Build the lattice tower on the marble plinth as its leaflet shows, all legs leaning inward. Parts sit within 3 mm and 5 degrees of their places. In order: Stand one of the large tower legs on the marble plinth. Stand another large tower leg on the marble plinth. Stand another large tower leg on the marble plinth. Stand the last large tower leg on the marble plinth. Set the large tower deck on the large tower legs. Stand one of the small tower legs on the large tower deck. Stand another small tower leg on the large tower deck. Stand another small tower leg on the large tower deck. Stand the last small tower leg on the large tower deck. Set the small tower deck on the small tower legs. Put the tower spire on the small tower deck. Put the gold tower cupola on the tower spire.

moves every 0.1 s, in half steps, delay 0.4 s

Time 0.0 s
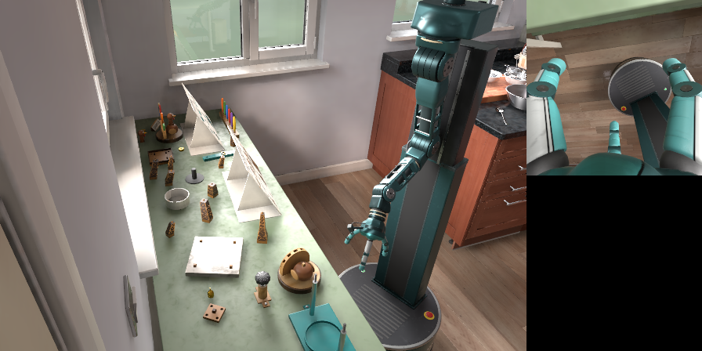C534 R596778529485599493533511594148t500416653i573542653m427542653e655693589

hold
R503490488500494502500t500506500i495497500m505497500
R507476470499488506500t500512500i490494500m510494500
R510460453497480508500t500511500i490494500m510494500
R512450441497474510500t500509500i491495500m509495500
R512442433495470512500t500506500i491495500m509495500
R515438427495468512500t500505500i491495500m509495500
R517438425497466512500t500505500i491495500m509495500
R515438427497466512500t500507500i491495500m509495500
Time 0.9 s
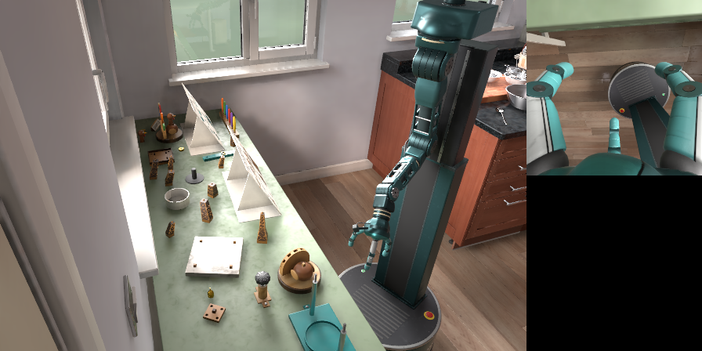C534 R598772522482598491523513596128t500427653i563536653m437536653e653693591

R515438427495466514500t500508500i490495500m510495500
R515438425495466514500t500508500i490494500m510494500
R515436425495468512500t500508500i490494500m510494500
R515436425497468512500t500508500i490494500m510494500
R515438425497466512500t500508500i490494500m510494500
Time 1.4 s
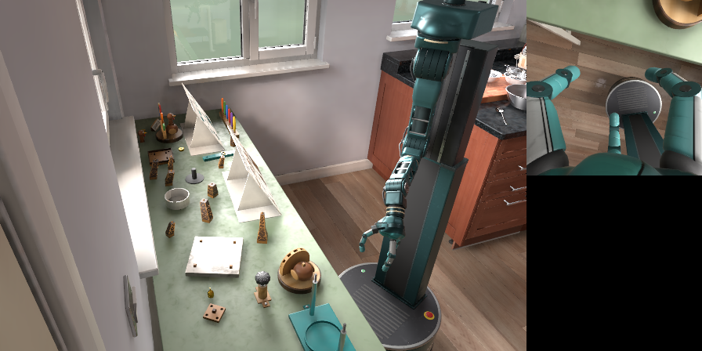C534 R601756503475595481492517598102t500437653i550529653m450529653e647694589

R515438425495466512500t500508500i495497500m505497500
R515438427495466512500t500511500i496498500m504498500
R515436427497466512500
R513436427497468512500t500508498i487493496m513493496
R513438425495468514500t500502500i499500500m501500500
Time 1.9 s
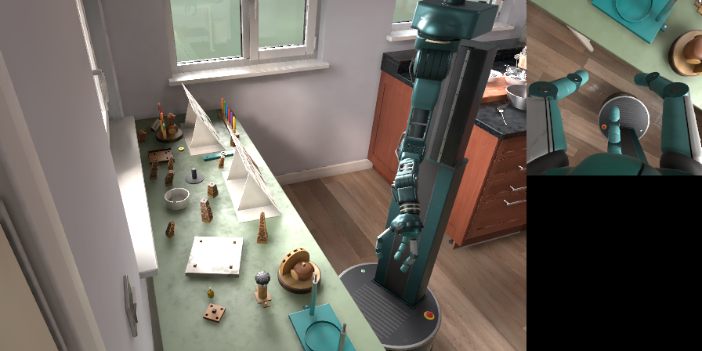C534 R605739484471591470461518590072t500449653i535520653m465520653e640696579

R514442431497468512500t500505499i496498499m504498499
R512448437497472510500t500502500i506503501m494503501
R511454447497476508500t500502500
R508462457497480508500
R507472470497486506500
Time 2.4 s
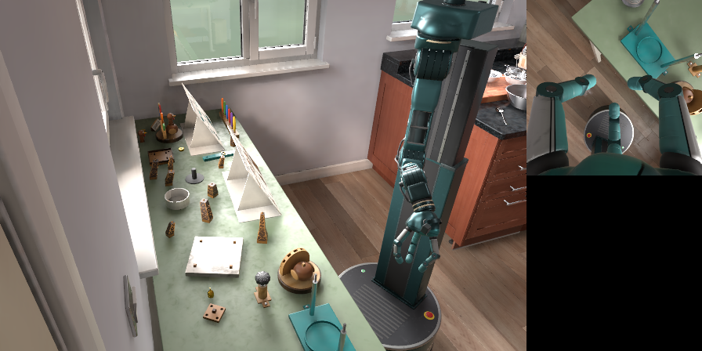C534 R609723464471586458434514574054t500460652i528516652m472516652e635695563

R503488486
R500498498500498500500
hold
hold
B500500497
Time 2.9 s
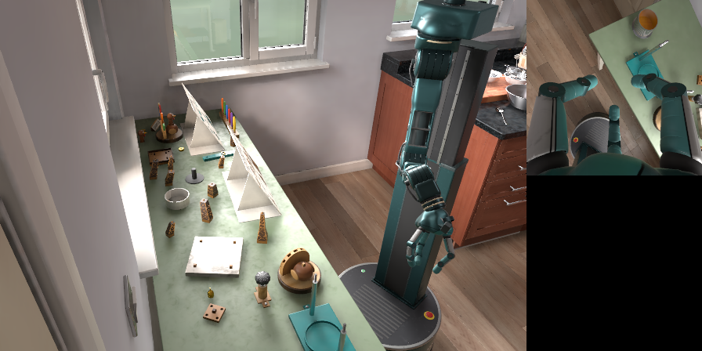C534 R612713452473583451421511561059t500462652i533519652m467519652e631692550

B500500489
B500500477
R498500500 B500500465
B500500454
B500500445
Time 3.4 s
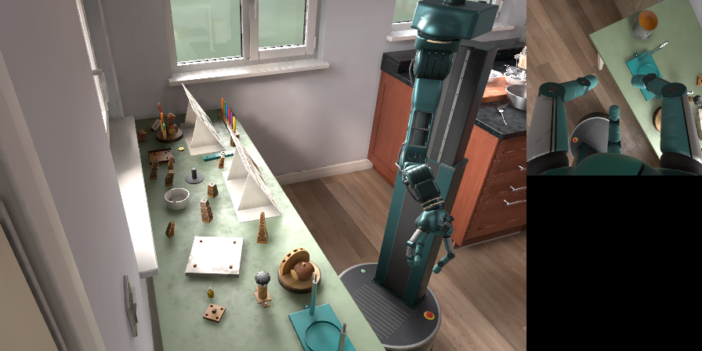C534 R611713453473583451421511561059t500463652i533519652m467519652e631692550

R498500502 B500500436
B500500429
R498500502 B500500424
B500500421
B500500418
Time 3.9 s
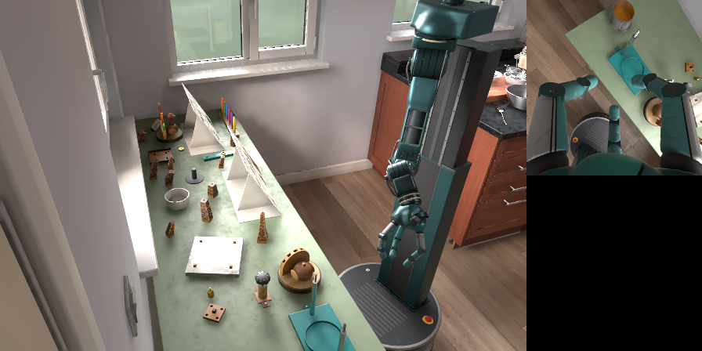C534 R591713461466583456432511572059t500463652i533519652m467519652e626692553

B500500418
B500500419
B500500423
B500500427
B500500433
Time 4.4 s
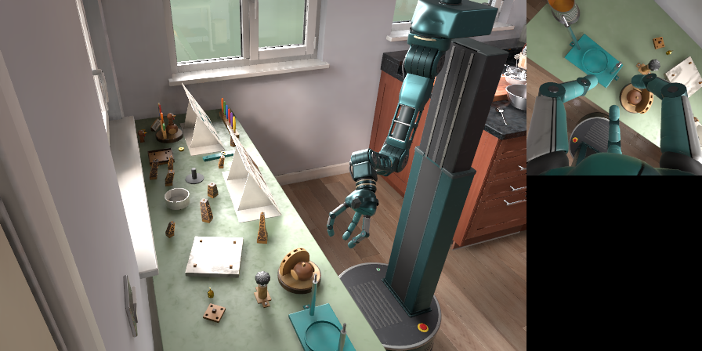C534 R557713483455583467455511588059t500463652i533519652m467519652e617692562

B500500442
B500500451
R502500499 B500500462
B500500472
R500500497 B500500484
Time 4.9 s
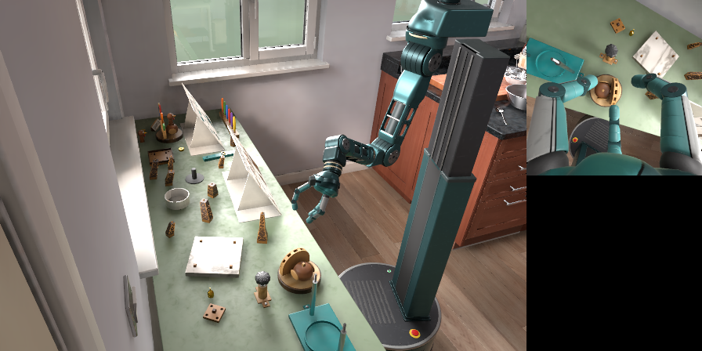C534 R534713512448583480479511597059t500463652i533519652m467519652e612692573

R502500496 B502500494
B511500500
B524500501
R493502501 B539500501
B550500502
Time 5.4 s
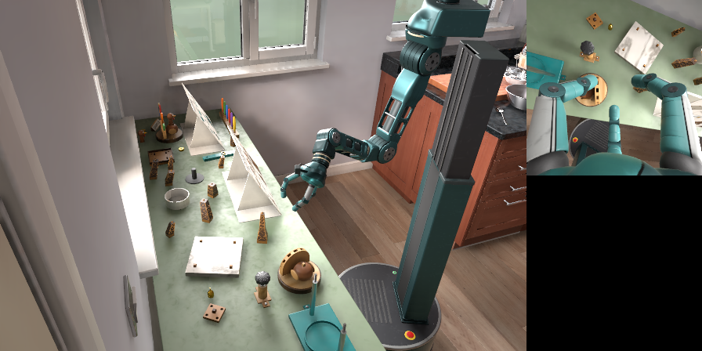C534 R526713526446583486490511599059t500463652i533519652m467519652e610692578

B559500502
B562500501
B563500501
B558500501
B551500501
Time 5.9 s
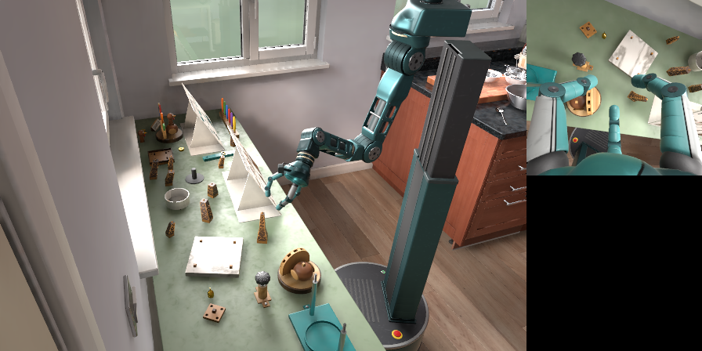C534 R510713526446583486490511599059t500463652i533519652m467519652e596692579

B540500501
B527500501
B513500500
hold
hold
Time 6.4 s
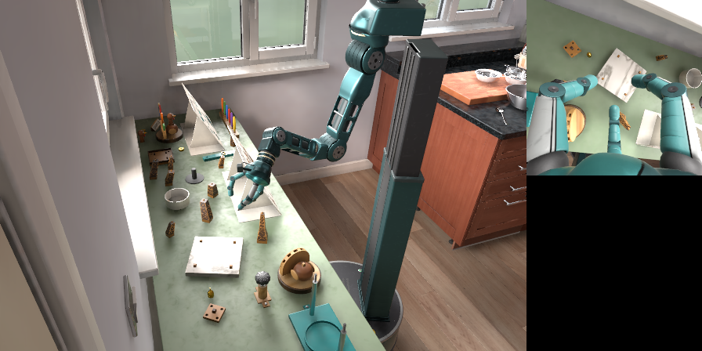C534 R479713529447583485490511599059t500463652i533519652m467519652e565692582

hold
hold
hold
hold
hold
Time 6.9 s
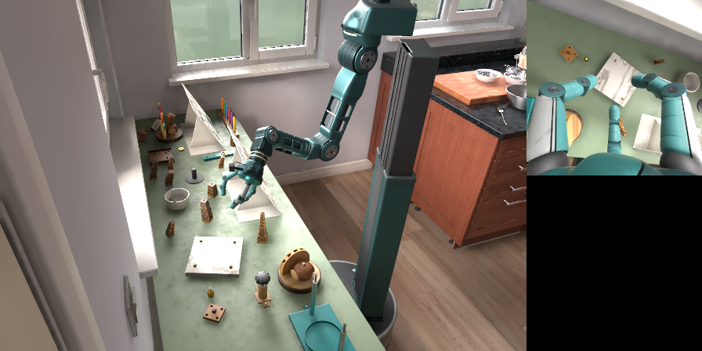C534 R475713529446583485490511599059t500463652i533519652m467519652e558692582

hold
hold
R500506500e500506500
R497520500e500520500
R498536501e500536500
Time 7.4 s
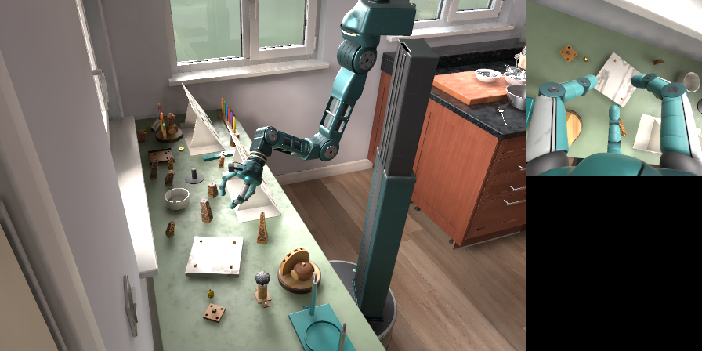C534 R474713529447583485490511599059t500463652i533519652m467519652e558692582

R500548500e501544502
R500556500e504546502
R502550499e503544500
R501544502e501544502
R500544500e500544500
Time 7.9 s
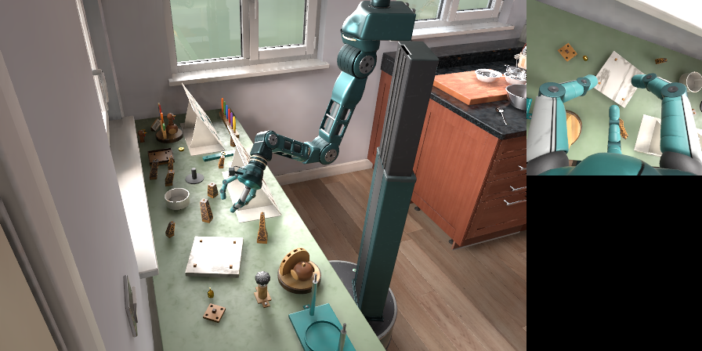C534 R475718529447583485490511599059t500463652i533519652m467519652e558696582

R500544500e500544500
R500542500e500544500
R500540500e500544500
R500544500e500544500
R500538500e499542498
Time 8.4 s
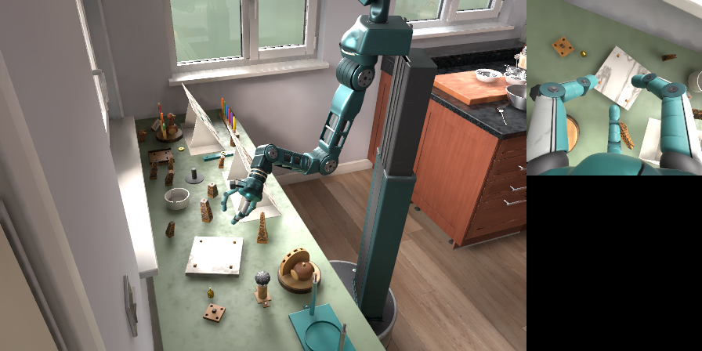C534 R475731529446583485490511599059t500463652i533519652m467519652e559708583

R500528500e496540498
hold
R500502500
hold
hold
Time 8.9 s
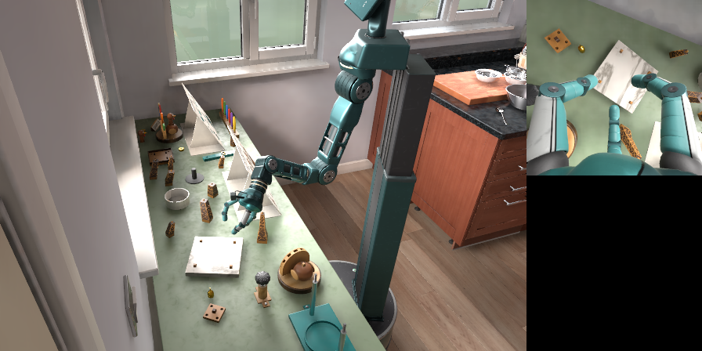C534 R475742529446583485490511599059t500463652i533519652m467519652e559719582

hold
R490502522502502496500
R479502545505504493500
R469502565506506492500
R465504576506508489500
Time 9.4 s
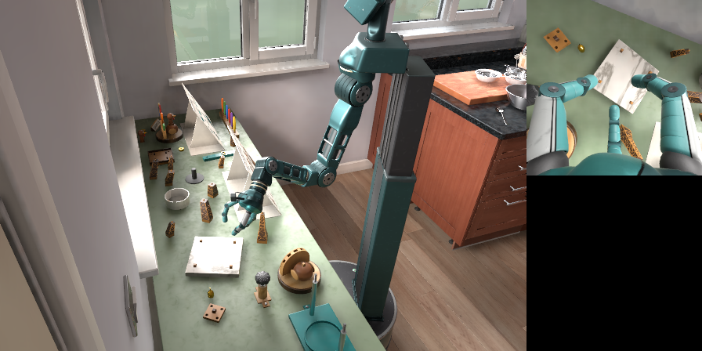C534 R475742529446583485490511599059t500463652i533519652m467519652e558722582

R462504584508510488500
R460504588509510486500
R458504592511510485500
R458504592508510485500
R458502592509510486500
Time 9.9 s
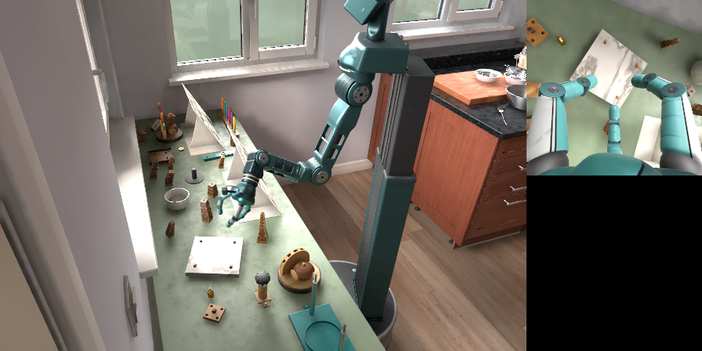C534 R468743543452587491495507600059t500463652i533519652m467519652e554721584

R458502592509510486500
R457502591509510486500
R457504591509510486500
R459504589509510486500
R460504588509510486500
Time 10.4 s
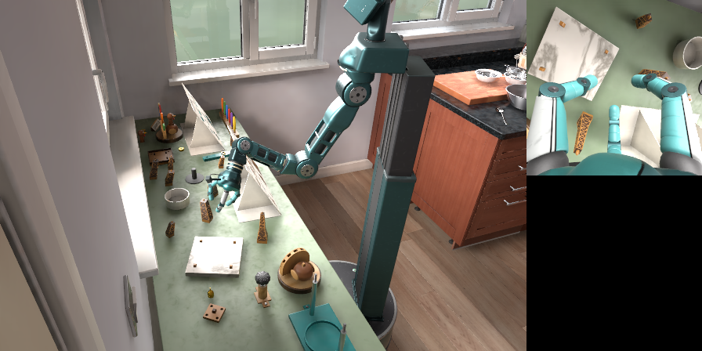C534 R459744565462592501503500600059t500463652i533519652m467519652e542716589

R463508580508510488500
R469514567508508491500
R477526544
R486534523502502499500
R494526508
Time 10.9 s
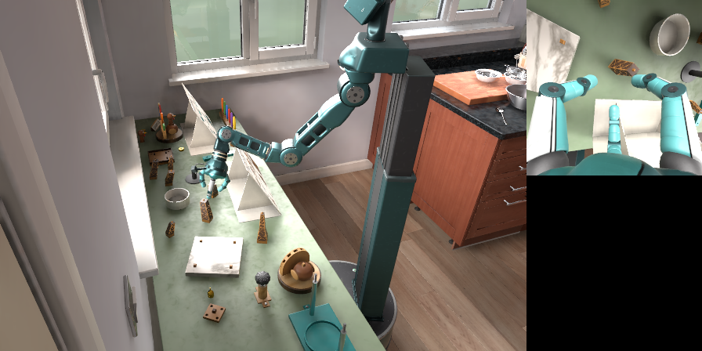C534 R447746591476596513512490599059t500463652i533519652m467519652e528707596

hold
hold
hold
hold
R493524504500498500500
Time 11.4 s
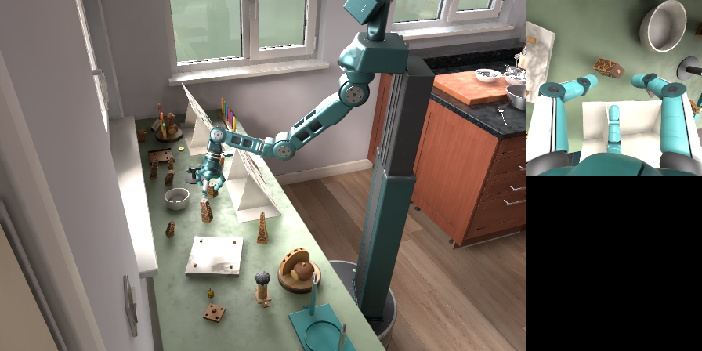C534 R443752600480597515515487598059t500463652i533519652m467519652e522702601

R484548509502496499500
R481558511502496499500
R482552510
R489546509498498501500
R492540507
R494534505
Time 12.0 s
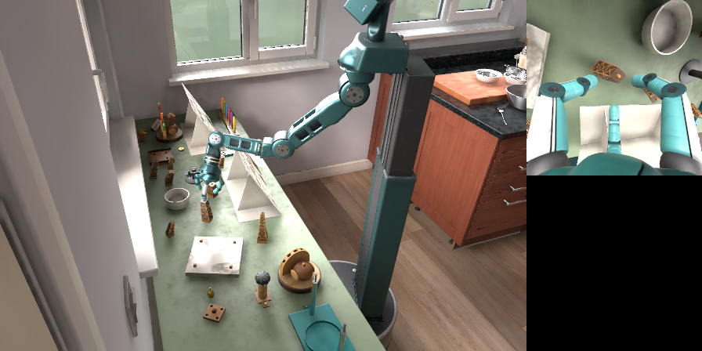C534 R441758601480597516513487598059t500463652i533519652m467519652e521700601

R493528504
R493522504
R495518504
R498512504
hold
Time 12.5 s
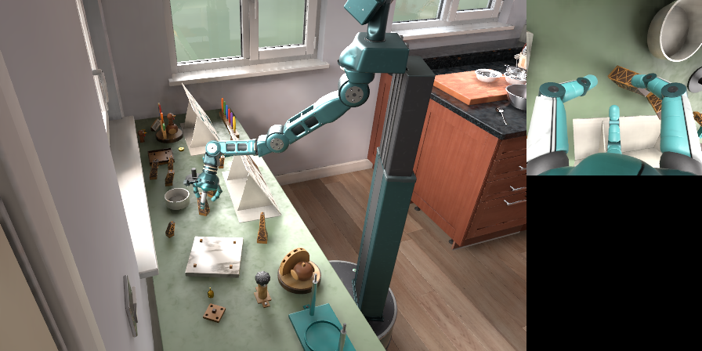C534 R438769603480597515512487598059t500463652i533519652m467519652e516695603

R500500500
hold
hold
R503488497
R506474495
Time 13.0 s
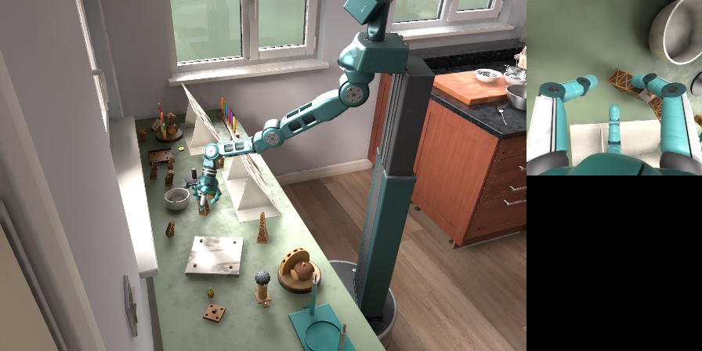C534 R437773603479597515512487598059t500463652i533519652m467519652e512689604

R509464492
R509456492
R513446491
R518440490500502500500
R519440489500504500500
R516448488502504499500
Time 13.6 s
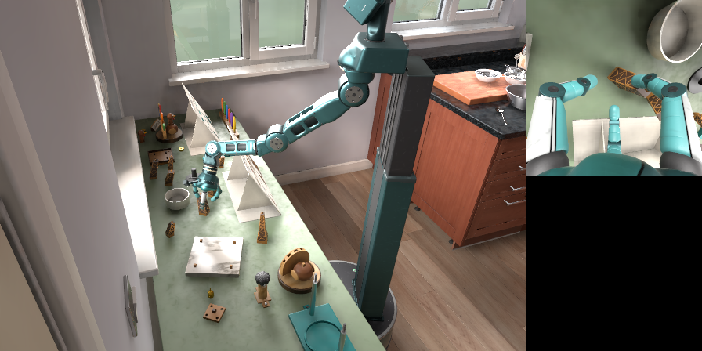C534 R438768602479597515512487598059t500463652i533519652m467519652e516695603

R510468494502504499500
R503488497
hold
hold
hold
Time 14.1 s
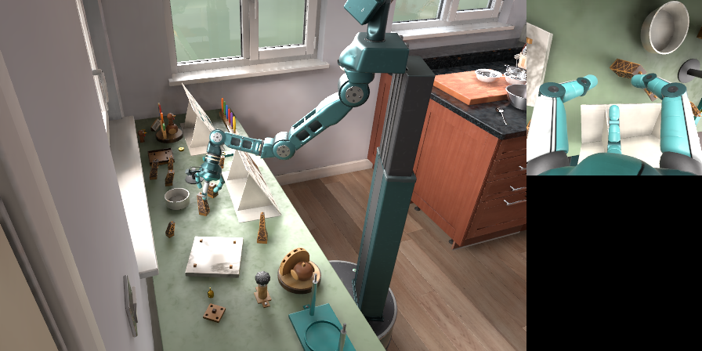C534 R442753600479597516514487598059t500463652i533519652m467519652e522702601

hold
R488502508509488508500t500502500i498499500m502499500
R476506515519478515500t500506498i492496498m508496498
R473506518523474517500t500502500i497499500m503499500
R473504515523472517500t500499501i501501501m499501501
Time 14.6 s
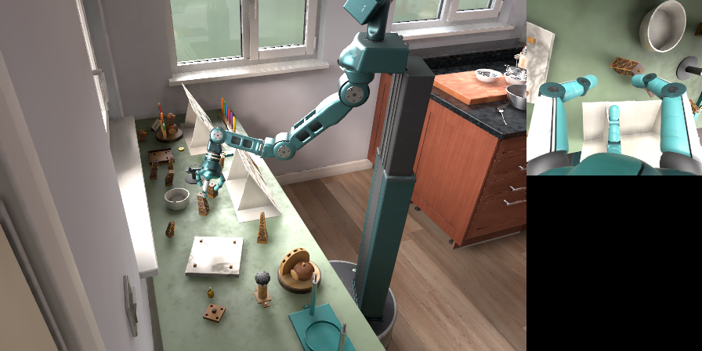C534 R443752600480597516515487598059t500463652i533519652m467519652e522702600

R475502514523472517500
R474500512523472517500
R475498511523472514500t500499500
R475498508523472514500
R475496508523470514500
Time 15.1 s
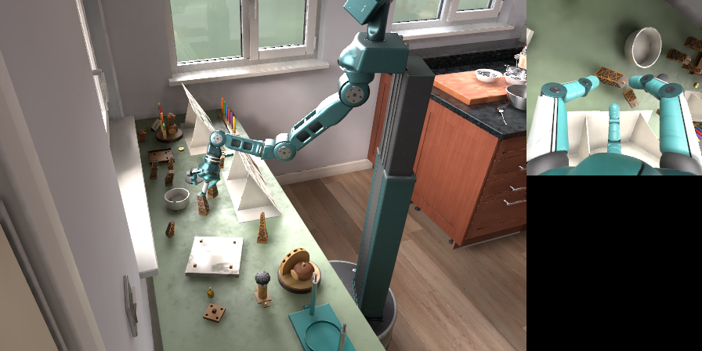C534 R436753603463589526498471596054t500464652i530517652m470517652e522702599

R477496507523470511500
R478494506523470511500
R478492506523472511500
R481492506523472511500
R483492505524470509500
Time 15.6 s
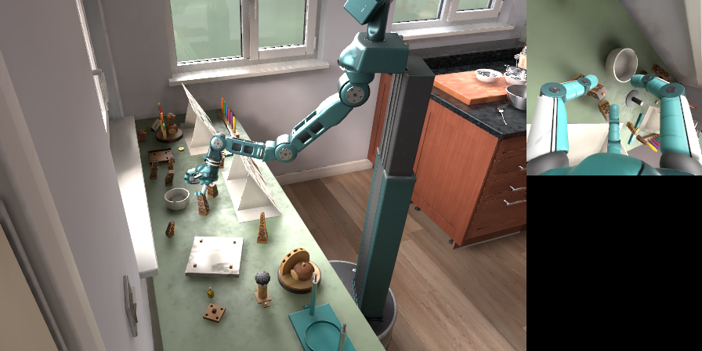C534 R429752606444577531479451585057t500463653i532518653m468518653e523703598

R483492505524470509500
R483492505525470507500
R486494505525470507500
R487492503524470506500
R489492502524470506500
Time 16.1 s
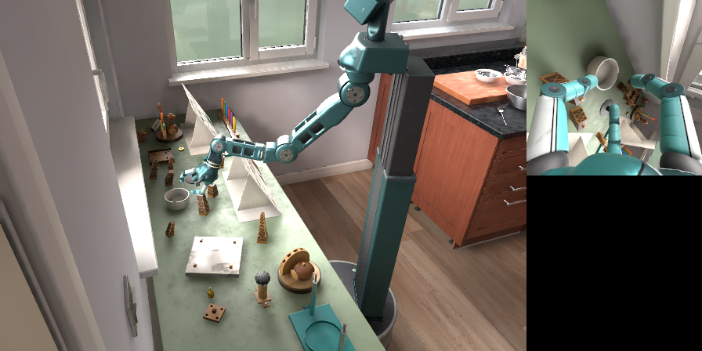C534 R423750607430565529464432564057t500463653i532518653m468518653e524704598

R489490502524470506500
R491492502525470505500
R491494502524470503500
R494496502525470502500
R495494504525470502500
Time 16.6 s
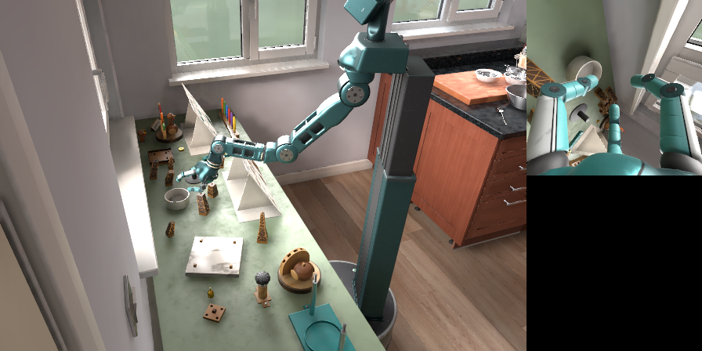C534 R419747608419554521455418536057t500463653i532518653m468518653e524704598

R495494504525470502500
R497496503526470499500
R500498503526470499500
R501498504524470497500
R504500505526472496500
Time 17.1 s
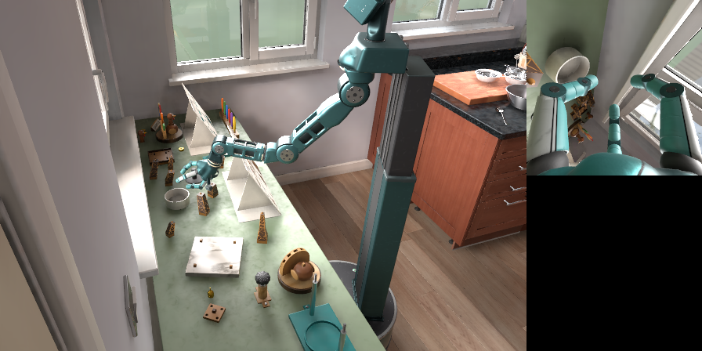C534 R417745608413549509451413504057t500463653i532518653m468518653e525704598

R503500503524474497500
R501502502514482498500
hold
hold
hold
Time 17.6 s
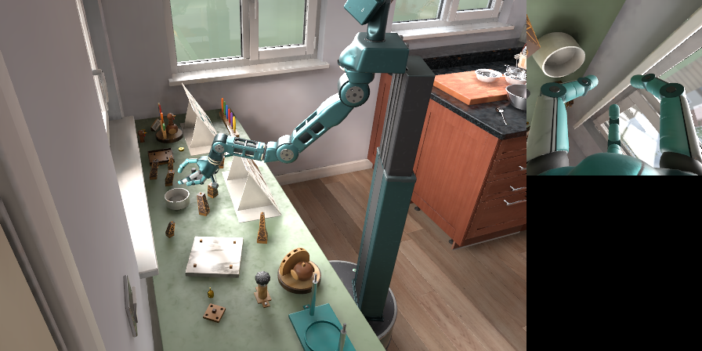C534 R418745609413550497453417471057t500463653i532518653m468518653e525704599

R504500502511490498500
R507502502523478496500
R510504502526472493500
R511504501526470493500
R513504502526470490500
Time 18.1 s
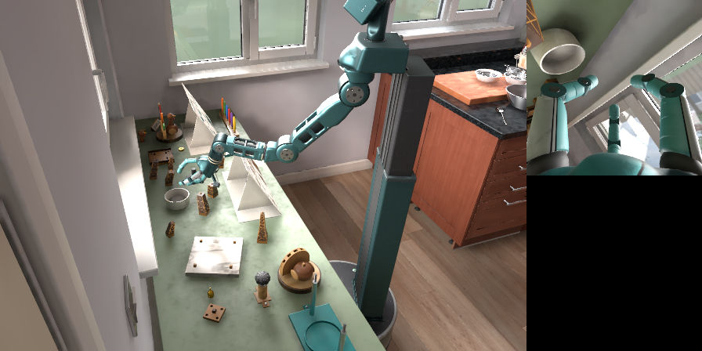C534 R418745609414551494454418465057t500463653i532518653m468518653e525704600

R513506502526472490500
R513504502526472490500
R514506501526472490500
R515504502525472489500
R518506503525474489500
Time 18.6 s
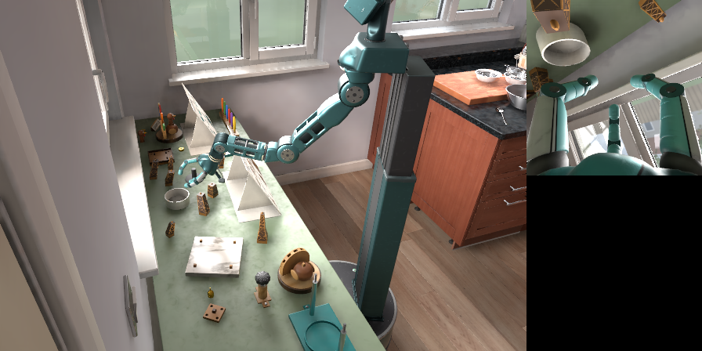C534 R421746609421559485463433436057t500463653i532518653m468518653e526705600

R518504503526474488500
R518504500526474488500
R518500500525474486500
R523500499527474485500
R521498500527474485500
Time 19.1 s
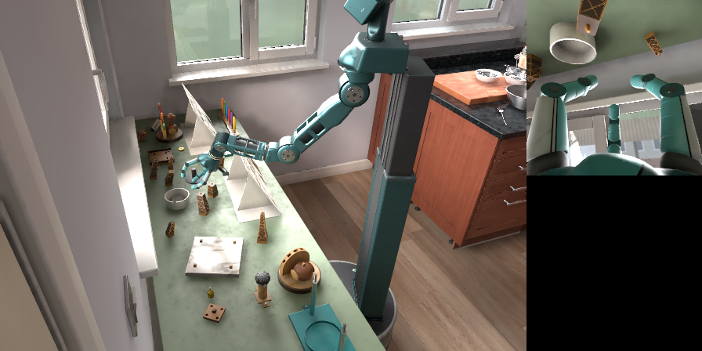C534 R425748610431570481476454415057t500463653i532518653m468518653e526706599

R523498502527476485500
R522498504525476483500
R524496506525476483500
R524494509527476482500
R526494509527478482500
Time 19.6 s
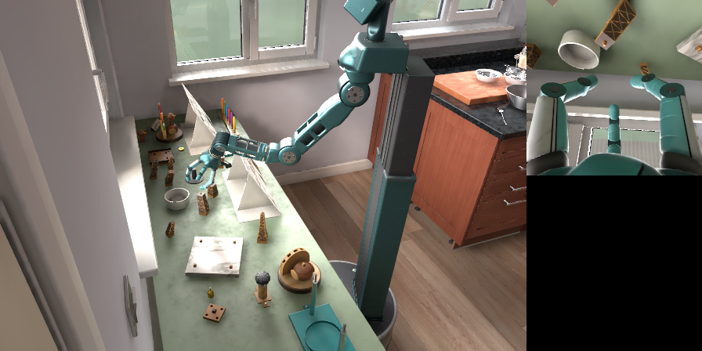C534 R431749610445582485494478403057t500463653i532518653m468518653e527706598

R525494510527478482500
R523500511527480482500
R511516509518486487500
R498534507509492492500
R493528504
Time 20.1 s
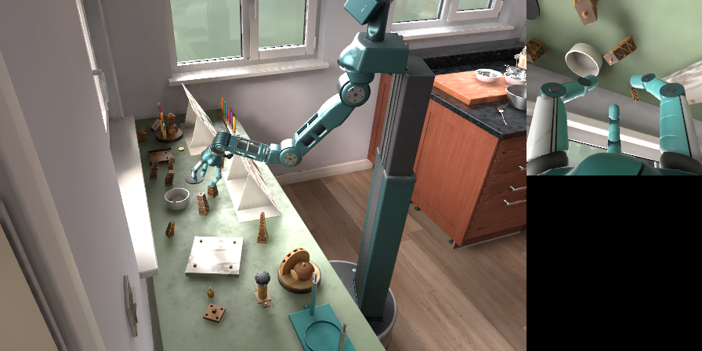C534 R438748613461592496514501401057t500463653i532518653m468518653e527707596

hold
hold
hold
hold
hold
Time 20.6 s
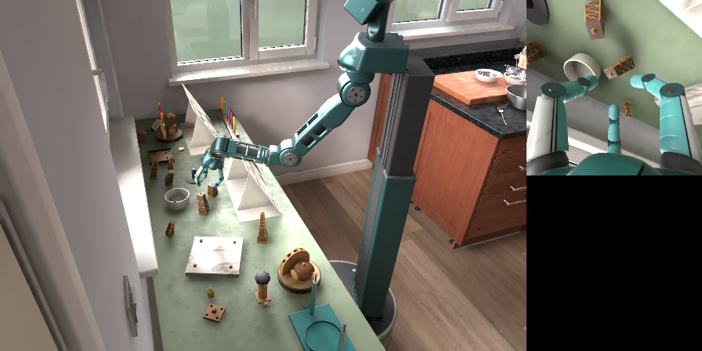C534 R439752615469595503523511403057t500463653i532518653m468518653e527706595

R492496491492510509500t500498500i502501500m498501500
R486490483483518520500
R484486479480522526500t500498500
R484486479479524524500
R484484479479524524500
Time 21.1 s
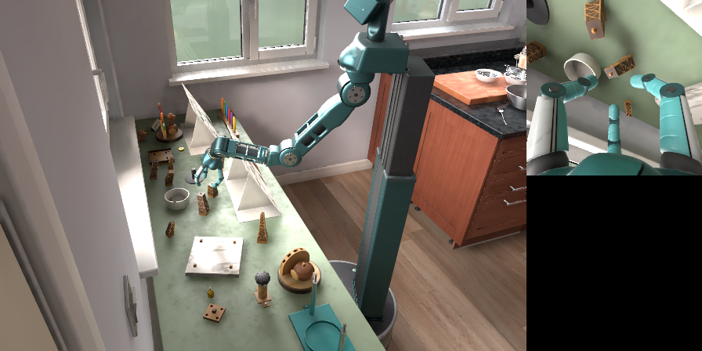C534 R439752614469595503523510403057t500463653i532518653m468518653e527706595

R484482482479524524500
R486482483477524523500
R485480486477524523500
R488478489477524523500
R491478489477524523500
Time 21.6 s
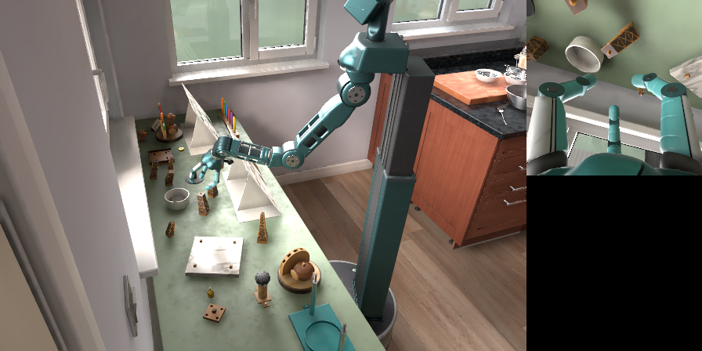C534 R434748609448585495501495400061t500461653i534519653m466519653e529708594

R491478489479524521500
R492478491479524521500
R492476494479524521500
R493476495476524521500
R496476495476524521500
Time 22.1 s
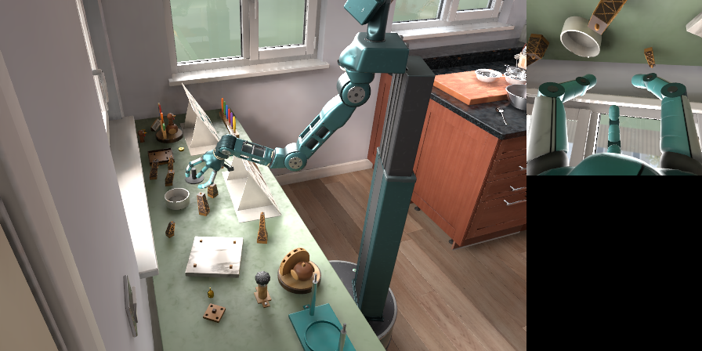C534 R431743606432573492484475405061t500461653i534519653m466519653e532710594

R499476498477524520500
R500476500476524518500
R500476503476524518500
R500478503476526518500
R501478504476526518500
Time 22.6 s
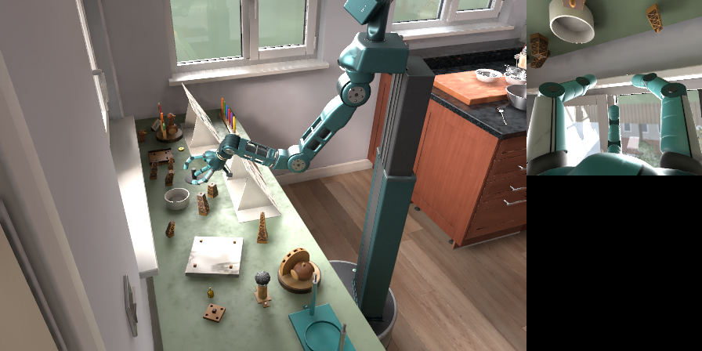C534 R429736604417555496470450419061t500461653i534519653m466519653e535712593

R502478506476524518500
R504480507476524518500
R504482507475526517500
R504482507475526517500
R505484509475526517500
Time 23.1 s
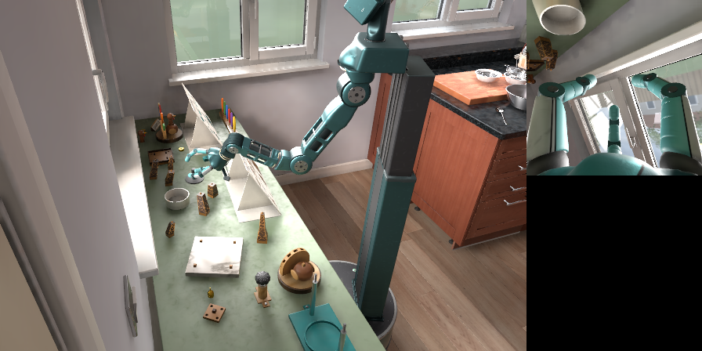C534 R429729605409541506464428440061t500461653i534519653m466519653e537714593

R506486510473524515500
R508488512473524515500
R506490513475526514500
R506492513475526514500
R505492512474526512500
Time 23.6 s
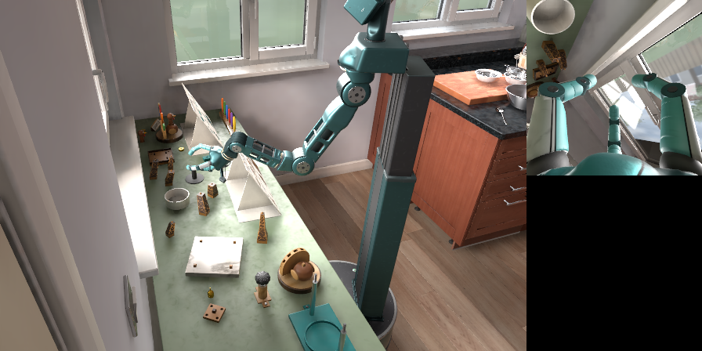C534 R430724608406529519465412467061t500461653i534519653m466519653e539715592

R506496513474526512500
R506496513474526512500
R508500512474526512500
R506500513475524511500
R504500507484514506500
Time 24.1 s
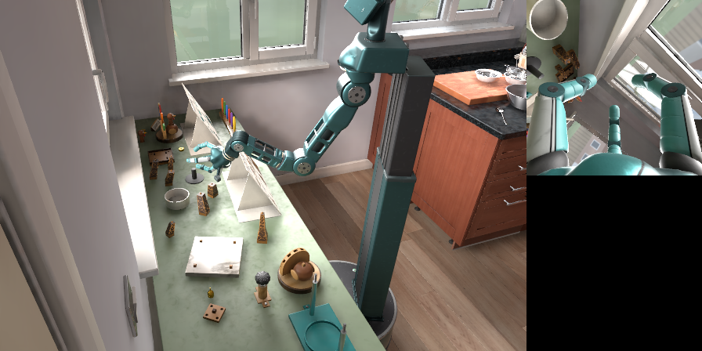C534 R431722612410525535472404496061t500461653i534519653m466519653e540715592

hold
hold
hold
R502502506490512504500
R505504512478522508500
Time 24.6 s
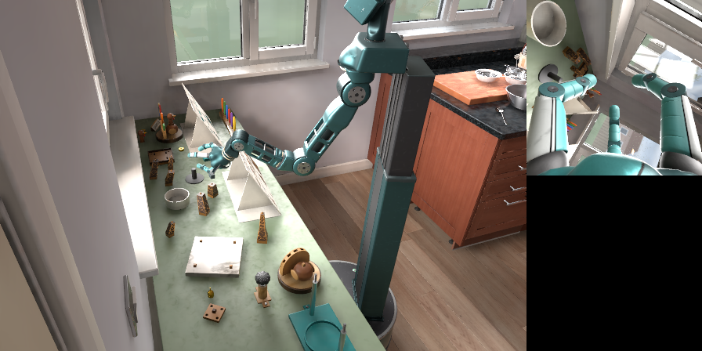C534 R433722614415525546482404519061t500461653i534519653m466519653e540715593

R503508513472526511500
R503510513474526510500
R504512510473526508500
R504512510473528508500
R501514510473528508500
R499516508471526507500
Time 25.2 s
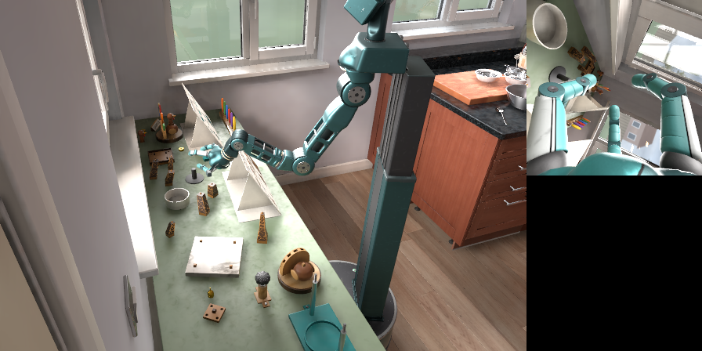C534 R434722616420527553490406533061t500461653i534519653m466519653e539715593

R501518507471526507500
R500518506471526507500
R498518504471526507500
R500520503471528504500
R501522502471528504500
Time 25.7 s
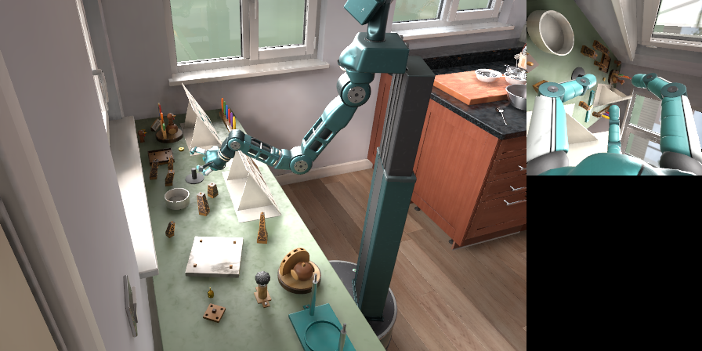C534 R435726619432537564507417556061t500461653i534519653m466519653e537713593

R502522499471526504500
R503520497471526504500
R502520496471526504500
R502520493471528504500
R502520493471528504500
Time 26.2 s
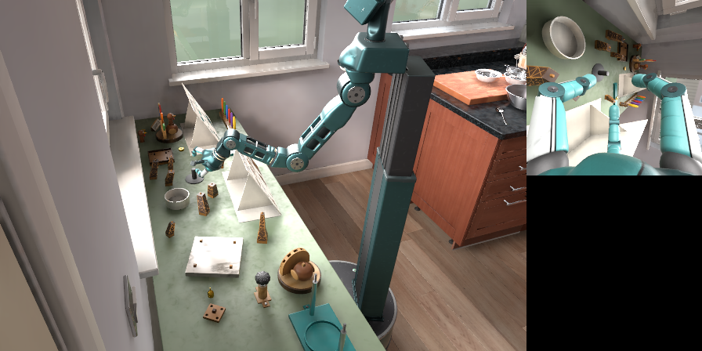C534 R435732621447551567527435571061t500461653i534519653m466519653e533711594

R502520490470526502500
R502520487472526501500
R501518486472526501500
R501518483472526501500
R501518483470526499500
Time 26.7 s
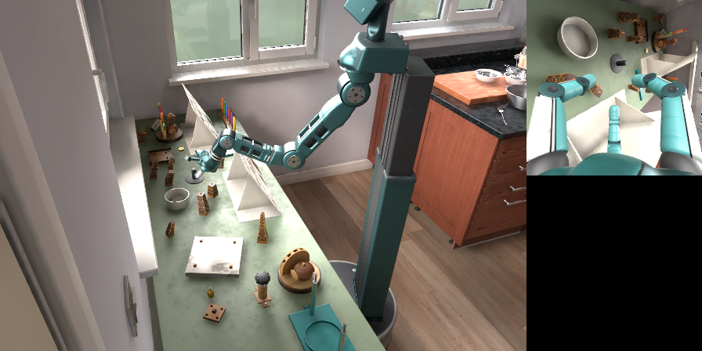C534 R436737619460566564545453576061t500461653i534519653m466519653e530709595

R501516480470526499500
R500514479470526499500
R500514479470526499500
R499514477470528499500
R499518480473526500500
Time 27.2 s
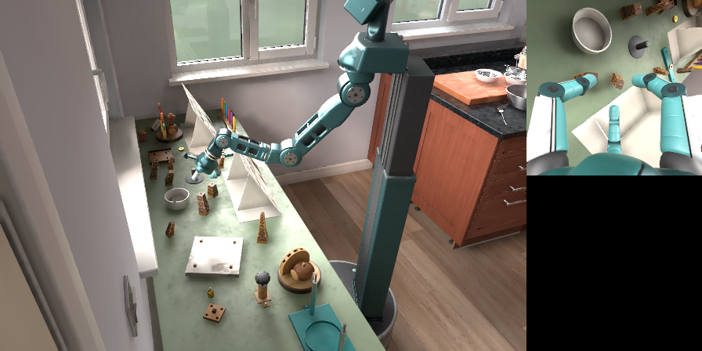C534 R437743615475582551565475571061t500461653i534519653m466519653e527706596

R496530490480518499500
R496542501489508499500
R497530505
R500512503498500501500
hold
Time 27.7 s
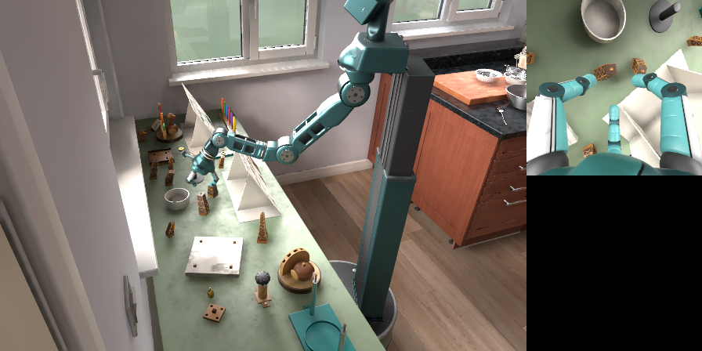C534 R437748609486594532581492558061t500461653i534519653m466519653e524704597

hold
hold
hold
R492522507500502500500
R486544515
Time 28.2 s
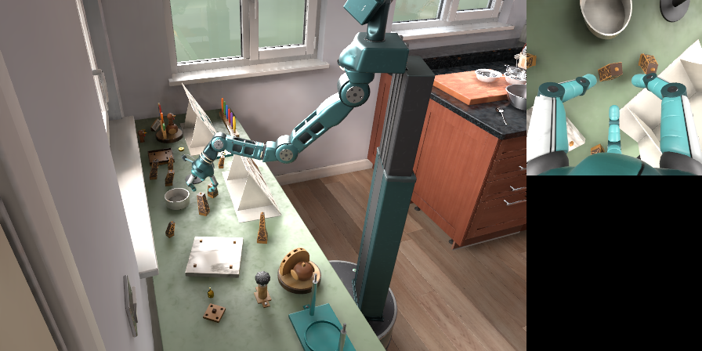C534 R436754609488595528583495555061t500461653i534519653m466519653e524704598

R486556517500502500500
R488552516
R492548512
R494538511501500502500
R495532510
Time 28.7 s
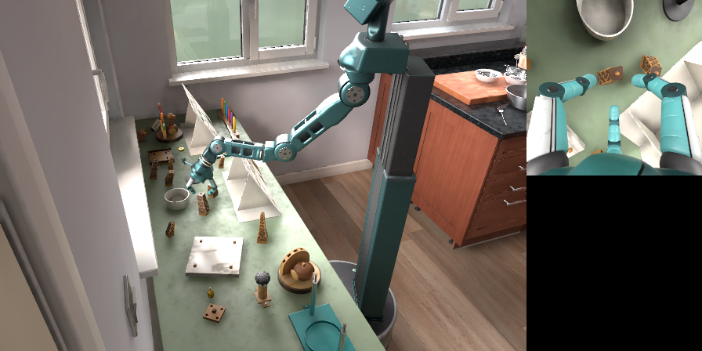C534 R435759611488595528584495554061t500461653i534519653m466519653e523703598

R497526508
R498524507
R498520507
hold
hold
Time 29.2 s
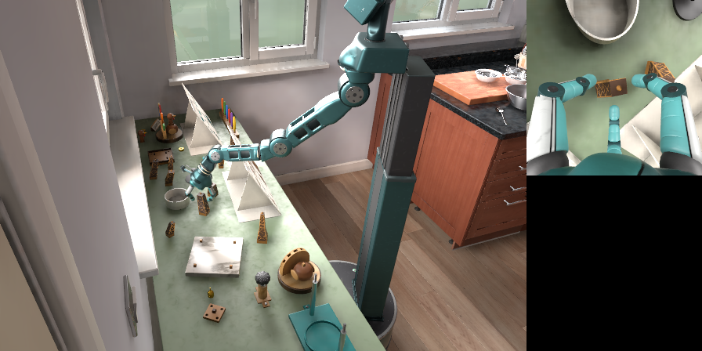C534 R433770614488595529584494553061t500461653i534519653m466519653e518698600

R500500500
hold
hold
hold
Rt500506500i495497500m505497500
hold
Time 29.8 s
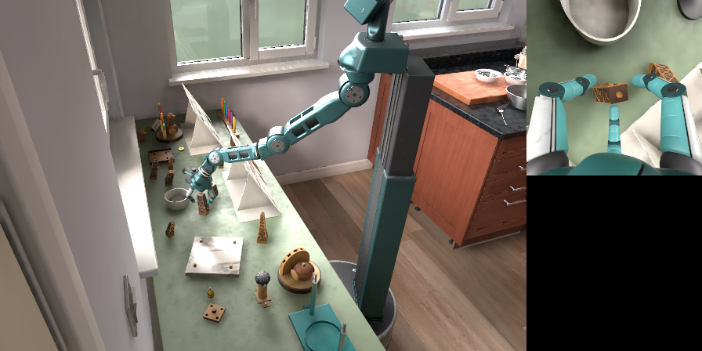C534 R433774615488595529584495553061t500461653i534519653m466519653e516695601

Rt500506500
Rt500506500i495497500m505497500
Rt500506500i495497500m505497500
Rt500506500i495497500m505497500
Rt500506500i495497500m505497500
Rt500506500i495497500m505497500
Rt500501500i495497500m501500500
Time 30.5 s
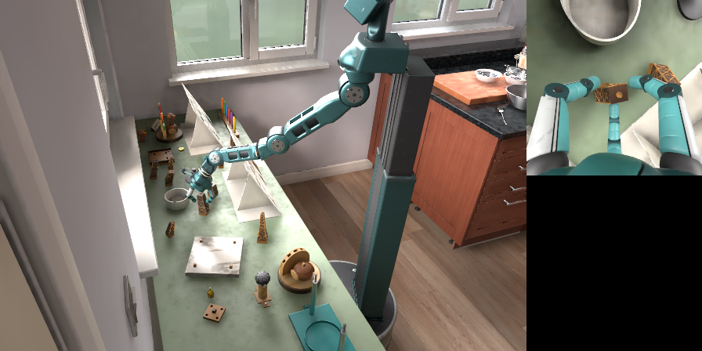C534 R432774615488595529584495554049t500468653i528516653m472516653e516695601

Rt500502499i498499499m503498499
Rt500507497i493496496m509495496
Rt500513495i488493494m515491493
Rt500516494i484491492m519489491
hold
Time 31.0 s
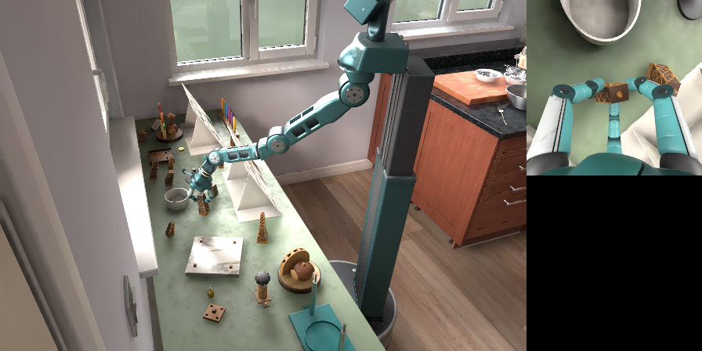C534 R432774615488595529584495554036t500474653i523513653m476514653e516695601

hold
R500502500
hold
hold
R500494497
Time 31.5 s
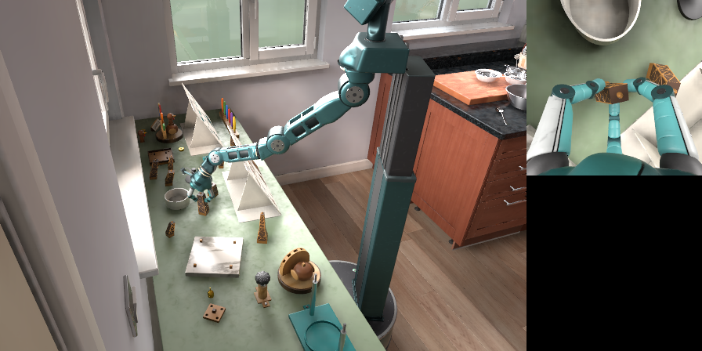C534 R432773615488595528584495554033t500475653i520512652m477513653e516695601

R502482493
R503472492t500512495i488493495m514491493
R505468490t500511496i491495497m509494496
R506460489i493495497m508494496
R505460488i492495497m508493496
R503474492t500513495i490493495m510492495
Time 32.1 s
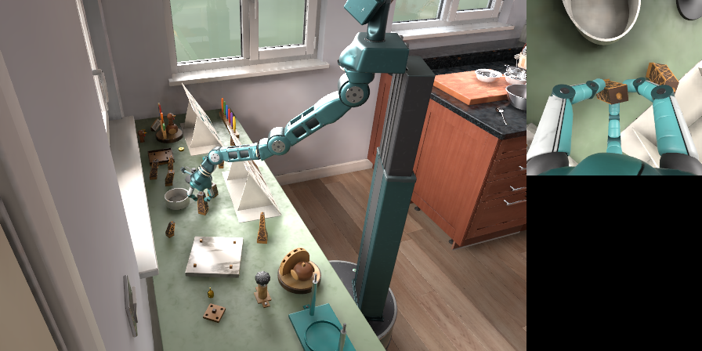C534 R433772614488595528584495554031t500475653i520511651m480512652e517697601

Rt500514494i489492494m512491494
R500498500t500515493i487491493m513490493
Ri488491494m513490493
R500498500i489491494m513490493
Rt500514494i489491494m513490493
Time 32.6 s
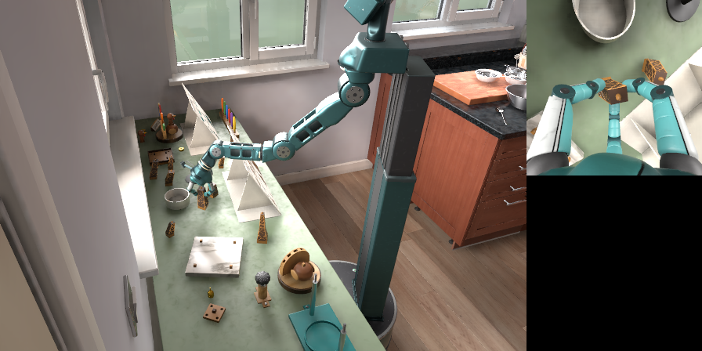C534 R434763612488595529584495554030t500475653i519511652m480512652e521701599

Ri489491494m513489493
Ri489491494m513489493
R502500496i489491494m512489493
R507498478499498498500i489491495m512489493
R516494454496496498500i489491495m512489493
R523492432496496498500i489491495m512489493
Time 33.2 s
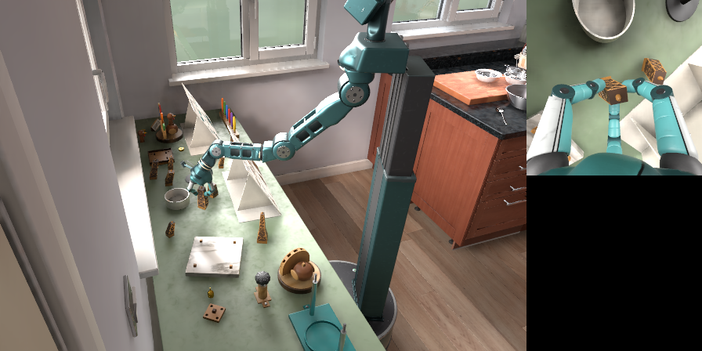C534 R434763612488595529584495554030t500476652i519511651m480512652e521701599

R530492418496494498500t500515494i489490494m512488493
R533490410495492497500i489490494m512488493
R535490409493492495500i490490494m512488493
R535490406493494495500i490490494m512488493
R536492405495494497500i490490494m512488493
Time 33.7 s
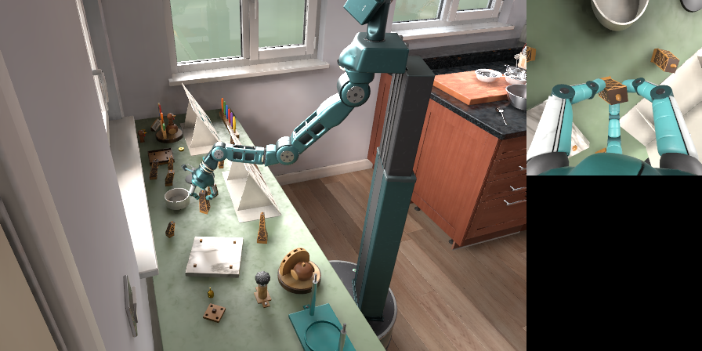C534 R437762601488596526583495556030t500476652i519511651m480512652e524704596

R535490403495492497500i490490495m512488493
R535490403493492495500i490490495m512488493
R532488403492492497500i490490495m511488493
R535490403493492498500i490490495m511488494
R536492405495492497500i490490495m511488494
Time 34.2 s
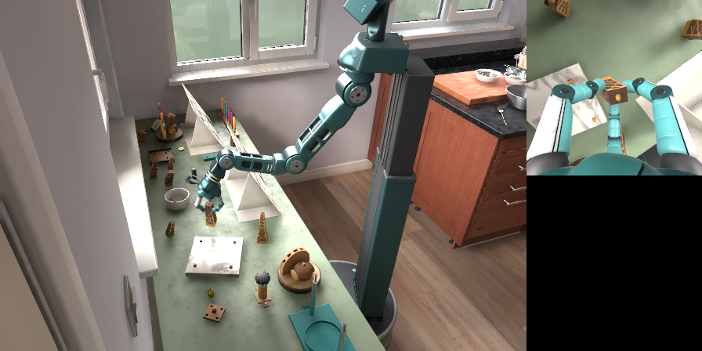C534 R447760576489597521579496562030t500476652i519511651m480512652e531709587

R536490405493494495500i491490495m511488494
R533490404493494495500i491490494m511488493
R532490409495492497500i491490494m511488493
R528492417495492497500i491490495m511487494
R525494431493494498500i491490495m511487493
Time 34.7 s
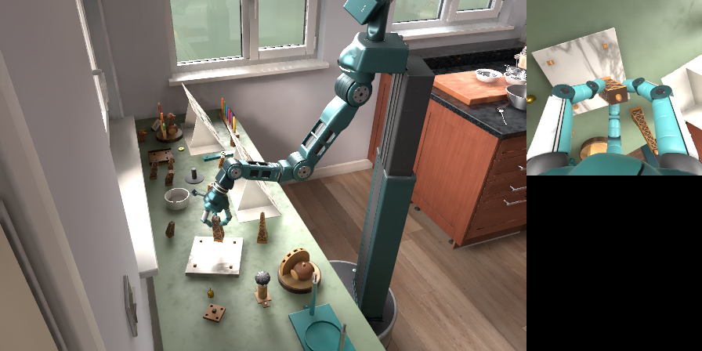C534 R456757551491599515574497567030t500476652i519511651m480512652e535711578

R519504443i491490495m511487493
R516514457497498500500i491490495m511487493
R509524476499498498500i492490495m510487493
R503530492i492490495m510487493
R501530502i492489495m510487493
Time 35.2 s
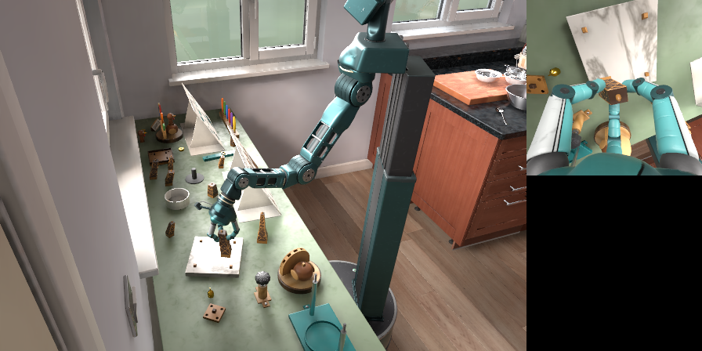C534 R464755529492599509570499572030t500476652i519511651m480512652e537709569

R501524502i492489496m510487494
R498514501i492489496m510487494
R500504500i492489496m510487494
Ri492489495m510487493
Rt500515493i492489495m510487494
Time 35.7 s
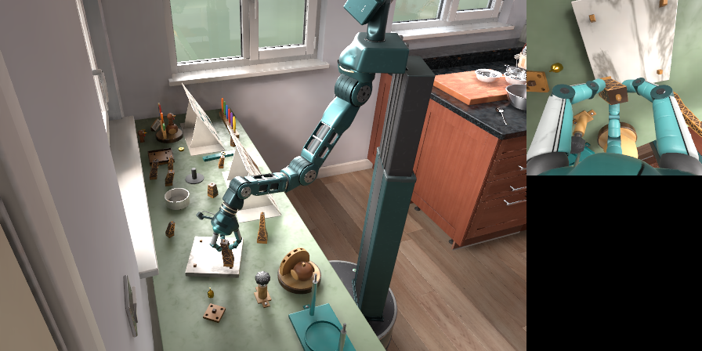C534 R465762525493599509569499572030t500476652i519511651m480512652e538709567

Ri492489495m510487494
Ri492489495m510487494
Ri492489495m510487494
Ri493489495m510487494
Ri493489495m509487494
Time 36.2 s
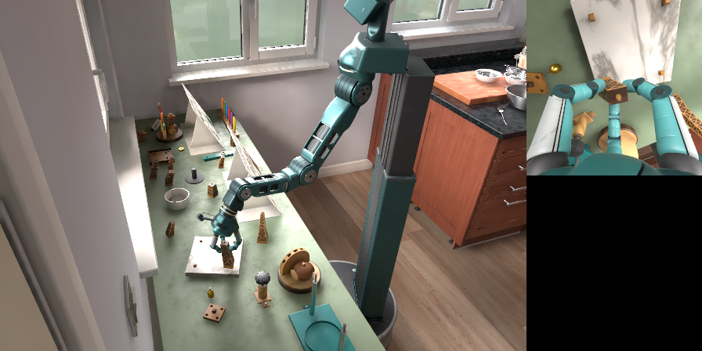C534 R465763525493599508569499572030t500476652i519511652m480512652e538709567

Ri493489496m509487494
Ri493489496m509487494
R498502501500502500500i493489496m509487494
R497504503502506499500i493489495m509487494
R497506503i493489495m509487494
R498508501i493489495m509487494
R500510503i493489496m509487494
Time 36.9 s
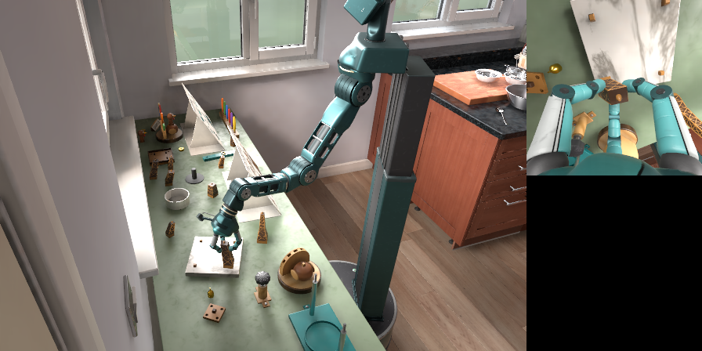C534 R465763525493599508569499572030t500476652i519511652m480512652e538709567

R501508502i493489496m509487494
R500508500i494488496m509487494
R502510499i493488495m509487494
R503512500i493488495m509487494
R503514500i493488496m509487495
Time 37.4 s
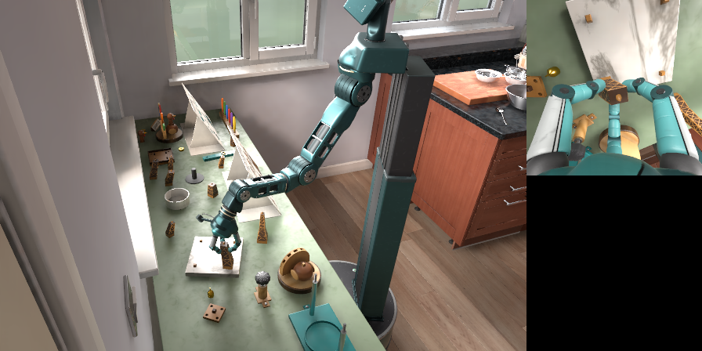C534 R465765525494599509571498570030t500476652i519511651m480512652e537709567

R503516500i494488496m509487495
R500500500i494488496m509487495
Ri494488496m509487495
Ri494488496m509487495
Ri494488496m509487495
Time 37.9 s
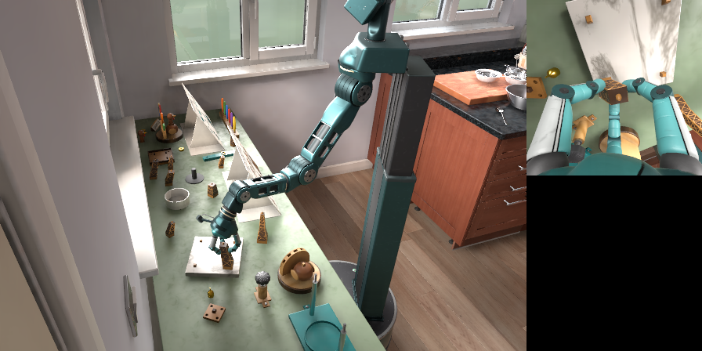C534 R464766525493599509571499570030t500475652i519511651m480512651e537708567

Ri494488496m509487495
Ri494488496m509487495
R503498500i494488495m509487494
R503492500i494488495m509487494
R501488502i494488495m509487494
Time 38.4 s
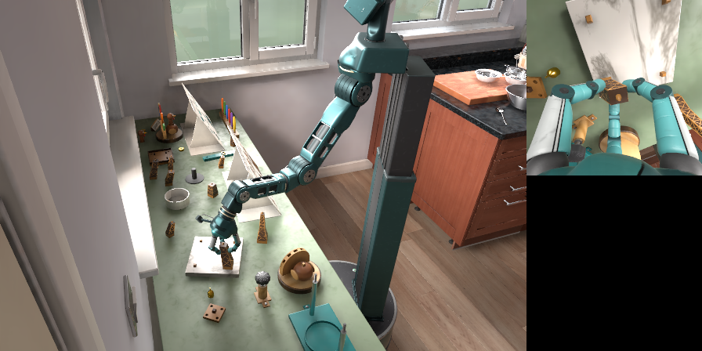C534 R464766525494599509571498570030t500476652i519511651m479512652e537708567

Ri494489496m509487495
R500496500i494489496m509487494
Ri494489496m509487494
Ri494489496m509487494
Ri494489496m509487495
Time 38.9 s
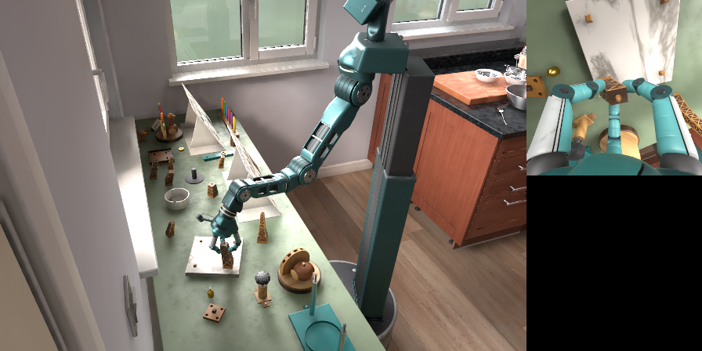C534 R465764525494599509571498570030t500476652i519511651m480512652e537709567

Ri494489496m509487495
Ri494488496m509487495
Ri494488496m509487494
Ri494488496m509487494
Ri494488496m509487494
R501500502i494488496m509487494
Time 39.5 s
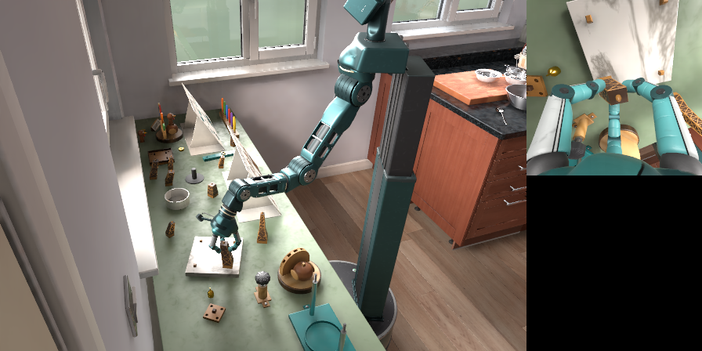C534 R465764525494599509571498570030t500476652i519511651m480512652e537709567

R501502502496504501500i494488496m509487494
R503506503494506502500i494488496m509487494
R503510503496504501500i494488496m509487494
R500510500i494488496m509487494
R499510498i494488496m509487494
R502512499i494488495m509487494
R503514500i494488495m509487494
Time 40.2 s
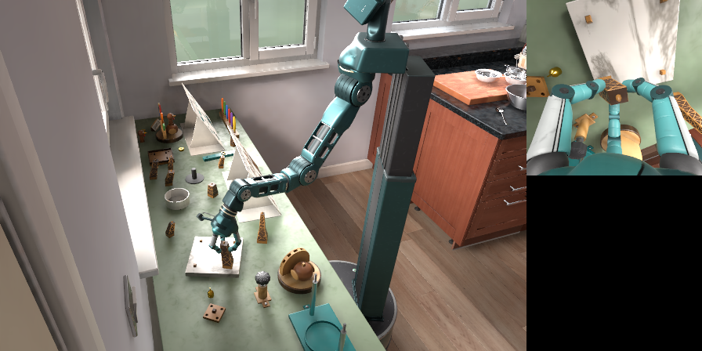C534 R465765526493600507573500569030t500476652i519511651m480512652e538710568

R503516500i494488496m508487495
R500500500i494488496m509487495
Ri494488496m508487495
Ri494488496m509487495
Ri494488496m509487495
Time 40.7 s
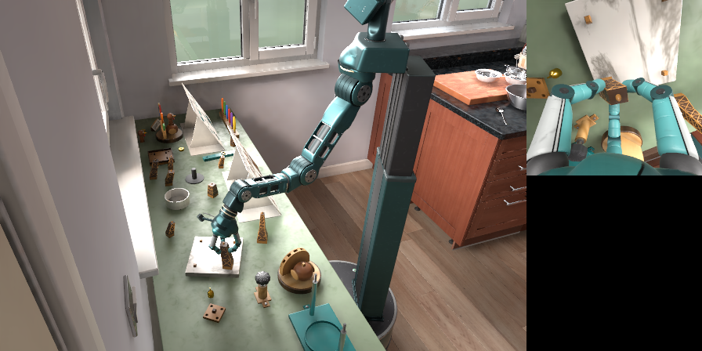C534 R465766526493600506573501568030t500475652i519511651m480512651e538710568

R503502500i494488496m509487495
Ri494488496m509487495
R503500500i494488496m509487495
R503492500i494488496m509487495
R502488499i494488496m509487495
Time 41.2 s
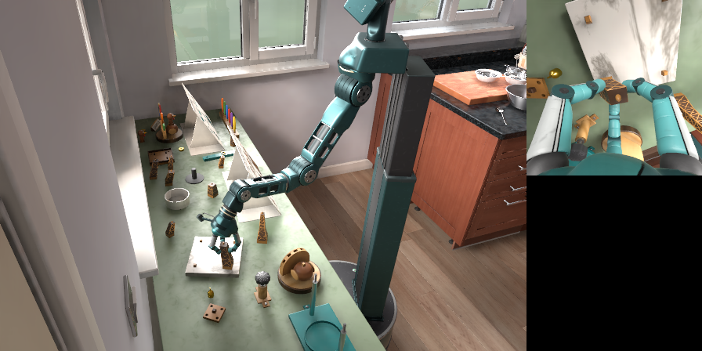C534 R465765526493600506573501568030t500476652i519511651m480512652e538710568

Rt500516493i494488496m509487494
Ri494488496m509487494
Ri494488496m509487494
Ri494488496m509487494
Ri494488496m509487494
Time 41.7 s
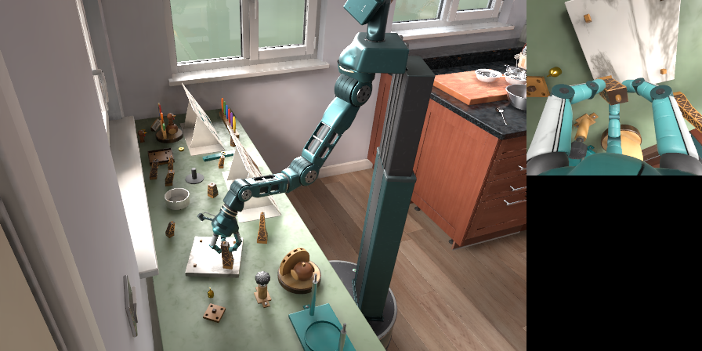C534 R465764526493600507573500568030t500476652i519511651m480512652e539710568

Ri494488496m509487494
Ri494488496m509487494
Ri494488496m509487494
Ri494488496m509487494
Ri494488496m509487494
Ri494488496m509487494
R501500502499500498500i494488495m509487494
R501504502i494488495m509487494
R500508500i494488495m509487494
R502510499i495488496m509487494
R502510499i495489496m509487494
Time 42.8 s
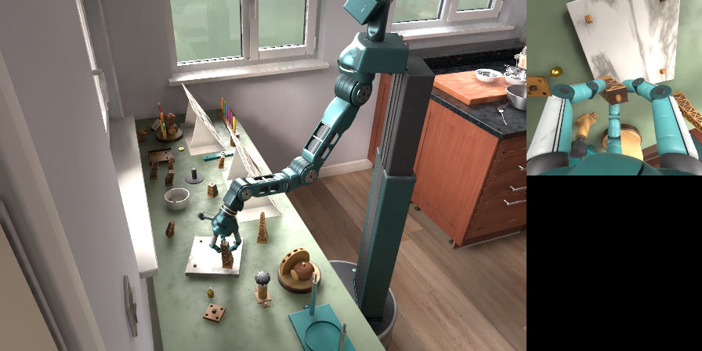C534 R465764525493600506573501568030t500476652i519511652m480512652e538710568

R501510502i495489496m509487494
R501512502i495488496m508487494
R503516500i494488496m508487495
R503516500i494488496m508487495
R500500500500500500500i494488496m509487495
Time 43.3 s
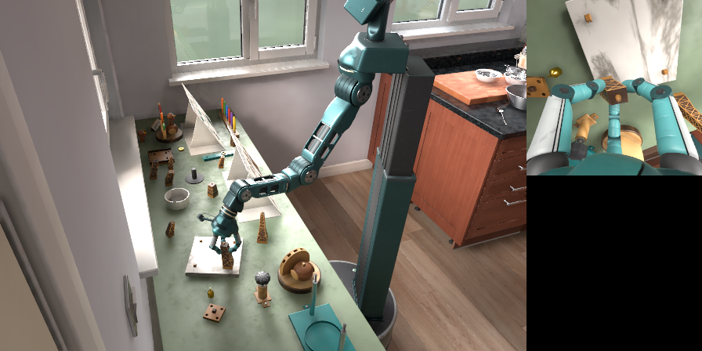C534 R465765525493600506573501568030t500476652i519511651m480512652e538710568

R503500500i494488496m509487495
Ri494488496m509487495
Ri495488496m509487495
Ri495488496m509487495
Ri495488496m509487495
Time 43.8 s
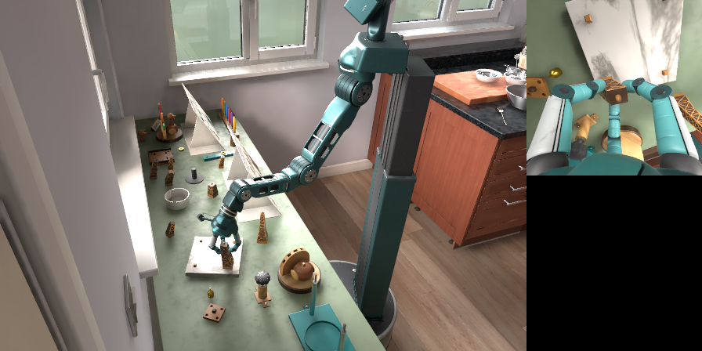C534 R465765526493600505573501568030t500476652i519511651m480512652e538710568

R503500500i495488496m509487495
R503494500i495488496m509487495
R503488500i495488496m509487494
Ri495488496m509487494
Ri495488496m509487494
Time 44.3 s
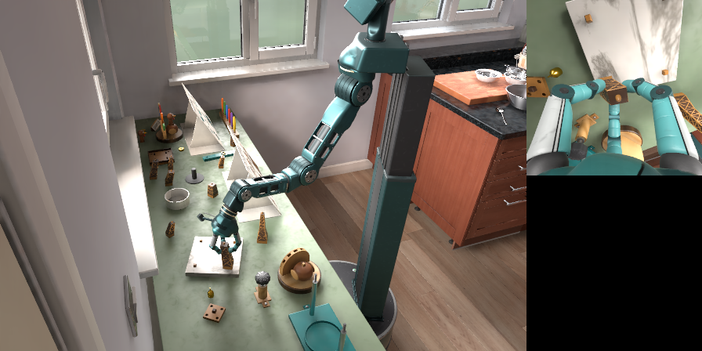C534 R465765525493600505573501568030t500476652i519511651m480512652e538710568

Ri495488496m509487494
Ri495488496m509487494
Ri495488496m509487494
Ri495488496m509487494
Ri495488496m509487494
Ri495488496m509487494
Ri495488496m509487494
Ri495489496m509487494
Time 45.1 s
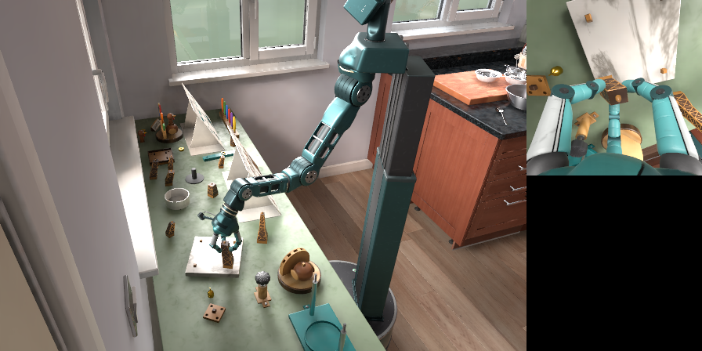C534 R465764526493600506573501568029t500476652i519511651m480512652e539710568

R497500500i495489496m509487494
R496502501499500498500i495489496m509487494
R494504502i495489496m509487494
R496506501499498498500i495489496m509487494
R497508500i495489496m509487494
R498510501i495489496m509487494
R501510502i495488496m509487494
R501512502i495488496m509487494
R503514500i495488496m509487494
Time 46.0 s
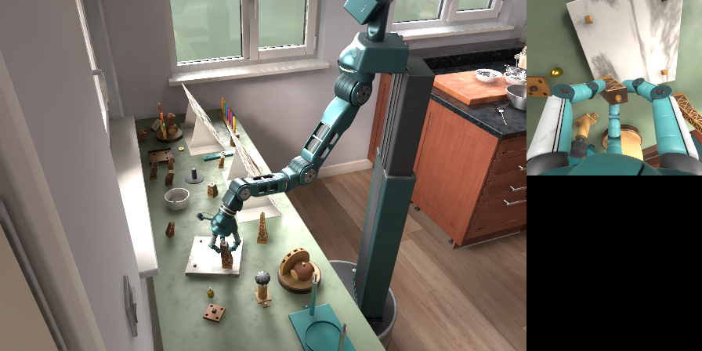C534 R465765526494600505573501568029t500476652i519511651m480512652e538710568

R503516500i495488496m509487495
R504518502i495488496m509487495
R500500500500500500500i495488496m509487495
Ri495488496m509487495
Ri495488496m509487495
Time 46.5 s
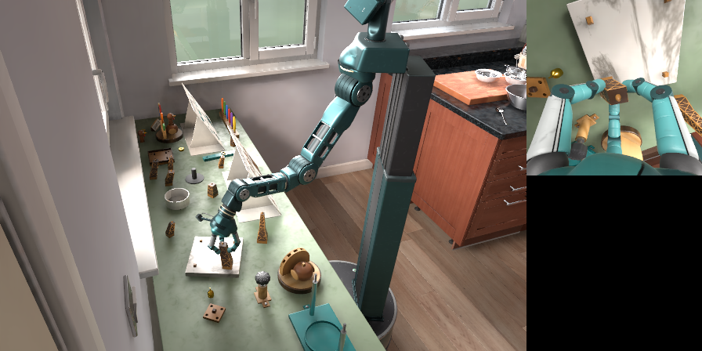C534 R464766526494600504572502569030t500476652i519511651m480512651e537709568

Ri495488496m509487495
Ri495488496m509487495
Ri495488496m509487495
R500498500i495488496m509487495
R500490500i495488496m509487495
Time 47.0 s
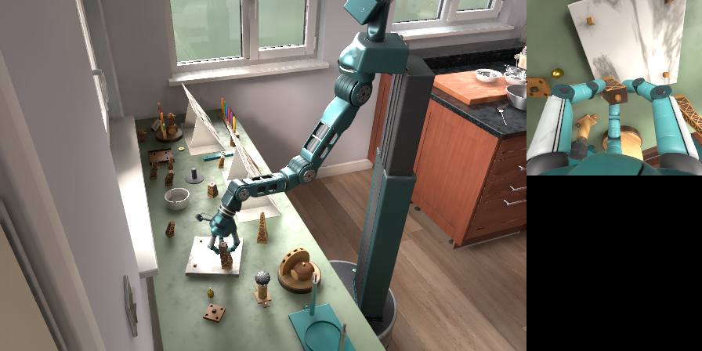C534 R464766525494600504572502569030t500476652i519511651m480512651e537709568

R500486500i495488496m509487494
Ri495488496m509487494
R500496500i495488496m509487494
Ri495488496m509487494
Ri495488496m509487494
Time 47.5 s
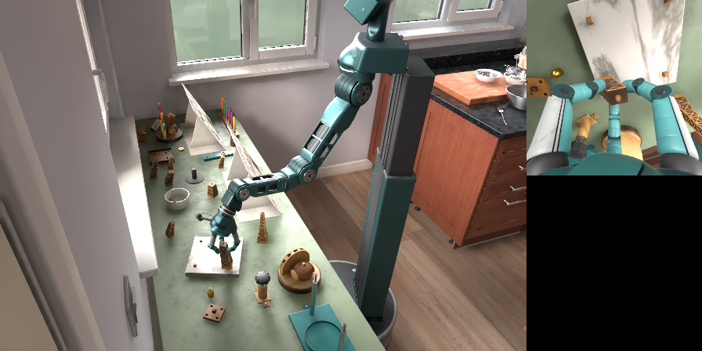C534 R464765526494600504572501569029t500476652i519511651m480512652e537709568

Ri495488496m509487494
Ri495488496m509487494
Ri495488496m509487494
Ri495488496m509487494
Ri495488496m509487494
Ri495488496m509487494
R503500500i495488496m509487494
R507500499i495488496m509487494
R511502501497500500500i495488496m509487494
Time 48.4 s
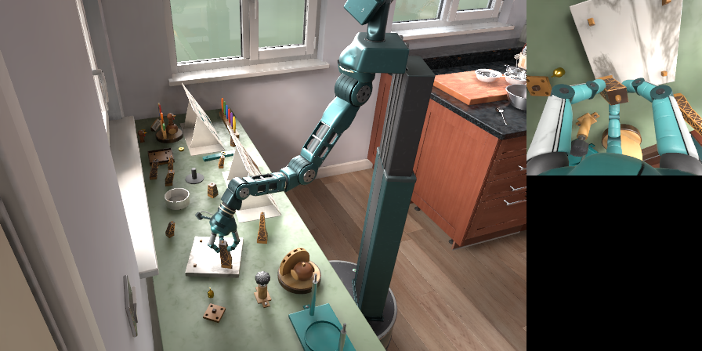C534 R464764525494600504572502569029t500476652i519511651m480512652e537709568

R508502501i495488496m509487494
R503502500i495488496m509487494
R502504499i495488496m509487494
R500504500i495488496m509487494
R500506500i495488496m509487494
R500506500i495488496m509487494
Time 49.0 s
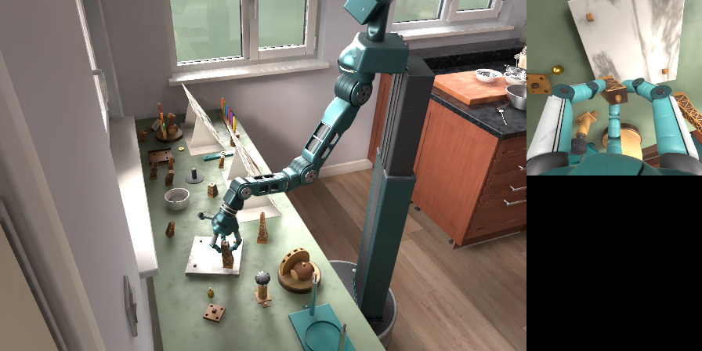C534 R465764525494600503572503569029t500476652i519511651m480512652e539710569

R500508500i495488496m509487494
R501508502i495488496m509487494
R501512502i495488496m508487495
R503514500i495488496m508487495
R503516500i495488496m509487495
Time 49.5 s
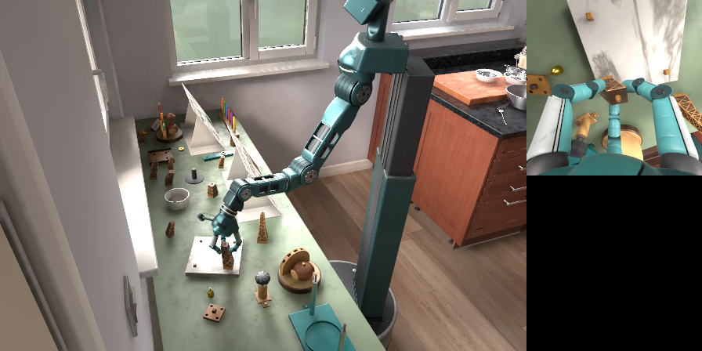C534 R465765525494600503572502569029t500476652i519511651m480512652e539710569

R502500499i495488496m509487495
Ri495488496m509487495
R500502500i495489496m509487494
Ri495489496m509487494
Ri495489496m509487494
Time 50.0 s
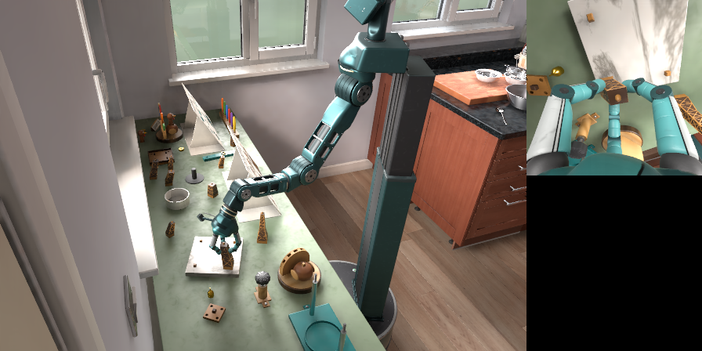C534 R465766525493600503572503569030t500476652i519511651m480512651e539710569

Ri495489496m509487494
R503500500i495489496m509487494
R503492500i495489496m509487494
R500490500503498495500i495489496m509487494
R498492501509494486500i495489496m509487494
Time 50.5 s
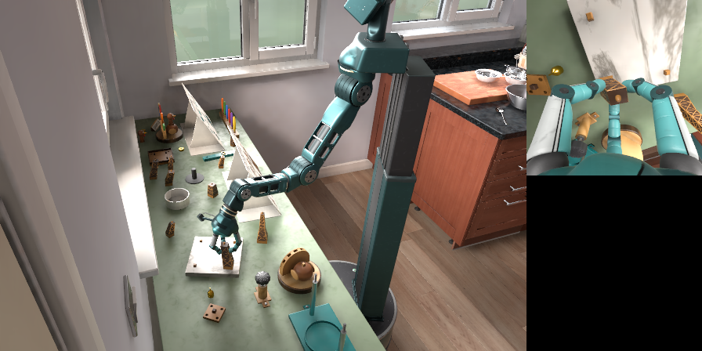C534 R465766525494600503572502569029t500476652i519511651m480512652e539710569

R497498503510494484500i495489496m509487494
R498500501505496490500i495489496m509487494
Ri495489496m509487494
Ri495489496m509487494
Ri495489496m509487494
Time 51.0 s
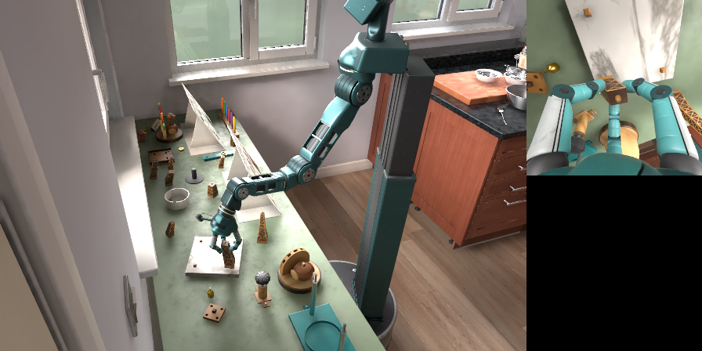C534 R466764526500600507570495571029t500476652i519511651m480512652e536708568

Ri495489496m509487494
Ri495489496m509487494
Ri495489496m509487494
Ri495489496m509487494
Ri495489496m509487494
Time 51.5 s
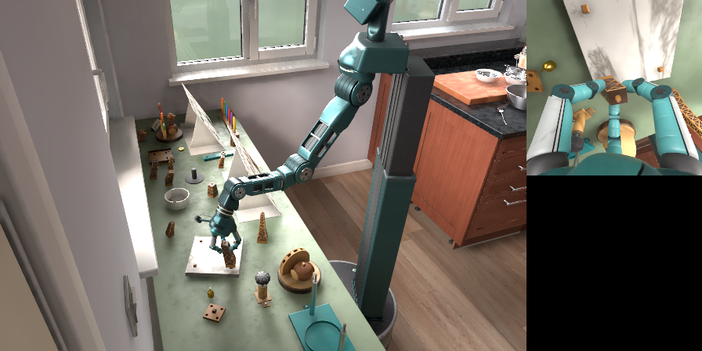C534 R466764526502600508570493572029t500476652i519511651m480512652e534706567

Ri495489496m509487494
Ri495489496m509487494
R497502500500500497500i495489496m509487494
R497506500499500496500i495489496m509487494
R497508500i495489496m509487494
R500510500i495489496m509487494
R500510500i495489496m509487494
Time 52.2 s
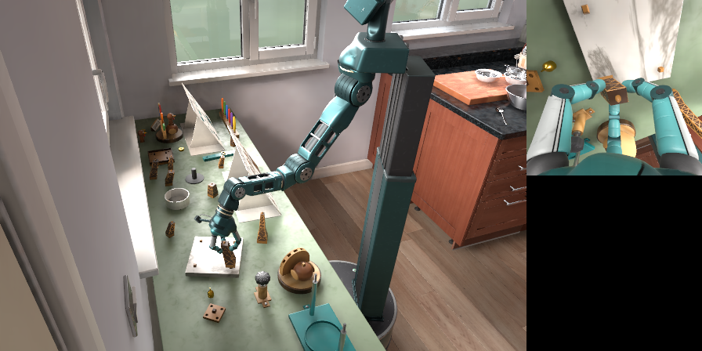C534 R466765526502600508570493571029t500476652i519511651m480512652e534706567

R500508500i495489496m509487494
R500508500i495489496m509487494
R500508500i495489496m509487494
R500506500i495489496m509487494
R500504500i495489496m509487494
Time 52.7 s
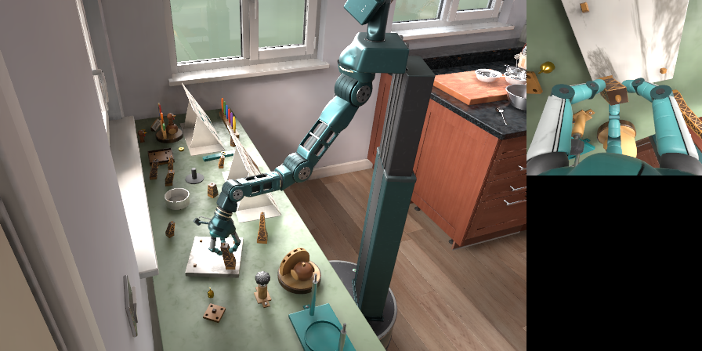C534 R465767526504600508569492571029t500476652i519511651m480512652e533705566

R500504500i495489496m509487494
R500504500i495489496m509487494
R500504500i495489496m509487494
Ri495489496m509487494
Ri495489496m509487494
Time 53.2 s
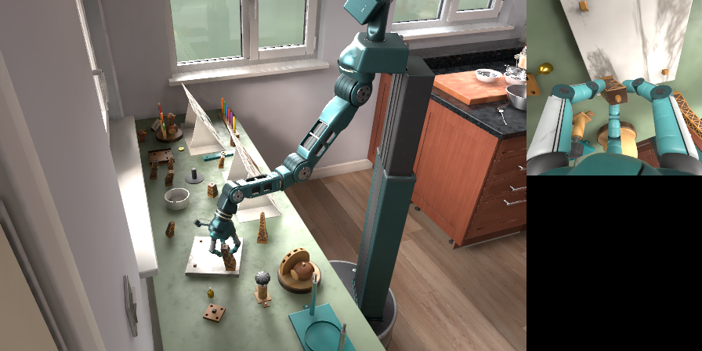C534 R465769526504600508569492572029t500476652i519511651m480512652e533705566

Ri495489496m509487494
Ri495489496m509487494
Ri495489496m509487494
Ri495489496m509487494
Ri495489496m509487494
Ri495489496m509487494
Ri495489496m509487494
R500500500i495489496m509487494
Ri495489496m509487494
Ri495489496m509487494
Ri495489496m509487494
Ri495489496m509487494
R500500500i495489496m509487494
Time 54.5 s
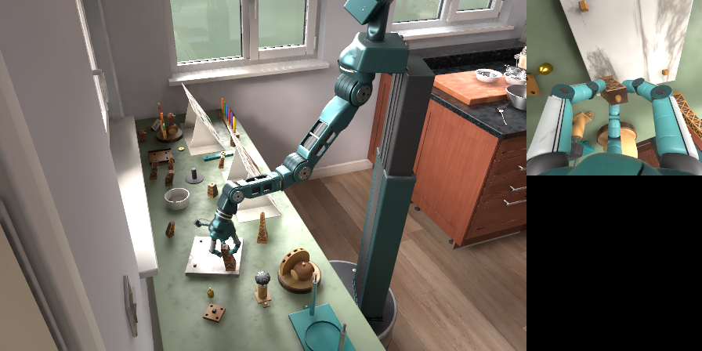C534 R465769526504600507569492572029t500476652i519511651m480512651e532705566

Ri495489496m509487494
Ri495489496m509487494
Rt500513495i496491497m509491496
Rt500506498i498496499m503495499
Rt500499500i501500500m499500500
Rt500499500
Rt500498500i502501500m498501500
Rt500498500i502501500m498501500
Rt500496500i505503500m496502500
Rt500490500i510506500m490506500
Rt500489500i512507501m490506500
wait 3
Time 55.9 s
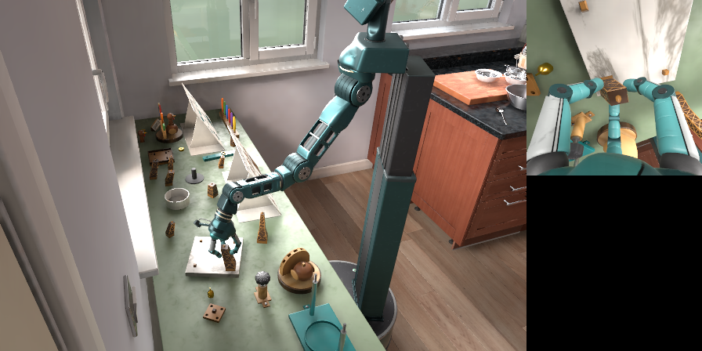C534 R465769526504600508569492572037t500472652i522513652m477513652e533705566

hold
hold
R500488500
R499476498
R499462498
R497454500
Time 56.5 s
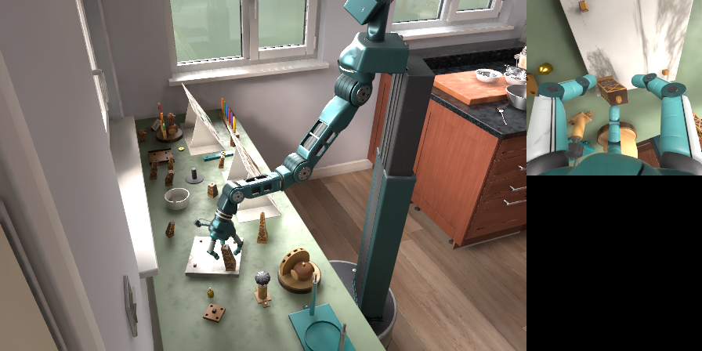C534 R465769526504600508569492572061t500461652i533519652m467519652e533705566

R496448511503498500500
R491450529506496500500t500502500i498499500m502499500
R488464559510492499500i496498499m503498500
R483480584514490498500t500507498i491495497m508495498
R481492599517490498500t500501500i499499500m501500500
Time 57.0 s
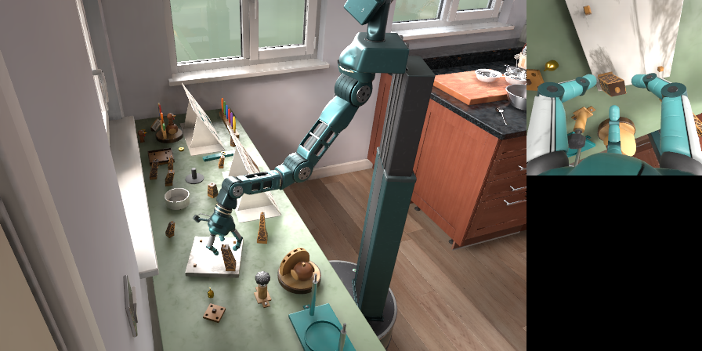C534 R465762525504600508569492572061t500461652i533519652m467519652e532705566

R479496601517490498500t500505499i494497499m506497499
R479498601516488500500t500498501i504502501m497502501
R479496601516488500500i503502501
R482496601517488498500
R481496599518490500500
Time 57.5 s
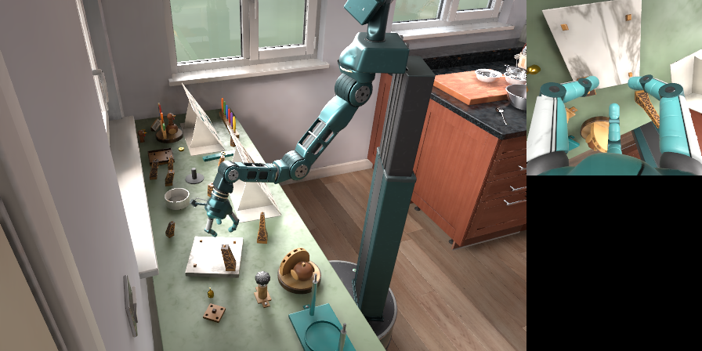C534 R461754542503598517564485575049t500466651i528516651m472516651e531706571

R479496601518490500500
R481496599516488500500
R481496599516488500500
R481496599517488498500
R481496599518490500500
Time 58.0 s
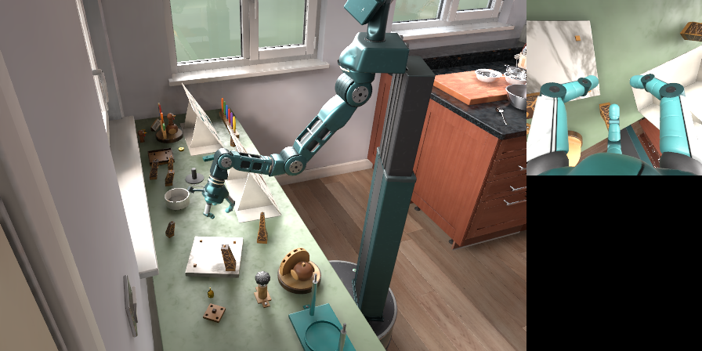C534 R456753569501595532556474578055t500464652i531518652m469518652e528706580

R481496599517490501500
R481496599516488500500
R481496597516488500500
R484500588516490500500
R486506576513492499500
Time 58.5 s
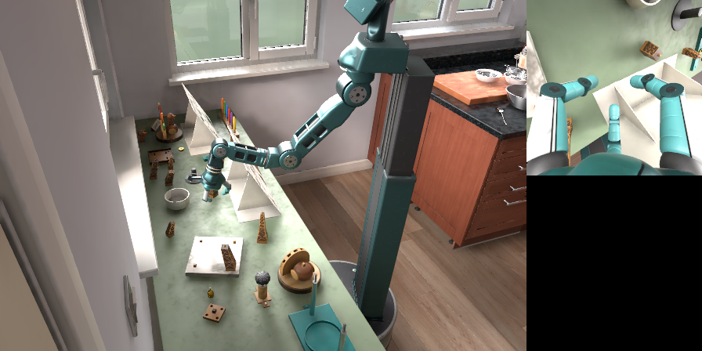C534 R450752595497589545548461579055t500464652i531518652m469518652e525705589

R489518557
R493530541503498500500
R497524521
hold
hold
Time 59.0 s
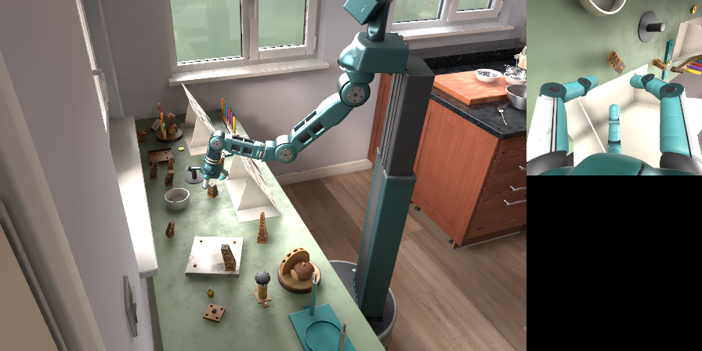C534 R446752620493583556541451577055t500464652i531518652m469518652e522702597

hold
hold
hold
R498520510
R496540522500498500500
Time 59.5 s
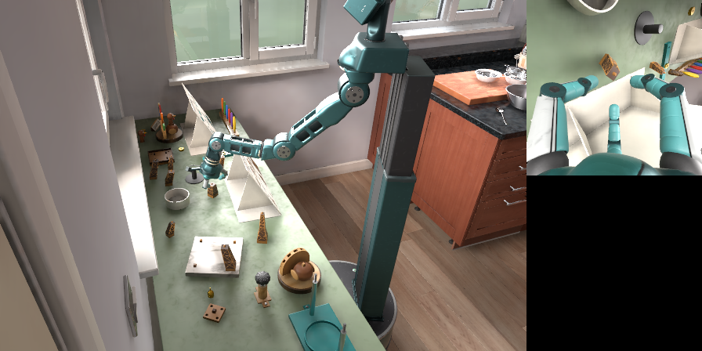C534 R445756625492582557540450577055t500464652i531518652m469518652e522702599

R495550528
R494546529
R495538525
R497532524
R497526518
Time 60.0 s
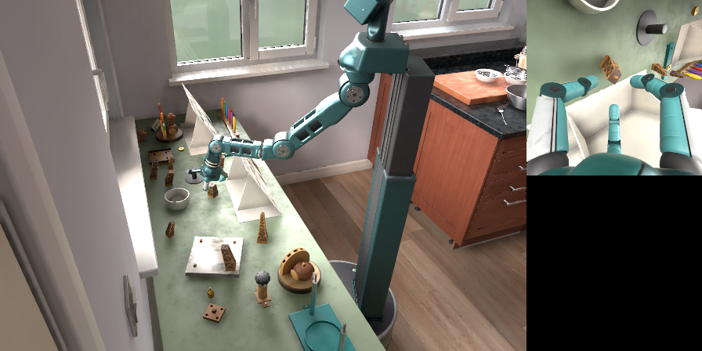C534 R444761628492582557539450577055t500464652i531518652m469518652e521701600

R498524515
R498518513
R499516511
hold
hold
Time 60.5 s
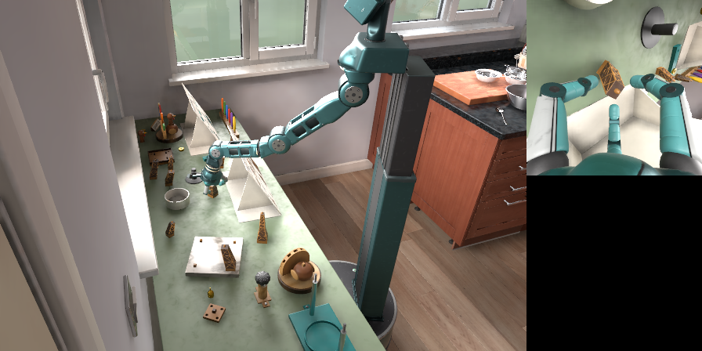C534 R443770634492582557539450577055t500464652i531518652m469518652e518697604

R500500500
hold
hold
Rt500502500i498499500m502499500
Rt500504500i496498500m503498500
Rt500504500
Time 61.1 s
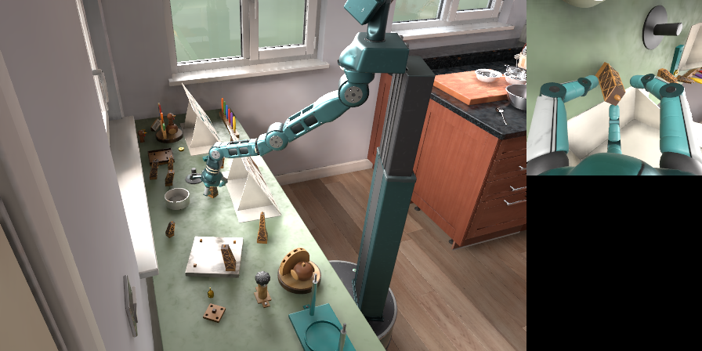C534 R443773636492582557539450577055t500464652i531518652m469518652e515694606

Rt500504500i496498500m503498500
Rt500504500i496498500m503498500
Rt500504500i496498500m503498500
Rt500504500i496498500m503498500
Rt500504500i496498500m503498500
Rt500504500i496498500m503498500
Rt500504500i496498500m503498500
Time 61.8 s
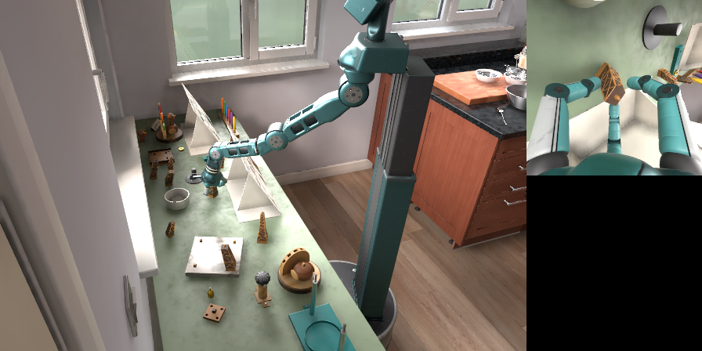C534 R443773636492582557539450577045t500469652i526515652m473516652e515694606

Rt500504500i496498500m503498500
Rt500504500i496498500m503498500
Rt500504500i496498500m501500500
Rt500501500i499499500
Rt500505498i493496496m507496497
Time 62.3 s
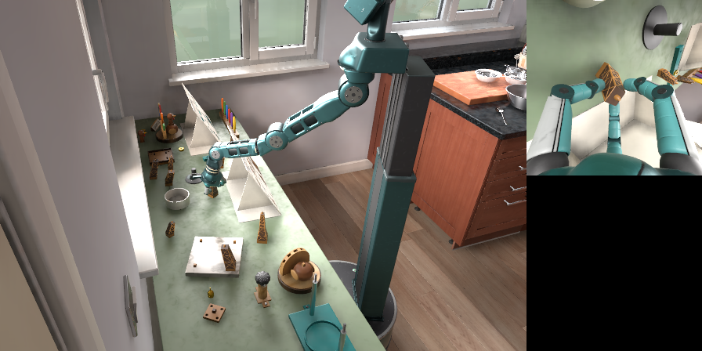C534 R443773636492582557539450577033t500476652i521512652m477513652e515694606

Rt500509496i487493493m514492494
Ri489494494m512493495
hold
hold
R500490500
R500478500
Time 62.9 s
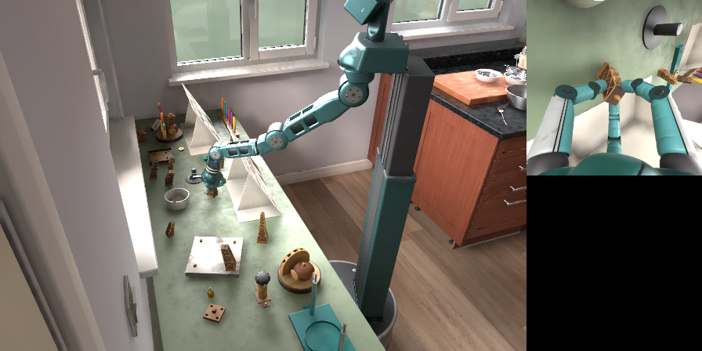C534 R443773636492582557539450577027t500479652i517510652m479512652e515694606

R500470500
R500464500
R500458500t500509496i488494495m513492494
R502458499t500511495i487493493m514491493
R500472500t500512494i485492492m516490492
hold
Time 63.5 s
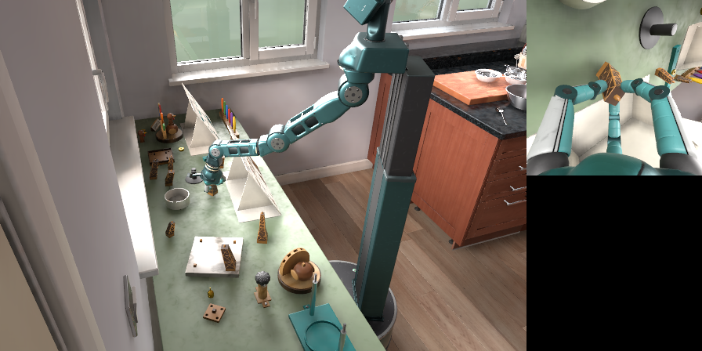C534 R443769636492582557539450577027t500479652i517510652m479512652e517696605

Rt500511495
hold
hold
R500496473500494500500
R501494446500490500500
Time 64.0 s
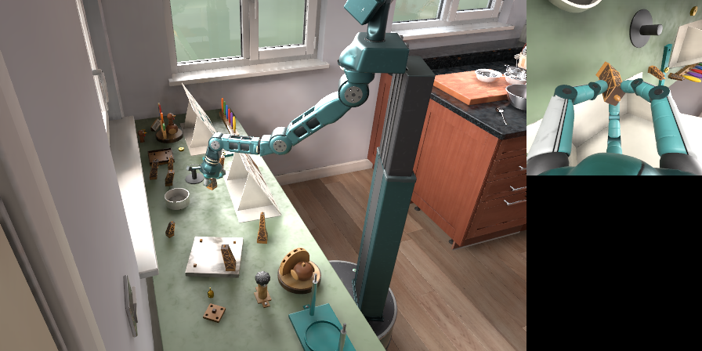C534 R443762636492582557539450577026t500479652i517510652m479512652e519698605

R501494425500486500500
R500492415500482500500
R502492405500480500500
R501492398499480498500
R501492395499480498500i486493493m516490492
R501490395499478498500
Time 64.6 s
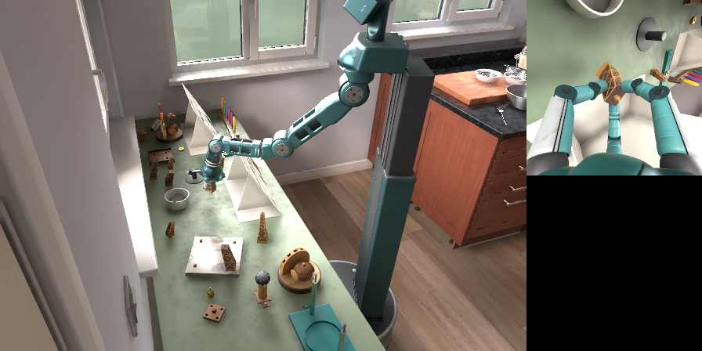C534 R443761627488582556534450580027t500479652i517510652m479512652e521701601

R501490395500478500500
R501490395500478500500
R501492395499480498500
R500490397499480498500
R500492399499480498500i485493493m516490492
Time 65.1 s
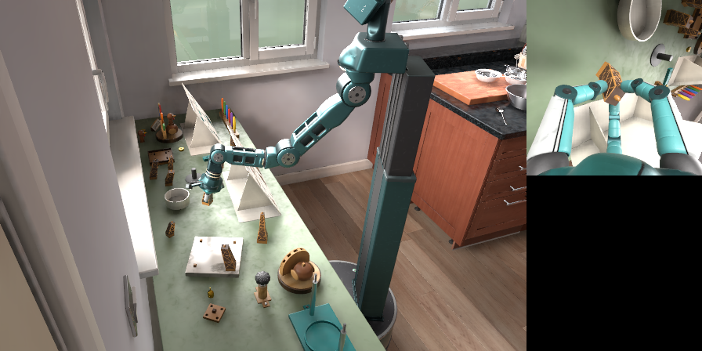C534 R443759600479582553518451585027t500479652i517510652m479512652e524704590

R501492401500480500500i485493493m516490492
R500492409500480500500i485493493m516490492
R501496422499484498500i485493493m516490492
R501502438499486498500i485493493m516490492
R502512453500490500500i485493493m516490492
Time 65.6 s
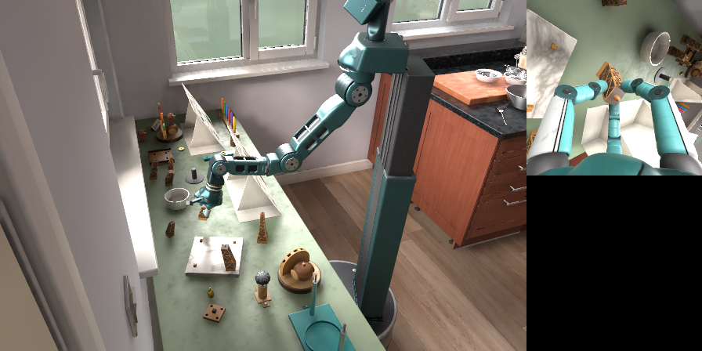C534 R443757576471583548503451587027t500479652i517510652m479512652e524703578

R499524474500494500500i485493493m516490492
R501530492i485493493m516490492
R501530502i485493493m516490492
R501524502i485494493m516490492
R500514500i485494493m516490492
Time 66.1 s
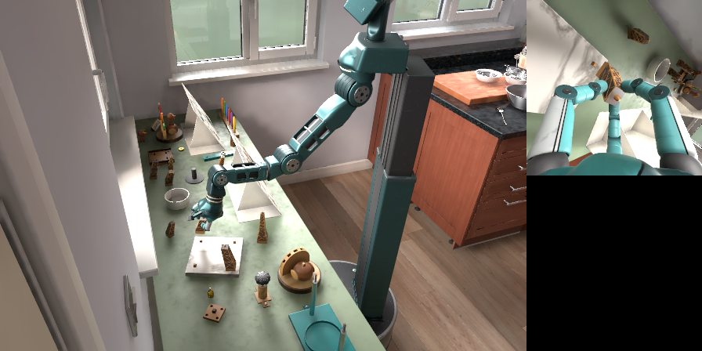C534 R443757554464583543490450586026t500479652i517510652m479512652e523698570

Ri485494493m516490492
Ri485494493m516490492
Ri485494493m516490492
Ri485494493m516490492
Ri485494493m516489492
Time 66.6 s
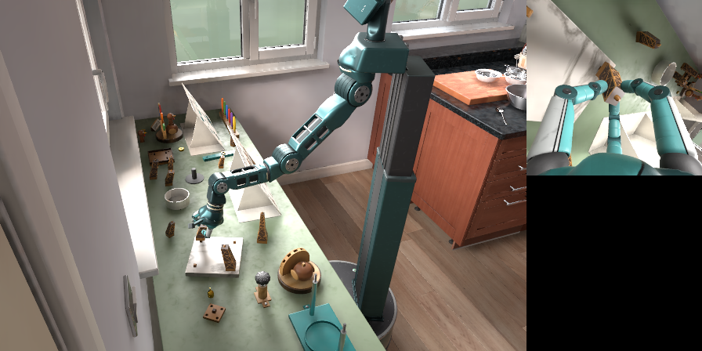C534 R443763553464583543489451586027t500479652i517510652m479512652e522697569

Ri485494493m516489492
Ri485494493m516489492
Ri485494493m516489492
Ri485494493m516489492
Ri485494493m516489492
R500500497i485494493m516489491
R501500492i485494493m516489491
R499502493i485494493m516489491
R500504497i485494493m516489492
R500504500i485494493m516489492
R500506500i485494493m516489492
R500506500t499511495i485494493m516489492
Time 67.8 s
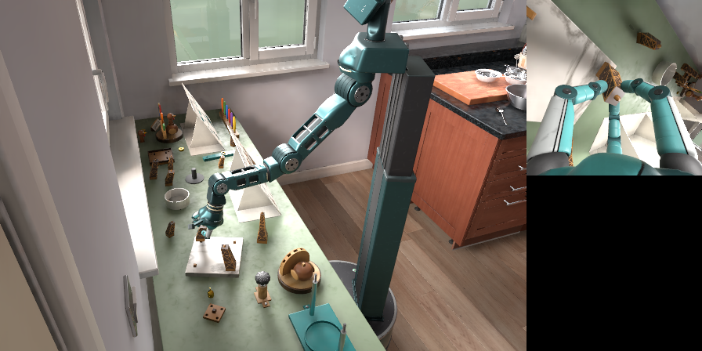C534 R443764552464583543489451586026t500479652i517510652m479512652e522697568

R502508499t499511495i485494493m516489492
R500508500t499511495i485494493m516489492
R500508500t499511495i485494493m516489491
R500508500t499511495i485494493m516489491
R500506500t499511495i485494493m516489491
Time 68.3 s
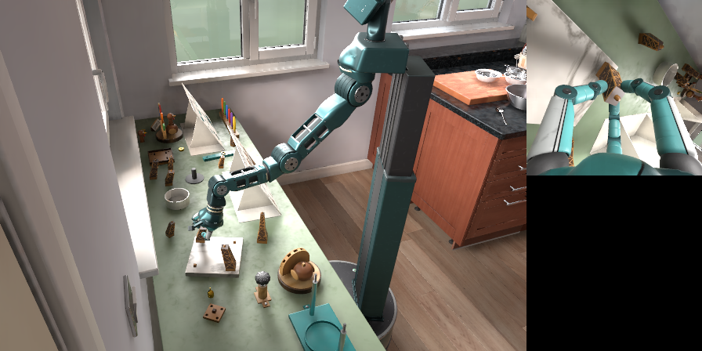C534 R443765552464583543489451586026t500479652i517510652m479512652e522696568

R500506500t499511495i485494493m516489491
R500504500t499511495i485495493m516489491
R500504500t499511495i485495493m516489491
R500504500t499511495i485495493m515489492
R500504500t499511495i485495493m515489492
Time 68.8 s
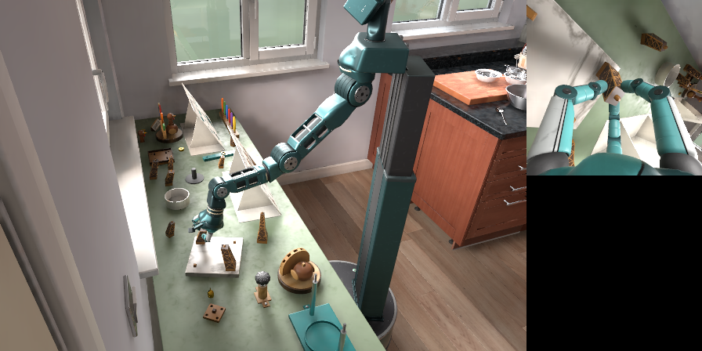C534 R443767552464583543489451586026t500479652i517510652m479512652e521695568

R500506500t499511495i485495493m515489492
Rt499511495i485495493m515489492
R500504500500500500500t499511495i485495493m515489492
Rt499511495i485495493m515489492
Rt499511495i485495493m515489492
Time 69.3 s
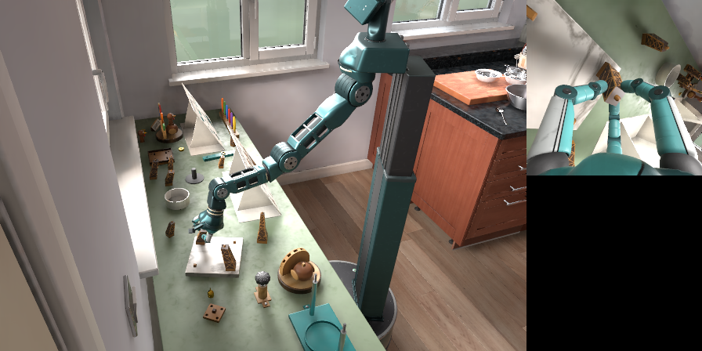C534 R443768552464583543489451586026t500479651i517510652m479512652e521695567

Ri485495494m516489492
Ri485495494m516489492
Ri485495494m516489492
Rt499511495i485495493m516489492
R500500500t499511495i485495493m516489492
Rt499511495i485495493m516489492
Rt499511495i485495493m516489491
Ri485495494m516489492
R500500500i485495494m516489492
Rt499511495i485495493m516489491
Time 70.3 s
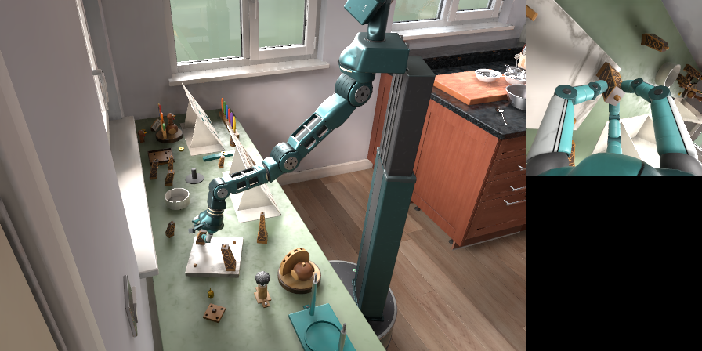C534 R443768551464583543489450586026t500479652i517510652m479512652e521695567

Rt499511495i485495493m516489491
Rt499511495i485495493m516489491
Rt499510496i486495494m515490493
Rt500505498i493498497m507495497
Rt500499500i500500501m500500501
Ri501500500m499500500
Rt500498500i501501500m499501500
Rt500498500i502501499m499501499
Rt500497500i503502500m498501500
Rt500492500i509505500m492504500
Rt500492500
Rm495503500
Rm499500500
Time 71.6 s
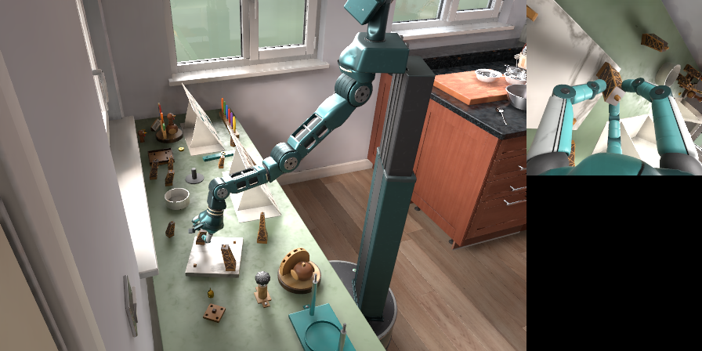C534 R443768551464583543489451586031t500477652i519511652m477513652e521695567

Rm501499500
hold
hold
R506490495
R511480488
R517468480
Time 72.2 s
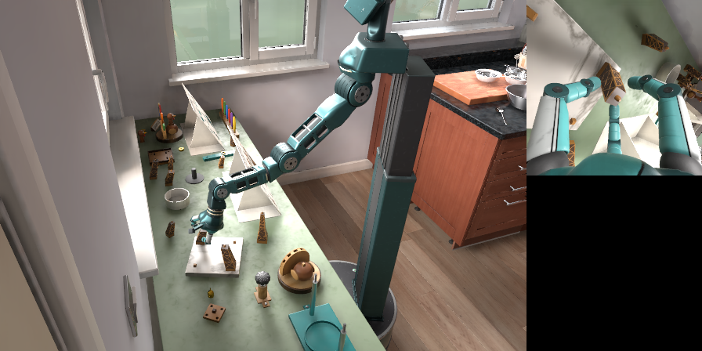C534 R443768551464583543489451586049t500468652i528516652m471517652e521695567

R520458477500502500500t500496500i503502500m497502500
R519444473498502501500
R517432464496500501500
R510416457490500501500
R503408452486500499500
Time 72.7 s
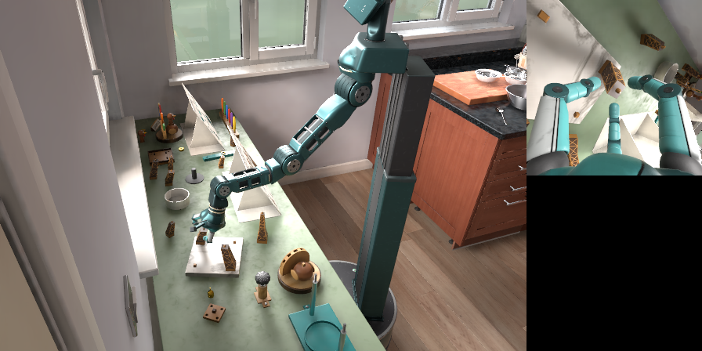C534 R445764549463583543489451586048t500468652i528516652m471516652e523698567

R498404452484500500500
R496402450483502502500
R496402450483502502500
R498402449484500500500
R498404449484500500500
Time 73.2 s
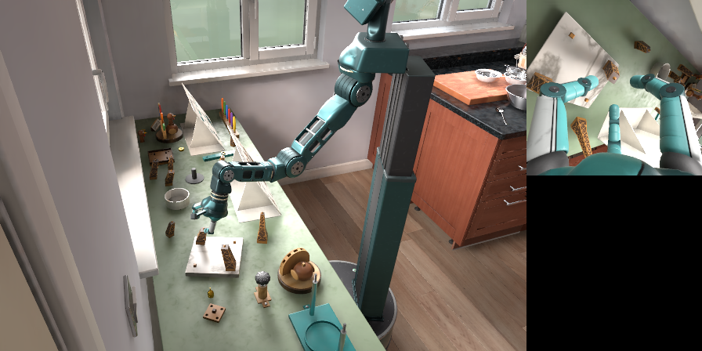C534 R448743538463586535489458590055t500464652i531518652m468518652e526699564

R496404450483500502500
R496402450483500502500
R498402452482500500500
R496402450482500500500
R498406452483500502500
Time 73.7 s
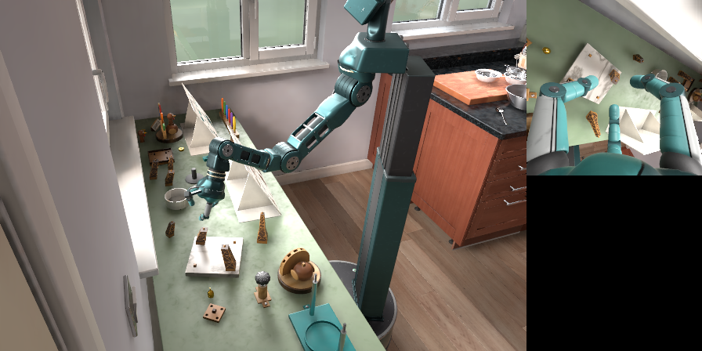C534 R448717524462590522490472595056t500464652i531518652m468518652e520690559

R499412453486500502500
R499422459487500501500
R498434467487500501500
R499448474490500501500
R500470484
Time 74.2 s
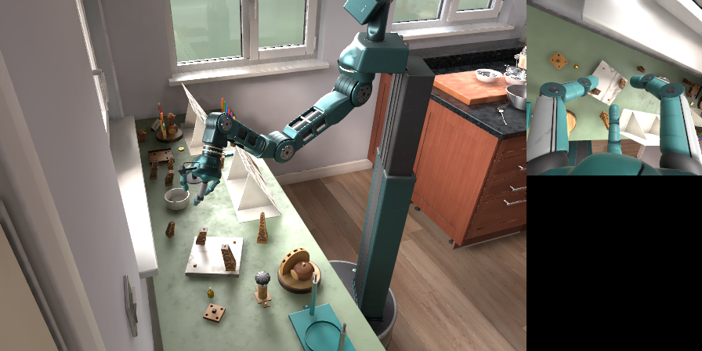C534 R447692511461592508490487599056t500464652i531518652m468518652e515676553

hold
R500500500
hold
hold
B500500496
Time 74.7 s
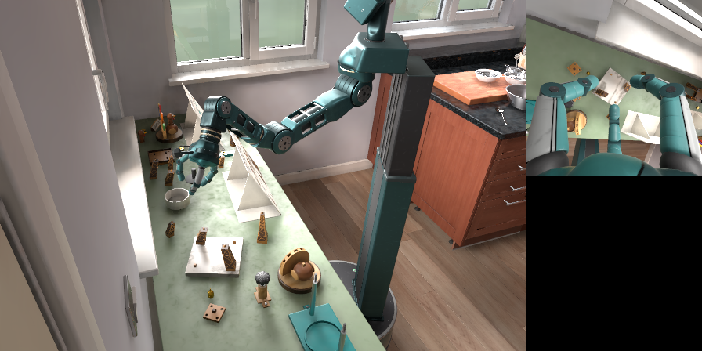C534 R447679504461592501491494599056t500464652i531518652m468518652e512665549

B500500488
B500500478
R497500503 B500500469
B500500461
R499498504 B500500454
B500500446
B500500439
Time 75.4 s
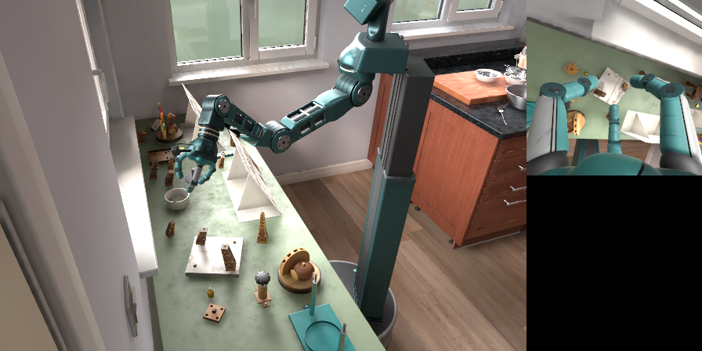C534 R444679508460592503494494600056t500464652i531518652m468518652e511665552

B500500433
R500500503 B500500428
B500500424
B500500420
R500500500500502500500 B500500417
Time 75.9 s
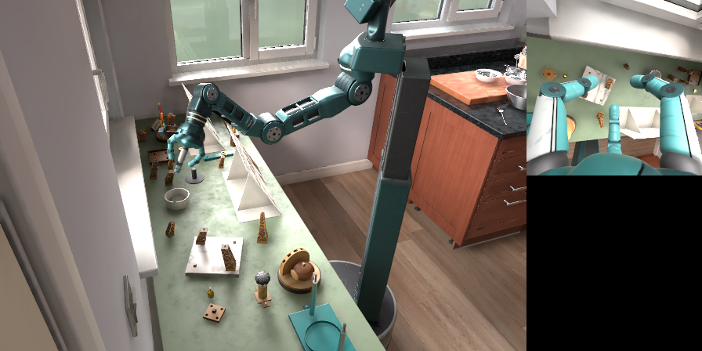C534 R432679537461592509511494599056t500464652i531518652m468518652e505665568

B500500415
B500500414
B500500414
B500500414
B500500417
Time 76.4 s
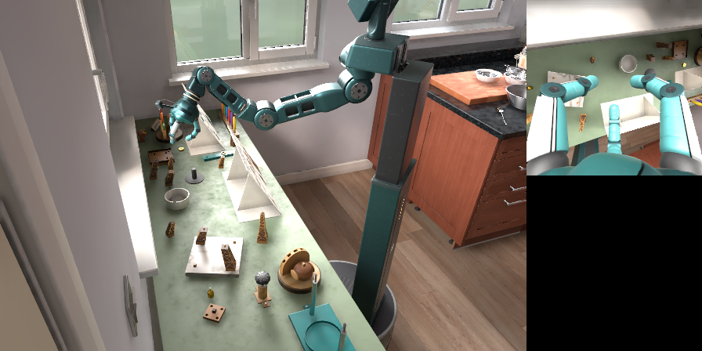C534 R423679587466592520538494592056t500464652i531518652m468518652e502665596

B500500420
B500500424
B500500429
B500500434
B500500440
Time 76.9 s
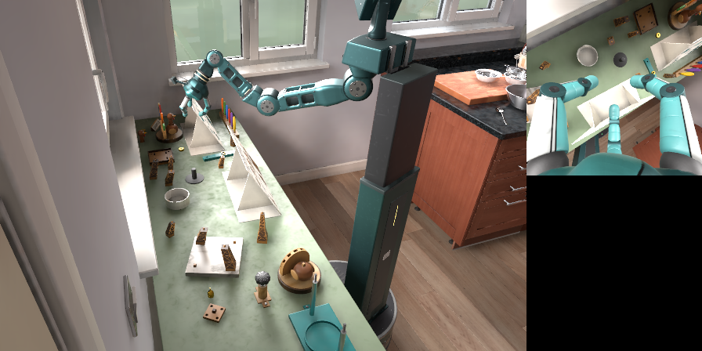C534 R430679641474592529565495576056t500464652i531518652m468518652e508665626

B500500447
B500500455
R500500498 B500500463
B500500471
R499500496 B500500480
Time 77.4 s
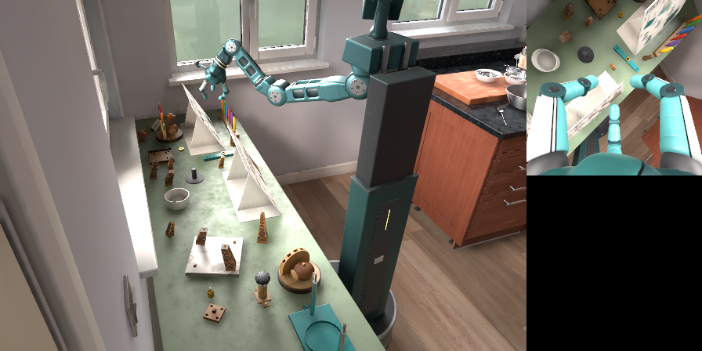C534 R448679683482592535582495557056t500464652i531518652m468518652e520665648

B500500488
R497500497500498500500 B501500496
B506500500
B513500501
B521500501
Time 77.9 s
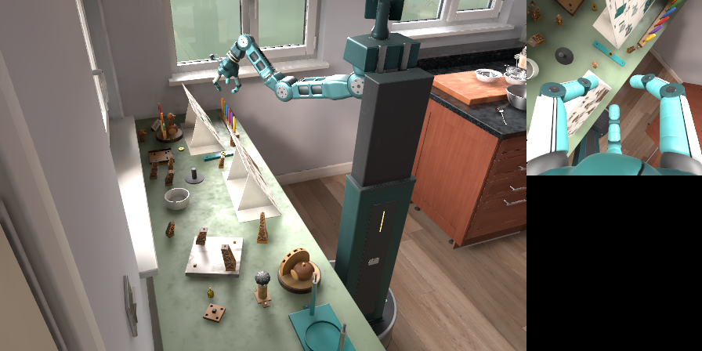C534 R461679701486592537589495546056t500464652i531518652m468518652e527665658

B528500500
B535500500
B541500500
B547500500
B553500500
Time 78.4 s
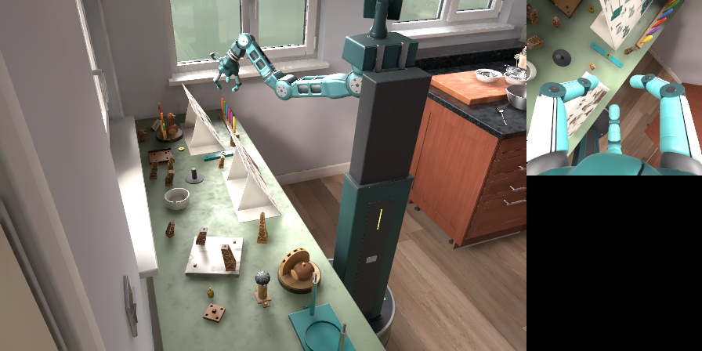C534 R460678705486592537589495546056t500464652i531518652m468518652e526665663

B559500500
B563500500
B567500499
B570500499
B572500499
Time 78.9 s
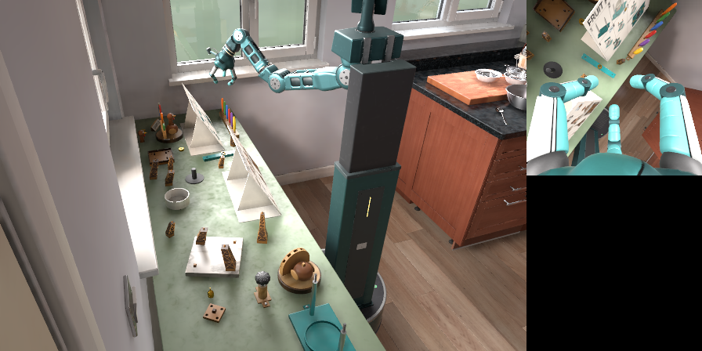C534 R453679727486592537589495546056t500464652i531518652m468518652e520665684

B574500500
B576500499
B576500499
B574500499
B573500500
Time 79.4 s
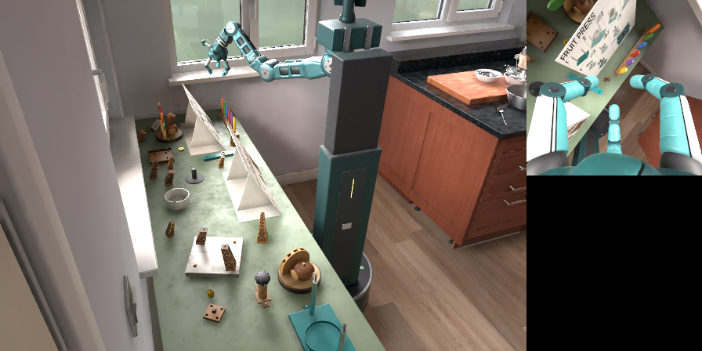C534 R443679761486592537589495546056t500464652i531518652m468518652e510665718

B571500500
B568500500
B565500499
B561500499
B556500500
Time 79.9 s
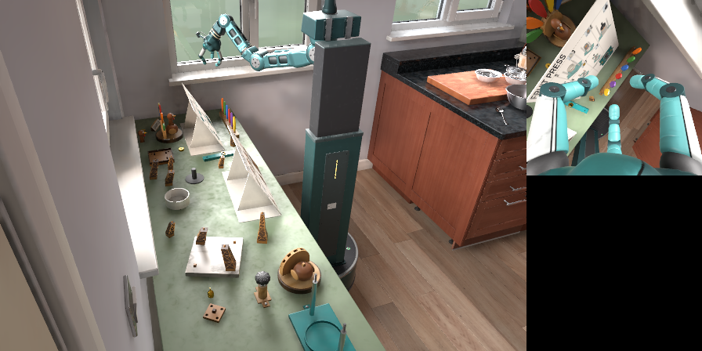C534 R432679800486592537589495546056t500464652i531518652m468518652e498665756

B551500500
B545500500
B538500499
B531500500
B524500500
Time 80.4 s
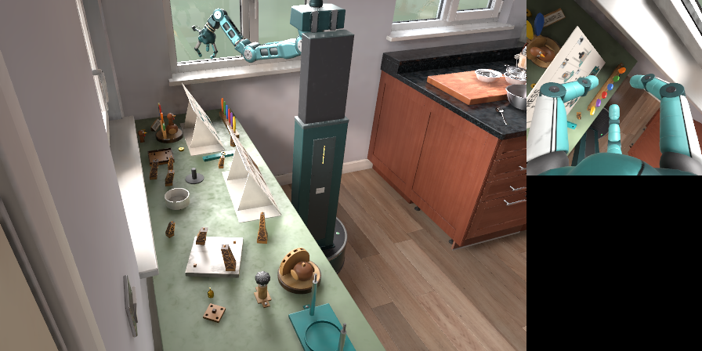C534 R422679832486592537589495546056t500464652i531518652m468518652e489665787

B517500500
B509500500
B503500502
B500500509
B500500519
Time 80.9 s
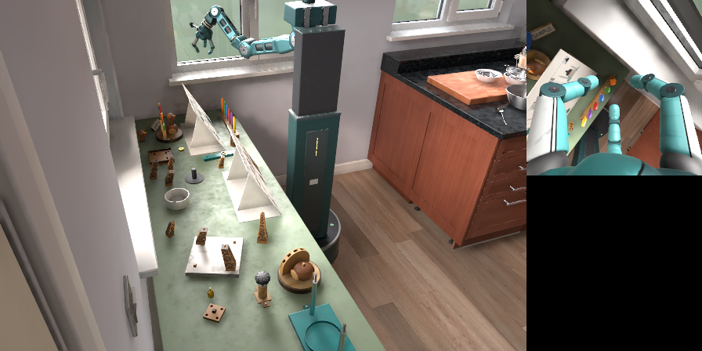C534 R417679850487592537589495546056t500464652i531518652m468518652e483665806

B500500531
R497502499 B500500542
B500500551
B500500559
R499498496 B500500567
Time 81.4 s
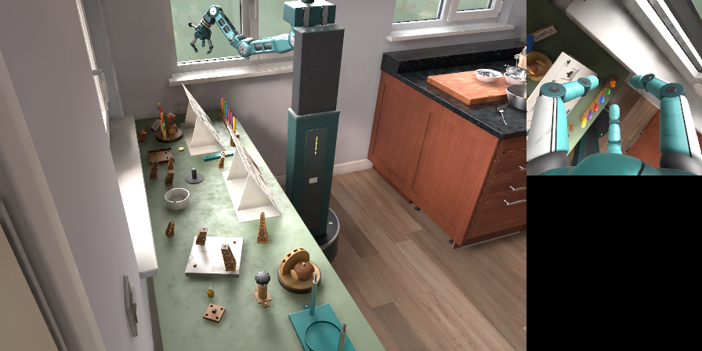C534 R414679848485592537588495548056t500464652i531518652m468518652e481665806

B500500573
B500500578
B500500581
B500500582
B500500583
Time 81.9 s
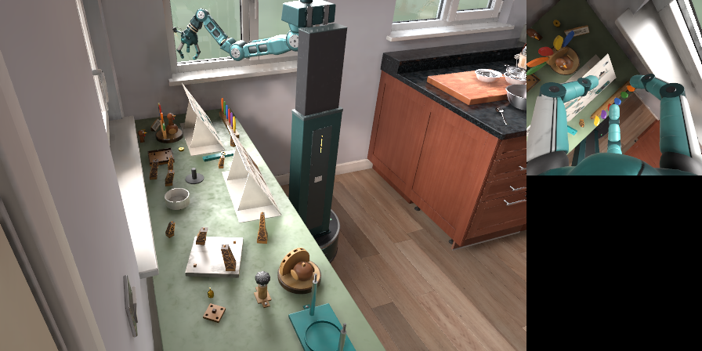C534 R396679819479592533577495563056t500464652i531518652m468518652e470665791

B500500581
B500500579
B500500574
B500500568
B500500561
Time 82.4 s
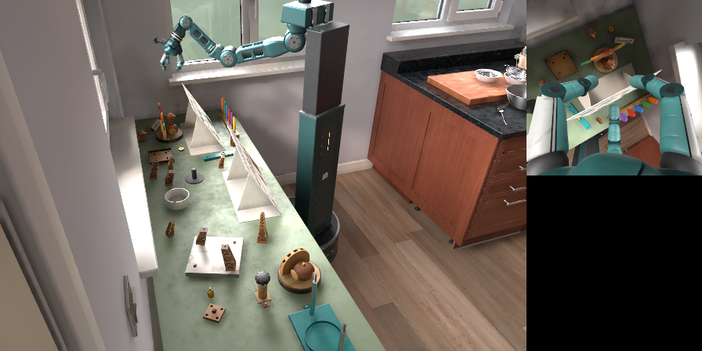C534 R380679770470592526556495583056t500464652i531518652m468518652e459665764

B500500554
B500500544
R501500503 B500500533
B500500522
R500500504 B500500512
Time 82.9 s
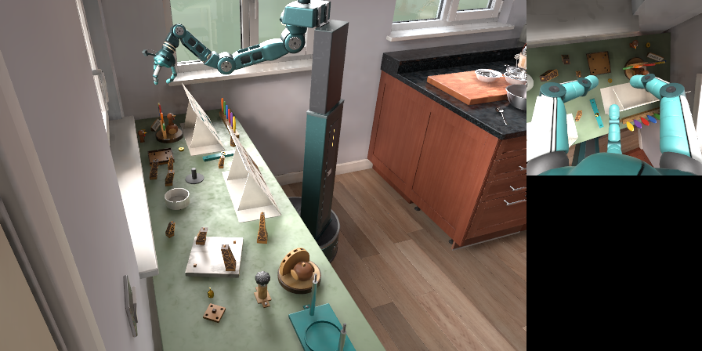C534 R378679723464592517532494595056t500464652i531518652m468518652e457665738

R499500506
hold
hold
hold
hold
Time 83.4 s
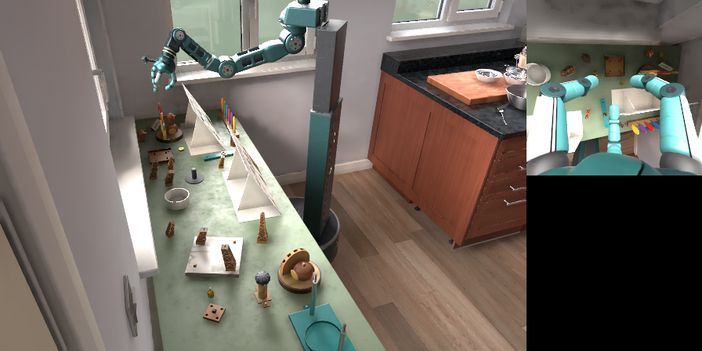C534 R382679704463592513521494598056t500464652i531518652m468518652e458665727

R500500500
R500506500e500506500
R500518500e500518500
R500530500e500530500
R500540500e500540500
R500548500e502546501
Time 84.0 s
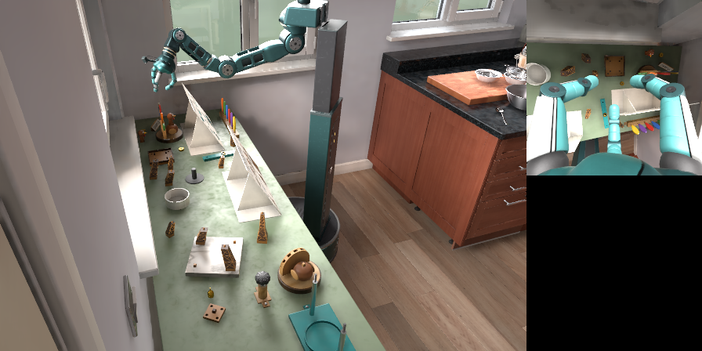C534 R381679704463592513521495598056t500464652i531518652m468518652e458665728

R500550500e502548501
R500548500e502548501
R502546501e500546500
R502544501e500544500
R500544500e500542500
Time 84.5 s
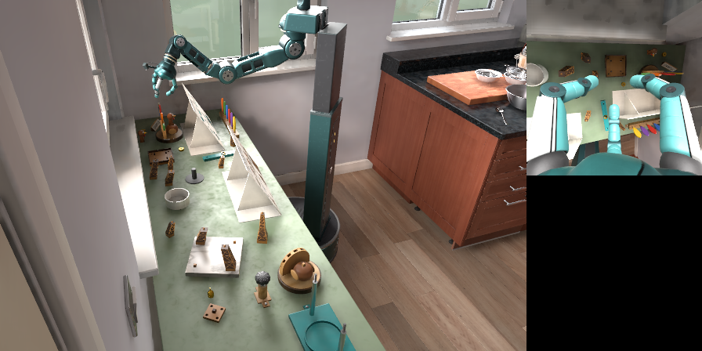C534 R381688704463592513521495598056t500464652i531518652m468518652e458673728

R500540500e500540500
R500538500e500538500
R500536500e500538500
R500540500e500540500
R500538500e500540500
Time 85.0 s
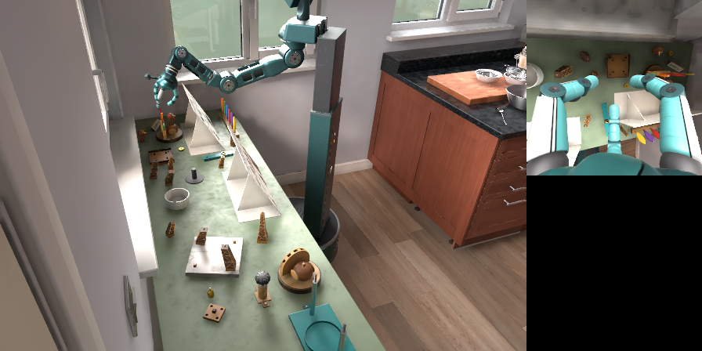C534 R381700704463592513521495598056t500464652i531518652m468518652e458685728

R500540500e500540500
R500540500e500540500
R500540500e500540500
R500540500e500542500
R500544500e500544500
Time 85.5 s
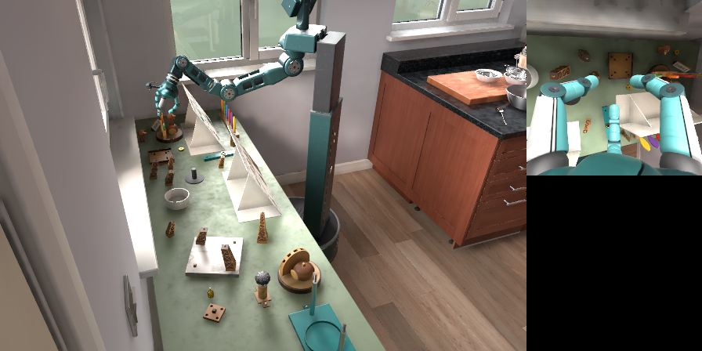C534 R381709704463592513521495598056t500464652i531518652m468518652e458696728

R502542501e500542500
R502536501e500538500
R500526500e497530501
R500516500e496518500
hold
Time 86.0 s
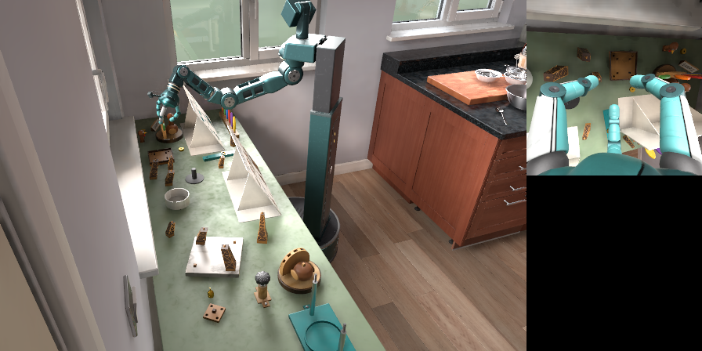C534 R381721704463592513521495598056t500464652i531518652m468518652e458706728

hold
hold
hold
hold
R495506504509490508500t500499500i501501500m499500500
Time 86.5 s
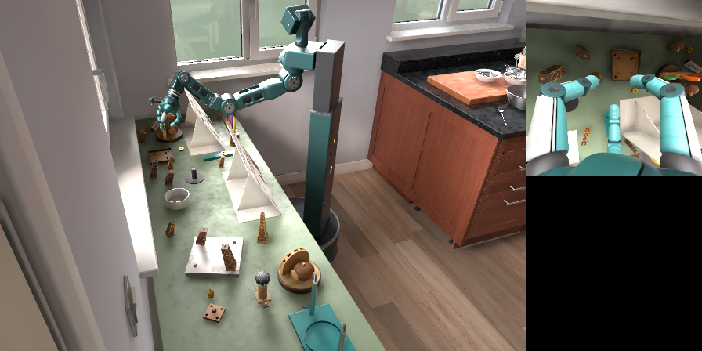C534 R381727704463592513521495598056t500464652i531518652m468518652e458713728

R490512508520480514500
R489516507525476517500
R489514507525476517500
R491512506526476515500
R491512506526476515500
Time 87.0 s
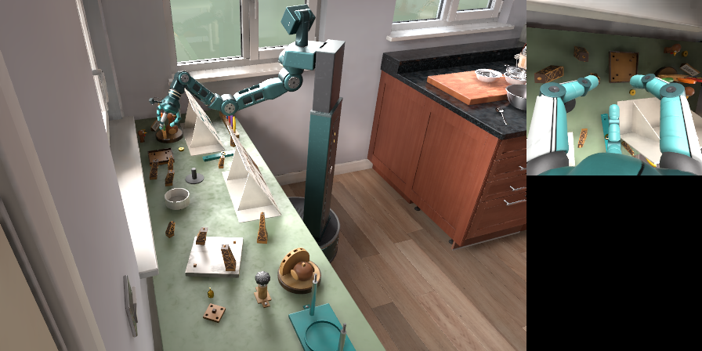C534 R381728705459590515517491598056t500464652i531518652m468518652e458713727

R492510502524476514500
R493510500524474514500
R496510500524474514500
R496510500525474513500
R497508498525474513500
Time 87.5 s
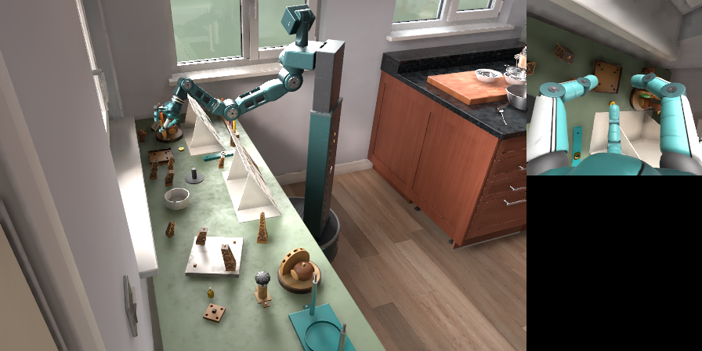C534 R377731707442578523498470595057t500463652i532519652m468519652e461720726

R499508495525474513500
R500508493523474512500
R500508493524474510500
R500508493524474510500
R498506492526474511500
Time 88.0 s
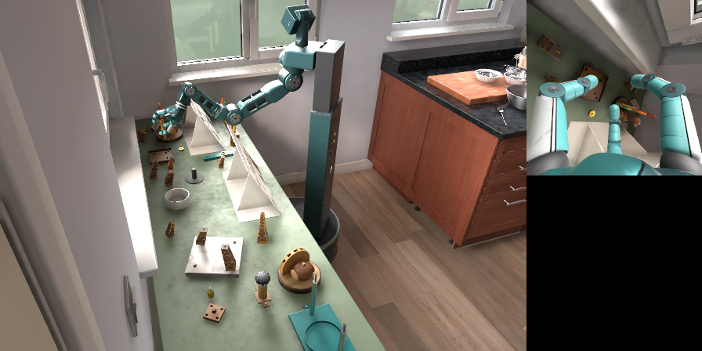C534 R376733706427564523482449584057t500463652i532519652m468519652e464726725

R498504492526474511500
R499506490525472508500
R500506488525472508500
R500506488525472508500
R500506488524472507500
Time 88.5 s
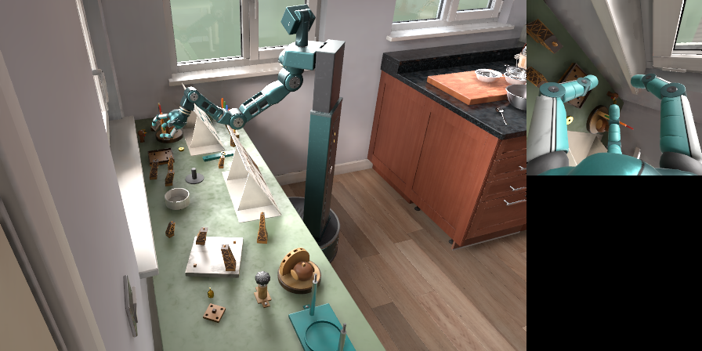C534 R375734704416552518470429564057t500463652i532519652m468519652e467731724

R500504488525472506500
R498504487525472506500
R498506487525472506500
R498508487526472504500
R497506489526474504500
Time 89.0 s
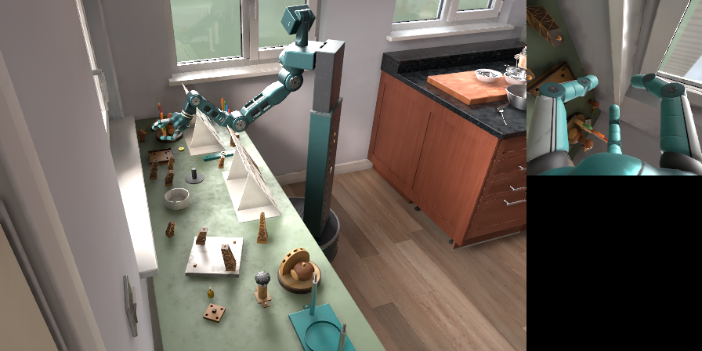C534 R375735701410543506462415538057t500463652i532519652m468519652e470735723

R498504492515484502500
hold
R500500500
R500498500500500500500
hold
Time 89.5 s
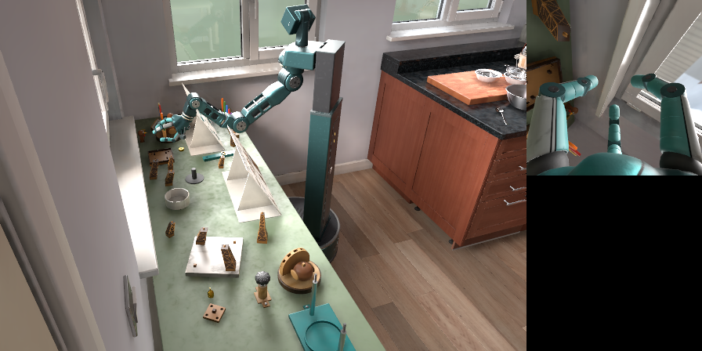C534 R374736697408539492461408508057t500463652i532519652m468519652e471736723

R500500500502498501500
R499504497511488502500
R497506493520478502500
R495506490524472503500
R495506490525470501500
R495506492525470501500
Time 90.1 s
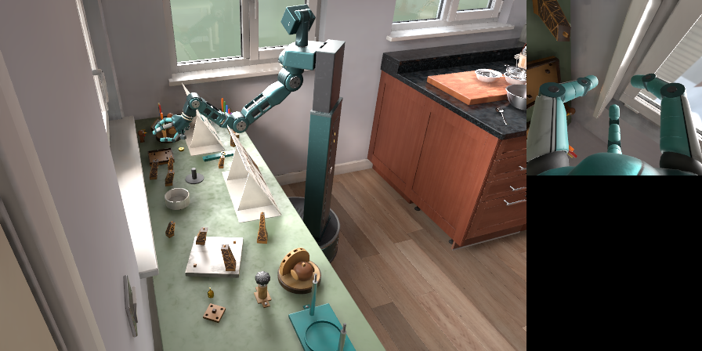C534 R374736697408539491461408506057t500463652i532519652m468519652e471736723

R495506492526470499500
R495508492524472498500
R497508493524472498500
R499510495524472498500
R499512497524470498500
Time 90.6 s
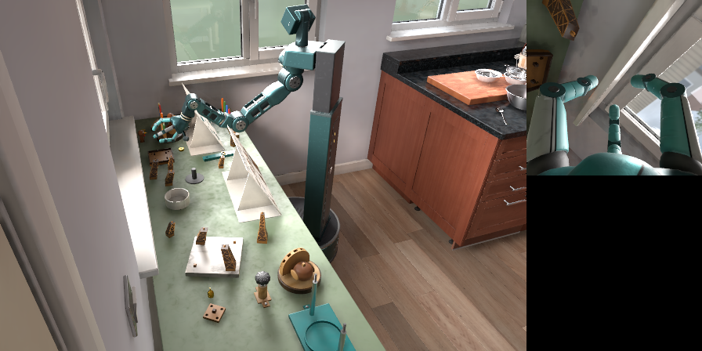C534 R373738694411541478464409478057t500463652i532519652m468519652e470735723

R501514498524470496500
R503514499524472496500
R504514500524472496500
R508516502525470494500
R509516505525470494500
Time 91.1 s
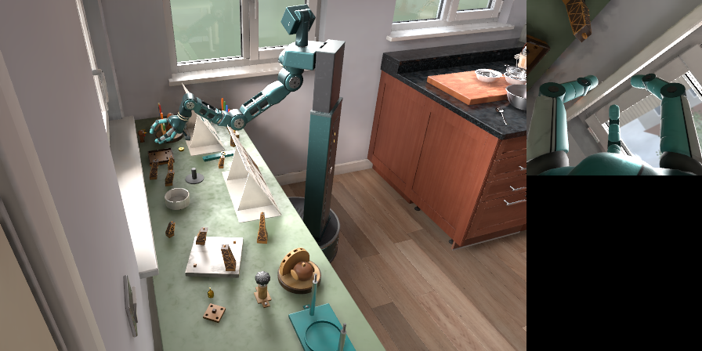C534 R373741692420548465473418450057t500463652i532519652m468519652e468732723

R509516505525472494500
R508518507523472493500
R508522507523472493500
R499534502516480496500
R492542493508490498500
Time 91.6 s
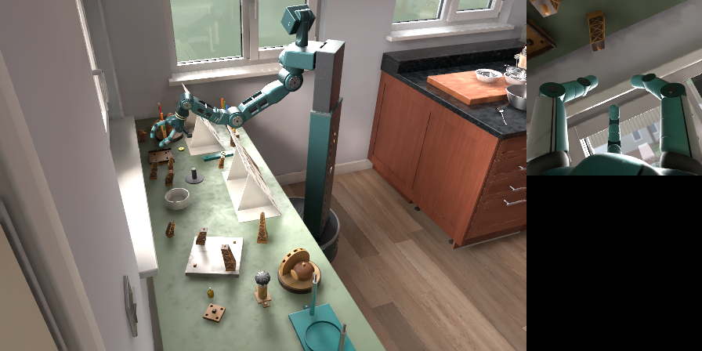C534 R374745692433560457486432428057t500463652i532519652m468519652e466729724

R492530493
R498510496
R500500500
hold
hold
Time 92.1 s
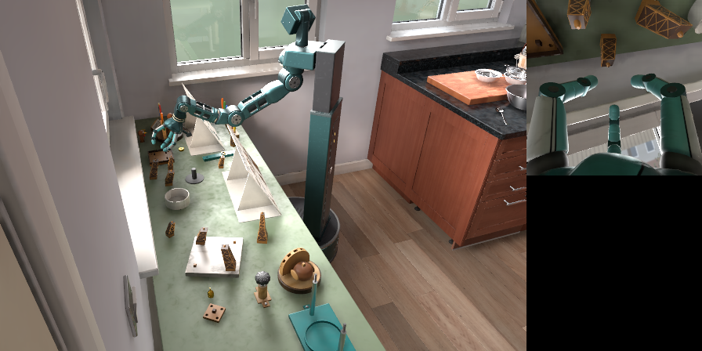C534 R375752693445570455498445416057t500463652i532519652m468519652e465727724

hold
R494522494
R488544488
R486556485501500498500
R486552485
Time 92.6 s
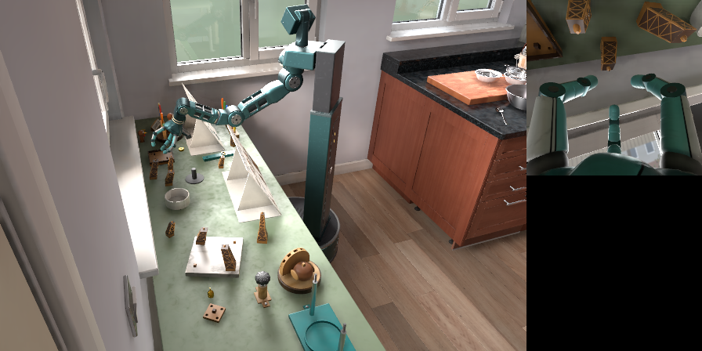C534 R375755692445571455498446416057t500463652i532519652m468519652e465727724

R487546487
R489538491
R491530492
R492526493
R492522493
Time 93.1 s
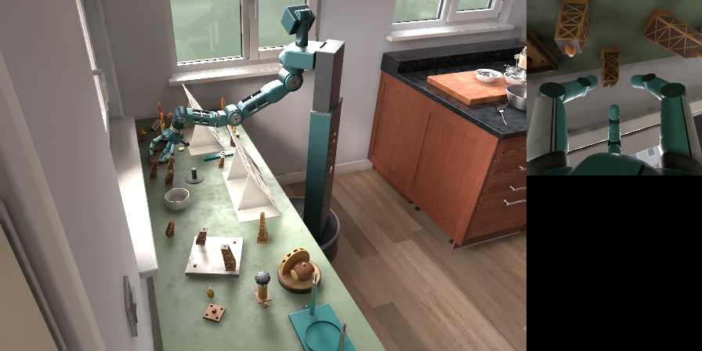C534 R372766689445571456498446416057t500463652i532519652m468519652e464726723

R494516494
R497510498
hold
hold
hold
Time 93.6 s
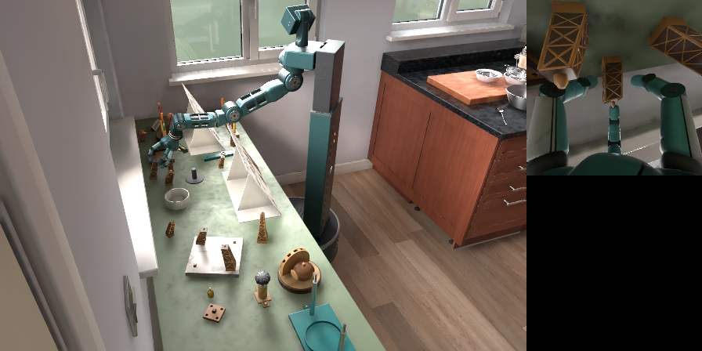C534 R369773688445571456498446416057t500463652i532519652m468519652e463721721

hold
Rt500504500i496498500m504498500
hold
Ri496498500
Rt500504500i496498500m504498500
Ri496498500m504498500
Rt500504500i496498500m504498500
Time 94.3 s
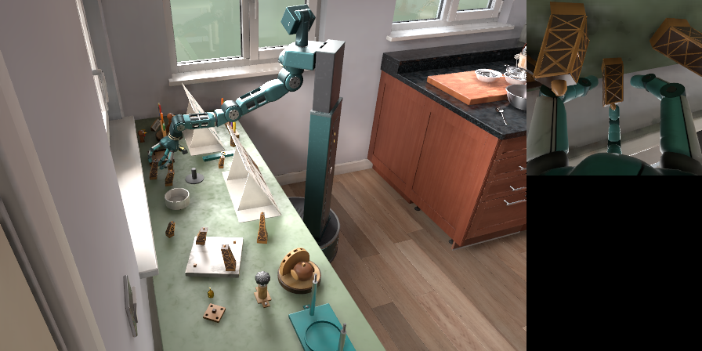C534 R369774687445571456498446416054t500465652i531518652m469518652e462719721

Rt500504500i496498500m504498500
Ri496498500m504498500
Rt500504500i496498500m504498500
Rt500504500i496498500m504498500
Ri496498500m504498500
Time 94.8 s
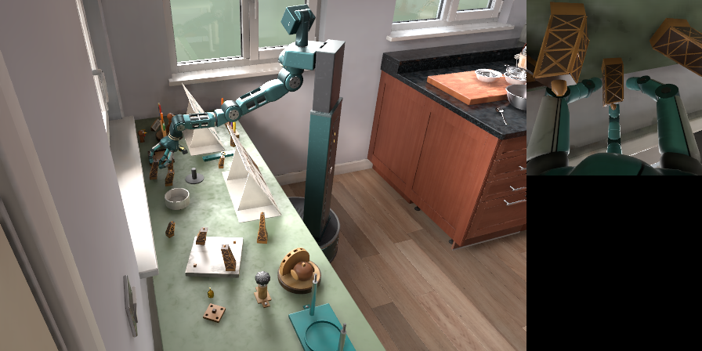C534 R369774687445571456498446416042t500471652i525515652m474515652e462719721

Rt500504501i499499500m500500501
Ri501500500m499500500
Rt500502499i495497498m505497498
Rt500506497i488493495m513493494
Rt500509495i484491492m517490492
Ri485492493
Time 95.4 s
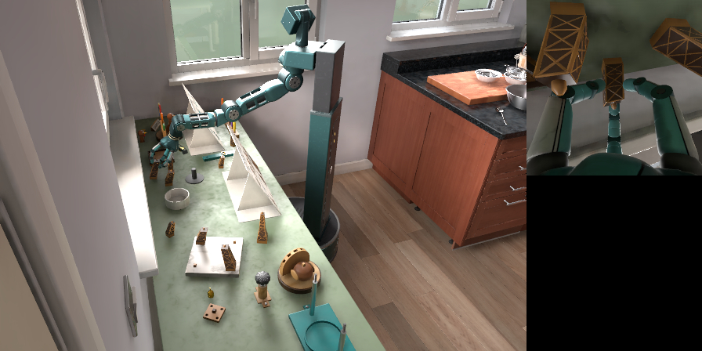C534 R369774687445571456498446416032t500476652i521512653m478513653e462719721

R500500500i485492493m515492493
Ri485492493m515492493
Rt500509496i484492492m515492493
Rm516492492
R500494500i484491492m516491492
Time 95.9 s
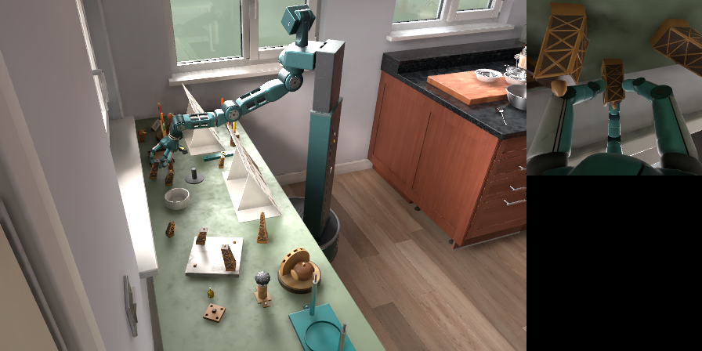C534 R369774687445571456498446416029t500478651i520511652m480512652e462719721

R500484500i483491492
R500474500t500510496i483491492
R500468500
R500460500
R500454500
R500464500
R500482500
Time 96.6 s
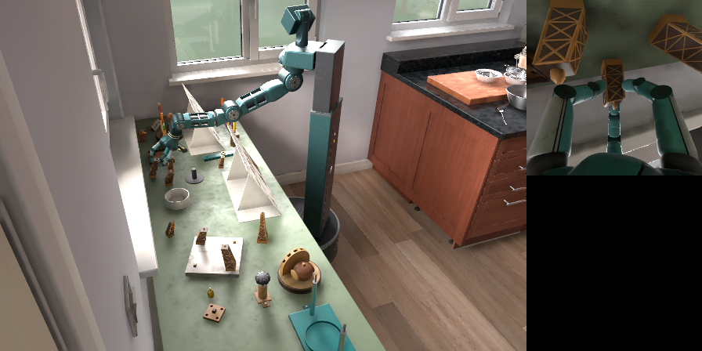C534 R369772687445571456498446416029t500478651i520511652m480512652e462719721

hold
hold
Ri483491492m517492493
Ri483491492m517492493
Ri483491492m517492493
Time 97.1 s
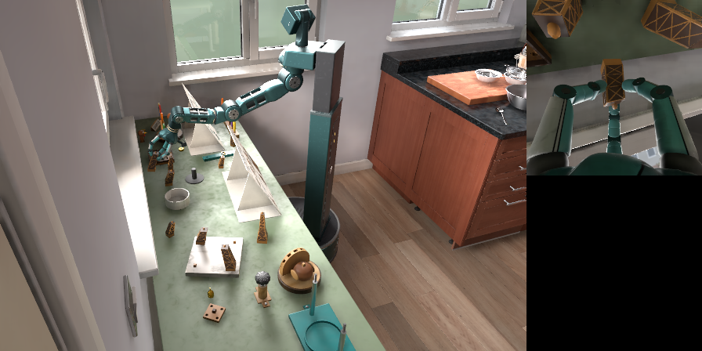C534 R369763687445571456498446416028t500479651i520511652m480512652e462719721

Ri483492492m517492492
Ri483492492m517492492
R500486500i483492492m517492492
R499460497i483492492m517492492
R497432493i483492492m517492492
R497414493500498500500i483492492m517492492
R502404489i483492492m517492492
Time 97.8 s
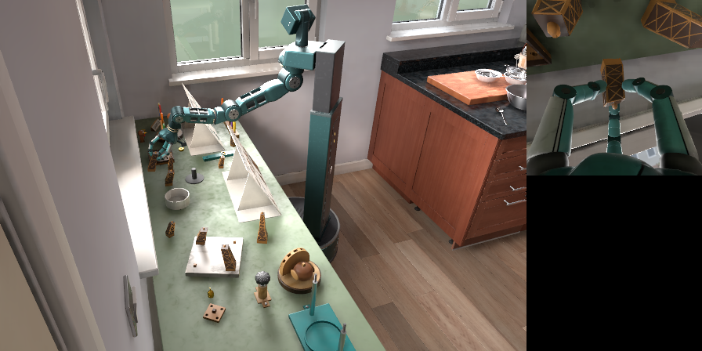C534 R369763687445571456498446416028t500478651i520511652m480512652e462719721

R509400482500496500500i482492492m517492492
R518404466500494500500i482492492m517493492
R527414448501490498500i482492492m517493492
R535428430501488498500i482492491m517493492
R540440422499486497500i482492491m517493492
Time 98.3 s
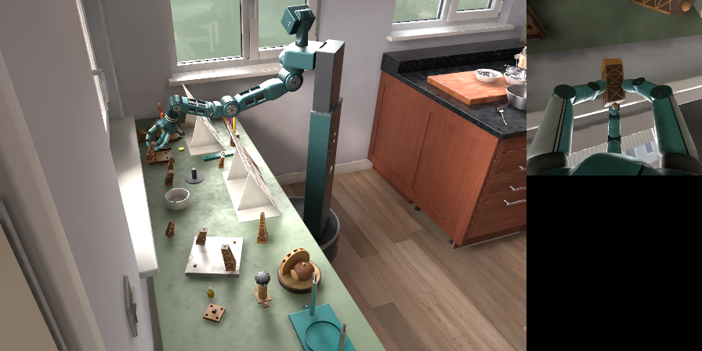C534 R369746686446571455499446416028t500479651i520511652m480512652e460711719

R546450416499484497500i482492491m517493492
R549456415499484497500i482492491m517493492
R553462415501484498500i482492491m517493492
R556466415501484498500i482492491m517493492
R559470414501482498500i482492491m517493492
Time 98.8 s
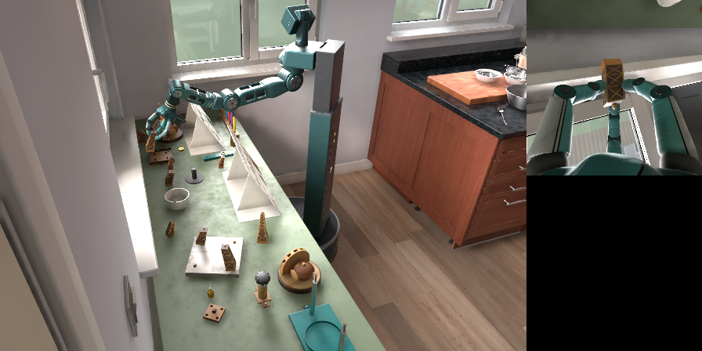C534 R376725671450572451506446416028t500478651i520511652m480512652e461700711

R560470417499482497500i482492491m517493492
R564474422499484497500i482492491m517493492
R568472422501484498500i482492491m517493492
R570472423501482498500i482492491m517493492
R570472426501482498500i482492491m517493492
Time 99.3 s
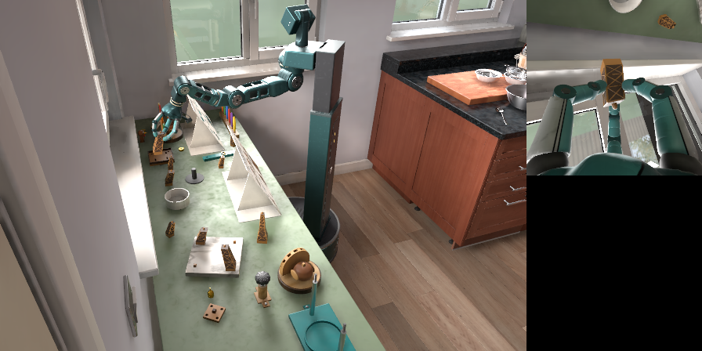C534 R391716649460573445517447417028t500478651i520511652m480512652e466691700

R569474432501484498500i482492491m517493492
R566476441501486498500i482492491m517493492
R555476451499488497500i482492491m517494492
R545478460499490497500i482492491m518494492
R531482472500492500500i482492491m518494492
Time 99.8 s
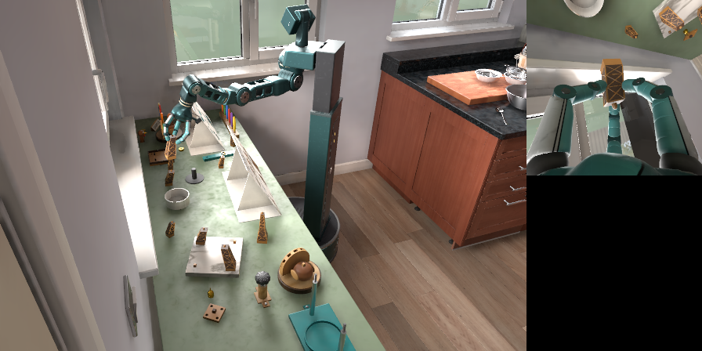C534 R408709628470574440529447420028t500478651i520511652m480512652e475684690

R514490488i482492491m518494492
Ri482493491m518494492
Ri482493491m518494492
Ri482493491m518494492
Ri482493491m518494492 B500500498
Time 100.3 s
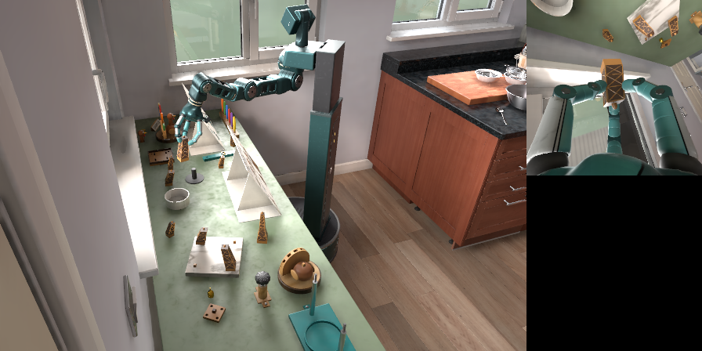C534 R422703616477575438536447423028t500478651i520511652m480512652e482676684

Ri482493491m518494492 B500500491
Ri482493491m518494492 B500500479
R498500503i482493491m518494492 B500500467
Ri482493491m518494492 B500500456
R498498504i482493491m518494492 B500500447
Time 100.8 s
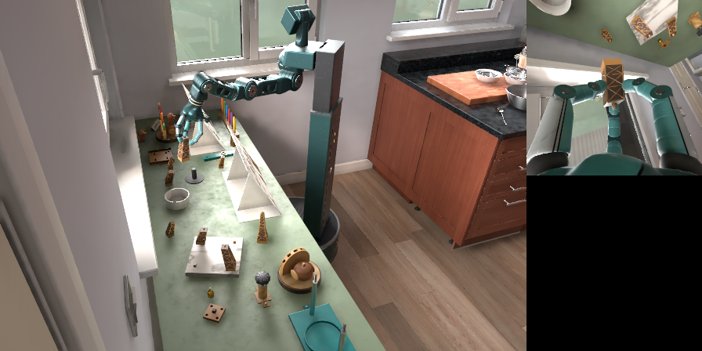C534 R422703615477575438536447423028t500478651i520511652m480512652e482675684

R499498502i482493491m518494492 B500500438
R499498502500502500500i482493491m518494492 B500500431
Ri482493491m518494492 B500500425
R501498503i482493491m518494492 B500500421
Ri482493491m518494492 B500500418
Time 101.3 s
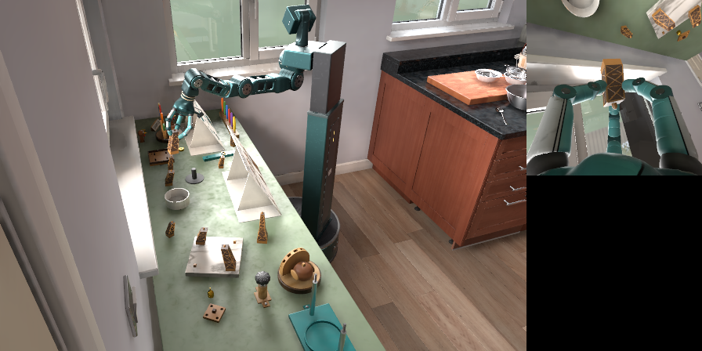C534 R408703633470575441526447419028t500478651i520511652m480512652e475675694

Ri482493491m518494492 B500500417
R500498502i481493491m518494492 B500500418
Rt500509496i481493491m518494492 B500500419
Ri481493491m518495492 B500500424
Ri481493491m518495492 B500500429
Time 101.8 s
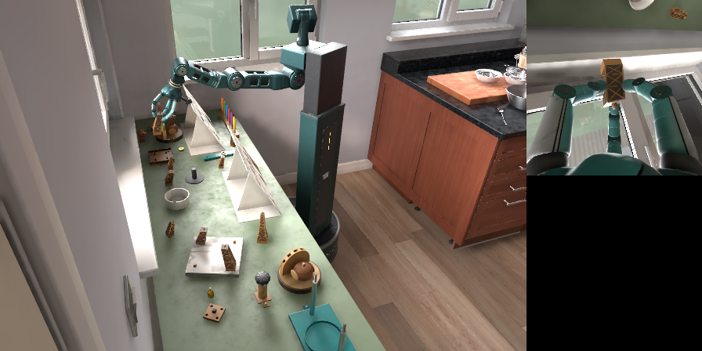C534 R384703677455575452503447415028t500478651i520511652m480512652e465675717

R502498498i481493491m518495492 B500500436
Ri481493491m518495492 B500500443
R502500498i481493491m518495492 B500500454
Ri481493491m518495492 B500500464
R499500496i481493491m518495492 B500500474
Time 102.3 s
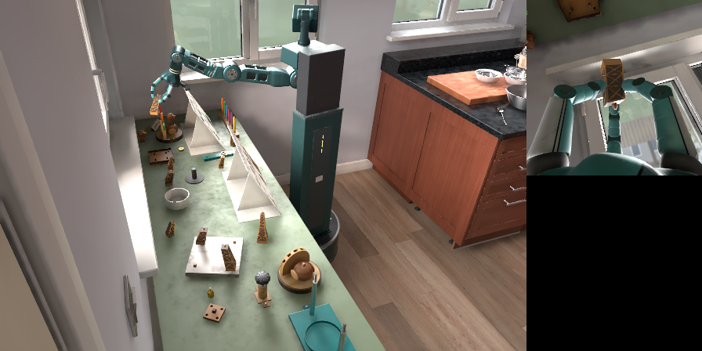C534 R373703728443575467479447418028t500478651i520511652m480512652e462675744

Ri481493491m518495492 B500500485
R501498496i481493491m518495492 B499500495
Ri481493491m518495492 B495500500
Ri481493491m518495492 B490500501
Ri481493491m518495492 B483500501
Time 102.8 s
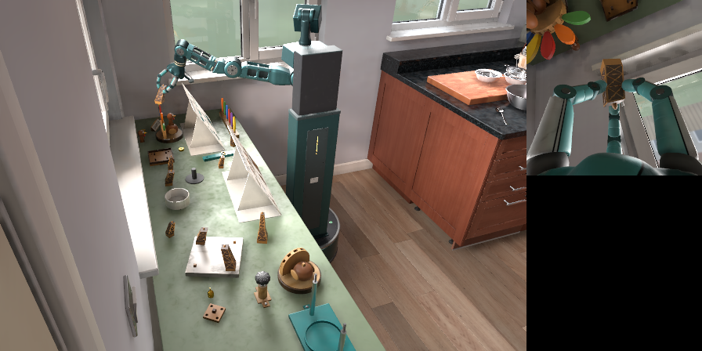C534 R373703757438575476466447422028t500478651i520511652m480512652e464675758

Ri481493491m518495492 B477500501
Ri481493491m518495492 B471500500
Ri481493491m518495492 B466500500
Ri481493491m518495492 B461500500
Ri481493490m518495492 B456500500
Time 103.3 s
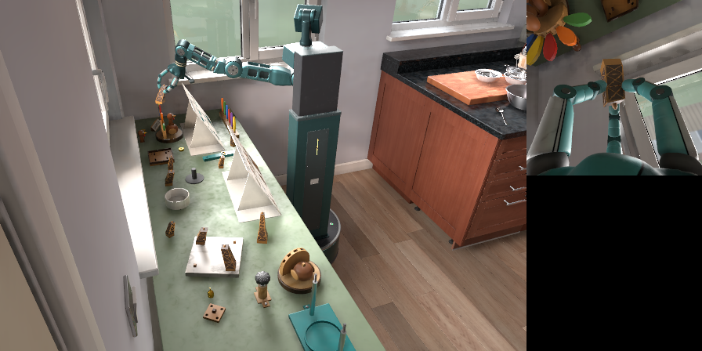C534 R374703755438575477465447422028t500478651i520511652m480512652e465675755

Ri481493490m518495492 B451500500
Ri481493490m518495492 B446500501
Ri481493491m518495492 B442500501
Ri481493491m518495492 B438500500
Ri481493491m518495492 B434500500
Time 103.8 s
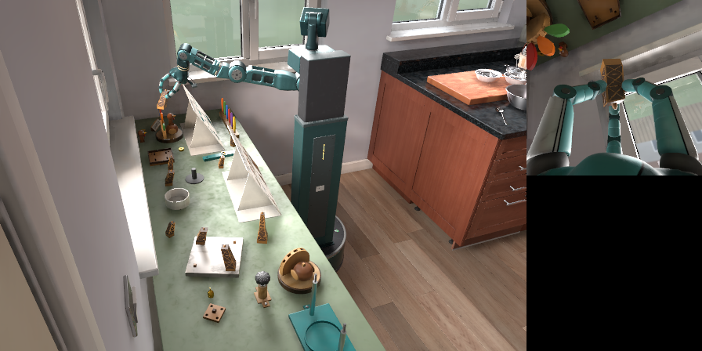C534 R380703738438575477465447422028t500478651i520511652m480512652e471675738

Ri481493491m518495492 B431500500
Ri481493491m518495492 B429500500
Ri481493491m518495492 B427500500
Ri481493491m518495492 B425500501
Ri481493491m518495492 B424500501
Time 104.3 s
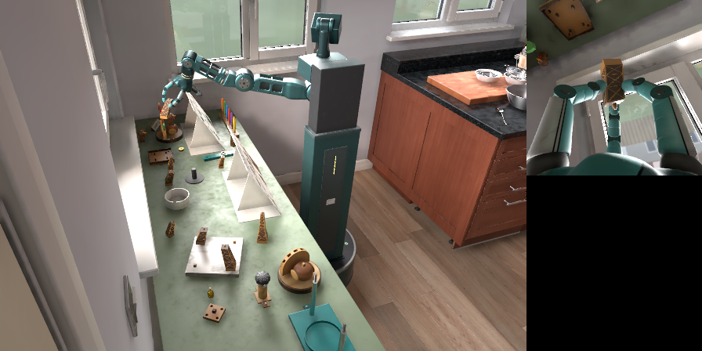C534 R390703708438575477465447422028t500478651i520511652m480512652e481675708

Ri481493491m518495492 B423500500
Ri481493491m518495492 B423500500
Ri481493491m519495492 B422500500
Ri481493491m519495492 B424500501
Ri481493491m519495492 B424500501
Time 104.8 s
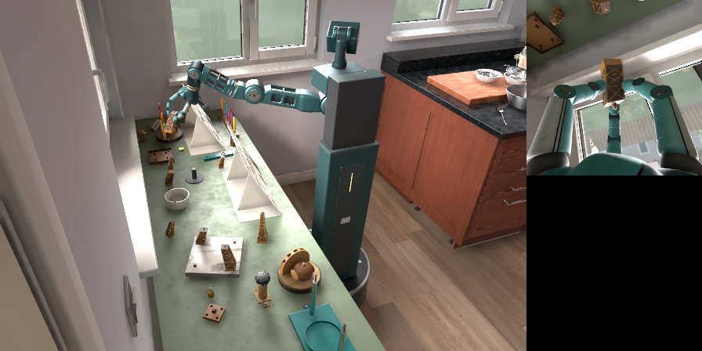C534 R402703671438575477465447422028t500478651i520511652m480512652e493675672

Ri481493491m518495492 B427500500
Ri481493491m518495492 B429500500
Ri481493491m519495492 B431500500
Ri481493491m519495492 B434500501
R500500500500498500500i481493491m519495492 B438500500
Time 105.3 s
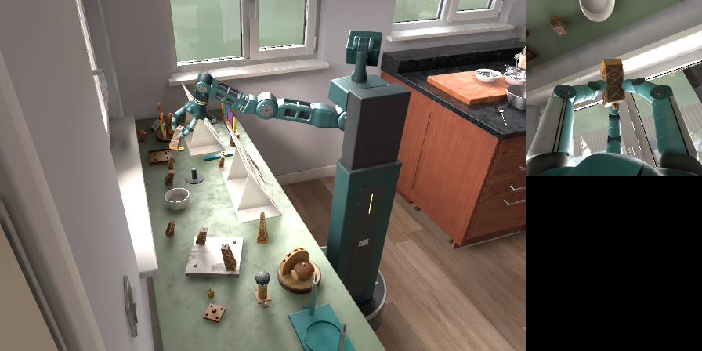C534 R415703633438575477466447422028t500478651i520511652m480512652e506675634

Ri481494491m518495492 B442500500
Ri481494491m518495492 B445500500
Ri481493491m519495492 B450500500
Ri481493491m519495492 B455500500
Ri481493491m519495492 B460500500
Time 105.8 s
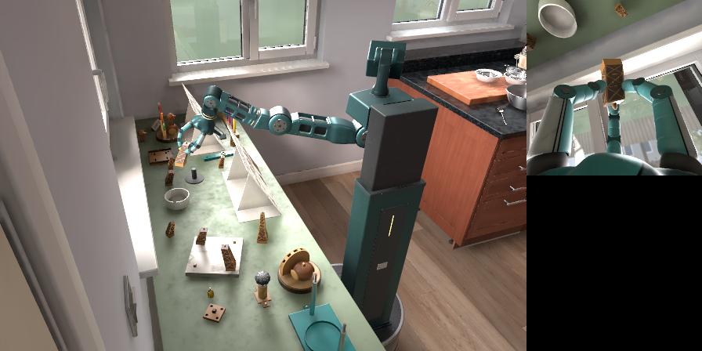C534 R426703599438575476466448422028t500478651i520511652m480512652e517675600

Ri481494491m519495492 B465500501
Ri481494491m519495492 B471500501
Ri481494491m519495492 B477500500
Rt500508496i481494491m519495492 B483500500
Ri481494491m519495492 B489500500
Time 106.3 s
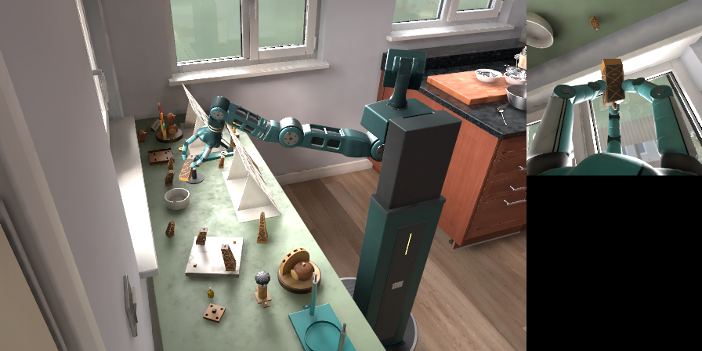C534 R435703575438575476466448422028t500478651i520511652m480512652e525675576

Ri481494491m519495492
Ri481493491m519495492
Ri481493491m519495492
Ri481494491m519495492
Ri481494491m519495492
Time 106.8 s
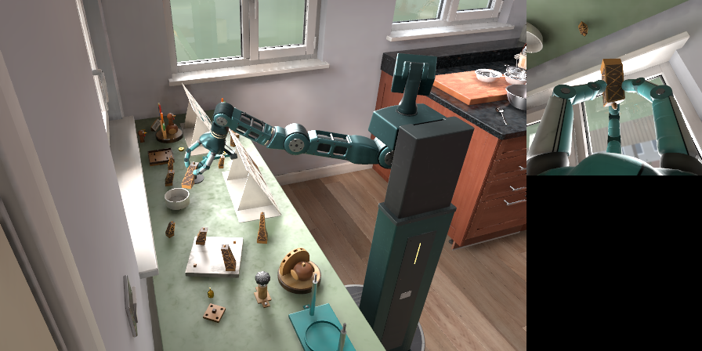C534 R438703564438575476466448422028t500478651i520511652m480512652e529675565

Ri481494491m519495492
Ri481494491m519495492
Ri481494491m519495492
Ri481494491m519496492
Ri481494491m519496492
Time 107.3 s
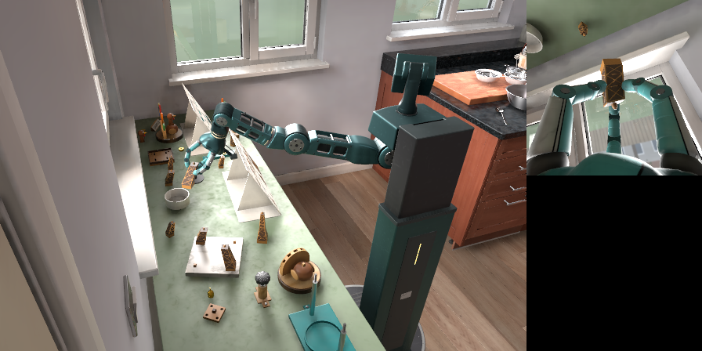C534 R438703564439575476466447422028t500478651i520511652m480512652e529675565

Ri481494491m519496492
R503506495t500508497i481494491m519496492
R503526482500498500500i481494491m519496492
R504550465499494498500i481494491m519496492
R506568452499492498500i481493491m519496492
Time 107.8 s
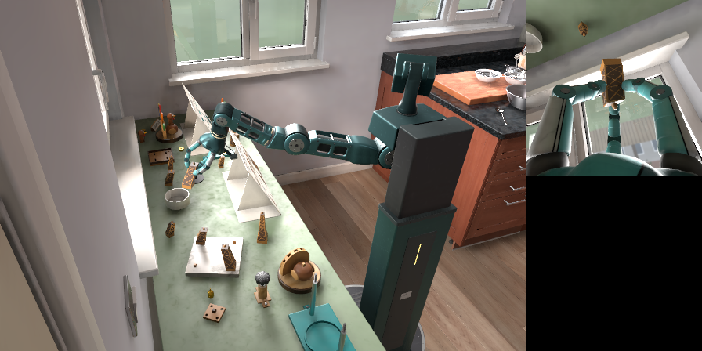C534 R438703564439575476466447422028t500478651i520511652m480512652e529675565

R507578443500492500500i481493491m519496492
R508586439500490500500i481493491m519496492
R508586439497490499500i481493491m519496492
R510588438497490499500i481494491m519496492
R509588436499492498500i481494491m519496492
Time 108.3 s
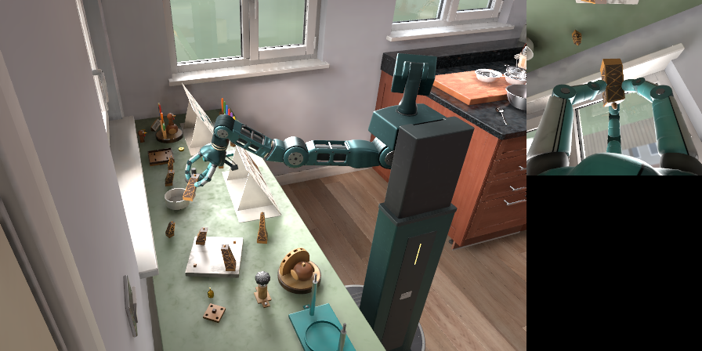C534 R439714556440576473469448421029t500478651i520511652m480512652e528686562

R507588437499492498500i481493491m519496492
R509584441499490498500i481493491m519496492
R509578447500492500500i481493491m519496492
R507566456500494500500i481493491m519496492
R506556465498494501500i481493491m519496492
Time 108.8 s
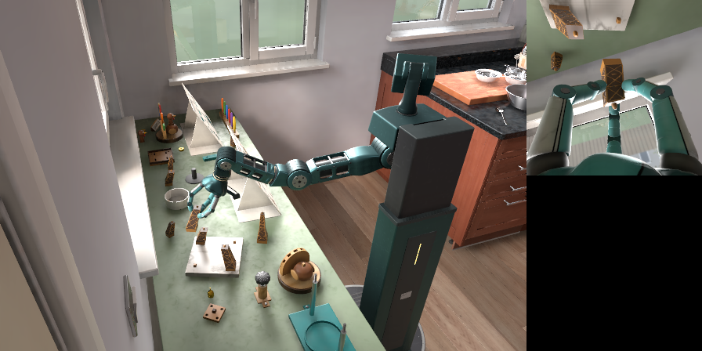C534 R441737539444576468475447419029t500478651i520511652m480512652e531705554

R504550478i481493491m519496492
R501544491500498500500i481494491m519496492
R501538497i481494491m519496492
R500530500i481493491m519496492
R502522499i481493491m519496492
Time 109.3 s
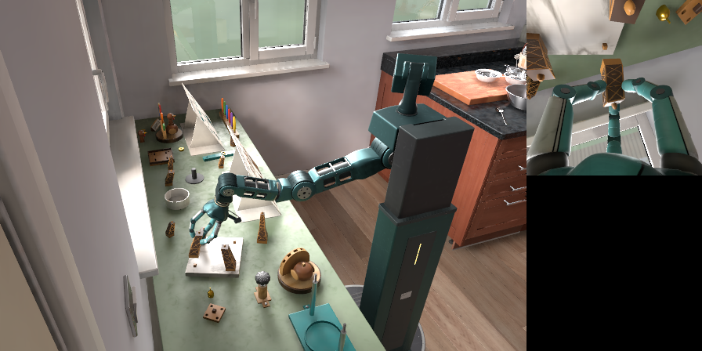C534 R443756527446576464480447418029t500478651i520511652m480512652e534713548

Ri481493491m519496492
R500502500i481494491m519496492
Ri481494491m519496492
Ri481494491m519496492
Ri481493491m519496492
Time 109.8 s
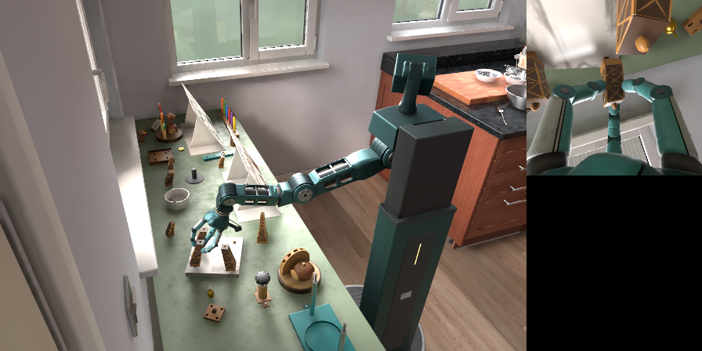C534 R443764527446576464480447417029t500478651i520511652m480512652e535716548

Ri481493491m519496492
Ri481494491m519496492
Ri481494491m519496492
Ri481494491m519496492
Ri481493491m519496492
R498498501i481493491m519496492
R494498502499502498500i481494491m519496492
R492500502501504497500i481494491m519496492
Ri481494491m519496492
R500504500i481493491m519496492
R500508500i481493491m519496492
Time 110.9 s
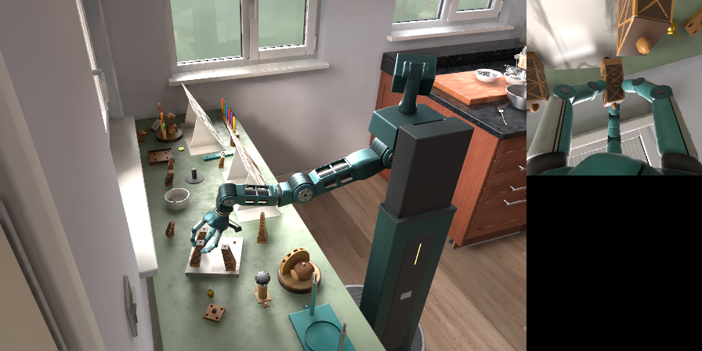C534 R443764527446576464481447417029t500478651i520511652m480512652e535715548

R500510500i481494491m519496492
R500508500i481494491m519496492
R501508502i481494491m519496492
R500508500i481494491m519496492
R500508500i481494491m519496492
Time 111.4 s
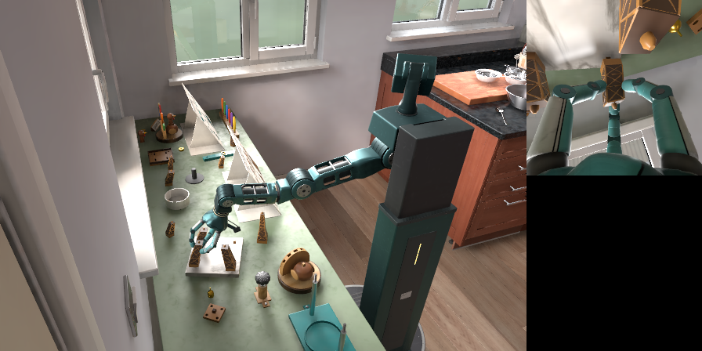C534 R442765527447577465478448417029t500478651i520511652m480512652e533710548

R500506500i481494491m519496492
R500506500i481493491m519496492
R500506500i481494491m519496492
R503506501i481494491m519496492
R500504500i481494491m519496492
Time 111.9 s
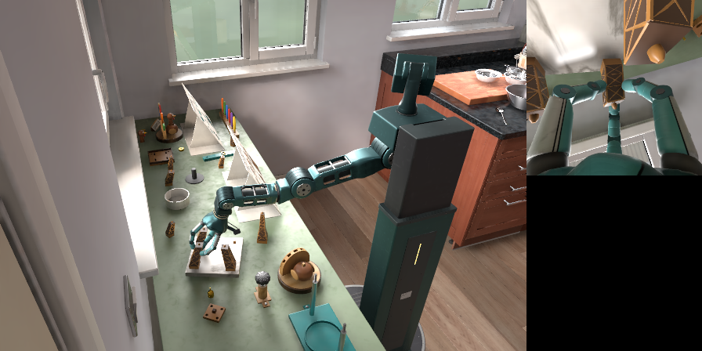C534 R442768527447577465478448417029t500478651i520511652m480512652e533709548

R500506500i481494491m519496492
Ri481494491m519496492
R500506500i481494491m519496492
Ri481494491m519496492
Ri481494491m519496492
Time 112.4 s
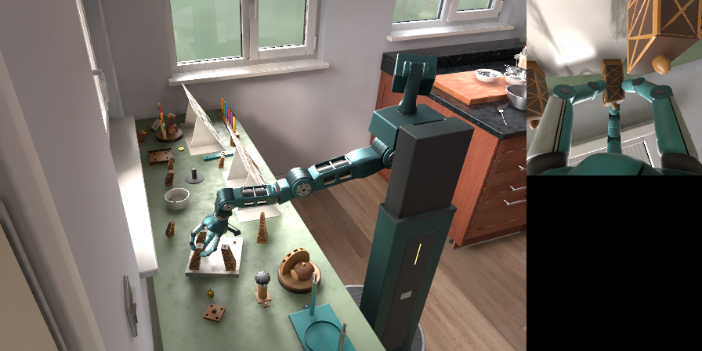C534 R442769527447577465479448417028t500478651i520511652m480511652e533709548

Ri481494491m519496492
Ri481494491m519497492
Ri481494491m519497492
Ri481494491m519497492
Ri481494491m519496492
Ri481494491m519496492
R498500501i481494491m519497492
Ri481494491m519497492
Ri481494491m519497492
R500502500i481494491m519496492
Ri481494491m519497492
R500500500i481494491m519497492
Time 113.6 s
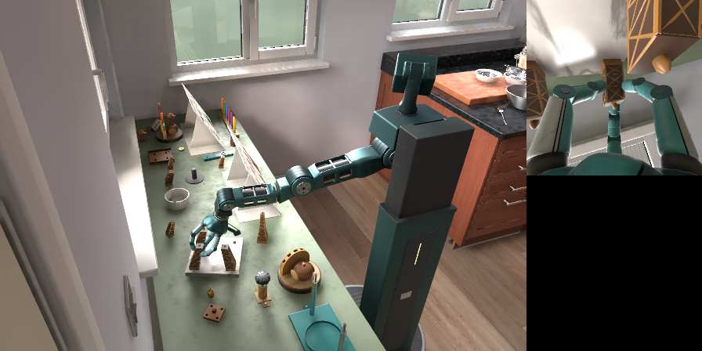C534 R442769527447577465479448417028t500478651i520511652m480511652e533708548

Ri481494491m519497492
Ri481494491m519497492
Ri481494491m519497492
Rt500505498i488496495m511497496
Rt500501500i498499500m502500500
Rt500499500i501500500m499500500
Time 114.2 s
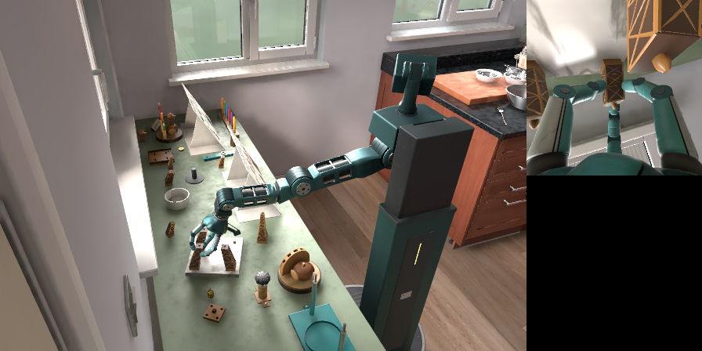C534 R442769527447577465478448417028t500478651i520511652m480511652e533708548

Rt500498500i501501500m499501500
Rt500498500i501501500m499501500
Rt500497500i502501500m498501500
Rt500492500i507504500m494504500
Rt500492501i509505500m493504500
Rt500493501i507504500
Ri503502500
Rm498501500
Rt500499500
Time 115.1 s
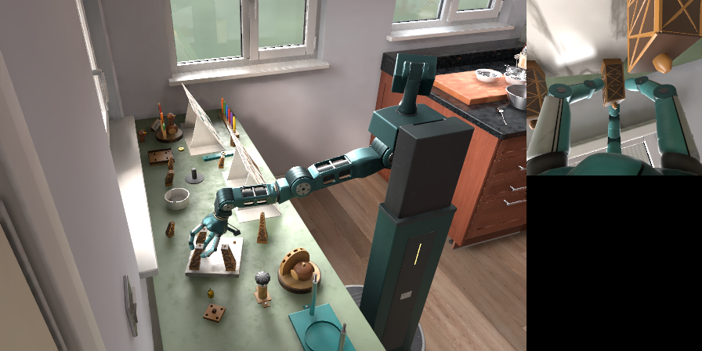C534 R442769527447577465478448417041t500471652i525515652m475514652e533708548

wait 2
R504490505
R508478512
R518468517
R523460520501502502500
R520454525495510504500
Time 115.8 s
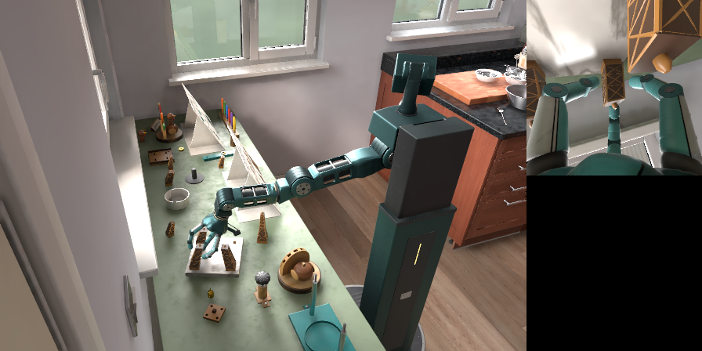C534 R442769527447577465478448417052t500466653i530517652m470517652e533708548

R509452529489518505500t500498500i501501500m498501500
R494454533486524509500
R481456533482530510500
R473460534482532510500
R471460534483532512500
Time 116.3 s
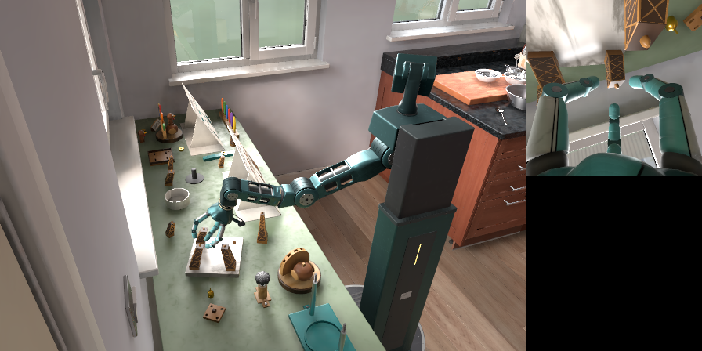C534 R446759532443575466476446420052t500466653i530517653m470517652e537722550

R472462536483532512500
R474462537482532510500
R475464541482534510500
R477464541482532510500
R478464543480532510500
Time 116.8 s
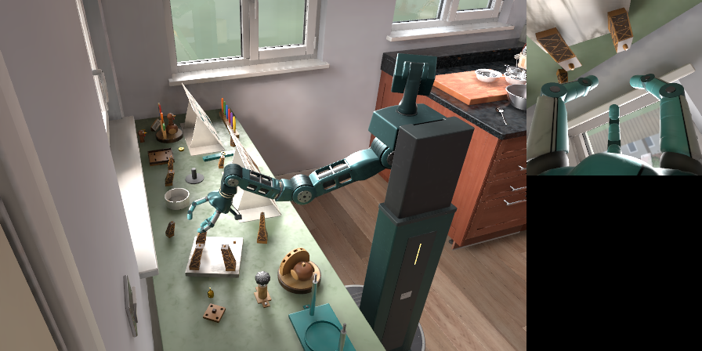C534 R440748541429565473462432438056t500464653i531518653m468518652e536722555

R480464542480532508500
R482466543482532508500
R485466545482532508500
R487468546482534508500
R487468546482534508500
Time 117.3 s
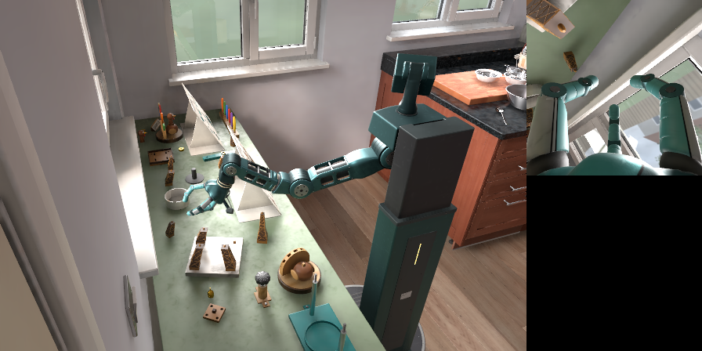C534 R433738552417555486453420463056t500464653i531518653m468518652e534718559

R490468547481532506500
R493470546479530507500
R496470547479532507500
R497472549481532506500
R498472547481532506500
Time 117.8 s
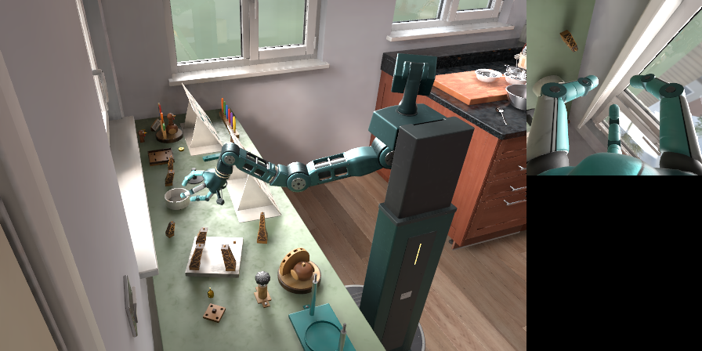C534 R429729565412548503452413492056t500464653i531518653m468518652e532714563

R500472546479532507500
R502474547479532507500
R504476547478532505500
R506476546480532504500
R506476540480528504500
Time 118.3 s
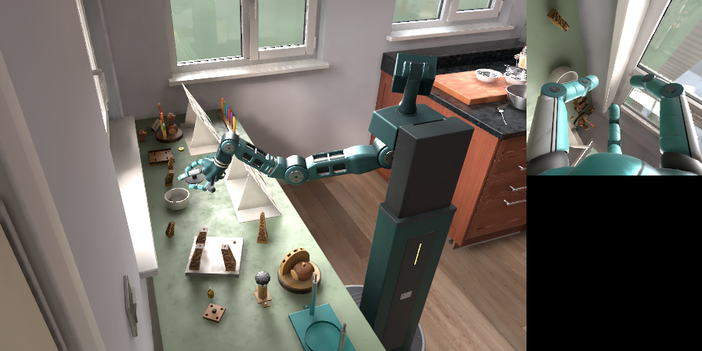C534 R428722578413545520459411522056t500464653i531518653m468518652e531709568

R504486526489518504500
hold
hold
R502500499500500500500
R502500499
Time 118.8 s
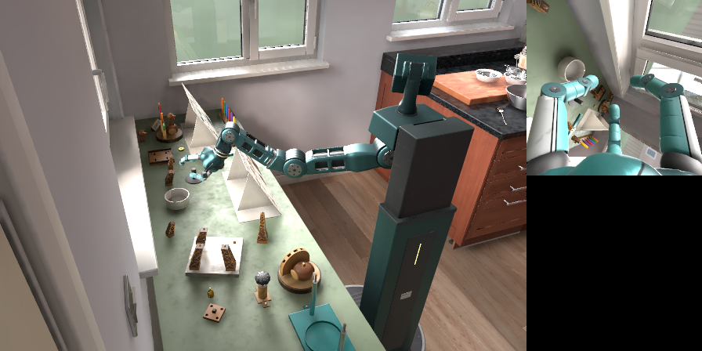C534 R430716590419547535472416547056t500464653i531518653m468518652e530705573

R500500500
hold
hold
R505490517490512501500
R509482535482524503500
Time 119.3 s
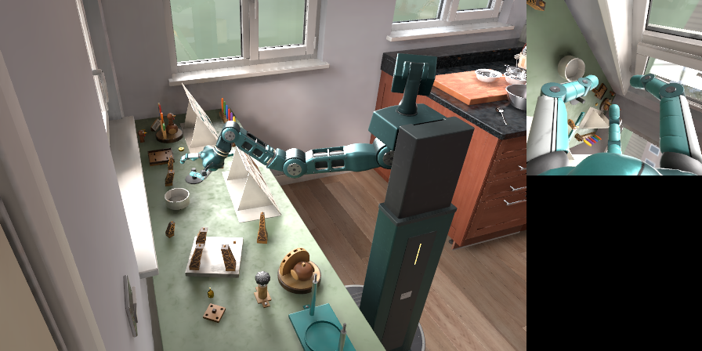C534 R430716590419547536473416548056t500464653i531518653m468518652e530705573

R512478544478530505500
R513482542476532503500
R514482539476532503500
R515482535476530503500
R518482536478530503500
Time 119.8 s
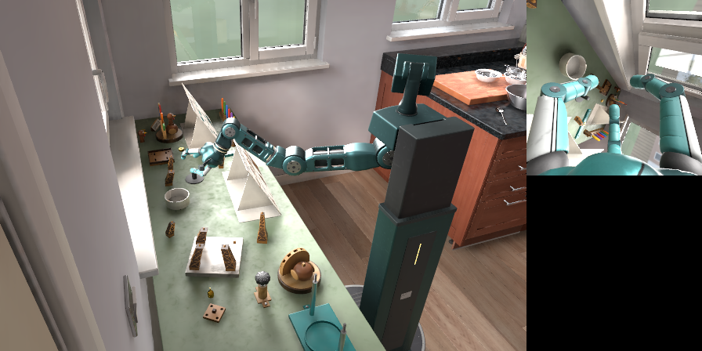C534 R431713595423548541480420557056t500464653i531518653m468518652e530703575

R520482536478530503500
R518484532476530503500
R520486529475530501500
R520484529475530501500
R521484527475528501500
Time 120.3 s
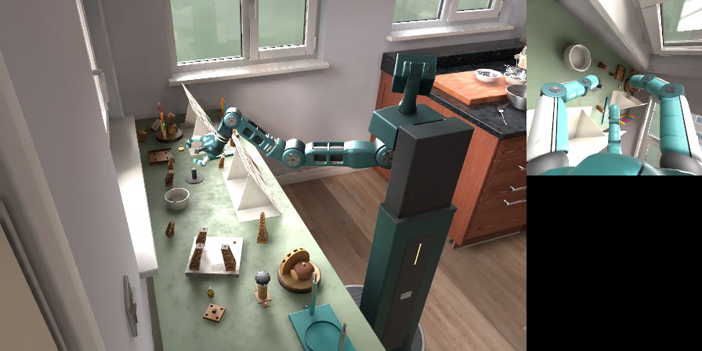C534 R435709605434556550501434576056t500464653i531518653m468518652e530698580

R523486526475528501500
R522486523475528501500
R522486523475530501500
R523484520473528502500
R524484516473528502500
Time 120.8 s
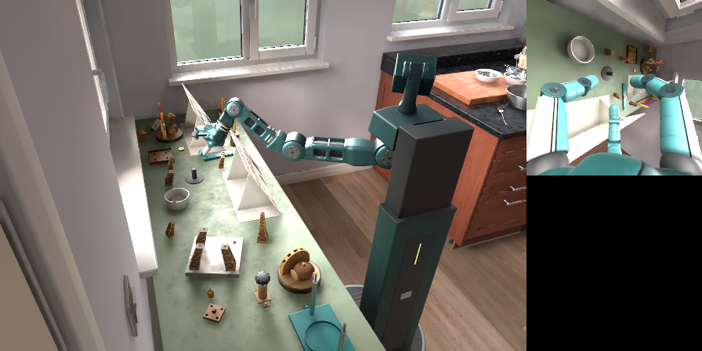C534 R441705613447567552524453585056t500464653i531518653m468518652e530693585

R524486516473528500500
R523486512473528500500
R523484512473528500500
R522482510473526500500
R521482508473526500500
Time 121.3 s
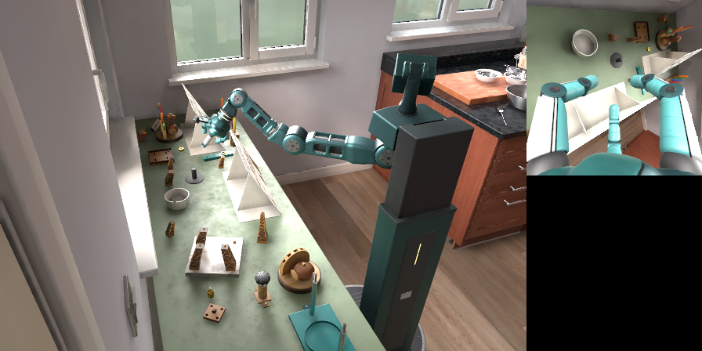C534 R447702618459578547547474584056t500464653i531518653m468518652e531689590

R523480507473526500500
R523482505473526500500
R521480502472526498500
R521478502470524499500
R521476500470524499500
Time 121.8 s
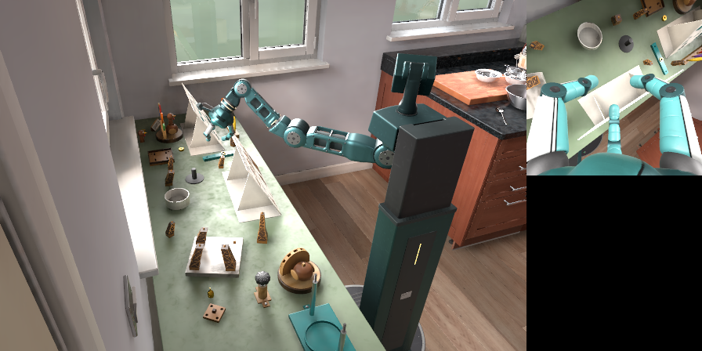C534 R453698620470589535567494574056t500464653i531518653m468518652e533684595

R519476500473522500500
R512484498483514499500
R506494498494506500500
hold
hold
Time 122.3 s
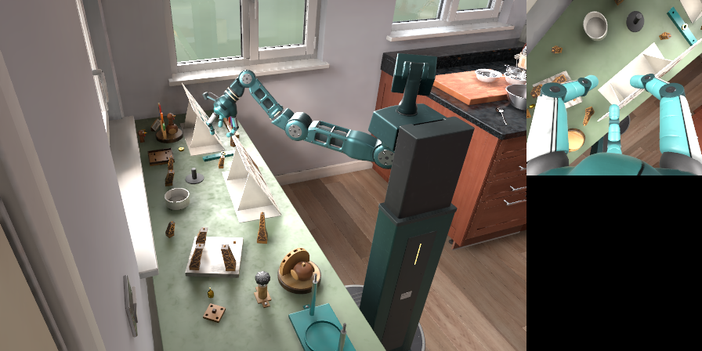C534 R459692620477596517582510557056t500464653i531518653m468518652e535680599

hold
B503500500
B507500500
B513500500
B519500500
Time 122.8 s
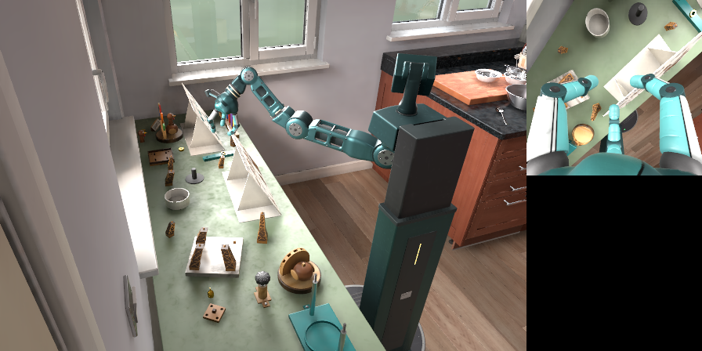C534 R460691619477597513584513552056t500464653i531518653m468518652e536679601

B525500500
B530500499
R499502503 B535500499
B540500499
B545500499
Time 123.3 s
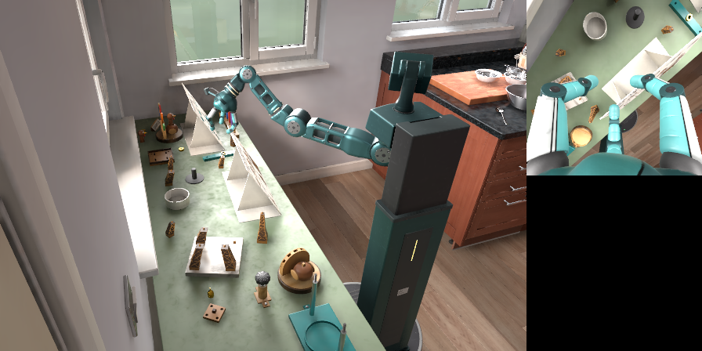C534 R458691625477597513584513552056t500464653i531518653m468518652e534679605

B550500499
B554500499
B558500499
B561500499
B565500499
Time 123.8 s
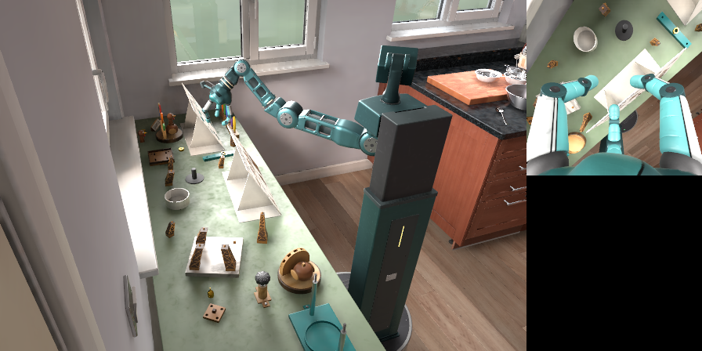C534 R452691645477597513584513552056t500464653i531518653m468518652e528679623

B567500499
B570500499
B572500499
B575500499
B576500499
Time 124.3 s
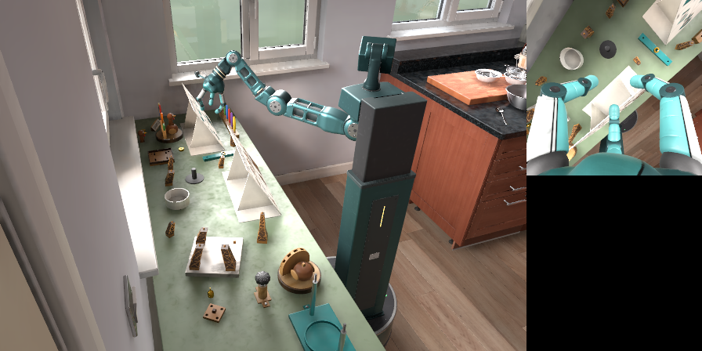C534 R443691672477597513584513552056t500464653i531518653m468518652e518679653

B577500499
B577500499
B578500499
B577500498
B577500498
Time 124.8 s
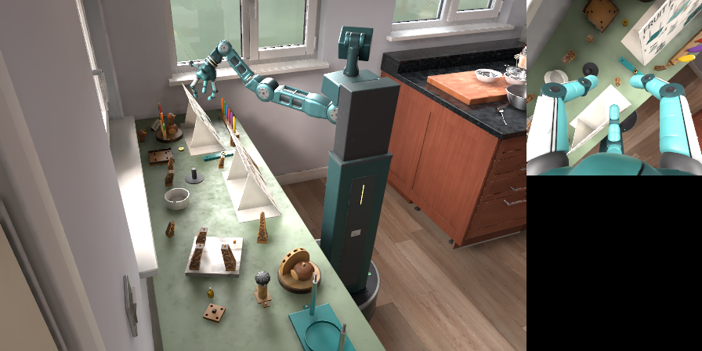C534 R430691713477597513585513552056t500464653i531518653m468518652e507679689

B575500499
B574500499
B572500499
B570500499
B567500499
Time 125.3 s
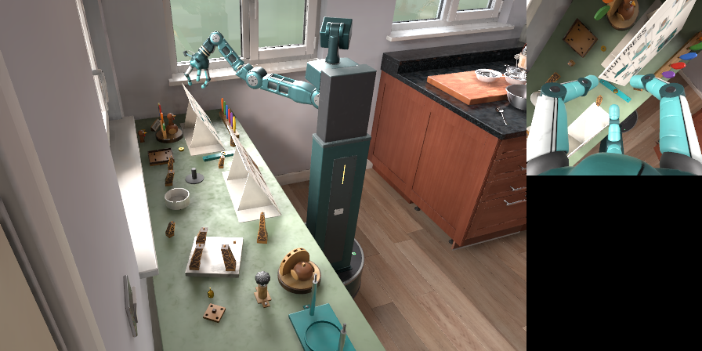C534 R418691752477597513585513551056t500464653i531518653m468518652e494679728

B564500499
B561500499
B557500499
B553500499
B548500499
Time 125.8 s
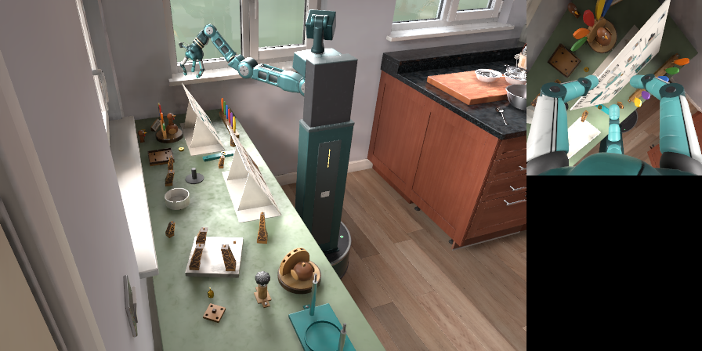C534 R406691787477597513585513551056t500464653i531518653m468518652e483679764

B544500499
B539500499
B534500499
B529500500
B523500500
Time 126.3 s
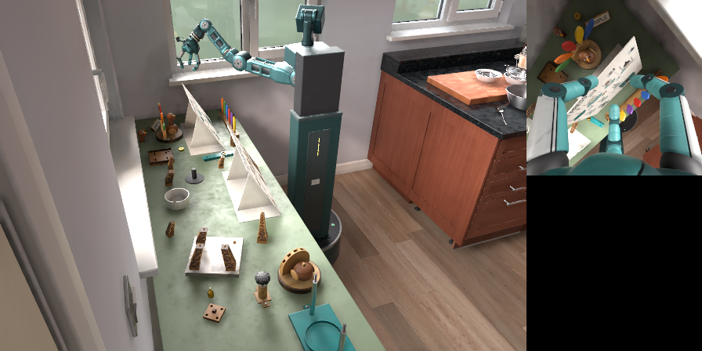C534 R398691815478597513585513551056t500464653i531518653m468518652e474678792

B518500500
B512500500
B507500500
B502500502
B500500509
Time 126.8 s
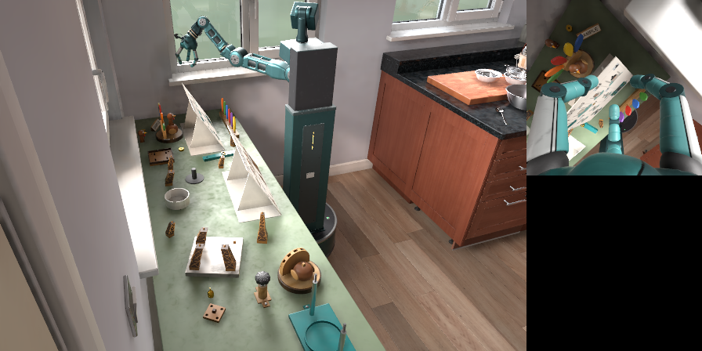C534 R393691830478597513585513551056t500464653i531518653m468518652e469678808

B499500520
B500500531
R499500498 B500500540
B500500549
R499500496 B500500557
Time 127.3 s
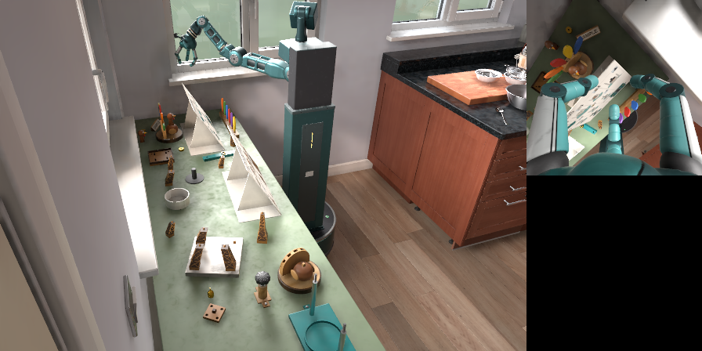C534 R392691830477597513585513552056t500464653i531518653m468518652e468679811

B500500564
B500500570
B500500575
B500500580
R500500498 B500500583
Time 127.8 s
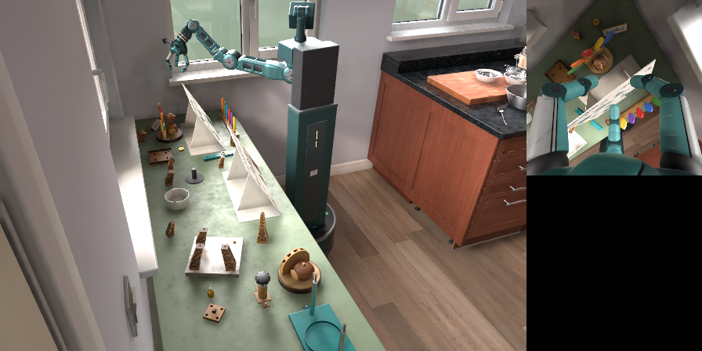C534 R382691802475597509575513565056t500464653i531518653m468518652e460679797

B500500585
B500500584
B500500584
B500500582
B500500577
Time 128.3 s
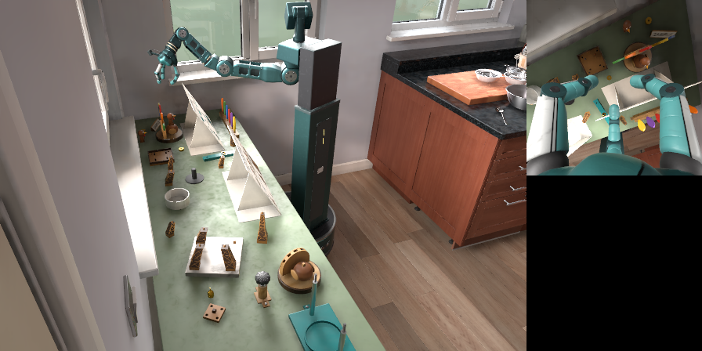C534 R376691752474597502553513583056t500464653i531518653m468518652e453679771

B500500572
B500500567
B500500559
R498498503 B499500552
B499500543
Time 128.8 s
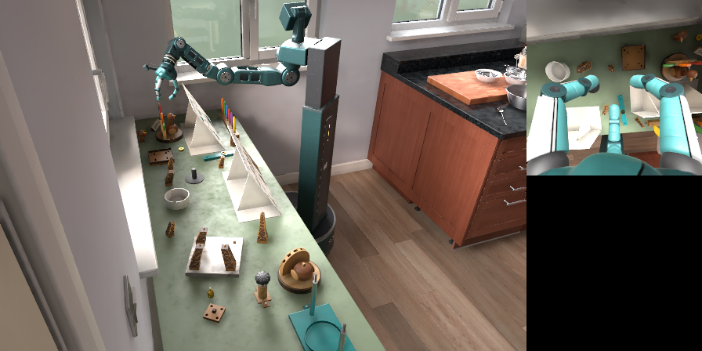C534 R385691701475597494527513595056t500464653i531518653m468518652e453679741

B500500534
R500500503 B501500523
B500500513
R496502505
hold
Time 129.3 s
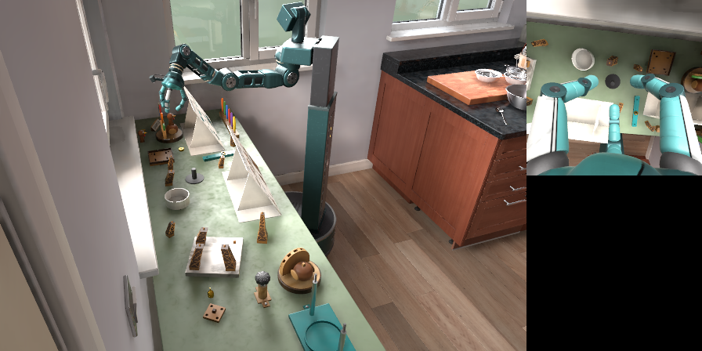C534 R399691670476597489508513599056t500464653i531518653m468518652e459678721

R502498501
hold
hold
hold
R498524503498506499500t500498500i502501500m499501500
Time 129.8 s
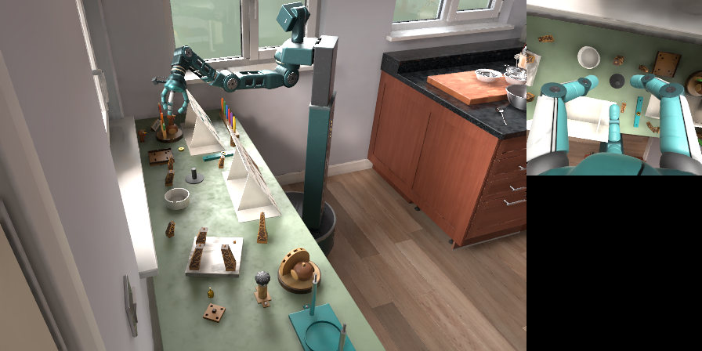C534 R402691666477597489505513599056t500464653i531518653m468518652e460679717

R495552504497512498500
R489580504495516496500
R486590505494518495500
R488600506492520494500
R489602507491522495500
R489606507492522497500
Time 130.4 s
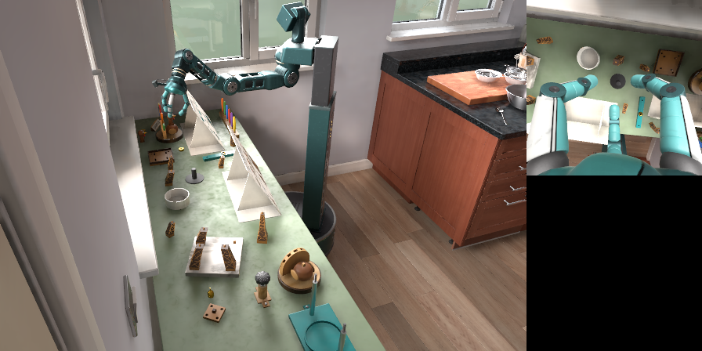C534 R401694666477597488508514599057t500463653i532518653m468519652e460684717

R488606506494522495500
R488606506492522494500
R488604506492522494500
R488596506492520497500
R490584503494516498500
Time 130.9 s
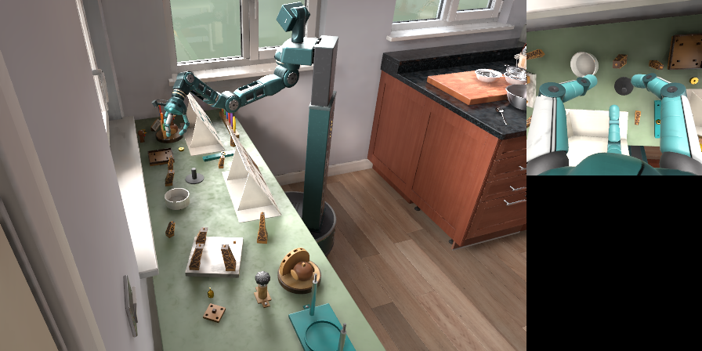C534 R398722667479597486527520594059t500462653i533519653m467519652e461708720

R491570498497510498500
R491556495
R494532495
hold
hold
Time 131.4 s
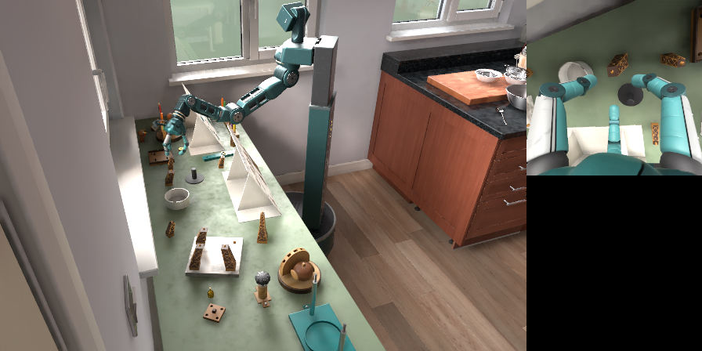C534 R395748669481597483545524586059t500462653i533519653m467519652e466725723

hold
hold
hold
R491522498
R484546498
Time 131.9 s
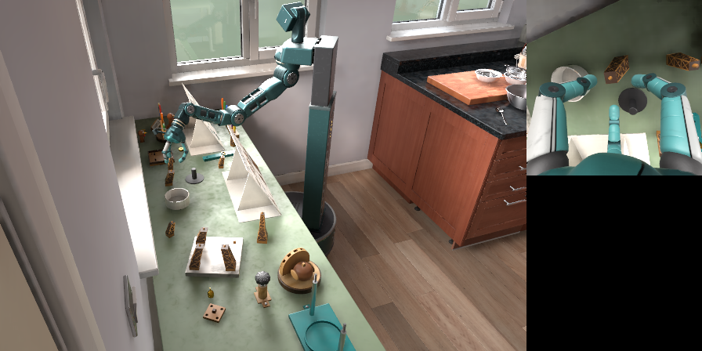C534 R394755668481597483547524585059t500462653i533519653m467519652e466726724

R482558497
R484554495499498502500
R488546493
R491540493
R492534494
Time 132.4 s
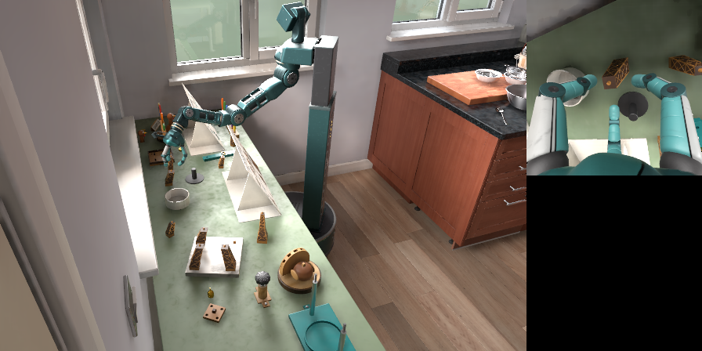C534 R392761667481597483547524585059t500462653i533519653m467519652e466726724

R494528495
R495522496
R497518498
R498510499
hold
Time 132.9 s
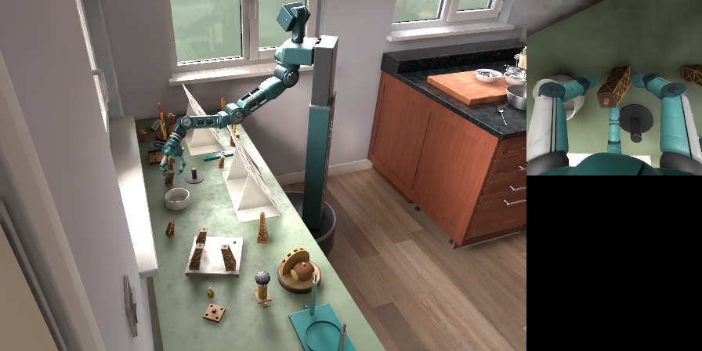C534 R389773666481597483546524586059t500462653i533519653m467519652e465724724

hold
R500500500
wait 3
Rt500505500i495497500m504498500
hold
Rt500505500m504498500
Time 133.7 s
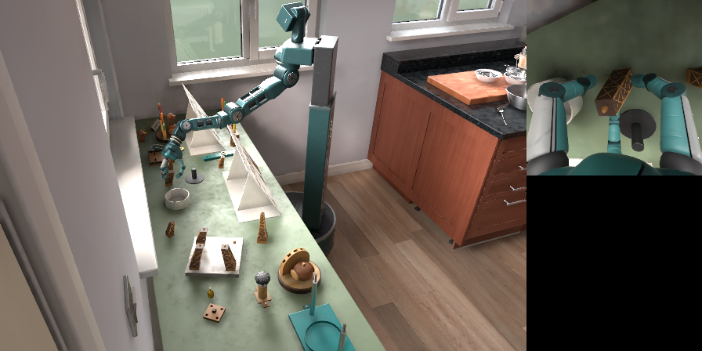C534 R388776665480597483546525585059t500462653i533519653m467519652e465723723

Rt500505500i495497500m504498500
Rt500505500i495497500m504498500
Rt500505500m504498500
Rt500505500i495497500m504498500
Rt500505500i495497500m504498500
Rt500505500m504498500
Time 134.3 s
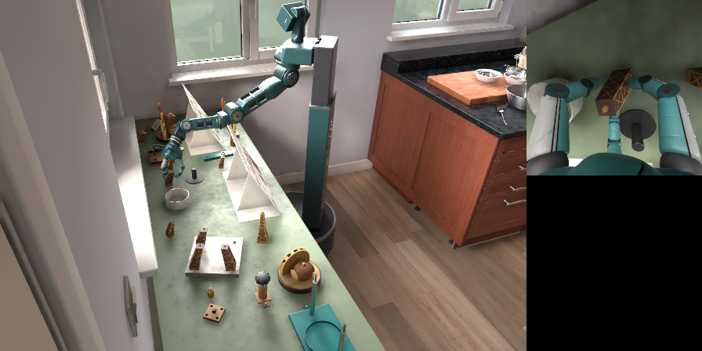C534 R388776665480597483546525585046t500469653i527516653m472516652e465723723

Rt500505500i495497500m504498500
Rt500500499i495497500m501500500
Rt500502499i499499499m502499499
Rt500507497i493496496m508495496
Rt500512496i488493494m515491494
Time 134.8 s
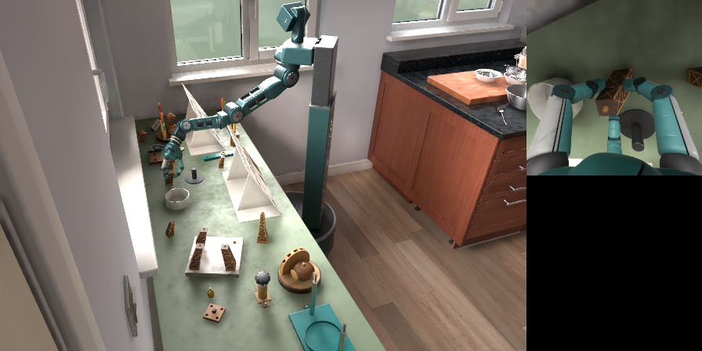C534 R388776665480597483546525585033t500476653i520512653m477513653e465723723

Rt500514495i485491492m518489492
Rt500513495m517490492
hold
Ri488493494m517490492
Rm517489491
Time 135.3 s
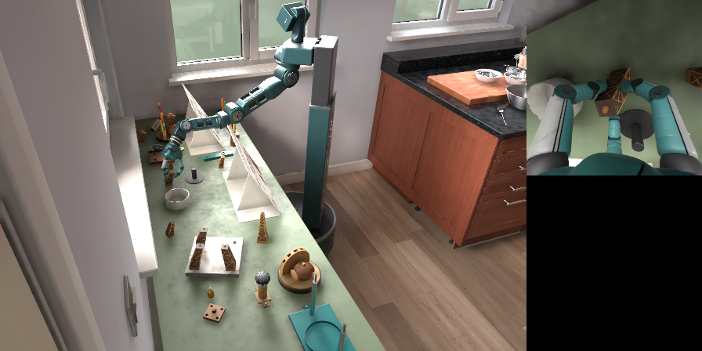C534 R388776665480597483546525585027t500478652i516509651m478513652e465723723

Ri488494494m517489491
hold
R500494500
R500484500
R500474500i489494494m517489492
R500466500m516489492
R500460500i489495495m516489492
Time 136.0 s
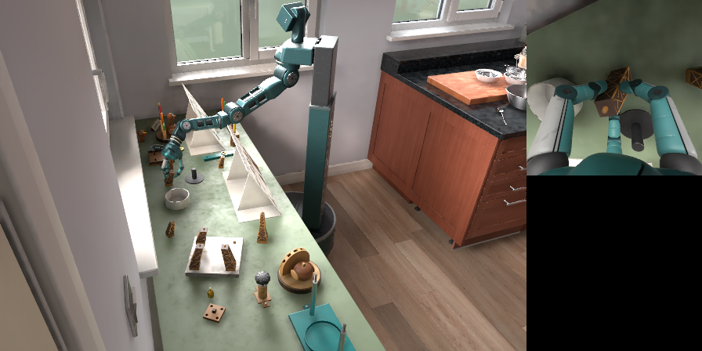C534 R388776665480597483546524585026t500479652i516509651m478513652e465723723

R500456500i489495495m516489492
R500464500i489495495m516488492
R500480500i489495494m516488491
Ri489495494m516488491
Ri489495494m516488491
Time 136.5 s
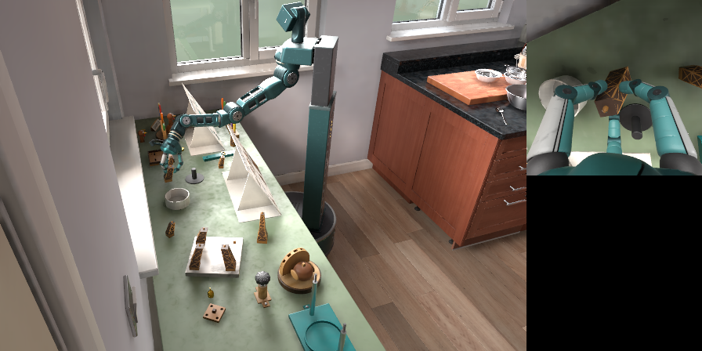C534 R388769665480597483546525585026t500479652i515509651m478512652e465722723

Ri489495495m515488492
Ri489495495m515488492
Ri489496495m515488492
Ri489496495m515488492
Ri489496495m515487492
R498486499502500501500i490496495m515487492
R496460495503498502500i490496495m515487492
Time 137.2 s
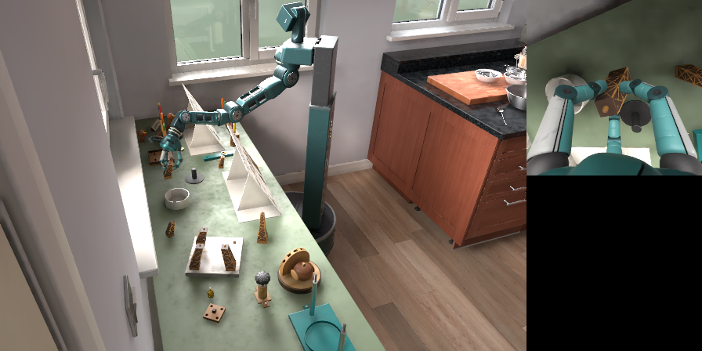C534 R388764665480597483546525585026t500479652i515509651m479512652e464721723

R495432491502496504500i490496495m515487492
R493412489504494505500t499512494i490496495m515487491
R495402491505494504500t499512494i490496495m515487491
R499394492505494504500t499512494i490496495m515487491
R501392496505492506500t499512495i490496496m515487492
R502394497508490509500t499512495i490496496m515487492
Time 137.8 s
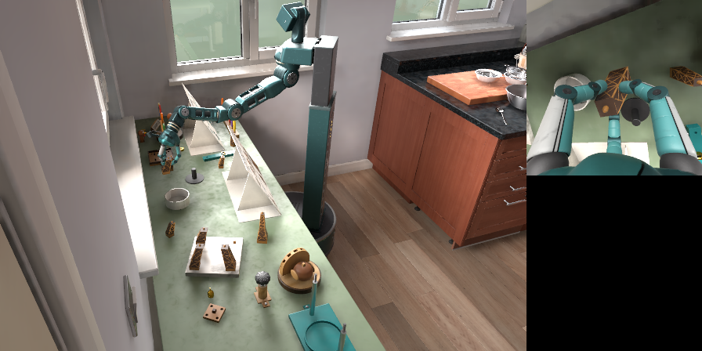C534 R387755664479596484544524587026t500479652i515509651m479512652e463718722

R500404500513488513500t499512495i491497496m515487492
R499418502518484519500t499513494i491497495m515487491
R496432502520482523500t499513494i491497495m515487491
R494442501522480524500t499513495i491497496m515487492
R494450501522480524500t499513495i491497496m515487492
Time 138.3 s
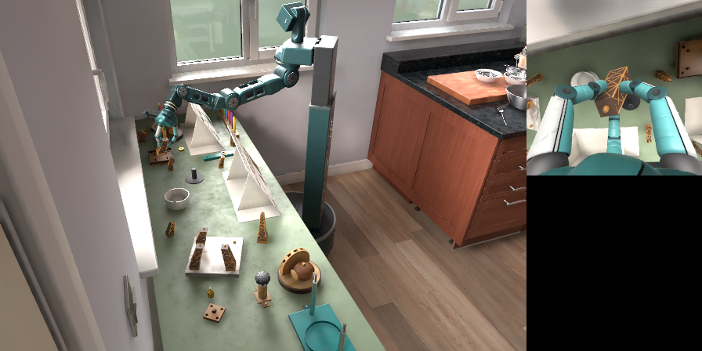C534 R386728662474596488536521591026t500479652i515509651m479512652e460702718

R493458499522480524500t499513494i491497496m515486491
R493462499522480524500t499513494i491497496m515486491
R494462498521478522500t499513494i491497496m515486491
R494462498521478522500t499513494i491497496m515486491
R494462495523480523500t499513494i492497496m515486491
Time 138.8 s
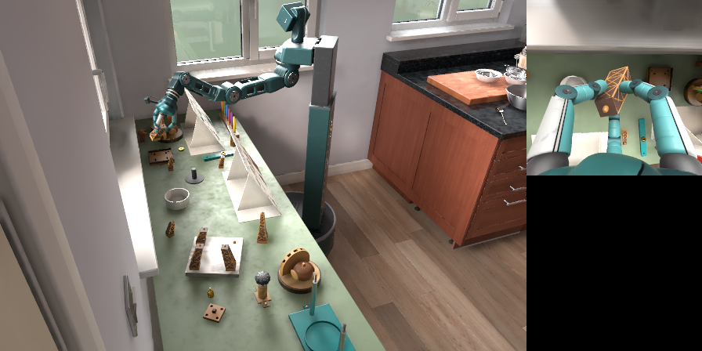C534 R385712663455589499516509598026t500479652i515509651m479512652e462693714

R496466492523480523500t499513494i492497496m515486491
R496464489523478523500t499513494i492498496m515486491
R496464492522478524500t499513494i492498496m514486491
R497466490521478522500t499513494i492498497m514486491
R499468489521480522500t499513494i492498497m514486491
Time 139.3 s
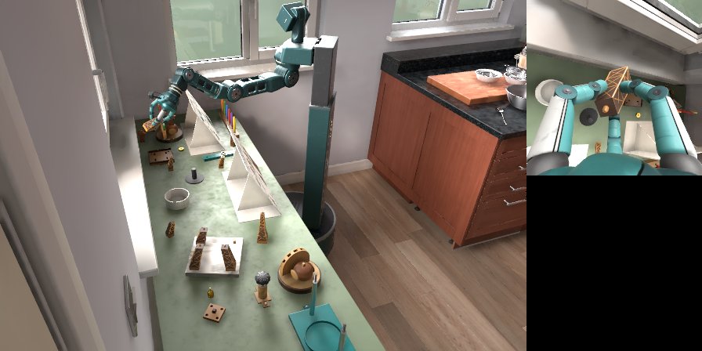C534 R382702662437578505497491600026t500479652i515509651m479512652e464689711

R499466484523480523500t499513494i492498497m514486491
R502468484523478523500t499513494i492498497m514486492
R503468482522478520500t499513494i492498497m514486492
R502468484522478520500t499513494i492498497m514485492
R503468482524478521500t499513494i492498497m514485492
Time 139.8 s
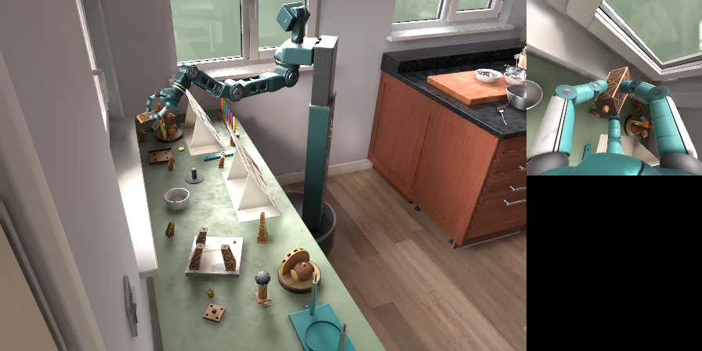C534 R381692659421562505482469593026t500479652i515509651m479512652e466687708

R506468479524478521500t499513494i492498497m514485492
R508468476522478520500t499513494i492499497m514485492
R508470476522478520500t499513494i492499497m514485492
R508472476524478521500t499513494i492499497m514485492
R511474476524478521500t499513494i492499497m514485492
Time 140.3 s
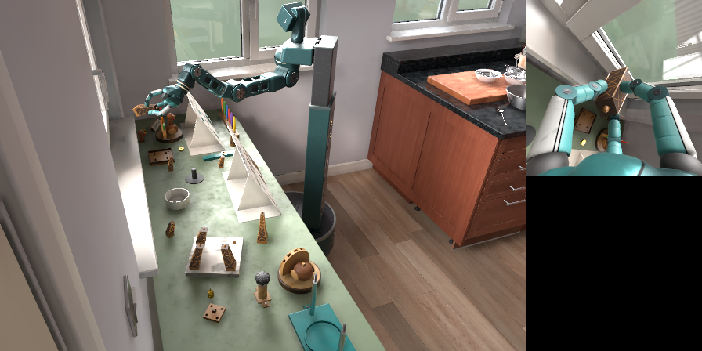C534 R381684654411545499473446580026t500479652i515509651m479512652e468686705

R512474474524478518500t499513494i492499497m514485491
R515476474524478518500t499513494i492499497m514485491
R515474474524478518500t499513494i492499497m514485491
R516478472524478518500t499513494i493499497m514485492
R518480471524478518500t499513494i493499497m514484492
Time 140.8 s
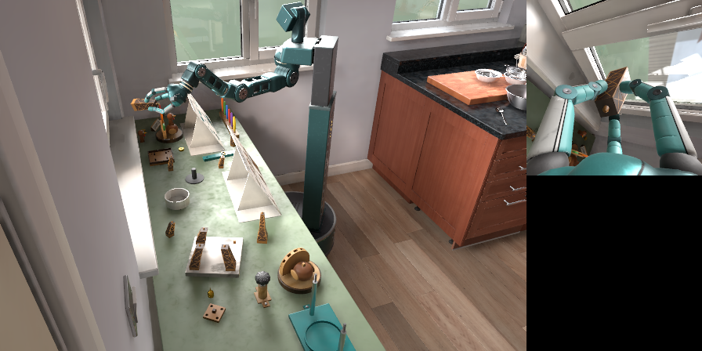C534 R383677648405530490470427562026t500479652i515509651m479512652e471685702

R521484470525478517500t499513494i493499497m514484491
R522484472525478517500t499513494i493499497m514484491
R522484472524478518500t499513494i493500497m514484491
R524486473526478518500t499513494i493500497m514484491
R525488471526476518500t499513494i493500497m514484491
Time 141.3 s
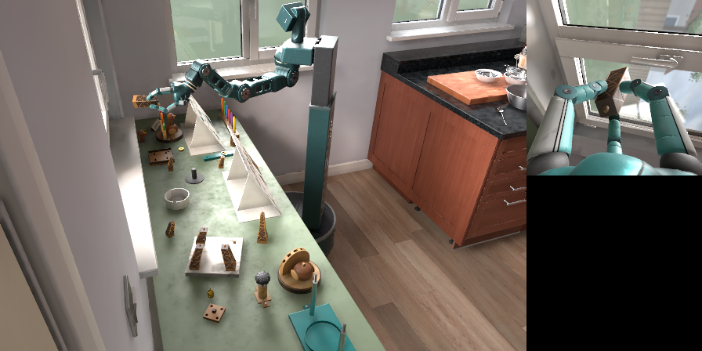C534 R388670640405517474474410536026t500479652i515509651m479512652e474684700

R528488471525476517500t499513494i493500498m514484492
R520492478519482512500t499513494i493500498m514484492
R510494490t499513494i493500498m514484492
R504498498503498502500t499513494i492500497m514484491
Rt499513494i492500497m514484491
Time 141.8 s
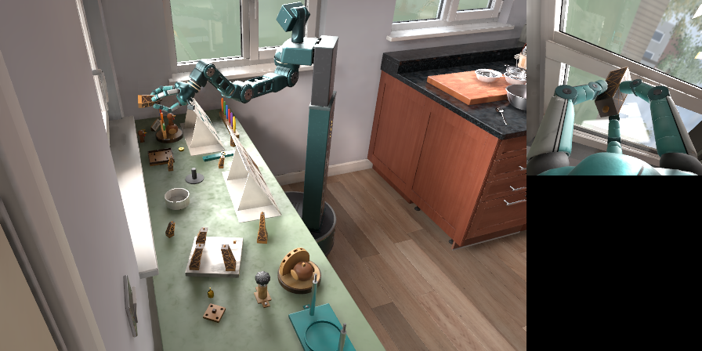C534 R394666631410510457485402509026t500479652i516509651m479512652e477684697

R500500500t499513494i492500497m514484491
R506498495505496504500t499513494i492500497m514484491
R518496484515488509500t499513494i492500497m514484491
R527496475523480513500t499513494i493500497m514484491
R531496473526478515500t499513494i493500498m514484491
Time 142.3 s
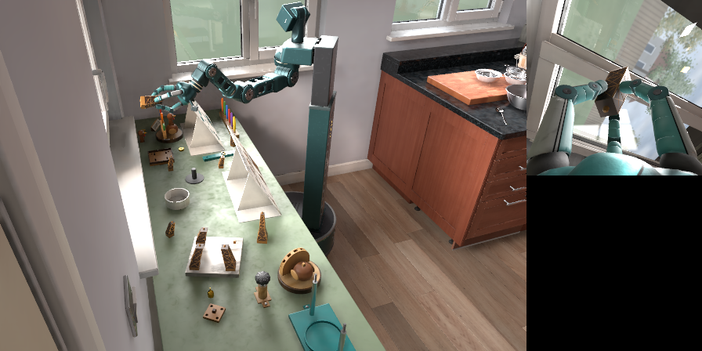C534 R396666629413509452489401502026t500479652i516509651m479512652e478684696

R531498473526478515500t499513494i493500498m514484491
R532500475526478515500t499513494i493500498m514484491
R531502476526478515500t499513494i492500497m514484491
R533504477526478515500t499513494i492500497m514484491
R534504479527476514500t499513494i492500497m514484491
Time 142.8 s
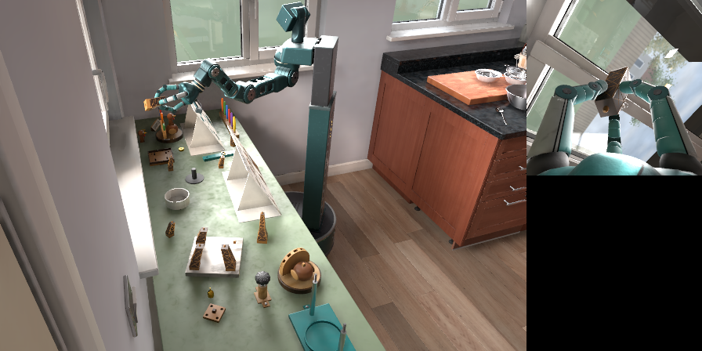C534 R402665624419510442500401484026t500479652i516509651m479512652e480684695

R535506481527476514500t499513494i492500497m514484491
R535508481527478514500t499513494i492501497m514484491
R533510483527478514500t499513494i493501498m514484491
R535510484527478514500t499513494i493501498m514484491
R535510487527478514500t499513494i493501498m514484491
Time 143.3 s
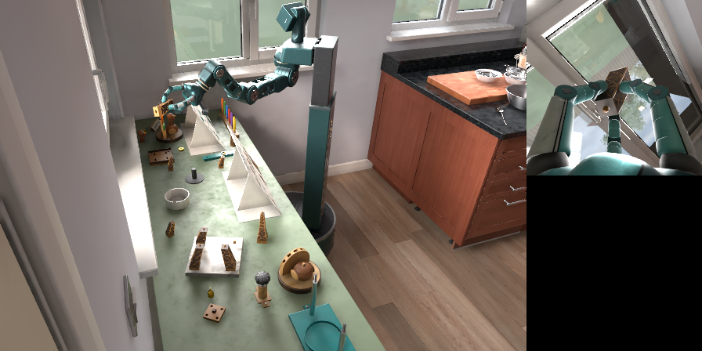C534 R411666617431516429518409463026t500479652i516509651m479512652e483684693

R535512487529478512500t499513494i492501497m514484491
R536512490529478512500t499513494i492501497m514484491
R536514493529478512500t499513494i492501497m514484491
R535514494529478512500t499513494i493501498m514484491
R534516496529478512500t499513494i493501498m514484491
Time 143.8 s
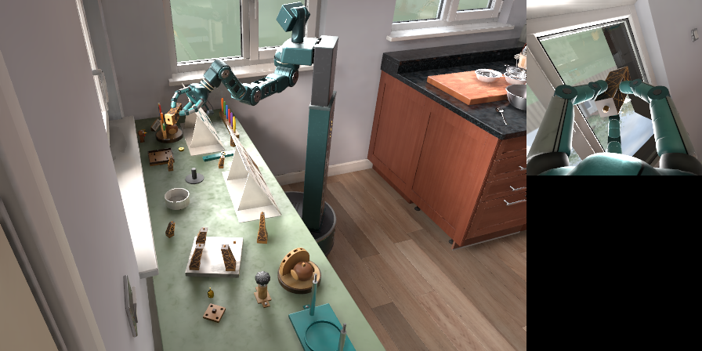C534 R420669613444527422538424447026t500479652i516509651m479512652e486684690

R535516497529478512500t499513494i493501498m514484491
R536516500530480511500t499513494i492501498m514484491
R534516501528480509500t499513494i492501498m514484491
R533516503528478509500t499513494i492501498m514484491
R534516506530478511500t499513494i492501497m514484491
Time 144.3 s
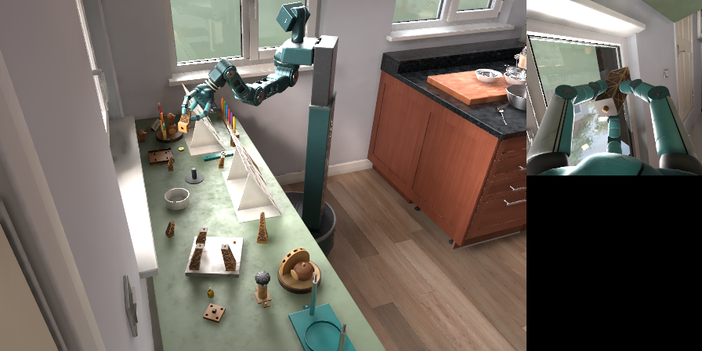C534 R430674611456542421557445439026t500479652i516509651m479512652e489684688

R531516509530478511500t499513494i492501497m514484491
R533516510531480509500t499513494i492501497m514484491
R531516512531480509500t499513494i492501498m514484491
R530514513529480508500t499513494i492501498m514484491
R529514515529478508500t499513494i492502498m514484491
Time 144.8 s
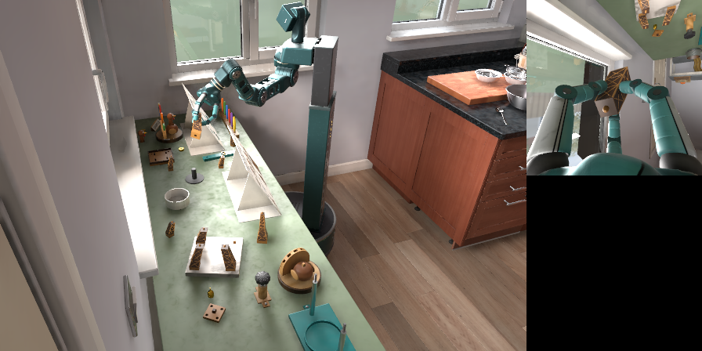C534 R439679612466559427573467440026t500479652i516509651m479512652e493684686

R529512518531478509500t499513494i492501497m513484491
R529512518531480509500t499513494i492502497m513484491
R528512519532480507500t499513494i492502498m513484492
R528510522531480506500t499513494i492502498m513484492
R526508525531480506500t499513494i492502498m513484491
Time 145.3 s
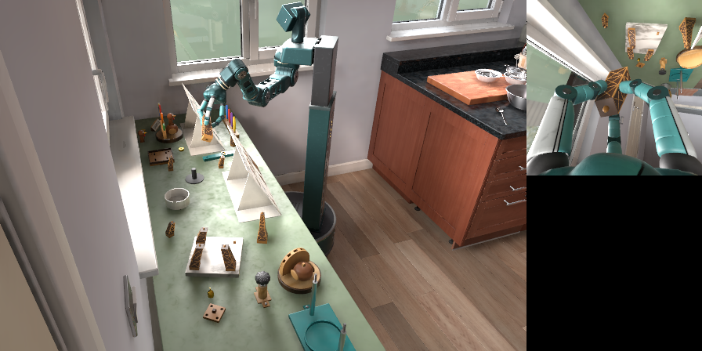C534 R447683615474576440585489449026t500479652i516509652m479512652e497684684

R524508524531480506500t499513494i492502497m513484491
R524506524534480506500t499513494i492502497m513484491
R525504527534480506500t499513494i492502498m513484492
R524502528532480505500t499513494i492502498m513484492
R524500528532480505500t499513494i492502498m513484492
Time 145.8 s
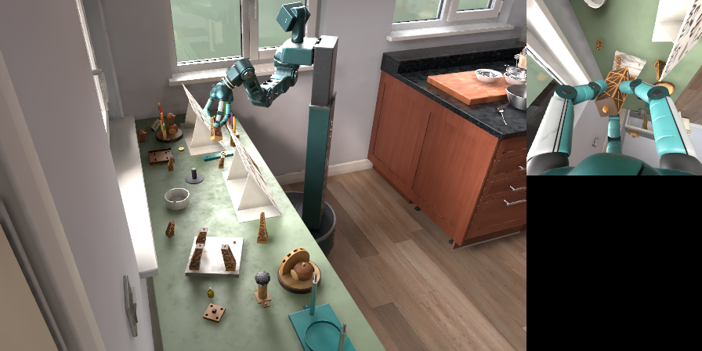C534 R454687622478589459594507465026t500479652i516509652m479512652e501684683

R524498528532482505500t499513494i492502498m513484492
R521496529532482505500t499513494i492502498m513484492
R519496528532480505500t499513494i492502498m513484492
R520492523532480505500t499513494i492502498m513484492
R522488514532482505500t499513494i492502498m513484492
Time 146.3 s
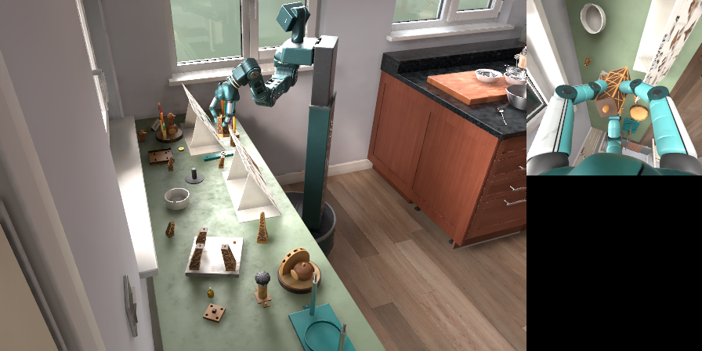C534 R461688629479596483597519487026t500479652i516509651m479512652e505683681

R518486506526486502500t499513494i492502498m513484492
Rt499513494i492502497m513484491
Rt499513494i492502497m513484491
R499500502500500500500t499513494i492502498m513484492
Rt499513494i492502498m513484492
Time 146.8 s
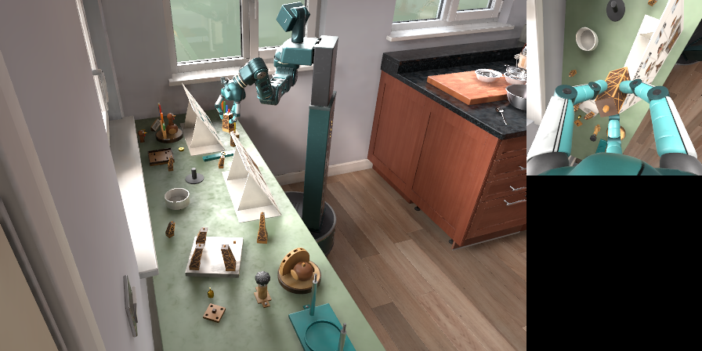C534 R466686635476597507597524510026t500479652i516509652m479512652e509680680

Rt499513494i492502498m513484492 B500500498
Rt499513494i492502498m513484492 B500500492
Rt499513494i492502498m513484492 B500500481
Rt499513494i492502498m513484492 B500500470
R496498502t499513494i492502497m513484492 B500500460
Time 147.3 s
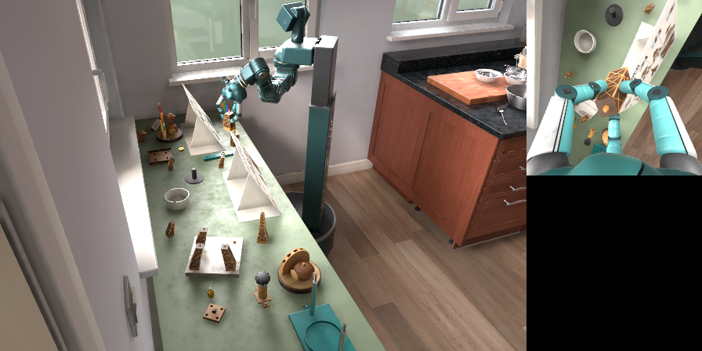C534 R466686636475596510596523512026t500479652i516509652m479512652e511678680

Rt499513494i492502497m513484492 B500500452
R498498503t499513494i492502497m513484492 B500500444
Rt499513494i492502498m513484492 B500500436
Rt499513494i492502498m513484492 B500500429
Rt499513494i492502498m513484492 B500500424
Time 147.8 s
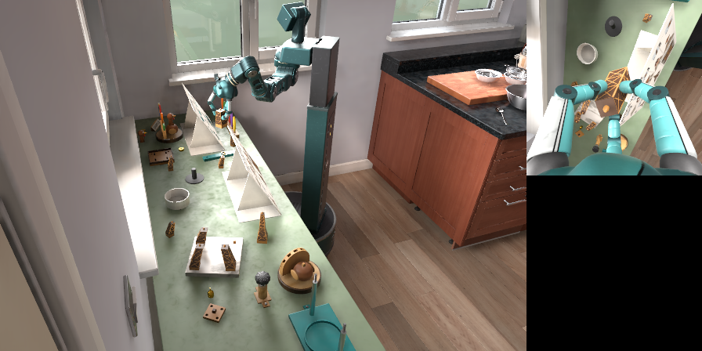C534 R455685644476596512597523503026t500479652i516509652m479512652e505678683

Rt499513494i492502498m513484492 B500500421
Rt499513494i492502498m513484492 B500500418
Rt499513494i492502498m513484492 B500500417
R500498502t499513494i492502497m513484492 B500500415
Rt499513494i492502497m513484492 B500500416
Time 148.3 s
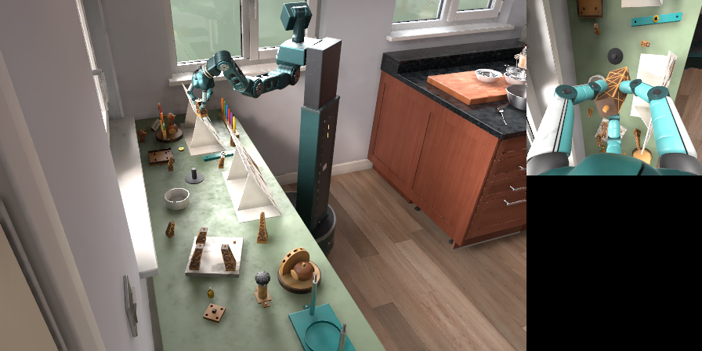C534 R430686672480596518595523479026t500479652i516509652m479512652e489678697

Rt499513494i492502497m513484492 B500500419
R502500500t499513494i492502498m513484492 B500500423
Rt499513494i492502498m513484492 B500500428
Rt499513494i492502498m513484492 B500500433
Rt499513494i492502498m513484492 B500500440
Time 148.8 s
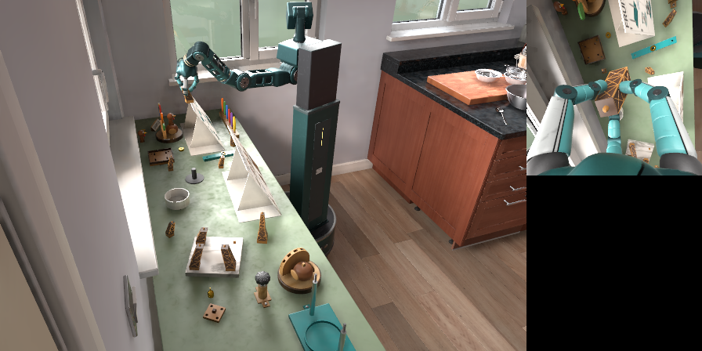C534 R410685712486596523584523452026t500479652i516509651m479512652e473678718

Rt499513494i492502498m513484492 B500500449
R502498498t499513494i492502497m513484492 B500500457
Rt499513494i492502497m513484492 B500500467
Rt499513494i492502497m513484492 B500500477
R501500497t499513494i492502498m513484492 B500500487
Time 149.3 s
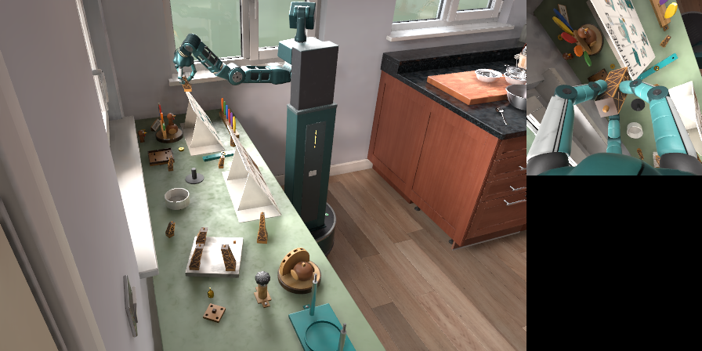C534 R404686748492596525570523433026t500479652i516509652m479512652e466678739

R501500496t499513494i492502498m513484492 B499500496
Rt499513494i492502498m513484492 B496500500
Rt499513494i492502498m513484492 B491500501
Rt499513494i492502498m513484492 B484500500
R501498497t499513494i492502498m513484492 B478500500
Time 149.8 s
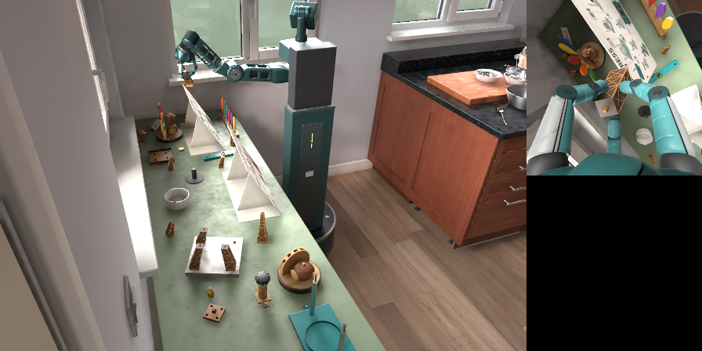C534 R404686761495596526564523426026t500479652i516509651m479512652e465678749

Rt499513494i492502497m513484492 B473500500
Rt499513494i491502497m513484492 B468500500
Rt499513494i492502497m513484492 B463500500
Rt499513494i492502498m513484492 B458500500
Rt499513494i492502498m513484492 B454500500
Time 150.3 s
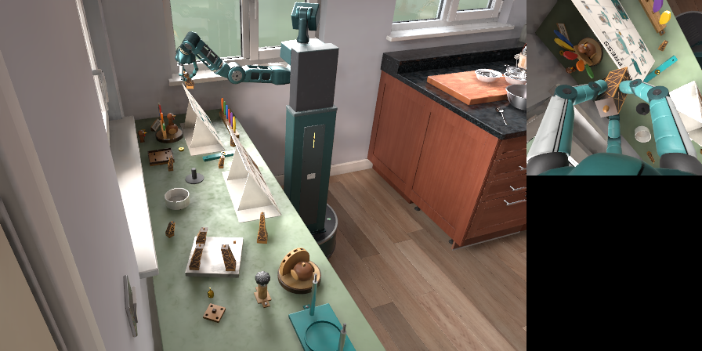C534 R406686754495596526564523426026t500479652i516509652m479512652e467678743

Rt499513494i492502498m513484492 B449500500
Rt499513494i492502497m513484492 B445500499
Rt499513494i491502497m513484492 B441500499
Rt499513494i492502497m513484492 B437500499
Rt499513494i492502498m513484492 B434500500
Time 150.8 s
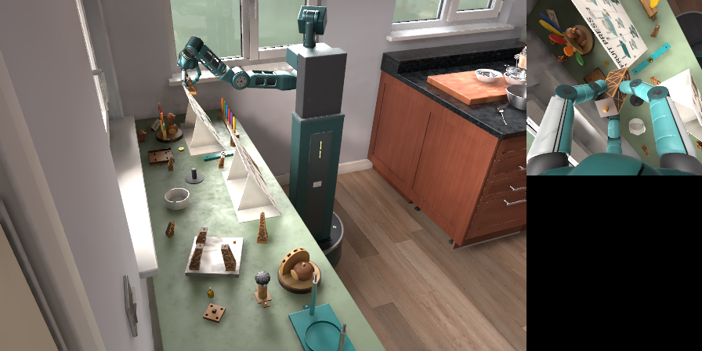C534 R412686734495596526564523426026t500479652i516509651m479512652e473678724

Rt499513494i492502498m513484492 B431500500
Rt499513494i492502498m513484492 B429500500
Rt499513494i491502498m513484492 B427500499
Rt499513494i491502497m513484492 B425500499
Rt499513494i491502497m513484492 B424500499
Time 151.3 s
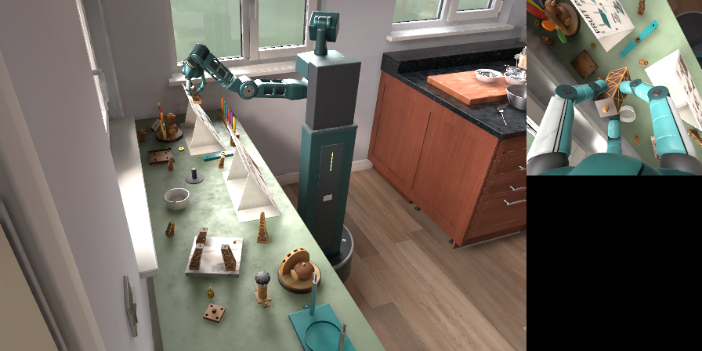C534 R422686703495596526563523426026t500479652i516509651m479512652e482678694

Rt499513494i492502497m513484492 B423500499
Rt499513494i492502497m513484492 B423500499
Rt499513494i492502498m513484492 B422500499
Rt499513494i492502498m513484492 B423500500
Rt499513494i492502498m513484492 B424500500
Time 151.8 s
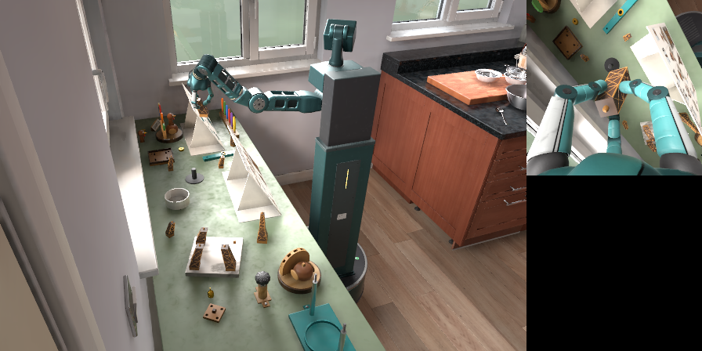C534 R434686666495596526563523426026t500479652i515509651m479512652e494678658

Rt499513494i491502497m513484492 B424500499
Rt499513494i491502497m513484492 B427500499
Rt499513494i491502497m513484492 B428500499
Rt499513494i492502498m513484492 B430500500
Rt499513494i492502498m513484492 B433500500
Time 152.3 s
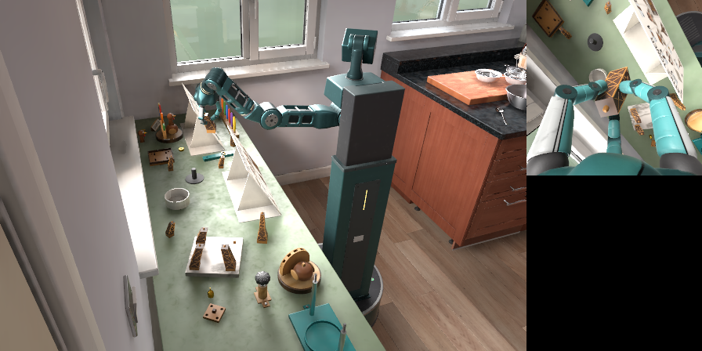C534 R446686628495596526563523426026t500479652i516509651m479512652e506678619

Rt499513494i492502498m513484492 B437500500
Rt499513494i491502497m513484492 B440500499
Rt499513494i491502497m513484492 B444500499
Rt499513494i491502497m513484492 B448500499
Rt499513494i492502497m513484492 B452500500
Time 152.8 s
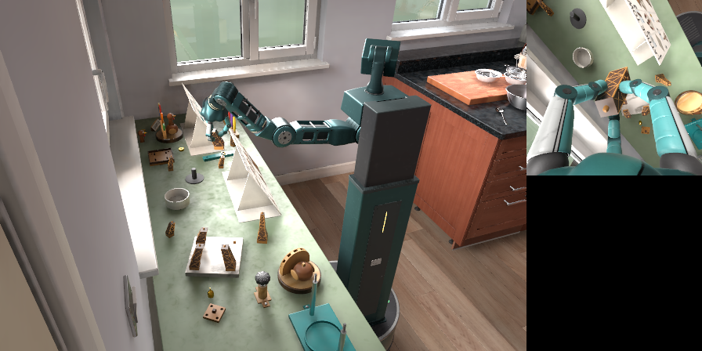C534 R457685593495596526563524426026t500479652i516509652m479512652e517678584

Rt499513494i492502497m513484492 B457500500
Rt499513494i492502498m513484492 B462500500
Rt499513494i492502498m513484492 B468500499
Rt499513494i492502498m513484492 B473500500
Rt499513494i491502497m513484492 B478500500
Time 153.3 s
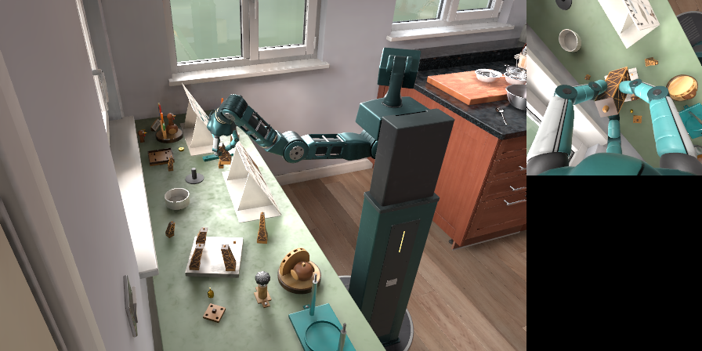C534 R465686567495596526563524426026t500479652i516509651m479512652e525678557

Rt499513494i491502497m513484492 B483500500
Rt499513494i491502497m513484492 B489500500
Rt499513494i492502498m513484492 B494500500
Rt499513494i492502498m513484492
Rt499513494i492502498m513484492
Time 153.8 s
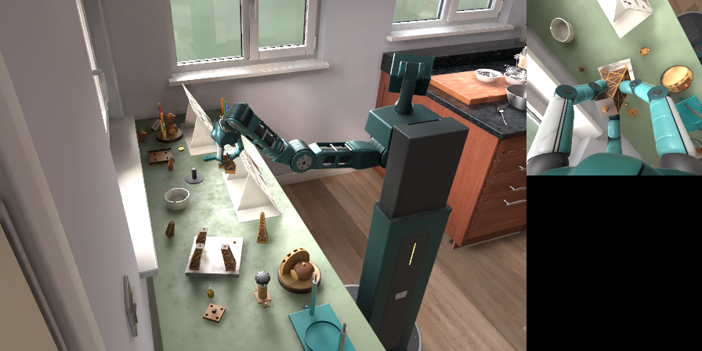C534 R469686553495596526563524426026t500479652i516509651m479512652e530678541

Rt499513494i491502497m513484492
Rt499513494i491502497m513484492
Rt499513494i491502497m513484492
Rt499513494i492502497m513484492
Rt499513494i492502497m513484492
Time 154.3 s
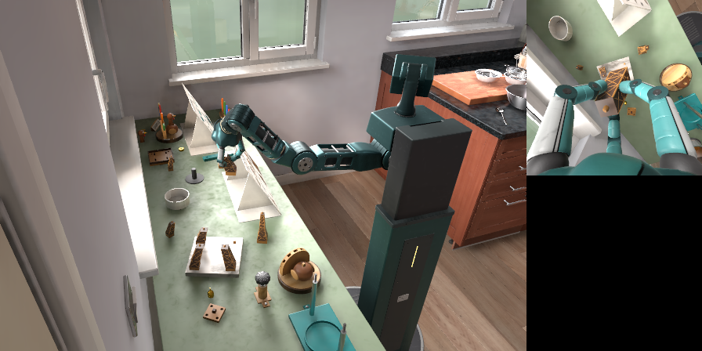C534 R470686551495596526563523426026t500479652i516509651m479512652e531678538

Rt499513494i492502498m513484492
Rt499513494i492502498m513484492
Rt499513494i492502498m513484492
R500506500t499513494i491502497m513484492
R501530502t499513494i491502497m513484492
R501556502t499513494i491502497m513484492
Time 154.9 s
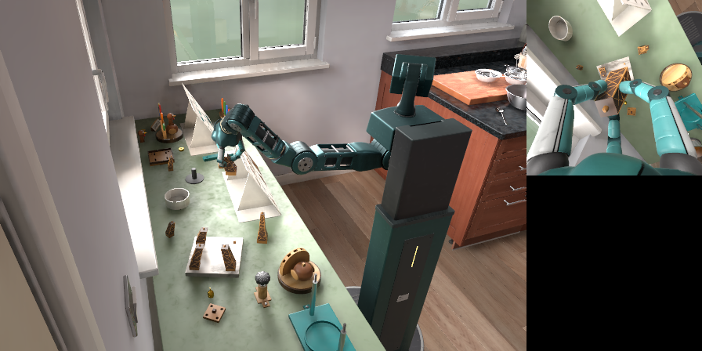C534 R470686551495596526563523426026t500479652i516509651m479512652e531678538

R499578503t499513494i492502498m513484492
R499590503502500499500t499513494i492502498m513484492
R499600503t499513494i492502498m513484492
R501604502t499513494i491502497m513484492
R501604502t499513494i491502497m513484492
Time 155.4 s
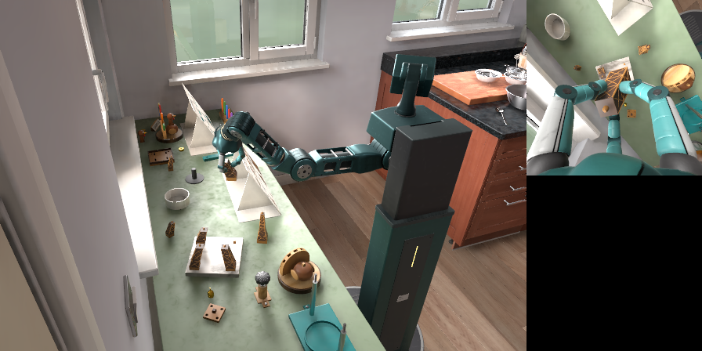C534 R470693551495596526563523426026t500479652i516509651m479512652e531684538

R499606503502502499500t499513494i491502497m513484492
R499604503t499513494i492502498m513484492
R499606503t499513494i492502498m513484492
R499604503t499513494i492502498m513484492
R499600504t499513494i491502497m513484492
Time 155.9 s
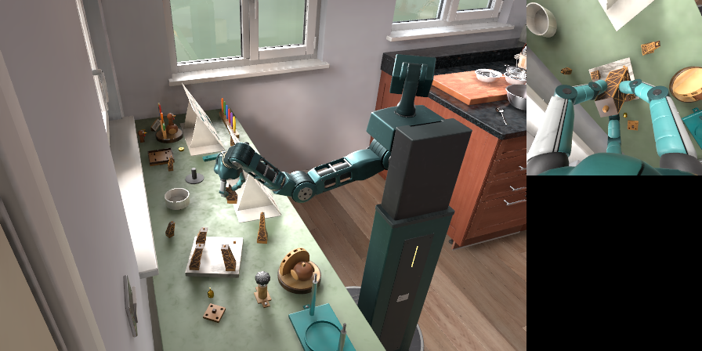C534 R469720552495596527563524426026t500479652i515509651m479512652e533707539

R501588504502500499500t499513494i491502497m513484492
R501578502t499513494i491502497m513484492
R500564500t499513494i491502497m513484492
R500554500t499513494i492502497m513484492
R500542500t499513494i492502497m513484492
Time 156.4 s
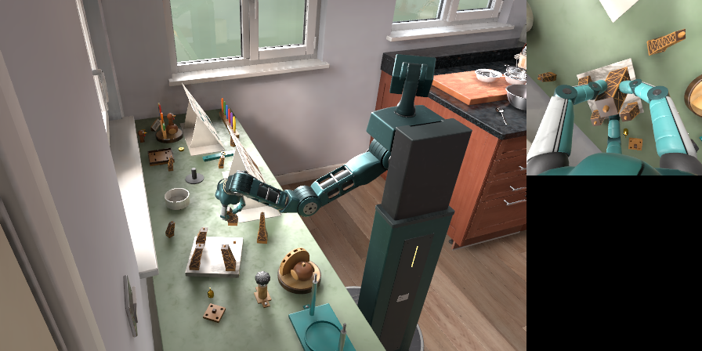C534 R469747553496596528562524426026t500479652i516509651m479512652e538725541

R500538500t499513494i492502498m513484492
R500530500t499513494i492502498m513484492
R502522499t499513494i492502498m513484492
R502512499t499513494i491502497m513484492
Rt499513494i491502497m513484492
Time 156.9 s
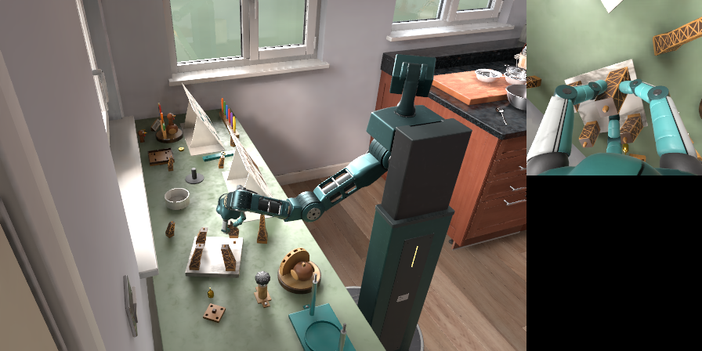C534 R469762553496596529562525426026t500479652i516509651m479512652e542732542

Rt499513494i491502497m513484492
Rt499513494i492502498m513484492
Rt499513494i492502498m513484492
Rt499513494i492502498m513484492
Rt499513494i491502497m513484492
Rt499513494i491502497m513484492
Rt499513494i491502497m513484492
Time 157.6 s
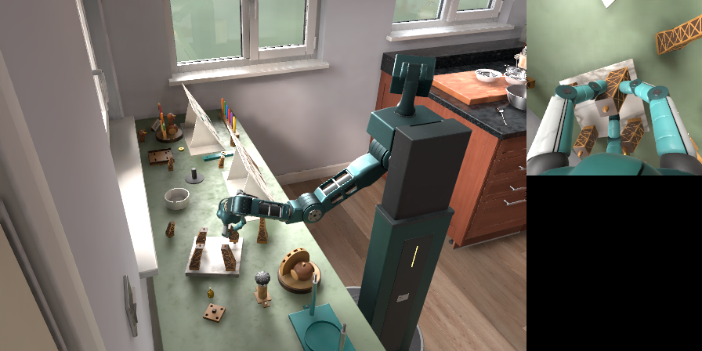C534 R469766553496596528562525426026t500479652i516509651m479512652e543734543

Rt499513494i491502497m513484492
Rt499513494i492502498m513484492
R502500499499502498500t499513494i492502498m513484492
R501502497t499513494i492502498m513484492
R501506497t499513494i491502497m513484492
R502510499t499513494i491502497m513484492
R501512502t499513494i491502497m513484492
R500510500t499513494i491502497m513484492
R500508500t499513494i491502497m513484492
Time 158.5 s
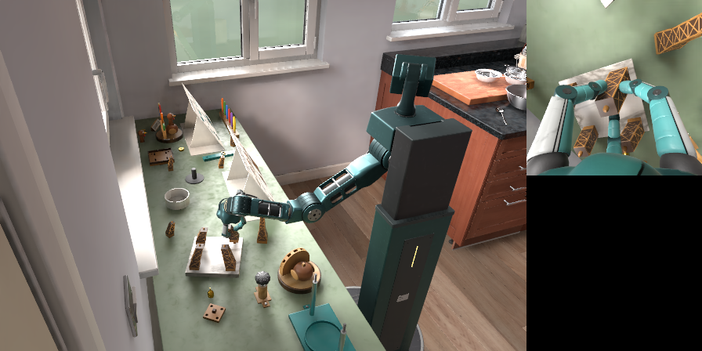C534 R469767553497596528562524425026t500479652i516509651m479512652e543733542

R500506500t499513494i492502497m513484492
R500506500t499513494i492503497m513484492
R500504500t499513494i492503498m513484492
R500504500t499513494i491502498m513484492
R500504500t499513494i491502498m513484492
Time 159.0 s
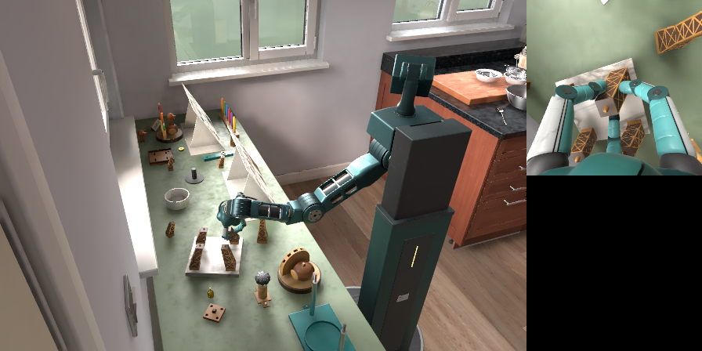C534 R469769553497596528562524425026t500479652i515509651m479512652e543734542

Rt499513494i491502498m513484492
R502502499t499513494i491502497m513484492
Rt499513494i491502497m513484492
Rt499513494i491502497m513484492
Rt499513494i492503497m513484492
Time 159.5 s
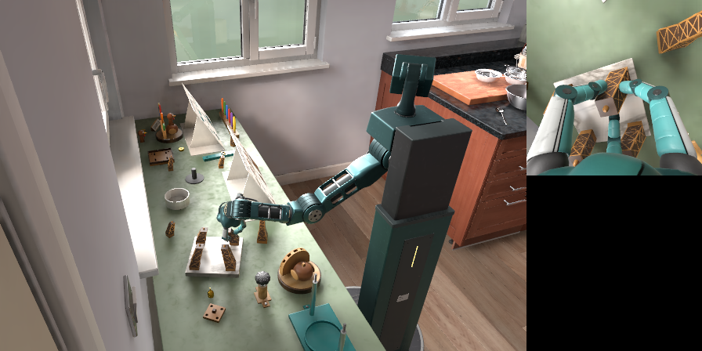C534 R469771553497596528562524425026t500479652i516509651m479512652e543734543

Rt499513494i492503497m513484492
Rt499513494i492503498m513484492
Rt499513494i492503498m513484492
Rt499513494i492502498m513484492
Rt499513494i491502498m513484492
R501502502t499510496i494501499m511490495
Rt500503499i498501500m503496499
Rt500499500i501500500m499500500
Rt500499500i501501500
Rt500498500i502501500m499501500
Rt500498500i503502500m498501500
Rt500494500i507504500m495503500
Rt500487500i512507501m490506500
Rt500490500i511506501m492505500
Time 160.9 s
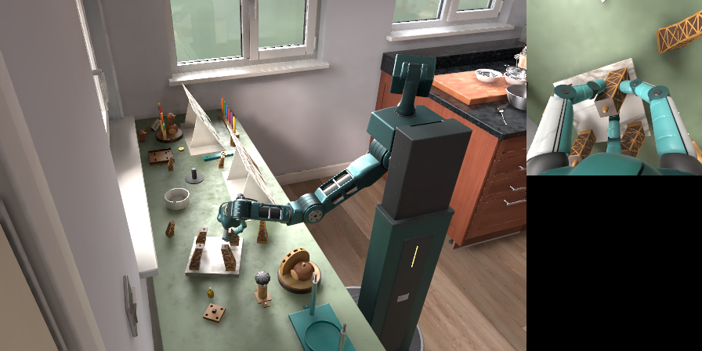C534 R469771552497596528562524425029t500477652i516509652m477513652e544734543

Rm496502500
Ri504502500m501500500
hold
hold
hold
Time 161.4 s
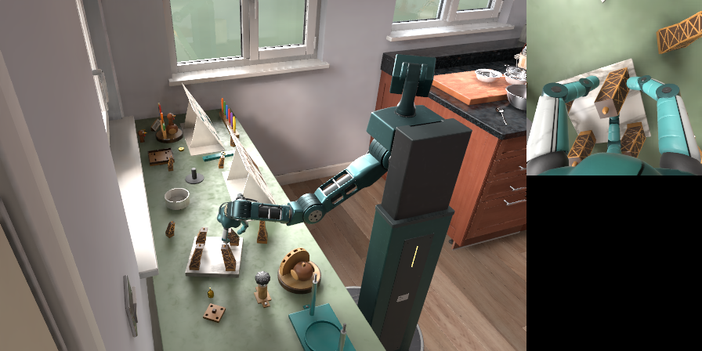C534 R469771553497596528562524425053t500465652i528516652m468518652e544735543

R501486496
R501472491
R500458487
R502452489
R502440495500502500500
R501430508498504501500t500503500i498499500m502499500
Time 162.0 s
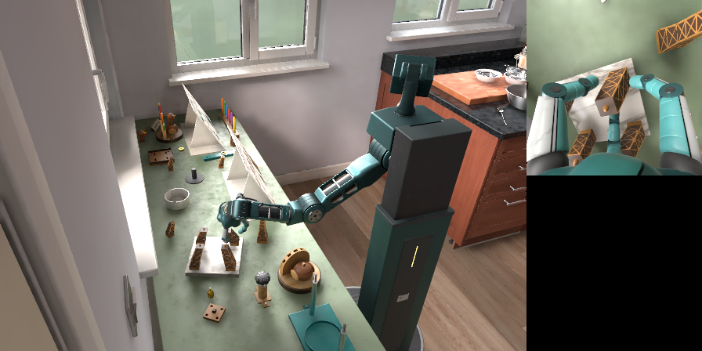C534 R469769552497596528562524425054t500465652i530517652m470518652e543734542

R497422535499506503500t500505500i496498500m504498500
R497420558499510504500
R497420571498512505500t500505500i496498500m504498500
R496420573497512503500t500505500i496498500m504498500
R496422573497512503500t500505500i496498500
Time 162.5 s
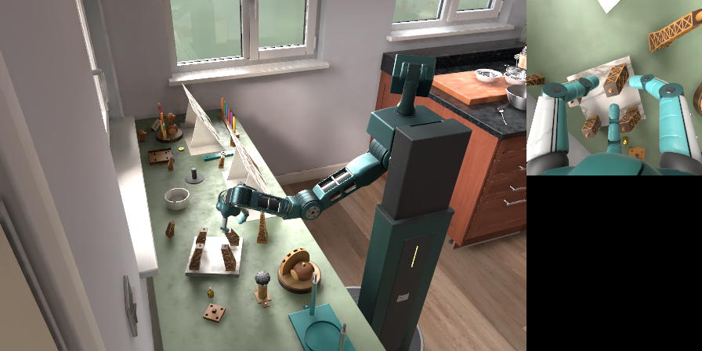C534 R470754552497596527561524424052t500466652i530517652m470517652e541729541

R496422573498512505500t500505500i496498500m504498500
R498422573498512505500t500505500i496498500m504498500
R498422573499510504500t500505500i496498500
R496422573499510504500t500505500i496498500m504498500
R496422573498512505500t500505500i496498500m504498500
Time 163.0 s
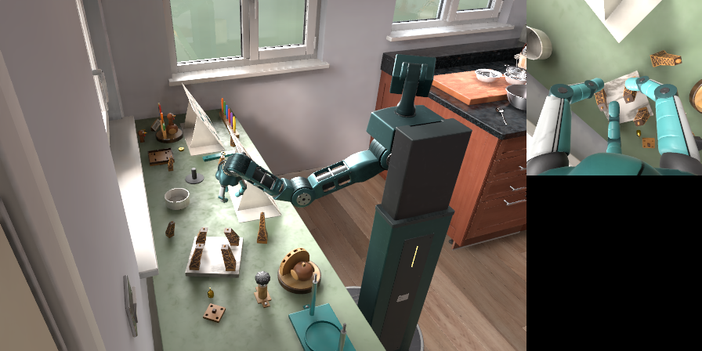C534 R468734570495597526551524418038t500474652i524514652m476514652e534721549

R496422573498512505500t500505500i496498500
R496422573498512505500t500505500i496498500m504498500
R497422571498512505500t500505500i496498500m504498500
R497424571498512505500t500505500i496498500m504498500
R497430565498510505500t500504500i496498500m504498500
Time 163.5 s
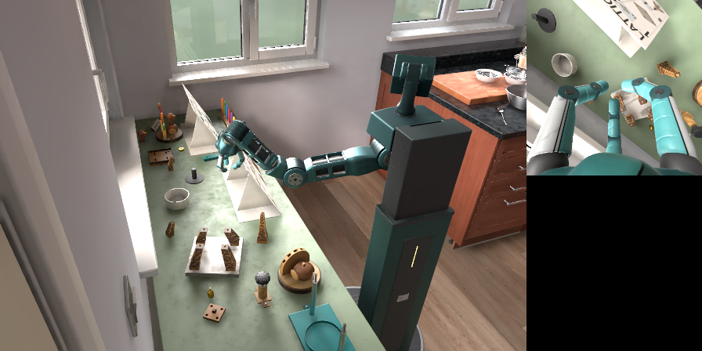C534 R467713589494597524541524412025t500482652i519511652m481511652e529707560

R497438558499508504500i496497500m504498500
R497448547499508504500i496497500m504498500
R499458539499506503500i496498500m504498500
R499476522t500502499i498499499m502499499
Rt500506497i493496496m506496496
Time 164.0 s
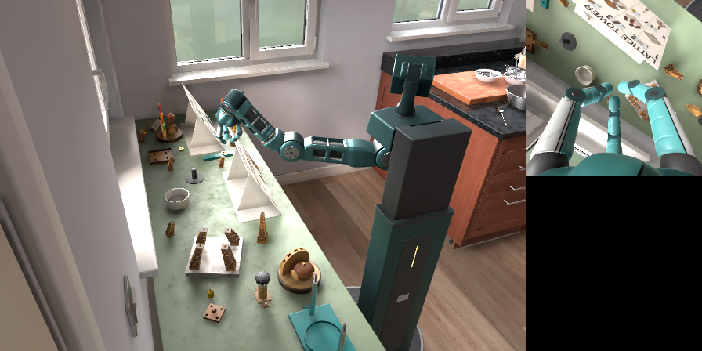C534 R466694607493597522532524408012t500489652i513508653m486508652e527686572

Rt500501499i498499499m501499499
Rt500503498i494497497m505497497
Rm504498499
Rt500503499
Rt500501500i498499499m501499500 B501500500
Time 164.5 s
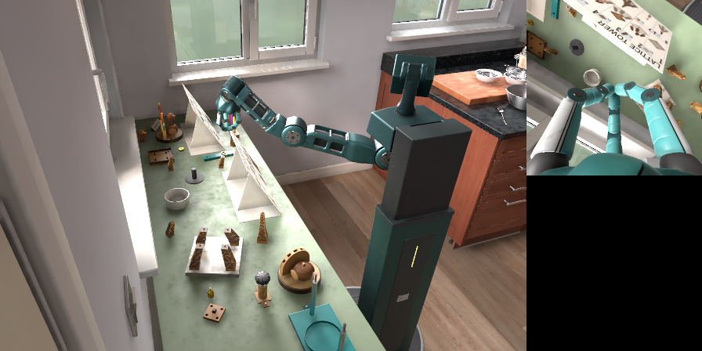C534 R466687614492597522528523407001t500492651i508504651m492505650e528674577

R500498500 B505500500
B511500500
Rt500498501i502501501m499501501 B518500500
B524500501
Rm499501501 B530500501
B535500501
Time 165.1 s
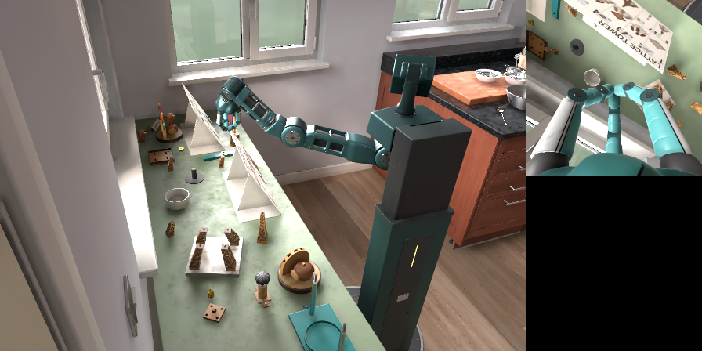C534 R466687614492597522528524407000t500492651i507504651m492504651e528674577

B540500501
B546500501
B551500501
B556500501
B559500501
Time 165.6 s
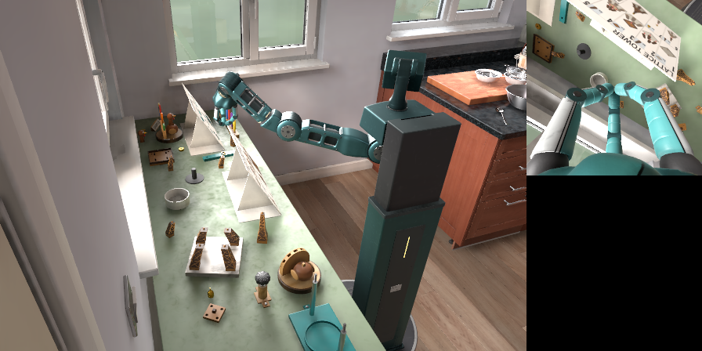C534 R462687626492597522528524407004t500490652i509505652m491505652e524674590

B563500501
B567500501
B569500501
B572500501
B574500502
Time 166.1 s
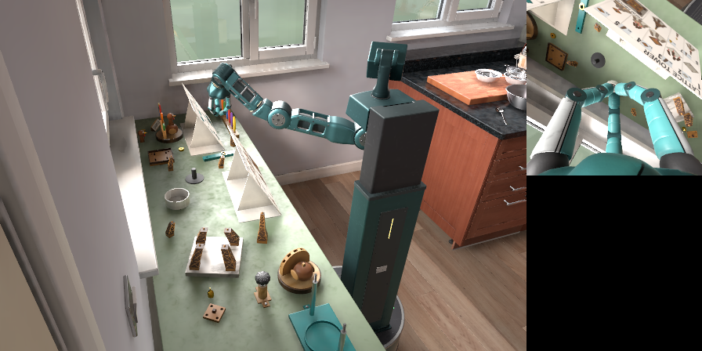C534 R453687652492597522529524407004t500490652i509505652m491505652e516674615

B576500502
B576500502
B577500501
B577500502
B577500502
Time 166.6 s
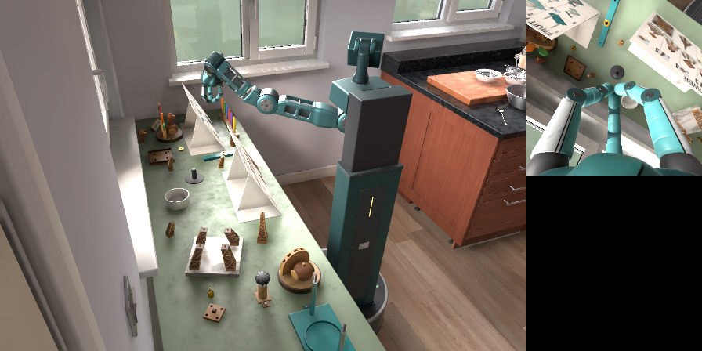C534 R442687686492597522529524407004t500490652i509505652m491505652e505674650

B576500502
B574500501
B571500501
B569500501
B567500501
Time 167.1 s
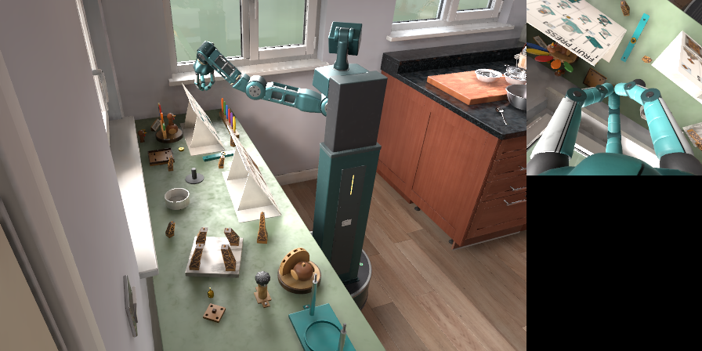C534 R430687723492597522530524407004t500490652i509505652m491505652e493674687

B564500501
B560500501
B555500502
B550500501
B546500501
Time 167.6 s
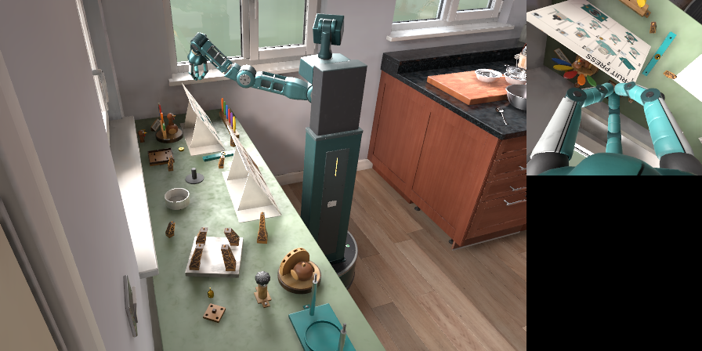C534 R418687758492597522530524408004t500490652i509505652m491505652e481674722

B541500501
B535500501
B529500500
B524500500
B518500500
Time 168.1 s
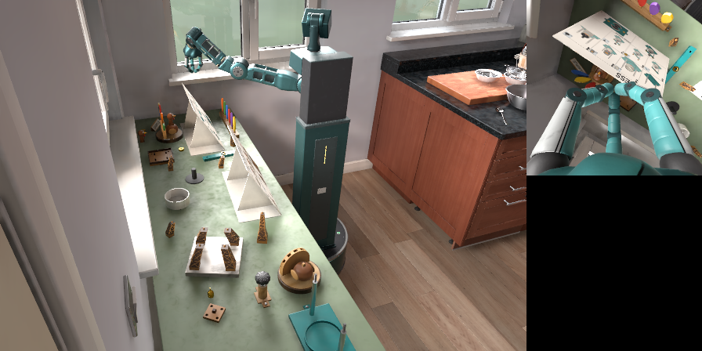C534 R409687785492597522530523408004t500490652i509505652m491505652e472674749

B512500500
hold
B501500503
B499500510
B500500520
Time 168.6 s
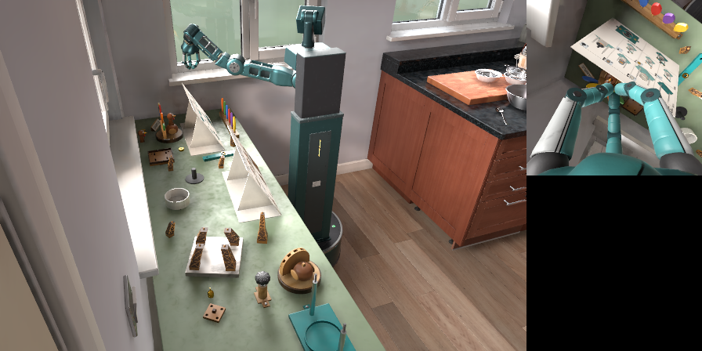C534 R404687798491597522531523408004t500490652i509505652m491505652e468674763

B500500529
R498502501 B500500537
R499502498 B500500545
B500500553
R501498496 B500500561
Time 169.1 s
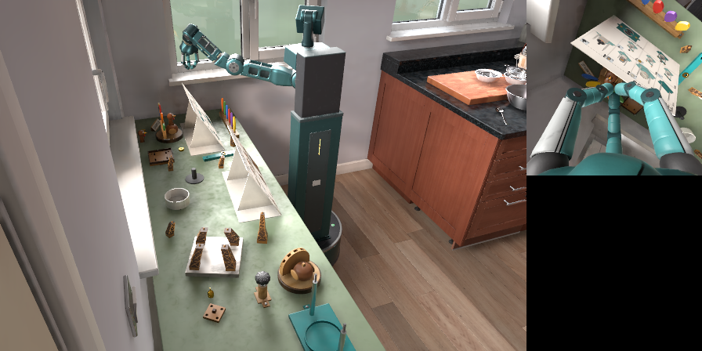C534 R402687795491597522533524409004t500490652i509505652m491505652e466674761

B500500567
B500500572
R500500500 B500500576
B500500580
B500500583
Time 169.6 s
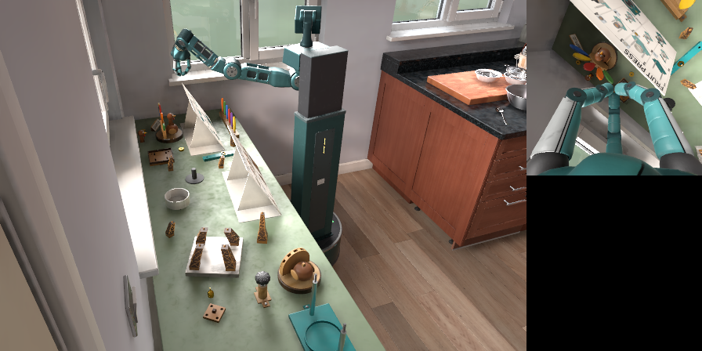C534 R394687767487597520548523416004t500490652i509505652m491505652e463674745

B500500585
B500500586
B500500586
B500500585
B500500583
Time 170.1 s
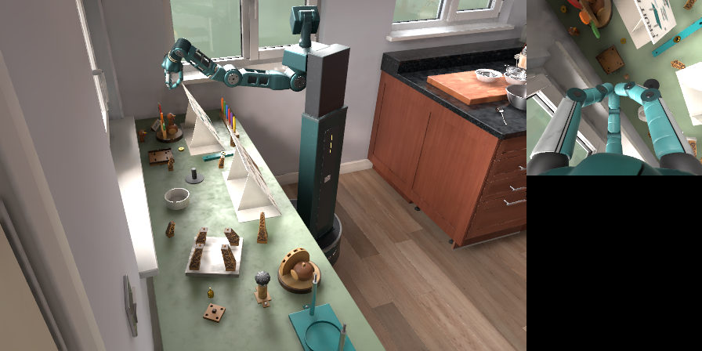C534 R391687720482597516570524432004t500490652i509505652m491505652e464674719

B500500579
B500500576
B500500572
B500500565
B500500559
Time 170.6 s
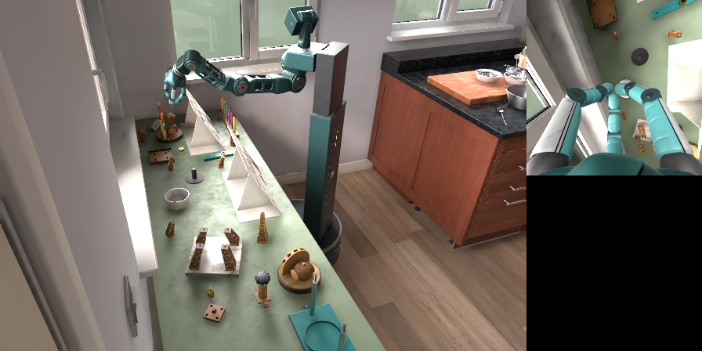C534 R404687670478597509587524457004t500490652i509505652m491505652e474674691

B501500551
R499500501 B501500544
B500500535
R497500503 B499500527
B500500518
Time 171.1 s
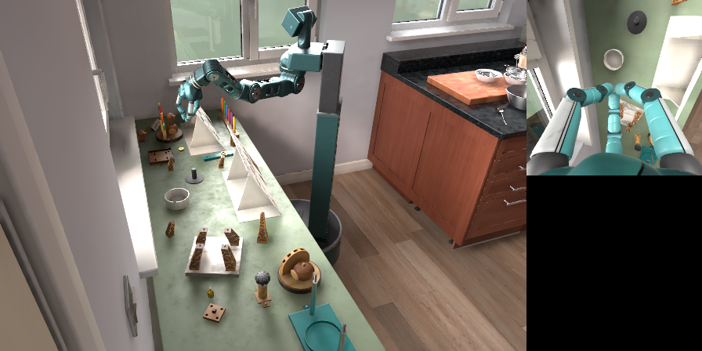C534 R425687634477597504595524480004t500490652i509505652m491505652e487674671

B500500509
R497500503
hold
hold
hold
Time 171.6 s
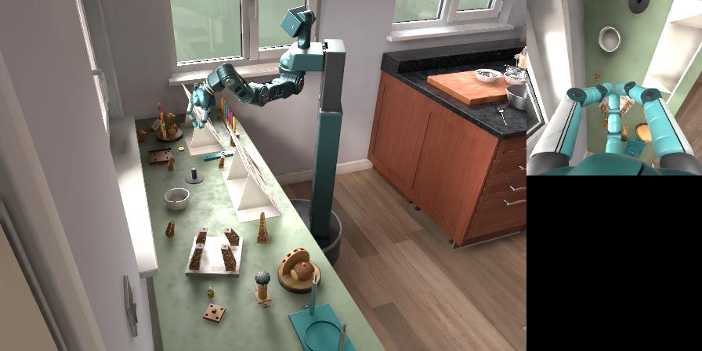C534 R437687619476597501597524491004t500490652i509505652m491505652e495674663

R483508517498504501500
R461518534496508501500
R438524548494512500500
R427522556494514500500
R422520563494516502500
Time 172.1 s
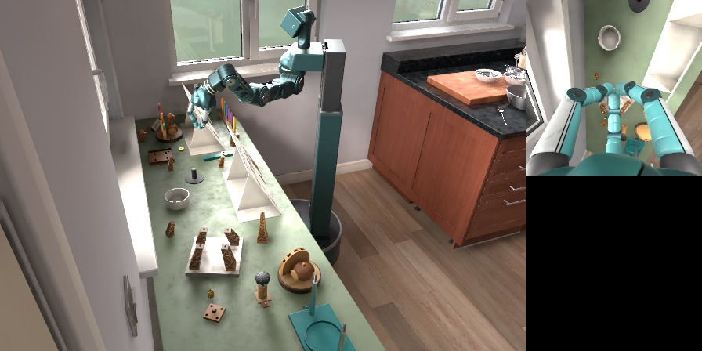C534 R438687619476597501597524492004t500490652i509505652m491505652e495674663

R420520567493516504500
R420522570491516502500
R421522574493516501500
R424520577494518502500
R426520580493518504500
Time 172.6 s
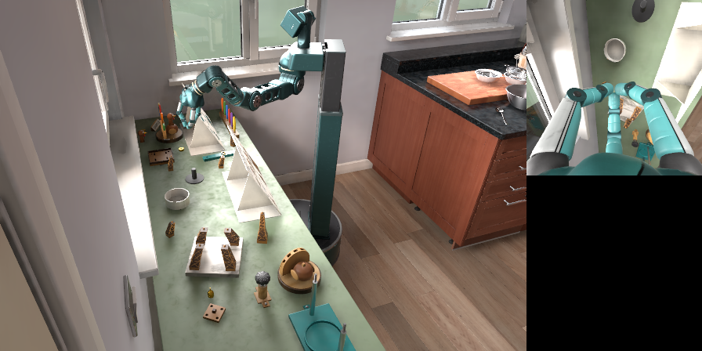C534 R422692631476597499595524480004t500490652i509505652m491505652e485681669

R431520582493516504500
R433520585493516504500
R437520586493516504500
R440518589493516504500
R444520591493516504500
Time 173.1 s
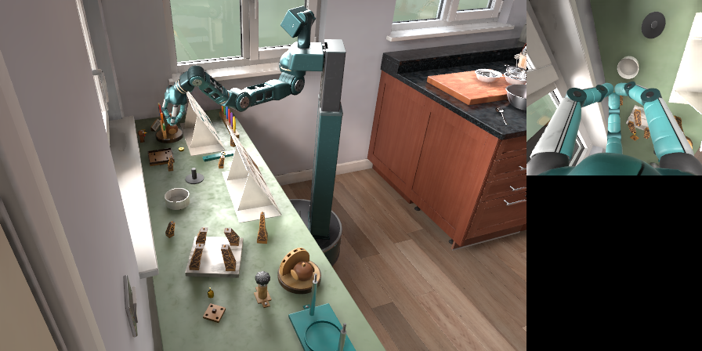C534 R402698650473596496590524464004t500490652i509505652m491505652e473687680

R448522593493516504500
R451524596493516504500
R454524596494518505500
R456524596492518507500
R459530596494516505500
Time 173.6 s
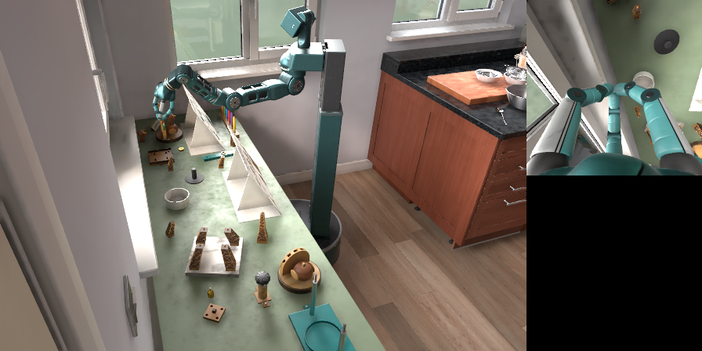C534 R385703673470595494584523450004t500490652i509505652m491505652e463692694

R464532595494516505500
R468536597494516505500
R469542596494516505500
R474550592494514505500
R477564581495512504500
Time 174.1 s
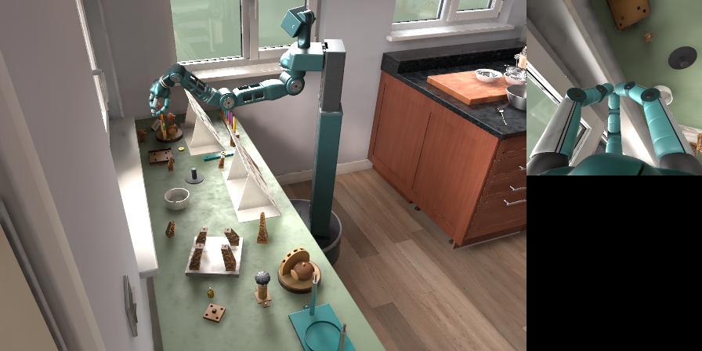C534 R373710698465593492574523437004t500490652i509505652m491505652e457698709

R481578567495512504500
R486594542
R491604521500504503500
R498608507
R501606504
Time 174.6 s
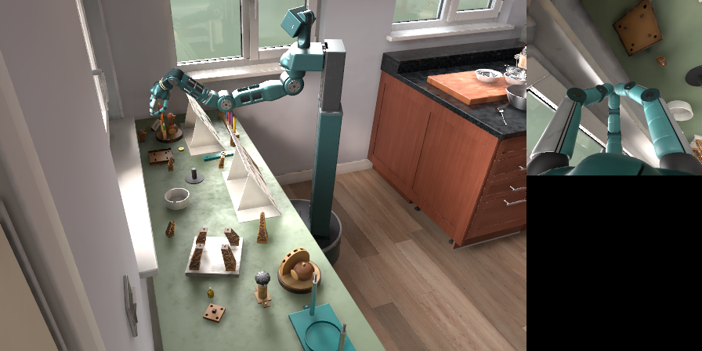C534 R365722722460591492564522426004t500490652i509505652m491505652e455707723

R504598505
R507588505498500501500
R505574503
R504560502
R500534500
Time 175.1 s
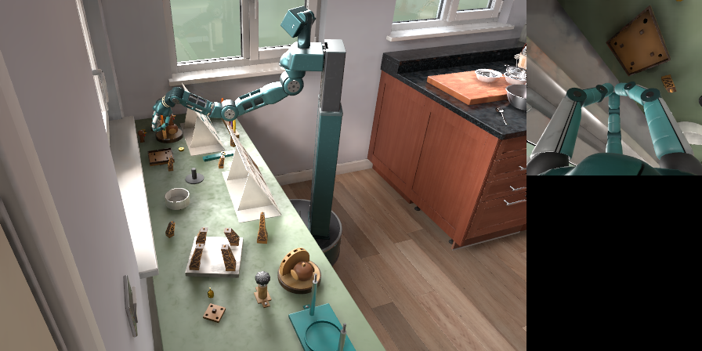C534 R363748728459591493561522424004t500490652i509505652m491505652e459722726

R500512500
hold
hold
hold
R500480500
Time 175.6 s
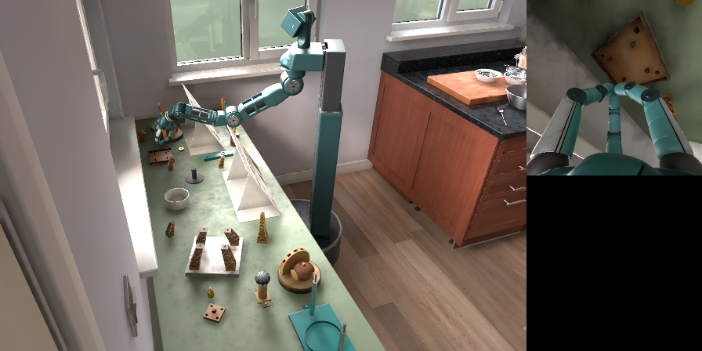C534 R364766729458590492561521424004t500490652i509505652m491505652e463730727

R502460499
R500442497499502498500
R502438496
R502438496
R503444497
R502448499
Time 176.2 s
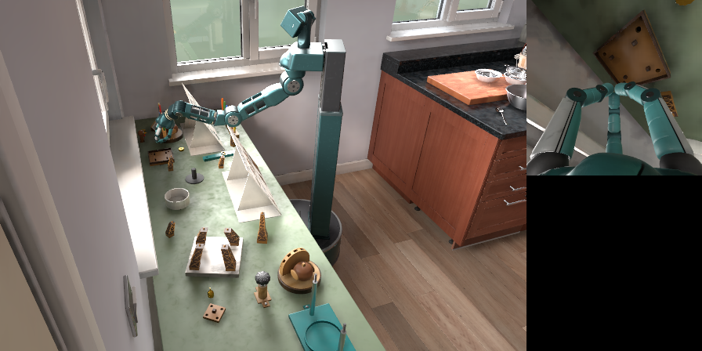C534 R364762729458590492561522424004t500490652i509505652m491505652e463729727

R500456497
R500474497
hold
hold
hold
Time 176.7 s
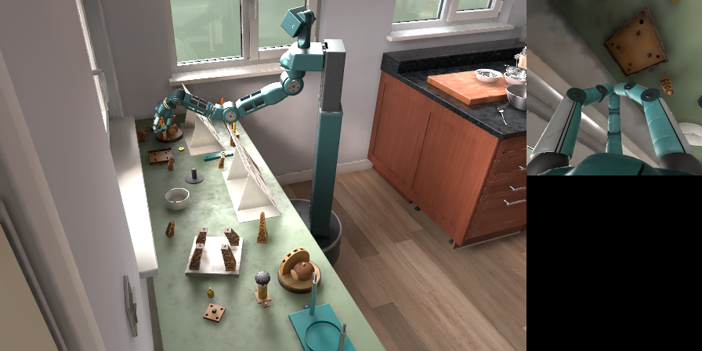C534 R364748728458591492560521423004t500490652i509505652m491505652e460723727

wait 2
R501510502e500510500
R501526502e500526500
R500542500e500540500
R499552498e502548499
R500552500e502548499
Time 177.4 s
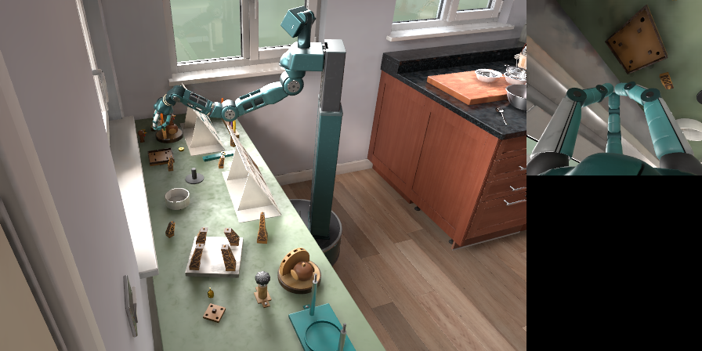C534 R365743728459591492560521423004t500490652i509505652m491505652e459721726

R500546500e501546502
R500536500e498540501
R500524500e497530500
R500508500
hold
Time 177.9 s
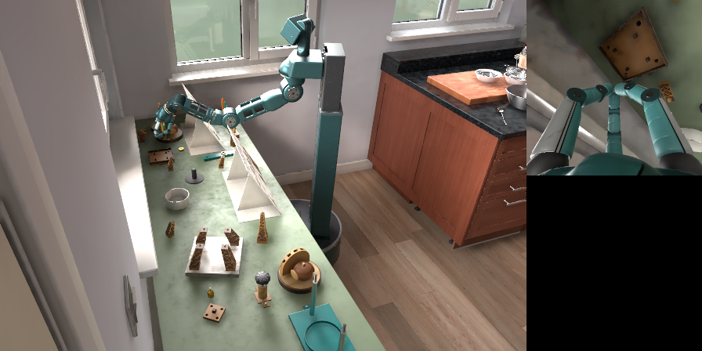C534 R365755728459591492560521423004t500490652i509505652m491505652e460731726

hold
hold
hold
R500514500500498500500
R500528500
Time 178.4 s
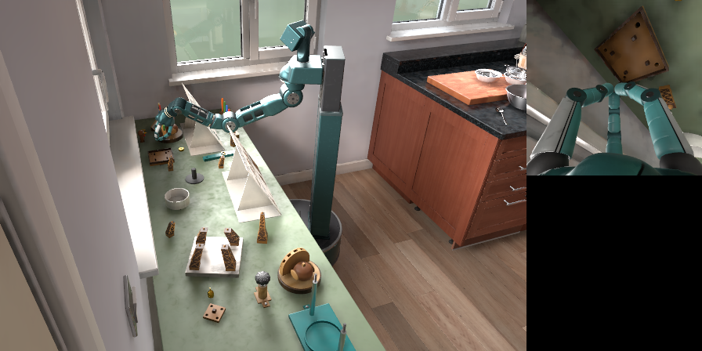C534 R365759728458591492560521423004t500490652i509505652m491505652e459737726

R500534500
R500528500
R502518499
R500506500503500500500
hold
R500498500500500500500
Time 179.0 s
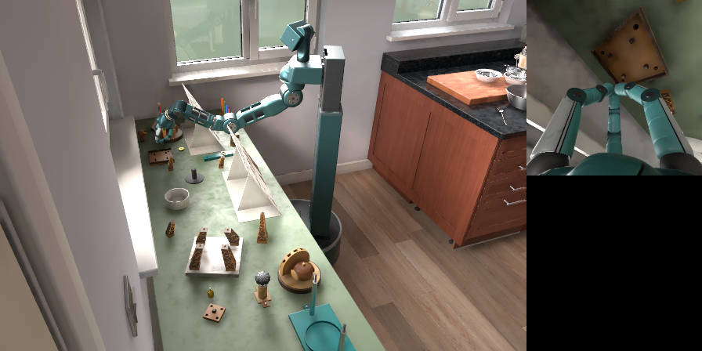C534 R365764728459591492561521424004t500490652i509505652m491505652e460739727

hold
hold
R500500500
R500490500e500492500
R500474500e500476500
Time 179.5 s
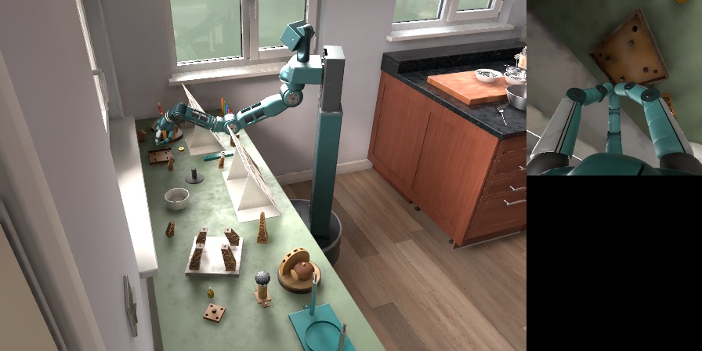C534 R365766727459591492561521424004t500490652i509505652m491505652e461740726

R500456500e500460500
R500448500e499452498
R500448500e499452498
R500456500e500456500
R500464500e503460500
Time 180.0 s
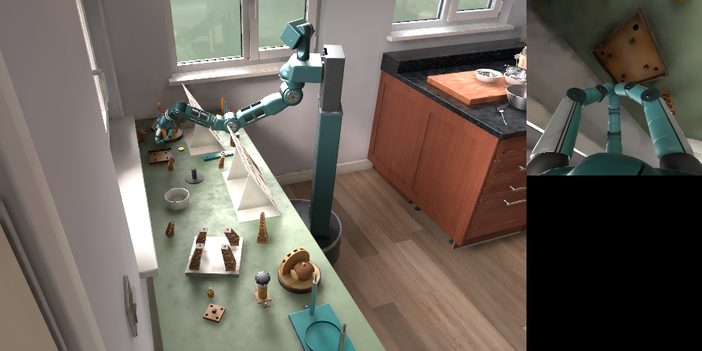C534 R365762727459591492561521424004t500490652i509505652m491505652e461738726

R500478500e503470500
hold
hold
hold
hold
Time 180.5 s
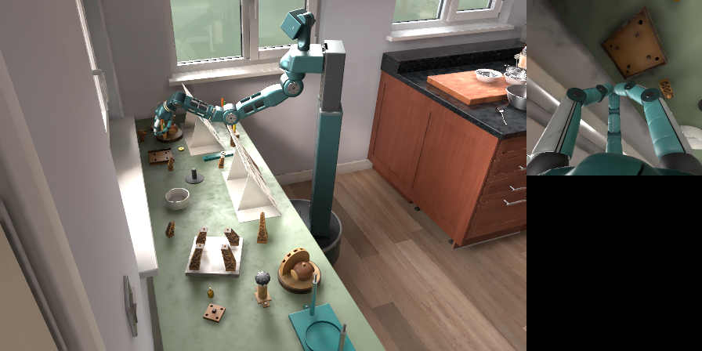C534 R365750727459591492561521424004t500490652i509505652m491505652e460726726

hold
R502518499
R502538499
R502552499
R500554500
R500550500
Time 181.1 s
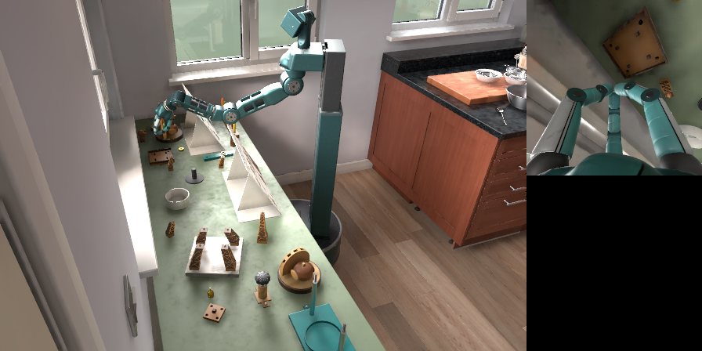C534 R365750727459591492561521424004t500490652i509505652m491505652e461725726

R500542500
R500524500
R500510500
hold
hold
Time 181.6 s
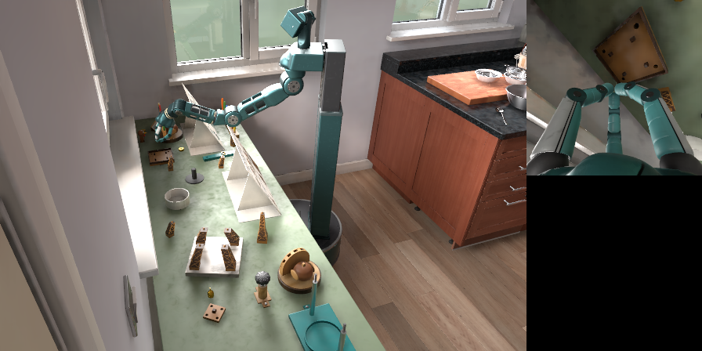C534 R365762727459591492561521424004t500490652i509505652m491505652e463729727

hold
hold
hold
R502498499
hold
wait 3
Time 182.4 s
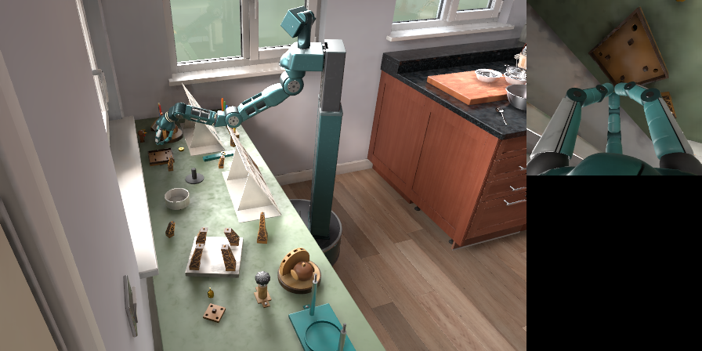C534 R365765727459591492561521424004t500490652i509505652m491505652e464730727

R500504500
R500510500
R500512500
R500512500
R500512500
R500512500
R500512500
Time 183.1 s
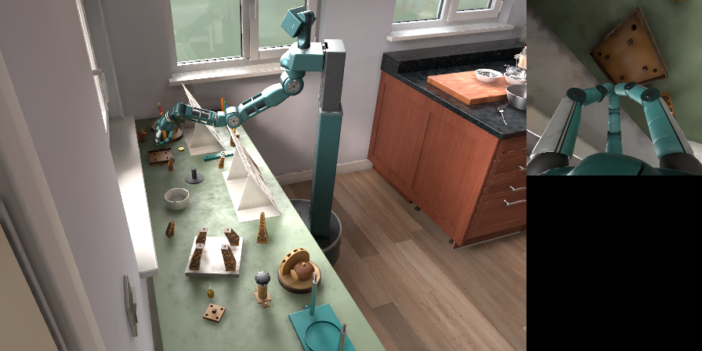C534 R365766727459591492561521424004t500490652i509505652m491505652e464730727

R500512500
R500512500
R500512500
R500512500
R500512500
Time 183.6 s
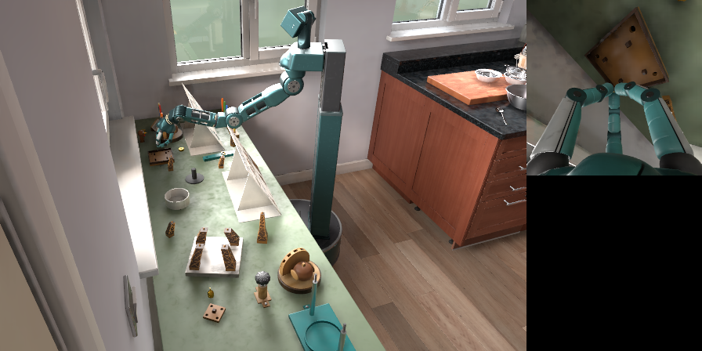C534 R365769727459591492561521424004t500490652i509505652m491505652e464731727

R500512500
R500512500
R500510500
R500510500
R500512500
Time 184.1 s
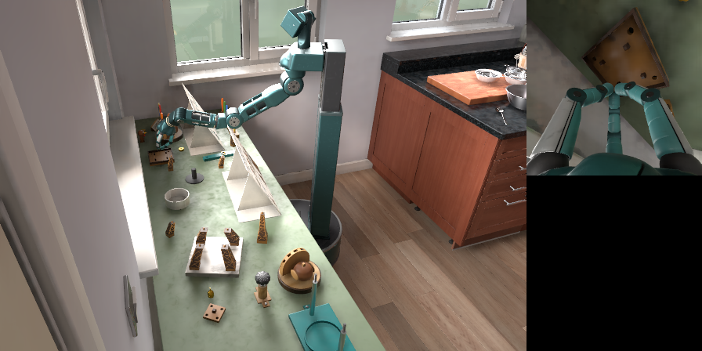C534 R365773727459591492561521424004t500490652i509505652m491505652e464732727

R500512500
R500512500
R500512500
R500512500
R500510500
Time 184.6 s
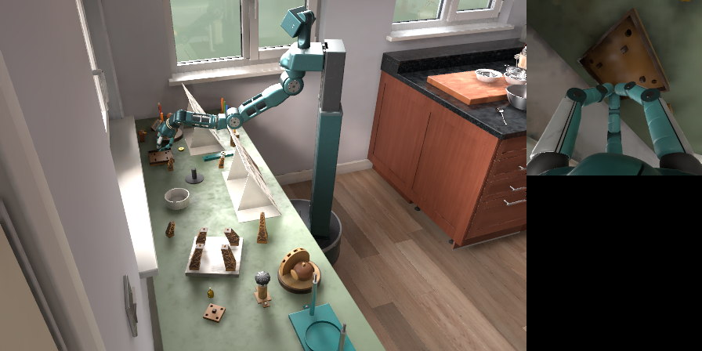C534 R365776727459591492561521424004t500490652i509505652m491505652e465732727

R500510500
R500512500
R500512500
R500512500
R500512500
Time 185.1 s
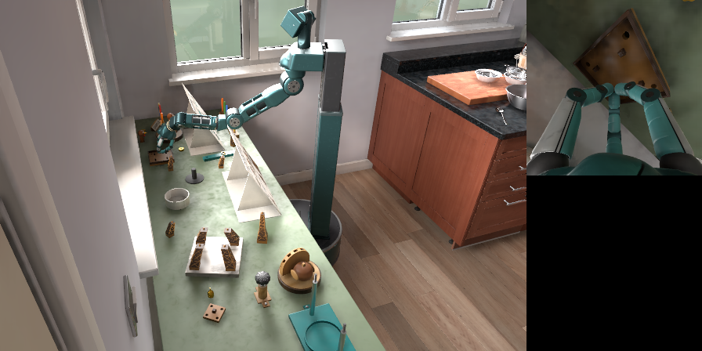C534 R365779727459591492561521424004t500490652i509505652m491505652e465732727

R500512500
R500510500
R500510500
R500510500
R500506500
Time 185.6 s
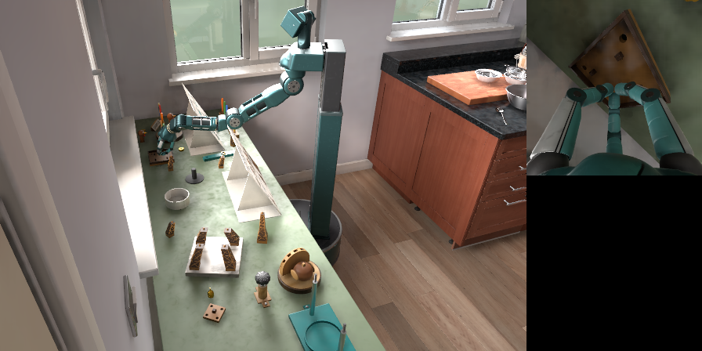C534 R365782727459591492561521424004t500490652i509505652m491505652e465732727

R500504500
R500506500
hold
hold
hold
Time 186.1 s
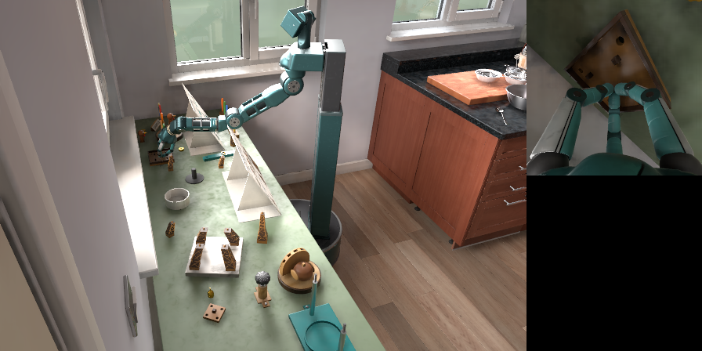C534 R365784727459591492561521424004t500490652i509505652m491505652e465732727

R506500498
R512502492
R521504484
R525502481
R527502479
R524504482i501500501
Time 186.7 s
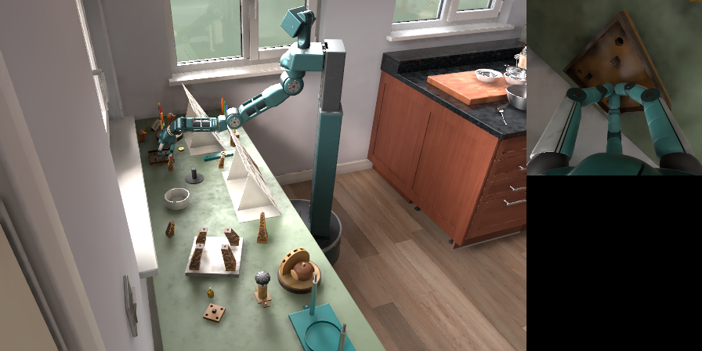C534 R365785727459591492561521424004t500490652i509505652m491505652e465733727

R517504486
hold
R502502499i503502502
R500502500
R500500500
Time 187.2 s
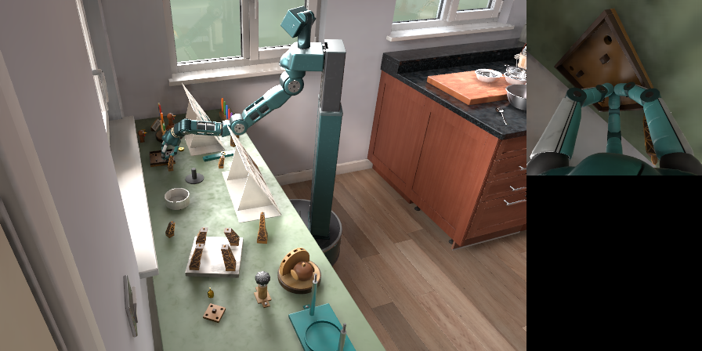C534 R371786723458591492561521424003t500490652i508504651m491505652e471740725

R500492500i504502502
R500478500
R499462498i503502502
R499448498
R500444500i499499499
R500446500
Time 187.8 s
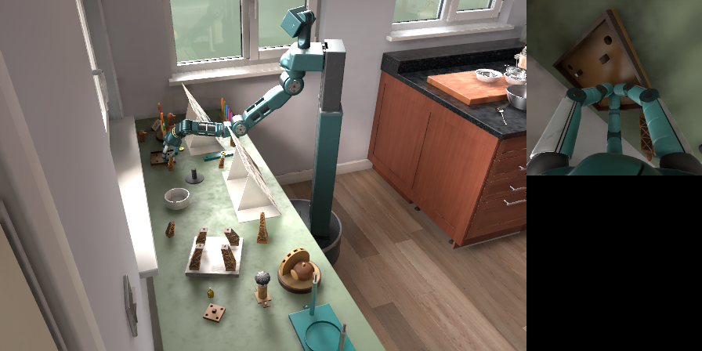C534 R372785722459591492561521424004t500490652i508505652m491505652e471741724

R500462500
hold
hold
R500500500
hold
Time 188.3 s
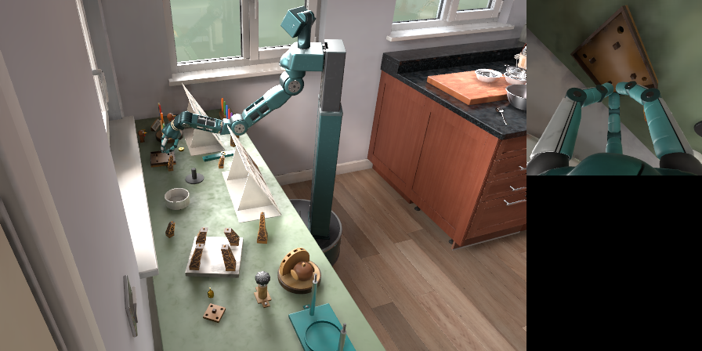C534 R372773721459591492561521424005t500490652i510506653m491505652e470739724

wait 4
R500502503
hold
hold
hold
R501474502t500496500i503502500m497502500
R501448504t500490500i508505500m492505500
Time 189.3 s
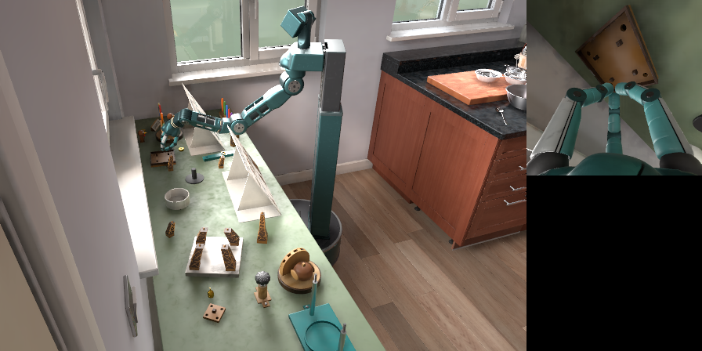C534 R372771721459591492561521424004t500490652i509505653m491505652e470739724

R499428514t500486500i512507500m487507500
R503422524500502497500t500483500i515509500m484509501
R503414540502502493500t500482500i516509500m483510501
R502416551503502492500t500482500i517510500m483510500
R503418561503502492500t500482500i517510500m484510500
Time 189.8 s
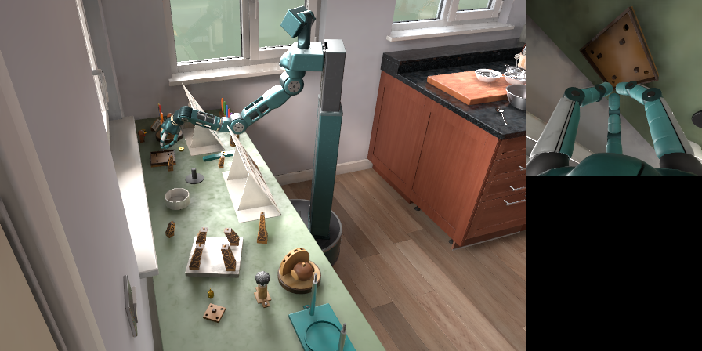C534 R372766722458591492561521424011t500486652i512507652m489507652e469738724

R505420564502504490500t500482500i517510500m484509500
R505420567504504489500t500482500i517510500m484509500
R504424568504504489500t500482500i517510500m483510500
R505424570504502489500t500482500i516509500m483510500
R505426573505502490500t500483500i516509500m483510500
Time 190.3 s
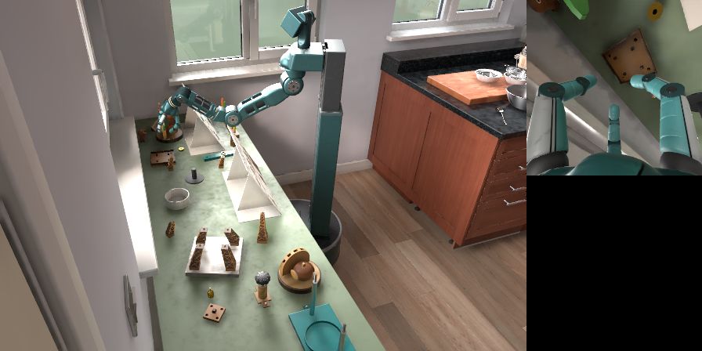C534 R373745733463593495561520423064t500459652i534520653m465520652e462728728

R505426573505504490500t500482500i516509500m484509500
R505426570504504489500i514508499m487508499
R505424570504504489500t500492500
R504426568505504490500t500494500
R504434563503502492500t500497500
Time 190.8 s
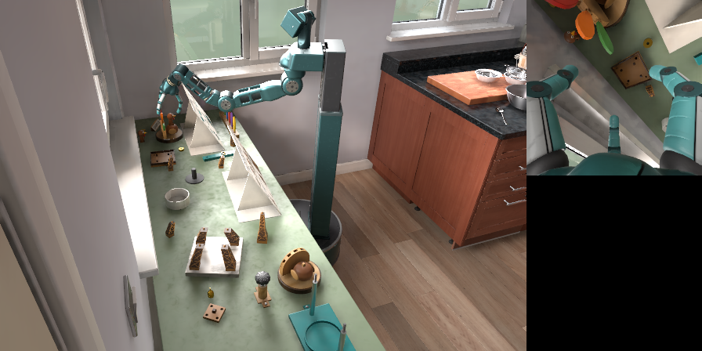C534 R374725751472596499560517422121t500431653i559534653m440534653e455711737

R505442554502502493500t500499500
R502450546503502495500
R502458536503502497500
R501476520502502499500
hold
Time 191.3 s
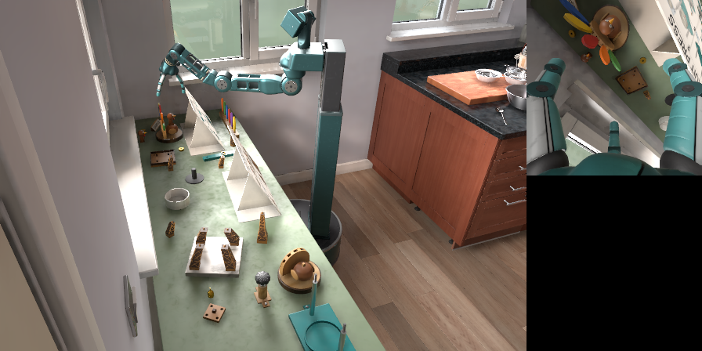C534 R376706769481598502559513421148t500415653i573542652m427542652e452687747

hold
R497500500
hold
hold
B500500501
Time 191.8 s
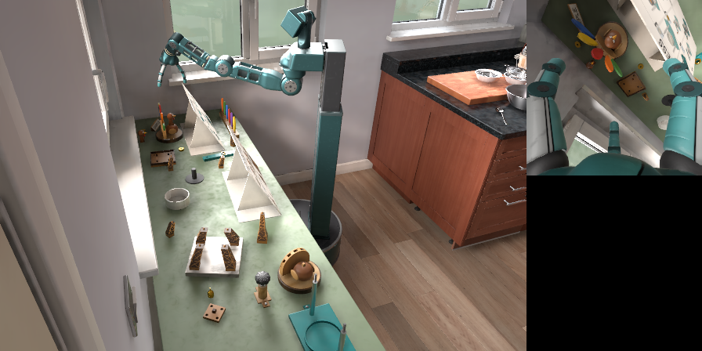C534 R376698777484599504558512420148t500415653i573542652m427542652e455671750

B500500509
B500500524
R499500496 B500500542
B500500557
R500500493 B500500566
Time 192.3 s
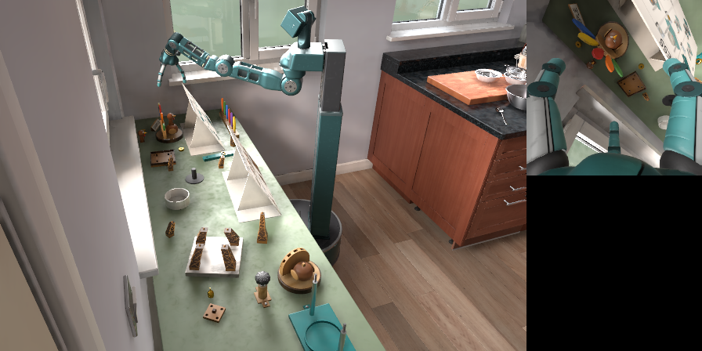C534 R376698777484599504558513420148t500415653i573542652m427542652e455671750

B500500570
R502500499500498500500 B500500570
B500500564
B500500553
R499500503 B500500539
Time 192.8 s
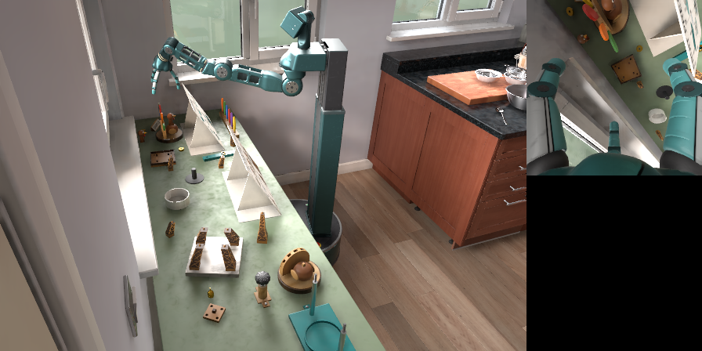C534 R372698748484599501570513430148t500415653i573542652m427542652e453671734

B500500522
R499498504500502500500 B504500507
R498500507 B513500499
B522500498
R493506498 B522500499
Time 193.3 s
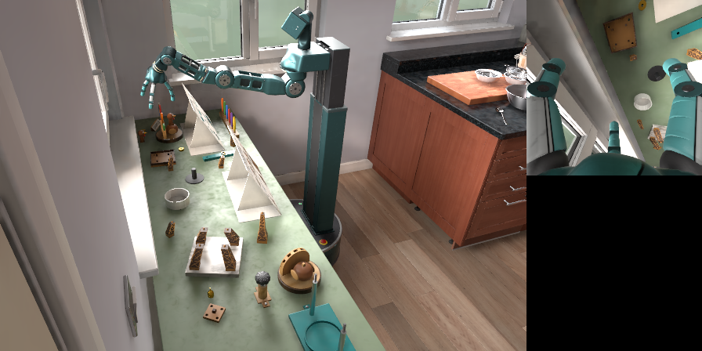C534 R373698708484599498584513447148t500415653i573542652m427542652e456672712

hold
hold
hold
hold
hold
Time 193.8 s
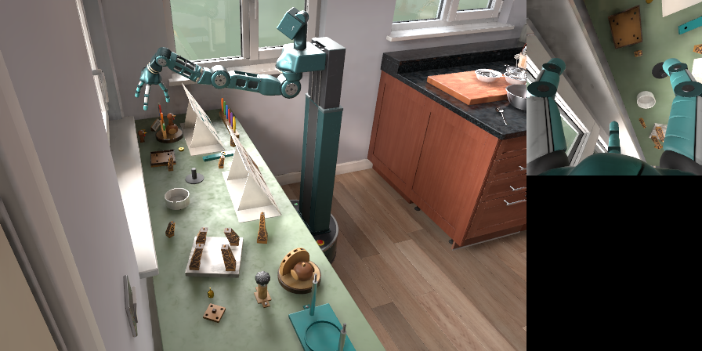C534 R366698705484599498584513447148t500415653i573542652m427542652e449671709

hold
hold
hold
hold
R500506500
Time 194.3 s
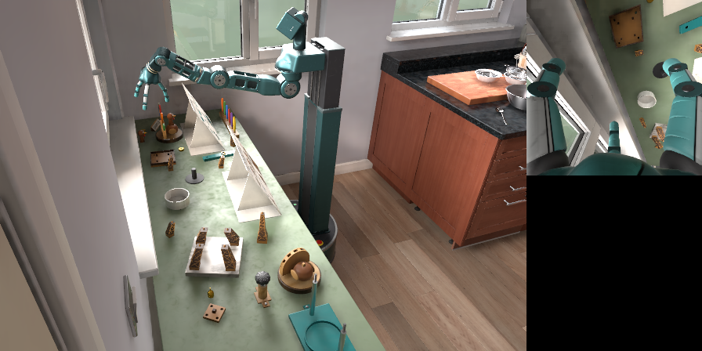C534 R367697705483599498584513447148t500415653i573542652m427542652e449671709

R497522499e500520500
R497540499e500536500
R500548500e498552501
R503546501e497556499
R503546501e498552501
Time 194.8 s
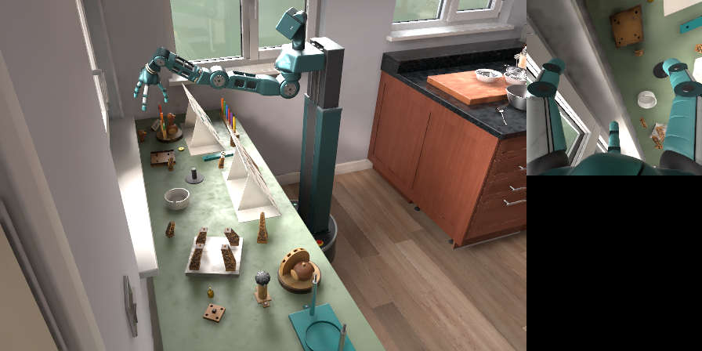C534 R366698704484599498584513447148t500415653i573542652m427542652e449672709

R500544500e500542500
R500532500e503524501
R500514500e504506501
hold
hold
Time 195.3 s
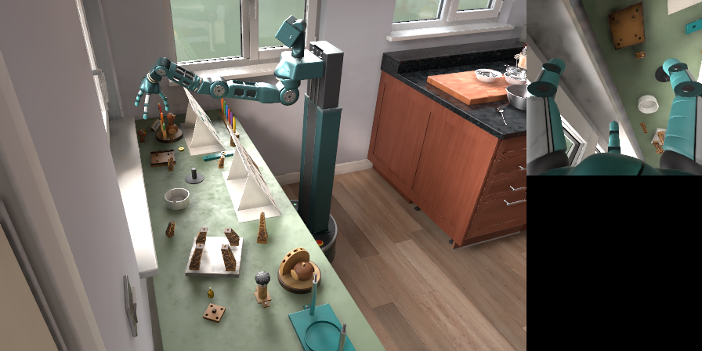C534 R366710704484599498584513447148t500415653i573542652m427542652e448684709

hold
hold
hold
Rt500496498i504502499m496502499
Rt500488493i511506494m489506494
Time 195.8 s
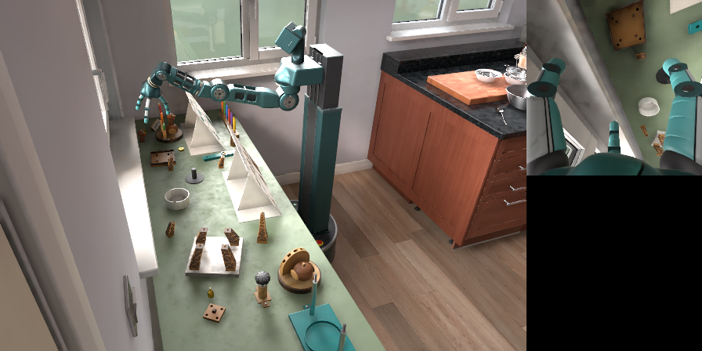C534 R366714704484599498584513447148t500415653i573542652m427542652e449687709

Rt500481487i517510489m483510489
Rt500479485i518510487m482510487
Ri513507490m487508490
Rt500494494m493504494
hold
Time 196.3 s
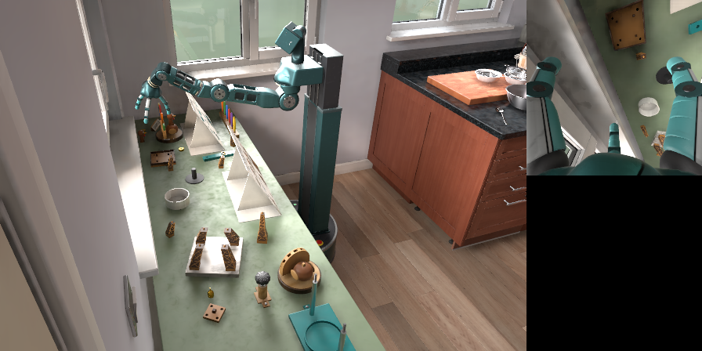C534 R366714704484599498584513447148t500408649i579546649m421545650e449687709

hold
R501520510501500497500t500507506i498499501m502499501
R501542521i492495505m508495505
R499562532502500495500t500508507i495497504m505497504
R499568539502500495500t500503501i496498503m504498503
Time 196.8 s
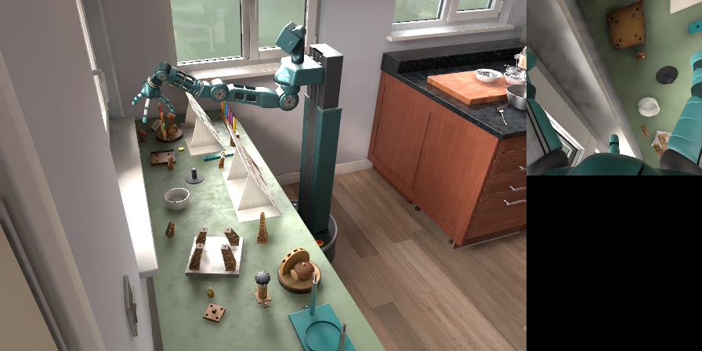C534 R366714704484599498584513447148t500391635i594554638m406554638e449687709

R499572547504500492500t500502501i500500499m500500499
R501578552504500492500t500504503i499499500m501499500
R501580551504500492500t500502502i499499500m501499500
R499584547504500494500t500503503i497498503m505497504
R500586536502500495500t500501500i494497503m505497503
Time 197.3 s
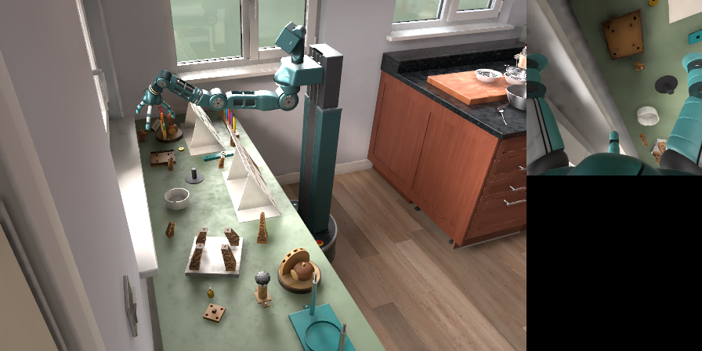C534 R366727711487599500584511447148t500400642i589551642m411551642e447700712

R500588530t500507503i488493507m512493507
R499580522501500497500t500501500i497498502m502499501
R500572517t500504502i494496503m506497503
R500560511502500499500t500497499i504502498m496502498
R498550505
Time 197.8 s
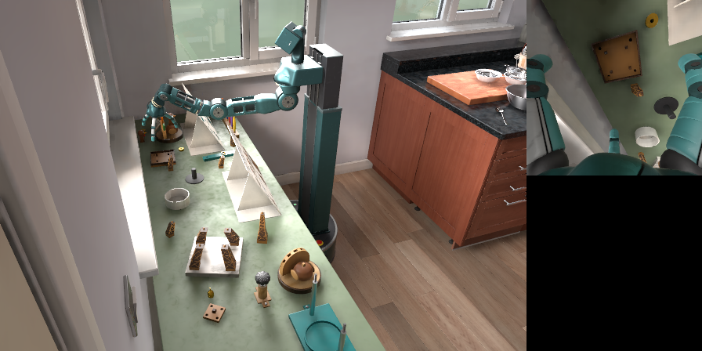C534 R366749723493600503585507448148t500403645i584549644m416548644e446715718

R498528501
hold
R500500500
hold
hold
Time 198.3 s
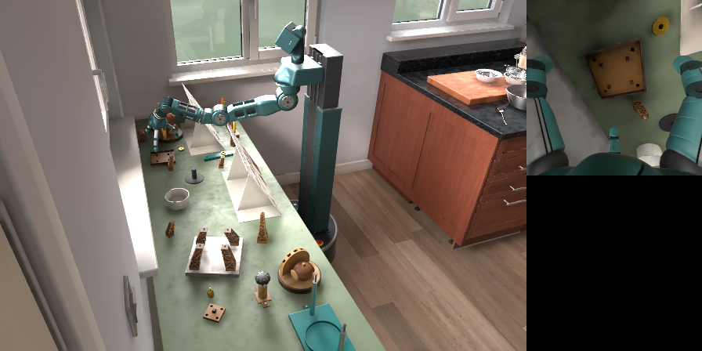C534 R366765727494600504585507448148t500404645i582547645m418547645e448724720

R496524501
R493548505
R494560506
R493554505500502500500
R494548502
R496540501
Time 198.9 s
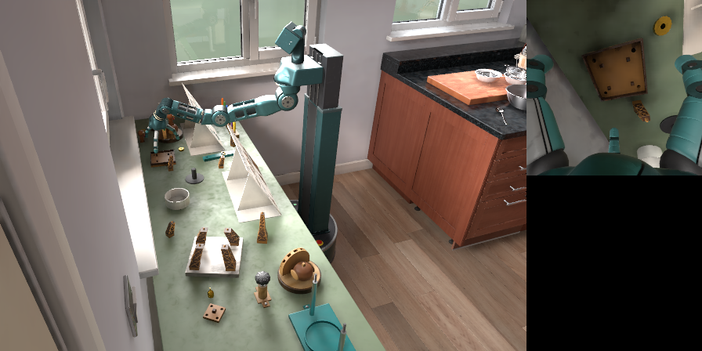C534 R366767727494600504585507448148t500404645i583548645m417548645e448725720

R498534501
R498530501
R498524501
R498520501
hold
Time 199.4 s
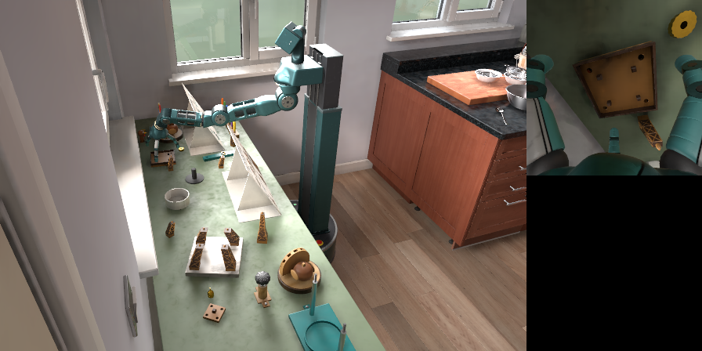C534 R364781728495600504585507447148t500404645i583548645m417548645e448725721

R500502500
hold
hold
hold
Rt500504503i499499501m501500501
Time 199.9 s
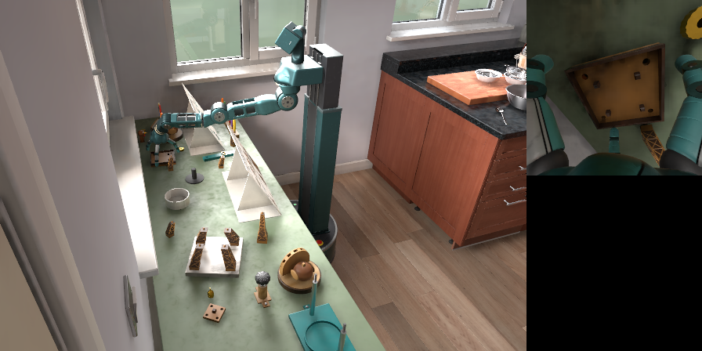C534 R364786728495600504585507447148t500404645i583548645m417548645e447722721

Rt500506504i497498503m503498503
hold
Rt500504503i497498503m504498503
Ri496497503m504497503
Rt500502501i495497503m504497503
Rt500503501i495497503m504498503
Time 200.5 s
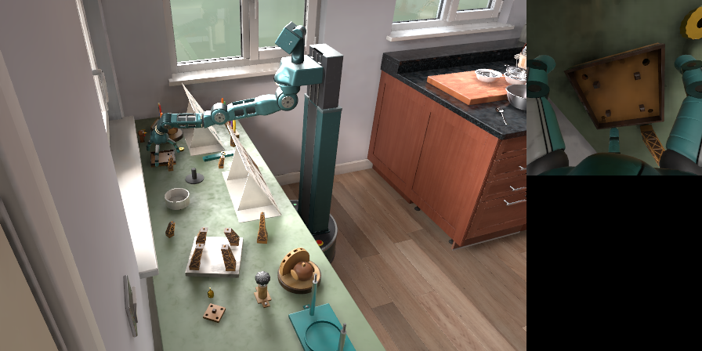C534 R364787728494600504585507447148t500407647i582547646m418548646e448723721

Rt500503502i496497503m504498503
Rt500503502i496498503m500500499
Rt500503501i496498501m500500499
Rt500504501i495497501
Rt500504500
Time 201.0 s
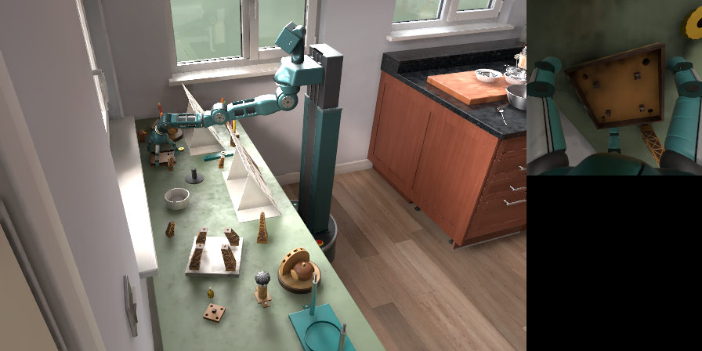C534 R364787728494600504585507447148t500412650i576544650m423545650e448723721

Rt500502501i496498502m503498502
Rt500509503i486492505m515491506
Rt500517505i474485506m526485508
Rt500521504i470483505m529483507
Ri472484504m529483507
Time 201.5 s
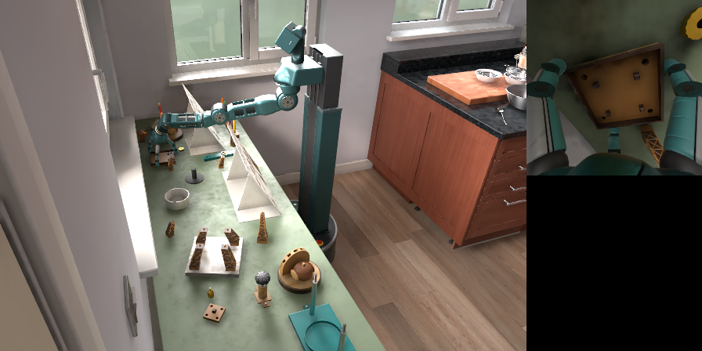C534 R364787728494600504585507447148t500417652i571541652m422545649e448723721

Ri475486503
Rm530483507
Ri475487504
Ri475487504
Ri475487504
R499490498i475487504
R499480498t499517504i475488504m529482507
R499468498t499517503i475488503m529482507
R502462499t499518503i475488503m530482507
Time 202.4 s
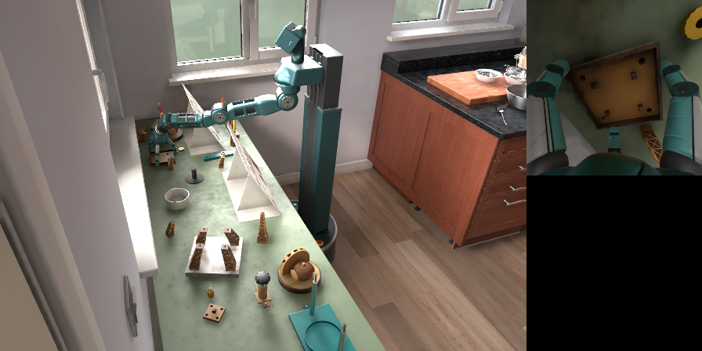C534 R364786728495600504585507447145t500421654i566538655m425543650e448723721

R504456499t499518503i475488503m530482507
R504456499t499517503i475489503m529482507
R502470499t499517503i475489503m529482507
Rt499517503i475489503m529482507
Rt499517503i475490503m529481507
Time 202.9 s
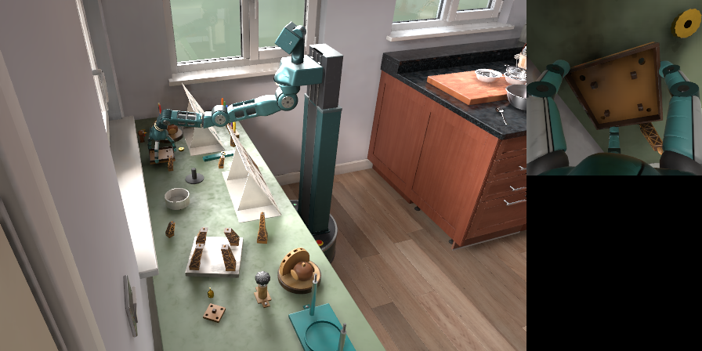C534 R364780728494600504585507447145t500421654i566538655m425544650e448725721

Rt499517503i475490503m529481507
Rt498517503i475490503m529481507
Rt498517503i475490503m529481507
Rt498517503i474490503m529481507
Rt498517503i474491503m529481507
R502494499t498517503i475491503m529481507
R506474500t498517503i475491503m529480507
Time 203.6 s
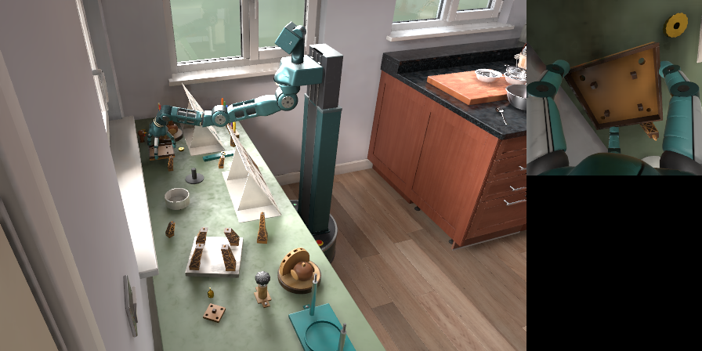C534 R364775728494600504585507447145t500421654i566538655m425544650e448725721

R513452500t498517503i475491503m529480507
R517430500t498517503i475492503m529480507
R521418499t498517503i475492503m529480507
R523408498t498517503i475492503m529480507
R525402500t498517503i475492503m529480507
R525398500t498517503i475492503m529480507
R525398500t498517503i476493503m529480507
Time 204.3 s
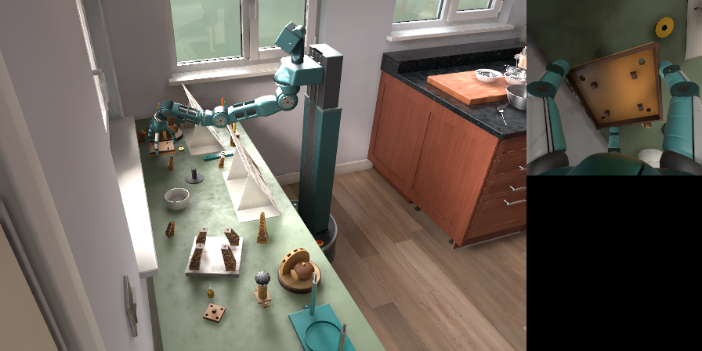C534 R366767728494600504585507447145t500421654i566538655m425543650e449727721

R525398500t498517503i476493503m530480507
R526400502t498517503i476493503m530480507
R525400500t498517503i476493503m530480507
R525400500t498517503i476493503m529480507
R525400500t498517503i476494503m529480507
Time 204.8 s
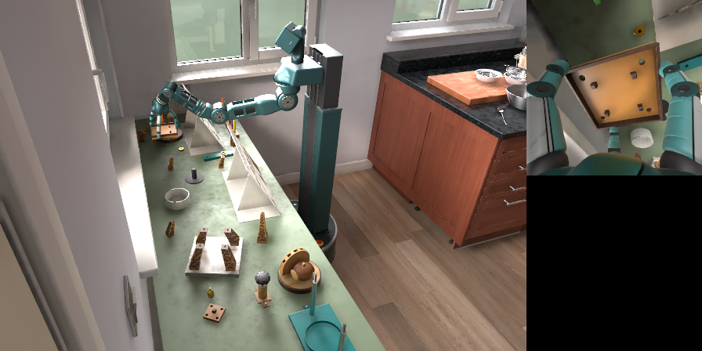C534 R372745727494600504585507447145t500421654i566538655m425543650e447721720

R525400500t497517503i476494503m530479507
R525400500t497517503i477494503m530479507
R525402500t497517503i477494503m530479507
R523410500t497517503i477494503m529479507
R519422500t497517503i477495503m529479507
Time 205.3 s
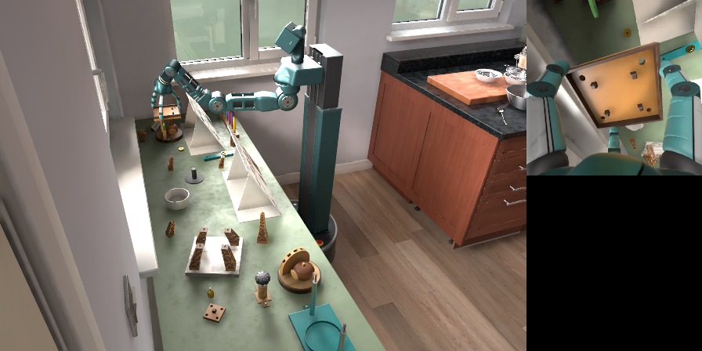C534 R379716727494600504585507447145t500421654i566538654m425543650e446705720

R517436500t497517503i477495503m530479507
R513446500t497517503i477495503m530479507
R508468499t497517503i477495503m530479507
R504486501t497517503i477495503m530479507
R500498500t497517503i477496503m530479507
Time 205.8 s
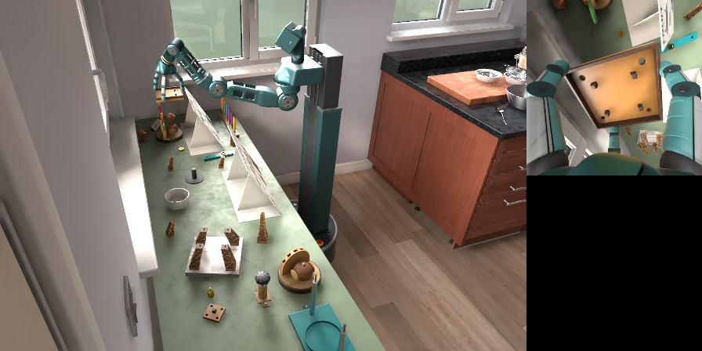C534 R385693727495600504585507447145t500421654i566538654m425543650e448685720

Rt497517503i478496503m530479507
Rt497516503i478496503m530479507
Rt497516503i478496503m530479507
Rt497516503i478496503m530479507 B500500503
Rt497516503i478497503m530478507 B500500509
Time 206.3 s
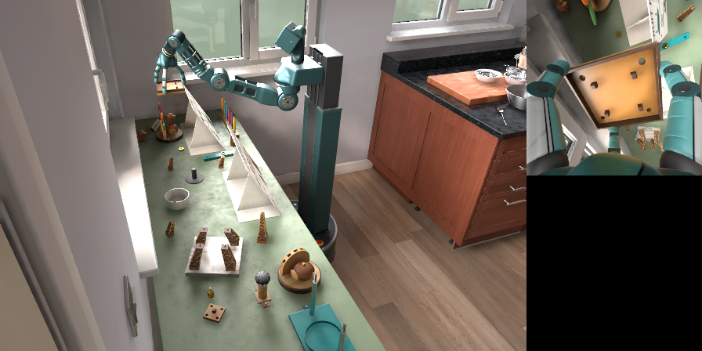C534 R387685727494600504585507447145t500421654i566538654m425543650e450678720

Rt497516503i478497503m530478507 B500500517
Rt497516503i478497503m530478507 B500500524
R503498497t497516503i478497503m530478507 B500500531
Rt497516503i478497503m530478507 B500500537
R501498498t497516503i478498503m530478507 B500500543
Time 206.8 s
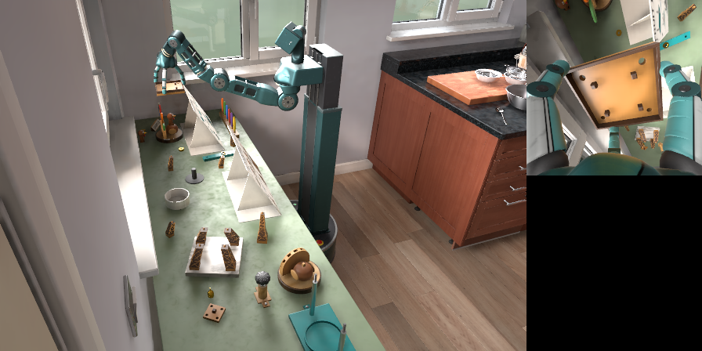C534 R387685725494600504585507448145t500421654i566538654m425543650e450677719

Rt497516503i478498503m530478507 B500500549
Rt497516503i478498503m530478507 B500500555
Rt497516503i478498503m530478507 B500500560
R502498498t497516503i478498503m530478507 B500500564
Rt497516503i478498503m530477507 B500500569
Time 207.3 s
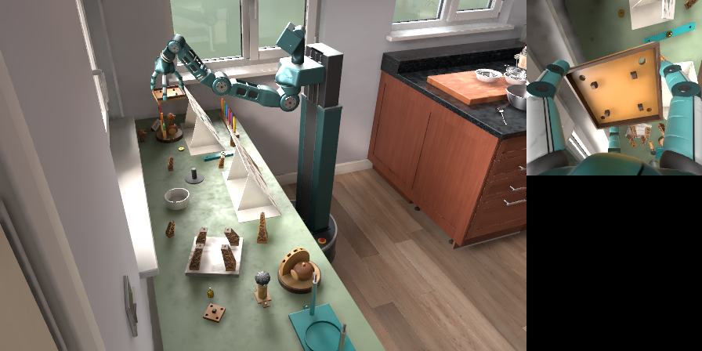C534 R389686704494600503591507460145t500421654i566538654m425543650e452678707

Rt497516503i478499503m530477507 B500500574
Rt497516503i478499503m530477507 B500500578
Rt497516503i478499503m530477507 B500500580
Rt497516503i478499503m530477507 B500500583
R502498500t497516503i478499503m530477507 B500500585
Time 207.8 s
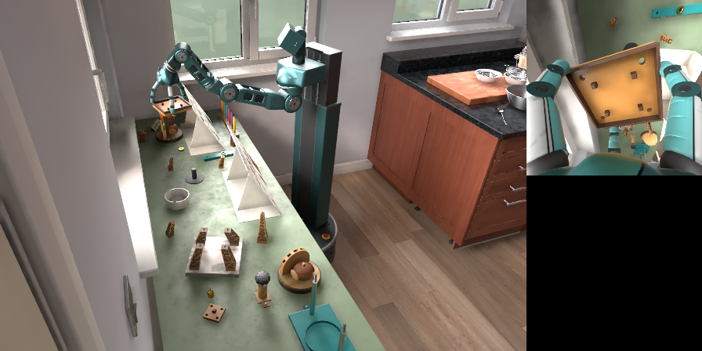C534 R400686667493600502598507482145t500421654i566538654m425543650e460678686

Rt497516503i478500503m530477507 B500500587
Rt497516503i478500503m530477507 B500500588
Rt497516503i478500503m530477507 B500500589
Rt497516503i478500503m530477507 B500500589
Rt497516503i478500503m530477507 B500500589
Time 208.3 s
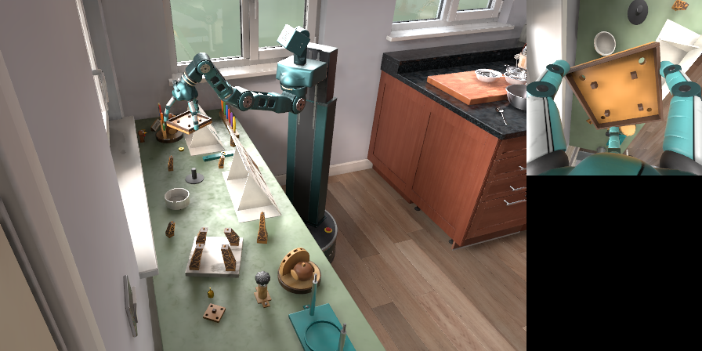C534 R426686626493600500599507512145t500421654i566538654m425543650e478678662

Rt497516503i478500503m530476507 B500500587
Rt497516503i478500503m530476507 B500500586
Rt497516503i478500503m530476507 B500500583
Rt497516503i478500503m530476507 B500500580
Rt497516503i478500503m530476507 B500500577
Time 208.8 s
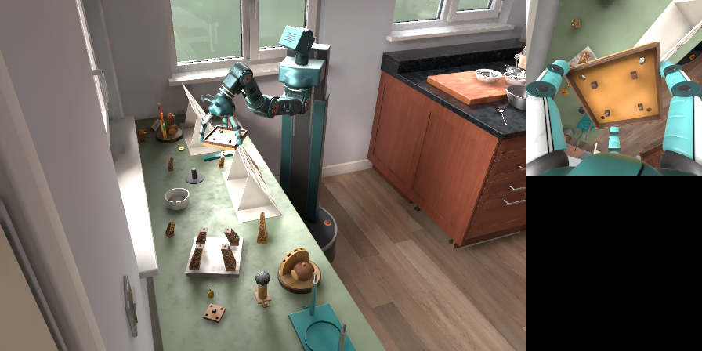C534 R466686592494600498590507542145t500421654i566538654m425543650e504678642

Rt497516503i478500503m530476507 B500500574
Rt497516503i478500503m530476507 B500500570
Rt497516503i478500503m530476507 B500500564
Rt497516503i478500503m530476507 B500500559
Rt497516503i478501503m530476507 B500500554
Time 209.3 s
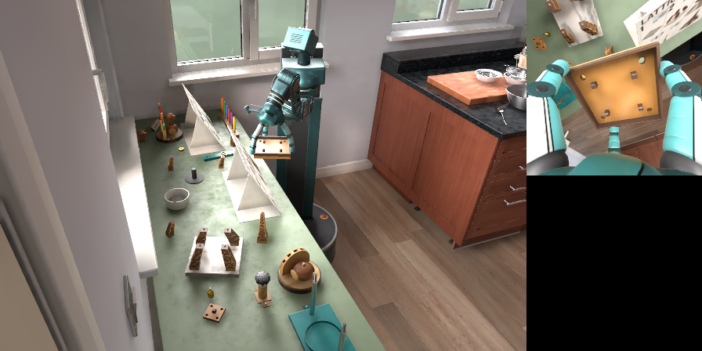C534 R511686574495600496574507567145t500421654i566538654m425543651e532678633

R496498502t497516503i479501503m530476507 B500500548
Rt497516504i479501503m530476507 B500500542
Rt497516504i479501503m529476507 B500500536
Rt497517504i479501503m529476507 B500500529
Rt497518503i479501502m529475506 B500500522
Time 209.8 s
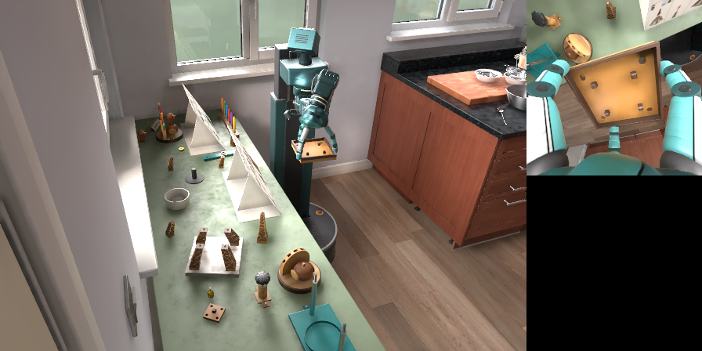C534 R546686569496600495558507581145t500420654i566538654m425543651e556678631

R498498501t497518503i479501503m529475506 B500500516
R496498501t497518503i480501503m529476506 B500500509
Rt497518503i480501503m528476506 B501500503
Rt497518504i480501503m528476506 B506500500
Rt497518504i480501503m527476506 B513500499
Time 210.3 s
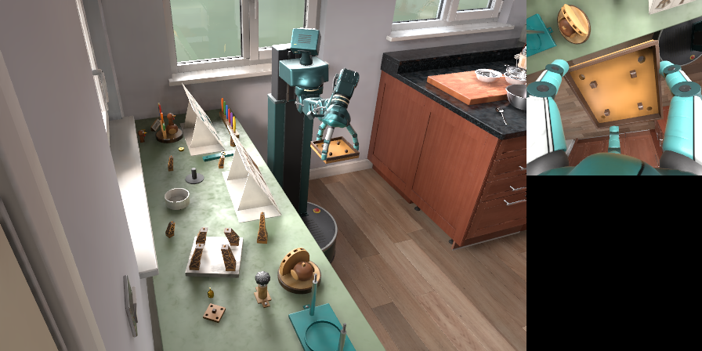C534 R564686570496600494548507587145t500419654i566538654m426543651e568678633

Rt497518504i480501503m527476506 B521500499
Rt497518504i480501503m527475506 B528500500
Rt497518504i480501503m527475506 B535500500
Rt497518504i480501503m527475506 B542500500
Rt497519504i480501503m527475506 B549500499
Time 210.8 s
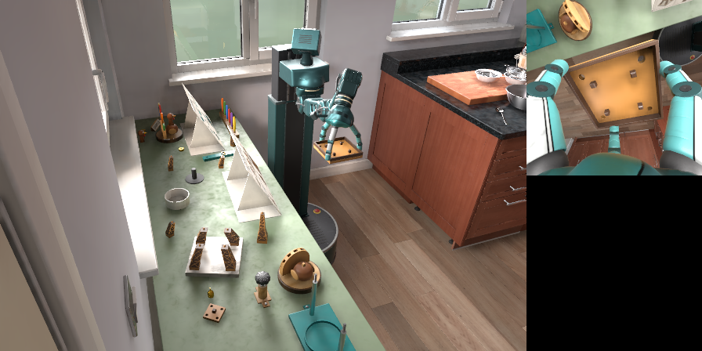C534 R566685567497600494547507588145t500419653i566538654m426543651e570678631

Rt497519504i480501503m527475506 B554500500
Rt497519504i480501503m527475506 B559500500
Rt497519504i481501503m526475506 B563500500
Rt497519504i481501503m526475506 B567500500
Rt497519504i481501503m526474506 B571500500
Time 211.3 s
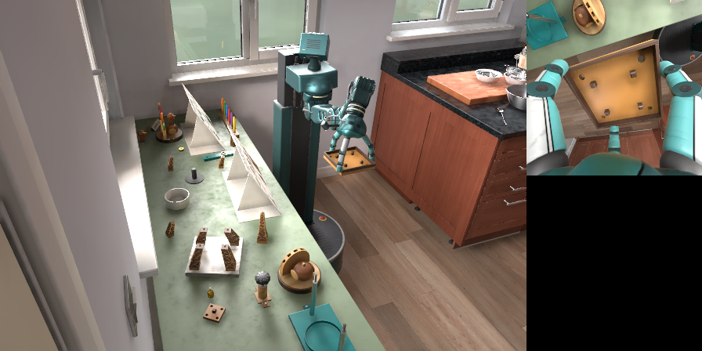C534 R574685547497600494548507588145t500419653i566538654m426542651e577678613

Rt497519504i481502503m526474506 B573500500
Rt497519504i481502503m526474506 B574500500
Rt497519504i481502503m526474506 B575500500
Rt497519504i481502503m526474506 B575500500
Rt497519504i481502503m526474506 B575500500
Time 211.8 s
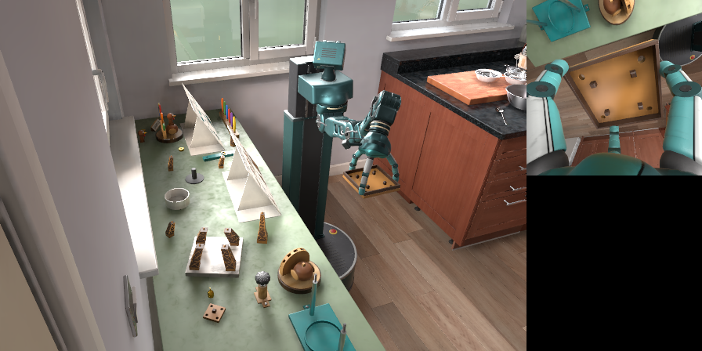C534 R586685515497600494547507588145t500419653i566538654m426542651e589678581

Rt497519504i481502503m526474506 B573500500
Rt497519504i481502503m526474506 B571500500
Rt497520504i481502503m525473506 B567500500
Rt497520504i481502503m525473506 B563500500
Rt497520504i481502503m525473506 B559500500
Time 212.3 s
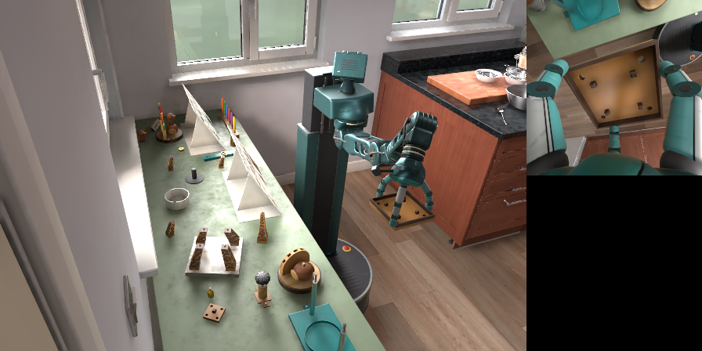C534 R600686478497600494547507588145t500419653i566538654m426542651e602678545

Rt497520504i481502503m525473506 B554500500
Rt497520504i481502503m525473506 B548500500
Rt497520504i481502503m525473506 B542500500
Rt497520504i481502503m525473506 B535500500
Rt497520504i481502503m525473506 B528500500
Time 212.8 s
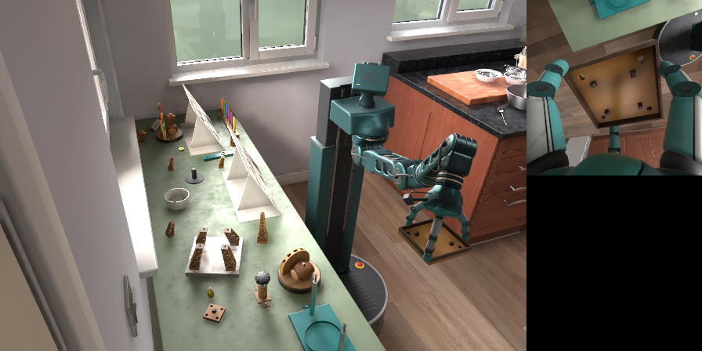C534 R612686446496600494547507588145t500419653i566538654m426542651e615678512

Rt497520504i482502503m525473506 B521500500
Rt497520504i482502503m525473506 B514500500
Rt497520504i482502503m525473506
Rt497520504i481502503m525473506
Rt497520504i482502503m525473506
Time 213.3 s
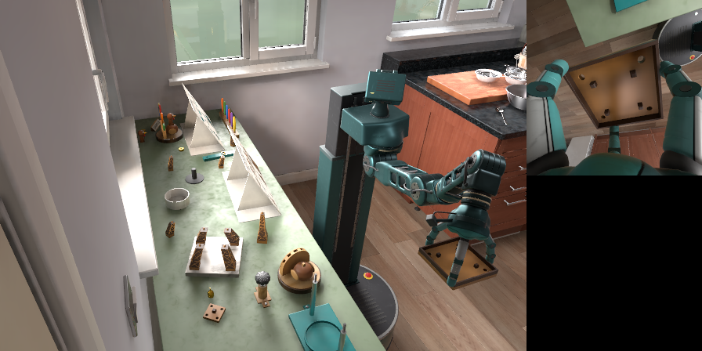C534 R619686428496600494547507588145t500419653i566538654m426542651e622678493

Rt497520504i482502503m524473506
Rt497520504i482502503m524473506
Rt497520504i482502503m524473506
Rt497520504i482502503m524473506
Rt497520504i482502503m524473506
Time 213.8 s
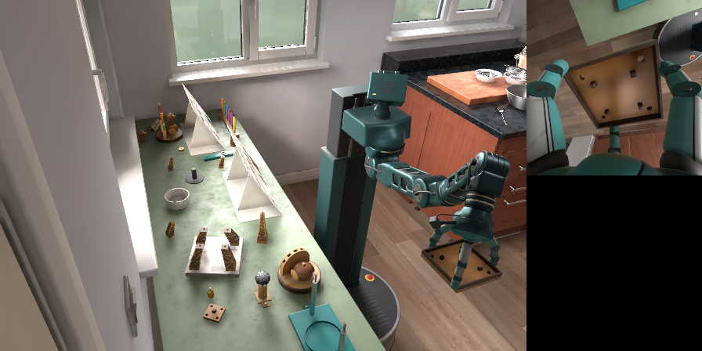C534 R619685427497600494548507588145t500419653i566538654m426542651e623678489

Rt497520504i482502503m524473506
Rt497520504i482502503m524473506
Rt497520504i482502503m524473506
R497500497499506496500t497520504i482502503m524473506
R489504489494516487500t497520504i482502503m524473506
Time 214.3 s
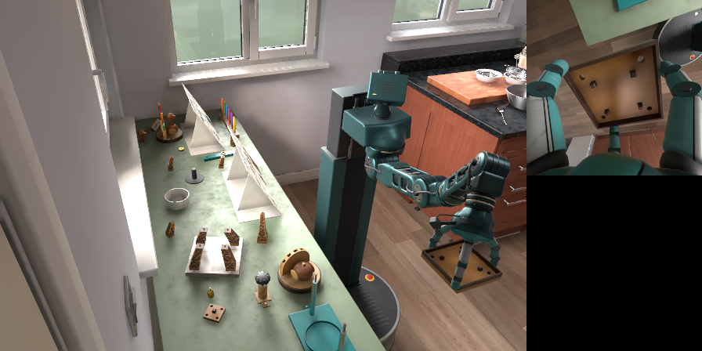C534 R619685426497600494547507588145t500419653i566538654m426542651e623678490

R480508481490526480500t497520504i482502503m524473506
R475512476487530477500t497520504i482502503m524473506
R475510476487530477500t497520504i482502503m524473506
R475508476490530478500t497521504i482502503m524473506
R475504476490530478500t497521504i482502503m524473506
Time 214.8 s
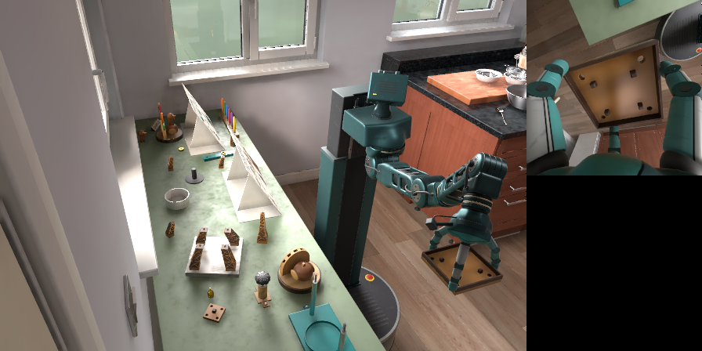C534 R618686425502600492554506584145t500419653i566538654m426542651e622678489

R473502477488530479500t497521504i482502503m524473506
R471504477488530479500t497521504i482502503m524473506
R468504476488530479500t497521504i482502503m524473506
R466502476488530479500t497521504i482502503m523473506
R464500477488530479500t497521504i482502503m523473506
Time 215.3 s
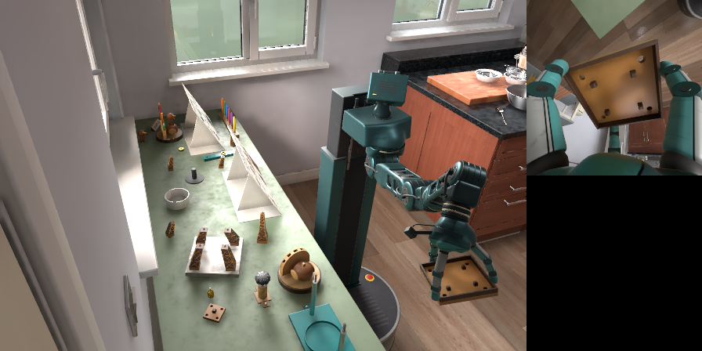C534 R612689418518596479576500565145t500419653i566538654m426542651e614680488

R462498477488530479500t497521504i482502503m523473506
R461498478488530479500t497521504i482502503m523473506
R459498478488530479500t497521504i482502503m523473506
R457498481488532479500t497521504i482502503m523473506
R455496481486532479500t497521504i482502503m523473506
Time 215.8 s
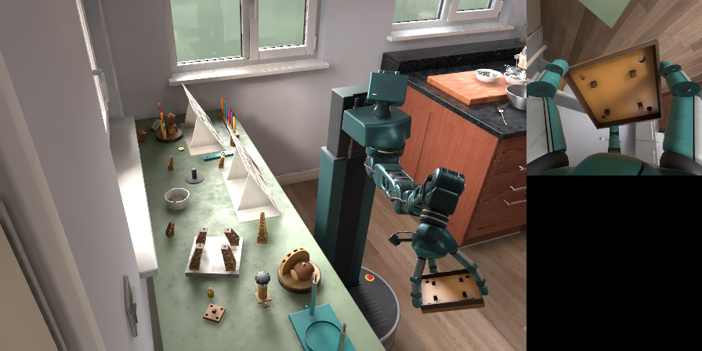C534 R604689411528588462590490543145t500419653i566538654m426542651e607683487

R453496482486530479500t497521504i482502503m524472506
R450496483486530479500t497521504i482502503m523473506
R450496483488530479500t497521504i482502503m523473506
R448494485488530479500t497521504i482502503m523473506
R447492488486530481500t497521504i482502503m524472506
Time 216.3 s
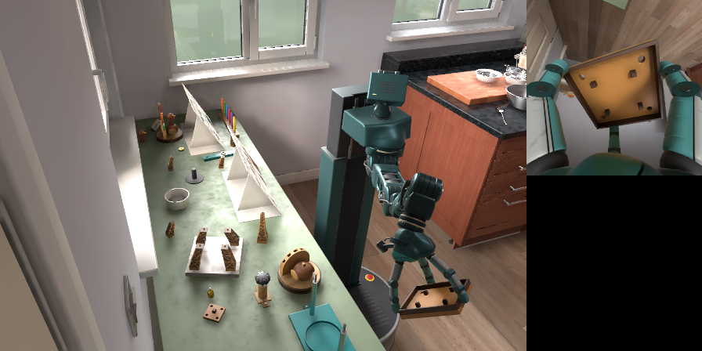C534 R593689404531577444595475518145t500419653i566538654m426542651e599685487

R445494490486530481500t497521504i482502503m524472506
R442494491486532479500t497521504i482502503m523472506
R440496492486532479500t497521504i482502503m523473506
R438494494486530481500t497521504i482502503m523473506
R439494496486530481500t497521504i482502503m523472506
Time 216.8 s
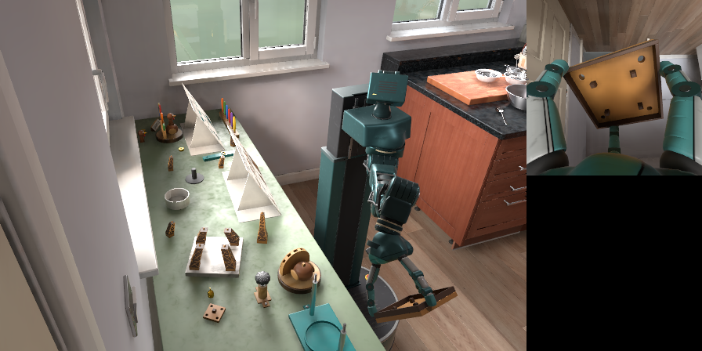C534 R579687400527564428591458497145t500419653i566538654m426542651e592687488

R437494499486530481500t497521504i482502503m523472506
R436496501486530481500t497521504i482502503m523472506
R435496504486530479500t497521504i482502503m523472506
R433496506486532479500t497521504i482502503m523472506
R432496509486532481500t497521504i482502503m523472506
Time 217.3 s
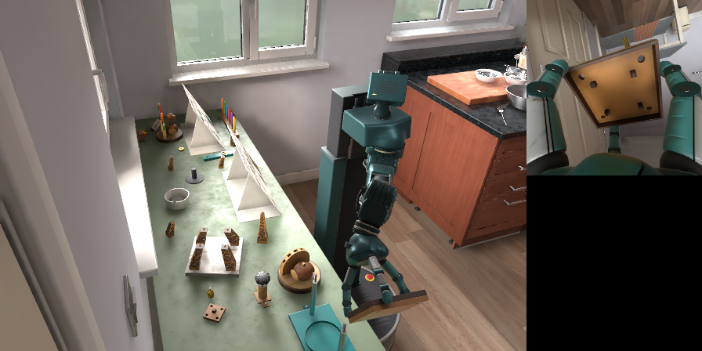C534 R562686397515550415578441479145t500419653i566538654m427542651e585690490

R432496511486530481500t497521504i482502502m523472505
R433496513484530482500t497521504i482502502m523472505
R444498514487526485500t497522504i483502502m522473505
R471498508t497522504i483502503m522473506
R492498502t497522504i483502503m522473506
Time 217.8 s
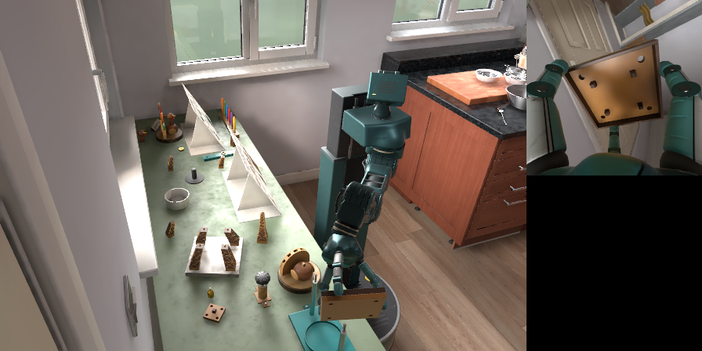C534 R544685398497538407558425468145t500419653i566538654m427542651e577692492

Rt497522504i483502503m523473506
R502498501500500500500t497522504i483502503m523473506
R489498505497506497500t497522504i483502503m522473506
R462498513491518490500t497522504i483502503m522473506
R439500519487528483500t497522504i483502503m522473506
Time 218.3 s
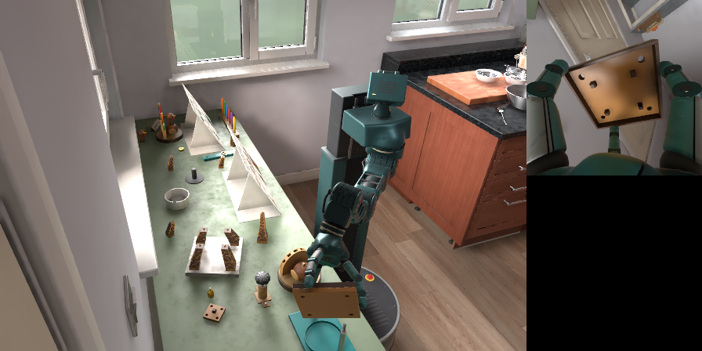C534 R535685400487532406546418466145t500419653i566538654m427542651e573693494

R430500524484532480500t497522504i483502503m523473506
R430502526484530482500t497522504i483502503m523473506
R431502530484530482500t497522504i483502503m522473506
R432504532486530481500t497522504i483502503m522473506
R431504534486532481500t497522504i483502503m522473506
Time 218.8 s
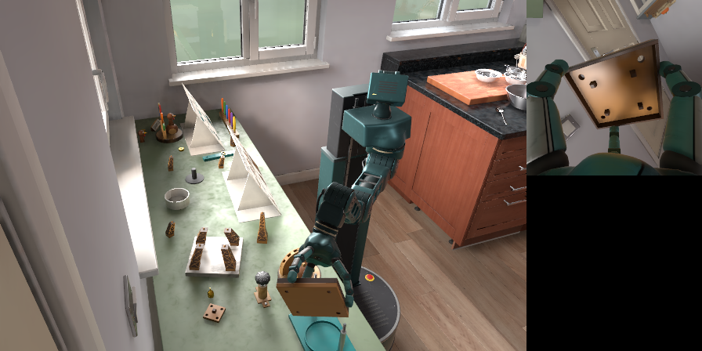C534 R526685402477528407534412465145t500419653i566538654m427542651e571694495

R433506535484532482500t497522504i483502502m523473506
R434506539484532482500t497522504i483502502m523473506
R437508541485530483500t497522504i483502502m522473506
R437508543485530483500t497522504i483502503m522473506
R438510544485532483500t497522504i483502503m522473506
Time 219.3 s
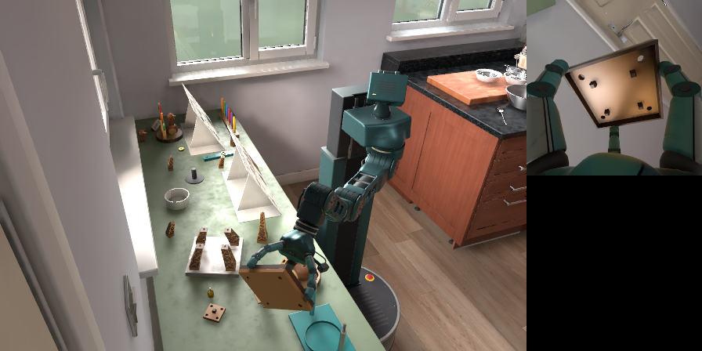C534 R507686410455522413508404472145t500419653i566538654m427542651e564696499

R439512548484532482500t497522504i483502503m523473506
R441514550484530482500t497522504i483502503m523473506
R442514552485530483500t497522504i483502503m522473506
R444512553485532483500t497522504i483502503m522473506
R448514552485532483500t497522504i483502503m522473506
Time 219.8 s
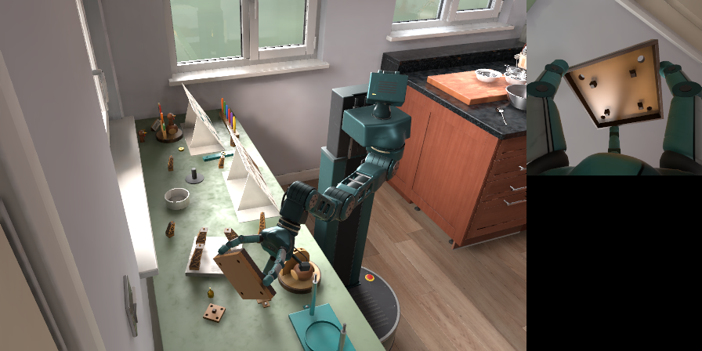C534 R489689421435520426486402486145t500419653i566538654m427542651e558698503

R449516554485530483500t497522504i483502503m523473506
R451520555483530482500t497522504i483502502m523473506
R452520559483532482500t497522504i483502502m522473506
R456520558485532483500t497522504i483502502m522473506
R458520559485530483500t497522504i484502503m522473506
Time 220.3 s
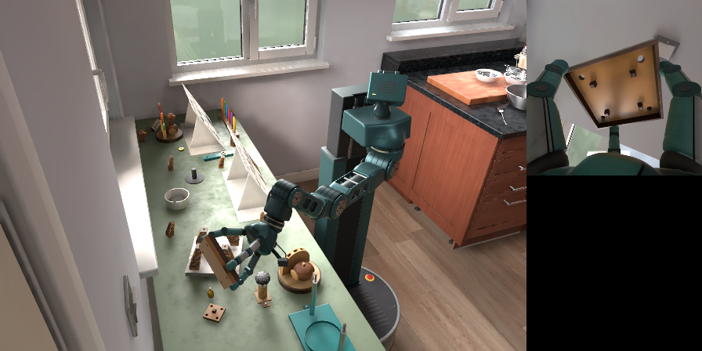C534 R474693435420522444469405506144t500419653i566538654m427542651e553700508

R460522559483530484500t497522504i484502503m522473506
R462522563483532484500t497522504i484502503m523473506
R465522562485532483500t497522504i483502503m522473506
R467524561485530483500t497522504i483502503m522473506
R471524560483530484500t497522504i484502502m522473506
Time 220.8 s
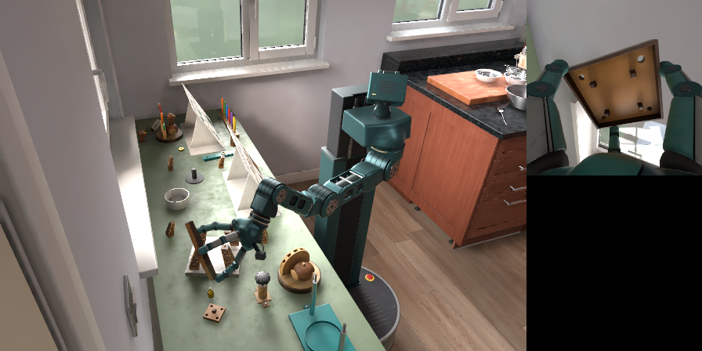C534 R461699451411529464459414530145t500419653i566538654m427542651e547703513

R474526561483530484500t497522504i484502502m522473506
R476526561483532484500t497522504i484502502m522473506
R477526560483532484500t497522504i484501503m522473506
R479526560483530484500t497522504i484501503m522473506
R481526559483530484500t497522504i484501503m522473506
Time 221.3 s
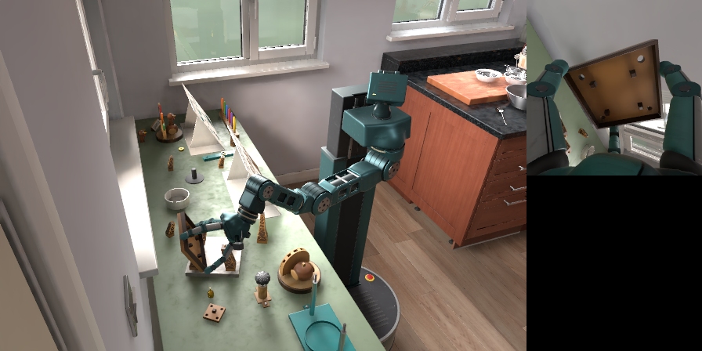C534 R452706467409540485459426554144t500419653i566538654m427542651e543705519

R484528561483530484500t497522504i484501503m522473506
R488522547486524487500t497522504i484501503m522473506
R495510526494514493500t497522504i484501502m522473506
Rt497522504i484501502m522473506
Rt497522504i484501502m522473506
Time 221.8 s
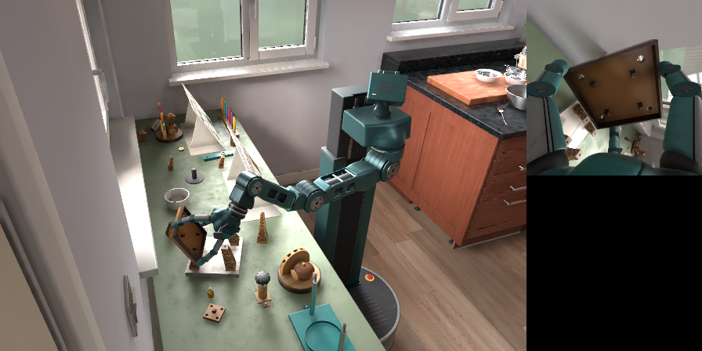C534 R446714484415552503467442575144t500419653i566538654m427542651e539707525

Rt497522504i484501503m522473506
Rt497522504i484501503m522473506
Rt497522504i484501503m522473506
Rt497522504i484501503m522473506
Rt497522504i484501503m522473506
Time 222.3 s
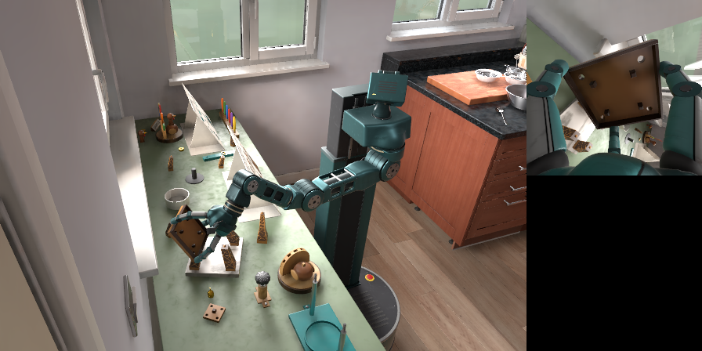C534 R445716489418556508471447580144t500419653i566538654m427542651e537708527

Rt497522504i484501502m522473506
Rt497522504i484501502m522473506
Rt497522504i484501502m522473506
R501498504498502499500t497522504i484501503m522473506
R498508521492512494500t497522504i484501503m522473506
R493520543487522489500t497522504i484501503m522473506
R493528556483528484500t497522504i484501503m522473506
R493528556483530484500t497522504i484501503m522473506
R494528554483532484500t497522504i484501502m522473506
R498528551483532484500t497522504i484501502m522473506
R499526550481530485500t497522504i484501502m522473506
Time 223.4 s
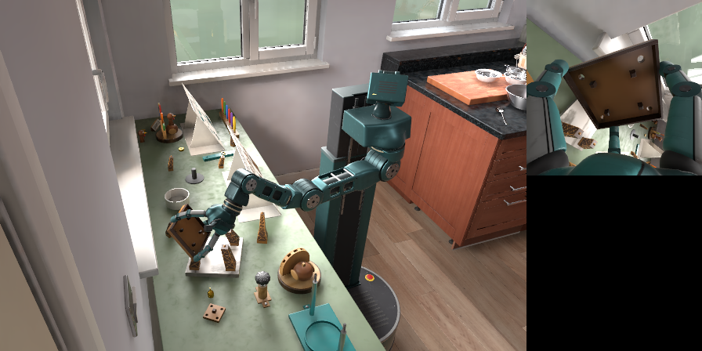C534 R445718493421560511476452584144t500419653i566538654m427542651e536709529

R501526548481530485500t497522504i485501503m522473506
R503526547481530485500t497523504i484501503m522473506
R504524545483530484500t497523504i484501503m522473506
R504524545483530484500t497522504i484501503m522473506
R506524542482530486500t497522504i484501502m522473506
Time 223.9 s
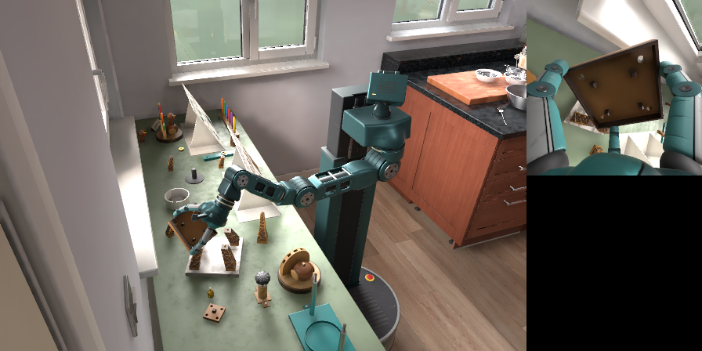C534 R444727507436574520495469595144t500419653i566538654m427542651e533711536

R507524542482530486500t497522504i485501502m522473506
R507522540481532485500t497523504i485501502m522473506
R508520537481530485500t497523504i485501503m522473506
R508522535481530485500t497523504i485501503m522473506
R510520535481530485500t497522504i485501503m522473506
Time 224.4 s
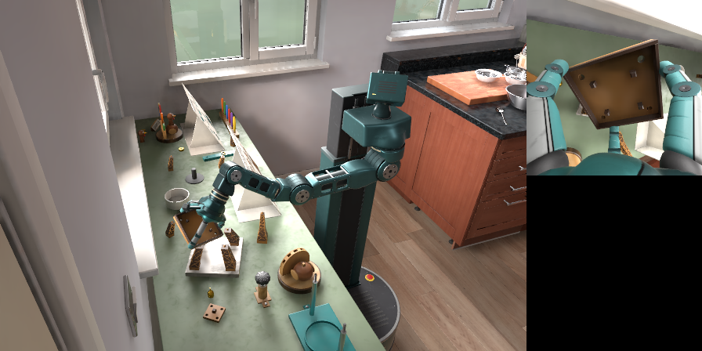C534 R445734519453586522519485597144t500419653i566538654m427542651e530713542

R509518533481530485500t497522504i485500503m522473506
R509518531481530485500t497523504i485500502m522473506
R509518531479530485500t497523504i485500502m522473506
R508516529480530487500t497523504i485500502m522473506
R508516527480530487500t497523504i485500503m522473506
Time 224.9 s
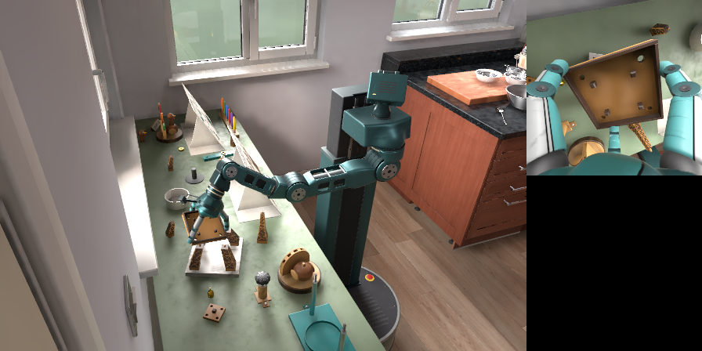C534 R447741528472594517544497590145t500419653i566538654m427542651e529715549

R509520524482528486500t497523504i485500503m522473506
R509522524482526486500t497523504i485500503m522473506
R507528517487518491500t497523504i485500503m522473506
R502532508495510495500t497523504i485500502m522473506
R502534501t497523504i485500502m522473506
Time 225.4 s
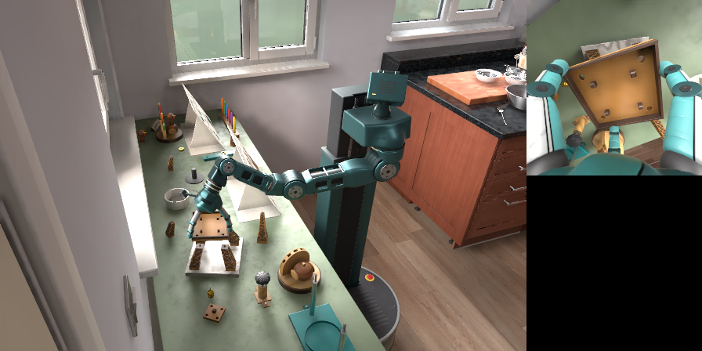C534 R450746536488599504567505574144t500419653i566538654m427542651e528717556

R502526499t497523504i485500502m522473506
R502516499t497523504i485500503m522473506
Rt497523504i485500503m522473506
Rt497523504i485500503m522473506
Rt497523504i485500503m522473506
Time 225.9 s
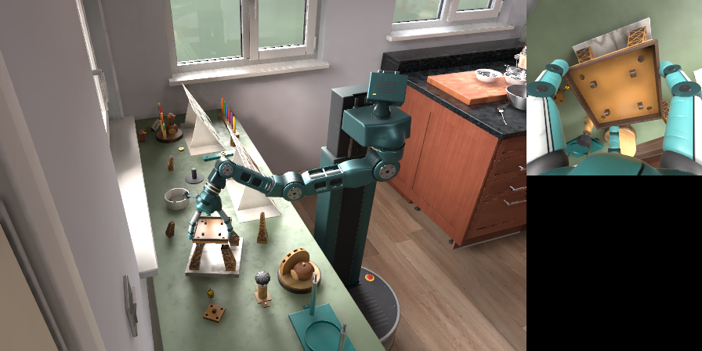C534 R451754539495600496577506563144t500419653i566538654m427542651e528723560

Rt497523504i485500503m522473506
Rt497523504i485500502m522473506
Rt497523504i485500502m522473506
Rt497523504i485500502m522473506
Rt497523504i485500503m522473506
Rt497523504i485500503m522473506
Rt497523504i485500503m522473506
R504500499t497523504i485500503m522473506
R505502496501502502500t497523504i485500502m522473506
R505506496t497523504i485500502m522473506
R503508497t497523504i485500502m522473506
R500508500t497523504i485500503m522473506
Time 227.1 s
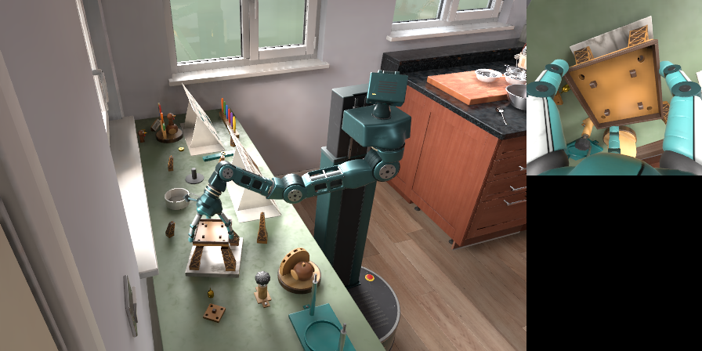C534 R451756539495600497577506564144t500419653i566538654m427542651e528724560

R500506500t497523504i485500503m522473506
R500506500t497523504i485500503m522473506
R502506499t497523504i485500503m522473506
R502506499t497523504i485500503m522473506
R500504500t497523504i485500502m522473506
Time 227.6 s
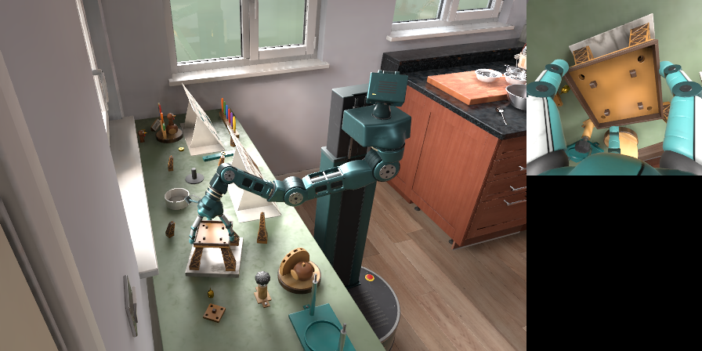C534 R452758538494600497577507563144t500419653i566538654m427542651e529727559

R500504500t497523504i485500502m522473506
Rt497523504i485500502m522473506
R502502501t497523504i486500503m522473506
Rt497523504i486500503m522473506
R500502500t497523504i486500503m522473506
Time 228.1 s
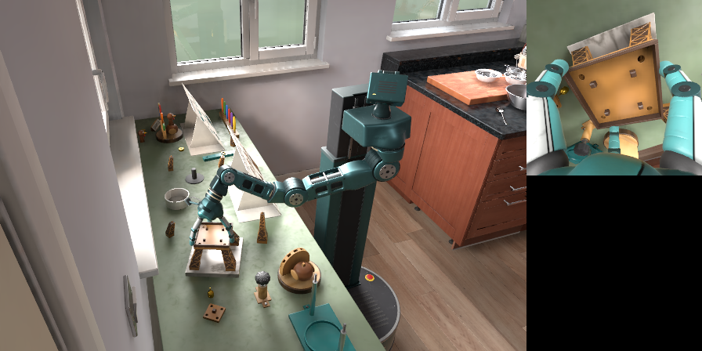C534 R452760538494600497577507563145t500419653i566538654m427542651e529728559

R500502500t497523504i485499503m522473506
Rt497523504i485499502m522473506
Rt497523504i486499502m522473506
Rt497523504i486499502m522473506
Rt497523504i486499503m522473506
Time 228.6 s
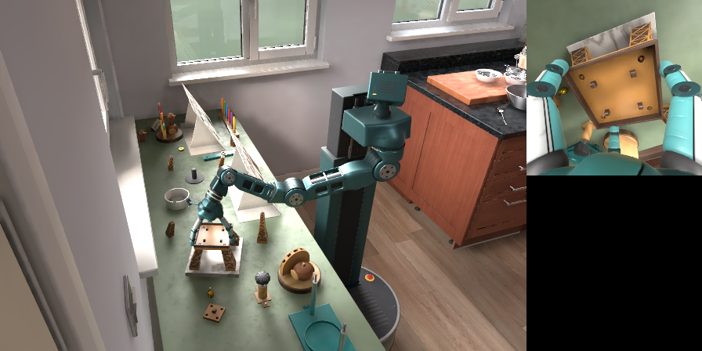C534 R452760538494600497577507563145t500419653i566538654m427542651e530728559

Rt497523504i486499503m522473506
Rt497523504i486499503m522473506
R500498500t497523504i486499503m522473506
Rt497523504i486499503m522473506
Rt497523504i486499502m522473506
Rt497523504i486499502m522473506
R500500500t498521504i488497502m524479506
Rt499509502i494500501m509490504
Rt500499500i500500501m499500500
Rt500499500i501501500
Rt500499500i502501500m499501500
Rt500499500i502501500m499501500
Rt500497499i504502499m498501499
Rt500490495i509505495m494504496
Rt500488493i512507493m493504495
Rt500491494m495503496
hold
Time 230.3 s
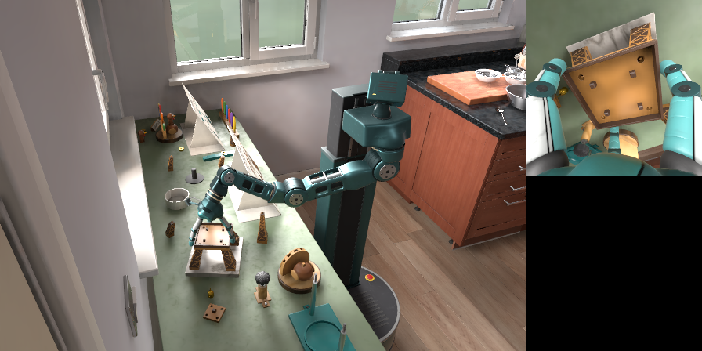C534 R452760538494600497577507563148t500416653i569540654m423544650e529728559

Ri503502498m499500500
hold
Rm500500501
hold
hold
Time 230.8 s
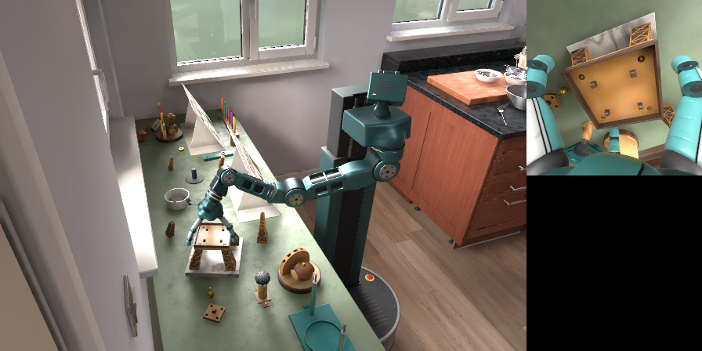C534 R452760538494600497577507563148t500404646i581547647m417548645e530728559

R502488499
R502476501
R502462501
R502454501
R502440501
R502428501t500503502i497498502m505497503
R502416501t500509505i492496505m510494506
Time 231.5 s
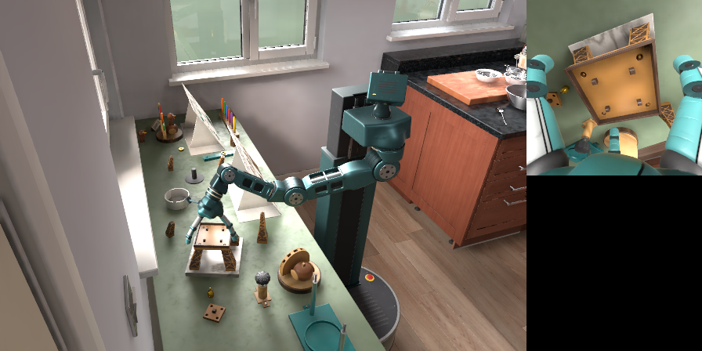C534 R452757538494600497577507563148t500404645i582547647m417548646e529727559

R502408501t500512507i489494506m513493506
R502412499t500510505i490494504m511494504
R500420500t500507502i491495502m509495501
R500434500t500506501i491495501m510494501
R500444500t500505500i489494500m511494500
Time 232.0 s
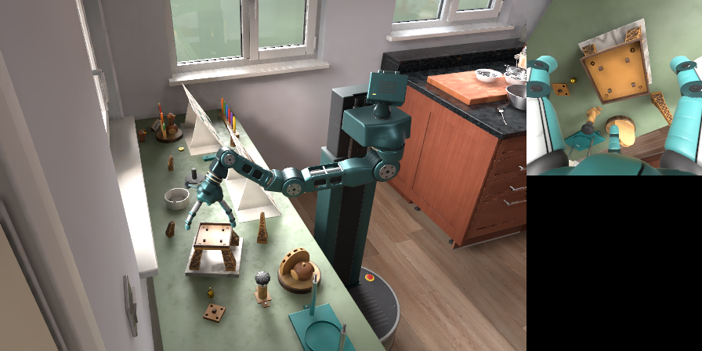C534 R452739539494600497577507563148t500410649i578545649m423545650e527717559

R500468500t500506500i490494500m510494500
R500488500t500509500i490494500m510494500
Rt500510500i490494500m510494500
R500500500t500509500i490494500m510494500
Rt500508500i490494500m510494500
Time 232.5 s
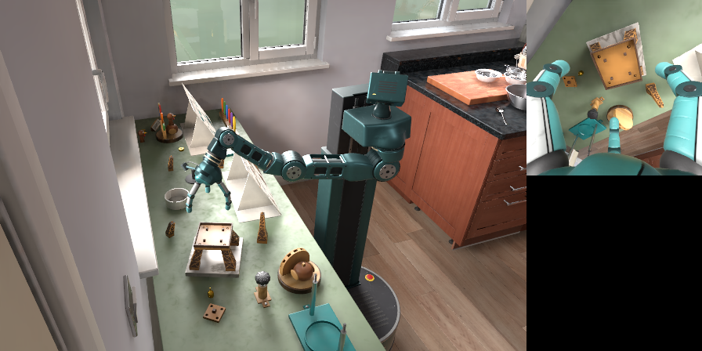C534 R453722539494600497578506563133t500421653i564537653m438536653e526699559

Rt500508500i490494500m510494500
Rt500509500i490494500m510494500
Rt500510500i490494500m510494500
Rt500510500i490494500m510494500
R500498500t500510500i490494500m510494500
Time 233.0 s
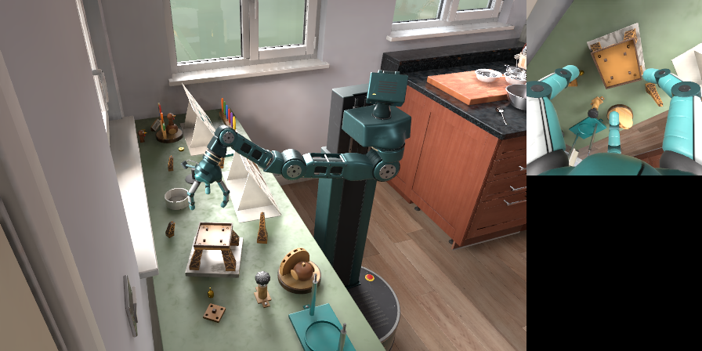C534 R453721539494600497577507563098t500436653i547527652m454527652e526697559

R500486500t500511500i490494500m505497500e500484500
R500468500t500512500i495497500m505497500e500466500
R500452500t500512500i496498500m503498500e501452498
R502448499t500512500e499448498
R502454499t500503499i494496499m506497499e499454498
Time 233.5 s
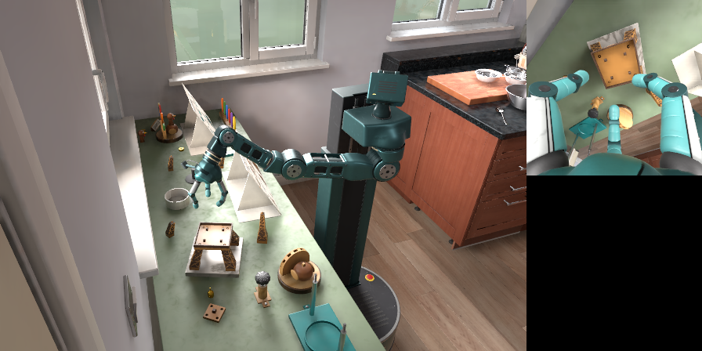C534 R452720539494600497578506563066t500451653i533519653m469518653e526697559

R500462500t500508497i487492495m513492495e500462500
R500468500t500503500i501500500m500500501e498466499
R500474500t500507499i496498499m504498499e498476499
Rt500500501i507504502m493504502
Rt500499501
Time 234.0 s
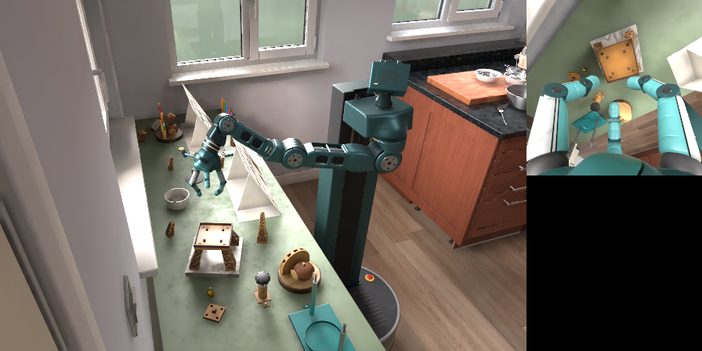C534 R453709539494600497577507563046t500465652i526515652m474515652e526686559

hold
hold
Ri501501501
B500500499
B500500494
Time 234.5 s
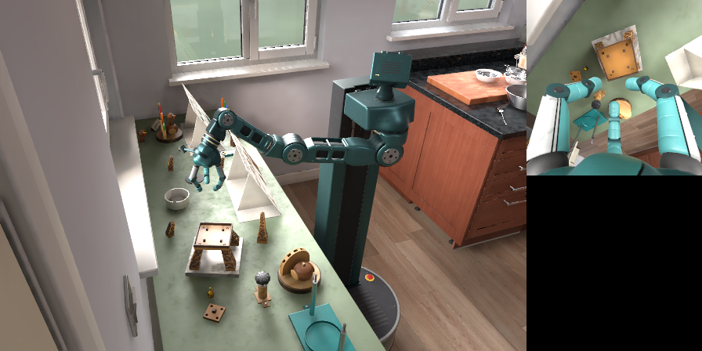C534 R453705539494600497577506563043t500469652i525515652m474515652e526681559

B500500484
B500500473
R499500504 B500500463
B500500455
B500500446
R501498502 B500500439
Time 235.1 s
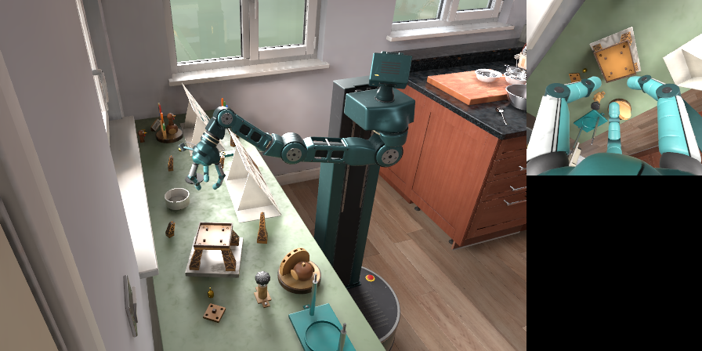C534 R451705543494600497579506561046t500469653i527516653m473516652e526681560

B500500431
R501498502500502500500 B500500426
R501500502 B500500422
B500500419
B500500416
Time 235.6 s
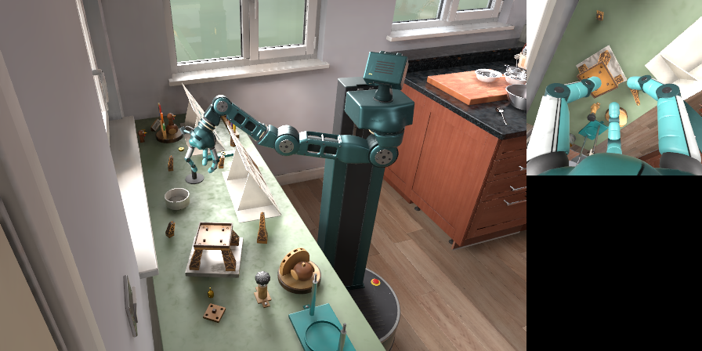C534 R445704572494600498589506545046t500469653i527516653m473516652e522681574

B500500415
B500500416
B500500418
B500500421
B500500425
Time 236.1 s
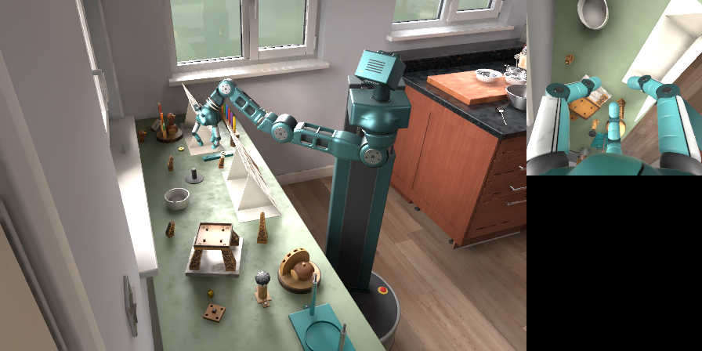C534 R447705619493600500598506516046t500469653i527516653m473516652e521681598

B500500431
B500500437
B500500444
B500500453
B500500462
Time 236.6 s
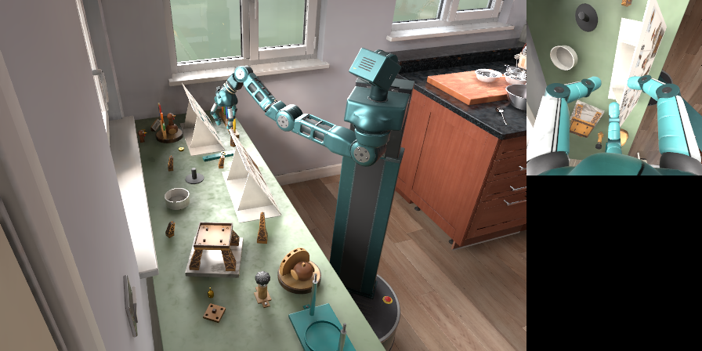C534 R462705662494600502599506488046t500469653i527516653m473516652e527681622

R499500497 B500500472
B500500482
B500500492
R497498497500498500500
hold
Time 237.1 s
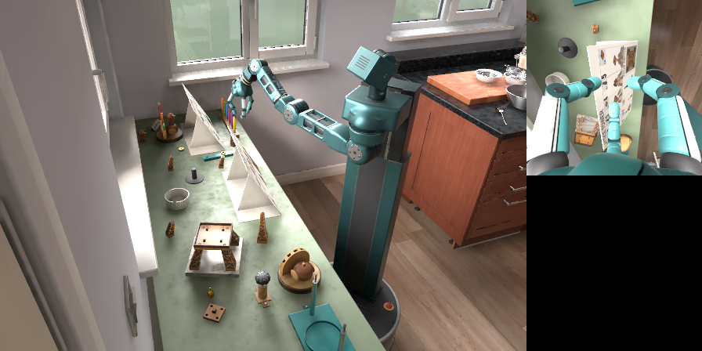C534 R478705686494600503595507470046t500469653i527516653m473516652e535681636

hold
R502500501
hold
hold
hold
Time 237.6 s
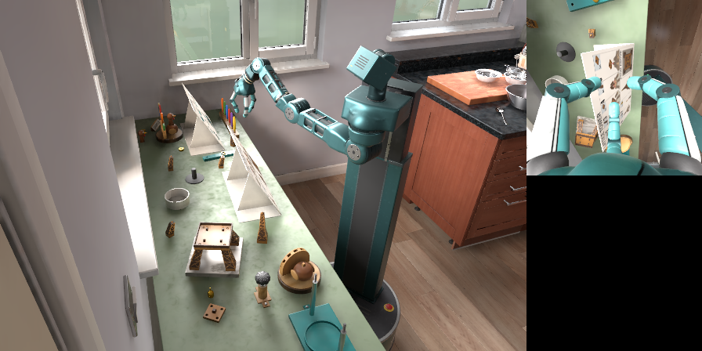C534 R479704689494600503595506469046t500469653i527516653m473516652e537681638

R496474492507494498500
R493450489514486496500
R488444490518480495500
R489460496523476493500
R486474504525474493500
R485482508527472494500
R484486510528472492500
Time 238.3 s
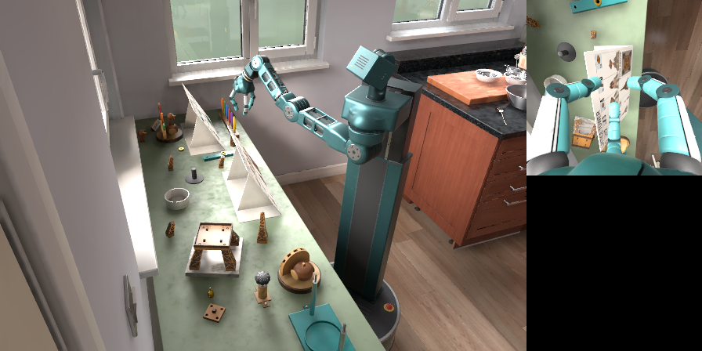C534 R479699688495600508596507474046t500469653i527516653m473516652e536678637

R482486509528474492500
R481484509527474494500
R479484508527472494500
R479484508528472492500
R477482507528474492500
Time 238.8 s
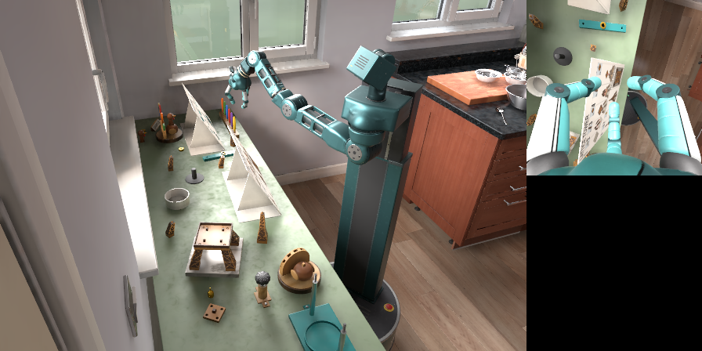C534 R475692690497596529600503498046t500469653i527516653m473516652e533675633

R475482505528474492500
R476482503527474494500
R474482502527474494500
R472480502528474492500
R473478500528474492500
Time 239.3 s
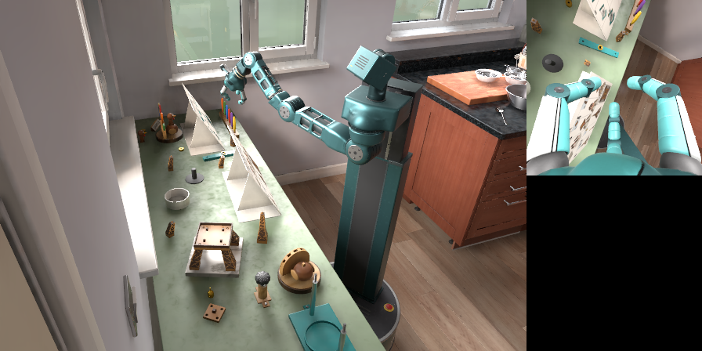C534 R469688692493586551597494523046t500469653i527516653m473516652e530676631

R471478497528472492500
R470478497528472492500
R468478494528474492500
R469478492528474492500
R468476490528474492500
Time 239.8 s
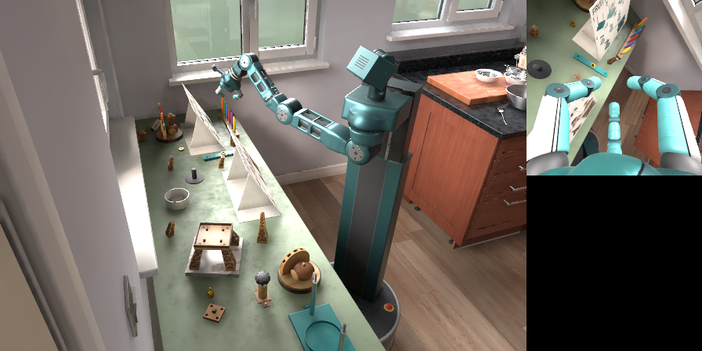C534 R462682694485572568589480541046t500469653i527516653m473516652e527677628

R468476488530474492500
R469476486529474494500
R467478484527474494500
R465476483528476492500
R466476481530476492500
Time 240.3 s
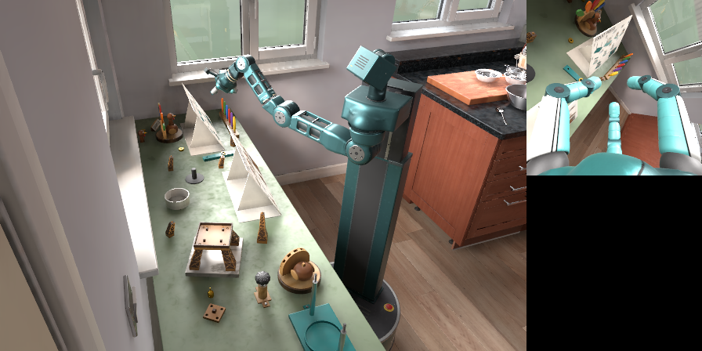C534 R453676692471555579574461554046t500469653i527516653m473516652e524679625

R467476477530474492500
R466478475530474492500
R467478473530476492500
R467480471528476492500
R468480469528476492500
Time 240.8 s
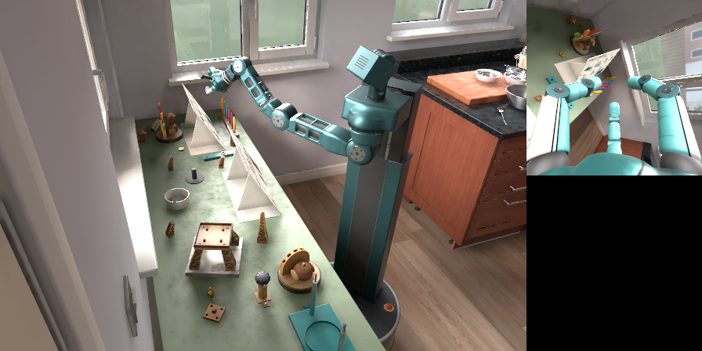C534 R444669688456536582558442557046t500469653i527516653m473516652e522681622

R468480467530476492500
R469482465530476492500
R470482461530474492500
R471482459530474492500
R473484460530476492500
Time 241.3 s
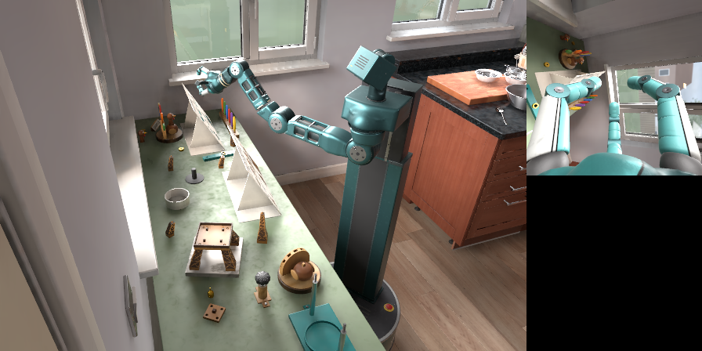C534 R435663681439518577541424551046t500469653i527516653m473516652e520682618

R473486458530476492500
R474488456530476492500
R474488454531476493500
R475490452531478493500
R477492453530478492500
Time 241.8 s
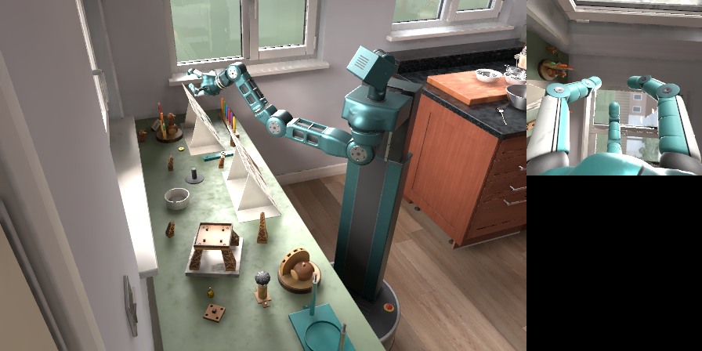C534 R427658670424504565526410535046t500469653i527516653m473516652e518685615

R478492451530476492500
R479494452530476492500
R482496450531478493500
R483498448531478493500
R483500447531478493500
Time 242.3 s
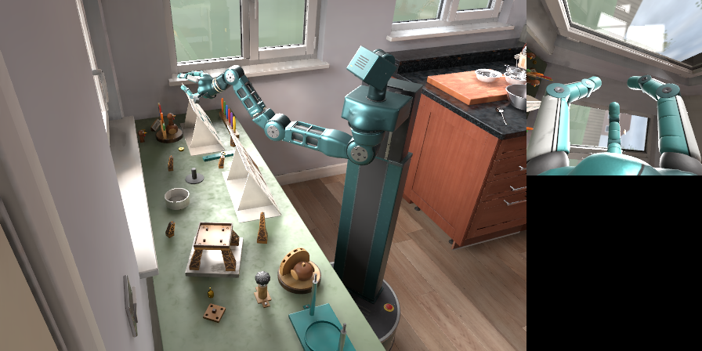C534 R420655658412494547514402513046t500469653i527516653m473516652e516687612

R486500452530478492500
R493500469518486495500
hold
hold
hold
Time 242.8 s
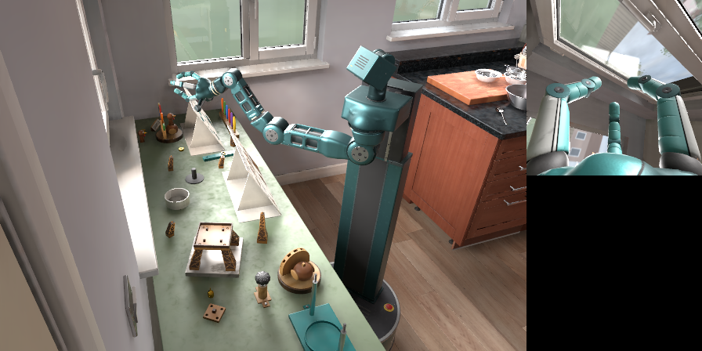C534 R414654644404490525507401487046t500469653i527516653m473516652e514689608

hold
R494504479513492498500
R490506459525482493500
R489508446531478493500
R491508447531478493500
R491512447531478493500
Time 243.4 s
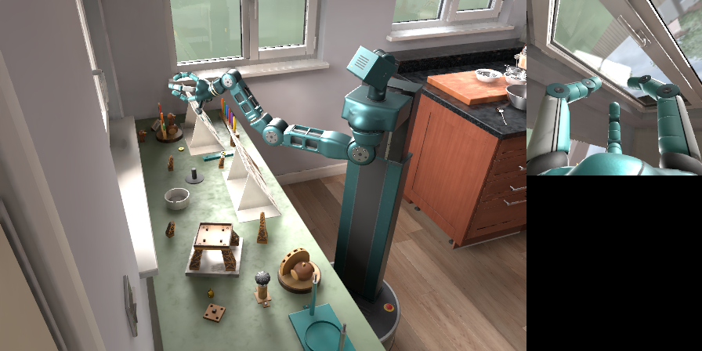C534 R413654640402490518506402480046t500469653i527516653m473516652e513690607

R493512450532478491500
R496514451534478492500
R496516451533480494500
R498518451531480493500
R498520453531480493500
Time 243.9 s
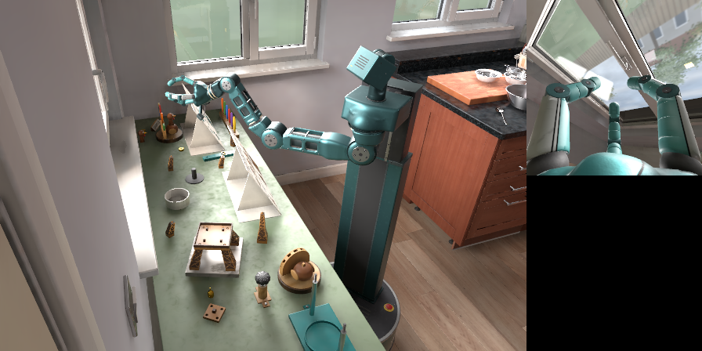C534 R411656627400494498506410456046t500469653i527516653m473516652e512692604

R500520454531478493500
R501522456533478494500
R503524457533480494500
R504526459533480494500
R504526459533480494500
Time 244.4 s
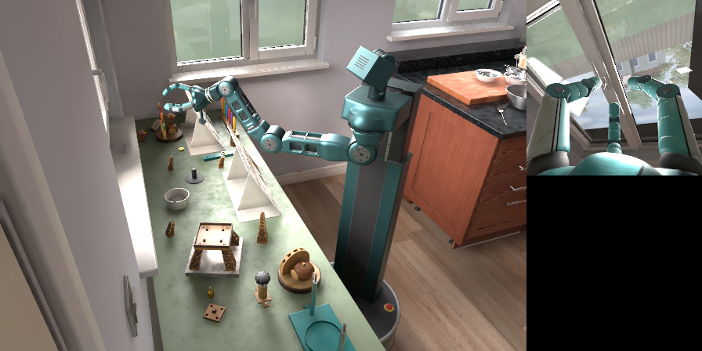C534 R410661614402504479511426433046t500469653i527516653m473516652e511694600

R505526464533480494500
R507528464531482493500
R506530466533482494500
R506532466533482494500
R507532471533482494500
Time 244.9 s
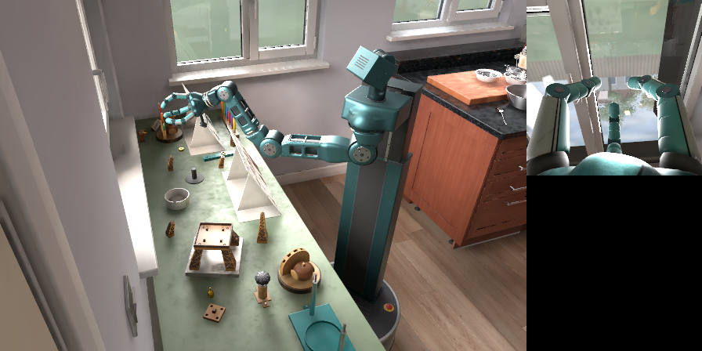C534 R411668602408519464522449417046t500469653i527516653m473516652e510698596

R509530471533480494500
R508532473533480494500
R510534476533482494500
R509534478533482494500
R508534480535482494500
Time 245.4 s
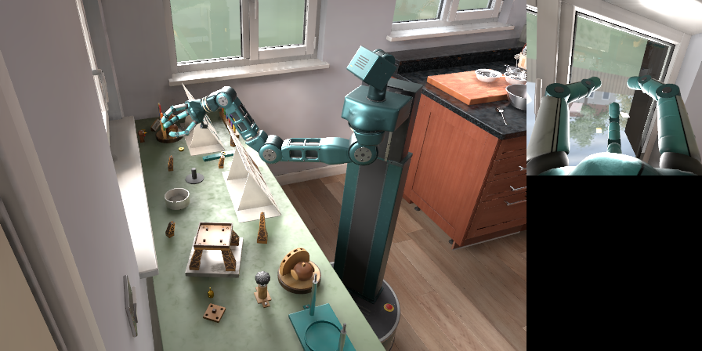C534 R413677593417536458534474410046t500469653i527516653m473516652e510701592

R508536481535484494500
R509536484535484494500
R509538486533482494500
R508538488533482494500
R507540490535484494500
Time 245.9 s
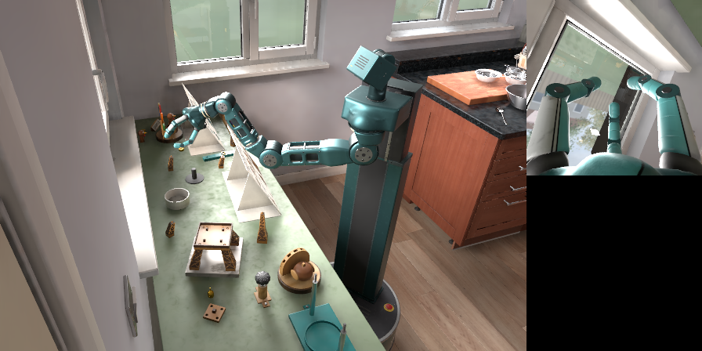C534 R416686587427554458549499413046t500469653i527516653m473516652e509705588

R507542490535484494500
R507550492535484494500
R504560493535484494500
R502574494535486494500
R498590493524490497500
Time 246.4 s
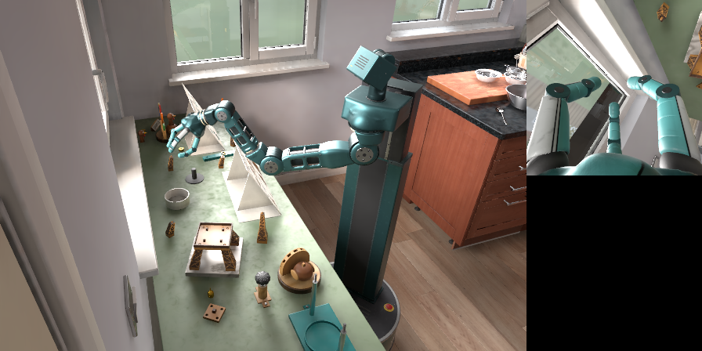C534 R418696584435569468562522425046t500469653i527516653m473516652e510710584

R495604494513494498500
R497612495509496499500
R500610494508496500500
R507608492506496500500
R511606491506496500500
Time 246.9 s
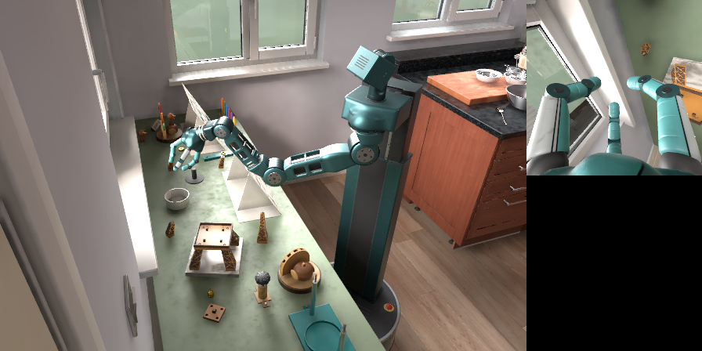C534 R419714583442580482572539443046t500469653i527516653m473516652e513720579

R513598492506496500500
R509586492506496500500
R496570492504498499500
R483554493
R485530495
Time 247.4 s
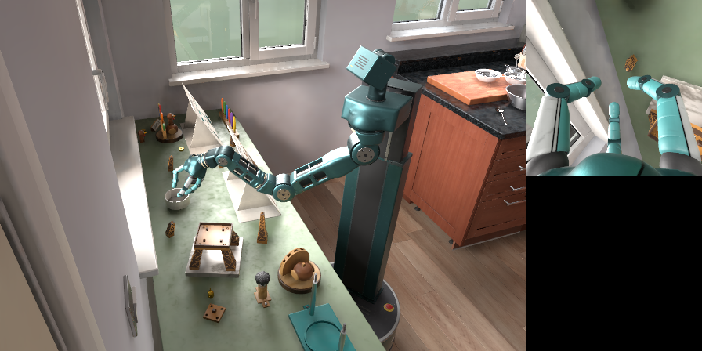C534 R420743581444581486574542448046t500469653i527516653m473516652e522737577

hold
hold
hold
hold
hold
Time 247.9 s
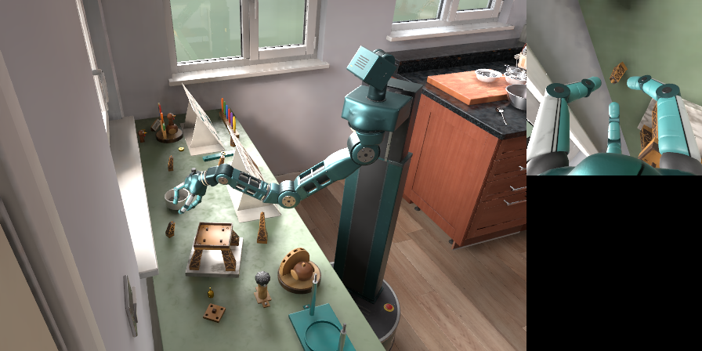C534 R418760579444582487575544451046t500469653i527516653m473516652e526742576

hold
R491520489500498500500
R482540478
R477550474
R474546482
R474540488
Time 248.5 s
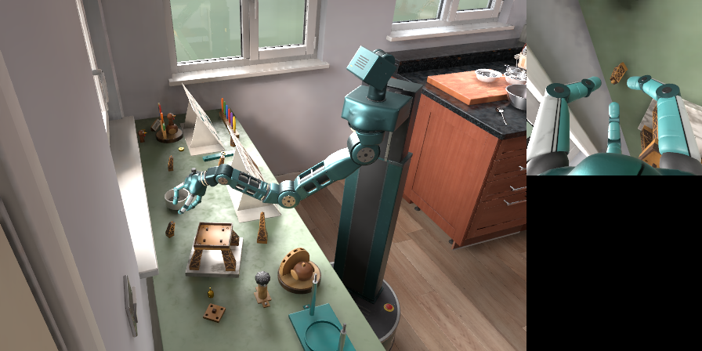C534 R418760579444582487575544451046t500469653i527516653m473516652e526742576

R477532493
R481528494
R485524495
R486520498
R490514499
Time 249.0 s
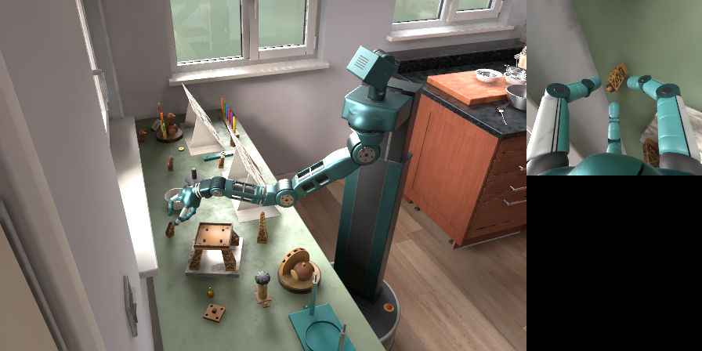C534 R412772574444582487576544452046t500469653i527516653m473516652e523739573

R494508498
hold
R500500500
hold
hold
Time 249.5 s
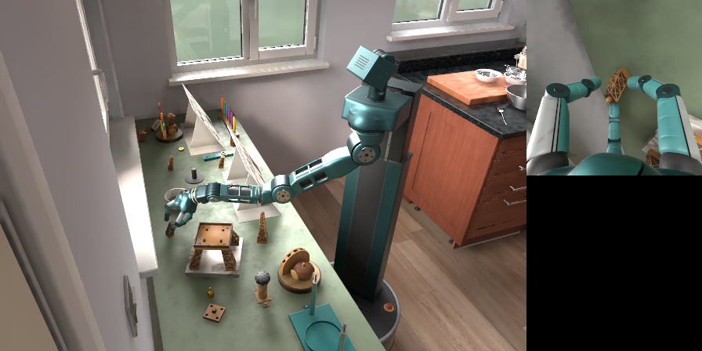C534 R408777573444582487576544452046t500469653i527516653m473516652e520734573

hold
Rt500503500i497498500m502499501
Rt500505500i495497500m504498501
Rt500505500m504498500
Rt500505500i495497500m505497500
Rt500505500i495497500m505497500
Rt500505500i495497500m505497500
Rt500505500i495497500m505497500
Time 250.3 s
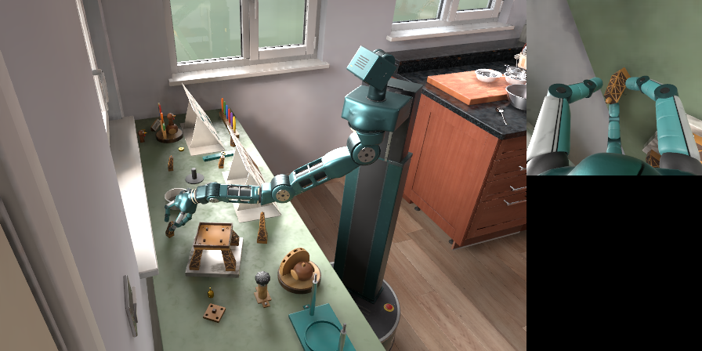C534 R408777573444582487576544452040t500472653i524514653m475514653e519733573

Rt500505500i495497500m505497500
Rt500505500i495497500m505497500
Rt500505500i495497500m505497500
Rt500500499i495497499m501500499
Rt500504498i495497497m506496497
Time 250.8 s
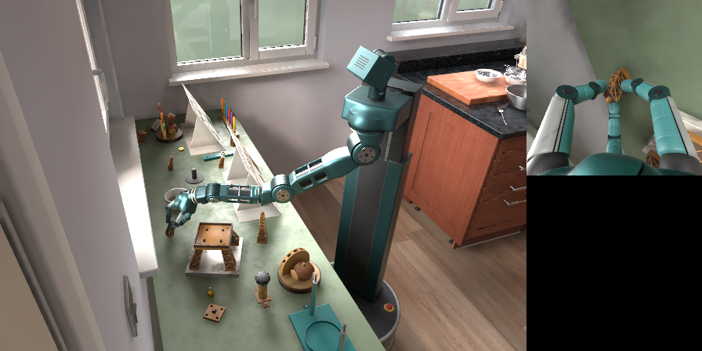C534 R408777573444582487576544452024t500480653i517510653m482511653e519733573

Rt500509495i490494494m512493493
Rt500511495m513493493
Rt500510496m511493494
hold
hold
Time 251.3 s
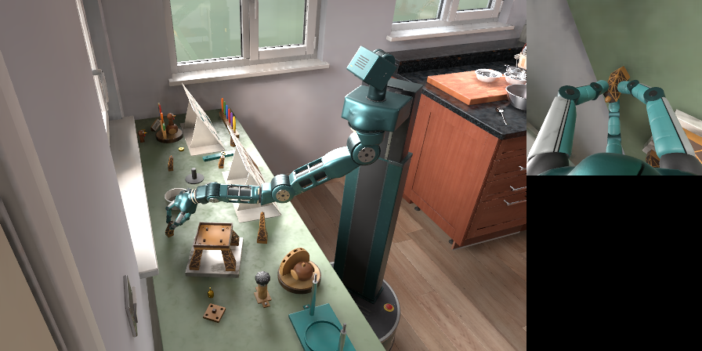C534 R408777573444582487576544452018t500481653i513507653m484509653e519733573

R500490500m511493495
R500478500
R500470500
R500464500
R500458500m510492494
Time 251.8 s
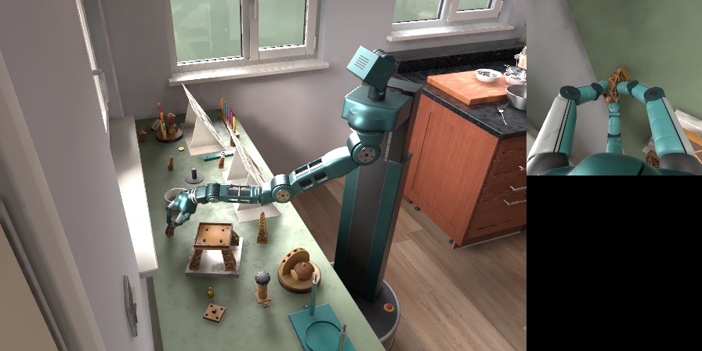C534 R408777573444582487576544452016t500482652i512507652m485509652e519733573

R500458500m510492494
R502474501m510492494
R503490499i492495496m510492495
Rm510492495
Ri492495496m510492495
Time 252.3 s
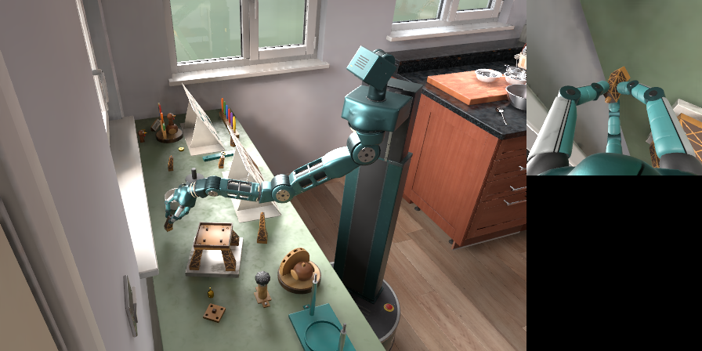C534 R408768573444582487576544452016t500482652i512507652m485509653e519733573

Ri493495496m510492494
Ri493495496m510491494
Ri493495496m510491494
Ri493494496m510491494
R501496498i493494496m510491494
R513478492500506500500i493494496m510491494
R527456481500514500500i493494496m510491494
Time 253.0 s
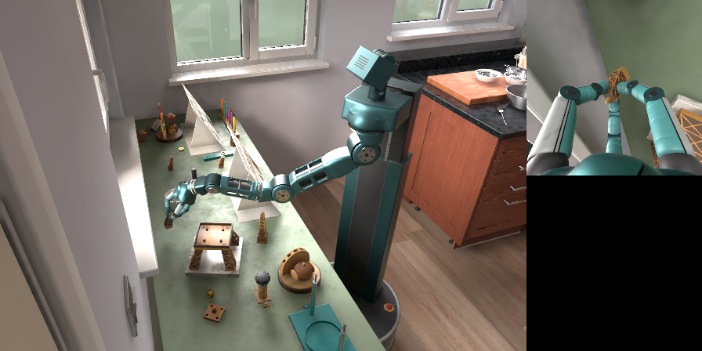C534 R408766573444582487576544452016t500482652i512507652m485509653e519733573

R541438471501520498500t500510495i492494495m510490493
R547426464501524498500t500512494i491493494m512489492
R552418460501526498500t500513494i489492493m513489491
R557416457501528498500i489492493m514488491
R562420454499532497500i489492493m513488491
R568428450499534497500i489492493m513488491
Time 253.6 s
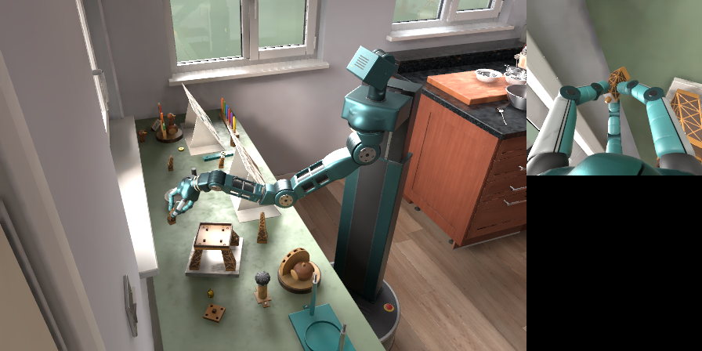C534 R414756569444582493571543444016t500482652i512507652m485509653e522737569

R573448447501536496500i489492493m513488491
R575468446501538496500i490492493m513488491
R574488445499538496500i490492494m513488492
R568498450499536497500i490492494m513488492
R557510459501530496500i490492494m513487492
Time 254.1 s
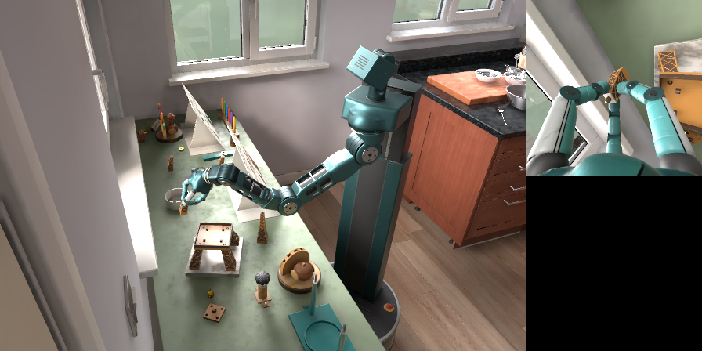C534 R430737558444583507553543427015t500483652i512507652m485508652e523736556

R544518467501524496500i490492494m513487492
R524528482i490492494m513487491
R511534493t500509496i495495497m509490494
R502534501i495495497m509490494
R500528500t500510495i495495497m509490494
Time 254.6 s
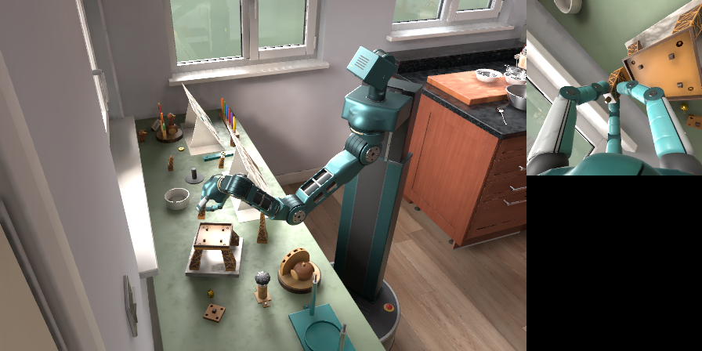C534 R448735547450584523530542414015t500483652i512507652m485509652e528735542

R500516500500502500500t500511495i495495497m509490494
Ri495495497m509490494
Ri495495497m509490494
Ri495495497m509489494
Ri495495497m509489494
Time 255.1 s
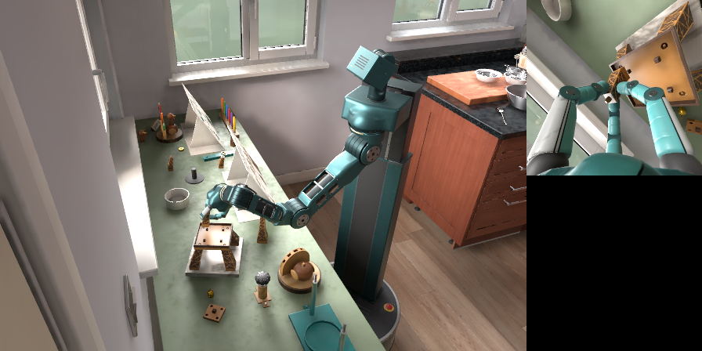C534 R450743545452584525527541413016t500483652i512507652m485509652e531738541

Ri495495497m509489494
Ri495495497m509489494
Ri496495497m509489494
R500500500i496495497m509489494
Ri496495497m509489494
Ri496495497m509489494
Ri496495497m509489494
R501500498i496495497m509489494
R502498492501500496500i496495498m509489494
R504500493i496495498m509489494
R502502494i496495498m509489494
R501506498i496495497m509489494
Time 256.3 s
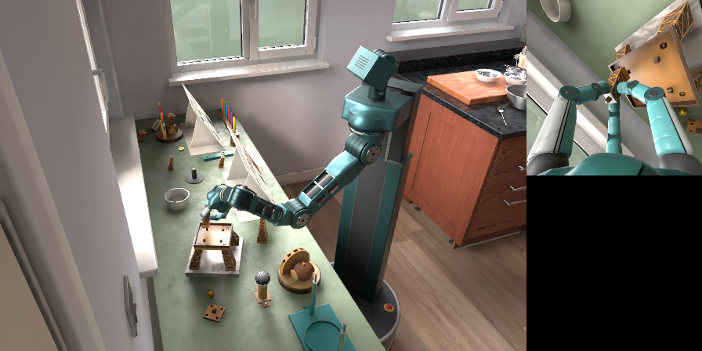C534 R450743545452584526526541413016t500483652i512507652m485509652e531739541

R500508500i496495497m509489494
R502510501i496495497m509489494
R500510500t499511495i496495498m509489494
R500508500t499511495i496495498m509489494
R500508500t499511495i496495498m509489494
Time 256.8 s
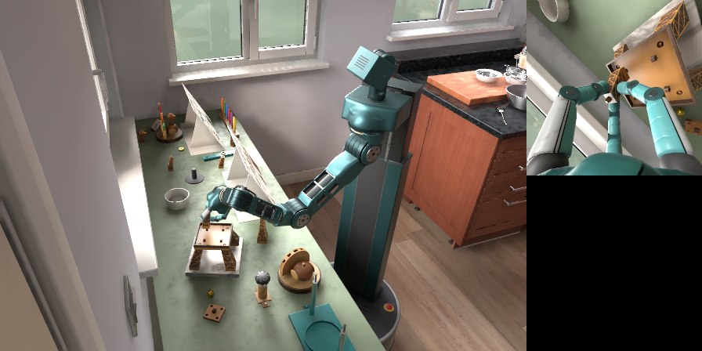C534 R450744544454585526527541413016t500483652i512507652m485509652e531738540

R500508500t499511495i496495497m509489494
R500508500t499511495i496495497m509489494
R500506500t499511495i496495497m509489494
R500506500t499511495i496495498m509489494
R500506500t499511495i496495498m509489494
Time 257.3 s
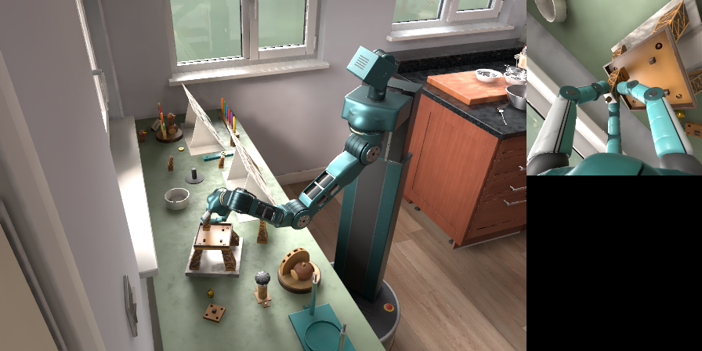C534 R450747544454585526527541413016t500483652i512507652m485509652e532739540

R502506501t499511495i496495498m509489494
Rt499511495i496494497m509490494
R500504500t499511495i496494497m509490494
Rt499511495i497494497m509490494
Rt499511495i497495497m509489494
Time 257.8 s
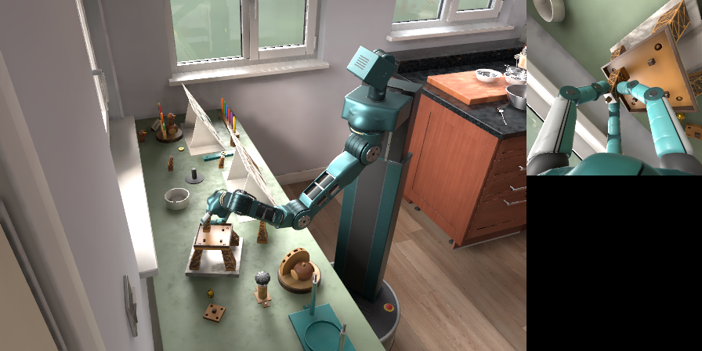C534 R450748544454585526527541413016t500483652i512507652m485509652e532740541

R500504500499500497500t499512494i495494497m511488493
Rt499513494i494493496m512487492
Rt499513494i492492495m514487491
Rt499513494i492492495m514486491
Rt499513494i493492495m513486491
Rt499513494i493492496m513486491
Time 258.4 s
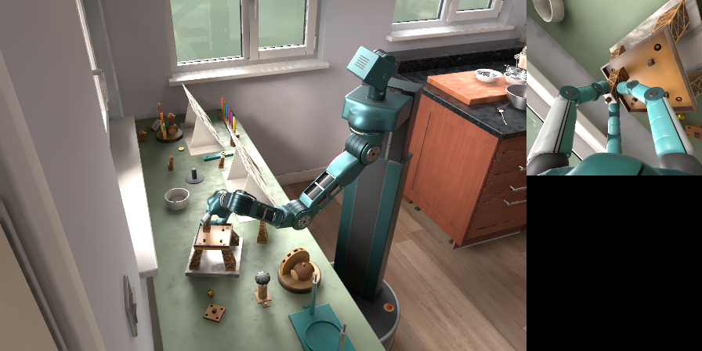C534 R450748544454585526527541413016t500483652i512507652m485509652e532740541

Rt499513494i493492496m513486491
Rt500507497i496496498m507493496
Rt500500499i500500499m501500500
Rt500499500i501501500m499500500
Rt500499500i502501500m499501500
Rt500498500i502501500m498501500
Rt500498500i503502500m498501500
Rt500491500i509505501m492504500
Rt500490500i510506501m492505500
Rt500493500
Rt500498500i505503500m497502500
hold
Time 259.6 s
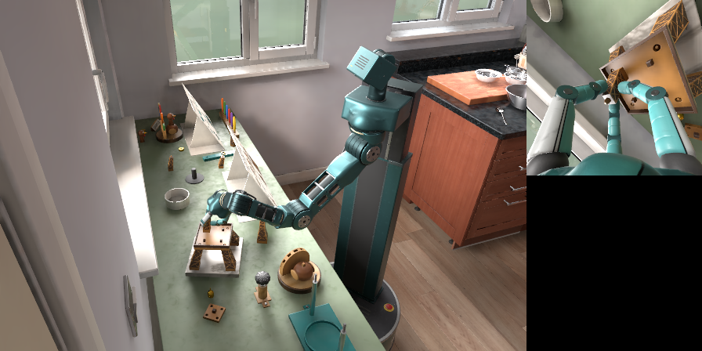C534 R450749544454585525527541413021t500479652i514508652m483510653e532740541

hold
hold
hold
R508488496
R513474492
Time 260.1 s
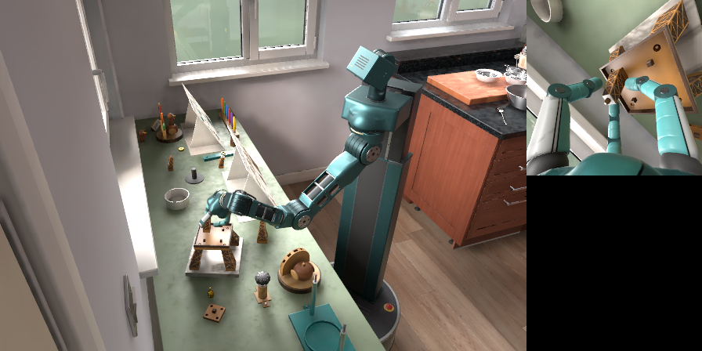C534 R450749544454585526527541413041t500471652i525514652m475514653e532740541

R520462489
R523456488t500497500i503501500m498501500
R525442487t500496500i504502500m497502500
R523428486t500497500i503502500
R515412492
R505400497
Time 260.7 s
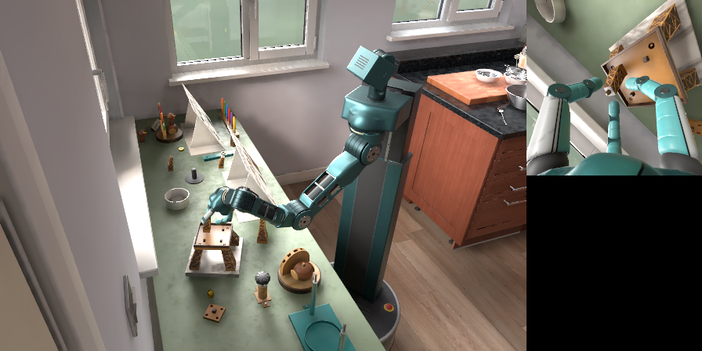C534 R453743543454585525527541413041t500471652i525514652m475514653e532739539

R500392500
R500396500
R500404500
R500414500
R500428500
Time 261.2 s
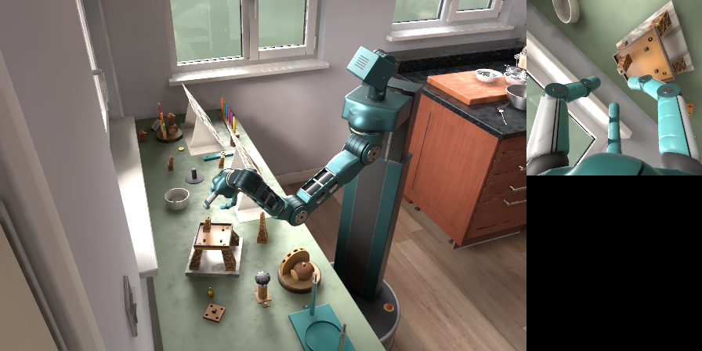C534 R457722540454585525527541413048t500468652i528516652m472516653e528730534

R500442500
R500466500
hold
hold
hold
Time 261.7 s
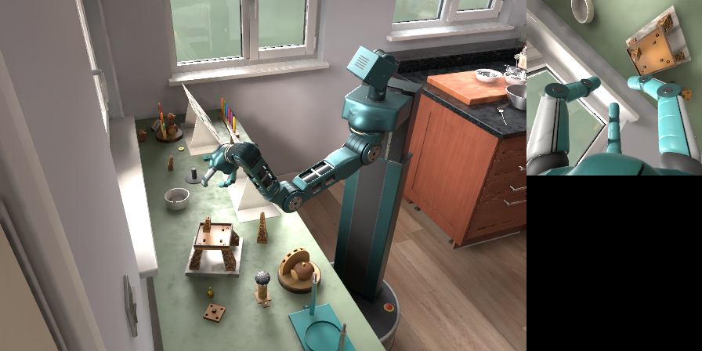C534 R457699540454585526527541413048t500468652i528516652m472516653e522712530

hold
hold
R498502499
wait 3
B500500502
B500500509
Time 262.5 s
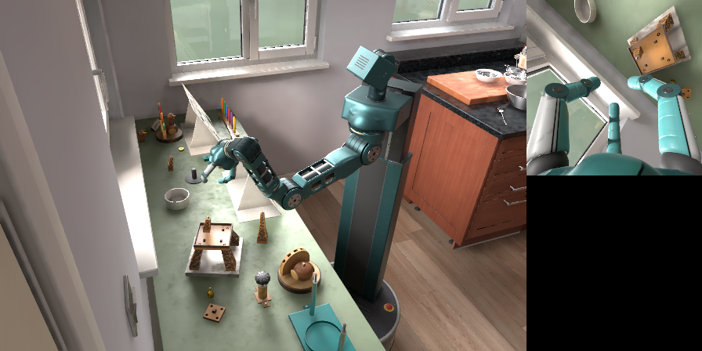C534 R457696540454585525527541413048t500468652i528516652m472516653e521708530

B500500521
B500500533
R503500497 B500500543
B500500552
R501500498500498500500 B500500561
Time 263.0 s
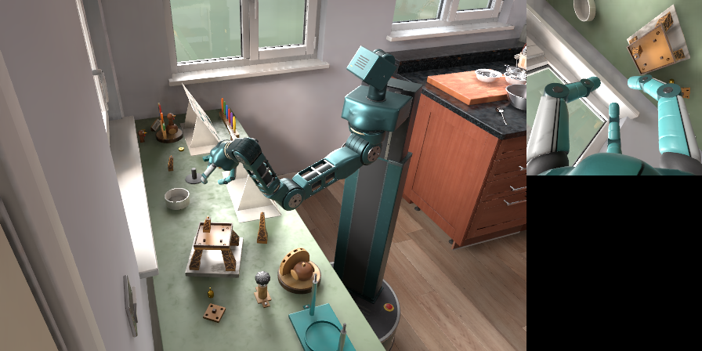C534 R458696538454585525529541413048t500468652i528516652m472516653e521708529

R501498498 B500500568
B500500574
B500500578
R501500498 B500500581
B500500583
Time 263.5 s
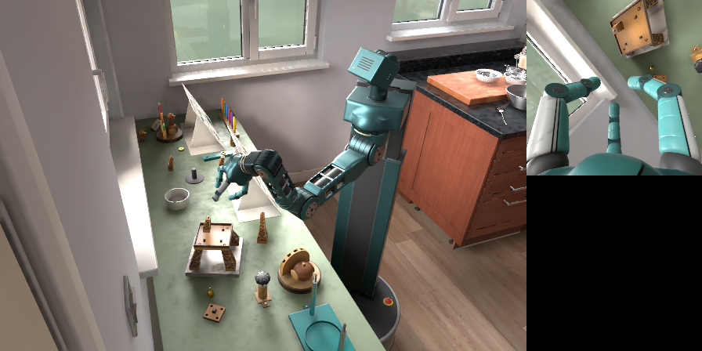C534 R469697512450585516544541420048t500468652i528516652m472516653e532709516

B500500583
B500500581
B500500578
B500500573
B500500567
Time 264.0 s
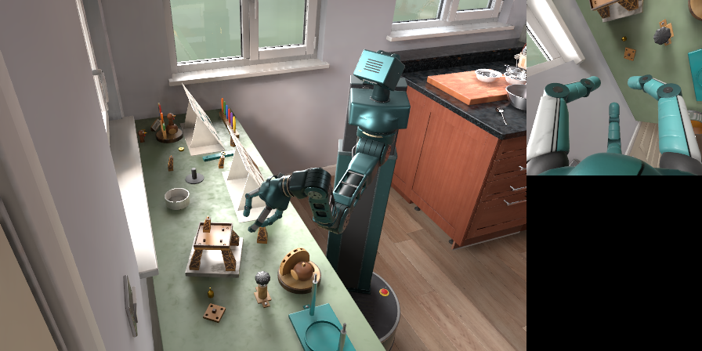C534 R497696477448585501565541436048t500468652i528516652m472516653e556708499

B500500559
B500500551
R499500503 B500500541
B500500531
R496500502 B500500520
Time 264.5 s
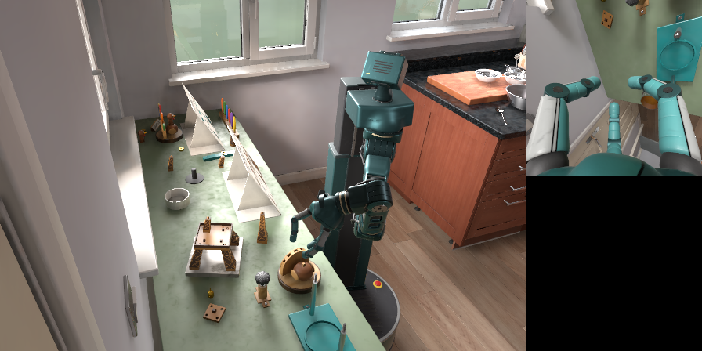C534 R531696452449585487580541456048t500468652i528516652m472516653e582708489

B500500509
R496500502 B498500502
B494500499
B488500499
R499498503 B483500499
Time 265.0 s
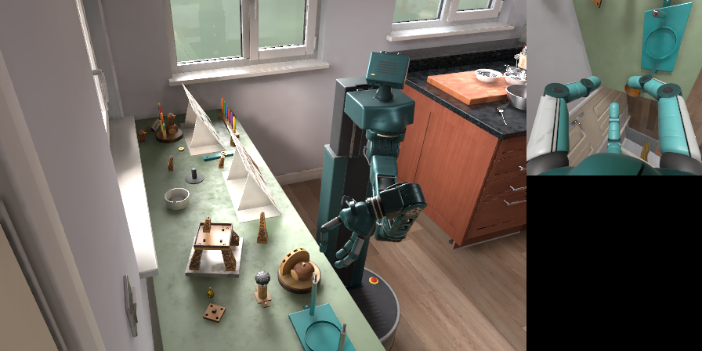C534 R547696445451585481585541466048t500468652i528516652m472516653e596709487

B478500500
B473500500
B468500500
B463500500
B459500500
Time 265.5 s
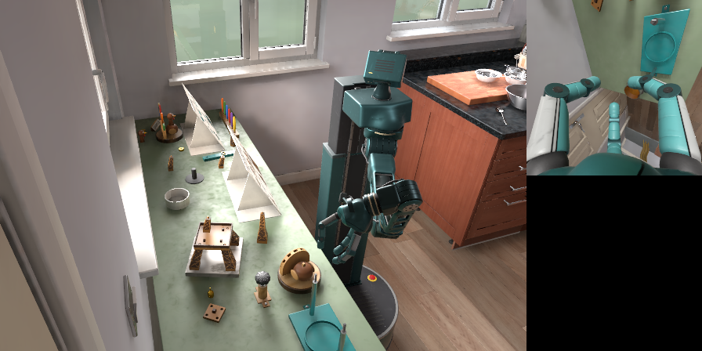C534 R546697450451585481585541466048t500468652i528516652m472516653e595709492

B455500500
B450500500
B446500501
B442500501
B440500500
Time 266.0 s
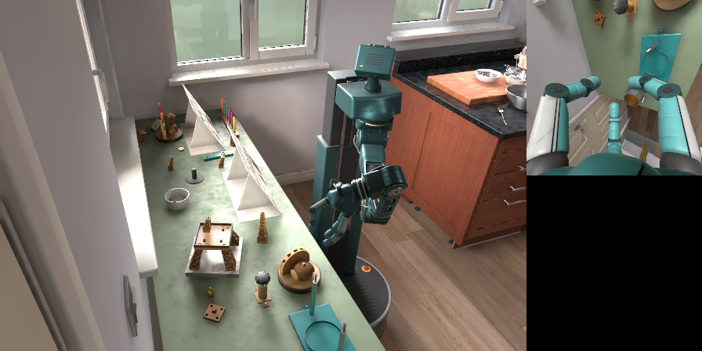C534 R541696468451585481585541466048t500468652i528516652m472516653e591709508

B436500500
B434500500
B431500500
B428500500
B427500501
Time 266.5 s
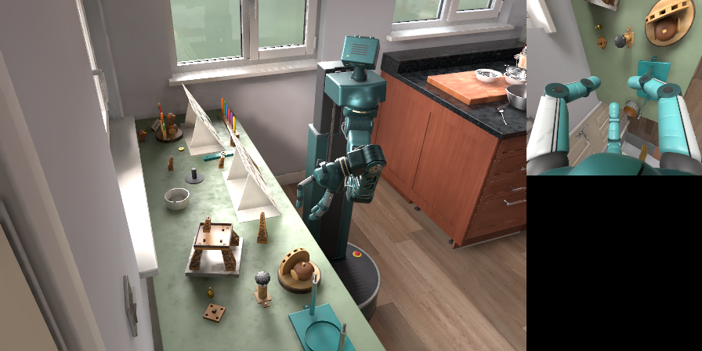C534 R535696497451585481585541466048t500468652i528516652m472516653e584709536

B425500501
B423500500
B422500500
B422500500
B422500501
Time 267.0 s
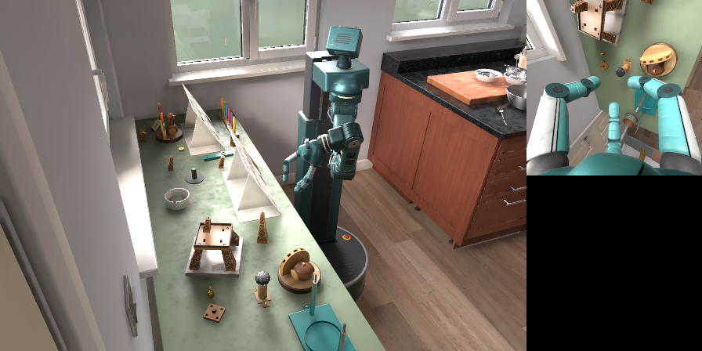C534 R526696533451585481585541466048t500468652i528516652m472516653e576709571

B422500500
B422500500
B424500500
B425500501
B426500501
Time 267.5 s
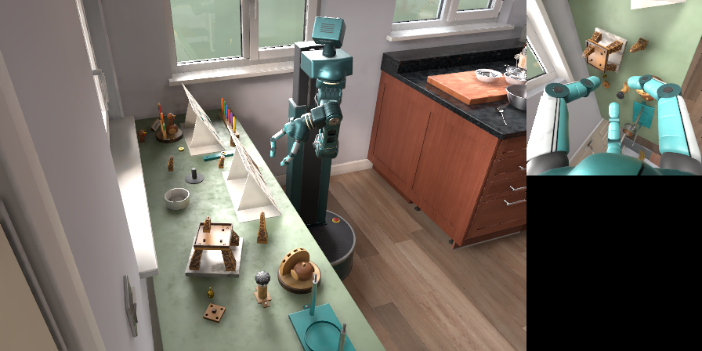C534 R516696572451585481585541466048t500468652i528516652m472516653e566709611

B427500500
B430500500
B432500500
B435500500
B438500500
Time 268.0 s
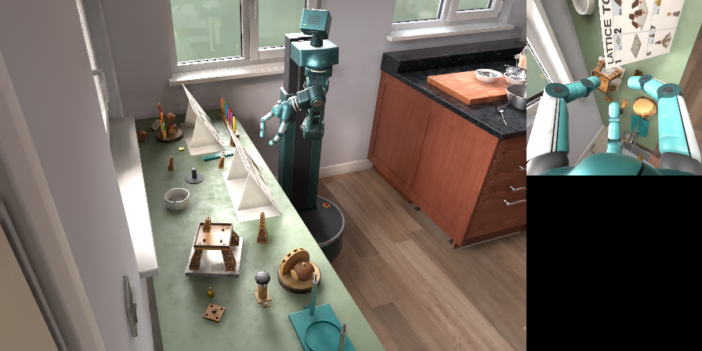C534 R507696611451585481585541466048t500468652i528516652m472516653e557709650

B442500501
B445500501
B449500500
B452500500
B457500500
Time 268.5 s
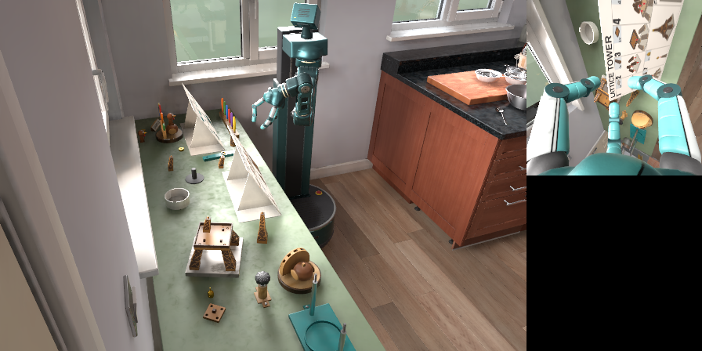C534 R499696644451585480585541466048t500468652i528516652m472516653e548709684

B462500500
B467500500
B472500500
B476500500
B480500500
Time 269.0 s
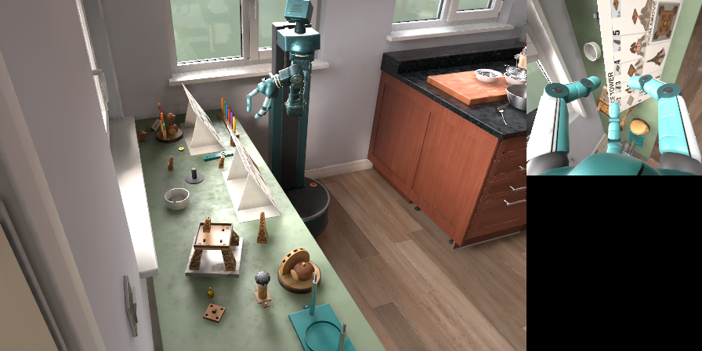C534 R493696669451585480585541466048t500468652i528516652m472516653e542709709

B486500500
B492500500
hold
hold
hold
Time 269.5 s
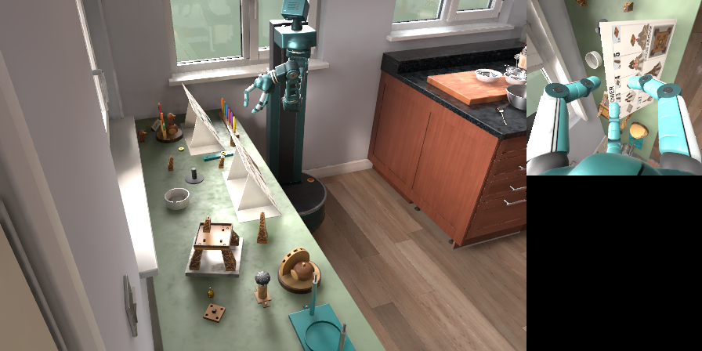C534 R490696681451585480585541466048t500468652i528516652m472516653e539709723

hold
hold
hold
hold
hold
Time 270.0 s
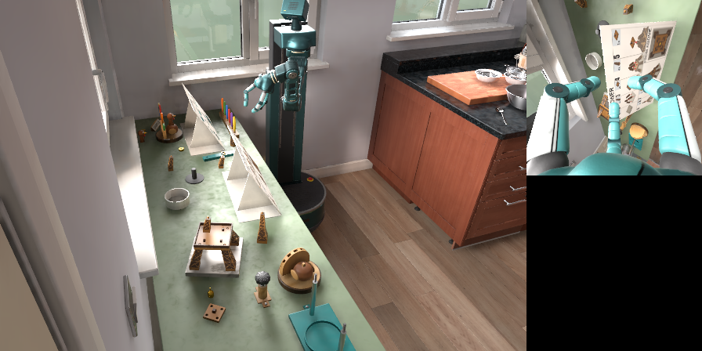C534 R490697682451585481585541466048t500468652i528516652m472516653e538709725

R479512507506494493500
R454524515511486485500
R434530523515480479500
R424528527514474477500
R422526532514472475500
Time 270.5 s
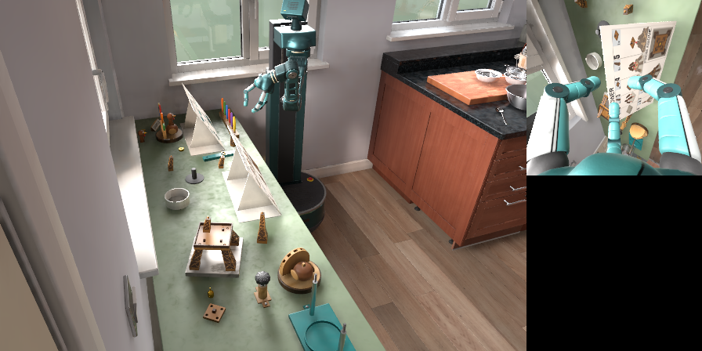C534 R490697682452585481585540467048t500468652i528516652m472516653e538709725

R425522537512472476500
R426518546511470478500
R426516552509468479500
R427516558507466480500
R426520563505464481500
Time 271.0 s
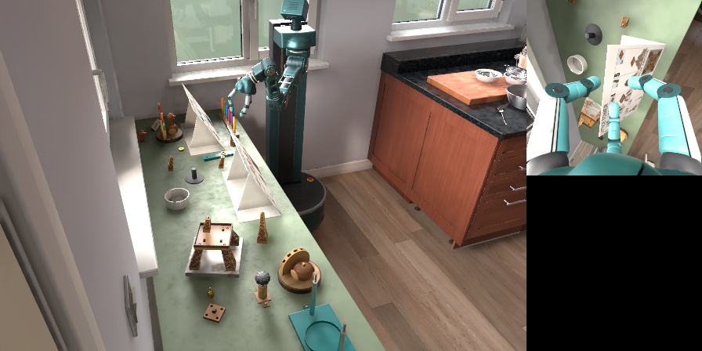C534 R472704689473595485596525490048t500468652i528516652m472516653e521709729

R430530566504464483500
R434544566503466486500
R448566554500472489500
R462586539498480494500
R478600520498490496500
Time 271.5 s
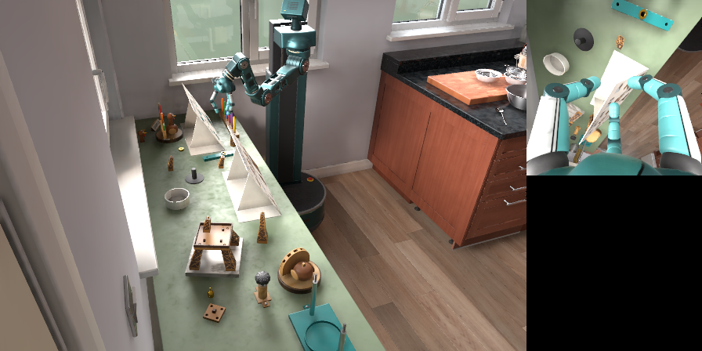C534 R453710703495599488597507521048t500468652i528516652m472516653e499708741

R490604508499496498500
R499606503
R502606506
R507596506498500501500
R508584503
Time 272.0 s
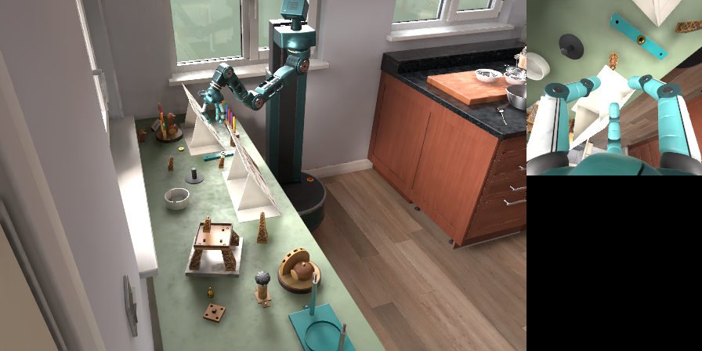C534 R443730714505599488592500539048t500468652i528516652m472516653e490720756

R510568492
R511550478
R508528482
hold
hold
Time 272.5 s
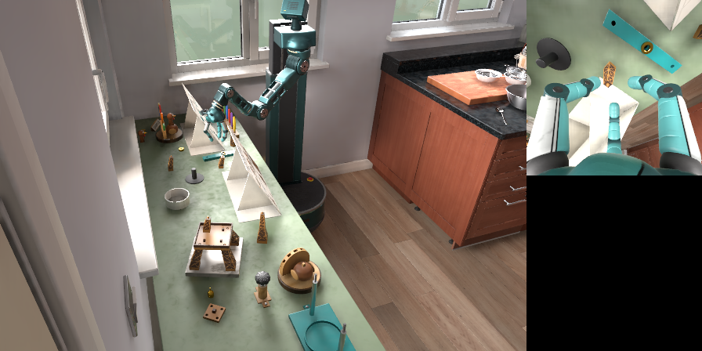C534 R444755715505599488592500540048t500468652i528516652m472516653e497737762

hold
hold
R502500499
hold
hold
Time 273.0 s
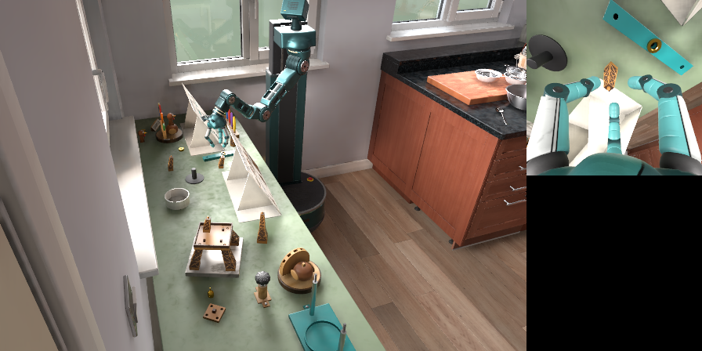C534 R445760712505599487592500540048t500468652i528516652m472516653e500740762

R501510482498496486500
R504522468496492474500
R504532468495494476500
R508538477497496486500
R510540487497498493500
R510536492
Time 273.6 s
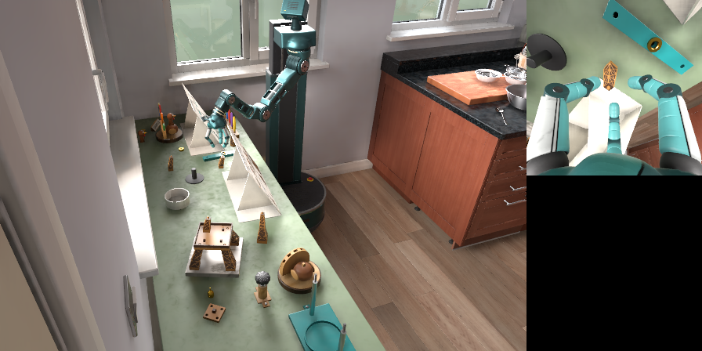C534 R445760712506599487592500540048t500468652i528516652m472516653e499739762

R507532495
R507526495
R505522496
R506518498
R502510499
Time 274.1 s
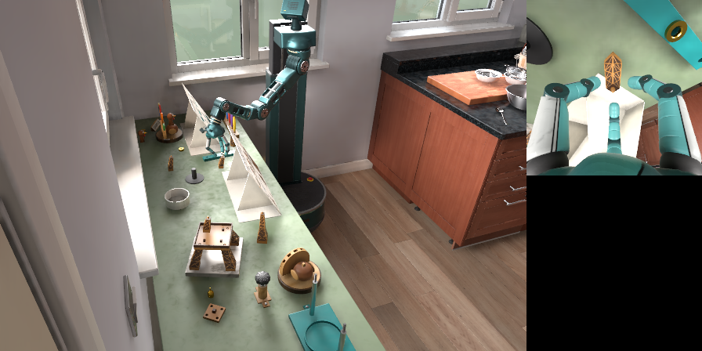C534 R448770705522596485589486544048t500468652i528516652m472516653e497737761

hold
R500500500
hold
hold
Rt500505500i496497500m505497500
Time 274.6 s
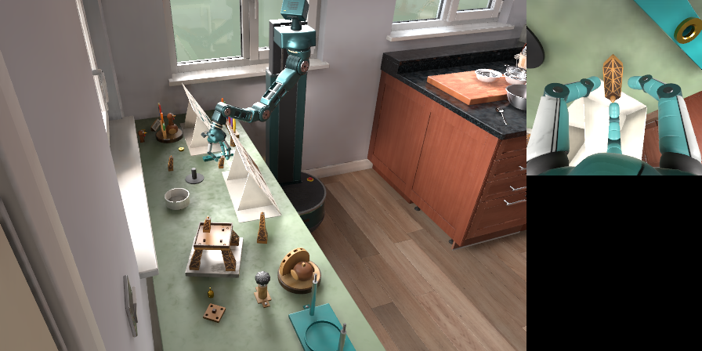C534 R449775704522596485589487544048t500468652i528516652m472516653e499739762

hold
Rt500505500m505497500
Rt500505500i496497500m505497500
Rt500505500i496497500m505497500
Rt500505500i496497500m505497500
Rt500505500i496497500m505497500
Rt500505500i496497500m505497500
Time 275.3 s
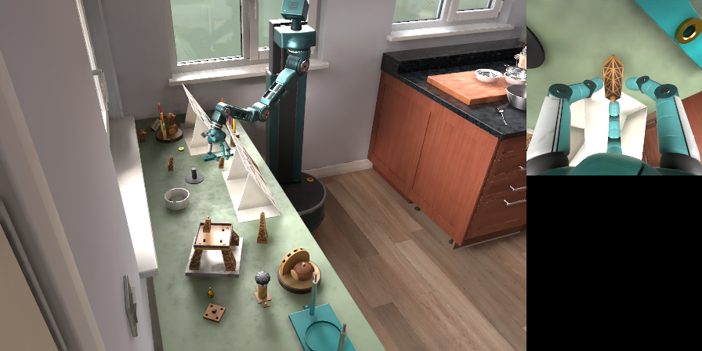C534 R449775704522596485589487544039t500472652i525514652m476514653e499739762

Rt500505500i496497500m505497499
Rt500499500i495497500m501499499
Rt500499500i495497500
Ri498499500
Rt500507498i496497498m508495497
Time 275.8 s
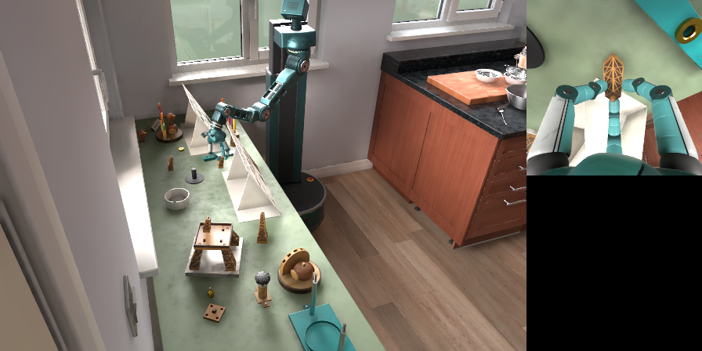C534 R449775704522596485589487544025t500479653i519511653m482510653e499739762

Rt500511496i492495495m513492494
Rt500511496i491495495m513492494
Ri491495495
Rt500510496
hold
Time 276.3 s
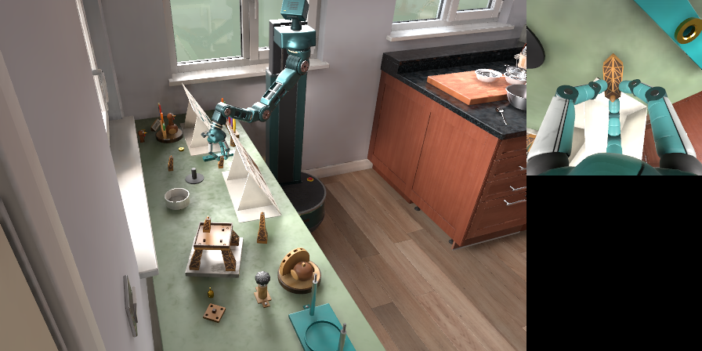C534 R449775704522596485589487544022t500479653i515509653m483510653e499739762

Rm511492494
R500494500
R498486501
R496474502m511492494
R496466502m510492495
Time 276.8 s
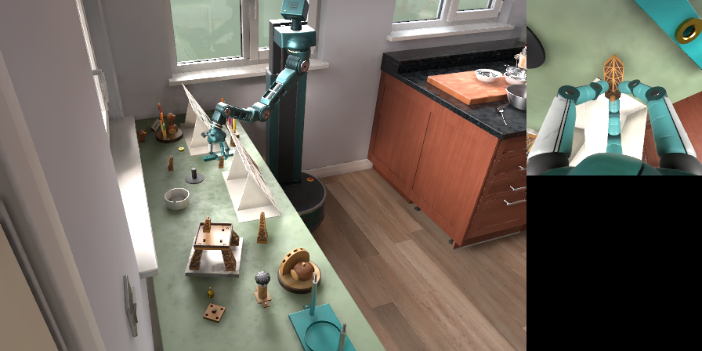C534 R449775704522596485589487544019t500481653i514508652m484509653e499739762

R497460503m510492495
R495458504m510492495
R497466503m510492495
R498482501m510492495
Rm510492495
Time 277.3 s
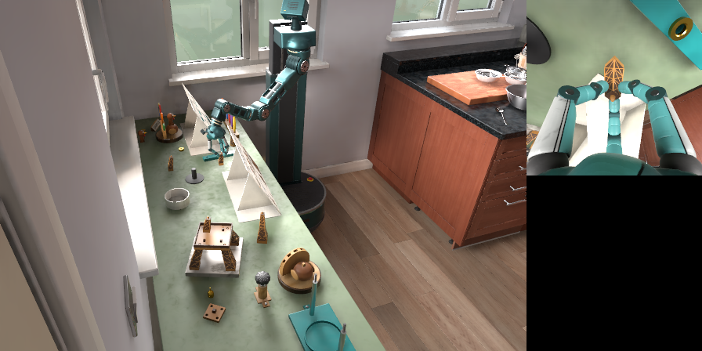C534 R448770705522596485589487544019t500481653i514508652m485509652e498738761

R500498500i492494495m509492495
Ri492494495m509492495
Ri492494495m509492495
R500500500i493495495m509492495
Ri493495496m509492495
Ri493495496m509492495
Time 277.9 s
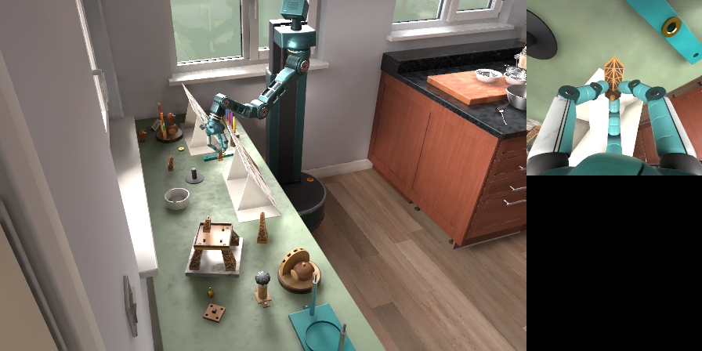C534 R448764705522596485589487544019t500481653i514508652m485509652e496735760

R497486503500502500500t500510495i493495496m509491495
R493462509502506499500i493495496m509491495
R486436514502510499500i493495496m509491495
R482418518502512499500i493495496m509491495
R479404524502512499500i494495497m509491496
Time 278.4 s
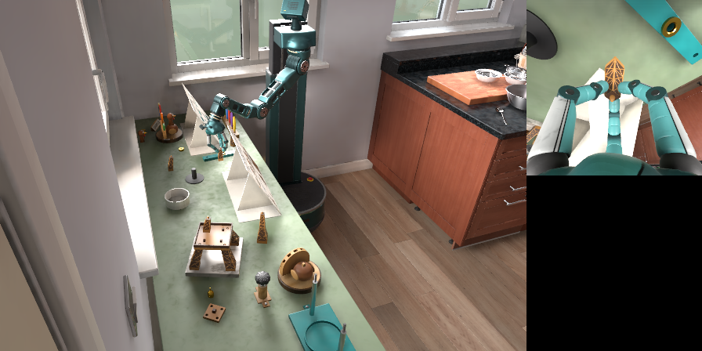C534 R448764705522596485589487544018t500481653i514508651m485509652e496735760

R479398524502514499500i494495497m509491496
R479396524502514499500t500511495i494495496m509491495
R478394524502514499500i494495497m509491495
R476394527501514497500i494495497m509491495
R476396527501516497500i494495497m509491495
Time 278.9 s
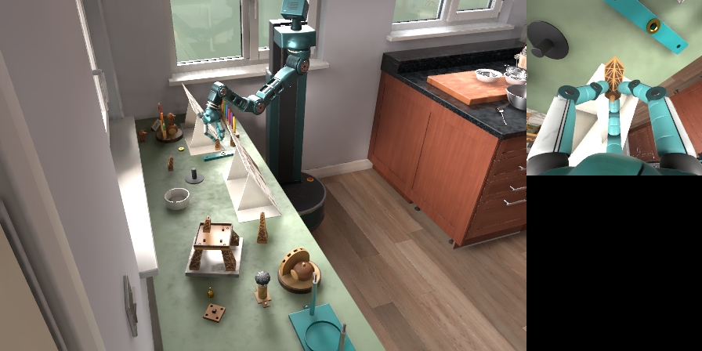C534 R444747709521597484592486536018t500481652i514508651m485509652e491726759

R474396530502518499500i494495497m509491495
R471398534504518498500i494495497m508491495
R468404537504520498500i494495497m508491495
R462408544504526498500i494495497m508491495
R457422548502530499500i494495497m508491495
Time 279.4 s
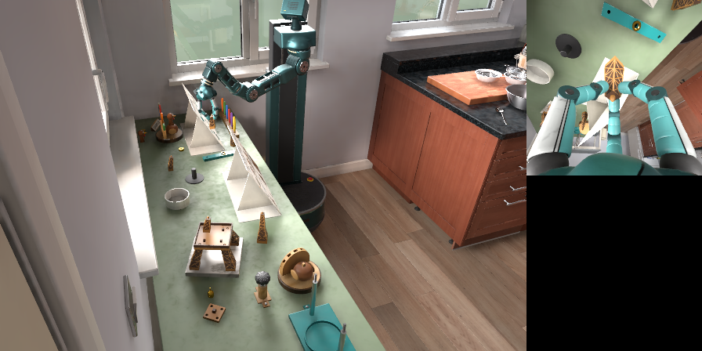C534 R438720715520596482596485523018t500481652i514508652m485509653e483707758

R454438551502530499500i494495497m508490495
R455456549501528497500i494495497m508490495
R459464543502526499500i494495497m508490495
R472476531502518499500i494495497m508490495
R488488513t500512495i494494496m509490494
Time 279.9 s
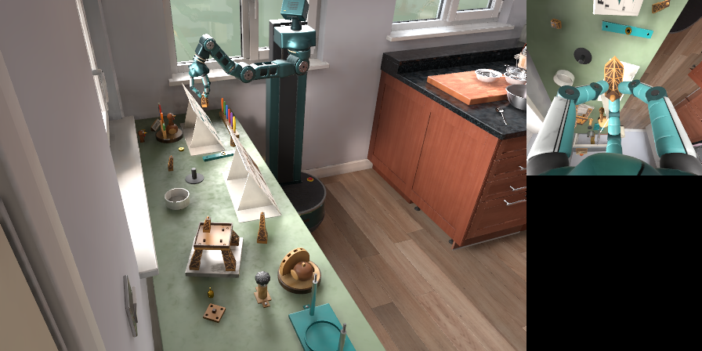C534 R429696726517597481598483502018t500481652i514508652m485509653e478682763

Rt500511495i495495497m508490495
R499500498501500502500i495495497m508490495
Ri495495497m508490495
Ri495495497m508490495
R500496500i495495497m508490495
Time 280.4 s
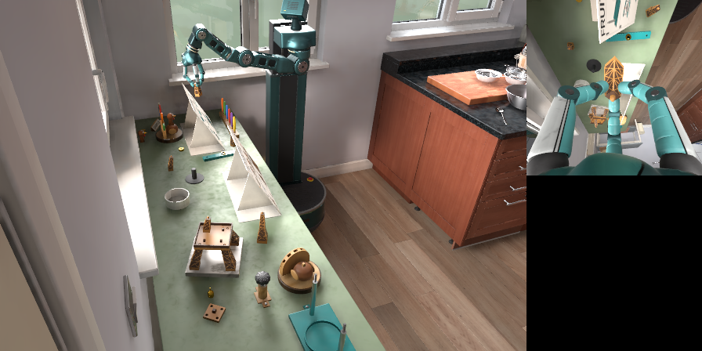C534 R420688735516597479597481484018t500481652i514508652m485509652e477666769

R502482499i495495497m508490495e500480500
R502464499t500512495i495495497m508490495e501462502
R500450500i495495497m508490495e503444503
R501450502i495495497m508490495e503442503
R501458502i495494497m508490495e501456502
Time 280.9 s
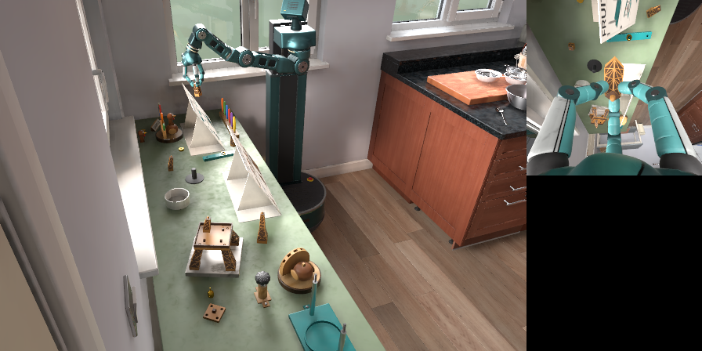C534 R420688735515597479597481484018t500481652i514508652m485509652e477666769

R500466500i495494497m508490495e500466500
R499468498i495494497m508490495e499468498
R500472500i495494497m508490495e495480498
Ri495494497m508490495e492496497
Ri495494497m508490495
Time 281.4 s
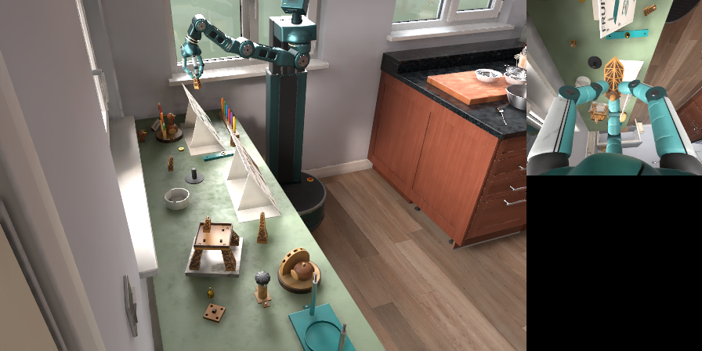C534 R420677735515597479597481484018t500481653i514508652m485509652e478653770

Ri495494497m508490495
Ri495494497m508490495
Ri495494497m508490495
R502498499i495494497m508490495
Ri495494497m508490495 B502500500
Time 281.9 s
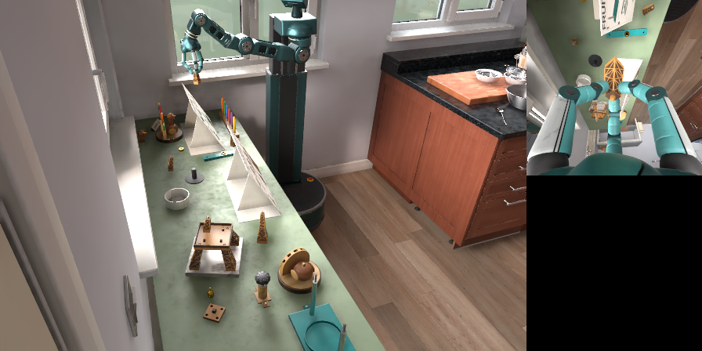C534 R420672735515597479597482484018t500481653i514508652m485509652e477650769

Ri496494497m508490495 B506500500
Ri496494497m508490495 B511500500
Ri496494497m508490495 B516500500
Ri496494497m508490495 B521500500
Ri496494497m508490495 B525500500
Ri496494497m508490495 B529500500
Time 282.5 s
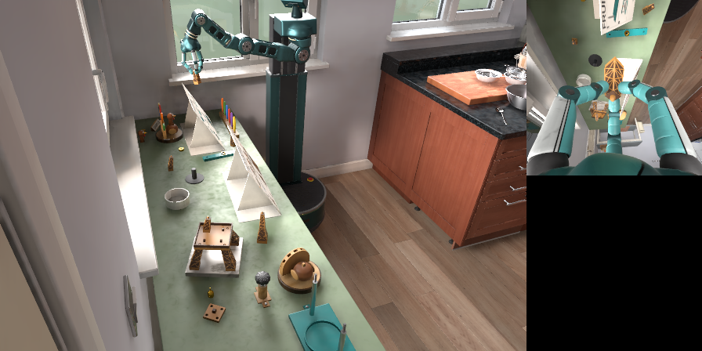C534 R420672734515597479597481484018t500481653i514508652m485509652e477650768

Ri496494497m508490495 B533500500
Rt499512494i496494497m508490495 B537500500
Ri496494497m508490495 B541500500
Rt499512494i496494497m508490495 B545500500
Rt499512494i496494497m508490495 B549500500
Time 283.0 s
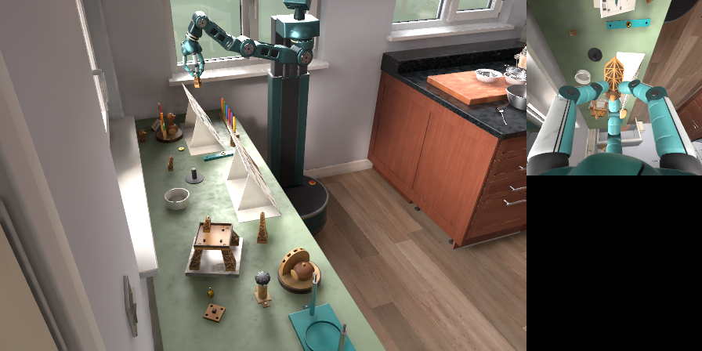C534 R423672723515597479597481484018t500481653i514508652m485509652e480650757

Rt499512494i496494497m508490495 B552500501
Ri496494497m508490495 B555500501
Ri496494497m508490495 B558500500
Ri496494497m508490495 B561500500
Ri496494498m509490495 B565500500
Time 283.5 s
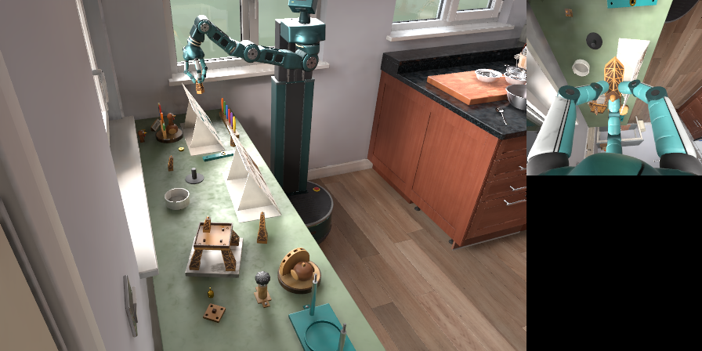C534 R428672702515597479597481484018t500482652i514508652m485509652e485650736

Ri496494498m509490495 B567500500
Ri496494498m509490495 B569500500
Ri496494497m509490495 B571500501
Ri496494497m509490495 B573500501
Rt499512495i496494497m509490495 B575500500
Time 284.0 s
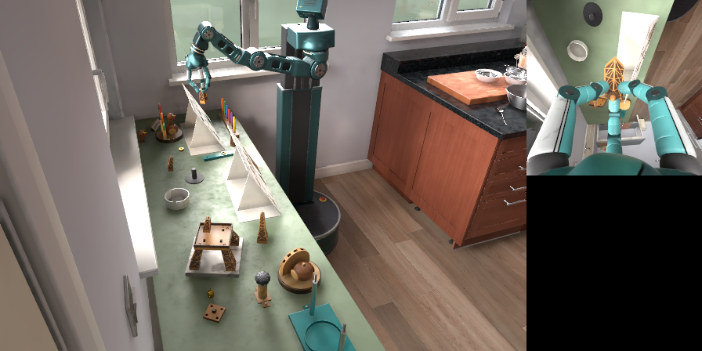C534 R436672672515597479597481484018t500482652i514508652m485509652e493650706

Rt499512495i496494497m509490495 B576500500
Ri496494497m509490494 B577500500
Rt499512494i496494497m509490494 B577500500
Rt499512494i496494497m509490494 B578500500
Rt499512494i496494497m509490495 B579500500
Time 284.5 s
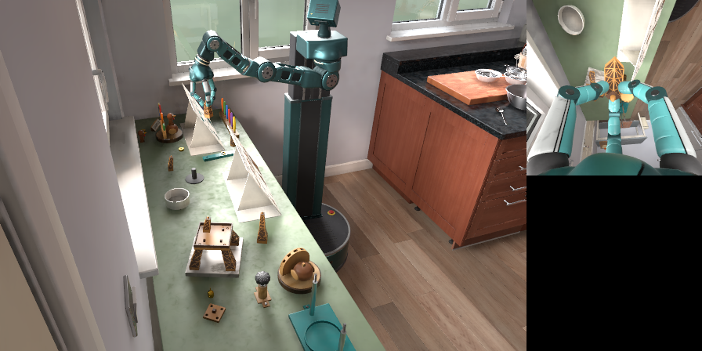C534 R445672635515597479597482484018t500482652i514508652m484509653e502650669

Rt499512494i496494497m509490495 B580500501
Rt499512494i496494497m509490495 B579500501
Ri496494498m509490495 B578500501
Ri496494498m509490495 B577500500
Ri496494498m509490495 B576500500
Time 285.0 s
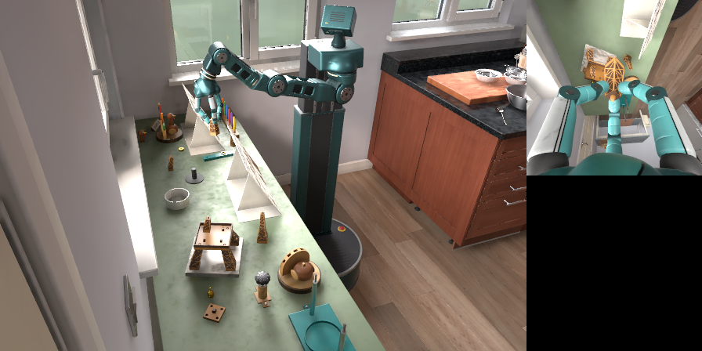C534 R455672596515597479597481484018t500482652i514508652m485509652e512650630

Ri496494497m509490495 B576500500
Rt499511495i496494497m509490495 B574500500
Rt499511495i496494497m509490495 B572500500
Rt499511495i496494497m509490495 B570500500
Rt499511494i496494497m509490494 B568500500
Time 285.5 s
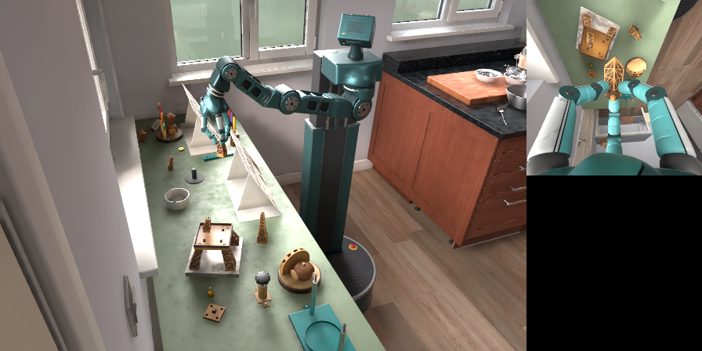C534 R465672556515597479597482484018t500482652i514508652m484509653e522650590

Rt499511494i496494497m509490494 B565500500
Ri496494497m509490494 B563500501
Rt499512495i496494497m509490495 B560500501
Rt499512495i496494497m509490495 B556500500
Rt499512495i496494497m509490495 B553500500
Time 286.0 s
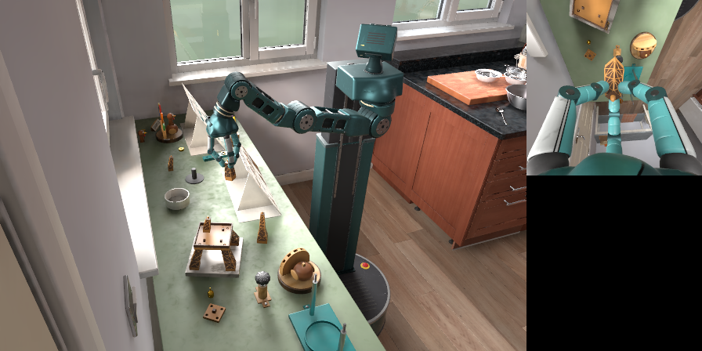C534 R474672523515597480597482484018t500482652i514508652m484509653e531650554

Rt499512495i496494497m509490495 B550500500
Rt499512495i496494498m509490495 B547500500
Rt499512495i496494498m509490495 B543500500
Rt499512494i496494497m509490494 B538500500
Rt499511494i496494497m509490495 B534500500
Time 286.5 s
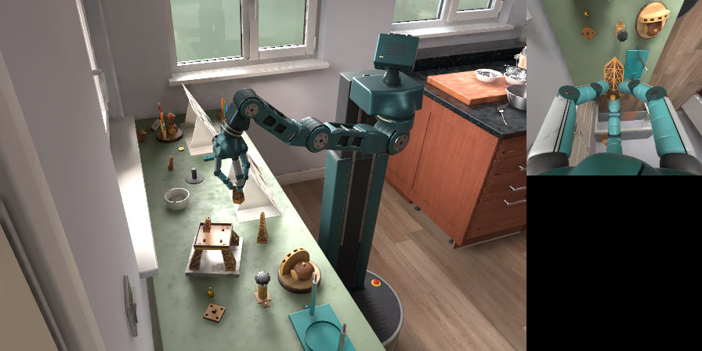C534 R482672489515597480597482484018t500482652i514508652m485509652e539650524

Ri496494497m509490495 B530500500
Rt499511495i496494497m509490495 B527500500
Rt499512495i496494497m509490495 B522500500
Rt499511495i496494497m509490495 B517500500
Rt499512495i496494497m509490495 B513500500
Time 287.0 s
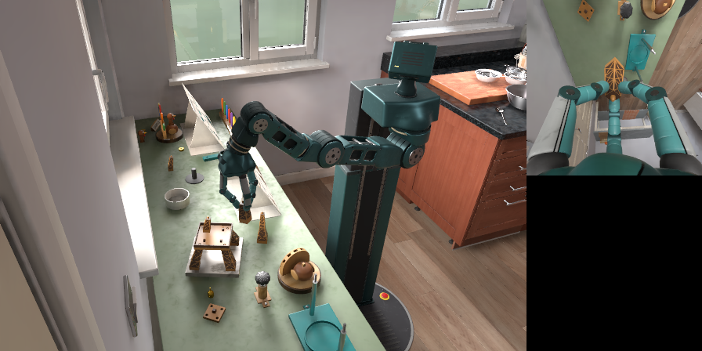C534 R487672468515597480597482484018t500482652i514508652m485509652e544650503

Rt499512495i496494497m509490495 B509500500
Rt499512494i496494497m509490494
Rt499511494i496494497m509490494
Rt499511494i496494497m509490494
Rt499511495i496494497m509490495
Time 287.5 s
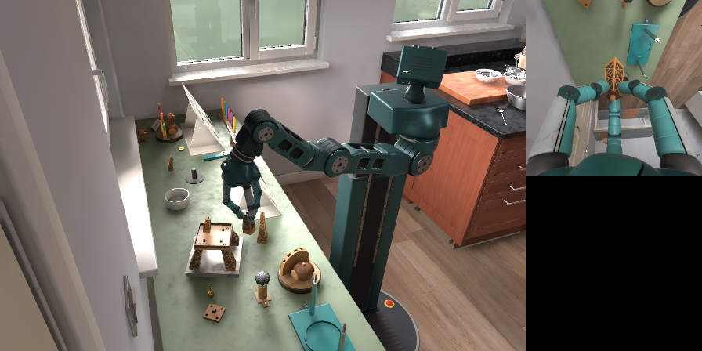C534 R490672457515597480597482484018t500482652i514508652m484509652e547650492

Rt499512495i496494497m509490495
Rt499512495i496494497m509490495
Rt499512495i497494497m509490495
Rt499512495i497494498m509490495
Rt499511495i496494498m509490495
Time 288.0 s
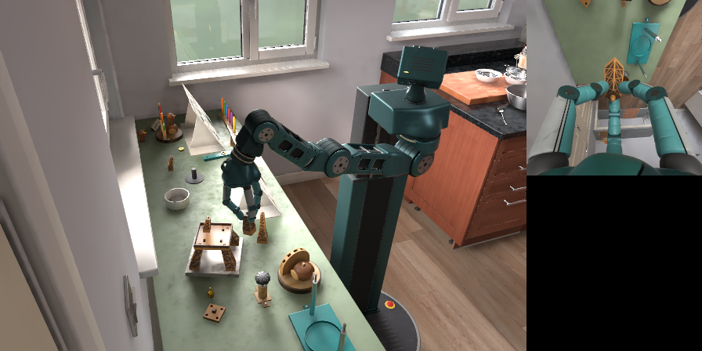C534 R490672457515597479597482484018t500482652i514508652m485509652e547650491

Ri496494498m509490495
Rt499511494i496494497m509490495
R499504507500502500500i496494497m509490495
R492516527501510502500t499511495i496494497m509490495
R483530550503518501500t499511495i497494497m509490495
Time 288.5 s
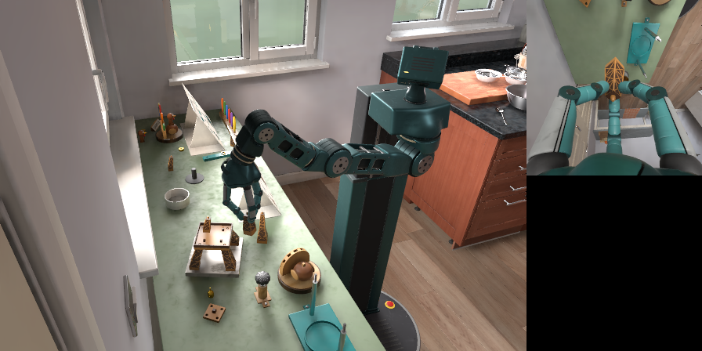C534 R490672457515597479597482484018t500482652i514508652m484509652e547650491

R478542567503524501500t499511495i497494497m509490495
R473548578503528501500t499511495i497494498m509490495
R472552585504532500500t499511495i497494498m509490495
R472552587504532500500t499511495i497494498m509490495
R472554587505532502500t499511495i496494497m509490495
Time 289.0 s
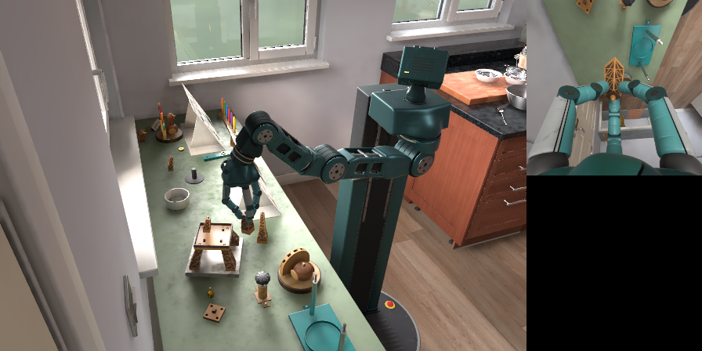C534 R488675462513597479596483478018t500482652i514508652m484509652e545657493

R471556587505532502500t499511495i496494497m509490495
R471554587504532500500t499511495i496494498m509490495
R471554587504534500500t499511495i497494498m509490495
R471554587505534502500t499511495i497494498m509490495
R471556587505532502500t499511495i496494497m509490495
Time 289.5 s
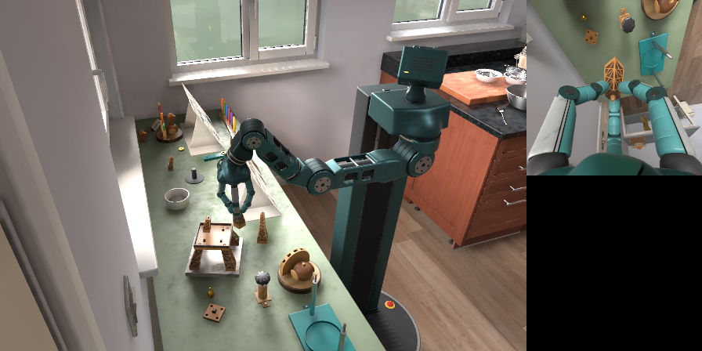C534 R481688484506598479586485452018t500482652i514508652m485509652e539674503

R471554587503532503500t499511495i496494497m509490495
R471554587503532503500t499511495i496494497m509490495
R471554587505532502500t499511495i497494498m509490495
R471550583505532502500t499512495i496493497m510490494
R474546575505528502500t499512495i496493497m510490494
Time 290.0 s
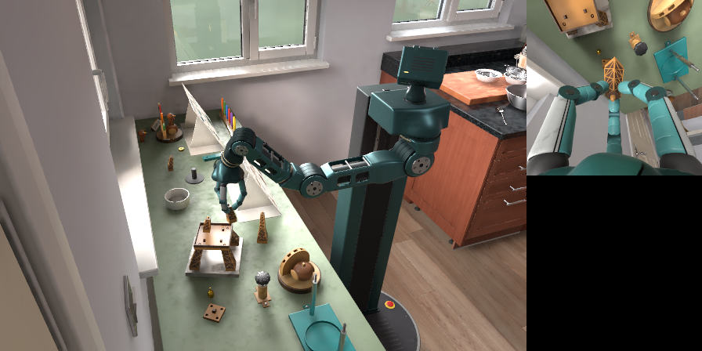C534 R473703507499598482568488428018t500482652i514508652m485509653e537684514

R479540565503524503500t499513494i494492496m511489493
R481534555503522503500t499514493i492491495m513488492
R487526542503516501500i494492496m512488493
R494512522503508501500t499512494i496494497m509490494
Rt499510495i497494497m509490495
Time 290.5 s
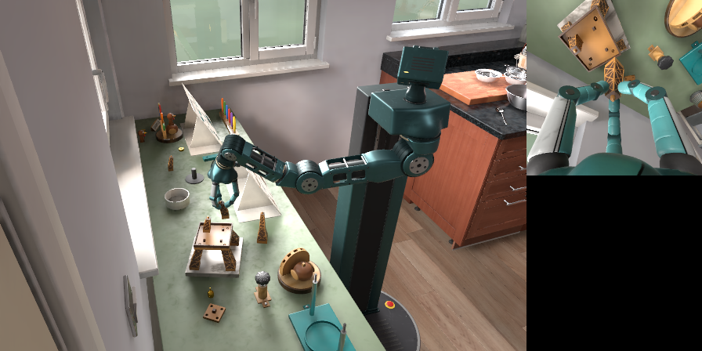C534 R465717529493599487546491411018t500482652i514508652m485509652e536687524

Rt499511495i497494497m509490495
Rt499511495i497494498m509490495
Rt499511495i497494498m509490495
R500500500t499511495i497494498m509490495
Ri497494497m509490494
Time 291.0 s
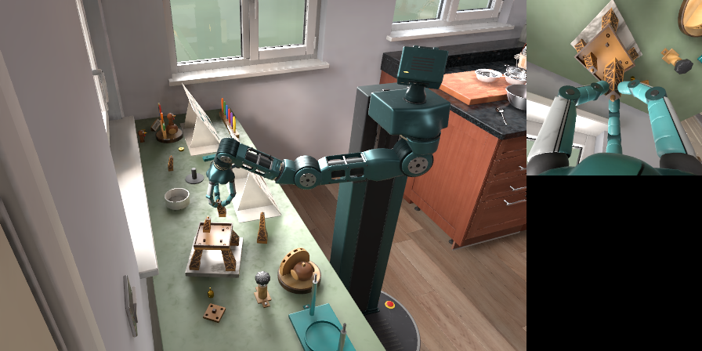C534 R462722538490599490535494407018t500482652i514508652m485509652e536686528

Ri497494497m509490494
R500506504500502500500i497494497m509490494
R497522514500504500500t499511495i497494498m509490495
R495538524500508500500t499511495i497494498m509490495
R495548530502510499500t499511495i497494498m509490495
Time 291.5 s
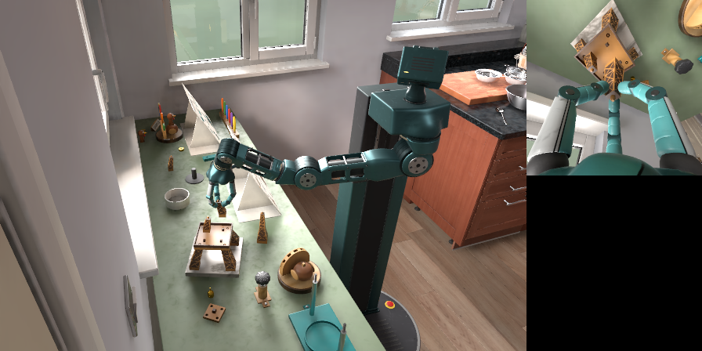C534 R462722537490599490535494407018t500482652i514508652m485509652e536686528

R494548528502510499500t499511495i497494498m509490495
R496544517t499511495i497494498m509490495
R497538508t499512494i496493497m510490494
R499534503t499512494i496493497m510490494
R501530502t499512494i496493497m510490494
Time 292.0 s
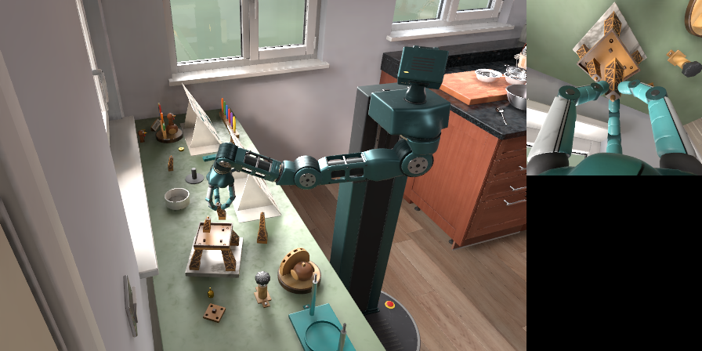C534 R461729542490599491530494405018t500482652i514508652m485509652e536687530

R501526502t499511495i497494498m509490495
R500518500t499511495i497494498m509490495
R500508500t499511495i497494498m509490495
Rt499511495i497494498m509490495
Rt499511495i497494498m509490495
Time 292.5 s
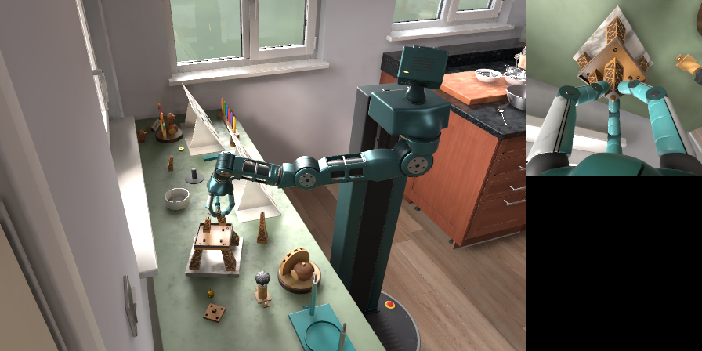C534 R460739544490599491528494404018t500482652i514508652m485509652e536689531

Rt499511495i497494498m509490495
Ri497494497m509490494
Rt499511495i497494497m509490494
Ri497494497m509490494
Rt499511495i497494498m509490495
Rt499511495i497494498m509490495
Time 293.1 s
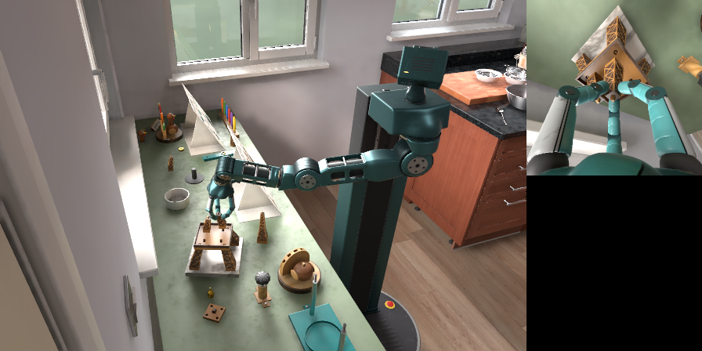C534 R460742544490599491528494404018t500482652i514508652m484509653e536690531

Rt499511495i497494498m509490495
R502500499t499511495i497494498m509490495
R501502497502500499500t499511495i497494498m509490495
R501504497t499511495i497494498m509490495
R499506498t499511495i497494498m509490495
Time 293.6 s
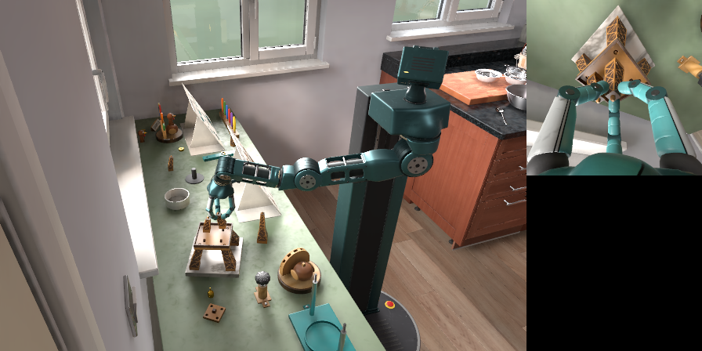C534 R460742544490599491528494404018t500482652i514508652m485509652e536690531

R500508500t499511495i497494498m509490495
R500506500t499511495i497494498m509490495
R500506500t499511495i497494498m509490495
R502508499t499511495i497494498m509490495
R502508499t499511495i497494497m509490495
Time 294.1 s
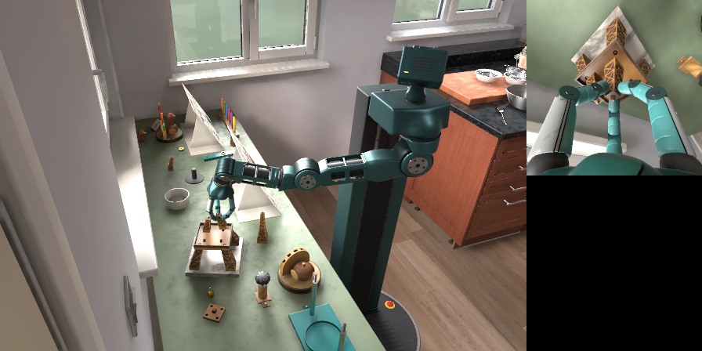C534 R460743544490599492528495404018t500482652i514508652m484509652e536690531

R500508500t499511495i497494497m509490494
R500508500t499511495i497494497m509490494
R501506502t499511495i497494498m509490495
R500506500t499511495i497494498m509490495
R500504500t499511495i497494498m509490495
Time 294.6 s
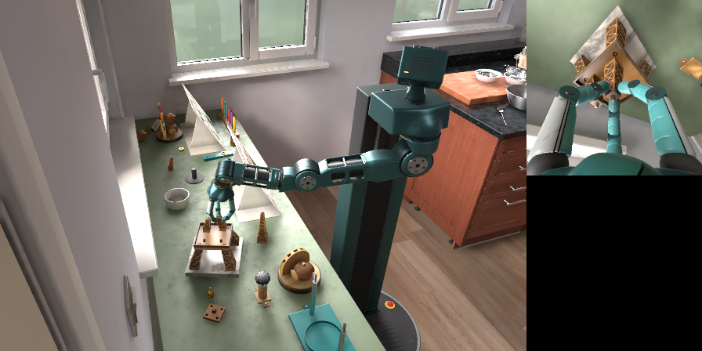C534 R460745544490599492528495404018t500482652i514508652m485509652e537690531

Rt499511495i497494498m509490495
R500502500t499511495i497494498m509490495
R500504500t499511495i497494498m509490495
Rt499511495i497494498m509490495
Rt499512495i496493497m510490494
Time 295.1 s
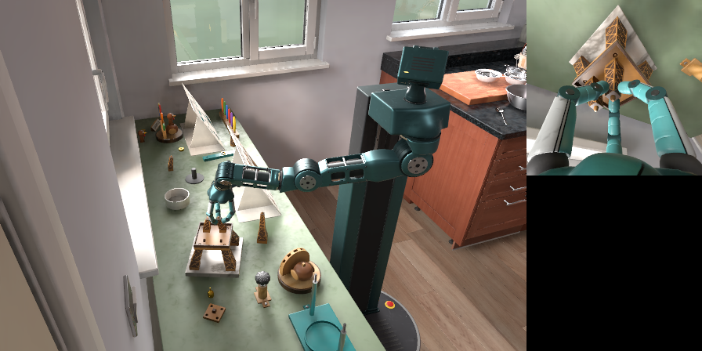C534 R460747544490599492528495404018t500482652i514508652m485509652e537690531

Rt499513494i494492496m512489493
Rt499514493i493492495m513488492
Rt499514493i492491494m514487491
Rt499513494i492491495m514487492
Rt499512494i493492496m514487492
Rt499512494i493492496m513487492
Rt499508496i496495497m508492495
Rt500501499i499499499m501499499
Rt500499500i501500500m499500500
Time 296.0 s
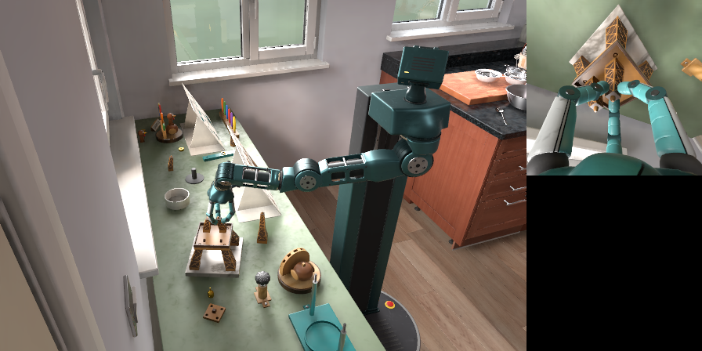C534 R460747544490599492528495404017t500482652i513508651m485509652e537690531

Rt500499500i501501500m499501500
Rt500498500i502501500m499501500
Rt500498500i503501500m498501500
Rt500492500i508504500m494504499
Rt500491500i509505501m492505500
Rt500493500i508505501m494504500
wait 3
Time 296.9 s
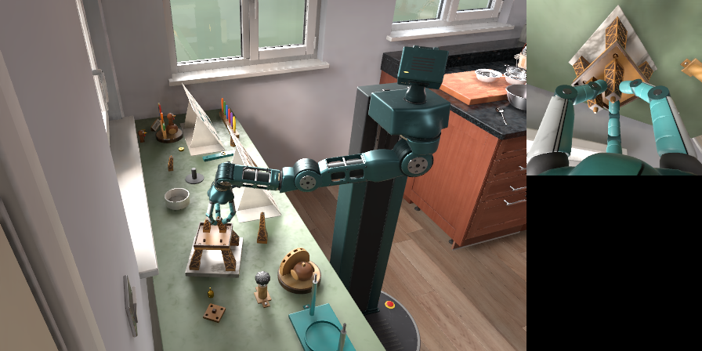C534 R460747544490599492528495404026t500478652i517510651m481511652e537690531

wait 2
R503484501
R505468502
R506456504
R506448504t500498500i503502500m498501500
R507432495500500506500
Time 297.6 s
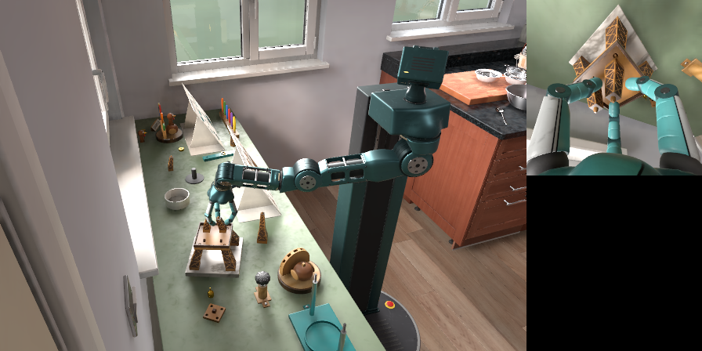C534 R460747544490599492528495404041t500471652i525514652m475515652e537690531

R510424483497498514500t500498500m498501500
R517424463496496521500
R521424451494494528500
R522424443492492533500
R522424442491492536500
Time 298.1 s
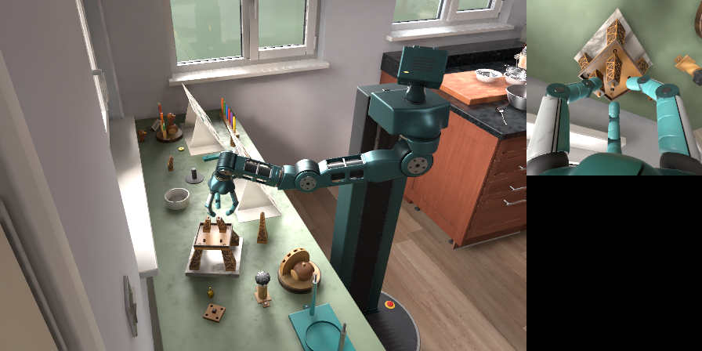C534 R461735544488599492528496404045t500469652i527515652m474515653e537692531

R520424438491492536500
R520422438493494535500
R520422438493494537500
R520424438492492538500
R518428443492492533500
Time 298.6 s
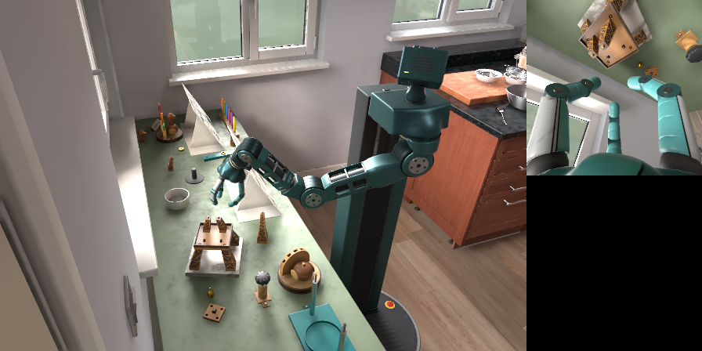C534 R465714532463592485534499406047t500468652i528516652m473516653e542706526

R518432448493494531500
R514440455494494528500
R513452462495494524500
R508470477495496515500
R503488490
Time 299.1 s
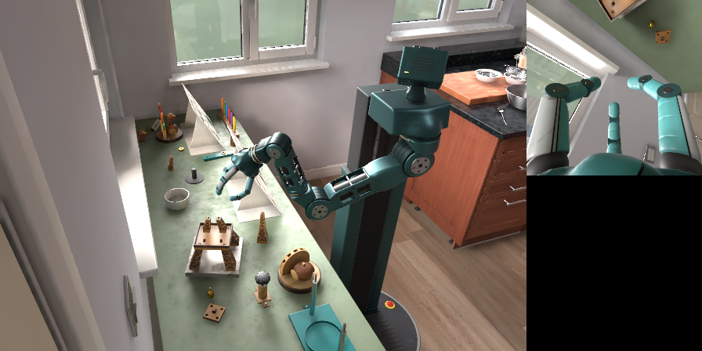C534 R470694516437574477539505408047t500468652i528516652m473516653e545710518

hold
hold
hold
B498500499
B493500498
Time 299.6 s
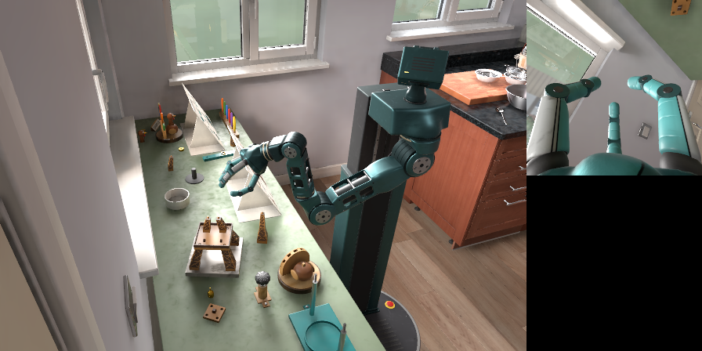C534 R472683508426561471541508409047t500468652i528516652m473516653e546711513

B486500497
B480500495
B473500493
B467500492
B462500491
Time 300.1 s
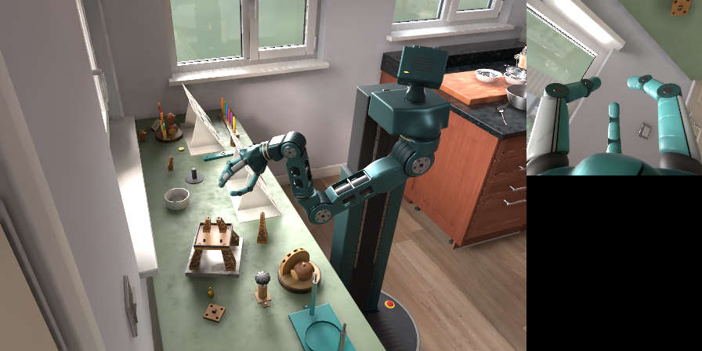C534 R472683508426561472541508409047t500468652i528516652m473516653e545711515

B456500489
B451501488
B446501487
B442501487
B438501487
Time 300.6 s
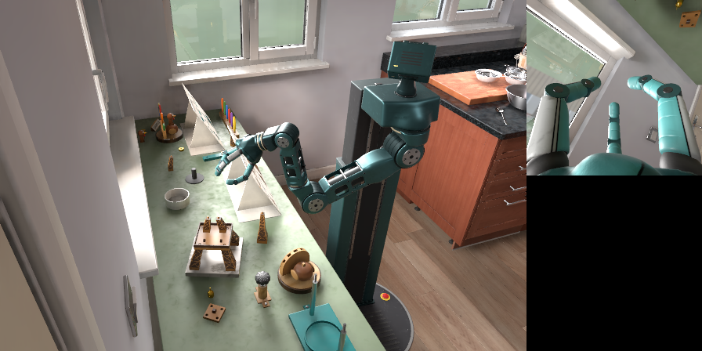C534 R468683526425561473539508408047t500468652i528516652m473516653e541711530

B435501485
B431501484
B428501483
B426501483
B425501482
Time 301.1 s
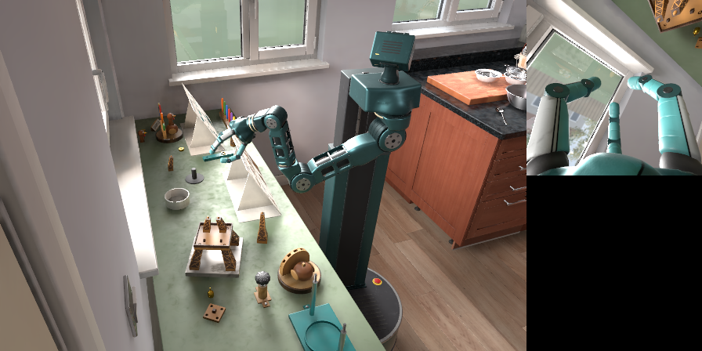C534 R460683561424561477535508407047t500468652i528516652m473516653e534711562

B424501482
B424501482
B423501482
B424502482
B425502482
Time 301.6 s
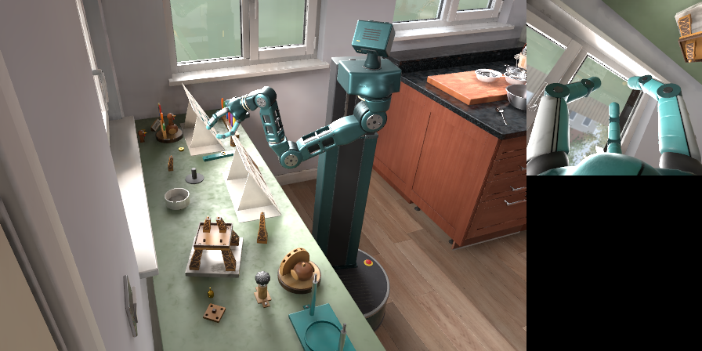C534 R453683608423561481529508405047t500468652i528516652m473516653e527711604

B427501484
B429501485
B432501484
B435501484
B438501486
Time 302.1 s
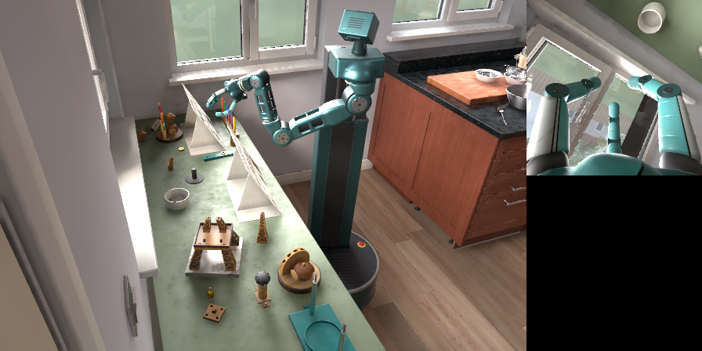C534 R448683658422561487522508403047t500468652i528516652m473516653e522711648

B443501487
B447501488
B452501490
B457501491
B463500492
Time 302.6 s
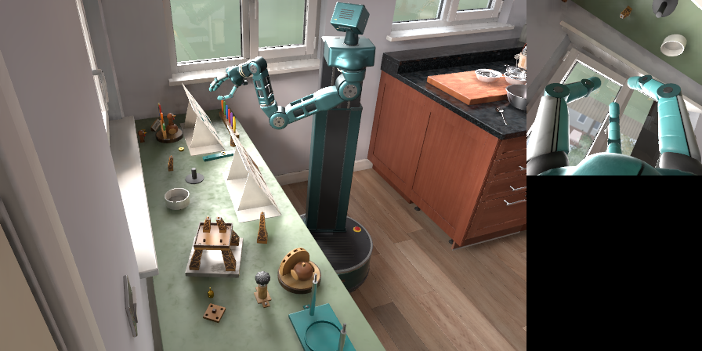C534 R447683701421561491517508402047t500468652i528516652m473516653e520711688

B469500494
B475500494
B481500495
B488500496
B494500498
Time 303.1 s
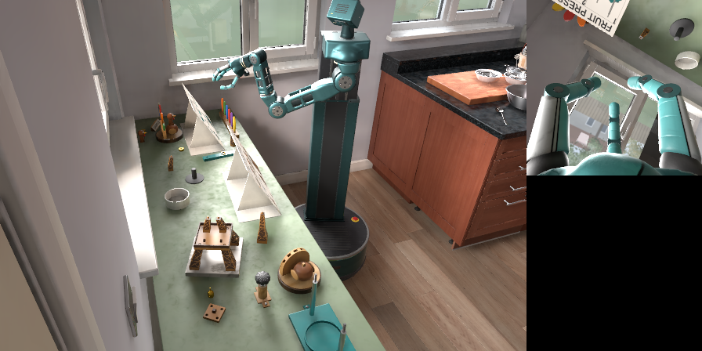C534 R448683732421561494513507401047t500468652i528516652m473516653e520711715

hold
hold
hold
hold
R497508497487504506500
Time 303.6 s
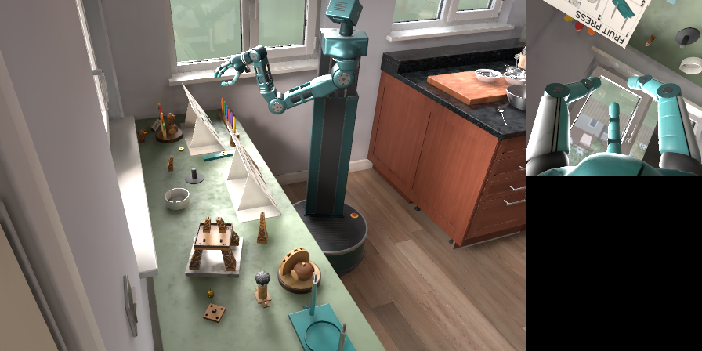C534 R449683743421561495512507401047t500468652i528516652m473516653e520711725

R492516491472508513500
R491522489466510515500
R492520491466512515500
R492518494466512515500
R495518497465512514500
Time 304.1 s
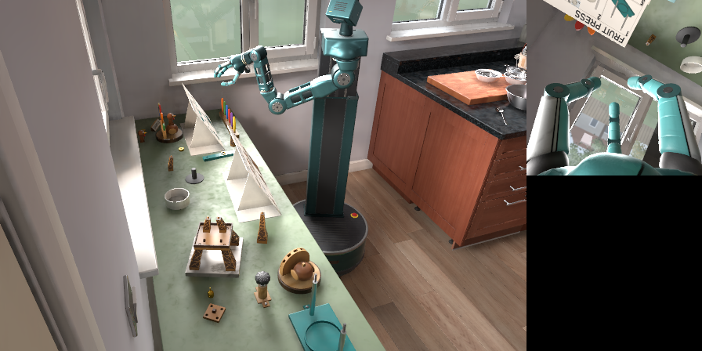C534 R448684742420560494511505401047t500468652i528516652m473516653e521711725

R496520498466512513500
R499520498466514513500
R500518500466514513500
R501518502465516511500
R501520504466516510500
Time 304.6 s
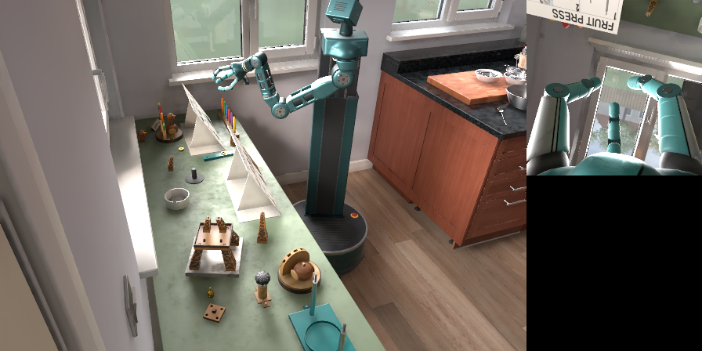C534 R446688739412545487502475403047t500468652i528516652m473516653e525718727

R502520506466516510500
R504522507466516510500
R505522509467516507500
R506522510467518507500
R505520512467518507500
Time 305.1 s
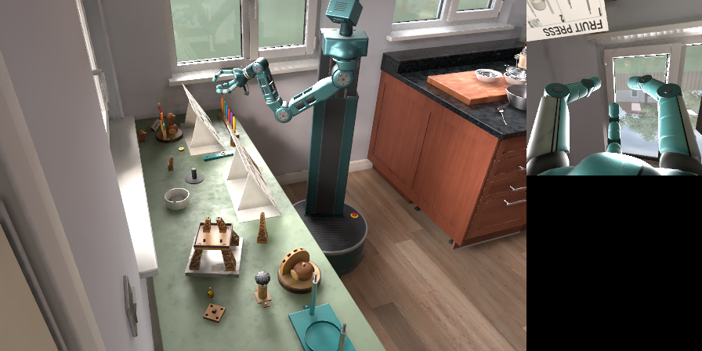C534 R446693740406531488493446416047t500468652i528516652m473516653e529724728

R505524512467518507500
R504522515468520506500
R506524516467520504500
R506522516467520504500
R505524519469520503500
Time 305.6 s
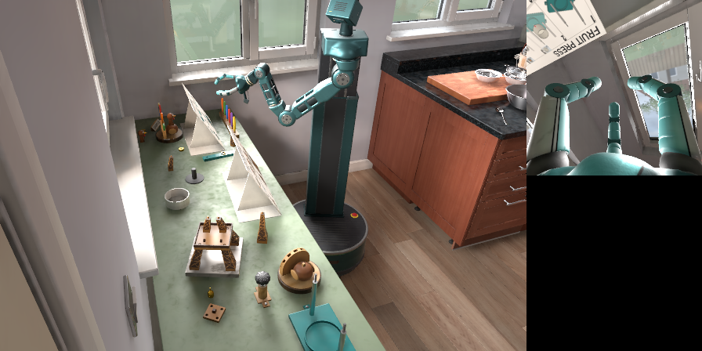C534 R447699742402521495487423438047t500468652i528516652m473516653e534730729

R504526517469522503500
R504526517469522503500
R504526517470522502500
R504526520469522500500
R504526520469524500500
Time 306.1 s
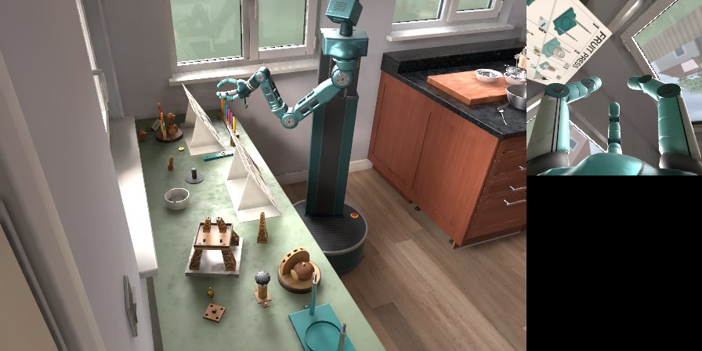C534 R448705747402517507481408467047t500468652i528516652m473516653e538733730

R504528520470524499500
R503528519470524499500
R502528522470524499500
R503526519473522499500
R502516512483514498500
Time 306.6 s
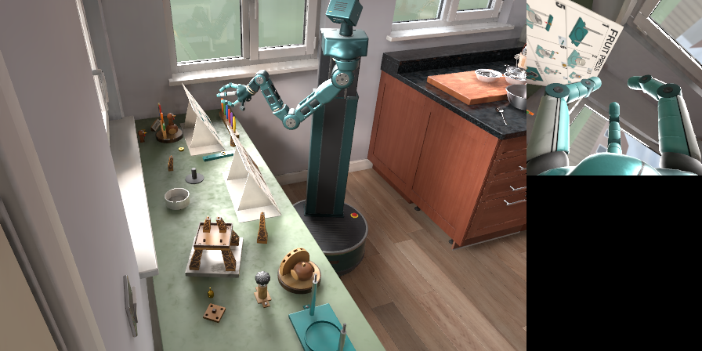C534 R449712753405520523479402498047t500468652i528516652m473516653e540735730

hold
R500500500
hold
R500502500497502500500
R501512507489510499500
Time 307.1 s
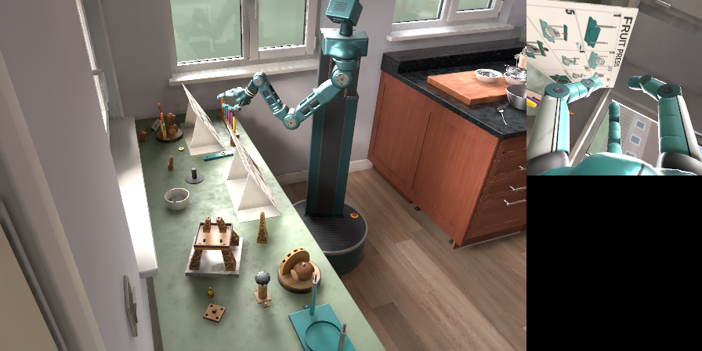C534 R450719757411528535480405525047t500468652i528516652m473516653e540735731

R500522516477520498500
R500526518473524496500
R500526518472526495500
R501528517472526495500
R500528516472526495500
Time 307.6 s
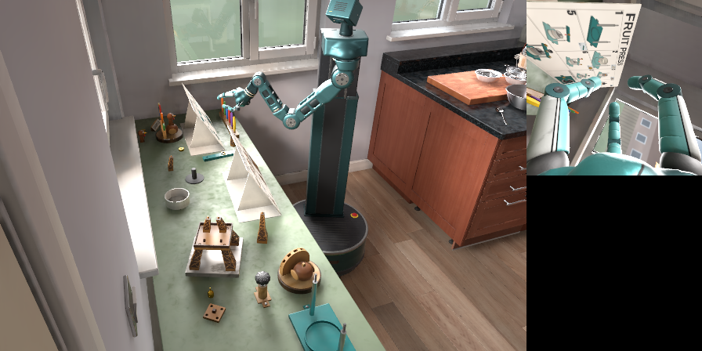C534 R450720758413531538481407532047t500468652i528516652m473516653e540735732

R499526514472528495500
R500524513472528492500
R502526512472526492500
R503524510472526492500
R505524509474528491500
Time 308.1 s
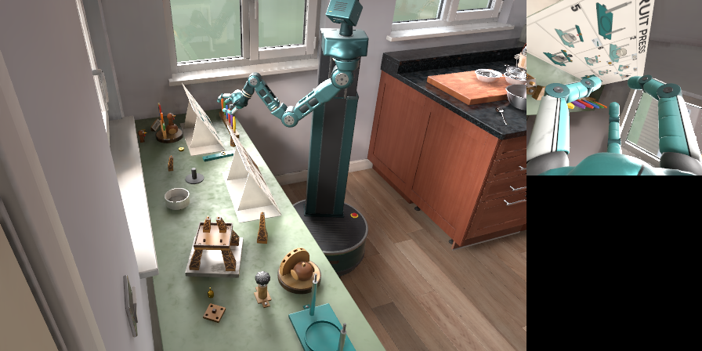C534 R450727763423544547487418555047t500468652i528516652m473516653e538733733

R506524508475528489500
R508524504477528491500
R510524502475528489500
R510522499475528489500
R513522500475528489500
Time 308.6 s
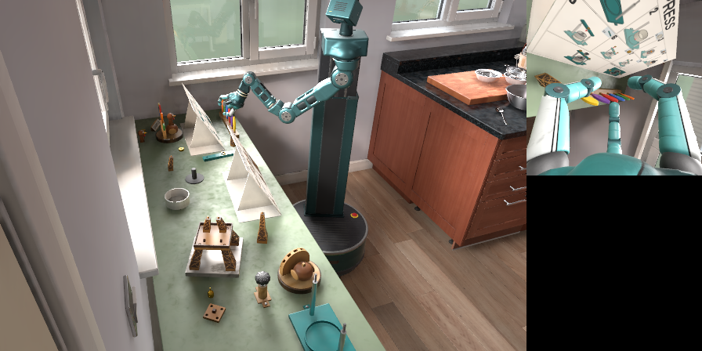C534 R451735766442563552499436577047t500468652i528516652m473516653e535729736

R513522497475528489500
R515520496477528488500
R515518493476528486500
R516516492476528486500
R517514489477528485500
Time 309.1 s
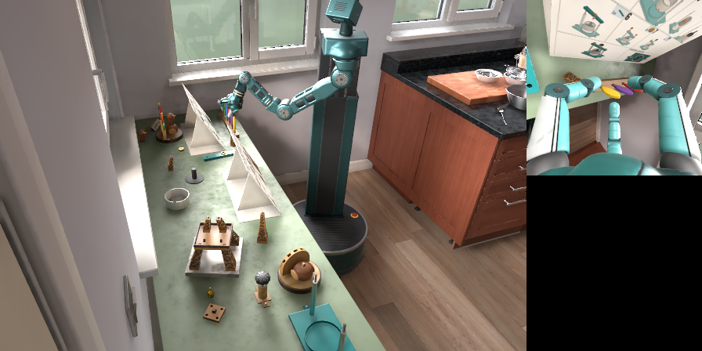C534 R454742767462579548515454587047t500468652i528516652m473516653e532725738

R518514487479526484500
R517514486477528485500
R517518489480526485500
R512530495485518489500
R507540505492510494500
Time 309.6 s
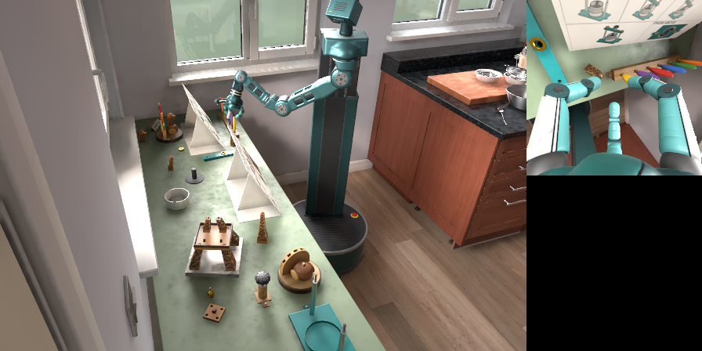C534 R459747764484592537533469589047t500468652i528516652m473516653e529721740

R504532505
hold
hold
hold
hold
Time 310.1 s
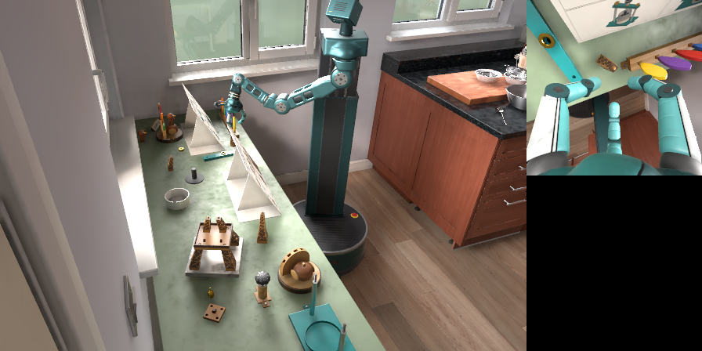C534 R462754762499597526546477586047t500468652i528516652m473516653e529719742

R497526503496498508500t500499500i501500500m499501500
R494552505494496518500
R496566508493494519500t500499500
R494562508494496515500
R495556509498498510500
R494548508
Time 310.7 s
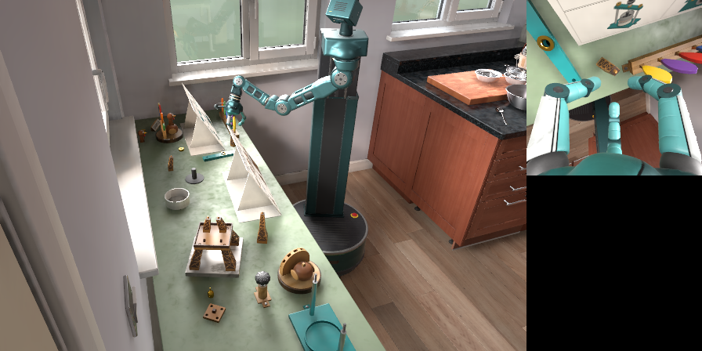C534 R462759763495597525545480587048t500468652i528516652m472516653e530721742

R494538508
R495530507
R498524507
R498520504
R500510503
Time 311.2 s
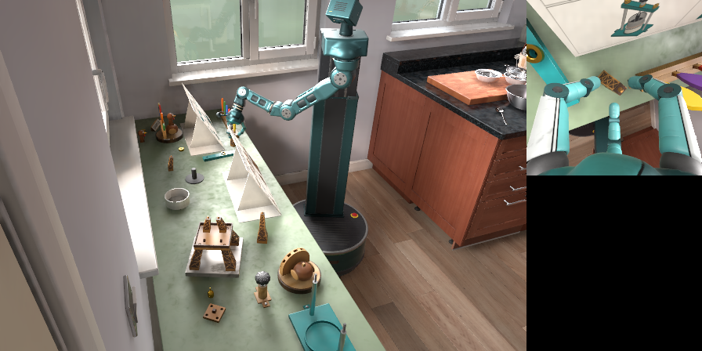C534 R460773765485597521545487588049t500467652i528516652m472516653e536728743

hold
R500500500
hold
hold
hold
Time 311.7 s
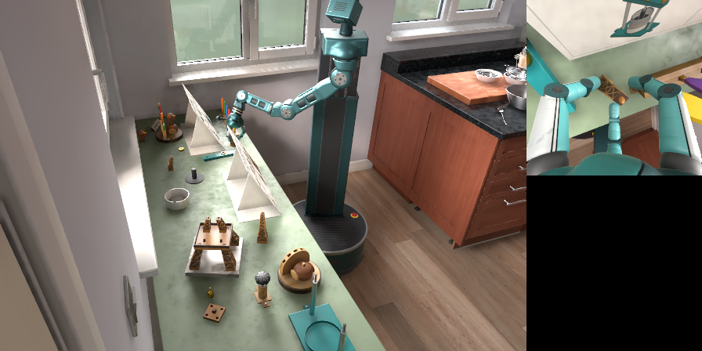C534 R459778766485597522545487588049t500467652i528516652m472516653e536728743

Rt500505500i496498500m505497500
hold
Ri496498500
Rt500505500i496498500m505497500
Rt500505500i496498500m505497500
Ri496498500
Rt500505500i496498500m505497500
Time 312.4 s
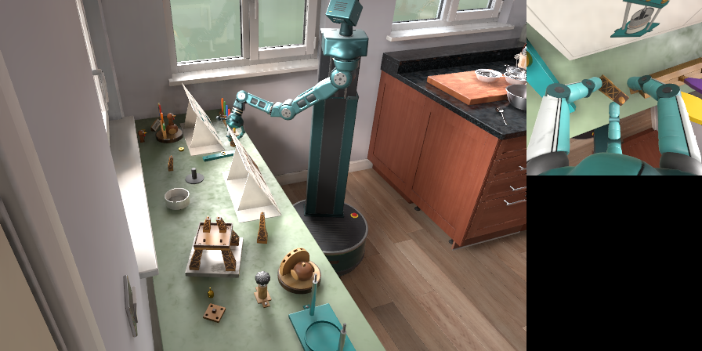C534 R459778766485597522545487588043t500471652i526515652m475515653e536728743

Rt500505500i496498500m505497500
Ri496498500m505497500
Rt500499500i496498500m501499499
Rt500499500i496498500
Rt500503499i498499499m505497498
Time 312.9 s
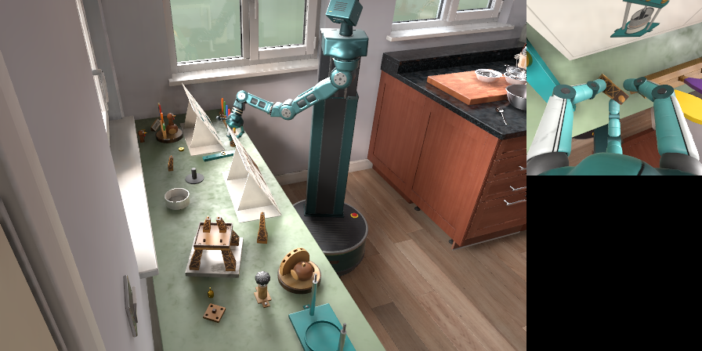C534 R459778766485597522545487588030t500477652i521512652m481511653e536728743

Rt500508497i493496496m511494496
Rt500510496i490494494m513492494
hold
Ri491495496
hold
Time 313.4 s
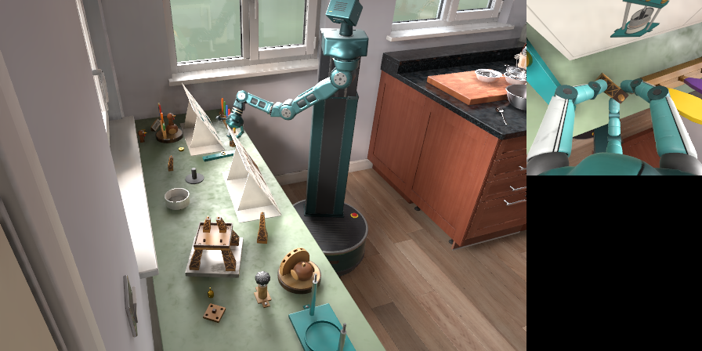C534 R459778766485597522545487588024t500479653i517510653m483510653e536728743

hold
R500490500
R500480500
R498470501
R500464500
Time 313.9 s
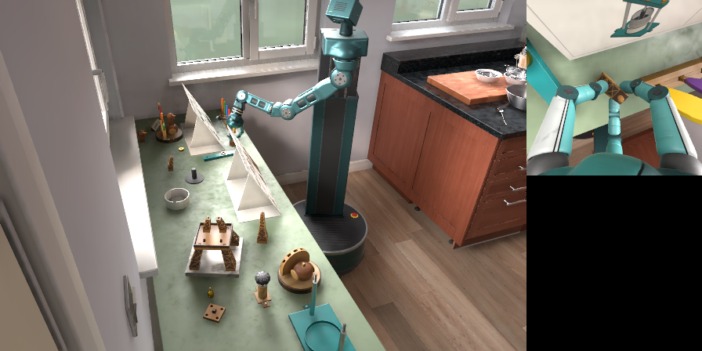C534 R459778766485597521545487588021t500480652i516509651m484509653e536728743

R500458500
R500458500
R500472500
hold
hold
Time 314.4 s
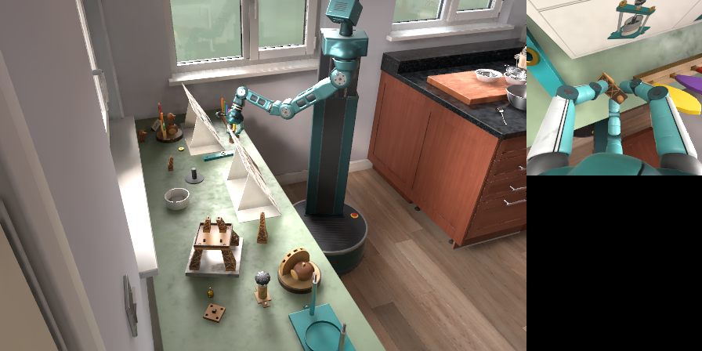C534 R459771766485596522545487588021t500480652i516509651m484509653e536727744

Ri493496497m512493494
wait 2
R499472496
R495446488499498498500
R487426472500496500500t500510496i492495496m513492493
R480424457499494498500t500509497i493496497m513493494
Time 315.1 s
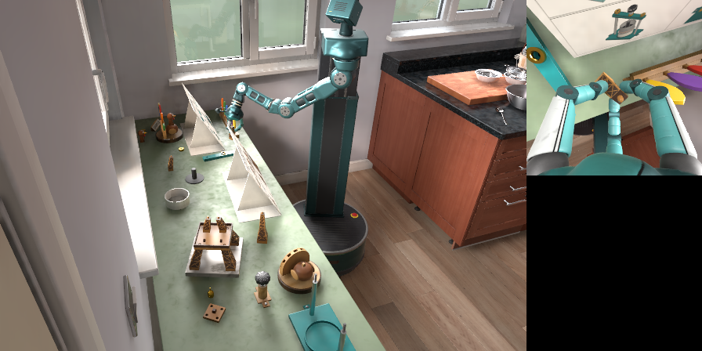C534 R459767766485597522545487588021t500480652i516509652m484509653e535725744

R470428436499490498500
R464438423499488498500
R463446411500488500500
R463448409500488500500
R467450405499488498500
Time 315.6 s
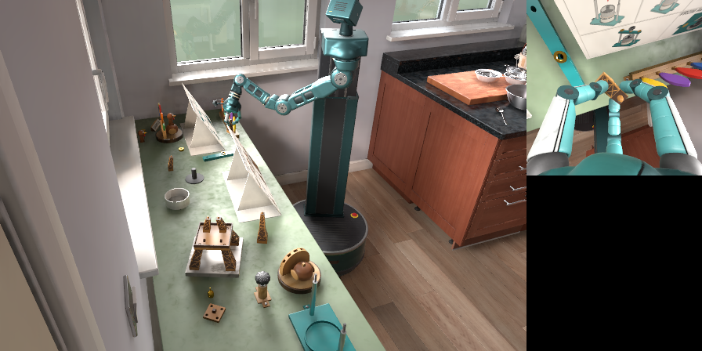C534 R456751759485597520542487590021t500480652i516509652m484509653e530720743

R472452404499488498500
R476454403497486500500
R478456401497486500500
R484456399498486501500
R488456398500488500500
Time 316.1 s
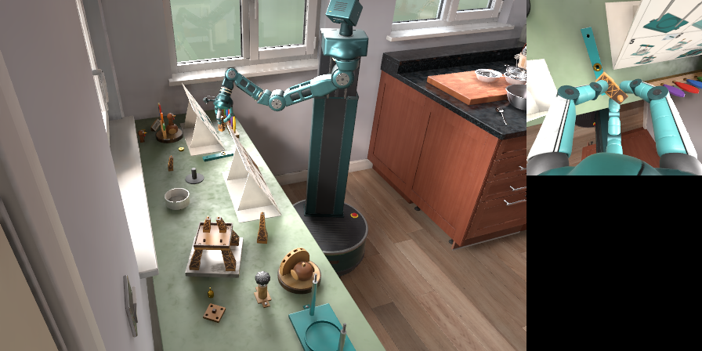C534 R447738735484597518531487594021t500480653i516509652m484509653e521710733

R494456399499488498500
R496454399499488498500
R502456399498488501500
R506456398498488501500
R512456399499486498500
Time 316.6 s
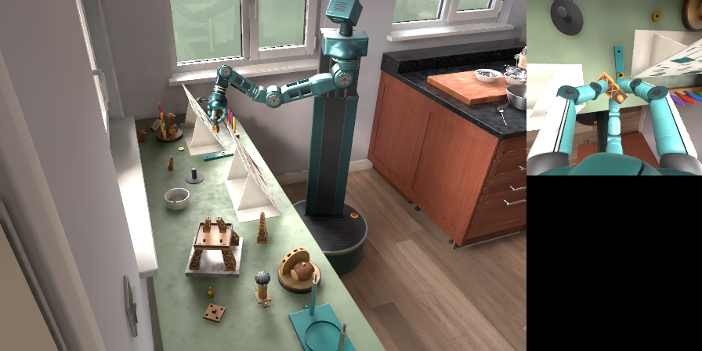C534 R442726709483597516520488597021t500480653i516509652m484509653e515699719

R513454400499486498500
R515458409497488500500
R517464421497490500500
R513468434499492498500
R509472448500494500500t500509496i494496498m513493493
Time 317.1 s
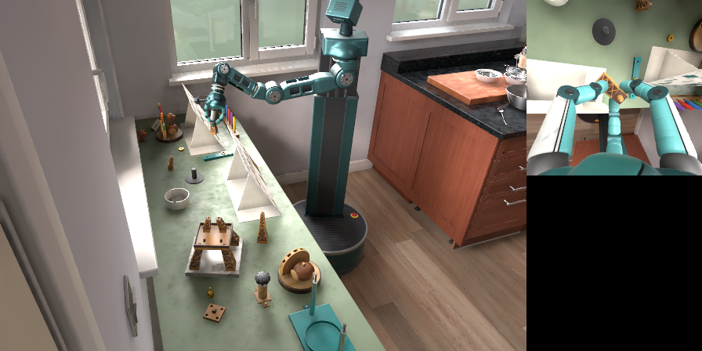C534 R444715682482597513508489599021t500480653i516509652m484509653e513688704

R504482471
hold
R500500500
hold
hold
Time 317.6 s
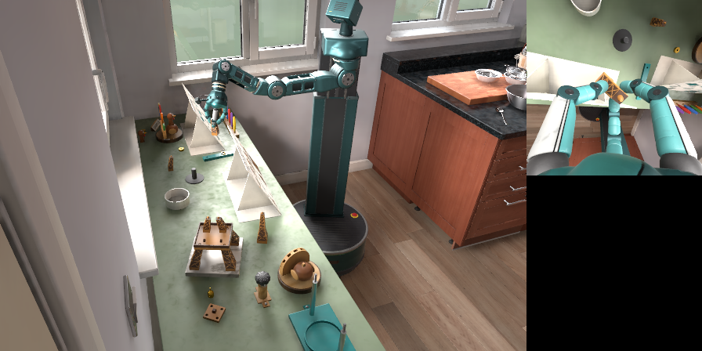C534 R447707665481598511501489599021t500480653i516509652m484509653e515678694

B505500500
B515500500
B527500500
B538500500
B547500500
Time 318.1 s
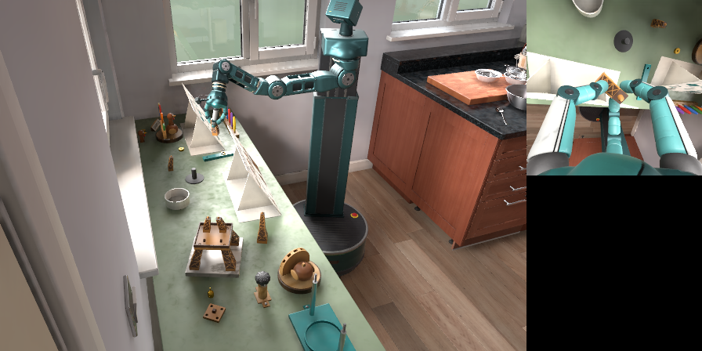C534 R447706664481598510501490599021t500481653i516509652m484509653e515677693

B554500500
B561500500
B566500500
B569500500
B570500500
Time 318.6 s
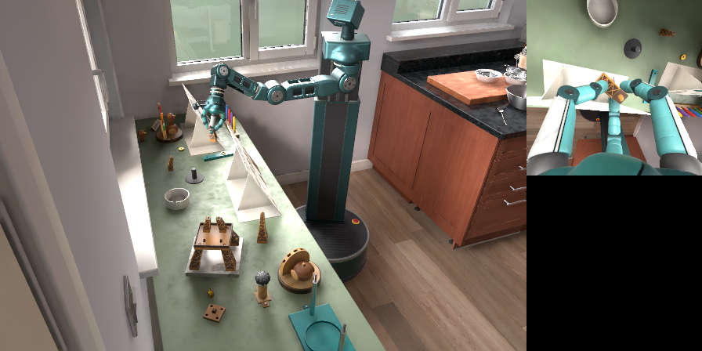C534 R446706646481598510501490599021t500481653i516509652m484509653e514677678

B569500499
B567500499
B562500500
B555500500
B547500500
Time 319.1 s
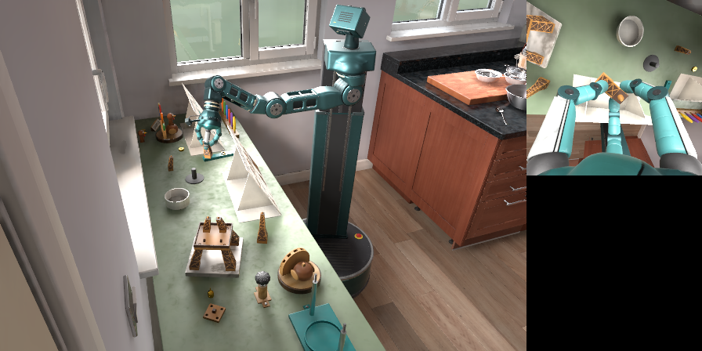C534 R444706611481598511501489599021t500481653i516509652m484509653e512677644

B538500500
B528500500
B517500500
hold
hold
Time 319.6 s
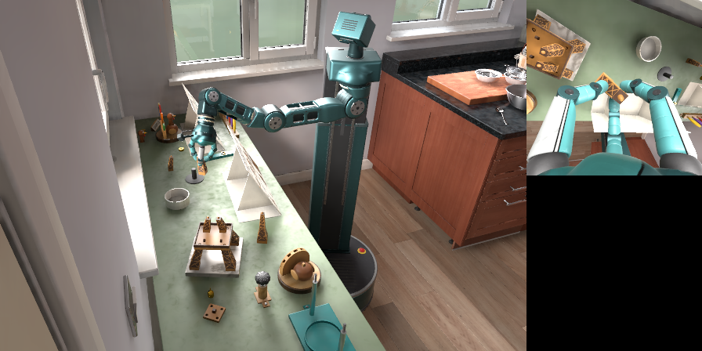C534 R442706582481598511501489599021t500480653i516509652m484509653e510677613

Rm514493493
hold
hold
R509510477500498500500m514493493
R519520458500494500500m514493493
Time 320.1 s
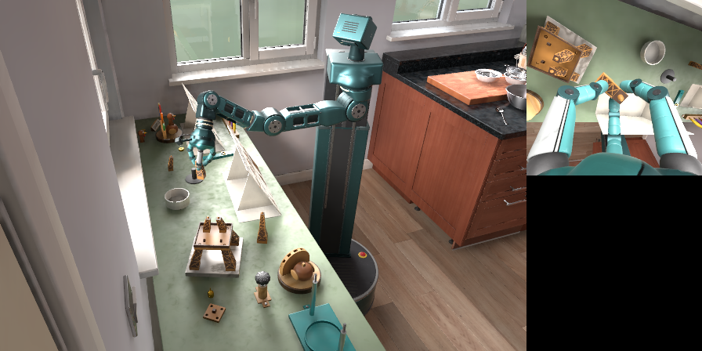C534 R441706576481598511501489599021t500481653i516509652m484509653e509677605

R527528438500490500500m514494493
R531532427498490501500m514494493
R536538418498488501500m514494493
R537540414498488501500m514494493
R539540413500488500500m514494493
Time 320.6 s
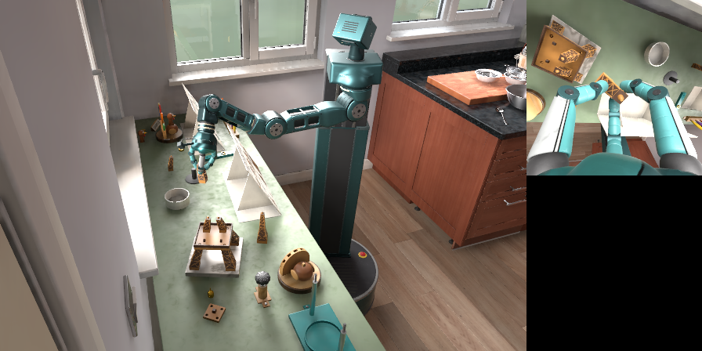C534 R444709571481598510498490599021t500480653i516509652m484509653e510680603

R537540414500488500500m514494493
R537544417498488501500m514494493
R535548424498488501500m514494493
R527554441498492501500m514494493
R515556462498494501500t500510496m514494493
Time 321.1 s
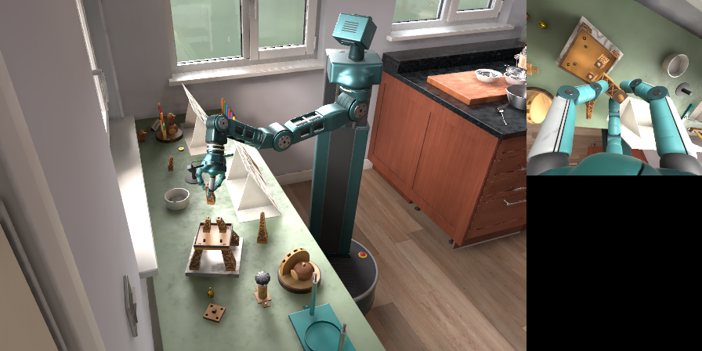C534 R453719549479598507488490599021t500480653i516509652m484509653e516687592

R507558484m514494493
R502550493m514494493
R502544499m514494493
R502536499m514494493
R502530499m514494493
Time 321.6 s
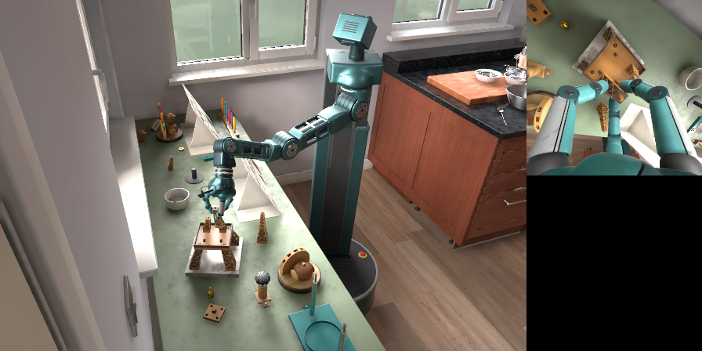C534 R460732534478597505480490598021t500481653i516509652m484509653e522692584

R500524500m514494493
R500514500m514494493
Rm514494493
Rm514494493
Ri493496497m514494493
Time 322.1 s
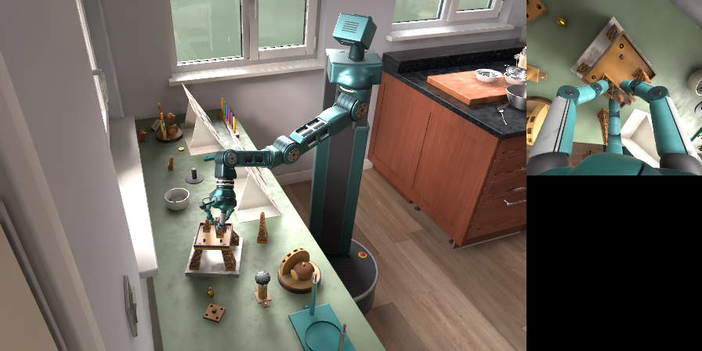C534 R460743533478597505480491598021t500481653i516509652m484509653e523697584

Rm514494493
Rm514494493
Rm514494493
Rm514494493
Rm514494493
Rm514494493
Rm514494493
R500502500m514494493
R502504499499498498500m514494493
R502504499m514494493
R500504500m514494493
R500506500m514494493
R500508500m514494493
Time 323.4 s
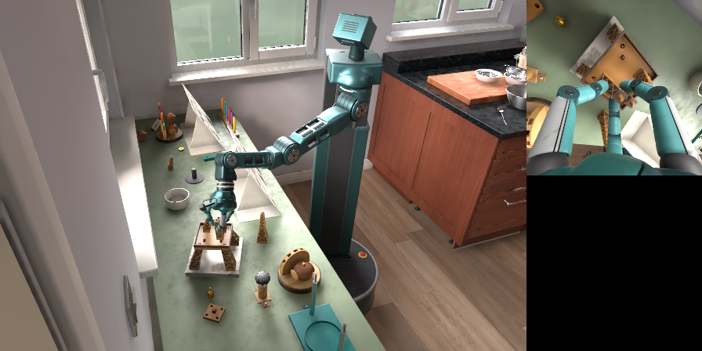C534 R460744533478597505480491598021t500481653i516509652m484509653e523697584

R500508500m514494493
R500508500m514494493
R501510502m514494493
R503508500m514495493
R502508499t500510495m514495493
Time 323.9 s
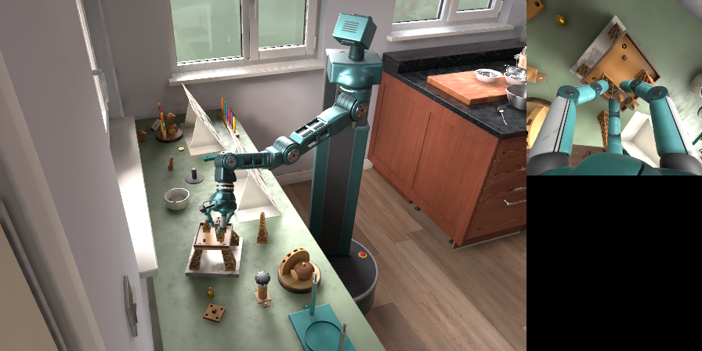C534 R460746533478598504479491597021t500481653i516509652m484509653e523698584

R500508500m514495493
R500506500m514495493
R500506500m514495493
Rm514495493
R500504500m514495493
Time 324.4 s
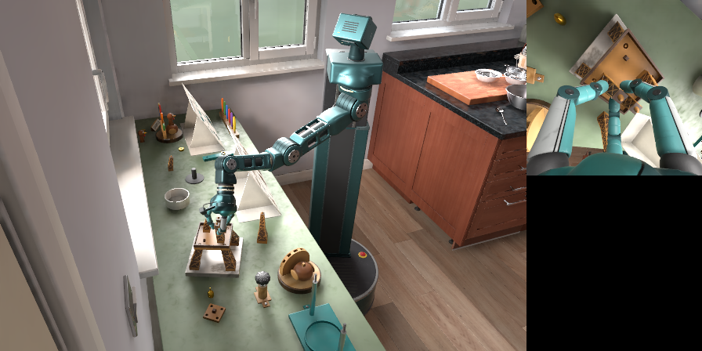C534 R460748533479598504479491597021t500481652i516509652m484509652e523699585

Rm514495493
R500504500m514495493
Rm514495493
Ri492496496m515494492
Rt500511495i491495496m517493492
Rt501512494i490494495m519493491
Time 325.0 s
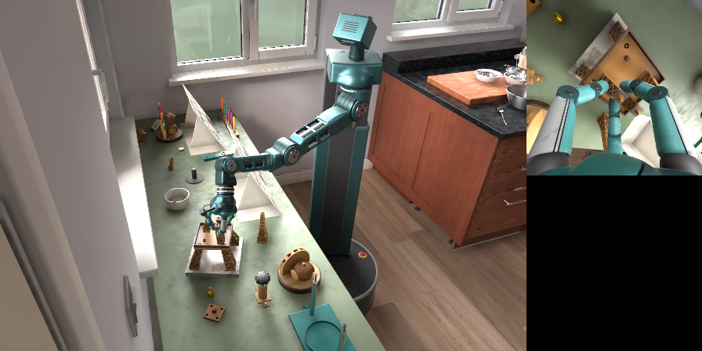C534 R460750533478598504479492597021t500481652i516509652m484509652e523699585

Rt501513494i489494495m519492490
Rm519492490
Rm519492490
Rm519492490
Rt500510496i492496496m515494493
Rt500503499i497498499m505498498
Rt500499500i501500500m499500500
Rt500499500i501501500
Rt500498500i502501500m499501500
Rt500498500i502501500m498501500
Rt500494500i505503500m494503500
Rt500489500i508505500m491505500
Rt500492500m493504500
Rt500496500
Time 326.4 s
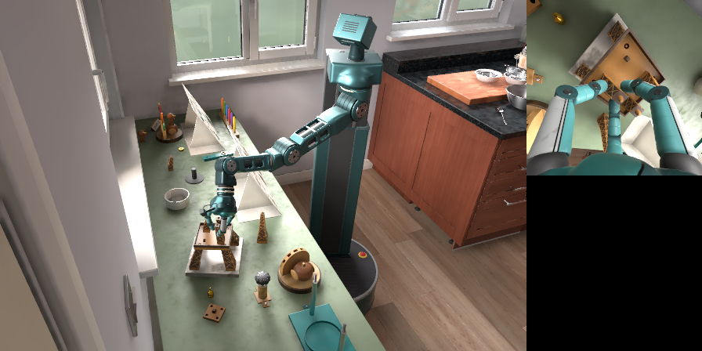C534 R460750533479598504479492597025t500479652i517510652m482510652e523699585

hold
Rt500501500
hold
hold
R500484500
R500468500
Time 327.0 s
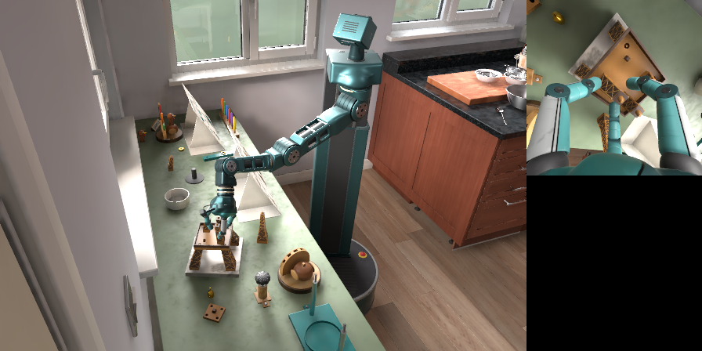C534 R460750533479598504479491597043t500470652i526515652m474515652e523699585

R499452498
R500448497501498502500
R496446493501492507500
R493450488502482514500
R489460483505476519500
R488470479506472523500
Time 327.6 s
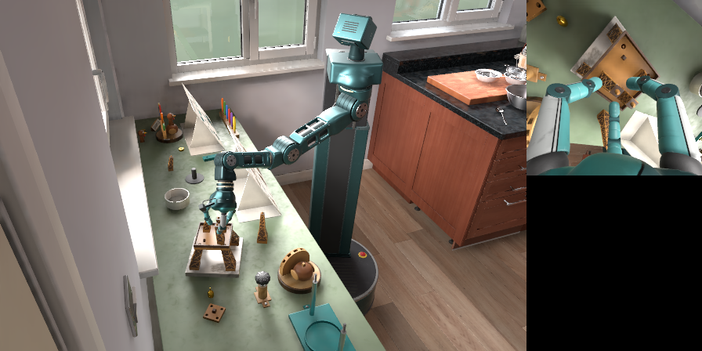C534 R460743533478598504479491597043t500470652i526515652m474515652e523697584

R488476476506470523500
R488478473505470522500
R488476473505470522500
R491476474504470523500
R491474471505468525500
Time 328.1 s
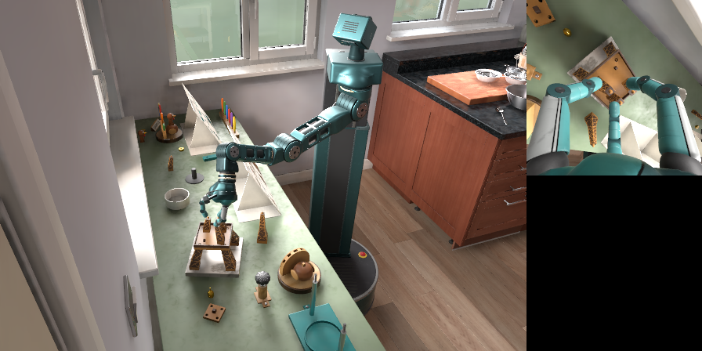C534 R457732529463593501463484591043t500470652i526515652m474515652e523693582

R494476468506470523500
R496476467505470522500
R497476469505470522500
R500476469505470522500
R501474467505468522500
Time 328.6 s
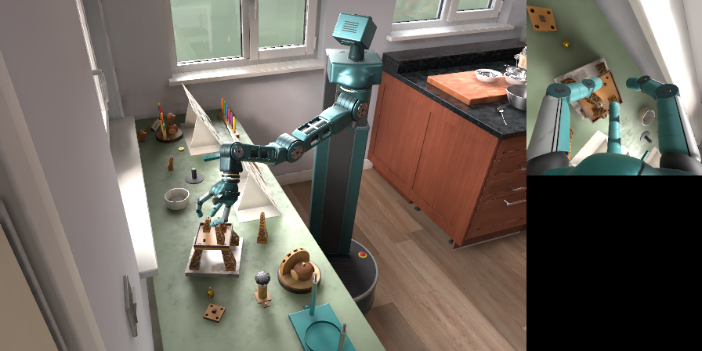C534 R454726521445583493444470577043t500470652i526515652m474515652e525691579

R503474466507468520500
R505474465507470520500
R506474464505470522500
R509474464505468522500
R512474464505470522500
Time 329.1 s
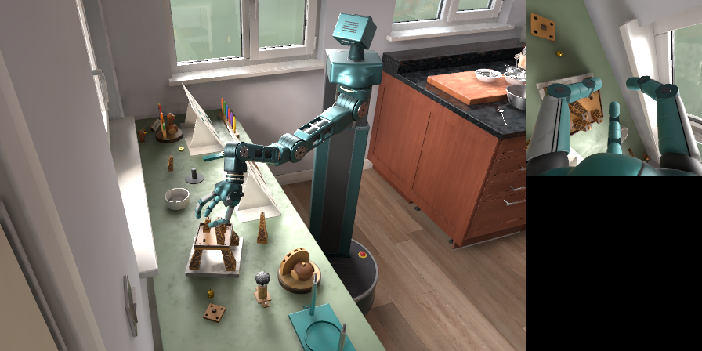C534 R453719512434572479432454558043t500470652i526515652m474515652e527690576

R513474463507470520500
R515476462507468520500
R516476463507468520500
R519476463505470522500
R522474464505470522500
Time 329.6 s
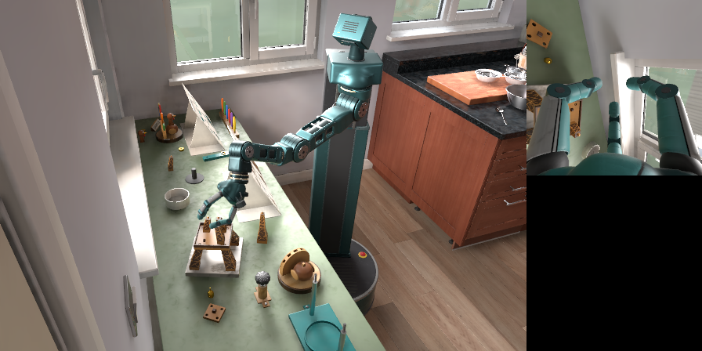C534 R455712502429560463430438536043t500470652i526515652m474515652e529688573

R525476464507468520500
R524476467507468520500
R526478465507468520500
R529480466508468519500
R530480467508470519500
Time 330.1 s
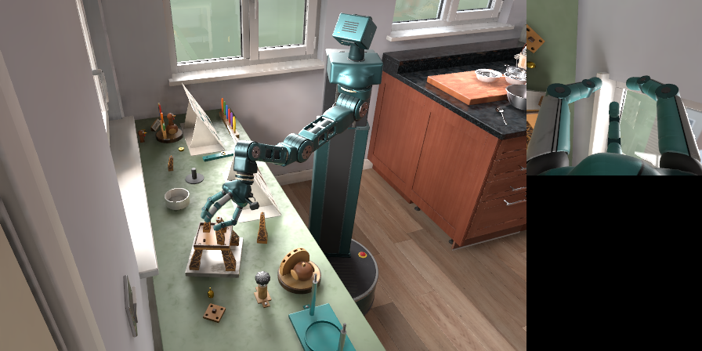C534 R460705492431549446436424512043t500470652i526515652m474515652e532686570

R531482469507470520500
R533482467507468520500
R534482469508468519500
R535482470508468519500
R538484474507468520500
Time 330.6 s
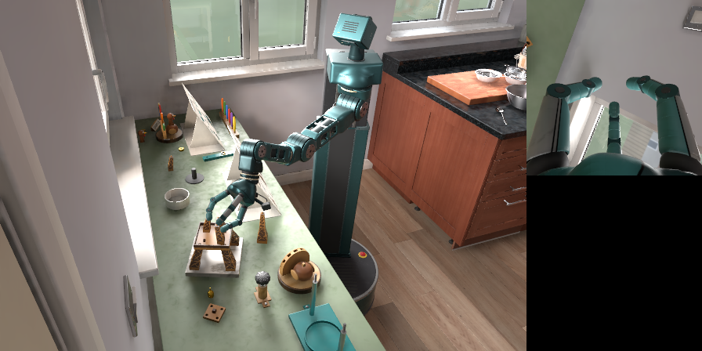C534 R468699483441541431451413490043t500470652i526515652m474515652e534684567

R539486475507468520500
R538488476507470518500
R524492485506482510500
R509498495
hold
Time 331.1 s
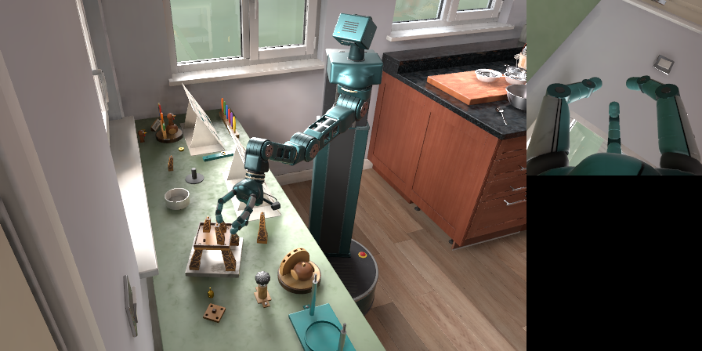C534 R476695476454537419471408474043t500470652i526515652m474515652e537682565

hold
R516494492502488509500
R533490483506474516500
R542490478508468519500
R543490480508468519500
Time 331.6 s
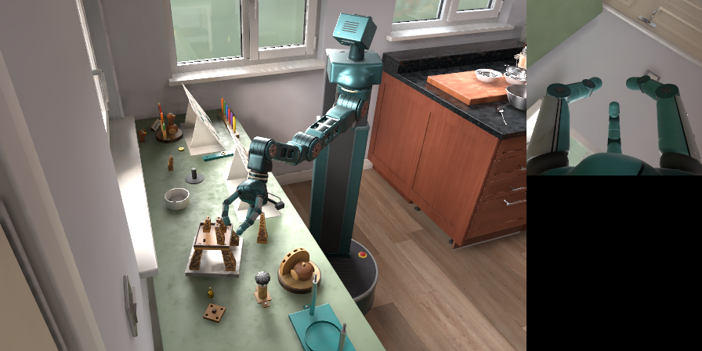C534 R482694472463537415482407467043t500470652i526515652m474515652e538681563

R543492483508468519500
R542494485510468521500
R544496487511468519500
R542496488510468518500
R542496491510468518500
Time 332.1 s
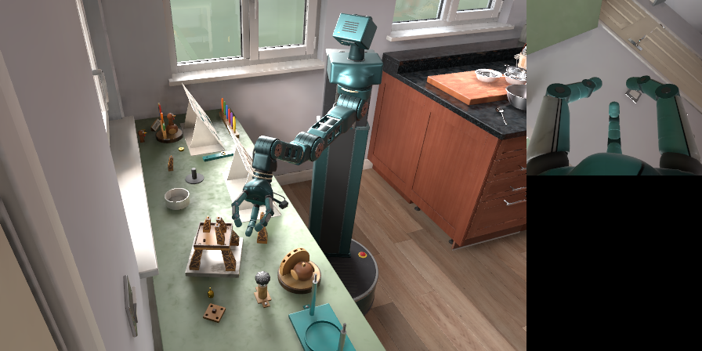C534 R491691468478537410504408461043t500470652i526515652m474515652e540680562

R543496492508468519500
R543496493508468519500
R540500495510468518500
R540498498510468518500
R541500499511468519500
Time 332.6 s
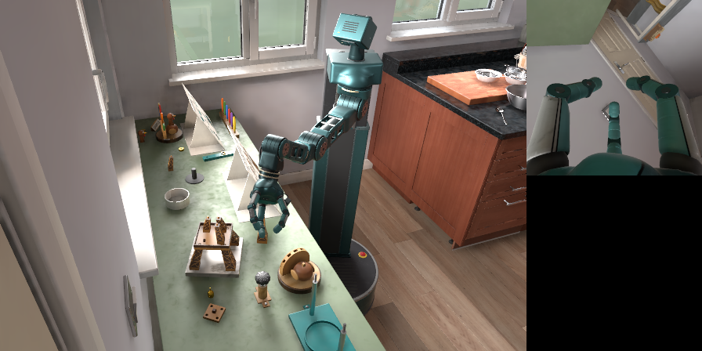C534 R503691465497543410532415458043t500470652i526515652m474515652e543678559

R540500501511468519500
R538502502510470518500
R537502503510470518500
R535502505513468518500
R535502507513468518500
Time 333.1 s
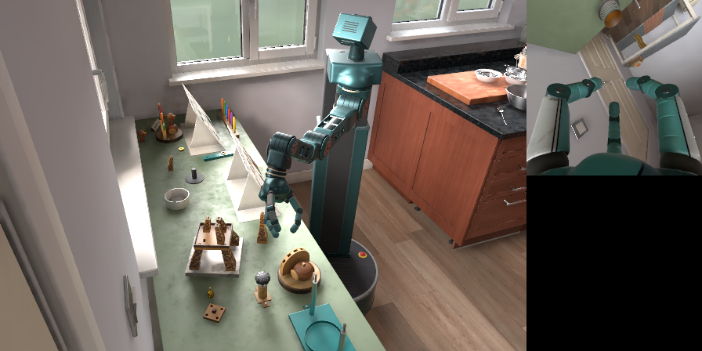C534 R514691464515552416557426464043t500470652i526515652m474515652e546677557

R533502509511468519500
R532504510510470518500
R530502511511470517500
R529504512513468518500
R526502512513468518500
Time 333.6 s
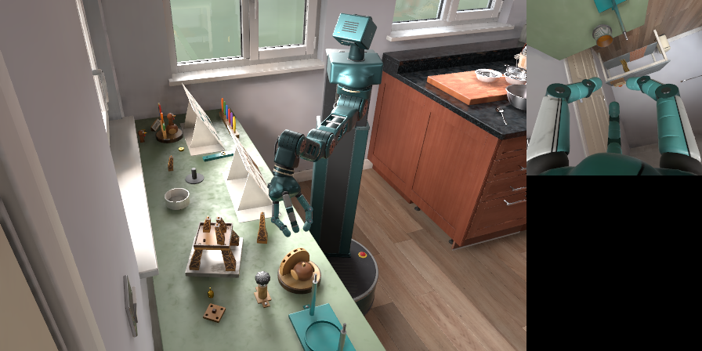C534 R524691466528564428577441477043t500470652i526515652m474515652e549674555

R524500514513468518500
R523500515513470518500
R523502518513470518500
R521502516513468518500
R517502517513468518500
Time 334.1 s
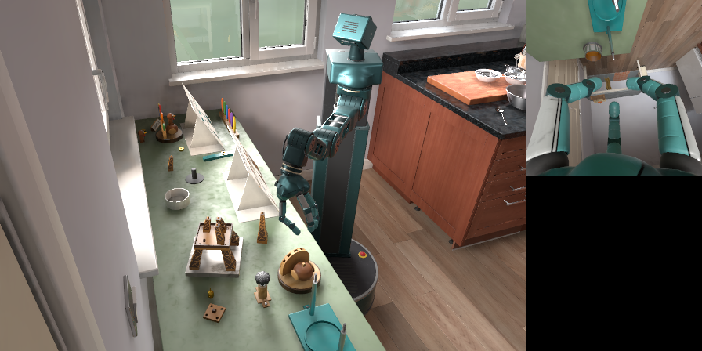C534 R531693469534576444590456495043t500470652i526515652m474515652e553672553

R515500518513470518500
R515498518513470518500
R514498517513470518500
R511496519513470518500
R510496518514470517500
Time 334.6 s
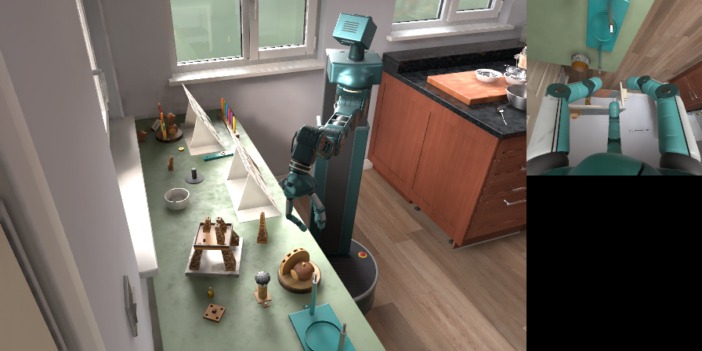C534 R536693474534587464594471518043t500470652i526515652m474515652e556670552

R508496519514470517500
R505494519515468518500
R505494519515468518500
R504492515513472518500
R503494510507482512500
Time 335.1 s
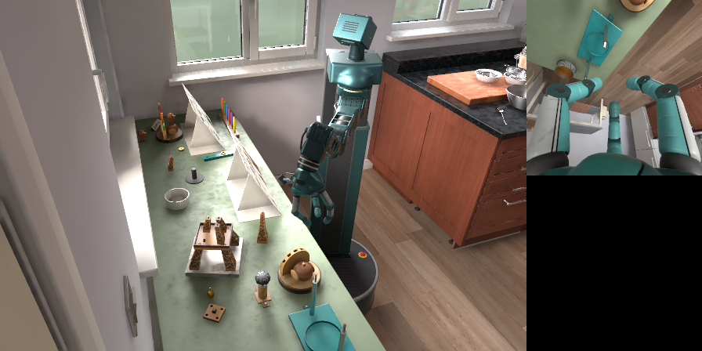C534 R539693480526595483590482540043t500470652i526515652m474515652e560668550

R501498504503494503500
R498500501
hold
hold
B496500504
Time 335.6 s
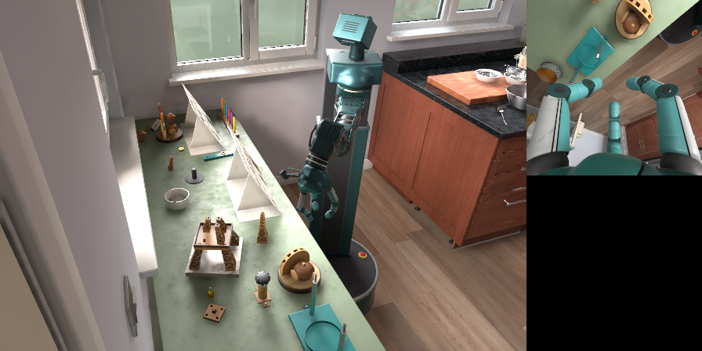C534 R540691484515599498581489558043t500470652i526515652m474515652e564667549

B489500511
B480500520
B471499528
R502496506 B463499535
R504496505 B456498542
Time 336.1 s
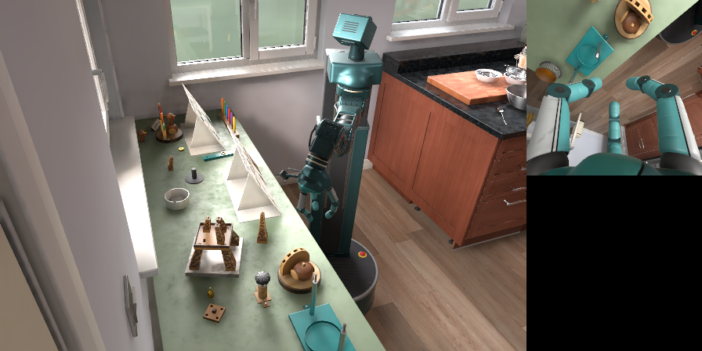C534 R541692484516599498580488558043t500470652i526515652m474515652e564667550

R502498503 B450498548
B444497554
B439497558
R501498502 B434496563
B431496566
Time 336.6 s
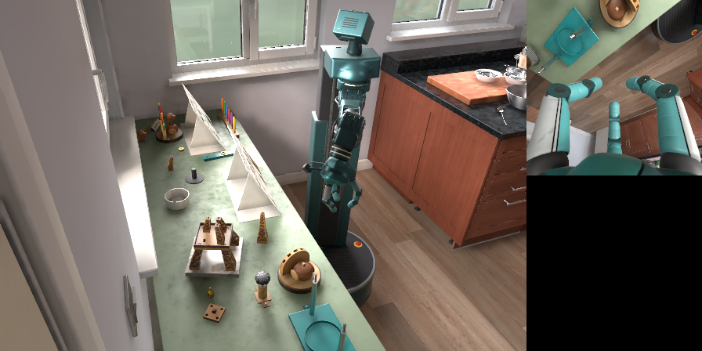C534 R562692497516599499573489568043t500470652i526515652m474515652e575667563

B428495568
B426495570
B426495570
B427495569
B428495568
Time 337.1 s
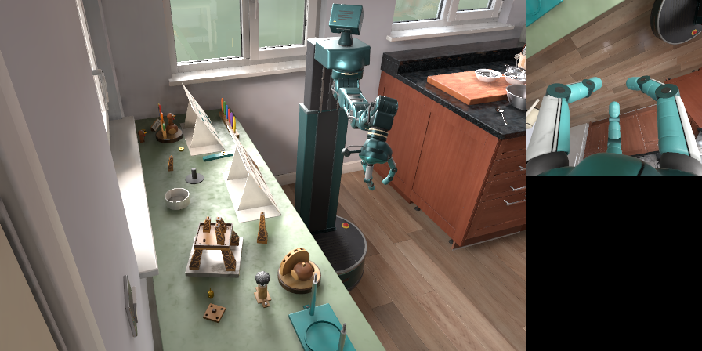C534 R595692528516599503556489582043t500470652i526515652m474515652e593667594

B431495566
B435496561
B438496558
B443497553
B449497548
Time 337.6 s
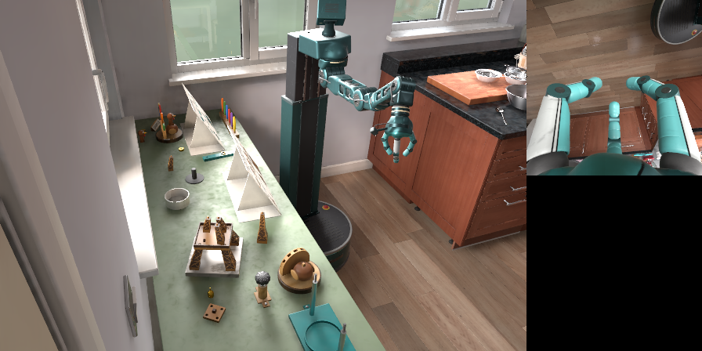C534 R624691571514599507533489594043t500470652i526515652m474515652e605667634

B455498541
R500502496 B463498535
B471499527
B479499519
B488499511
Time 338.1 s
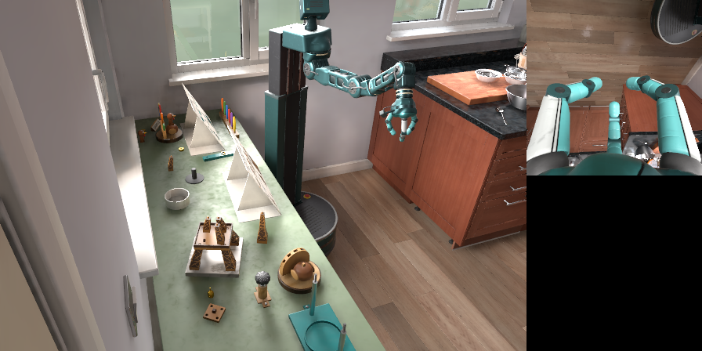C534 R638691609513599509514489598043t500470652i526515652m474515652e607667668

R499502496 B496499505
B500499498
B500499492
B500499485
R498498502 B500499478
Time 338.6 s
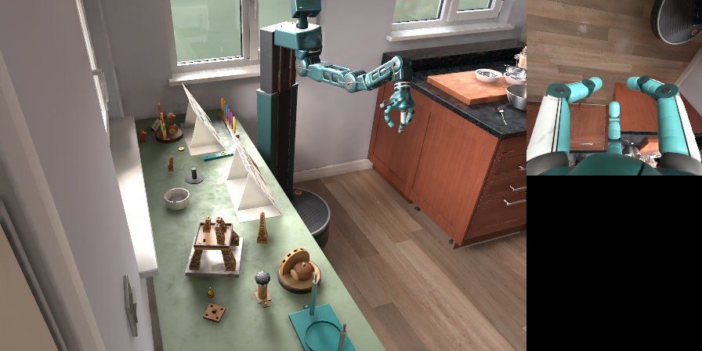C534 R640691624512599510506489599043t500470652i526515652m474515652e605667683

R496498499 B500499471
B500499465
B500499459
B500499453
R498500500 B500499447
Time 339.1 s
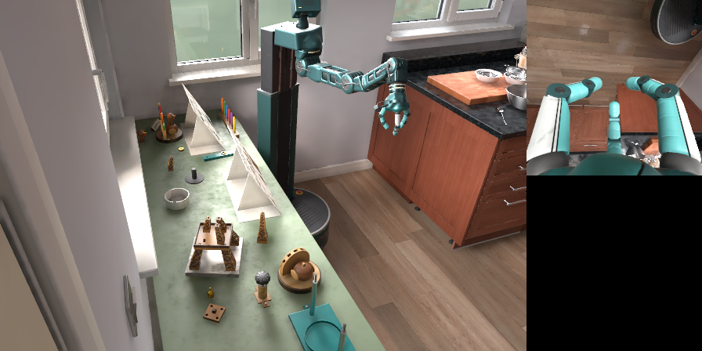C534 R632691619513599510512489599043t500470652i526515652m474515652e601667681

B500499442
B500499437
R498500500 B500499433
B499499429
B499499426
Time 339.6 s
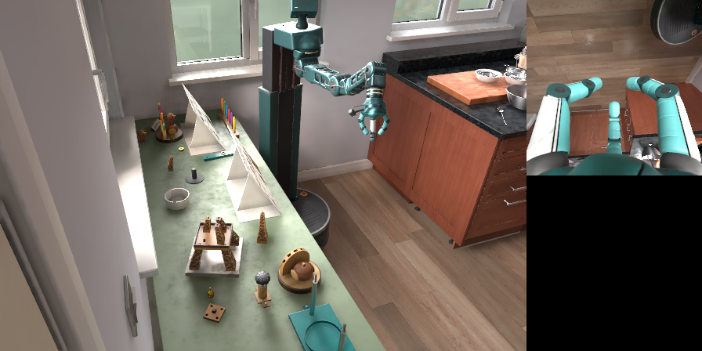C534 R606692606514599508528489595043t500470652i526515652m474515652e586667673

B499499421
R498498501 B499499419
B499499416
B499499414
B499499412
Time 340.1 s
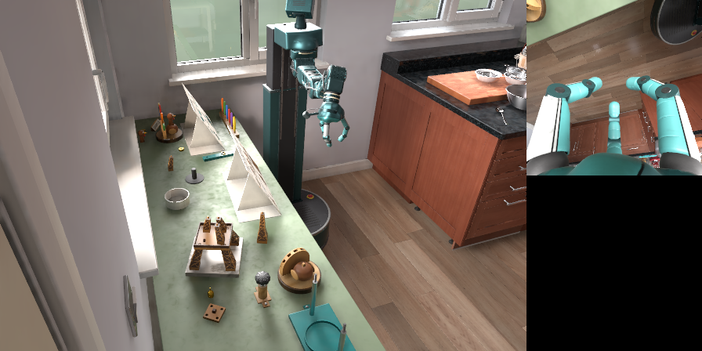C534 R563692596515599504551489585043t500470652i526515652m474515652e561667666

B499499412
B499499411
B499499411
B499499410
B499499412
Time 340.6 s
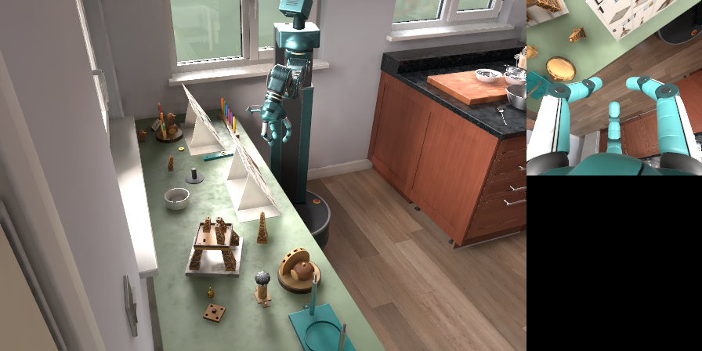C534 R514692598516599500572489568043t500470652i526515652m474515652e529667665

B499499413
B499499416
B499499418
B499498420
B499498423
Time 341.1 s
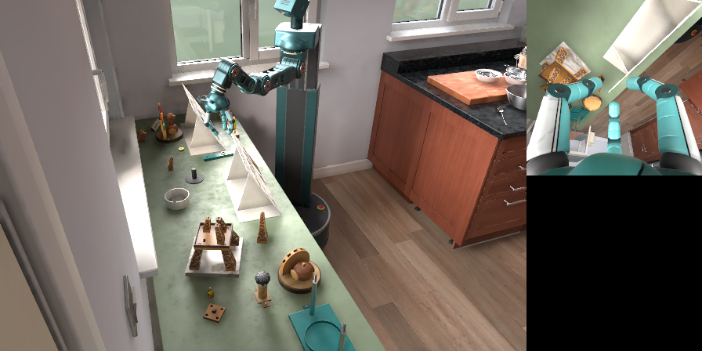C534 R461692616515599494590489541043t500470652i526515652m474515652e497667676

B499498427
B499498432
B499498436
R502500499 B499498441
B498498446
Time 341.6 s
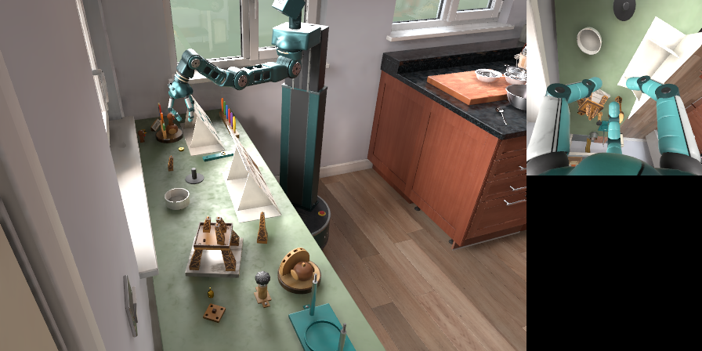C534 R417692650513599490599489510043t500470652i526515652m474515652e472667694

B498498452
B498498457
B498498462
R500500498 B498498468
B499498474
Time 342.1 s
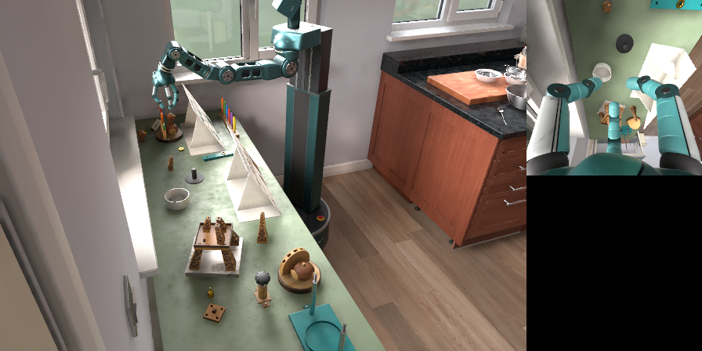C534 R394692681510599487599489489043t500470652i526515652m474515652e456667712

B499498481
B498498489
R502500496 B498498495
hold
hold
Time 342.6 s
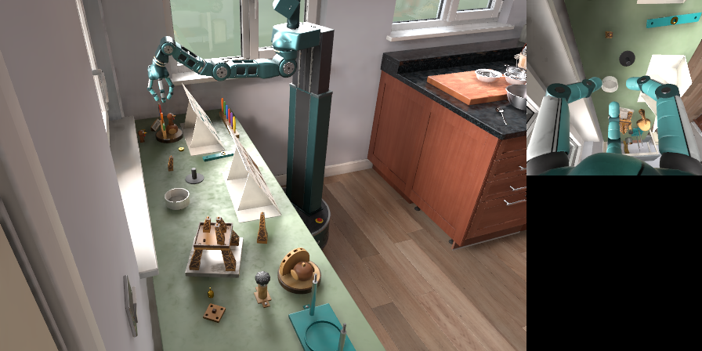C534 R385692700508599486597489477043t500470652i526515652m474515652e450667724

hold
R498524504 B500500500
R498550508
R496574512500502500500
R494584512
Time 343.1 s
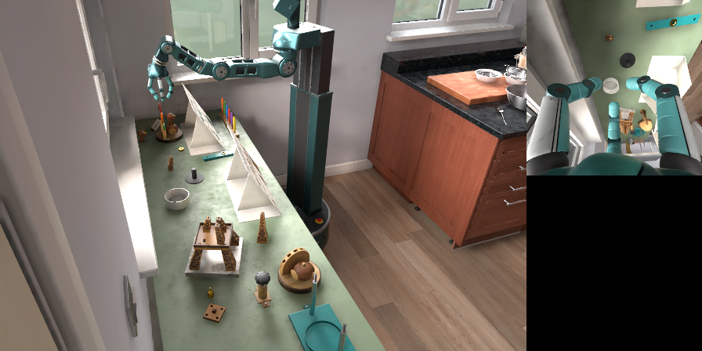C534 R384692702508599486596489475043t500470652i526515652m474515652e449667726

R494594514
R496600516
R496604516500502500500
R496602516
R494602516500502500500
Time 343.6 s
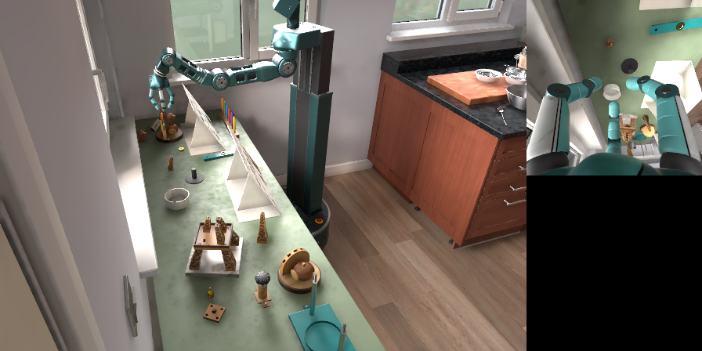C534 R383707704508599486596489475043t500470652i526515652m474515652e449680727

R494598516
R496590514
R498580510
R500568502
R502554496
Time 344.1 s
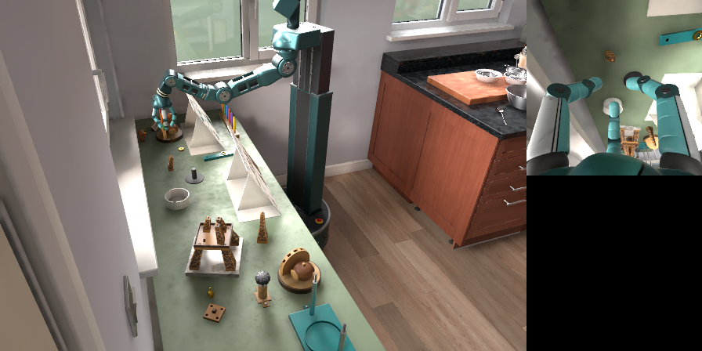C534 R382734708508599486596488473043t500470652i526515652m474515652e452699731

R502532496
hold
R500500500500502500500
hold
hold
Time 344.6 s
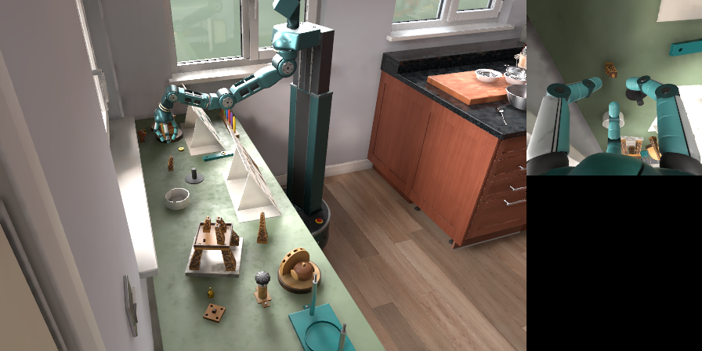C534 R381752709508599486596488473043t500470652i526515652m474515652e455708733

hold
R502522492500502502500
R504546486
R506560484502502500500
R502556486
R504550490500502500500
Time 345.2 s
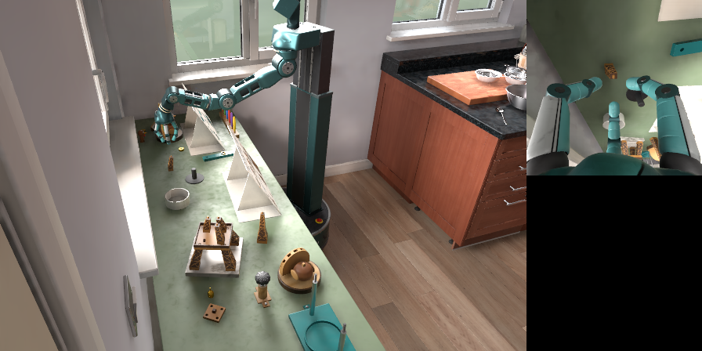C534 R381753709508599486595488473043t500470652i526515652m474515652e455708733

R504542494
R504534496
R502528496
R502524496
R500518496
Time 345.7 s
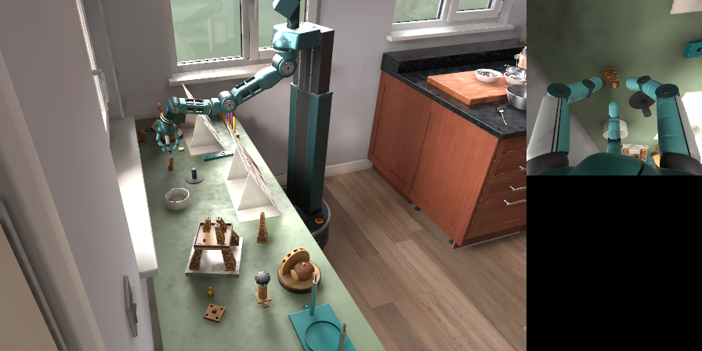C534 R382766706507599486595489471043t500470652i526515652m474515652e457711731

R500510498
hold
R500500500
hold
hold
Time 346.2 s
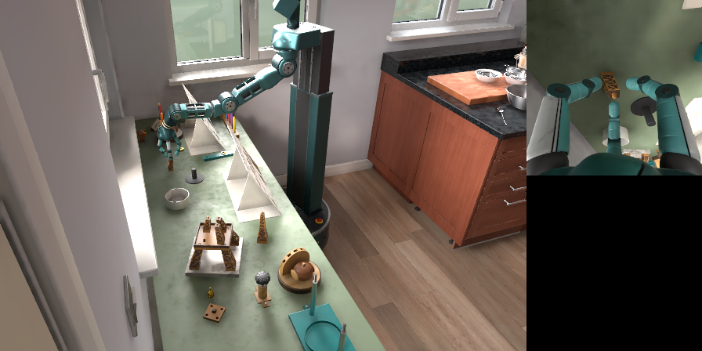C534 R383773705507599486595489471043t500470652i526515652m474515652e457712731

hold
Rt500505500i496498500m504497500
hold
Rt500505500i496498500
Rt500505500i496498500m504497500
Rt500505500i496498500m504497500
Rt500505500i496498500m504497500
Rt500505500i496498500m505497500
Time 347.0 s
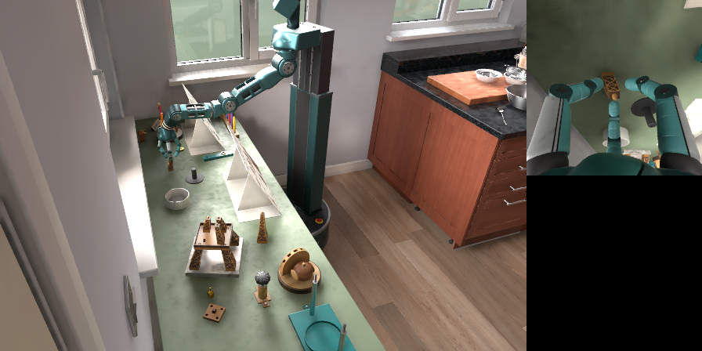C534 R383774705507599486595489471037t500474652i523514652m476514653e457712730

Rt500505500i496498500m505497500
Rt500505500i496498500m505497500
Rt500501500i496498500m501500500
Rt500501500i499500500m502499499
Rt500505497i494497497m508496496
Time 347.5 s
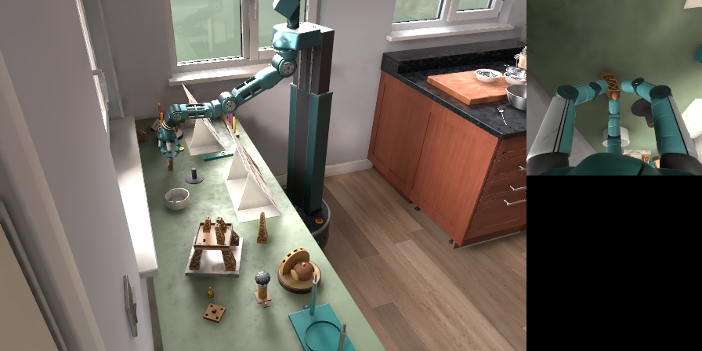C534 R383774705507599486595489471024t500481652i518511652m482510653e457712730

Rt500510495i490494494m513492493
Rm512493494
hold
hold
R500490500
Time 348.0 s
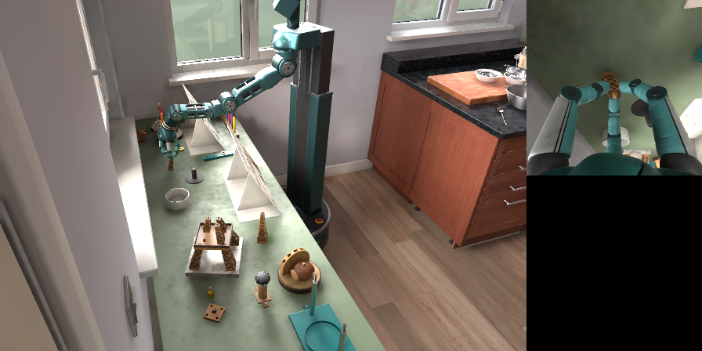C534 R383774705507599486595489471018t500483652i515509652m485509653e457712730

R500480500
R500470500
R500464500
R500458500
R500458500
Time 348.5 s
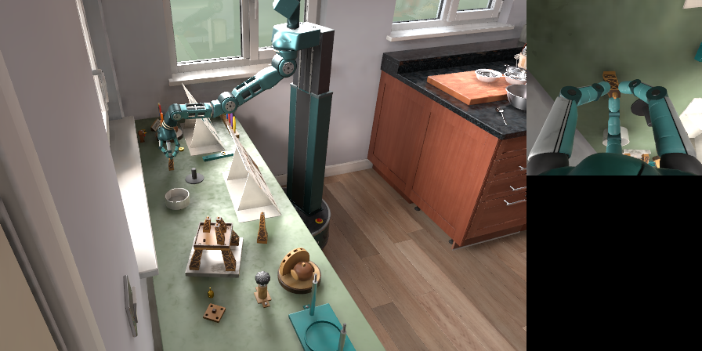C534 R383772705507599486595489471017t500484652i515508652m485509652e458712730

R500472500
hold
hold
hold
hold
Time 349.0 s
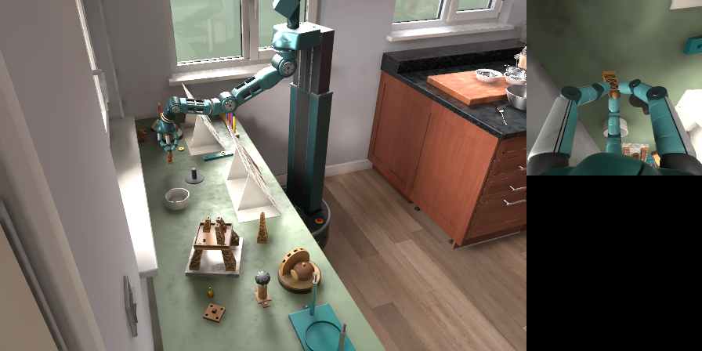C534 R383763705507599486595489471017t500484652i515508652m485509652e457711730

R496474498
R492446496
R490422494500500502500m512492494
R492410494m511493494
R494400494m511493494
R496394494500498502500m511493494
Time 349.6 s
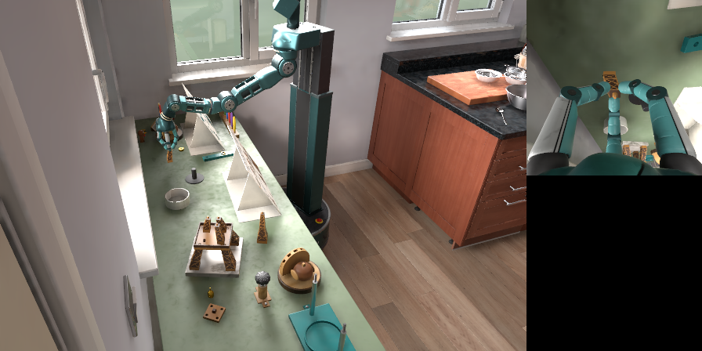C534 R382759705507599486595489470017t500484652i515508652m485509652e457710730

R502394492
R506394488500498502500
R512398476498494506500
R518408460496492510500
R526424438494488514500m510492494
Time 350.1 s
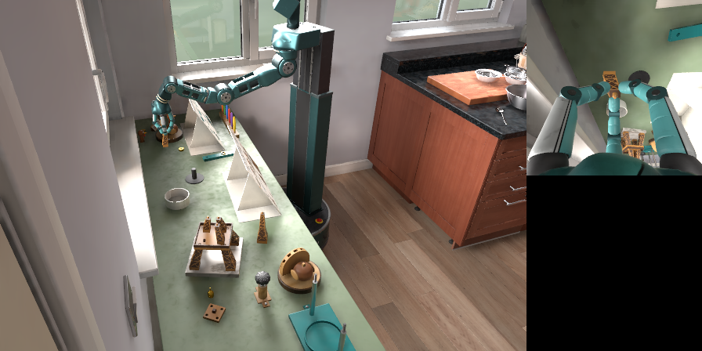C534 R381735703505599486595491471017t500484652i515508652m485508652e453700728

R532438420492484516500m510492494
R538456410490482518500m510492494
R542468408488482520500m510492494
R548480408488482520500m510492494
R554486410488480520500m510492494
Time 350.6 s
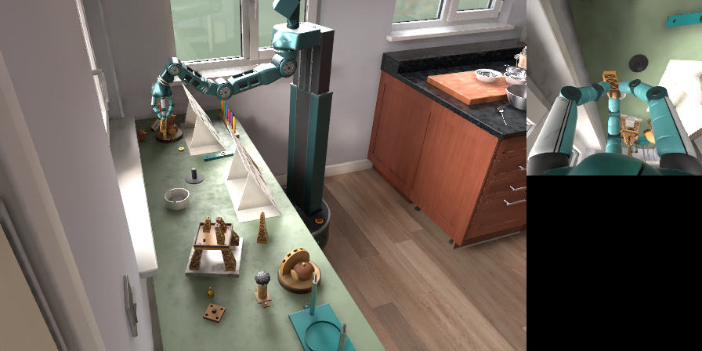C534 R384712695499599484597497477017t500484652i515508652m485509652e452691723

R560492412486480520500m510492494
R564494414484480520500m510492495
R568496418484480520500m510492495
R572496424484480520500m510492494
R578498430482482518500m511492494
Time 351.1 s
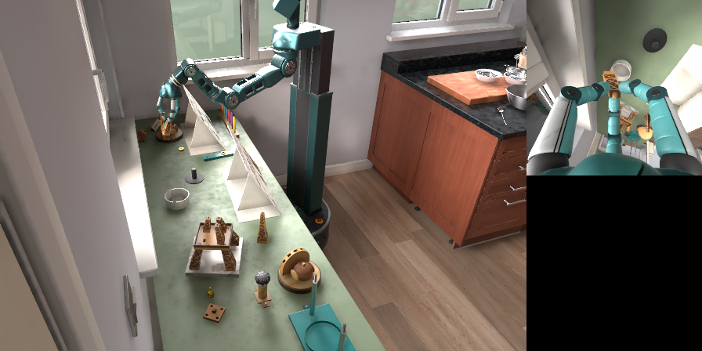C534 R397704668484594471599515494017t500484652i515508652m485508652e461698711

R584498434482480516500m510492494
R588498440482480516500m510492494
R590496446482480516500i491494495m511491493
R596494454480480516500i492494496m510492494
R598490460480480514500i491494495m511491493
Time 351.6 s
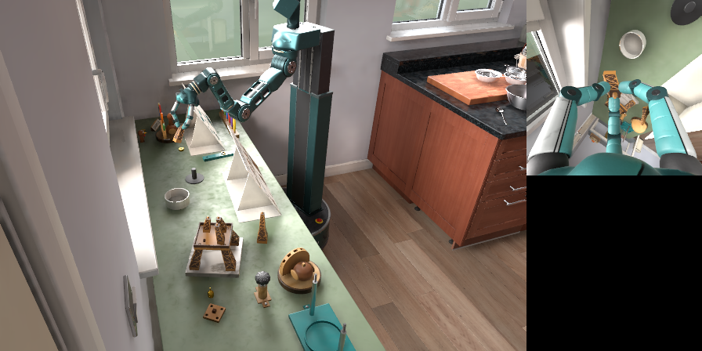C534 R416703648474585454594533507017t500484652i515508652m485508653e474711704

R600488468480480514500t500510496i489493495m512491493
R600486474478480512500t500511495i488492494m514490492
R602486482478480512500t500510496i489493495m512490493
R600484488480480510500t500509496i491494495m511491494
R594484496482482510500i491494495m511491494
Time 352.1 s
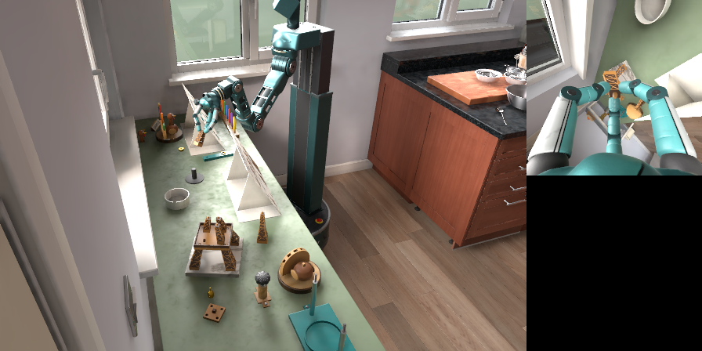C534 R441700635473571436586548517016t500484652i515508652m485508652e489724702

R582484498482484508500t500510495i489493494m512490493
R566484496484486506500t500511494i488492493m514489491
R550482492488488504500t500508496i492494496m510491494
R528488494i492494496m510491494
R510496498498498500500i492494496m510491494
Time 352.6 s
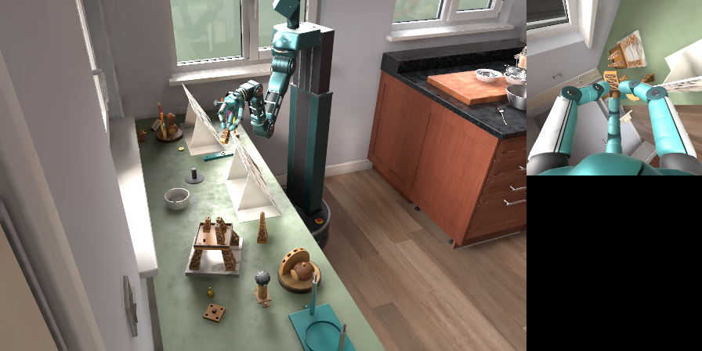C534 R464696631477557421578559520016t500484652i515508652m485508652e503735704

Ri492494496m510491494
Ri492494496m510491494
Ri492494496m510491494
Ri492494496m510491494 B500500504
Ri492494496m510491494 B500500512
Ri492494496m510491494 B500500521
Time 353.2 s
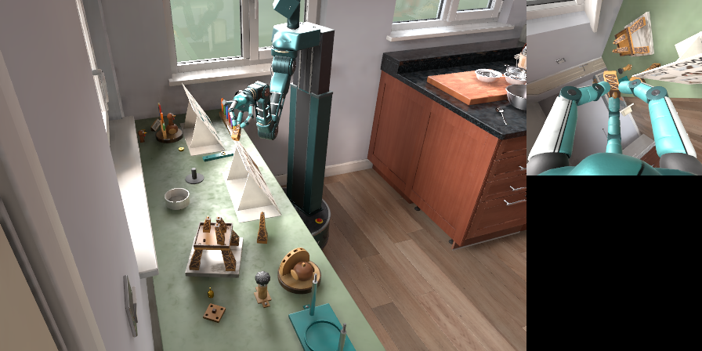C534 R476693630482549415574564521016t500484652i515508652m485508652e508738705

Ri492494496m510491494 B500500529
R502500498i492494496m510491494 B500500537
Ri492494496m510491494 B500500546
Ri492494496m510491494 B500500553
R502500500t500509496i492494496m510491494 B500500560
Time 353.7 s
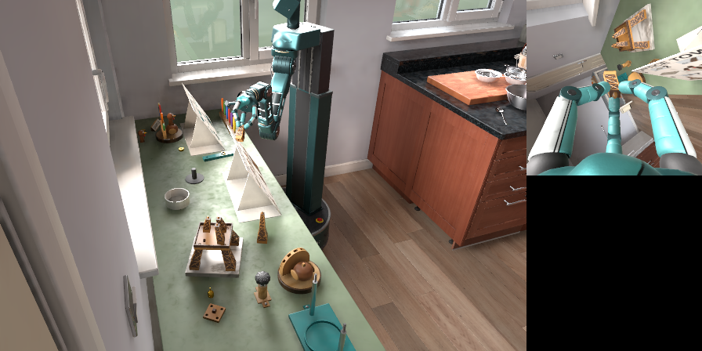C534 R481693628486549414573564524017t500484652i515508652m485508652e510737704

Ri492494496m510491494 B500500565
R502500500i492494496m510491494 B500500571
Ri492494496m510491494 B500500575
Ri492494496m510491494 B500500579
R502498501i492494496m510491494 B500500582
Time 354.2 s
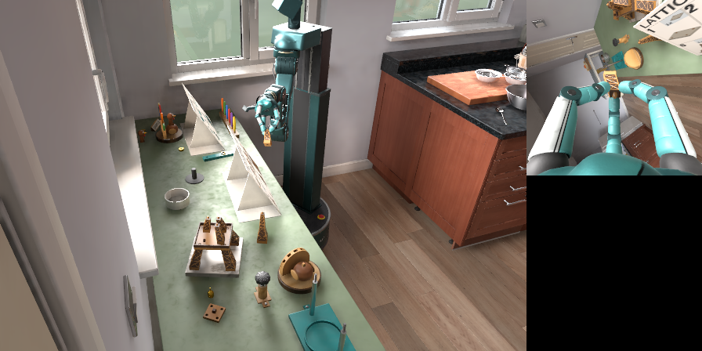C534 R508693618502549413568564537016t500484652i515508652m485508652e522737699

R502498501499498502500i492494496m510491494 B500500585
Ri492494496m510491494 B500500586
Ri492494496m510491494 B500500587
Ri492494496m510491494 B500500586
Ri492494496m510491494 B500500585
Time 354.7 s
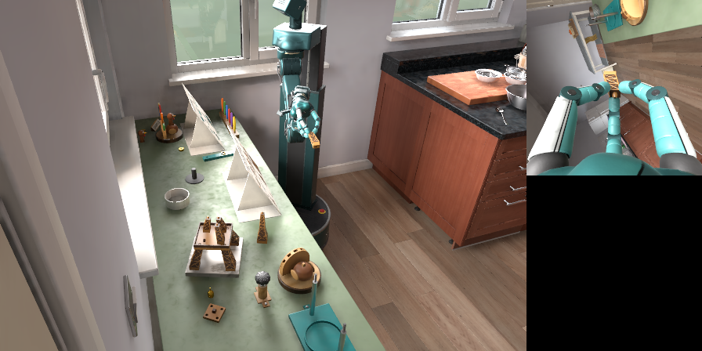C534 R552693614526549417555564554017t500484652i515508652m485508652e542737696

Ri492494496m510491494 B501500582
Ri492494496m510491494 B501500580
Ri492494496m509491494 B500500576
Ri492494496m509491494 B500500571
R498500501i492494496m509491494 B500500566
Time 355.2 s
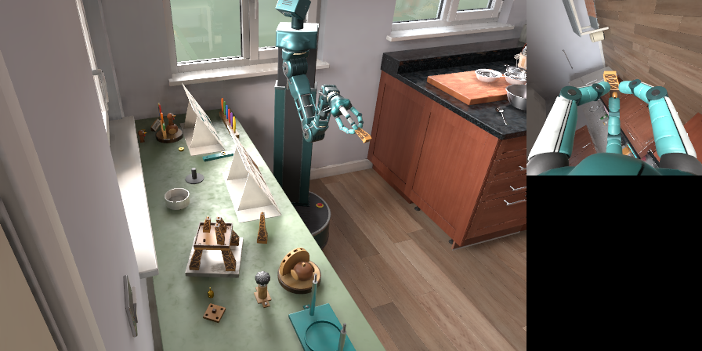C534 R600693624550549429535564568017t500484652i515508652m485508652e564738698

Ri492494496m510491494 B500500560
Ri493494496m510491494 B500500553
Ri493494496m509491494 B500500545
R497498499i493494496m509491494 B500500538
Ri492494496m509491494 B500500529
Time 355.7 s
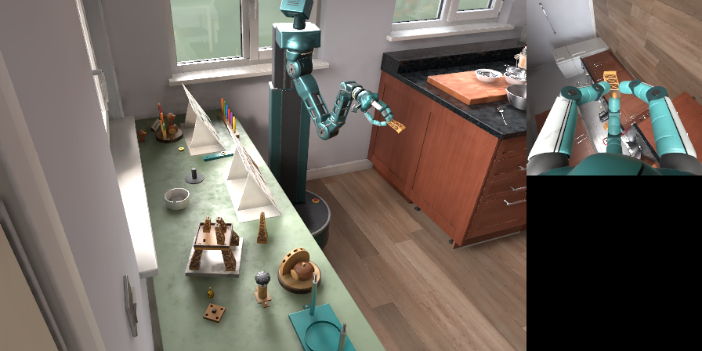C534 R636693643567549444515564575017t500484652i515508652m485508652e582738706

Ri492494496m509491494 B500500521
R499500498i492494496m509491494 B500500513
R497500497501502497500i493494496m509491494 B501500505
Ri493494496m509491494 B506500500
R499500498500500500500i493494496m509491494 B513500499
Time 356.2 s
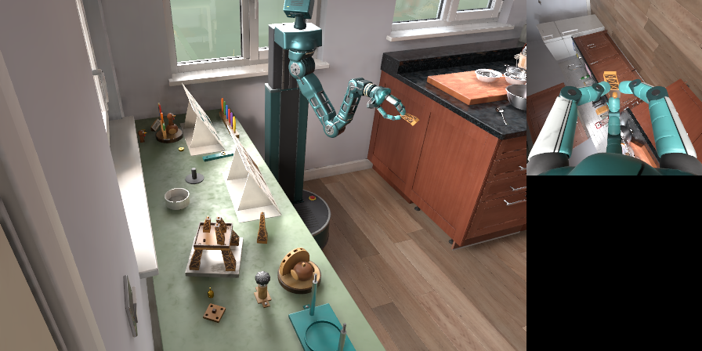C534 R652693657574549454505564576017t500484652i515509652m485508652e592738713

Ri493494496m509491494 B522500500
Ri493494496m509491494 B531500501
Ri493494496m509491494 B540500501
Ri493494496m509491494 B547500501
Ri493494496m509491495 B554500501
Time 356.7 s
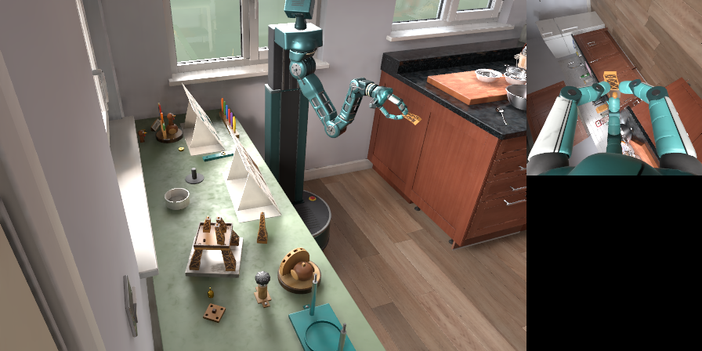C534 R654693656575548455504564577017t500484652i515509652m485508652e593738711

Ri493494496m509491495 B559500501
Ri493494496m509491495 B564500501
Ri493494496m509490494 B568500501
Ri493494496m509490494 B571500501
Ri493494496m509490494 B573500501
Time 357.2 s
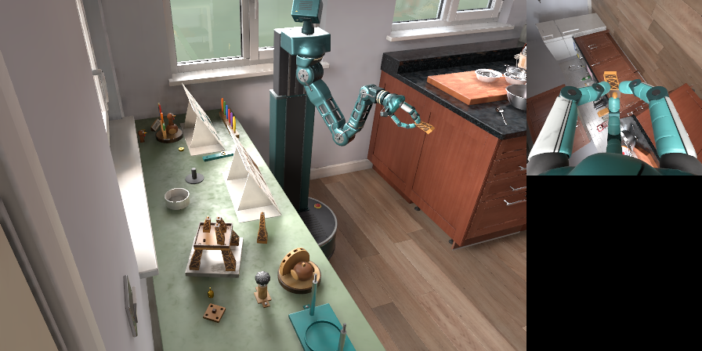C534 R662693633575549455504564577017t500484652i515509652m485508652e600738691

Ri493494496m509490494 B573500501
Ri493494496m509490494 B574500500
Ri493494497m509490495 B572500500
Ri493494497m509490495 B569500501
Ri493494497m509490495 B565500501
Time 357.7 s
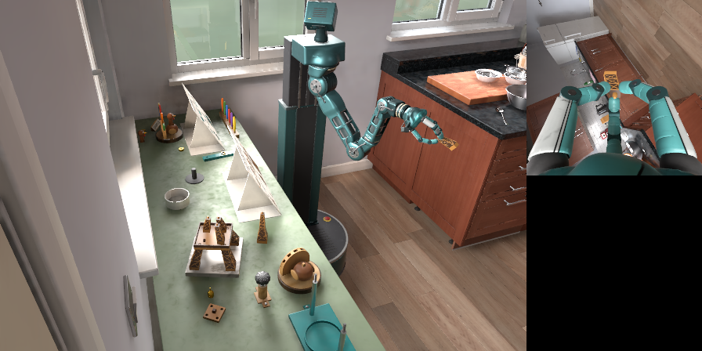C534 R674693598575549456504564577017t500484652i515509652m485508652e611738657

Ri493494496m509490494 B560500501
Ri493494496m509490494 B554500500
Ri493494496m509490494 B548500501
Ri493494496m509490494 B541500500
Ri493494496m509490494 B534500500
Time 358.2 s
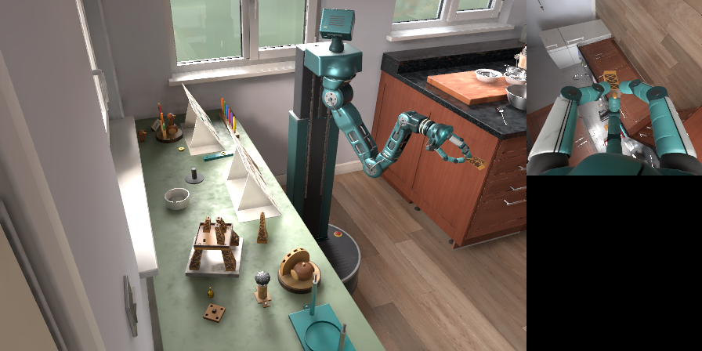C534 R685693564575549456504564577017t500484652i515509652m485508653e623738622

Ri493494496m509490494 B525500500
R497498505i493494496m509490494 B516500501
Ri493494496m509490494 B506500500
Ri493494496m509490494 B501500494
Ri493494496m509490494 B499500482
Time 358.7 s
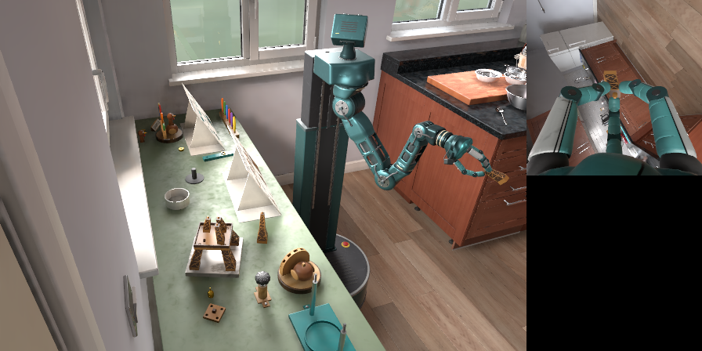C534 R692693543575549456503564577017t500484652i515509652m485508653e630738599

Ri493494496m509490494 B500500468
R498500494i493494497m509490494 B500500455
Ri493494497m509490494 B500500444
R497500497i493494497m509490494 B500500435
Ri493493496m509490494 B500500428
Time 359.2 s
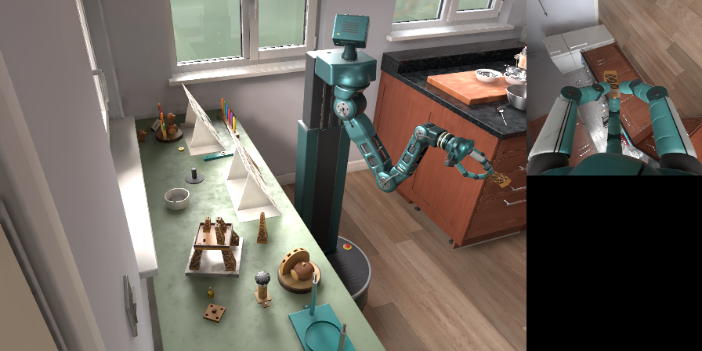C534 R690693538574549454506564577017t500484652i515509652m485508653e630738595

Ri493493496m509490494 B500500424
Ri493493496m509490494 B500500422
Ri493493496m509490494 B500500422
Ri493493496m509490494 B500500425
Ri493493496m509490494 B500500429
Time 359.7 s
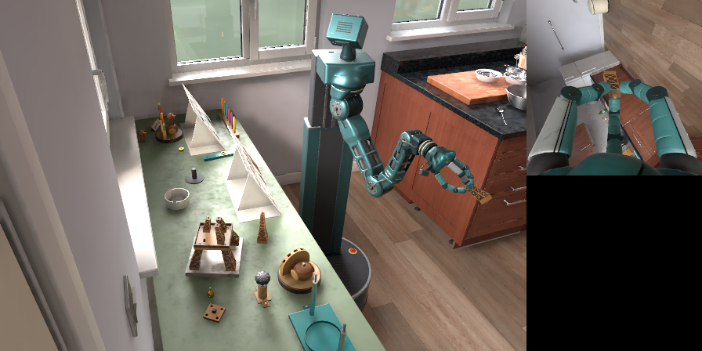C534 R662693517562549439522564573017t500484652i515509652m486508653e618738586

Ri493493496m509490494 B500500437
Ri493493496m509490494 B500500446
Ri493493496m509490494 B500500458
Ri493493496m509490494 B500500470
R503500500i493493496m509490494 B500500484
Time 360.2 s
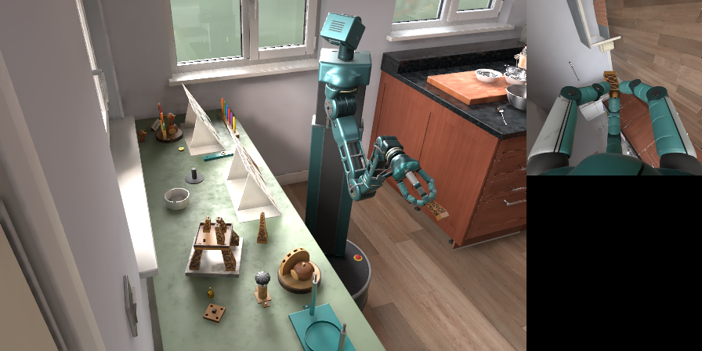C534 R623693501543549424541564565017t500484652i515509652m486508653e599738579

R504500501i493493496m509490494
Ri493493496m509490494
Ri493493496m509490494
Ri493493496m509490494
Ri493493496m509490494
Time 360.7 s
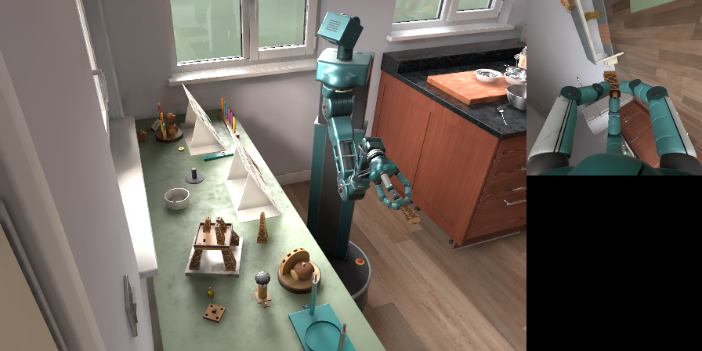C534 R605693497534549420549564559017t500484652i515509652m486508653e589738577

Ri493493496m509490494
Ri493493496m509490494
Rt500510496i493493496m509490494
Ri493493496m509490494
Ri493493496m509490494
R496500502i493493496m509490494
R477504505504506498500i493493496m509490494
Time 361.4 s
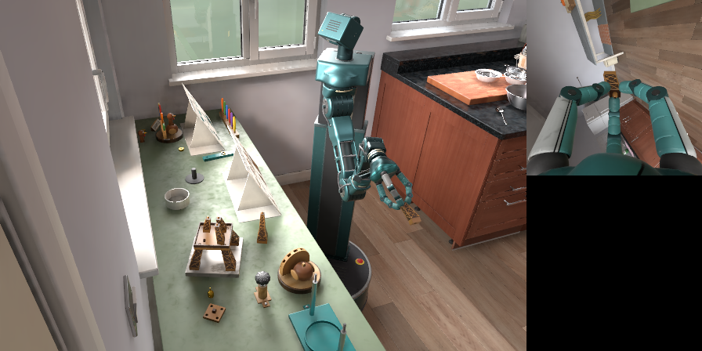C534 R606693497534549420549564560017t500484652i515509652m486508653e589738578

R452510513509514494500i493493496m509490494
R430512516511522491500i493493496m509490494
R416516522515524489500i493493496m509490494
R408518523516526487500i493493496m509490494
R402518524516530487500t500511495i492492495m510489493
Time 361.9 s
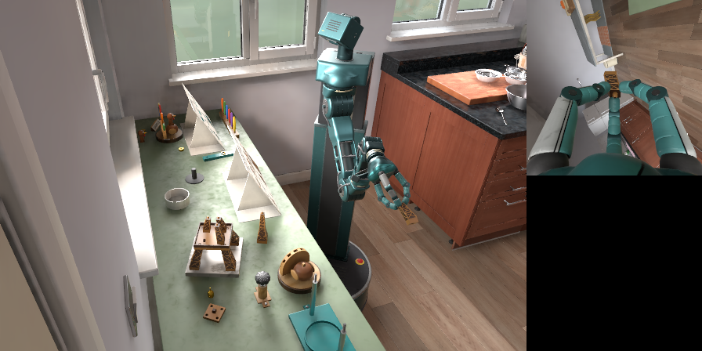C534 R602694498532550420551562559016t500484652i515509652m485508653e588738578

R399518525518530488500t500512494i490491494m512488492
R401516526518530488500i489490493m513487491
R401518526518530488500i489490493m513487491
R401518523518530488500i489490493m513487491
R401518523518528488500t500511494i491492495m511489493
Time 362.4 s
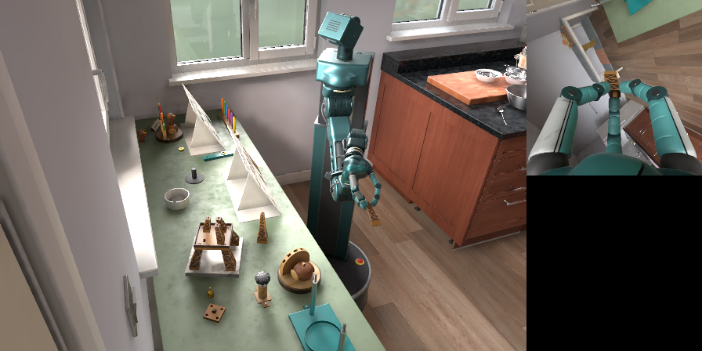C534 R579698503519558421570548552016t500484652i515509652m486508652e580738576

R399518525518530488500t500512494i490491494m512488492
R399518525518530488500t500511494i492492495m511489492
R399518525518530488500t500512494i490491494m512488492
R401518523518530488500t500509495i494493496m509490494
R401520523518530488500i494493497m508490495
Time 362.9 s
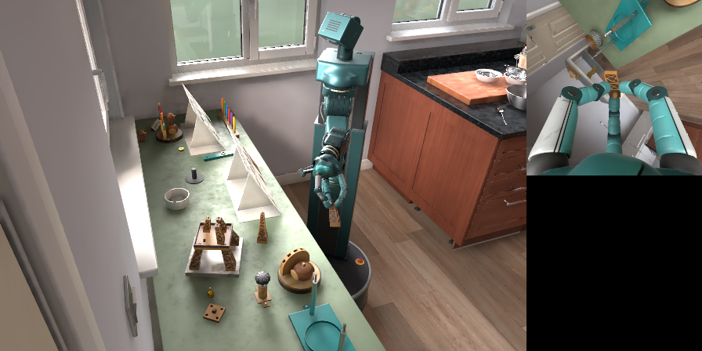C534 R552704510507568427587532538016t500485652i515508652m486508652e568734573

R401518523518530488500t500510495i493493496m509490494
R399518525518530488500i494493497m508490495
R399518525518530488500i492492495m510489493
R399518525518530488500i493493496m509490494
R401518523515528489500t500511495i491491495m511489493
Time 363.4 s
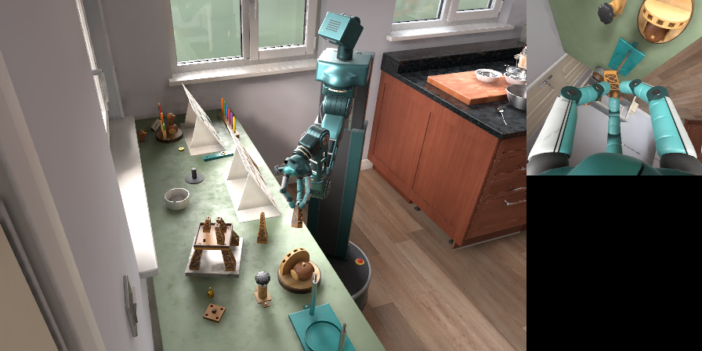C534 R526709516497579439597517517016t500484652i515509652m486508652e554730572

R398518523515530489500t500512495i489491494m512488492
R399518525518530488500t500513494i489490493m513487491
R402518524517528490500i489490493m513487491
R409516521514526490500i489490494m513487492
R420514520513524492500i489490494m513487492
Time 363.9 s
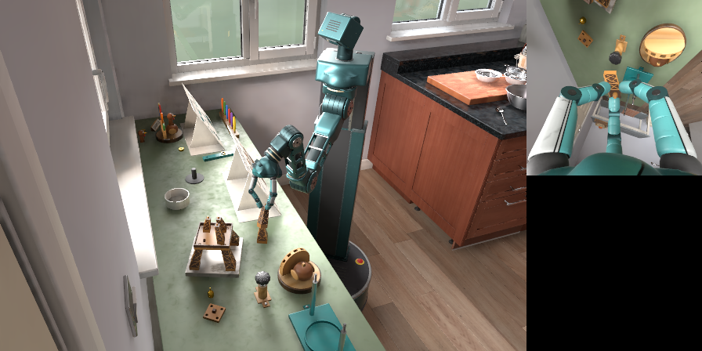C534 R499714523493588454600504493016t500484652i515509652m486508652e540723573

R434510514512520494500i489490494m513487492
R448508512509516494500i489490493m513487491
R471504506i489490493m513487491
R490502503502504501500t500511495i491492495m511489493
Rt500509495i494493496m508490494
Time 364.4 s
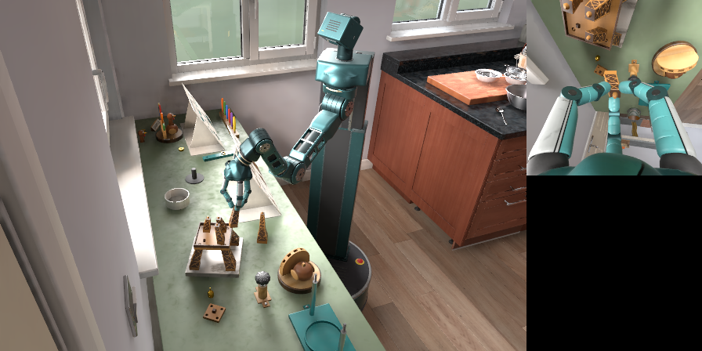C534 R476719529493595469595497470016t500485652i515509652m486508652e527713575

Ri494493496m508490494
Ri494493496m508490494
Ri493493497m508490495
Ri493493497m508490495
Ri493493496m508490494
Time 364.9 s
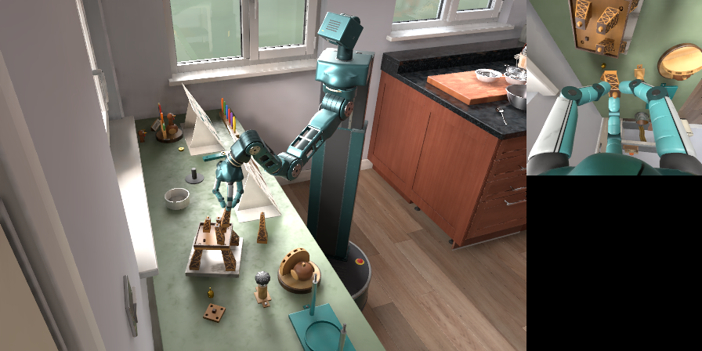C534 R470720530493596472593497464016t500484652i515509652m486508652e524709575

Rt500509496i493493496m509490494
Ri493493496m509490494
R486502502501504498500i493493496m509490494
R465506507505510496500i493493496m508490494
R444512514507516493500i493493496m508490495
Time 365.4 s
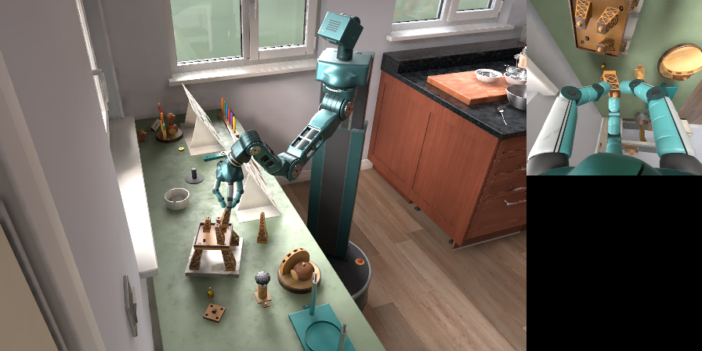C534 R470720530492596472593497464016t500484652i515509652m486508652e524709575

R430524516510520493500i493493496m508490495
R428534518510520493500t500510495i493492495m509490494
R438542515509516494500t500511495i491491495m511489493
R454546514505514496500t500512495i489490494m512488492
R470544508504510498500t500513494i489490493m513487491
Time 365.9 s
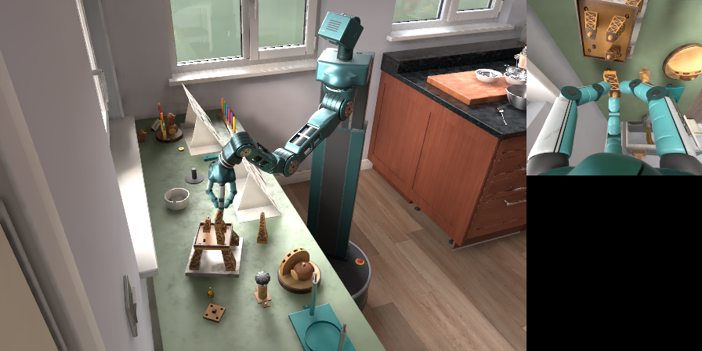C534 R462722532494597477590495456016t500484652i515509652m486508652e521705575

R482542505i489490493m513487491
R492536501i489490493m513487491
R498534499t500511495i491491495m510489493
R501528498t500509496i494493496m508490495
R501520498i494493496m508490494
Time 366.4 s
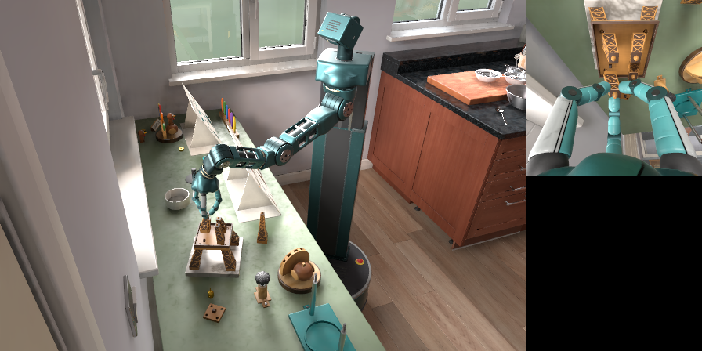C534 R449733536497599484583494445016t500485652i515509652m486508652e514694577

Ri494493496m508490494
R500500500i493493496m508490495
Ri493493496m508490495
Ri493492496m508490495
Ri493493496m508490494
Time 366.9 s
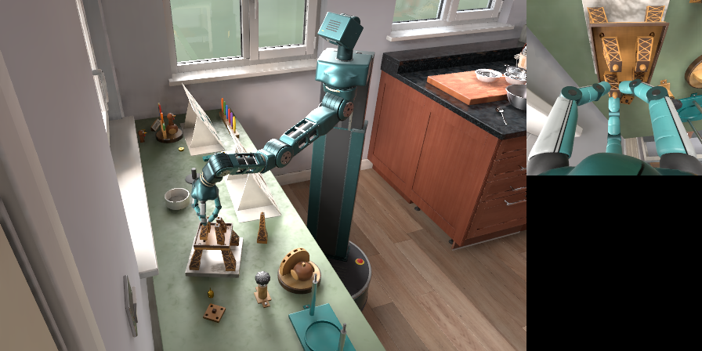C534 R449740536496599484583494445016t500485652i515509652m486508652e514696578

Ri493493496m508490494
Ri493493496m508490495
Ri493492496m508491495
Ri493492496m508491495
Ri493492496m508490495
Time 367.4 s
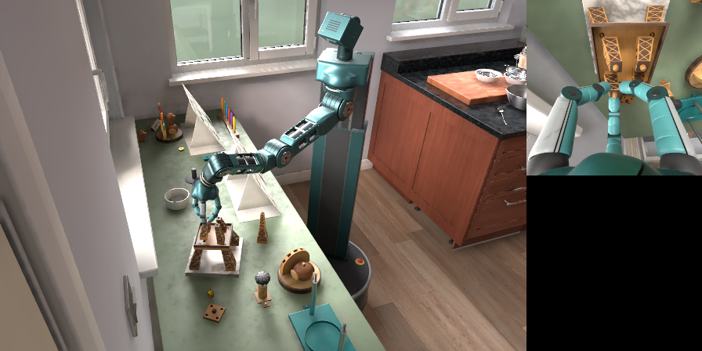C534 R449740536496599484583494445016t500485652i515509652m486508652e514696578

R500500500i493492496m508490495
R501502498504500501500i493492496m508491495
R501504498506500502500i493492496m508490495
R501504498i493492496m508490495
R502508501i493492496m508490495
R502508501i493492496m508491495
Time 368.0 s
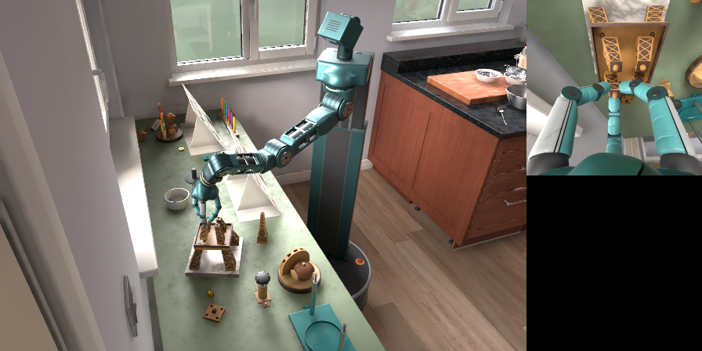C534 R449740536496599484583495445017t500485652i515509652m485508652e514696578

R500508500i493492496m508491495
R500508500i493492496m508491495
R500508500i493492496m508491495
R500508500i493492496m508491495
R500506500i493492496m508491495
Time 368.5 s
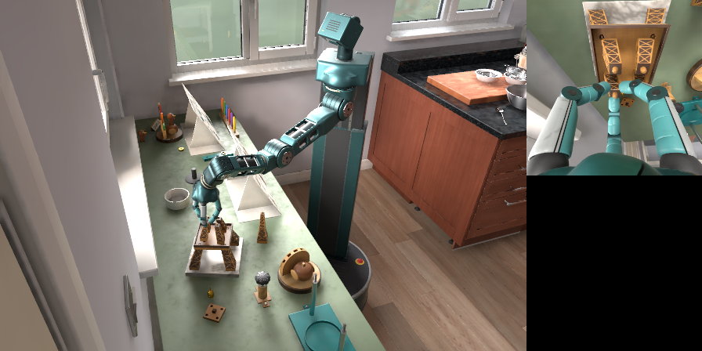C534 R449742536495599486583497445017t500485652i515509652m485508652e515696577

R500506500i493492496m508491495
R500506500i493492496m508491495
R500504500i493492496m508491495
R500504500i493492496m508491495
Ri493492496m508491495
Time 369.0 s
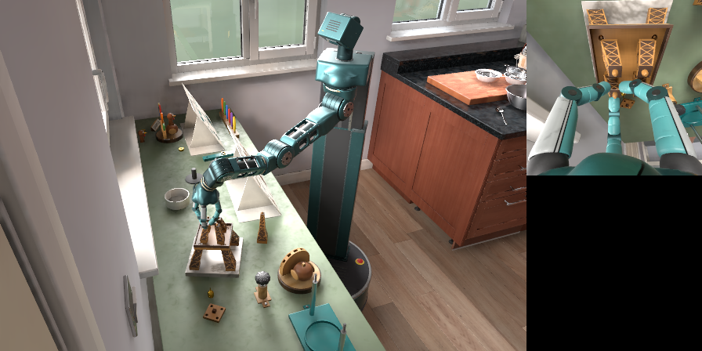C534 R449744535495599486583496445017t500485652i515509652m485508652e515697577

Ri493492496m508491495
R500504500i493492496m508491495
Ri493492496m508491495
Rt500510495i491491495m510490494
Rt500511494i490490494m511489493
Rt500512494i488489493m513488492
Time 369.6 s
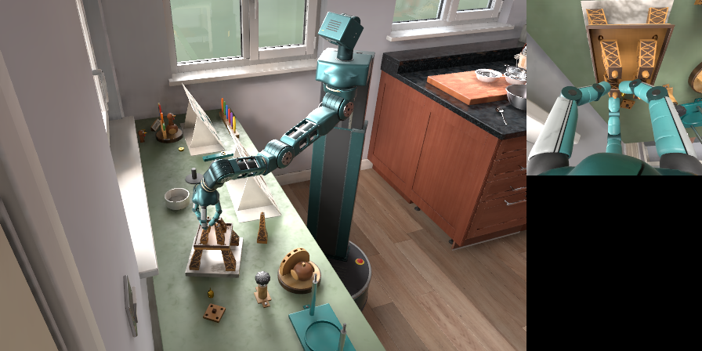C534 R449745535495599486583497445017t500485652i515509652m485508652e515697577

Ri488489493m513488492
Ri488489493m513488492
Ri488489493m512488492
Rt500506497i494495497m506494496
Rt500500499i499500500m501500500
Rt500499500i501500500m499500500
Rt500499500i501501500m499501500
Rt500498500i502501500m498501500
Rt500497500i502501500m498501500
Rt500491500i507504500m493504500
Rt500493500i505503500m494503500
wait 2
Ri502501501
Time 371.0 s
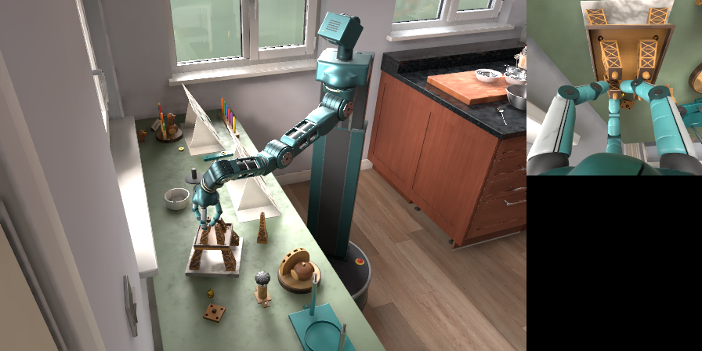C534 R449746535495599486583496445023t500481652i518510652m483510653e515697577

hold
hold
R500486503
R502474504
R501462506
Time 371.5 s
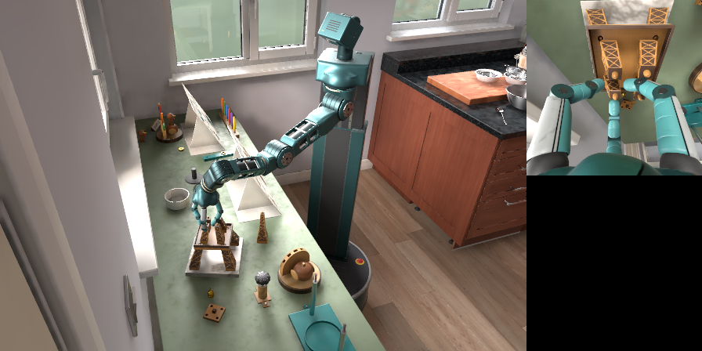C534 R449746535495599486583496445035t500475652i522513652m477513653e515697577

R504456505i499500500
R505446503500498500500
R511442498501494498500t500496501i502501500m498501500
R524446483501484498500t500491501i507504500m493504500
R539454466504472498500t500486501i512507500m488507500
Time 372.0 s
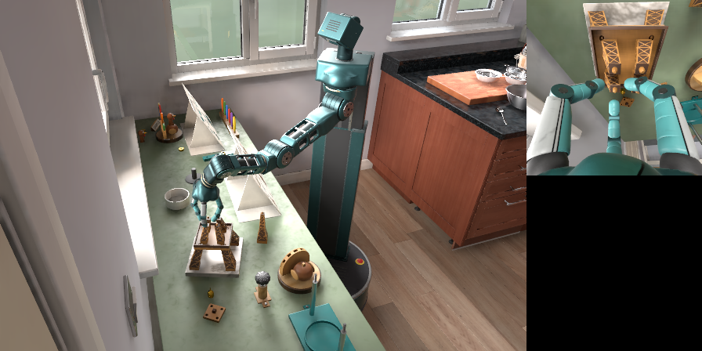C534 R449740536495599486583497445035t500475652i523513653m477513653e515697577

R546462456504466498500t500483500i515509500m485509500
R547464455504466498500t500482500i516509500m484509500
R546466456504468498500t500485500i514508500m486508500
R542466458504468498500
R537470462502472497500t500496499i505503499
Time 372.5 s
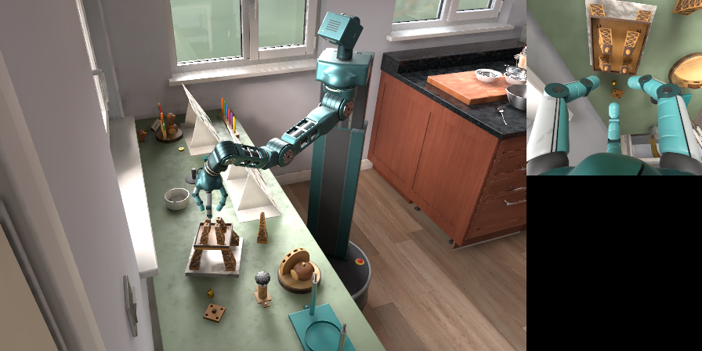C534 R455726532498599487590497458054t500464653i530518653m470518653e516694575

R530476468502476497500
R518488481501486498500
R507494493
hold
hold
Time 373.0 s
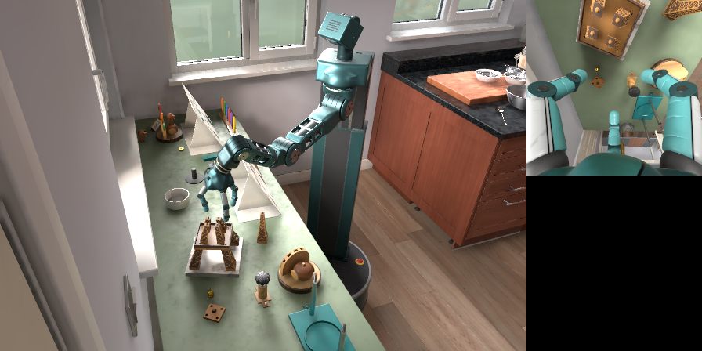C534 R466718522503600491599496484090t500446653i546527653m454527653e521689569

B500500501
B500500507
B500500518
B500500532
R504500498 B500500546
B500500557
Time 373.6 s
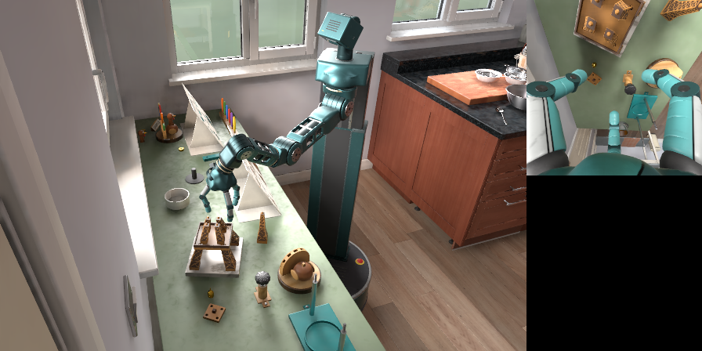C534 R468717520504600491599495488091t500446652i547527652m454527653e522688567

R504500498 B500500566
R501500499 B500500572
R501500499 B500500576
B500500579
B500500578
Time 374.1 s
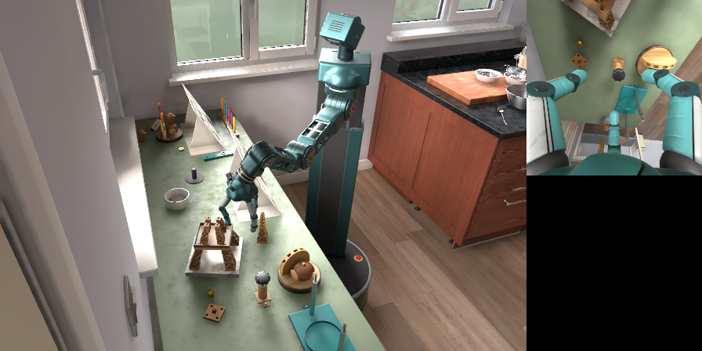C534 R489717504505600492600495503091t500446652i547527652m454527653e533688560

B500500576
B500500570
B500500562
B500500552
R498500501 B500500541
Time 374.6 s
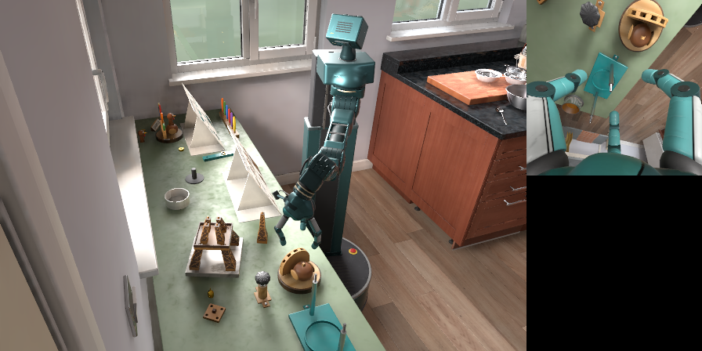C534 R533717483507600494595495530091t500446652i547527652m454527653e559688550

B500500529
R496500501 B500500515
R494500502 B502500504
B508500499
B517500499
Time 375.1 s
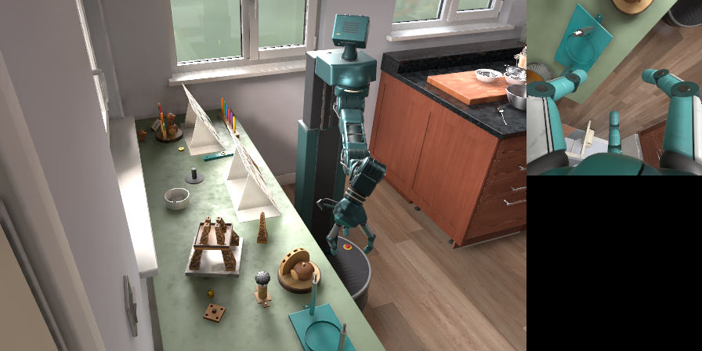C534 R567717477508600495588495548091t500446652i547527652m453527653e581688547

B526500500
R504504492 B534500500
B541500501
B548500501
B555500501
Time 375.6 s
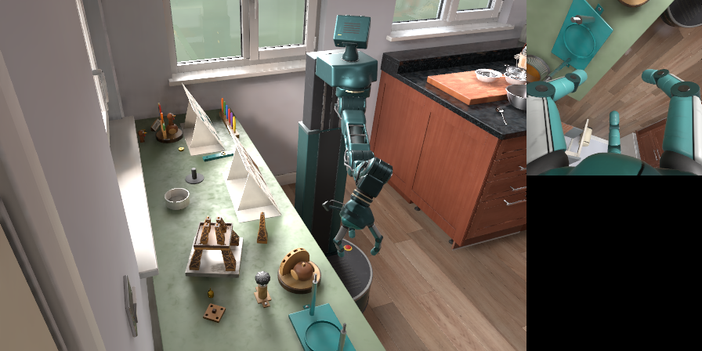C534 R570716473508600495587495550091t500446652i547527652m453527653e584688544

B561500500
B565500501
B569500501
B571500501
B573500501
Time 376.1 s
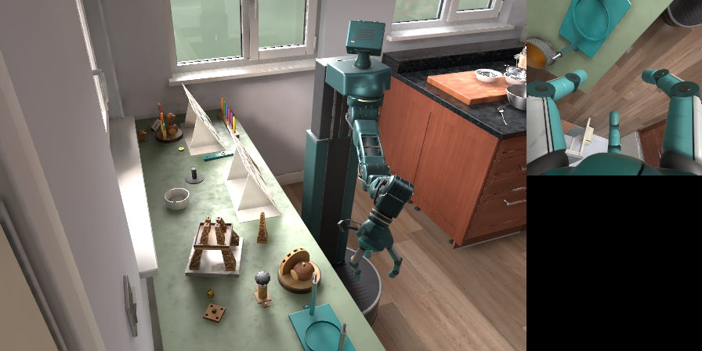C534 R577716453508600495587495550091t500446652i547527652m453527653e592688523

B574500501
B574500501
B572500501
B569500501
B566500501
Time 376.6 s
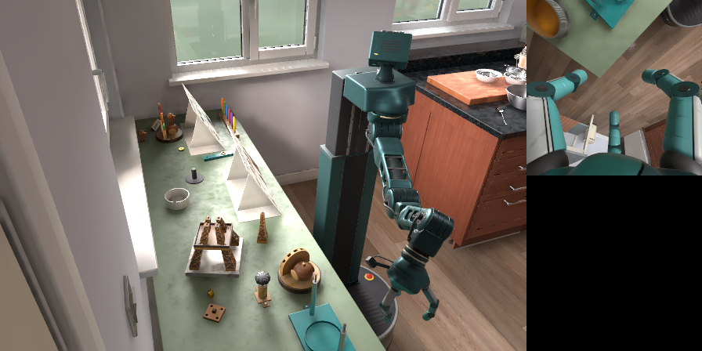C534 R590717415508600495586495550091t500446652i547527652m453527653e603688489

B561500501
B556500500
B550500500
B543500500
B535500501
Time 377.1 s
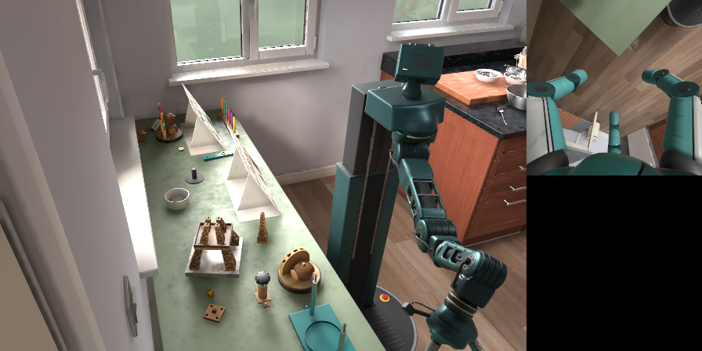C534 R602717380508600495586495550091t500446652i547527652m453527653e615688454

B527500501
B519500500
B510500500
B503500498
B500500493
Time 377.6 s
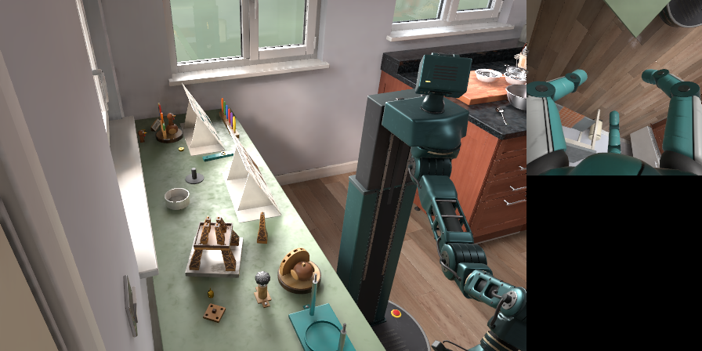C534 R610717358508600496586495550091t500446652i547527652m453527653e624688430

B499500485
B500500477
R497502499 B500500470
B500500463
B500500456
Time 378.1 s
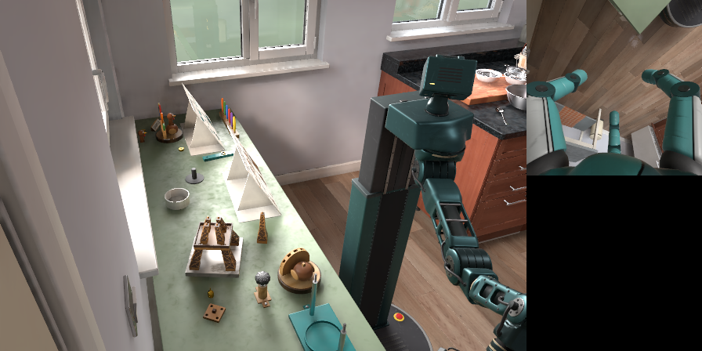C534 R609717355508600495587495549091t500446652i547527652m453527653e625688425

B500500450
R498500501 B500500443
B500500437
R497500499 B500500432
B500500428
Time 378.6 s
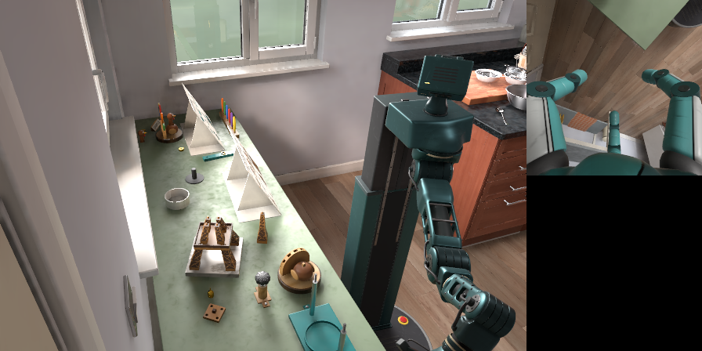C534 R587717358508600494592495538091t500446652i547527652m453527653e613688426

B500500424
B500500420
B500500417
R499500501 B500500415
B500500413
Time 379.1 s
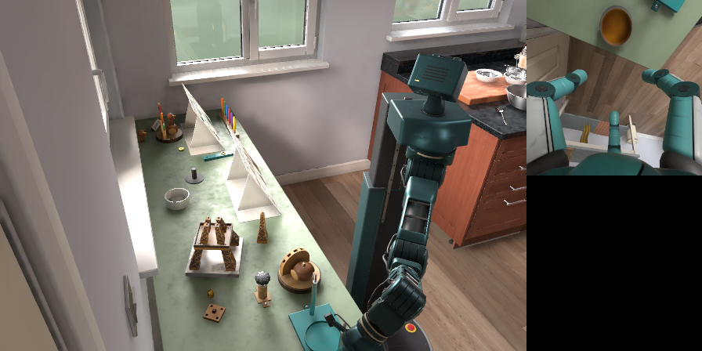C534 R547717372506600493599495515091t500446652i547527652m453527653e589688431

B500500412
B500500412
B500500413
B500500414
B500500416
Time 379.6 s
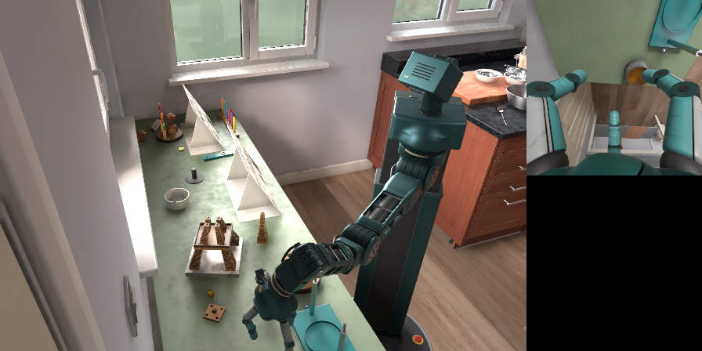C534 R503717402504600491599495484091t500446652i547527652m453527653e562688446

B500500418
B500500422
B500500426
B500500431
R502498498 B500500435
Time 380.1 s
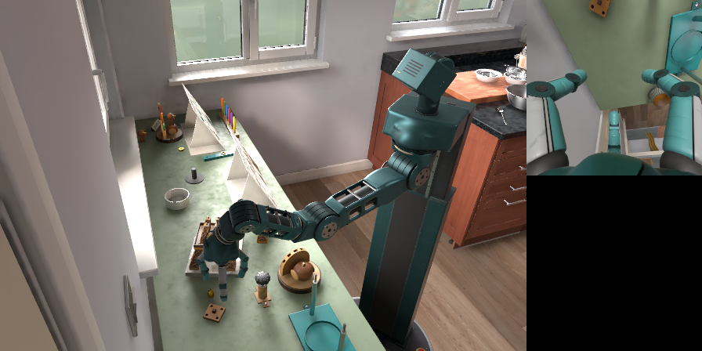C534 R470717445501600490589495455091t500446652i547527652m453527653e539688469

B500500441
B500500447
R500500498 B500500454
B500500461
B500500468
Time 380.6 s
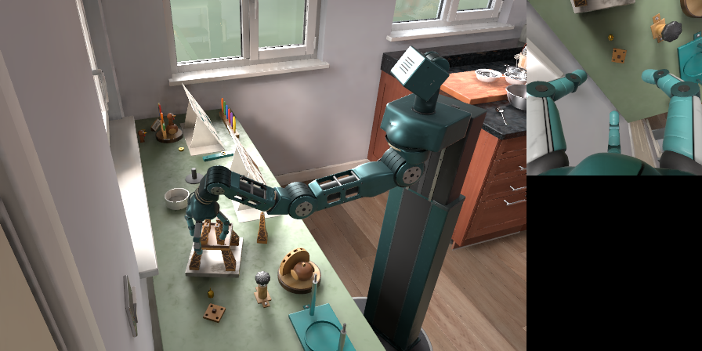C534 R455717487498600491575495434091t500446652i547527652m453527653e527688493

R502500498 B500500475
B500500482
R501500496 B500500490
hold
hold
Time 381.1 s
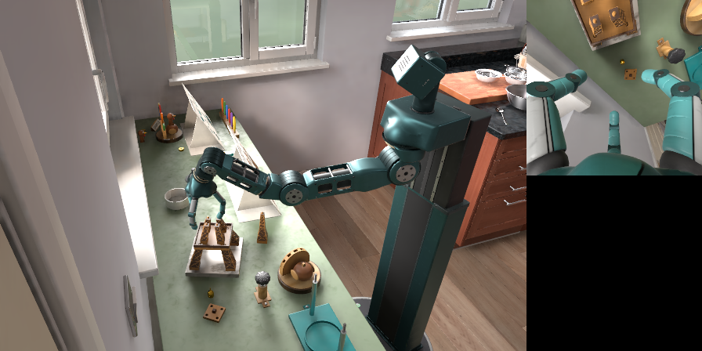C534 R450717513497600491564495423091t500446652i547527652m453527653e522688509

hold
hold
hold
R503516483500490500500
R508534464502482500500
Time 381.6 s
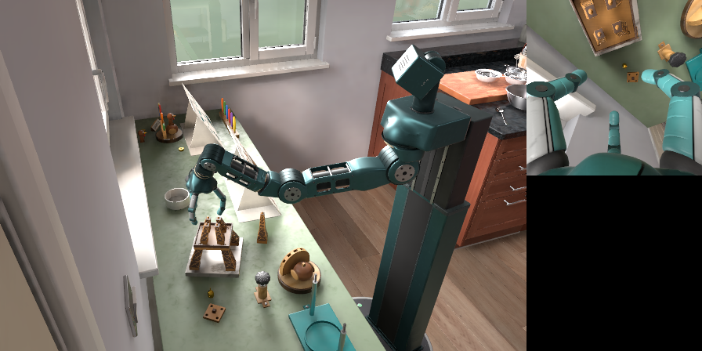C534 R450717516497600491562495422091t500446652i547527652m453527653e522688512

R512552447504474499500
R512558439504470501500
R514564435504466501500
R515564433504464499500
R515566433504464499500
R515566433504464499500
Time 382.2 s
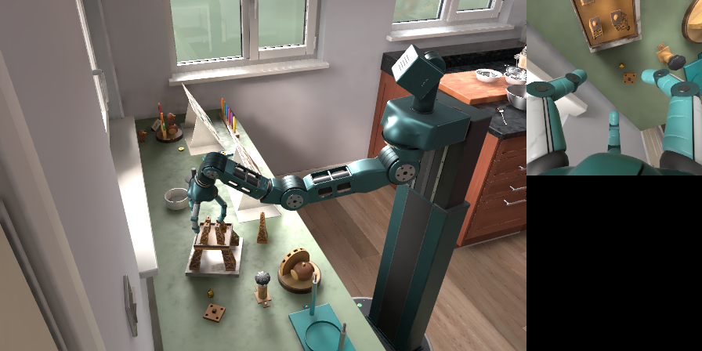C534 R452723510498600492570496429091t500446652i547527652m453527653e524695509

R513566433504464501500
R513564433502464502500
R515566433502464500500
R515566433504466499500
R512562439504470501500
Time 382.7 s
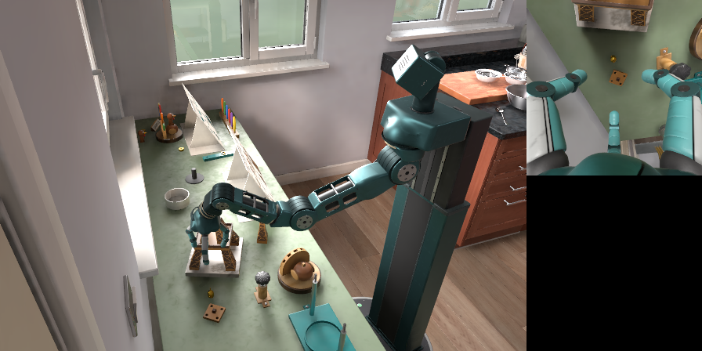C534 R455740493500600496589498455091t500446652i547527652m453527653e530708501

R510558450502474502500
R507556470500484500500
R504550489
R502532498500498500500
hold
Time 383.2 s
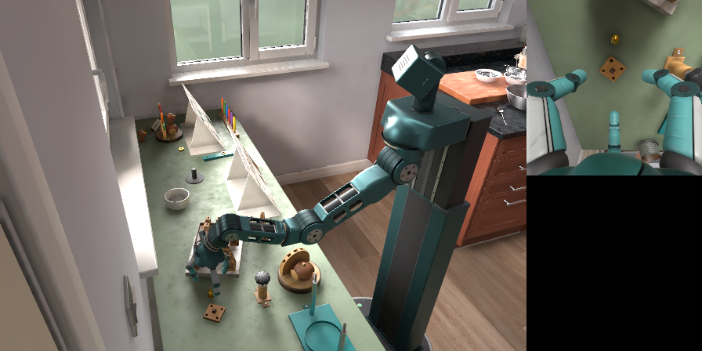C534 R459757476500600500599500484091t500446652i547527652m453527653e536716495

hold
hold
hold
hold
hold
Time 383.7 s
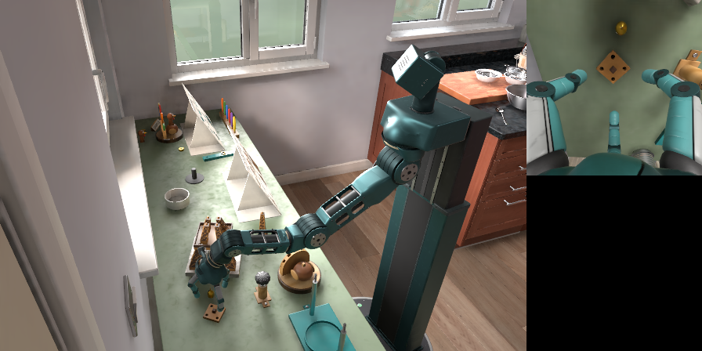C534 R460767472500600500600500492091t500446652i547527652m453527653e539718493

R498524502
R497548505
R497560507
R499556504498500502500
R500548502
R500542500
R500534500
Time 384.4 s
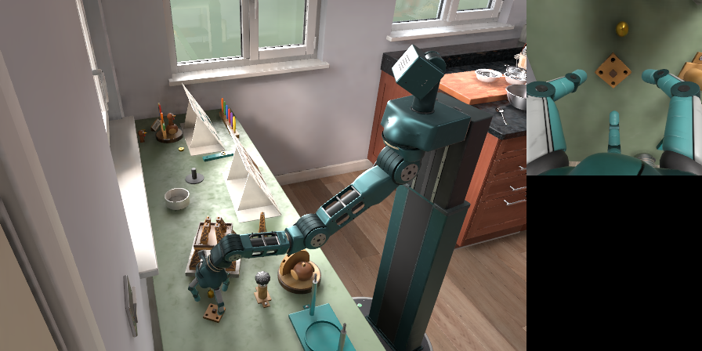C534 R460773472501600500600499492091t500446652i547527652m453527653e539719494

R500530500
R500524500
R500518500
R500510500
hold
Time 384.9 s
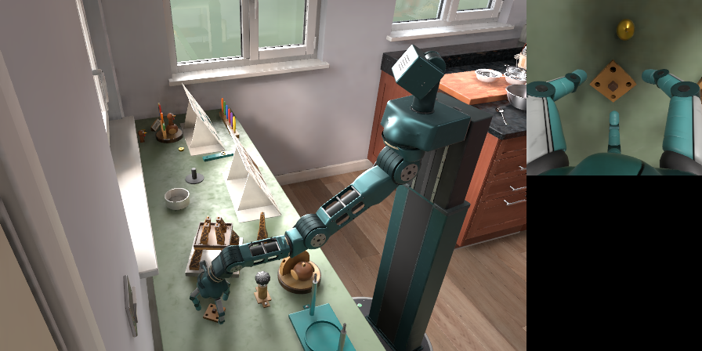C534 R460784473500600500600500492091t500446652i547527652m453527653e539719494

hold
hold
hold
R500502500
hold
R500504500
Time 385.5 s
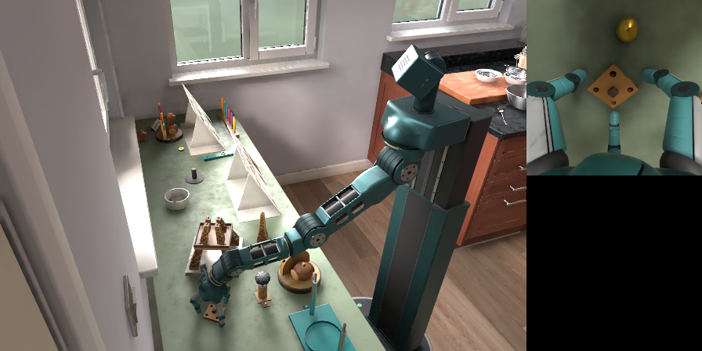C534 R459788473500600500600500492091t500446652i547527652m453527653e538719494

R500504500
R500504500
R500506500
hold
hold
R500500500i500500501
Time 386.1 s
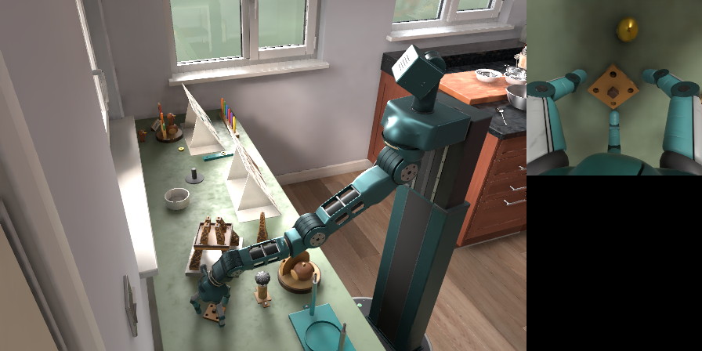C534 R459788473500600500600500492091t500446652i547527652m453527653e538718494

hold
hold
R500502500
hold
hold
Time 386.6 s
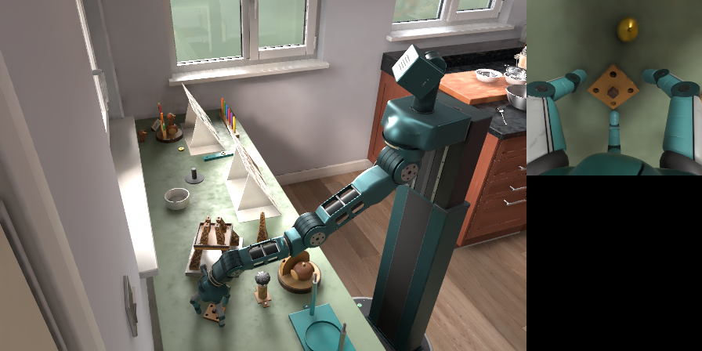C534 R460788473500600499600500492091t500446652i547527652m453527653e538718494

Rt500505501i496498500m504498500
hold
Rt500505500
Rt500505500i496498500m504498500
Rt500505500i496498500m504498500
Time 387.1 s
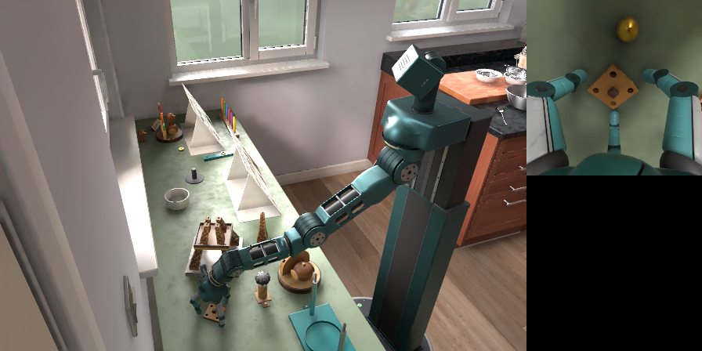C534 R459788473500600500600500492091t500446652i547527653m453527653e538718494

Rt500505500i496498500m504497500
Rt500505500i496498500m504497500
Rt500505500i496497500m504497500
Rt500505500m504497500
Rt500505500i496497500m505497500
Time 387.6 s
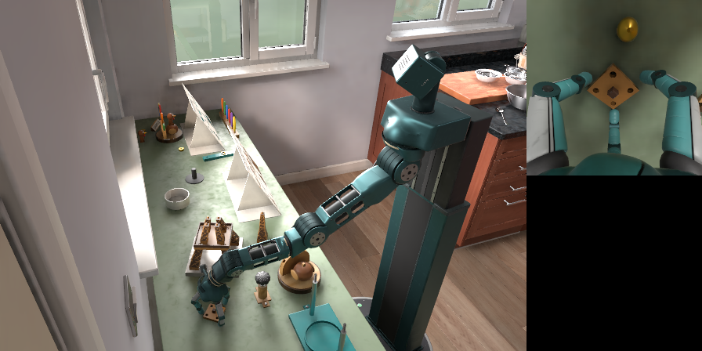C534 R459788473500600500600500492079t500455653i544525653m458524653e538718494

Rt500500499i496497500m500500499
Rt500499500i496497500
Ri496497500
hold
Ri495497500m500500501
hold
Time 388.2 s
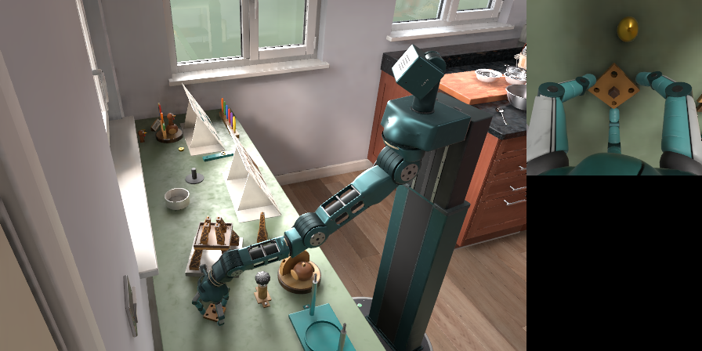C534 R459788473500600500600500492070t500460653i539523653m461523653e538718494

Ri495497500
Ri495497500
Ri495497500
Rt500503499i497498499m503498499
Rt500509498i491495497m510494498
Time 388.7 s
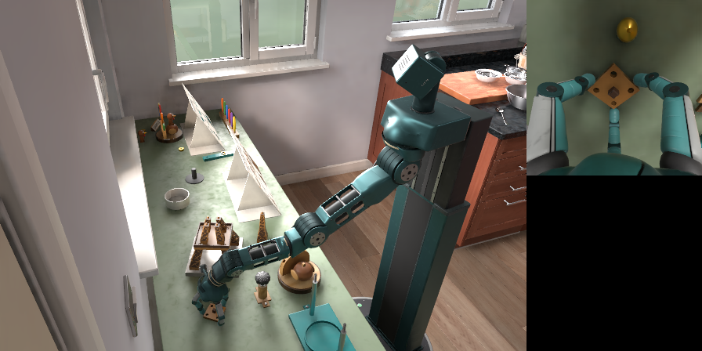C534 R460788473500600500600500492069t500459653i535520653m460523653e538718494

Rt500514497i485491495m517490496
Rt500515496i483490494m518490495
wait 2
R498490502
R498480502
R500470500
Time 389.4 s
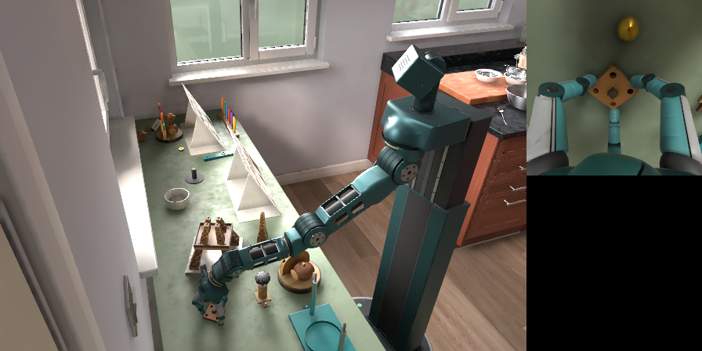C534 R459788473500600500600500492062t500461652i531518652m462522652e538718494

R502464498
R502458500
R500458500
R500472500
hold
R500500500
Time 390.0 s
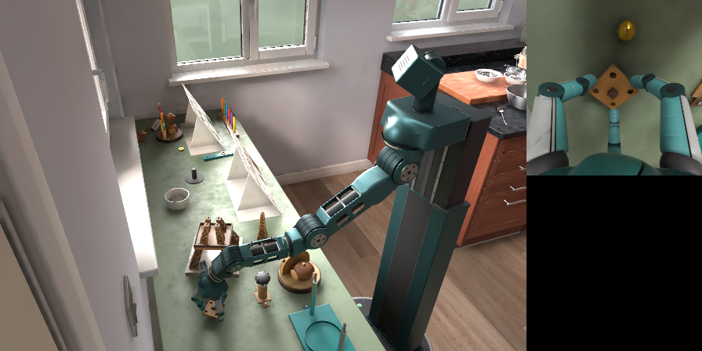C534 R459783473499600500600501492062t500461652i531518652m462522652e539720494

hold
hold
hold
R499482518500510500500
R496462539500522500500
R495446556500530500500
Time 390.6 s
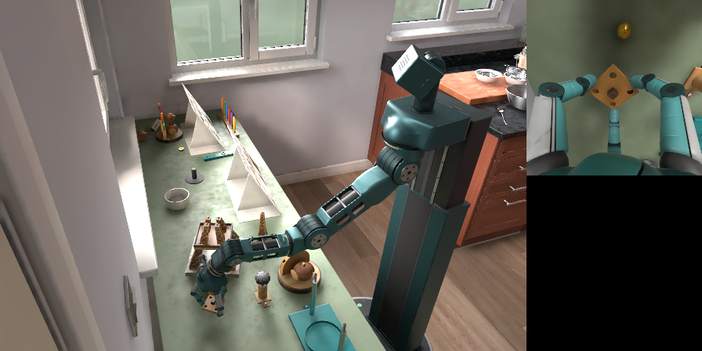C534 R459777473500600500600500492062t500461652i531518652m462522652e539720495

R496440561500534500500
R495434566500536500500
R495434566500538498500i485492495
R495436568500538498500
R495438568500538500500
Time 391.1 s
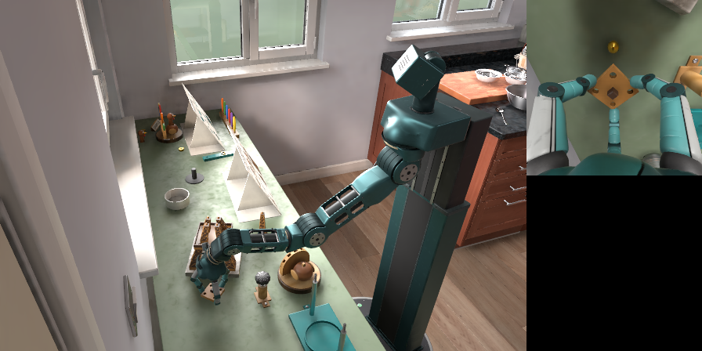C534 R459769481499600499597501476062t500461652i531518652m462522652e539721497

R493440570502538500500
R493442568502536498500
R495448568500536498500
R495454568500538500500
R495458568500538500500
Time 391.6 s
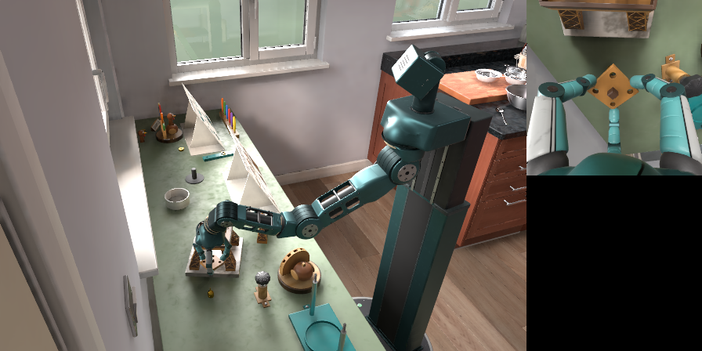C534 R457753499499600499583500445062t500461652i531518652m462522652e534717503

R495462568500538500500
R495466568500538500500
R495468568502538500500
R495468568502536498500
R495472566500536500500
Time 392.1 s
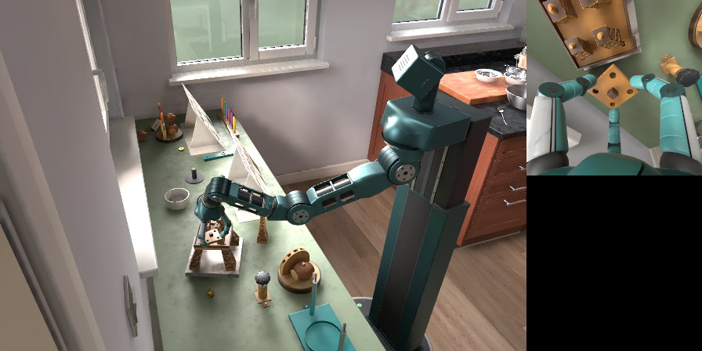C534 R456740517499600499560500420062t500461652i531518652m462522652e528708509

R496482560500532500500
R496494547500526500500
R497512529500516500500
R499528508
R500532500
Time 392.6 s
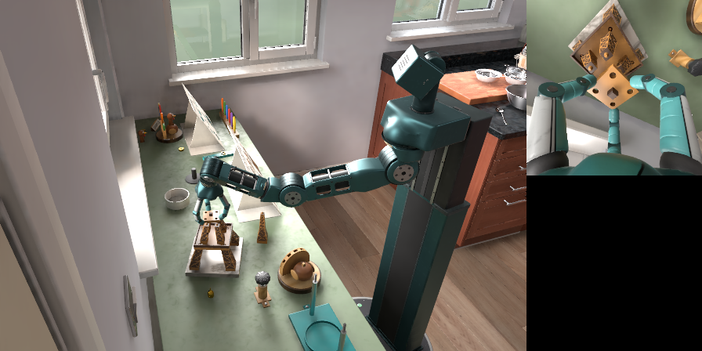C534 R454732534499600499530500405062t500461652i531518652m462522652e523696518

R500526498
R500516500
hold
Ri485493495
Ri485493495
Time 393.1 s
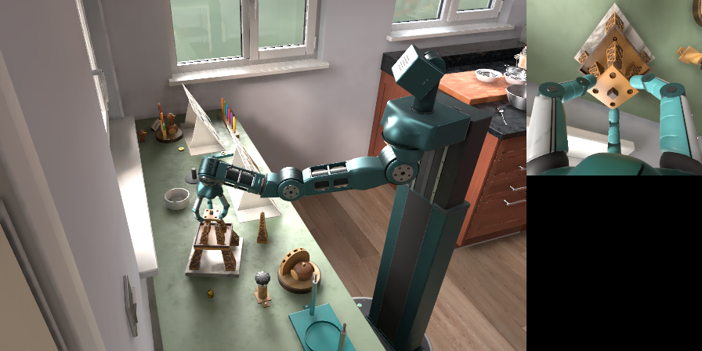C534 R454737539499600499521499402062t500461652i531518652m462522652e523692521

Ri485493495
Ri485493495
Ri485493495
Ri485493496
Ri485493496
Ri485493496
Ri485493495
R501500496i485493495
R503500493502498500500i485493495
R503502495i485493495
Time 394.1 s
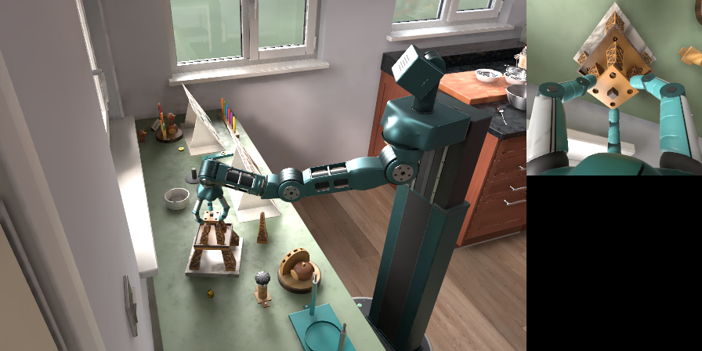C534 R454739539499600499521499402062t500461652i531518652m462522652e523693521

R502502498i485493495
R500504500i485493495
R500506500i485493495
R500508500i485493495
R500508500i485493495
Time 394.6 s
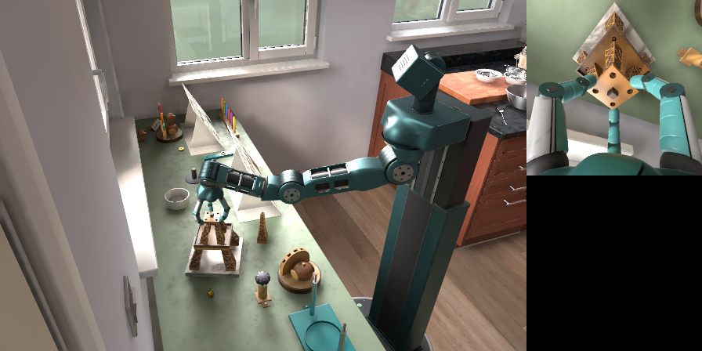C534 R454739538499600500522500402062t500461652i531518652m462522652e523695520

R500508500i485493495
R500508500i485493495
R502508500i485493495
R502506500i485493495
R500504500i485493495
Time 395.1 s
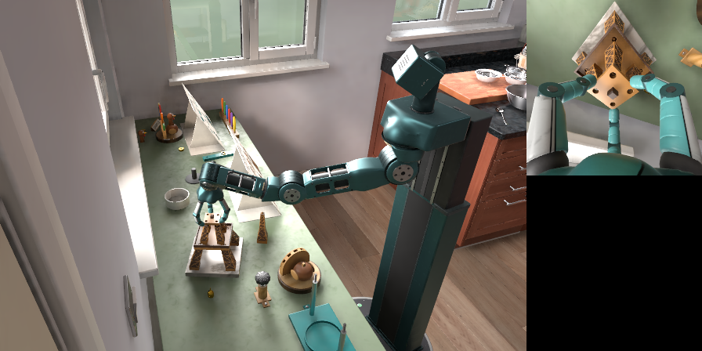C534 R454741538499600500522500402062t500461652i531518652m462522652e523695520

R500502500i484493495
R500504500i485493495
Ri485493495m518490496
Ri485493495
Ri485493495
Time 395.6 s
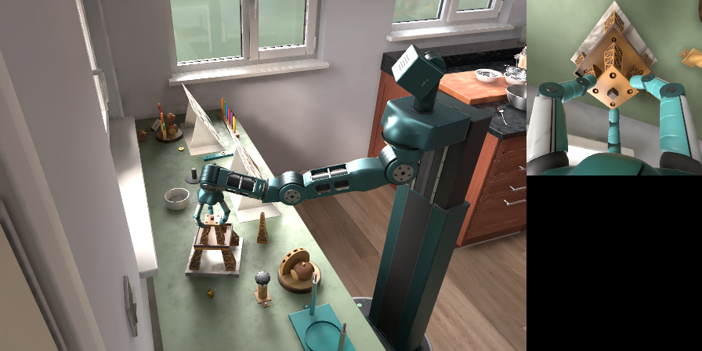C534 R454742538499600500522500402062t500461652i531518652m462522652e524696520

R500504500i485493495
Ri485494495
Ri485494495
Ri485494495
Ri485494496
Ri485494496
Rt500510497i488495497m513492497
Rt500503499i496498499m505497499
Rt500499500i501500500m499500500
Rt500499500m499501500
Rt500498500i501501500m499501500
Rt500498500i502501500m498501500
Rt500494500i507504500m495503500
Rt500489500i512507500m491505500
Rt500491500m493504500
Rm497502500
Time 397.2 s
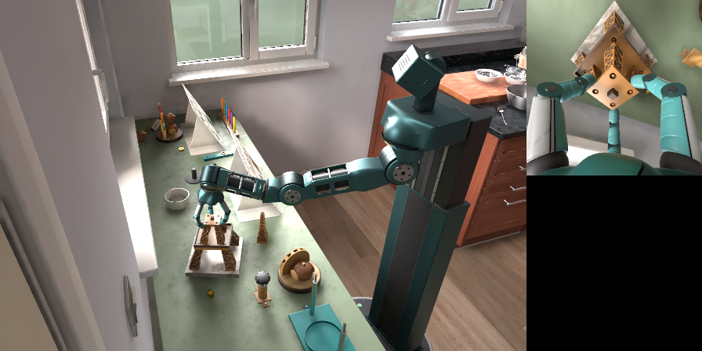C534 R454743539499600500522500402067t500459652i532519652m460523652e524696520

Rm502499500
hold
hold
hold
R500486500
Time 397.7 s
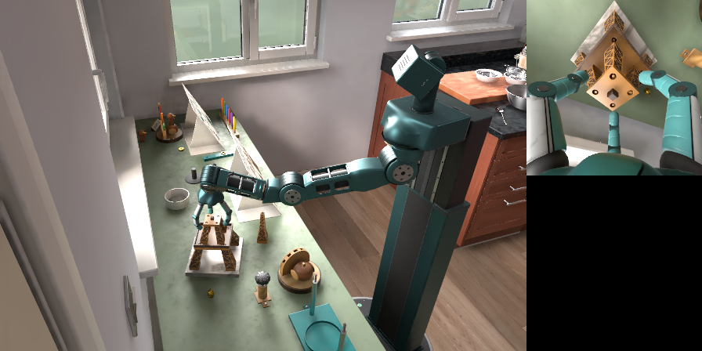C534 R454743539499600500522500402088t500449652i544525652m452528652e524696520

R500470500
R500454500
R502448502498500500500
R516452510497496505500
R532462519495492509500
R549480528494490511500t500506500i495497500m505497500
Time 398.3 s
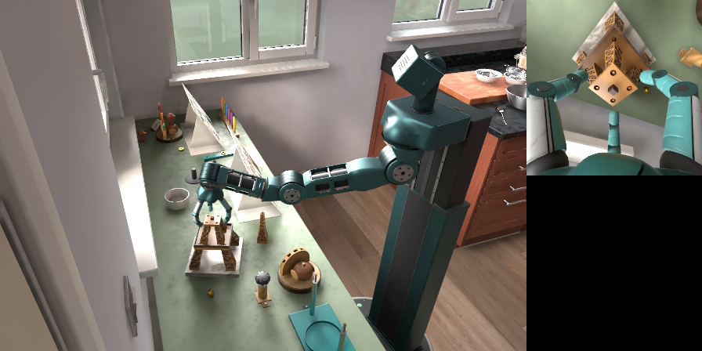C534 R454739539499600500522500402087t500448652i545526652m454526652e523695520

R560496535492488515500t500511500i490494500m510494500
R570508541491486518500t500512500i489494500m510494500
R581514545489482520500t500512500i490494500m510494500
R590516554488480524500t500511500i490494500m510494500
R597518557486478527500t500502500i497498500m503498500
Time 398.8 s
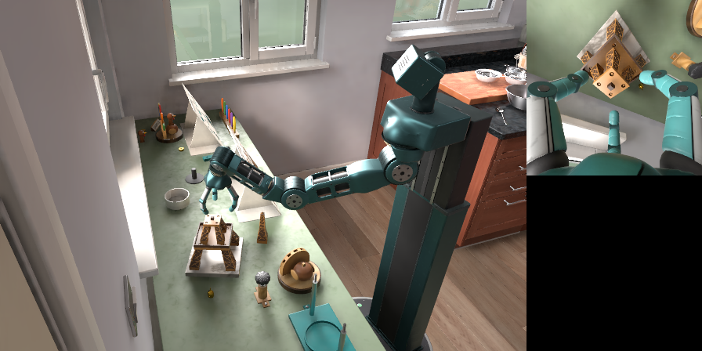C534 R461729543492600496528498404082t500451652i543525652m457525652e526703523

R599518559486478527500t500500501
R599518559486478527500t500502500i498499500m503498500
R599518559486478527500t500505499i495497499m506497499
R592518554486480525500t500501499i500500501m501500500
R581518547487482522500t500501500i500500501m501500500
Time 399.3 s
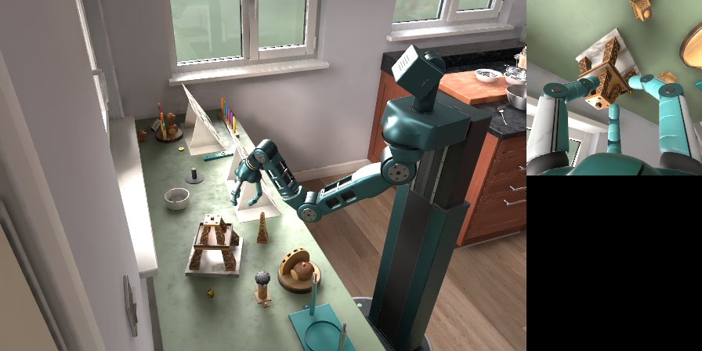C534 R483733555472594483544497410053t500465652i530517652m469518652e543728536

R554528530490486516500t500505499i495497498m506497498
R522542509495492509500t500501501i498499500m502499501
R502538498t500504499i493496498m506497499
Rt500498501i502501501m498501501
hold
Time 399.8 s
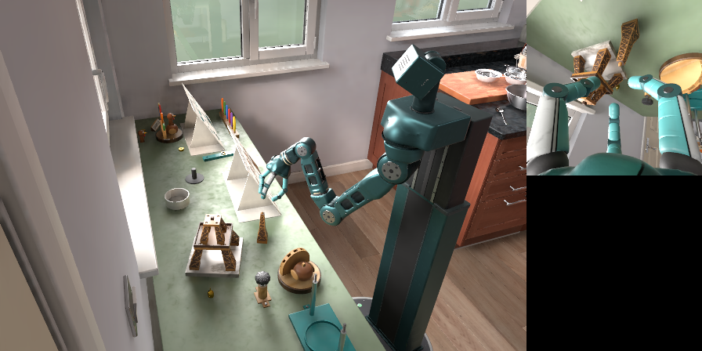C534 R506737569456584467560500420049t500468652i529517653m471517652e568743549

R500500500
R500500500
hold
hold
R494524499500498500500
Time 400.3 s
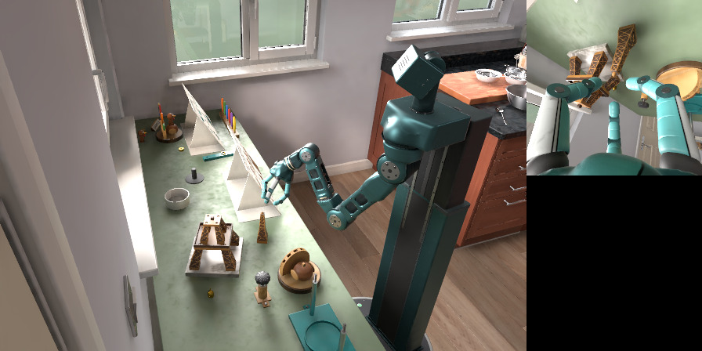C534 R507743569455582465561500421044t500469652i526515652m474515652e574747548

R488546500500496500500
R486558498500496500500
R487554496500498502500
R489548494
R490540491
R493532493
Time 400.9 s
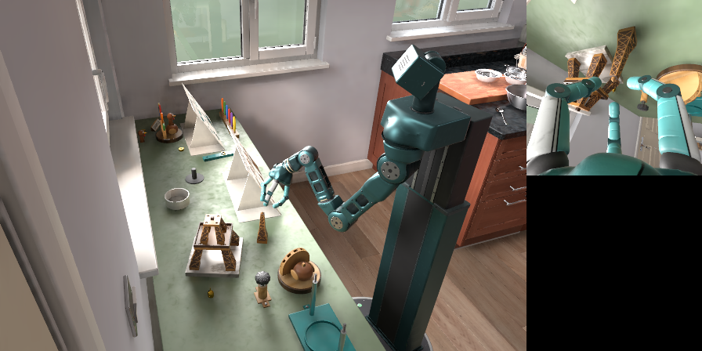C534 R505747569456582464563499422046t500469653i527516652m473515652e576748546

R495528493
R495522495
R495518497
R498510498
hold
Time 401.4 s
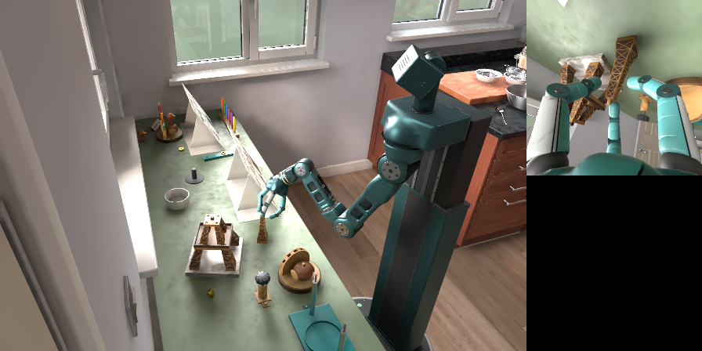C534 R503759567456582464563500423046t500469653i527516652m473515652e580751541

R500500500
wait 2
Rt500505500i496498500m504498500
hold
Rt500505500i496498500
Rt500505500i496498500m504498500
Rt500505500i496498500m504498500
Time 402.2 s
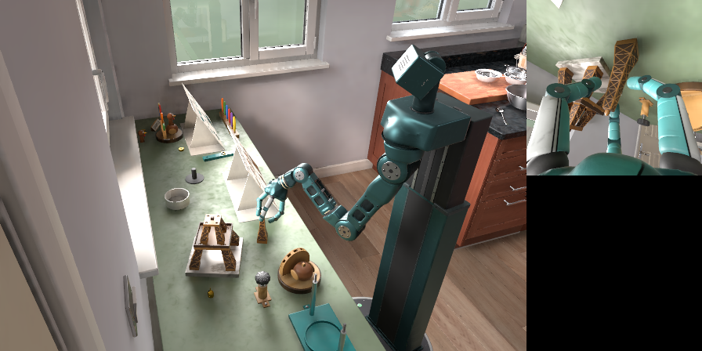C534 R502763567455582464563500423046t500469653i527516652m473515652e581752539

Rt500505500i496498500m504498500
Rt500505500i496498500m504498500
Rt500505500i496498500m504498500
Rt500505500i496498500m504498500
Rt500505500i496498500m501500500
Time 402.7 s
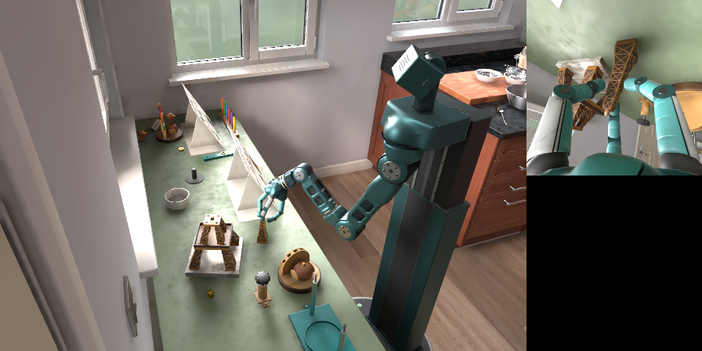C534 R502763567455582464563500423032t500477653i522513652m478513652e582752539

Rt500500499i496498500
Rt500499499i496498500
Ri496497500
Ri496497500
Ri495497500
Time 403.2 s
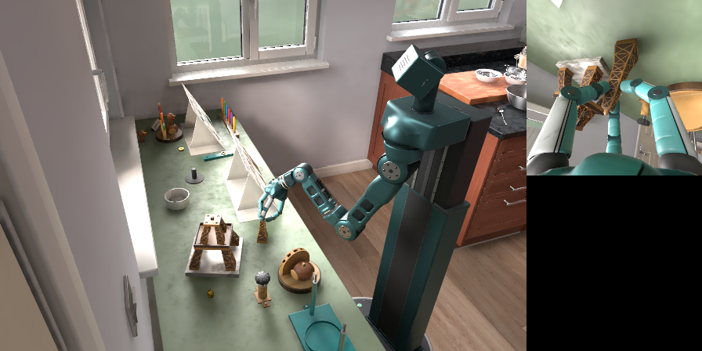C534 R502763567455582464563500423022t500483653i516509652m481511653e581752539

Rt500504498i495497497m507496497
Rt500509496i489494493m513493494
Rt500513494i486492489m517490490
Ri488493492m515491492
hold
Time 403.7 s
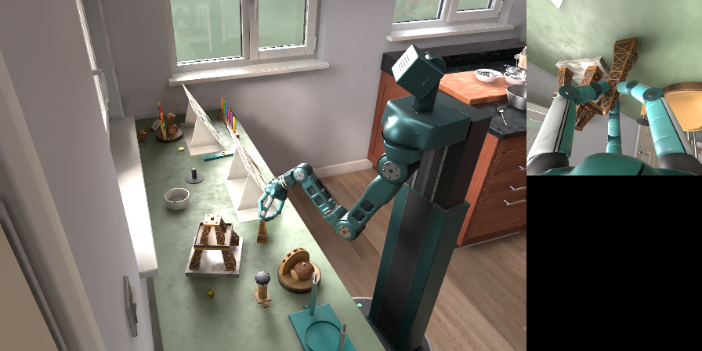C534 R502763567455582464563500423019t500482652i512507653m481511653e581752539

Rt500510496i493496496m511494495
Rt500508496i496497497m508495496
Ri496497498m508495496
R500496500i496497498m508495496
R500486500i496497498m509494496
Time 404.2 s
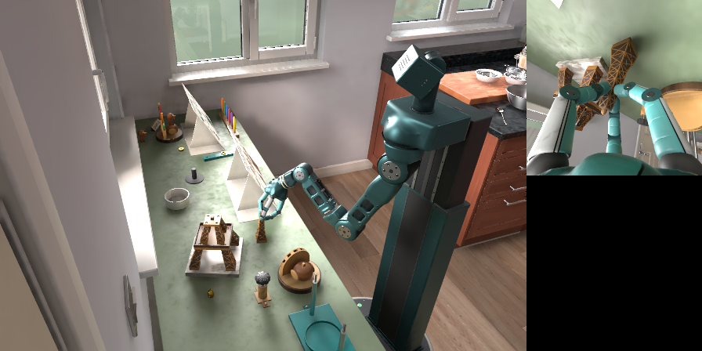C534 R502763567455582464563500423012t500484651i507504650m485509651e581752539

R500474500
R500466500t500509496i496496497m509494495
R500460500i495496497m509494495
R500456500t500511495i494495496m511493494
R500464500t500512494i493494495m512492493
Rt500513494i493494495m512491493
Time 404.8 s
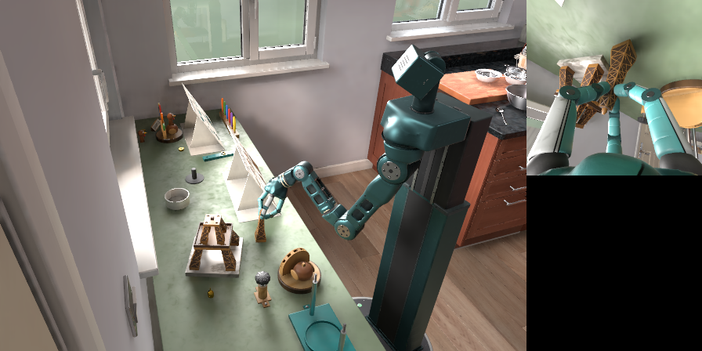C534 R502760567455582464563500423012t500483652i508504650m485509651e580751540

Ri493494496m512491493
Ri494494496m512491493
Ri494494496m512491493
Rt500513493i494494496m512491493
Ri494494496m512491493
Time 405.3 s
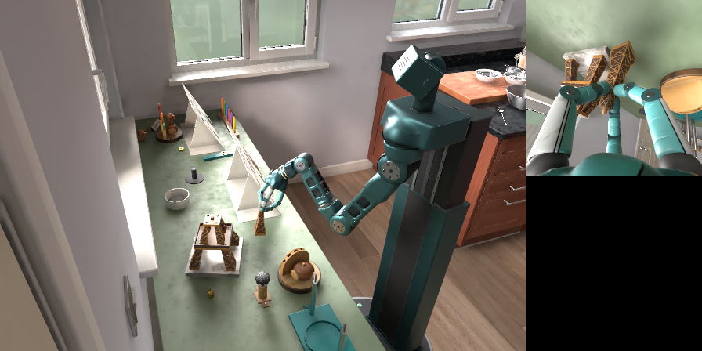C534 R502752567455582464563500422011t500484652i507504650m485509651e576749543

Ri495494496m512491493
Ri495494496m512491493
R500494500i495494496m512491493
R500482500i495494496m512490493e498482502
R500464500i495494496m512490493e498466502
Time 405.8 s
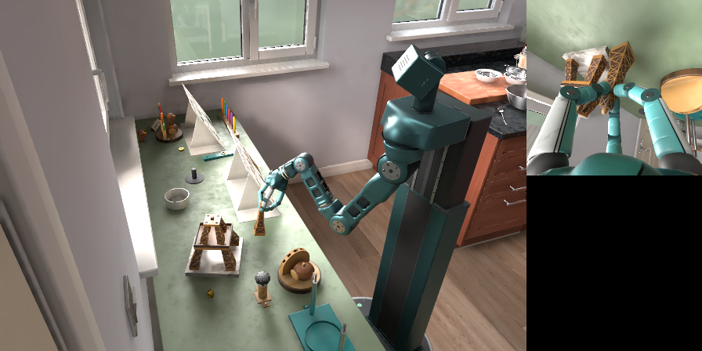C534 R502752567456582464563500423011t500484652i507504650m485509651e576749543

R500450500i495494497m512490493e496454503
R502448500i496494497m511490493e497454505
R500454500i496494497m511490493e498456502
R500458500i496494497m511490493e500458500
R500464500t500514493i496493497m511490493e502460498
R500474500i496493497m511490493e507466495
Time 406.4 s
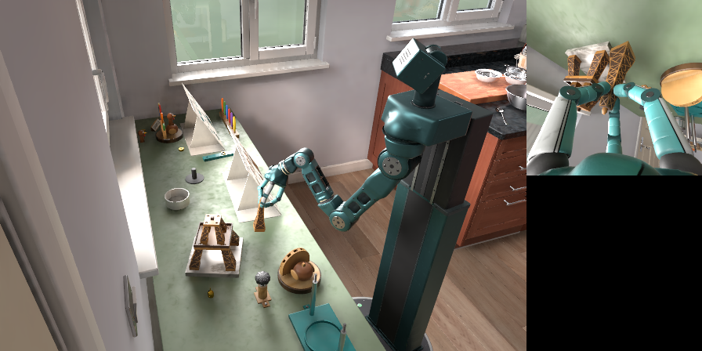C534 R502745567456582464563500423011t500484652i507504650m485509651e576743544

Ri497493497m511490493
Ri497493497m511489493
Rt500514492i497493497m511489493
R500498500i497493497m511489493
Ri497493497m511489493
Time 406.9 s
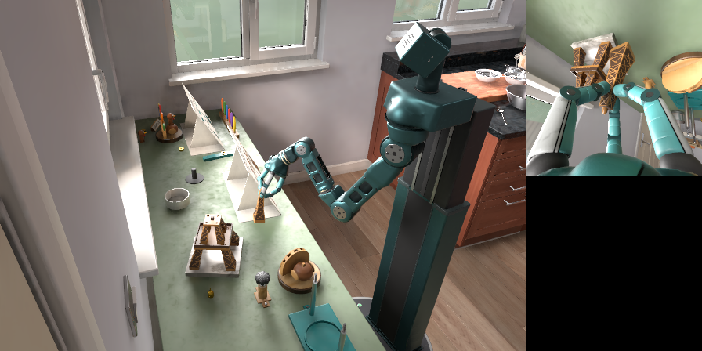C534 R502735567456582464563500423011t500484652i507504650m485509651e576733543

R500488498i497493497m511489493
R493464495i497493497m511489493
R478444487502502498500i497493497m511489493
R457436475501506496500i497493497m511489493
R437438462503508495500t500515492i497494497m511489493
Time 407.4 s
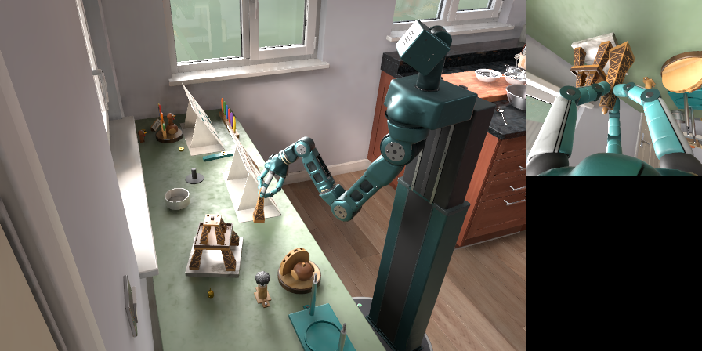C534 R502735567455582464563500423011t500484651i507504650m485509651e576732543

R423442454505508495500i497494497m511489493
R417446451505508495500i497494497m511489493
R415448449505510495500i497494497m511489493
R415450449505510495500i497494497m510489493
R417452449505510493500i497494497m510489493
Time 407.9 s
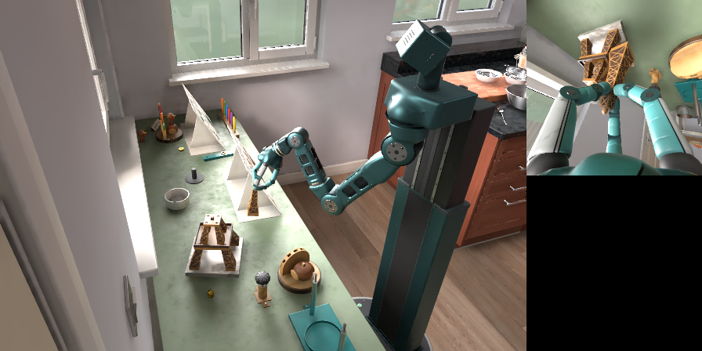C534 R494722562456583467560500420011t500484651i507504650m485509651e564726545

R421454452503510495500i497494497m510489493
R428458455503510495500i497494497m510489493
R439468463504508497500i497494497m510488493
R453482471504506497500i497494497m510488493
R469500483i497494497m510488493
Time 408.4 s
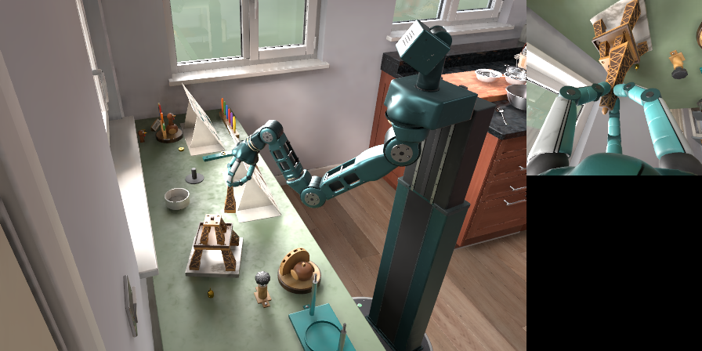C534 R471709549459587474554500416011t500484651i507504650m485509651e544711538

R487518492502502500500i497494497m510488493
R498530498i497494497m510488493
R502530500i497494497m510488493
R502522500i497494497m510488493
Ri497494497m510488493
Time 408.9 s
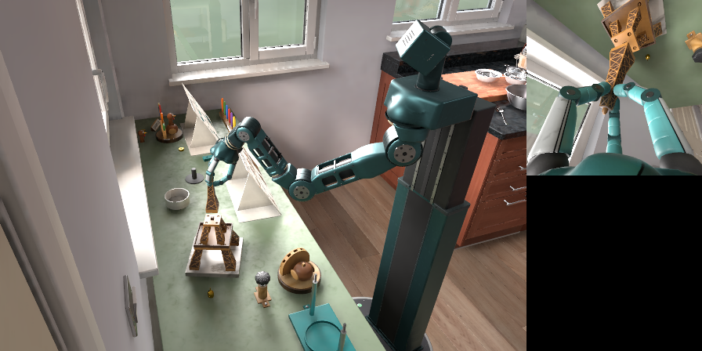C534 R457703540460589479548500413011t500484651i507504650m485509651e533700530

R500504500i497494497m510488493
Ri497494497m510488493
Ri497494498m510488493
Ri497494498m510488493
Ri497494498m510488493
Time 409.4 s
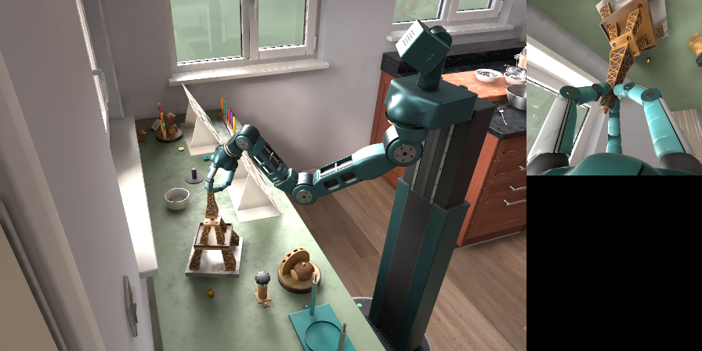C534 R457709540460589479548501412011t500484651i507504650m485509651e536703530

Ri497494497m510488493
Ri497494497m510488493
Ri497494497m510488493
Ri497494497m510487493
Ri497494497m510487493
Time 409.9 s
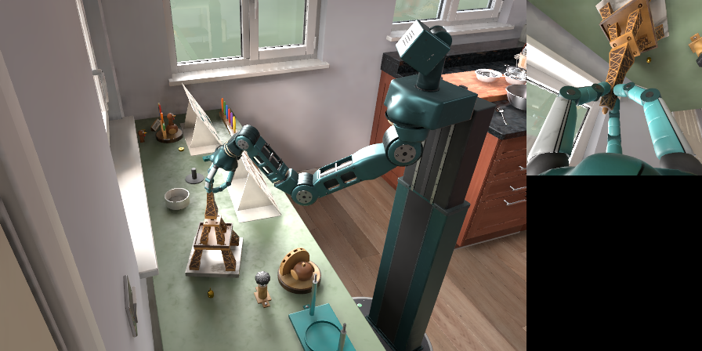C534 R456710540460589479548501412011t500484651i507504650m485509651e536703530

R502500498502500498500i497494497m510487493
R501504496i497494497m510487493
R500506498i497494497m509487493
R500506500i497494498m509487493
R500506500i497494498m509487493
R500506500i497494497m509487493
R500508500i497494497m509487493
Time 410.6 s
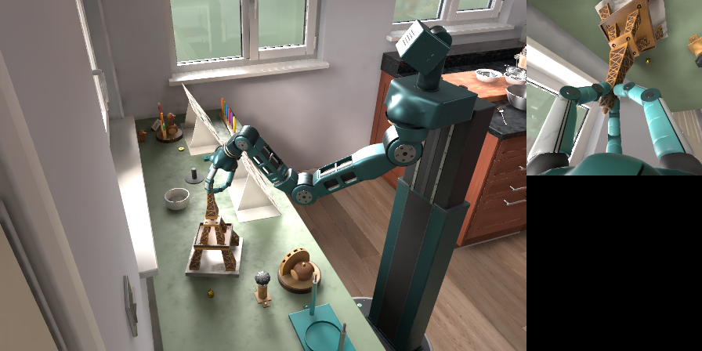C534 R457710540461590480548501412011t500484651i507504650m485509651e536703529

R502508500i498495497m509487493
R502508500i498495497m509487493
R500506500i497495498m509487493
R500506500i497495498m509487493
R502506500i497495498m509487493
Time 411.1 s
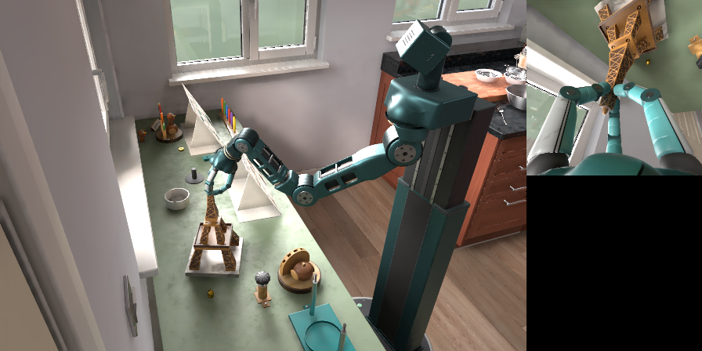C534 R456712540461590480548501412011t500484651i507504650m485509651e536704529

Ri497495498m509487493
R500502500i497495498m509487493
R500502500i497495498m509487493
R500504500i498495498m509486493
Ri498495498m509486493
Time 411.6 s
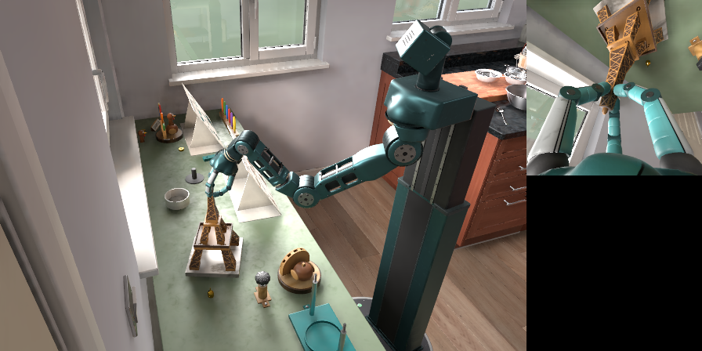C534 R457714540461590480548501412011t500484651i507504650m485509651e537705529

Ri498495498m509486493
Ri498495498m509486493
Ri498495498m509486493
Ri498495498m509486493
Ri498495498m509486493
Ri498495498m509486493
Ri498495498m509486493
Rt500508496i499497499m506493497
Rt500501500i500499500m501499500
Rt500499500i501500500m499500500
Rt500499500i502501500m499501500
Rt500498499i503502500m499501499
Rt500498499i503502500m498501499
Rt500491500i512507501m492504500
Rt500490501i514508502m490506501
Rm492504501
Rt500497501i507504501m497502501
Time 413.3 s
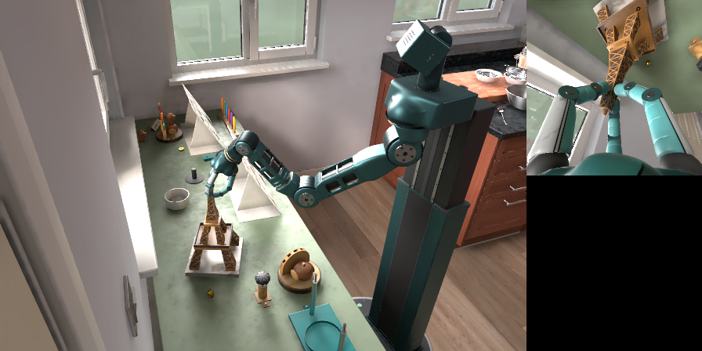C534 R457714540461590480548501412015t500482651i508505650m482510651e537706529

Rm501499501
hold
Ri501501500
hold
hold
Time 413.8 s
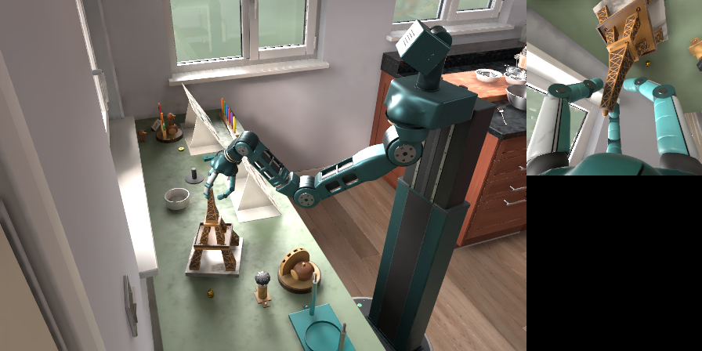C534 R457715540461590480548501412040t500472652i523513652m473515652e537706529

R502486502
R507470503
R509456505
R511452502502498500500
R511446492504494499500
R511446478508486499500t500498500i502501501m499501500
R507460458514478498500
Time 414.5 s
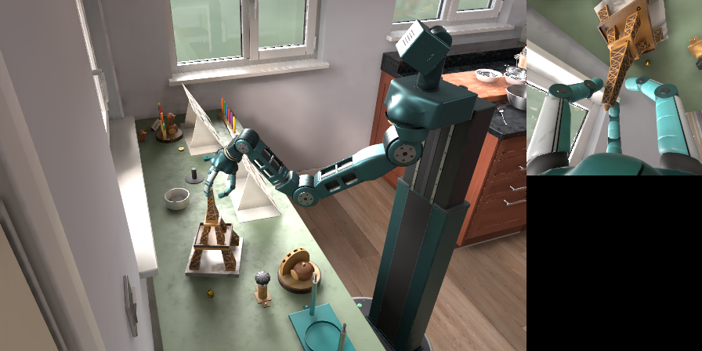C534 R457712540461590480548501412040t500472652i524514652m475514653e536705529

R504476440518472497500t500498500i502501500
R501488435520468497500
R501492433520466499500
R501508435520466499500
R504530437520468497500
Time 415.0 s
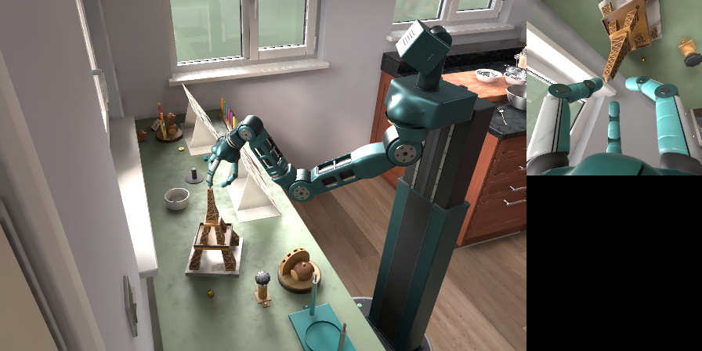C534 R460699536463591482556506417042t500471652i525515653m475515653e532699527

R502558437518470497500
R500578439516470499500
R501594447514474500500
R503598455514478498500
R503602459512480498500
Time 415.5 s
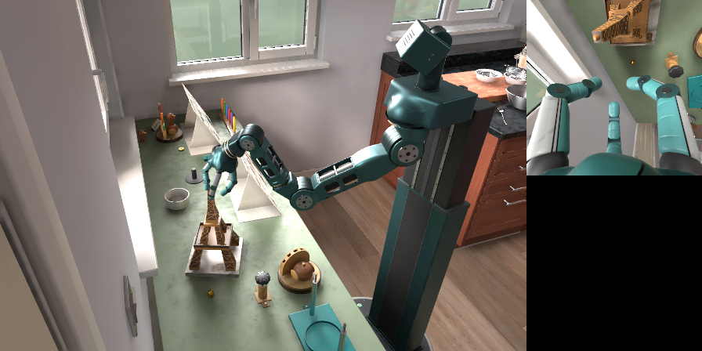C534 R461700520470595489577518439044t500470652i526515652m474515653e533700517

R502600461512480500500
R502602461512480500500
R502600461510480500500
R502600461510480500500
R502598463510482500500
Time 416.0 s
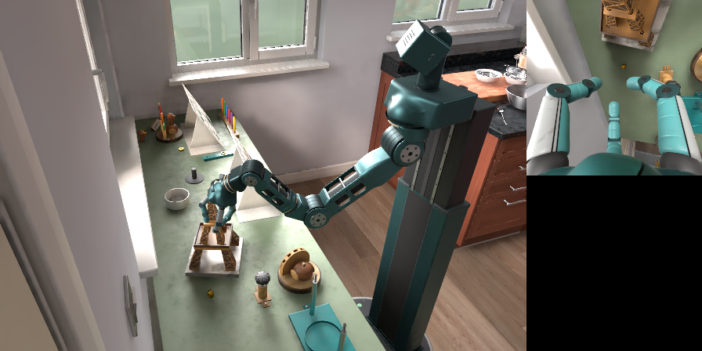C534 R461723506473596496589523461044t500470652i526515652m474515653e543713510

R500590465510484500500
R499582472508486499500
R495570483
R491556495502496500500
R492532501500498502500
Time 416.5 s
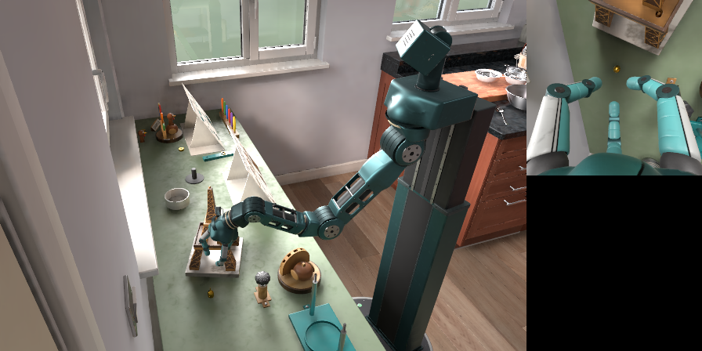C534 R461750496474597501595526480044t500470652i526515652m474515653e553722507

hold
hold
hold
hold
hold
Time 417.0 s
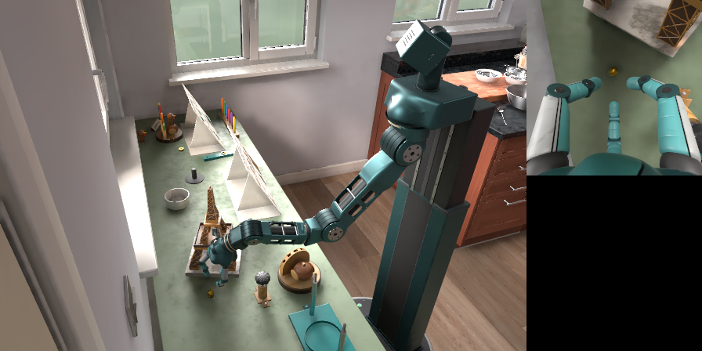C534 R460766493475597503596526488044t500470652i526515652m474515653e555723506

R492524501
R486546502
R484556503
R484554501500502500500
R486548500
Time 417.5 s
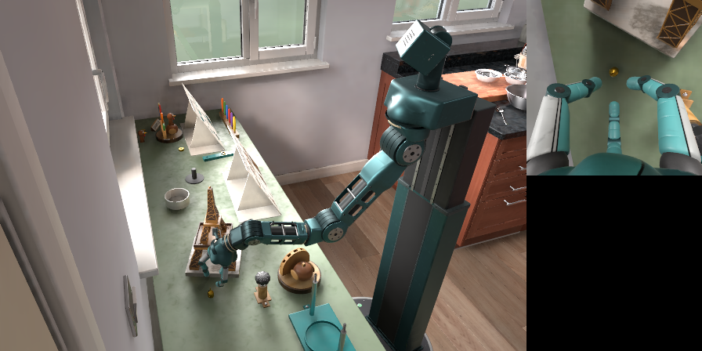C534 R460767493474597503596526488044t500470652i526515652m474515653e555723506

R490540502
R492532501
R494528501
R494524501
R494518501
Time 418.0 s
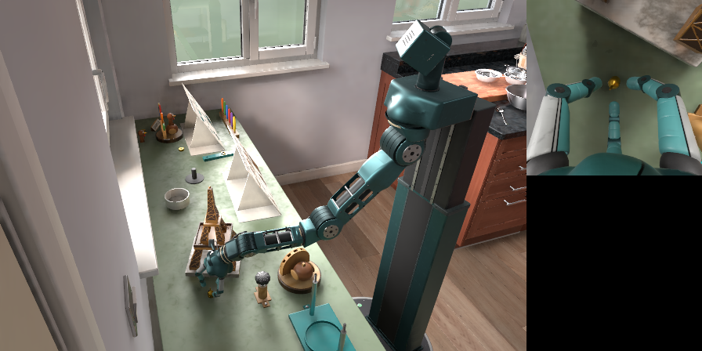C534 R456781493475597504596526487044t500470652i526515652m474515653e551720505

R498510498
hold
R500500500
hold
hold
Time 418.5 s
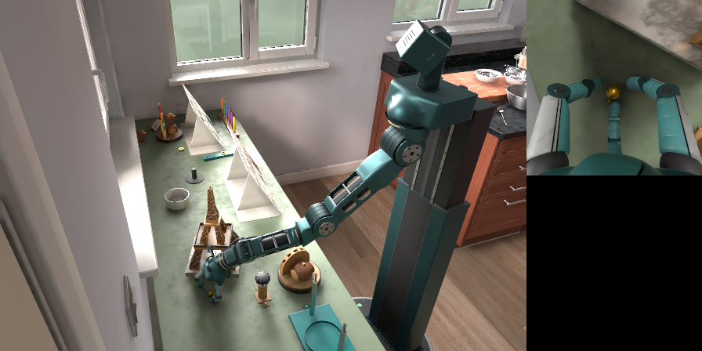C534 R454787493475597504596526487044t500470652i526515652m474515653e547716505

hold
Rt500505500i496498500m505497500
hold
Rt500505500m505497500
Rt500505500i496498500m505497500
Rt500505500i496498500m505497500
Rt500505500i496498500m505497500
Rt500505500i496498500m505497499
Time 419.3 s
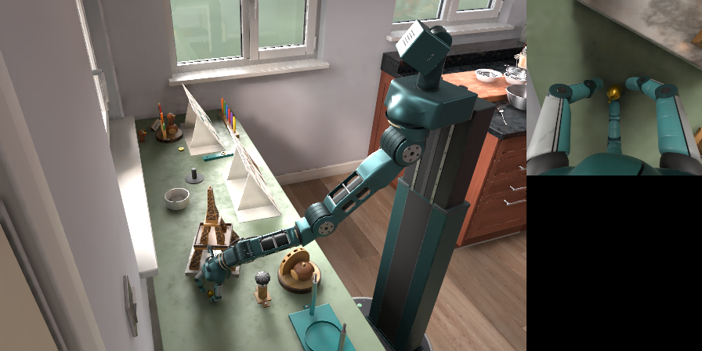C534 R454787493474597503596526487040t500472652i525514652m476514653e547716504

Rt500505500i496498500m505497499
Rt500505500i496498500m505497500
Rt500499500i496498500m501500500
Ri496498500
Rt500503499i498499499m504498498
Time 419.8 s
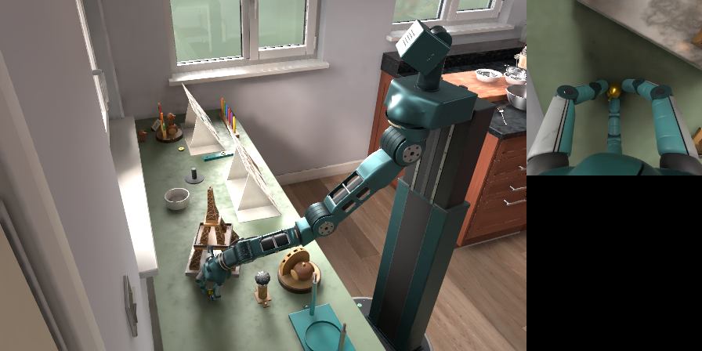C534 R454787493474597503596526487024t500481652i519511652m484509653e547716504

Rt500508497i494497497m509495496
Rt500510496i492495495m512493494
Rm511494495
Rt500508497
hold
hold
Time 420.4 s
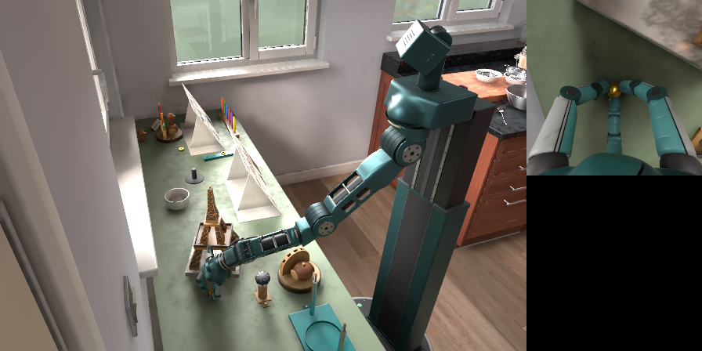C534 R454787493474597503596526487018t500483653i515509652m486508653e547716504

R500490500
R500480500
R500470500
R500464500
R502458500
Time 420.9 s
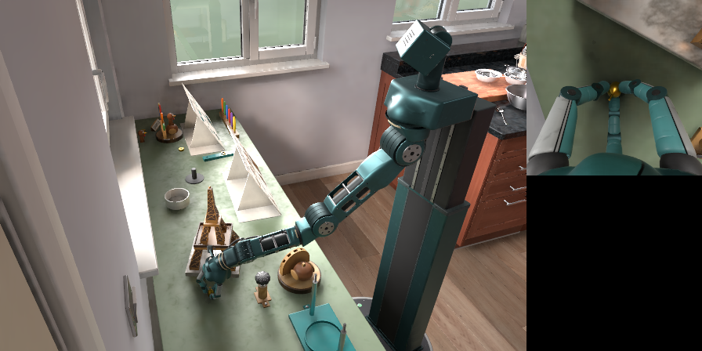C534 R454787493474597503596526487017t500483653i515509652m486508653e547716504

R500460500
R500474498
R500490500
hold
Ri493496497m511495495
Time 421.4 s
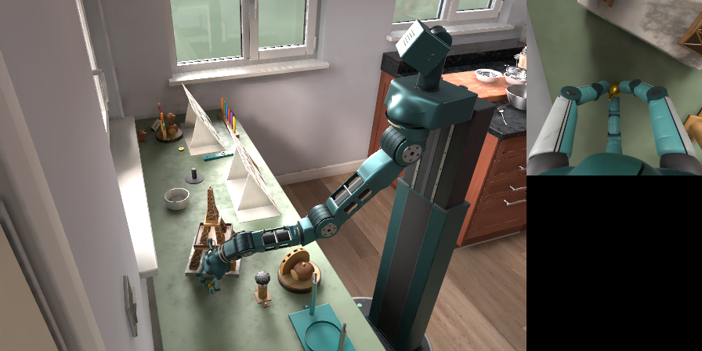C534 R454778493474597503596526487017t500483653i515509652m486508653e550718505

Rm511495495
Rm511495495
Rm511495494
Rm511495494
R500496500t500509496m511496494
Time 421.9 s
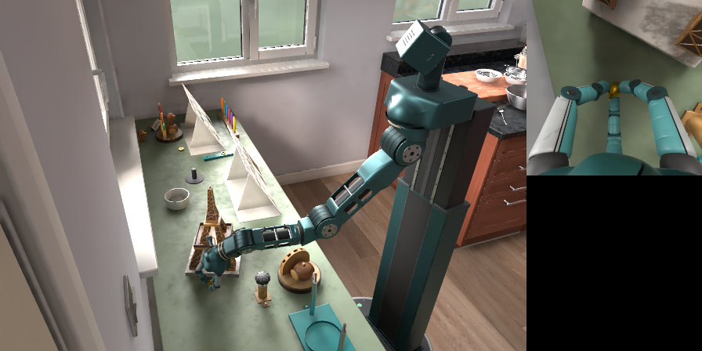C534 R454776493474597503596526487017t500483653i515509652m486508653e550719505

R499474508500504500500m511496495
R499450518500510500500m511496495
R500426526500516500500m511496495
R501412530500520500500m511496495
R499402533502522500500i492496496m512496494
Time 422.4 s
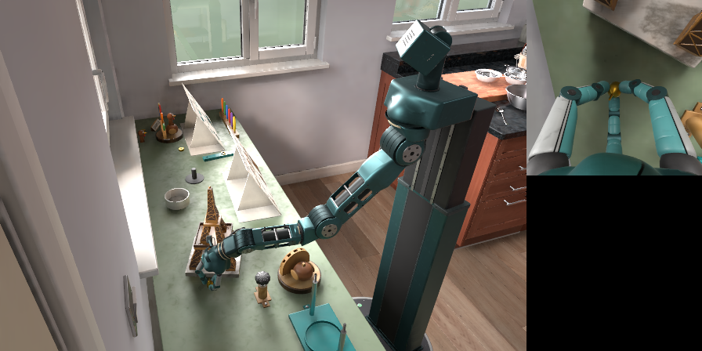C534 R454775493474597504596526487017t500483653i515509652m486508652e550719505

R498398535502524498500t500510496i490495496m513495494
R498394537502524498500t500511495i489495495m515494493
R498396539500524498500i489495495m515494493
R500396538500524500500i489495494m515494492
R498396539502524500500i489495494m515494492
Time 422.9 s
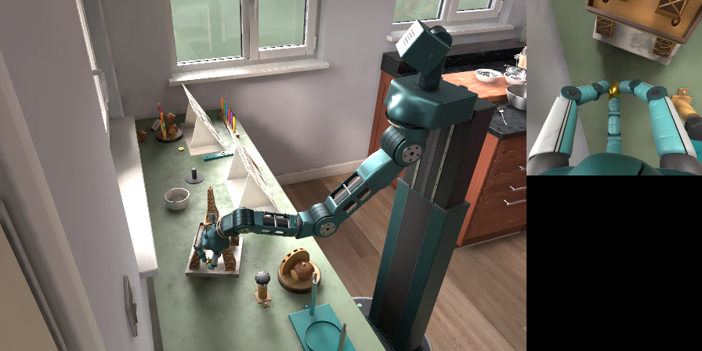C534 R454754501475596508592526472017t500483653i515509652m486508653e549718506

R499398541502526498500i489495494m515495492
R499398545502530498500t500510496i491496496m513496494
R500402549502532500500t500508497i492497497m511497495
R499408553502534500500i492497497m512497495
R499420557502536498500t500508496i492497496m512497495
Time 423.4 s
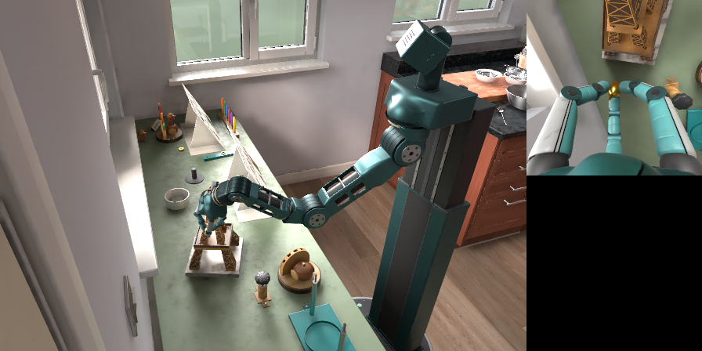C534 R454727511478597513584526453016t500483653i515508652m486508653e540709506

R498432559502538498500i492497496m512497495
R498442559502538500500i492497496m512497495
R498448559502536500500i492497496m512497494
R501462553500532500500i492497497m512497495
R499476545500528500500i492497497m512497495
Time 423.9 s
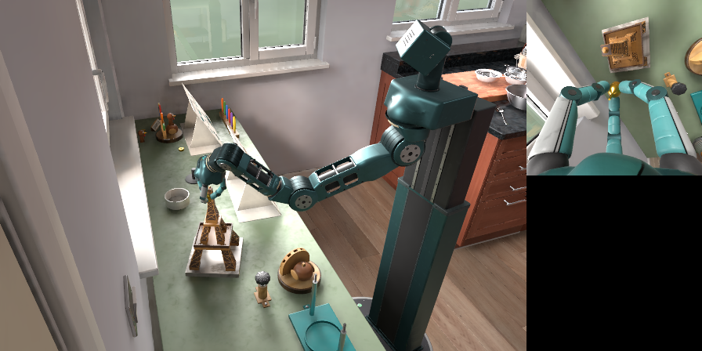C534 R454703525484597520566526430017t500483653i515509652m486508653e529692508

R500502524502518500500i492497497m512497495
R500522510i492497496m512497494
R500534500i491497496m512497495
R500528498i491497496m512497495
R500516500i492497497m512497495
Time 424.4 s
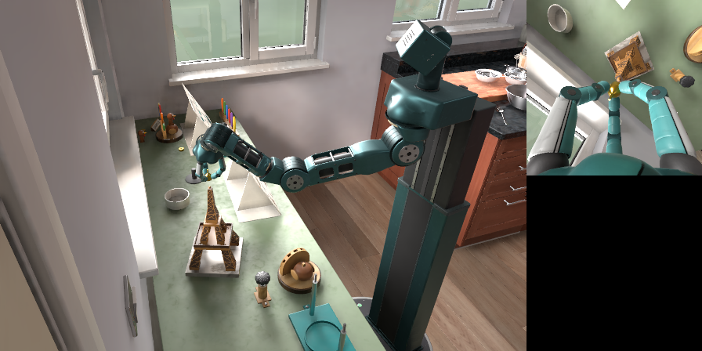C534 R454693539490597524543526414017t500483653i515509652m486508653e523678513

R500504500i492497496m512497494
Ri491497496m512497494
Ri491497496m512497495
Ri491497496m512497495
Ri491497496m512498495
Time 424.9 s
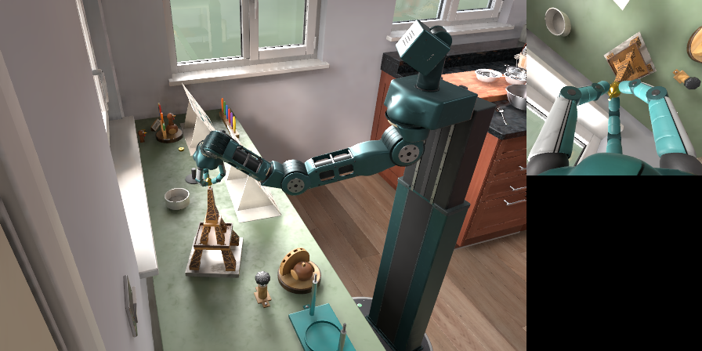C534 R454699539491596525542527413017t500483653i515509652m486508653e524681513

Ri491497496m512497495
Ri491497496m512497495
Ri491497497m512497495
Ri491497497m512497495
R500500500498500500500i491497496m512497495
R502502500498500502500i491497496m512497495
R502504498499500504500i491497496m512497495
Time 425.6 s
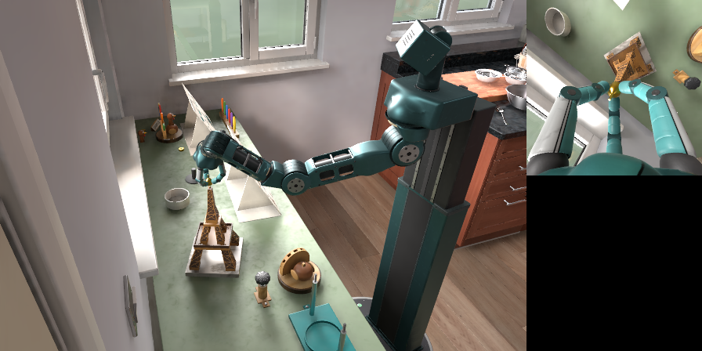C534 R454699539491596525542527413017t500483653i515509652m486508653e524681513

R502506498499500504500i491497496m512497495
R500506498i491497496m512497495
R500508500i491497496m512497495
R500508500i491497496m512497495
R500508500i491497496m512497495
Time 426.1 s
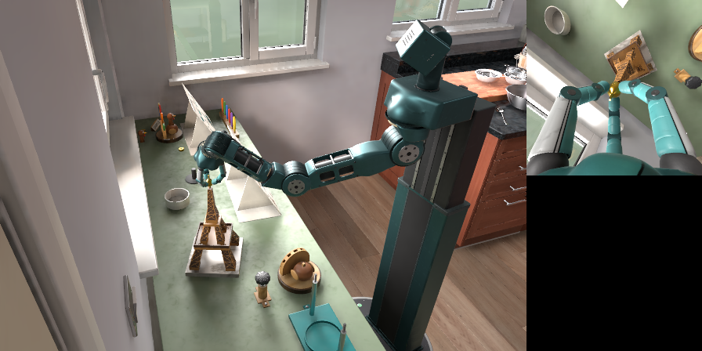C534 R454700539489596524542526413017t500483653i515509652m486508653e525682513

R500508500i491497496m512497495
R500508500i491497496m512497495
R500506500i491497496m512497495
R500504500i491497496m512497495
R500504500i491497496m512497495
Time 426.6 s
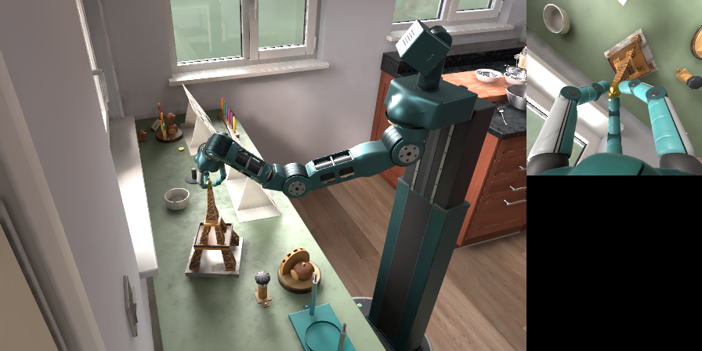C534 R454702539488596524541526413017t500483653i515509652m486508653e525684513

R500504500t501508497i491497496m512497495
Rt501508497i491497496m512497495
Rt501509496i490497495m513497494
Rt501510495i489496494m515496493
Rt501511495i488496494m516495492
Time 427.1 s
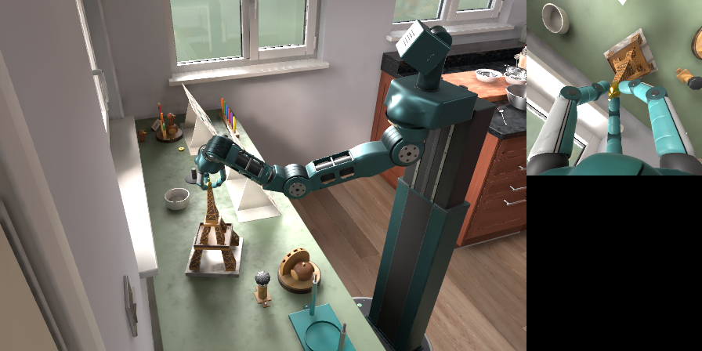C534 R454703539488596524541527413017t500483653i515509652m486508653e526685513

R500504500t501511495i488496494m516496492
Rt501511495i488496494m516496492
Rt501511495i488496495m516496493
Rt501511495i488496495m516496493
Rt501511495i488496495m516496493
Rt501508496i491497496m512497494
Rt500503499i497499499m504499499
Rt500499500i501500500m499500500
Rt500499500i501501500m499501500
Rt500498500i502501500m498501500
Rt500498500i502501500m498501500
Rt500494500i505503500m494504500
Rt500490499i509505500m491505499
Rt500492499i507504500
Rt500496500m495503500
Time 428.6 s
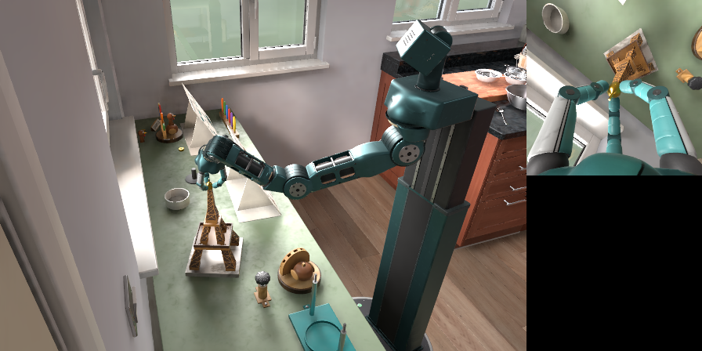C534 R454703539488596524541527413020t500481653i516509652m485509653e526685513

hold
hold
R500486498
R501472496
R503462495
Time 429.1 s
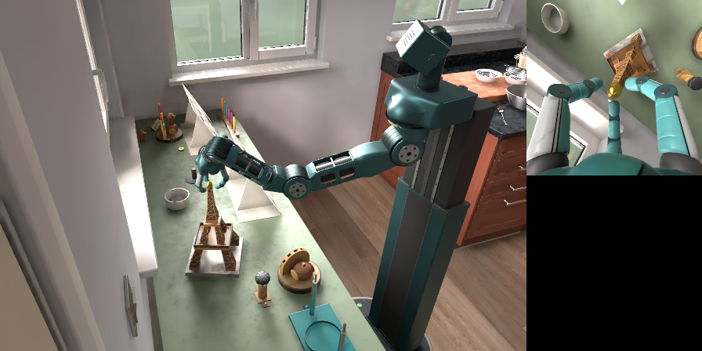C534 R454704539488596524541526413040t500471652i525514652m476514652e526685514

R505458495
R513450492500500502500
R523450490501500508500
R545474490503500516500
R565502491504500524500t500499500
R580520493503500528500t500494500i505503500m495503500
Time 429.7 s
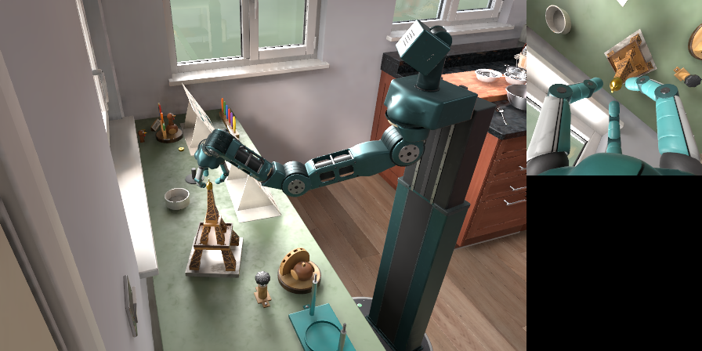C534 R455697538488596524541527413040t500472653i525514652m475514652e524681513

R586524494503500530500t500488500i510506500m490506500
R586526494505500530500t500484500i514508500m486508500
R580524493505500528500t500483500i516509500m484509500
R568520495504502524500t500482500i516509500m483510500
R558518496504502522500t500482500i517510500m483510500
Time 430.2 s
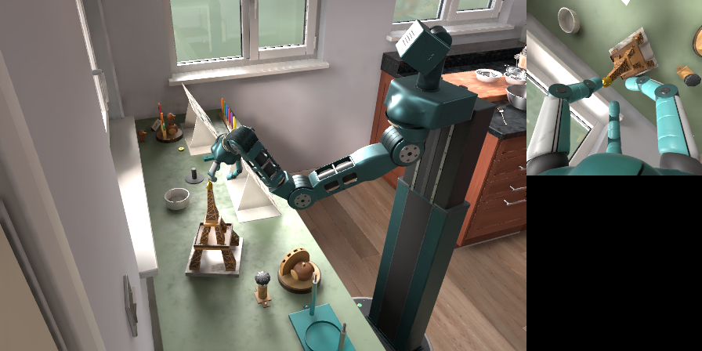C534 R467692536472593525537535414042t500470653i525515652m475515652e531696510

R548516496503500518500t500482500i517510500m483510500
R540514497502500514500t500482500i517510500m484509500
R528508497501500508500t500481500i516509500m484509500
R512504498t500484500i516509499m484509499
Rt500486497i515509496m484509496
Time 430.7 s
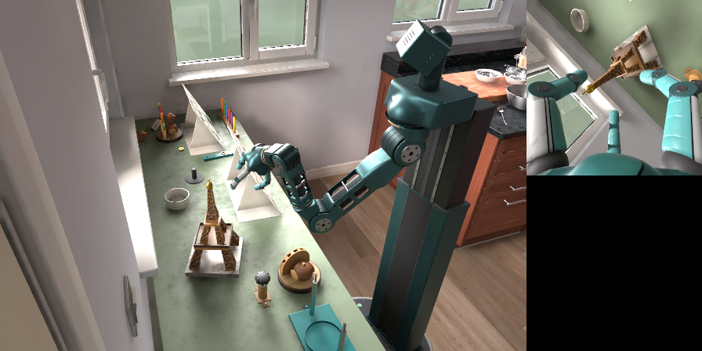C534 R486697534450582528526545415094t500444653i547527653m452527653e548717508

R498502500500502500500t500484493i515509492m485509492
Rt500481488i516509489m484509489
R500500500500500500500t500481486i517510488m483510488
Rt500487489i514508490m486508490
Rt500492493i508505494m492505494
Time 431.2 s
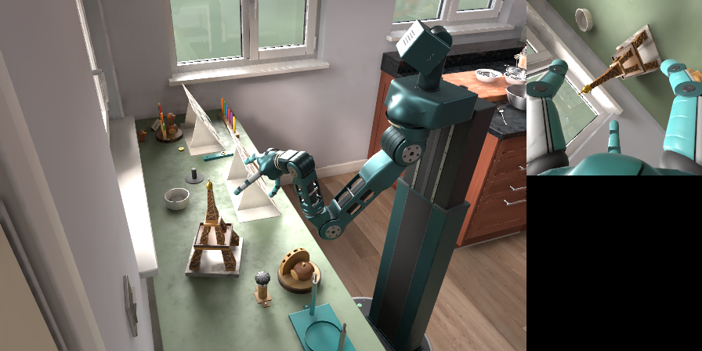C534 R491699534444578529523548415148t500417653i573542652m427542652e554723508

hold
hold
hold
hold
hold
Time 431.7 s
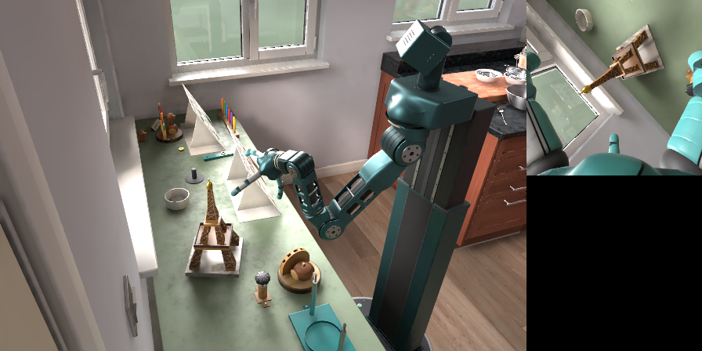C534 R491699534444578529523548415148t500393636i593554638m406554638e554723508

hold
hold
hold
hold
hold
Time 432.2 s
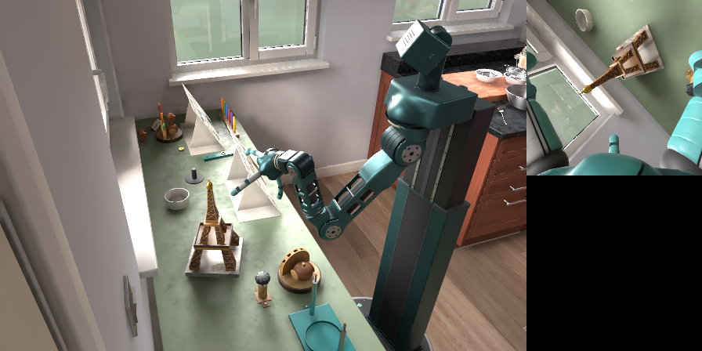C534 R491699534444578529523548415148t500392635i593554638m406554638e554723508

hold
hold
hold
hold
hold
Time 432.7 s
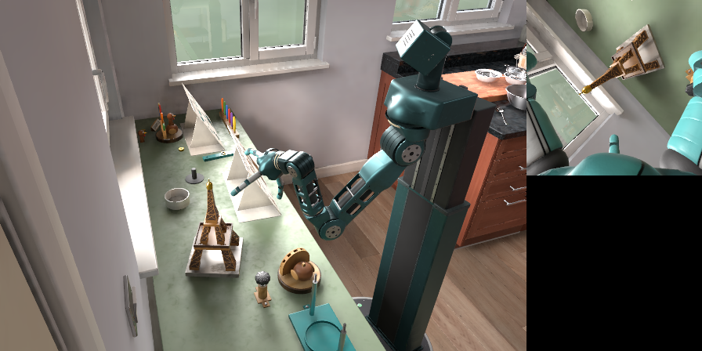C534 R491699534444578529523548415148t500392635i593554638m406554638e554723508

done
